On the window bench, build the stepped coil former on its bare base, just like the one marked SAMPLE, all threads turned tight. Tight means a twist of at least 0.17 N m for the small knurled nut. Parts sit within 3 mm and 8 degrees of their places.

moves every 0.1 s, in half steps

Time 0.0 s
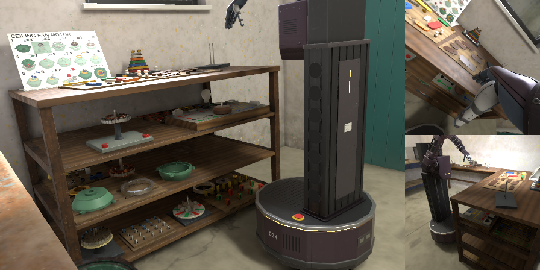C515 R535483611500600500444500583080t513490603i518589604m503590605r489590602l476588586e596420637

hold
Rm500499500
Ri498500500m500484499r500491501l500498501
Ri496500500m500463488r500464495l502480506
Ri496500500m501454468r502447472l505455497
Ri497500500m502466464r502458456l506449473
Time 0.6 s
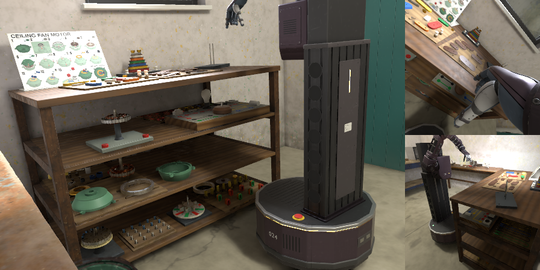C515 R535483611500600500444500583064t513490603i514589604m504544583r490541585l480552589e596420637

Rm501485474r502482464l503469461
Rm501496489l502491469
Rm500499494l500500489
Rt500501500i500499500m500500496r500500496l500501496
R492504523497500503500t500505501i500496501e509496511
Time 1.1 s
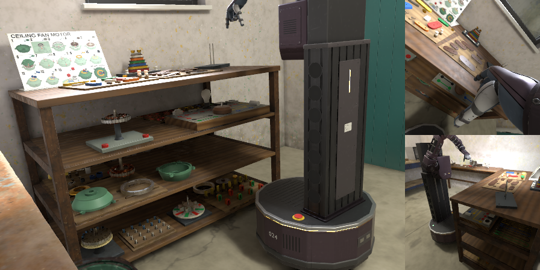C515 R535483611500600500444500583059t513490603i513588604m505537563r491533557l482533551e596420637

R478508557494498509500t500507501i500493501e514500537
R465516589492498511500t500510502i500490502r500500499l501500499e513508564
R461524605490496513500t500519502i500481502m500500498r500500498l501500498e508522586
R460532609490496516500t499500500i500501500m501500500r500501500l501500500e498544607
R460540606490496516500t500495499i500506499m500500501e494560617
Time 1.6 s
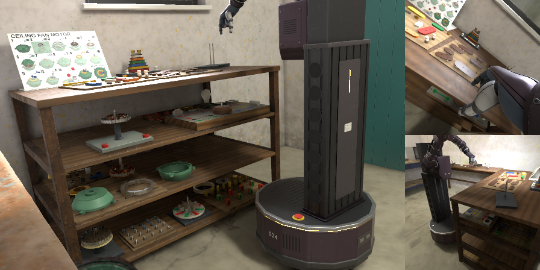C515 R527488631491599493442501581036t513505606i513573607m505537561r492534555l482533549e598424654

R460546603490498516500m500500501r500500501l500500501e498566607
R461546602492498514500e503566593
R461548602492498514500e508568583
R461548602490498516500
R464544594492498514500
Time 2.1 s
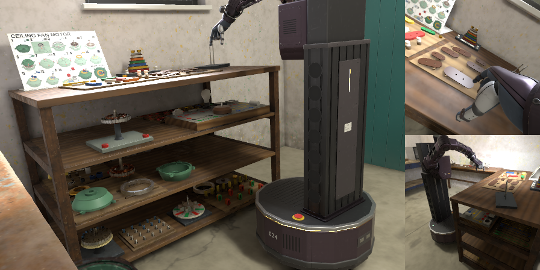C515 R516501659478596483440501580049t513497605i513581605m505537562r492534556l482533550e598441678

R468538584493498513500
R478526557494498509500
R489512526
hold
R499498496
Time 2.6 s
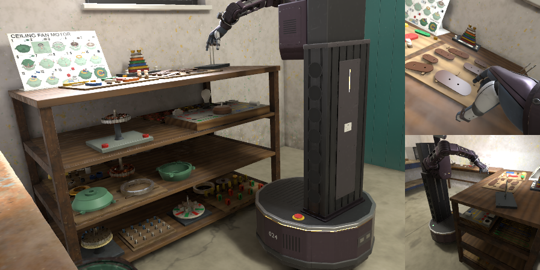C515 R512505669474594479439501579049t513497605i513581605m505537562r492534556l482533550e600449685

hold
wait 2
R500498497
R500498494
hold
hold
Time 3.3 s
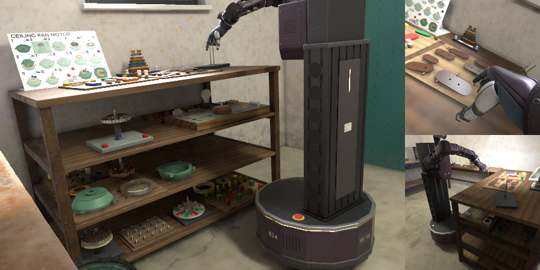C515 R512505669474594479439500579049t513497605i513581605m505537562r492534556l482533550e599449684

hold
hold
Re500530517
Re497560531
R500500500e496578535
Re493582530
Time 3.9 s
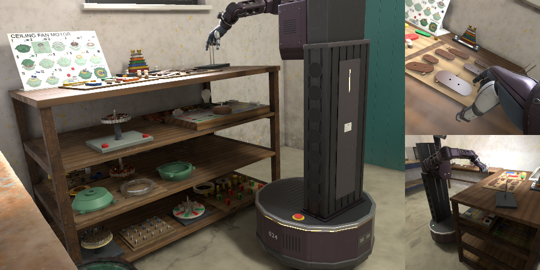C515 R512505669474594479439500579049t513497605i513581605m505537562r492534556l482533550e599458689

Re489586523
Re489584517
Re487562507
hold
hold
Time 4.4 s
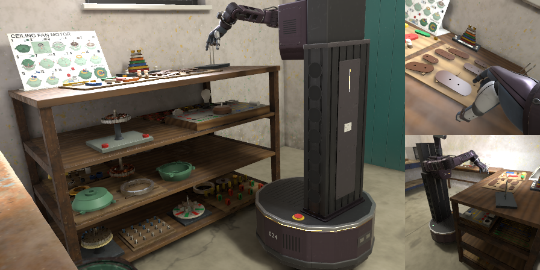C515 R512505669474594479439501579049t513497605i513581605m505537562r492534556l482533550e597475692

hold
R473522507e486500492
R445544516e472490480
R425560524501500501500e457500472
R418564526e449518466
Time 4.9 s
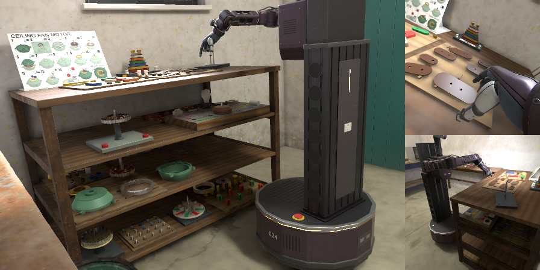C515 R503512672474594479439500579049t513497605i513581605m505537562r492534556l482533550e592474689

R425562524e450544468
R438552520e455550469
R463530512e474532480
hold
hold
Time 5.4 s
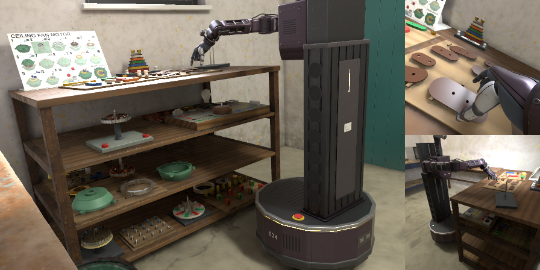C515 R491523676474594480439500579049t513497605i513581605m505537562r492534556l482533550e583482683

hold
hold
R500520500
R503540500
R503544500
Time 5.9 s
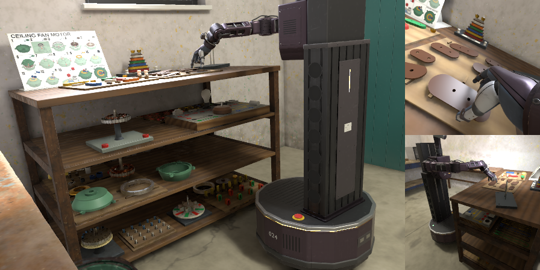C515 R491526676473594480439500579049t513497605i513581605m505537562r492534556l482533550e583484683

R503536500503500500500
R501520499
hold
hold
Rt500505500i500495500
hold
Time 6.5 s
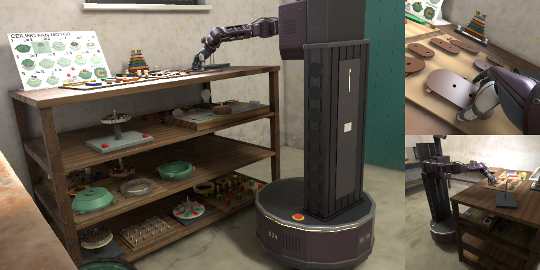C515 R491531676473594481439499579048t513497605i513580606m505537562r492534556l482533550e583486684

Ri500496500
Rt500506500i500496500
Rt499506500i500496500
Rt499506500i500496500
Rt499506500i500496500
Rt499506500i500495500
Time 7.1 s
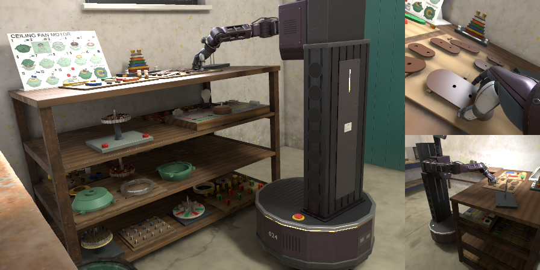C515 R491531676473594480439499579040t514502604i513572605m505537562r492534556l482533550e583486683

Rt499509501i500493500r500500499
Rt500523499i501479498m500500498r500500498l500500498
Rt501537494i503467492m500500497r500500497
Rt502541492i504465490l501500498
Rt502542490i505464489m500500497r500500498l501500498
Rr500500498
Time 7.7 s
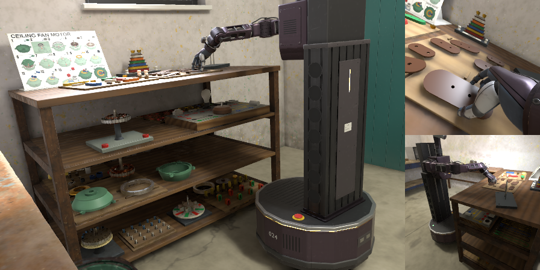C515 R491531676473594480439499579036t513504605i522569606m505537559r492534553l483533547e583486683

Rm500500497r500500498l500500498
Rt505540491i491464488r500500498l500500498
Rt508540490i488464487m500500497r500500498
R501500501t512540490i492463487r500500498l500500498
R500480500t505536491i499467489m500500498r500501498
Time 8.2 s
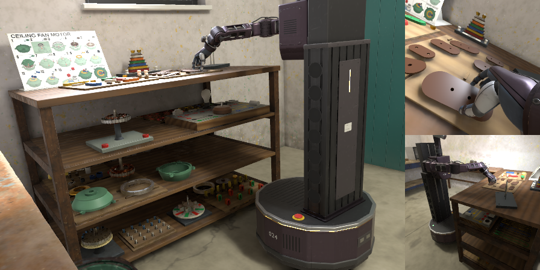C515 R491530676474594480439499579032t515507605i513566605m505537555r492533549l482533545e583486684

R499446499t501537490m500501498l500501498
R499414499t497535491i502471491r500501499
R503400497t501525496i496480496m500501498r500501498
R503396497t506516499i496488498l500501499e503432492
R500398497t507520498i500483497e503428486
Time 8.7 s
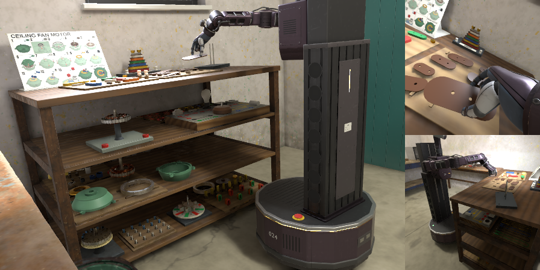C515 R491508677473594481439499579032t508507604i515567606m505538552r492535547l482535543e584475683

R500410497t505524496i501479495r499501500e501438484
R500428497t503528495i501475494e501452484
R500456497t503532493i502472492e501470490
Rt504536491i502469490m500500501e501486496
Rt506537491i502467489
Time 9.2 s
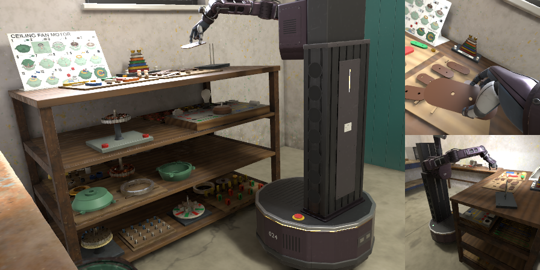C515 R491496676473594481439499579031t506508604i516566605m505538552r491536547l482535542e584464680

R501500499
Ri499468489
Rt507527488i499479489
Ri501486493
Rt504491505i497512507m500499510r501498508l501498508
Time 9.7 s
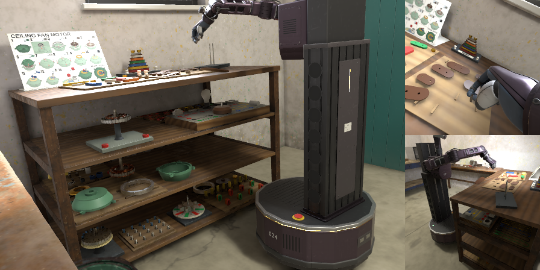C515 R491496676473594481439499579000t508540598i516536597m505538553r491536547l482535542e584464680

Rt505489507i497513508
Rt505489507i497512507
Rt505497503i499504503m500500502
Rt501502501i500497501
Rt500504500i500496500
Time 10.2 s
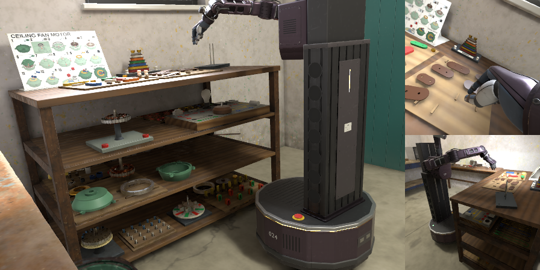C515 R491496676473594481439499579000t512532605i513546606m505537563r492534555l482533550e584464680

Rt500505500i501495499
Rt501511496i502488496m500500499l500500499
Rt503523489i505476488m500500497r500500498l500500498
Rt504528484i506471483
Rt503519491i504481490m500500497r500500497l501500498
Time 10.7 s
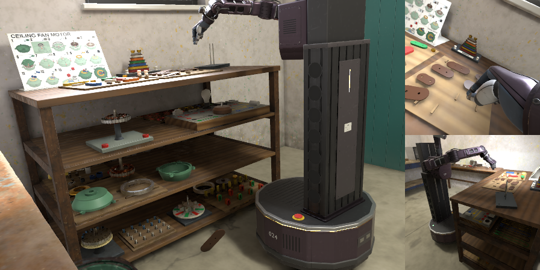C515 R491496676473594481439499579000t510537603i514542605m505537560r492534554l482533549e584464680

Rt503508497i502490496m500500497l501500498
Rt504499500i501499500r500500498
Rm500500497r499500498l500500498
hold
Rm500500499r500501499l500501499
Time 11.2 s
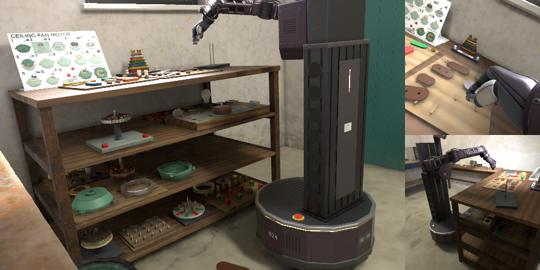C515 R491496676473594481439499579000t511534604i515542605m505537556r492534550l482533546e584464680

Rm500500501
Rr500501500
hold
R500500497499500501500
R500498497500500500500
R501498499
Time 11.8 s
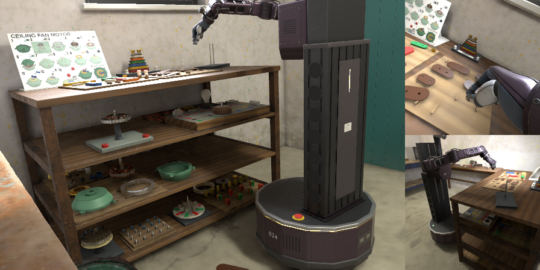C515 R491496676473594480439499579000t511534604i515542605m505537557r492534550l482534546e584464680

hold
hold
hold
R513498470501488499500i501498499
R528494440504474496500t501500499i500501500m500500501r500500501l500500501
R538492419506464494500t501490500i499511501m500500503r500500503
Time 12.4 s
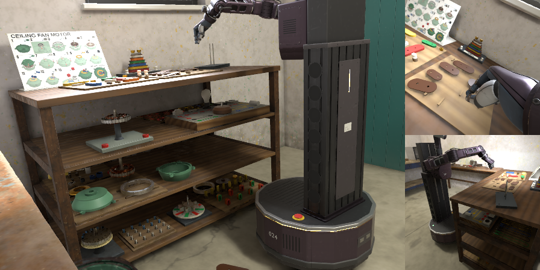C515 R495496669477595480430499572000t511532604i516541605m505537557r492534551l482534546e586463681

R542492412506460494500t500482500i498521501m500500505l500500503
R541492411506460494500t500483500i497524501r500500503
R541492408506460494500t500489500i498514498m500500503
R541492408507460493500m500500501r500500502
R542492406507458493500l500499501
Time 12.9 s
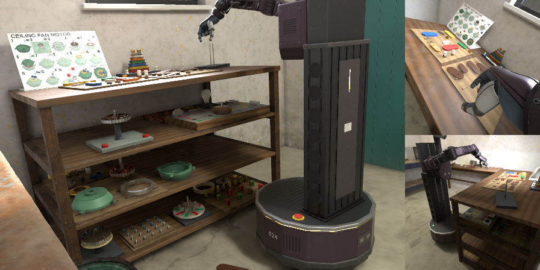C515 R505494647489597479410499544023t512514604i513564605m505537562r492534555l482534549e589460682

R543492408507458496500t501500501
R542492409507458496500e500476489
R538494419506464497500t501501500i500499500e501464482
R531494432506470497500e503462480
R518496459t500501500e501478487
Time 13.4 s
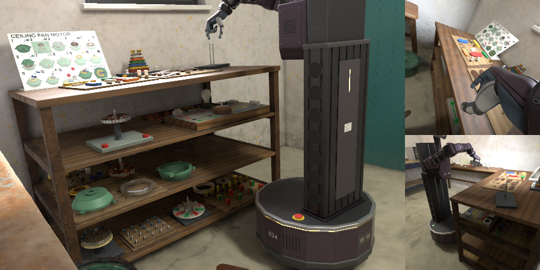C515 R514493629497598483401500517022t513515604i513564605m505537562r492534555l482533550e589453679

R507498482501492499500e500490494
hold
hold
hold
hold
R519502530501508504500t500494500i500506500
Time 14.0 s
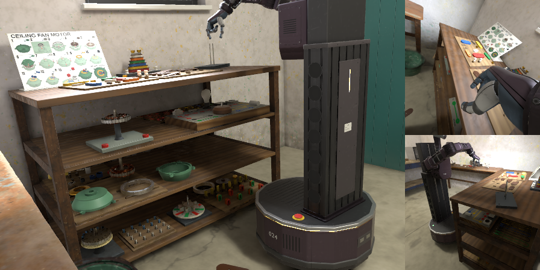C515 R515492627498599483401500513022t513515604i513563605m505537562r492534555l482533550e589452678

R538504561504514507500t500482500i500518500
R556504586506518508500t500475499i500524499
R558504592507518507500i500518498
R558506594509520508500
R560508593509522508500
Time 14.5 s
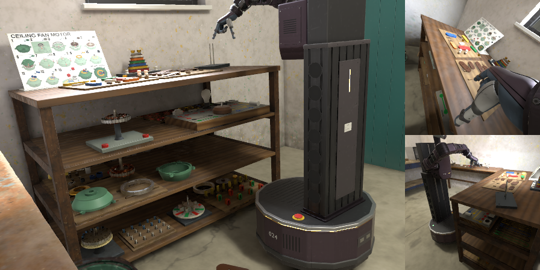C515 R527494647489599489404492527059t512490604i513588604m505537562r492534555l482533550e606452690

R560506593509522508500
R560506593510520507500
R558506594510520507500e591512525
R558506594510522507500
R558506592510522507500
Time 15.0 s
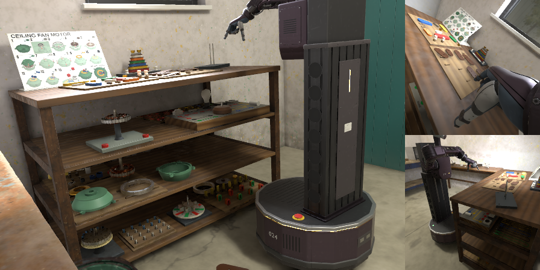C515 R541495671480598499411483543060t512490603i513588604m505537562r492534555l482533550e628456698

R558506592510522504500
R557506593510520504500
R556506592511520506500
R558508592511522506500
R558508592511522506500
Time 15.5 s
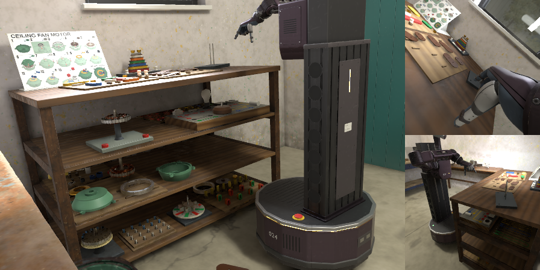C515 R554497693476597510420475555060t512490603i513588604m505537562r492534555l482533550e649464700

R557506593510522504500e569524490
R556506592510522504500e561520487
R550506580511520503500
R541504566510516501500
R526502539506510500500
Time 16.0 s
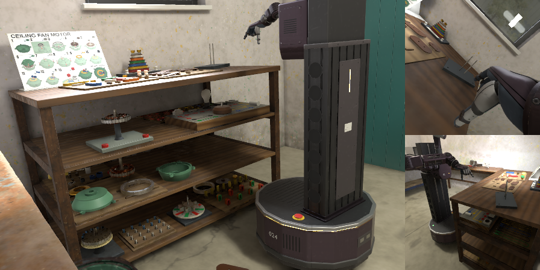C515 R568499715476594522432467566060t512490603i513588604m505537562r492534555l482533550e663469697

hold
R499498499501502501500
R497498497
R499500499500500500500
R499500499
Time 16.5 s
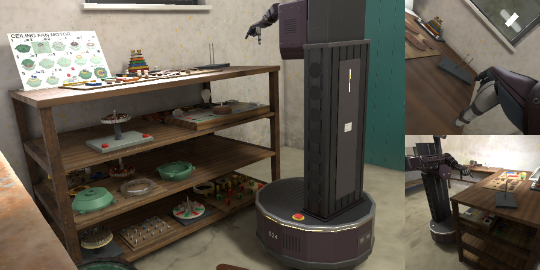C515 R570499719476594524435466568060t512490603i513588604m505537562r492534555l482533550e664470697

hold
hold
hold
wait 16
B500500508
B499501524
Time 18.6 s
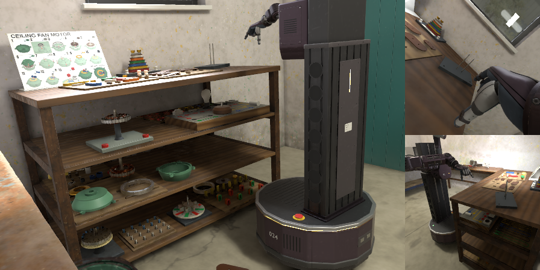C515 R570499719476594524434466567060t512490603i513588604m505537562r492534555l482533550e663470697

B498502541
B497503554
B497504563
B497504565
B498503563
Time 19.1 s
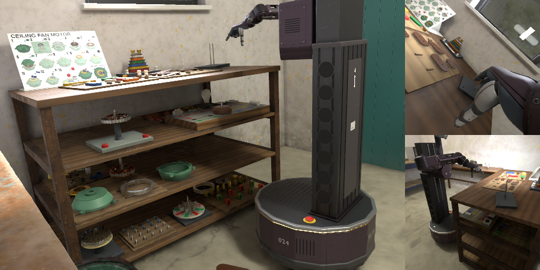C515 R543499705471594519422466552060t512490603i513588604m505537562r492534555l482533550e640470703

B498503554
B498502542
B499501524
B500501511
B500501514
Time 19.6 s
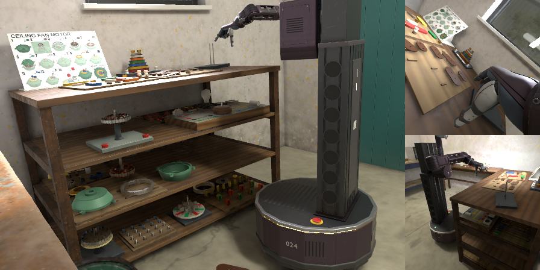C515 R528499694469594515416466541060t512490603i513588604m505537562r492534555l482533550e624470705

B499502529
B499503546
B498504558
B498504565
B498504564
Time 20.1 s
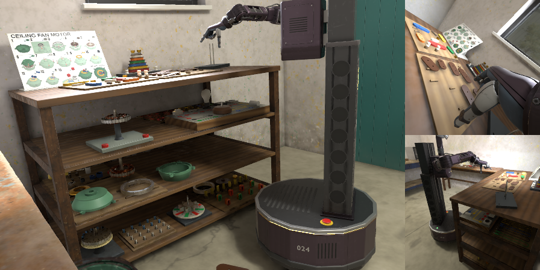C515 R510499676467594509410466526060t512490603i513588604m505537562r492534555l482533550e602470703

B499504558
B499504547
B499502532
B500501515
B500501511
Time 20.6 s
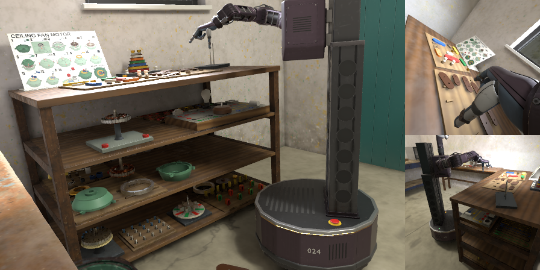C515 R497499658466594504407466512060t512490603i513588604m505537562r492534555l482533550e584470699

B500501522
B500502540
B500504554
B500505562
B500504566
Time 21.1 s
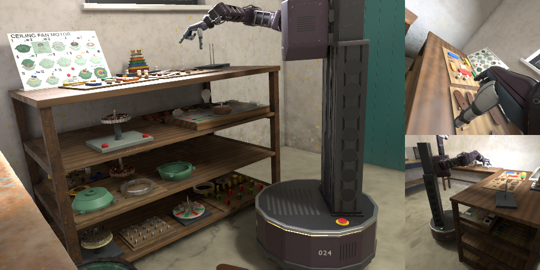C515 R485499634466594498406466495060t512490603i513588604m505537562r492534555l482533550e566470692

B500504562
B500504554
B500503541
B500501524
B500500511
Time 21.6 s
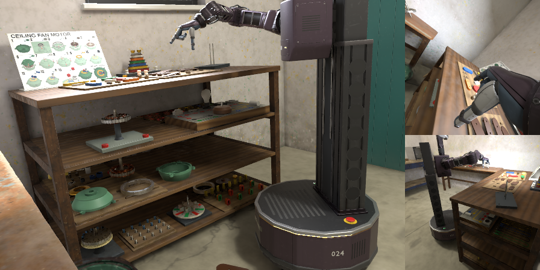C515 R478499613467594493408466480060t513490603i513588604m505537562r492534555l482533550e547470681

B500501513
B501502528
B501503546
B501504558
B501504564
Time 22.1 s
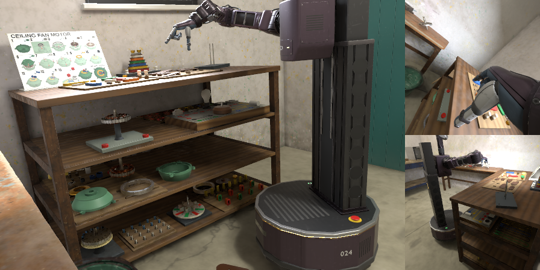C515 R475499595468594488411466469060t512490603i513588604m505537562r492534555l482533550e534470670

B502504564
B501504560
B501504552
B501503538
B501501520
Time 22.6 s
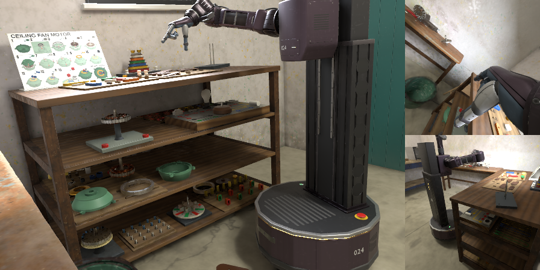C515 R474499563471594482420466451060t513490603i513588604m505537562r492534555l482533550e516470651

B500500510
B500500516
B501502532
B502503549
B503503560
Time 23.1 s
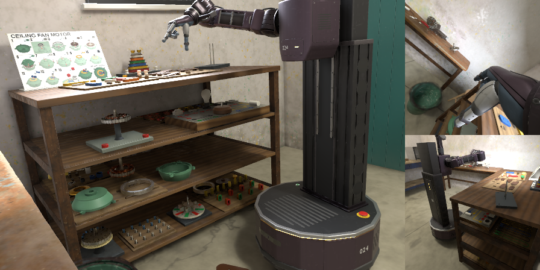C515 R476499546473594478426466442060t512490603i513588604m505537562r492534555l482533550e509470640

B503503564
B503503563
B502503558
B502503548
B501502533
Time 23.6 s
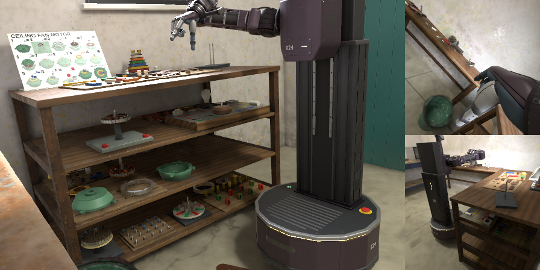C515 R485499517479594474440466427060t513490603i513588604m505537562r492534555l482533550e497470614

B501501515
B501500510
B501501521
B502501538
B503502553
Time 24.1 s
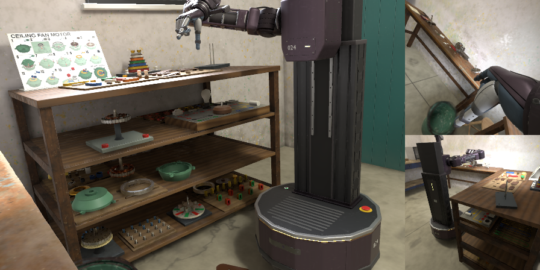C515 R489499507481594472446466423060t512490603i513588604m505537562r492534555l482533550e494470603

B504502562
B504503565
B503503562
B503502556
B502501543
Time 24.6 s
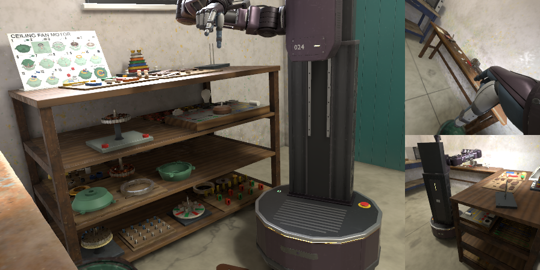C515 R509499477488594468466466412060t513490603i513588604m505537562r492534555l482533550e489470574

B502501526
hold
hold
hold
hold
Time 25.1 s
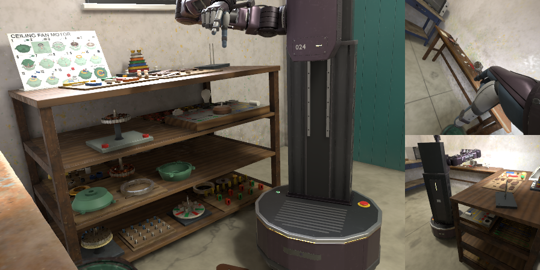C515 R511499474489594468469466411060t513490603i513588604m505537562r492534555l482533550e489470568

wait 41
R503502500
R503506500e500508503
R503514500e499516504
R503520500e499522501
R501526499e499528501
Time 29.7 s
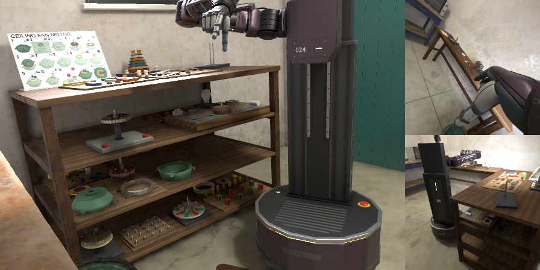C515 R512502474489594468469466411060t513490603i513588604m505537562r492534555l482533550e489472568

R500534500e500536503
R501542501e500544503
R503546500e500546503
R503552500e499550501
R503550500e499548501
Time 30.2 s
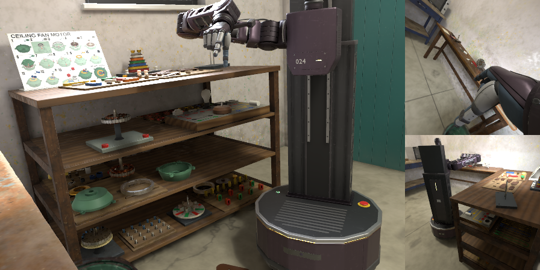C515 R511514474489594468469466411060t512490603i513588604m505537562r492534555l482533550e489483568

R503544500e499544501
R503540500e499542501
R501538499e500538503
R500540500e500542503
R501542501e500544503
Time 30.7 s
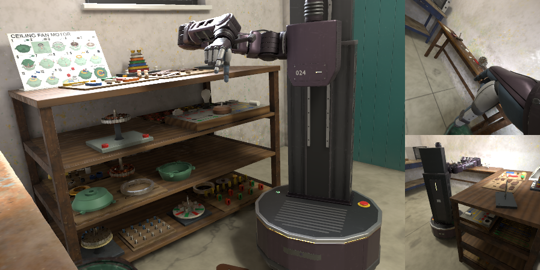C515 R511523474489594468469466411060t512490603i513588604m505537562r492534555l482533550e489493568

R503542500e499544501
R503540500e500540500
R503540500e500540500
R503536500e500538503
R503540500e501542501
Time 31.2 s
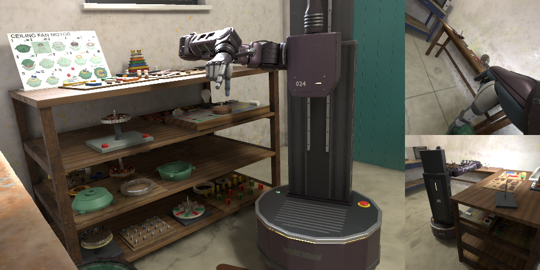C515 R511534474489594468469466411060t512490603i513588604m505537562r492534555l482533550e489503568

R501544499e501546501
R500550500e499550501
R501540501e500544500
R503536500e500540503
R503540500e501544501
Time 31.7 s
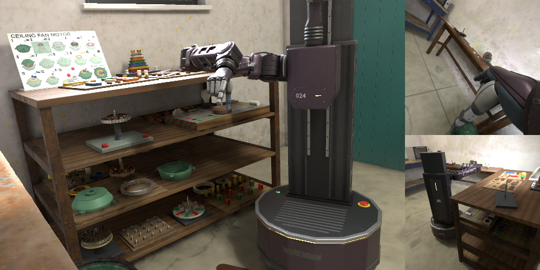C515 R511544474489594468469466411060t512490603i513588604m505537562r492534555l482533550e489514568

R503550500e500550500
R501548501e500546503
R500544500e500546503
R501546499e500548500
R501544499e500548500
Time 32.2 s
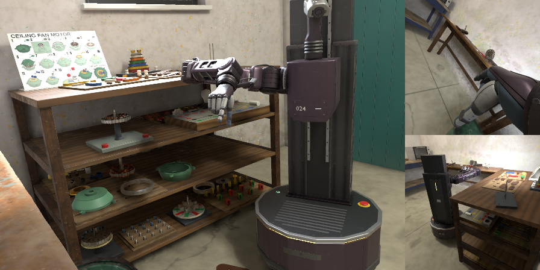C515 R511557474489594468469466411060t512490603i513588604m505537562r492534555l482533550e489526568

R503546500e500548500
R503548500e499548501
R501542501e500542503
R501542501e500542503
R501540501e501544501
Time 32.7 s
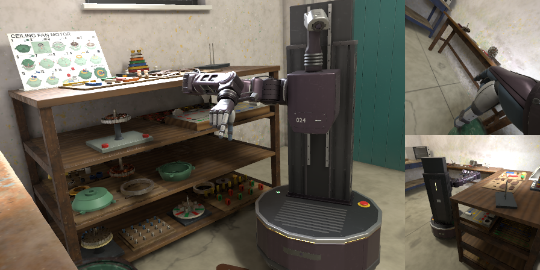C515 R511567474489594468469466411060t512490603i513588604m505537562r492534555l482533550e489537568

R501546499e500548500
R501548499e500550500
R501548499e500550500
R503546500e499548501
R503542500e499544501
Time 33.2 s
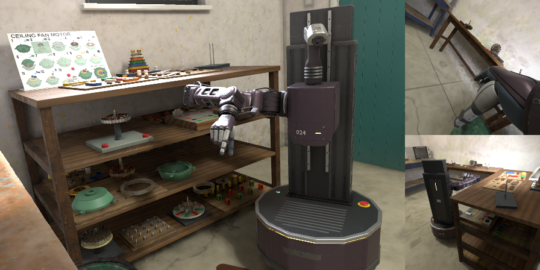C515 R511579474489594468469466411060t512490603i513588604m505537562r492534555l482533550e489549568

R501540501e500540503
R501542501e500542503
R500542500e500544500
R501540499e500542500
R501540499e500542500
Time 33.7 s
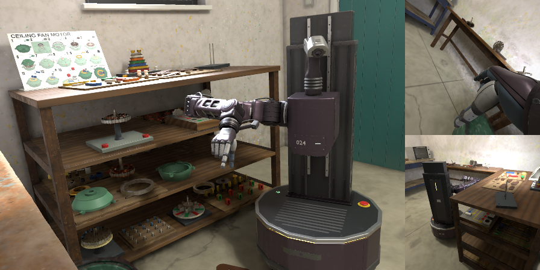C515 R511591474489594468469466411060t512490603i513588604m505537562r492534555l482533550e489560568

R503540500e501542501
R501536501e501542501
R501528501e501538501
R500520500e500526503
R501514499e500516500
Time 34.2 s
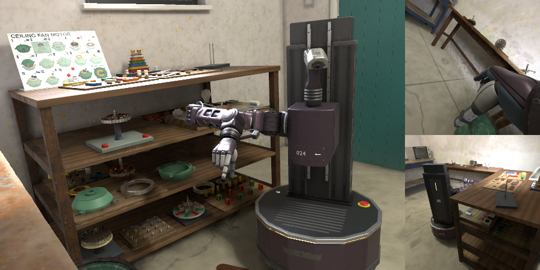C515 R511598474489594468469466411060t512490603i513588604m505537562r492534555l482533550e489569568

hold
R503504500
hold
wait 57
R503502500501500499500
R504508501503500494500
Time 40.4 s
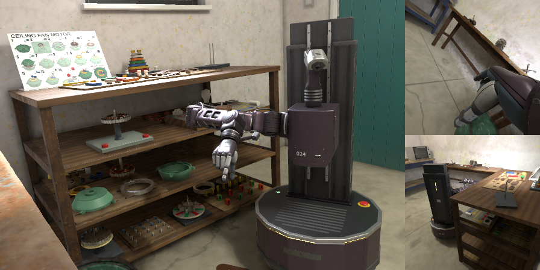C515 R512599474489594468469466411060t512490603i513588604m505537562r492534555l482533550e489570568

R511516503506498489500
R517524506508498483500
R524532507511496477500
R528540508514496469500
R534544511515496462500
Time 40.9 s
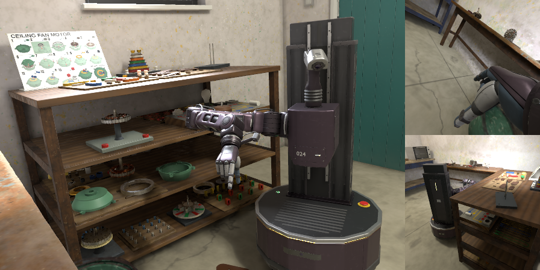C515 R516605475503597474467476409060t513490603i513588604m505537562r492534555l482533550e489572567

R540546514517498455500
R548546517520498449500
R552542518521500442500
R555536518521502436500
R557530517521506431500
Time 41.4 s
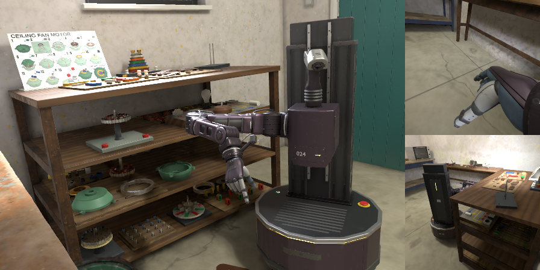C515 R530617480549587491464510407060t513490603i513588604m505537562r492534555l482533550e488578568

R557520514521510425500
R551510508522514421500
R544502501521520416500
R530494493521526414500
R514490486524534411500e500534511
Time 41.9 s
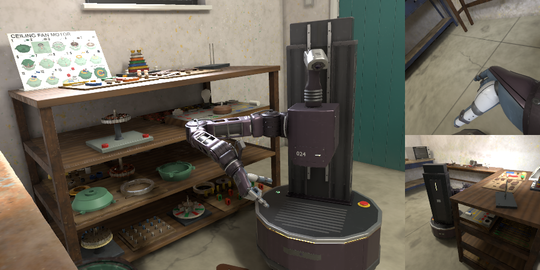C515 R543617482593537492473549417060t513490603i513588604m505537562r492534555l482533550e488587569

R494490477526540411500e501536513
R474496469528548412500e501534516
R453508465531554412500e503538517
R433524465533560415500e504538518
R414544468538566416500e506540523
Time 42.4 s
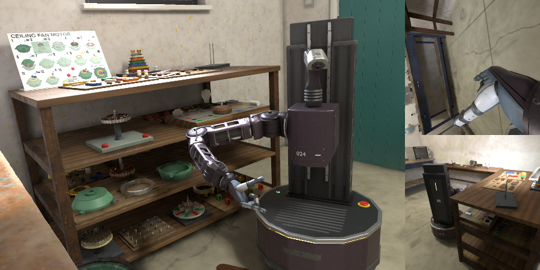C515 R534616473584472453494581442060t513490603i513588604m505537562r492534555l482533550e488596572

R399564476542568418500e506534523
R392588489546570422500e507534524
R390612506552572425500e507530527
R395632526555572428500e509532525
R404646549558572430500
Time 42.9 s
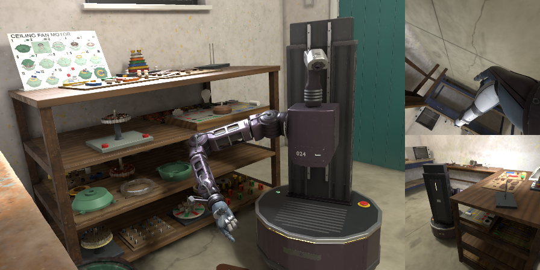C515 R506639470515468407527592472060t513490603i513588604m505537562r492534555l482533550e490604578

R417658570562570432500
R437656589562566435500e509520525
R455656605563562436500e510520527
R477646618563558439500e510520527
R496634626560554439500e510516527
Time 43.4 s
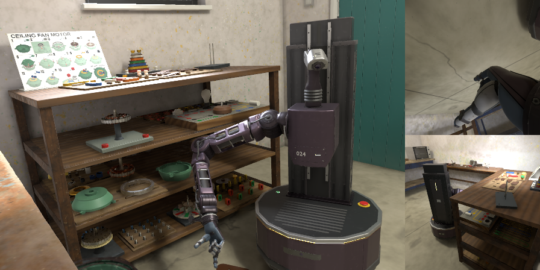C515 R489676490462521410563577491060t513490603i513588604m505537562r492534555l482533550e492610585

R513620631559552440500e510514524
R529602630555548442500e510512524
R539584623551546443500e510512524
R546566616546542447500
R550552606541538450500
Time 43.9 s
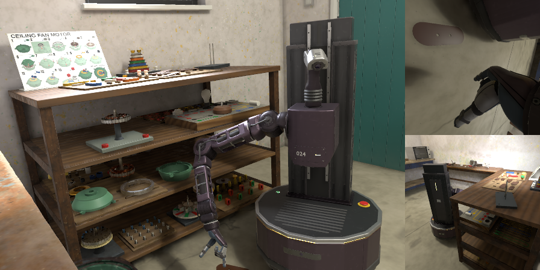C515 R494705523457576452590542487060t513490603i513588604m505537562r492534555l482533550e495613592

R551538596538536453500
R550526580532532456500
R547516569528528460500
R543512559522526466500
R537506548520522472500
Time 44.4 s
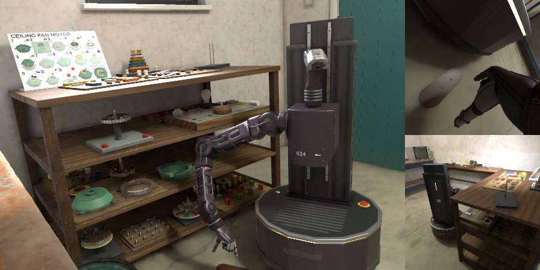C515 R508714547484598488594511467060t513490603i513588604m505537562r492534555l482533550e497615596

R531502537517520474500
R524500527514516480500
R517500520508512486500
R511498514506508491500
R507498507503504494500
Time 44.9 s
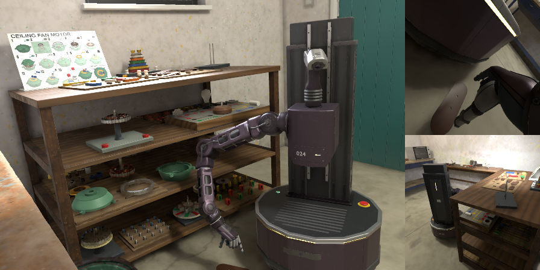C515 R514714554499600499590501456060t513490603i513588604m505537562r492534555l482533550e497615598

hold
hold
hold
hold
hold
R499500499
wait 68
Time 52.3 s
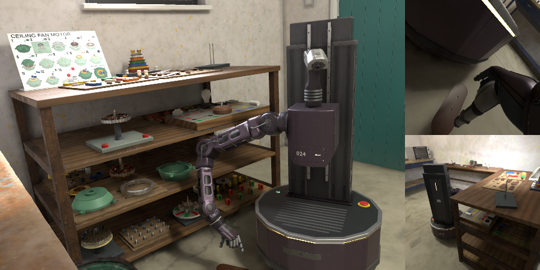C515 R514714554500600500589500455060t513490603i513588604m505537562r492534555l482533550e498615598

R500518497t500506501i500496501
R500536494500498500500t501511499i500489497
R500548492500496500500t500514493i500488492
R500548492t500513487i500490488
R501548490t500510488i501491489e514540472
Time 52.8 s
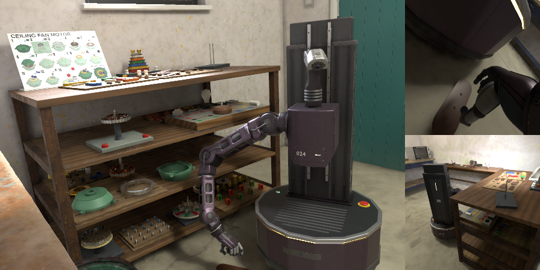C515 R514723553501600500590499457034t513507595i513572596m505537562r492534555l482533550e500623594

R501546490500498503500t500508494i500492495
R499546490500496503500t499505499m500500499r500500499
R500542492t500503499i500499499m500500501r500499500
R501526496t500506498i501494498m500500499
R501510499500500500500t501513496i502486495m500500498r500500498l500500498
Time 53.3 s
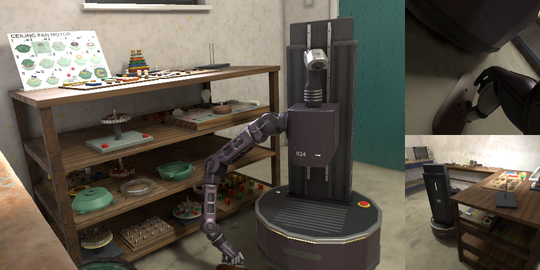C515 R514733551500600500591500458020t513516590i514562591m505537562r492533555l482533550e504632588

Rt500502499i500496499m500500499r499500500l501500500
Rt500496501i499505502m500500501r500500501l500500501
Ri499508502
hold
Ri500501500
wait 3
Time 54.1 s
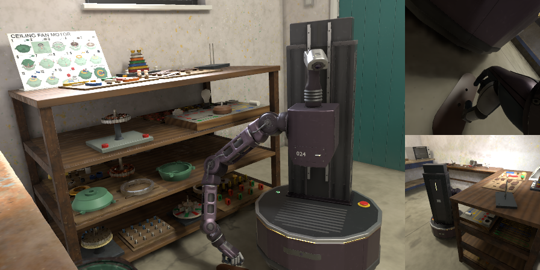C515 R514733551500600500591500459022t513515591i514564591m505537562r492534556l482533550e505632588

R500520500
R500538500
R500540500
R499526499
R500514500
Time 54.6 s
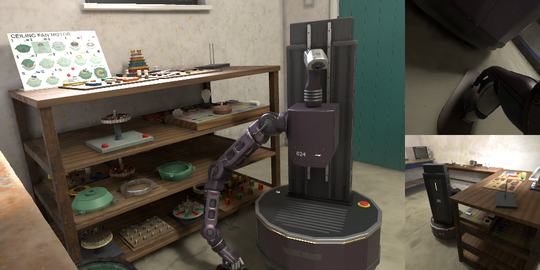C515 R514739551500600500591500459022t513515591i514564591m505537562r492534556l482533550e509638584

hold
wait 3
R500500500
R500502500
hold
R500504500
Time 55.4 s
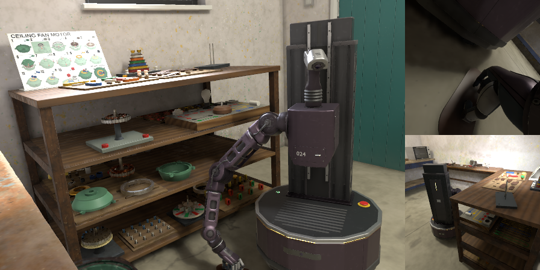C515 R514740551500600500591500458022t513515590i514564591m505537562r492534556l482533550e510639584

hold
R500502500
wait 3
Rt500504501i500495501
hold
Rt501504500i501495500
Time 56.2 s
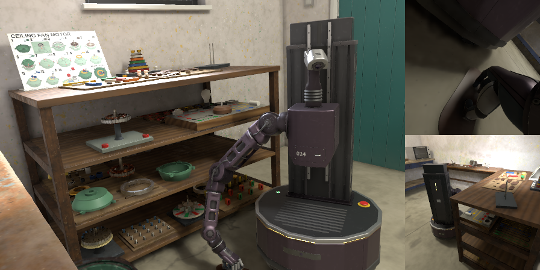C515 R514740551500600500591500458018t513517591i514560592m505537562r492534556l482533550e510639584

Rt501503500i500499500
R500500500
Rt500498500i500499500
R501502501t500501499i501496499m500500499r500500499l500500499
Rt500503499i501495498m500500497r500500497l501500498
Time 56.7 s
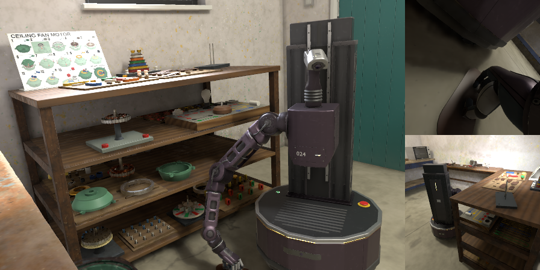C515 R514741551500600500591500459015t514519590i514557591m505537562r492534555l482533549e510639584

Ri500495498
Rt500503500i500496499m500500497r500500497l501500498
Rt500502500m500500497l500500498
Rt500503500i500497500r500500498l500500498
Rt500503500i500497500m500500497r500500498l500500498
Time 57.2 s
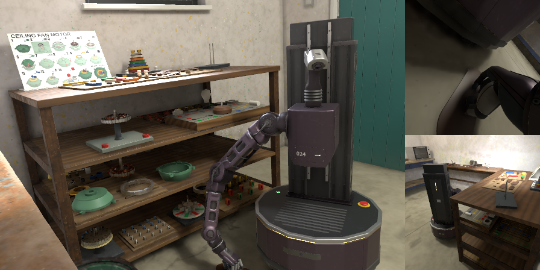C515 R514741551500600500591500459007t514524589i515552590m505537557r492533551l482533546e510639584

Rt501503500i501497500r500500498
Rt501503500i501497500m500500498r500500498l500501498
Rt501503500i500497500m500500498r500501498
Rt501503500i500497500m500501498l500501498
Rt500503499
Rt500503499i500497500r499501499l500501499
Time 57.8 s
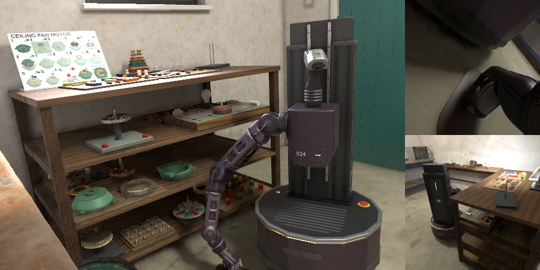C515 R514741551500600500591500459001t515528589i516547590m505537553r492534548l482534543e510639584

R499498499t500503500
R499500499t500503500i500497500
R500500500t500503500i500497500r500501499
hold
Rt500503500i500498500
Rt500503499i500497499r500501500
hold
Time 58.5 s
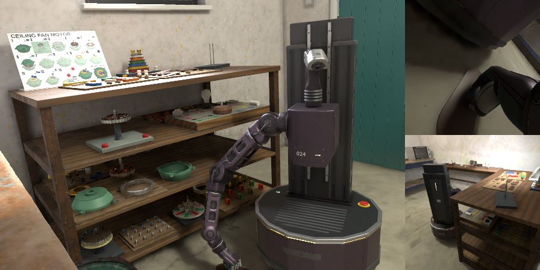C515 R514741551500600500591500458000t515533589i516543590m505538553r492536547l482535543e510639584

Rt500502500i500498500m500500499
Rt500500501i500499501m500500501r500500501l500499501
Rm500499503r500499502l500499502
Rt500501500i500499500r500499502
Rt501504498i501496498
Rm500501499r500500499l501500500
R500502500l500501499
Rt500504498m500501498r500501498
Rl500501499
hold
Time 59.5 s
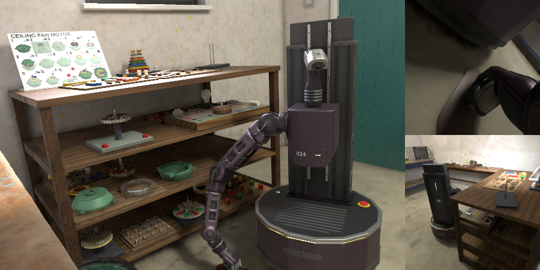C515 R514741551500600500591500458000t515534589i517542590m505538553r492536547l482535543e510639584

hold
R500490500503500500500
R499484501506500497500i500497499
R500482500516500493500t500499500i499502500m500499502r500499501l500499501
R500488500525500489500t500489501i498513501m500500505r500498505l500499502
R500492500531500486500t499483502i497520501m500499508r500499505l500499504
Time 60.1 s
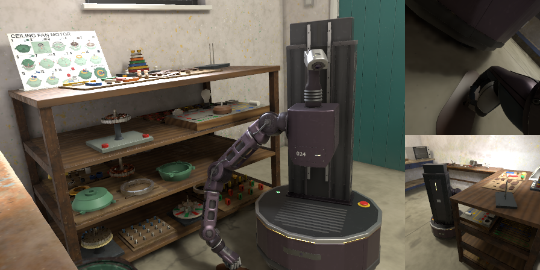C515 R514738551504599509591500459000t514531590i516546591m505537555r492535549l481535544e508638581

R501492501531500486500t499485501i498517501r500499503l500499503
R500492500530498487500t499491500m500500504r500500502
R500492500524498490500m500500502r500500502l500500501
R500496500516500493500r500499503l501499503
hold
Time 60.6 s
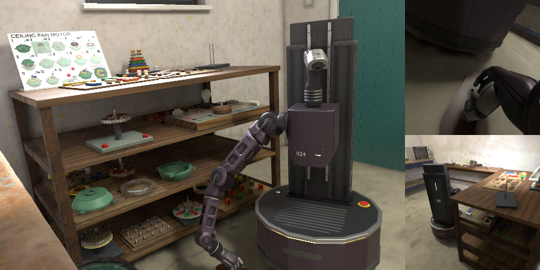C515 R515736552514594530591500459021t513516591i514563592m505537562r492534554l482533548e511641571

Rl500500501
Rl500500501
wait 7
R500506500
R500514500
R501518499
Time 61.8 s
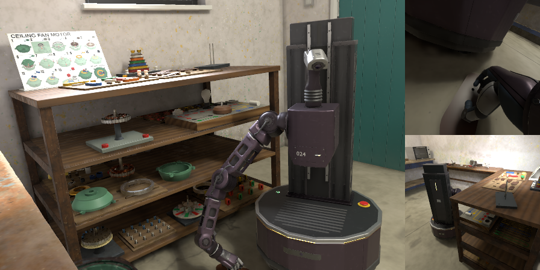C515 R515738552514594531591500459022t513516591i514563592m505537563r492533555l482533550e513642569

R501518499
hold
hold
R500500500
hold
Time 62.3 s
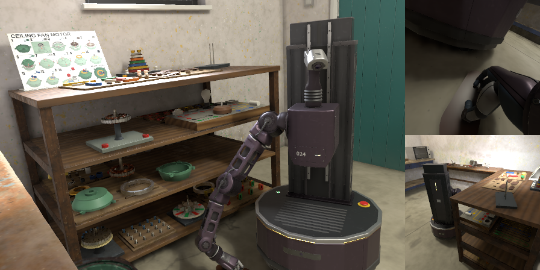C515 R515740552514594531591500459022t513516591i514563592m505537563r492533555l482533550e516645565

hold
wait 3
R501500501
R501502501
hold
hold
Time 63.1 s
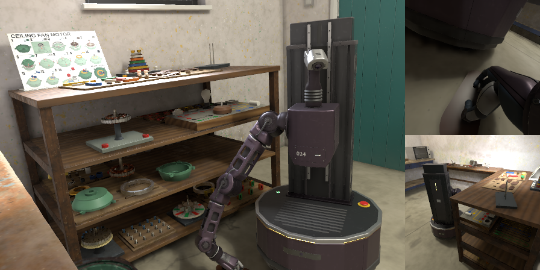C515 R515740552514594531591500459021t513516590i514563592m505537563r492533555l482533550e517646564

R501500501t500499500
hold
hold
Ri499501500
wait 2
Rt501504501i501495500
hold
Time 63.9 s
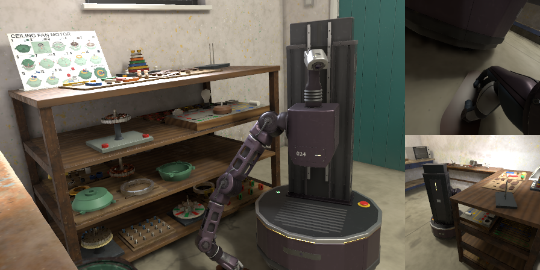C515 R515740552514594531591500459019t514516590i514561592m505537563r492533555l482533550e517645564

hold
Rt500503500i499500500
R500502500
Rt500503500
R501498499t499499500i500499500
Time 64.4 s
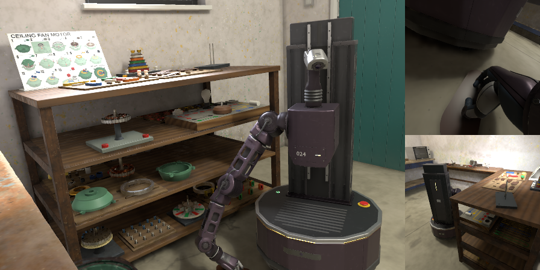C515 R515741552514594531591500459016t515520591i514560591m505537563r492533555l482533550e518646563

Rt499501499i500496499m500500499r500501499l500500499
R501500501t500504498i501494498m500500497r500500497l501500498
R500502500t500504499
Rt500503499i500497499m500500497r500500498l501500498
Ri501496499m500500497r500500498l500500498
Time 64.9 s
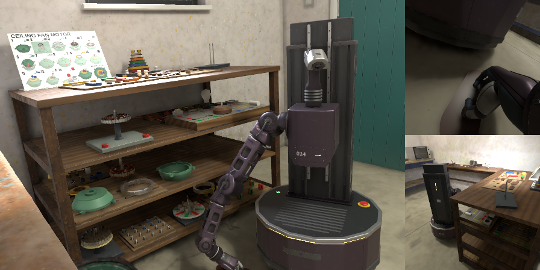C515 R515741552514594531591500459016t515519590i514559591m505537558r492534552l483533547e518646563

Rt500504499r500500498l500500498
Ri501495499m500500497r500500498l500500498
Rt499505499i500494499r500501498l500500498
Rm500500498
Rm500500498r500501498l500501498
hold
hold
Rm500501499r499501499l500501499
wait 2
R500498500
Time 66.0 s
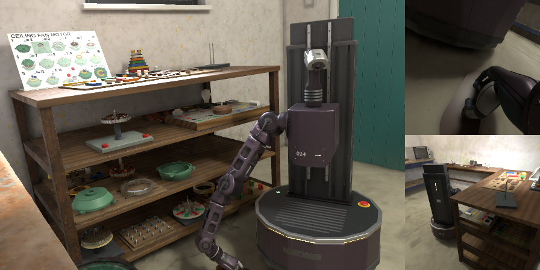C515 R515741552514594531591500459017t515519591i514559591m505538553r491535548l482535543e518646563

R500494500
R501490501
R501486501t500504498i501496498
R500484500t500503499i500497499m500500501r500500501l500500501
R500482500m500499502r500500502l500499502
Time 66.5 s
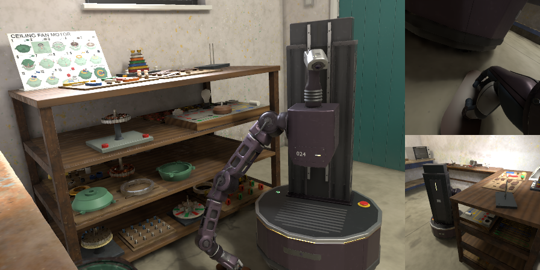C515 R515738552514594531591500459017t514519591i514559592m505538553r491535548l482535543e513643568

R500482500m500499503
R500482500r500500502
R500488500
hold
hold
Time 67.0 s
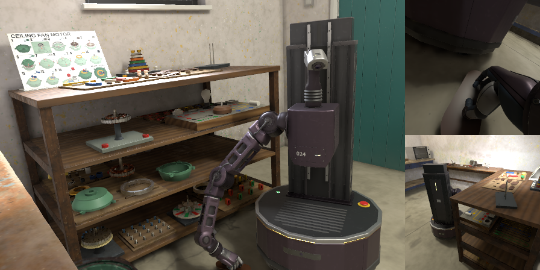C515 R515735552514594531591500459016t514519591i514559592m505537556r491535550l482534545e510640572

hold
R500490500
R500482500
R500478500
R500478500
R501478501
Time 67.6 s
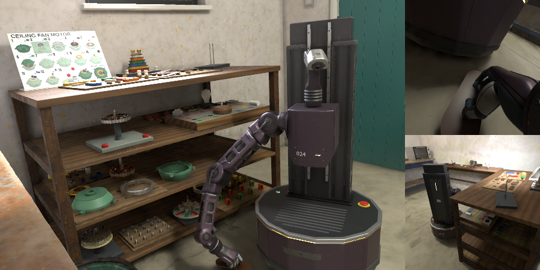C515 R515732552514594531591500459016t514519591i514559592m505537556r491535550l482534545e507637575

R501480501
R501486501
hold
R500498500
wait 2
R500498500
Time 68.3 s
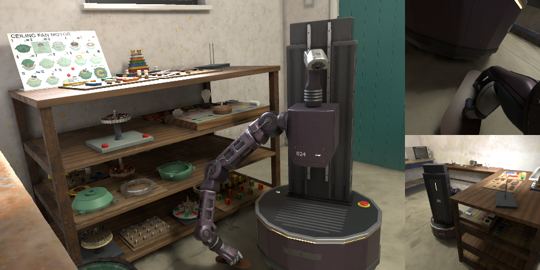C515 R515729552514594531591500459016t514519591i514559592m505537556r491535550l482534545e505634577

R500494500e499492499
R500486500e499484499
R500478500e499478499
R500472500e501472499
R500466500e501466499
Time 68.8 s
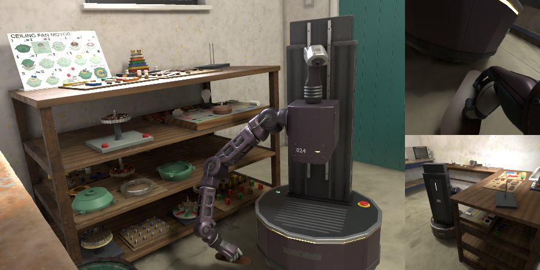C515 R515724552514594531591500459016t514519591i514559592m505537556r491535550l482534545e504630577

R500458500e501460501
R500452500e499454504
R500446500e496448507
R501446499e494448506
R500452500e497454503
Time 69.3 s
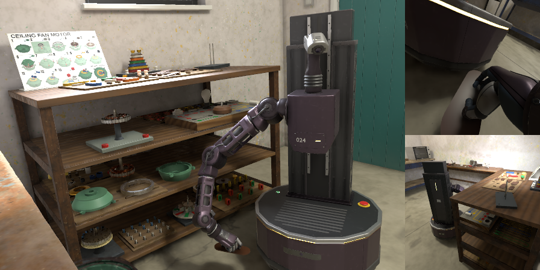C515 R515712552514594531591500459016t514519591i514559592m505537556r491535550l482534545e504619578

R500458500e500458500
R500460500e501460499
R500458500t501502499m500500501l501500501e501460499
R500456500e501458501
R501458501e501458501
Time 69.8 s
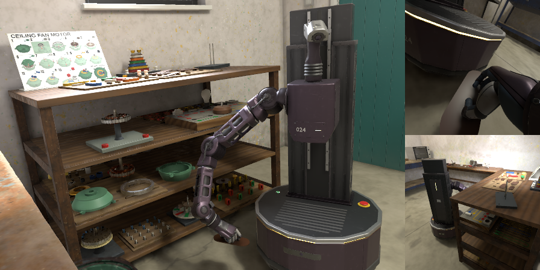C515 R515702552514594531591500459016t515519591i514559592m505537557r491535551l482534546e503608578

R503460500e501460499
R501460499e501460499
R500458500e501460499
R500454500e500456500
R500454500e500454500
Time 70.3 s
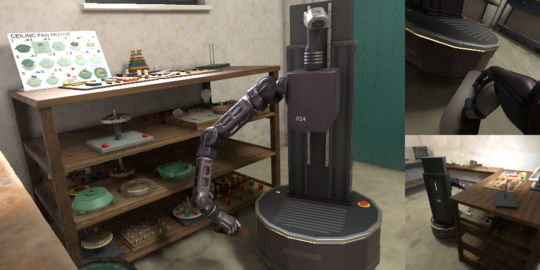C515 R515691552514594531591500459016t515519591i514559592m505537557r491535551l482534546e504598578

R500456500e500456500
R500458500e500458500
R501460499e503460500
R501458499e503460500
R500454500e500456503
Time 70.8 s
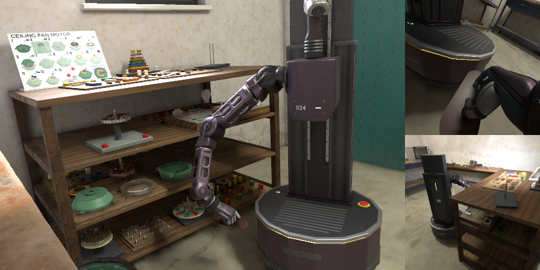C515 R515681552514594531591500459016t515519591i514559592m505537557r491535551l482534546e504587578

R500456500e500456500
R500458500e501458499
R501458501e501458499
R501456501e500456500
R500456500e500456500
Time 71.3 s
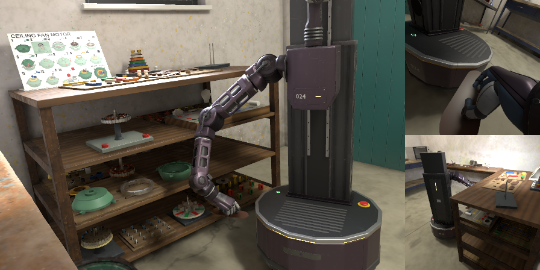C515 R515670553514594531591500459016t515519591i514559592m505537557r491535551l482534546e504577578

R501456499e500458500
R501458499e500458500
R500458500e500460500
R500458500e501460501
R500458500e503460500
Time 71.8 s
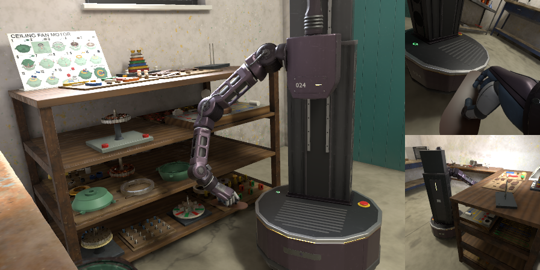C515 R515661552514594531591500459016t515519591i514559592m505537557r491535551l482534546e504566578

R501456499e501458499
R501456499e500456500
R500458500e500458500
R501458501e500458500
R501458501e501458499
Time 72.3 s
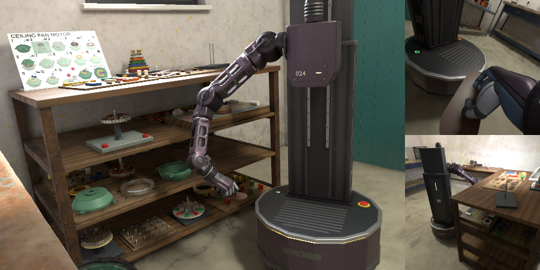C515 R515649553514594531591500459016t515519591i514559592m505537557r491535551l482534546e504556578

R501456499e500456500
R501456499e499458501
R500458500e501460501
R500456500e501458501
R500456500e501458499
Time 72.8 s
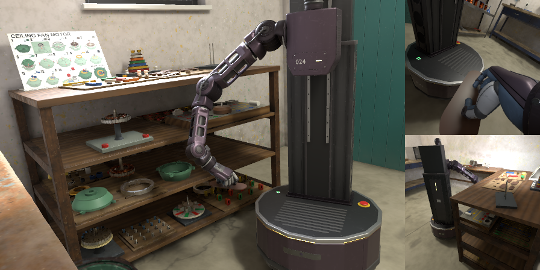C515 R515639552514594531591500459016t515519591i514559592m505537557r491535551l482534546e504545578

R501456499e501456499
R501460499e503460497
R501464499e506464494
R501472501e507470493
R501480501e504478496
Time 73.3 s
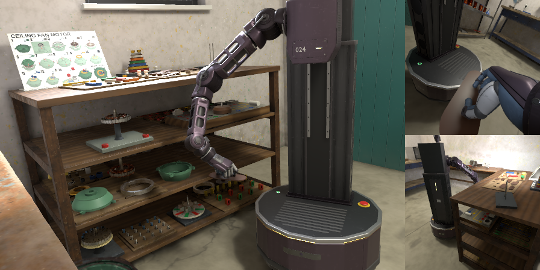C515 R515631552514594531591500459016t515519591i514559592m505537557r491535551l482534546e504536577

R501486501e501486499
hold
R501496499
R501498499
hold
hold
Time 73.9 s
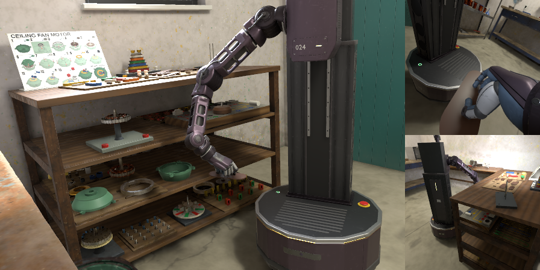C515 R515629552514594531591500459016t515519591i514559592m505537557r491535551l482534546e505534577

R500494500
R500484500e500486503
R500470500e501472501
R503456500e499458501
R503444500e493448507
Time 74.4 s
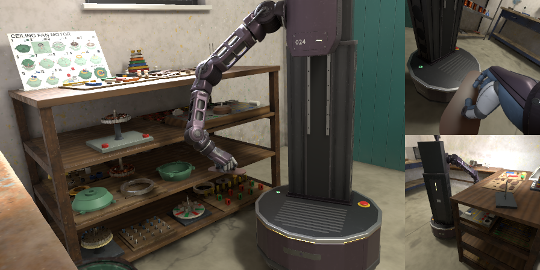C515 R515624552514594531591500459016t515519591i514559592m505537557r491535551l482534546e504529578

R501446499e494448506
R501454499e499454501
R500458500e500458500
R500458500e501460501
R500458500e501458501
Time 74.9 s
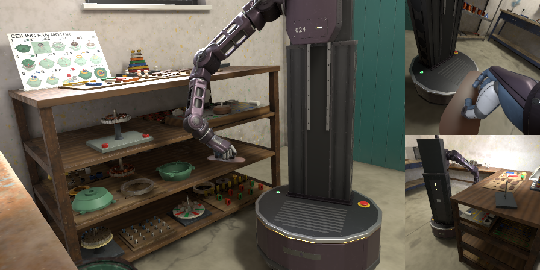C515 R515611552514594531591500459016t515519591i514559592m505537557r491535551l482534546e503518578

R503458500e501458499
R501456499e500456500
R501458499t499502499i501496498e501460499
R500458500e501460501
R501460501e503460500
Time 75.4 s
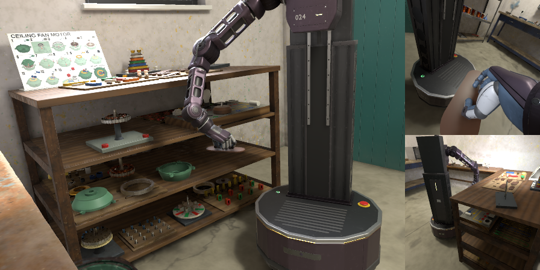C515 R515601552514594531591500459016t514519591i514559592m505537557r491535551l482534546e504507578

R503466500e507466493
R503480500e508480491
Re506492494
hold
hold
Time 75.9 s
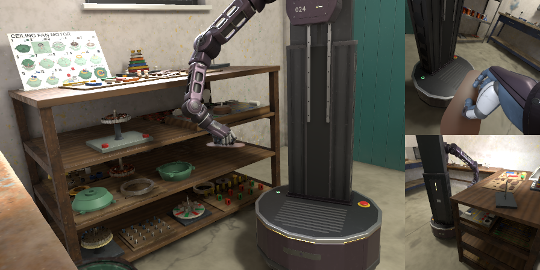C515 R515598553514594531591500459016t514519591i514559592m505537557r491535551l482534546e505503577

hold
R501472499
R501444499
R500424497
R501418493500502500500
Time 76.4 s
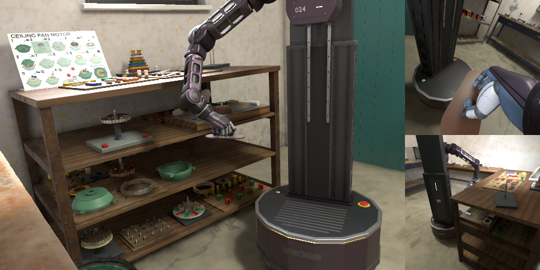C515 R515587552514594531591500459016t514519591i514559592m505537557r491535551l482534546e500496582

R501416484500504500500
R501416479500506500500t500503499m500500499
R500420472499508499500t500504499i500495498r500500499l500500499
R500422463499510499500m500500498l500501499
R501428456501512499500t500505499i501494498r500500498l500501498e486464503
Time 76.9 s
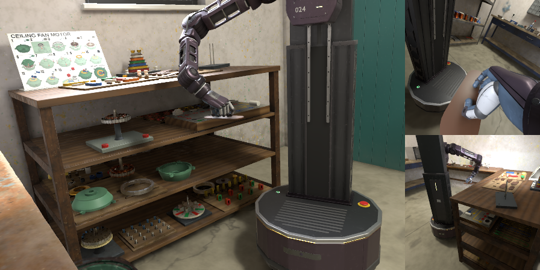C515 R515567545516594529588500453016t514519591i514559592m505537556r491535550l482534545e495483589

R501432448501514499500m500500498e487468496
R500438441500516500500r500501498
R500442438500518500500m500501498r500501498l500500499
R500446435500518500500
R500448432499520499500
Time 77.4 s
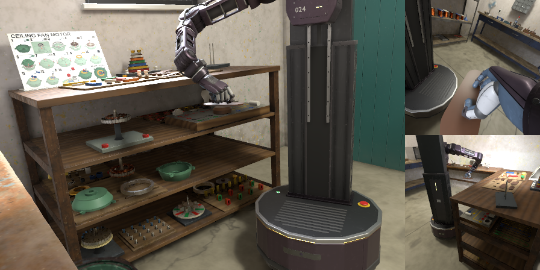C515 R514552530520594527581500441017t514518591i514558592m505538553r491536547l482535543e492478586

R500450429499520499500
R500450429500520500500
R500452429500518500500
R500452429500518500500t500504498i500496498
R501452431500520500500t500505498m500500501r500500501
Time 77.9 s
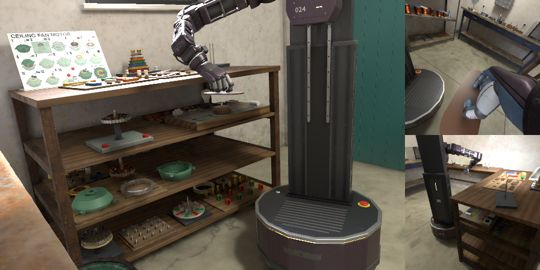C515 R514542515524594524571500430017t514518591i514559592m505538553r491536547l482535543e491477580

R501450431500520500500t500503499i500497499r500499501l501500501
R501450431500520500500m500499502r500499502l501500502
R500450429500520500500m500499503r500499502e496486462
R500450429499520501500l500499502
R501450431497518500500
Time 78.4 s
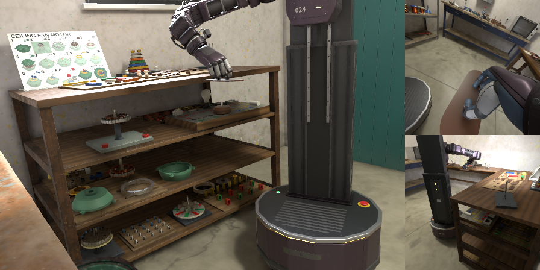C515 R514528495528594519556500417016t514519591i514559592m505537556r492535550l482534545e490475570

R501452434499518499500
R500452432500520500500
R501450431500520500500
R501452434499518501500
R501458442499516501500
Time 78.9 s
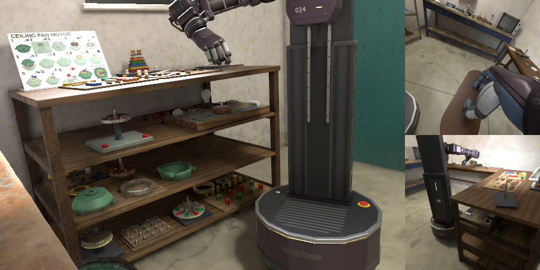C515 R514517478531594514543499410016t514519591i514559592m505537557r492535550l482533546e491472559

R501466453499512501500
R503480475500508500500
R503492492
hold
hold
hold
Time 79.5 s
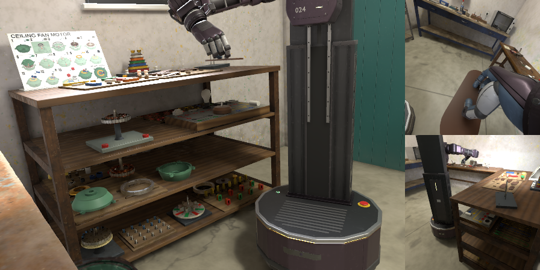C515 R514513473531594512538499408016t514519591i514559592m505537557r492535550l482533546e492471554

hold
R504498501
hold
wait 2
B499499495
B496497482
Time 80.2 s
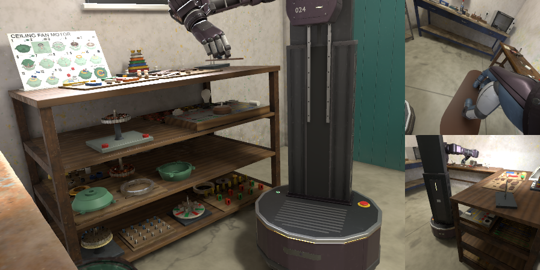C515 R513513474531594512538500408016t514519591i514559592m505537557r492535550l482533546e492471555

B493494465
B489491450
B487490441
R503498503 B487490440
B489491446
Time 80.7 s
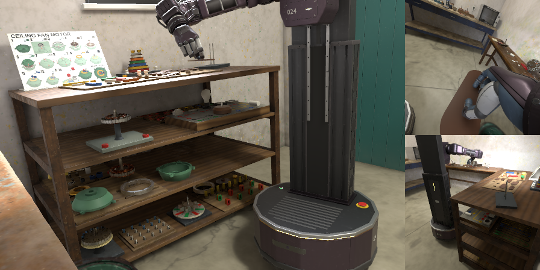C515 R496513501533594506520499402016t514519591i514559592m505537557r492535550l482533546e490471584

B491492457
B494495474
B498498488
B498497485
B495493469
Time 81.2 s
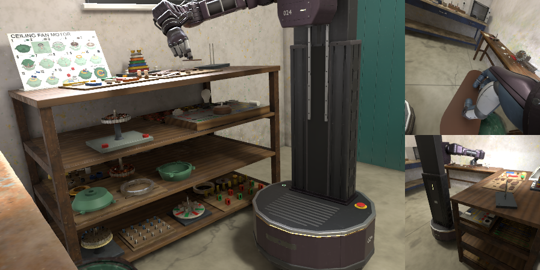C515 R489513516534594503510500401016t514519591i514559592m505537557r492535550l482533546e491471600

B492489452
B490487441
B490486439
B491487445
Rt501503499i500498499r500500501 B493490458
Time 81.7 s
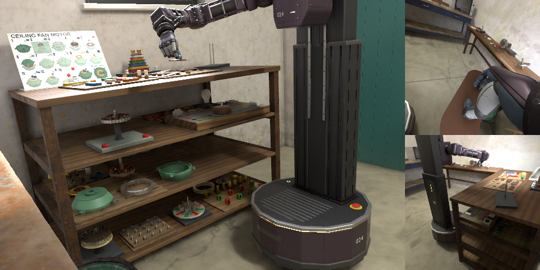C515 R479513547534594496492499400016t514519591i514559592m505537557r492535550l482533546e497471632

B496495475
B499498488
B499496484
B497492467
B495488450
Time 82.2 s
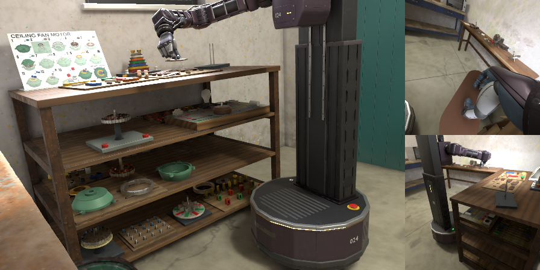C515 R474513564533594493481500402016t515519591i514559592m505537557r492535551l482533546e501471645

B494485441
B494484440
B494486445
B496489455
B498493474
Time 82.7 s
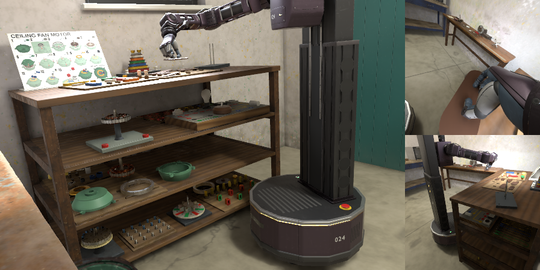C515 R472513602531594486461499408016t515519591i514559592m505537557r492535551l482533546e514471674

B499497488
B499496485
B499491469
B499486452
B499484442
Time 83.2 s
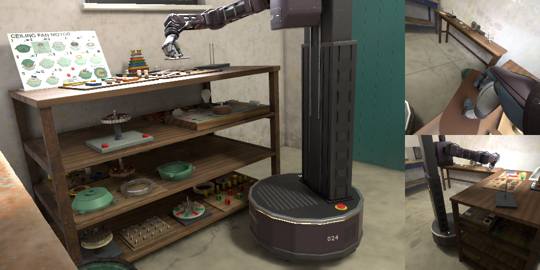C515 R472513615530594484454500411016t515519591i514559592m505537557r492535551l482533546e522471687

B498483440
B498484446
B499488457
B499494475
B500497489
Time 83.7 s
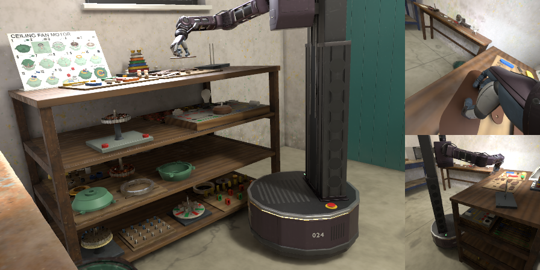C515 R477513651526594478437499423016t515519591i514559592m505537557r492535551l482533546e537471708

B501495484
B502491467
B502487450
B502484441
B503483440
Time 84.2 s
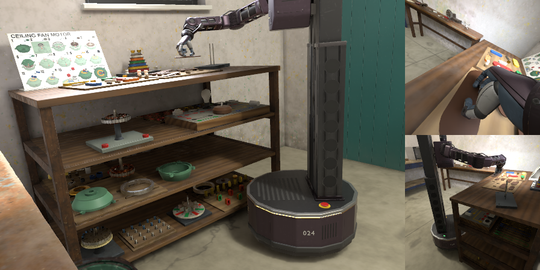C515 R481513669523594475428499430016t515519591i514559592m505537557r492535551l482533546e551471722

B503485446
B502489460
B501494477
hold
hold
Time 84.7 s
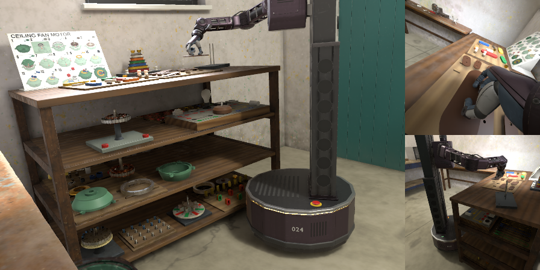C515 R491513694519594472419499442016t515519591i514559592m505537557r492535551l482533546e564471733

hold
hold
hold
hold
hold
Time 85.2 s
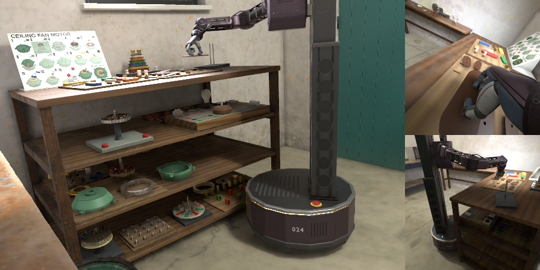C515 R490513693519594472419499442016t515519591i514559592m505537557r492535551l482533546e564471733

R497518489500498500500
R494536483500496500500
R490548479500496500500
R490548479500496500500
R491546480500496500500
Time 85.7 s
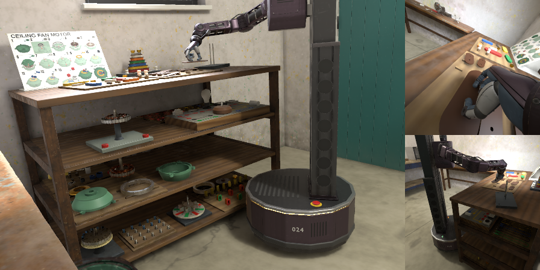C515 R489521690520594472420499440016t515519591i514559592m505537557r492535551l482533546e561475730

R494542483
R496534487
R499526493
R500520497
R501514499
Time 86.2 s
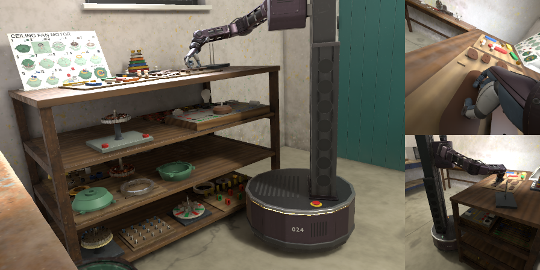C515 R487530688521594473421499439016t515519591i514559592m505537557r492535551l482533546e559480727

R501508499
hold
hold
Rt499502499
Rt500501500i500499500
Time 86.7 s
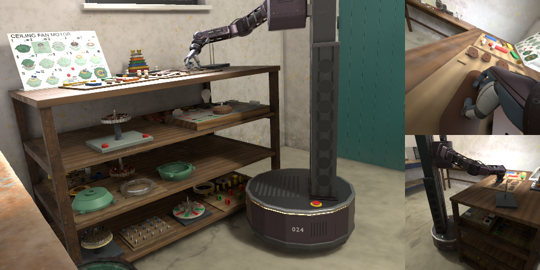C515 R487531688521594473421499439016t515519591i514559592m505537557r492535551l482533546e559480727

Rt500499500i500501500
Rt500497500i500502500
Rt500498500
hold
R500498497t500499500i500502500
R500486497500498500500
R500474497
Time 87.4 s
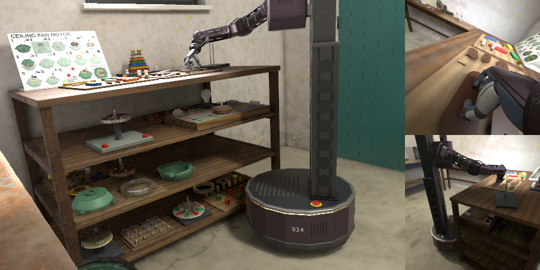C515 R487530688521594473422499438020t515517591i514562591m505537557r492535551l482533546e559480727

R503466497m500500502r500500502l500500501
R503468497501500499500t499500500m500500504l501499502
R501480499m500500504l501499502
R501492499m500500503r500500502l501499502
Rm500500502
Rl500500501
Rr500499501
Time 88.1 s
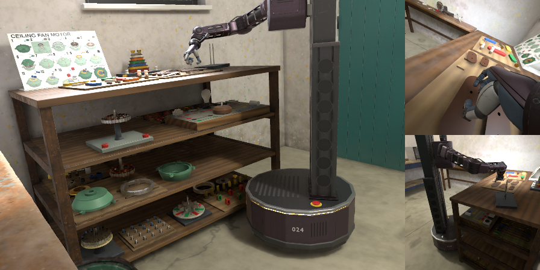C515 R487525688521594473422500438020t514517591i514562591m505537562r492535554l483532549e559477728

Rt500500501i499501502
Rt500496506i498506508
Rt500487513i498516513
Rt500478512i500521510l500500501
Rt500478506i501516504
Rt499486500i501509499
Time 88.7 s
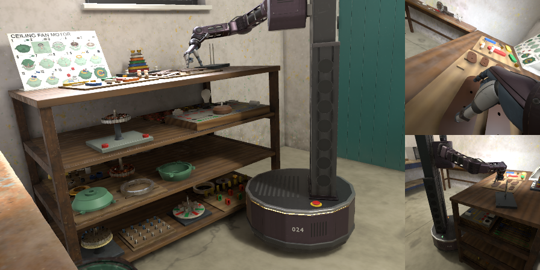C515 R487525688521594473422500438056t514493604i513586605m505537562r492534555l482532550e559477728

Rl500501500
hold
hold
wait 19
R501494499500512500500t500507501i500495501
R503488500497526500500i500495501e521486518
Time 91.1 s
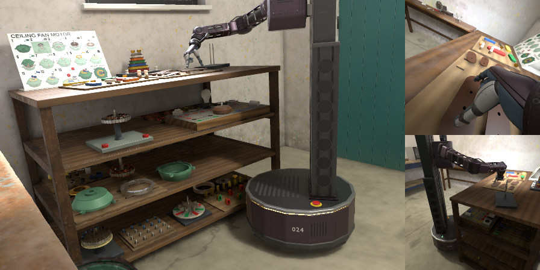C515 R487525688521594473420500440057t513491604i513585605m505537562r492534555l482533550e560477729

R506484503497534500500t500505501i500498500
R506482503497538500500t500508502i500497501m500500499r500500499l500500499
R507482501497540497500t500503500i500504499m500500501r500500501l501500500
R506482500496540499500t500506501i500499500m500500499r500500499l501500499
R506482503496540499500t500507501i500496501m500500497r500500497l500500498
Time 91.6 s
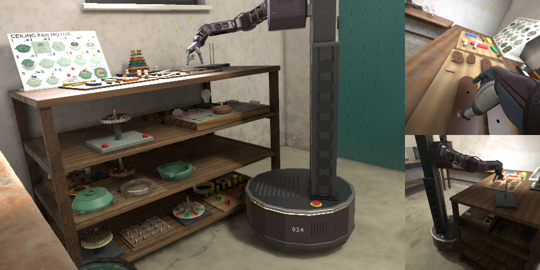C515 R488521688513593466406500465045t513500605i513581606m505537562r492534555l482533550e567473734

R506482503496540499500t500496499i500501499m500500501r500500501l500500501
R507484501496540499500t500498500i500502500m500500501r500500501l500500501
R506488500497538500500t500503500i500497500m500500499r500501500l500500499
R506490500497540500500t500507500i500496500r500500497
R506492500496540499500t500506500m500500497l501500498
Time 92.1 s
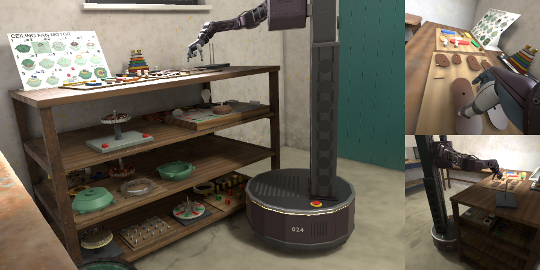C515 R489517689499592461400500502038t513505606i513575607m505537560r492534553l482533548e572471737

R507496501494540500500t500492499i500506498m500500502r500500502l500500501
R507498501496540501500m500500503r500500502
R506502500497540500500
R506504500497540500500r500500501l500500501e504512499
R506508500496540501500
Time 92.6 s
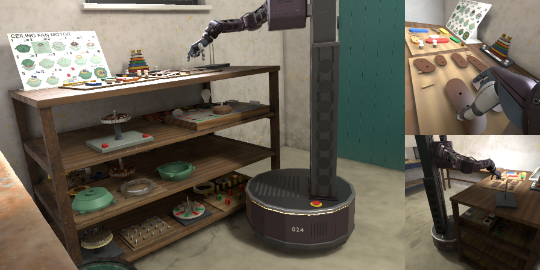C515 R490517690487591460405500532048t513498605i513581605m505537562r492534554l482533549e575474737

R506508500497540503500t499500500
R506510500497540503500
R506510500497540503500
R504510499497540503500
R504510499497538503500e484518487
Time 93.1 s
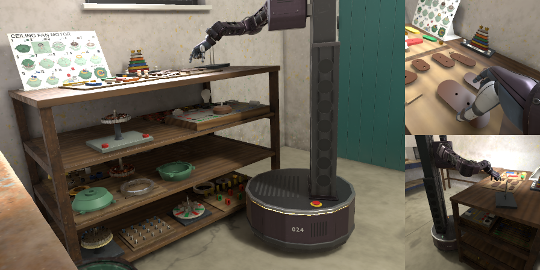C515 R491520691470589465424500565049t512497605i513581605m505537562r492534555l482533550e574479735

R504510499499534501500
R504508499499530501500
hold
R501500499500508500500
hold
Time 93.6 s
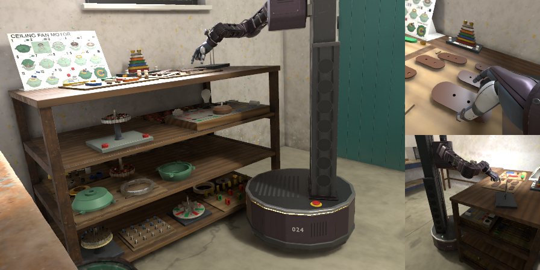C515 R491521691462588471439500579049t512497605i513581605m505537562r492534555l482533550e571482732

hold
hold
R499520499
R499540499
R499544499
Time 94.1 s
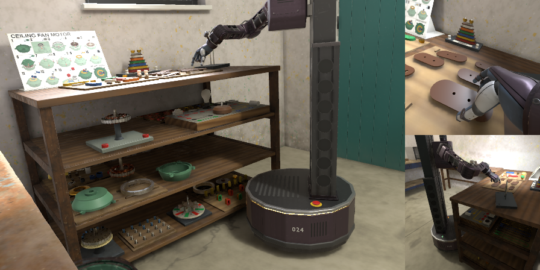C515 R491525691463588471439500579049t512497605i513581605m505537562r492534555l482533550e571484732

R499534499
R500520497
hold
hold
Rt500504500i500494500
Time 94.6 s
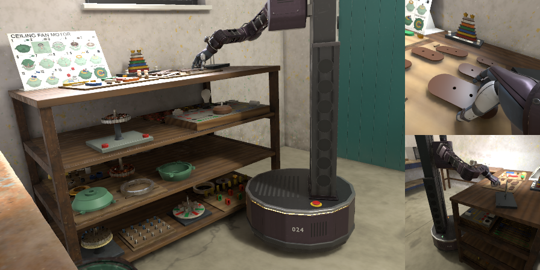C515 R491530691463588471439500579049t512497605i513581605m505537562r492534555l482533550e572486731

hold
Rt500504500i500494500
Rt500504500i500494501
Ri500493501
Rt500503500i500495500
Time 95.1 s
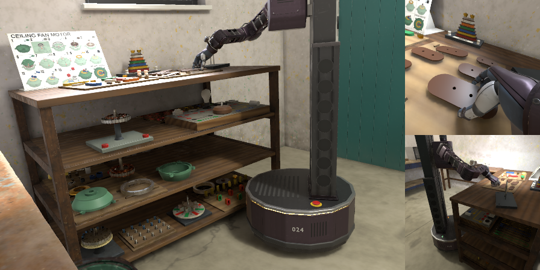C515 R491530691463588471439500579040t512502605i513573606m505537562r492534555l482533550e572486731

Rt500507501i500494500
Rt501522499i501480498m500500498r500500498l500500499
Rt502536494i503467492m500500497l501500498
Rt503539492i504464490r500500497
Rt503538491i505463489m500500497l501500498
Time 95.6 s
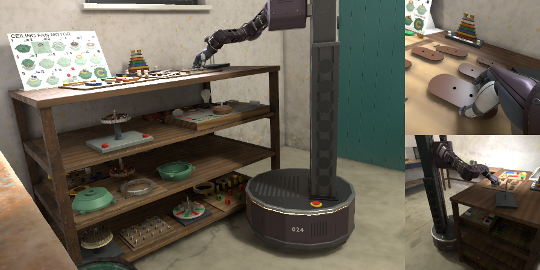C515 R491530691463588471439500579036t512505605i512571605m505537560r492534553l482533548e572486731

Rr500500498l500500498
Rm500500497r500500498l500500498
Rt506537492r500500498l500500498
Rt510537492i494463488m500500497r500500498
hold
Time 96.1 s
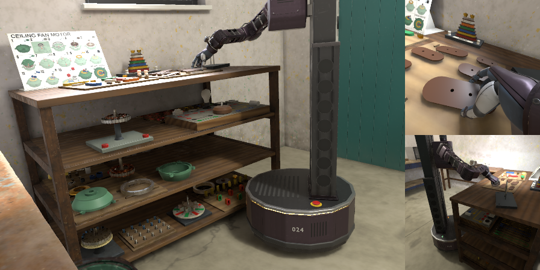C515 R491530691463588471439500579035t509505605i519570606m505537555r492534550l482533545e572486731

Rt512533494i495467491m500500498r500501498l500501498
Rt509530495i497470493m500501498
Rt505528496i499473494
Rt500526497i501476496r499501499l500501499
Rt497525497i504477496
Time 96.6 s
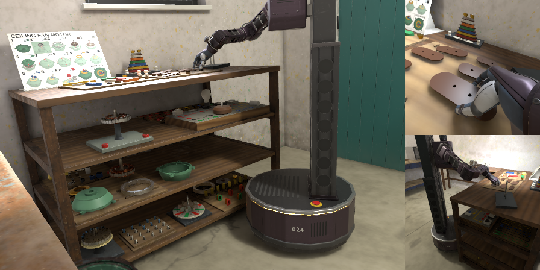C515 R491530691463588471439500579037t519504605i511570605m505538553r492535548l482535543e572486731

Rt496524498i504478497
Rt496523498r500501499
Rt497523498i503479497
Ri502479497
R501494499
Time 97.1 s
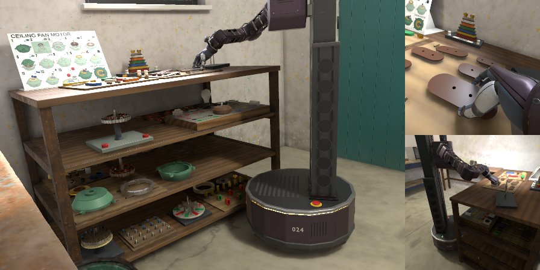C515 R491530691463588471439500579038t514504605i513571605m505538553r492536547l482535543e572486731

R500462503500498500500
R496428513
R489414537500496500500e510444527
R485418564500494500500
R479426584499492501500
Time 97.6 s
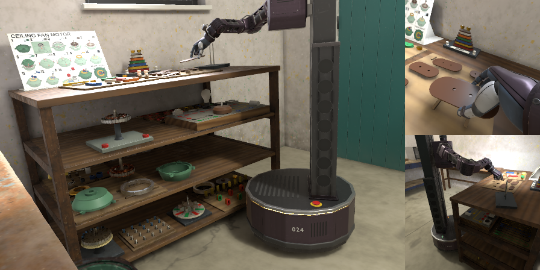C515 R488513700464588470436500577038t514504605i512571605m505538553r492536547l482535543e574477735

R478432591499490501500
R478434596499490501500t499523498i502480497
R482438598500490503500
R489442602499490504500
R501448605499488504500
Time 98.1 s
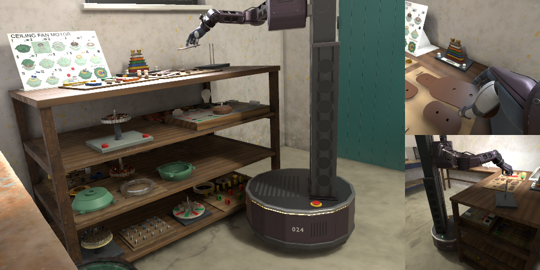C515 R484498725465587465430500571037t512504605i512571605m505538553r492536547l482535543e581467740

R515456607497488503500
R527462606499486501500t501522498i502479497
R539472603499486501500
R550480603499484504500
R560490599499484504500
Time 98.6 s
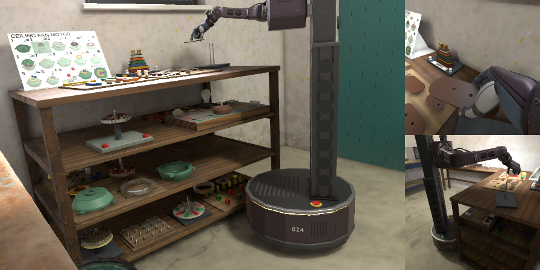C515 R491491749468585459422500563037t512504605i513571605m505538553r492536547l482535543e590462743

R567496594499484501500
R570498592499482501500
R568498590499482501500
R563498582499484501500
R553500566499488501500
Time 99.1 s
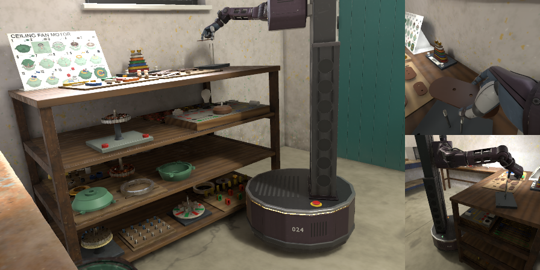C515 R509491774472584453414500551037t512504605i513571605m505538553r492536547l482535543e595461743

R531500537499492501500
hold
R501498499
R500498497501500499500
hold
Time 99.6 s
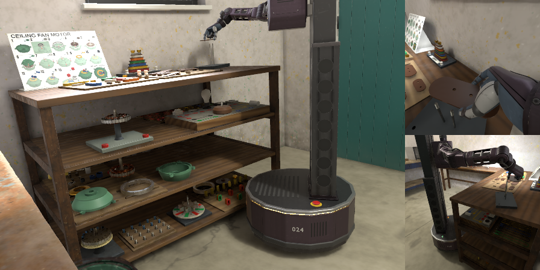C515 R512491777473584452412500548037t512504605i513571605m505538553r492536547l482535543e593462743

hold
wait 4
R500498497
R504500484503500500500
R514504460508502503500
R522510443513502504500
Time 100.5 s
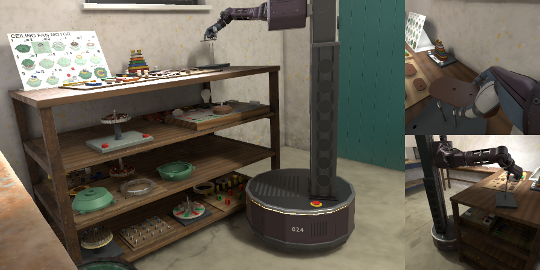C515 R512491776473584453413499549037t512504605i513571605m505538553r492536547l482535543e598461743

R521516445511500506500
R514516460507500504500
R506512480
hold
hold
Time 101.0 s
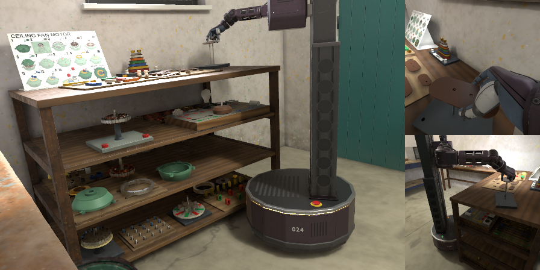C515 R516495767470586459413493549037t512504605i513571605m505538553r492536547l482535543e608458743

hold
hold
hold
hold
R497496497
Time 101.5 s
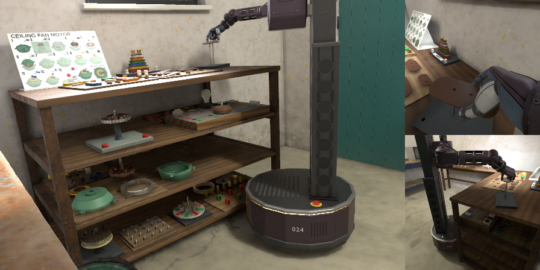C515 R515495767470586459413493549037t512504605i513571605m505538553r492536547l482535543e608458743

hold
hold
hold
hold
R501502499
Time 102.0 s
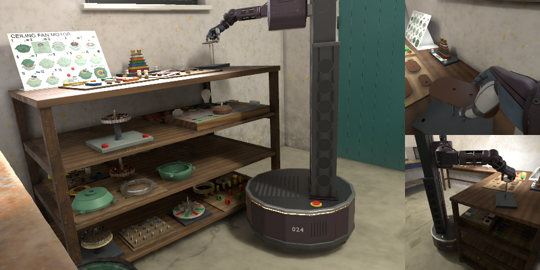C515 R515495767470586459413493549037t512504605i513571605m505538553r492536547l482535543e608458743

R501506499501500499500
R500508497t503522498
R500508497
R500510497
R500510497
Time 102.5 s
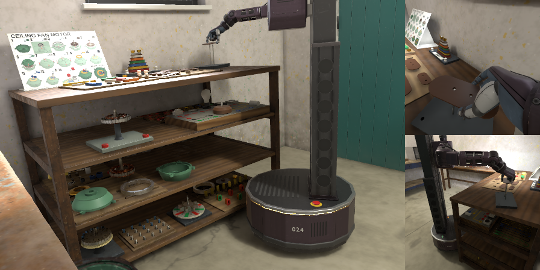C515 R515497767471587460413494549037t513504605i513571605m505538553r492536547l482535543e608459743

R500510497
R500510497t500522498
R500510497
R500512497
R500512497
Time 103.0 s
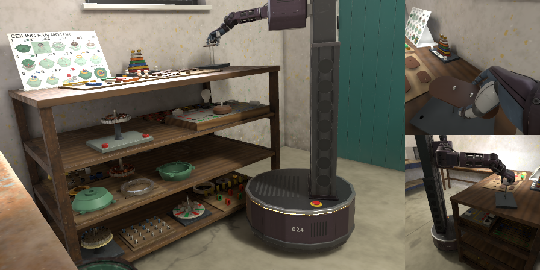C515 R515499767471587460413494549037t513504605i512571605m505538553r492536547l482535543e607459743

R500512497
R500510497
R500510497
hold
hold
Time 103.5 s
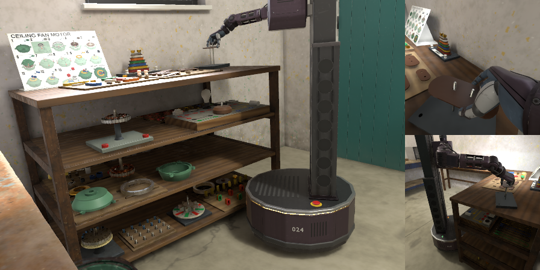C515 R515503767471587460413494549037t512504605i512571605m505538553r492536547l482535543e607460743

hold
R499512499493500496500
R497526500486500494500
R497544500489500494500e476516502
R499556499494500497500e479516502
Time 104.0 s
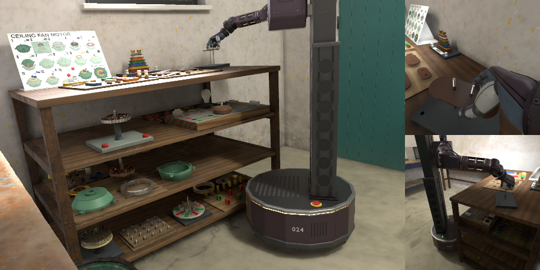C515 R515507767474585454413499549037t512504605i513571605m505538553r492536547l482535543e604462743

R500562497499500499500
R501566499
R500566497
R500560497
R500546497
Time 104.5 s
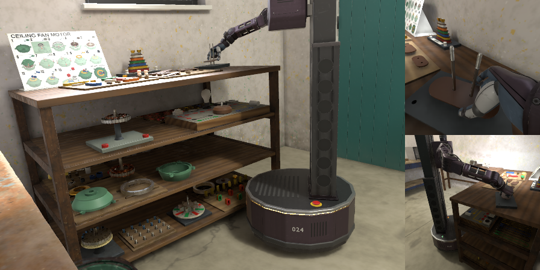C515 R515523767474584453413500549037t512504605i513571605m505538553r492536547l482535543e601468742

R501532499t501516499i501484498
Rt500506500i500495500
R500504497t500499500i500501500
Rt499497500i500503500
Rt499495500i500504500
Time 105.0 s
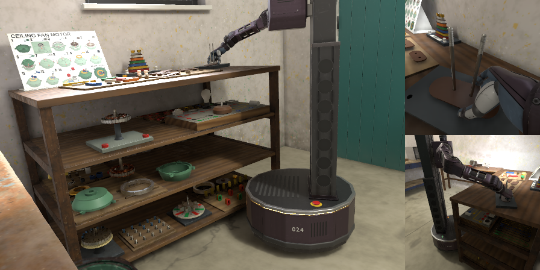C515 R515528767474584453413500549040t512502605i512573605m505538553r492536547l482535543e600470742

Rt500493500i500508500m500499504r500499503l500499503
Rt500493500i500509500m500500505
Rt500495499i500507499m500500505r500499505l500498505
Rt500501500i500502500m500500506r500499506l501499505
Rt500509501i500491501m500499504
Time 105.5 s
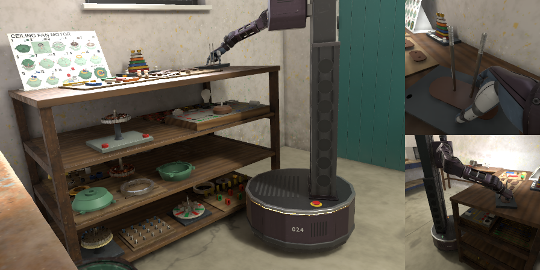C515 R515528767474585453413500549053t512495604i512583605m505537559r492534552l482533548e600470742

Rt501518502i501481502m500499500r499500500l501500500
Rt501523501i502476500m500500497r500500498l500500498
Rm500500497
Rt499505499i500495499m500500497r500500498l501500498
R500486497t498500498i499501498r500500498l501501498
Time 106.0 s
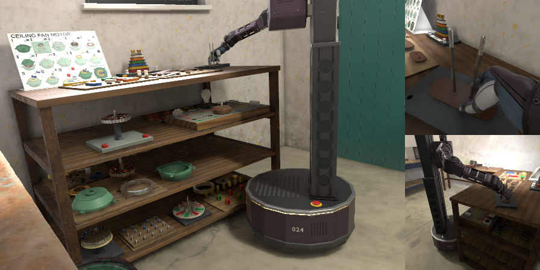C515 R515527767474584453413500549028t515511606i514566607m505537558r492534552l482533547e600470742

R500454497t498499499i499502499m500500498r500500498
R499418499t499499499m500501500r500501499l500501500
R500398497t500489500i500513500m500500505r500500503l500499502
R501394496t500488500i500513500m500500505l500499502
R500428497m500500505r500500502
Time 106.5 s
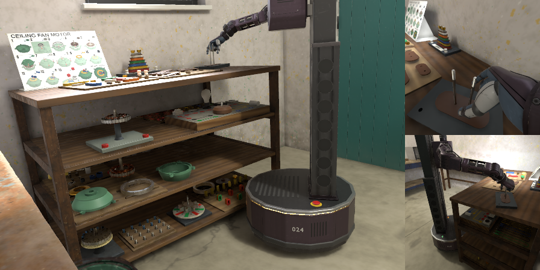C515 R515509767474585454413500549042t513502605i513577606m505536560r492534553l482533547e604463743

Rr500500502l500500501
R499496499l500500501
Rr500500502l500500501
R500502497l500500502
R500514497
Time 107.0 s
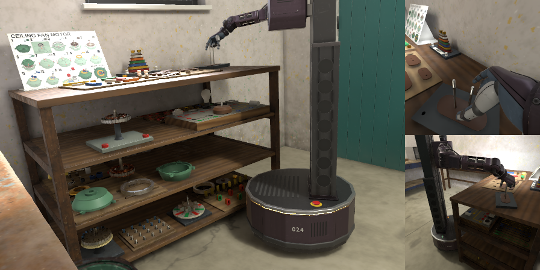C515 R515505767474585453413500549048t513498605i513580605m505537563r492534555l482533549e604462743

R501510499
R501468499
R501422499t500504500i500495500
R501408496
R501424496t500504500
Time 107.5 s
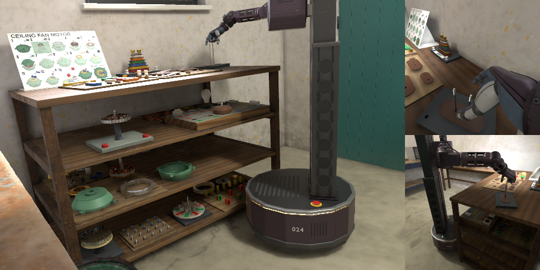C515 R515496767474585453413500549043t513501605i513576605m505537563r492534556l482533550e605459743

R500456497i500497500
Rt500499500i499500500
Rt500501500
Ri500501500
hold
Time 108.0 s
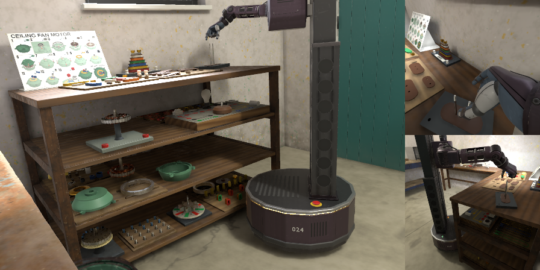C515 R515490767474585453413500549040t513503605i513575605m505537563r492534556l482533550e605458743

B503504507
B509513523
R496498496 B515522541
B518527550
B517527549
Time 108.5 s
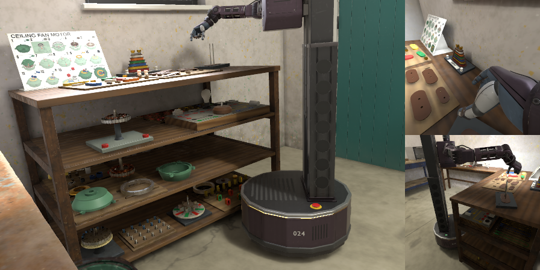C515 R489490747480585450407500538040t513503605i513575605m505537563r492534556l482533550e585458736

B513521537
B507510519
B505505512
B510509523
B518517541
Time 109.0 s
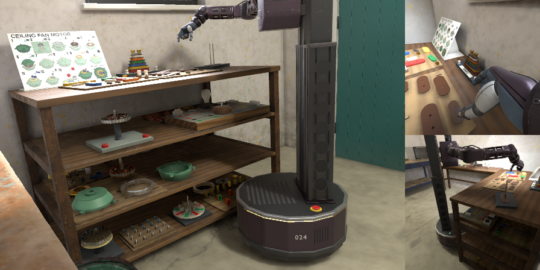C515 R472490732484584448404500529040t513503605i513575605m505537563r492534556l482533550e566458728

B524522552
B524522551
B518516539
B509508521
B505504512
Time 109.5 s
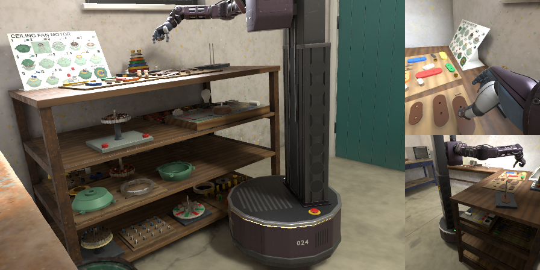C515 R445490704493585447401501515040t513503605i513575605m505537563r492534556l482533550e538458714

B511506522
B521511539
B527514551
B527514550
B522512541
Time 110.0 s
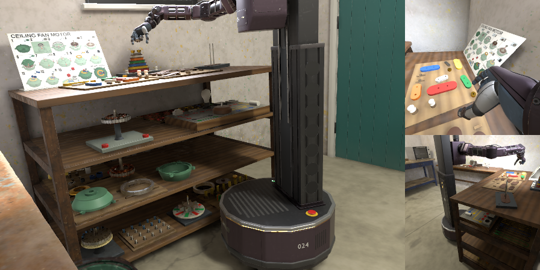C515 R419491673501585447400501499040t513503605i513575605m505537563r492534556l482533550e512458699

B512507522
B507502512
B511502520
B522504537
B529507549
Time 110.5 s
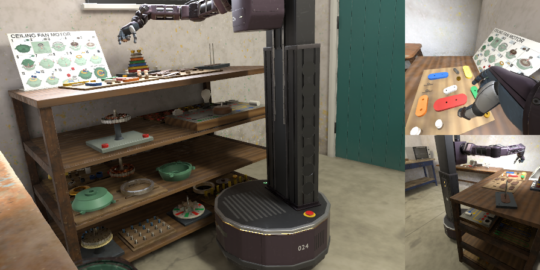C515 R409490659504584446400500491040t513503605i513575605m505537563r492534556l482533550e495458689

B531507551
B525506542
B515503525
hold
hold
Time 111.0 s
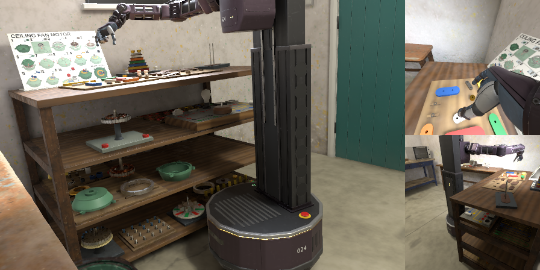C515 R391490632512585448402501479040t513503605i513575605m505537563r492534556l482533550e474458674

hold
hold
hold
hold
hold
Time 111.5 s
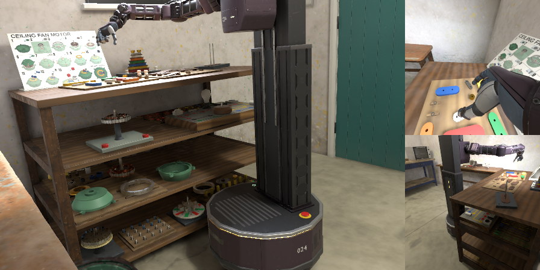C515 R391490633512585448402500479040t513503605i513575605m505537563r492534556l482533550e474458674

hold
R507520504506490503500
R513542513511480503500
R516560518516470504500
R518566521517468506500
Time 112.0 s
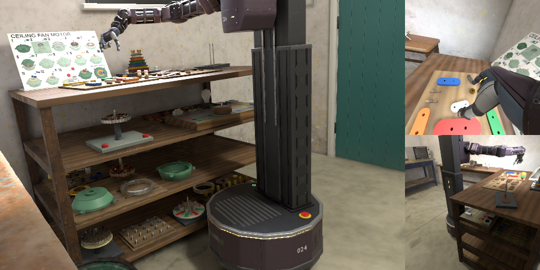C515 R394499636516589456406500465040t513503605i513575605m505537563r492534556l482533550e474460673

R520570520517466508500
R521568521517468508500
R521570521516466510500
R520568523516468510500
R518560518513470510500
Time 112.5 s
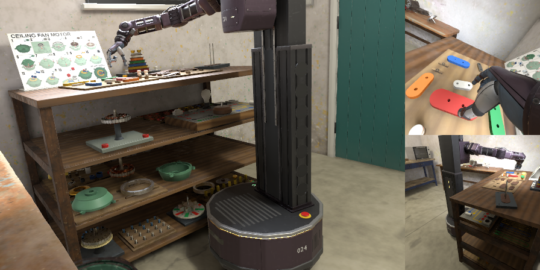C515 R398517642519595474420500440040t513503605i513575605m505537563r492534556l482533550e473464672

R514548514511476508500
R510528507509486506500
hold
hold
R501498499500500500500
hold
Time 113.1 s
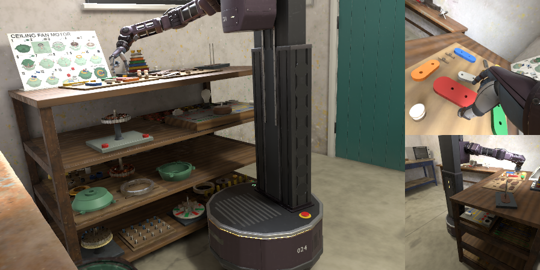C515 R400522644518596480425500434040t513503605i513575605m505537563r492534556l482533550e472467671

hold
R499520490500498500500
R496538484500496500500
R496544484500496500500
R497536492
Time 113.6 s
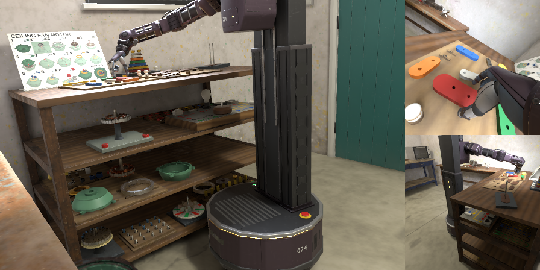C515 R399528642519596480427500432040t513503605i513575605m505537563r492534556l482533550e470470669

R500520497
R503506500
hold
Rt500503500i500495500
hold
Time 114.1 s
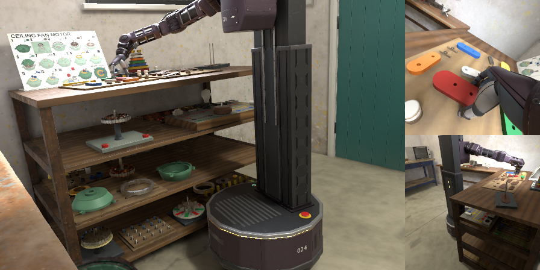C515 R399530642519596480427500432039t513504605i513574605m505537563r492534556l482533550e470472668

Ri500495500
Rt500503500i500495500
Ri500495500
Rt500503500i500495500
Rt500498500i500495500
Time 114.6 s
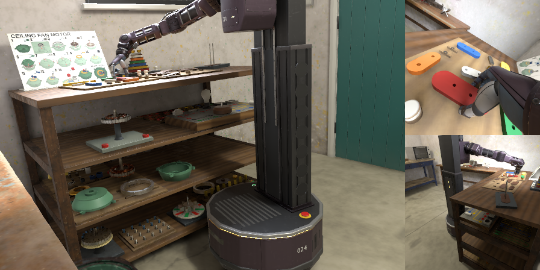C515 R399530642519596480427500432032t513507605i513567605m505537563r492534556l482533550e470471668

Rt500499500i500499500
Rt500510499i501491498m500500499r500500499l500500499
Rt501522498i502481496m500500497r500500497l501500498
Rt501529495i503475493
Rm500500497l501500498
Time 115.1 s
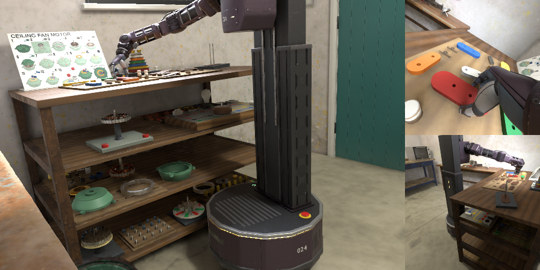C515 R399530642519596480427500432029t513508605i513563605m505537560r492534553l482533548e470471668

Rt502529494i503473492m500500497r500500498l500500498
Rr500500498
Rm500500497r500500498l500500498
hold
R500478497m500500498r500500498l501501498
R497442497500502500500m500500498r500500498
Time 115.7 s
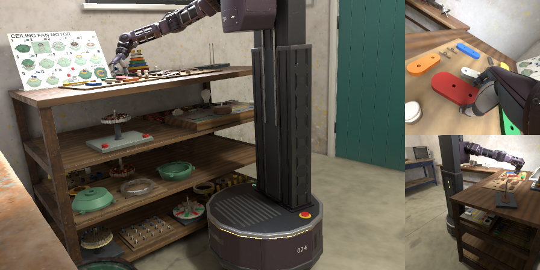C515 R399529642519596480427500432028t513509605i513563605m505537556r492534550l482533545e470471668

R490412496499512499500
R480402494497524497500m500501498r500501498l500500499
R469406492494534497500
R462410490494538497500
R460418489493540496500
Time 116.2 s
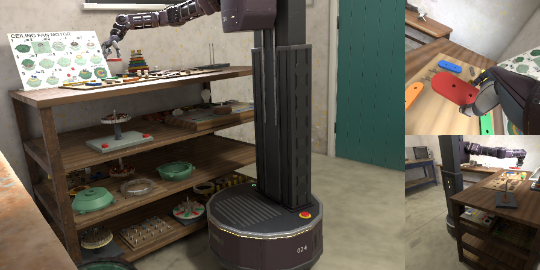C515 R391505640515595473413500451029t513509605i513563605m505538553r492535548l482534544e471464670

R459420490494542497500e487474493
R462426490493540499500e489480492
R469432492494534500500e489484492
R479452493496524499500
R490474496
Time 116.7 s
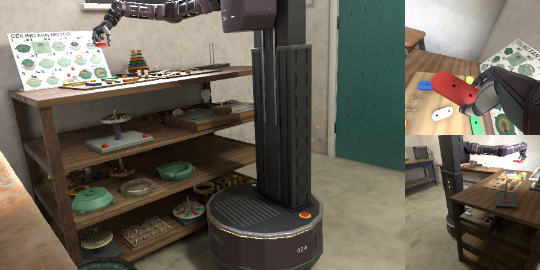C515 R383490638508593465403500478029t513509605i513563605m505538553r492535548l482534544e468459668

R497492497500504500500
hold
hold
B499500499
B493499489
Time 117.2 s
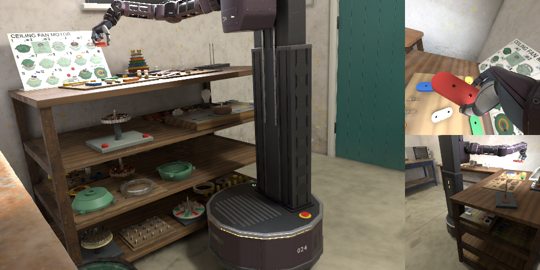C515 R383490639508593465402500479029t513509605i513563605m505538553r492535548l482534544e468459668

B483497472
B473495455
B469495449
R507496501499500501500 B471495452
B479497465
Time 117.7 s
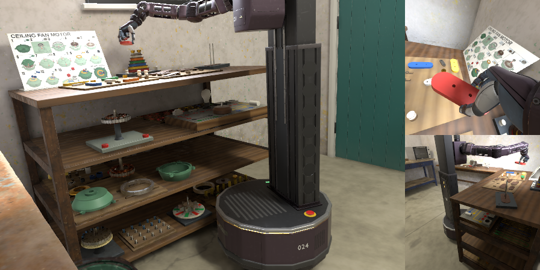C515 R408489675501593464400499495029t513509605i513563605m505538553r492535548l482534544e493459688

B490498483
B493497487
B486493474
B476489456
B471487449
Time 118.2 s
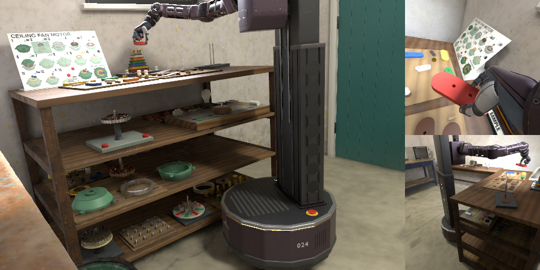C515 R419490691499593464400500503029t513509605i513563605m505538553r492535548l482534544e510459700

B472488452
B479492465
B490496483
Rt504528494r499501499l500501499 B494495487
R491502494 B489490474
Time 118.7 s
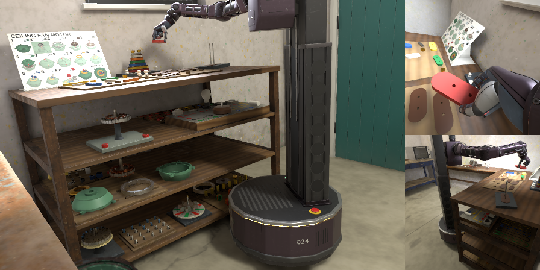C515 R442490716494593465401500516029t514509605i513563605m505538553r492535547l482534543e531459712

B480484456
B475481448
B476481452
Rt500528494r500501500 B483486466
B492493483
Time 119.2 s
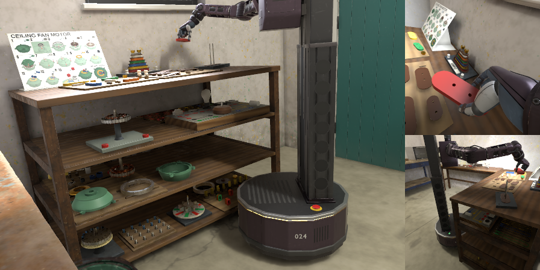C515 R475489747488593466405499531029t515509605i513563605m505538553r491536547l482535543e561459728

B495494486
B491487473
B485479457
B482474449
B482475452
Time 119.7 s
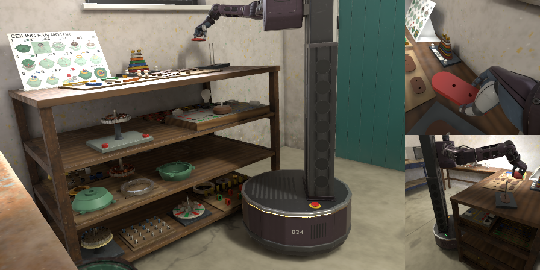C515 R501490770484593468410499544029t514509605i513564605m505538553r491536547l482535543e582459739

B487482464
B494492483
hold
hold
hold
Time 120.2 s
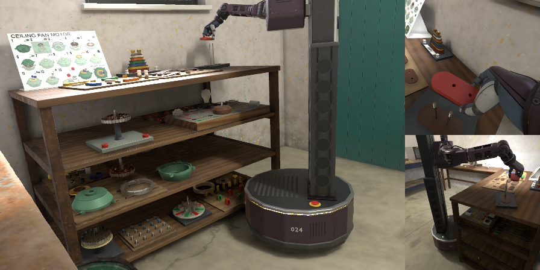C515 R510490776483593469412500548029t514509605i513564605m505538553r491536547l482535543e594459743

hold
hold
hold
hold
hold
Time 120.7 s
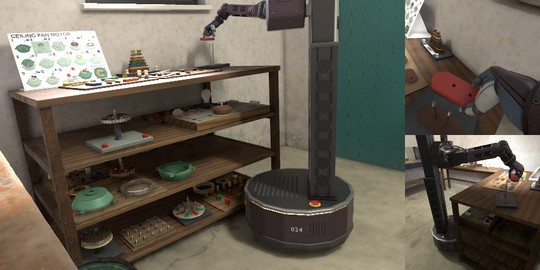C515 R511490777482593469412500548029t514509605i513564605m505538553r491536547l482535543e594459743

hold
hold
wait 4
R513504473507498499500
R524510450514498497500
R528516446516498499500
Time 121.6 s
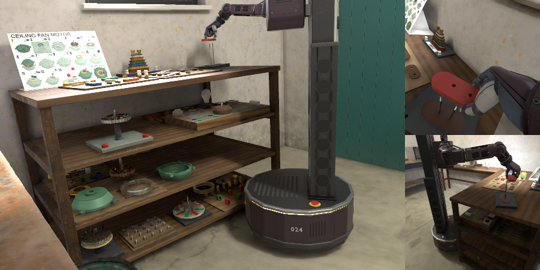C515 R513491773484595473412498547029t514509605i513564605m505538553r491536547l482535543e600458744

R521520456513498499500
R510516476
hold
R500500497
hold
hold
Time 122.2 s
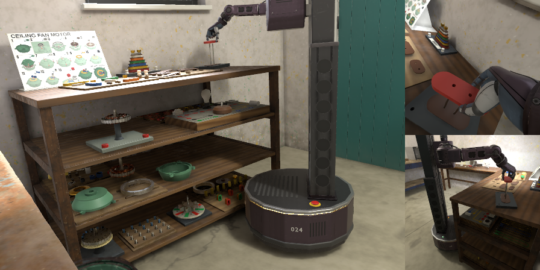C515 R515494767484596478411496546029t514509605i513564605m505538553r491536547l482535543e606457743

R500500497
R499504499
R499508499
R500508497
R500508497
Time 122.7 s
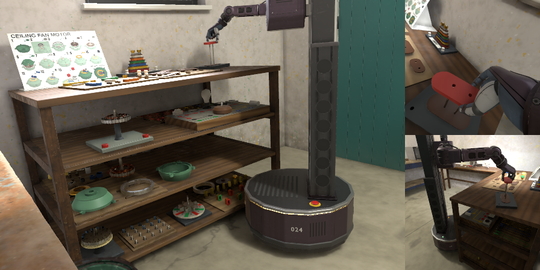C515 R515496767484596478411496546029t514509605i513564605m505538553r491536547l482535543e606457743

R500508497
R500510497
R500510497
R501510499
R501508499
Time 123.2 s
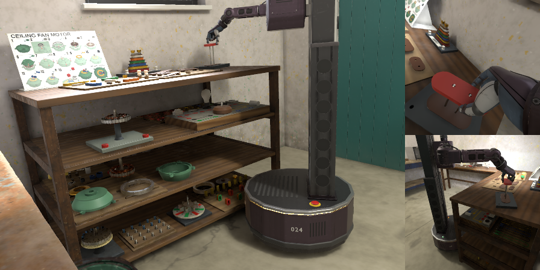C515 R515498768484596478411496546029t514509605i513564605m505538553r491536547l482535543e606457743

R500508497
R500508497
R500510497
R500510497
R500508497
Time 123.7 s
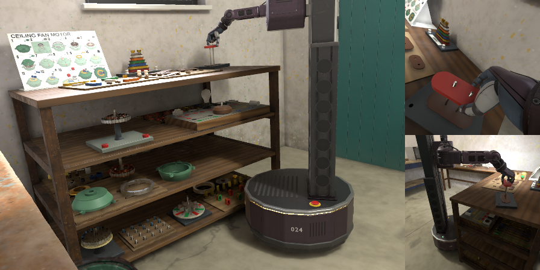C515 R515501768484596478411496546029t514509605i513564605m505538553r491536547l482535543e606458743

hold
hold
hold
R499512499493500499500
R500526500487500499500
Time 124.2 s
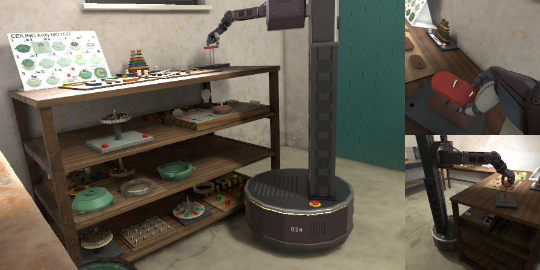C515 R515503767485596475411498546029t514509605i513564605m505538553r491536547l482535543e605458743

R500544500490500499500
R500556500496500499500
R500564497
R500566497
R501562499
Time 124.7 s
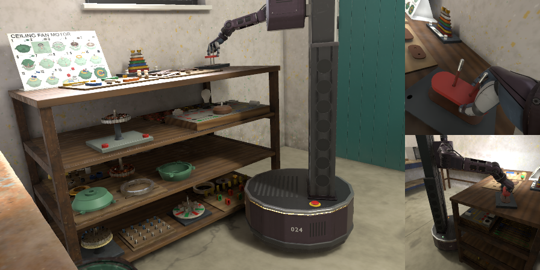C515 R515518768486595472411500546029t514509605i513564605m505538553r491536547l482535543e602462743

R501558499
R501546499
R500530497t500521497i502479495
R500514497t500507500i501493499
R500504497t500499500i500501500
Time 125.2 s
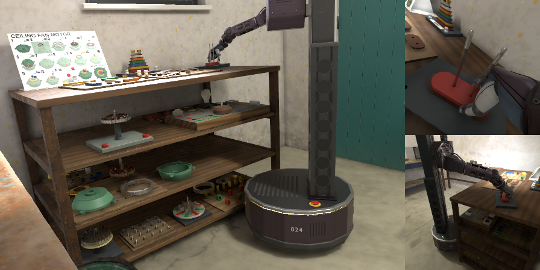C515 R515526768486595472411500546030t513508605i513564605m505538553r491536547l482535543e601466743

Rt500497500i500503500
Rt500496500i500505500
Rt500493500i500510500m500499504r500498502l500500502
Rt500497500i500508500m500500505r500497503l500499502
Rm500500505r500499505l500498505
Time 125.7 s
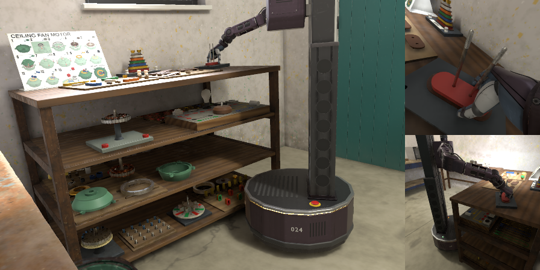C515 R515526768486595472411500546041t513502605i513575605m505537557r492534549l482534545e600466743

Rt500502500i500501500m500500505r500500504l500499503
Rt499502500m500499504r500500503
Rm500499503l500500501
Rr500500502l500500501
Rl501500501
Rr500500502l501500501
R500478497l500500501
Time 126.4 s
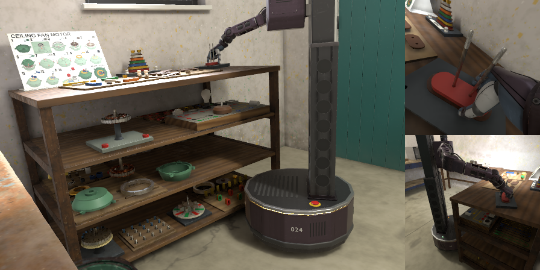C515 R515526768486595472411500546039t512504605i513575605m505536562r492534555l482533548e600466743

R500442497l500500501
R500408497l500500501
R500390497
R500382497t500495500i500505500
R499380496
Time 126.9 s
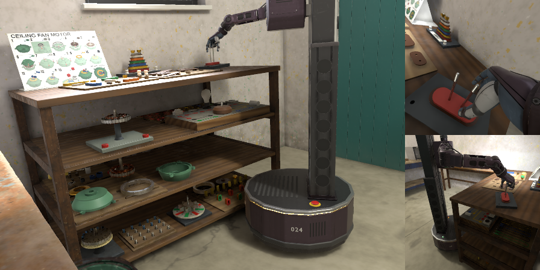C515 R515508768485595472411500546039t512504605i513575605m505536562r492534555l482533550e604460743

R483404480500502500500i500503500
R456442456499506501500
R432484435497512500500e459508502
R419516425497514500500
R418532421499514501500
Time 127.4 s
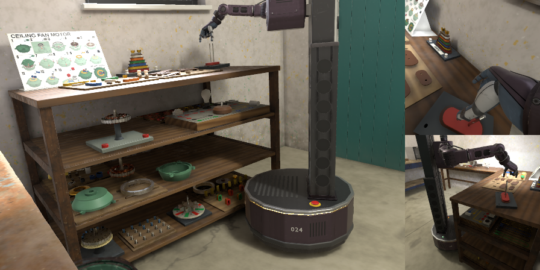C515 R504493757484595472415501552046t512499605i513580606m505536562r492534555l482533550e597460743

R418540421497514503500
R419538420497514503500
R419538420499514501500
R419538420499514501500
R418538421499516501500
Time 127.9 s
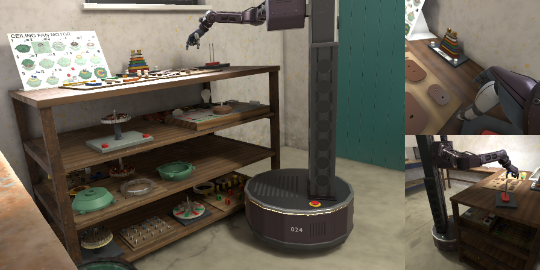C515 R483503738479594473422501562046t512499605i513579606m505536562r492534555l482533550e579467740

R418538421499516504500
R420538421499514504500e416528459
R420538421499514501500e416526451
R420536421499514501500e413524442
R419538420500516503500e415526433
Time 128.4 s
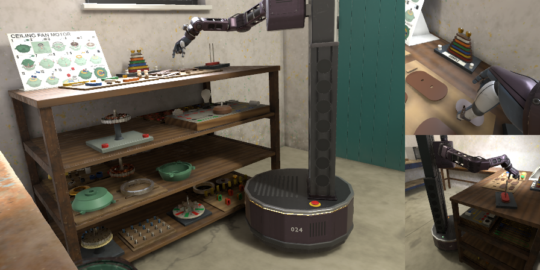C515 R463513719474593474430501571046t512499605i513579606m505536562r492534555l482533550e557475729

R419538420500516503500
R425534425500514503500
R433530434499512501500
R453522454500508503500
R479510476
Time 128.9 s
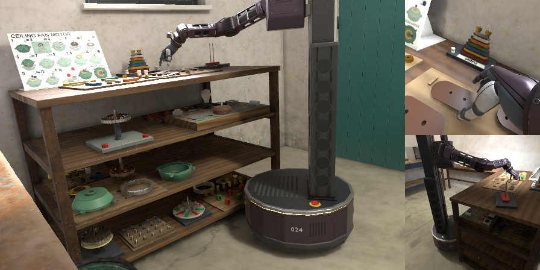C515 R445521702470592476438501579046t512499605i513579606m505536562r492534555l482533550e539479710

hold
hold
R501498499
R500502497
R500518500
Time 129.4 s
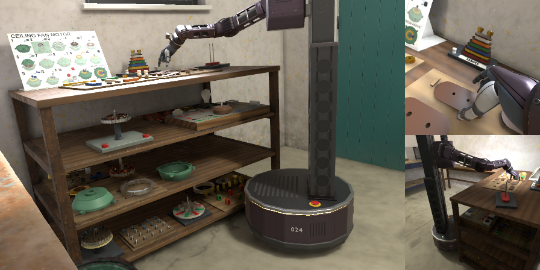C515 R444522702469592476438500579046t512499605i513579606m505536562r492534555l482533550e539480709

R500536503
R500542503
R500534500
R501520499503502500500
hold
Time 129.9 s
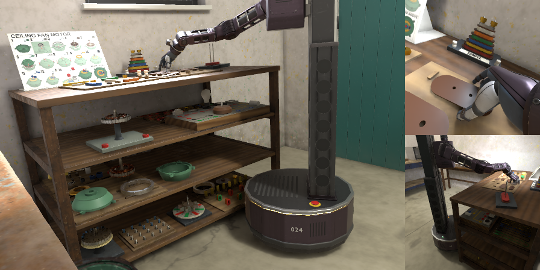C515 R444530702470592477439500579046t512499605i513579606m505536562r492534555l482533550e539483707

R503498497500500500500
Rt500503500i500496500
R501498499
Rt500503500i500496500
Rt500503500i500496500
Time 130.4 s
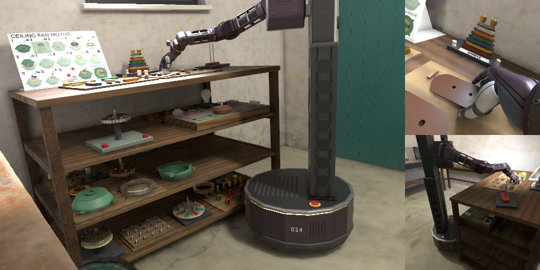C515 R444530702470592477439500579041t513502605i513576606m505536562r492534555l482533550e539483707

Ri500496500
Rt500502500i500496500
Rt500502500i500496500
Rt500502500i500496500
Rt500501500i500497500
Rt501511500i501489499m500500498r500500498l501500499
Rt501520498i501481497m500500497l501500498
Rt501523498i502479497r500500497
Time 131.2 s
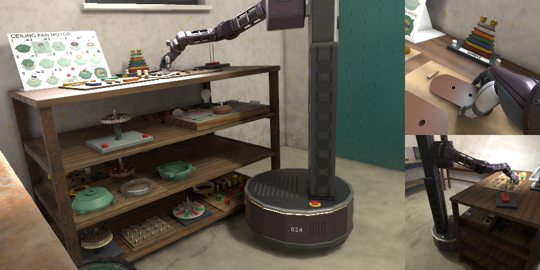C515 R444530702470592477439500579035t513505605i513569605m505536561r492534554l482533549e539483707

Rt501525497i502477496m500500497l500500498
Rr500500498l500500498
Rm500500497r500500498
Rr500500498l500501498
hold
Rm500500498r500500498l500501498
R503478500
R507442504e506472525
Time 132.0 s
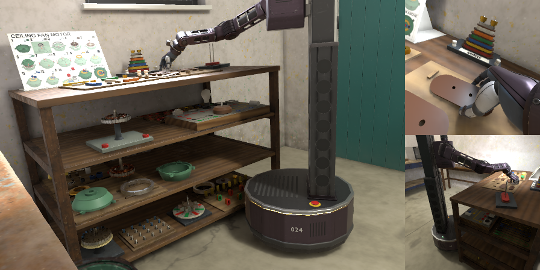C515 R444529702470592477439500579034t512506605i513569605m505536555r492534549l482534544e539483707

R523420523500496503500m500501498r500501498l500501499
R547426546497492503500
R567442569497490503500
R577452579497488503500
R578458580496486504500r500501499
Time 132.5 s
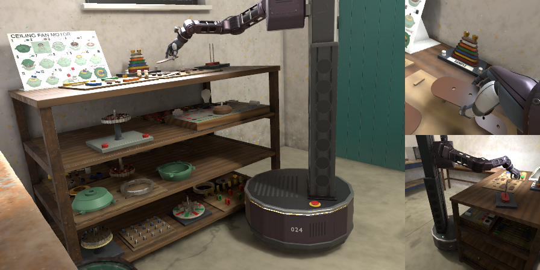C515 R455513715469591474434499575034t512506605i513569605m505537553r492535547l482535543e551477724

R580458582496486504500e594472570
R578458583496486504500
R578458583494486503500
R578460583494486503500
R577460582494486503500
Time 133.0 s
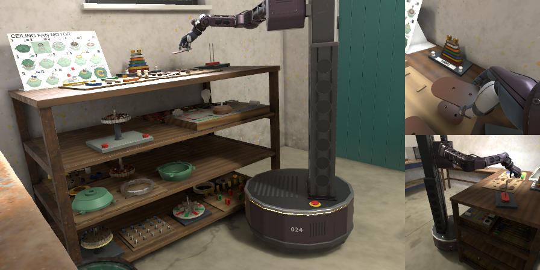C515 R475503736469589466426500567034t512506605i513569605m505537553r492535547l482535543e573470738

R578460583496488504500
R580462582496488504500
R580464582497486503500
R578466583496486501500
R580472584494486503500
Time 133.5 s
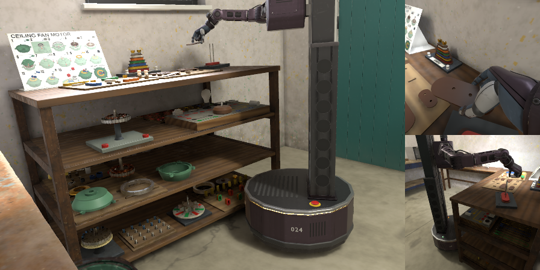C515 R494494757471587460419500558034t512506605i513569605m505537553r492535547l482535543e591464743

R580478584494486503500
R575484580496486501500
R570490572496488501500
R548496551497490503500
R524498524
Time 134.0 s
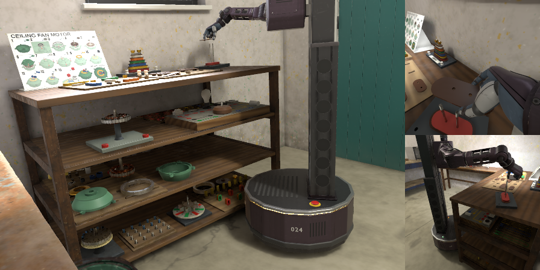C515 R511491775473584453413500550034t512506605i513569605m505537553r492535547l482535543e595462743

hold
hold
hold
hold
hold
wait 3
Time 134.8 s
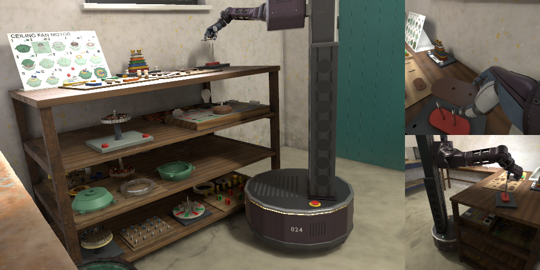C515 R512491777474584453413500549034t512506605i513569605m505537553r492535547l482535543e595462743

R510504473507500501500
R517510449513500504500
R520518443513500504500
R514520458508500503500
R507516476
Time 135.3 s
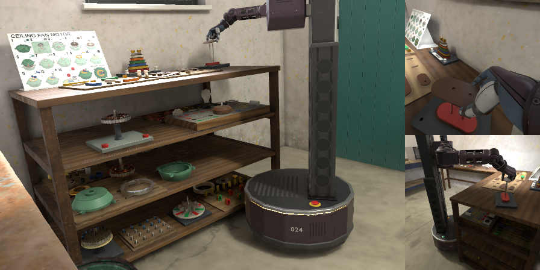C515 R515494768472587460413494549034t512506605i513569605m505537553r492535547l482535543e607458743

R501508490
hold
hold
hold
R500500497
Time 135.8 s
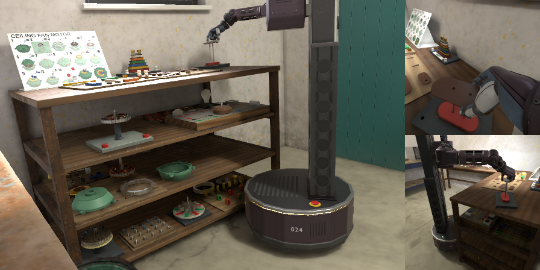C515 R516495767472587460413494548034t512506605i513569605m505537553r492535547l482535543e608458743

R500504500
R500508500
R500508497
R500508497
R500508497
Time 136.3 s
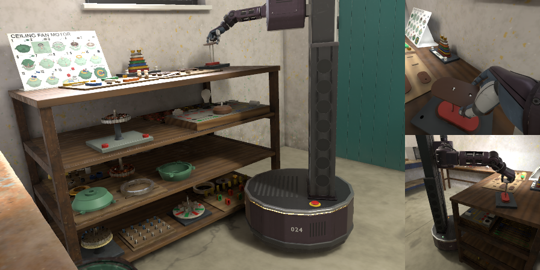C515 R516497767472587460413494548034t512506605i513569605m505537553r492535547l482535543e608458743

R500510497
R500512497
R500512497
R500512497t503524497r499501500
R500510497
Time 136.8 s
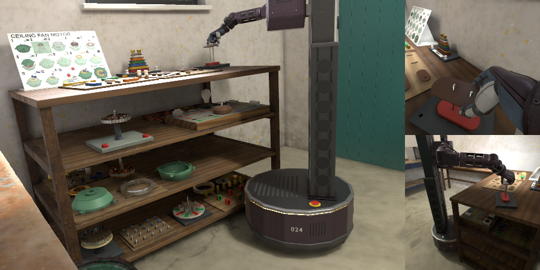C515 R516500767472587460413494548034t513506605i513569605m505537553r491536547l482535543e607459743

R500510497
R500510497
R500512497
R500508497
hold
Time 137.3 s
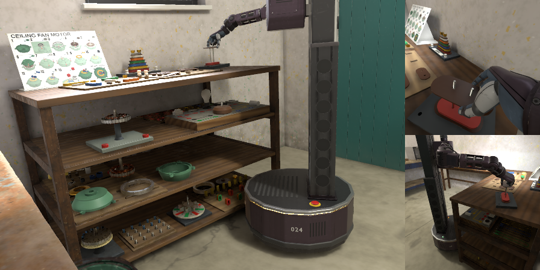C515 R516503767472587460413494548034t513506605i512569605m505537553r491536547l482535543e607460743

hold
hold
R500510500493498499500t500524497
R500524500486496497500
R499540501487498496500
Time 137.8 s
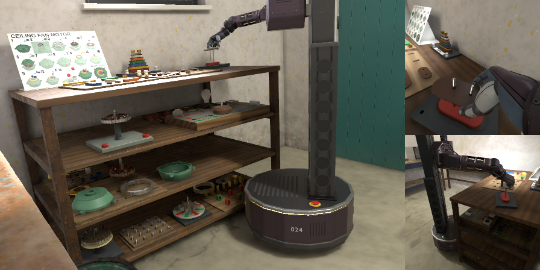C515 R516506767473585454412498547034t512506605i512569605m505537553r491536547l482535543e605461743

R500550500492500497500e480518500
R501556499
R500556497
R500558497
R500552497
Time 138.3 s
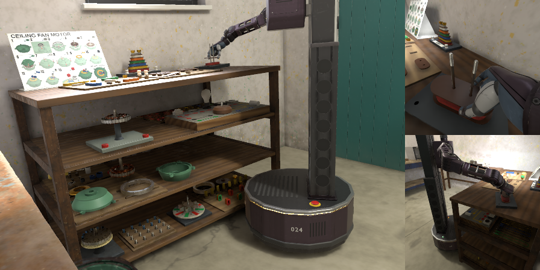C515 R516520767474584452412500547034t512506605i512569605m505537553r491536547l482535543e601467742

R500538497
R501526499t502518498i502482497
R501512499t500506500i500494500
R501504499t500499500i500501500
Rt500497500i500503500
Rt500495500i500505500
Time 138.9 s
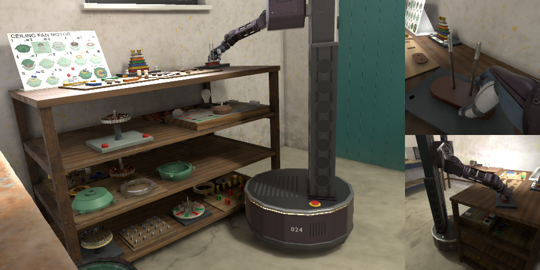C515 R516525768474584452412500547037t512504605i512571605m505537553r491536547l482535543e600470742

Rt500493500i500509500m500499504r500499504l500499503
Rt500497500i500507500m500499506r500499503
Ri500503500m500499506r500498505l500499503
Rm500500505r500500503
Rm500500504r500501503l501498503
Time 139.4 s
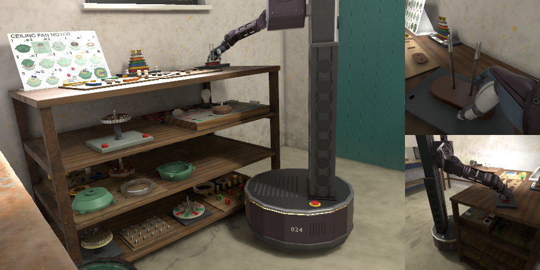C515 R516525768474584452412500547045t512499605i512579605m505536559r491534551l481534546e600470742

Rr500500502
Rr500500502l501499502
hold
Rr500500501l500500501
R500480497r500499501
R500444497
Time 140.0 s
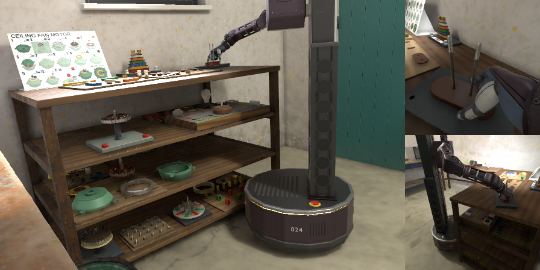C515 R516524768474584452412500547045t512500605i512579606m505536562r491534555l482532550e600469742

R500412497
R500392497
R500384497t500503500i500496500
R499382499
R486390497501506499500t500503500i500496500
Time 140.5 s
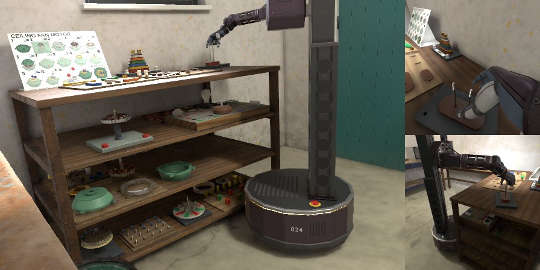C515 R516499768474584453412500548041t512502605i512576606m505536562r491534555l482532550e605460743

R463402495501516499500t500503500
R442440490501528499500i500497500
R428490490501536499500t501510500i501490500m500500498r500500498l501501499
R425540490503536497500t500501500i500498500m500501500r501500500l501500500
R429572492504534499500i500503500m500500501r500500501e456526496
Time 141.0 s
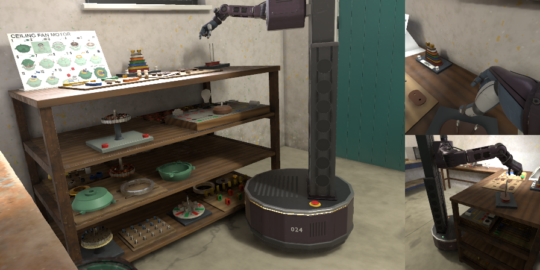C515 R502490767466586461425501566031t513509605i513568606m505536561r492534555l482533549e596461743

R441584492503530500500r500500501e456526496
R453582493503524500500
R469562495501516499500
R486532494
R497508497
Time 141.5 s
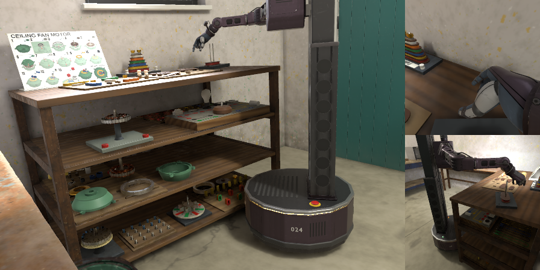C515 R491506766461586468438500578037t512505605i513573606m505536563r492534556l482532550e588467742

hold
hold
B501501501
B505508508
B513521521
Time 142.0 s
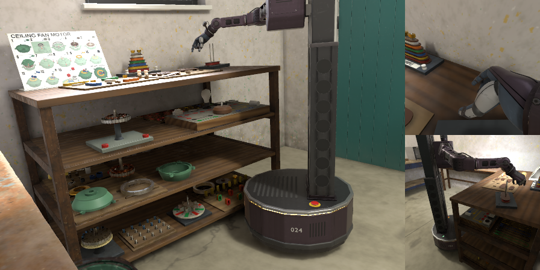C515 R488506763461586468436500577037t512505605i513573606m505536563r492534556l482532550e586467741

B520532532
B523536536
B520532532
B513520520
B507509510
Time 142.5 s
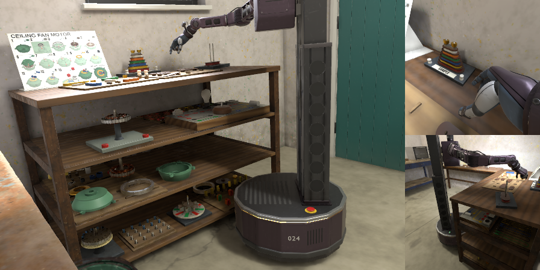C515 R459506736465587464429500570037t512505605i513573606m505536563r492534556l482532550e559467725

B510510513
B519520525
B527529535
R486500483501500499500 B529531536
B523525528
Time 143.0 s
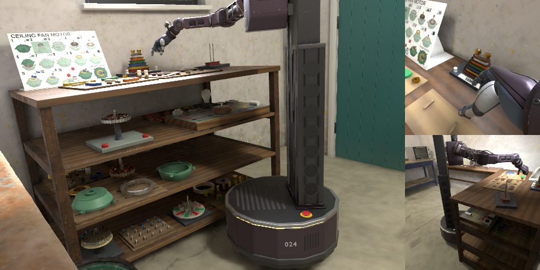C515 R433506711469587461422500562037t512505605i513573606m505536563r492534556l482532550e536467712

B512513515
B508507510
B515512518
B527521531
B534526539
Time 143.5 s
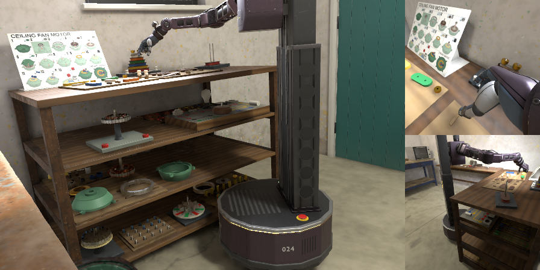C515 R416506693472586458417500556037t512505605i513573606m505536563r492534556l482532550e518467701

B532524536
B522517524
B510508511
B511505511
R507496501 B523510523
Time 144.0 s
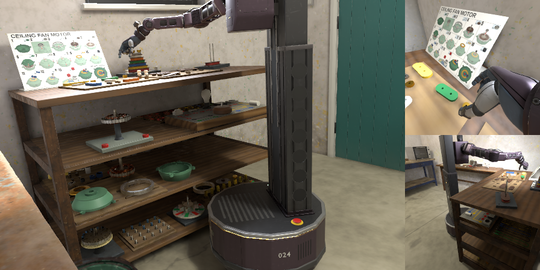C515 R399505674474586456413500549037t512505605i513573606m505536563r492534556l482532550e498467688

B535517534
B539520538
B533517532
B520510519
hold
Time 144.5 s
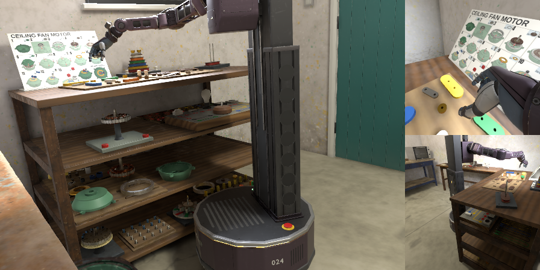C515 R373506644481587454408500540037t512505605i513573606m505536563r492534556l482532550e471467670

hold
hold
hold
hold
hold
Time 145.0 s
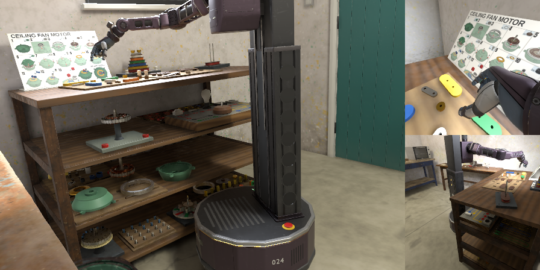C515 R374506646480586454408500540037t512505605i513573606m505536563r492534556l482532550e471467670

hold
hold
R484512487500510500500
R465528476503522500500
R450540465504530499500
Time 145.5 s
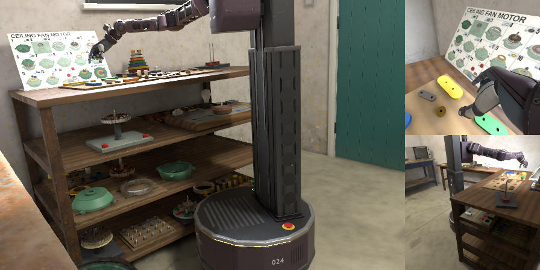C515 R371509644477587455411500546037t512505605i513574606m505536563r492534556l482532550e468469668

R445542465504534499500
R443544464504536499500
R445544465504536499500
R450538468503532500500
R462530473501526499500
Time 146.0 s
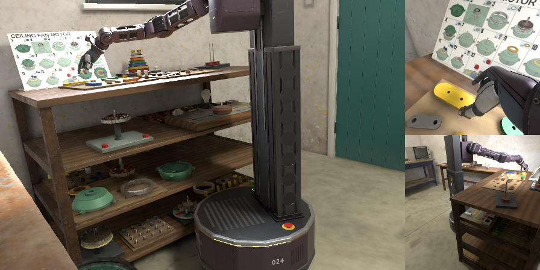C515 R356520636467588466429500571037t512505605i513574606m505536563r492534556l482532550e455476651

R477518483501516499500
hold
hold
hold
hold
hold
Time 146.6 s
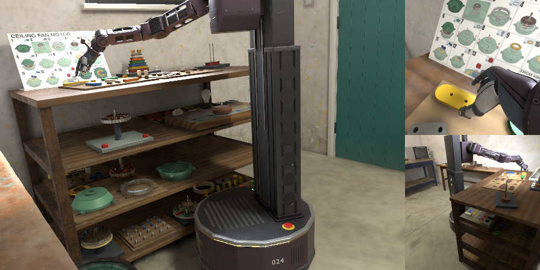C515 R354522634466589468433500574037t512505605i513574606m505536563r492534556l482532550e451477645

R500518494
R499538490501498501500
R500544492
R500534494
R501516499499500501500
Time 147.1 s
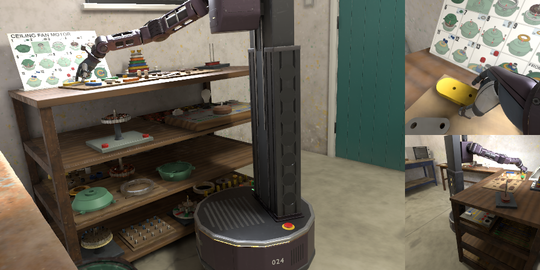C515 R353530633466589469432500573037t512505605i513574606m505536563r492534556l482532550e451480641

hold
hold
Rt500504500i500496500
hold
hold
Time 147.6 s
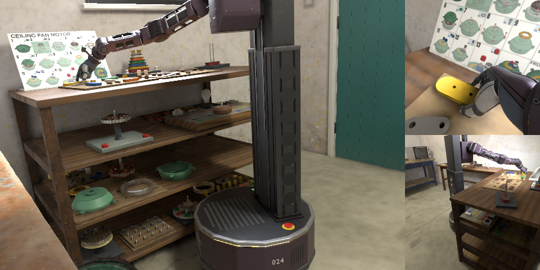C515 R353530633465588468432500573033t512508605i513571606m505536563r492534556l482532550e451481641

Rt500503500i500496500
Rt500503500i500496500
Ri500495500
Rt500503500i500495500
Rt500504500i500495500
Ri500495499
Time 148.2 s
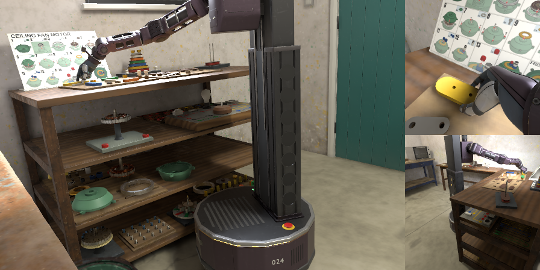C515 R353530633465588468432500573027t513511605i513565606m505536563r492534556l482532550e451481641

Rt501515498i502486497m500500498r500500498l500501499
Rt502525494i503476493m500500497l500500498
Rt502528493i503475492r500500497
Rt502529492i503473491m500500497l501500498
Rm500500497r500500498l501501498
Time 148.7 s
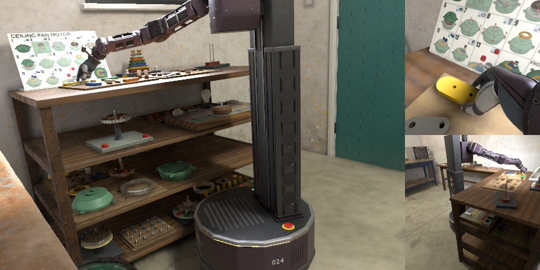C515 R353530633465588468432500573024t513513605i512563605m506536559r492534552l483533547e451481641

Rr500500498
Rm500500497r500500498l500500498
hold
Rm500500497r500500498l500500498
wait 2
R503498500t501528492i505472491m500501499r500501498l500501499
hold
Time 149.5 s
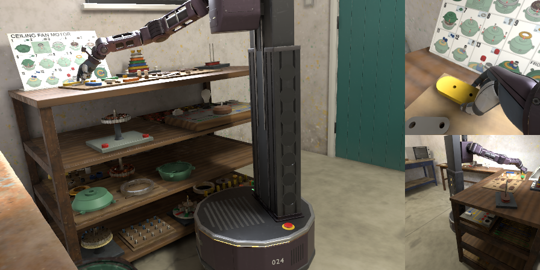C515 R353530633465588468432500573024t513513605i512563605m506537554r492534549l482534544e451481641

hold
R504498499
hold
Ri502472491r499501499l500501499
R503478500
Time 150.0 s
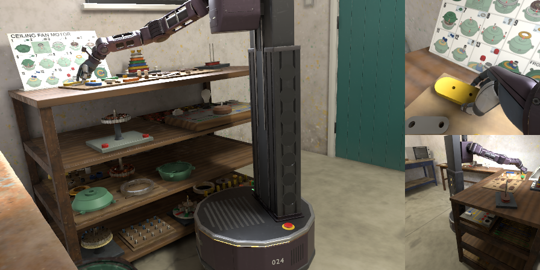C515 R353530633465588468432500573024t512513604i514563605m506537553r492535547l482535543e451481642

R506442503500498500500
R517410511500490500500e516458552
R534398528499478501500
R550400541499468501500
R557404551497462503500
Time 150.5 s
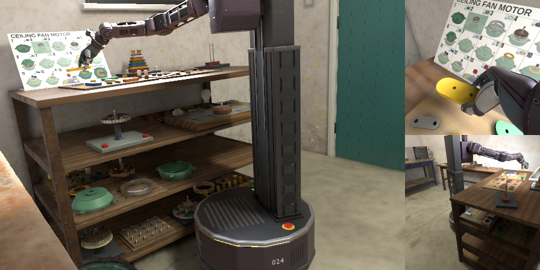C515 R357514637468588465426500567025t512513604i512563605m506537553r491535547l482535543e457472655

R561406552497458503500
R563408553496456501500
R563414553496456501500
R561424555496456501500
R561442555496456501500
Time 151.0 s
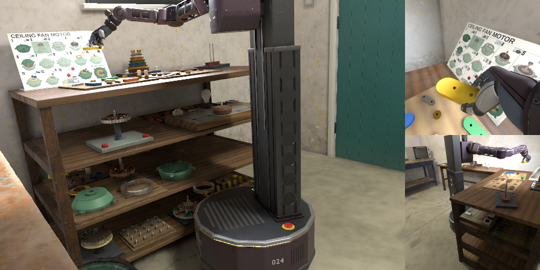C515 R374491651483587453406500534025t512513604i512563605m506537553r491535547l482535543e470463670

R561460555496458501500
R558486549496460501500
R553514544497464500500
R537526531497474500500
R518516515499486501500
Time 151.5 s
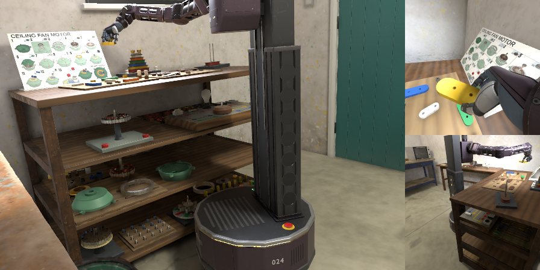C515 R387488662498585447400500505025t512513604i512563605m506537553r491535547l482535543e476462674

hold
hold
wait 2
R501500499
R500502497
R501502496501500499500
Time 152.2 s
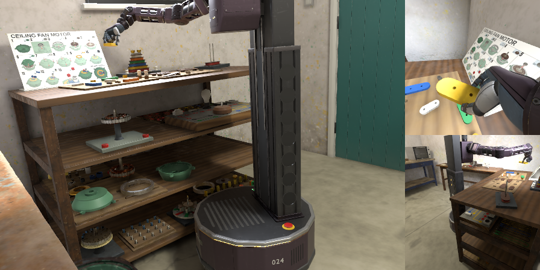C515 R388490664499585447400499501025t512513604i512563605m506537553r491535547l482535543e476462674

hold
hold
hold
B499499499
B491496492
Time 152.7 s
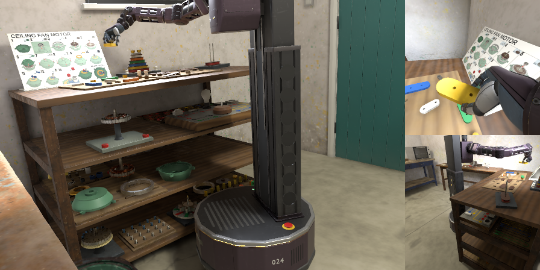C515 R388490663500585447400500501025t512513604i512563605m506537553r491535547l482535543e476462675

B477490479
B464485468
B459483463
R507496501 B463485466
B475489477
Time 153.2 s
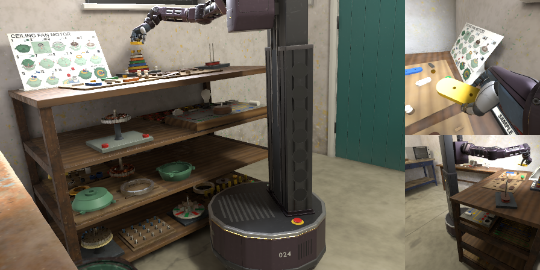C515 R416490691493585447401500512025t512513604i512563605m506537553r491535547l482535543e504462691

B488494489
B490493489
B479486477
B468478465
B465476463
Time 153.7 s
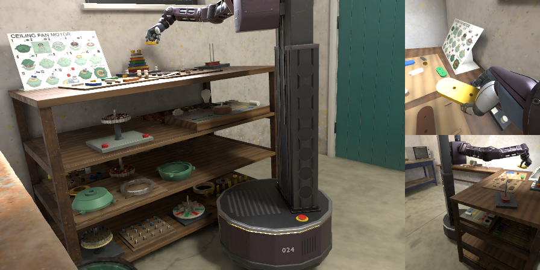C515 R437490713489585448402500521025t512513604i512563605m506537553r491535547l482535543e522462703

B470480469
R491500489500500500500 B483489482
B492493491
B489488486
B478477473
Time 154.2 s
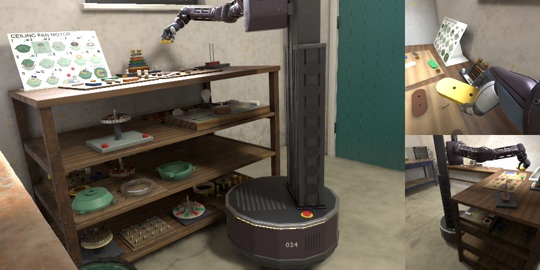C515 R454490728486585450404500528025t512513604i512563605m506537553r491535547l482535543e542462714

B470470464
B469469464
R506496497 B476476473
B488488486
B494492491
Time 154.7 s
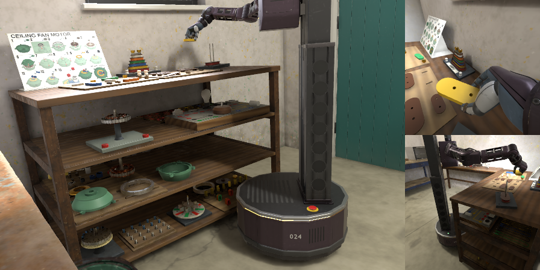C515 R484490752479585451407499538025t512513604i512563605m506537553r491535547l482535543e569462729

B490484484
B481472472
B476464465
B477465466
B483474475
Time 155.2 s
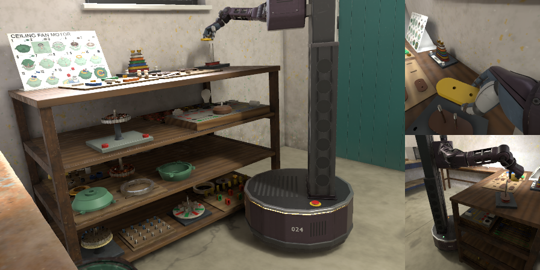C515 R513490778474584453412500548025t512513604i512563605m506537553r491535547l482535543e592462743

hold
hold
hold
hold
hold
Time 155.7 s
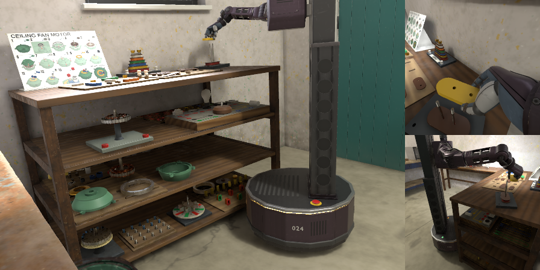C515 R513490777475585454412500548025t512513604i512563605m506537553r491535547l482535543e596462745

hold
hold
hold
hold
hold
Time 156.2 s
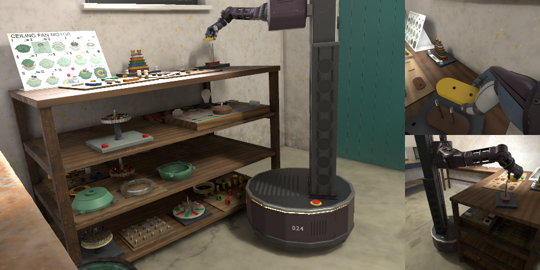C515 R514490778474585454412500548025t512513604i512563605m506537553r491535547l482535543e597462746

hold
hold
Rt504528493r500501500
hold
hold
R505502469506500500500
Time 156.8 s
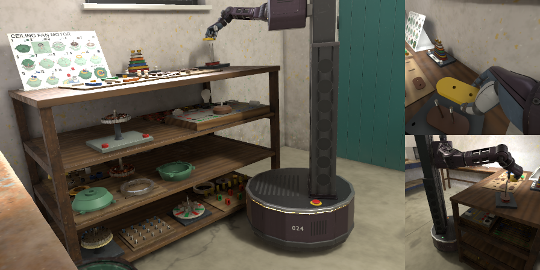C515 R514490778474585454412500548025t513513604i512563605m506537553r491536547l482535543e597462746

R511508443511500500500
R514516438513498499500
R510518453508498500500
R504514473t501528493
hold
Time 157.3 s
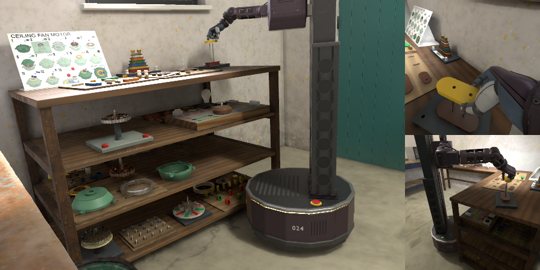C515 R516494767475588460412496547025t513513604i512563605m506537553r491536547l482535543e608459746

R500500497
hold
hold
hold
hold
R499498499
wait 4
R500502497501500499500
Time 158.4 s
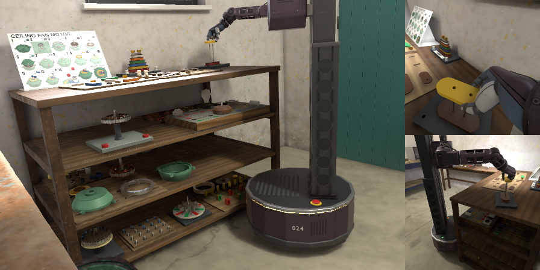C515 R515494767475588460412497547025t512513604i512563605m506537553r491536547l482535543e607459746

R500506497
R500508497
R500510497
R500510497
R500510497
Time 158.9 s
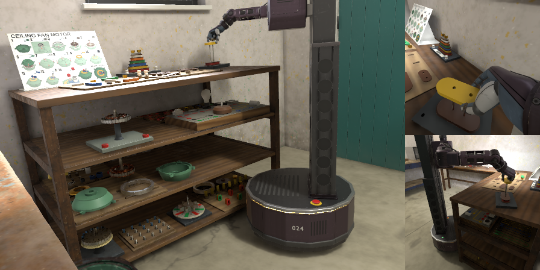C515 R515496767475588460412497547025t512513604i512563605m506537553r491536547l482535543e607459745

R500510497
R500510497
R500510497
R500508500
R501510499
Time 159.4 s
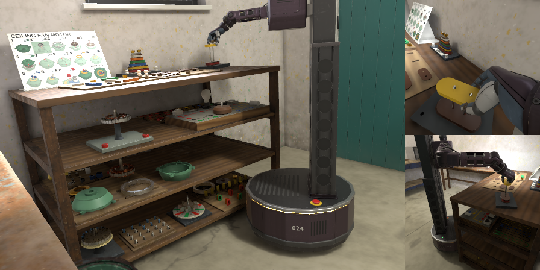C515 R515499767475588460412497547025t512513604i512563605m506537553r491536547l482535543e607460745

R500510497
R500510497
R500508497
hold
hold
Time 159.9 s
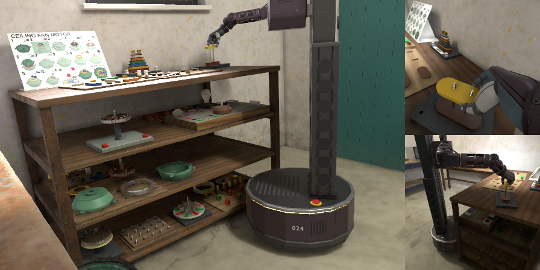C515 R516501767476588460412497547025t512513604i512563605m506537553r491536547l482535543e607460745

hold
R499510499494500500500t501528492
R499522501489500500500
R499538501489500500500
R500548500
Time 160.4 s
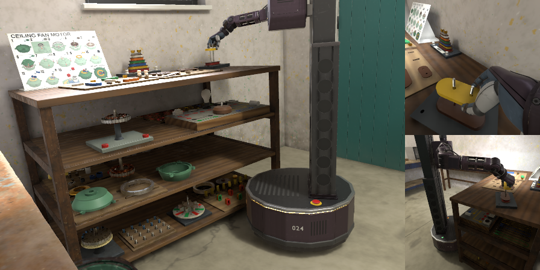C515 R515507767475586455412500547025t511513604i512563605m506537553r491536547l482535543e606462745

R500554497
R500556497
R501554499
R501548499
R501536499
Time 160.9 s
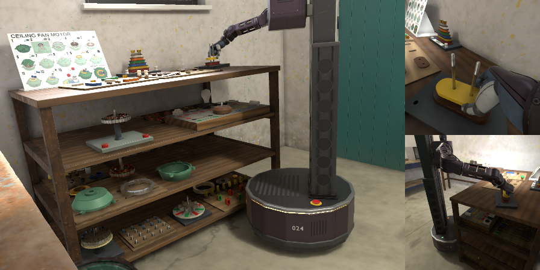C515 R515519767475586454412500547025t511513604i512563605m506537553r491536547l482535543e603468745

R500526497t502521496i503479495
Rt500507499i501493499
R500504497t500499500i500501500
Rt500497500i500503500
Rt500495500i500504500
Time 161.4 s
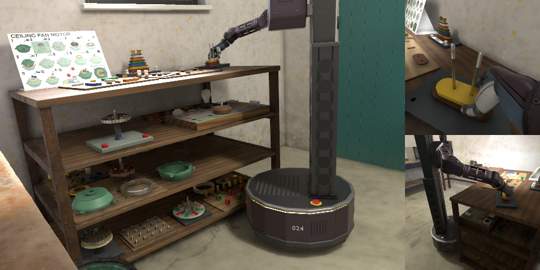C515 R515522767475586455412500547029t511510604i512566605m506537553r491536547l482535543e603469744

Rt501492500i500509500m500499504r500499504l500499503
Rt501495500i500507500m500499506r500499503
Rt501498500i500503500m500499506r500498506l501498505
Rt501501500i501500500m500500505r500500503l500500503
Rr500500503l500500502
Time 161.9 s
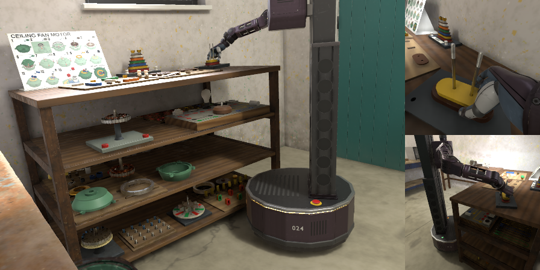C515 R515522767475586455412500547036t512505604i512573605m506536561r491535553l482534548e603469744

Rm500501502l500500501
Rr500500502l500500501
hold
Rl501500501
R501478499r500499501
R500444497
R500412497l500499501
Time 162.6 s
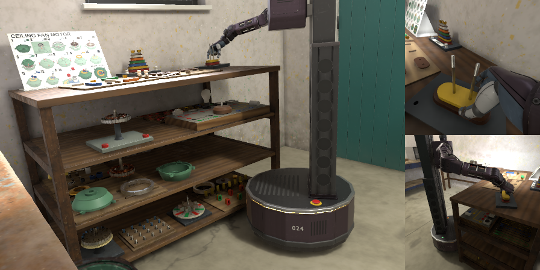C515 R515518767475586455412500547036t512505604i513573605m506537562r491534555l482534549e604467745

R500394497
R499386496t500496500i500505500
R496384493
R486406472499504499500t500496500
R469442441500512500500
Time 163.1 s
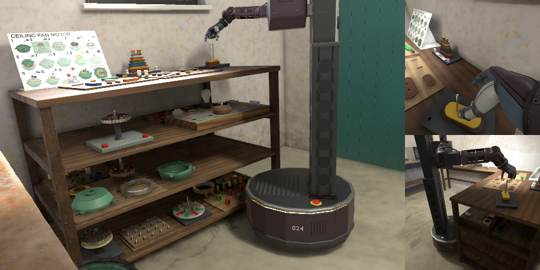C515 R514491764475586455413500549043t512502604i513577605m506537562r491534556l482533550e606460746

R456482417501516499500
R449516407501518499500
R449542407501518499500e477516500
R450554408501518499500e467524499
R451554410500518500500e460530497
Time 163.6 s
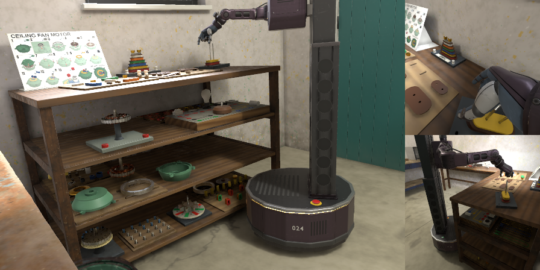C515 R503496745470587461420500561043t512501604i513577605m506537562r491534556l482533550e602462746

R453558411501518499500
R453558411503518500500
R453560414503518500500
R453560414501518499500
R453558414501518499500
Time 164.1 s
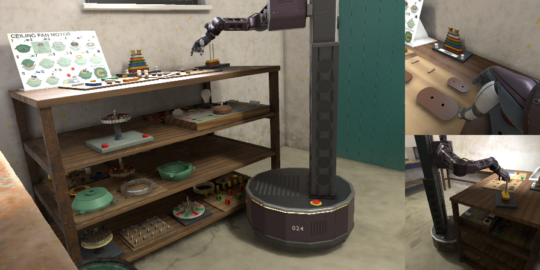C515 R489513721465588467432500573043t512501604i513577605m506537562r491534556l482533550e587475742

R457554418501518499500
R461548428501516499500
R473534448501512499500
R487518473
hold
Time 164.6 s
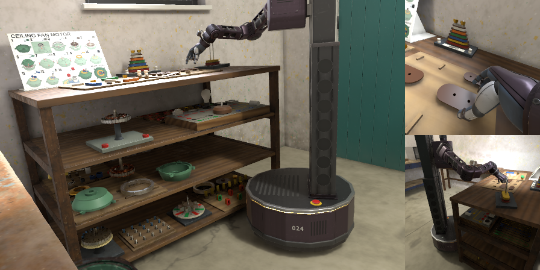C515 R482522709463588471439500579043t512501604i513577605m506537562r491534556l482533550e574486734

hold
R501498499
R500502497
R499520499
R500538500e506510497
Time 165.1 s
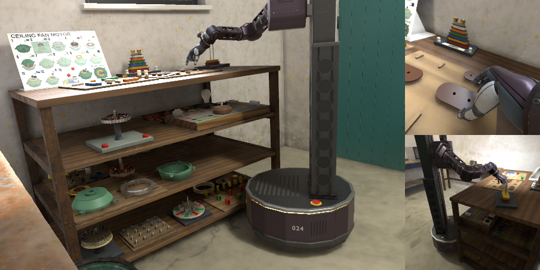C515 R482524709463588471439500579043t512501604i513577605m506537562r491534556l482533550e574487734

R500542500e506510497
R500534500
R500520500
hold
R501500499
Rt500506500i500495500
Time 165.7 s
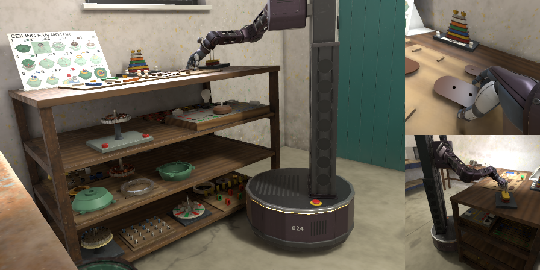C515 R482530709463588471439500579043t512501604i513577605m506537562r491534556l482533550e574489733

hold
Ri500495500
Rt501504500i500495500
Rt500504500i500495500
Ri500495500
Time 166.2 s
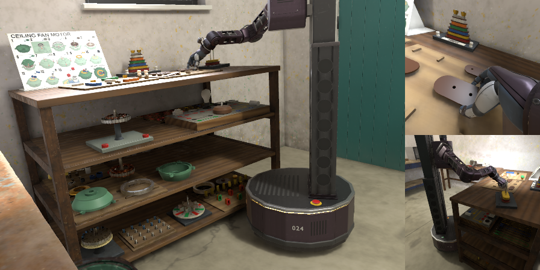C515 R482530709463588471439500579033t512508604i513570605m506537562r491534556l482533550e574489733

Rt500504500
Rt501512499i501487499m500500498r500500498l501501498
Rt502521497i502479496m500500497
Rt502523497i502478496r500500497l501500498
Rt502525496i502476495m500500497l500500498
Rr500500498
Rm500500497r500500498l500500498
Rr500500498
hold
Rm500500498r500500498l500501498
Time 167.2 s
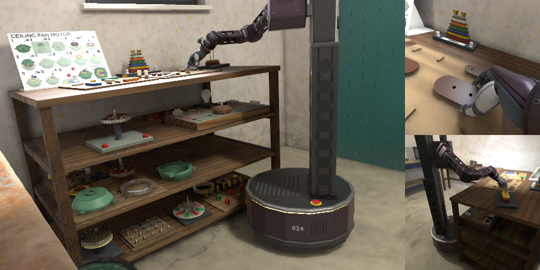C515 R482530709463588471439500579030t513509605i512568605m506537556r492533551l482533546e574489733

R500480500
R499444504
R496416521501496501500t501525495m500501498r500501498l500501499
R492408548500494503500
R488414572499492501500
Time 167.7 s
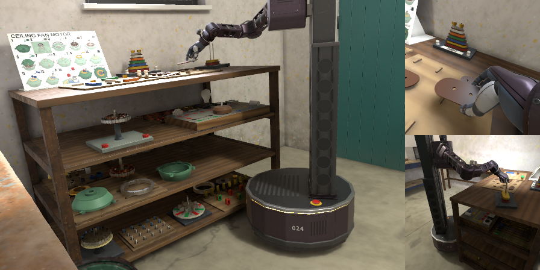C515 R482519712463588471438500578031t512509605i512568605m506538553r492534548l482535544e575483736

R483422585499490501500
R484426591499488501500
R489430593499488501500r500501499l500500499
R505436595499488501500e517456517
R520442596500486503500
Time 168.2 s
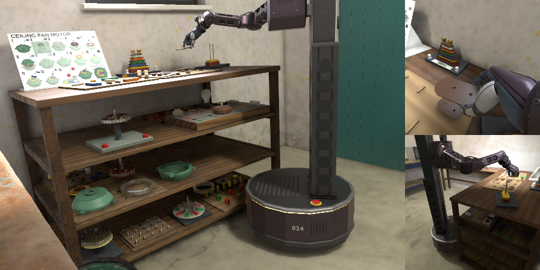C515 R479499736466587466430501572031t512509604i512568605m506538553r492535547l481535543e577472740

R540452599500484503500
R556464594499482504500
R568476587497482503500
R580486582499482501500
R587492577499482501500
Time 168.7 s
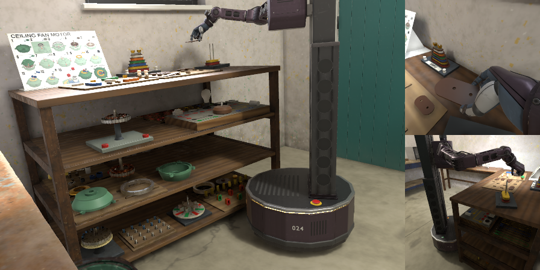C515 R492491760469586460421500561031t512509604i512568605m506538553r492535547l481535542e588465744

R591496573499482501500
R587498566499482501500
R577498559499484501500
R554500539499488501500
R528498520
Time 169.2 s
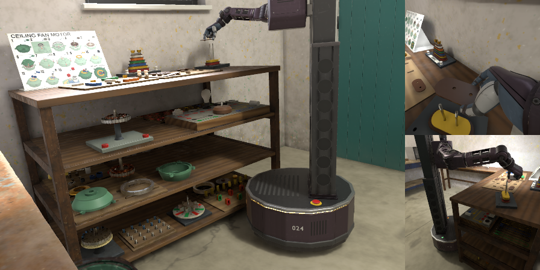C515 R512491776473585454413499550031t512509604i512568605m506538553r492535547l481535542e597463745

hold
R500498497501500499500
hold
hold
hold
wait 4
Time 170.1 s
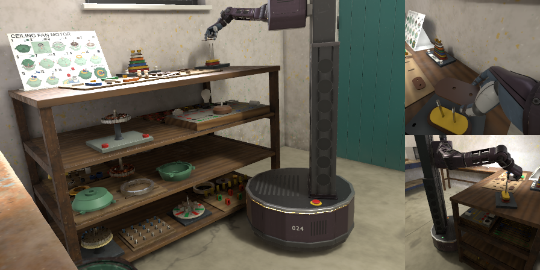C515 R513491776474585454413500549031t512509604i512568605m506538553r492535547l481535542e597463745

hold
hold
R507504473507500501500
R515510450513498504500
R518516445513498504500
R514520458508500503500
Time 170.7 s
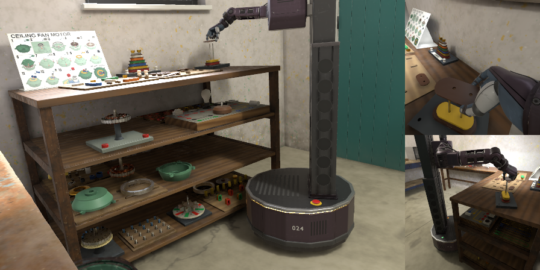C515 R515493769473588460412494548031t512509604i512568605m506538553r492535547l481535542e606460745

R507516476
hold
hold
hold
hold
R499500499
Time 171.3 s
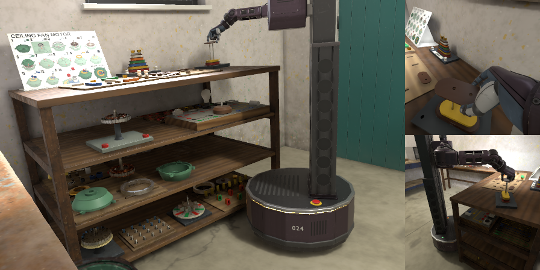C515 R516495767472588461413494548031t512509604i512568605m506538553r492535547l481535542e609458745

R499504499
R499506499
R500508497
R500508497
R500510497
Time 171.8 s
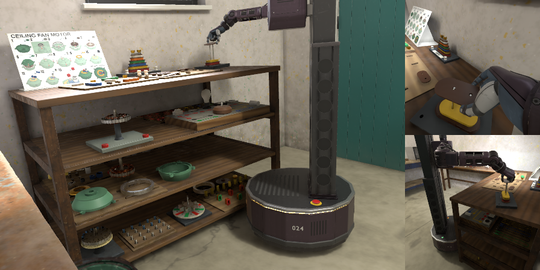C515 R516497767472588461413494548031t512509604i512568605m506538553r492535547l481535542e609459745

R500510497
R500512497
R500512497t500524495i503476495r500501500
R500510497
R500510497
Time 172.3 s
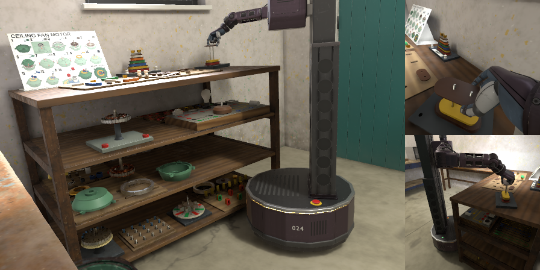C515 R516500767472588461413494548031t511510604i512568605m506538553r492536547l481535542e609460745

R500510497
R500512497
R501512499
R501508499
Rt503524496
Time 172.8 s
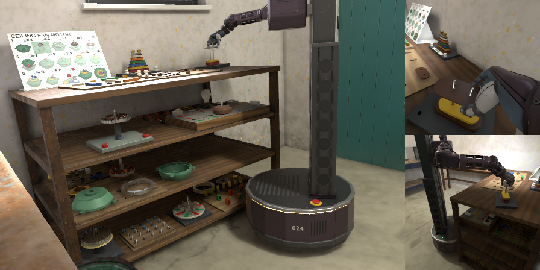C515 R516503767472588461413494548031t511510604i513568605m506538553r492536547l481535542e609460745

hold
hold
hold
R499512499494500494500
R499526499487500490500
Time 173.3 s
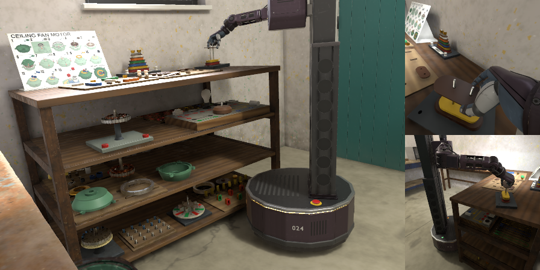C515 R516504767473588460413495548031t512509604i513568605m506538553r492536547l481535542e608461745

R497544500489502492500
R500554500
R500560497499500499500
R500556497e489518497
R500546497
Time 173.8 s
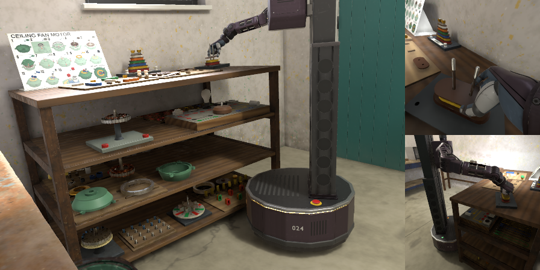C515 R516518767477586455413502549031t512509604i513568605m506538553r492536547l481535542e604467745

R501530499t501519497i502482497
R501516499t500506500i500494500
Rt500499500i500501500
Rt500497500i500503500
Rt500496500i500505500
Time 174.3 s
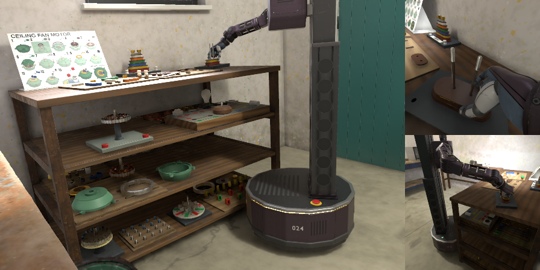C515 R516521767477586455413502549035t512506604i513571605m506538553r492536547l481535542e603468745

Rt500492500i500509500m500499504r500499504l500499503
Rt501495500i500506500m500498506r500499503
Ri500502500m500499506r500498506l501499505
Rt500501500m500500505r500500503l501500502
Rt500501500m500500504r500500503l500500501
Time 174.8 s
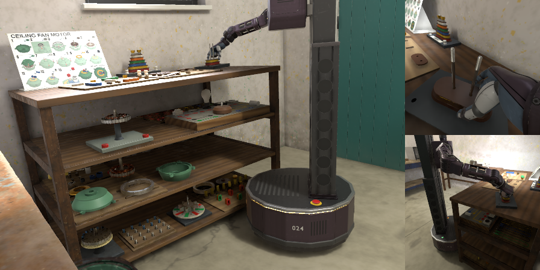C515 R516521767477586455413502549042t512501604i513577605m506536560r492534552l482534547e603468745

Rr500500502l500500501
hold
Rr500499502l501499503
hold
R500478497l500500501
R500442497l500500501
R500406497
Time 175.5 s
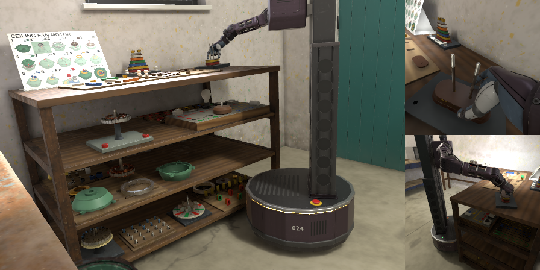C515 R516516767477586455413502549042t513502604i512577605m506536562r492533555l482533550e604466745

R500386497
R500384497t500504500i500496500
R500394497
R501424499t500504500i500496500
R501462499t500505500i500496500l500500499
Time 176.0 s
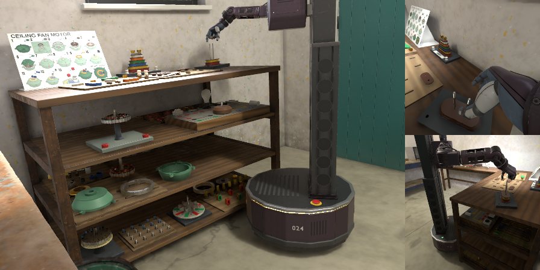C515 R516491767477586456413502549036t513505604i513573605m506536562r492533555l482533550e606459746

Rt500501500i500499500
Rt500507500i500492500m500500499r500500499
Rt500499500i500501500m500501500r500501500
Ri500502500
Rm500500501r500500501l500500501
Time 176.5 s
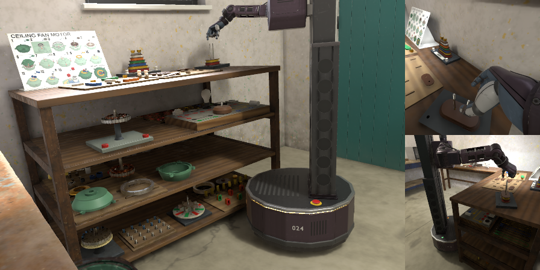C515 R516490767477586455413502549032t513508605i512570606m506537562r492534555l482533550e606459746

R499500496
hold
hold
hold
B502503505
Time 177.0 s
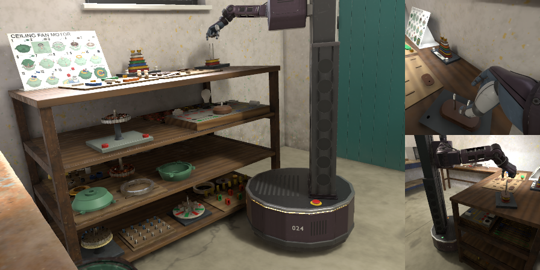C515 R516490767477586455413502549034t512507604i512571606m506537563r492534556l482533550e606459746

B509513519
B516525537
B521534548
B522536551
B519529542
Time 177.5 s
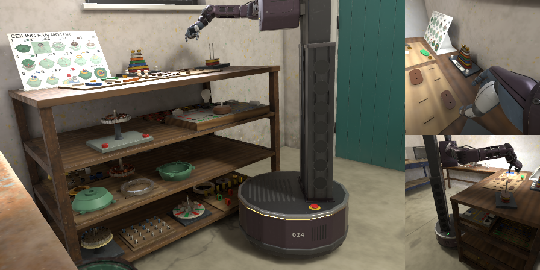C515 R481490739484587453406502535034t512507604i513571606m506536563r492534556l482533550e578459734

B511517527
B506508513
B509509517
B519517533
B527525548
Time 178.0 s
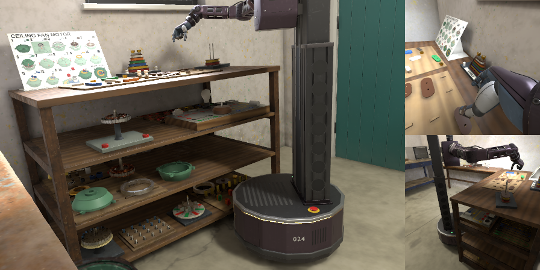C515 R464490722488586451403501526034t512507604i513571606m506536563r492534556l482533550e559459724

B530529552
B527525546
B517516530
B508507515
B510506515
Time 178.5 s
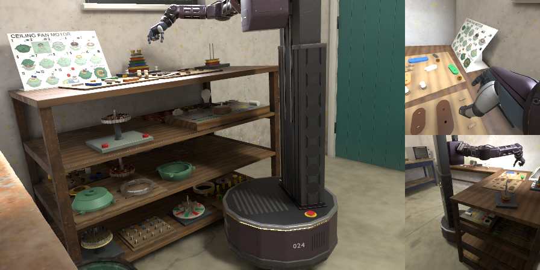C515 R439490695495586450401502513034t512507604i513571606m506536563r492534556l482533550e531459709

B522511530
B533518545
B538520552
B534518547
B523513532
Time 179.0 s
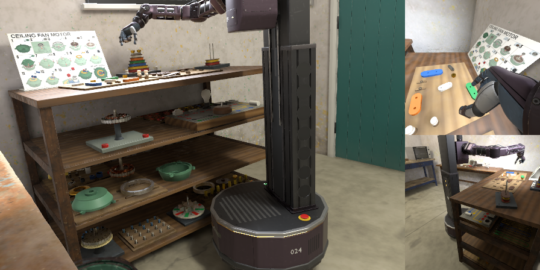C515 R409491662503587450400502498034t513507604i513571606m506536563r492534556l482533550e499459690

B511506515
B511503514
B522506528
B536510544
B542512551
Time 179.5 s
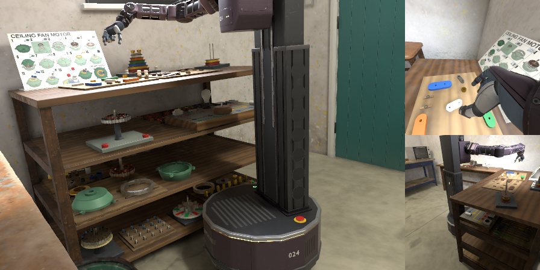C515 R395490642507586450401501488034t512507604i513571606m506536563r492534556l482533550e479459676

B537510545
B525507531
hold
hold
hold
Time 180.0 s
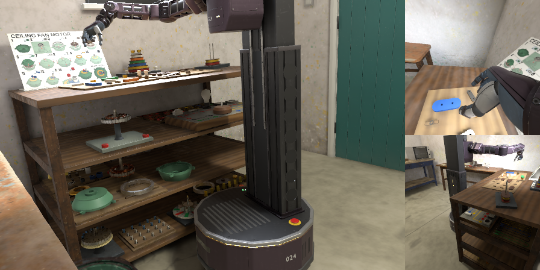C515 R380490620512586451402501479034t512507604i513571606m506536563r492534556l482533550e461459663

hold
hold
hold
hold
hold
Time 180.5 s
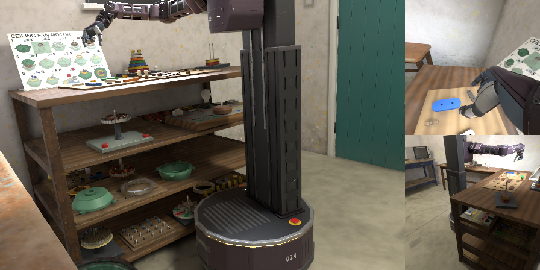C515 R379490619512586451402502479034t513507604i513571606m506536563r492534556l482533550e461459663

R500520486504490501500
R497544475510478504500
R496562465514470506500
R496566462514466506500
R497568460516464507500
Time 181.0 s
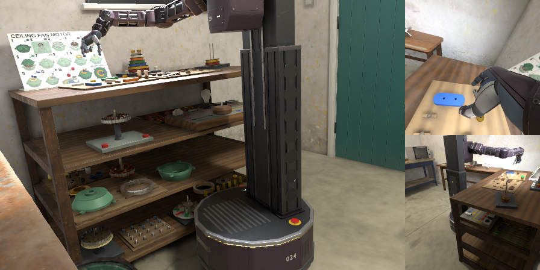C515 R378503613518591462409501459034t512507604i513571606m506536563r492534556l482533550e456465658

R497568460514464508500
R497570460513466510500
R497568460513466510500
R498560465513470510500
R498548470510474510500
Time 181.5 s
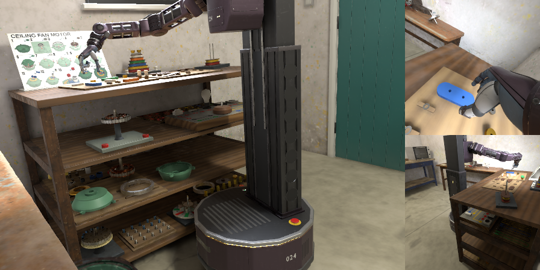C515 R377519605519596478424500435034t512507604i513571606m506536563r492534556l482533550e450474648

R500528483
R501510493
hold
R503498500500500500500
hold
R501498499
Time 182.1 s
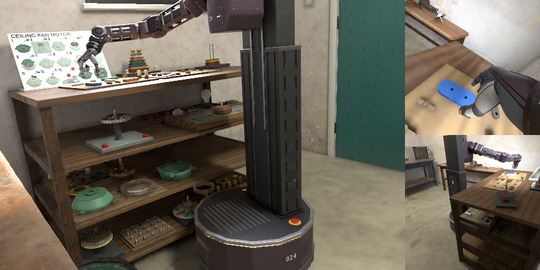C515 R377522603519596480427500431034t512507604i513571606m506536563r492534556l482533550e449476646

R501508496500498500500
R501528490
R501540490500498500500
R501540493
R500528497
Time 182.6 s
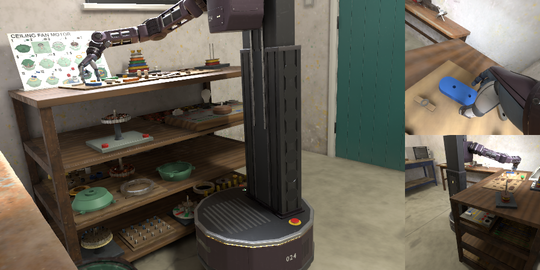C515 R377529602519596480428500430034t512507604i513571606m506536563r492534556l482533550e448479643

hold
hold
hold
Rt500505500i500496500
hold
Rt500505500i500496500
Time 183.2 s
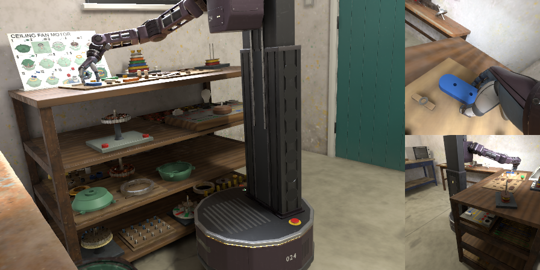C515 R377530602519596480428500430030t513510605i513569606m506536563r492534556l482533550e448480643

Rt500504500i500495500
Rt500504500i500495500
Rt500504500i500495500
Rt500501500i500499500
Rt500509499i501490498m500500499r500500499l500500499
Rt501519496i502480495m500500497r500500497l500500498
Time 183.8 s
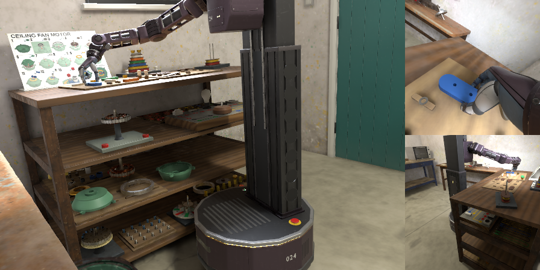C515 R377530602519596480428500430023t513514605i513563605m506536562r492534556l482533550e448480643

Rt502527492i503473491l501500498
Rm500500497r500500497l501500498
Rt503528492i505473491m500500497l501500498
Rt502527492r500500498l500500498
Rm500500497r500500498l500500498
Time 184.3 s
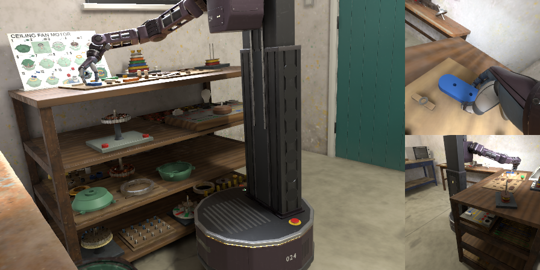C515 R377530602519596480428500430021t513516604i514562605m506537558r492534552l483533547e448480643

hold
Rt503527492m500500497r500500498l500500498
hold
R503498500
Rt505527492m500501499r499501498l500501499
hold
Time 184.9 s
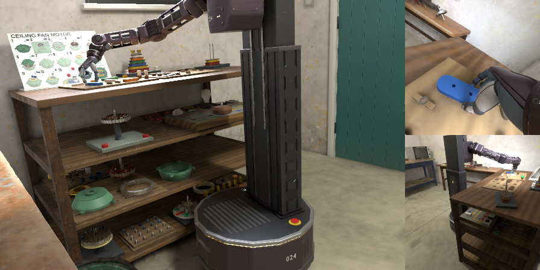C515 R377530602519596480428500430021t512516604i515562605m506537554r492534549l482533544e448480643

R503498500
hold
hold
R501468499
R500438500
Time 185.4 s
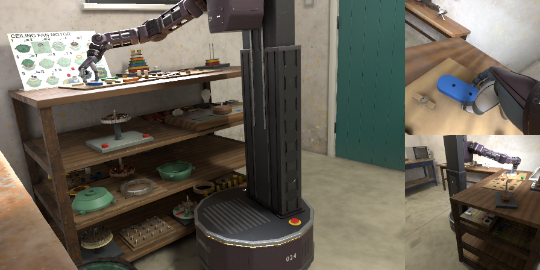C515 R377529602519596480428500430021t513516604i515562605m506538553r491534548l482534544e448479643

R492414500500508500500
R483408503499516499500t505527492m500500499r500501499l500501499e490456510
R472406503497522497500e489460500
R466406506496526496500e486466492
R462410504494528497500e483468486
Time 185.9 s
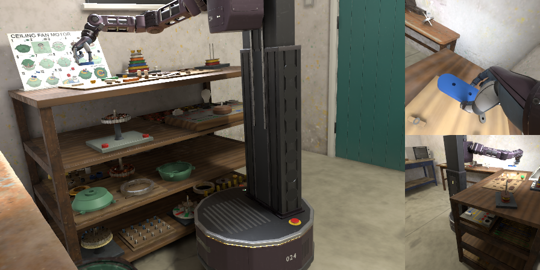C515 R372509603518596477421500439021t515516605i515562605m506538553r491535547l482535543e446470645

R462412504496530499500
R466422506496526499500
R476436504499522499500
R487462501499512499500
hold
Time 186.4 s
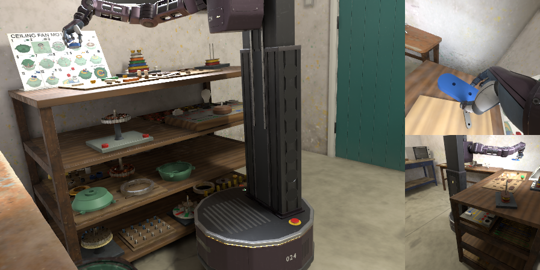C515 R364490604514594470409500457021t515516605i515562605m506538552r492535547l482535543e442463641

hold
R501498499
hold
hold
B498499495
B491498482
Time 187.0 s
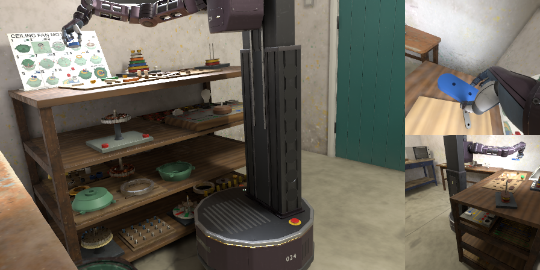C515 R363490605514594470409500459021t515516605i515562605m506538552r492535547l482535543e442463641

B482496464
B475495449
B472494442
B473495444
R500500494 B478496454
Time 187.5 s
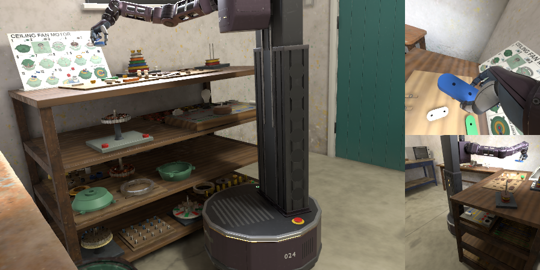C515 R384489644508594468403500475021t515516605i515562605m506538552r492535547l482535543e467463665

B486497471
B494498487
B494496486
B487492471
B478488453
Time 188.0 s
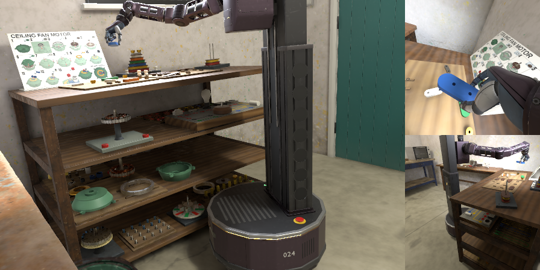C515 R392490659506594468401500483021t515516605i515562605m506538552r492535547l482535543e481463677

B474486443
B474486444
B478488453
B485492468
B493496484
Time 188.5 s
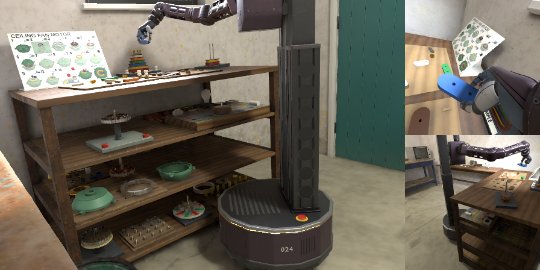C515 R425489700499594467400500503021t515516605i515562605m506538552r492535547l482535543e511463697

B496496487
B492490474
B485483456
B480479444
B479478442
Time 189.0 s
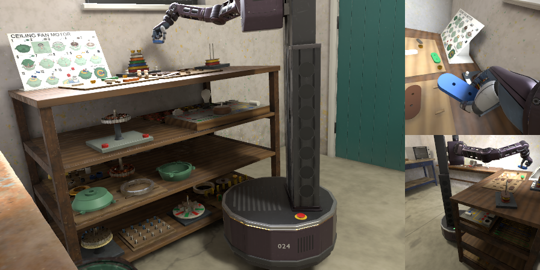C515 R440490718496594467401500513021t515516605i515562605m506538552r492535547l482535543e531463710

B482481449
B487486463
B494493482
B497495488
B495490477
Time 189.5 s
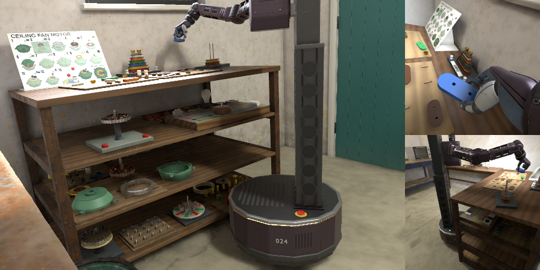C515 R469489743491594468404500527021t515516605i515562605m506538552r492535547l482535543e552463720

B491481460
B488474446
B487472442
B488475446
B491481459
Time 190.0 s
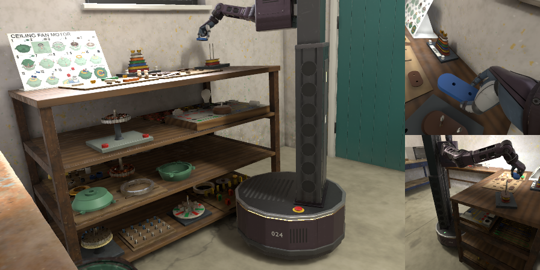C515 R507490773485594470411500545021t515516605i515562605m506538552r492535547l482535543e583463734

B495489477
hold
hold
hold
hold
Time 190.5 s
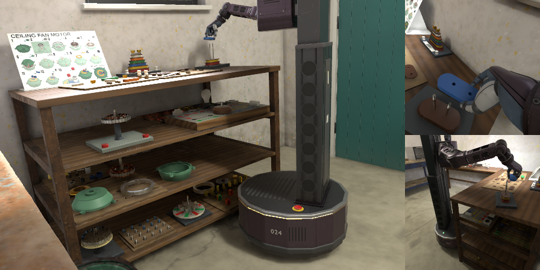C515 R514490777484594471412500548021t515516605i515562605m506538552r492535547l482535543e590463736

hold
hold
hold
hold
hold
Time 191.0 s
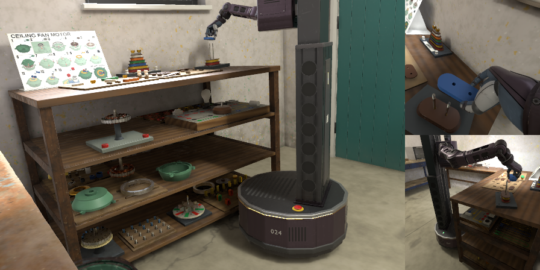C515 R515490777484594471412500548021t515516605i515562605m506538552r492535547l482535543e590463736

hold
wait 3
R504504470510500499500
R508510446518500496500
R511516441518500496500
R507520456511500497500
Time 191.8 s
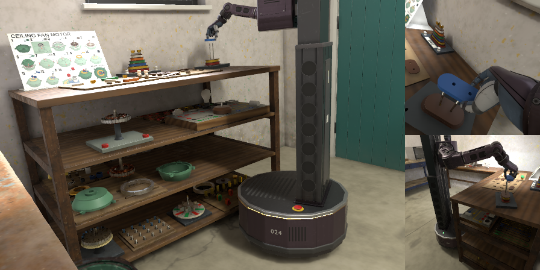C515 R516491771486597479412498548021t515516605i515562605m506538552r492535547l482535543e599464736

R503516475
R500508489503500500500
hold
hold
hold
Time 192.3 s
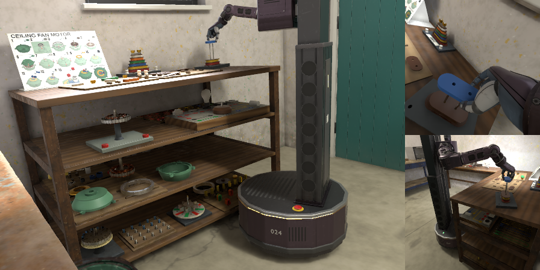C515 R516494767486598483413496548021t515516605i515562605m506538552r492535547l482535543e602465736

R499500499
R499502499
R500506500
R501508499
R500508497
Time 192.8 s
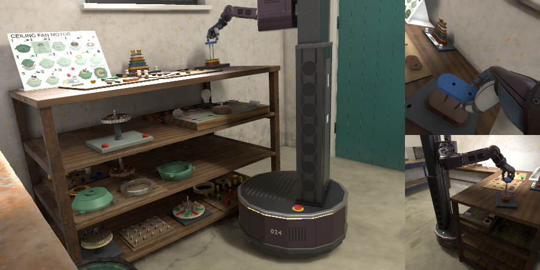C515 R516496768486598483412496548021t515516605i515562605m506538552r492535547l482535543e602465736

R501508496
R500510497
R500510497
R500510497
R500508497
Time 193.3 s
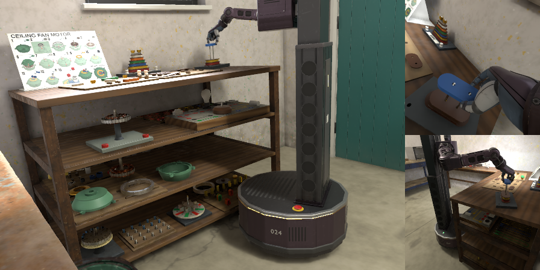C515 R516498768486598483412496548021t515516605i515562605m506538552r492535547l482535543e602466736

R500510497
R500510497
R500510497
R500508497
R500506497
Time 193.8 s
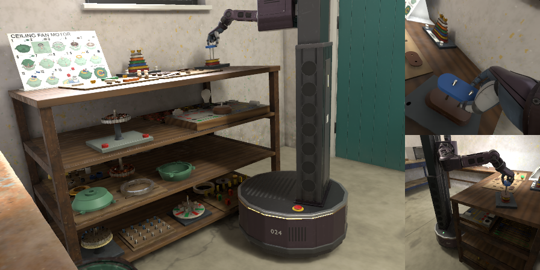C515 R516501767486598483412496548021t515516605i515562605m506538552r492535547l482535543e602467735

hold
hold
hold
R501512499493500499500
R501526501487500499500
R501542501489500497500
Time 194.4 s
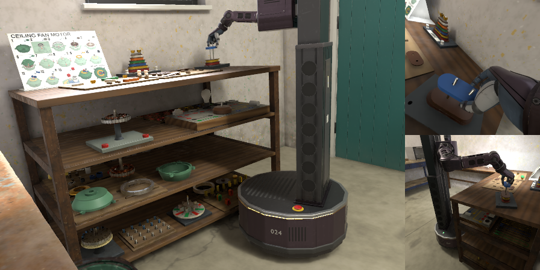C515 R516503767487597480412498548021t515516605i515562605m506538552r492535547l482535543e601468735

R500552500
R500556497
R500554497500500500500
R500542497
R500528497t502521494i501479494r500501500
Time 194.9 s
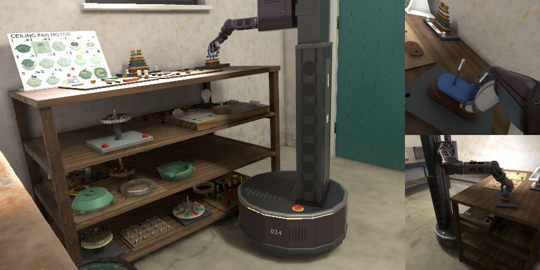C515 R516517768488596476412501548021t516516605i515562605m506538552r492535547l482535543e600473734

R500514497t501507499i500493499
Rt500499500i500501500r500499500
Rt500497500i500503500r500499500
Rt500496500i501505500
Rt498492500i499508500m500499504r500500503l500499503
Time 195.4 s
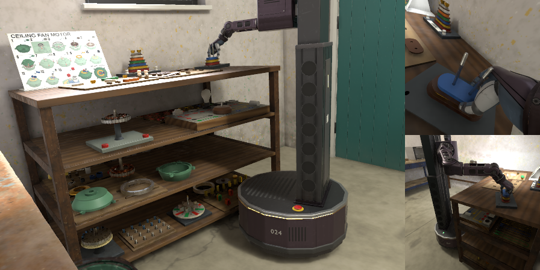C515 R516519768488596476412501548026t516513605i515565606m506538552r492535547l482535543e600474734

Rt498494500i498505500m500499505r500499503
Rt498497500m500500505r500499506l501499505
Rt498500500m500500505l500500503
Rt499501500i499500500m500500505r500499503l500500502
Rr500500502l500500501
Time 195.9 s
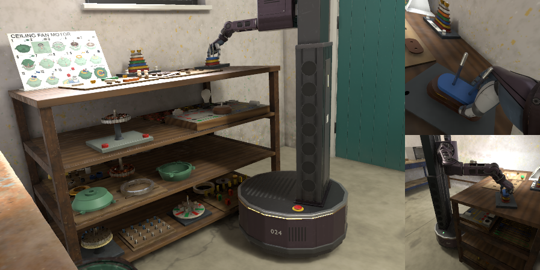C515 R516519768488596476412501548034t513507605i513571606m506537559r492534553l482534548e600473734

Rl500500501
hold
Rr500500501l500500501
R500480497l501499501
R500444497
R500410497
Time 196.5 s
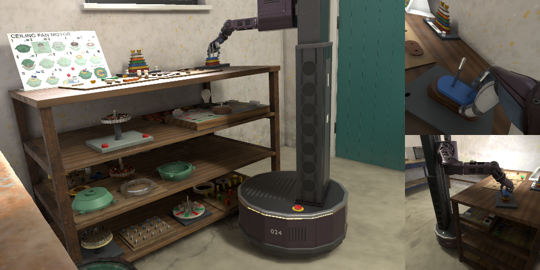C515 R516514768488596476412501548033t513508605i513571606m506537562r492533555l482533550e600472734

R500392497
R494392489t500495500i500505500e494458509
R481402473500502500500
R463436452500506500500
R446482430500510500500
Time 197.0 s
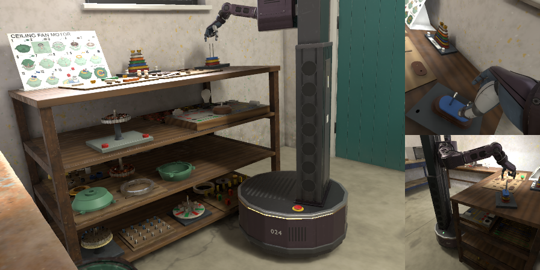C515 R514492765487596476413501549039t513504605i513575606m506537562r492533555l482533550e598464736

R435518415500510500500
R430532411499510501500
R430534411499512501500
R432534410500512500500
R432532410500512500500
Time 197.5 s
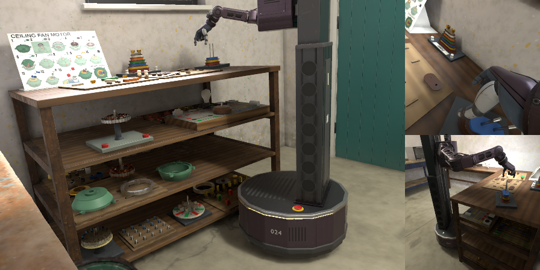C515 R496498742485596478419501558041t513502605i513576606m506537562r492533555l482533550e588469734

R432530413500512500500
R432530413499512501500
R432532410501512501500
R433532411501512501500e423522466
R433532411500510500500e422508465
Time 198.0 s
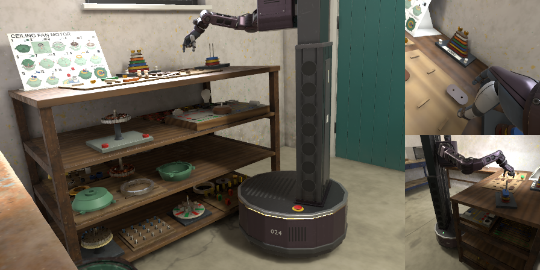C515 R479506721482596479425500566041t513502605i513576606m506537562r492533555l482533550e570476728

R432532413500510500500e421502461
R432530413500512500500e421498455
R433530411501512501500e419496448
R432530410501512501500e420502438
R433530411501512501500e423512427
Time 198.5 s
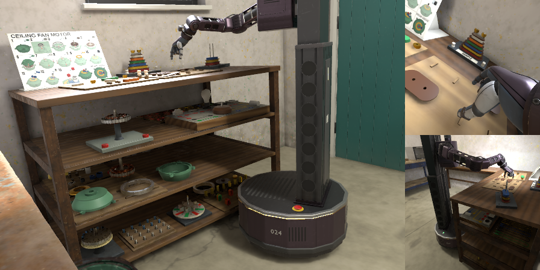C515 R461514699480596481432500573041t513502605i513576606m506537562r492533555l482533550e549476716

R433532411500512500500e425514417
R437530415499510501500e430506417
R443526424500510503500e440492424
R460518446
R481506473
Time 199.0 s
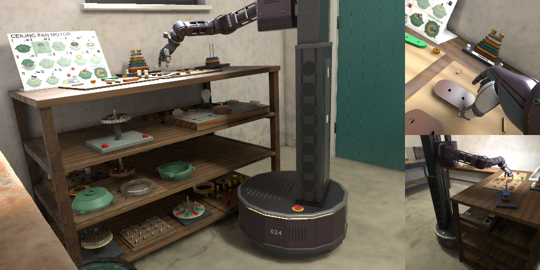C515 R446521681478596483438500579041t513502605i513576606m506537562r492533555l482533550e534477697

hold
hold
hold
R499522501
R497542503500502500500
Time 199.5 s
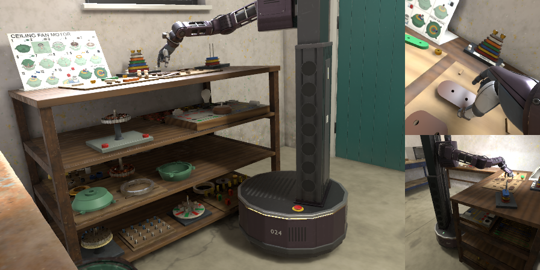C515 R446522680478596483439500579041t513502605i513576606m506537562r492533555l482533550e533477696

R497546503
R499534501
R501520499
hold
R501500499
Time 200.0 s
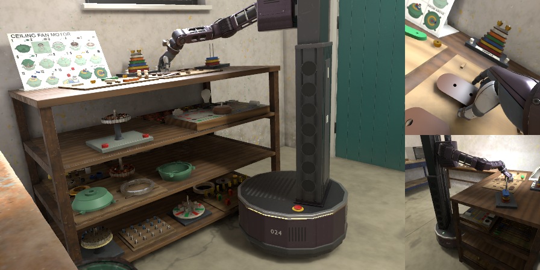C515 R445530681478596483439500579041t513502605i513576606m506537562r492533555l482533550e533481693

Rt500504500i500496500
hold
Rt500504500i500496500
Rt500504500i500496500
Ri500496500
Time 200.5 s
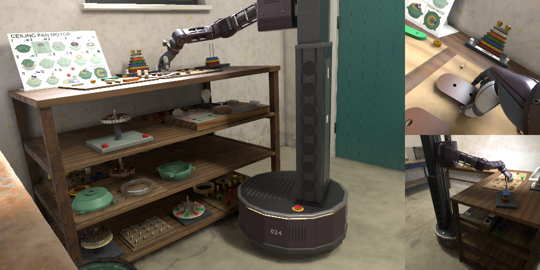C515 R445530681478596483439500579033t513508605i513570606m506537562r492533555l482533550e533481693

Rt500503500i500496500
Rt500503500i500496500
Rt500504500i500495500
Rt500505500
Rt500513499i501487498m500500498r500501498l500500498
Rt501522496i502479495m500500497r500500497
Rt501523496i502478495
Rt502525495i503477495m500500497r500500498l501500498
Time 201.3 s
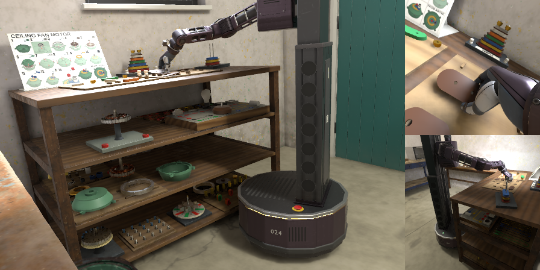C515 R445530681478596483439500579021t513514604i513559604m506537559r492533553l482533548e533481693

Rt502525494i502483496r500500498
Rm500500497r500500498l501500498
Rt502524494i502486496r500500498l500500498
hold
Ri502486497m500500498r500500498l500500498
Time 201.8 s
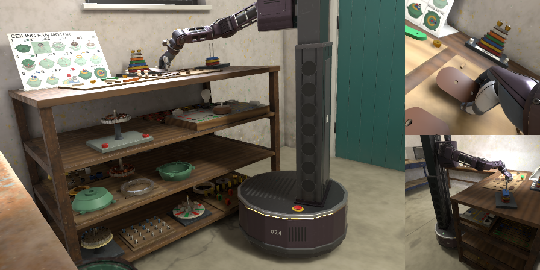C515 R445530681478596483439500579020t513514605i514556604m506537556r492533550l482533545e533481693

hold
hold
Rt501512498i501492498
Rt500499500i500499500m500500501r500500501l500500501
Rt500498500i500501500
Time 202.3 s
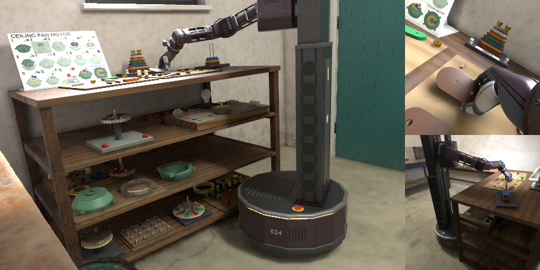C515 R445530681478596483439500579021t513513605i514557604m506537555r492533549l482533544e533481693

Rt500497500i500503500
Rt500492500i500511501m500500502r500500501l500500501
Rt500489500i500517501m500501503r500500502l500500501
Rt500493499i499514500m500500505r500501504l500501503
Rt500498500i499506500l500500503
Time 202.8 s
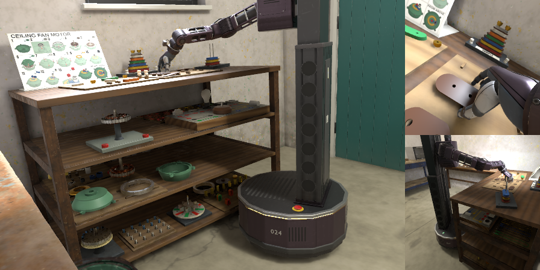C515 R445530681478596483439500579041t513502605i513574605m506537559r492533552l482533546e533481693

Rt500501500m500499503r499501503
Rr499500502
Rl500500501
Rt500501500r500500501l500500501
Rl500500501
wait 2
R501480499
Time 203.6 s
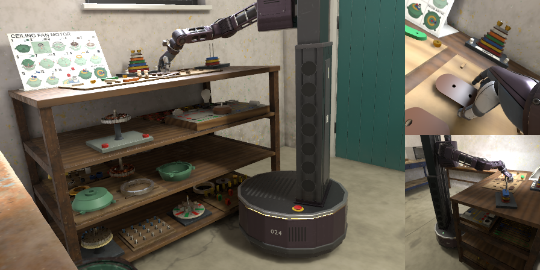C515 R445530681478596483439500579040t513503605i513575605m506536562r491534555l482533549e533481693

R501462499501500499500
R500454497
R500460497
R501476499
hold
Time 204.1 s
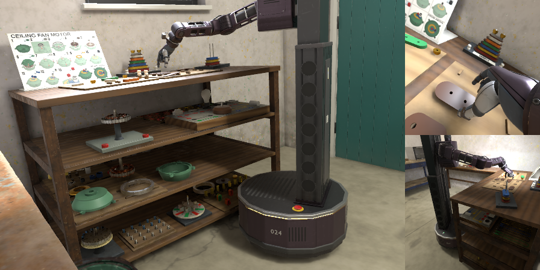C515 R445522681478596483439500579040t513503605i513575605m506536562r491534555l482533549e533477695

hold
hold
R501520496e499502496
R504538493500502500500
R504544493500504500500
R503534494
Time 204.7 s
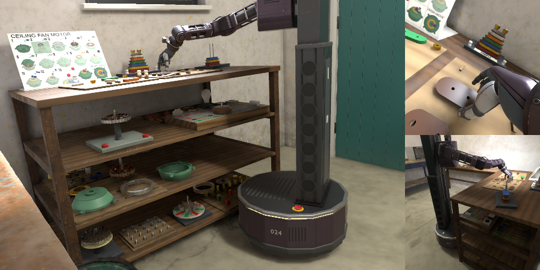C515 R446526680478596483440500580040t513503605i513575605m506536562r491534555l482533549e533479694

R501520496
hold
hold
Rt500504500i500496500
hold
Rt500504500i500496500
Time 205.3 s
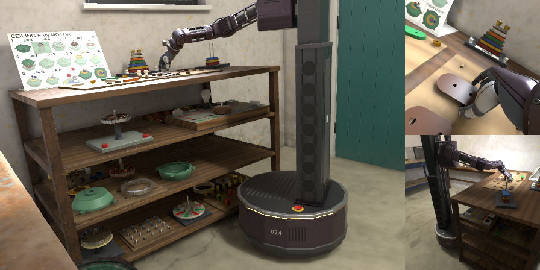C515 R446530680478596484441500580037t513505605i513573605m506536562r491534555l482533549e533480693

Rt500503500i500495500
Rt500503500
Rt500503500i500495500
Rt500504500i500495500
Rt500503500i500497500
Rt500512499i501489499m500500499r500500498l501500499
Rt501520497i502481496m500500497l501500498
Rt501523496i502478495r500500497
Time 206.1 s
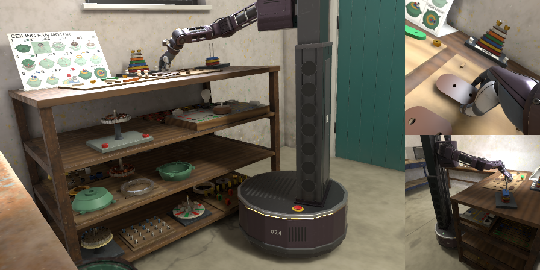C515 R446530680478596484441500580028t513510605i513566606m506536561r492534554l482533548e533480693

Rt502525495i503476494m500500497l501500498
Rm500500497r500500498l501500498
Rr500500498
Rm500500497r500500498l500500498
hold
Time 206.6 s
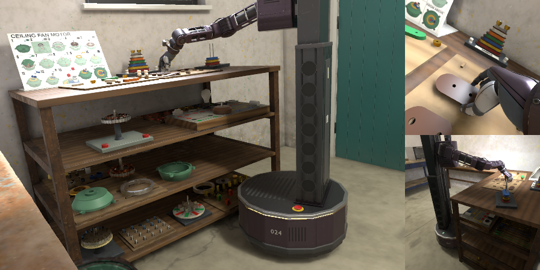C515 R446530680478596484441500580027t513511605i514565606m506537556r492534551l483533545e533480693

R503480500m500500498r500500498l500500498
R504444504
R516418521500496500500m500501498r500501498l500501499e510454547
R533416544499494501500e526440573
R550424566499492501500e547438592
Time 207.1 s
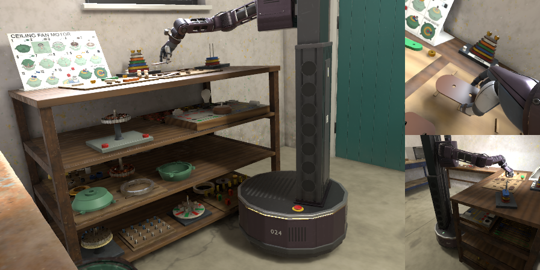C515 R450516686478596483439500579028t513511605i514565606m506537553r492535548l482534543e535473701

R558432577499490501500e557444590
R560436582500488500500t503524495r500501499l500501499e567454583
R560438582500488500500e573462575
R560440582499488499500e575466566
R560440582497490500500
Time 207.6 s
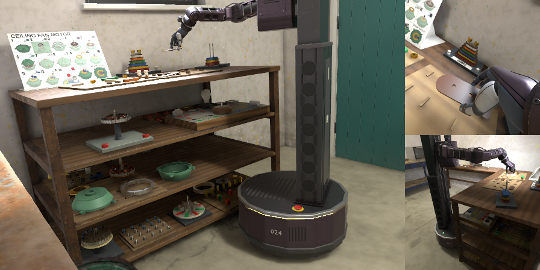C515 R464500707479596480431500573028t514511605i514565606m506538553r492535547l482535543e552462721

R560442582499490501500
R561448583500488500500
R561456586500488500500
R564464589499488501500
R567472592499488501500
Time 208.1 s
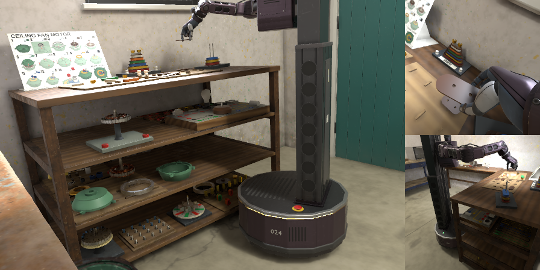C515 R480489729480595477425500566028t514511605i514565606m506538553r492535547l482535543e571457732

R568480593499488501500
R568488593500488500500
R567496594500488500500
R567502594500488500500
R567508592499488501500
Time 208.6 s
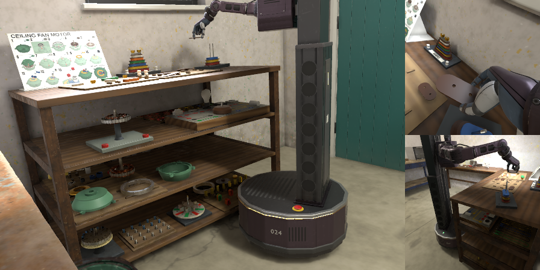C515 R496488752482595474418500558028t514511605i514565606m506538553r492535547l482535543e587457736

R568510593499488501500
R567510594500488500500
R563510587500488500500
R556508575500490500500
R541508552500492500500
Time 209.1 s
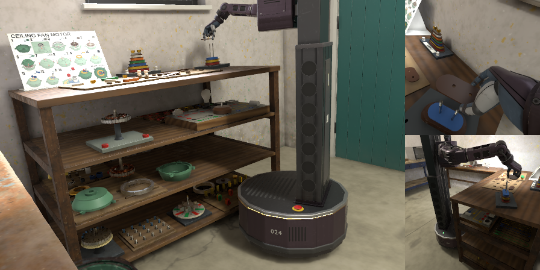C515 R512491774484594471413500550028t514511605i514565606m506538553r492535547l482535543e592459736

R520504525
hold
hold
hold
hold
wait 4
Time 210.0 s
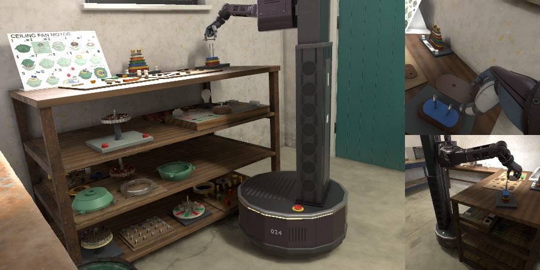C515 R513491776484595471413500548028t514511605i514565606m506538553r492535547l482535543e591459736

R507502473510500501500e540494503
R514508449518502501500
R518516445517500503500
R514520458511500503500
R506514477507500501500
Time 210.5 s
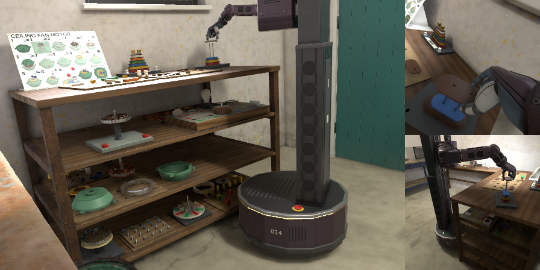C515 R516494768483597482413494549028t514511605i514565606m506538553r492535547l482535543e603459736

hold
R499500496t503524495i501476494r499501499
hold
hold
hold
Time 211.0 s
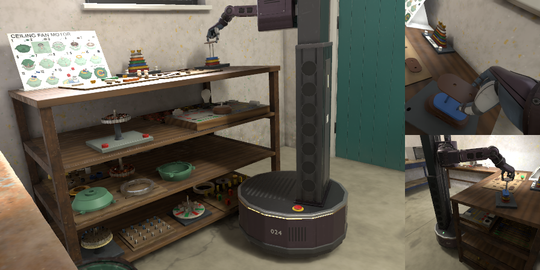C515 R516495767483597483413493549028t516511605i511565605m506538553r491536547l482535542e605459736

R500498497500498500500
R499500499501492501500
R499502499501486501500t499524495i504477494
R500504500501488501500
R501506499
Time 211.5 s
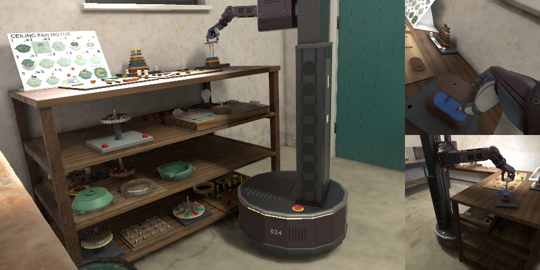C515 R516496767483597482410492542028t515511605i512565605m506538553r491536547l482535542e604459736

R501506499
R500508497
R500508497
R500510497
R501510496
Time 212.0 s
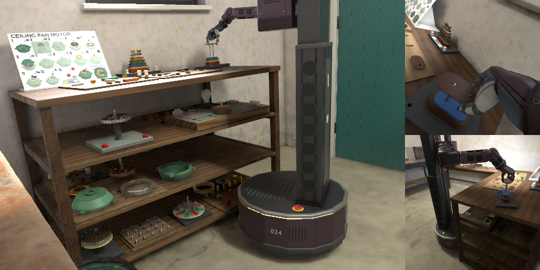C515 R516498767483597482410492542028t514511605i512565605m506538553r491536547l482535542e604460736

R501510496
R501510499t499524495
R501510499
R500510497
R501510496
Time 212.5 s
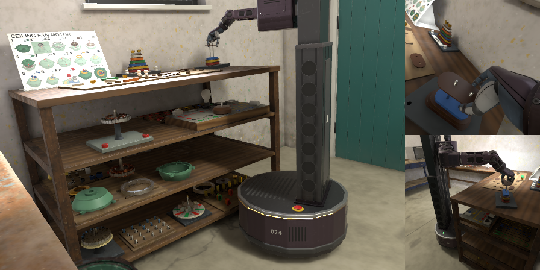C515 R516501767483597483410492542028t514511605i512566605m506538553r491536547l482535542e604461736

R501510496
R501510499
R501506499
hold
hold
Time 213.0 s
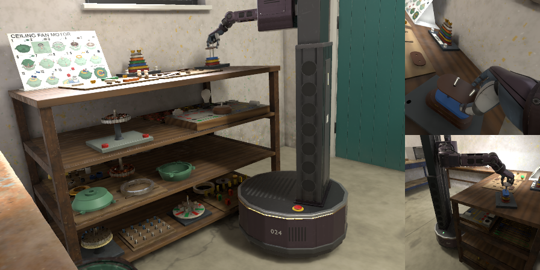C515 R516503767483597482410492542028t514511605i512566605m506538553r491536547l482535542e604462736

hold
R501506499492500497500
R500516500483502497500
R500530500482504496500
R501538499484504496500
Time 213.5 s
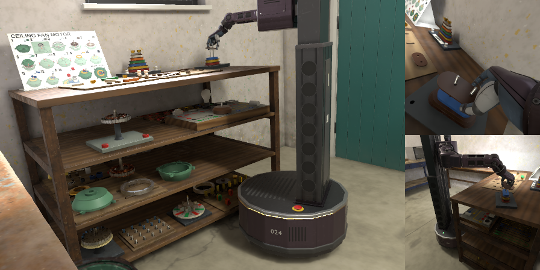C515 R516506767484595474410497544028t513511605i512566605m506538553r491536547l482535542e601463736

R501546499
R501546499
R501540499
R501528499t499518497i502481496
R501514499t499506499i500494499
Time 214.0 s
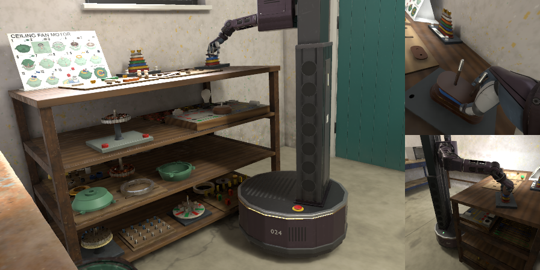C515 R516516767485595471411500545028t513511605i513566605m506538553r491536547l482535542e599467735

R501504499500500500500t500499500i500501500
Rt500497500i500503500
Rt500495500i500504500
Rt499492500i500508500m500499504r500499504l500499503
Rt499495500i500506500m500499506r500499503
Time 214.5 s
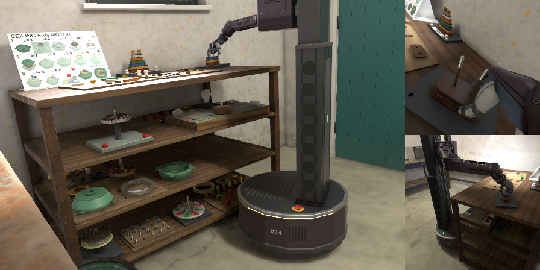C515 R516517768485594471411500545036t513505605i512572605m506537554r491536548l482535543e599467735

Rt499498500i500503500m500499506r500498505l500499505
Rt500501500m500500505r500500503l500499502
Rr500501503l500500501
Rm500500502r500500502l501500501
Rr500500502
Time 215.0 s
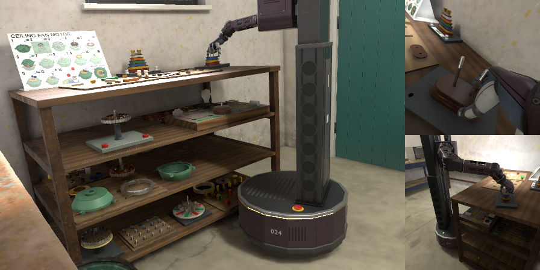C515 R516517767485594471411500545039t513504605i512575605m506536561r491535553l481533547e599467735

hold
Rr500500501l500500501
R500480497r500499501l500500501
R500448497l500500501
R500418497
R500398497l500500501
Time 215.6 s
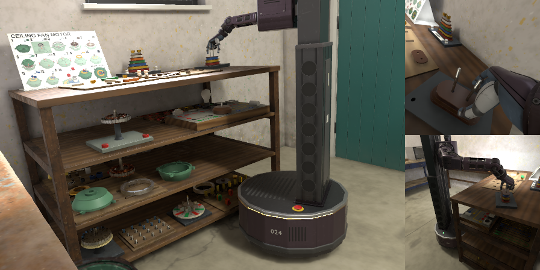C515 R516508767485594471411500545039t513504605i512575605m506536562r491534555l482533549e600464736

R500398497t500504500i500495500e501462504
R500410497
R500436497t500504500
R500466497i501497500
Rt500510499i501490499m500500499r500500499l501500499
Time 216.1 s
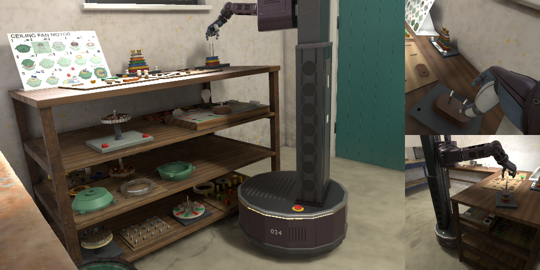C515 R516490767485594471411500545032t513508605i513570605m506536562r491534555l482533550e600458737

Rt500503500i500496500m499500500r501500500l501500500
R500500497t500499500i500503500m500500501
Rr500500501
Rt500497500
B501504505
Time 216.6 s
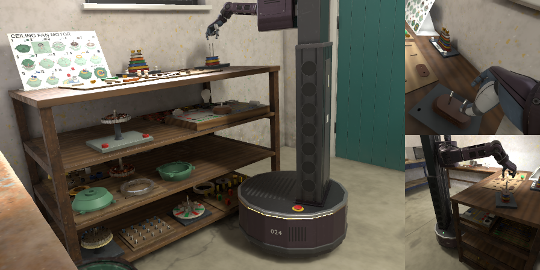C515 R516490767485594471411500545030t513510604i513569605m506536562r492534556l482533550e600458737

B504514519
B508525535
B509530541
B508525534
B504513518
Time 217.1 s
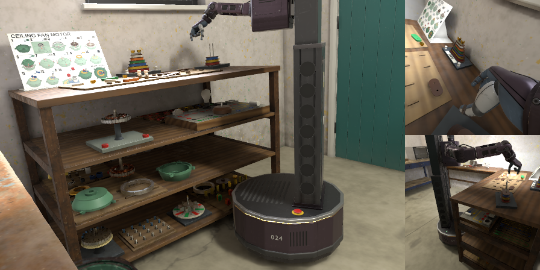C515 R490490748489595470406501535031t513509604i513569605m506536562r492534556l482533550e578458728

B504509513
B509515524
B514524537
B514526539
B510519528
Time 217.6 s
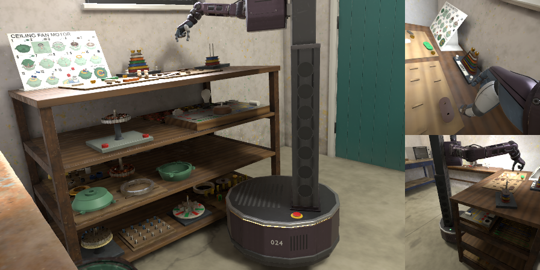C515 R472490734491594468404500526031t513509604i513569605m506536562r492534556l482533550e558458719

B506509515
B508509516
B515516529
B520522540
B519521537
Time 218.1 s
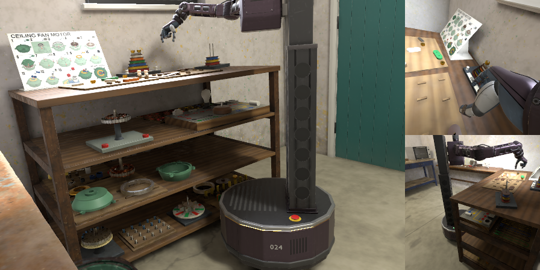C515 R449490715495594467401500516031t513509604i513569605m506536562r492534556l482533550e537458711

B512513522
B508507513
B512508521
B521514536
B525517543
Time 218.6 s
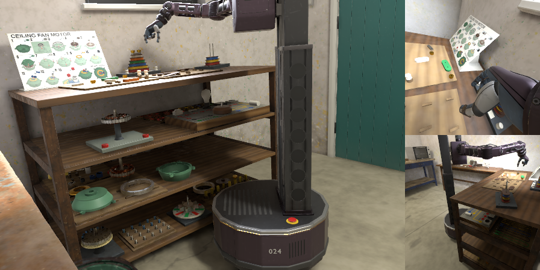C515 R433489701497594467400499508031t513509604i513569605m506536562r492534556l482533550e517458702

B521514535
B511507517
hold
hold
hold
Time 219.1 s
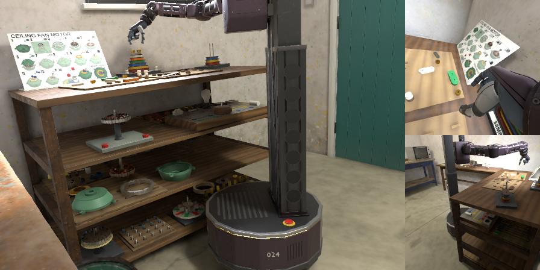C515 R416490685500594467400500499031t513509604i513569605m506536562r492534556l482533550e504458696

hold
hold
hold
hold
R487516487497512500500
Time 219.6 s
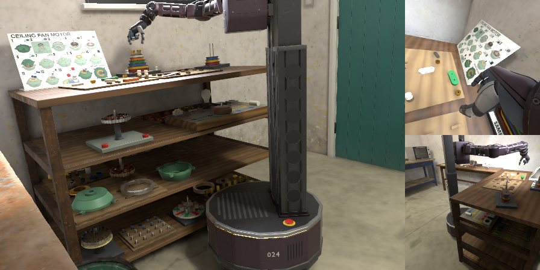C515 R415490684500594467400500499031t513509604i513569605m506536562r492534556l482533550e504458695

R467536476494522500500
R453550465493532501500
R449554463493534501500
R449556461492536503500
R447556462493538504500
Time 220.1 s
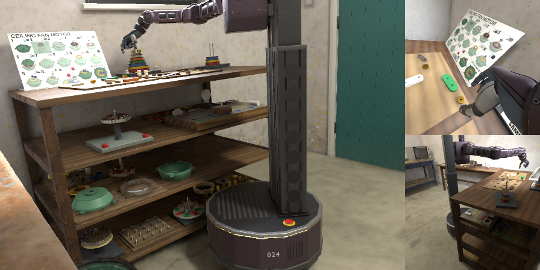C515 R405500678493593463402501521031t513509604i513570605m506536563r492534556l482533550e498462692

R447558462493538504500
R447556462493536504500
R449556461493536504500
R450554462493536504500
R457550466494534506500
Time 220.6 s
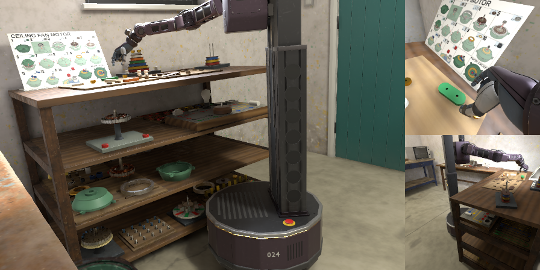C515 R390516668477590462415500553031t513509604i513570605m506536563r492534556l482533550e487469683

R465540473496528504500
R480524483497518503500
R491508492
hold
hold
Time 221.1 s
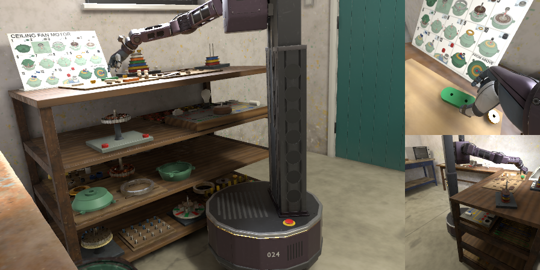C515 R385522664470588463423500564031t513509604i513570605m506536563r492534556l482533550e483473677

hold
hold
R500518494500498500500
R497538492e491512486
R497546492
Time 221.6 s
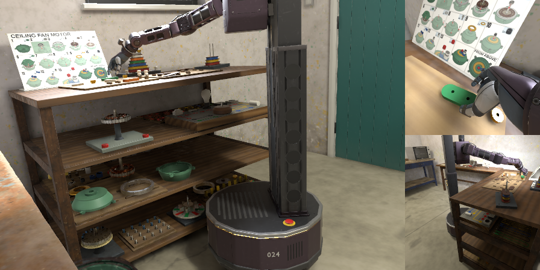C515 R384525664470588463422500563031t513509604i513570605m506536563r492534556l482533550e482474676

R499536493
R503520497
hold
R501498499
Rt500506500i500495500
hold
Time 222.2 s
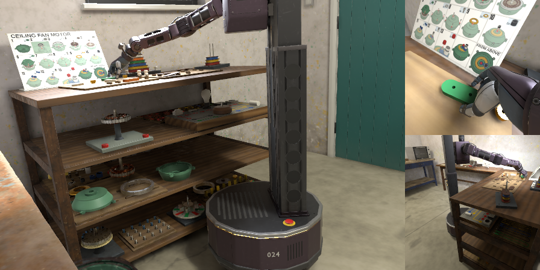C515 R384530663470588463422500563029t513510604i513568605m506536563r492534556l482533550e481476674

Ri500495500
Rt500504500i500495500
Rt500504500
Rt500504500i500496500
Rt500504499i500496499
Rt501514497i502486497m500500498r500500498l500500499
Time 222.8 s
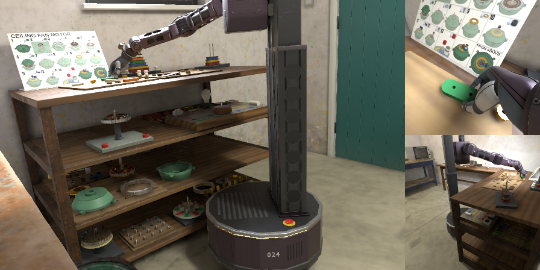C515 R384530663470588463422500563020t513516605i513562605m506536563r492534556l482533550e481476674

Rt502523493i503477493m500500497l500500498
Rt502525492i503475492r500500497
Rt502526492i503474491m500500497l501500498
Rm500500497r500500498l501500498
Rr500500498
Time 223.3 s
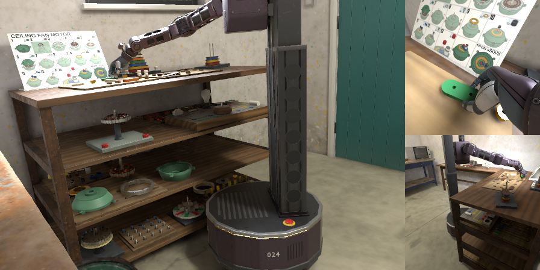C515 R384530663470588463422500563018t513518604i513560605m506536558r492534552l483533547e481476674

Rm500500497r500500498l500500498
hold
Rm500500497r500500498l500500498
R504478499501498501500
R507444501
R518418515500494500500m500501499r500501498l500501499
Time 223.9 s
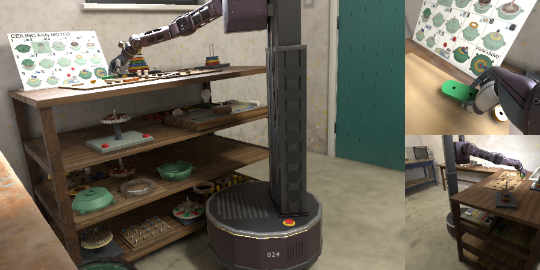C515 R384526664470588463422500562018t512518604i513560605m506536554r492534549l482533544e482475676

R538412535500486500500
R555418552499480501500
R567428560499476501500
R570432563496474501500
R571434565497474500500
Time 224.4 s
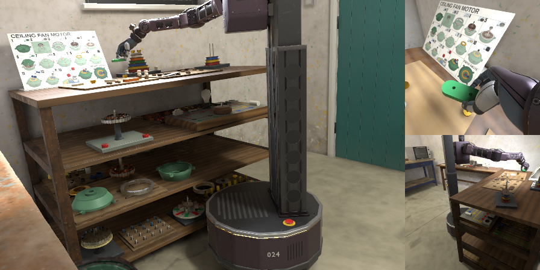C515 R397507676476588458413500549018t512518604i513560605m506537553r492535548l482534543e496466690

R570434566497474500500t504526491r499501499l500501499
R570436566499474501500
R564440560497476503500
R558446552497478500500
R543460537497484500500
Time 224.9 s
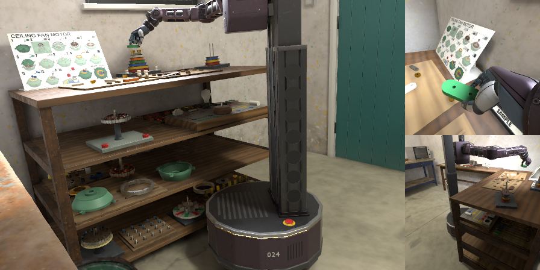C515 R412493690483586453405499532018t514518604i513560605m506537553r491535547l482535542e509460697

R521480518
hold
R500500497
hold
hold
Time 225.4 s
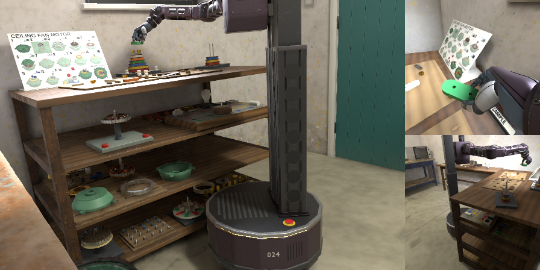C515 R416490694486586451404500527018t514518604i513560605m506537553r491535547l482535542e510459698

hold
B496497498
B486490494
B474481488
B465475484
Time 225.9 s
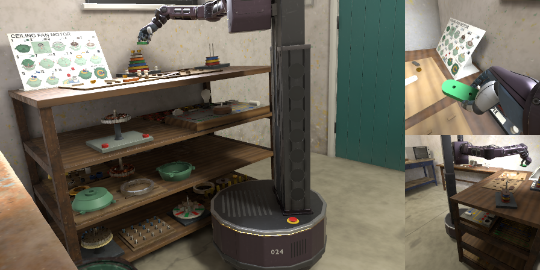C515 R426490702485586452404500529018t514518604i513560605m506537553r491535547l482535542e519459703

B464475484
Rt501526492r500501500 B470480487
B483489493
R491500489501498499500 B492494496
B488489493
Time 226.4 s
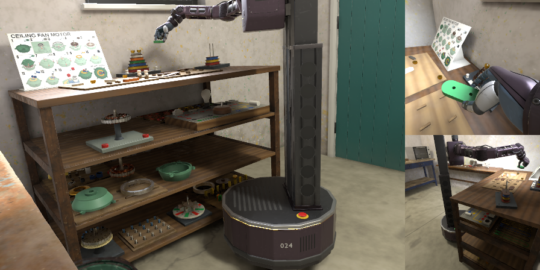C515 R443490714484586452405500532018t512518604i513560605m506537553r491536547l482535542e536459713

B477479488
B468471484
B466471483
B473478487
B486488493
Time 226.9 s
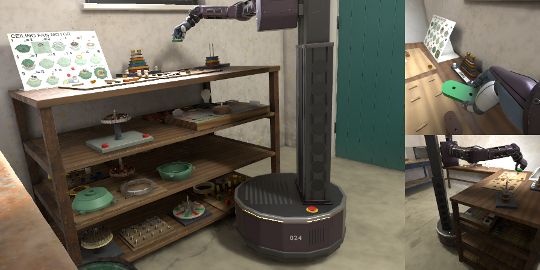C515 R467489734480586452407499537018t512518604i513560605m506537553r491536547l482535542e558459726

B494492496
R487502493t504526492 B489486492
B478475487
B471467483
B472467483
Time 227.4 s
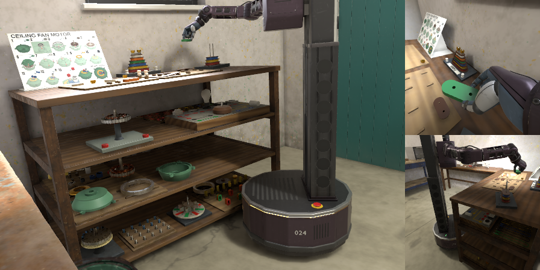C515 R483489749479586454409500541018t513518604i513560605m506537553r491536547l482535542e573459736

B479475487
B490488494
B493491496
B488483492
B480470486
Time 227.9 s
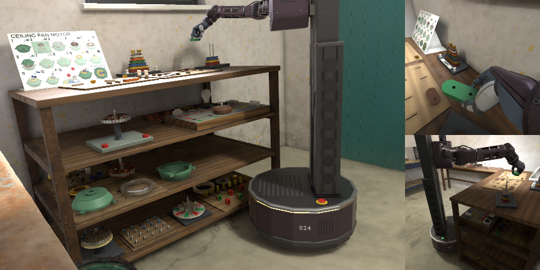C515 R492489757478587455410500543018t513518604i513560605m506537553r491536547l482535542e587459745

B475463483
B475464484
B481474488
B491488494
hold
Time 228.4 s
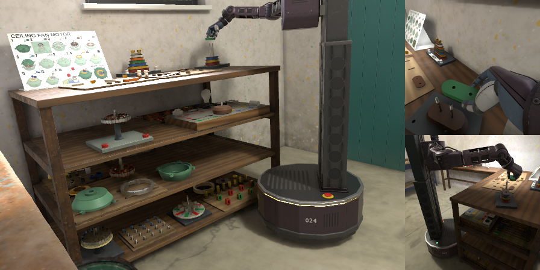C515 R515489777475586455412500548018t513518604i513560605m506537553r491536547l482535542e606459759

hold
hold
hold
hold
hold
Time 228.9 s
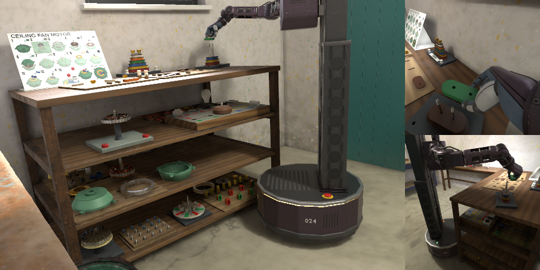C515 R514490777476586455412500548018t513518604i513560605m506537553r491536547l482535542e606459759

hold
hold
hold
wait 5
R508504472506502500500
R512510448510504501500
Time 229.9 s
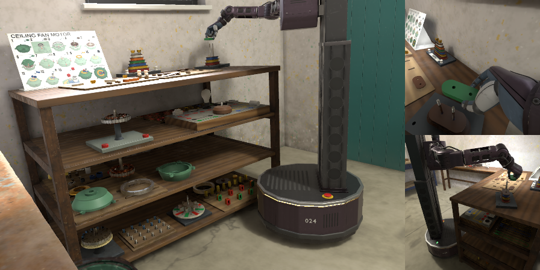C515 R514490775475587457412499548018t513518604i513560605m506537553r491536547l482535542e607459759

R515518445510502501500
R513520459507502501500
R506516477
hold
hold
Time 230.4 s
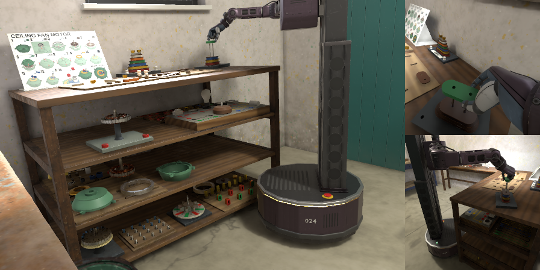C515 R516494767474589462413496550018t513518604i513560605m506537553r491536547l482535542e614459759

R500498497
hold
R500500497
R500504497501500499500
R500506497
R500508497
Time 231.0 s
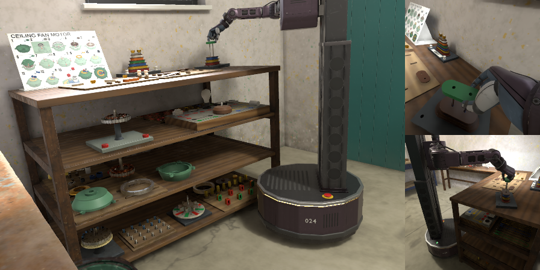C515 R516495767475589462413496550018t513518604i513560605m506537553r491536547l482535542e613459759

R501508499
R501510499
R501510499
R500510497
R500510497
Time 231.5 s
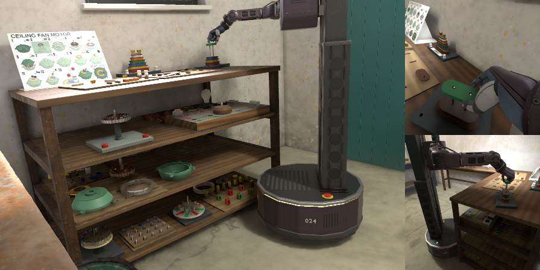C515 R516498767475589462413496550018t513518604i513560605m506537553r491536547l482535542e613460759

R500510497
R500510497
R500510497
R500510497
R500510497
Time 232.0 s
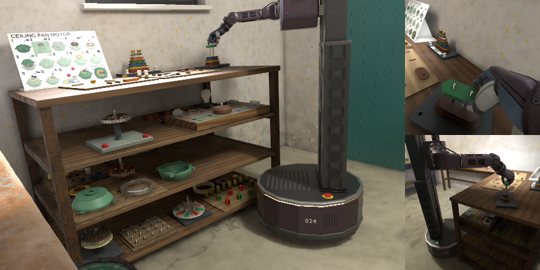C515 R516500767475589462413496550018t513518604i513560605m506537553r491536547l482535542e613460759

hold
R501502499
hold
hold
hold
R499510499493500499500
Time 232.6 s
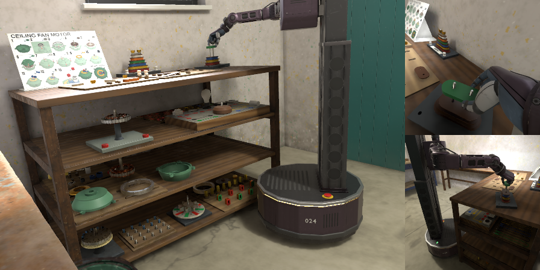C515 R516501767475589462413497550018t513518604i513560605m506537553r491536547l482535542e613460759

R500522500490500499500
R500534500490500499500
R500540500493500499500
R500540497
R500538497
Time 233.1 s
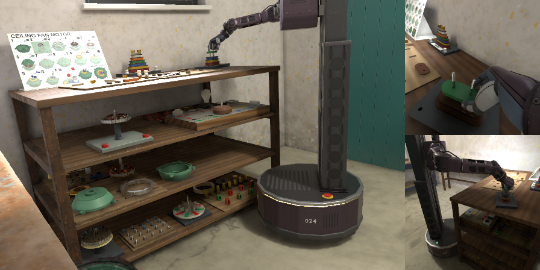C515 R516510767476586456413501550018t513518604i513560605m506537553r491536547l482535542e611463759

R500530497
R500522497t502520495i502480495
R500512497t501507499i501493499
Rt500499500i500501500
Rt500497500i500503500
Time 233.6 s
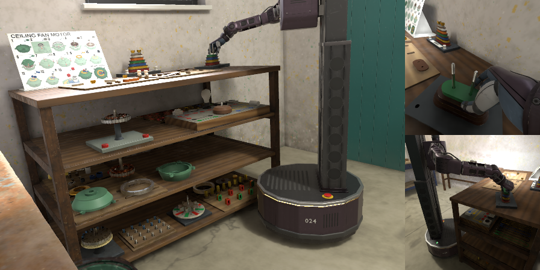C515 R516514767475586456413501550021t513516604i513562605m506537553r491536547l482535542e611465759

Rt500496500i500505500
Rt500492500i500508500m500499504r500499504l500499503
Rt500494500i500505500m500499506r500499503
Rt500497500m500499506r500498505l501498505
Rm500500505r500500503l500500503
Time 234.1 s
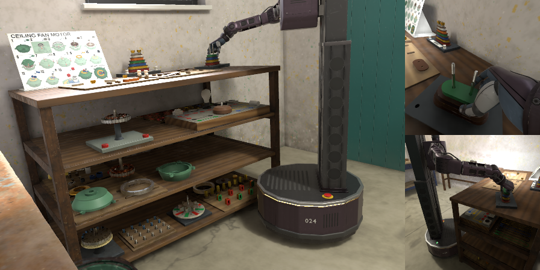C515 R516515767476586456413501550031t513509604i513569605m506536559r491534552l482534547e611465759

Rt500501500r500501503l500500502
Rr500500502l500500501
Rm500500501l500500501
hold
Rr500500501l500500501
R500478497
R500444497
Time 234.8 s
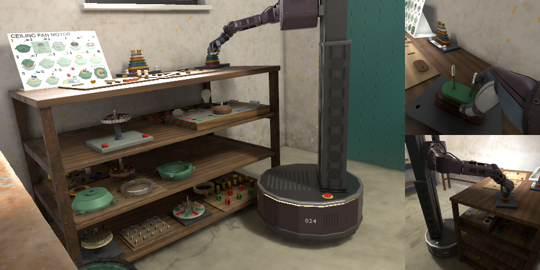C515 R516512768476586456413501550030t513510604i513569605m506536562r491534555l481534549e611465759

R500412497t500498500i500501500r500499501
R501392496
R493402479
R480434449500502500500l501499501
R466472421
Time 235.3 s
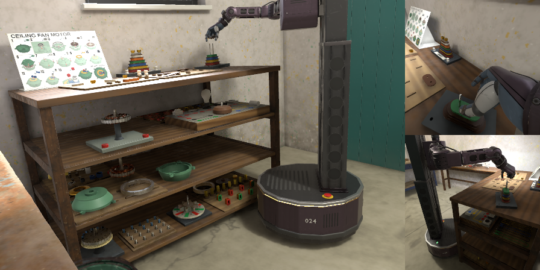C515 R513492762475587456414501551032t513508604i513570605m506536562r492533556l482533550e611460759

R457502404497502500500e469504497
R453522397e462506496
R451528396497502503500
R453528397499502501500
R454528396497504500500
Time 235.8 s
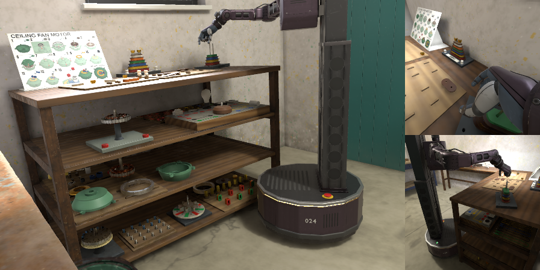C515 R502497737474586455415501552032t513508604i513570605m506536562r492533556l482533550e601462758

R456530397
R456530397499502501500
R456530397499502501500
R454528396499504501500
R454528398499504501500e429528461
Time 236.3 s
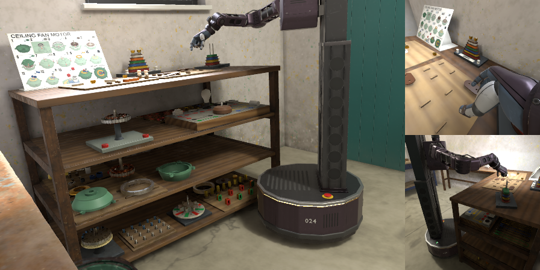C515 R491504714473585455416502554032t513508604i513570605m506536562r492533556l482533550e584470751

R454528398e428528454
R456528397497502500500e429532447
R456530397497502500500e432534441
R456530397499504501500e432528435
R456528400499504501500
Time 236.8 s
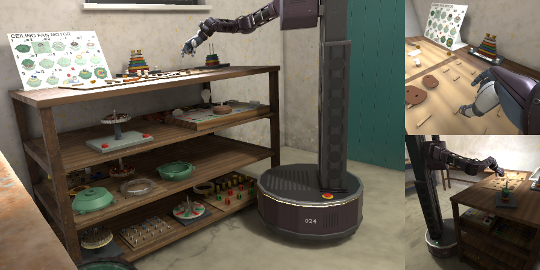C515 R480511689471584454417502556032t513508604i513570605m506536562r492533556l482533550e566477737

R456526397
R456528397499502501500
R456528397499502501500
R457528398499504501500e451518407
R458526403e457510407
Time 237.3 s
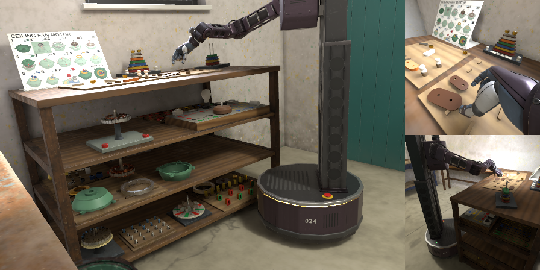C515 R467519661470583453419503558032t513508604i513570605m506536562r492533556l482533550e552483716

R464522414499502501500e466506415
R476516439e477504438
R489508469500502503500
hold
hold
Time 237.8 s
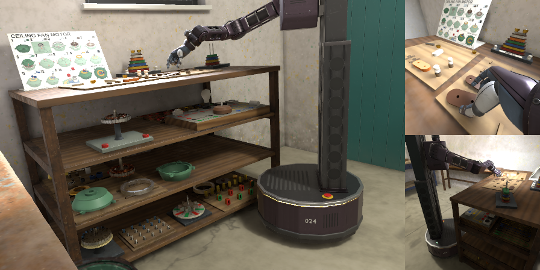C515 R462522651468583453419502559032t513508604i513570605m506536562r492533556l482533550e547484703

hold
hold
hold
R501518501
R500538503
R500544503
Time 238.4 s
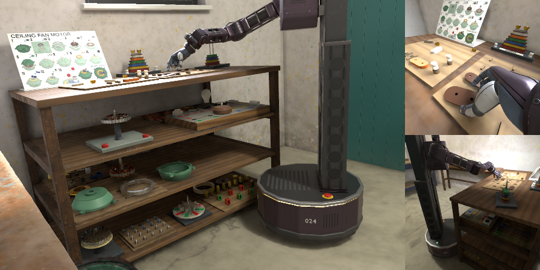C515 R462527652468583453419502559032t513508604i513570605m506536562r492533556l482533550e547486702

R500534500
R501518499
R503506500501500499500
hold
R501498499t499505500i499495500
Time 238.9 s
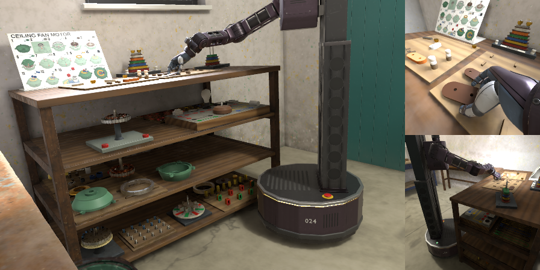C515 R462531652469583454419503559032t513508604i513570605m506536562r492533556l482533550e548488701

Rt500505500
Rt500505500i500495500
Rt500504500i500495500
Rt500504500
Rt501513498i501487498m500500498r500500498l500500498
Rt502522495i503479495m500500497
Rt502522495i503478494r500500497l501500498
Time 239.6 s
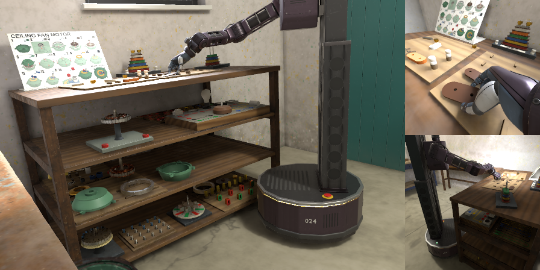C515 R462531652469583454419503559024t513514604i513565605m506536560r492533554l482533548e548488701

Rt502524495i503476494m500500497l501501498
Rt501520496i501480495r500500498
Rt500513498i500487498m500500497r500500498l500500498
Rt500511498i500489498r500500498l500500498
Rt501511498m500500497r500500498
Rr500500498l500500498
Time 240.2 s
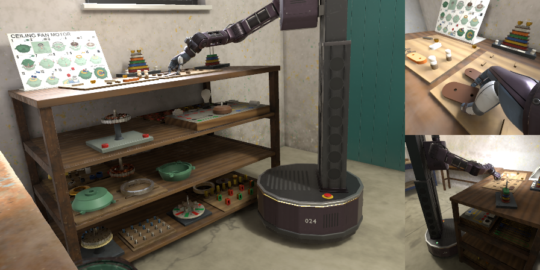C515 R462530652469583454419503559025t513513604i512564605m506536555r492533550l482534545e548488701

Rr500500498
Rm500501499r500501498l500501498
hold
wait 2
R503462503m500501499r500501499l500501500
R507426513e496466533
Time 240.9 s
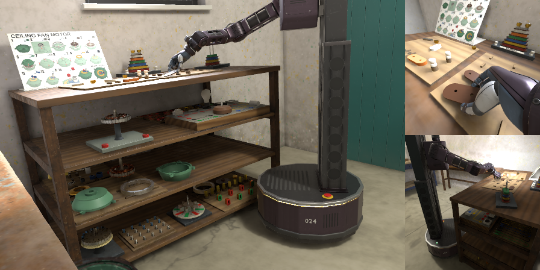C515 R462529652469583454419503559025t513513604i512564605m506537553r492534548l482535543e548487702

R519410541499500501500e505460564
R531420568497498503500t501513498i502488498r499501499e522468586
R539432589t500516498i502486498e536472597
R543440596499496501500t500518497i502483497e544472597
R543444599499496501500t501520496i502481496r500501500e553472594
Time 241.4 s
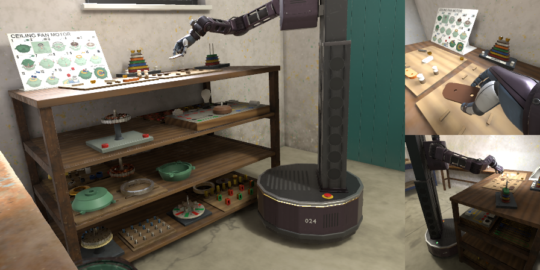C515 R470509671468582452418502558025t512513604i512565605m506538553r491536547l482536543e553479721

R543444599497496503500t502521496i503478495e560472590
R543442599t503524495i503476494e561466583
R543444599497496503500e565468576
R543446599e567464569
R543450599499496501500t502524494
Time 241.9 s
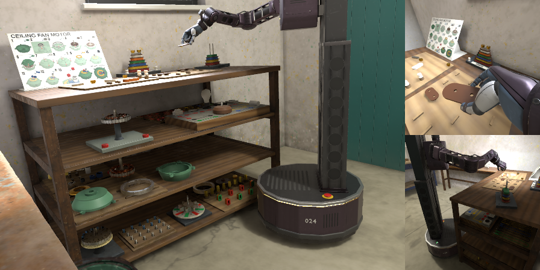C515 R480496694468580449417502556025t513514605i513564605m506538553r491536547l482536543e569471741

R546456602499498501500t501517497i501483497
R547464603497496503500t501511498i501489498
R547472606
R547478609497496503500
R547486609
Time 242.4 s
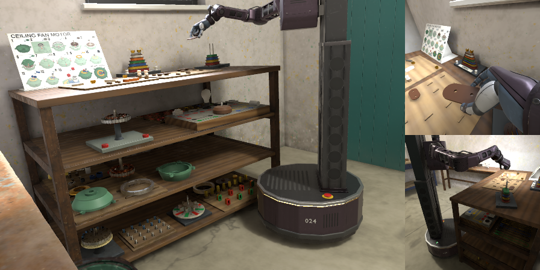C515 R492488723467578447415501553026t512513604i513564605m506538553r491536547l482536543e588465754

R547492611497498503500
R547502609497498503500
R546506610497496503500
R547510609
R547510609499496501500t501514498i501487498e541490507
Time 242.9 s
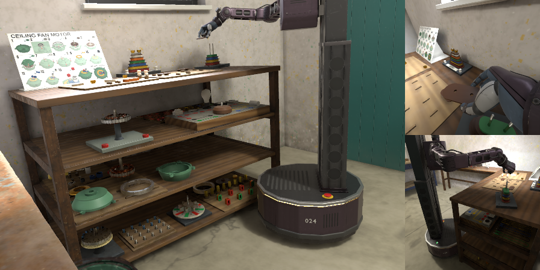C515 R504489751467576444414501551026t512513604i513564605m506538553r491536547l482536543e604463758

R547512609497496503500t501516497i501484497
R546510607t502519496i502482496
R542510595499498501500t502521496i503480496
R534508579499498501500t502523495i503478494
R520504545t502524495i503477494
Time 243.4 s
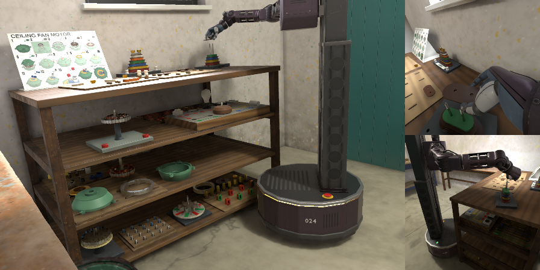C515 R514491775467574441413500549025t513513604i513564605m506538553r491536547l482536543e608463759

R509502517
R501498499t502520496i502480496
Rt501513498i500487498
Rt501511498i500489498
hold
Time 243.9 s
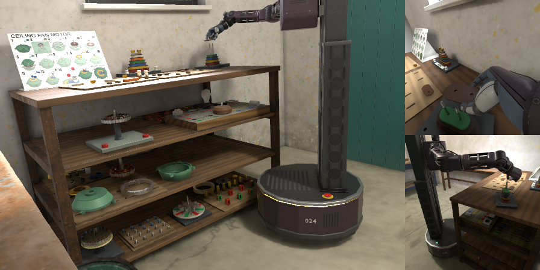C515 R514491776467574442413500549025t513513604i513565606m506538553r491536547l482536543e607463758

hold
hold
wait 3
R504504473503500506500
R510510450507500510500
R512516445507500510500
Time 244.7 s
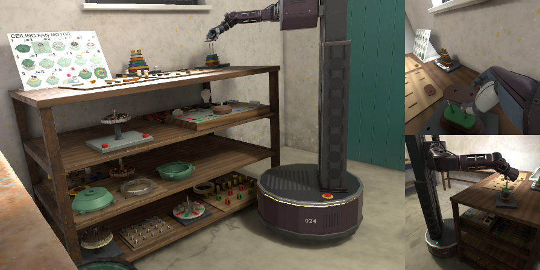C515 R515493770464575444413495549026t513513604i513565605m506538553r491536547l482536543e612463759

R510518459504500507500
R504514479501500504500
hold
hold
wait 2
R500500497
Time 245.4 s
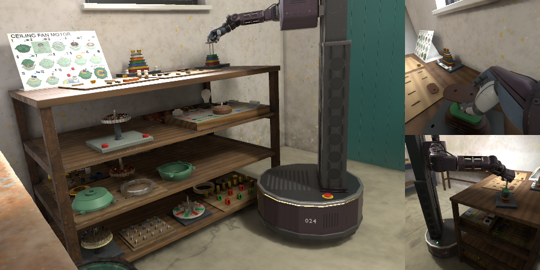C515 R516495767462574445413492549026t513513604i513565605m506538553r491536547l482536543e616462759

R500504497
R500508497
R500510497
R500510497
R500510497
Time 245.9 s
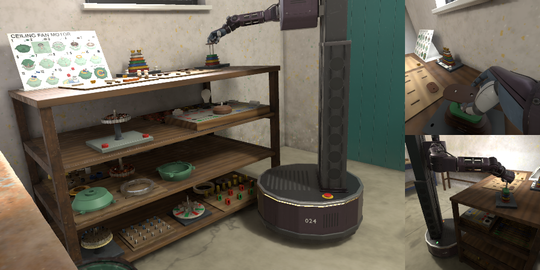C515 R516497767462574445413492549026t513513604i513565605m506538553r491536547l482536543e616463759

R500510497
R500510497
R500510497
R500510497
R500512497
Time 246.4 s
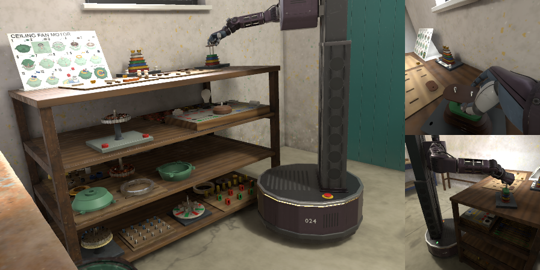C515 R516500767462574445413492549026t513513604i513565605m506538553r491536547l482536543e616464759

R500512497
R500510497
R501510499
R501508499
hold
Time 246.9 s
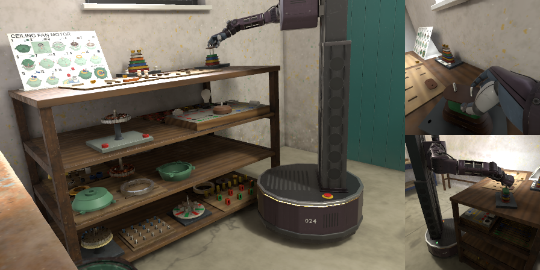C515 R516503767462574445413492549026t513513604i513565605m506538553r491536547l482536543e615465759

hold
hold
R500508497490500499500
R500520500480500497500
R499536501479500499500
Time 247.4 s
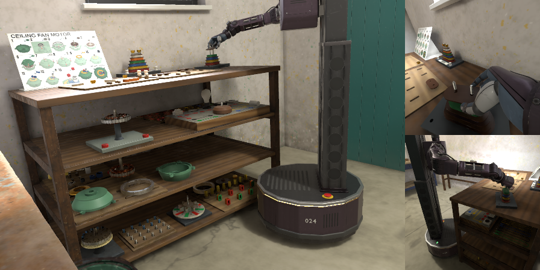C515 R516504767463572442413495549025t513513604i513565605m506538553r491536547l482536543e614466758

R500542500486500500500
R501540499
R500530497t501508499i501491499
R500516497t500503500i500497500
Rt500499500i500501500
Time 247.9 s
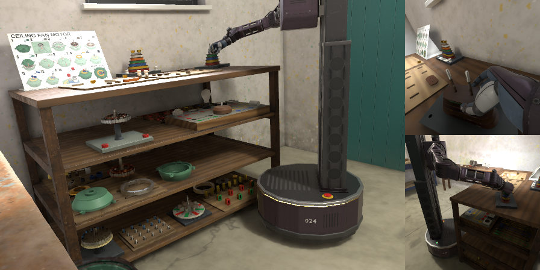C515 R516513767463567436413499549026t513513604i513565605m506538553r491536547l482536543e612471757

Rt500497500i500503500
Rt500495500i500505500
Rt500494500i500507500m500499504r500498502l500498502
Rt500496500i500505500m500498506r500499502l500499502
Ri500502500m500498506r500498505l500499503
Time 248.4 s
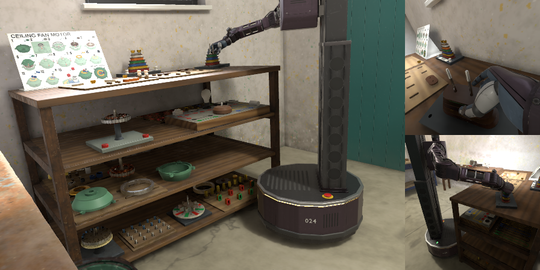C515 R516513767463567436413499550035t513507604i512572606m506537555r491535548l481534544e612471757

Rm500500505r500499504
Rm500501504l501498503
Rr500500502l501499503
Rr500500502l501499503
hold
Rr500500502
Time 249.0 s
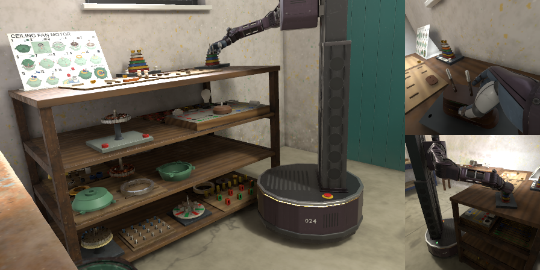C515 R516513767463567436413499550036t513506604i512573606m506537562r491534554l482532549e612471757

R500480497
R500446497e504470507
R499412499t500505500i500496500
R500392497
R489404483503504497500i500496500
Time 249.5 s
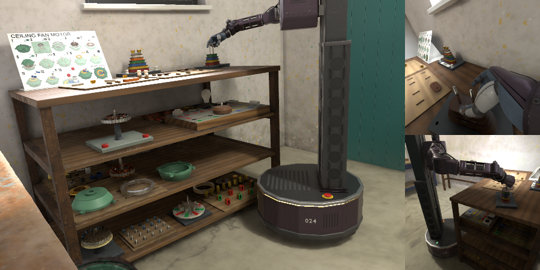C515 R515502767463567436413499550033t513508604i512571606m506537562r492534555l482532550e614464759

R467434462508510491500t500504500i500497500
R446478444514516489500t500511499i501490499m500500498r500500498l500501499
R433518431517518489500t500504500i501495500m499500500r501500500l500501500
R429544427517520489500t500497500i500502500r500500501l500500501
R429556427518520487500r500500501
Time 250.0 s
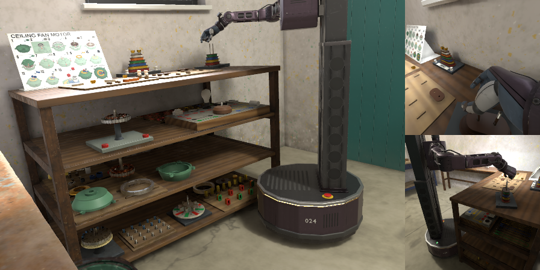C515 R503495754462577448420501560022t513515604i513564605m505537562r492534555l482533550e606463758

R433554431518520487500
R442548439516518490500
R459534456510514493500
R480516477
hold
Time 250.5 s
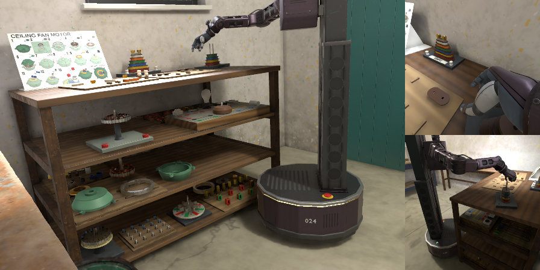C515 R490506742463584461428500569028t513511604i513567605m505537562r492534555l482533550e591469754

hold
hold
hold
B501504502
B504516507
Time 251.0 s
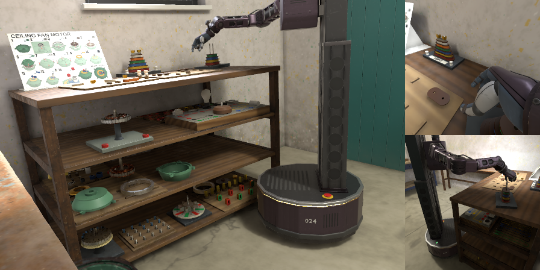C515 R490506742463584461428500569028t513511604i513567605m505537562r492534555l482533550e590469753

R499498496501500499500 B508531514
B510543519
B510545521
B509538518
R507500507 B506524511
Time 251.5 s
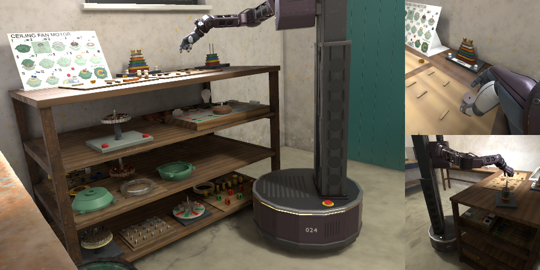C515 R475506716466585460424500565028t513511604i513567605m505537562r492534555l482533550e573469733

B503511505
B504512507
B509525514
B513539520
R491498480503500500500 B514544523
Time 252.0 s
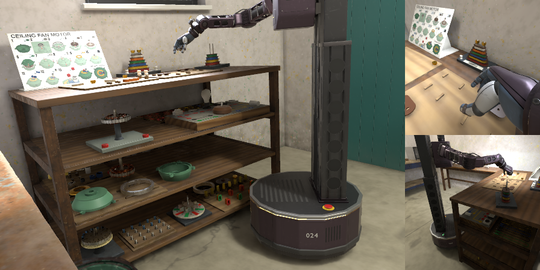C515 R465506698467584457421500561028t513511604i513567605m505537562r492534555l482533550e563469720

B512538520
B508524512
B504511506
B505512507
B511525513
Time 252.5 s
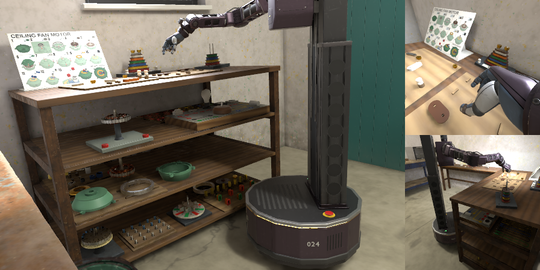C515 R455506679469584456418500557028t513511604i513567605m505537562r492534555l482533550e552469705

R496498487 B516538520
B517543522
B515539520
B511526513
B505510506
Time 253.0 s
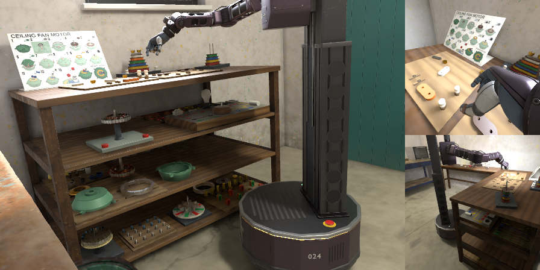C515 R440506649473585455414500552028t513511604i513567605m505537562r492534555l482533550e535469683

hold
hold
hold
hold
hold
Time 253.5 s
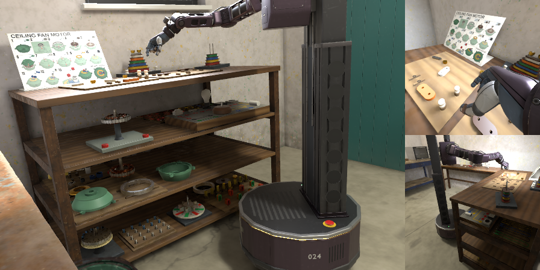C515 R439506649472585455414500551028t513511604i513567605m505537562r492534555l482533550e534469683

hold
hold
R486512472506506497500
R467526442513514493500
R451536418517518489500
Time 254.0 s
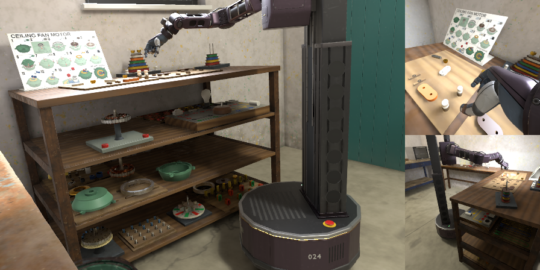C515 R436508644473587459416500555028t513511604i513567605m505537562r492534555l482533550e529471678

R447540414518520487500
R449542413517522486500
R450540414517522486500
R454536421515520487500e430506389
R463528435513516490500e446498401
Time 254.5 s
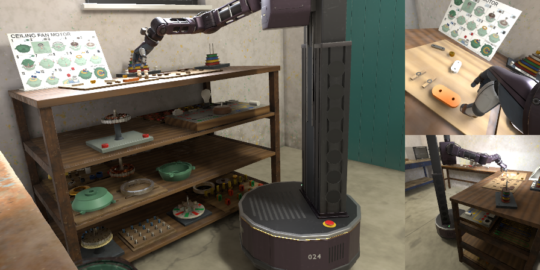C515 R424519624478595476427501569028t513511604i513567605m505537562r492534555l482533550e509475654

R480516461508510494500
hold
R501500499
hold
hold
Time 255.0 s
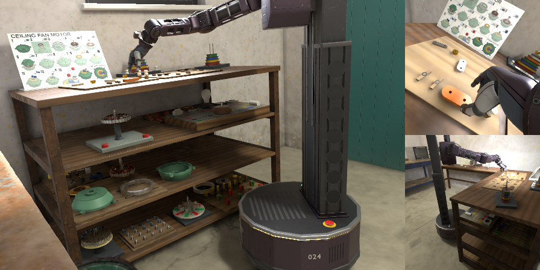C515 R421522619480596480430500572028t513511604i513567605m505537562r492534555l482533550e505475646

R499520496500498500500
R497540494
R499546496
R500534497
R501518496
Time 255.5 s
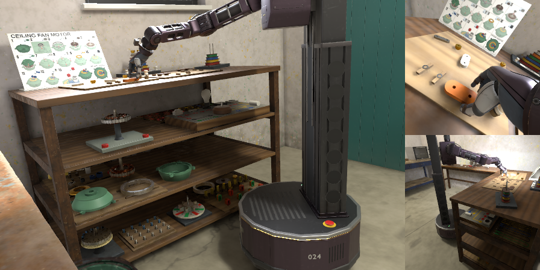C515 R420529619480596480430500571028t513511604i513567605m505537562r492534555l482533550e506479643

R503506497
hold
Rt500505500i500495500
hold
Rt500505500i500495500
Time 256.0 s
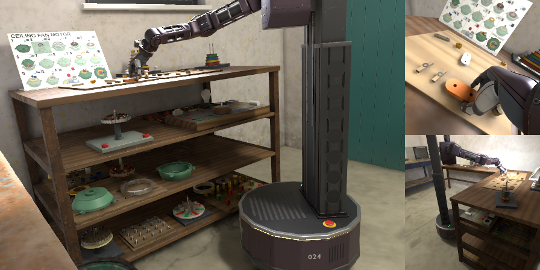C515 R420530619480596480430500571025t513513604i513565605m505537562r492534555l482533550e506479643

Rt500504500i500495500
Rt500504500i500495500
Ri500495500
Rt500499500i500499500
Rt501510498i501489497m501500499r500500499l500500499
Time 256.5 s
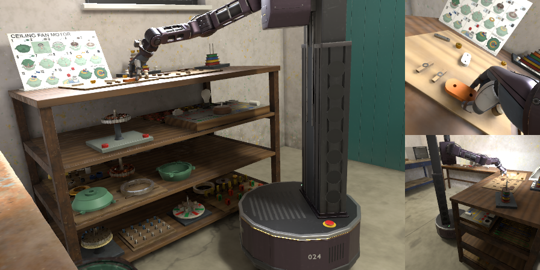C515 R420530619480596480430500571019t513517604i513560606m505537562r492534555l482533550e506479643

Rt501520495i502480494m501500497r500500497l500500498
Rt502527491i503475490l501500498
Ri504476491m500500497l501500498
Rt503527491i505475490m500500497r500500498l501500498
Rr500500498
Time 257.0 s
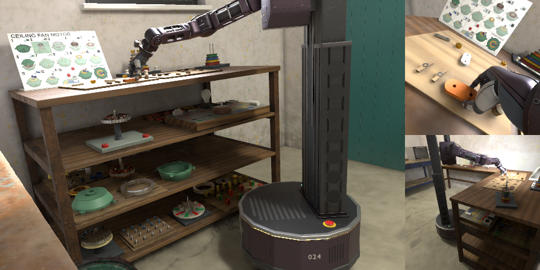C515 R420530619480596480430500571015t513519604i515558605m506537557r492534552l483533547e506479643

Rm500500497r500500498l500500498
hold
Ri501474490m500500498r500500498l500500498
R503478500
R504444504500498500500t505526491m500501498r500501498l500501498
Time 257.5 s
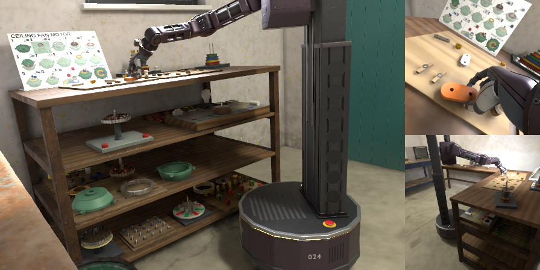C515 R420528619480596480430500571014t509520604i522556605m506537554r492533549l482533545e506479643

R511420523500492500500
R524418552500482500500t510526491i495475489e522458578
R534428576500474500500
R540438590499470501500t511526491i499474489r499501499l500501499
R542442595499468501500t504527490i504477491
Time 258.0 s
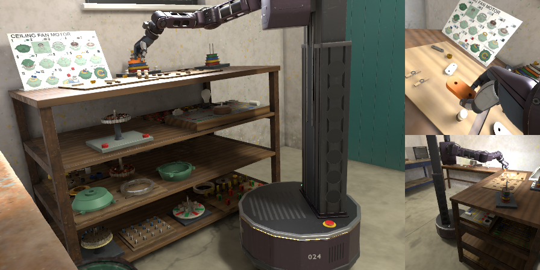C515 R427510635483596476418500557016t519519604i512557605m506538553r492535548l482534543e513470661

R543444596499468501500
R542446595499468501500t497527491i504476491r500501499
R543448596500468500500
R542448597499468499500
R542450597499468499500
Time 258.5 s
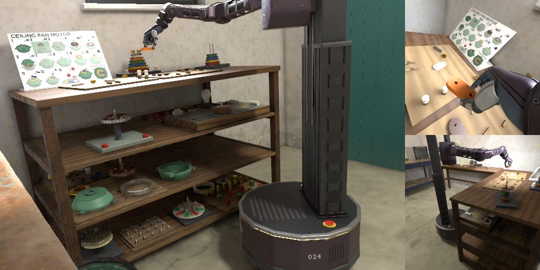C515 R437497659491595472406500533015t518520604i512558605m506538553r492536547l482535543e528464679

R543456599499468501500t498526491
R544462600499466501500
R543470596499468501500
R537480585500470500500
R527490561500478500500t499526491i505474490
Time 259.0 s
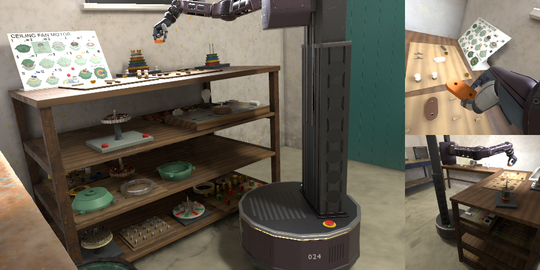C515 R447490683498595469400500507015t516520604i512558605m506538553r492536547l482535543e536461685

R516496530500488500500
hold
hold
Rt499526491
B500499499
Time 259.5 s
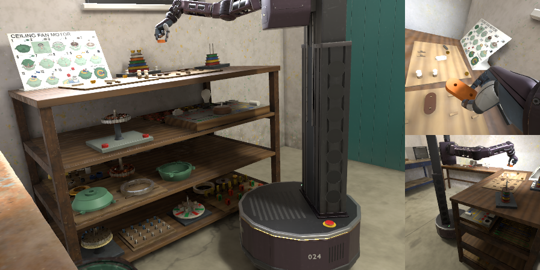C515 R448490685499595468400500504016t513520604i512558605m506538553r492536547l482535543e536461685

B500494489
B501485472
B502476455
B502469444
B501468442
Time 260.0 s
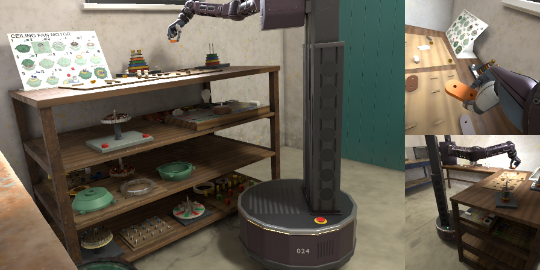C515 R465490716494595469402500518016t511520604i513558605m506538553r492536547l482535543e549461700

B501471447
B501479460
B501489479
B501494489
B503490481
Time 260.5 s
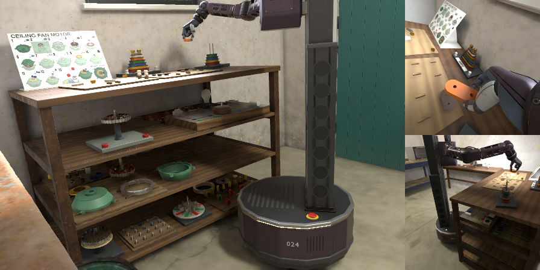C515 R481490736491595470404500529016t511520604i513558605m506538553r492536547l482535543e565461715

B506480463
B508472448
B509468442
Rt504526491 B508470445
B507476455
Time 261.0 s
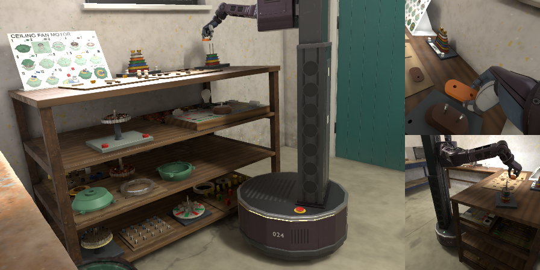C515 R508490769486595472411500545016t511520604i513558605m506538553r492536547l482535543e588461732

B504486473
hold
hold
hold
hold
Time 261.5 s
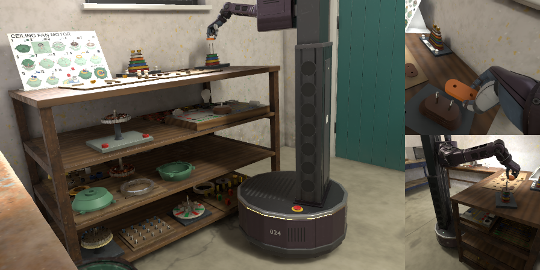C515 R516490775484595473413500549016t512520604i513558605m506538553r492536547l482535543e594461736

hold
hold
R500498497
hold
hold
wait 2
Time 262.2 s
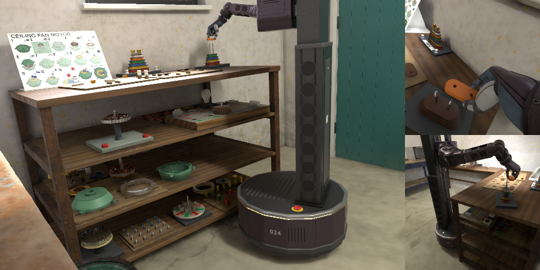C515 R516490776484595473413500549016t512520604i513558605m506538553r492536547l482535543e594461736

hold
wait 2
R500502472506502500500
R498508448510502499500
R498514442510502499500
R498518459506502500500
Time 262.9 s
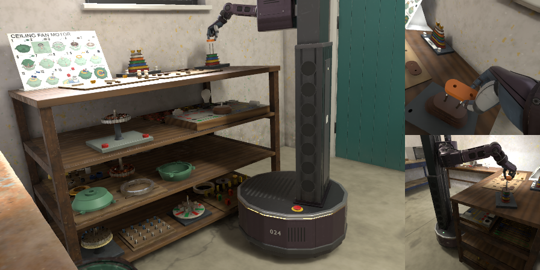C515 R516492768485596478414498551016t512520604i513558605m506538553r492536547l482535543e600461736

R498514479
R500506492501500501500
hold
hold
R500498497
R500500497
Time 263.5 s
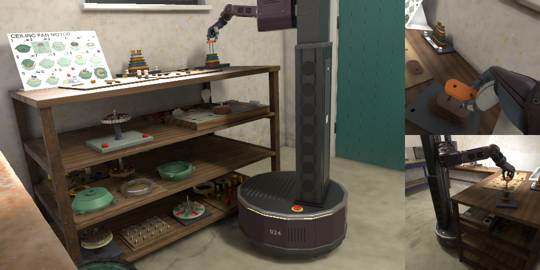C515 R516494767484596479414497551016t512520604i513558605m506538553r492536547l482535543e602462735

R500504497
R500508497
R500508497
R500508497
R500508497501500499500
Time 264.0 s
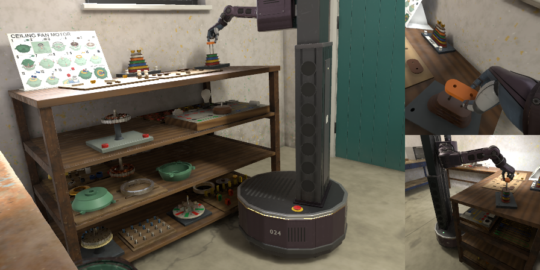C515 R516496767484596479414497551016t512520604i513558605m506538553r492536547l482535543e602462735

R500510497t504526491i504475490
R500510497
R500510497
R500510497
R500510497
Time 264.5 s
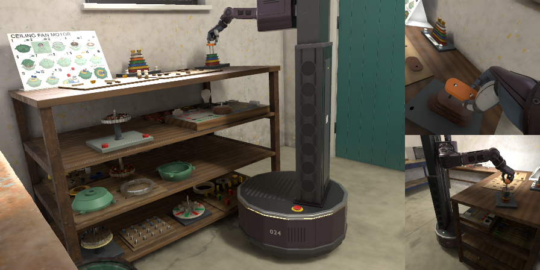C515 R516498767485597479414497551016t513519604i512558605m506538553r492536547l482535543e602463735

R500510497
R500510497
R500510497
R500508497
hold
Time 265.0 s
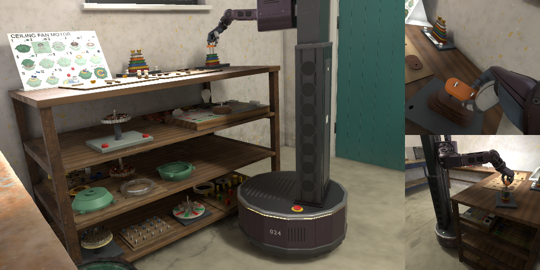C515 R516500767484597479414497551016t513519604i512558605m506538553r492536547l482535543e603464735

R500498497
hold
hold
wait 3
R500496497
R499494496503498500500
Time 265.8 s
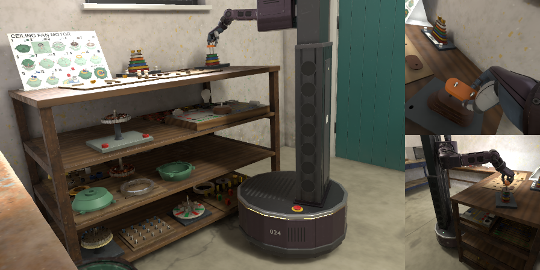C515 R516500767485597479414497551016t513520604i512558605m506538553r492536547l482535543e602464735

R499490496507496499500
R499490496508494497500
R499492496
R500496497504498499500
hold
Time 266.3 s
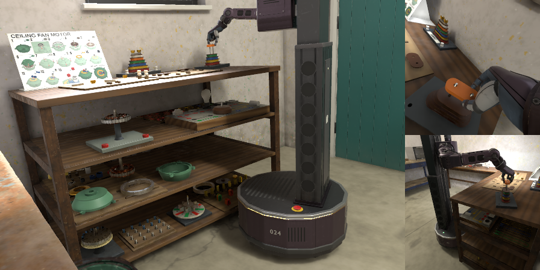C515 R515499767487598483412496548016t513520604i512558605m506538553r492536547l482535543e602463735

hold
hold
R500500497497498500500
R499502499496498501500
R499504499t501526491
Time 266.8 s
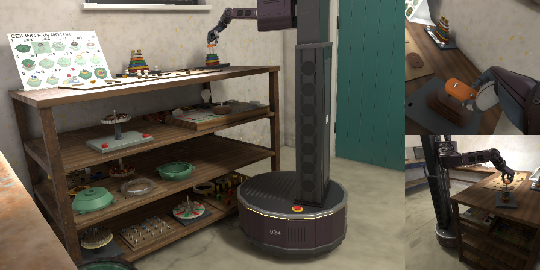C515 R516499767487598483412497547016t513520604i512558605m506538553r492536547l482535543e602464735

R500506497
R500508497
R500508497
R501506499
hold
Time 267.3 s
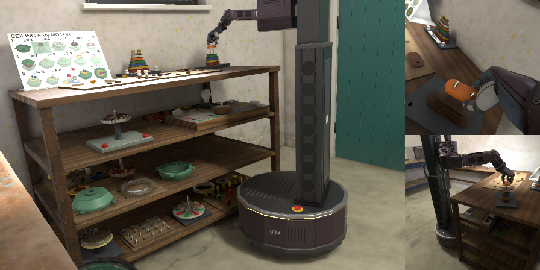C515 R515501767486597482412496547016t512520604i512558605m506538553r492536547l482535543e602464735

hold
R500498497
hold
R500504497497502500500
R500514500489504500500
R500526500486506500500
R499534499489504500500
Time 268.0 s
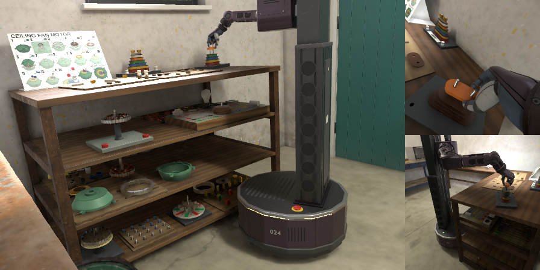C515 R515504767486596477413499549016t512520604i513558605m506538553r492536547l482535543e601465735

R500536497
R501530499
R500518497t502514497i502486497
Rt501500500i500499500
R500500497t500498500i500502500
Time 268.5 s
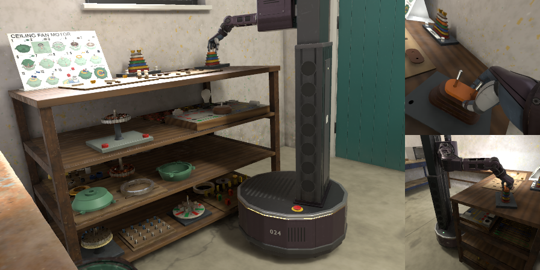C515 R515510767486596474413500550017t512519604i513559606m506538553r492536547l482535543e600468735

Rt500496500i500504500
Rt500492500i500508500m500499502r500500501l500500501
Ri500508500m500500505r500498505l500499504
Rt500497500i500504500m500500505r500499504
Rm500500505r500498503l500499502
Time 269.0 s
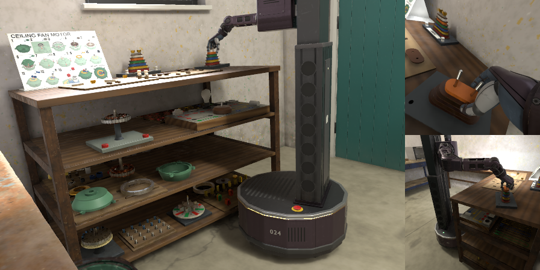C515 R515510767486596474413500550029t512511604i512568606m506538557r492534551l482534546e600468735

Ri500499500m500499504r500499504l501498503
Rm500499504l501499503
Rt501501500r500501503
Rr500500501
Rr500500501l500500501
R500492497
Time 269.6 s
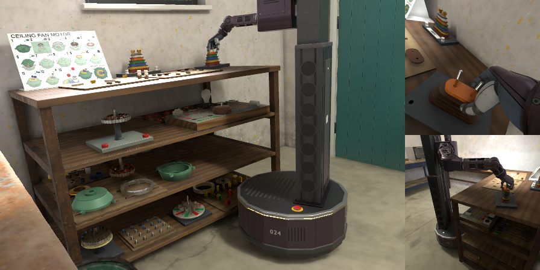C515 R515510767486596474413500550027t513512604i512567606m506536562r492534555l482532549e600468735

R500462497
R499428496t500495500i500505500
R494404492500502500500
R486408483500504500500
R464452462500510500500
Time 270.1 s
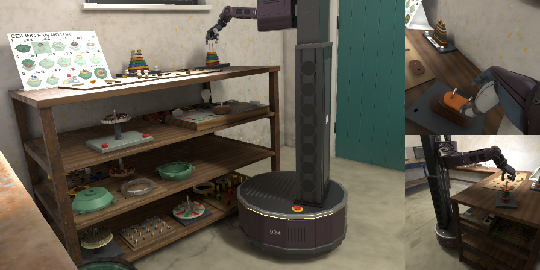C515 R514494766485596475414500551033t513508604i512571606m506536562r492534555l482532550e600463735

R442506442501516499500
R429542430501518499500e462514499
R428554428500518500500e459520496
R428556428500520500500e450524493
R429556430500520500500
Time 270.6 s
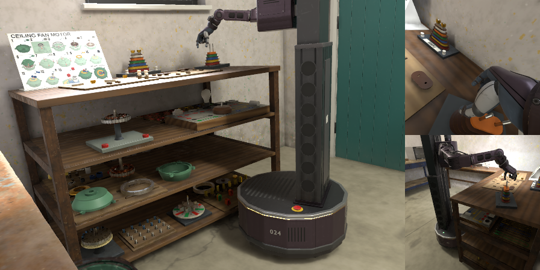C515 R498502750483596478423501563034t513507604i512572606m506536562r492534555l482532550e590466735

R428556428501518501500
R428556428501518501500
R430556428501520499500
R432552432501520499500
R437548438501518501500
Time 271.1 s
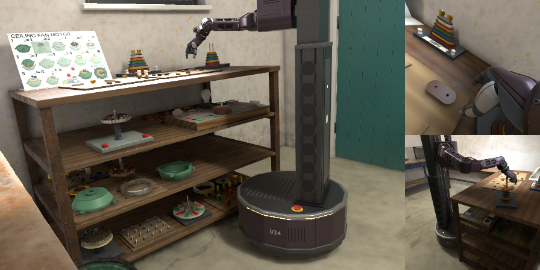C515 R482515735480596481433501574034t513507604i512572606m506536562r492534555l482532550e573475729

R449540447501514501500
R470522468
hold
R500500497
hold
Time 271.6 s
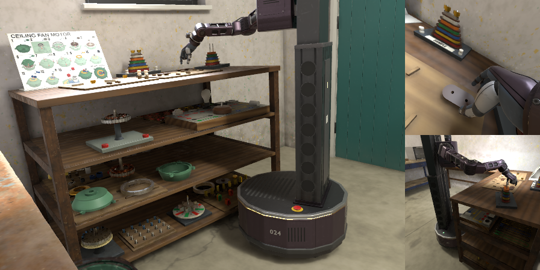C515 R473522727478596483439500579034t513507604i512572606m506536562r492534555l482532550e565479724

hold
R501520499
R501538501e501510496
R501544501
R500534500
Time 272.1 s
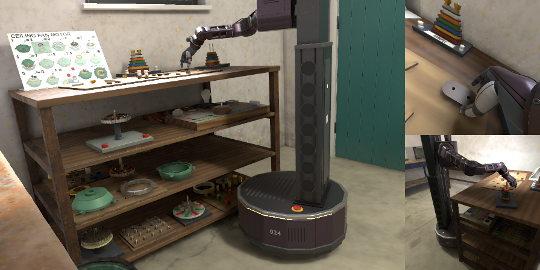C515 R473527727478596483439500579034t513507604i512572606m506536562r492534555l482532550e565481723

R500520497
hold
hold
Rt500506500i500496500
hold
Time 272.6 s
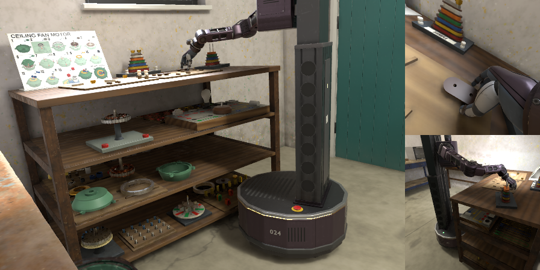C515 R473530727478596483439500579030t513510604i512570606m506536562r492534555l482532550e565482723

Ri500496500
Rt500504500i500495500
Rt500504500i500495500
Ri500495500
Rt500501500i500498500
Rt500509498i501490498m500500499r500500499l500501499
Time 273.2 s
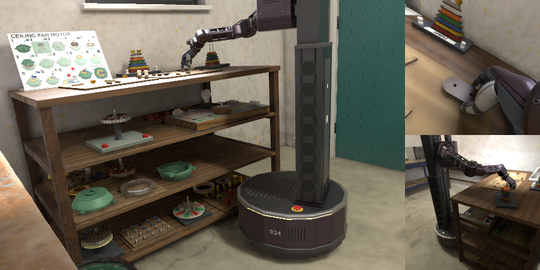C515 R473530727478596483439500579023t513514605i512564606m506536562r492534555l482532550e565482723

Rt501518496i502482496m500500497r500500497l501500498
Rt502523495i503478494l501500498
Rt502522495m500500497l501500498
Rt502523494i503477493m500500497r500500498l501500498
Rr500500498l500500498
Rm500500497r500500498l500500498
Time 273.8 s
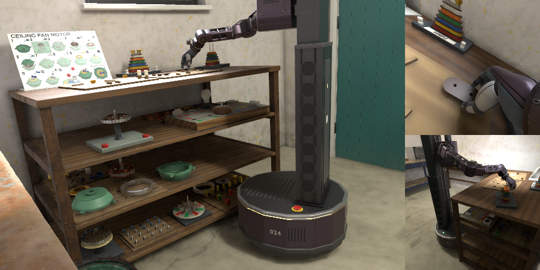C515 R473530727478596483439500579021t513516604i512562605m506537557r492533551l483533546e565482723

hold
Ri503477494m500500498r500500498l500501498
R503478500
R506444503m500501498r500501498
R516418515500496500500
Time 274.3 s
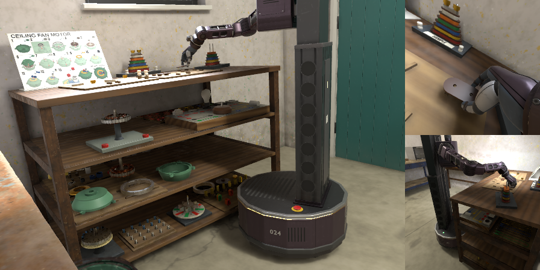C515 R473524728478596483439500579021t513516604i512563605m506537554r492534548l482534544e565480724

R531412531500492500500
R546416551500488500500
R554422562499484501500
R558428566499482501500r499501499l500501499e562454531
R560428568499482501500
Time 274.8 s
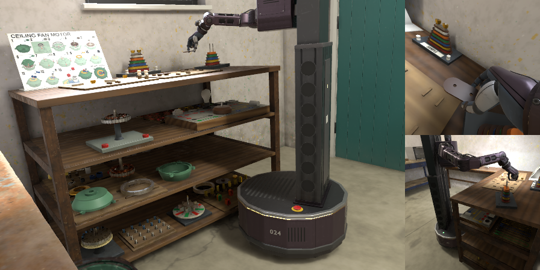C515 R485504742480596480430500571021t513516604i512563605m506538553r492535548l482534543e577470731

R561428566499484501500
R560428568499484501500
R561434569500484500500
R563442570500482500500
R567458575500480500500
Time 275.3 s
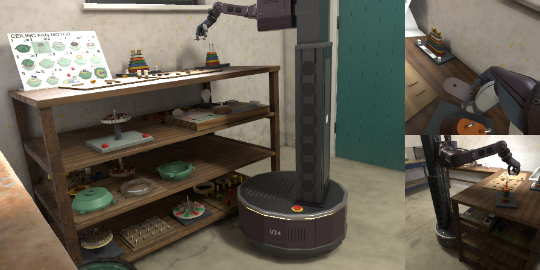C515 R499490758482596477421500561021t513516604i512563605m506538553r491535547l482535543e589462735

R570474580499480501500
R567500575499482501500
R557522562500484500500
R540528542501488499500
R518518518
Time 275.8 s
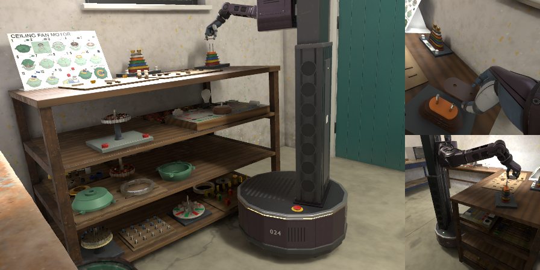C515 R514491775485595473413500549021t513516604i512563605m506538553r491535547l482535543e592462735

hold
R500498497
hold
hold
hold
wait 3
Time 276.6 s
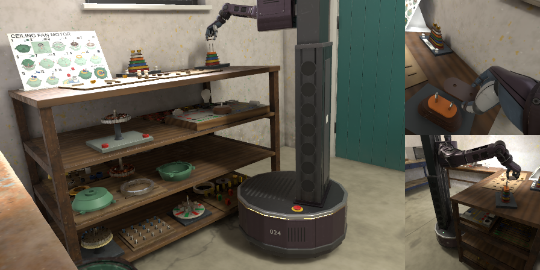C515 R514491775485595473413500549021t513516604i512563605m506538553r491535547l482535543e592462735

R504504473508500503500
R510510450516500504500
R511518446516500504500
R508520460510500504500
R501516479
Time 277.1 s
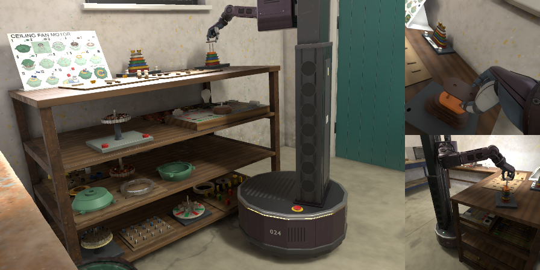C515 R516495767482597483413493549021t513516604i512563605m506538553r491535547l482535543e603463735

Rt501522494r500501499
hold
hold
hold
R500502497
R501506499
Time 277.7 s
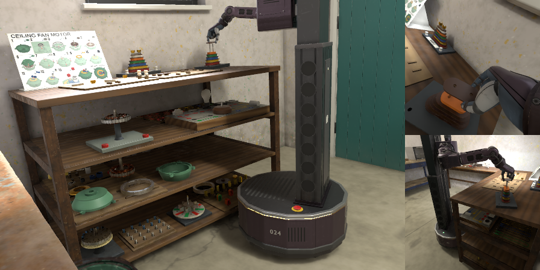C515 R516496767482597482413493549021t512516604i512563605m506538553r491536547l482535543e604463735

R501508499
R501508499
R500510497
R500510497
R500510497
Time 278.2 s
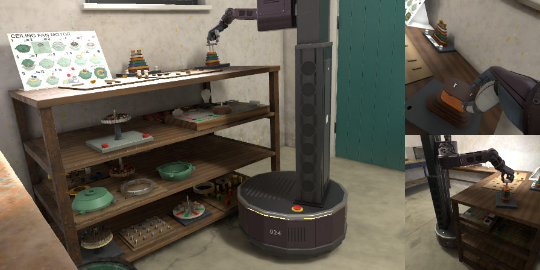C515 R516498767482597482413493549021t512516604i512563605m506538553r491536547l482535543e604464735

R500510497
R500510497
R500510497
R500510497
R500512497
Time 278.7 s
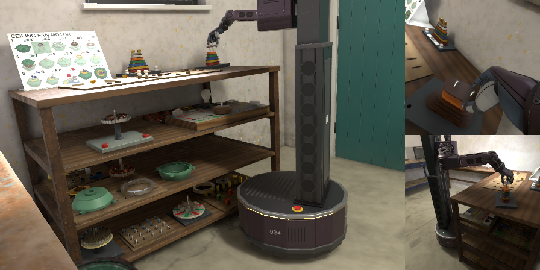C515 R516501767482597482413493549021t512516604i512563605m506538553r491536547l482535543e604465735

R500512497
R500510497
hold
hold
hold
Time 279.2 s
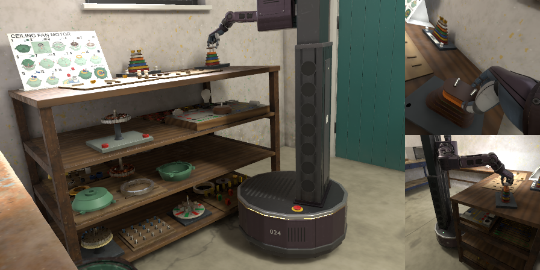C515 R516503767482597482413493549021t512516604i512563605m506538553r491536547l482535543e604466735

R500506500492500500500
R500514500484500499500e487500501
R500518500482500499500
R500516500484500499500
R500520500490500499500
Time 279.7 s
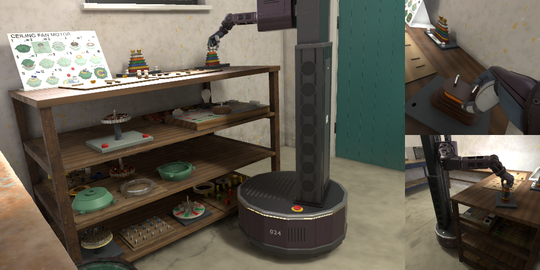C515 R516506767483594472413499549021t512516604i512563605m506538553r491536547l482535543e602466735

R499520499t500517496i503482496
R501514499t500506499i501494499
Rt500499500i499501500
Rt500497500i499503500
R500498497t501495500i500505500
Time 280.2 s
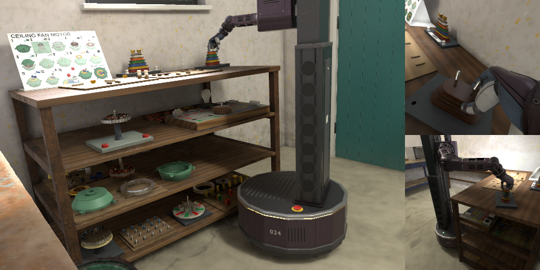C515 R516509767483594470413500549025t512513604i512566605m506538553r491536547l482535543e601468735

Rt501492500i501508500m500499504r500500503l500500502
Rt501494500i501505500m500499506r500499503l500499503
Rt500497500i500502500m500499506r500498506l501498505
Ri500499500m500500505r500499503l500499503
Rt500501500l500500503
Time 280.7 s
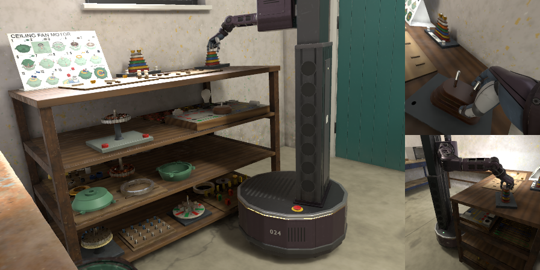C515 R516509767483594470413500549034t513507604i512571605m506536560r491534552l482533547e601468735

Rr500500502l500500501
Rm499500501l501499502
Rl501500501
Rm500500501r500500502l500500501
R500486497l500500501
R500462497
R500440497t499505500i500495500
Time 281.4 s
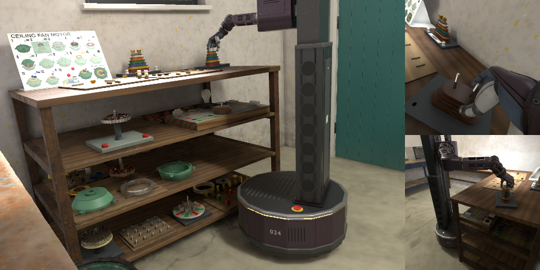C515 R516506767483594470413500549033t513508604i512571605m505536562r492534555l482533550e601467735

R500426497
R500424497t500502500i500498500
R500434497t501510499i501491499m500500499r500500499l500500499
R500456497t501504500i501495500r500499500
R500478497t500499500i500501500m499500500r500500501l501500500
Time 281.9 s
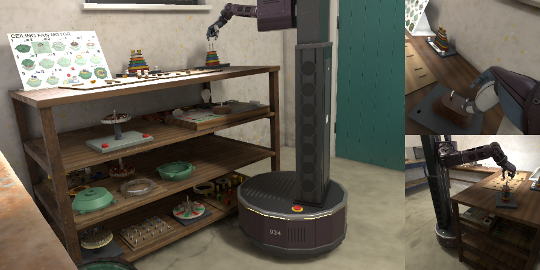C515 R516491767483594470413500549019t513517604i513561605m505536562r492534555l482533550e600462735

Rm500500501r500500501
hold
hold
B500501501
B502505510
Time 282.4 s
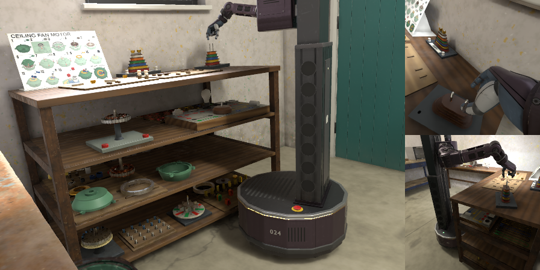C515 R516490767483594470413500549025t513513604i513565605m505536563r492534556l483533550e600462735

B505513527
B508521545
B509526556
B510527557
B509525553
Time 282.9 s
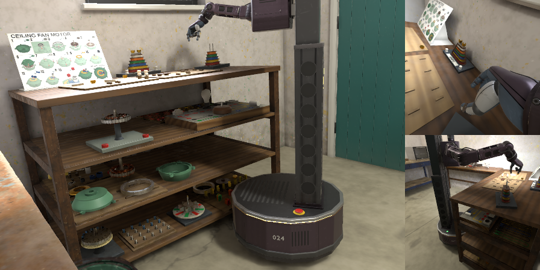C515 R487490747488594468407500536025t513513604i513565605m505536563r492534556l483533550e571462727

B507518539
B504510522
B503505511
B506507519
B511514537
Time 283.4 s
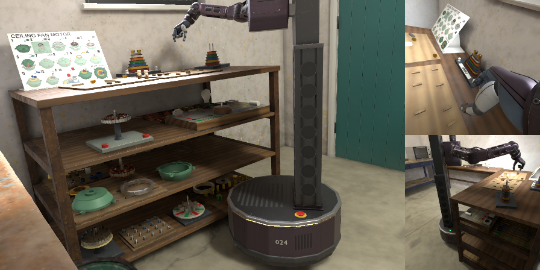C515 R466490729491594467403500525025t513513604i513566605m505536563r492534556l483533550e555462720

B516520552
B518523557
B517522555
B514518544
B509511528
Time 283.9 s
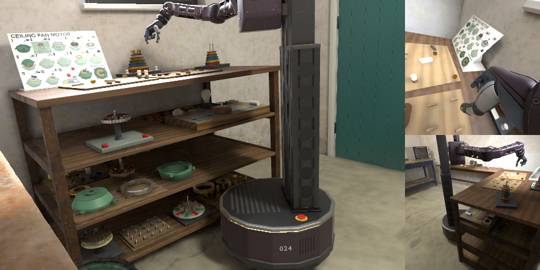C515 R434490697498594466400500507025t513513604i513566605m505536563r492534556l483533550e522462704

B504504513
B506504516
B513508532
B520513548
B524516556
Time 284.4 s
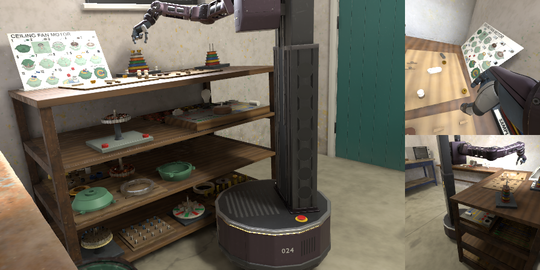C515 R417490676501594466400500495025t513513604i513566605m505536563r492534556l483533550e504462694

B524516555
R503498500 B520513545
B513508530
B505503513
B506502514
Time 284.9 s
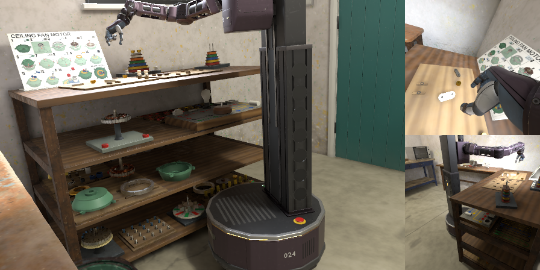C515 R397490647507594467402500481025t513513604i513566605m505536563r492534556l483533550e482462678

B513503529
B521506547
B526508557
B528508559
B525507553
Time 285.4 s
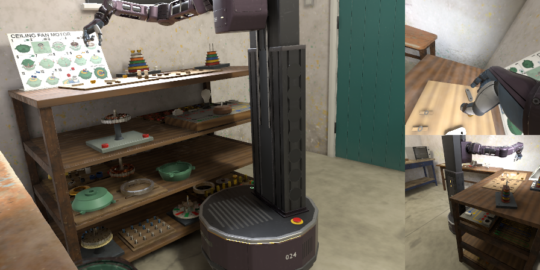C515 R378490613512594468407500464025t513513604i513566605m505536563r492534556l483533550e456462658

B518505539
B509503521
hold
hold
hold
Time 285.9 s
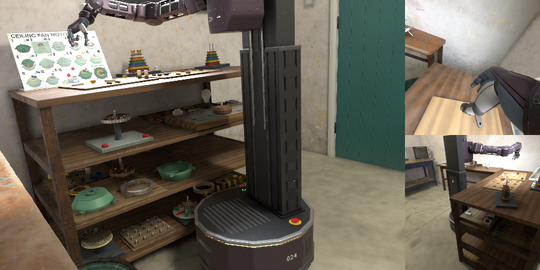C515 R372490598514594469409500458025t513513604i513566605m505536563r492534556l483533550e447462648

hold
hold
hold
hold
R506502503500498500500
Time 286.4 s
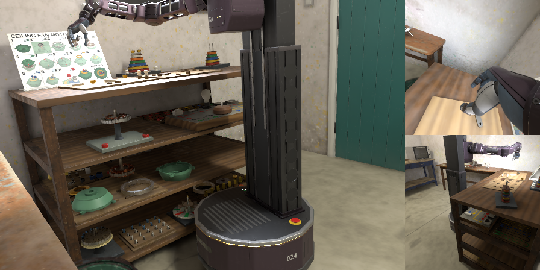C515 R372490598515594469409500458025t513513604i513566605m505536563r492534556l483533550e447462648

R513520521501490501500
R521542544503478503500
R530558563503470503500
R533566572504466501500
R536570575504466501500
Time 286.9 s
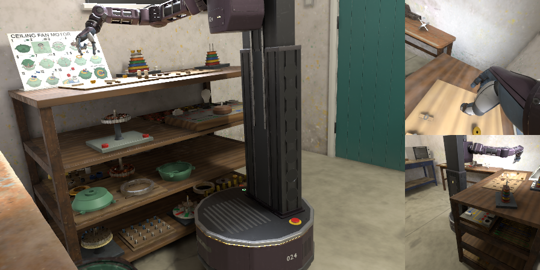C515 R377501609518595474419500442025t513513604i513566605m505536563r492534556l483533550e451464653

R534570573503464503500
R536570575504464504500
R534568573504464504500
R531562565504468504500
R526550551503474503500
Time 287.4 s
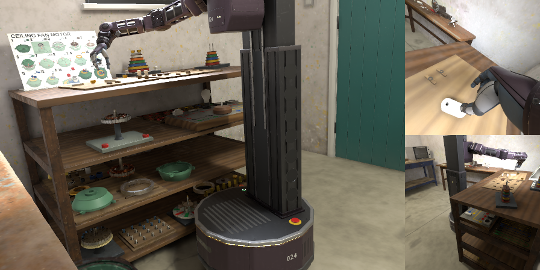C515 R385516627522596482437500422025t513513604i513566605m505536563r492534556l483533550e453469654

R517528528501484501500
R507510510
R503500500
hold
hold
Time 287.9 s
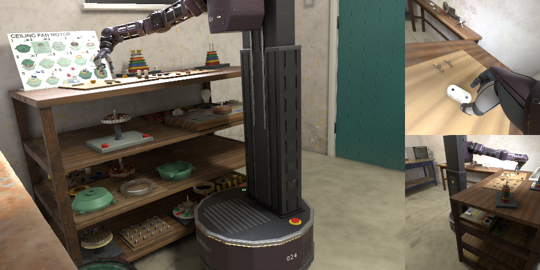C515 R387522632523596484445499417025t513513604i513566605m505536563r492534556l483533550e453470653

R500518492500498500500
R499538487501496501500
R499544487
R499534493
R500520497
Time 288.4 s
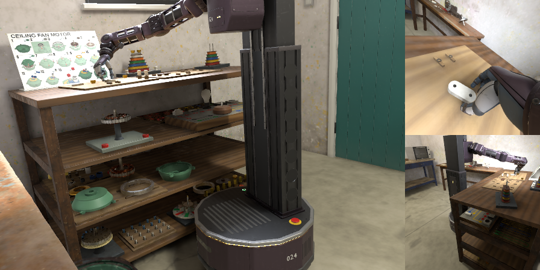C515 R387529630523596485447500416025t513513604i513566605m505536563r492534556l483533550e451474650

R501506499500500500500
hold
Rt500506500i500495500
hold
Ri500495500
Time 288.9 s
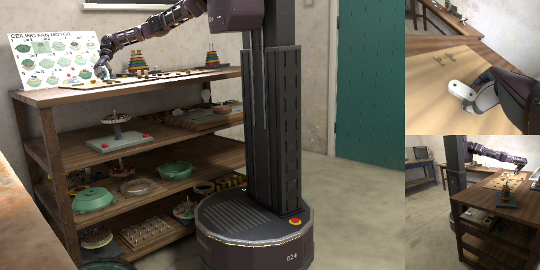C515 R386530630523596485447500415020t513517604i513562605m505536563r492534556l483533550e451475649

Rt500504500i500495500
Rt500504500i500495500
Rt500504500i500495500
Rt500503499i500496499
Rt501513497i502486496m500500498r500500498l500500499
Rt502523492i504477491m500500497l500500498
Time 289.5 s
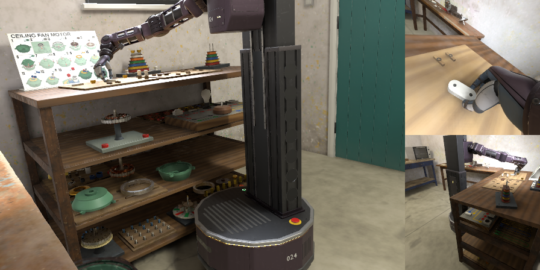C515 R386530630523596485447500415013t513520604i513557605m505536562r492534555l482533550e451475649

Rt502526491i504475490r500500497
Rt502526491i503475490m500500497l501500498
Rt504525491r500500498l501500498
Rm500500497r500500498
Rt506526491r500500498l500500498
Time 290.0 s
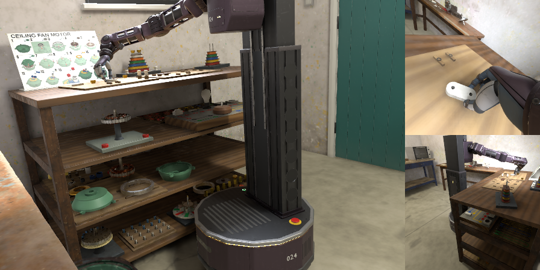C515 R386530630523596485447500416012t511522604i517556605m506537558r492533552l483533547e451475649

hold
Rt506526490m500500497r500500498l500500498
R503480497
R500444494500502500500
R491418477500508500500t506525490m500501498r500501498l500501499
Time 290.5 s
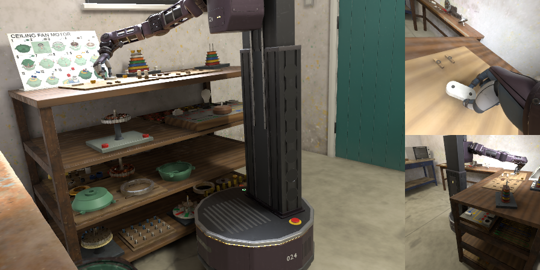C515 R386528630523596485446500416011t512522604i517556605m506537554r492533549l482533544e451473651

R479412453500518500500
R466420432499528499500e492470500
R457428418499534499500
R453432414499536499500
R454434413499536499500
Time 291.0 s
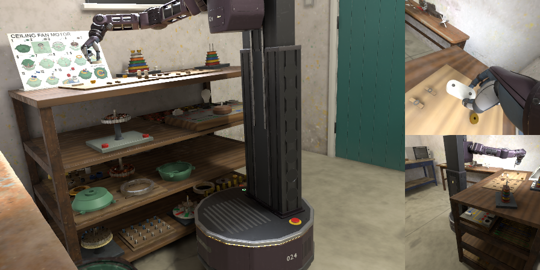C515 R377507614520596480429500430012t514522604i516556606m506538553r492534548l482534544e449466651

R456436414497536500500t505525491i501474489r500501499l500501499
R454436413497536500500
R457438418497534500500
R463444427497530500500t501525491i505476491r499501500
R476460448499522501500
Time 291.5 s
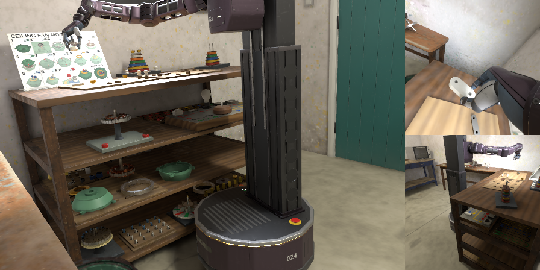C515 R366492594514595474412500453012t519522604i512556605m506538553r492535547l482535543e441462640

R489480475500512500500t498525491i505476490
hold
hold
hold
Rt498525491i505475490
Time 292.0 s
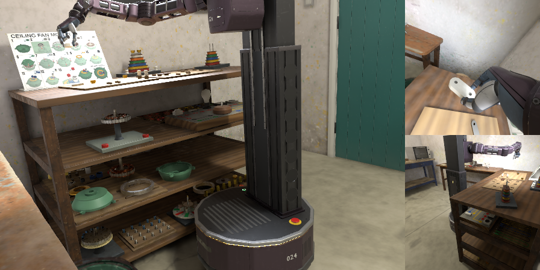C515 R364490591513595473409500458012t518522604i512556605m506538553r491536547l482535543e440462638

hold
B497499495
B489497482
B478496464
B470494449
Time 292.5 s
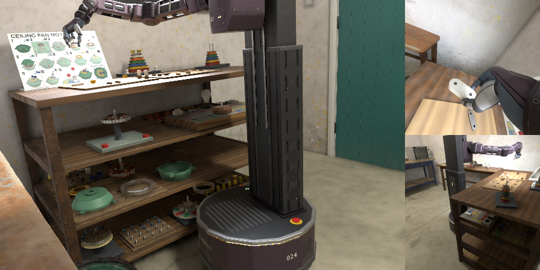C515 R368490602511595473407500463012t515522604i512556605m506538553r491536547l482535543e448462647

Rt499525491 B466493442
B467493445
B472495455
B483497472
B493498486
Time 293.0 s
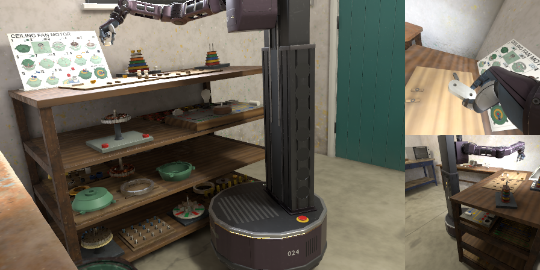C515 R390489641506595470402500479012t513522604i512556605m506538553r491536547l482535543e475462671

B493496485
B485491471
B475486454
B469483444
B469483444
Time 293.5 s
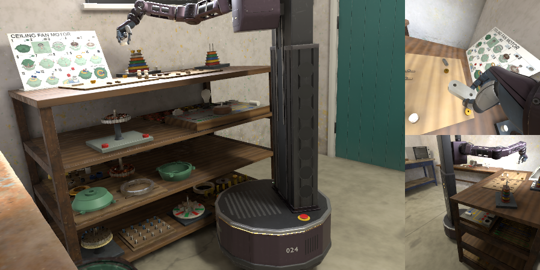C515 R408490671502595470400500493012t513522604i512556605m506538553r491536547l482535543e496461688

B474485452
B483490467
B492496484
B495496487
B490489475
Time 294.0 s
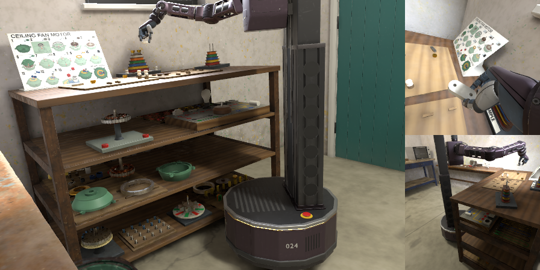C515 R426489693499595470400500504012t513522604i512556605m506538553r491536547l482535543e515462701

B482481457
B476477444
B475476440
B477478446
B483483460
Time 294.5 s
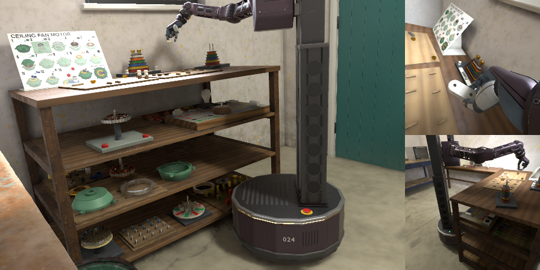C515 R461489732493595471403500523012t513522604i512556605m506538553r491536547l482535543e549462721

B491490477
B497495488
B495490482
B490481465
B486473450
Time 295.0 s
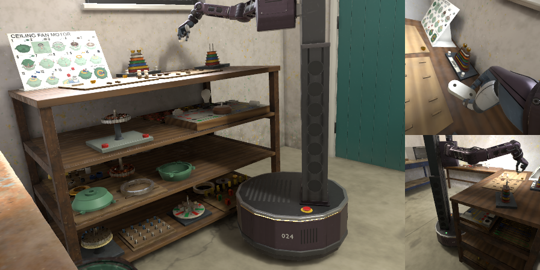C515 R473490743491596472405500531012t513522604i513556605m506538553r491536547l482535543e565462730

B483469443
B484470445
B487476456
B492485473
hold
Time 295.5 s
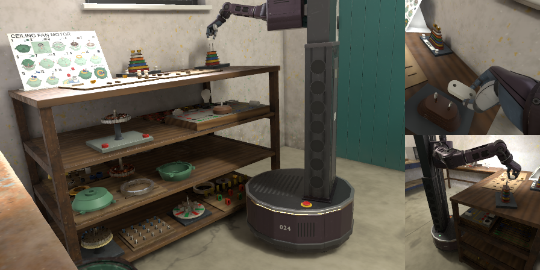C515 R516489777485595474413500549012t512522604i513556605m506538553r491536547l482535543e598462743

hold
hold
hold
hold
hold
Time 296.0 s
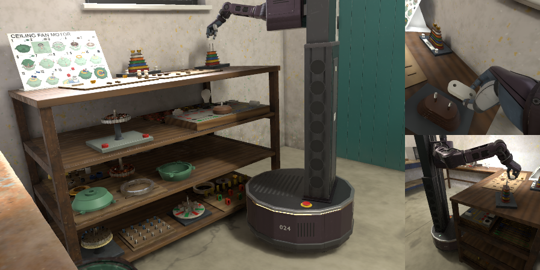C515 R515490776485595474413500548012t512522604i513556605m506538553r491536547l482535543e598462743

hold
hold
hold
hold
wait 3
R503504472506500500500
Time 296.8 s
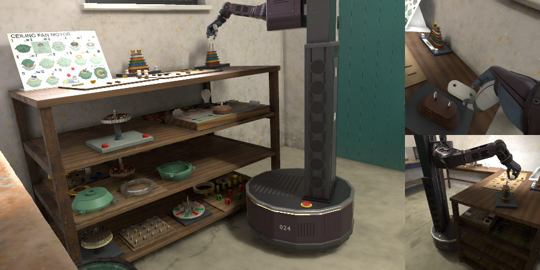C515 R515490776485595474413500549012t512522604i513556605m506538553r491536547l482535543e598462743

R504510448510502501500
R505518443510502501500
R504520459507500501500
R501516479
R500506492
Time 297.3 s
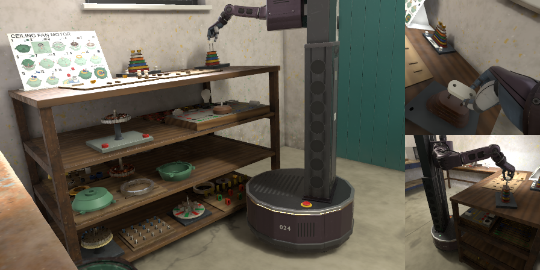C515 R516494767485597480413496549012t512522604i513556605m506538553r491536547l482535543e606463743

hold
hold
hold
R500502497
R500506497
R500508497
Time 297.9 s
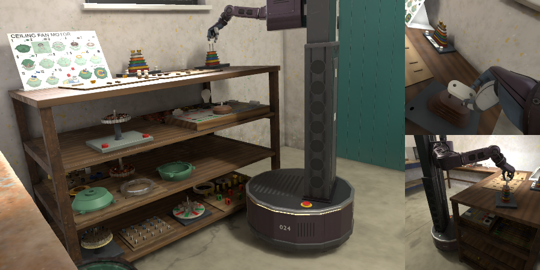C515 R516495767485597480413496549012t512522604i513556605m506538553r491536547l482535543e606464743

R500508497
R500508497
R500508497
R500508497
R500510497
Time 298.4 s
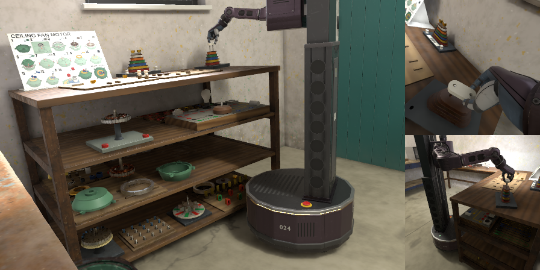C515 R516497767485597480413496549012t512522604i513556605m506538553r491536547l482535543e606465743

R500510497
R500510497
R500510497
R500510497
R501510499
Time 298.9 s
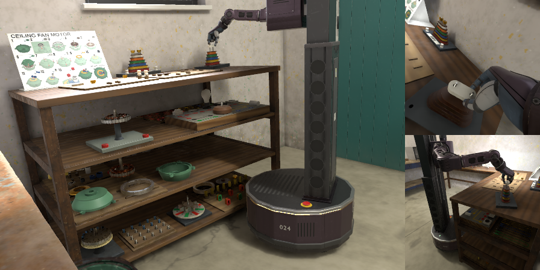C515 R516500767485597480413496549012t512522604i513556605m506538553r491536547l482535543e606466743

R501508499
R500506497
hold
hold
hold
R501504499496502499500
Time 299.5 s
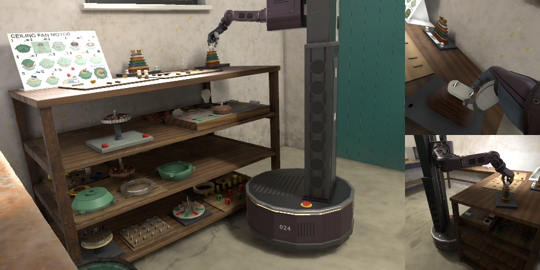C515 R516501767485597480413496549012t512522604i513556605m506538553r491536547l482535543e606466743

R501510499493502499500
R500514500490502499500
R500516500492502500500
R500516500
R500516497t501519494i503480493
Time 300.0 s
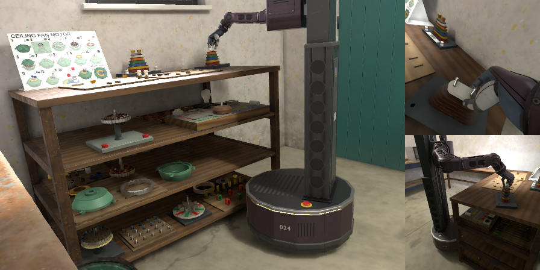C515 R516505767485595474414500550012t512522604i513556605m506538553r491536547l482535543e605468743

Rt500507498i501493498
R500504497t500499500i500501500
Rt500497500i500503500
Rt500495500i500505500
Rt500493500i500508500m500499504r500500501l500500502
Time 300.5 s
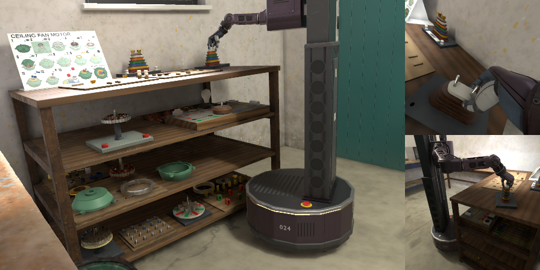C515 R516506767485595474414500550018t512518604i512560605m506538553r491536547l482535543e605468743

Ri500505500m500500505r500498505l500499502
Rt501498500m500500506r500499504l501498505
Rm500500505l500499503
Rm500500504r500500502l500500502
Rm500500503l500500501
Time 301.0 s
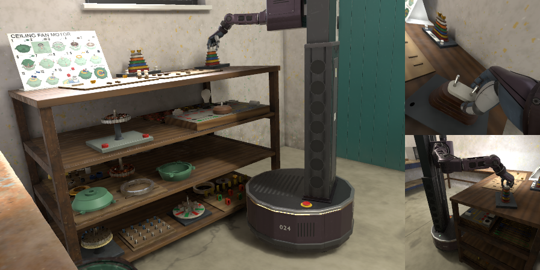C515 R516507767485595474414500550024t513514604i512565605m506537560r491534552l482533547e605468743

Rr500500502l501500501
Rl500500501
Rr500500502l500500501
R500478497l500500501
R500444497l501500501
R496420487t500495500i500505500
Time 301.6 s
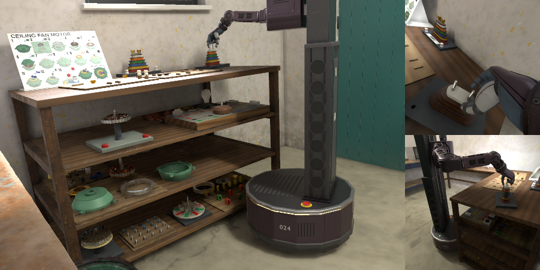C515 R516500767485595474414500551024t513514604i512565605m506537562r491534555l482533549e605467743

R484416468499502499500l501500501
R469442444497506500500l500500501
R454484421496508501500e479496499
R447516408497508503500e475506497
R443528404496510504500
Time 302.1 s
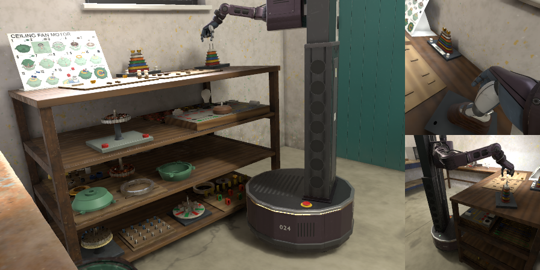C515 R507492753483595473416500555031t513509604i512569605m506537562r491534555l482533550e600464743

R444530403496510504500
R446530404494510503500
R444530403496510501500
R446528404497510503500
R444530403496510504500
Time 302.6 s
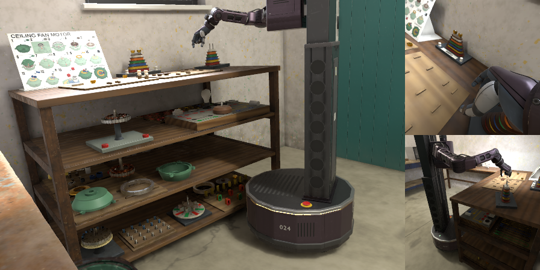C515 R492501727478593472422500562031t513509604i512570605m506537562r491534555l482533550e588470740

R444530403496510504500
R446528404497510503500e435524466
R447528406497510503500e432522461
R446528404497510503500e430526454
R446530404496510504500e432530447
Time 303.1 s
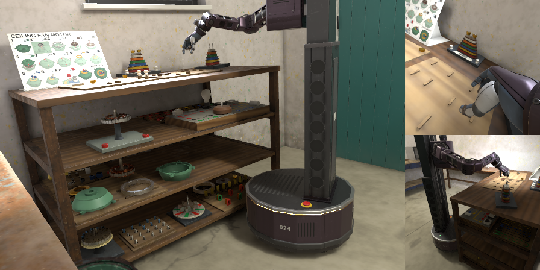C515 R478508704473592471428501569031t513509604i512570605m506537562r491534555l482533550e570477730

R446530404497510506500e432528441
R446530401497510506500e433526434
R447530403499510504500e433524428
R446528404497510503500e436518423
R446528404497510503500e437506421
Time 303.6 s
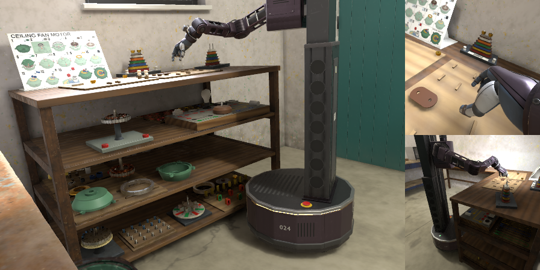C515 R465515682468590471433500574031t513509604i512570605m506537562r491534555l482533550e553483713

R446528404499510504500e439494417
R450526411499510504500
R456522420499508504500
R470516442497506503500
R487508470
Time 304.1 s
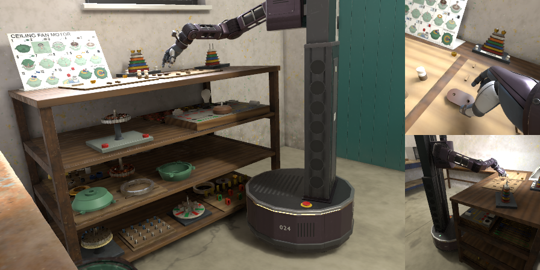C515 R453522662463589471439500579031t513509604i512570605m506537562r491534555l482533550e542483693

hold
hold
hold
R499518501
R499538504
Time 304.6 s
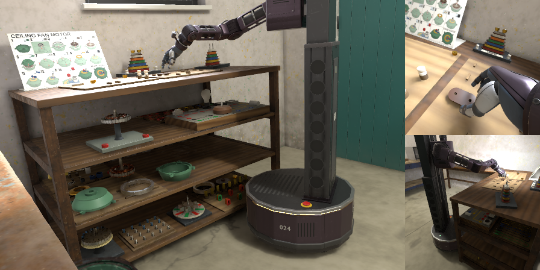C515 R453524662463588471439501579031t513509604i512570605m506537562r491534555l482533550e541484692

R500544503e501508496
R500534500501500501500e499496499
R500518500e497492500
hold
hold
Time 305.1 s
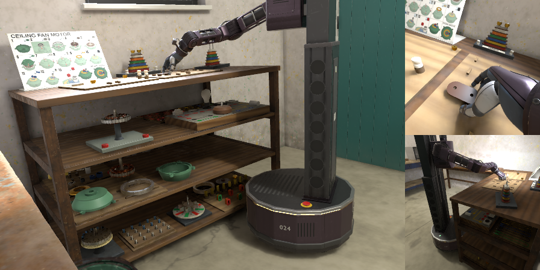C515 R452530662463588472439500579031t513509604i512570605m506537562r491534555l482533550e541484691

Rt500506500i500495500
hold
Rt500506500i500495500
Rt500504500i500495500
Rt500504500i500495500
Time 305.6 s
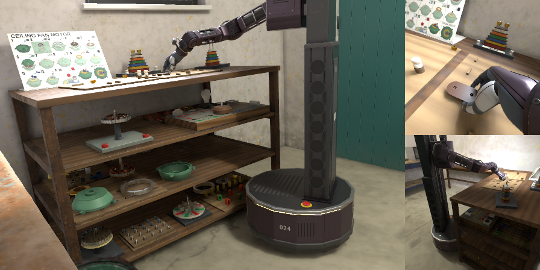C515 R453530662463588472439500579021t513516604i512563605m506537562r491534555l482533550e541484691

Ri500495500
Ri501496499
Rt501512498i502488498m500500498r500500498l500500498
Rt502521495i503481495m500500497l501500498
Rt502523494i503479494r500500498
Rt502523493i503478493m500500497r500500498l501500498
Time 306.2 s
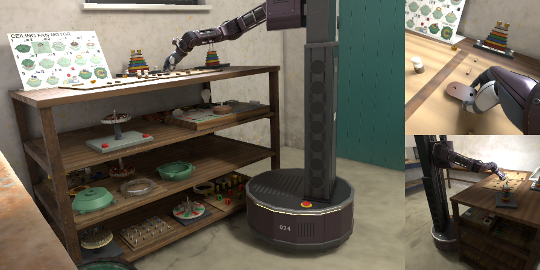C515 R453530662463588472439500579018t513518604i514560605m506537559r491534553l482533548e541484691

Rr500500498
Rm500500497r500500498l500500498
Ri501477493r500500498l500500498
hold
Rt503522494m500500498r500500498l500501498
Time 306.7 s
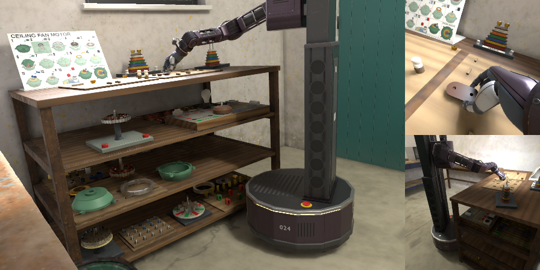C515 R453530662463588472439500579018t512518604i513561605m506537556r492534550l482533545e541484691

R503480500
R504444504
R514420523500498500500m500501498r500501498l500501499
R530418549500494500500
R541428572500492500500e536466592
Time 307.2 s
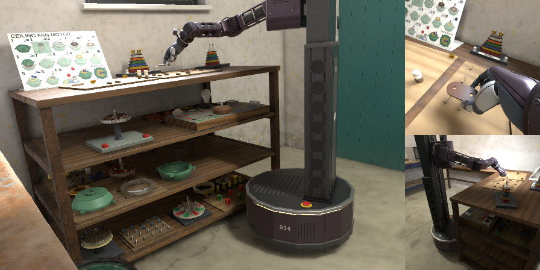C515 R455518667463588471438500579019t513518604i513560605m506538553r492535548l482535543e543480699

R549436585500490500500e546466596
R550442589500490500500e556470592
R550444589500490500500e563474585
R550444589500490500500e564470577
R550444589500490500500e567466572
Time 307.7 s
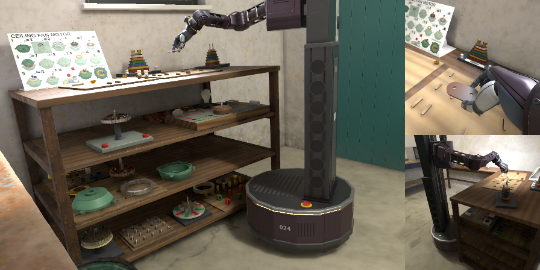C515 R467503689465588468432499573019t513518604i513560605m506538553r492535547l482535543e557472721

R551446587499490499500
R553448589499492499500
R551454590500490500500
R553460594500490500500
R554466596499490501500
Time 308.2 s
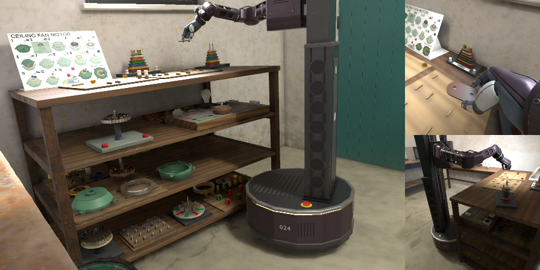C515 R480491712468588465426500567019t513518604i513560605m506538553r492535547l482535543e574466735

R556474597499490501500e578478535
R557482599500490500500
R556488600500490500500
R556496600500488500500
R556504600500488500500
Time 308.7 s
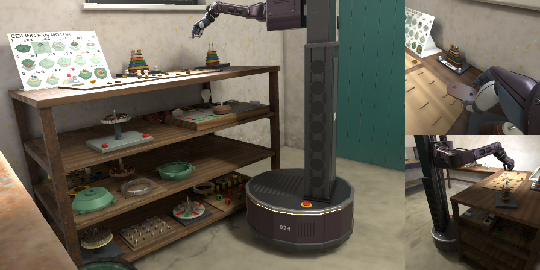C515 R494487737471587461420500560019t513518604i513560605m506538553r492535547l482535543e592462742

R557508599500490500500
R557508599500490500500
R556510600500490500500
R556510600503490500500
R553510592503490500500
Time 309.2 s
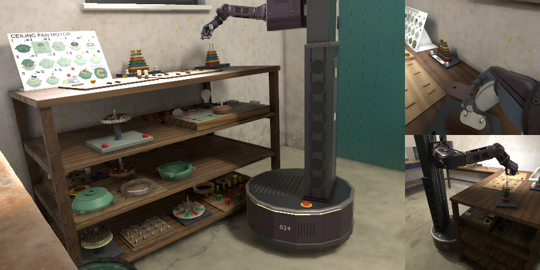C515 R506489760474587458416500554019t513518604i513560605m506538553r492535547l482535543e600463743

R549508582500490500500
R533506558500492500500
R516502527
hold
hold
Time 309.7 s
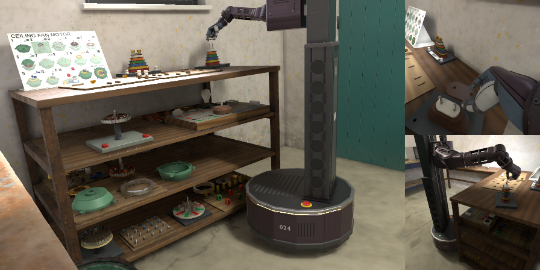C515 R515491775476587457413500548019t513518604i513560605m506538553r492535547l482535543e598463743

hold
hold
hold
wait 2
R503504475510502501500e535498504
R505510452518502504500e562500505
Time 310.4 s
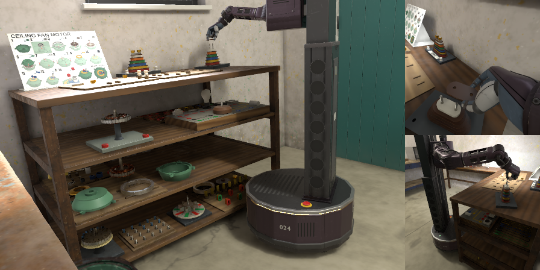C515 R515492773476589461413498549019t513518604i513560605m506538553r492535547l482535543e600463743

R508518446518500504500
R507520459513500504500
R501516479
R500506492
R499500496500500500500
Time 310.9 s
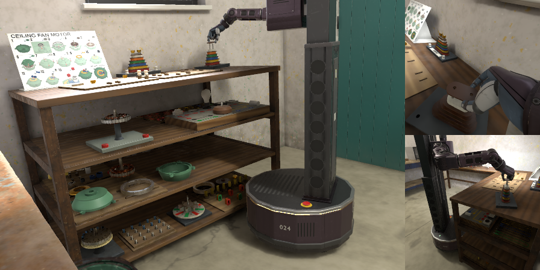C515 R516495767473591468413492549019t513518604i513560605m506538553r492535547l482535543e609464743

hold
R500498497
R500500497
R499504499
R500506497
R501508499
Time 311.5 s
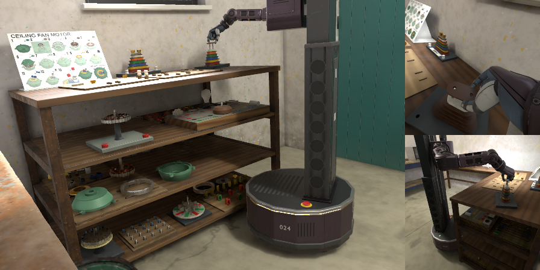C515 R516496767473591468413492549019t513518604i513560605m506538553r492535547l482535543e609464743

R501508499
R500510497
R500510497
R500510497
R500510497
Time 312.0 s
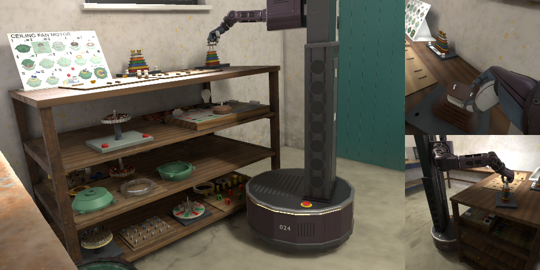C515 R516499767474591468413492549019t513518604i513560605m506538553r492535547l482535543e609465743

R500510497
R500512497
R500512497
R500510497
R501510499
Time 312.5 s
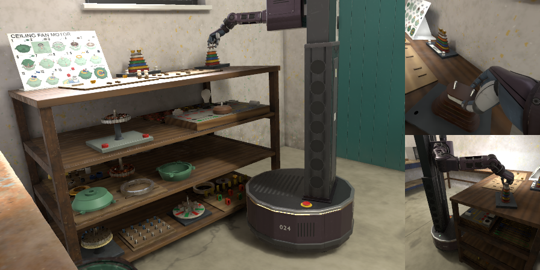C515 R516502767474591468413492549019t513518604i513560605m506538553r492535547l482535543e609466743

R501508499
hold
hold
hold
R500502497490500499500
R500504500482500499500
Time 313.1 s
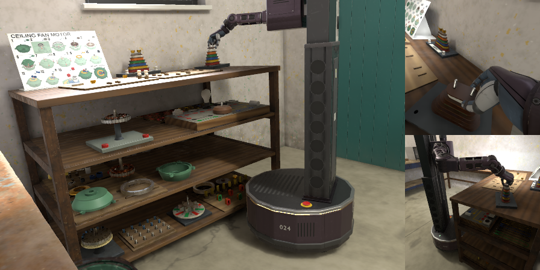C515 R516503767474590466413493549019t513518604i513560605m506538553r492535547l482535543e608467743

R499510501480500497500
R500510500487500499500t501517496i502483496r500501500
R500506497t500506499i500494499
R500500497499500499500t500499500i500501500r500499500
R500498497t500497500i500503500r500499500
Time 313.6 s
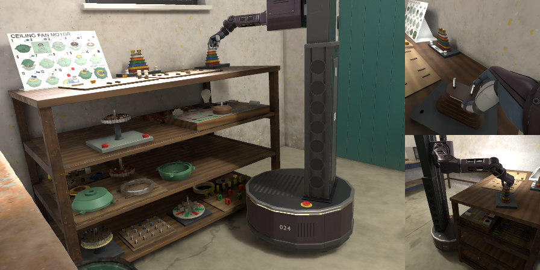C515 R516505767475587457413500550021t513516604i512562605m506538553r492535548l482535543e606468743

Rt500495500i500505500
Rt500492500i500507500m500499504r500499502l500500501
Rt499495500i500505500m500498506r500499505l500498505
Ri500502500m500499506l500499503
Rm500500505
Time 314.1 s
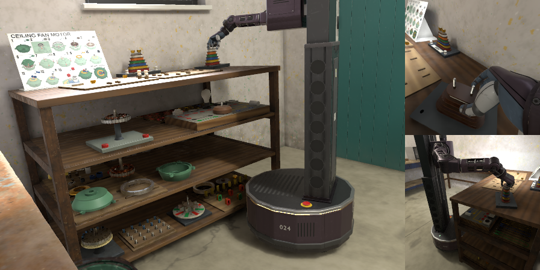C515 R516505767475587457413500550030t513509604i512569606m506536557r492533551l482534546e605468743

Rm500500504r500500502l501499502
Rt500501500
Rr500500502l501499502
hold
Rr500500501l500500501
R500482497r500500501
R500452497
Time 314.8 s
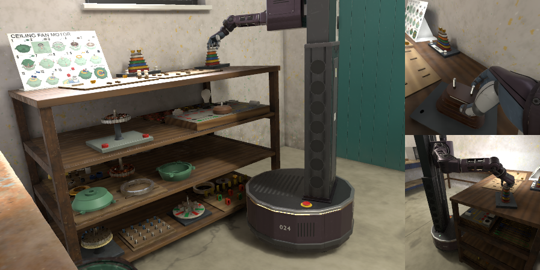C515 R516504767475587457413500550030t512510604i512569606m506536562r492533555l482532549e605468743

R500428497t500505500i500495500
R500422497
R501440499t500505500i500495500
R501470499t500501500
Rt500509499i501490499m500500499r500501499
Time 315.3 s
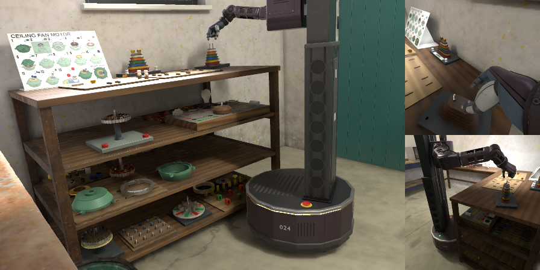C515 R516490767475587457413500550022t513515604i512563606m506536562r492533555l482532550e605463743

R500498497t500503499i500495499m499500500r500501500
Rt500501500i500501500
Rt500497501m500500501r500500501 B500501501
B503509511
B509521528
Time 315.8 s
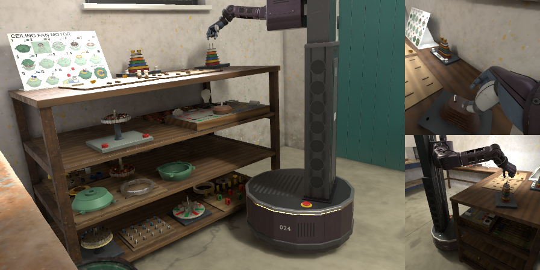C515 R514490766475587456413500549019t512517605i513561605m505536562r492534556l482532550e603463742

B513534544
B515539551
B514536548
B510526534
B505513517
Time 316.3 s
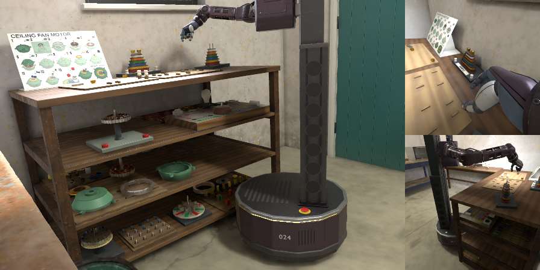C515 R478490736483587454406500534019t513517605i513562605m505536563r492534556l482532550e569463727

B505508513
B513517526
B521529543
B524535551
B522532546
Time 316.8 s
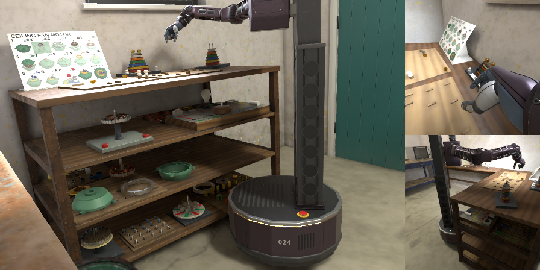C515 R451490712489587452403500522020t513517605i513562605m505536563r492534556l482532550e544463715

B516522532
B508510516
B508507514
B516513528
B526522545
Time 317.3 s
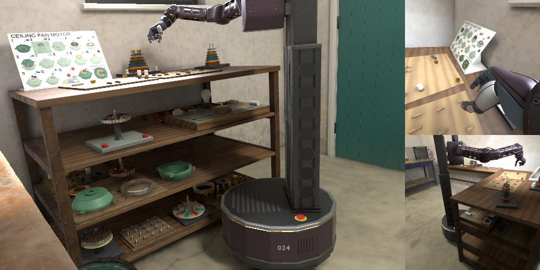C515 R437490696492587451401499514020t513517605i513562605m505536563r492534556l482532550e524463704

B531527551
B529525546
B520517532
B509507515
B509505514
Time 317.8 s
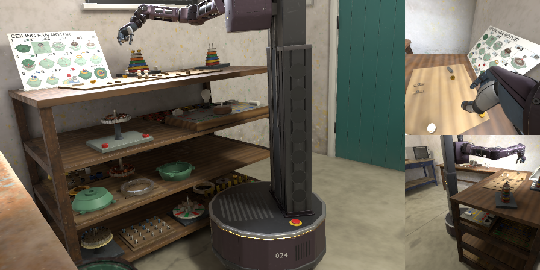C515 R406490661501587451400500498019t513517605i513562605m505536563r492534556l482532550e496463687

B520510529
B532517545
B538520552
B534518547
B524512533
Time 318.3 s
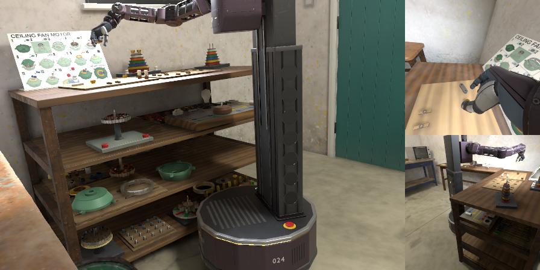C515 R381491627509587451401501483020t513517605i513562605m505536563r492534556l482532550e466463667

hold
hold
hold
hold
hold
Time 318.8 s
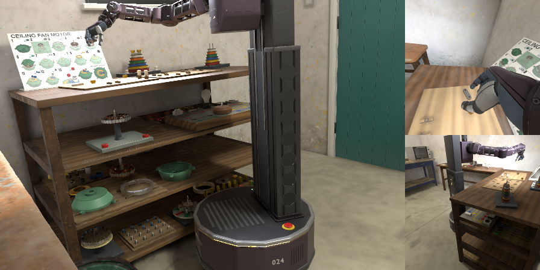C515 R379490624509587451402500481020t513517605i513562605m505536563r492534556l482532550e462463664

hold
hold
hold
hold
hold
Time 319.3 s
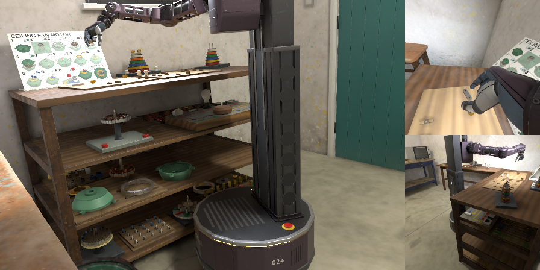C515 R379490623509587451402500481020t513517605i513562605m505536563r492534556l482532550e462463664

R491516494504510501500
R480536492510522501500
R472550486513530501500
R469554483513532501500
R467556485514534500500
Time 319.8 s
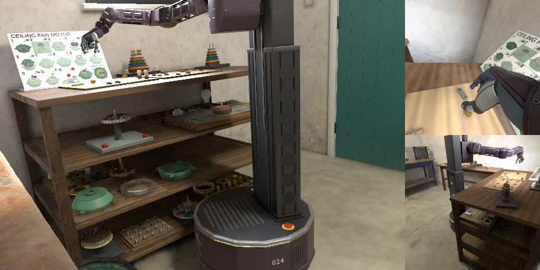C515 R373499622501590457400500499020t513517605i513562605m505536563r492534556l482532550e460465662

R469558486514534500500
R467558485516536499500
R467558485516536499500
R466556486516536499500
R466554486514534497500
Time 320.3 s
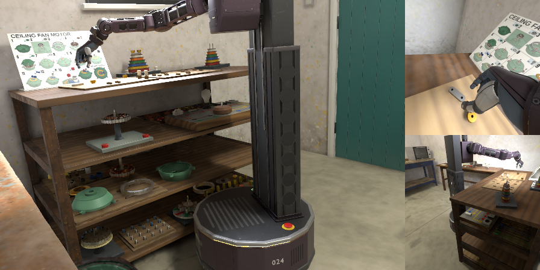C515 R364514619491595470404500528020t513517605i513562605m505536563r492534556l482532550e453470652

R470548487513530496500
R477540489511526497500
R487524493507516499500
hold
hold
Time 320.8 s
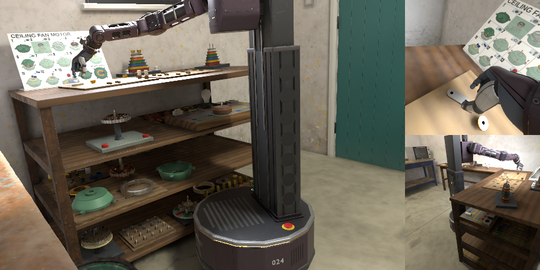C515 R359523617489597478411500545020t513517605i513562605m505536563r492534556l482532550e448473642

hold
hold
R496518487
R493536476500498500500
R493542476
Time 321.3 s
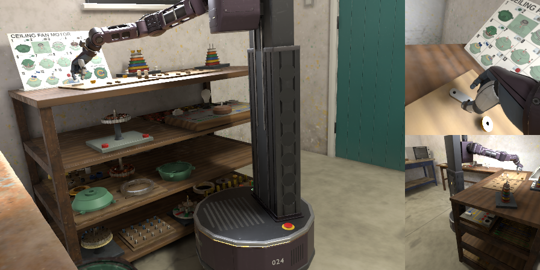C515 R358526615489597478410500544020t513517605i513562605m505536563r492534556l482532550e447475639

R496534487
R500518497
R503506497
hold
Rt500507500i500495500
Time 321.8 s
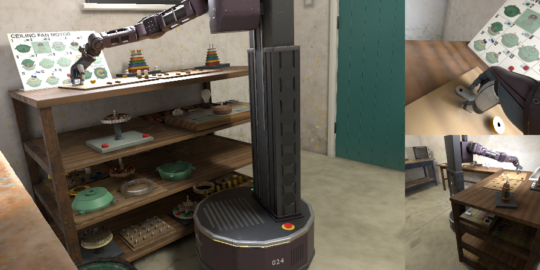C515 R357530614489597478410500544019t513517605i513562605m505536563r492534556l482532550e446477636

hold
Ri500495500
Rt500507499i500495500
Ri500495500
Rt499506500i500494500
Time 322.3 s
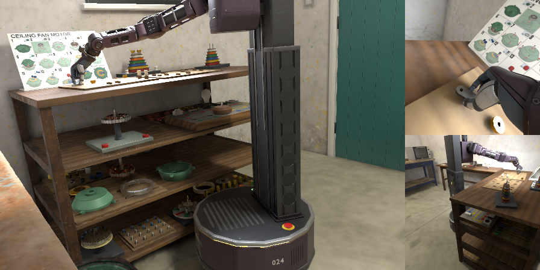C515 R357531614489597478410500544009t513523605i513554606m505536563r492534556l482532550e446477636

Rt499501500i500497500
Rt500511497i501490497m500500499r500500499
Rt502520493i504480492m500500497r500500497l500500498
Rt503527488i505475487l501500498
Ri504476488m500500497
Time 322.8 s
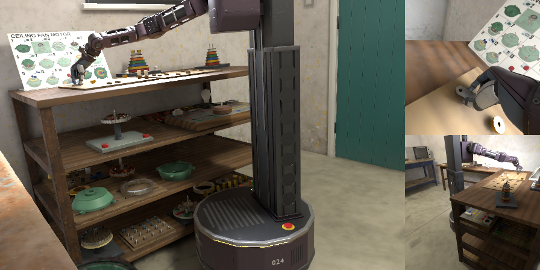C515 R357531614489597478410500544006t513525605i515551605m505536560r492534553l482532548e446477636

Rt502527489i503475488m500500497r500500498l501500498
Rr500500498
Rm500500497r500500498l500500498
hold
Rm500500497r500500498l500500498
R504480501
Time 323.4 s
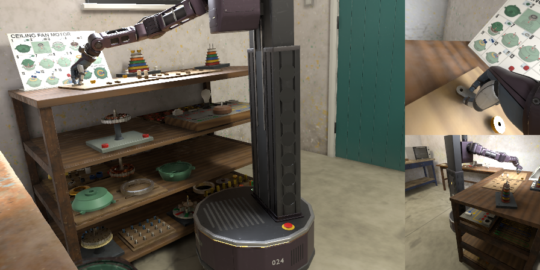C515 R357531614489597478410500544006t513525604i513551605m506537555r492534550l483533545e446477636

R504444504500498500500e502468524
R513412518500490500500t502524491i504477490m500501498r499501498l500501499
R527402541500478500500t502516495i503485495
R539408563500468500500t503518494i503482493
R546412576500462500500t503521493i502479492r500501499l500501499
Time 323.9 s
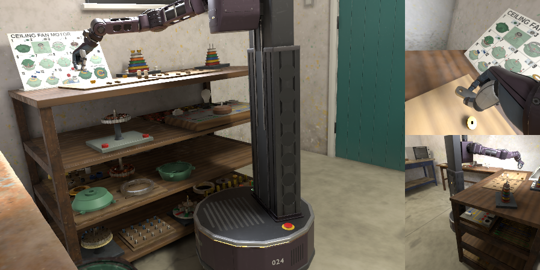C515 R361513621492597477405500532007t513525604i514552606m506537553r491535548l482533544e451468649

R549420582500460500500t503523491i502477490
R549422582500458500500t503526490i502475488r500501499
R549426582500458500500t505527489i501473487r500501499l500501500
R550432583500458500500t507526489
R547448580500460500500i504474488
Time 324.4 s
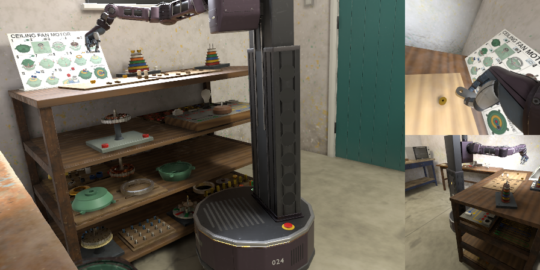C515 R372496640499597476400500502006t511525604i514552606m506537552r492536547l482535543e462461664

R544464572500462500500
R533480552500472500500
R517490525
hold
hold
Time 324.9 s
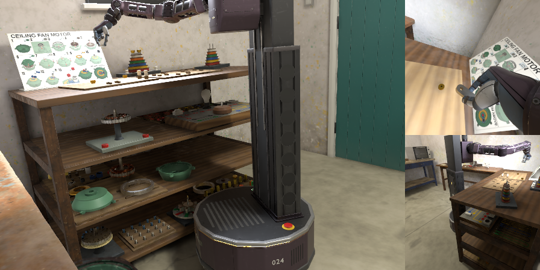C515 R380490653505597476402499479006t516526604i513552606m506537552r492536547l482535543e466459667

Rt500526489
hold
B497499495
B490496481
B481492463
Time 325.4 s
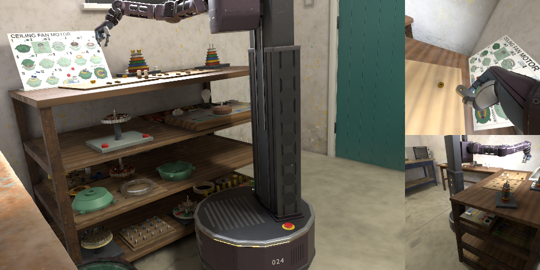C515 R382490657505597477402500481006t515526604i513552606m506537552r492536547l482535543e469459670

B474489451
R510496504 B474489450
B478491458
B487495475
B494497488
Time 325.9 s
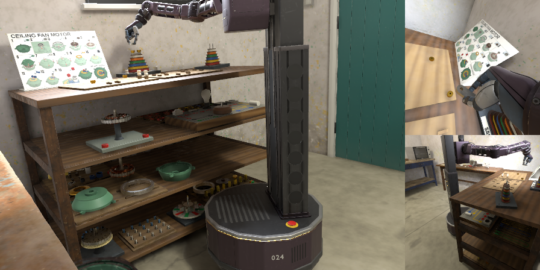C515 R409490688500597476400499497006t515526604i513552606m506537552r492536547l482535543e496459687

B493494481
B486489464
Rt500526489i505473487 B480484451
B478483448
B482486457
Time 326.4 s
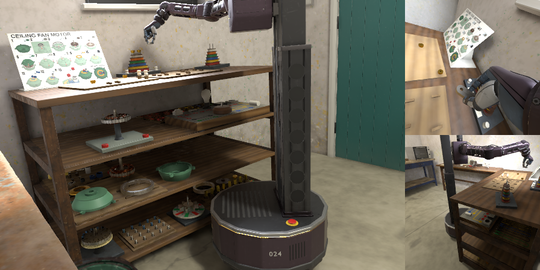C515 R429490710498597476400500509006t514526604i513552606m506537552r492536547l482535543e519459700

B489492473
B495495487
B495492483
B490485467
B485479453
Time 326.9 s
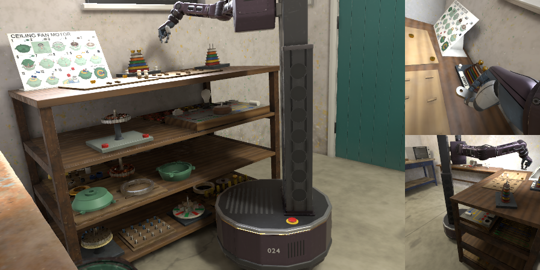C515 R450490729495597477402500520006t511526604i514552606m506537552r492536547l482535543e536459708

B483477450
Rt505526490 B486480459
B492488476
B497494488
B497491482
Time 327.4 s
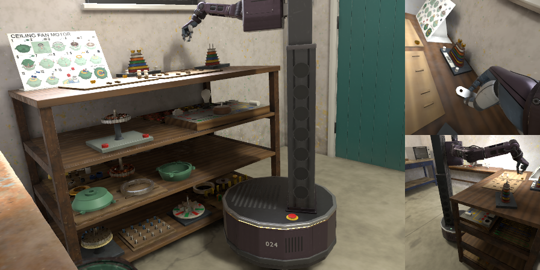C515 R478490750492597477405499533006t512526604i514552606m506537552r492536547l482535543e559459718

B493482465
Rt505526489 B490475451
B489473449
B492478458
B495487476
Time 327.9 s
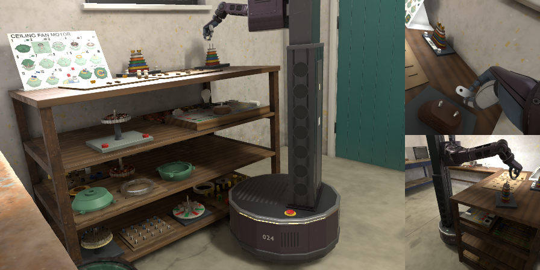C515 R509490772488597478411500546006t513526605i514552606m506537552r492536547l482535543e586459729

hold
hold
hold
hold
hold
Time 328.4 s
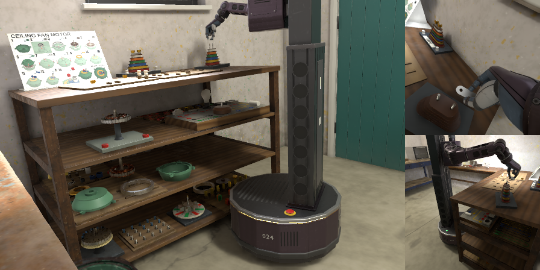C515 R513490774488597479412500548006t513526605i514552606m506537552r492536547l482535543e588459729

hold
hold
Rt505526489
hold
hold
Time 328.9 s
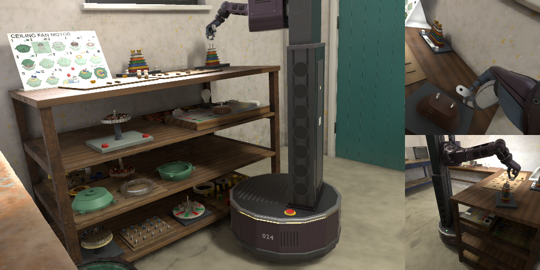C515 R514490774488597479412500548006t515526605i514552606m506537552r492536547l482535543e588459729

hold
hold
hold
hold
hold
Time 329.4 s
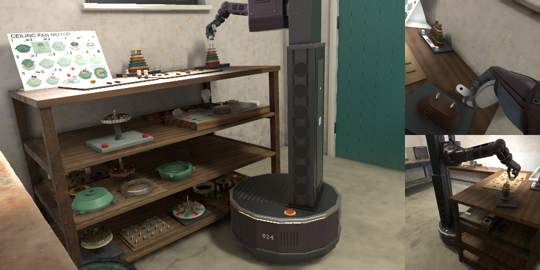C515 R514490774488597479412500548006t516526605i514552606m506537552r492536547l482535543e588459729

R500504469508494503500
R501510442516490504500
R501518436518490504500
R503520452513492504500
R500516472t501526489
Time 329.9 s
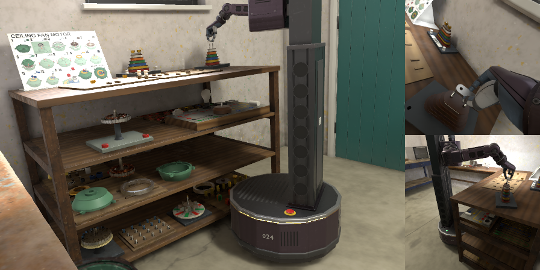C515 R514493765487598489410493542006t516526605i514552606m506537552r492536547l482535543e598460728

R500506489501498501500
hold
hold
hold
R500500497
R500502497
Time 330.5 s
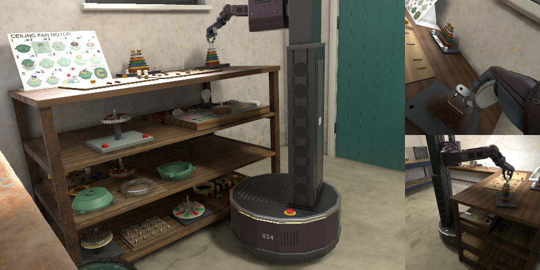C515 R514494763486598489409492541006t516526605i514552606m506537552r492536547l482535543e599460728

R500506497t500526489
R500506497
R500508497501502499500
R500510497
R500510497
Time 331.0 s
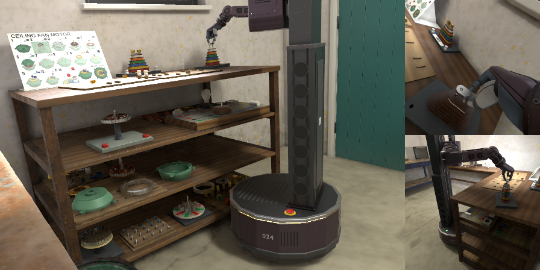C515 R514496763486599489410492542006t514526605i514552606m506537552r492536547l482535543e600460728

R500510497
R500510497
R500510497
R500508497
R500508497
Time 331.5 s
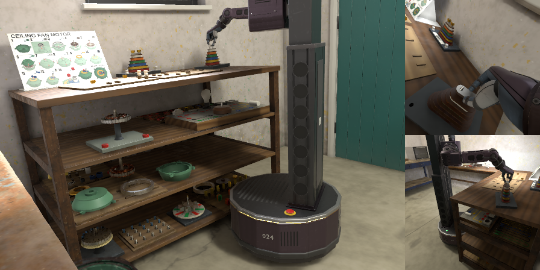C515 R514499763487599490410492542006t514526605i514552606m506537552r492536547l482535543e600461728

R500510497
R501510499
R501508499
Rt500518493i503479491
Rt499511497i501486495
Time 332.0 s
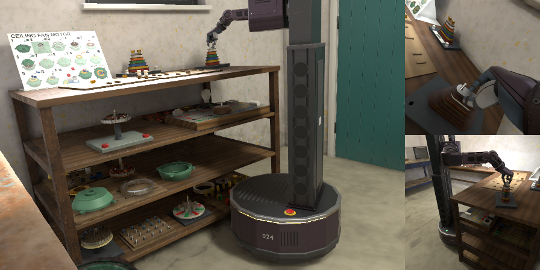C515 R514502763487599490410492542006t514526605i514552606m506537552r492536547l482535543e600462728

hold
Ri502486495
R500498497499500499500t500513496
R499502499496500496500
R496504499491502492500t500510498i502490497
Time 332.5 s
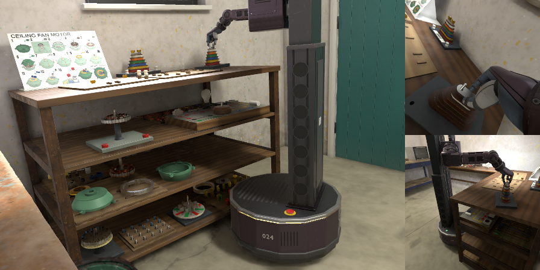C515 R514502763488599488410494542007t514525605i513552606m506537552r492536547l482535543e599462728

Rt500503499i501496499
R499500499497502497500t500499500i500501500
Rt500497500i499503500
Rt500495500i499505500
Rt499493499i499509499m500499504r500499504l500499503
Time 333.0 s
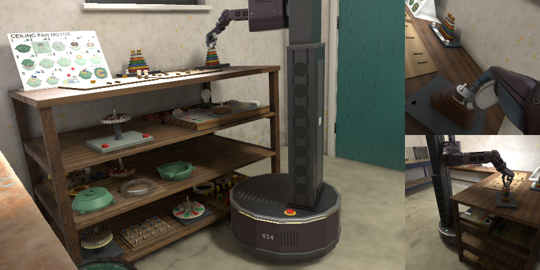C515 R513502764491598485410498544011t514522605i513554606m506537552r492536547l482535543e597462728

Rt499496500i500506500m500499503r500499503
Rt499499500m500499506r500498506l500498505
Rm500500505r500500503l500500503
Ri500499500m500500505r500500503l500500502
Rm500501504r500500502l501500501
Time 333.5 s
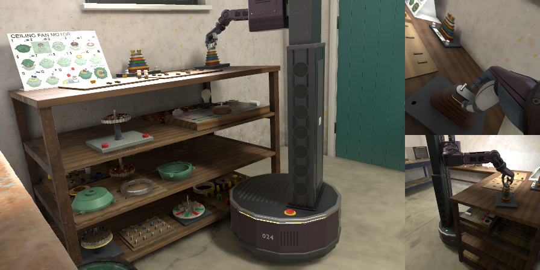C515 R513503764490598485410498543018t513518605i512561606m506536560r492535553l481534548e597462728

Rm500500502r500499502
Rl500500501
Rr500500501l500500501
R500484497r500500501
R500458497
R500440497
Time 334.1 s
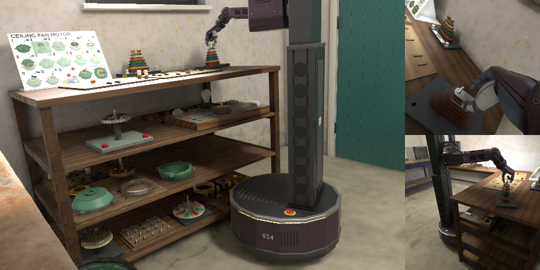C515 R513498764490598485410498544018t513518605i512561606m506536562r492534556l482533549e597461728

R500438497
R500452497
R500474497
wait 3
Ri500501500
Rt500494501i500508501
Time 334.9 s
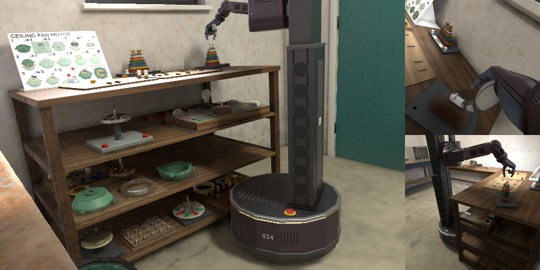C515 R513490763490598485410498543018t513518605i512561606m506536562r492534556l482533549e596459729

Rt500484501i500518501
Rt500476499i500524498
Rt500478498i501519497
hold
hold
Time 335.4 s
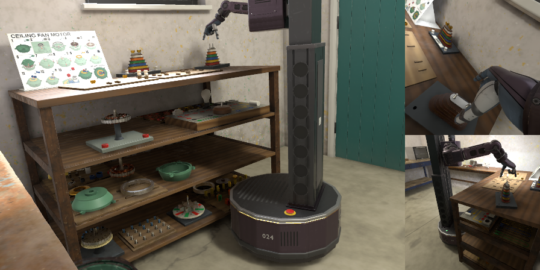C515 R513490763490598485410498543056t513493604i513587604m506536562r492534556l482533549e596459729

Ri500501500
hold
R487506485501506499500t500508500i499492500l500499501
R464520462503516497500t500514496i499488495
R442536439504526496500t500516489i500488492
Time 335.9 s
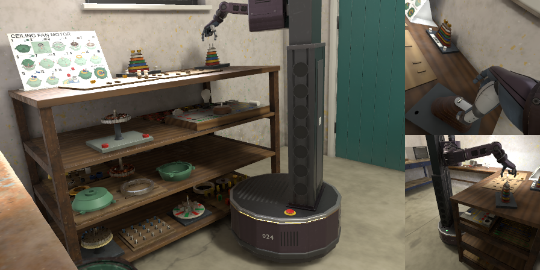C515 R509493759491599487413499550043t513501601i512577602m506536562r492534556l482532550e595460729

R429544427506532497500t500513488i501489488
R423546421506534497500t500511491i501490491e445516502
R423546421504536496500t501510496i501490495
R429542427504534496500i501491499
R437538435504530496500i500495500
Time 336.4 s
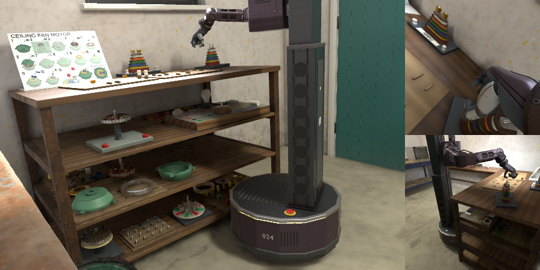C515 R493503743492599493429499570020t514516591i514563592m506536562r492534556l482532550e581465728

R454526452503520497500i500495500
R477512475501510499500
Rt500501500
Rt500503500i500499500
hold
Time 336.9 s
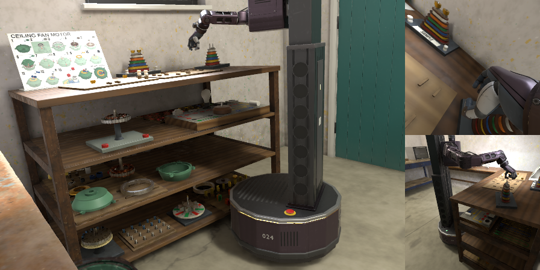C515 R487507737493600495436499577014t514520590i514558592m506536562r492534556l482532550e573468727

Rt500503499i501495498r500500499l501501499 B500501501
Rt500501499i500498499l501500500 B501506511
Rt500507498i501493498m500500498r500500498l500500498 B502516527
Rt500500501i499502501m500500501r500500501l500500501 B503526545
Rr500500501l500500501 B503532556
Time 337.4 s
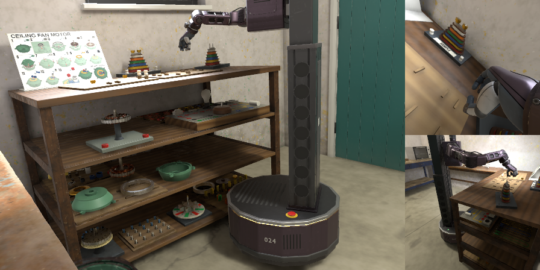C515 R470507720493600494428499570009t514524590i515554591m506536562r492534555l482533550e560468721

Rl500500501 B503533558
B503530553
Ri500501500 B503523541
B502513524
B501507512
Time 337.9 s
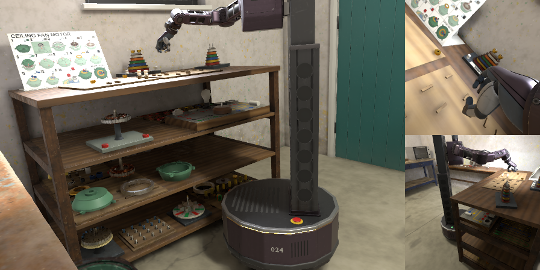C515 R447507691494600494419499558012t514522591i514557591m506536563r492534556l482533550e534468703

B504511517
B508521534
B511530550
B512534557
B512533555
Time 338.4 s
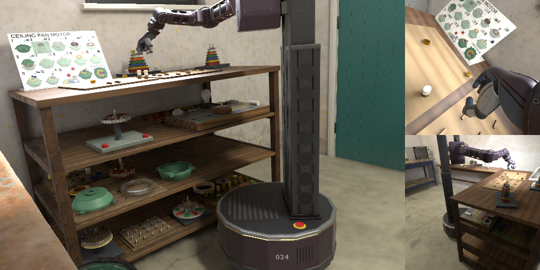C515 R425507657495600493410499545012t514522591i514557591m506536563r492534556l482533550e512468686

B510527544
B506517527
hold
hold
hold
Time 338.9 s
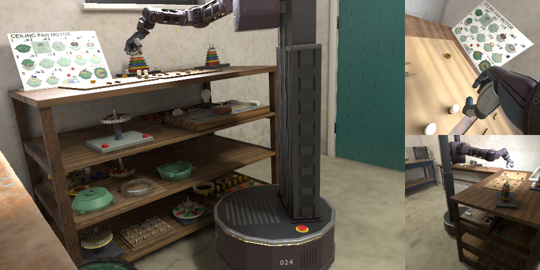C515 R419507643496600492408499539012t514522591i514557591m506536563r492534556l482533550e500468673

hold
hold
hold
hold
hold
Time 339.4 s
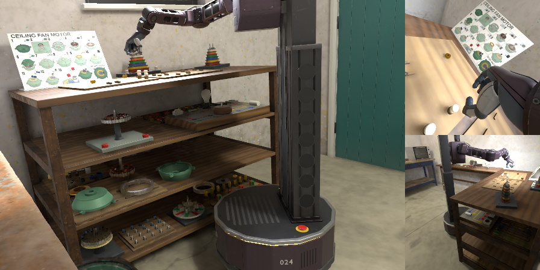C515 R418507643496600492408499539012t514522591i514557591m506536563r492534556l482533550e500468673

R491514469501512499500e474498480
R480530435504522499500e446496455
R471540410506530497500e426492433
R468544404507534496500e420486416
R468548401506536494500e415476396
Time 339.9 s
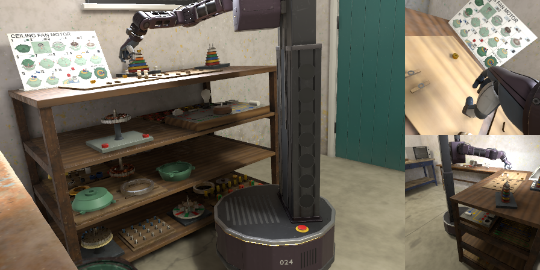C515 R412516626498600497418500558012t514522591i514557591m506536563r492534556l482533550e487466661

R468546404506536494500e420468384
R473538417506532497500e436474389
R478530428504528499500e451484396
R487516456e473492434
R497506480500506500500
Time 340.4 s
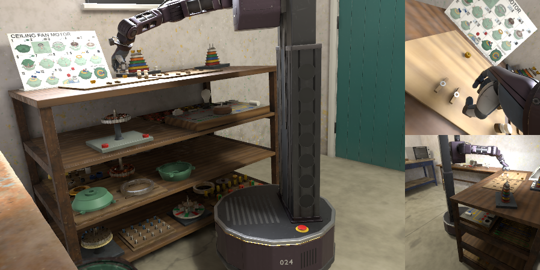C515 R407524609500600500433500574012t514522591i514557591m506536563r492534556l482533550e472461636

hold
hold
hold
R491522489e493504479
R482542482e488510458
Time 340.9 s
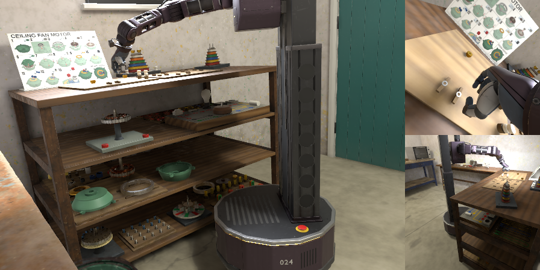C515 R406527608500600500433500574012t514522591i514557591m506536563r492534556l482533550e472461635

R483544483e488508455
R493530490e494508475
R500516497e499506490
R501506499500498500500e499504496
hold
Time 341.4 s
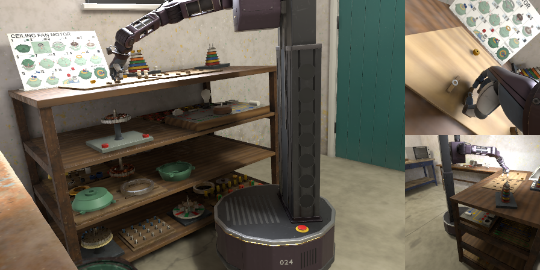C515 R404532607500600500432500574012t514522591i514557591m506536563r492534556l482533550e470463628

R503500497
hold
hold
Rt500505500i500496501
R501500499
Ri500495500
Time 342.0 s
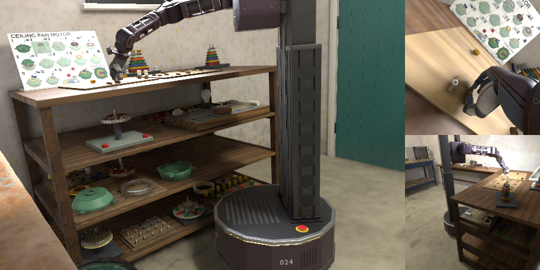C515 R404532607500600500432500573009t514524591i514555592m506536563r492534556l482533550e470463628

Ri501495500
Ri501495500
Rt500497500i500495501
R503502497t500496500i500495500
Ri500495500
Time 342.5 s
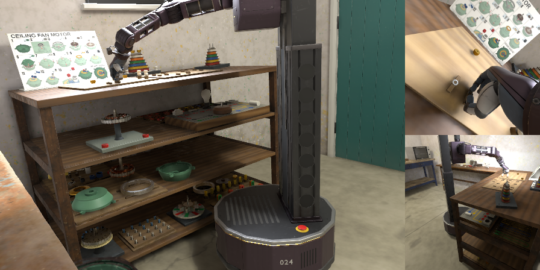C515 R404532607500600500432500573004t514525591i515547591m506536563r492534556l482533550e470463628

Ri500495500
R503500497t500502500i500499500m500500499
Rt501505499i501498499m500500498r500500498l500500498
R501502499t501506498i501498498m500500497l501500498
Ri501495497r500500497l501500498
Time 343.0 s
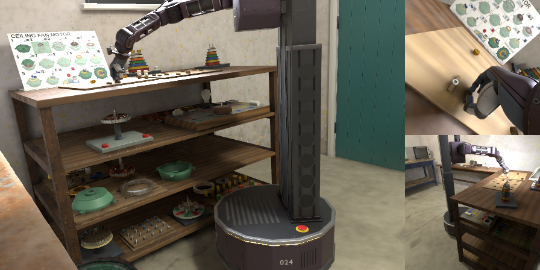C515 R404532607500600500432500573002t515525591i516545592m506536561r492534554l482533549e470463628

R501500499i500495498m500500497l501501498
Rm500500497r500500498
Rr500500498l500500498
Rm500500497r500500498l500500498
hold
Ri501495497m500500498r500500498l500500498
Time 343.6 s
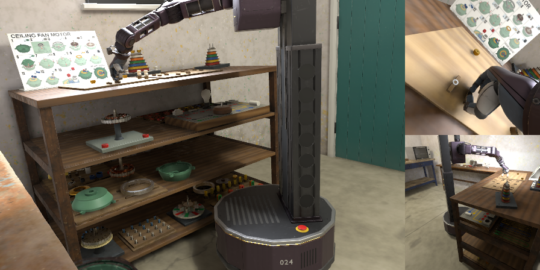C515 R404532607500600500432500573002t515526591i516545592m506536556r492534550l482533545e470463628

R501492499
R501462499m500501498r500501498l500501499e497464503
R501426499
R503406500
R503412500t499503499i501496498r499501500
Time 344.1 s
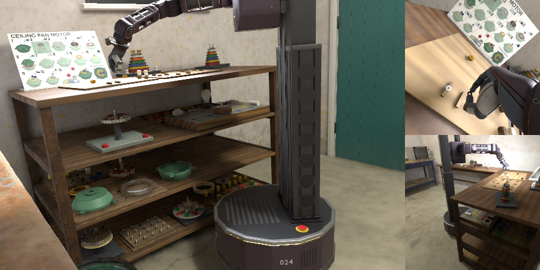C515 R404521607500600500432500573003t515526591i516545592m506537553r492534548l482534544e470454631

R501444499t499502499i501497498m500500502l500500501e499440490
Rr500500501
R500494497m500500503r500500502l500500501
R501498499
hold
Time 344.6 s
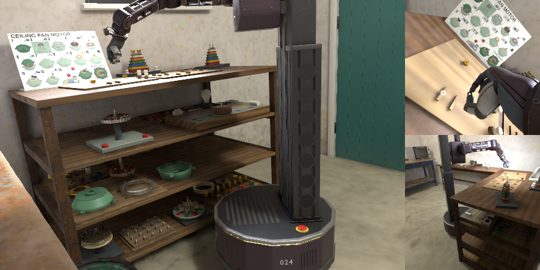C515 R404514607500600500432500573003t514526591i516545592m506537556r491535550l482534545e471447630

hold
B500500499
B497496489
B491490472
B484484455
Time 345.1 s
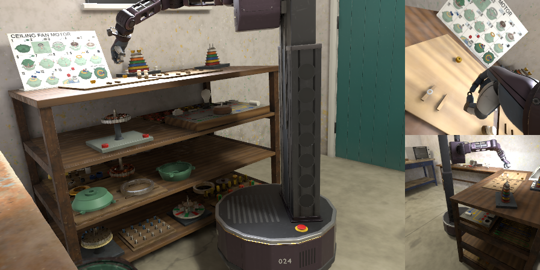C515 R406514614500600500435500576003t514526591i516545592m506537557r491535550l482534545e474446635

B481480444
B480479442
B482482447
B486487460
B493493478
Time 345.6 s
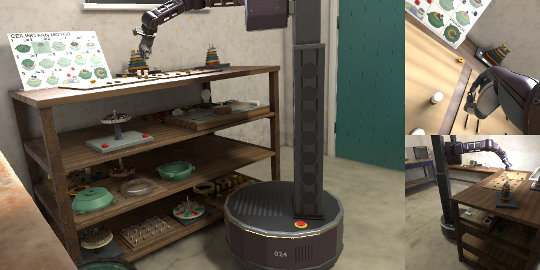C515 R430514655500600499452500587003t514526591i516545592m506537557r491535550l482534545e498447660

B497495488
B496492481
B491484463
B487478448
R511494506 B486475442
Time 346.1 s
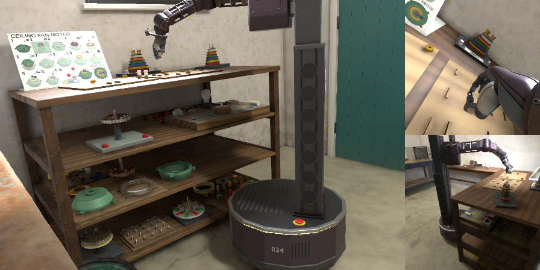C515 R446514678500600500463500593003t514526591i516545592m506537557r491535550l482534545e513446673

B486476444
B489481455
B493488470
B497494486
B498493486
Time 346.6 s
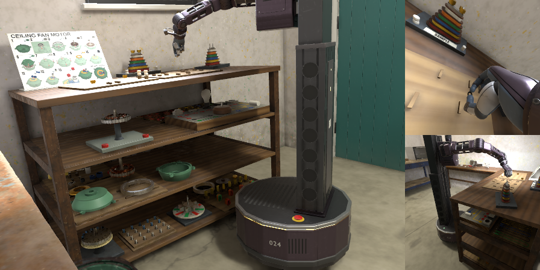C515 R465514700500600500475500597003t514526591i516545592m506537557r491535550l482534545e534446688

B496486471
B493478453
B492473443
B492472443
B493475449
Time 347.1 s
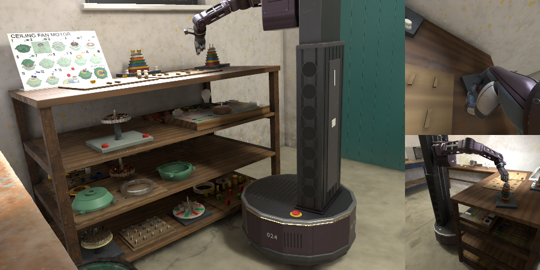C515 R493514727500600500491500600003t514526591i516545592m506537557r491535550l482534545e560446705

B495483464
B497492482
hold
hold
hold
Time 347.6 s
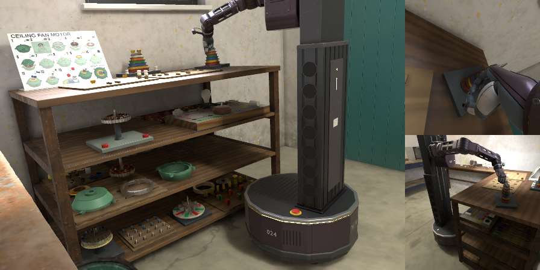C515 R505514736500600500498500600003t514526591i516545592m506537557r491535550l482534545e570447709

hold
hold
hold
hold
R504466513500494500500
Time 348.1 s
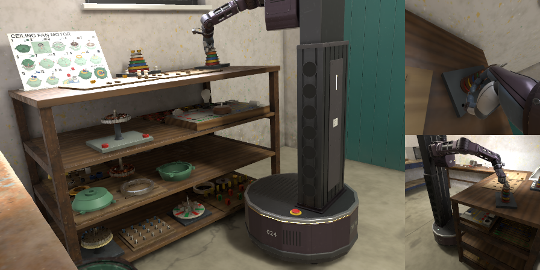C515 R505514736500600500498500600003t514526591i516545592m506537557r491535550l482534545e571446709

R511430528500486500500
R517404542500482500500
R520400548500478500500
R523406562500472500500e548458517
R527424572500468500500
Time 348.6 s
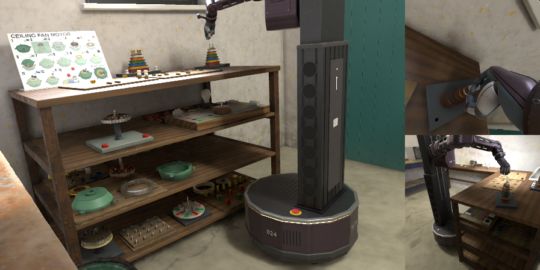C515 R510492749500600499478501598003t514526591i516545592m506537557r491535550l482534545e581437714

R530458583501464499500
R532494588501462499500
R529528579501464501500
R524544564501472501500t500503498i500496498l501499501
R514532534503482500500
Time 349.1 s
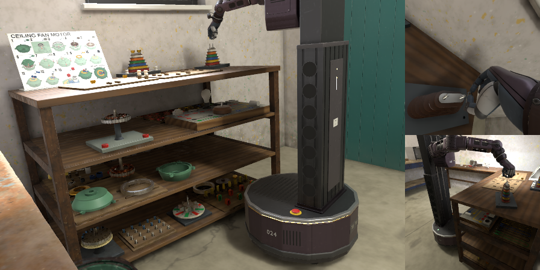C515 R517494769500600500452500588003t514526591i516545592m506537557r491535550l482534546e589442719

R506512511t500504498m500500499r500500499l501500500
Ri501495497l500501499
Rt500502499i501496498
Ri501497498
Rm500500501r500500501l500499501
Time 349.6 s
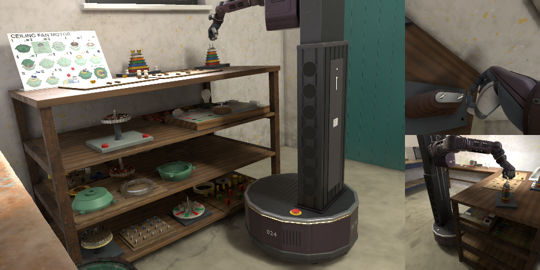C515 R517495769500600500451500587003t514526591i516545592m506537556r492535550l482535545e589443719

hold
R500500494
hold
hold
R500498497
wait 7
R496510496497500500500
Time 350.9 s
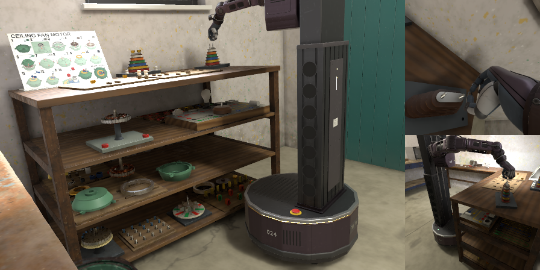C515 R517495769500600500451500587003t514526591i516545592m506537557r492535551l482534546e589443719

R493520496
R494518494497500500500
hold
hold
hold
hold
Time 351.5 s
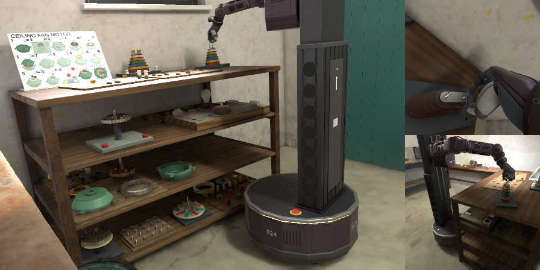C515 R516498769500600499451501587003t514526591i516545592m506537557r492535551l482534546e588445719

hold
R499502499
R499504499
R500508497499500499500
R500506497
R500504497
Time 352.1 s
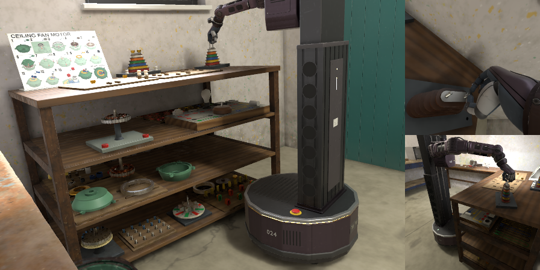C515 R516500769501600498451502587003t514526591i516545592m506537557r492535551l482534546e587446718

R500500497
hold
hold
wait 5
R501504499
R501512499
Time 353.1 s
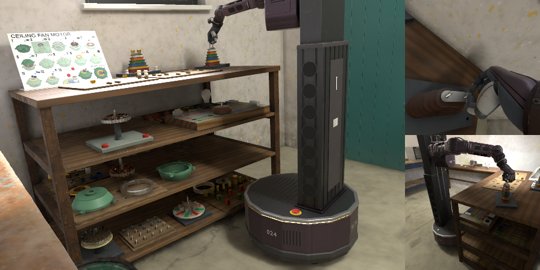C515 R516501769501600498451502587003t514526591i516545592m506537557r492535551l482534546e587446718

R500518497
R500518497i500498499e496502499
R500512497t500501500i500499500e499502499
Rt500499500i500501500
Rt500497500i500504500
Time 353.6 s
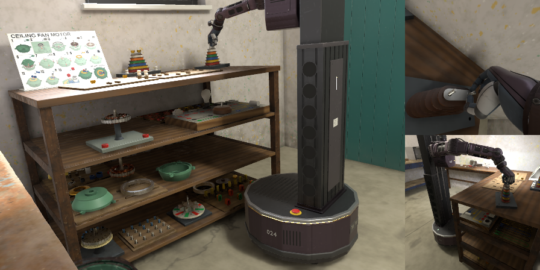C515 R516504769501600498451502587004t514525591i516546592m506537557r492535551l482534546e587448718

Rt500494500i500506500
Ri499510500m500500503r500500502l500500501
Rt500499500m500499504l501499502
Ri499505500m499499504l501499502
Ri499502500r500500502l501499502
Rm500500502
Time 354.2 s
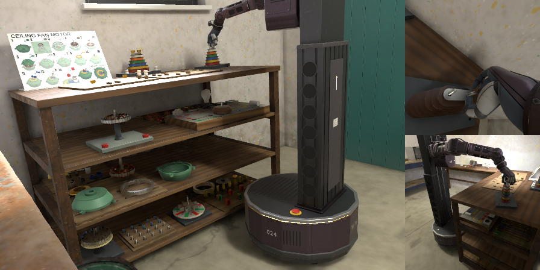C515 R516504769501600498451502587012t514521591i515556592m505536561r492535553l482533548e587448718

Rr500500502l500500501
Rl500500501
Rr500499501
hold
R500484497l500501501
R500456497
R501434496
R501428496
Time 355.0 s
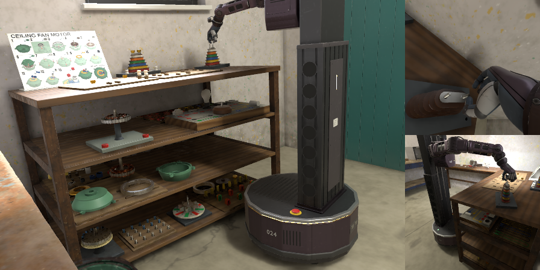C515 R516497769501600498451502587012t514521591i514557592m506536562r492534555l482533550e587444718

R500446497
R500470497
hold
R500498497
hold
B500501501
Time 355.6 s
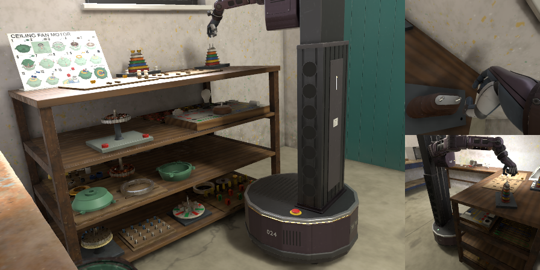C515 R516490769501600498451502587012t514521591i514557592m506536562r492534555l482533550e588442718

B502507511
B504517528
B507528545
B508534554
B508536557
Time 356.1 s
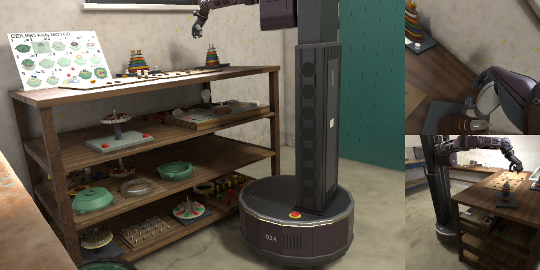C515 R488490751501600498441502580012t514521591i514557592m506536562r492534555l482533550e565441709

B507532551
B506523537
B503510518
B503506512
B507512522
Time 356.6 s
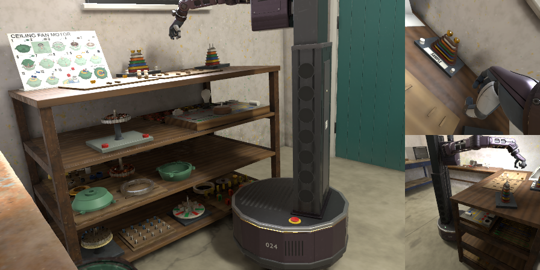C515 R462490730501600498431502573012t514521591i514557592m506536562r492534555l482533550e544441698

B512523541
B515531554
B516533558
B516530554
B512523541
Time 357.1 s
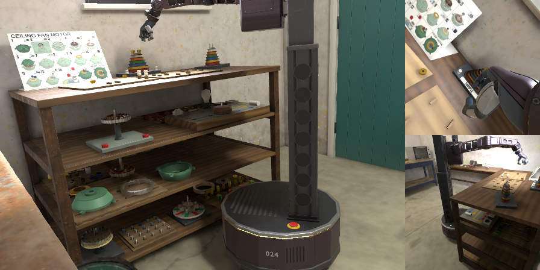C515 R424490693502600499419503559012t514521591i514557592m506536562r492534555l482533550e511442678

B506513523
B503506512
B507508518
B514516535
B521525551
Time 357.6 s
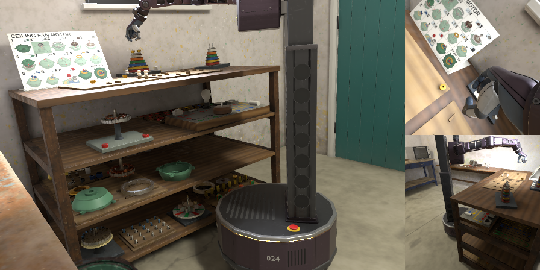C515 R410489676501600498414502551012t514521591i514557592m506536562r492534555l482533550e496442667

B523529557
B523528556
R506496500501500501500 B518522545
B511514529
B504505512
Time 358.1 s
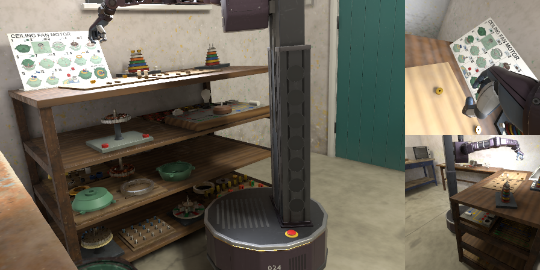C515 R380490634502600500406502534012t514521591i514557592m506536562r492534555l482533550e469441643

hold
R504500504
hold
hold
hold
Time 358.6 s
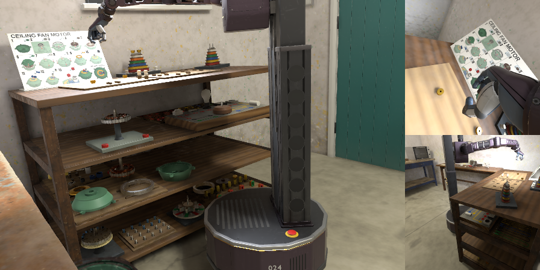C515 R381490634502600499406502534012t514521591i514557592m506536562r492534555l482533550e468442642

hold
hold
R515522476500510500500
R528546452500520500500
R539564435501526501500
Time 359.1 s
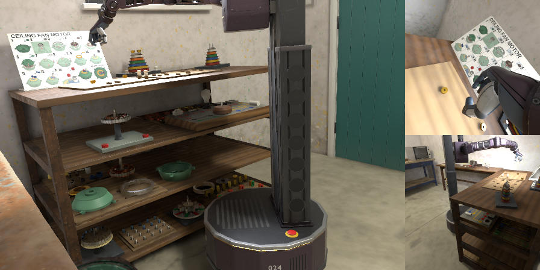C515 R383494630502600499408502540012t514521591i514557592m506536562r492534555l482533550e468442642

R542568432501530501500
R543572430500532500500
R543574428500532500500e481518465
R543574428500532500500
R542570429500530500500
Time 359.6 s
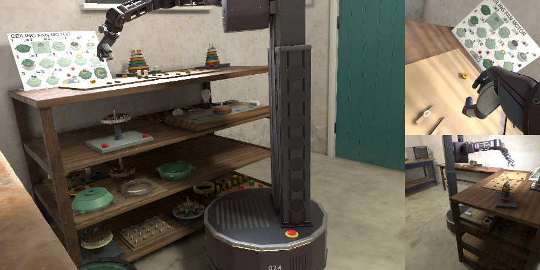C515 R392511615501600500420501560012t514521591i514557592m506536562r492534555l482533550e464446636

R539564438500528500500
R534552449500524500500e483520455
R521530467
hold
R503502497
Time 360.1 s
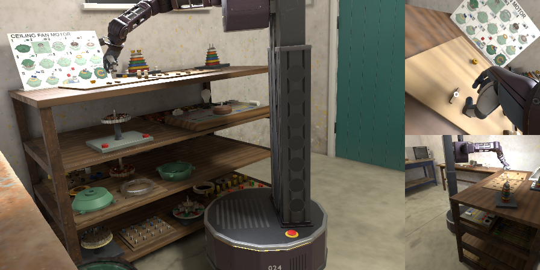C515 R400523603501600500433501574012t514521591i514557592m506536562r492534555l482533550e461451628

hold
hold
hold
R491520489501500501500
R482540479
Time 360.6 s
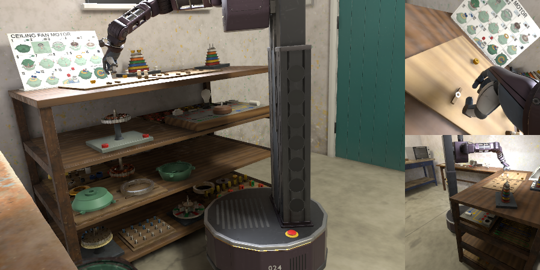C515 R399525602500600500433501574012t514521591i514557592m506536562r492534555l482533550e461452627

R484546479
R493532487
R500516497
hold
hold
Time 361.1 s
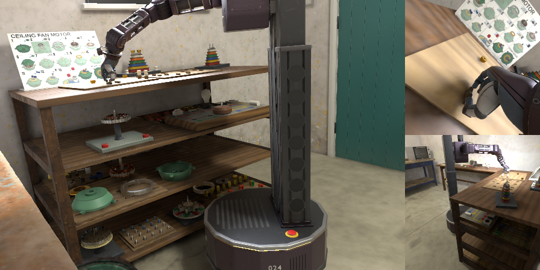C515 R397532600500600500433500574012t514521591i514557592m506536562r492534555l482533550e460458622

hold
Rt500505500i500495500
hold
Ri500495500
Rt500502500i500495500
Ri501495500
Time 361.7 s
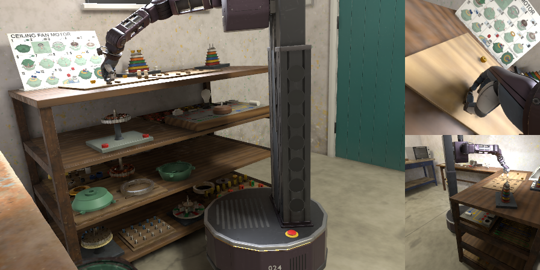C515 R397532600500600500433500574004t514526591i515551592m506536562r492534555l482533550e460458622

Rt500497500i501495500
Ri501495500
Ri500495499
Rt500503499i500498499l500500499
Rt501507498i501497498m500500498r500500498l500500498
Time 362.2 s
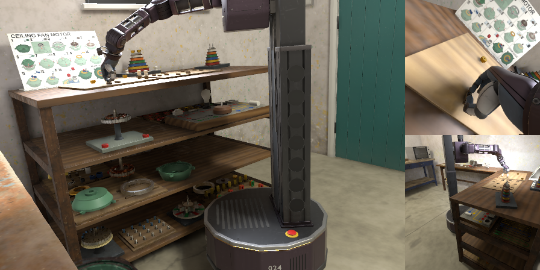C515 R397532600500600500433500574002t514525591i516544591m506536562r492534555l482533550e460458622

Rt500501499i500499500m499500500r500500501l501500500
R503500497t500502499i500497499m500500499r500501500l501500500
R503502497t500503499i500495498m500500497r500500498l500500498
Rt500504501i500500501m500500501r500500501l500500501
R501502499t500504501r500500501l500500501
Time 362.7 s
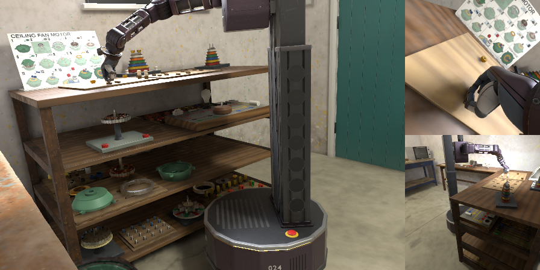C515 R397532600500600500433500574000t515530590i516541591m505536561r492534555l482533549e460458622

R501504499t500504501
Rt500504501
Rt500504500
Rt500504500
Rt500501499i500498499
Rt501503498i501496498m500500498r500500498l500500498
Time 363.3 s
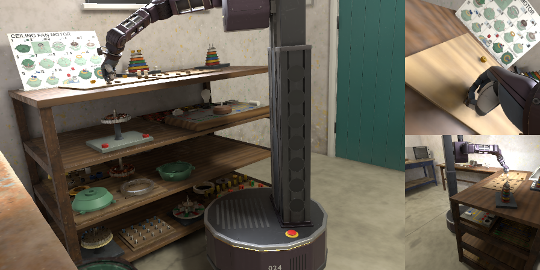C515 R397532600500600500433500574000t514533590i516542591m505536562r492534555l482533550e460458622

R500500500t501504498i501495498m500500497
R501494499r500500498
R501492499t501504498m500500498r500500498l501500499
Rt501501499i500501499m500500499r500500499
Rt500494500i498509500m500500502r500500501l500500501
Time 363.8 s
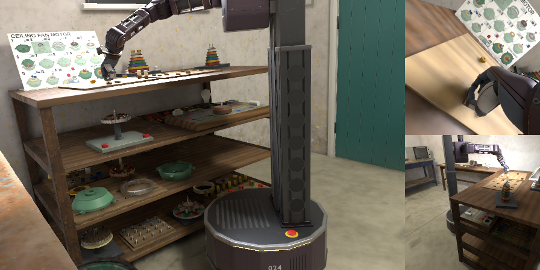C515 R397531600500600500433500574000t514533590i517541591m505536559r492534552l482533548e460458622

Rt500490501i498515501m500500503
R501498499t500490502i498513501r500500502
Rt500494500r500500502l500500501
hold
Rt500499499
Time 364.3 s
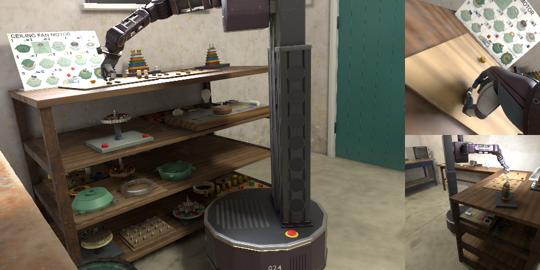C515 R397531600500600500433500574012t514522590i515557592m505536562r492534555l482533550e460458622

hold
hold
R501480499
R503462500500498500500
R511458506
R517468511
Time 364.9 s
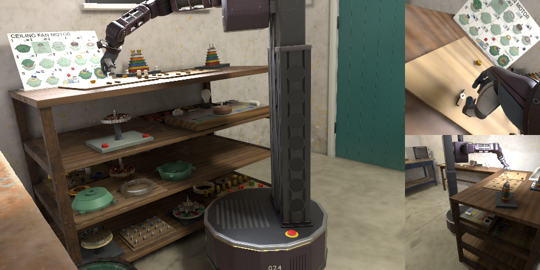C515 R398525601500600500432500573012t514522590i515557592m505536562r492534555l482533550e460454625

R514482508
hold
hold
R501500499
hold
hold
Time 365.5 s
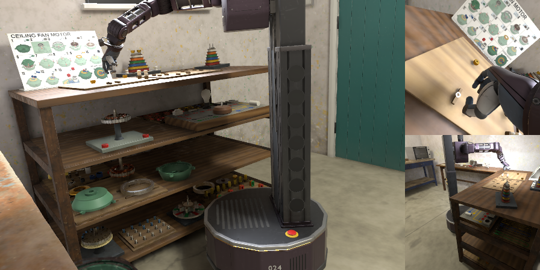C515 R399524602500600500432500573012t514522590i515557592m505536562r492534555l482533550e461452627

hold
R501500499
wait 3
R494520492
R487542485
R489544486
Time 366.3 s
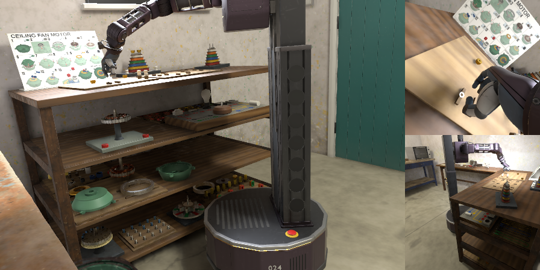C515 R397528601501600500432500573012t514522590i515557592m505536562r492534555l482533550e460456624

R494532492
R500516497
hold
R501500499
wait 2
Rt500505500i500495500
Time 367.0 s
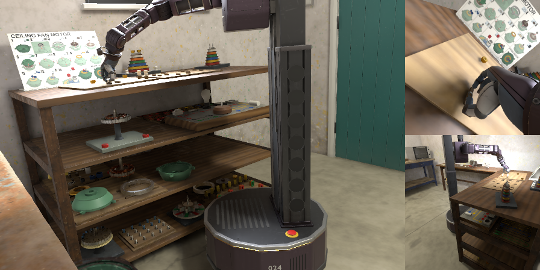C515 R396532600500600500432500573012t514522590i515556591m505536562r492534555l482533550e460459622

hold
Ri500495500
Ri500495500
Rt500501500
Rt500497500i501496500
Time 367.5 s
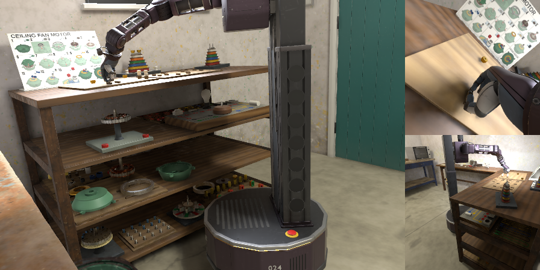C515 R396532600500600500432500573003t514527590i515550591m505536562r492534555l482533550e460459622

Ri501496500
Rt500497500i500496500
Ri500496500
Rt500501500i500499500
Rt500505499i500498499m500500499r500500499l500500499
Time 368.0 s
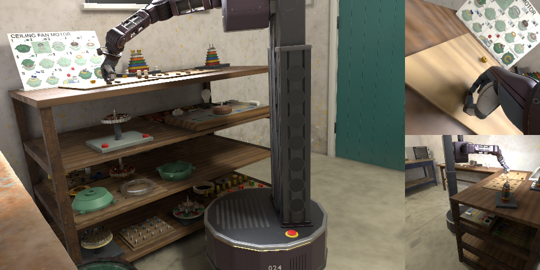C515 R396532600500600500432500573004t514524590i516544591m505536562r492534555l482533550e460459622

Rt501506498i501497498m500500497r500500497l500500498
Ri501496498l501500498
R501502499t501505498i501495498m500500497r500500498l501500498
Rm500500497r500500498l501500498
Rr500500498
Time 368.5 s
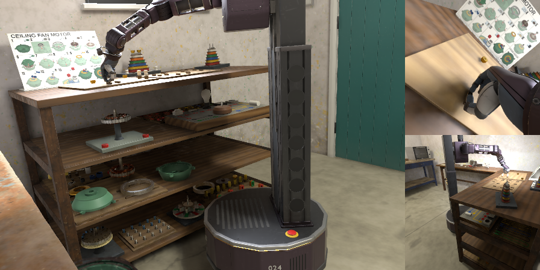C515 R396532600500600500432500573002t514526591i516545592m505536558r492534552l483533547e460459622

Rm500500497r500500498l500500498
hold
Rr500500498l500500498
Rm500501498l500501499
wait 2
R501468499r499501499l500501499
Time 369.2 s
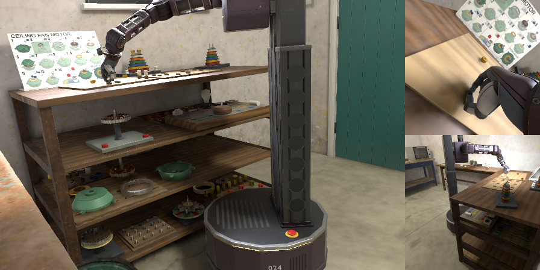C515 R396532600500600500432500573003t514526591i516545592m505537553r492534549l482534544e460459622

R503438503500498500500
R506420523501494501500
R510426547500490500500
R512440571500486500500i501495497r500501499e530450575
R512454585500482500500
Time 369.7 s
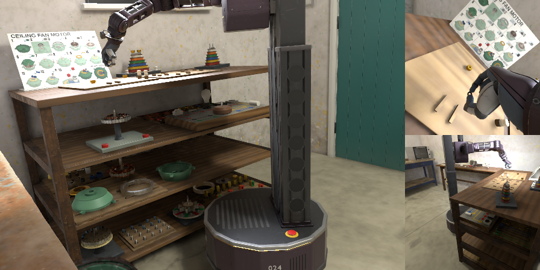C515 R398516611500600500427500568002t514526591i516545592m505537553r491535548l482535543e463448634

R513462592500480500500
R513464592500480500500
R512470582500484500500
R510476566500488500500
R507486538500492500500
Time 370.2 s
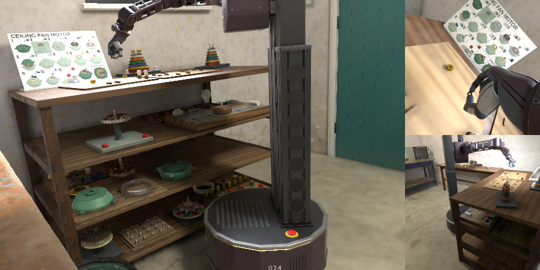C515 R400508631500600499418500557002t514526591i517545592m505537553r491535547l482535543e474444652

hold
hold
hold
hold
R501498499 B500500499
B499497489
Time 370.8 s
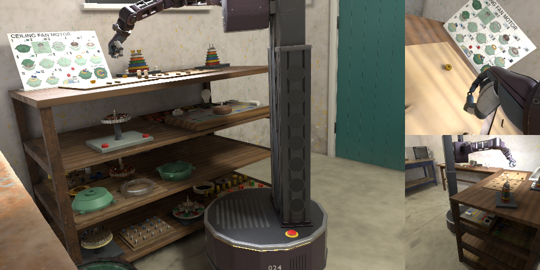C515 R400508632500600500417500556002t514526591i517545592m505537553r491535547l482535543e475444654

B497492473
B496487456
B495485446
B494484443
B495486449
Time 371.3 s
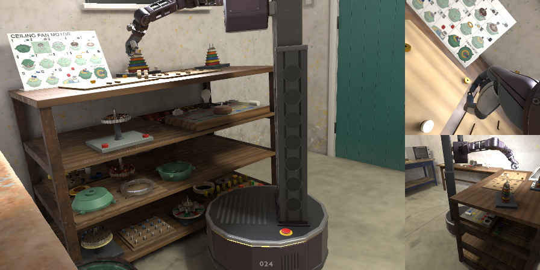C515 R416508662500600499428500569002t514526591i517545592m505537553r491535547l482535543e494444671

B497490465
B498495483
B499497488
B500494477
B499489460
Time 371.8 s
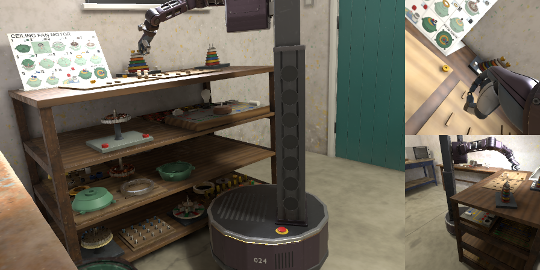C515 R427508677500600500435500576002t514526591i517545592m505537553r491535547l482535543e505444680

B498485447
B498483443
B499485448
B499489460
B499494479
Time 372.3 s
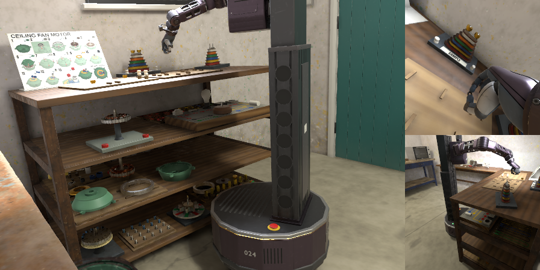C515 R451508707499600499449500586002t514526591i517545592m505537553r491535547l482535543e529444695

B500496488
B501494480
B502489462
B502485449
B502483444
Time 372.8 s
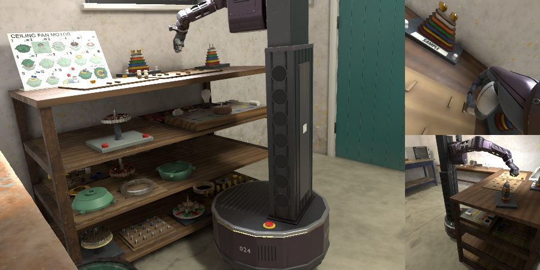C515 R469508723500600500460500592002t514526591i517545592m505537553r491535547l482535543e544444702

B502484446
B501488459
B501493476
hold
R499498496501500499500
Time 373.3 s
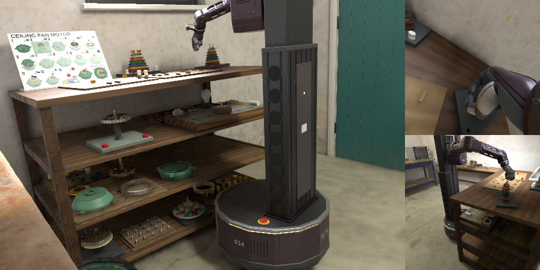C515 R490508739499600500472500596002t514526591i517545592m505537553r491535547l482535543e561444708

hold
R501498499
hold
hold
Rt502505498r500501500
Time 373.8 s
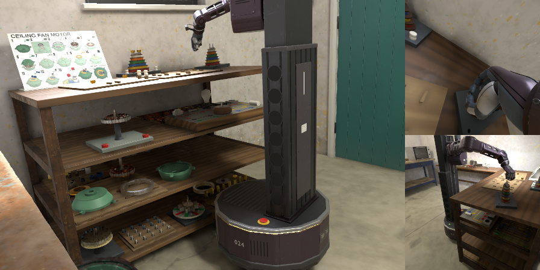C515 R489508739500600500472500596002t514526591i517545592m505537553r491535547l482535543e561444708

hold
hold
R516466513500496500500t501506498i500494497
R531432525500492500500
R543408537500488500500
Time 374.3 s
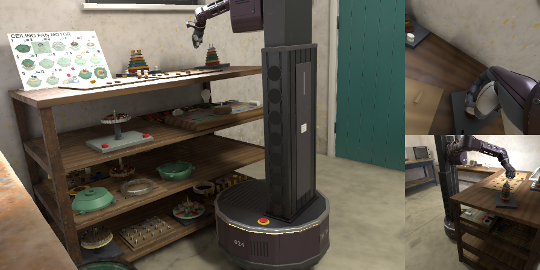C515 R491504741500600500470500595002t516526591i516544592m505537553r492536547l482535543e565441709

R548402539500486500500
R553404546500484500500e559468497
R557418551500484500500
R563466556500482500500
R561518555500482500500
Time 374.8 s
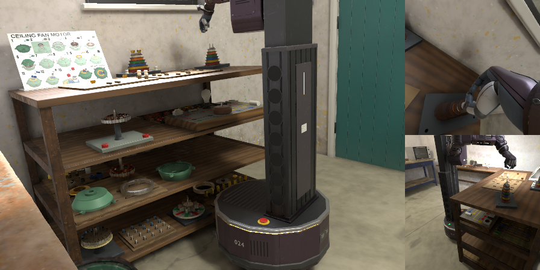C515 R505483754500600500457500590002t516525591i516544592m505537553r492536547l482535543e579436709

R547560544500486500500
R528572525
R511550508501498499500
R503520500
hold
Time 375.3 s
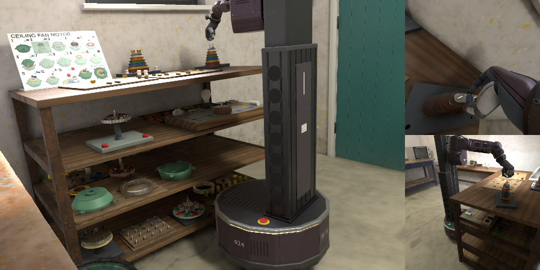C515 R512495761500600500451500587002t516526591i516544592m505537553r492536547l482535543e584443710

hold
hold
hold
R499498496
Rt499507497
hold
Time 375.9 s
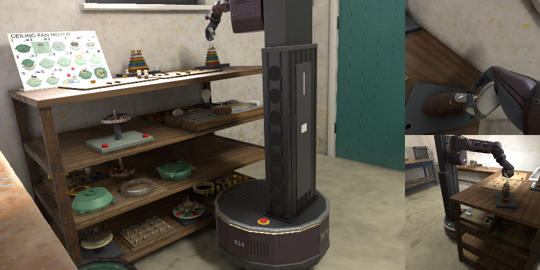C515 R512495761500600500451500587002t515526591i516544592m505537553r492536547l482535543e584443710

hold
hold
hold
hold
hold
hold
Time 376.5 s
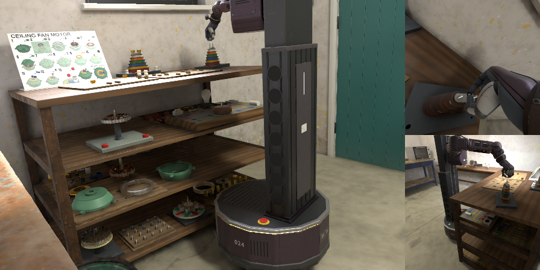C515 R512495760500600500451500587002t514526591i516544592m505537553r492536547l482535543e584443710

R494510497499500501500
R492522497497500503500e493506501
R493520496e493502501
R497508497
hold
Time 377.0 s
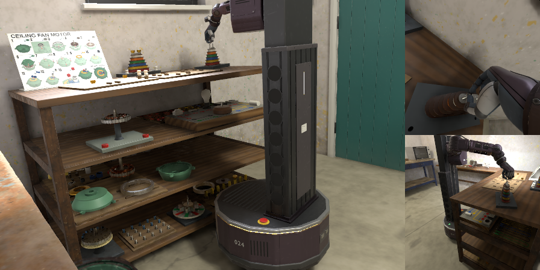C515 R511498760499600498451501587002t514526591i516544592m505537553r492536547l482535543e583443710

hold
hold
R501502499499500501500
R501504499
R500506497
R500508497
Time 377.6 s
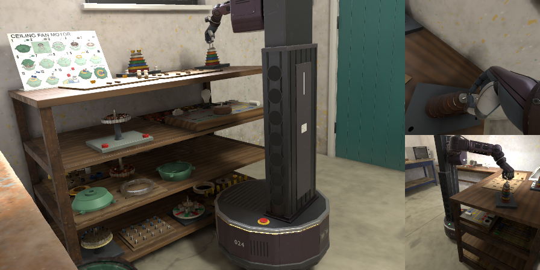C515 R511499760498600498451501587002t514526591i516544592m505537553r492536547l482535543e583444710

hold
hold
hold
R499504499
R499512499
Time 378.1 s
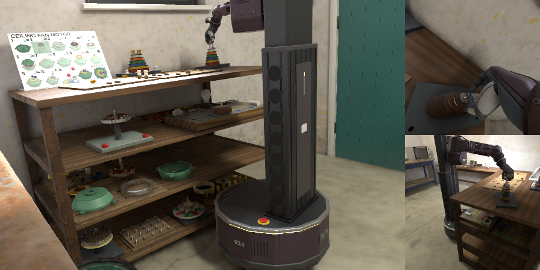C515 R511500760498600498451501587002t514526591i516544592m505537553r492536547l482535543e583444710

R499520499
R500520497t502505498i501496498
R500514497t500502499i500499499
Rt500499500i500501500
Rt500497500i500503500
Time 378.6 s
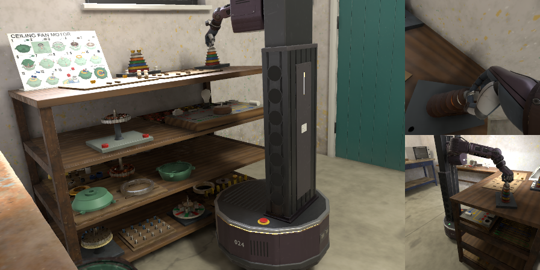C515 R511504760498600498451501587003t514525591i516544592m505537553r492536547l482535543e582446710

R499500499499500499500t500494500i499506500
Rt500494500i499512500m500499504r500499502l500499501
Rt500499500i499510500m500499506r500498507l500498505
R500500497m500499506l500499504
Rt500502499m500500505
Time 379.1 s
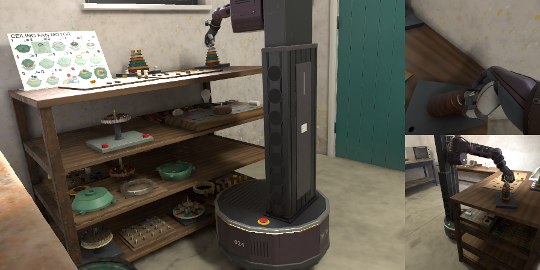C515 R511504760499600497451502587013t514521591i515556592m505536559r492534553l482533547e582446710

Rr500500504l500500501
Rr500500505l500500501
Rm500500501l500500501
Rl500500501
Rl501499502
R501484499
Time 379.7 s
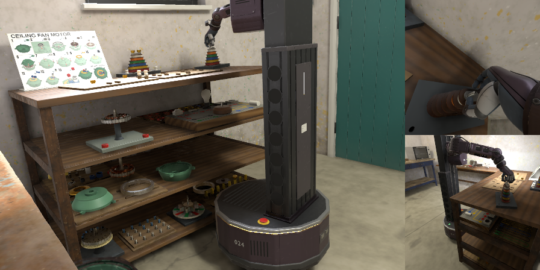C515 R511504760499600497451502587012t514522590i515557592m505536562r492534558l482533549e582446710

R501456499
R500432497r500500499
R499428496
R499444496r500500498
R500470497r500500498
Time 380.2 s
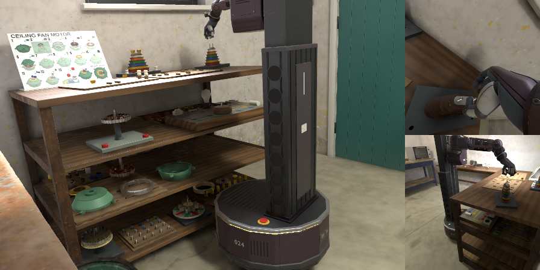C515 R511491760499600497451502587012t514522590i515557592m505536562r492534557l482532550e583441709

hold
hold
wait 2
Rt501498503i499503504
Rt501490511i498513511
Rt500478514i498524512
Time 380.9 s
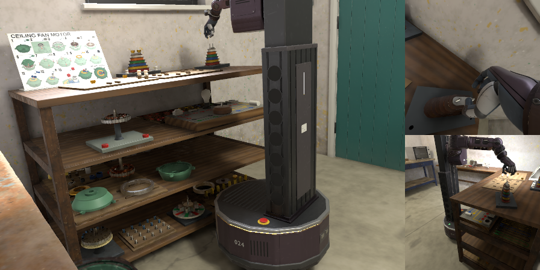C515 R511490760499600497451502587018t515518595i513562598m505536562r492534556l482532550e583441709

Rt500473509i499524507
Rt499479502i501517500
Rt499489499
Rt498496499
Ri500503499
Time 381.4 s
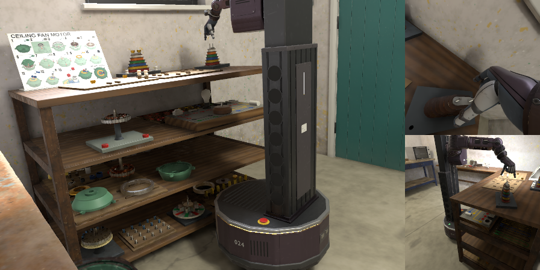C515 R511490760499600497451502587058t513490603i513585605m505536562r492534556l482532550e583441709

R499500499500498500500t499506501i499495500
R493516504503490500500t500512501i500488500
R487532510503482500500t500514501i500489500e486510503
R485540513503480500500t500511500i500494499
R484534510503482500500t500511500i500491500
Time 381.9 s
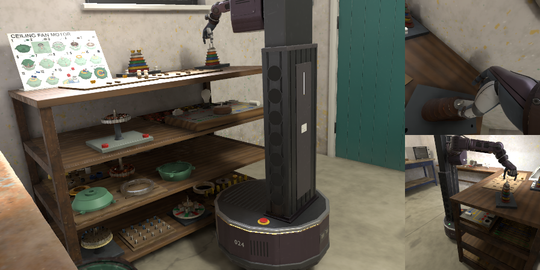C515 R509496763499600498442501581036t513506605i513573606m505536562r492534556l482532550e581443710

R490522504t500500499i500499500
Rt500504500i500494500m500500499r500500498l500500499
R500500497500498500500t500507500i500493499m500500497r500500497l500500498
Ri500492499l501500498
Rt501510499i501492499m500500497r500500497l501500498
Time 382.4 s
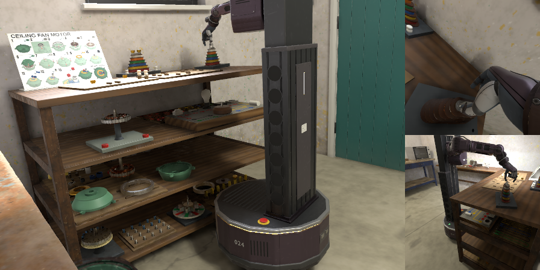C515 R508498763500600499438501579026t512510605i513562605m505536559r492534553l483533548e579445710

Rt501510499i501494499m500500497l501500498
R499484499t500510499i500495500r500500498l500500498
R497460500t500503500i499506501m500500505r500501503l500500503
R497442500t500503500l500501503
R499440499
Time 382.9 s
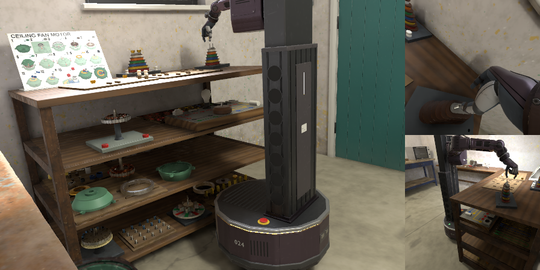C515 R508492763499600499439501579022t512515605i513563605m505536561r492534554l482533549e580443710

R500454497r500500501l500500501
R501474496t500499500
hold
hold
hold
B500501505
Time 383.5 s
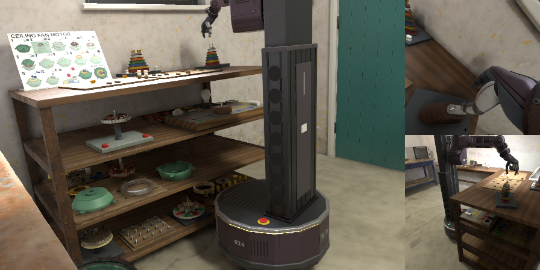C515 R508487763499600499439501579024t512514605i513565605m505536563r492534555l482533550e580441709

B500502519
B501504537
B502506551
B502507558
B501507554
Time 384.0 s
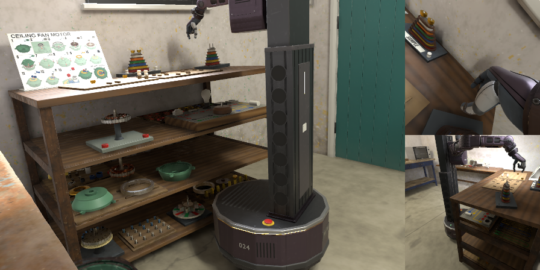C515 R486487754500600498429501571024t512514605i513565605m505536563r492534555l482533550e560441709

B501505543
B501503525
B500501512
B501502517
B502503533
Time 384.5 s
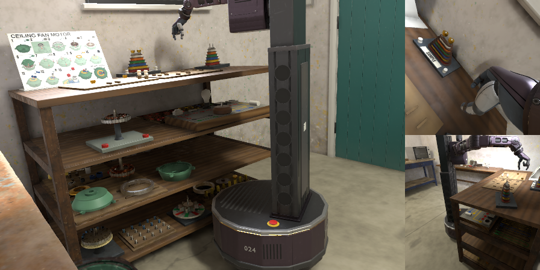C515 R464487742500600498421501561024t512514605i513565605m505536563r492534555l482533550e547441707

B502505549
B503507557
B503507556
B503505546
B501503531
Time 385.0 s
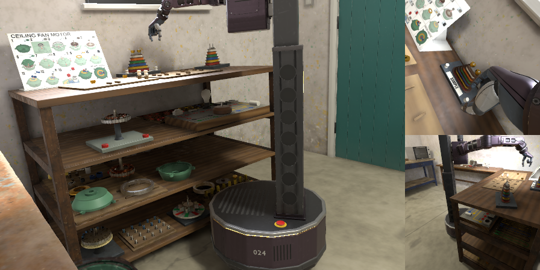C515 R433487717500600499411501545024t512514605i513565605m505536563r492534555l482533550e522441700

B501501515
B501501513
B502503527
B503505546
B504505556
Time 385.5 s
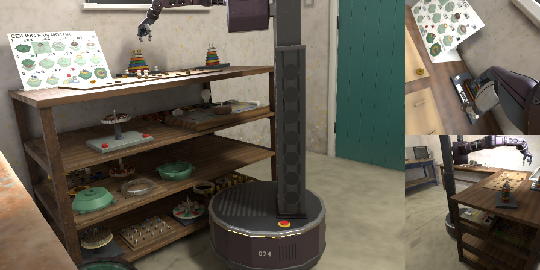C515 R420487704500600498407501536024t512514605i513565605m505536563r492534555l482533550e509441694

B505505556
B504505550
B502504535
B501502516
hold
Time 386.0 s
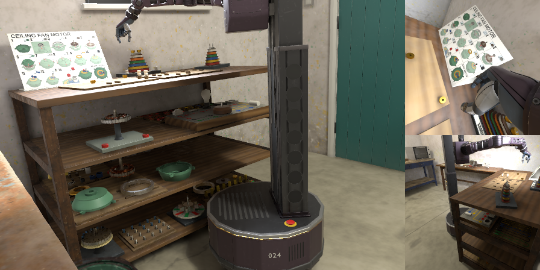C515 R401487679501600499402501521024t512514605i513565605m505536563r492534555l482533550e491441684

hold
hold
hold
hold
hold
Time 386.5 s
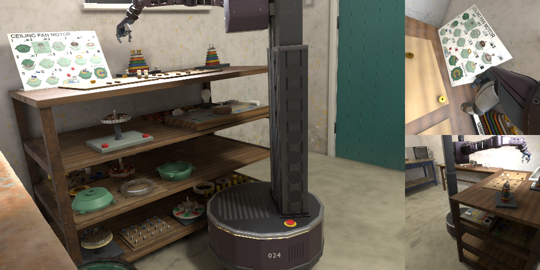C515 R402487680501600499402501521024t512514605i513565605m505536563r492534555l482533550e491441684

hold
R499530501500496500500
R494562503501494501500
R493586504501490501500
R490594504501490501500
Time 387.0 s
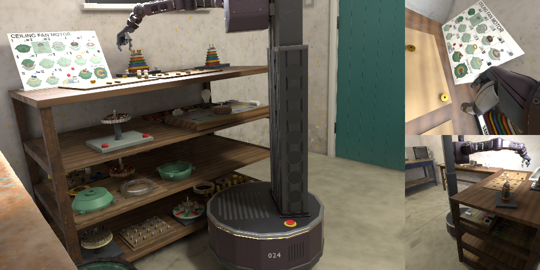C515 R400499681500600499401500516024t512514605i513565605m505536563r492534555l482533550e490445684

R490598504501488501500
R493596504501490501500
R493588504501490501500e482542485
R494570503501492501500
R497540500
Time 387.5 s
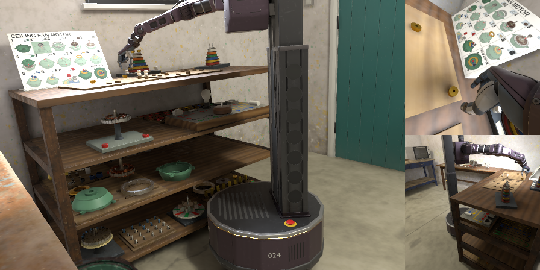C515 R398519682500600500400500509024t512514605i513565605m505536563r492534555l482533550e486456681

hold
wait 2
R501498499
R501500496
R497510480
R496520465
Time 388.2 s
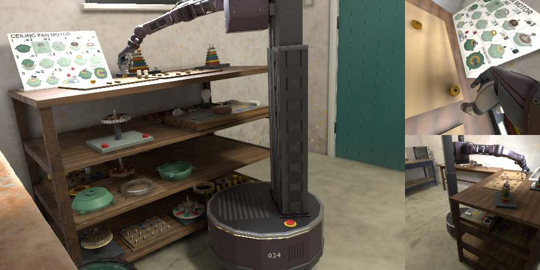C515 R398522681500600500400500508024t512514605i513565605m505536563r492534555l482533550e485458680

R494528463
R497530475
R499528487
R503524494
R503512497
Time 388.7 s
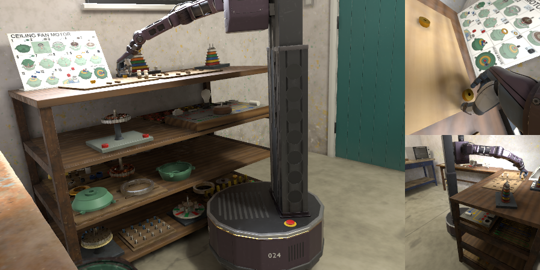C515 R396530676500600500400500508024t512514605i513565605m505536563r492534555l482533550e482461677

hold
hold
Rt500505500i500495500
hold
Rt500505500i500494500
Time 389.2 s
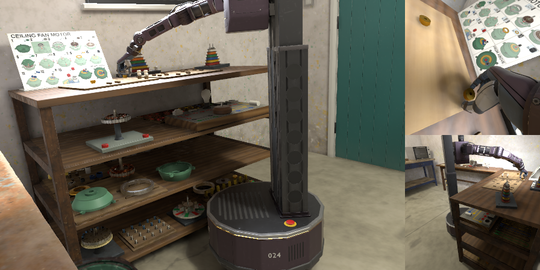C515 R397530676500600500400500508019t512517605i513561606m505536563r492534555l482533550e482462677

Rt500505500i500494500
Rt500504500i500494500
Rt500505500i500494500
Rt500501500i500498500
Rt501506498i501493498m500500499
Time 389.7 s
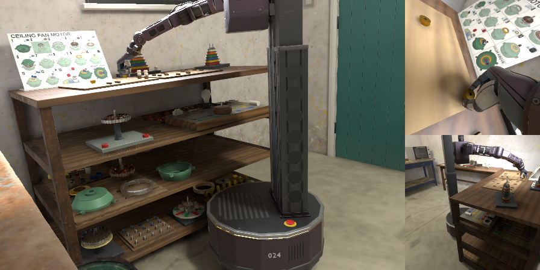C515 R396530676500600500400500508012t512521605i512555606m505536563r492534555l482533550e482462677

Rt501512497i502488496m500500497r500500497l500500498
Rt501516496i502485495
Rm500500497l501500498
Rt502516495m500500497r500500498l501501498
Ri503485495r500500498
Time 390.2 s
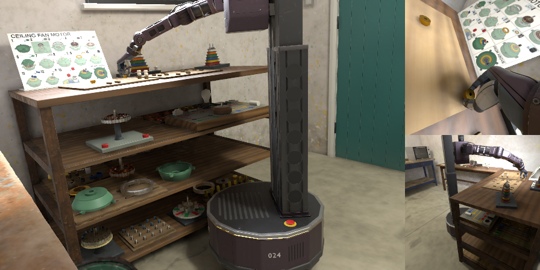C515 R397530676500600500400500508010t512522604i513554605m506536558r492534552l483533547e482462677

Rm500500497r500500498l500500498
hold
Rm500500497r500500498l500500498
R503478500500498500500
R506442503
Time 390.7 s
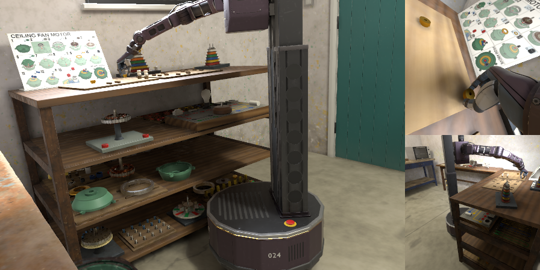C515 R397529676500600500400500508010t512523604i514554605m506536555r492534549l482533544e483461677

R520412517500492500500t502515496i501485495m500501498r500501498l500501499
R538404535500484500500e548454548
R554410553500476500500
R561416563500472500500
R564420569499468499500r499501499l500501499
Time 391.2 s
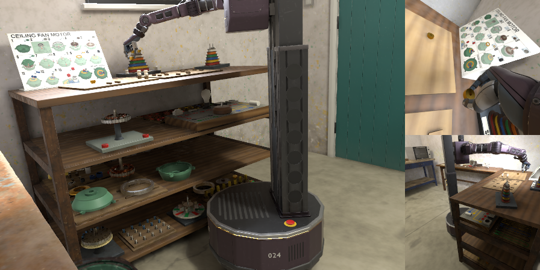C515 R407506688499600500400499491011t513522604i513554605m506537553r492535548l482534543e495452688

R565422568499468499500
R561426563500470500500
R555434555500474500500
R541450541500482500500
hold
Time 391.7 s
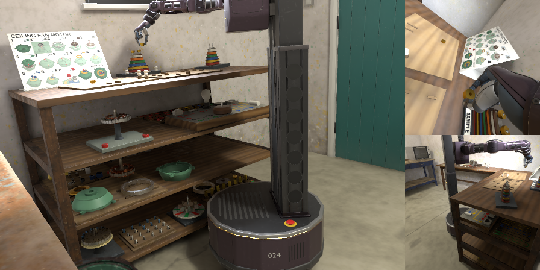C515 R420491701499600500405499470011t513522604i513554605m506537553r491536547l482535543e505450694

R506492503
hold
hold
B499500499
B495497489
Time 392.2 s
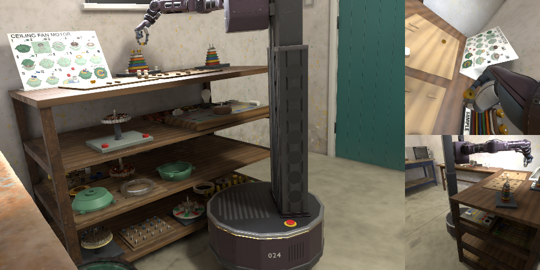C515 R420491702500600500405499470011t513522604i513554605m506537553r491536547l482535543e506449694

R501498499500498500500 B487492473
B481488461
B481488461
B487492474
B493495486
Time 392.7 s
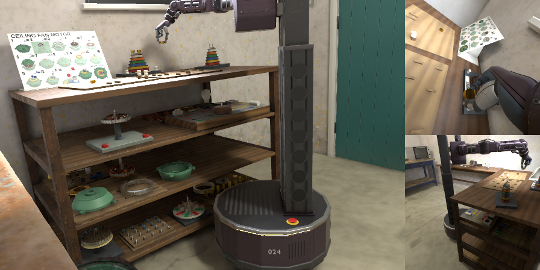C515 R445490722499600499402499481011t513522604i513554605m506537553r491536547l482535543e527450704

B494494483
B489489469
B485485460
B486485464
B492491479
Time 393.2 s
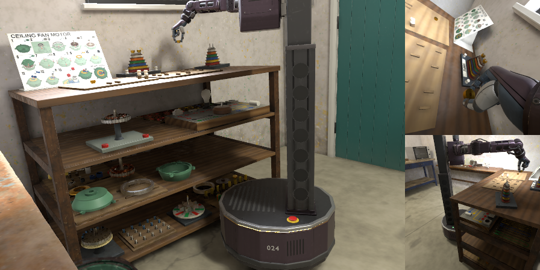C515 R468491741499600499400499492011t513522604i513554605m506537553r491536547l482535543e547450712

R493498490 B496494488
B494490479
B490484465
B488482460
B491485469
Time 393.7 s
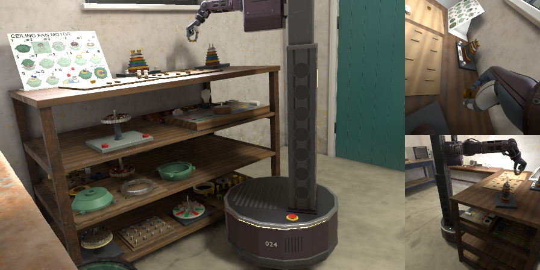C515 R490491756499600499400499502011t513522604i513554605m506537553r491536547l482535543e564450719

B496491484
B498492485
B496485473
B494478461
B494478461
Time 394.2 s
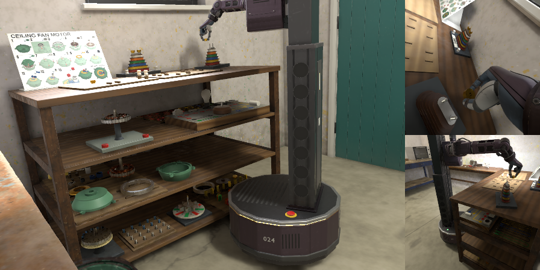C515 R510491770500600500401500512011t513522604i513554605m506537553r491536547l482535543e581450725

B496486475
hold
hold
hold
hold
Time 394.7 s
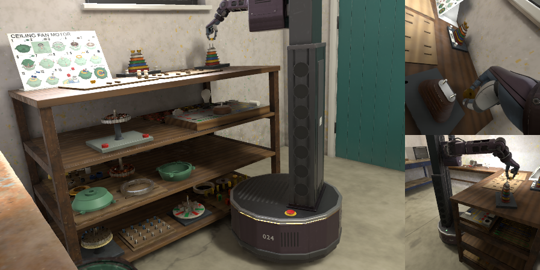C515 R515490773500600500401500515011t513522604i513554605m506537553r491536547l482535543e589449728

hold
hold
hold
hold
hold
hold
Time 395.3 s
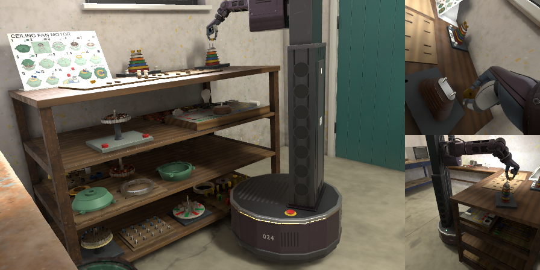C515 R516491773499600500401499515011t513522604i513554605m506537553r491536547l482535543e589449728

hold
hold
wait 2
Rt500516496
R500498494
R500500480
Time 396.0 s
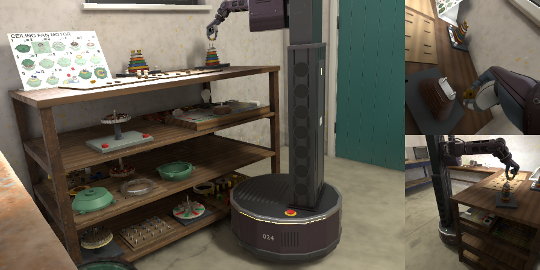C515 R516491773499600500401499515010t511522604i513554605m506537553r491536547l482535543e589450728

R498504465499500501500
R500512466
R500518475
Rt503516495
R500504494
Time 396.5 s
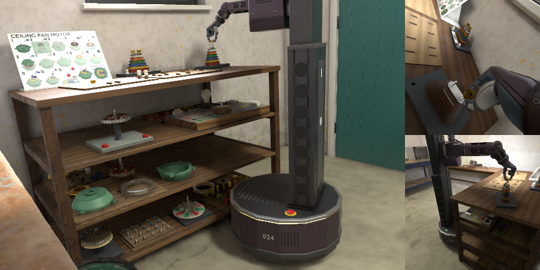C515 R516494768499600499401499515010t511523604i513554605m506537553r491536547l482535543e593451728

R500500497499500501500
hold
hold
R500502497
R500506497
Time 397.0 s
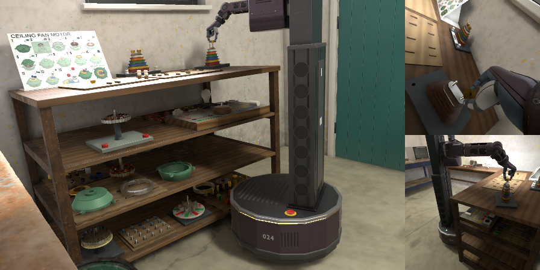C515 R516494767498600498401498515010t512523604i513554605m506537553r491536547l482535543e594451728

R500508497499500501500
R500506497
hold
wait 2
R500500497
R500504497
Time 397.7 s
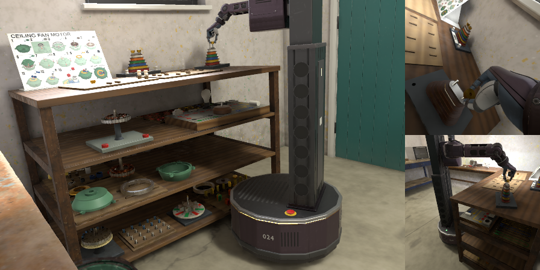C515 R516496767498600498401498515010t512523604i513554605m506537553r491536547l482535543e594451728

R500508497
R500510497
R500508497
R500508497
R500508497
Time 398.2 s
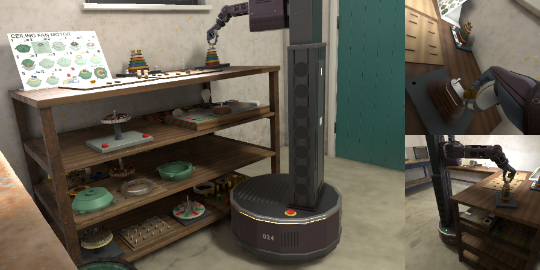C515 R516498767498600498401498515010t512523604i513554605m506537553r491536547l482535543e594452728

R500508497
R500506497
R500504497
R500498497
hold
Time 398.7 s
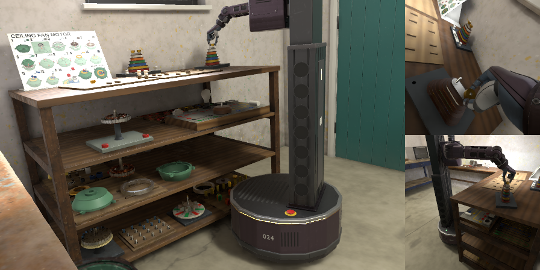C515 R516499767497600498401498515010t512523604i513554605m506537553r491536547l482535543e594453728

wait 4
Rt501511497i502490497m500500501r500500501l500500501
Rt500497500i500503500m500500502
Rt499495500i501505500r500499502l500499502
Rt495497500i505503500m500500502
Rt490501500i510499500m500500502r500500502
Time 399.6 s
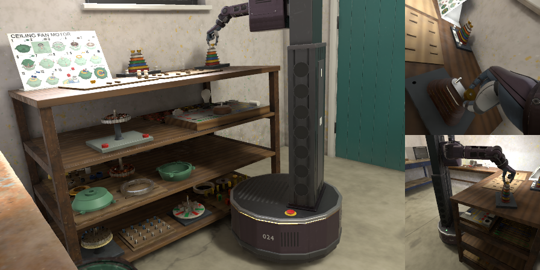C515 R516499767498600498401498515016t510519604i515558605m506537555r491535549l481535544e594453728

Rt487505500i512495500l501500501
Rt490507500i509493500m500500502
Rt498509500i502491499r500500501
Rt507513499i495487497l500500501
Rt512515498i492485495
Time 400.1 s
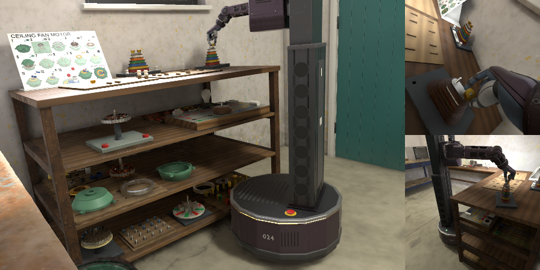C515 R516499767498600498401498515002t499528604i525548605m506537557r491535551l482534546e594453728

Rt514510499i494489496r500499501
Ri494489496m500500501
Rt513510498i493489495
Rt513511497i493488494
Rt513513496
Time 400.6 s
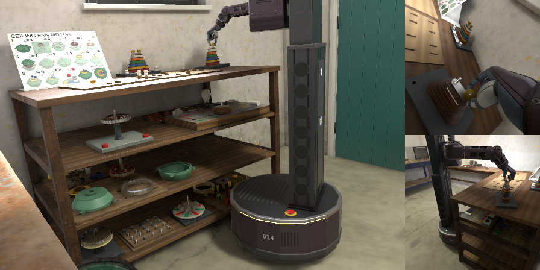C515 R516499767497600498401498515007t504525605i520551606m506537558r491534551l482534546e594453728

Rt513515495i496486494
Rt511516494i496486494
Rt511517494
Rl501500501
Rt502500499i498501500
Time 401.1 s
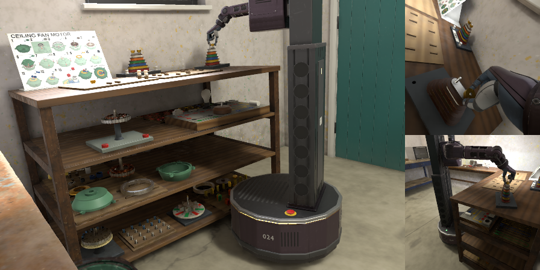C515 R516499768498600498401498515010t513523605i513554605m506537558r491534551l482534546e594453728

Rt501497499i499504500
Rt500496499i499505500
Rt497497500i502503500
Rt491500500i508500500
Rt486504500i512496500
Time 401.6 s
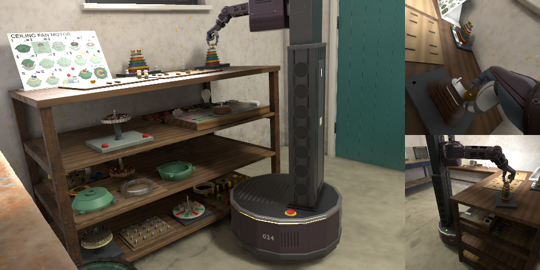C515 R516499767498600498401498515016t507519604i518558606m506537558r491534552l482534547e594453728

Rt487507500i512493500
Rt494508500i506492499
Rt504511500i498489498
Rt511515499i493486496
Rt512515498i492485495
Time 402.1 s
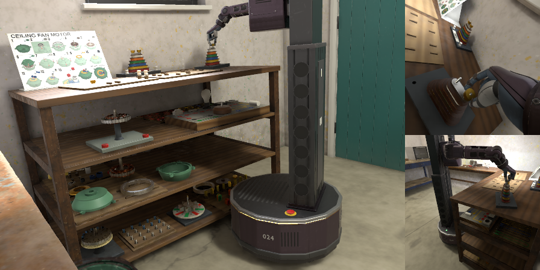C515 R516499767498600498401498515002t500528604i525549605m506537558r491534552l482534547e594453728

Rt514509499i494489496
Rt514509498i494489495
Rt514510497
Rt513512496i494488494
Rt513514495i494487494
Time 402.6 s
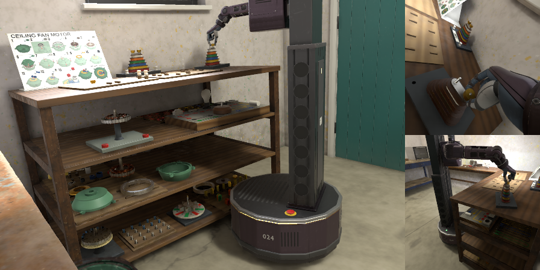C515 R516499768497600498401498515007t505524605i521552606m506537558r491534552l482534547e594453728

Ri494486494
hold
Rt509517494
Ri501485495
Rt502499499i499503500
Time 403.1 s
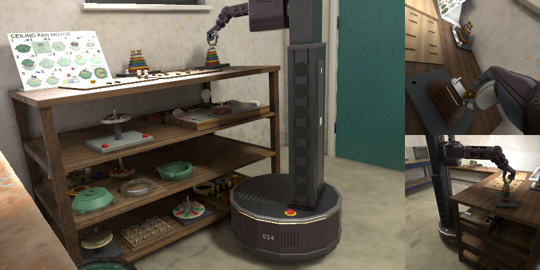C515 R516499768497600498401498515010t513522604i513554605m506537558r491534552l482534547e593453728

Rt501496500i499505500
Rt499496500
Rt493498500i505502500
Rt488502500i511498500
Rt486506500i514494500
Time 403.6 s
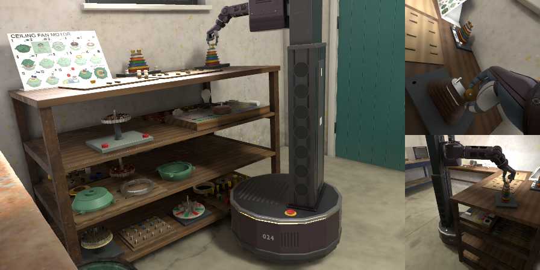C515 R516499767498600498401498515016t506519604i518558606m506537558r491534552l482534547e594453728

Rt491508500i509493500
Rt500510500i501491499
Rt509514499i494487497
Rt512515498i492485495
Rt514510499i494488496
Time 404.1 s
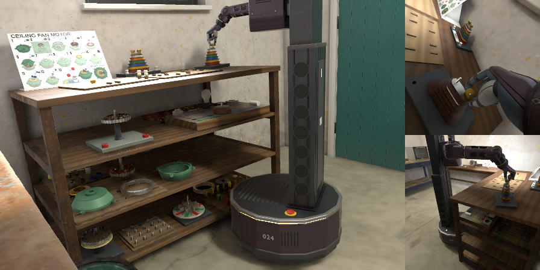C515 R516499767498600498401498515002t500529604i524549606m506537558r491534552l482534547e594453728

Ri494489495
Rt513510498i493488495
Rt513511496i493488494
Rt513513496i494487494
Rt513515495
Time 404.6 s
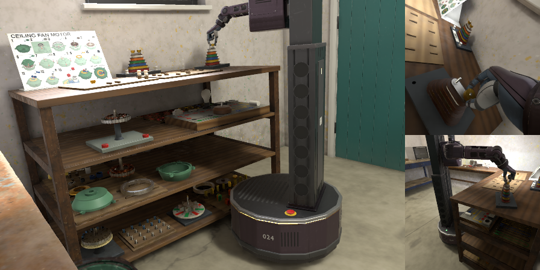C515 R516499767498600498401498515008t505524605i519552606m506537558r491534552l482534547e593453728

Ri496485494
Rt510517494
hold
Rt502500499i499501500
Rt501496499i499505500
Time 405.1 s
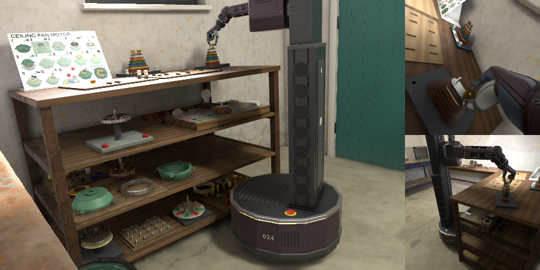C515 R516499768498600498401498515012t512521605i512555606m506537558r491534552l482534547e594453728

hold
Rt496498500i503503500
Rt490501500i509499500
Rt486505500i513495500
Rt488507500i512493500
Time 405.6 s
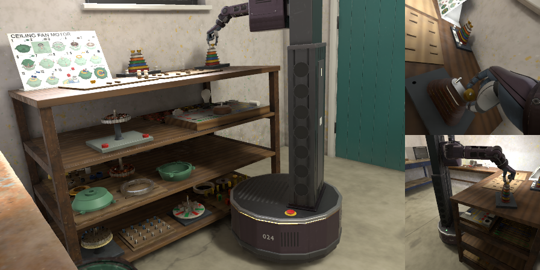C515 R516499767498600498401498515012t501521604i524555606m506537558r491534552l482534547e594453728

Rt496509500i505492499
Rt505512499i496488497
Rt512515498i492485495
Rt514510499i493488496
hold
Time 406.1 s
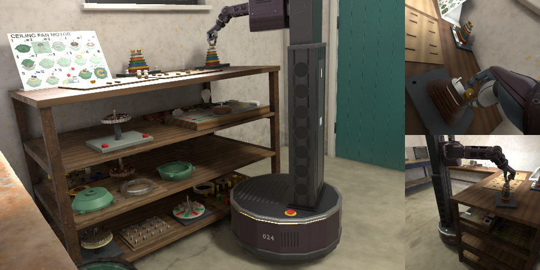C515 R516499767497600498401498515003t501528604i524549605m506537558r491534552l482534547e594453728

Ri493489495
Rt513511497
Rt513512496i494487494
Rt513514495i495487494
Rt512515495i495486494
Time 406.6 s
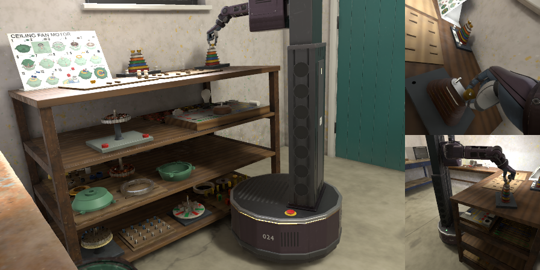C515 R516499767497600498401498515008t506524605i519552606m506537558r491534552l482534547e593453728

Rt511517494
hold
Rt503500499i497501500
Rt502498500i498503500
Rt502496500i498505500
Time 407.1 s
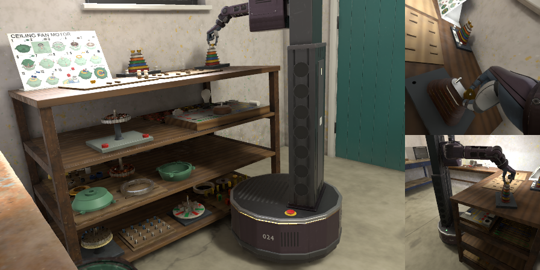C515 R516499767498600498401498515014t512520604i513556606m506537558r491534552l482534547e594453728

Rt499497500i501503500
Rt493499500i507501500
Rt487503500i512497500
Rt486507500i513494500
Rt492508499i507492499
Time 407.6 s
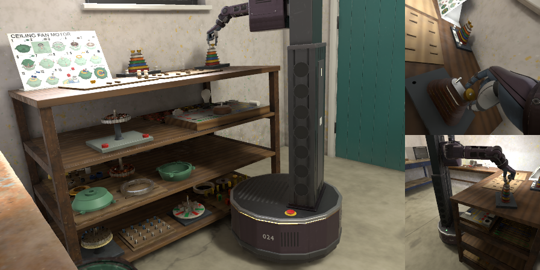C515 R516499767498600498401498515011t499522605i526554606m506537558r491534552l482534547e594453728

Rt501511499i499490498
Rt510514499i493486496
R500500497t512515498i492485495
Rt514510499i494488496
Ri494489495
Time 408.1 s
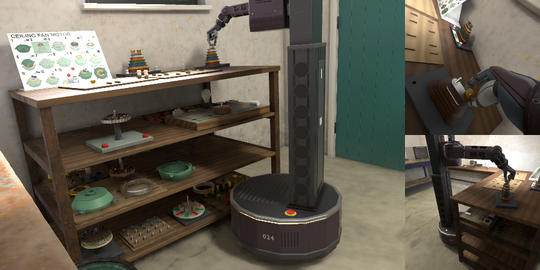C515 R516499767497600498401498515003t501527605i524549606m506537558r491534552l482534547e594453728

Rt513511498
Rt513512496i493488494
Rt514513495
Ri494486494
Rt512516495
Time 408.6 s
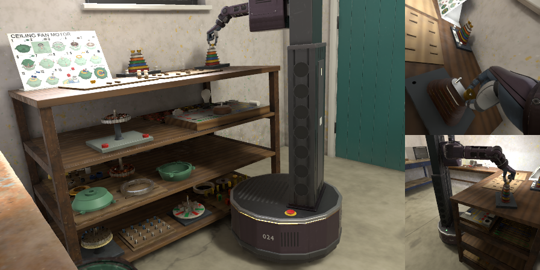C515 R516499767497600498401498515009t506523604i517553606m506537558r491534552l482534547e594453728

Rt511517495
Rt509518494i501484495
Rt503499499i499502500
Rt502496499i499505500
Rt500496500
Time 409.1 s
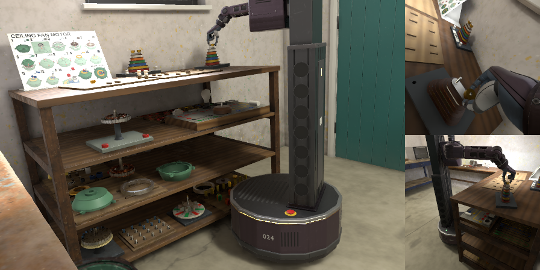C515 R516499767498600498401498515015t513520604i512557605m506537558r491534552l482534547e594453728

Rt495498500i504502500
Rt488501500i510498500
Rt485506500i513494500
Rt489508500i510493500
Rt498510500i503491499
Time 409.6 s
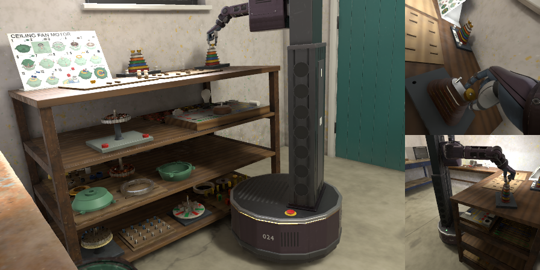C515 R516499767498600498401498515008t497524604i526552606m506537558r491534552l482534547e594453728

Rt508513499i496488497
Rt512515498i492485495
Rt514510499i493488496
hold
Rt513510498i494488495
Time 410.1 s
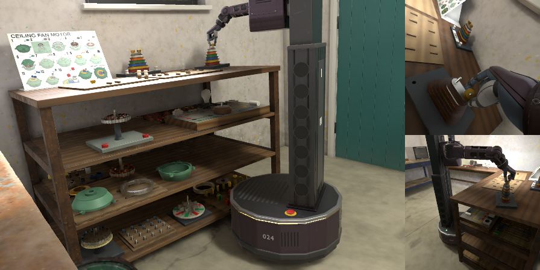C515 R516499767497600498401498515004t502527605i523550606m506537558r491534552l482534547e594453728

Rt513511497i494487494
Rt513513496i494487494
Rt513514495
Rt513516494i496486494
Ri497485494
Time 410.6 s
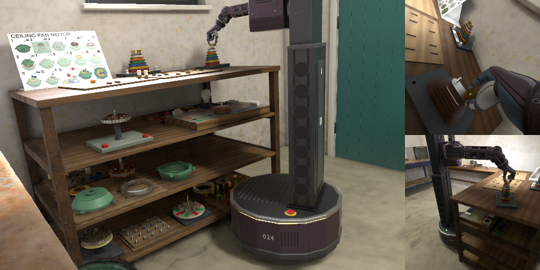C515 R516499767497600498401498515010t508523605i516553606m506537558r491534552l482534547e593453728

hold
Rt504500500i497501500
Rt503497500i499503500
Rt501496500i499505500
Rt498497499i502503499
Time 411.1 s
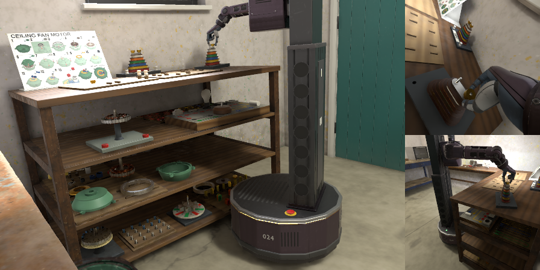C515 R516499767498600498401498515015t513520605i513557606m506537558r491534552l482534547e594453728

Rt491500500i508500500
Rt486504500i512496500
Rt486507500i512493500
Rt494509499i506492499
Rt504512499i498489498
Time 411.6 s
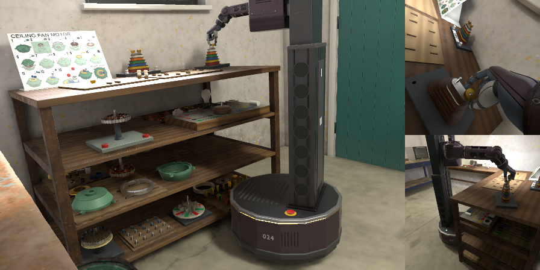C515 R516499767498600498401498515005t498526604i527551605m506537558r491534552l482534547e594453728

Rt511515499i492486496
Rt512514498i492485495
Rt513509499i494489496
Rt513510498i494489495
Rt514510497i494488494
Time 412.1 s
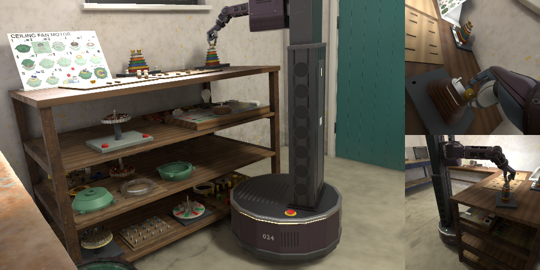C515 R516499767497600498401498515005t502526605i522550606m506537558r491534552l482534547e594453728

Rt513512496i494488494
Rt513514495i494487494
Rt513515495
Ri497485495
hold
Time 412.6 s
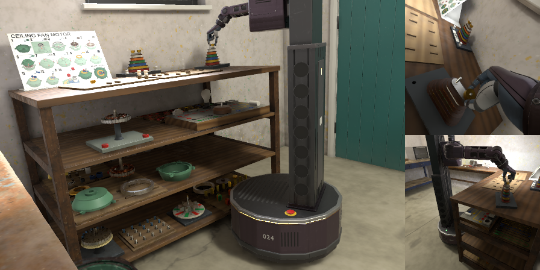C515 R516499767497600498401498515010t510523605i515554606m506537558r491534552l482534547e594453728

Rt509518494
Rt503498500i497502500
Rt502495499i497505499
Rt500496499i499504499
Rt494498500i505502500
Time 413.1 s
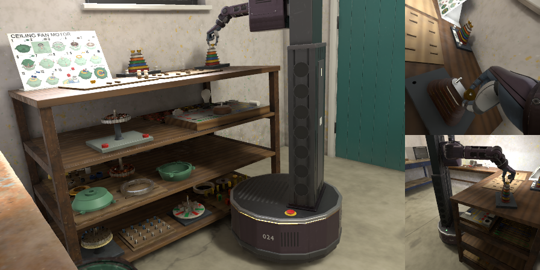C515 R516499767498600498401498515016t513519604i513558605m506537558r491534552l482534547e594453728

Rt488502500i511498500
Rt486506500i513494500
Rt491508500i509492500
Rt500510500i501491499
Rt508514499i494487496
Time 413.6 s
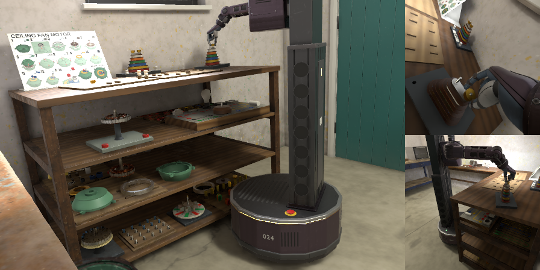C515 R516499767498600498401498515003t499527604i526549605m506537558r491534552l482534547e594453728

Rt512515498i492485495
Rt513509499i493489496
hold
Rt513510498i494488495
Rt513512496i495488494
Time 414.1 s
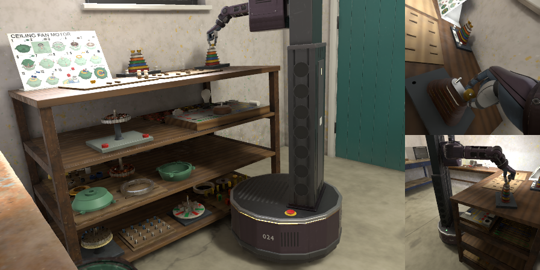C515 R516499767497600498401498515006t503525605i522550606m506537558r491534552l482534547e594453728

Rt513514496i495487494
Rt513515495i495487494
Ri495486494
hold
Rt509517494
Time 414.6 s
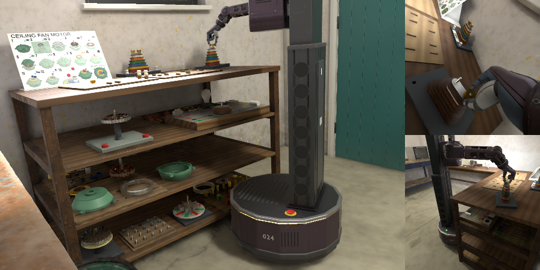C515 R516499767498600498401498515010t512523605i513554605m506537558r491534552l482534547e594453728

Rt502499499i499501500
Rt501496499i500504500
Ri500505500
Rt496498500i503503500
Rt490501500i509499500
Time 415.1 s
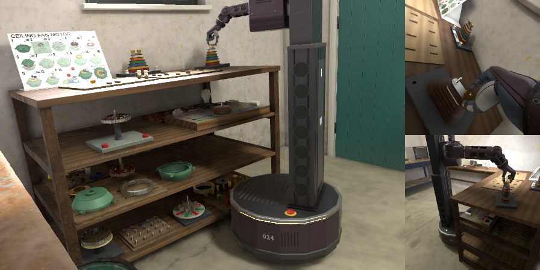C515 R516499767498600498401498515017t511519604i515559606m506537558r491534552l482534547e594453728

Rt486505500i513495500
Rt487507500i511493500
Rt495509500i504492499
Rt505512499i496488497
Rt512515498i492485495
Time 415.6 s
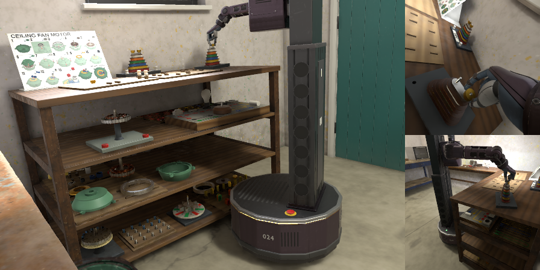C515 R516499767498600498401498515002t499529604i525548605m506537558r491534552l482534547e594453728

Rt514510499i493488496
Ri494489496
Rt513509498
Rt513511497i494488495
Rt513512496i494487494
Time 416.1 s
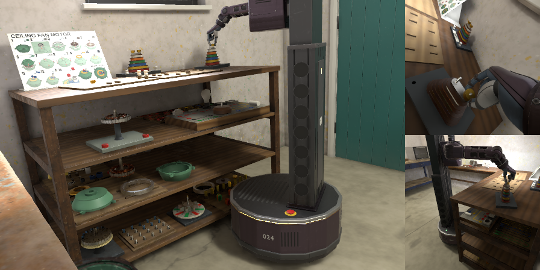C515 R516499767497600498401498515006t504525605i521551606m506537558r491534552l482534547e594453728

Rt513514495i494487494
Ri495486494
Rt511516494
hold
Rt504500500i498501500
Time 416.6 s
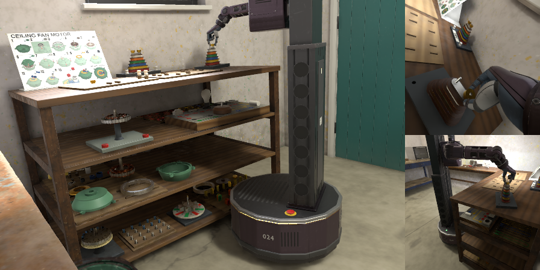C515 R516499768497600498401498515010t512522604i514553606m506537558r491534552l482534547e594453728

Rt502498500i498503500
Rt502496500i499505500
Rt499497500i501503500
Rt493499500i507501500
Rt487503500i512497500
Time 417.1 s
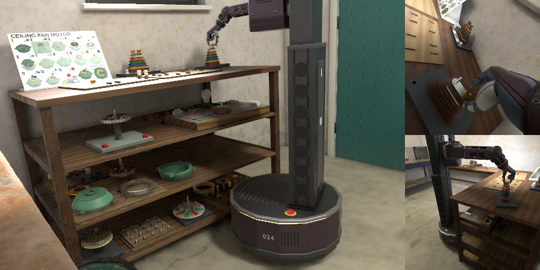C515 R516499767498600498401498515016t508518605i517558606m506537558r491534552l482534547e594453728

Rt486507500i513494500
Rt492508499i507492499
Rt502511499i499490498
Rt510514498i493486496
Rt512515498i492485495
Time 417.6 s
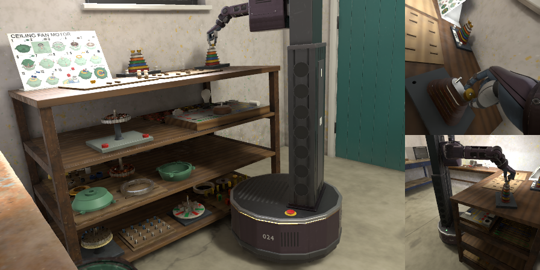C515 R516499767498600498401498515002t500528604i525549605m506537558r491534552l482534547e594453728

Rt513509499i493489496
Rt514509499
Rt514510498i494489495
Rt513513496i494488494
Rt513514495
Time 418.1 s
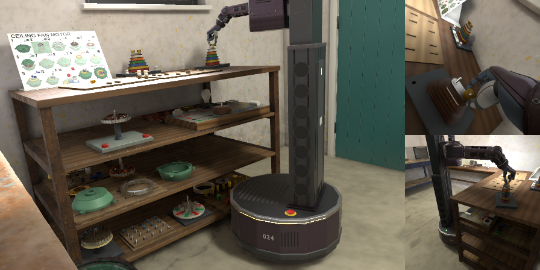C515 R516499767497600498401498515008t505524605i519552606m506537558r491534552l482534547e594453728

Rt512515495i495486494
Rt510517494
Rt509517494
Rt507518494i501484495
Rt502499499i499502500
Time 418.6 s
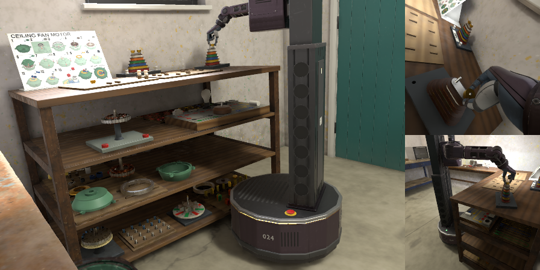C515 R516499768497600498401498515010t513523605i514554606m506537558r491534552l482534547e594453728

Rt501496500i499505500
Rt500496500
Rt495498500i504502500
Rt489501500i510498500
Rt485505500i513495500
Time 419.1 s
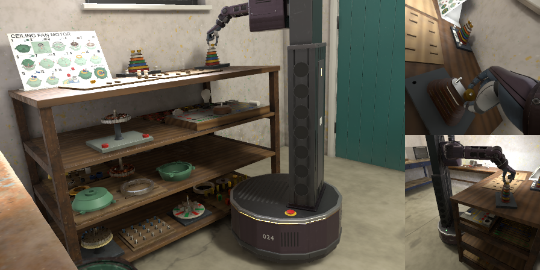C515 R516499767498600498401498515016t508519604i518558606m506537558r491534552l482534547e594453728

Rt489508500i510493500
Rt497510500i502491499
Rt507513499i495487497
Rt512515498i492485495
Rt514510499i493488496
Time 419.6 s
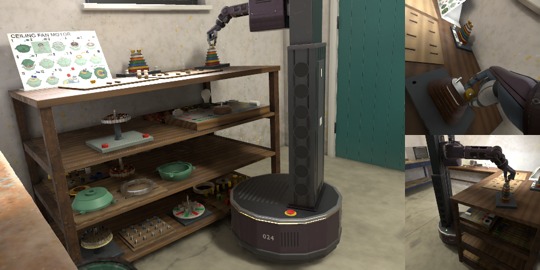C515 R516499767498600498401498515001t499529604i525548605m506537558r491534552l482534547e594453728

Rt514509499
Rt514510498i494488495
R500500497t513511497i494487494
Rt513513496i494487494
Rt513514495i494487494
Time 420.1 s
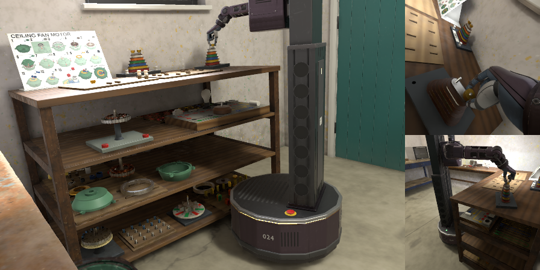C515 R516499767497600498401498515008t505524605i519552606m506537558r491534552l482534547e593453728

hold
Rt511517494i497485494
hold
Rt503500500i498501500
Rt501497500i499504500
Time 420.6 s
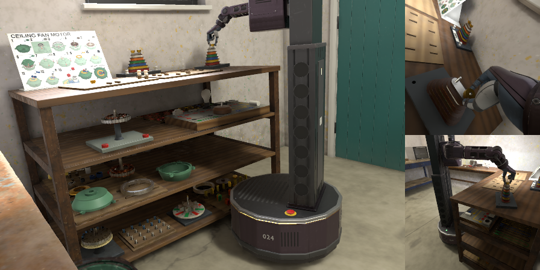C515 R516499768497600498401498515012t513522605i512555606m506537558r491534552l482534547e593453728

Rt500496500i499504500
Rt497497499i502503499
Rt491500500i508500500
Rt487504500i513496500
Rt487507500i513493500
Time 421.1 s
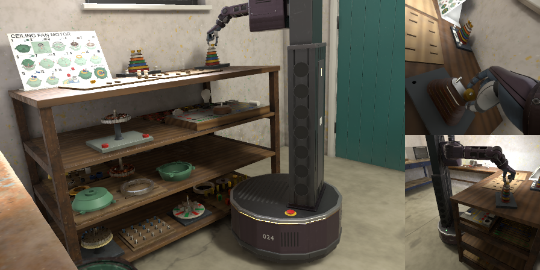C515 R516499767498600498401498515013t502521605i523556606m506537558r491534552l482534547e594453728

Rt494508499i506492499
Rt503511499i497489498
Rt511515498i492486496
Rt512514498i492485495
Rt514509499i494489496
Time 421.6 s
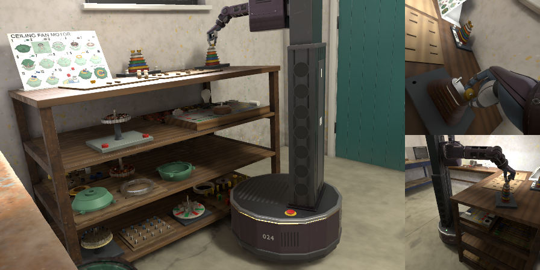C515 R516499767497600498401498515002t500528604i524549606m506537558r491534552l482534547e594453728

Ri494489495
Rt514510497
Rt513512496i494487494
Rt513514495i494487494
Ri494486494
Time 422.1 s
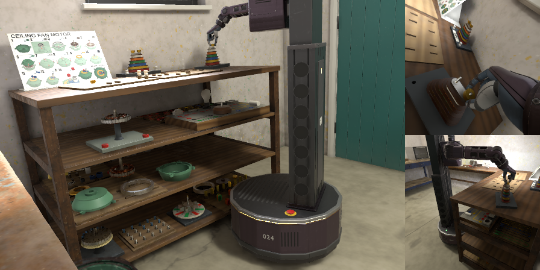C515 R516499768497600498401498515009t507524605i519552606m506537558r491534552l482534547e593453728

Rt511516495
hold
Rt508518494i500484495
Rt502498499i498503500
Rt501496500i498505500
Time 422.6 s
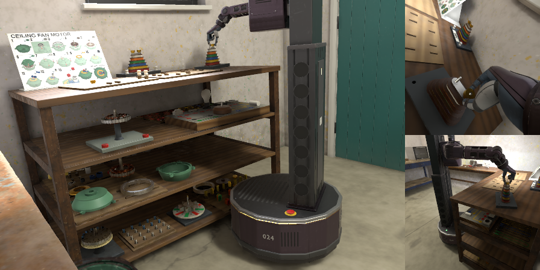C515 R516499768497600498401498515012t513521604i513555606m506537558r491534552l482534547e593453728

Rt499496500i500504500
Rt494498500i505502500
Rt488502500i511498500
Rt485506500i513494500
Rt490508499i509493499
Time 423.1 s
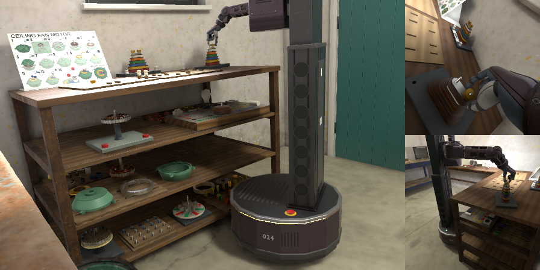C515 R516499767498600498401498515011t499522605i525554606m506537558r491534552l482534547e594453728

Rt500510499i501490498
Rt509514499i494487497
Rt512515498i492485495
Rt513509499i493488496
Rt514509499
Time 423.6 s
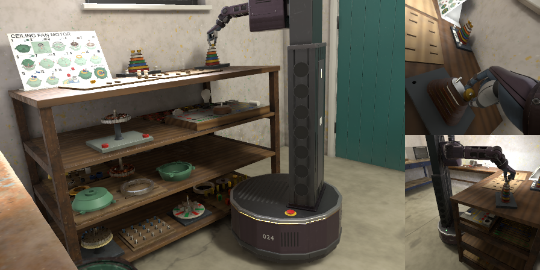C515 R516499767497600498401498515003t501528604i524550606m506537558r491534552l482534547e594453728

Rt514510498i494488495
Rt513511497i494487494
Rt513513496i494487494
Rt513514495
Ri496485494
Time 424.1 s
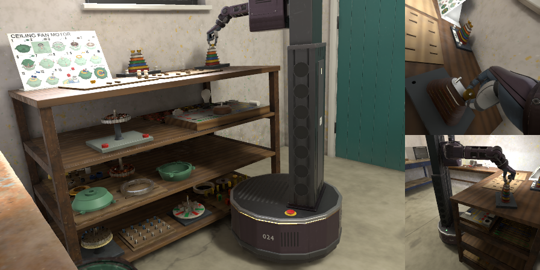C515 R516499768497600498401498515009t508523605i518553606m506537558r491534552l482534547e593453728

Rt510517494
Rt509517494
Rt503499500i498501500
Rt502496500i498505500
Rt501496500
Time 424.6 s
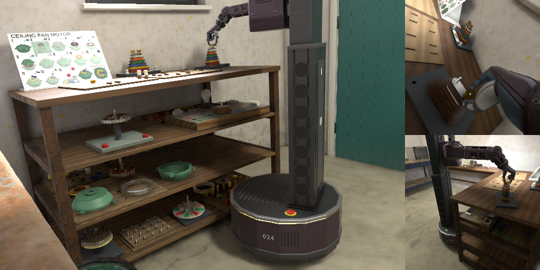C515 R516499767498600498401498515014t513520605i513557606m506537558r491534552l482534547e593453728

Rt497498499i503503499
Rt490501500i509499500
Rt486505500i513495500
Rt487507500i511493500
Rt495509500i504492499
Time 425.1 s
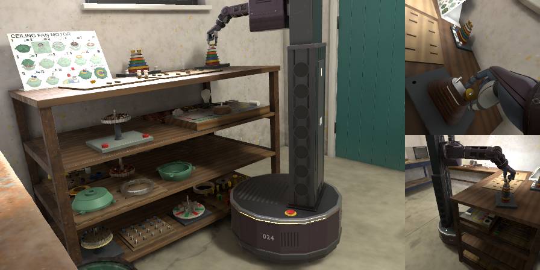C515 R516499767498600498401498515009t497523605i526553606m506537558r491534552l482534547e594453728

Rt506512499i497489497
Rt512515498i492485495
Rt515510499i493488496
hold
Rt514509498i494488495
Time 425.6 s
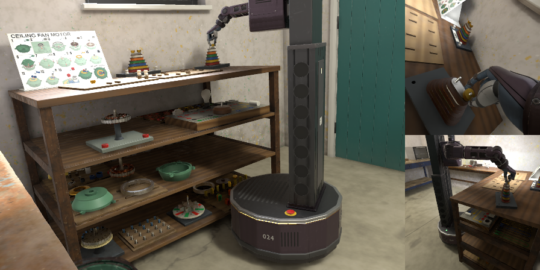C515 R516499768497600498401498515003t501528605i524550606m506537558r491534552l482534547e593453728

Ri493487494
Rt513512496
Rt513513495i494486494
Rt513515495i496486494
hold
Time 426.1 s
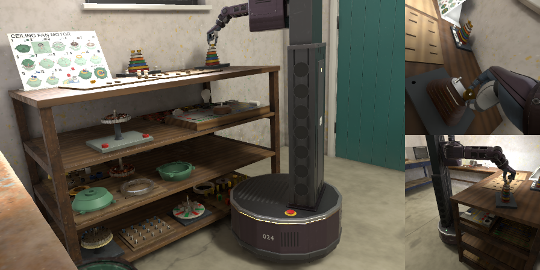C515 R516499768497600498401498515009t508523605i515553606m506537558r491534552l482534547e593453728

Rt511517495
Rt505500500i498501500
Rt504497499i498503500
Rt503496499i499504500
Rt499497500i501503500
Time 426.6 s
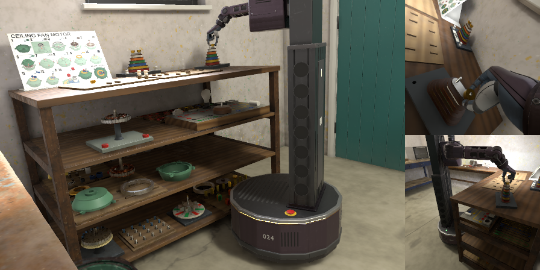C515 R516499767498600498401498515015t513519604i512558606m506537558r491534552l482534547e594453728

Rt493499500i507501500
Rt487503500i512497500
Rt486507500i513493500
Rt492508500i507492499
Rt502511500i499490498
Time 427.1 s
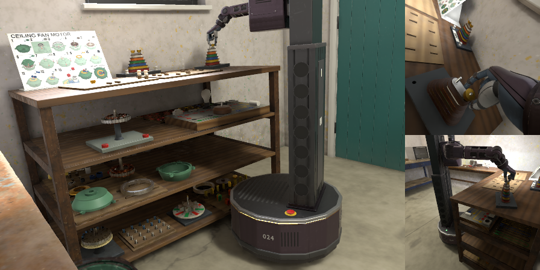C515 R516499767498600498401498515008t498524605i527552606m506537558r491534552l482534547e594453728

R500500497t510514499i493486496
Rt512515498i492485495
Rt513510499i493488496
Rt513510498
Rt514510497
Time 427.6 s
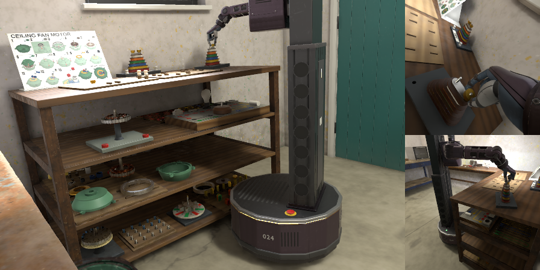C515 R516499767497600498401498515005t502526605i523550606m506537558r491534552l482534547e594453728

Rt513512496i494488494
Rt513513496i494487494
Rt513515495
Ri496485494
Rt511517494
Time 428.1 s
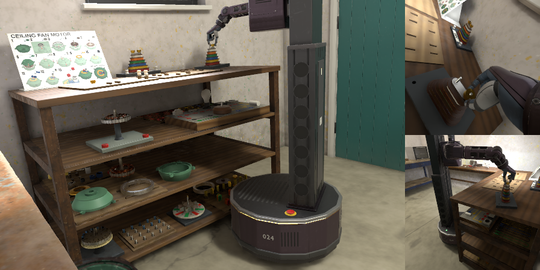C515 R516499767497600498401498515010t508523605i516553606m506537558r491534552l482534547e593453728

hold
Rt503499499i500502500
Rt501496500i499505500
Rt500496500
Rt495498500i504502500
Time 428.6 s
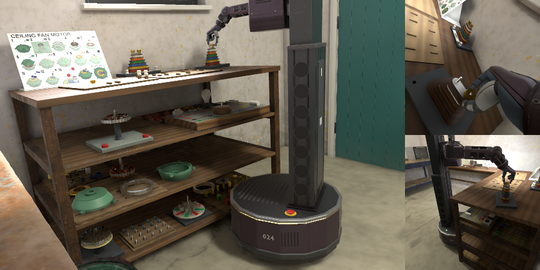C515 R516500767498600498401498515016t513519604i512558606m506537558r491534552l482534547e594453728

Rt489502500i510498500
Rt486506500i514494500
Rt489508500i510493500
Rt498509500i503491499
Rt507513499i495488497
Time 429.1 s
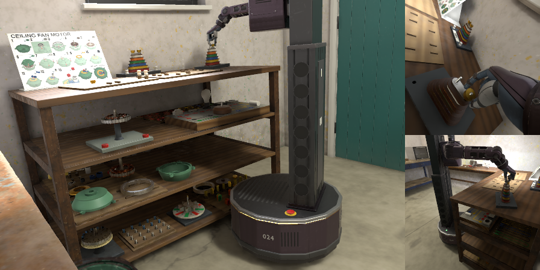C515 R516500767498600498401498515004t499527605i526549605m506537558r491534552l482534547e594453728

Rt512515498i492485495
Rt513509499i493488496
Rt513509498
Rt513510498i494488495
Rt513512497i494488494
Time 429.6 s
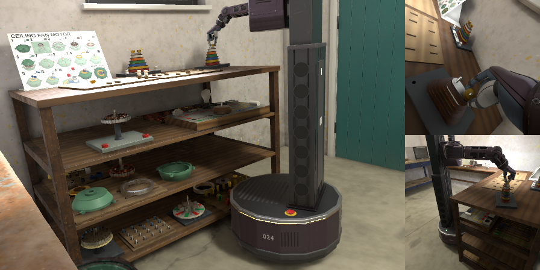C515 R516499767497600498401498515006t503526605i522550606m506537558r491534552l482534547e593453728

Rt513513496i494487494
Rt513514495
Rt512516494i496486494
Ri497485494
hold
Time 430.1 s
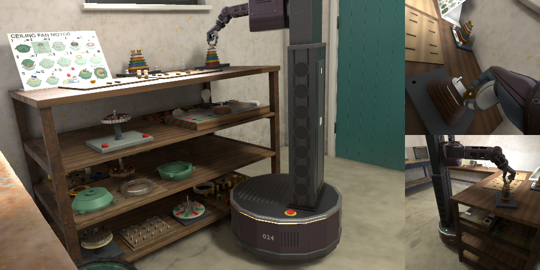C515 R516500767497600498401498515010t511522605i513554606m506537558r491534552l482534547e593453728

Rt503500500i498501500
Rt501497499i499504500
Rt501496499i499505500
Rt497497500i502503500
Rt491500500i508500500
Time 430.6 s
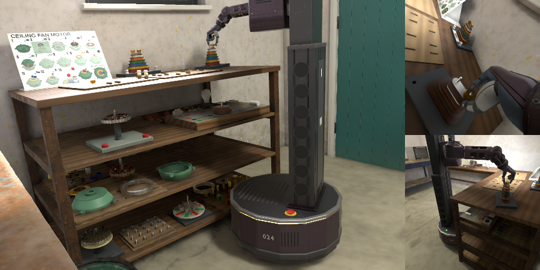C515 R516499767498600498401498515017t511518604i514559606m506537558r491534552l482534547e594453728

Rt486504500i513496500
Rt487508500i513493500
Rt494509500i506492499
Rt504512500i498489498
Rt511514498i492485495
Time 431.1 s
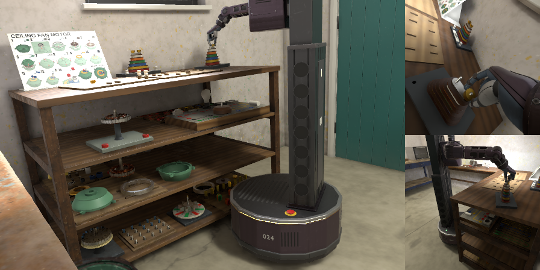C515 R516500767498600498401498515002t499528605i526549605m506537558r491534552l482534547e594453728

Rt512514498i492485495
Rt513509499i493489496
Rt513509498i493489495
Rt514510497
Rt513512496i494488494
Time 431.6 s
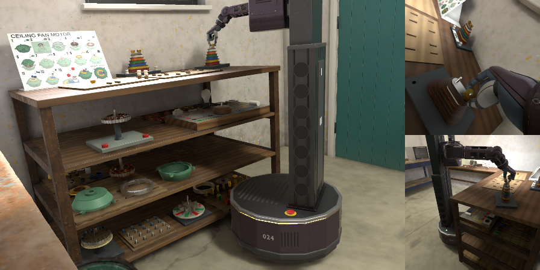C515 R516499767497600498401498515006t504525605i521551606m506537558r491534552l482534547e593453728

Rt513514495
Rt512515495i496486494
Ri497485494
Rt509517494
hold
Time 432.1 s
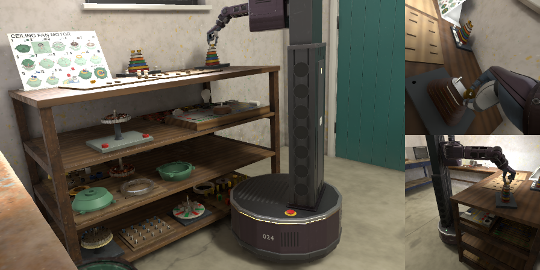C515 R516500768498600498401498515010t512522605i513554605m506537558r491534552l482534547e593453728

Rt502499499i500503500
Rt501496499i500505500
Rt499496500
Rt493498500i505502500
Rt488502500i511498500
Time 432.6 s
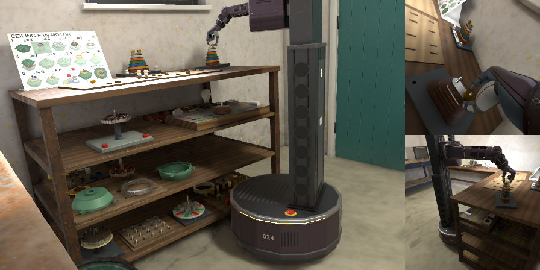C515 R516499767498600498401498515017t509518604i516558605m506537558r491534552l482534547e594453728

Rt486506500i513494500
Rt490508500i509492500
Rt499510500i501491499
Rt508514499i494487497
Rt513515498i492485495
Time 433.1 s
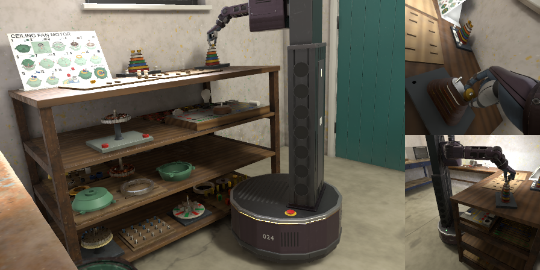C515 R516500767498600498401498515002t500529604i525549605m506537558r491534552l482534547e594453728

Rt514509499i494489496
hold
Rt513510498i493488495
Rt513511497i493488494
Rt513513496
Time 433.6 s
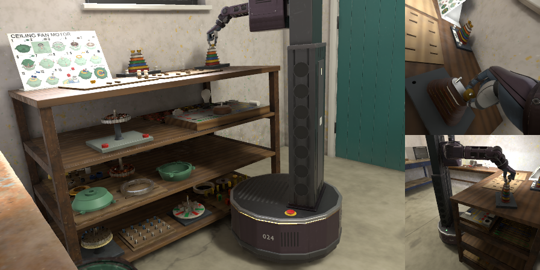C515 R516499767497600498401498515007t504525605i520551606m506537558r491534552l482534547e593453728

Rt512515495i495486494
Rt512516494
hold
hold
Rt503499500i498502500
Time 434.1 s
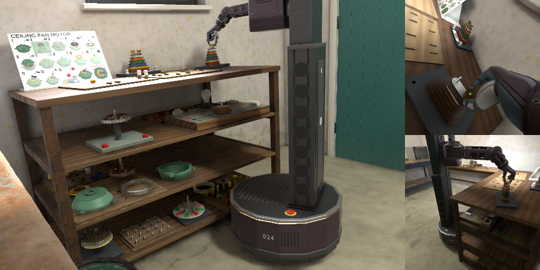C515 R516500768497600498401498515010t512522605i514553606m506537558r491534552l482534547e593453728

Rt502496500i498505500
Ri498505500
Rt496498500i502503500
Rt490501500i509499500
Rt485505500i513495500
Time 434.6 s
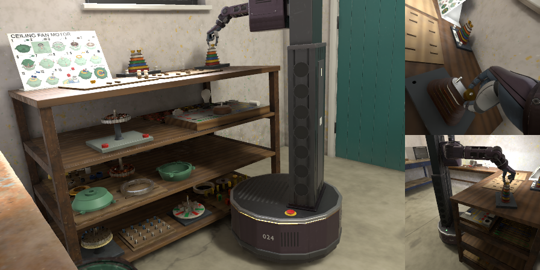C515 R516500767498600498401498515015t506519605i519558606m506537558r491534552l482534547e594453728

Rt487507499i512493499
Rt496509499i505492499
Rt506512499i497488497
Rt512515498i492485495
Rt514510499
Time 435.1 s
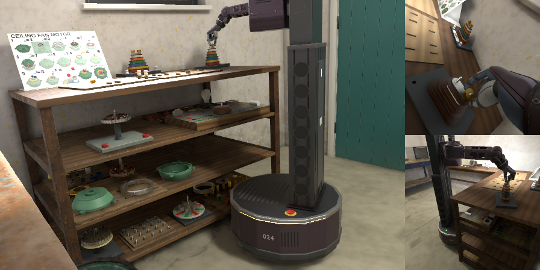C515 R516500767498600498401498515001t500529604i525548605m506537558r491534552l482534547e594453728

Ri493489496
hold
Rt513511497i493488495
Rt513512496i493487494
Rt513513495
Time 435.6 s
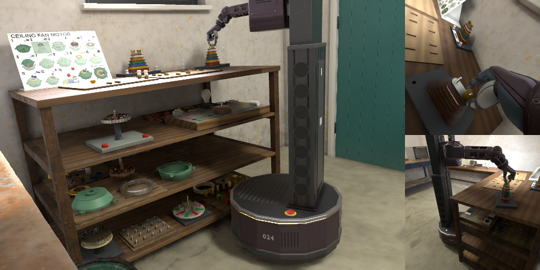C515 R516499767497600498401498515007t504525605i521551606m506537558r491534552l482534547e593453728

Rt512515495i495486494
Rt511517494
hold
Rt503500499i498501500
Rt501498500i498503500
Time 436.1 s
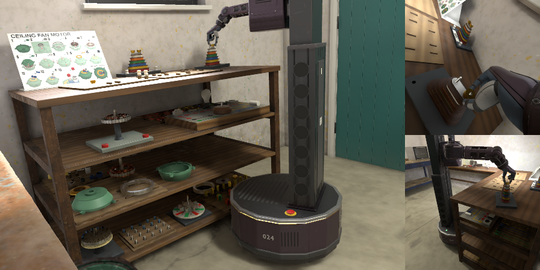C515 R516500768497600498401498515011t513522604i513554606m506537558r491534552l482534547e593453728

Rt501496500i499505500
Rt499497500i501503500
Rt493499500i507501500
Rt487503500i512497500
Rt486507500i513494500
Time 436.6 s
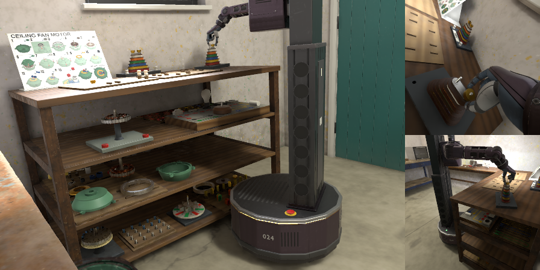C515 R516500767498600498401498515014t503520605i522557606m506537558r491534552l482534547e594453728

Rt492508499i508492499
Rt501511499i499490498
Rt510514499i493486496
Rt512515498i492485495
Rt513509499i493488496
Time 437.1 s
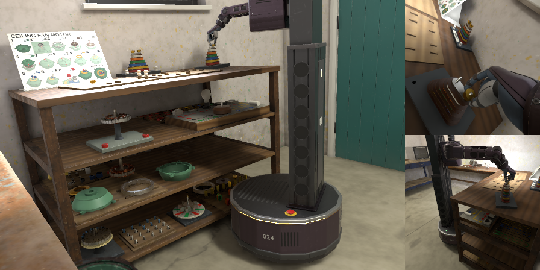C515 R516499767498600498401498515001t500529604i525548605m506537558r491534552l482534547e594453728

Rt514509499
Rt514510498i493488495
Rt514512496i494488494
Ri494487494
Rt513515495
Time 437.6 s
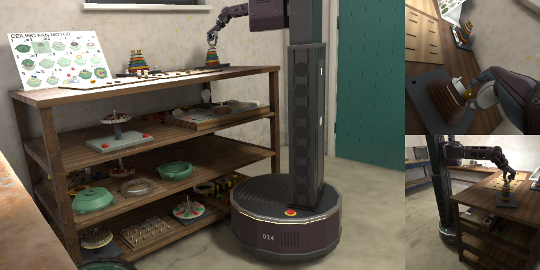C515 R516499768497600498401498515008t506524605i520552606m506537558r491534552l482534547e593453728

Ri496485494
Rt510517494
hold
Rt502499499i498502500
Rt501496500i499505500
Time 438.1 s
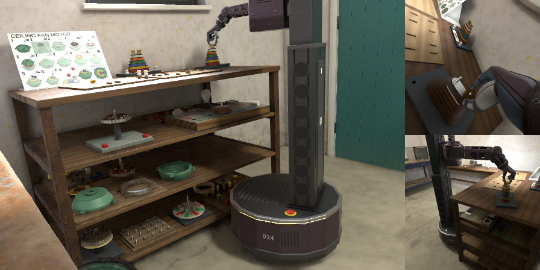C515 R516500768497600498401498515011t513522605i513554606m506537558r491534552l482534547e593453728

Rt500496500
Rt495498500i504502500
Rt488501500i510499500
Rt485506500i513495500
Rt489508500i510493500
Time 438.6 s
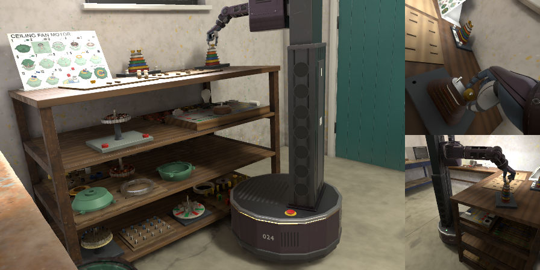C515 R516500767498600498401498515012t500521605i524555606m506537558r491534552l482534547e594453728

Rt498510500i503491499
Rt507513499i495487497
Rt512515498i492485495
Rt514509499i493488496
hold
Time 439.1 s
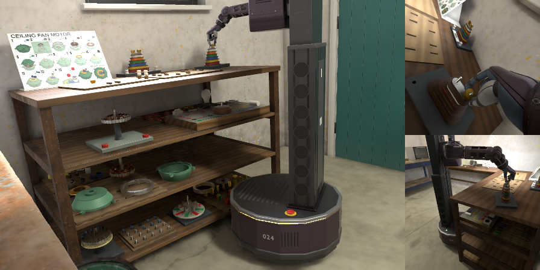C515 R516499767497600498401498515003t501528605i524550606m506537558r491534552l482534547e594453728

Rt514509498i494488495
Rt513511497i494487494
Rt513513496i494487494
Rt512514495
Rt512516494i496486494
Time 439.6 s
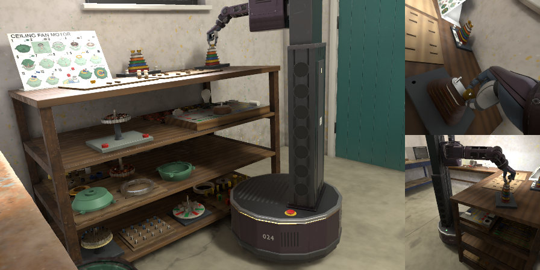C515 R516500768497600498401498515008t506524605i519552606m506537558r491534552l482534547e593453728

Ri497485494
hold
Rt504499500i497501500
Rt503497500i498504500
Rt502496500i498505500
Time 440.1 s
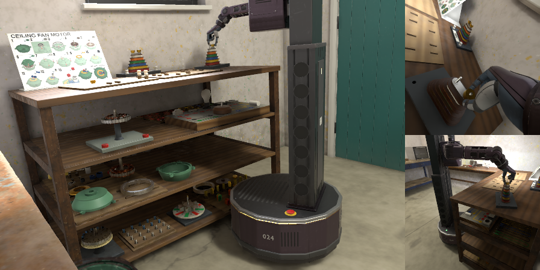C515 R516500767498600498401498515014t513520605i513556606m506537558r491534552l482534547e594453728

Rt498497499i501503499
Rt491500500i507500500
Rt486504500i512496500
R500500497t487507500i513493500
Rt494509499i506492499
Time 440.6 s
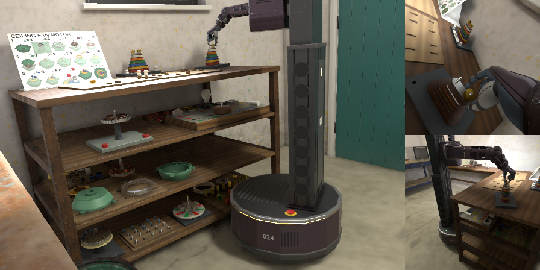C515 R516500767498600498401498515010t498523605i526553606m506537558r491534552l482534547e594453728

Rt504512499i498489498
Rt511514499i493486496
Rt512514498i492485495
Rt513510499i493489496
Rt513510498
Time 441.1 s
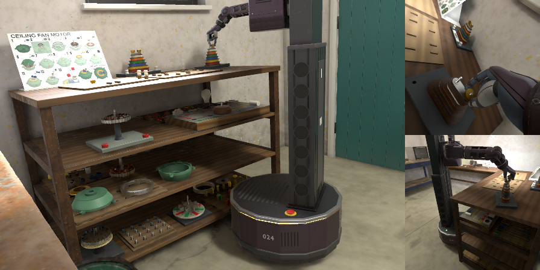C515 R516500767497600498401498515004t501527605i523550606m506537558r491534552l482534547e594453728

Rt513511497i494488494
Rt514513496
Ri495487494
Rt513515495i495486494
hold
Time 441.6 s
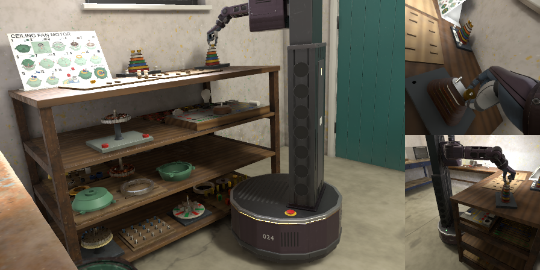C515 R516500767498600498401498515010t508523605i516553606m506537558r491534552l482534547e593453728

Rt510517494
Rt508518494i500484495
Rt503499499i498502500
Rt502496500i499505500
Rt499496500
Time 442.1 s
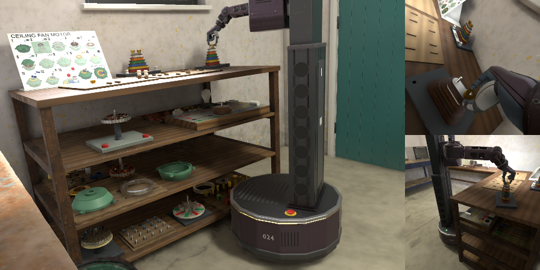C515 R516500767498600498401498515015t513520604i512557606m506537558r491534552l482534547e594453728

Rt494498500i506502500
Rt488502500i511498500
Rt486506500i514494500
Rt490508500i509492500
Rt499510499i501490498
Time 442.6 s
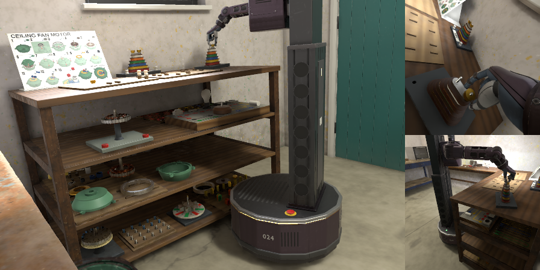C515 R516500767498600498401498515007t497524605i527552606m506537558r491534552l482534547e594453728

Rt509514498i494486496
Rt513515498i492485495
Rt514510499i493489496
hold
Rt513510498i493489495
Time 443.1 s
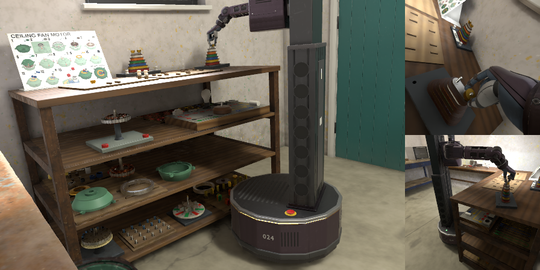C515 R516500767497600498401498515004t502526605i524549606m506537558r491534552l482534547e594453728

Rt513512496
Ri494487494
Rt512515495i494487494
Rt511516495i495486494
Rt509518494
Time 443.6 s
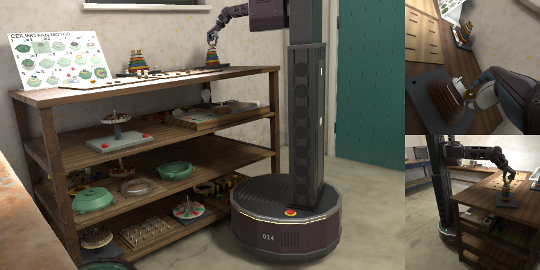C515 R516500767497600498401498515010t511522605i514554606m506537558r491534552l482534547e593453728

Rt507518494
Rt502500499i499501500
Rt501496499i499504500
Rt500496500i499505500
Rt496498500i503503500
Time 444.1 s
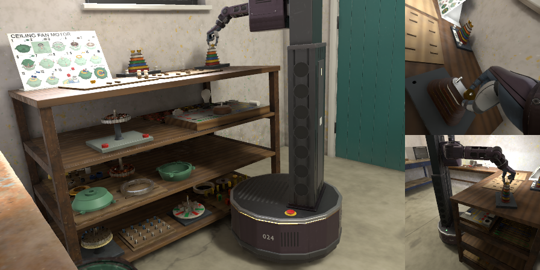C515 R516500767498600498401498515016t513519604i513558606m506537558r491534552l482534547e594453728

Rt490501500i509499500
Rt486505500i513495500
Rt487507500i511493500
Rt495509500i504492499
Rt505512499i496488497
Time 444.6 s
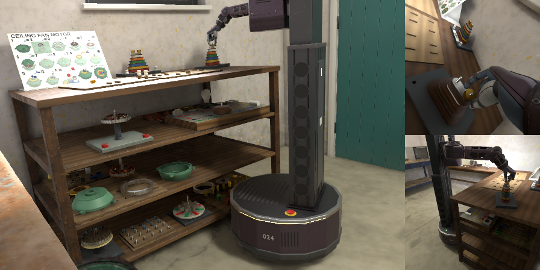C515 R516500767498600498401498515005t498526605i526550605m506537558r491534552l482534547e594453728

Rt512515498i492485495
Rt514510499i493488496
hold
Rt513510498i494488495
Rt513511497i494488494
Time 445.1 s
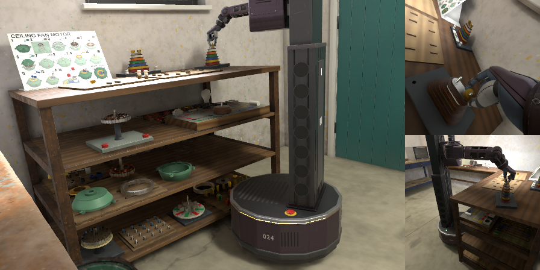C515 R516500767497600498401498515005t502526605i523550606m506537558r491534552l482534547e594453728

Rt513513496i494487494
Rt513514495i494487494
hold
Rt512517494i497485494
hold
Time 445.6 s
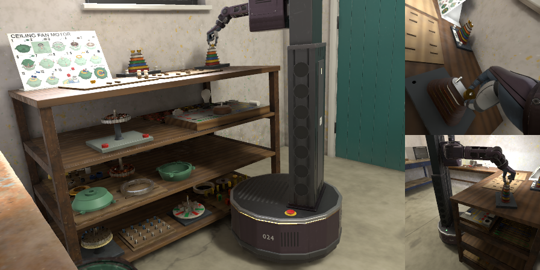C515 R516500768497600498401498515010t510523605i514554606m506537558r491534552l482534547e593453728

Rt505501500i498501500
Rt503498500i499503500
Rt502496500i499504500
Rt499497499i501503499
Rt492499500i506501500
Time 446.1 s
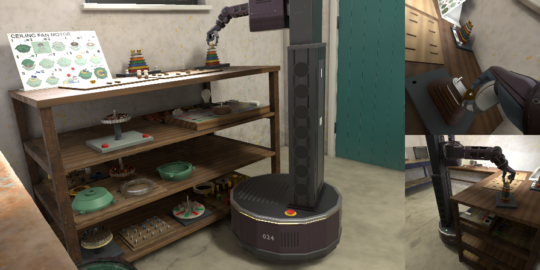C515 R516500767498600498401498515016t512519604i514558605m506537558r491534552l482534547e594453728

Rt487503500i512497500
Rt486507500i513493500
Rt492508500i507492500
Rt502511499i499490498
Rt510514498i493486496
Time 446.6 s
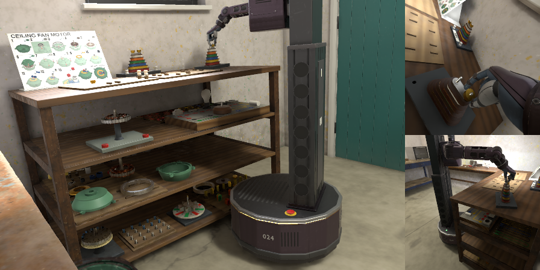C515 R516500767498600498401498515003t499528605i525549605m506537558r491534552l482534547e594453728

Rt512515497i492485494
Rt513509499i493489496
Rt513510499
Rt513510498
Rt513512496i495488494
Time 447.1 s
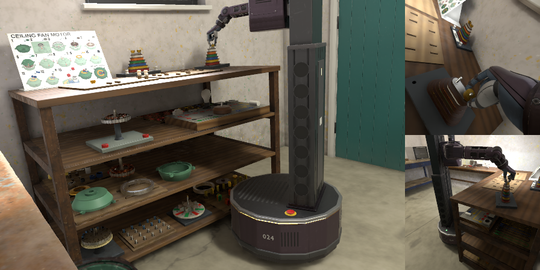C515 R516500767497600498401498515006t503525605i522550606m506537558r491534552l482534547e594453728

Rt513514495i495487494
Rt513515495i495486494
Rt512516495
Rt511517494i497485494
hold
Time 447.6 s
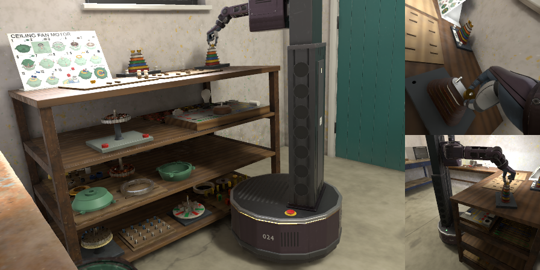C515 R516500767497600498401498515010t510522605i515553606m506537558r491534552l482534547e593453728

Rt504499499i498502500
Rt502496499i500505500
Rt500496500
Rt495498500i504502500
Rt489502500i510499500
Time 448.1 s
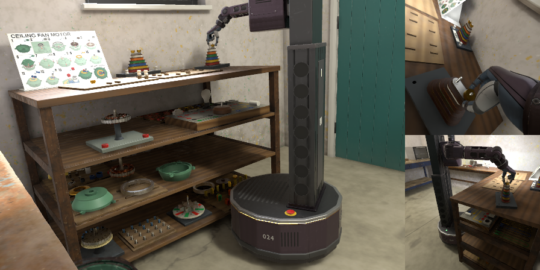C515 R516500767498600498401498515017t510518604i515558606m506537558r491534552l482534547e594453728

Rt486506500i513495500
Rt489508500i510493500
Rt497509500i502491499
Rt506513499i495487497
Rt512515498i492485495
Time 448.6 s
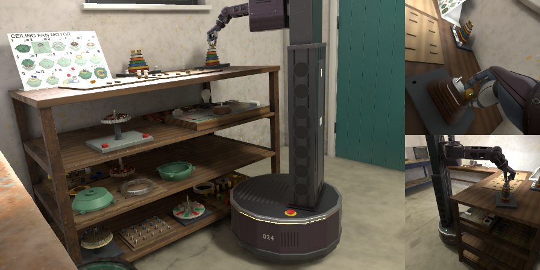C515 R516500767498600498401498515002t500528604i525548605m506537558r491534552l482534547e594453728

Rt514510499i494489496
Ri494489496
Rt513510498i494489495
Rt513511497i494488494
Rt513512496i494487494
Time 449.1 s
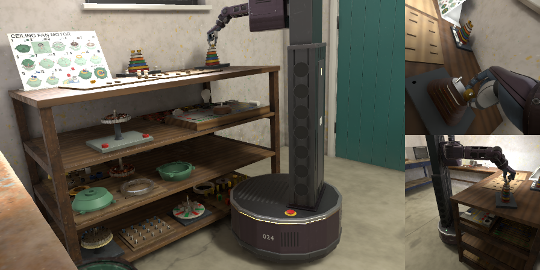C515 R516500767498600498401498515006t503526605i522551605m506537558r491534552l482534547e594453728

Rt513514495i494487494
Rt513515495
hold
Ri499485495
Rt504500500i497501500
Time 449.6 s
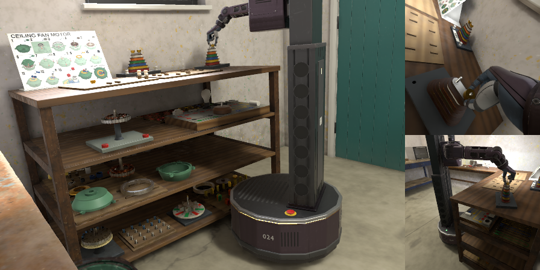C515 R516500767498600498401498515010t510522605i514554606m506537558r491534552l482534547e593453728

Rt504497499i498504500
Rt504496500i499505500
Rt499497500i502503500
Rt491500500i507500500
Rt486504500i512496500
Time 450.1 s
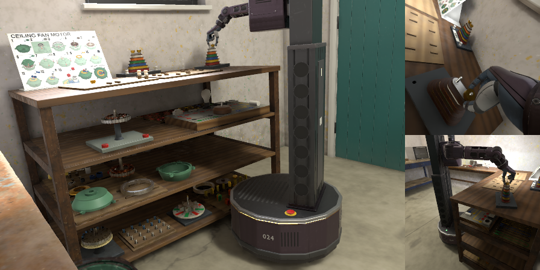C515 R516500767498600498401498515016t507519605i518558606m506537558r491534552l482534547e594453728

Rt486507500i512493500
Rt494508499i507492499
Rt504512499i498489498
Rt511515498i492486495
Rt512514498i492486495
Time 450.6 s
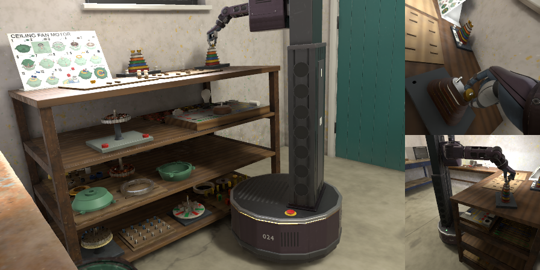C515 R516500767498600498401498515002t500528604i524549605m506537558r491534552l482534547e594453728

Rt514509499i494489496
Rt514510498
Ri494488494
R500500497t513512496
Rt514513496i494487494
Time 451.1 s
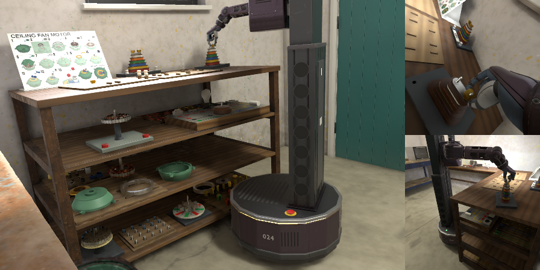C515 R516500767498600498401498515005t502526604i522550605m506537558r491534552l482534547e593453728

Rt514514495i494487494
Rt514515495
Ri498485495
Ri500485495
Rt506498500i498503500
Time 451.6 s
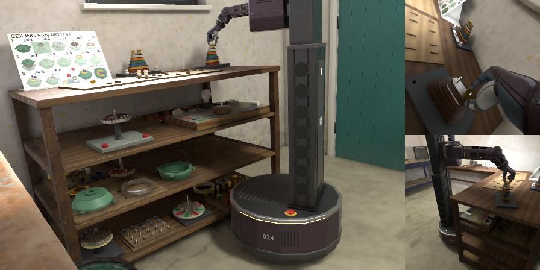C515 R516500767497600498401498515010t508523604i514554606m506537558r491534552l482534547e593453728

Rt506495500i498505500
Rt503496500
Rt495498500i505502500
Rt488502500i511498500
Rt486506500i513494500
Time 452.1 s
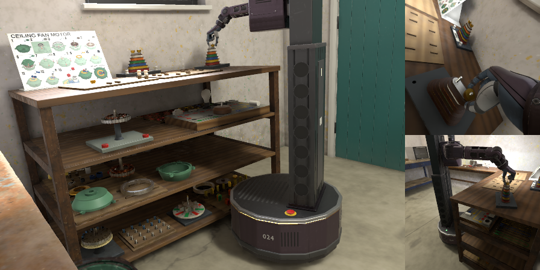C515 R516500767498600498401498515015t504520604i521557606m506537558r491534552l482534547e593453728

Rt491508500i509493500
Rt500510500i501491499
Rt508514499i494487496
Rt512515497i492485494
Rt513510499i493488496
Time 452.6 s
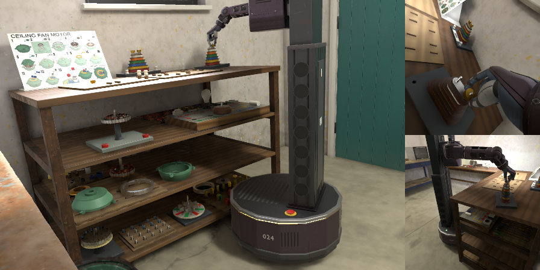C515 R516500767498600498401498515002t500528605i525549605m506537558r491534552l482534547e593453728

Rt513509498
Rt513510498i494488495
Rt513511497i494488494
Rt514512496i494487494
Rt514513495i494487494
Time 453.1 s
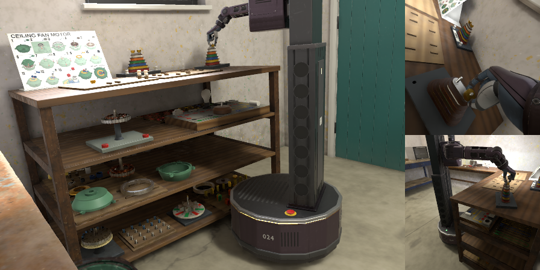C515 R516500767498600498401498515006t503525604i519551606m506537558r491534552l482534547e593453728

Rt514515495
Rt514516495
Ri499485495
Rt509514496i500487495
Rt508505498i499496498
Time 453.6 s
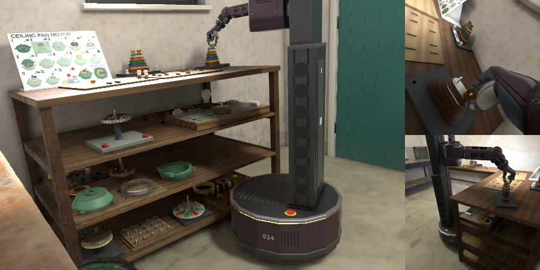C515 R516500767497600498401498515010t507523604i514553606m506537558r491534552l482534547e593453728

Rt507496500i498504500
Rt507495500i498505500
hold
Rt501498500
Rt499500500i500501500
Rt500501500
Rm500500501r500500501
Rt500501501i501501500m500500502r500500502l500499502
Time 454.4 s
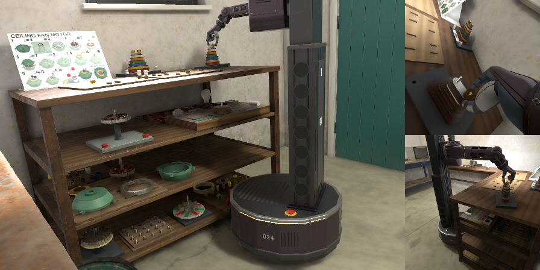C515 R516500767498600498401498515017t513519604i512559605m506537559r492534552l482534547e594453728

Ri500501500r500500503
R500498497501498499500t499499501i500502500m500500502r500500502l500499502
R500498497501486499500t500499500r500500502
R500498497501476499500
R500498497501468499500m499500501
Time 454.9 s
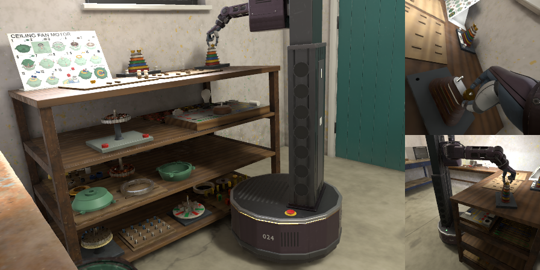C515 R516500767499600498400499504018t513518605i513561606m506537561r492534555l482533550e592453728

R500498497503466497500m500499501
R500498497503468497500
R500498497503474497500
R500498497501484499500
hold
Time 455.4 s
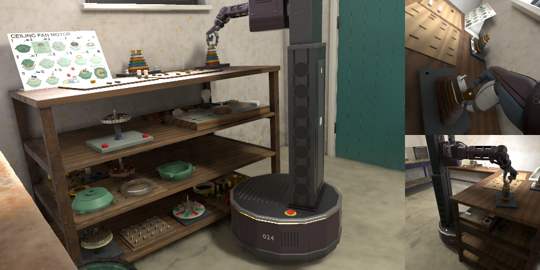C515 R516500768500600500401500483018t513518605i513561606m506536562r492534556l482533550e586454728

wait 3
R503500497t500505500i500494500
hold
Rt500505500i500494500
R500498497t500505500i500499500
Rt500501499i501496499
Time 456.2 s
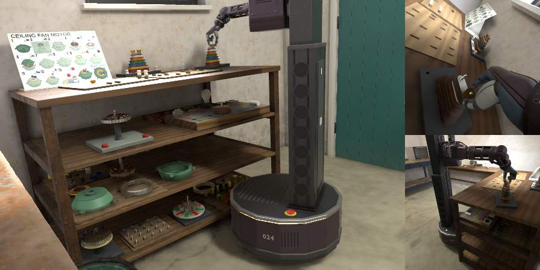C515 R516500768500600500401500483011t513522605i512557606m506536562r492534556l482533550e586454728

Rt501514496i503483495m500500499r500500499
Rt503526490i505471488m500500497r500500497l500500498
Rt504534483i506465481l501500498
Rm500500497
Rt504535483m500500497r500500498l501500498
Rt504534483i507466481r500500498
Rm500500497r500500498l500500498
hold
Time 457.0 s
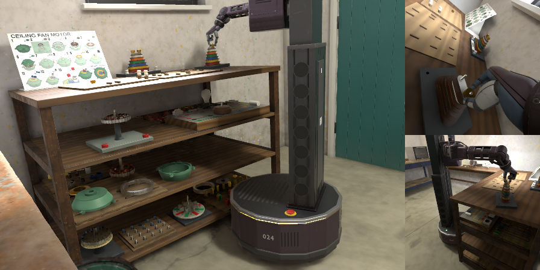C515 R516500768500600500401500483008t513524604i513554605m506536557r492534551l483533546e586454728

Rm500500497r500500498l500500498
R501498499501508501500
R501498499500522500500
R501498499500534500500m500501499r500501498l500501499
R501498499500540500500
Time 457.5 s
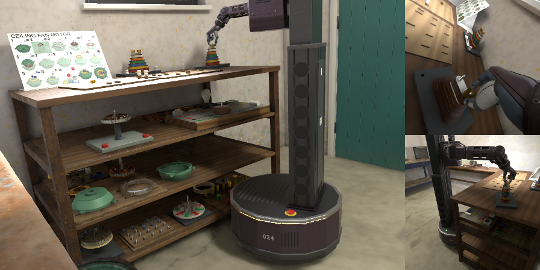C515 R516500767500600500400500499008t511524604i513554605m506537553r492534548l482534544e589454728

R501498499500542500500
R503498500500542500500
R501498501501536501500t510534483r500501499l500501499
R501496501501528501500
R501496501501518501500
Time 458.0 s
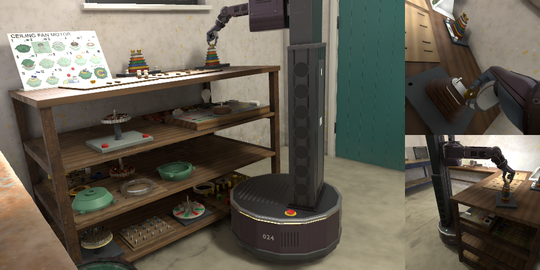C515 R516500767500600500403500526008t507525604i514554605m506537553r492535547l482535543e595453728

R501496501500510500500t513534483i506467482r499501500
R501496501500508500500
R501498501500506500500
R503496500500506500500t514535482
R503496500501506499500
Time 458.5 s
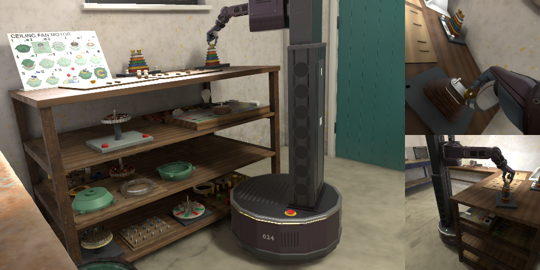C515 R516500767500600499405500532008t508525604i514554605m506537553r491536547l482535543e596453728

R503498500501506499500
R503498500500506500500e501492499
R503496500500508500500
Rt514535482i506467482
R500498497500498500500
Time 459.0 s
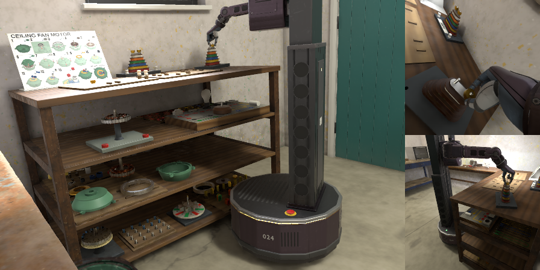C515 R516500767500600499407500536009t510524604i514554605m506537553r491536547l482535543e596452728

hold
hold
hold
Rt514535481i507468483
hold
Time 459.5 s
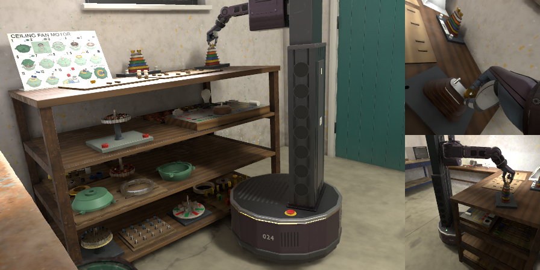C515 R516500767500600499406500534009t513524604i513554605m506537553r491536547l482535543e596452728

R500498497500506500500
R501498496500510500500
R500498497500500500500
hold
hold
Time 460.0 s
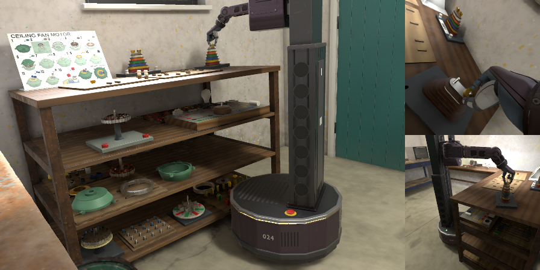C515 R516500768500600499406500534009t515524604i513554605m506537553r491536547l482535543e596452728

Rt508535482
hold
Rt507532485i506470486
Rt504515495i502486495
Rt501500500i500501500
Rt501497500i500502500
Rt501496500i500504500
R500498497t501492500i500508500m500499503r500500501l500500501
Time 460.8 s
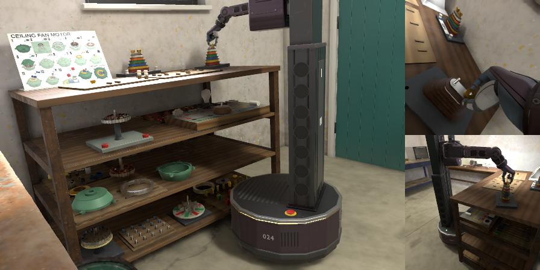C515 R516500767500600499406500534013t514521604i512557605m506537553r491536547l482535543e596452728

Rt499494500i500506500m500500505r500498505l501498505
Rt499497500i500502500m499500506r500499503l500499503
Rm499500505r500499505l500499504
Rt499501500m500500504r500499504l500499503
Rm500500502l501499503
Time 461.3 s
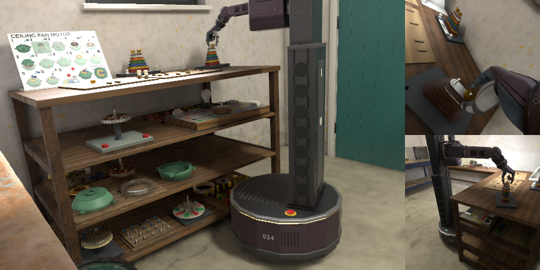C515 R516500767500600499406500534021t513516604i512562605m505537560r491534553l482533548e596452728

Rm500500502
Rr500500501
Rl500500501
R500492497t500498500i500502500
R500472497
R500454497i500502500
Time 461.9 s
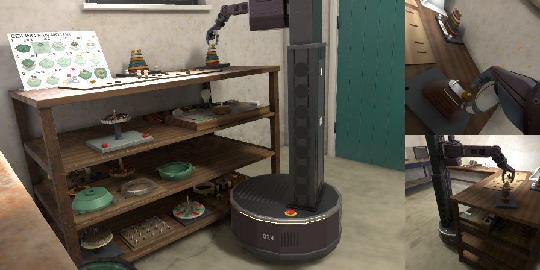C515 R516497767500600499406500535023t513515604i513564605m505537562r491534555l482533550e596451728

R500450497
R500458497
R500474497
hold
hold
hold
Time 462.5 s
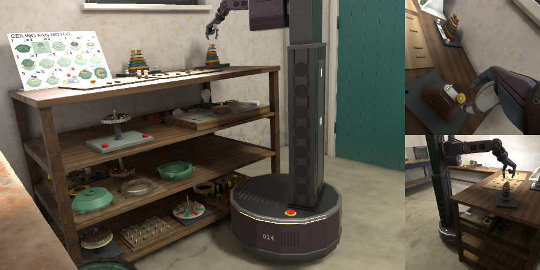C515 R516490767500600499406500535023t513514604i513564605m505537562r491534555l482533550e596449728

B500501502
B502507514
B505517532
B508524547
B508527552
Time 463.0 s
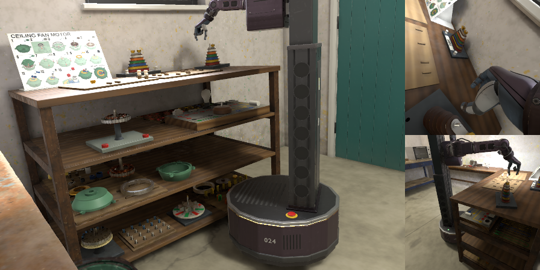C515 R494490753500600499403500525023t513514604i513564605m505537562r491534555l482533550e581449724

B507524546
B505516532
B503507515
B504506515
B509513529
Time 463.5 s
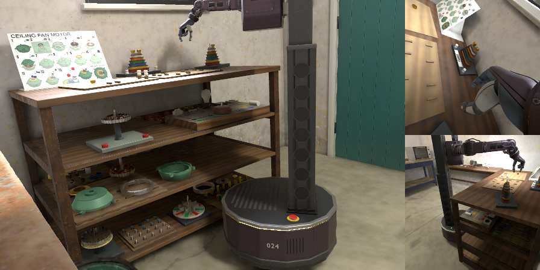C515 R475490740499600499401500515023t513514604i513564605m505537562r491534555l482533550e562449717

B513521546
B514524551
B513521545
B509514530
B504506514
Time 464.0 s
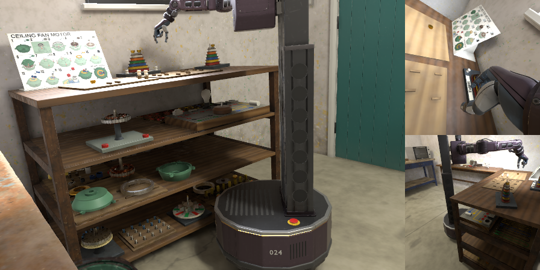C515 R444490713501600499400501500023t513514604i513564605m505537562r491534555l482533550e534449705

B505505515
B511510530
B517516546
B520518551
B518516546
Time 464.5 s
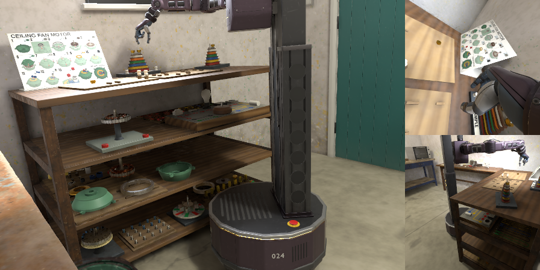C515 R419490689500600499401500485023t513514604i513564605m505537562r491534555l482533550e512449695

B512510531
B505504514
B507503515
B514507530
B522511546
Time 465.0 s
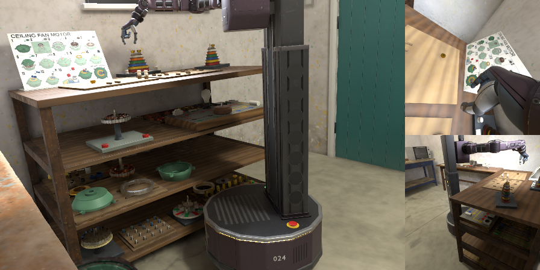C515 R405490673500600499403499476023t513514604i513564605m505537562r491534555l482533550e495449685

B525513551
B522511546
B515508531
hold
hold
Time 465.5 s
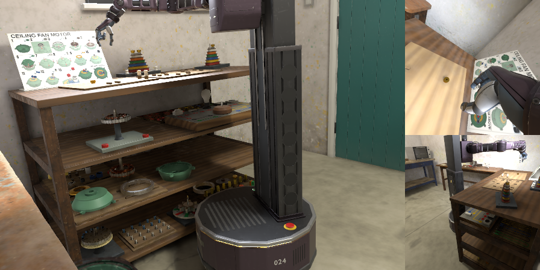C515 R386490648501600499407500465023t513514604i513564605m505537562r491534555l482533550e472449671

hold
hold
hold
hold
hold
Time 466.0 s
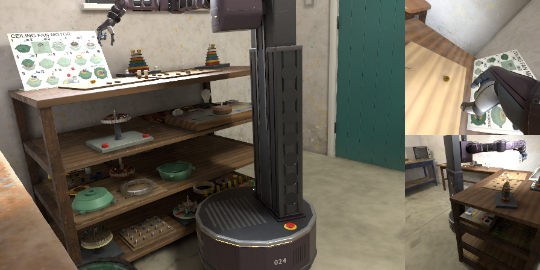C515 R386490649501600499406500465023t513514604i513564605m505537562r491534555l482533550e473449671

hold
R487526485
R472556469500502500500
R460580458
R455586455501502501500
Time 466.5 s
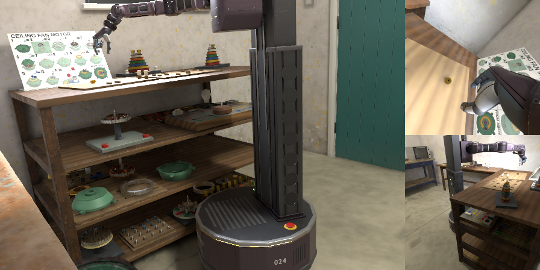C515 R381499644501600499406500465023t513514604i513564605m505537562r491534555l482533550e467452667

R453588454501502501500
R455586455501504501500
R460578458
R469564466
R482538479
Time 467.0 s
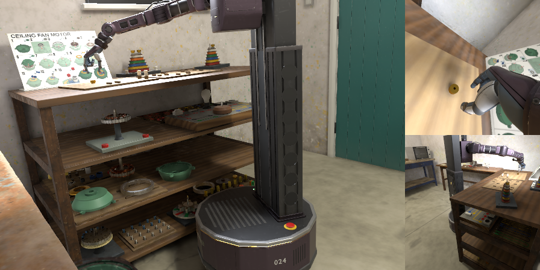C515 R370521634501600500406501467023t513514604i513564605m505537562r491534555l482533550e456461655

hold
hold
hold
hold
hold
R504508482e496494496
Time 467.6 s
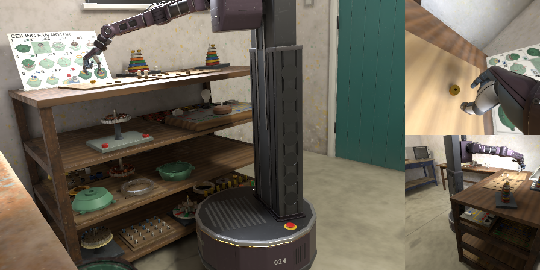C515 R370522633500600500406500467023t513514604i513564605m505537562r491534555l482533550e455462653

R507520465e494496492
R507528462e496506490
R504530473501500501500
R504528487
R504524496
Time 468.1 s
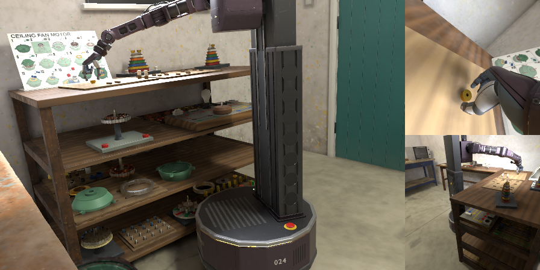C515 R370527627500600500406500467023t513514604i513564605m505537562r491534555l482533550e453463651

hold
R501504499
hold
Rt500505500i500495500
hold
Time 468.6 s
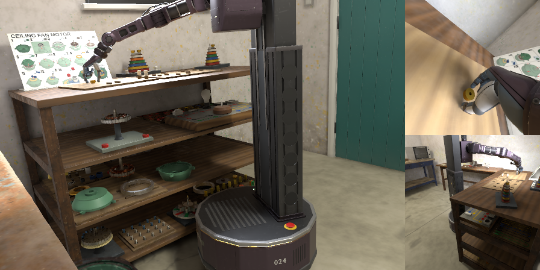C515 R370530627500600500406500467023t513515604i513564605m505537562r491534555l482533550e453464651

Rt500505500i500495500
Rt500504500i500494500
Rt500504500i500494500
Rt500504500i500494500
Rt500504500i500498500
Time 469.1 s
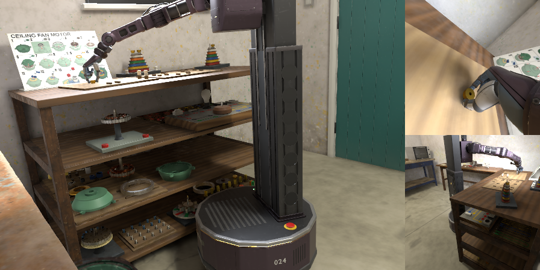C515 R370530627500600500406500467012t513522605i513556606m505537562r491534555l482533550e453464651

Rt500504499i501494498
Rt501510497i502488496m500500498r500500498l501500498
Rt501515496i502484495m500500497
Rt501515496i502486496r500500497
Rt501516496i502486496m500500497l501500498
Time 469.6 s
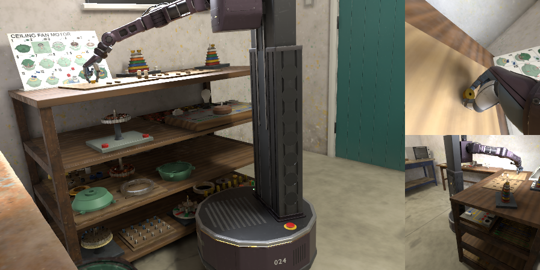C515 R370530627500600500406500467010t513522604i513554605m505537559r491534553l482533548e453464651

Rr500500498
Rm500500497r500500498l500500498
hold
R504492499t501515496i503485495m500500497r500500498l500500498
R504460501
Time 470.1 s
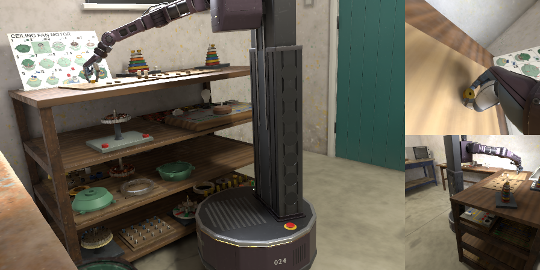C515 R370529627500600500406500467010t513523605i513554606m505537555r492534550l482533545e453464651

R509426508500498500500i502485495m500500498r500501498l500501498
R519406530500494500500
R533406552500488500500
R541412569500484500500m500501499r500501499l500501499
R544418575500482500500
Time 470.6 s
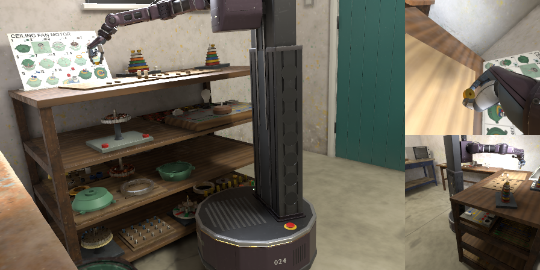C515 R376508638499600500409499459010t513523605i513554605m505537553r492535548l482534543e461456661

R546420576500482500500
R544422575499482499500
R540430568499484499500r500501499l500501500
R533442558500488500500e526478517
R521464532500492500500e510484510
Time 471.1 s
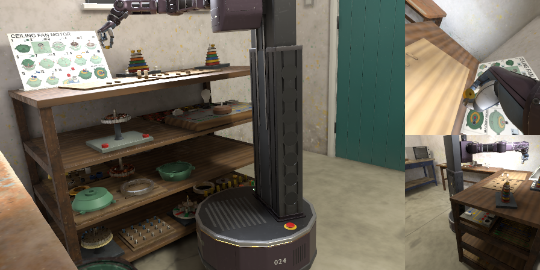C515 R386491655499600500415499448011t513523605i513554605m505538553r492536547l481535543e470451670

hold
hold
hold
hold
R501498499 B499500499
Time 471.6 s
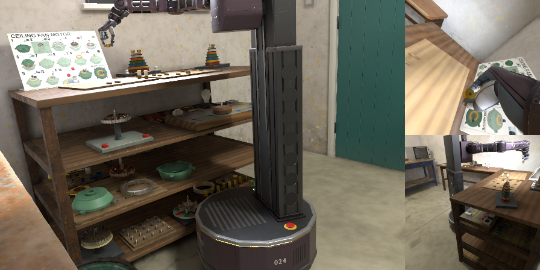C515 R386491656500600499415499447011t513523605i513554605m505538553r492536547l481535543e471450670

B496497489
B490493472
R506498503 B484490455
B479488444
B478487442
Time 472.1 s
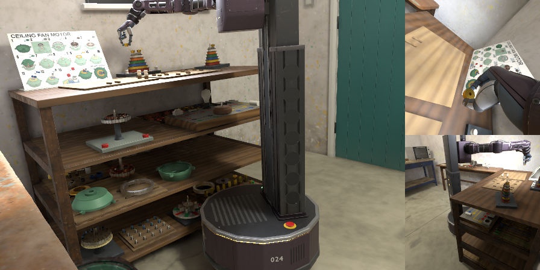C515 R403491680500600499409499458011t513523605i513554605m505538553r492536547l481535543e489450683

B481488449
B487491463
B494496482
B496497488
B494493478
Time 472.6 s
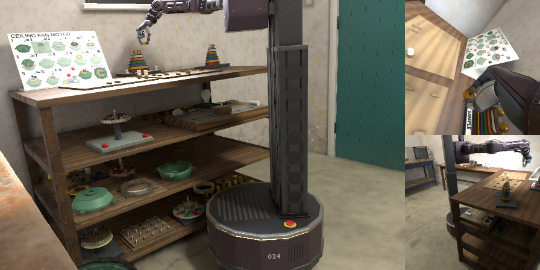C515 R423491702500600500405500470010t513523605i513554605m505538553r492536547l481535543e508450694

B489487459
B484483446
B482481443
B484482448
B489487460
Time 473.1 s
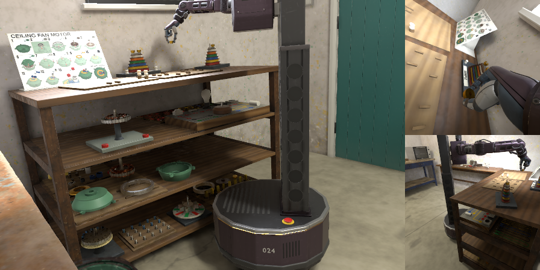C515 R459491734499600499401499489010t513523605i513554605m505538553r492536547l481535543e538450709

B494493478
R494498494501500499500 B497497489
R494500494 B496493481
B493487463
B489482449
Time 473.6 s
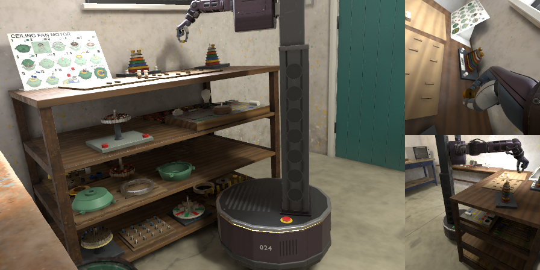C515 R476491747500600500400500499010t513523605i513554605m505538553r492536547l481535543e554450714

B487479443
B488480445
B491484456
B495490473
hold
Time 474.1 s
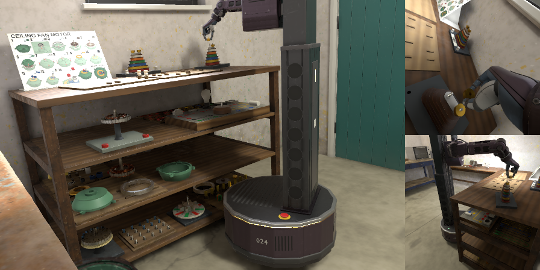C515 R511491766499600500401499515010t513523605i513554605m505538553r492536547l481535543e583450722

hold
hold
R501498499
hold
hold
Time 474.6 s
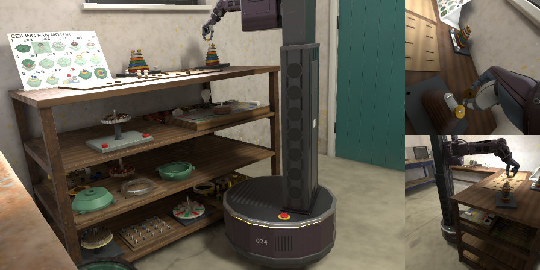C515 R509491766500600500401500514010t513523605i513554605m505538553r492536547l481535543e583450722

hold
hold
hold
hold
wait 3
R506502477497500500500
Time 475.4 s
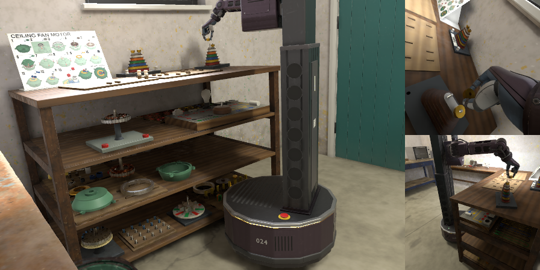C515 R509491765500600500401500515010t513523605i513554605m505538553r492536547l481535543e583450722

R508506460
R511512460497500500500
R507516473497500500500
R503512486
hold
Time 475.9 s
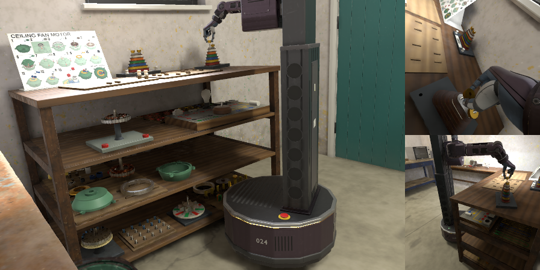C515 R511494759500600498401500514010t513523605i513554605m505538553r492536547l481535543e589451721

hold
R500498497
hold
R500500497
R500504497
R500506497
R501508499
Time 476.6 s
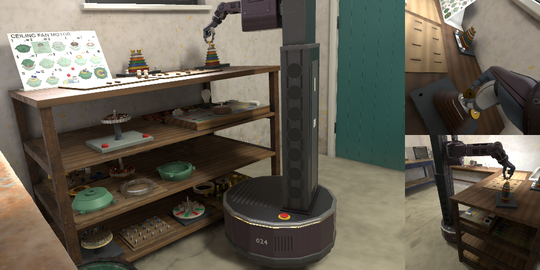C515 R511495759500600498401500514010t513523605i513554605m505538553r492536547l481535543e589452721

R501506499
hold
hold
hold
R500500497
R500504497
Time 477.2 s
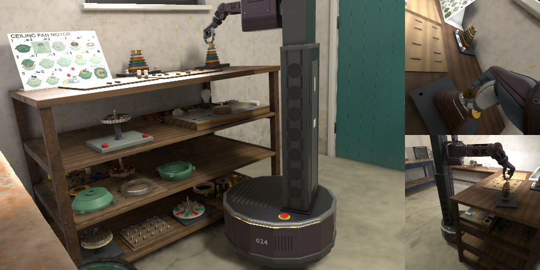C515 R511496759500600497401500514010t513523605i513554605m505538553r492536547l481535543e589452721

R500508497
R500508497
R500508497
R500508497
R500510497
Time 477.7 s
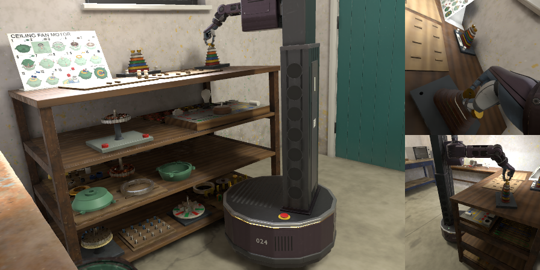C515 R511498759500600498401500514010t513523605i513554605m505538553r492536547l481535543e589453721

R500510497
hold
R500498497
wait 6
Rt500502499i500498499m500500501r500500501l500500501
Rt500495500i500505500m500500502r500499502
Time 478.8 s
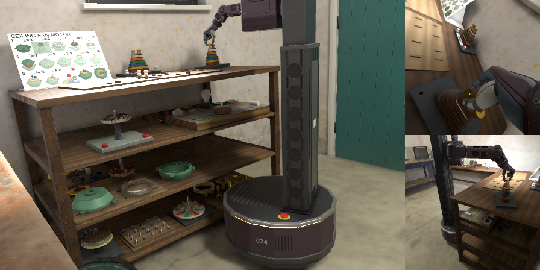C515 R511499759500600498401500514011t513522605i513555605m505538553r492536547l481535543e589453721

Rt497496500i503504500m500500503l500499502
Rt491499500i508501500r500500502
Rt487503500i512497500m500500502r500500502
Rt488506500i512494500l501500501
Rt495508500i506493500m500500501
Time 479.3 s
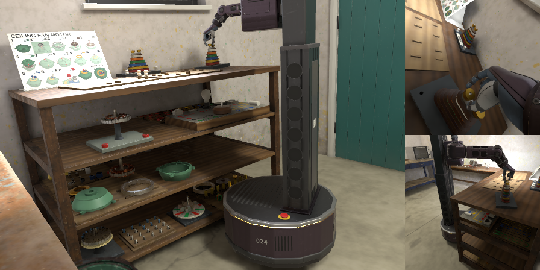C515 R511499759500600497401500514012t500522605i525555606m505538557r492535551l481534545e589453721

Rt504512500i498489498m500500501r500500501l500500501
Rt511515499i492485496l500500501
Rt512514498i492485495
Rt513509499i493488496m500500501
Rt514509498i494488495
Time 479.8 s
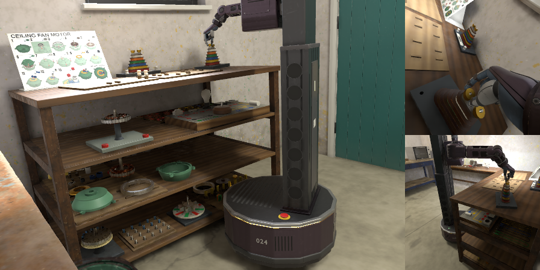C515 R511499759500600497401500514003t501528605i524550606m505538558r492535551l482534546e589453721

Rt513511497i493487494
Rt513513496i494487494
Rt512514495i494486494r500500501
Rl500500501
Rt510517494i497485494
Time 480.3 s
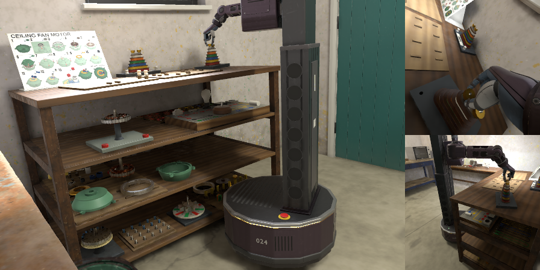C515 R511499759500600497401500514010t509523605i516553606m505538558r492535552l482534547e589453721

Ri499484494
Rt507518494
Rt502498500i499502500
Rt501495500i499505500
Rt499496500
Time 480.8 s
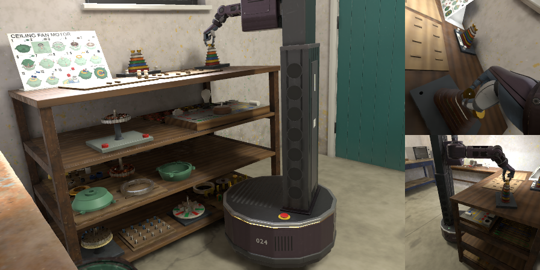C515 R511499759500600497401500514014t514521605i513556606m505538558r492535552l481534547e589453721

Rt493498500i505502500
Rt487502500i511498500
Rt485506500i513494500
Rt491508499i509493499
Rt500510499i501491498
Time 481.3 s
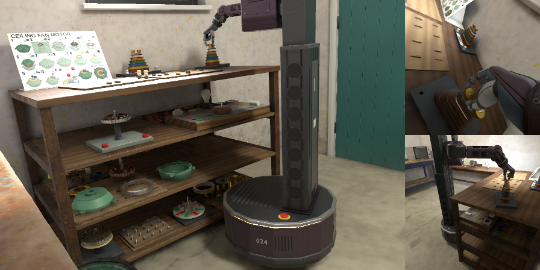C515 R511499759500600497401500514010t498523605i526553606m505538558r492535552l481534547e589453721

Rt509514499i495487497
Rt512515498i492485495
Rt513510499i493488496
Rt513509498
Rt514510498i494488495
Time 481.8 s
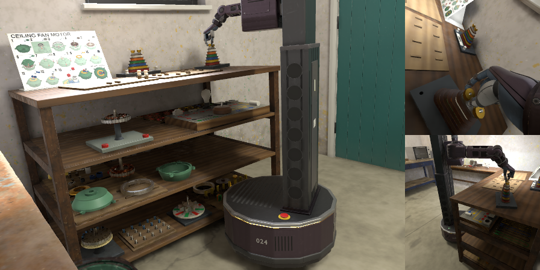C515 R511499759500600497401500514004t502527605i524550606m505538558r492535552l481534547e589453721

Rt513512497i494487494
Rt513513496i494487494
Rt512514495i494486494
Rt512516494i495485494
hold
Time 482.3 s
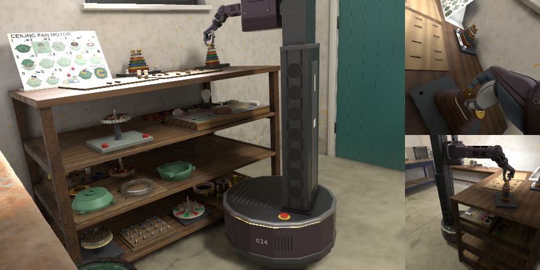C515 R511499759500600497401500514010t509523605i516553606m505538558r492535552l481534547e589453721

hold
Rt503500500i498501500
Rt502496500i498504500
Rt501496500i499505500
Rt497497500i503503500
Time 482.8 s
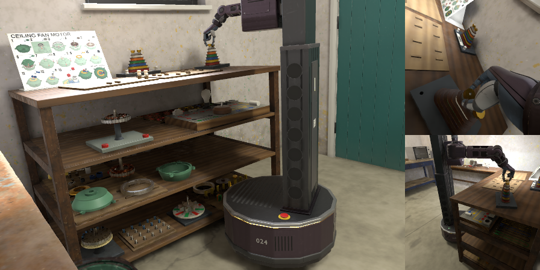C515 R511499759500600497401500514014t514520605i512557606m505538558r492535552l481534547e589453721

Rt490501500i509500500
Rt486505500i513495500
Rt487507500i512493500
Rt495509499i504492499
Rt505512499i496488497
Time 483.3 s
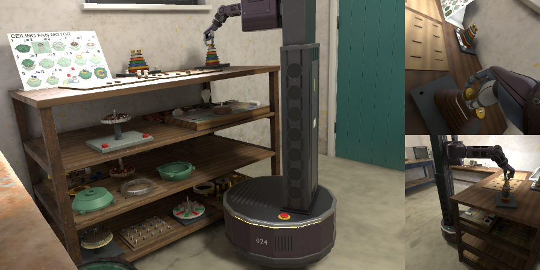C515 R511499759500600497401500514010t498523605i527553606m505538558r492535552l481534547e589453721

Rt512515498i492485495
Rt514510499
Ri493488496
Rt513509498i493488495
Rt513511497
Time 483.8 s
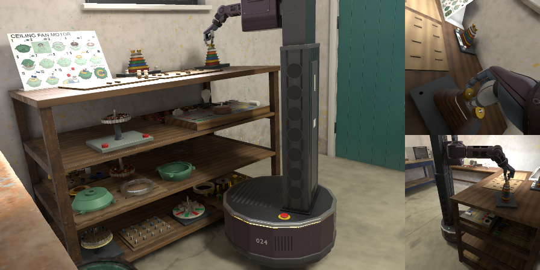C515 R511499759500600498401500514004t502527605i524551606m505538558r492535552l481534547e589453721

Rt513512496i494486494
Rt513514496
Rt513515495i495485494
hold
Rt511517494i498484494
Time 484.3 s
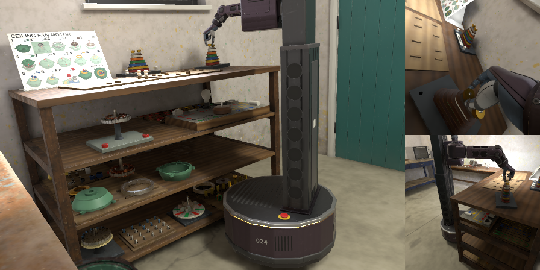C515 R511499759500600498401500514010t509523605i515554606m505538558r492535552l481534547e589453721

Rt505500500i497501500
Rt504497500i498503500
Rt503496500i500505500
Rt499497499i501503499
Rt493499500i507501500
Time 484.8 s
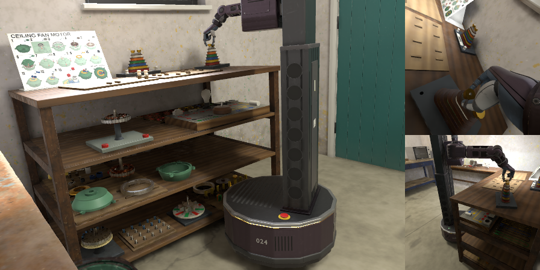C515 R511499759500600497401500514016t514519605i513558606m505538558r492535552l481534547e589453721

Rt487503500i512497500
Rt486506500i513494500
Rt492508500i508492500
Rt501511499i499490498
Rt510515499i493486496
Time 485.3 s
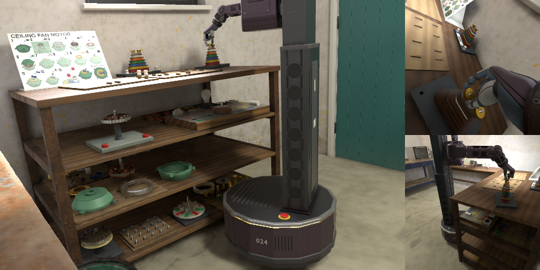C515 R511499759500600497401500514007t498525605i527552606m505538558r492535552l481534547e589453721

Rt512515497i491485494
Rt513510499i493488496
Rt513510498
Rt513511497i495488495
Rt513512496i494487494
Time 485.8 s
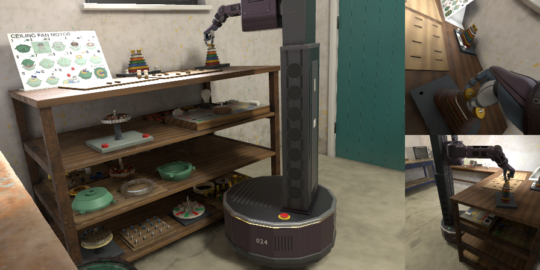C515 R511499759500600497401500514006t504526605i522551606m505538558r492535552l481534547e589453721

Rt512514496
Rt512515495i495485494
Rt511517494
Ri498484494
hold
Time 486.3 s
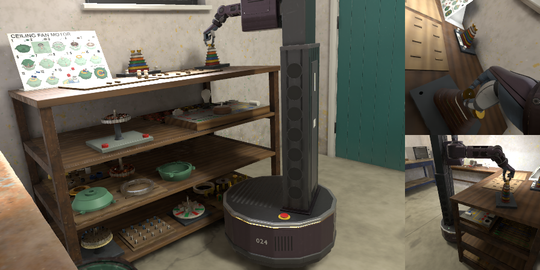C515 R511499759500600498401500514010t511523605i514554606m505538558r492535552l481534547e589453721

Rt503499500i498502500
Rt502496500i499505500
Rt500496500
Rt495498500i504502500
Rt489501500i510499500
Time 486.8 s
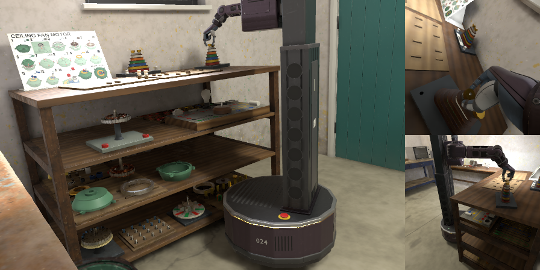C515 R511499759500600498401500514016t513519605i513558606m505538558r492535552l481534547e589453721

Rt486505500i513495500
Rt489508499i510493499
Rt498510500i503491499
Rt507513499i496488497
Rt512515498i492485495
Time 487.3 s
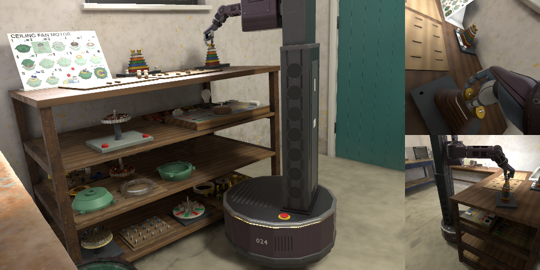C515 R511499759500600497401500514003t500528605i526550605m505538558r492535552l481534547e589453721

Rt514510499i493488496
hold
Rt513510498i494488495
Rt512512496
Rt512513495i494487494
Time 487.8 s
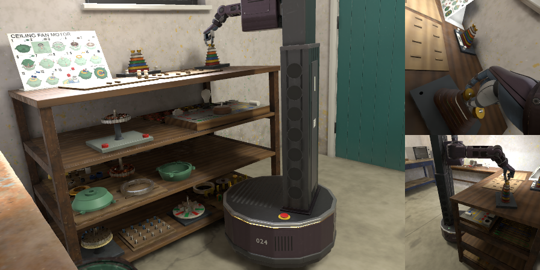C515 R511499759500600497401500514006t504526606i522551606m505538558r492535552l481534547e589453721

Rt512515495i494486494
Rt512516495
hold
Rt509518494i500484495
Rt503500499i498501500
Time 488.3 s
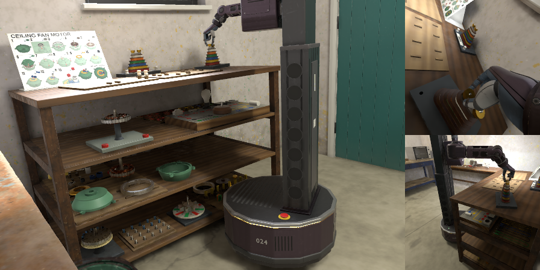C515 R511499759500600497401500514011t512523605i514554606m505538558r492535552l481534547e589453721

Rt502497499i498504500
Rt501496500i498504500
Rt498497500i502503500
Rt491500500i508500500
Rt486504500i513496500
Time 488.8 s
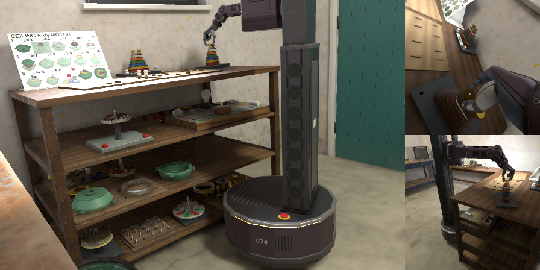C515 R511499759500600497401500514017t510519605i516558606m505538558r492535552l481534547e589453721

Rt486507500i512494500
Rt494508500i506493499
Rt504512499i498489497
Rt511515498i493485495
Rt512514497i492485495
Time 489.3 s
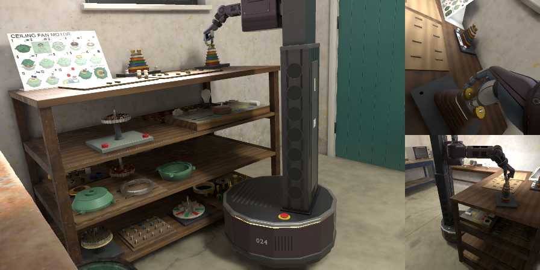C515 R511499759500600497401500514002t500528605i526549605m505538558r492535552l481534547e589453721

Rt513509499i493488496
Rt513509498
Rt513510498i493488495
R500500497t513512496i493487494
Rt513514496
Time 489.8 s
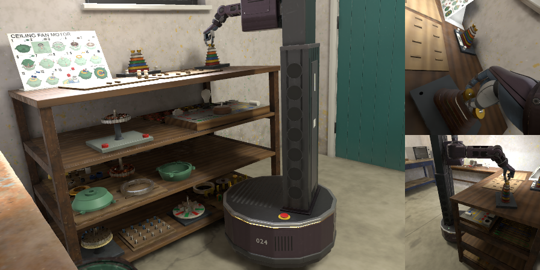C515 R511499759500600497401500514007t505524605i520552606m505538558r492535552l481534547e589453721

Rt512516495i496486494
Rt511517494i497485494
hold
hold
Rt502498500i498503500
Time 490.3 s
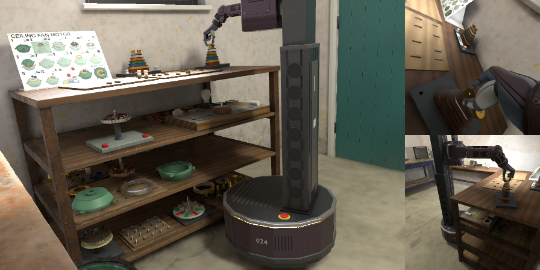C515 R511499759500600498401500514010t513523605i514554606m505538558r492535552l481534547e589453721

Rt501496500i498505500
Rt499496500i499505500
Rt493498500i505502500
Rt487502500i511498500
Rt486506500i514494500
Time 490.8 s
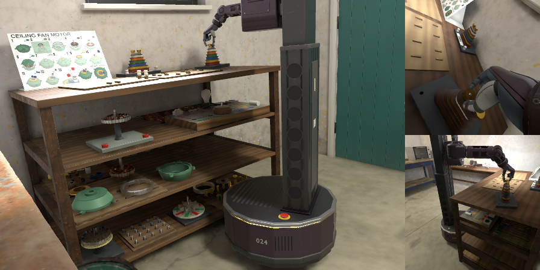C515 R511499759500600497401500514016t507519605i518558606m505538558r492535552l481534547e589453721

Rt491508499i509493499
Rt500510499i501491498
Rt508514499i494487497
Rt512515498i492485495
Rt513510499i493488496
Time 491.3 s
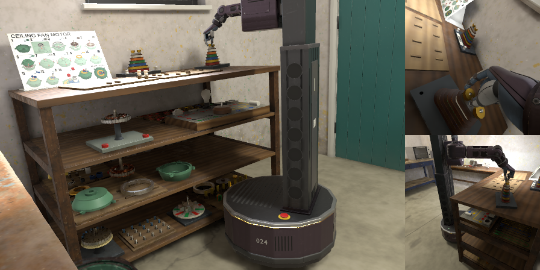C515 R511499759500600497401500514002t500529605i524549605m505538558r492535552l481534547e589453721

Rt514509499
Rt513510498
Rt513512496i495487494
Rt512514495i494487494
Rt512515495i494486494
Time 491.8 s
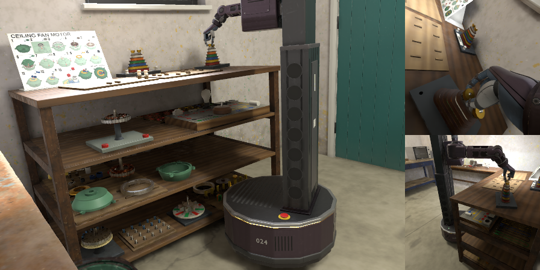C515 R511499759500600497401500514008t506524605i520552606m505538558r492535552l481534547e589453721

hold
Rt509517494
Rt508518494i500484495
Rt503500499i498502500
Rt501497500i498505500
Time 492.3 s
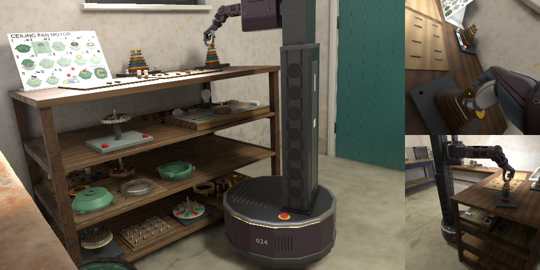C515 R511499759500600497401500514011t514522605i513554606m505538558r492535552l481534547e589453721

Rt500496500
Rt496497500i503503500
Rt490500500i509499500
Rt486505500i513496500
Rt487507500i512493500
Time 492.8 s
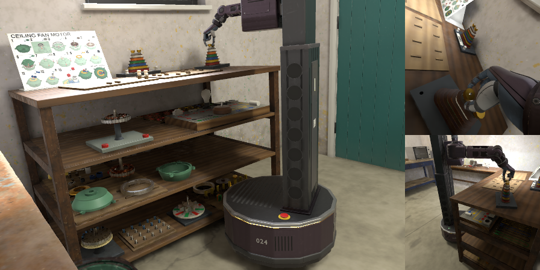C515 R511499759500600497401500514015t504520605i521557606m505538558r492535552l481534547e589453721

Rt496509499i505492499
Rt506512499i497488497
Rt512515498i492485495
Rt514510499
Ri493488496
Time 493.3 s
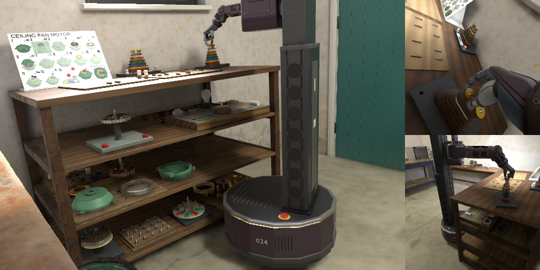C515 R511499759500600497401500514002t501529605i525549605m505538558r492535552l481534547e589453721

Rt513510498i493488495
Rt513511497i493487494
Rt512513496i493487494
Rt512514495
Rt512516494i495486494
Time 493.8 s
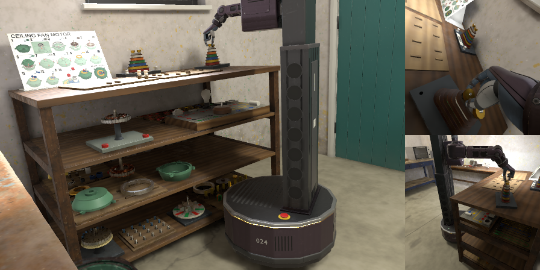C515 R511499759500600497401500514008t506524605i519552606m505538558r492535552l481534547e589453721

hold
hold
Rt503500500i498501500
Rt502498500i498503500
Rt501496500i498505500
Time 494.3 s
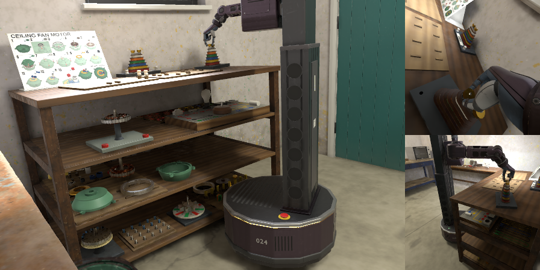C515 R511499759500600497401500514013t513521605i513556606m505538558r492535552l481534547e589453721

Rt499497500i501503500
Rt492499500i506501500
Rt487503500i512497500
Rt486507500i513494500
Rt492508499i508493499
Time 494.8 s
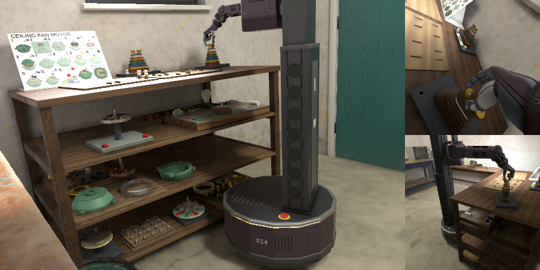C515 R511499759500600497401500514013t501521605i524556606m505538558r492535552l481534547e589453721

Rt502511499i500490498
Rt510514498i493486496
Rt512515498i492485495
Rt513509499i493488496
Rt514509499
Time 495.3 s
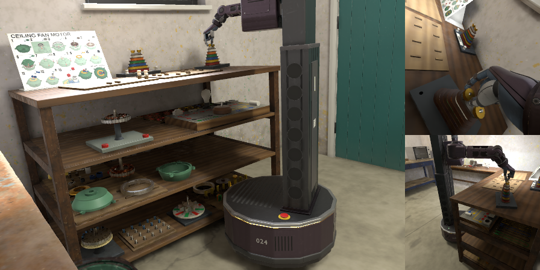C515 R511499759500600497401500514002t501529605i524550605m505538558r492535552l481534547e589453721

Rt514510498
Rt514511497i494487494
Rt513512496i493486494
Rt513514495
Rt512515495i496485494
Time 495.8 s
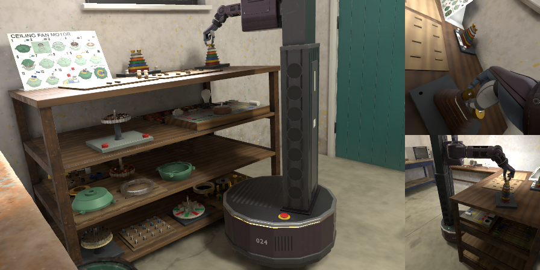C515 R511499759500600498401500514009t506524605i517553606m505538558r492535552l481534547e589453721

Rt511517494
hold
Rt504499500i499502500
Rt503496500i499505500
Rt502496500
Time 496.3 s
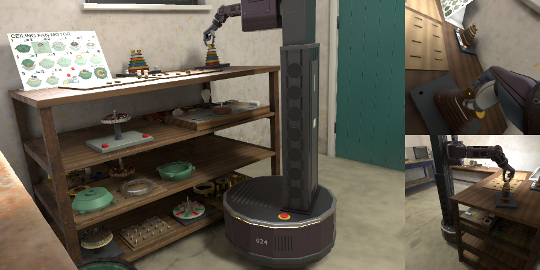C515 R511499759500600497401500514012t512522605i513556606m505538558r492535552l481534547e589453721

Rt496498500i504502500
Rt489501500i510499500
Rt485505500i513495500
Rt489507500i510493500
Rt498509500i503491499
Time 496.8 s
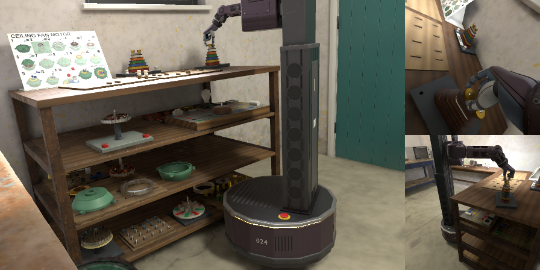C515 R511499759500600497401500514013t500521605i524555606m505538558r492535552l481534547e589453721

Rt507513499i495487497
Rt512516498i492485495
Rt514510499i493488496
Rt513510498
Rt513510498i494488495
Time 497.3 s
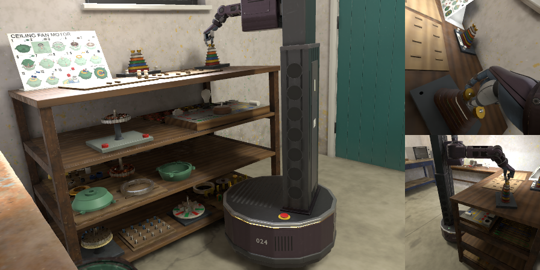C515 R511499759500600497401500514005t503527605i523551606m505538558r492535552l481534547e589453721

Rt512512496i494487494
Rt512513496
Rt512515495i495486494
Rt512516495
Rt511517494i496485494
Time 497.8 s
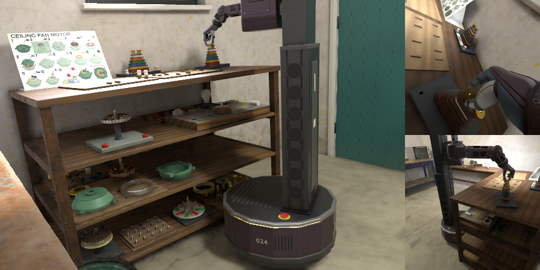C515 R511499759500600497401500514010t508523605i517553606m505538558r492535552l481534547e589453721

hold
Rt503500500i497501500
Rt502497500i500504500
Rt501496500i499505500
Rt498497499i502503499
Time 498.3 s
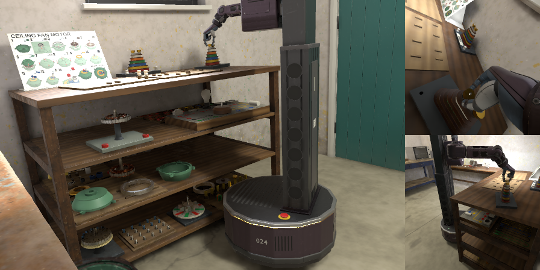C515 R511499759500600497401500514014t513520605i512557606m505538558r492535552l481534547e589453721

Rt492500500i508500500
Rt486504500i512496500
Rt486507500i512493500
R500500497t493509500i506492500
Rt504512499i499489498
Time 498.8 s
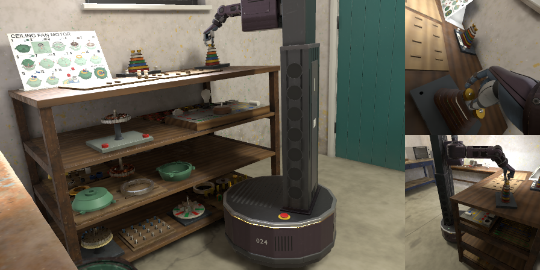C515 R511499759500600497401500514010t498523605i526554606m505538558r492535552l481534547e589453721

Rt511515498i493486496
Rt512515497i492485494
Rt513509499i493488496
Rt513509498i493488495
Rt514510498
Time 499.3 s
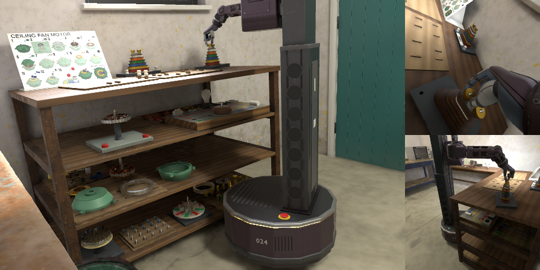C515 R511499759500600497401500514003t502528605i524550606m505538558r492535552l481534547e589453721

Rt513512496i494487494
Rt513514496i494487494
Rt513515495
Rt511517494
Rt509518494
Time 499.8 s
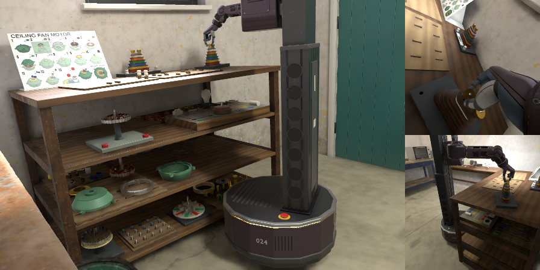C515 R511499759500600497401500514010t510523605i515554606m505538558r492535552l481534547e589453721

Ri500484495
Rt503498500i498502500
Rt502496500i498505500
Rt500496499
Rt494498500i505502500
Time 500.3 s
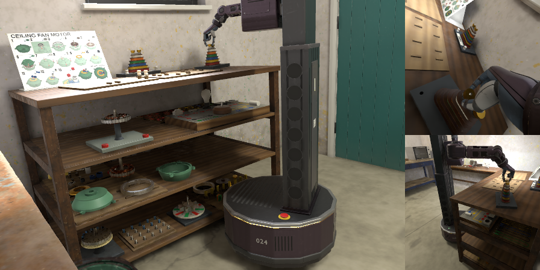C515 R511499759500600497401500514015t514520605i513557606m505538558r492535552l481534547e589453721

Rt488502500i511498500
Rt485506500i513494500
Rt490508499i509493499
Rt499510499i501491498
Rt508514499i494487497
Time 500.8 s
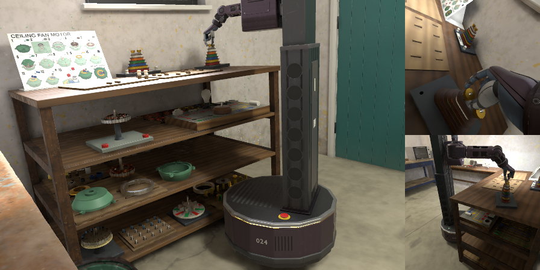C515 R511499759500600497401500514007t498525605i527552605m505538558r492535552l481534547e589453721

Rt512515498i492485495
Rt514509499i494488496
Rt514509499
Rt513510498i493488495
Rt513512497
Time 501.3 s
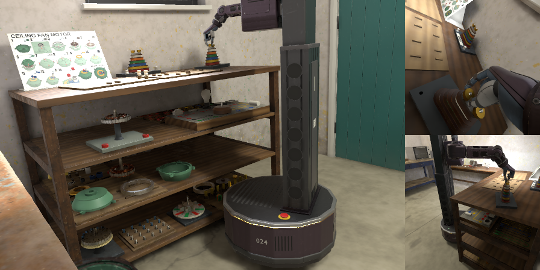C515 R511499759500600497401500514005t503526605i523550606m505538558r492535552l481534547e589453721

Rt512513496i493487494
Rt512515495
Rt511516494i496485494
Rt510517494
hold
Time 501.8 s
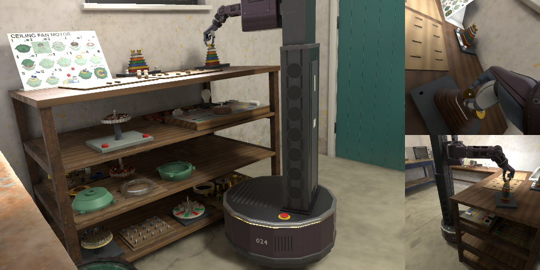C515 R511499759500600497401500514010t512522605i513554606m505538558r492535552l481534547e589453721

Rt502500500i499502500
Rt501497500i499505500
Rt500496500
Rt496497500i503503500
Rt490500500i509499500
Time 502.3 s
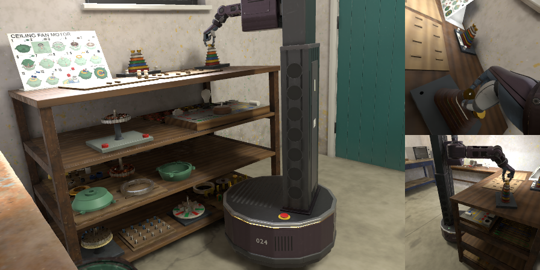C515 R511499759500600497401500514016t514519605i512558606m505538558r492535552l481534547e589453721

Rt486505500i513496500
Rt488507500i512493500
Rt496509499i505492499
Rt505512499i496488497
Rt511515498i492485495
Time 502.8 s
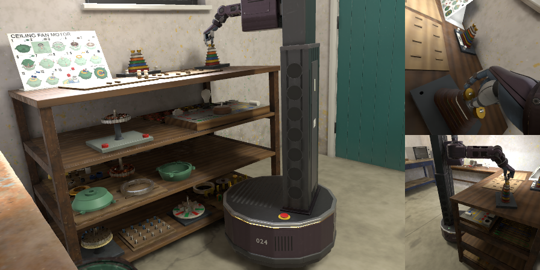C515 R511499759500600497401500514003t500528605i526550605m505538558r492535552l481534547e589453721

Rt514510499
Ri494488496
Rt513510498i493488495
Rt513511497
Rt512513496i493487494
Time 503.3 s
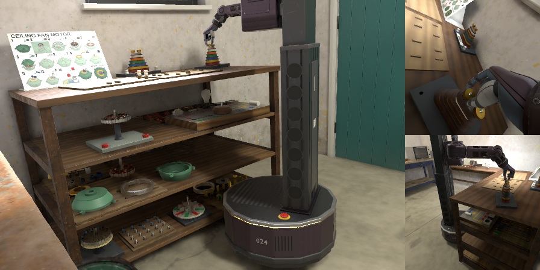C515 R511499759500600497401500514006t504525605i522551606m505538558r492535552l481534547e589453721

Rt512514495
Rt511516494i495486494
Rt510517494
hold
Rt502500500i499501500
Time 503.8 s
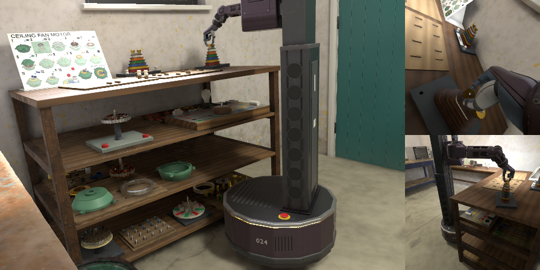C515 R511499759500600497401500514010t513523605i513554605m505538558r492535552l481534547e589453721

Rt501498499i499503500
Rt501496500i499505500
Rt499497500i501503500
Rt492499500i506501500
Rt486503500i512497500
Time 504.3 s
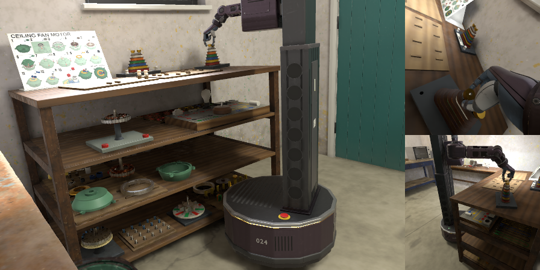C515 R511499759500600497401500514017t513519605i513558606m505538558r492535552l481534547e589453721

Rt485507500i513494500
Rt492508500i508493500
Rt502511499i500490498
Rt510515498i493486496
Rt512515497i492485494
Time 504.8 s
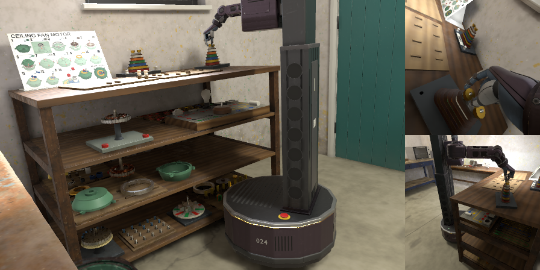C515 R511499759500600497401500514002t500529605i525549605m505538558r492535552l481534547e589453721

Rt514509499i494488496
Rt514509499i494488496
Rt513510498i493488495
Rt513511496i493487494
Rt512513496i494486494
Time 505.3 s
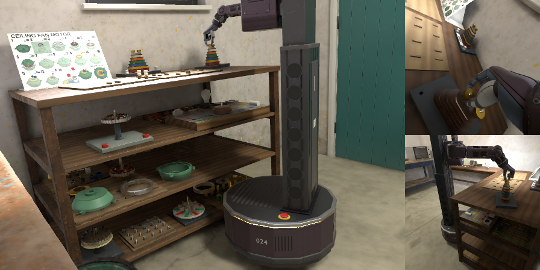C515 R511499759500600497401500514007t505525605i520552606m505538558r492535552l481534547e589453721

Rt512515495
Rt511517494i497485494
hold
hold
Rt503499500i497502500
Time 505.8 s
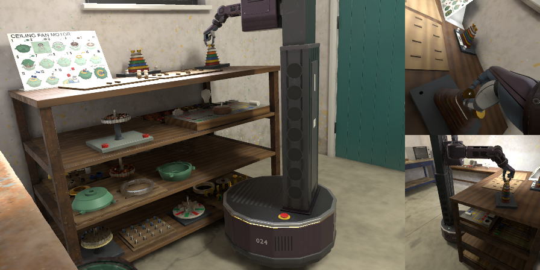C515 R511499759500600497401500514010t512523605i515554606m505538558r492535552l481534547e589453721

Rt502496500i497505500
Rt501496500
Rt496498500i504502500
Rt489501500i510499500
Rt486505500i514495500
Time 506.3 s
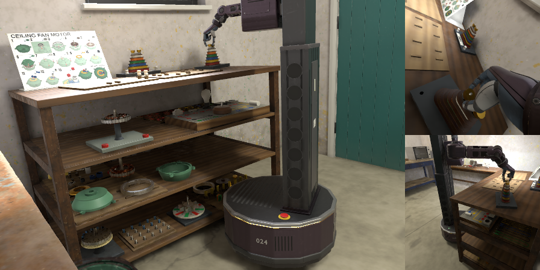C515 R511499759500600497401500514016t509519605i517558606m505538558r492535552l481534547e589453721

Rt489508499i510493499
Rt497509500i503491499
Rt506513499i495488497
Rt512515498i492485495
Rt514510499i493488496
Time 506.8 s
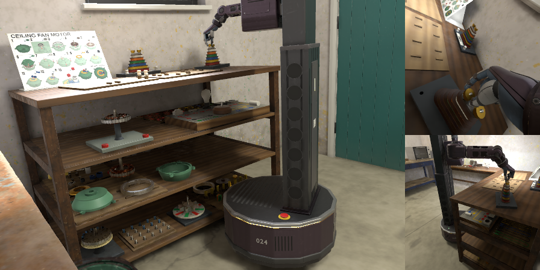C515 R511499759500600497401500514003t500528605i525550605m505538558r492535552l481534547e589453721

hold
Rt513510498i494488495
Rt513512496i494487494
Rt513513496i494487494
Rt513515495
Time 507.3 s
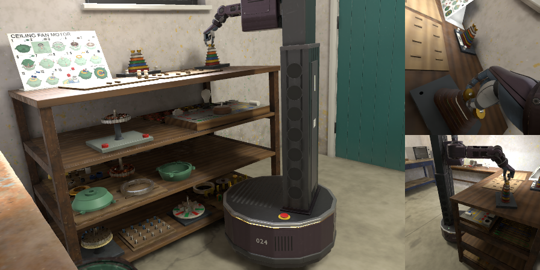C515 R511499759500600497401500514008t505524605i520552606m505538558r492535552l481534547e589453721

Ri496485494
Rt511517494i497484494
hold
Rt505500500i497501500
Rt503497500i498504500
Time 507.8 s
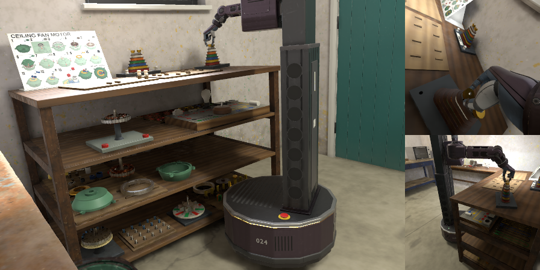C515 R511499759500600497401500514011t512522605i513554606m505538558r492535552l481534547e589453721

Rt502496500i498505500
Rt498497499i501503499
Rt492500500i508500500
Rt486504500i513496500
Rt487507500i513493500
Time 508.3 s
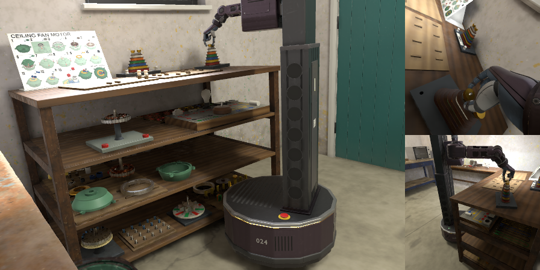C515 R511499759500600497401500514015t505519605i520557606m505538558r492535552l481534547e589453721

Rt493508499i506492499
Rt504512499i498489498
Rt511515498i493486496
Rt512514498i492485495
Rt513510499i493488496
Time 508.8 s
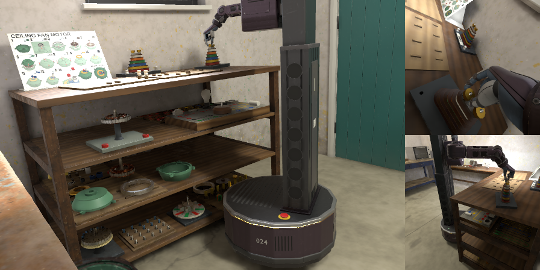C515 R511499759500600497401500515002t501528605i525549605m505538558r492535552l481534547e589453721

Ri493488495
R500500497t513511497
Rt513512496i493487494
Rt513514495
Rt513515495
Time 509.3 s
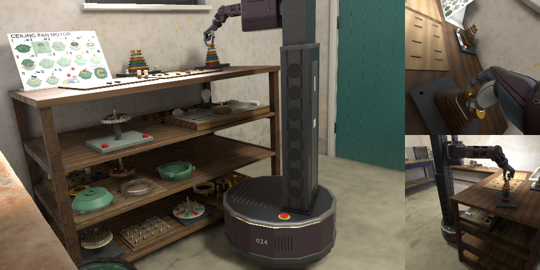C515 R511499759500600497401500514008t505525605i520552606m505538558r492535552l481534547e589453721

Ri497485494
Rt510518494
hold
Rt503498500i498502500
Rt502496500i498505500
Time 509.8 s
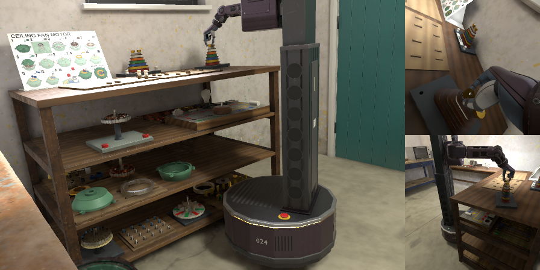C515 R511499759500600497401500514012t513522605i513555606m505538558r492535552l481534547e589453721

Rt500496500i499504500
Rt494498500i505502500
Rt488502500i511498500
Rt485506500i513494500
Rt490508499i509493499
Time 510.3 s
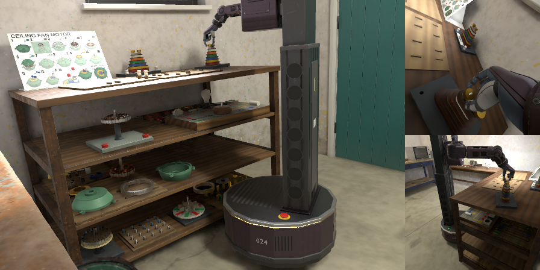C515 R511499759500600497401500514015t505520605i521557606m505538558r492535552l481534547e589453721

Rt499510499i501491498
Rt509514499i495487497
Rt512515498i492485495
Rt513509499i493488496
Rt513509498
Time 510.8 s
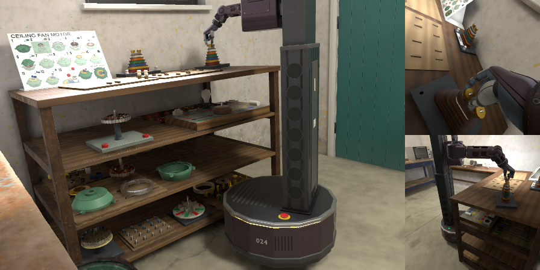C515 R511499759500600497401500514003t501528605i524550606m505538558r492535552l481534547e589453721

Rt513510498i494488495
Rt513512496i494487494
hold
Rt512515495i495486494
Rt511516495
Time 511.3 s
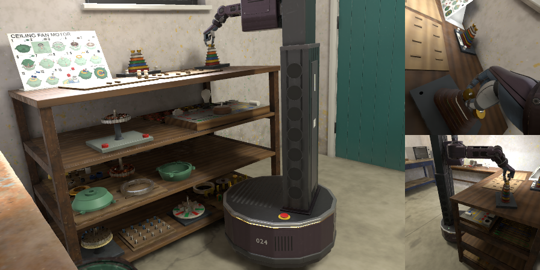C515 R511499759500600497401500514009t507524605i518553606m505538558r492535552l481534547e589453721

Rt510517494
hold
Rt503499500i498501500
Rt502496500i497504500
Rt502496500i498505500
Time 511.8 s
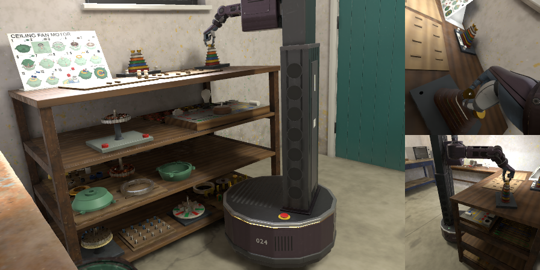C515 R511499759500600497401500514013t513521605i513556606m505538558r492535552l481534547e589453721

Rt497498500i503503500
Rt490501500i509500500
Rt486505500i513495500
Rt487507500i511493500
Rt495508500i504492499
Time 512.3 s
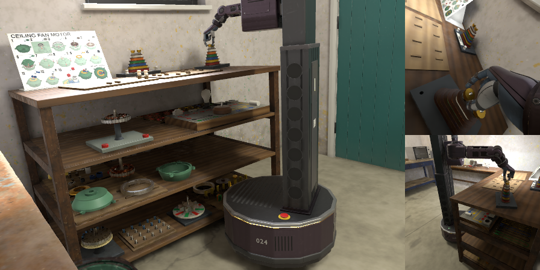C515 R511499759500600497401500514013t502521605i524556606m505538558r492535552l481534547e589453721

Rt505512499i496488497
Rt512516498i492485495
Rt514510499
Rt514509499i494488496
Rt513510498i494488495
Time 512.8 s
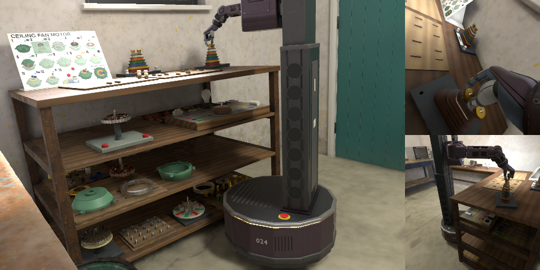C515 R511499759500600497401500514004t503527605i524551606m505538558r492535552l481534547e589453721

Rt512512496
Rt512513496i494486494
Rt512514495i494486494
Rt512515495
Rt511517494i497485494
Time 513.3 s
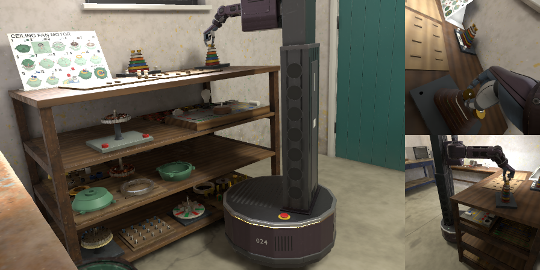C515 R511499759500600497401500514009t508523605i517553606m505538558r492535552l481534547e589453721

Ri499484494
Rt503500500i497501500
Rt502498500i498503500
Rt501496500i499505500
Rt499497499i501503499
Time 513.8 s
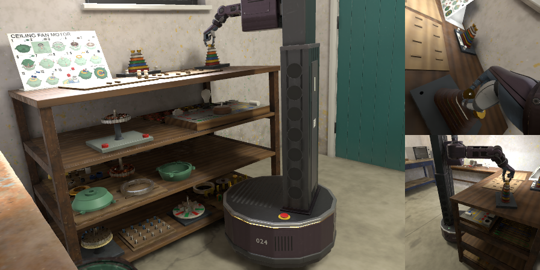C515 R511499759500600497401500514014t514520605i512557606m505538558r492535552l481534547e589453721

Rt492499500i506501500
Rt487503500i512497500
Rt486506500i513494500
Rt492508499i508493499
Rt502511499i500490498
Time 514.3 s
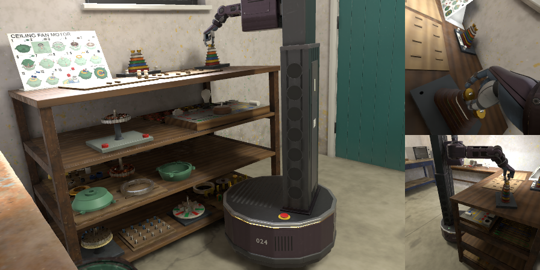C515 R511499759500600497401500514011t499522605i526554606m505538558r492535552l481534547e589453721

Rt509514498i493486496
Rt512515498i492485495
Rt513510499i493488496
Rt514510499
Rt514510498i494488495
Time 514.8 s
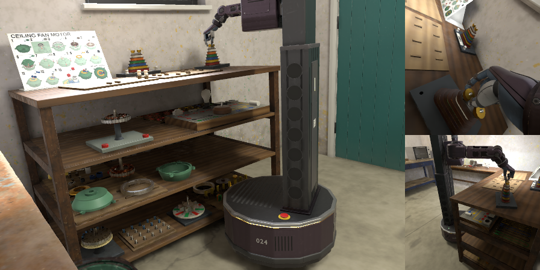C515 R511499759500600497401500514004t502527605i523550606m505538558r492535552l481534547e589453721

R500500497t513512496i494487494
Rt513514495i494486494
Ri494486494
hold
Rt510517494
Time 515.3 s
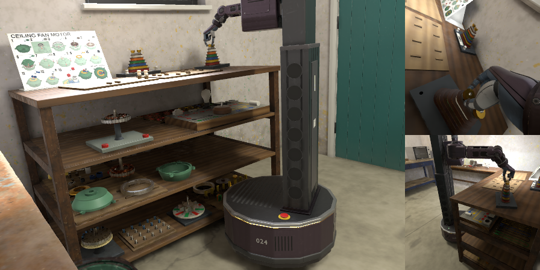C515 R511499759500600497401500514010t510523605i515554606m505538558r492535552l481534547e589453721

Rt508518494i500484495
Rt502499499i498502500
Rt501496500i498505500
Rt499496500
Rt495498500i504502500
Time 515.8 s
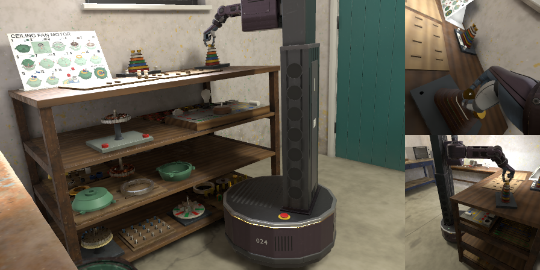C515 R511499759500600497401500514015t514520605i512558606m505538558r492535552l481534547e589453721

Rt489501500i510499500
Rt486505500i514495500
Rt489507500i510493500
Rt497509500i503491499
Rt507513499i495487497
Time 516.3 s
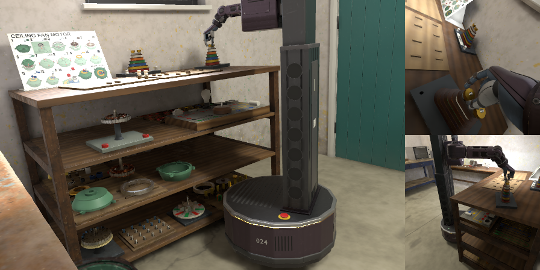C515 R511499759500600497401500514007t498525605i526551606m505538558r492535552l481534547e589453721

Rt512516498i492485495
Rt514510499i493488496
hold
Rt514510498i494488495
Rt513512497i494487494
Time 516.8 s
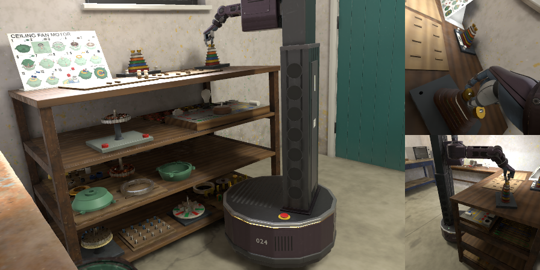C515 R511499759500600497401500514005t503526605i523551606m505538558r492535552l481534547e589453721

Rt513513496i494486494
Rt513514495i495486494
Ri495485494
Rt512517494
hold
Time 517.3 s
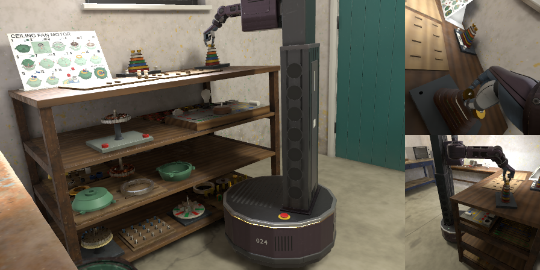C515 R511500759500600497401500514010t510523605i514554606m505538558r492535552l481534547e589453721

Rt504500500i499501500
Rt502497499i499504500
Rt501496500i499505500
Rt498497500i502503500
Rt491500500i508500500
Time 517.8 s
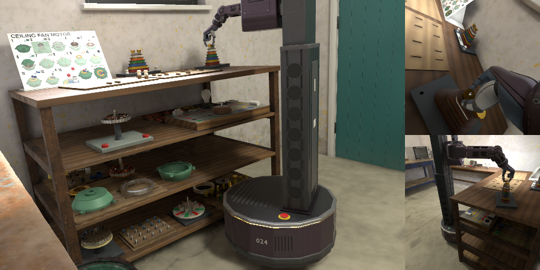C515 R511499759500600497401500514016t514519605i512558606m505538558r492535552l481534547e589453721

Rt486504500i513496500
Rt486507500i512493500
Rt493508499i506492499
Rt504512499i498489498
Rt511515498i493486495
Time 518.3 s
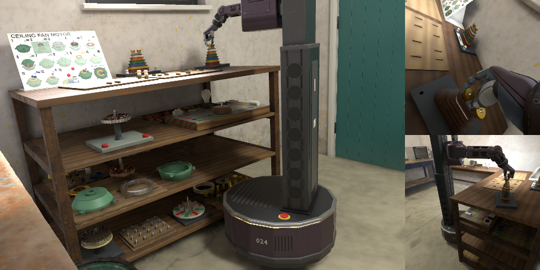C515 R511499759500600497401500514004t499527605i526550605m505538558r492535552l481534547e589453721

Rt512514498i492485495
Rt514509499i493488496
Ri493488495
Rt514510497
Ri494487494
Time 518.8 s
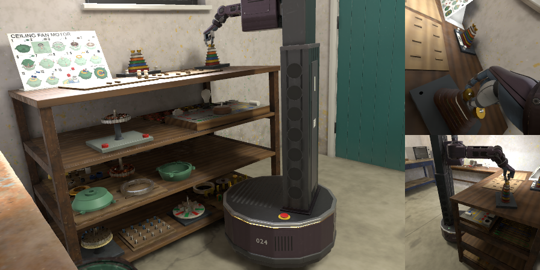C515 R511499759500600497401500514005t503526605i523551606m505538558r492535552l481534547e589453721

Rt513514496i494486494
Rt512515495i494486494
Ri495485494
Rt510517494
hold
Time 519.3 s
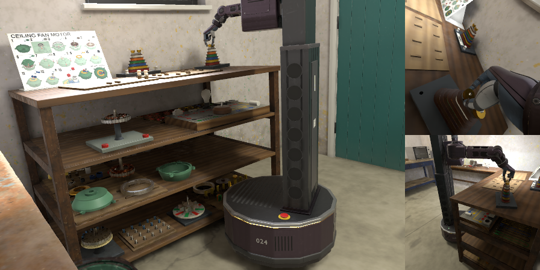C515 R511499759500600497401500514010t512523605i513554606m505538558r492535552l481534547e589453721

Rt502498499i499503500
Rt501496500i499505500
Rt499496500i500505500
Rt494498500i505502500
Rt488502500i511498500
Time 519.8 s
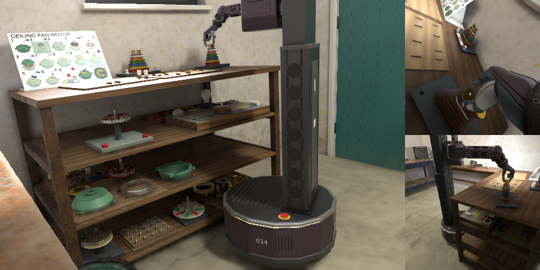C515 R511499759500600497401500514017t512519605i514559606m505538558r492535552l481534547e589453721

Rt486506500i514494500
Rt490508500i509493500
Rt499510500i501491499
Rt509514498i494487496
Rt513515497i492484494
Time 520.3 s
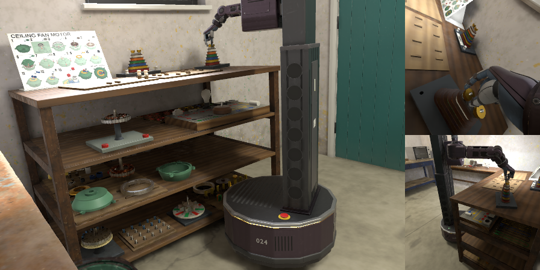C515 R511499759500600497401500514003t500528605i525550605m505538558r492535552l481534547e589453721

Rt514510499i494488496
Rt514509499i494488496
Rt513510498i493488495
Rt513511497i493487494
Rt512513496i493486494
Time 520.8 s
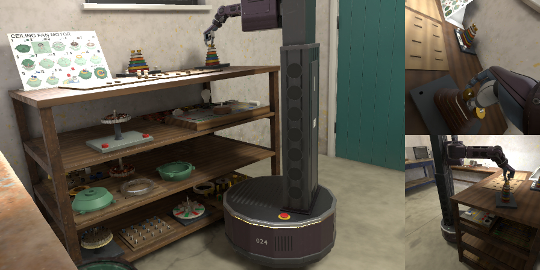C515 R511499759500600497401500514006t504525605i522552606m505538558r492535552l481534547e589453721

Rt512515495
Rt512516494i496485494
hold
Rt509518494
Rt503500500i498501500
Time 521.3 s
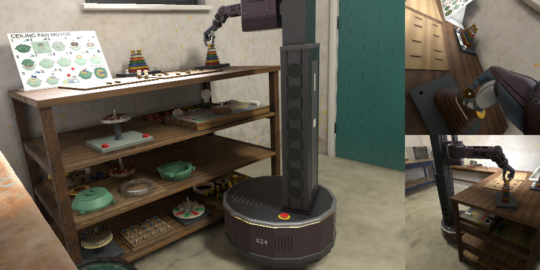C515 R511500759500600497401500514010t513523605i514554606m505538558r492535552l481534547e589453721

Rt501496500i498505500
hold
Rt497497499i503503499
Rt490501500i509500500
Rt486505500i513496500
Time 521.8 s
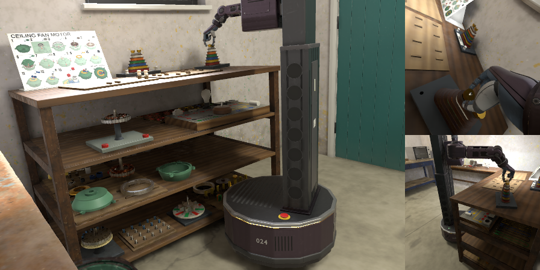C515 R511499759500600497401500514017t509519605i516558605m505538558r492535552l481534547e589453721

Rt487507500i512493500
Rt496509499i505492499
Rt505512499i496488497
R500500497t512515498i492485495
Rt514510499
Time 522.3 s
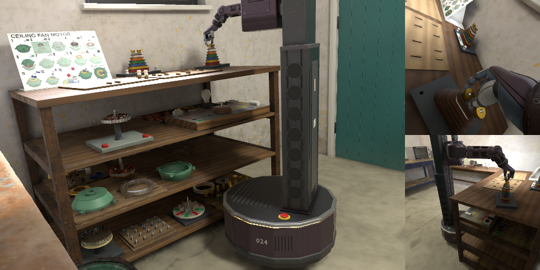C515 R511499759500600497401500514002t500528605i525549605m505538558r492535552l481534547e589453721

hold
Rt514509498i493488495
Rt513511497i492488495
Rt513512496
Rt513514495i494486494
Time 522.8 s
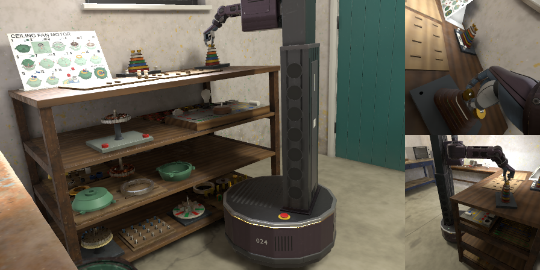C515 R511499759500600497401500514007t504525605i521551606m505538558r492535552l481534547e589453721

hold
Rt511517494i497485494
hold
Rt504500500i497501500
Rt503497500i498503500
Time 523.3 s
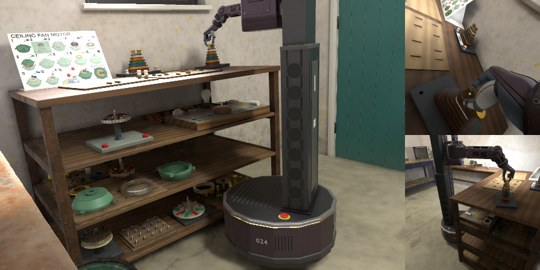C515 R511500759500600497401500514011t512522605i514554606m505538558r492535552l481534547e589453721

Rt502496500i498505500
Rt499497500i500503500
Rt492499500i506501500
Rt487503500i512497500
Rt486507500i513494500
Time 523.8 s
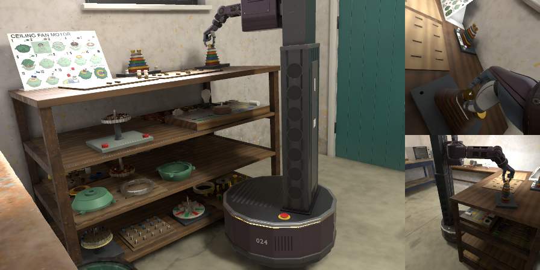C515 R511500759500600497401500514016t506519605i519558606m505538558r492535552l481534547e589453721

Rt492508499i508493499
Rt502511499i500490498
Rt510514498i494486496
Rt512515498i492485495
Rt513510499i493488496
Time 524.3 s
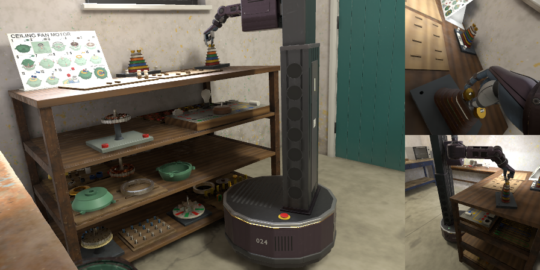C515 R511500759500600497401500514003t501528605i525550605m505538558r492535552l481534547e589453721

hold
Rt513511498i494488495
Rt513512496i494487494
Rt513513496i494487494
Rt513515495i495486494
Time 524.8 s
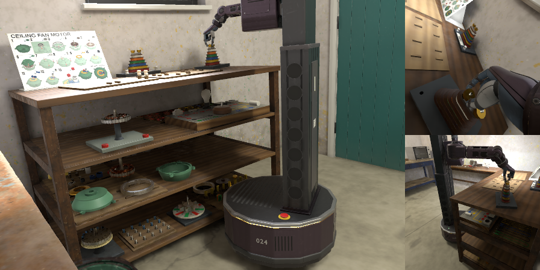C515 R511500759500600497401500514008t506524605i519552606m505538558r492535552l481534547e589453721

Ri496485494
Rt510518494
Ri500484495
Rt503499499i499502500
Rt502496499i499505500
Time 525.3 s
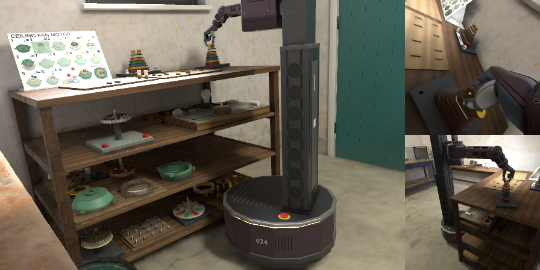C515 R511500759500600498401500514011t513523605i513554606m505538558r492535552l481534547e589453721

Rt501496500
Rt495498500i504502500
Rt489501500i510498500
Rt486505500i514495500
Rt489508500i510493500
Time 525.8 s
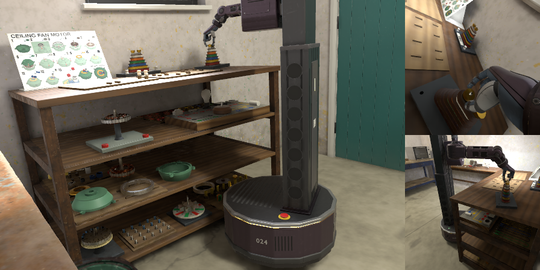C515 R511500759500600497401500514014t503520605i522556606m505538558r492535552l481534547e589453721

Rt497509500i503492499
Rt507513499i495487497
Rt512515498i492485495
Rt514510499i494488496
Ri494488496
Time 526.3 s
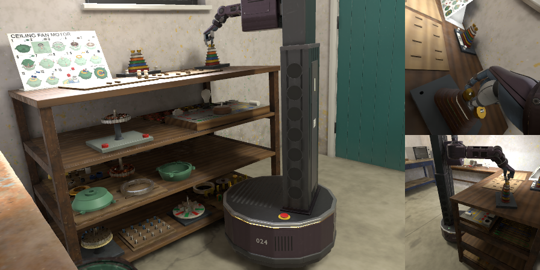C515 R511500759500600497401500514003t501528605i524550606m505538558r492535552l481534547e589453721

Rt513510498i494488495
Rt512511497i493487494
Rt513513496
Rt513515495i495486494
Rt512516494i496486494
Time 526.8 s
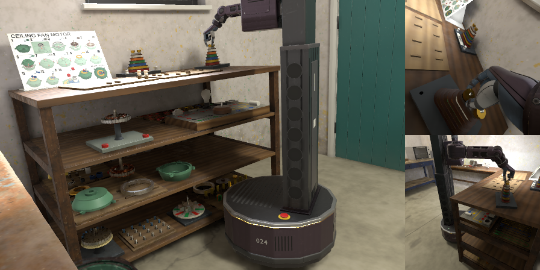C515 R511500759500600497401500514009t507524605i519553606m505538558r492535552l481534547e589453721

Rt511517494i497485494
hold
Rt503500500i498501500
Rt502497500i498504500
Rt501496500i498505500
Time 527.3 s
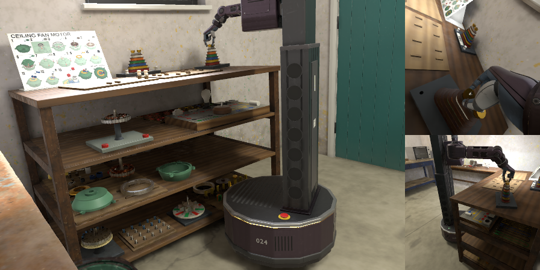C515 R511500759500600497401500514012t513521605i513555606m505538558r492535552l481534547e589453721

Rt498497500i502503500
Rt491500500i508500500
Rt486504500i512496500
Rt486507499i512493499
Rt494508499i506492499
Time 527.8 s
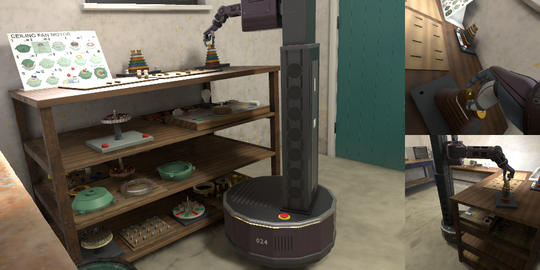C515 R511500759500600497401500514012t500522605i524555606m505538558r492535552l481534547e589453721

Rt504512499i499489498
Rt511515498i493486496
Rt512514498i492485495
Rt513509499i493489496
hold
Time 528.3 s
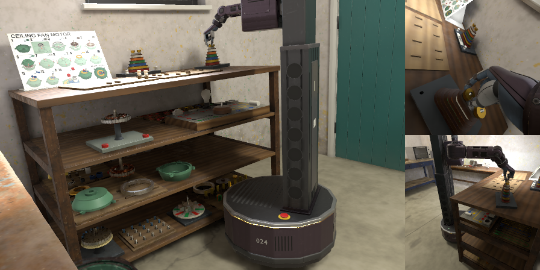C515 R511500759500600497401500514002t501529605i525549605m505538558r492535552l481534547e589453721

Rt513510498i493488495
Rt513512496i494487494
Rt513514495i494487494
hold
Rt511516495i495485494
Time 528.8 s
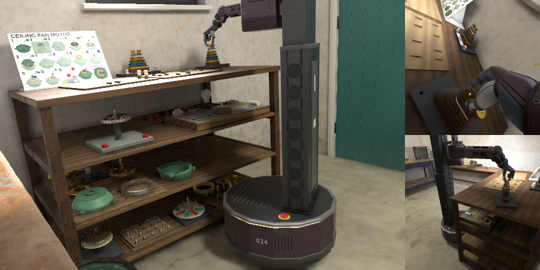C515 R511500759500600497401500514009t507524605i519553606m505538558r492535552l481534547e589453721

Rt510517494
Rt508518494
Rt502499499i500503500
Rt500496500i499505500
Rt498496500i500505500
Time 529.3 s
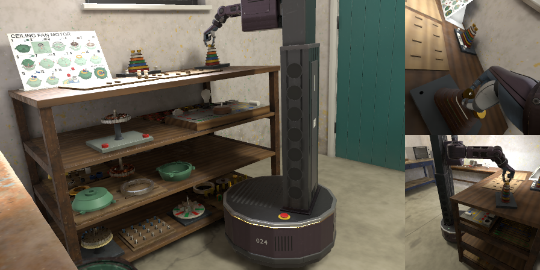C515 R511500759500600497401500514014t514521605i512556605m505538558r492535552l481534547e589453721

Rt493498500i505502500
Rt487502500i511498500
Rt486506500i514494500
Rt490508500i509493500
Rt500510500i501491499
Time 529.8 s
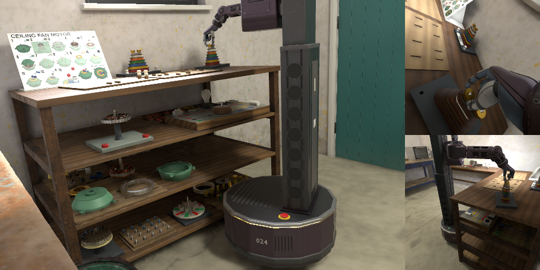C515 R511500759500600497401500514012t500522605i525555606m505538558r492535552l481534547e589453721

Rt509514499i494487497
Rt512515498i492485495
Rt514510499i494488496
Rt514509498i494488495
hold
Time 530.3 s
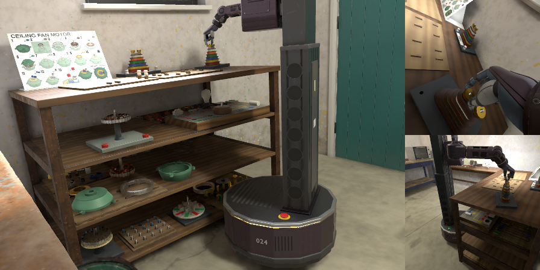C515 R511500759500600497401500514004t503527605i524550606m505538558r492535552l481534547e589453721

Rt513512496i493487494
hold
Rt512515495i494486494
Rt512516495
Rt511517494i497485494
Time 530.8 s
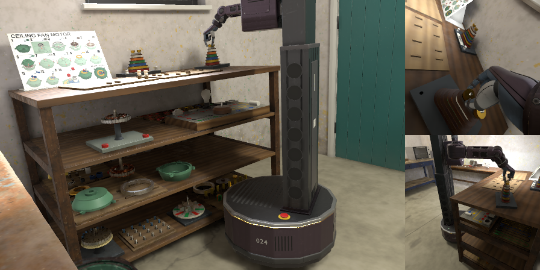C515 R511500759500600497401500514010t508523605i516553606m505538558r492535552l481534547e589453721

hold
Rt504499500i497502500
Rt503496500i499505500
Ri499505500
Rt497498500i503503500
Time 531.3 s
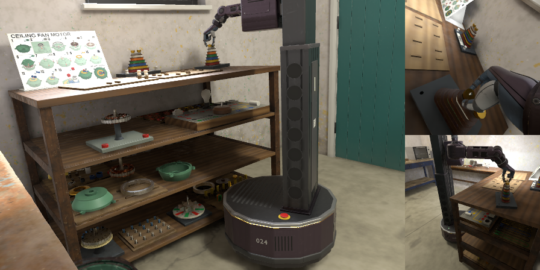C515 R511500759500600497401500514015t514520605i512558606m505538558r492535552l481534547e589453721

Rt490501500i509499500
Rt486504500i513495500
Rt488507499i512493499
Rt496509499i505492499
Rt505512499i496489497
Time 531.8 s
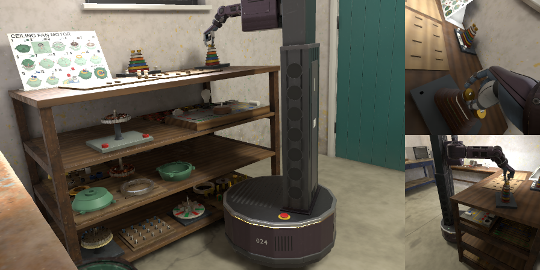C515 R511500759500600497401500514007t499525605i527552605m505538558r492535552l481534547e589453721

Rt511515498i492485495
Rt514510499i493488496
hold
Ri493488495
Rt512511497
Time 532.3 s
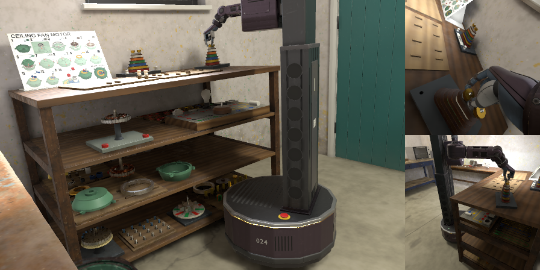C515 R511500759500600497401500514005t503526605i523551605m505538558r492535552l481534547e589453721

Rt513512496i493487494
Rt514514495
Ri495486494
Rt513516495
Ri498485495
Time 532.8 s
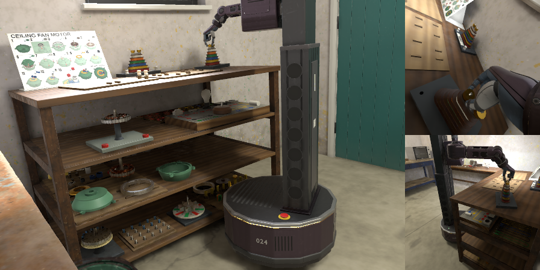C515 R511500759500600497401500514009t506523605i515553605m505538558r492535552l481534547e589453721

Rt508516495
Rt507510497i500492497
Rt507499500i499501500
Rt507495500i499505500
hold
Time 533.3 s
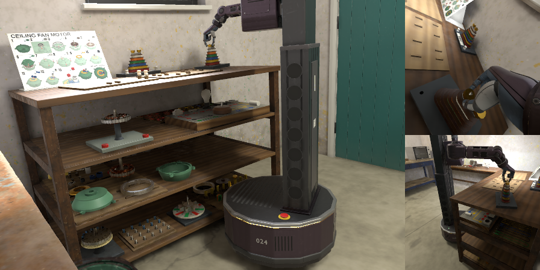C515 R511500759500600497401500514014t512520605i513556606m505538558r492535552l481534547e589453721

Rt501498500
Rt499499500
hold
Rt501500500
Rt500501500i500501500m500499503r500500501l500500501
Rr500500502l501499502
Rt499499500i500502500m500499503
R500500497501494501500l501499502
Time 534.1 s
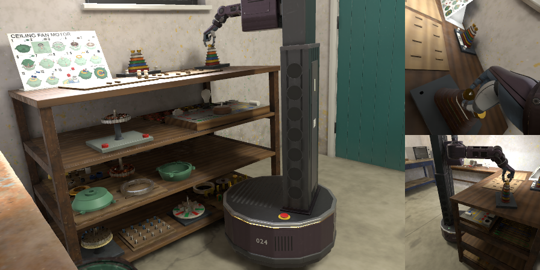C515 R511500759500600497401500514017t513519604i513560606m505537561r492535554l482534549e589453721

R500500497501484501500r500499501l500499501
R500500497501476501500
R500498497503472500500
R500500497503472500500
R500498497503476500500
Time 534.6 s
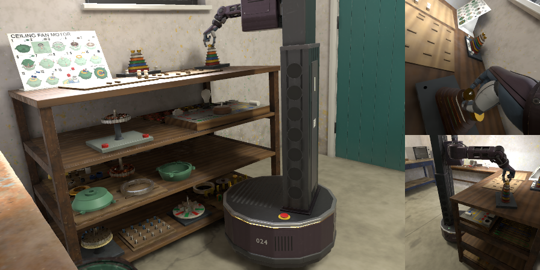C515 R511500759499600499400499495018t513518604i513561606m505536562r492534555l482533550e586454721

R500498497503484500500
hold
hold
hold
Rt500505500i500494500
hold
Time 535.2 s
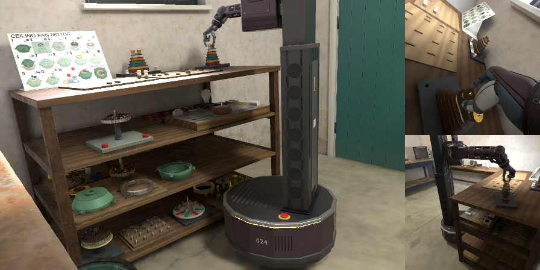C515 R511500759499600500401499488017t513519604i513560606m505536562r492534555l482533550e585454722

Rt500505500i500493500
Rt500504500i501493500
Rt500507499i501491498
R501500499t502520493i504479491m500500498r500500498l500500498
Rt503532485i506468483m500500497l501500498
Rt504534483i506466481r500500498
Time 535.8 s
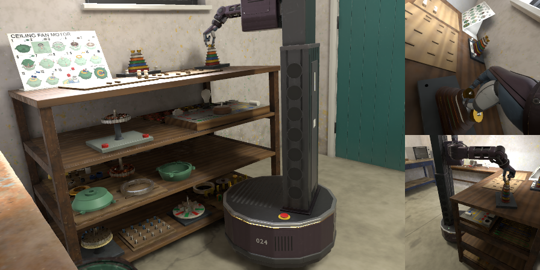C515 R511500759499600500401499489009t513524604i514554605m506536560r492534553l482533548e585454722

R501498496499500499500t504533484i505467481m500500497r500500498l501501498
Rr500500498
Rm500500497r500500498l500500498
Rr500500498l500500498
hold
Rm500500498r500500498l500500498
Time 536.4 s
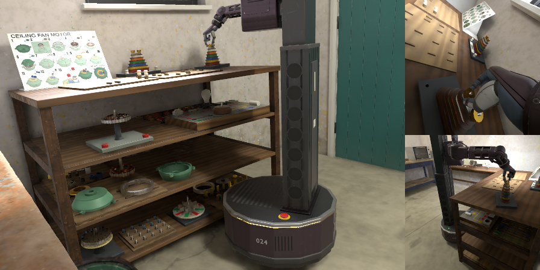C515 R511500759500600499401500489009t513524604i513554605m506537556r492534550l482533545e584454722

R501498499500510500500
R501498499500524500500m500500498r500501498l500501498
R503498497500536500500
R503498497501540501500
R501498499501540501500t507533484m500501499r499501499l500501499
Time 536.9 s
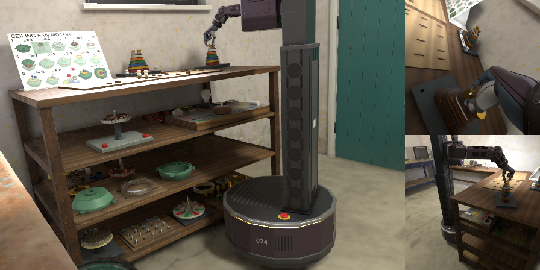C515 R511500759499600500401499512008t509524604i514554605m506537554r492535548l482534543e589454721

R501498499500540500500
R501498499500536500500
R503498500500528500500
R503498500500520500500t512533484
R503498500500516500500
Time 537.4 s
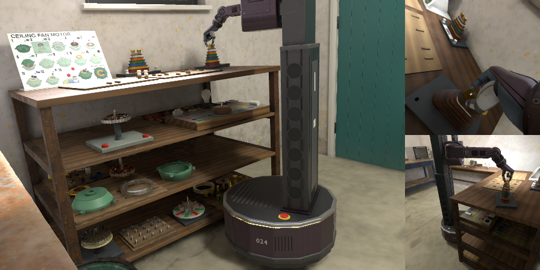C515 R511500759499600499407499536008t507524604i514553605m506538553r491536547l482535542e592453721

R503498500500514500500
R503498500501510499500t514533483i506468482
R503498500501508499500
R503498500500506500500
R501496499500506500500
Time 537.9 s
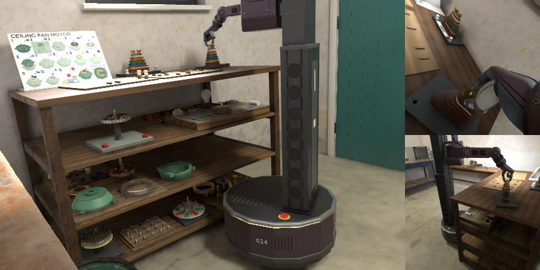C515 R511500759499600499409499542009t511523604i513553605m506538553r491536547l482535542e592453720

R501496499500506500500
R501498499500506500500
R503498497500506500500t511534483i507469483
R503498497501506499500
R501498499501506499500
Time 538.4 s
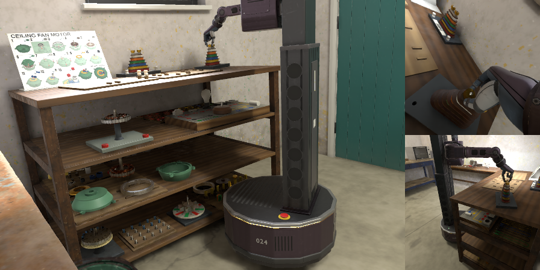C515 R511500759499600500411500546009t511523604i513553605m506538553r491536547l482535542e593453720

R501496499500506500500
R501496499500508500500
hold
R503498497501506501500
R503498497501506501500
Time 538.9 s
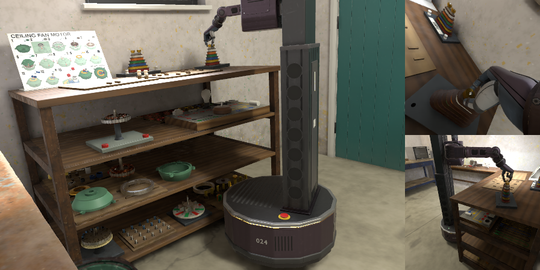C515 R511500759499600500413499550009t512523604i513553605m506538553r491536547l482535542e593453720

R503498497500508500500
R500498497500498500500
hold
hold
R500498497500502500500
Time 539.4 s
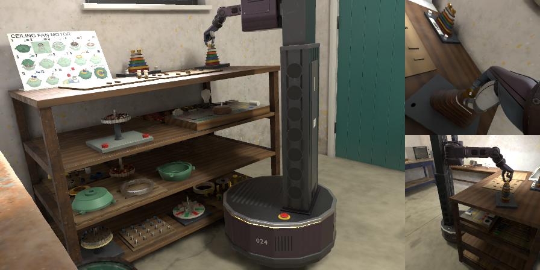C515 R511500759499600500413499549009t512523604i513553605m506538553r491536547l482535542e593453720

hold
hold
R501498499500506500500
R501498499500510500500
R500498497500512500500
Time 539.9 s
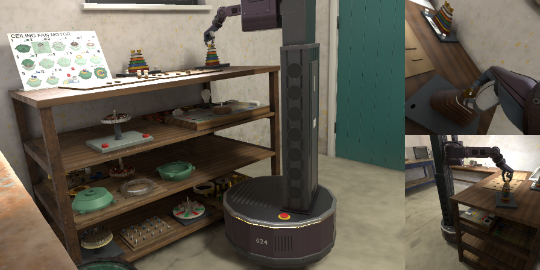C515 R511500759499600500415499552009t512523604i513553605m506538553r491536547l482535542e593453720

R500498497500510500500
R501498499500508500500
hold
R500498497500506500500t512534483i507469484
hold
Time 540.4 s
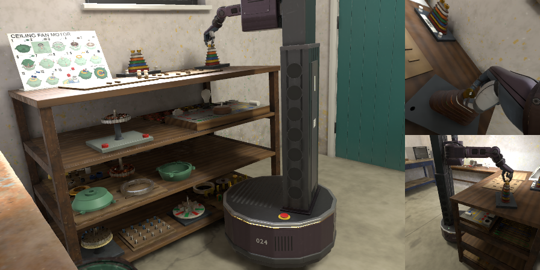C515 R511500759499600500418499557009t512523604i513553605m506538553r491536547l482535542e593453720

R500498497503506500500
hold
R500498497500498500500
hold
hold
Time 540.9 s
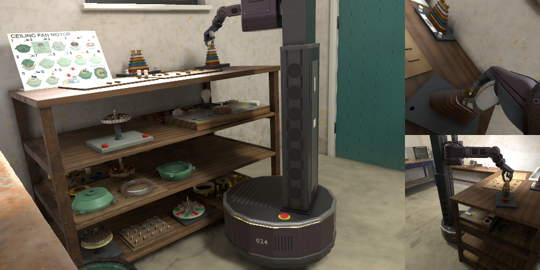C515 R511500759499600500417499556009t513523604i513553605m506537553r491536547l482535542e593453720

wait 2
R500498497500502500500t506519494i503483494
Rt501500500i500499500
Rt500498500i500502500
Rt501496500i500504500
Rt501493500i500507500m500499502r500500501l500500501
Ri499507500m500500505r500499504l500498504
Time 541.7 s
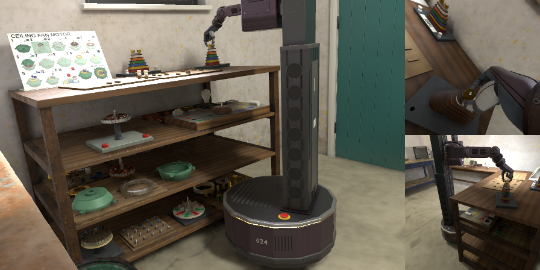C515 R511500759499600500418499557017t513518604i513559606m506537553r491536547l482535543e593453720

Rt500497500i500504500m500500505r500499503l500499503
Rt499500500m500500505r500499505l501499505
Rm500500505r500499504
Rr500499504l501499503
Rt500501500r500500502
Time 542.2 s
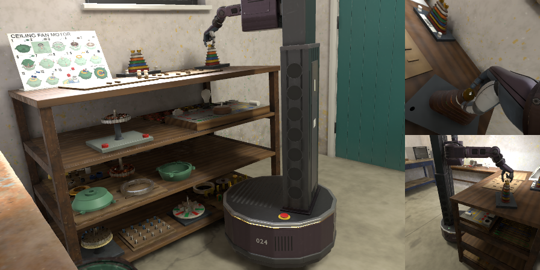C515 R511500759499600500418499557021t513516604i513563606m506537562r491534554l482533549e593453720

Rl500500501
Rr500500501l500500501
R500494497i500499500
R497464494t500506499i500493499r500500499
R490436484500498500500t500501500i500499500r501500500
R469444458500494500500r500500501
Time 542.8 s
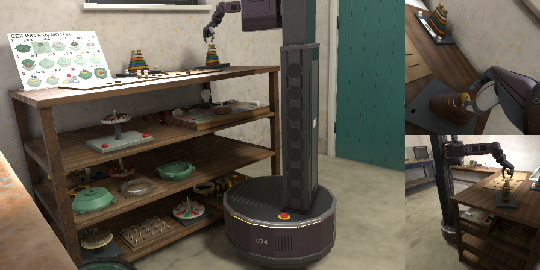C515 R510494758499600500418499557016t513519604i513559605m506537562r492534555l482533550e593452720

R446472430500490500500r500500501
R433500414500488500500
R430514411500488500500
R430520408500488500500
R432522410500488500500e445498502
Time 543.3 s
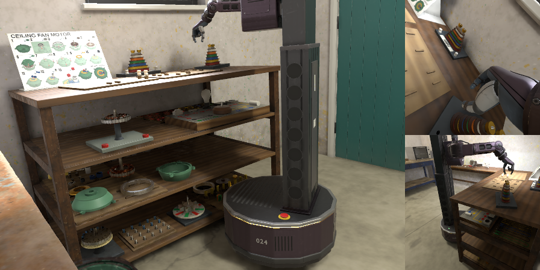C515 R495493739499600500413499549019t512517604i513561606m506537562r492534556l482533550e583452722

R430522408499488499500
R430520408500488500500
R429520407500488500500
R432520410500488500500
R432522410500488500500e424506486
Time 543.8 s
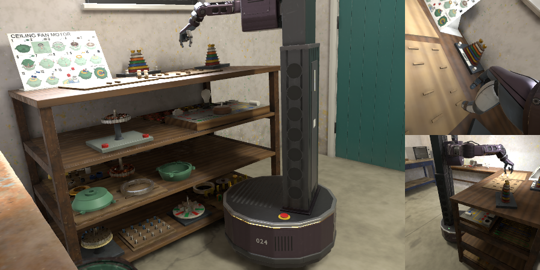C515 R476499714499600500408500539019t512517604i513561606m506537562r492534556l482533550e566453721

R432520410500488500500e421504483
R430520408500488500500e416504476
R432520410500488500500
R432522410500488500500
R432520410500488500500
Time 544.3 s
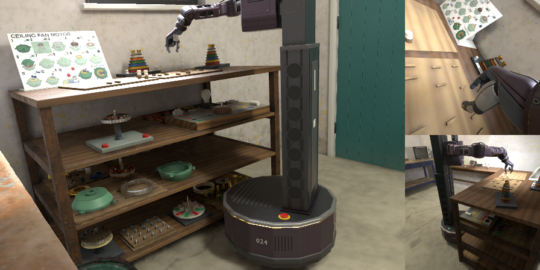C515 R459504692500600500404500529019t512517604i513561606m506537562r492534556l482533550e545455715

R430520408500488500500
R433520408501488501500e425510451
R433520408500488503500e423508444
R432518410500488503500
R432520410500488500500
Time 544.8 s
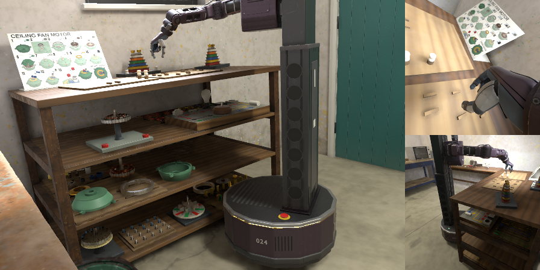C515 R443509672500600500402500520019t512517604i513561606m506537562r492534556l482533550e525458701

R432520410500488500500
R433520411500488500500
R433518411501488501500
R440518418501490501500
R452514432501492501500
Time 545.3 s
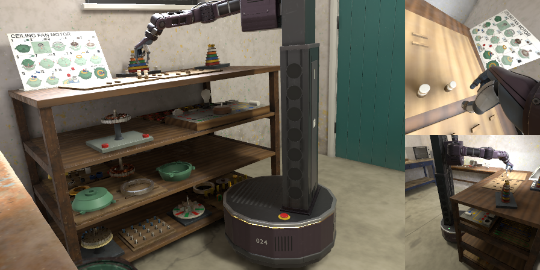C515 R425515649501600500400501509019t512517604i513561606m506537562r492534556l482533550e509463680

R472508461
R489502483
Re501494499
hold
hold
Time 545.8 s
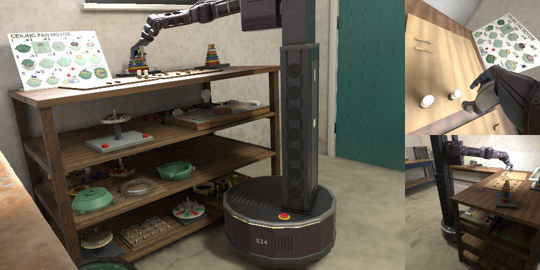C515 R423515646500600500400500508019t512517604i513561606m506537562r492534556l482533550e506463673

R501500499
R501500499500498500500
R501502496
R499516487
R497530477
R497536477
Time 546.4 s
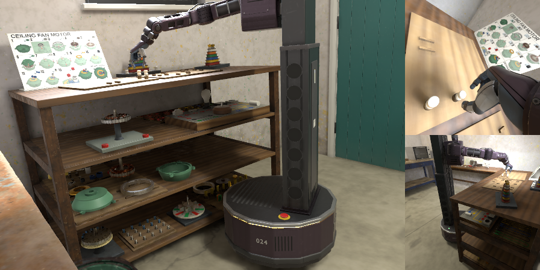C515 R422519643500600500400500507019t512517604i513561606m506537562r492534556l482533550e506465671

R500534486
R501530493
R501526499
hold
R501506499
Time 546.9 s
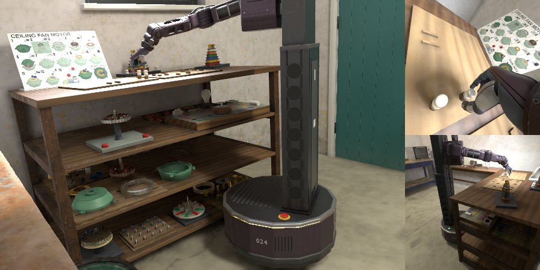C515 R422526642500600500400500507019t512517604i513561606m506537562r492534556l482533550e506469668

hold
Rt500505500i500494500
hold
Rt500505500i500494500
Rt500504500i500495500
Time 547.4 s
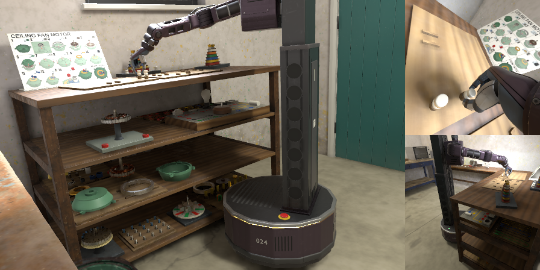C515 R422526642500600500400500507011t513522604i513555606m506537562r492534556l482533550e506469668

Rt500504500
hold
Rt500507498i501490497r500500499l500500499
Rt502514495i503483493m500500497r500500497l500500498
Rt502515494i503483493l501500498
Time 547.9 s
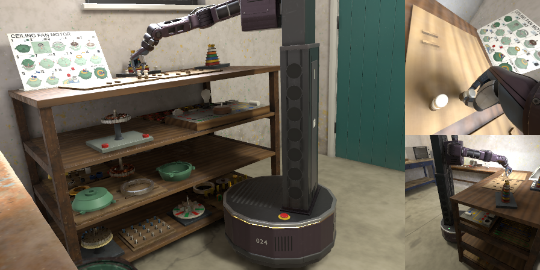C515 R422526642500600500400500507005t513526604i513550605m506537560r492534554l482533549e506469669

Ri503484494r500500498l501500498
Rt502520492i504480491m500500497r500500498l501500498
Rt502523491i504476489r500500498
Rt502522491i505477489m500500497r500500498l500500498
R503492500t502519493i504480491r500500498l500500498
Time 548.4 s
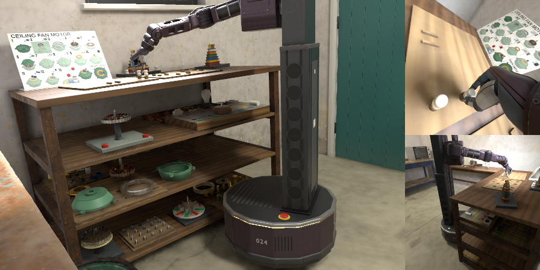C515 R422526642500600500400500507004t513527603i513550605m506537556r492534551l482533546e506469669

R507462501500502500500t501515495i503483494m500500498r500500498
R516432510500504500500t501512496i502486495m500500498r500500498l500501498
R543436534500510500500t501509497i502489496m500500498r500501498e523456571
R570460555500518500500t500506498i501492497m500500498e539466592
R587484569500522500500t500504499i501495498l500501499e556480600
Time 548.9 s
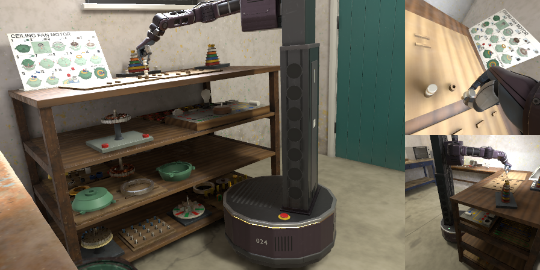C515 R431515650499600500401499516005t513526604i513550605m506537553r492534548l482534544e510462681

R591494573500522500500m499500500r499501500l500501500e560488593
R594500573499522499500t501510497i501491497
R594502573500524497500t502516495i502486495
R592500572500524497500t503520493i504481492r500501499
R592502572500522497500t503520492i504480491l500500499
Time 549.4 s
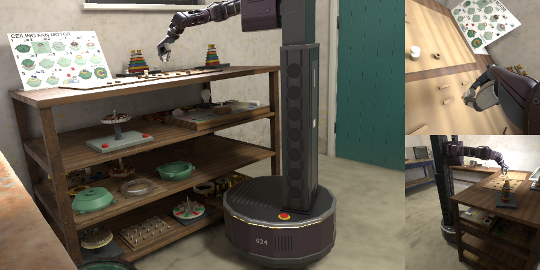C515 R454514668499600500406500534004t513527604i513550605m505537553r491536548l482535544e526461702

R594502573500522500500t502519493i504481492m500500499e582494562
R594500573501524499500t501516494i503483493e582476556
R592500572501524499500t501514495i503485494e584474549
R592500572500524497500t501512496i502487495e586480543
R594502573499522499500t501510497i502489496
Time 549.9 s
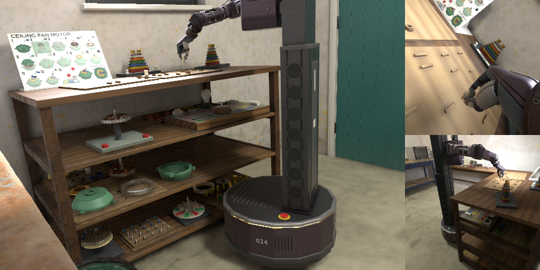C515 R477514687500600500415500552004t513526604i513550605m505537553r491536547l482535543e547457715

R592502572499522499500t501509498i502490497
R592498572501522499500
R591500570501522499500t501509498i501491497
R588500573501524499500t501508498i501492498
R585500576500524500500t501506498i500494498
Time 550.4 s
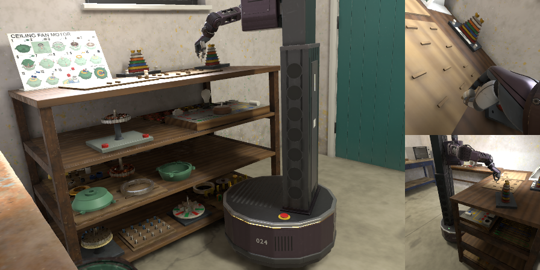C515 R499515706499600500427500568005t513526604i513550605m505537552r491536547l482535543e573457722

R582500582500524500500t501504499i500496499m500500501l500500501
R580502584501524499500t501502499i500497499m500500502r500500501
R571502587500524497500m500500503r500499502l501499502
R566502593500524497500m500500503r500499503l501499502
R560502599500522500500t500507498i501493498
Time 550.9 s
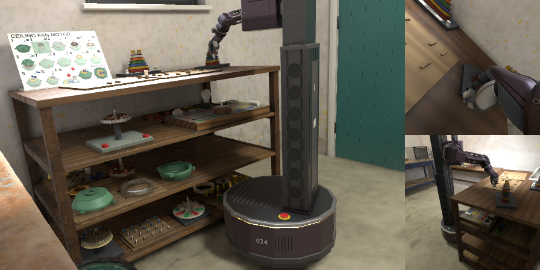C515 R517515728500600499442501581006t513525604i513551605m505537556r492535550l482534545e595456720

R554504602501522501500t501512497i502489496r500501500
R549504604501524501500t502516495i503485494m500500499r500501498l500501499
R543504607501524499500i503485494m500500498
R540504607501524499500t501515495r500500498l500501498
R539506606500522500500t501514496i501486495m500501498
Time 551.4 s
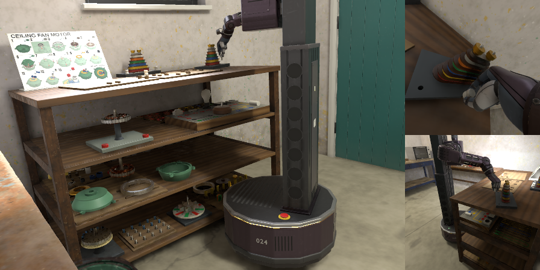C515 R529517755500600499459501591004t513526604i515550605m505537554r492536548l482535544e603455718

R539506606500522500500t501513496i501487495
R537504604503522500500t502511497i501488496r500501499
R533502595503522500500t501509498i501491497
R529502579501518499500t501507498i501492497
R516500547501510499500t501505498i501494498
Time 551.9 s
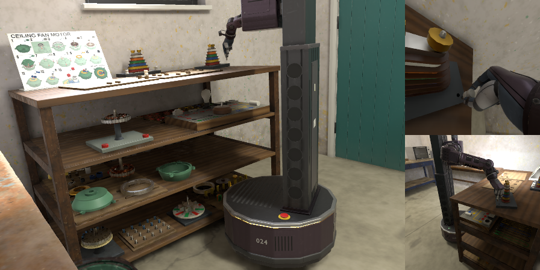C515 R538518778500600499475501597006t513526604i513550605m505538553r492536547l482535543e599456719

R506500517t501504499i501496499m500499501r500499501l500500501
Rt501505499i501495499m500499502
Rt501510497i501491497
Rt501513496i502488496m500501500
Rt501510497i502490496m500501499l501500499
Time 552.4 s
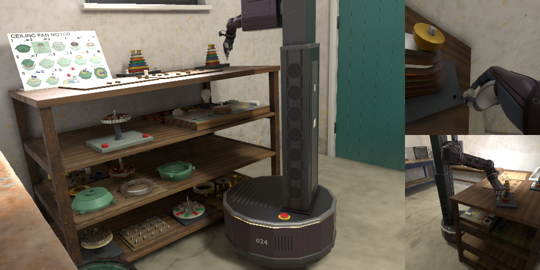C515 R538518779500600500476500597005t513526604i514550605m505538554r492535548l481535544e598457719

Rt500509498i501491497r500501499
Rm500500499l500500499
R497500497t501511497i501490497
Rt501510497
Rt501508498i501492498
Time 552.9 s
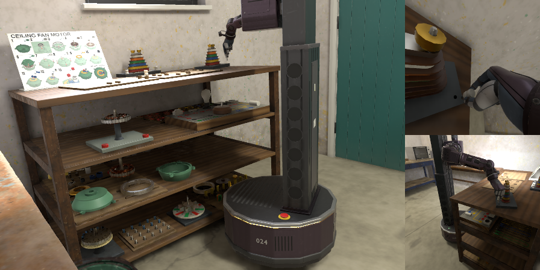C515 R538518779500600500476500597005t513526604i513550605m505538553r492536547l481535543e598457719

Rt501505499i501494498
Rt501503499i501495498m500500501r500499501l501500501
Rt500502499i500497499m500499502r500499502l501499502
Rt500502500i500498500m500499503r500499503l501499503
Rt500506499i501495499m500499503
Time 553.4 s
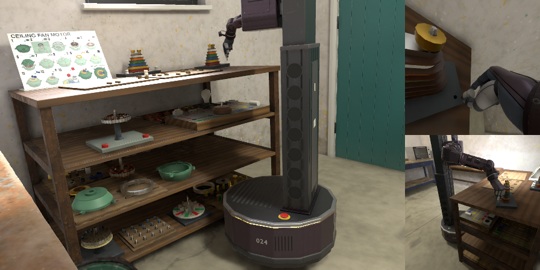C515 R538518779500600500476500597006t513525604i513551605m505537555r492535549l482534545e598457719

Rt501511497i502490497m500500501r499500500l500500501
Rt500507498i501493498m500501499r500500498l500501499
R497504497501500501500t500504499i500495499
R489518494504500504500t500503499i500496499r500500499l500500499
R484526490506500506500t500502500i500497499m500499501r500500501l500499501
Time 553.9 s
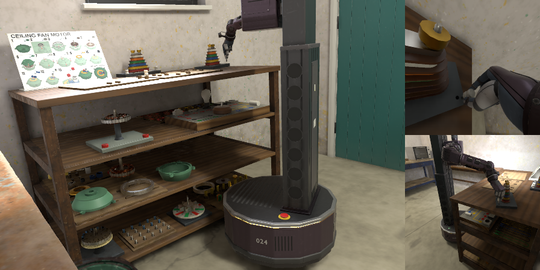C515 R536520779499600501476498597006t513525604i513551606m505538555r492535549l482535544e597457719

Rt500501500i501498499m500499502r500500502
Ri500499499m500499503r500499503l501499502
hold
Rt500501500i500499500m500500502r500499502l500500502
R499500499t500504498i500496499
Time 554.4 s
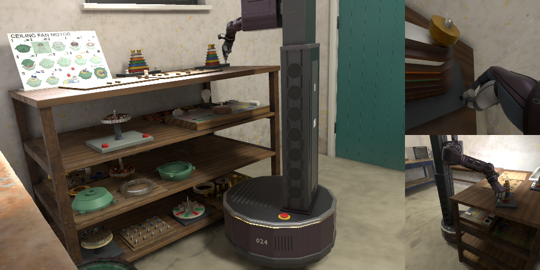C515 R536522778497600502476497597007t513525605i513551605m505536559r492534552l482533547e597458719

Rt500507498i501493498m500500499r500500499l500500499
Rt500505499i501495499
R499502499497500500500t500509498i501492498m500500498
R499504499t501513496i502488496m500500498r500501498l500501498
R499506499t501509497i501491497m500500497
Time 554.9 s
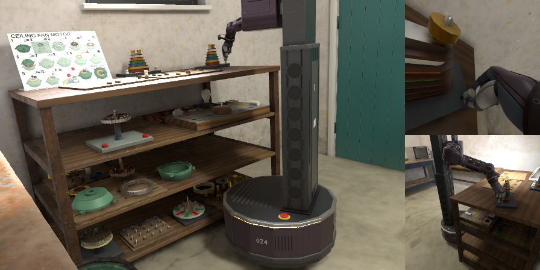C515 R535523779497600501476498597004t513526604i513550605m506536556r492535550l482534545e596458719

R500504497t501506498i501493498r500500498l500501498
Rt501504499i501495499m500501499r500501499
Rt501503499i501496499l501500500
Ri501496499m500500502r500500501l501499501
R500502497499500499500t500502500i500497499r500499502l500499502
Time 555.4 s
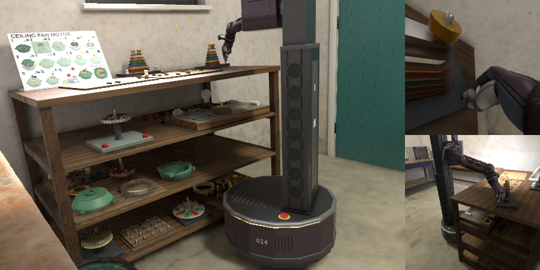C515 R535523779497600501476498597006t513525604i513551606m506537555r492535549l482534544e596458719

Rt500504499m500500502
R499500499t501507498i501494498
hold
Rt501508498i501491497m500500499r499501499l500501499
R500494497t501510497i502489496m500500498r500501498
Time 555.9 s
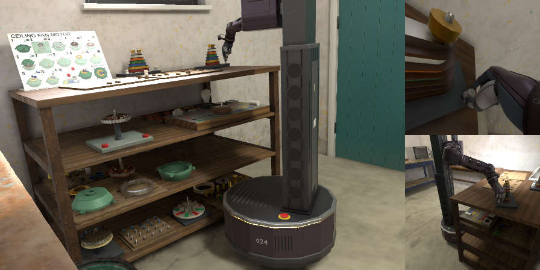C515 R535523779498600501476499597005t513526604i513550605m506537556r492535550l482534545e596458720

R500490497t501513497i502487496l501501498
R499490499501500499500m500500498r500501498l500501498
R499494499503500497500m500500498
R499498499501500496500t501509498i501491497r499501498
Rt501506498i501493498m500501499
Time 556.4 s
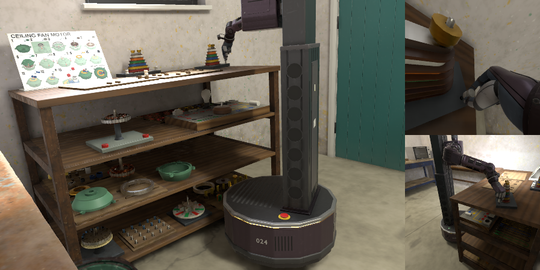C515 R535522779500600501476499597005t513526604i513550606m506537554r491536547l481535543e596458720

Rt500504498i500495498r500499500
Rt500503499i500496499m500500502r500499502l501499501
Rt500503499i500498499m500499503r500499503l501499502
Rm500499503r500499503l501499503
Rt500502500m500499503
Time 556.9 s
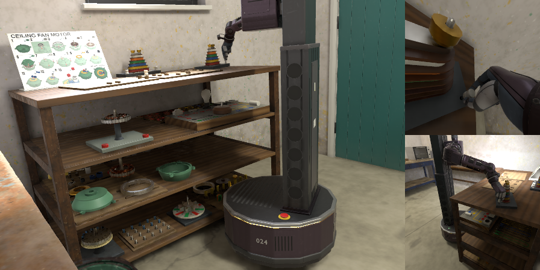C515 R535522779500600501476499597006t513525604i513551605m506537556r491535550l482534546e595458720

Rt501505499i501495499r500500502l500499502
Rt501510497i501491497m499500500r500501500l500499500
Rt501511497i502490497m500500498r500501498l500501498
Rt500508498i501492498l501501498
Rm500500498r500500498l501501498
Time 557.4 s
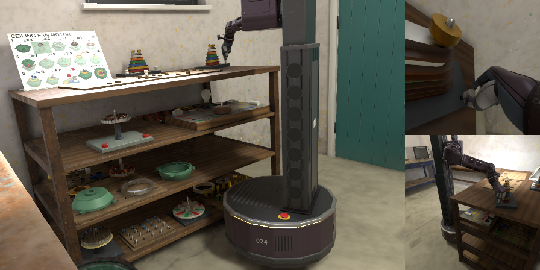C515 R535522779500600501476499597005t513526604i513550605m506536556r492535549l482534545e595458720

R500500497503500503500t501506498i501494498r500500498l500500499
R501502496504500504500t501504499i501495499m500501499r500500499
R501504496t501503499i501497499m500501500r500500501l500500501
R500506497t500502499i500498499m500500502
R500504497501500501500t500502500m500500503r500499503l501499502
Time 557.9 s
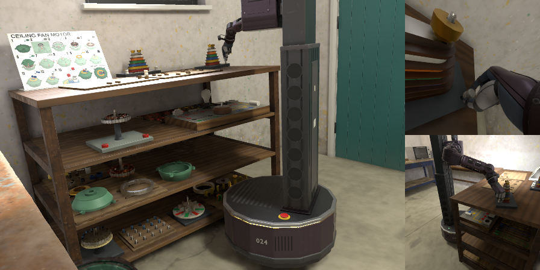C515 R535523779498600503476496597006t513525604i513551605m506537556r492535550l482534545e596458719

Rt500503499l501499502
R500502497t501508498i501493498m500500502
Rt501514496i502487496m500500499r500500499
Rt502519494i503481493m500500498r500501498l500501498
R499500499i503482493l500500498
R499496499t502514495i503485494m500500498r500500498l500500498
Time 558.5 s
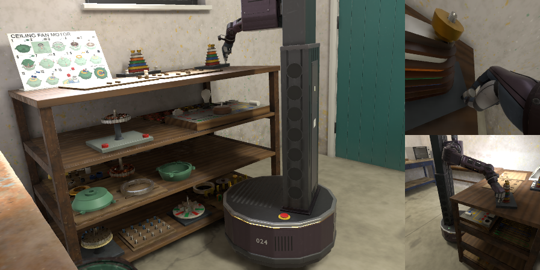C515 R535523779497600504476496597004t513527604i513550605m506537556r492535550l482534545e596458719

R499494499t501510497i502489496m500500498r500501498l500501498
R499492499503500500500t500507498i501492498m500500498l500501499
R500492497t500505499i500495499m500501498
Rt500504499i500496499m499500500
Rt500503500i500497499m500500502r500499501l500500501
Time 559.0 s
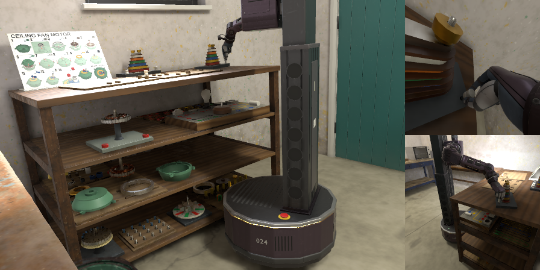C515 R535522779498600505476495597006t513525604i513550606m506538553r492536548l482535543e597458719

Rt500502499i500498499m500499503r500499502l500499502
Rm500499503r500499503l501499503
Rt500502499m500500503r500499503
Rt500503500m500500503l500500502
Rt501508498i501493498m500500501
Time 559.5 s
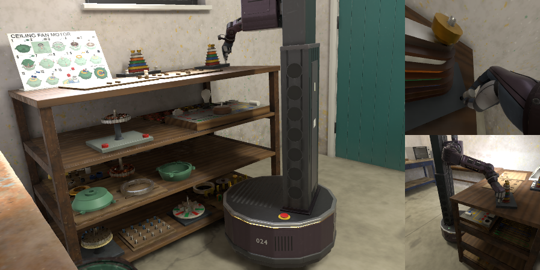C515 R535522779498600505476495597006t513525604i513551605m506537558r492534552l482534547e597458719

Rt501512497i502489497m500500499r500501499l500500499
R501498499t501509497i502490497m500500497r500500498
Rt501507499i501493498r500500498l501501498
Rt500505499i500495498m500500498r500500498l500501498
Rt500503499i500496499
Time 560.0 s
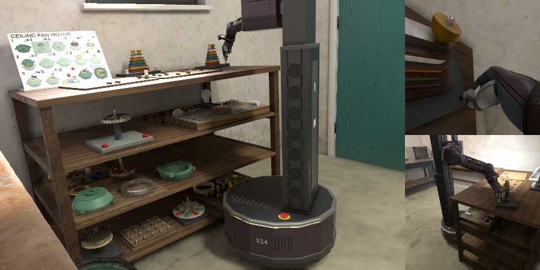C515 R536522779498600505476495597005t513525604i513550605m506537556r492535550l482534545e597458719

Rt500502499i500498499m500500501r499500500l500500501
Rm500500502r500500502l500499502
Ri500498500m500500503
Rt501506499i501496499r500500502l501499502
Rt501510497i501491497m499500500l501500500
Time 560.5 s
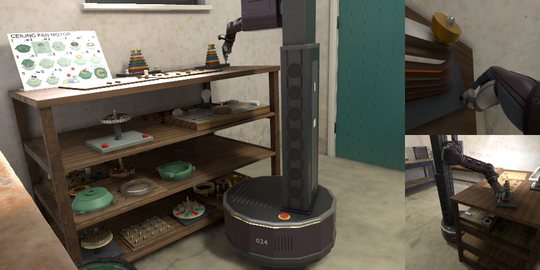C515 R536522779498600505476495597006t513525604i513551606m506537558r492535551l482533547e597458719

Rt501509498m500500498r500501498l500501498
Rt501506499i501494498r500500498l500500498
R497500497501500501500m500500498r500500498l500500498
R497504497t501505499i501495499r500500499
R497506497501500501500t500504499i500496499l500501500
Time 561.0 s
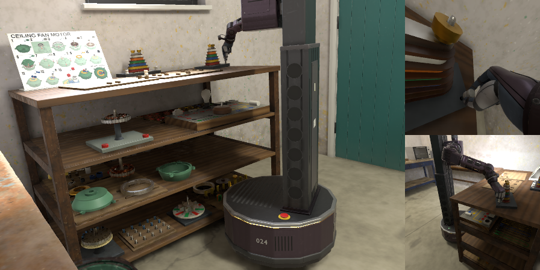C515 R535523779497600505476494597005t513525604i513551605m505537556r492535549l482534544e597458719

R500506497t500503499i500497499m500500501r500500501l500500501
Rt500502499i500498499l500500502
R501502499m500500502r500500502
Rt500504499i500496499m500500502r500500502
Rt500509498i501492498m500500501
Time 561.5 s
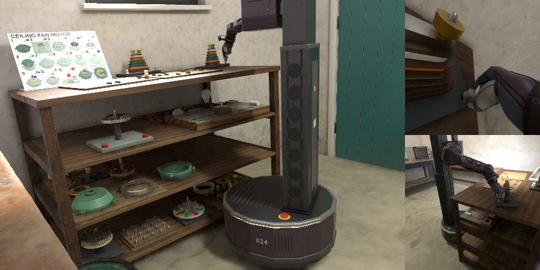C515 R535523779497600506476494597006t513525604i513551605m505537558r492535551l482534546e597458719

R499498499t501515496i502486496m500500499r500500499l501500499
R499494499t502517494i503483493m500500498r500500498l500500498
R499490499t501513496i502485495m500500497
R500492497497500497500t501509497i502490496r500500498l500500498
R500494497496500496500t501506498i501493498m500500498r500500498l500501498
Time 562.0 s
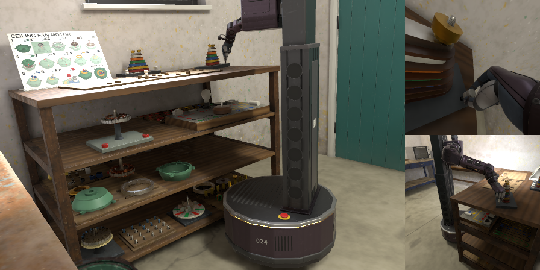C515 R535522779497600505476495597004t513526604i513550605m506537555r492535549l482534544e597458719

Rt501504499i501495499m500501499r499501498l500501499
R499498499499500499500t500504499i500497499m500501500r499501500l500500501
Rt500503499i500497499m500500502r500500502l501499502
R500498497t500502499i500498499m500499503l501499502
Rt500502500m500499503r500499503l501499502
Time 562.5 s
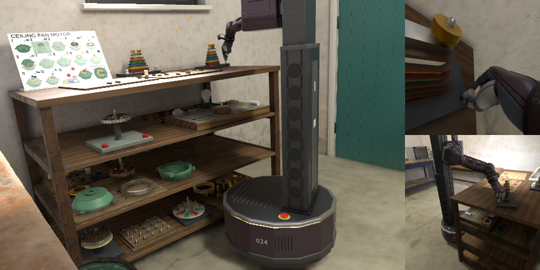C515 R535522779499600503476497597006t513525604i513551605m506537556r492535550l482534545e596458719

Rt501505499i501495499
Rt501510498i502491498r500500501
Rt501513496i502488496m500501498r500501498l500501499
Rt500509498i501490497m500500497
Rt500506498i500493497l500500498
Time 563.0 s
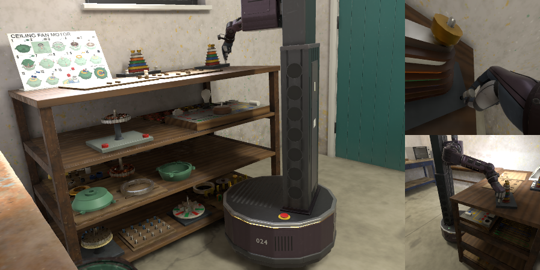C515 R535522779499600503476497597005t513526604i513550606m506537556r492535550l482534545e596458719

R500500497503500500500t501504499i501495499m500500499r500500498l500500499
R500500497506500500500t501504499i501497499m500501500r500500499
R501504499t500503499i500498499m500500502r500500501l500500501
R501506499t500502499i500498499m500500503r500499502l500500502
R501506499501500499500t500502500r500499503
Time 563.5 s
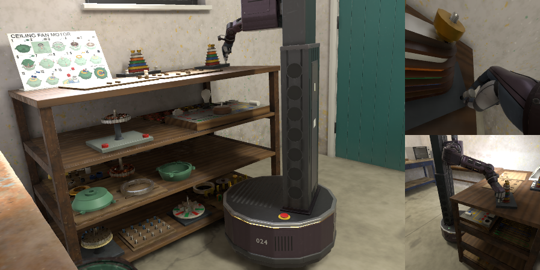C515 R536523779499600505476494597006t513525604i513551605m506537557r492535550l482534545e597458719

Rt501506499i501495499l501500502
Rt501511497i502490497r500501500l501500500
Rt501515495i502486495m500500498r500501498l500500499
Rt501511497i502488496l500500498
R499502499t501507498i501492497m500500497r500500498
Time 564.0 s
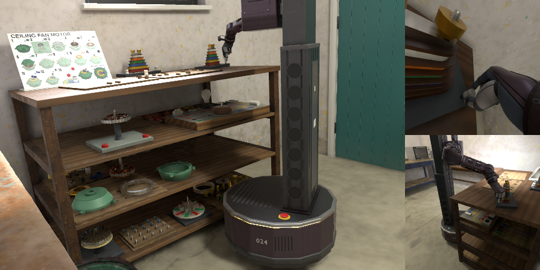C515 R536523779499600506476494597004t513527604i513550605m506537557r492535550l482534546e596458719

R499506499t501506499i501493498r500500498l500501498
R497510497t500505499i500494499
R497512497
R497510497t501505499i501495499m500500501l500500501
R497510497t501503499i501496498r500500501
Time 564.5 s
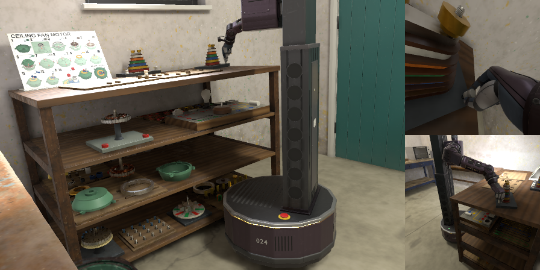C515 R535524778499600506476494597005t512526604i513551606m506537554r492535548l482535544e596459719

R499512499i501497499m500500502r500500502l501499502
R499512499t501502499i500498499m500500503r500500503l501499502
R499512499t501505499i500496499
R499512499t501509498i501490497
R500508497t502515496i503485495m500500499r500500499l500500499
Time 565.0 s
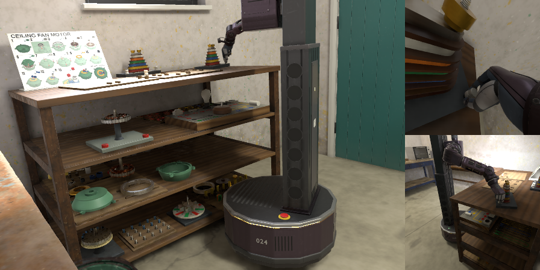C515 R535526779499600506476494597006t513525604i513551605m506537558r492535551l482534546e595459720

R500510497t502518494i503483493m500500497r500500498l500500498
R500512497t502517495i503483494
R499512499t501514496i502485495m500500498r500500498l500501498
R499514499i502486495m500500498r499501498
Rt501511497i501487496
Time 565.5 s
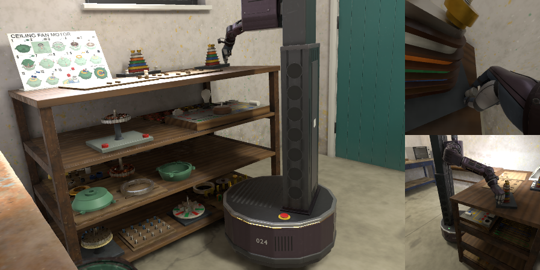C515 R535527778499600506476494597005t512526604i513551605m506537554r492535548l482535544e595460720

R500512497t502508498i501490497m500501498r500501499
R500512497t502506499i501493498m499501499
R499514499t502504499i501494498m499500501l500500501
R499514499t501503500i501495499m500499503r500499502
Rt501502500m500499503l500499502
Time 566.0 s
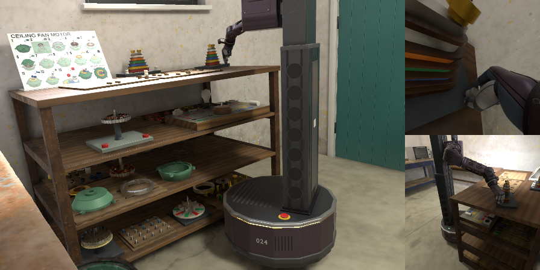C515 R535527778499600506476494597006t512526604i513552606m505537554r492536548l482535544e595460720

R500514500t501506498i501490497r500499502
Rt502507498m500501500r499500500l501500500
R500514500t502505499i502491497m500501499r500501499
Rt502509498i502488496l500501499
Rt502515496i503482494m500500499r500501499
Rt503519493i504478491m500500499r500500499l500500499
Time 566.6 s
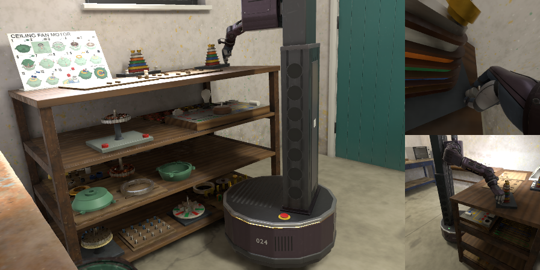C515 R535528778499600506476494597005t513526603i513551606m505538555r492536549l482535544e595460720

R499514499t503520493m500500498r500500498l500500499
Rt503517494i504481492
Rt502514496i503483494
Rt502511497i501486495
Rt502508498i497488495
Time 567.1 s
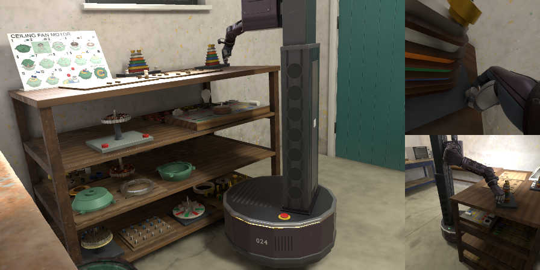C515 R535528778499600506476494597005t512527603i515552606m505538553r492536547l481535543e595460720

Rt504506499i500490497
R500516500t504504500i501492498m500500501
Rt504507499i502488497r500500501
R500514500t504509498i502486495
Rt504508498i501487495r499500500
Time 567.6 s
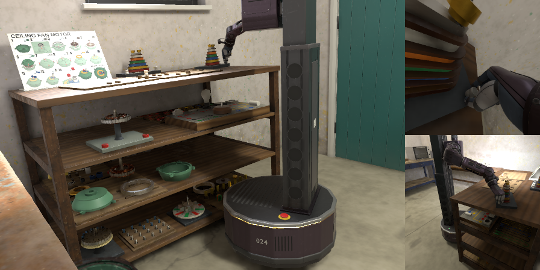C515 R535528778499600506476494597005t512527603i514552606m505537554r492536548l481535543e595460720

Rt504505499i501490497m500500499
Ri501491497m500501500
Rt504509498i502487496
R499514499t504512497i503484494
Rt504513496i503483493
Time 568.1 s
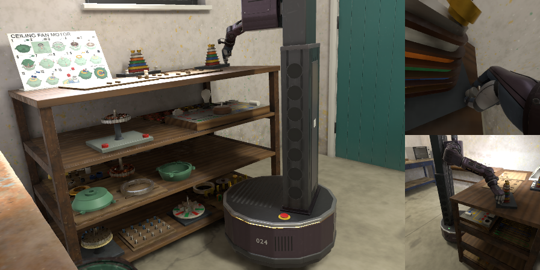C515 R535528778499600506476494597005t512527603i514552606m506538553r491536547l481535543e595460720

R500518500m500500499
R500520500t504513497i502483494
Rt504516495i503480492
R500522500t502519493i504477490
Rt502518494i504478491
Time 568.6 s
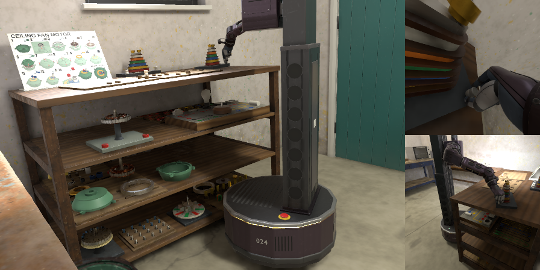C515 R535528778498600506476494597005t512527603i513552606m506538553r491536547l481535543e595460720

Rt502516495i504480492
R499524501t502514496i503481493
R499524501t501513496i499483493
Rt502510497i496485494
Rt503509498i499486495
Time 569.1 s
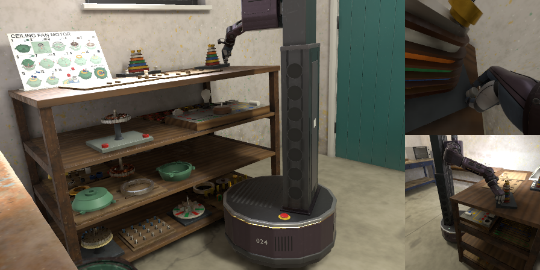C515 R535528778498600506476494597005t510527603i513552606m506538552r491536547l481535543e594460720

Ri502487496
Rt503512497i502484494
Rt504513497i503483494
Rt504514496i503482493
Rt504515496i503481493
Rt503514496
Ri501482493
hold
R501524501t502512497i500484494
Rt502511497
R503524503i500485494
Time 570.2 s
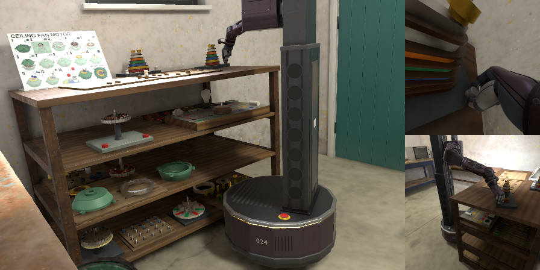C515 R535528778498600506476494597005t511527603i515552606m506538552r491536547l481535543e595460720

Rt502510498i500485495
Rt503510498
Rt503512497i502483494
Ri503484494
Rt503510498i503485495
R503524503t502509498i502486495
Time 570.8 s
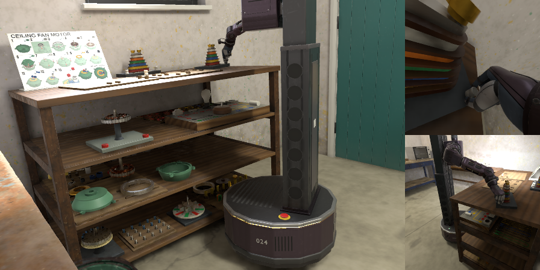C515 R535528778498600506476494597005t512527603i514552606m506538552r491536547l481535543e595460720

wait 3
Rt502512497i503484494
R503526503
R503528503t502513497
R503530503i502483494
R503532503t501513496
hold
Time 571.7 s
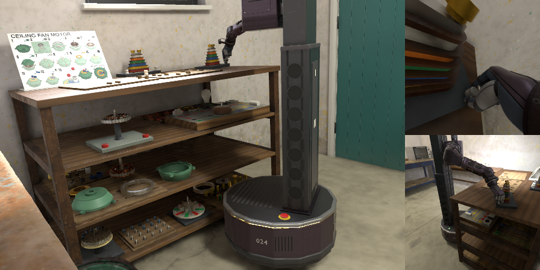C515 R536528778498600506476494597005t513527603i515552606m506538552r491536547l481535543e594460720

hold
Rt501512497i501484494
hold
R503534503
hold
hold
R504532504
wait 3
R504536504
hold
R504538504
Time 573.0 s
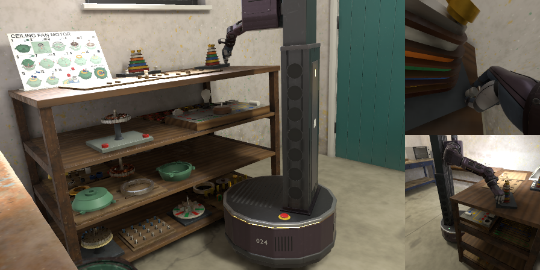C515 R535528778498600506476493597005t512527603i513552606m506538552r491536547l481535543e594460720

R504540504t502513497i503483494
hold
hold
R504540504
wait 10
R506540506
hold
hold
R504542504
hold
R504540504
hold
hold
hold
hold
hold
hold
R506542506
hold
R506540506
hold
hold
hold
hold
hold
R506542506
hold
R506540506
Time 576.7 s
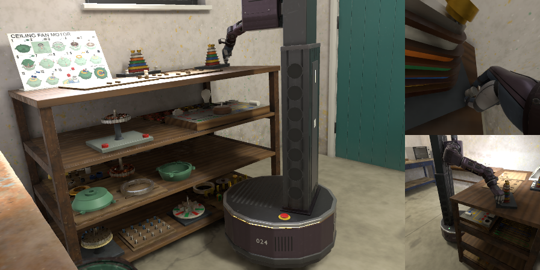C515 R536528778497600506476493597005t513527603i514552606m506538552r491536547l481535543e594460720

hold
hold
R501504507
R504504507t501509498i501487496
R504504504t500503499i500496499
Rt500501499i500503500
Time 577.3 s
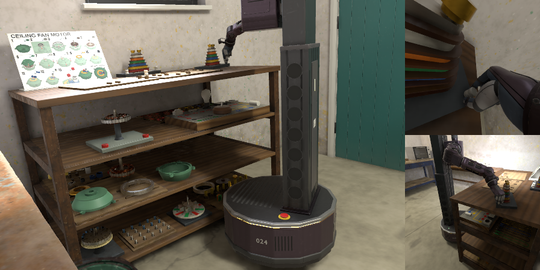C515 R536527779499600505476495597007t514525604i513550606m506538552r491536547l481535543e595460720

Rt499499499i500505500
Rt498496500i500506500
Rt498494501i500507500m500499504r500500501l500500501
Rt497492501m500499505r501498506l501498505
Rt497491502i499502500m500500505l500499503
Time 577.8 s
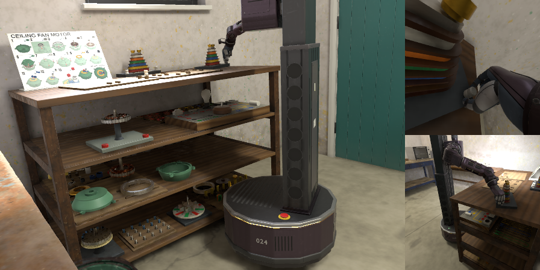C515 R536528779499600506476494597013t514522603i513559606m506537557r492534551l482533546e595460720

R501504499t497490501m500500505r500500502
Rt497490501m500500504r500500502l500500501
Rt498490501m500499503
Rt498491501m500500502
Rr500500502l501500501
Rl501500502
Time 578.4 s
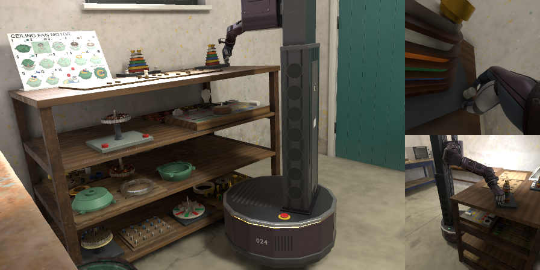C515 R536527779499600506476494597019t512516604i512559606m506537562r492534554l482533548e595460720

R501494499t499490500i500503499
R504472499499500499500t499490500i500503500
R511460503496500499500t500496500i500502500
R523466506490500496500t501506500
R525482506490500496500t501509500
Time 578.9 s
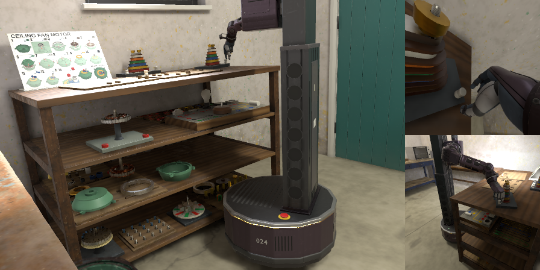C515 R539521780501600501476499597026t512511605i512562605m506537562r492534555l482533550e598458719

R516494504t501507500
hold
hold
hold
hold
R482496490
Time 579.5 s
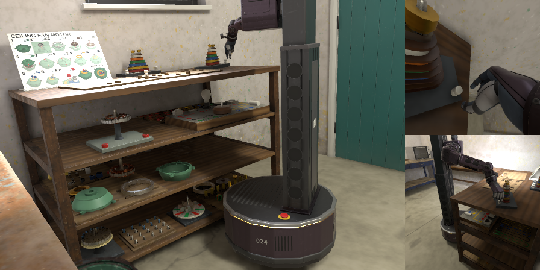C515 R541521781502600500476501597021t512516605i512562605m506537562r492534555l482533550e598458719

R467494485500500503500
R467504485
R483516492
R493524496
R499524499
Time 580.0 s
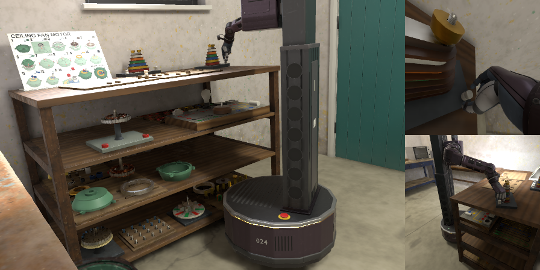C515 R535523779500600500476500597021t512516605i512562605m506537562r492534555l482533550e595459720

R500516497
hold
hold
Rt500505500i500495500
Rt500511500
Ri500495500
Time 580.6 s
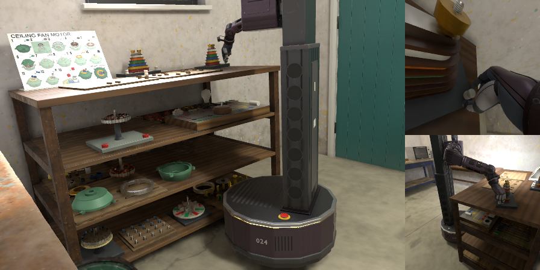C515 R535525778500600500476500597015t512520605i513559605m506537562r492534555l482533550e594459720

Rt500505500i500494500
Rt500500499i500498500
Rt501512496i502488496m500499499r500500499
Rt503523491i504478491m500500497r500500497l500500498
Rt504531485i506470485
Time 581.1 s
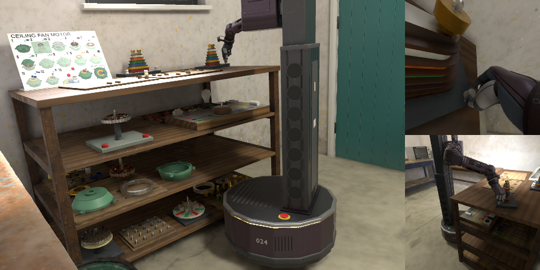C515 R535526778501600500476501597003t513528604i514552604m506537561r492534554l482533549e594459720

Rt506536479i507466479m500500497
Rt505535480i506468480m500500497r500500498l501500498
Rt505532483i506471483r500500498
Rt504527487i505475487m500500497r500500498l500500498
Rt503522491i504479491r500500498l500500498
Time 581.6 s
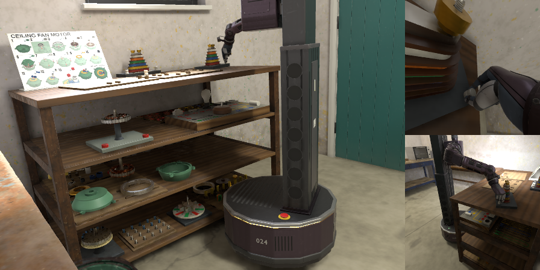C515 R535526778500600500476501597002t512529603i513551604m506537556r492534551l483533546e594459720

Rt503517494i503484494m500500498r500500498
R500494500t502513496i502488496m500500498r500500498l500501498
Rt502510497i502491497r500501498
Rt501508498i500494498m500501498
Rt501507498i500495498l500501499
Rt501510497i501492498r499501499
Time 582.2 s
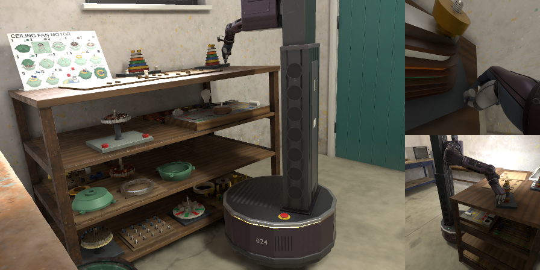C515 R535525779500600500476501597005t513527604i513552605m506538553r492534548l482535543e594459720

R500496497t502512496i502490497
Rt502516495i502487496r500501499
R500496494t502514495
Rt501513496i501489496r500501500
Rt501511497i501490497
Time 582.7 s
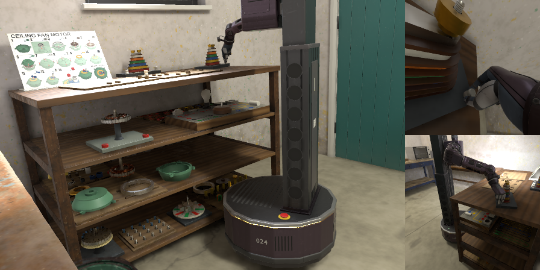C515 R535526778500600500476500597004t513528604i513552605m506538552r492536547l482535543e595459720

Rt501509497i501492497
Rt501508498i501493498
Rt501506498i501494498
Rt501507498m500500501
R499502496i501493498
R500510494t501508497i501491497
R500516494t501510497i501490497
R500520494t501512496i502487496
Rt502517494i503481493
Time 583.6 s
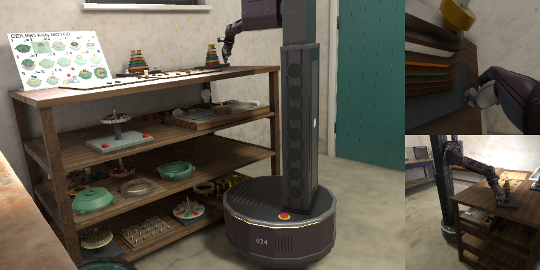C515 R535527778500600500476500597003t512529603i513553605m506538553r492536547l482535543e594460720

R500516497t503521492i504478491
hold
R500514497t503519492i504480492
R500514497t502517493i503482493m500500499
R499516496t502516494i500483493
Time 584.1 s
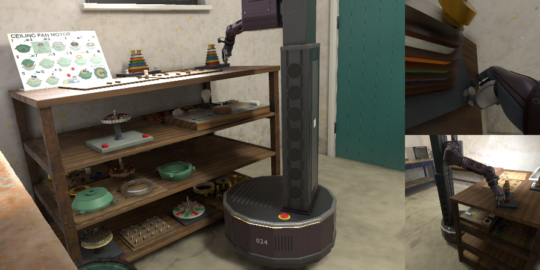C515 R536527778500600501476499597002t513530604i519552605m506538553r492536547l482535543e594460720

Rt503522490i499476489
R500518497t505524489i502476489
Rt506522490i503478490
Rt506520492i503481492
Rt506517493i502483493
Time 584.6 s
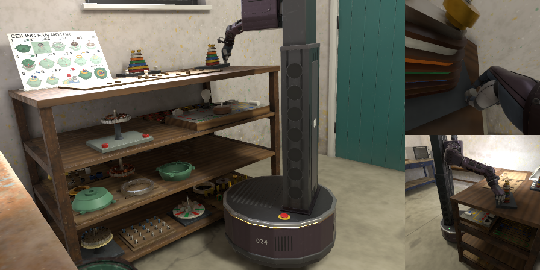C515 R535527778499600501476499597003t511530603i513552604m506538552r492536547l482535543e594460720

Rt506517494i503484494
Rt506516494i503485495
R500502500500500500500t506518493i503483494
R501502499499500499500
R501502499t503509497i501491497
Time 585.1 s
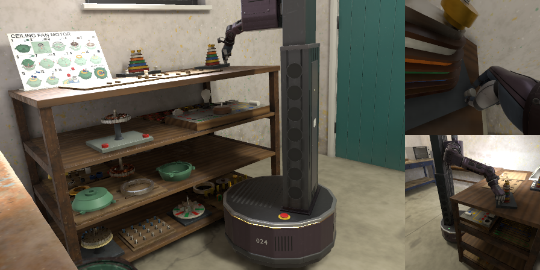C515 R535527778499600500475499597003t512529604i514552604m506538552r492536547l482535543e594460720

Rt499500500i500501500
Rt499498500i500502500
Rt500496500i500504500
Ri500504500
hold
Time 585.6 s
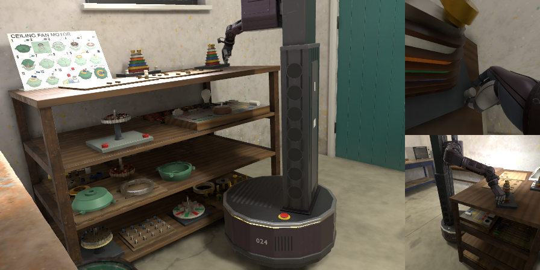C515 R535528778500600500476500597009t512526604i514556604m506538552r492536547l482535543e594460720

Rt500498500i500502500
hold
Ri500501500
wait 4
R499502496i500501501
Rt499499500
hold
R499504499
R499504499499500499500
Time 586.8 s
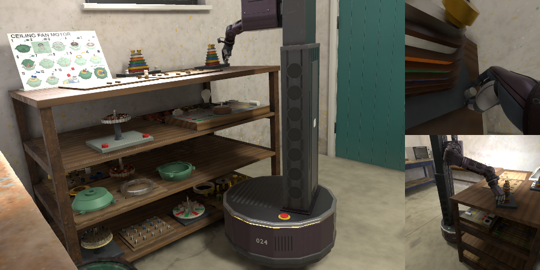C515 R535528778500600500476500597012t511523604i514558605m506538552r492536547l482535543e594460720

hold
R497484497t501495501i499505500m500499504r500500501l500499503
R496448496i499507500m500498506r500498505
R489412486500496500500i499503500m499499507r500499504l500498505
R479396468500492500500t501498500i500499500m499500505r500498504l500500503
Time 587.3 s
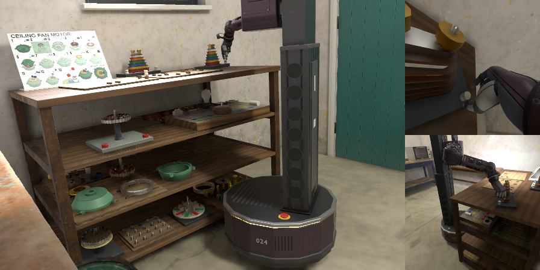C515 R534519777500600500475500597018t512519604i513563605m506536558r492535551l482534546e596458719

R466398452500488500500m500500504r500498503l500500502
R459404442500486500500r500499503l500500501
R454406438500484500500l500500501
R454406438500484500500t500499500r500501502l501499502
R450412434499484499500
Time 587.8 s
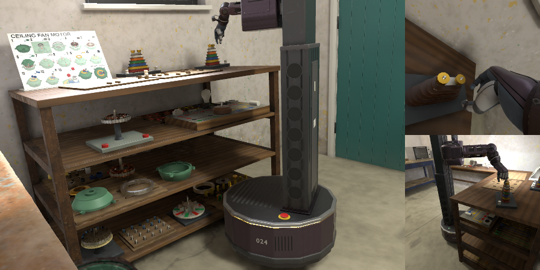C515 R526497765500600500465500594018t512518604i513561605m506536562r492533555l481534549e598454719

R447420428499482499500
R440434421499480499500
R436450414500478500500
R433468408500478500500e463450503
R434486404499476501500e462452502
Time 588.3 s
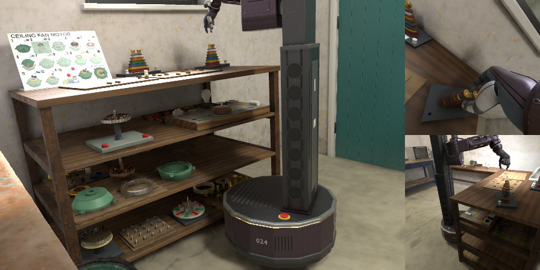C515 R510480744501600500448500586018t512517604i513561605m506536562r492534556l482533550e589447721

R433504403497476500500e455456500
R432518404497476500500e446456497
R433528406500476500500e441456495
R434532407500478500500e433470493
R436536406500476500500e431484493
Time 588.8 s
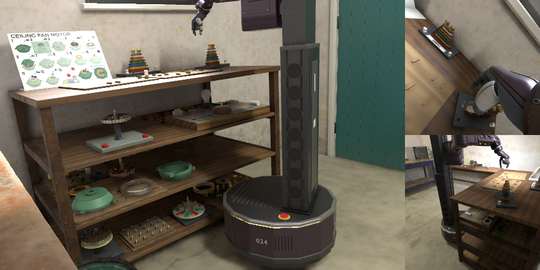C515 R493484721501600500432501573018t512517604i513561605m506536562r492534556l482533550e575436720

R433536406499476501500e425492490
R433536406499476501500e418496486
R434536407499478501500e416500482
R434536407499478501500
R434536404499476501500
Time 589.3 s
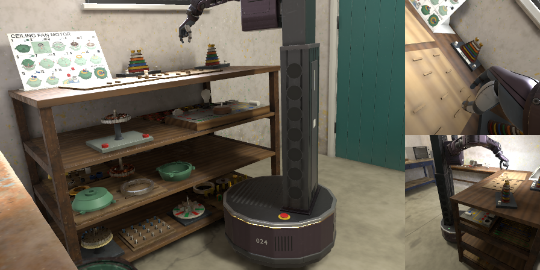C515 R478493700501600499420501560018t512517604i513561605m506536562r492534556l482533550e554435716

R434534404500476500500
R436534406500476500500e416510462
R434536404500476500500e419520459
R434536407499476501500
R434536407499478501500
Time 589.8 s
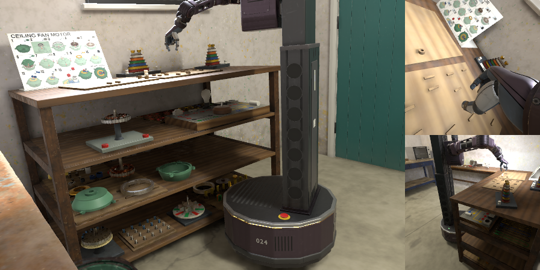C515 R460503674502600499409502541018t512517604i513561605m506536562r492534556l482533550e533440706

R436534406499478501500
R436534406500478503500
R436534406501476501500e435526432
R434534407500476500500e436530425
R433534406500476500500e442530420
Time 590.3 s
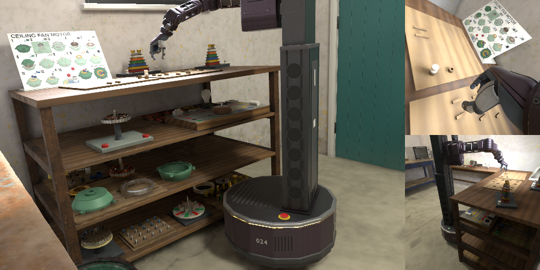C515 R444512652502600499402502522018t512517604i513561605m506536562r492534556l482533550e515448690

R439534411499478501500e449534421
R446528421500480503500
R463518444500486503500
R483510472
R496502493
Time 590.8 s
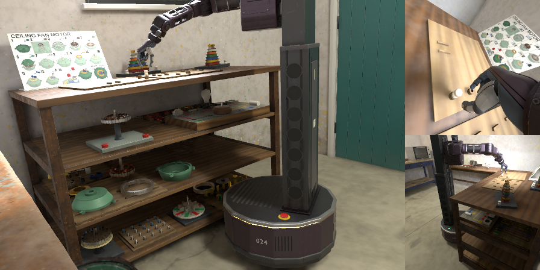C515 R432518635502600499400502508018t512517604i513561605m506536562r492534556l482533550e506454674

hold
hold
hold
hold
R503498500
hold
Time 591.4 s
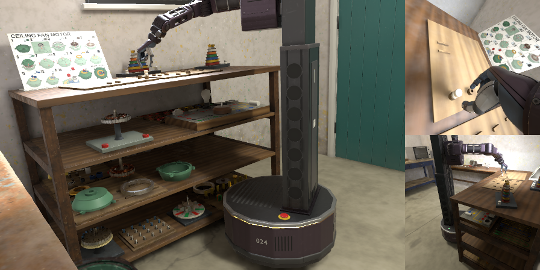C515 R432518635501600499400501508018t512517604i513561605m506536562r492534556l482533550e506454675

R503498500
hold
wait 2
R500508483501500501500
R501516470
R501524470501500501500
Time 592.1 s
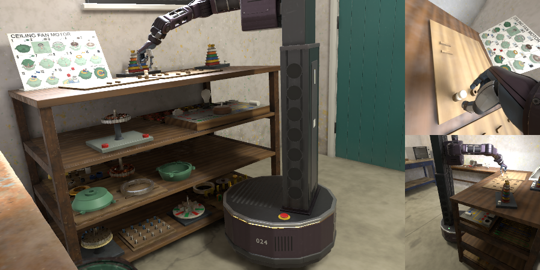C515 R432520633501600499400501508018t512517604i513561605m506536562r492534556l482533550e506456673

R501524484
R501524493e501526496
R503522497e503530500
R501514499
hold
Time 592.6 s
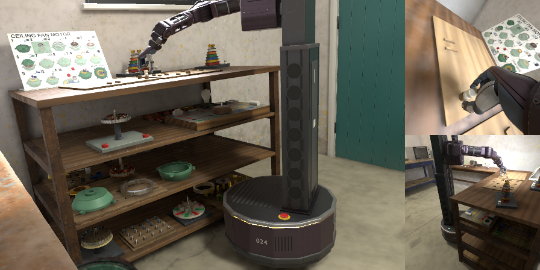C515 R432525631500600500400500508018t512517604i513561605m506536562r492534556l482533550e506461671

hold
Rt501505500i500496500
hold
Rt500504500i500496500
Rt500503500i500496500
Rt500503500i500496500
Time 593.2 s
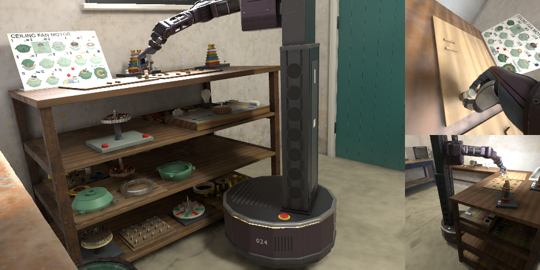C515 R432525631500600500400500508011t513522604i513556605m506536562r492534556l482533550e506461671

Rt500503500i500496500
Rt499500500i500499500
Rt501511497i502488496m500500499r500500499l500500499
Rt500502500i500498500m500500501l500501500
Rt501514496i502487496m500500499l500500499
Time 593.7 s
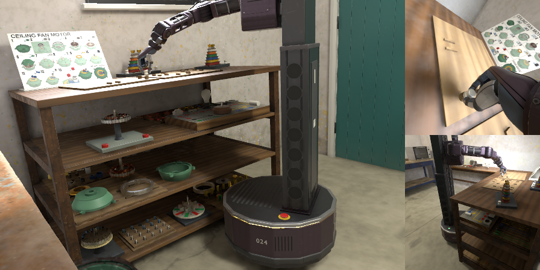C515 R432525631500600500400500508005t513526604i513552605m506536562r492534555l482533550e506461671

Rt503527488i505474487m500500498r500500498l500500498
Rt504532483i506469481m500500497
Rt503526488i505474486m500500497r500500497l501500498
Rt503522490i505477489m500500497l501501498
Rt503519492i504480491r500500498
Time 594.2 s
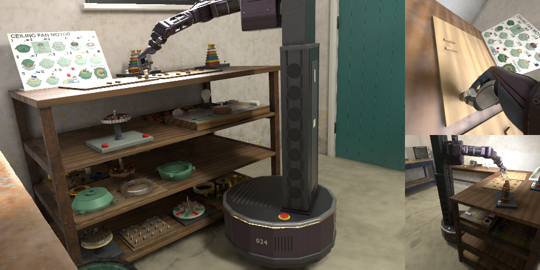C515 R432525631500600500400500508002t512528604i513550604m506536558r492534552l483533547e506461671

Rt502515494i503484493m500500497r500500498l500500498
Rt501512496i502487495r500500498l500500498
Rt501510497i502490497m500500497r500500498
R501480501t501509497i502490497r500500498l500500498
R503444508t501510497i502489496m500501498r500501498l500501499
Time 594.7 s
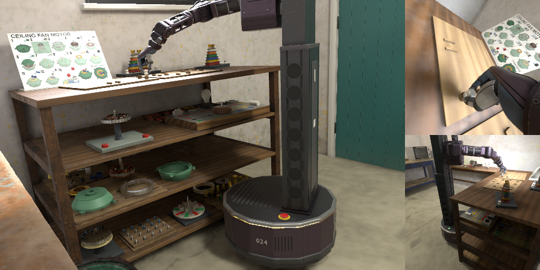C515 R432524631500600500400500508004t513527604i513551605m506536554r492534549l482534544e506461672

R507430532500496500500t502511496i502488495l500501499
R513446572500492500500t502515495i502484494
R516474600500490500500t502518493i503482492r499501499
R516490617500490500500t503524490i504478489e544486578
R520496616500490500500t503523490r500501499
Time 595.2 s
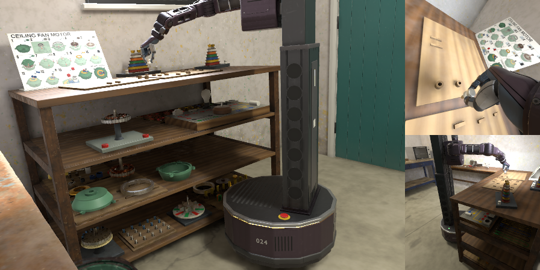C515 R435514649500600500400500502003t513528603i515550604m506537553r491535547l482535543e513454686

R527498614500490500500t503524490i503477489r500501499
R535498610500490500500
R544502609500488500500t503522491i503478490e561496566
R554502604501488499500t503520492i504481491
R566502599501490499500t503517494i503483493
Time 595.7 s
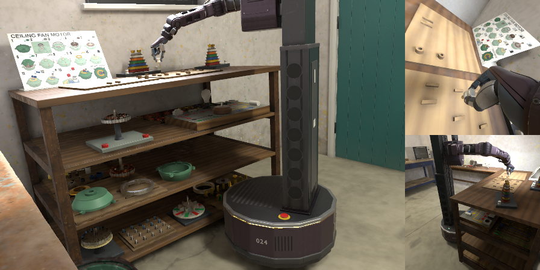C515 R444514677500600500400500492003t513528603i513550604m506537553r492536547l482535543e528453704

R573502592500490500500t502514495i502486494
R581504586500490500500t502513496i502487495
R585502582500490500500t502512496i501488495e592498549
R588502576500490500500
R589502574501490499500t501514495i502487495
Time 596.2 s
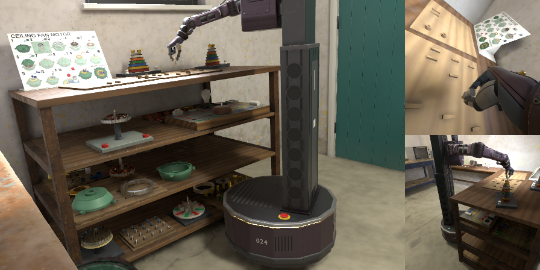C515 R464515699499600500401499484004t513527604i514551604m506537553r492536547l482535543e550454717

R591504576501490499500t502518493i503482492
R591504576500490500500t503523491i504478490
R589504574500490500500t503523490i504477489
R591504576501490499500t503525489i503475487
R589504577501490499500t503523490i504477489e578502504
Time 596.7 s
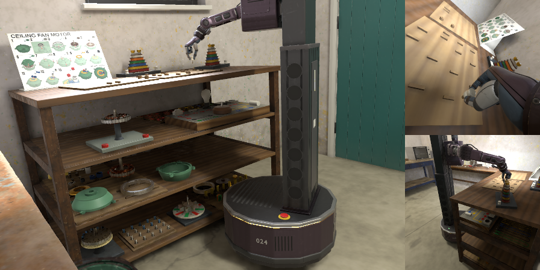C515 R484516717499600500403499477003t513528603i513550604m506537553r492536547l482535543e573456722

R589504574500490500500t503521491i504479490e569498501
R588504573499488499500t503519492i503480491
R584504572500490500500t502517493i502482492
R574502565501490499500t502516494i503483493
R554502545i503484494
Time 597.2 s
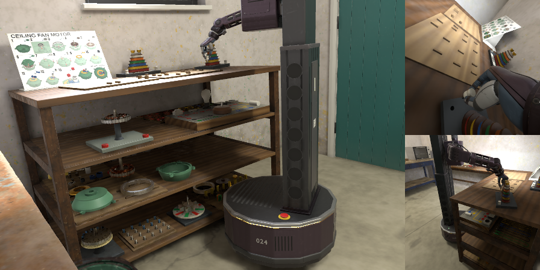C515 R507517737499600500405499468003t513528603i513551604m506537553r492536547l482535543e587457721

R526500520t502515495
hold
Ri502484494
hold
hold
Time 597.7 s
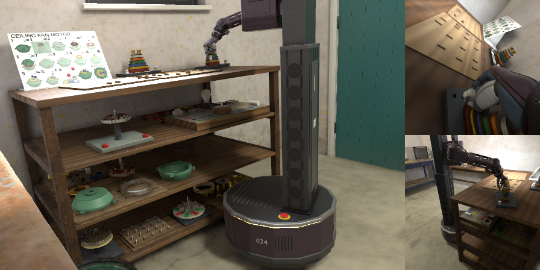C515 R511518740500600500406500467004t513527604i514550605m506537553r492536547l482535543e588457721

Rt502514495i502486495
hold
R499498496t502513496i502487495
hold
hold
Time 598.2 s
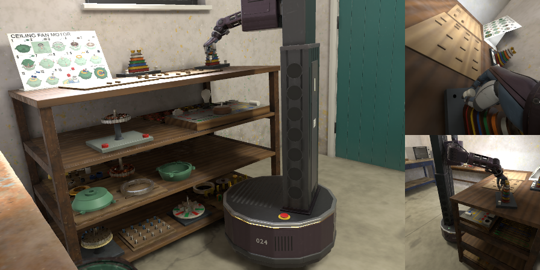C515 R510517740500600500406500467004t513527604i514551605m506537553r492536547l482535543e588457721

hold
Rt502514495i502486495
hold
Rt502515494i502485494
hold
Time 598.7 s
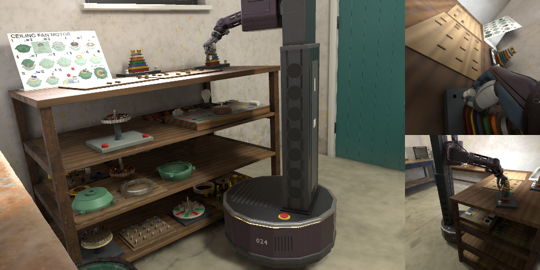C515 R510517740500600500406500467004t513527604i513551605m506537553r492536547l482535543e588457721

hold
R503510489497500503500
R506520480494500506500t502517494i503483493
R507524482t502518494
R504520490
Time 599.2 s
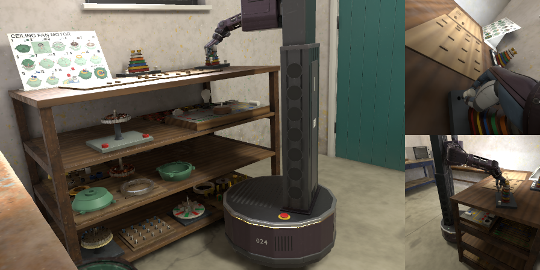C515 R511521737498600498406497467004t513527603i513550605m506537553r492536547l482535543e590458721

R501514496t502517494
hold
Rt502514495i503485494
Ri502486495
Rt501513496i502487495
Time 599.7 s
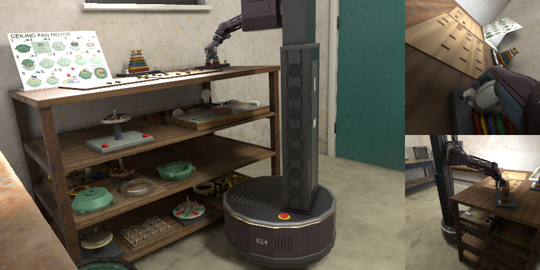C515 R511523737498600498406497467004t513527604i513551605m506537553r492536547l482535543e590459721

R500500497t501512496
R500502497501500501500i502488495
R500506497i502488496
R500506497t501514495i502486495
R500506497t501518494i503482493
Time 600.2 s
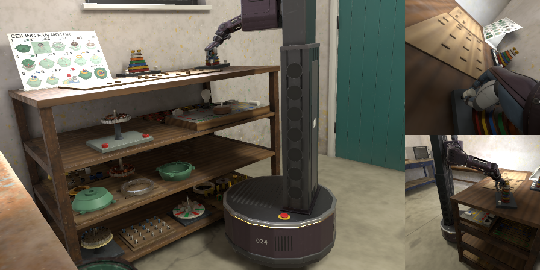C515 R511523737497600498406496467004t513527604i513551605m506537553r492536547l482535543e590459721

Rt502519493i504481492
Rt502518493
Ri503482492
Rt502516494i503483493
hold
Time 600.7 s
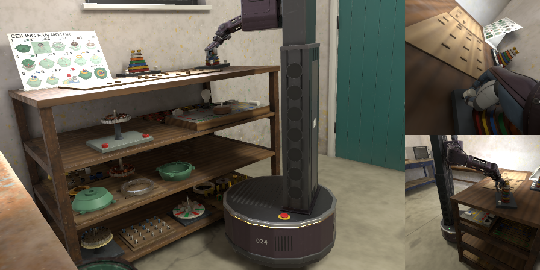C515 R511524737497600498406496467003t513528603i513550604m506537553r492536547l482535543e590459721

R499508499
R500510500
R501512499t502515495i501484494
Rt503517494i501482492
R500514497t503518493i501481491
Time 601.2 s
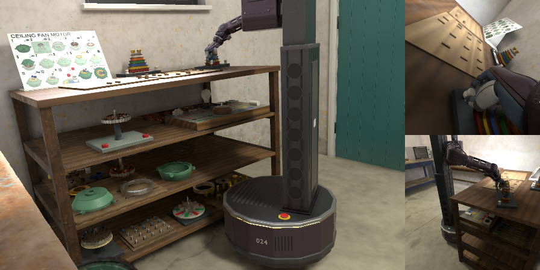C515 R511524737496600498406496467003t512528603i516550605m506537553r492536547l482535543e589459721

Ri500481492
R501514499t504520492i501480491
R500514497t505522491i499478489
R500512497t509531484i498470481
R500512500t510530485i503471483
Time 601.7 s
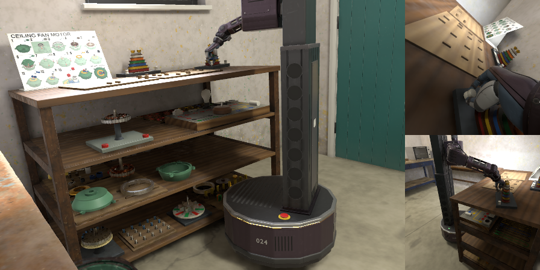C515 R511525737497600498406496467002t510528603i514549604m506537553r492536547l482535543e589460721

R500514500t510525488i504477488
Rt509520492i503483492
R499514499t507515495i501486495
R499514499t505512496i500488495
hold
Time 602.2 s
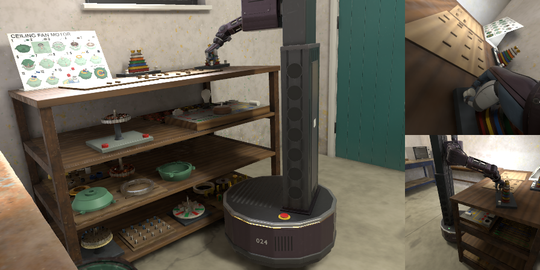C515 R511526737497600498406496467004t514527603i513550604m506537553r492536547l482535543e589460721

R499514499t503512496i501489496
Rt503515495i502486495
R500514497t503523490i504479490
R500514497t503526488i505476488
Rt503526488i505475487
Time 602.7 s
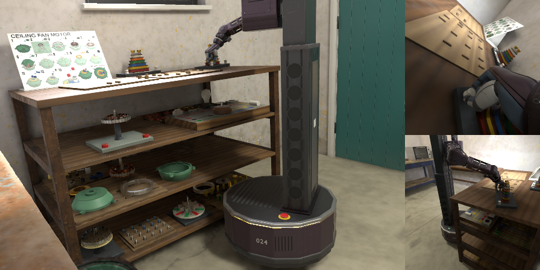C515 R511527737496600498406496467003t515528603i513550604m506537553r492536547l482535543e589460721

R499514499t503527487i505474486
Rt503526488
Ri505475488
Rt502524489i504476488
Rt501523490i504478489
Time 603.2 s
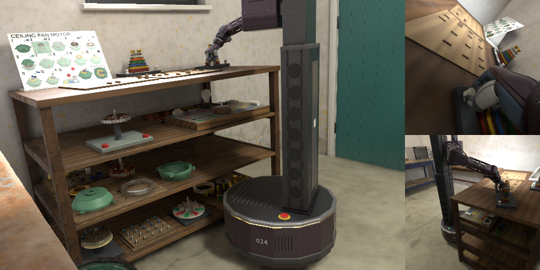C515 R511527737496600498406496467003t515528603i514550604m506537553r492536547l482535543e589460721

Rt501520492i504480491
R500514497t501519493
Ri504481492
R499514499t501519493
Rt501518493i504482492
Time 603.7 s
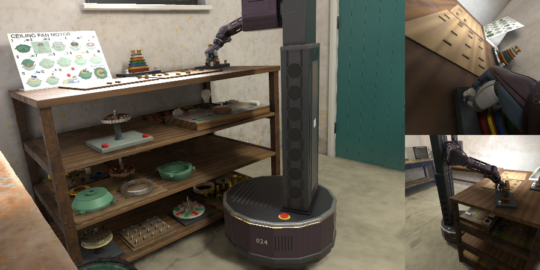C515 R511527737496600498406496467003t515528603i513550604m506537553r492536547l482535543e588460721

Rt501519493
Rt501520492i504480491
R499514499t501523491i504478490
Rt501524490i505477489
hold
Rt501523490
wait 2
R499516499t500522491i504478490
R499520499
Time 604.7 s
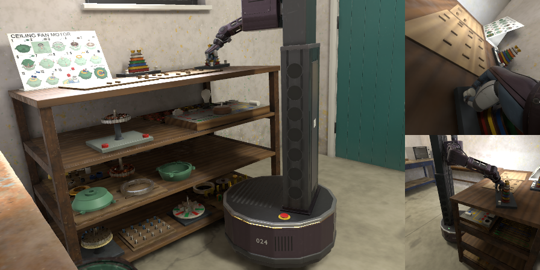C515 R511528737496600498406496467003t514528603i514550604m506537553r492536547l482535543e588461721

R499524499
hold
R499526499
hold
Rt501521491i503479490
Rt500516495i502484494
Rt500510497i501490497m500500501r500500501l500500501
Rt499504499i500496499m500500502r500499502
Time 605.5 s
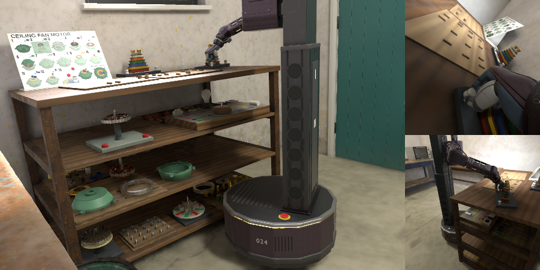C515 R511528737496600498406496467004t514527603i513550604m506537553r492536547l482535543e588461721

Rm500500504r500499503l500499503
Rr500499503
Rm499500503r500500503l501499502
R496502501500500500500m499500502r500500502l501500502
R497502500499498499500m500500502r500500502
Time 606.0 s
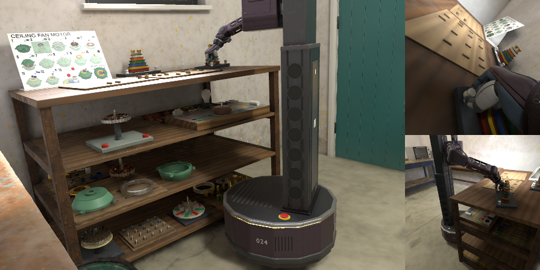C515 R511527737497600498406496467005t515526603i513551604m505537558r492535552l482534547e588461721

R499502499t499504500i500496499r500500501l500500501
Rt499502500i500499500m500500499r500500499l500500499
Rt500500499i500502500
Rt500498499i500504500
Ri500503500
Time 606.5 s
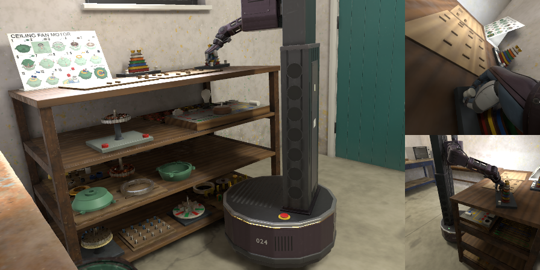C515 R511528737497600497406496466008t515525603i513553604m505537557r492535551l482534546e588461721

hold
hold
Rt500498500
hold
Rt499498501
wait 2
R500468497
R500434497
R500406497i500503500m500500502r500500502l500500501
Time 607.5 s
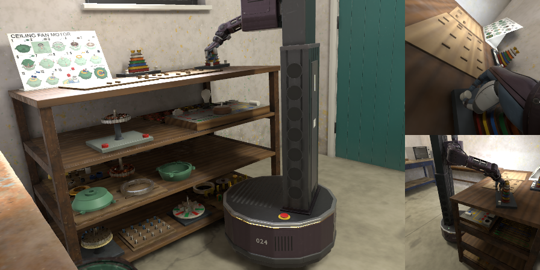C515 R511522737497600498406496466010t514522603i513554604m505537557r492535551l482534546e590459721

R501398496t499499501i499504501r500499502l500499502
R501394493t499498501r500499503
R506398486t499492501i499508501m500500502r500500502l500499502
R514404469t500481500i500519500r500500502
R522412449t500471499i500529498m500500502
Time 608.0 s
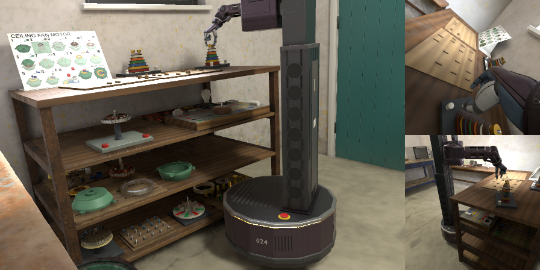C515 R512497735497600498406496466025t513513605i512566606m505537560r492534554l482532549e596453720

R531426432t500476499m500500502l501500501
R534436423
R532448428
R525458440
R514476463
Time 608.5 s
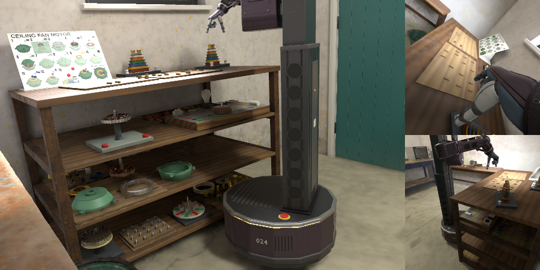C515 R520482719497600498406496466060t513490603i512588604m505537562r492534555l482532550e606452717

hold
hold
R499500499
hold
hold
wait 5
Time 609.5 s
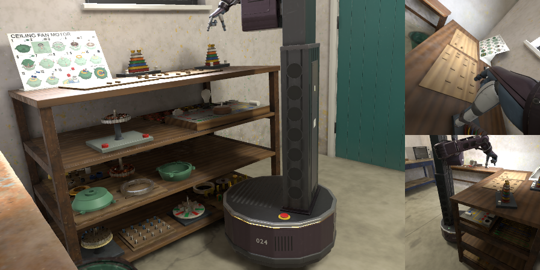C515 R521481717497600498406496466060t513490603i512588604m505537562r492534555l482532550e607451716

hold
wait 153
R502498524500514500500t500513501i500487502
R503498551501528499500t500516501i500482502
R503500571501536499500t500514501i500485501
R502500578501540499500t500512500i500489500
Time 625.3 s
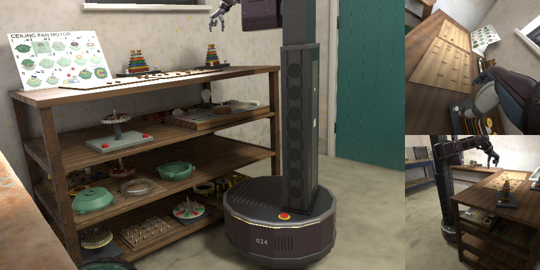C515 R521481727497600498401497484036t513505605i512571605m505537562r492534555l482532550e607452716

R502500581500542500500i500493500
R503498579501542499500t500513499i501489499m500500499r500500499l500501499
R503498579501542499500t500502500i500496500m500500501r500500501l500501500
R505498581503542500500t500502500i500498500
R503500579503542500500t501510498i501489498m500500499r500500499
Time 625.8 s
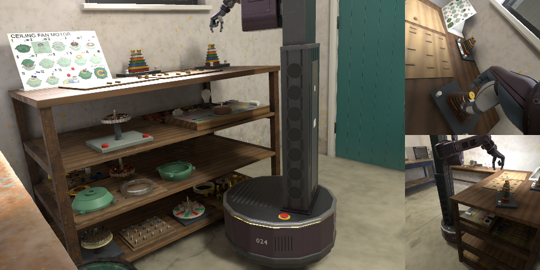C515 R522481748497600499402497520021t513515604i513562605m505537563r492534556l482533550e605451717

R503500579501542499500t502526492i503473491m500500497r500500497l500500498
R503500579501542499500t500499500i500503500m500499500r499500500l500499500
R505502578501542499500i499513503m500500501r500500501
R506510571501542499500l500500501
R510518564501542499500
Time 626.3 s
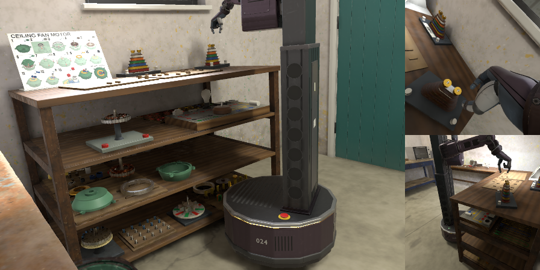C515 R524482767498600500415499553019t513517604i513562605m505537562r492534555l482533550e599451719

R514528554500542500500
R517536545500542500500
R523548537501542499500
R526556528501542499500
R531568520501542499500
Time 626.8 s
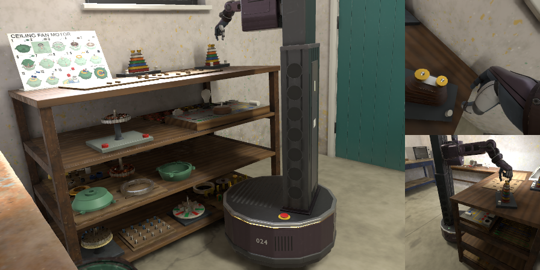C515 R529493778499600500440499580021t513516604i513562605m505537562r492534555l482533550e598453719

R533576513500542500500
R537584508500542500500
R538586504500542500500
R534578500500538500500
R527564498500530500500
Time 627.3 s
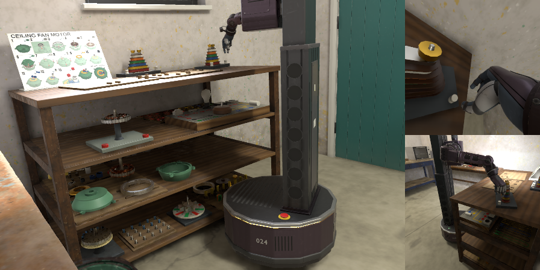C515 R538514780499600500470500595021t513516604i513562605m505537562r492534555l482533550e600456719

R516540499500518500500
R507516499500508500500
hold
Re493492501
Re493492501
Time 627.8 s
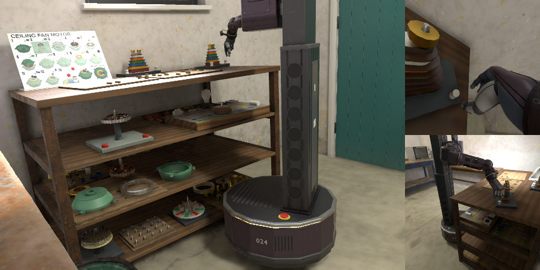C515 R540517780499600500476500597021t513516604i513562605m505537562r492534555l482533550e600457719

R499498499
hold
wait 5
R484512493500500497500
R472526489
R472534489
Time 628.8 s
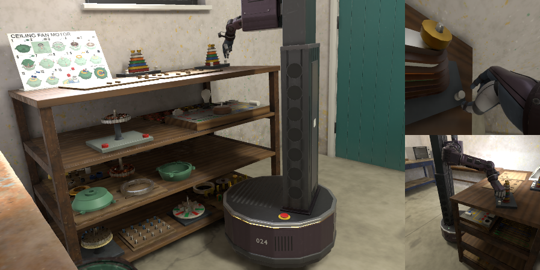C515 R537520779500600500476500597021t513516604i513562605m505537562r492534555l482533550e597458719

R484534493
R496530496
R500524497
R500514497
hold
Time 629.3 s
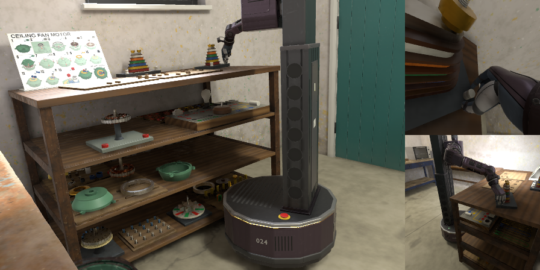C515 R535527778500600500476500597021t513516604i513562605m505537562r492534555l482533550e594460720

hold
Rt500506500i500495500
Rt500510500
Rt500505500i500494500
Rt500503500i500494500
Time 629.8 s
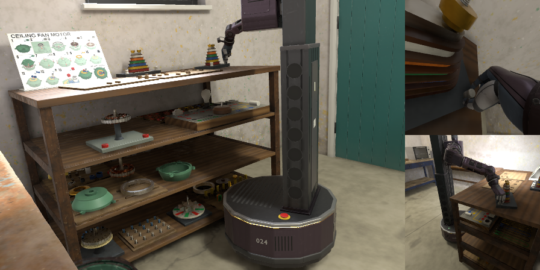C515 R535527778501600500476500597011t513523604i513557606m505537562r492534555l482533550e594460720

Rt499503500i500495500
hold
Rt500504499i501494498
Rt501512496i502485495m500500498r500500498l500500498
Rt502515494i503482493m500500497l501500498
Rt502517494i503481493r500500497
Rt502518493i503482492m500500497l501500498
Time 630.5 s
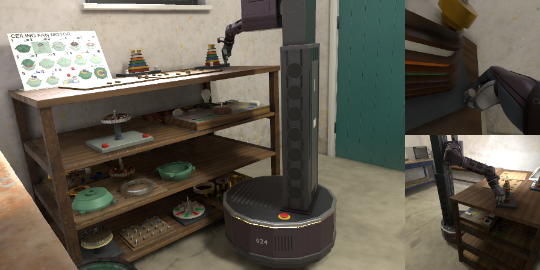C515 R535527778501600500476500597004t513527604i513550605m505537559r492534553l483533548e594460720

Rt502519493i504481492r500500498
Rt502517494i503483493m500500497r500500498l500500498
Rt502515495i503484494r500500498l500500498
R500500497t502514495i503486494m500500497r500500498
R500506497t501512496i502487495r500500498l500500498
R500512497t501510497i501489496m500500498l500501498
R500516497t501512496i502487496m500501498r500501498
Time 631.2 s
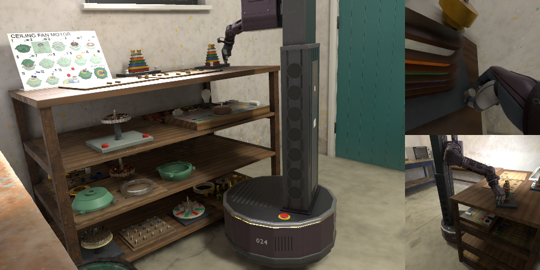C515 R535527778500600500476500597004t512527604i513550605m506537554r492533549l482533544e594460720

R500520497t502515495i503484494
R500522497t502516494l500501499
R500522497i503483493r499501499
R500524497t502515495
Rt502514495r499501500
R499526496t502512496i502486495m500500501l500500501
Rt501506499i501491498m500499502r500500502l500500502
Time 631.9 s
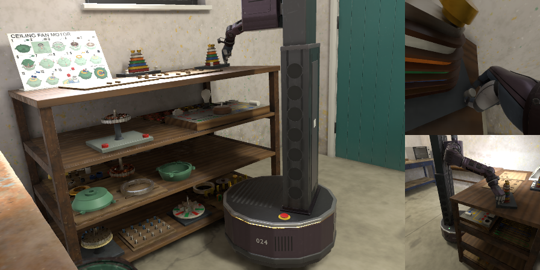C515 R535528778499600501476499597004t512527603i513551604m506538553r491535547l482535543e594461720

Rt501504500i500494499m500499503r500500503l500499503
R500528497m500499504
R500528497r500500502l501499502
Rr500499502
Rm500500502
Rl500500501
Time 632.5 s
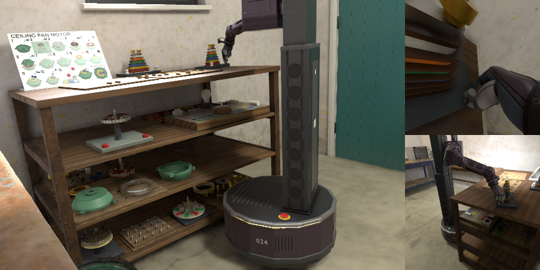C515 R535528778499600501476499597004t512527604i513551605m506536558r491534552l482534546e593461720

R497504503500500500500
R497512500499500499500
R500520497497500497500t501505499
R501522493i501497499
R500522494i501495499m500500499
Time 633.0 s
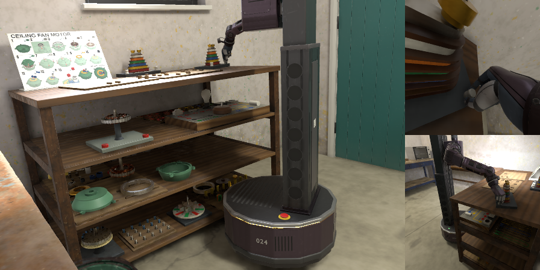C515 R535528778499600501476499597005t512526604i513551605m506537559r491534552l482534547e594461720

Ri501494498
hold
Ri501493498l501500499
hold
hold
R500522497
R500524497t501504499i501494499
Rt500501500i500498500
Rt500499500i500501500
Rt500497500i500504500
Rt500495500i500505500
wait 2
Rt500494502i500505502
Rt500493502i500506502
Rt499492502i499507502
Rt499491502i499508502
hold
Rt500490502i499509502
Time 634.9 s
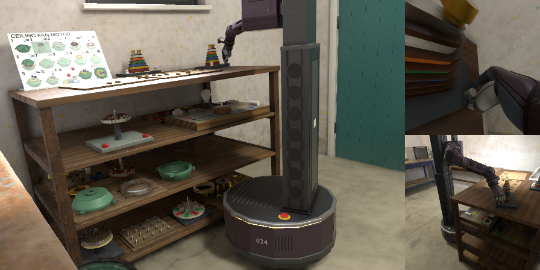C515 R535528778499600500476500597008t511524603i513554604m506536558r491534552l482534546e594461720

hold
R499504499t500490502i499510502
R499472499i499510503
R497436500t501492502
R499404499501500499500t501502500i500499500m500500501r500500501l500500501
R500392492t501505500i500496499m500500503r500500502
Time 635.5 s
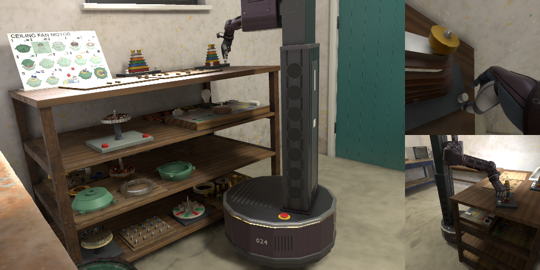C515 R535518779500600500476500597023t512514605i512563607m506536558r491534552l482534547e596458719

R500392489l500500501
R501418490i500498499r500500502l500500501
R501456493m499500502r500500502l500500501
Rl500500501
R499498499l500500501
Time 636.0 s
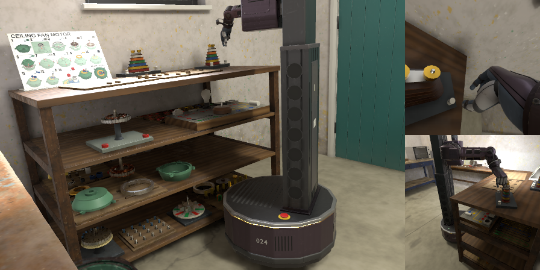C515 R535501777501600500476500597016t512519605i513559605m505536562r491534555l482533548e599455719

hold
hold
Rl501500501
R500500497
hold
Rl500499500
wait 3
R500494494t500495499i500505500
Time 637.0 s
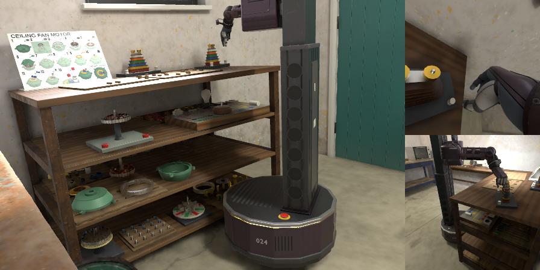C515 R535501777501600500476500597016t512519605i513559605m505536562r491534555l482533550e599455719

R506466475t500483499i500517500
R510436450t500472499i500525500
R515426428t500476499i500523499e541488487
R517432418e541488484
R517446424e537488486
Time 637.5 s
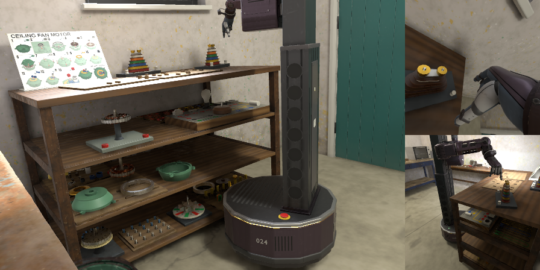C515 R538489765501600501476500597058t512491604i513587605m505536562r491534555l482532550e606452716

R512458436
R505476460e521482490
R501490482e510490493
Re500498497
hold
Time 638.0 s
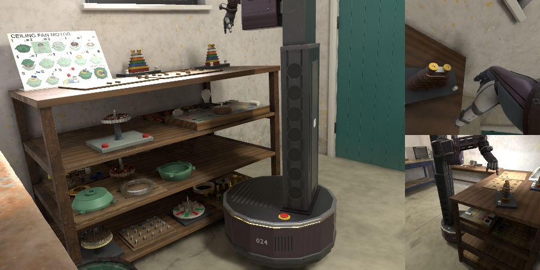C515 R540483757501600500476500597059t512490603i513587605m505536562r491534555l482532550e610448715

hold
Re500498497
hold
hold
hold
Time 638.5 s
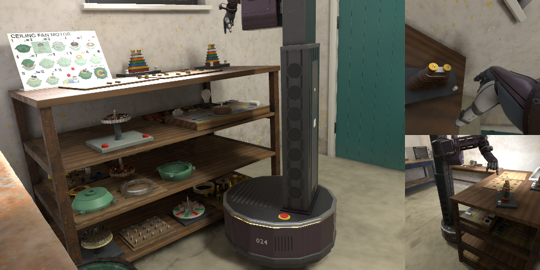C515 R539483756501600500476500597059t512490603i513587605m505536562r491534555l482532550e610448715

hold
hold
hold
hold
hold
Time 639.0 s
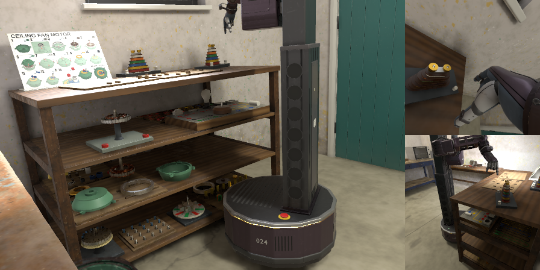C515 R539483756501600500476500597059t512490603i513587605m505536562r491534555l482532550e610448715

hold
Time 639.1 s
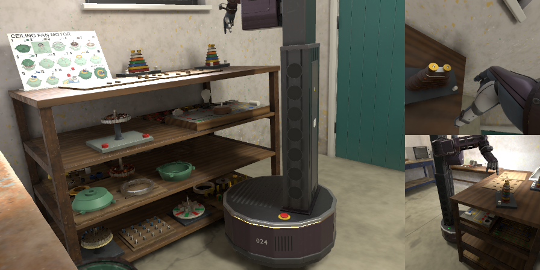C515 R539483756501600500476500597059t512490603i513587605m505536562r491534555l482532550e610448715

hold
hold
hold
hold
hold
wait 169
done
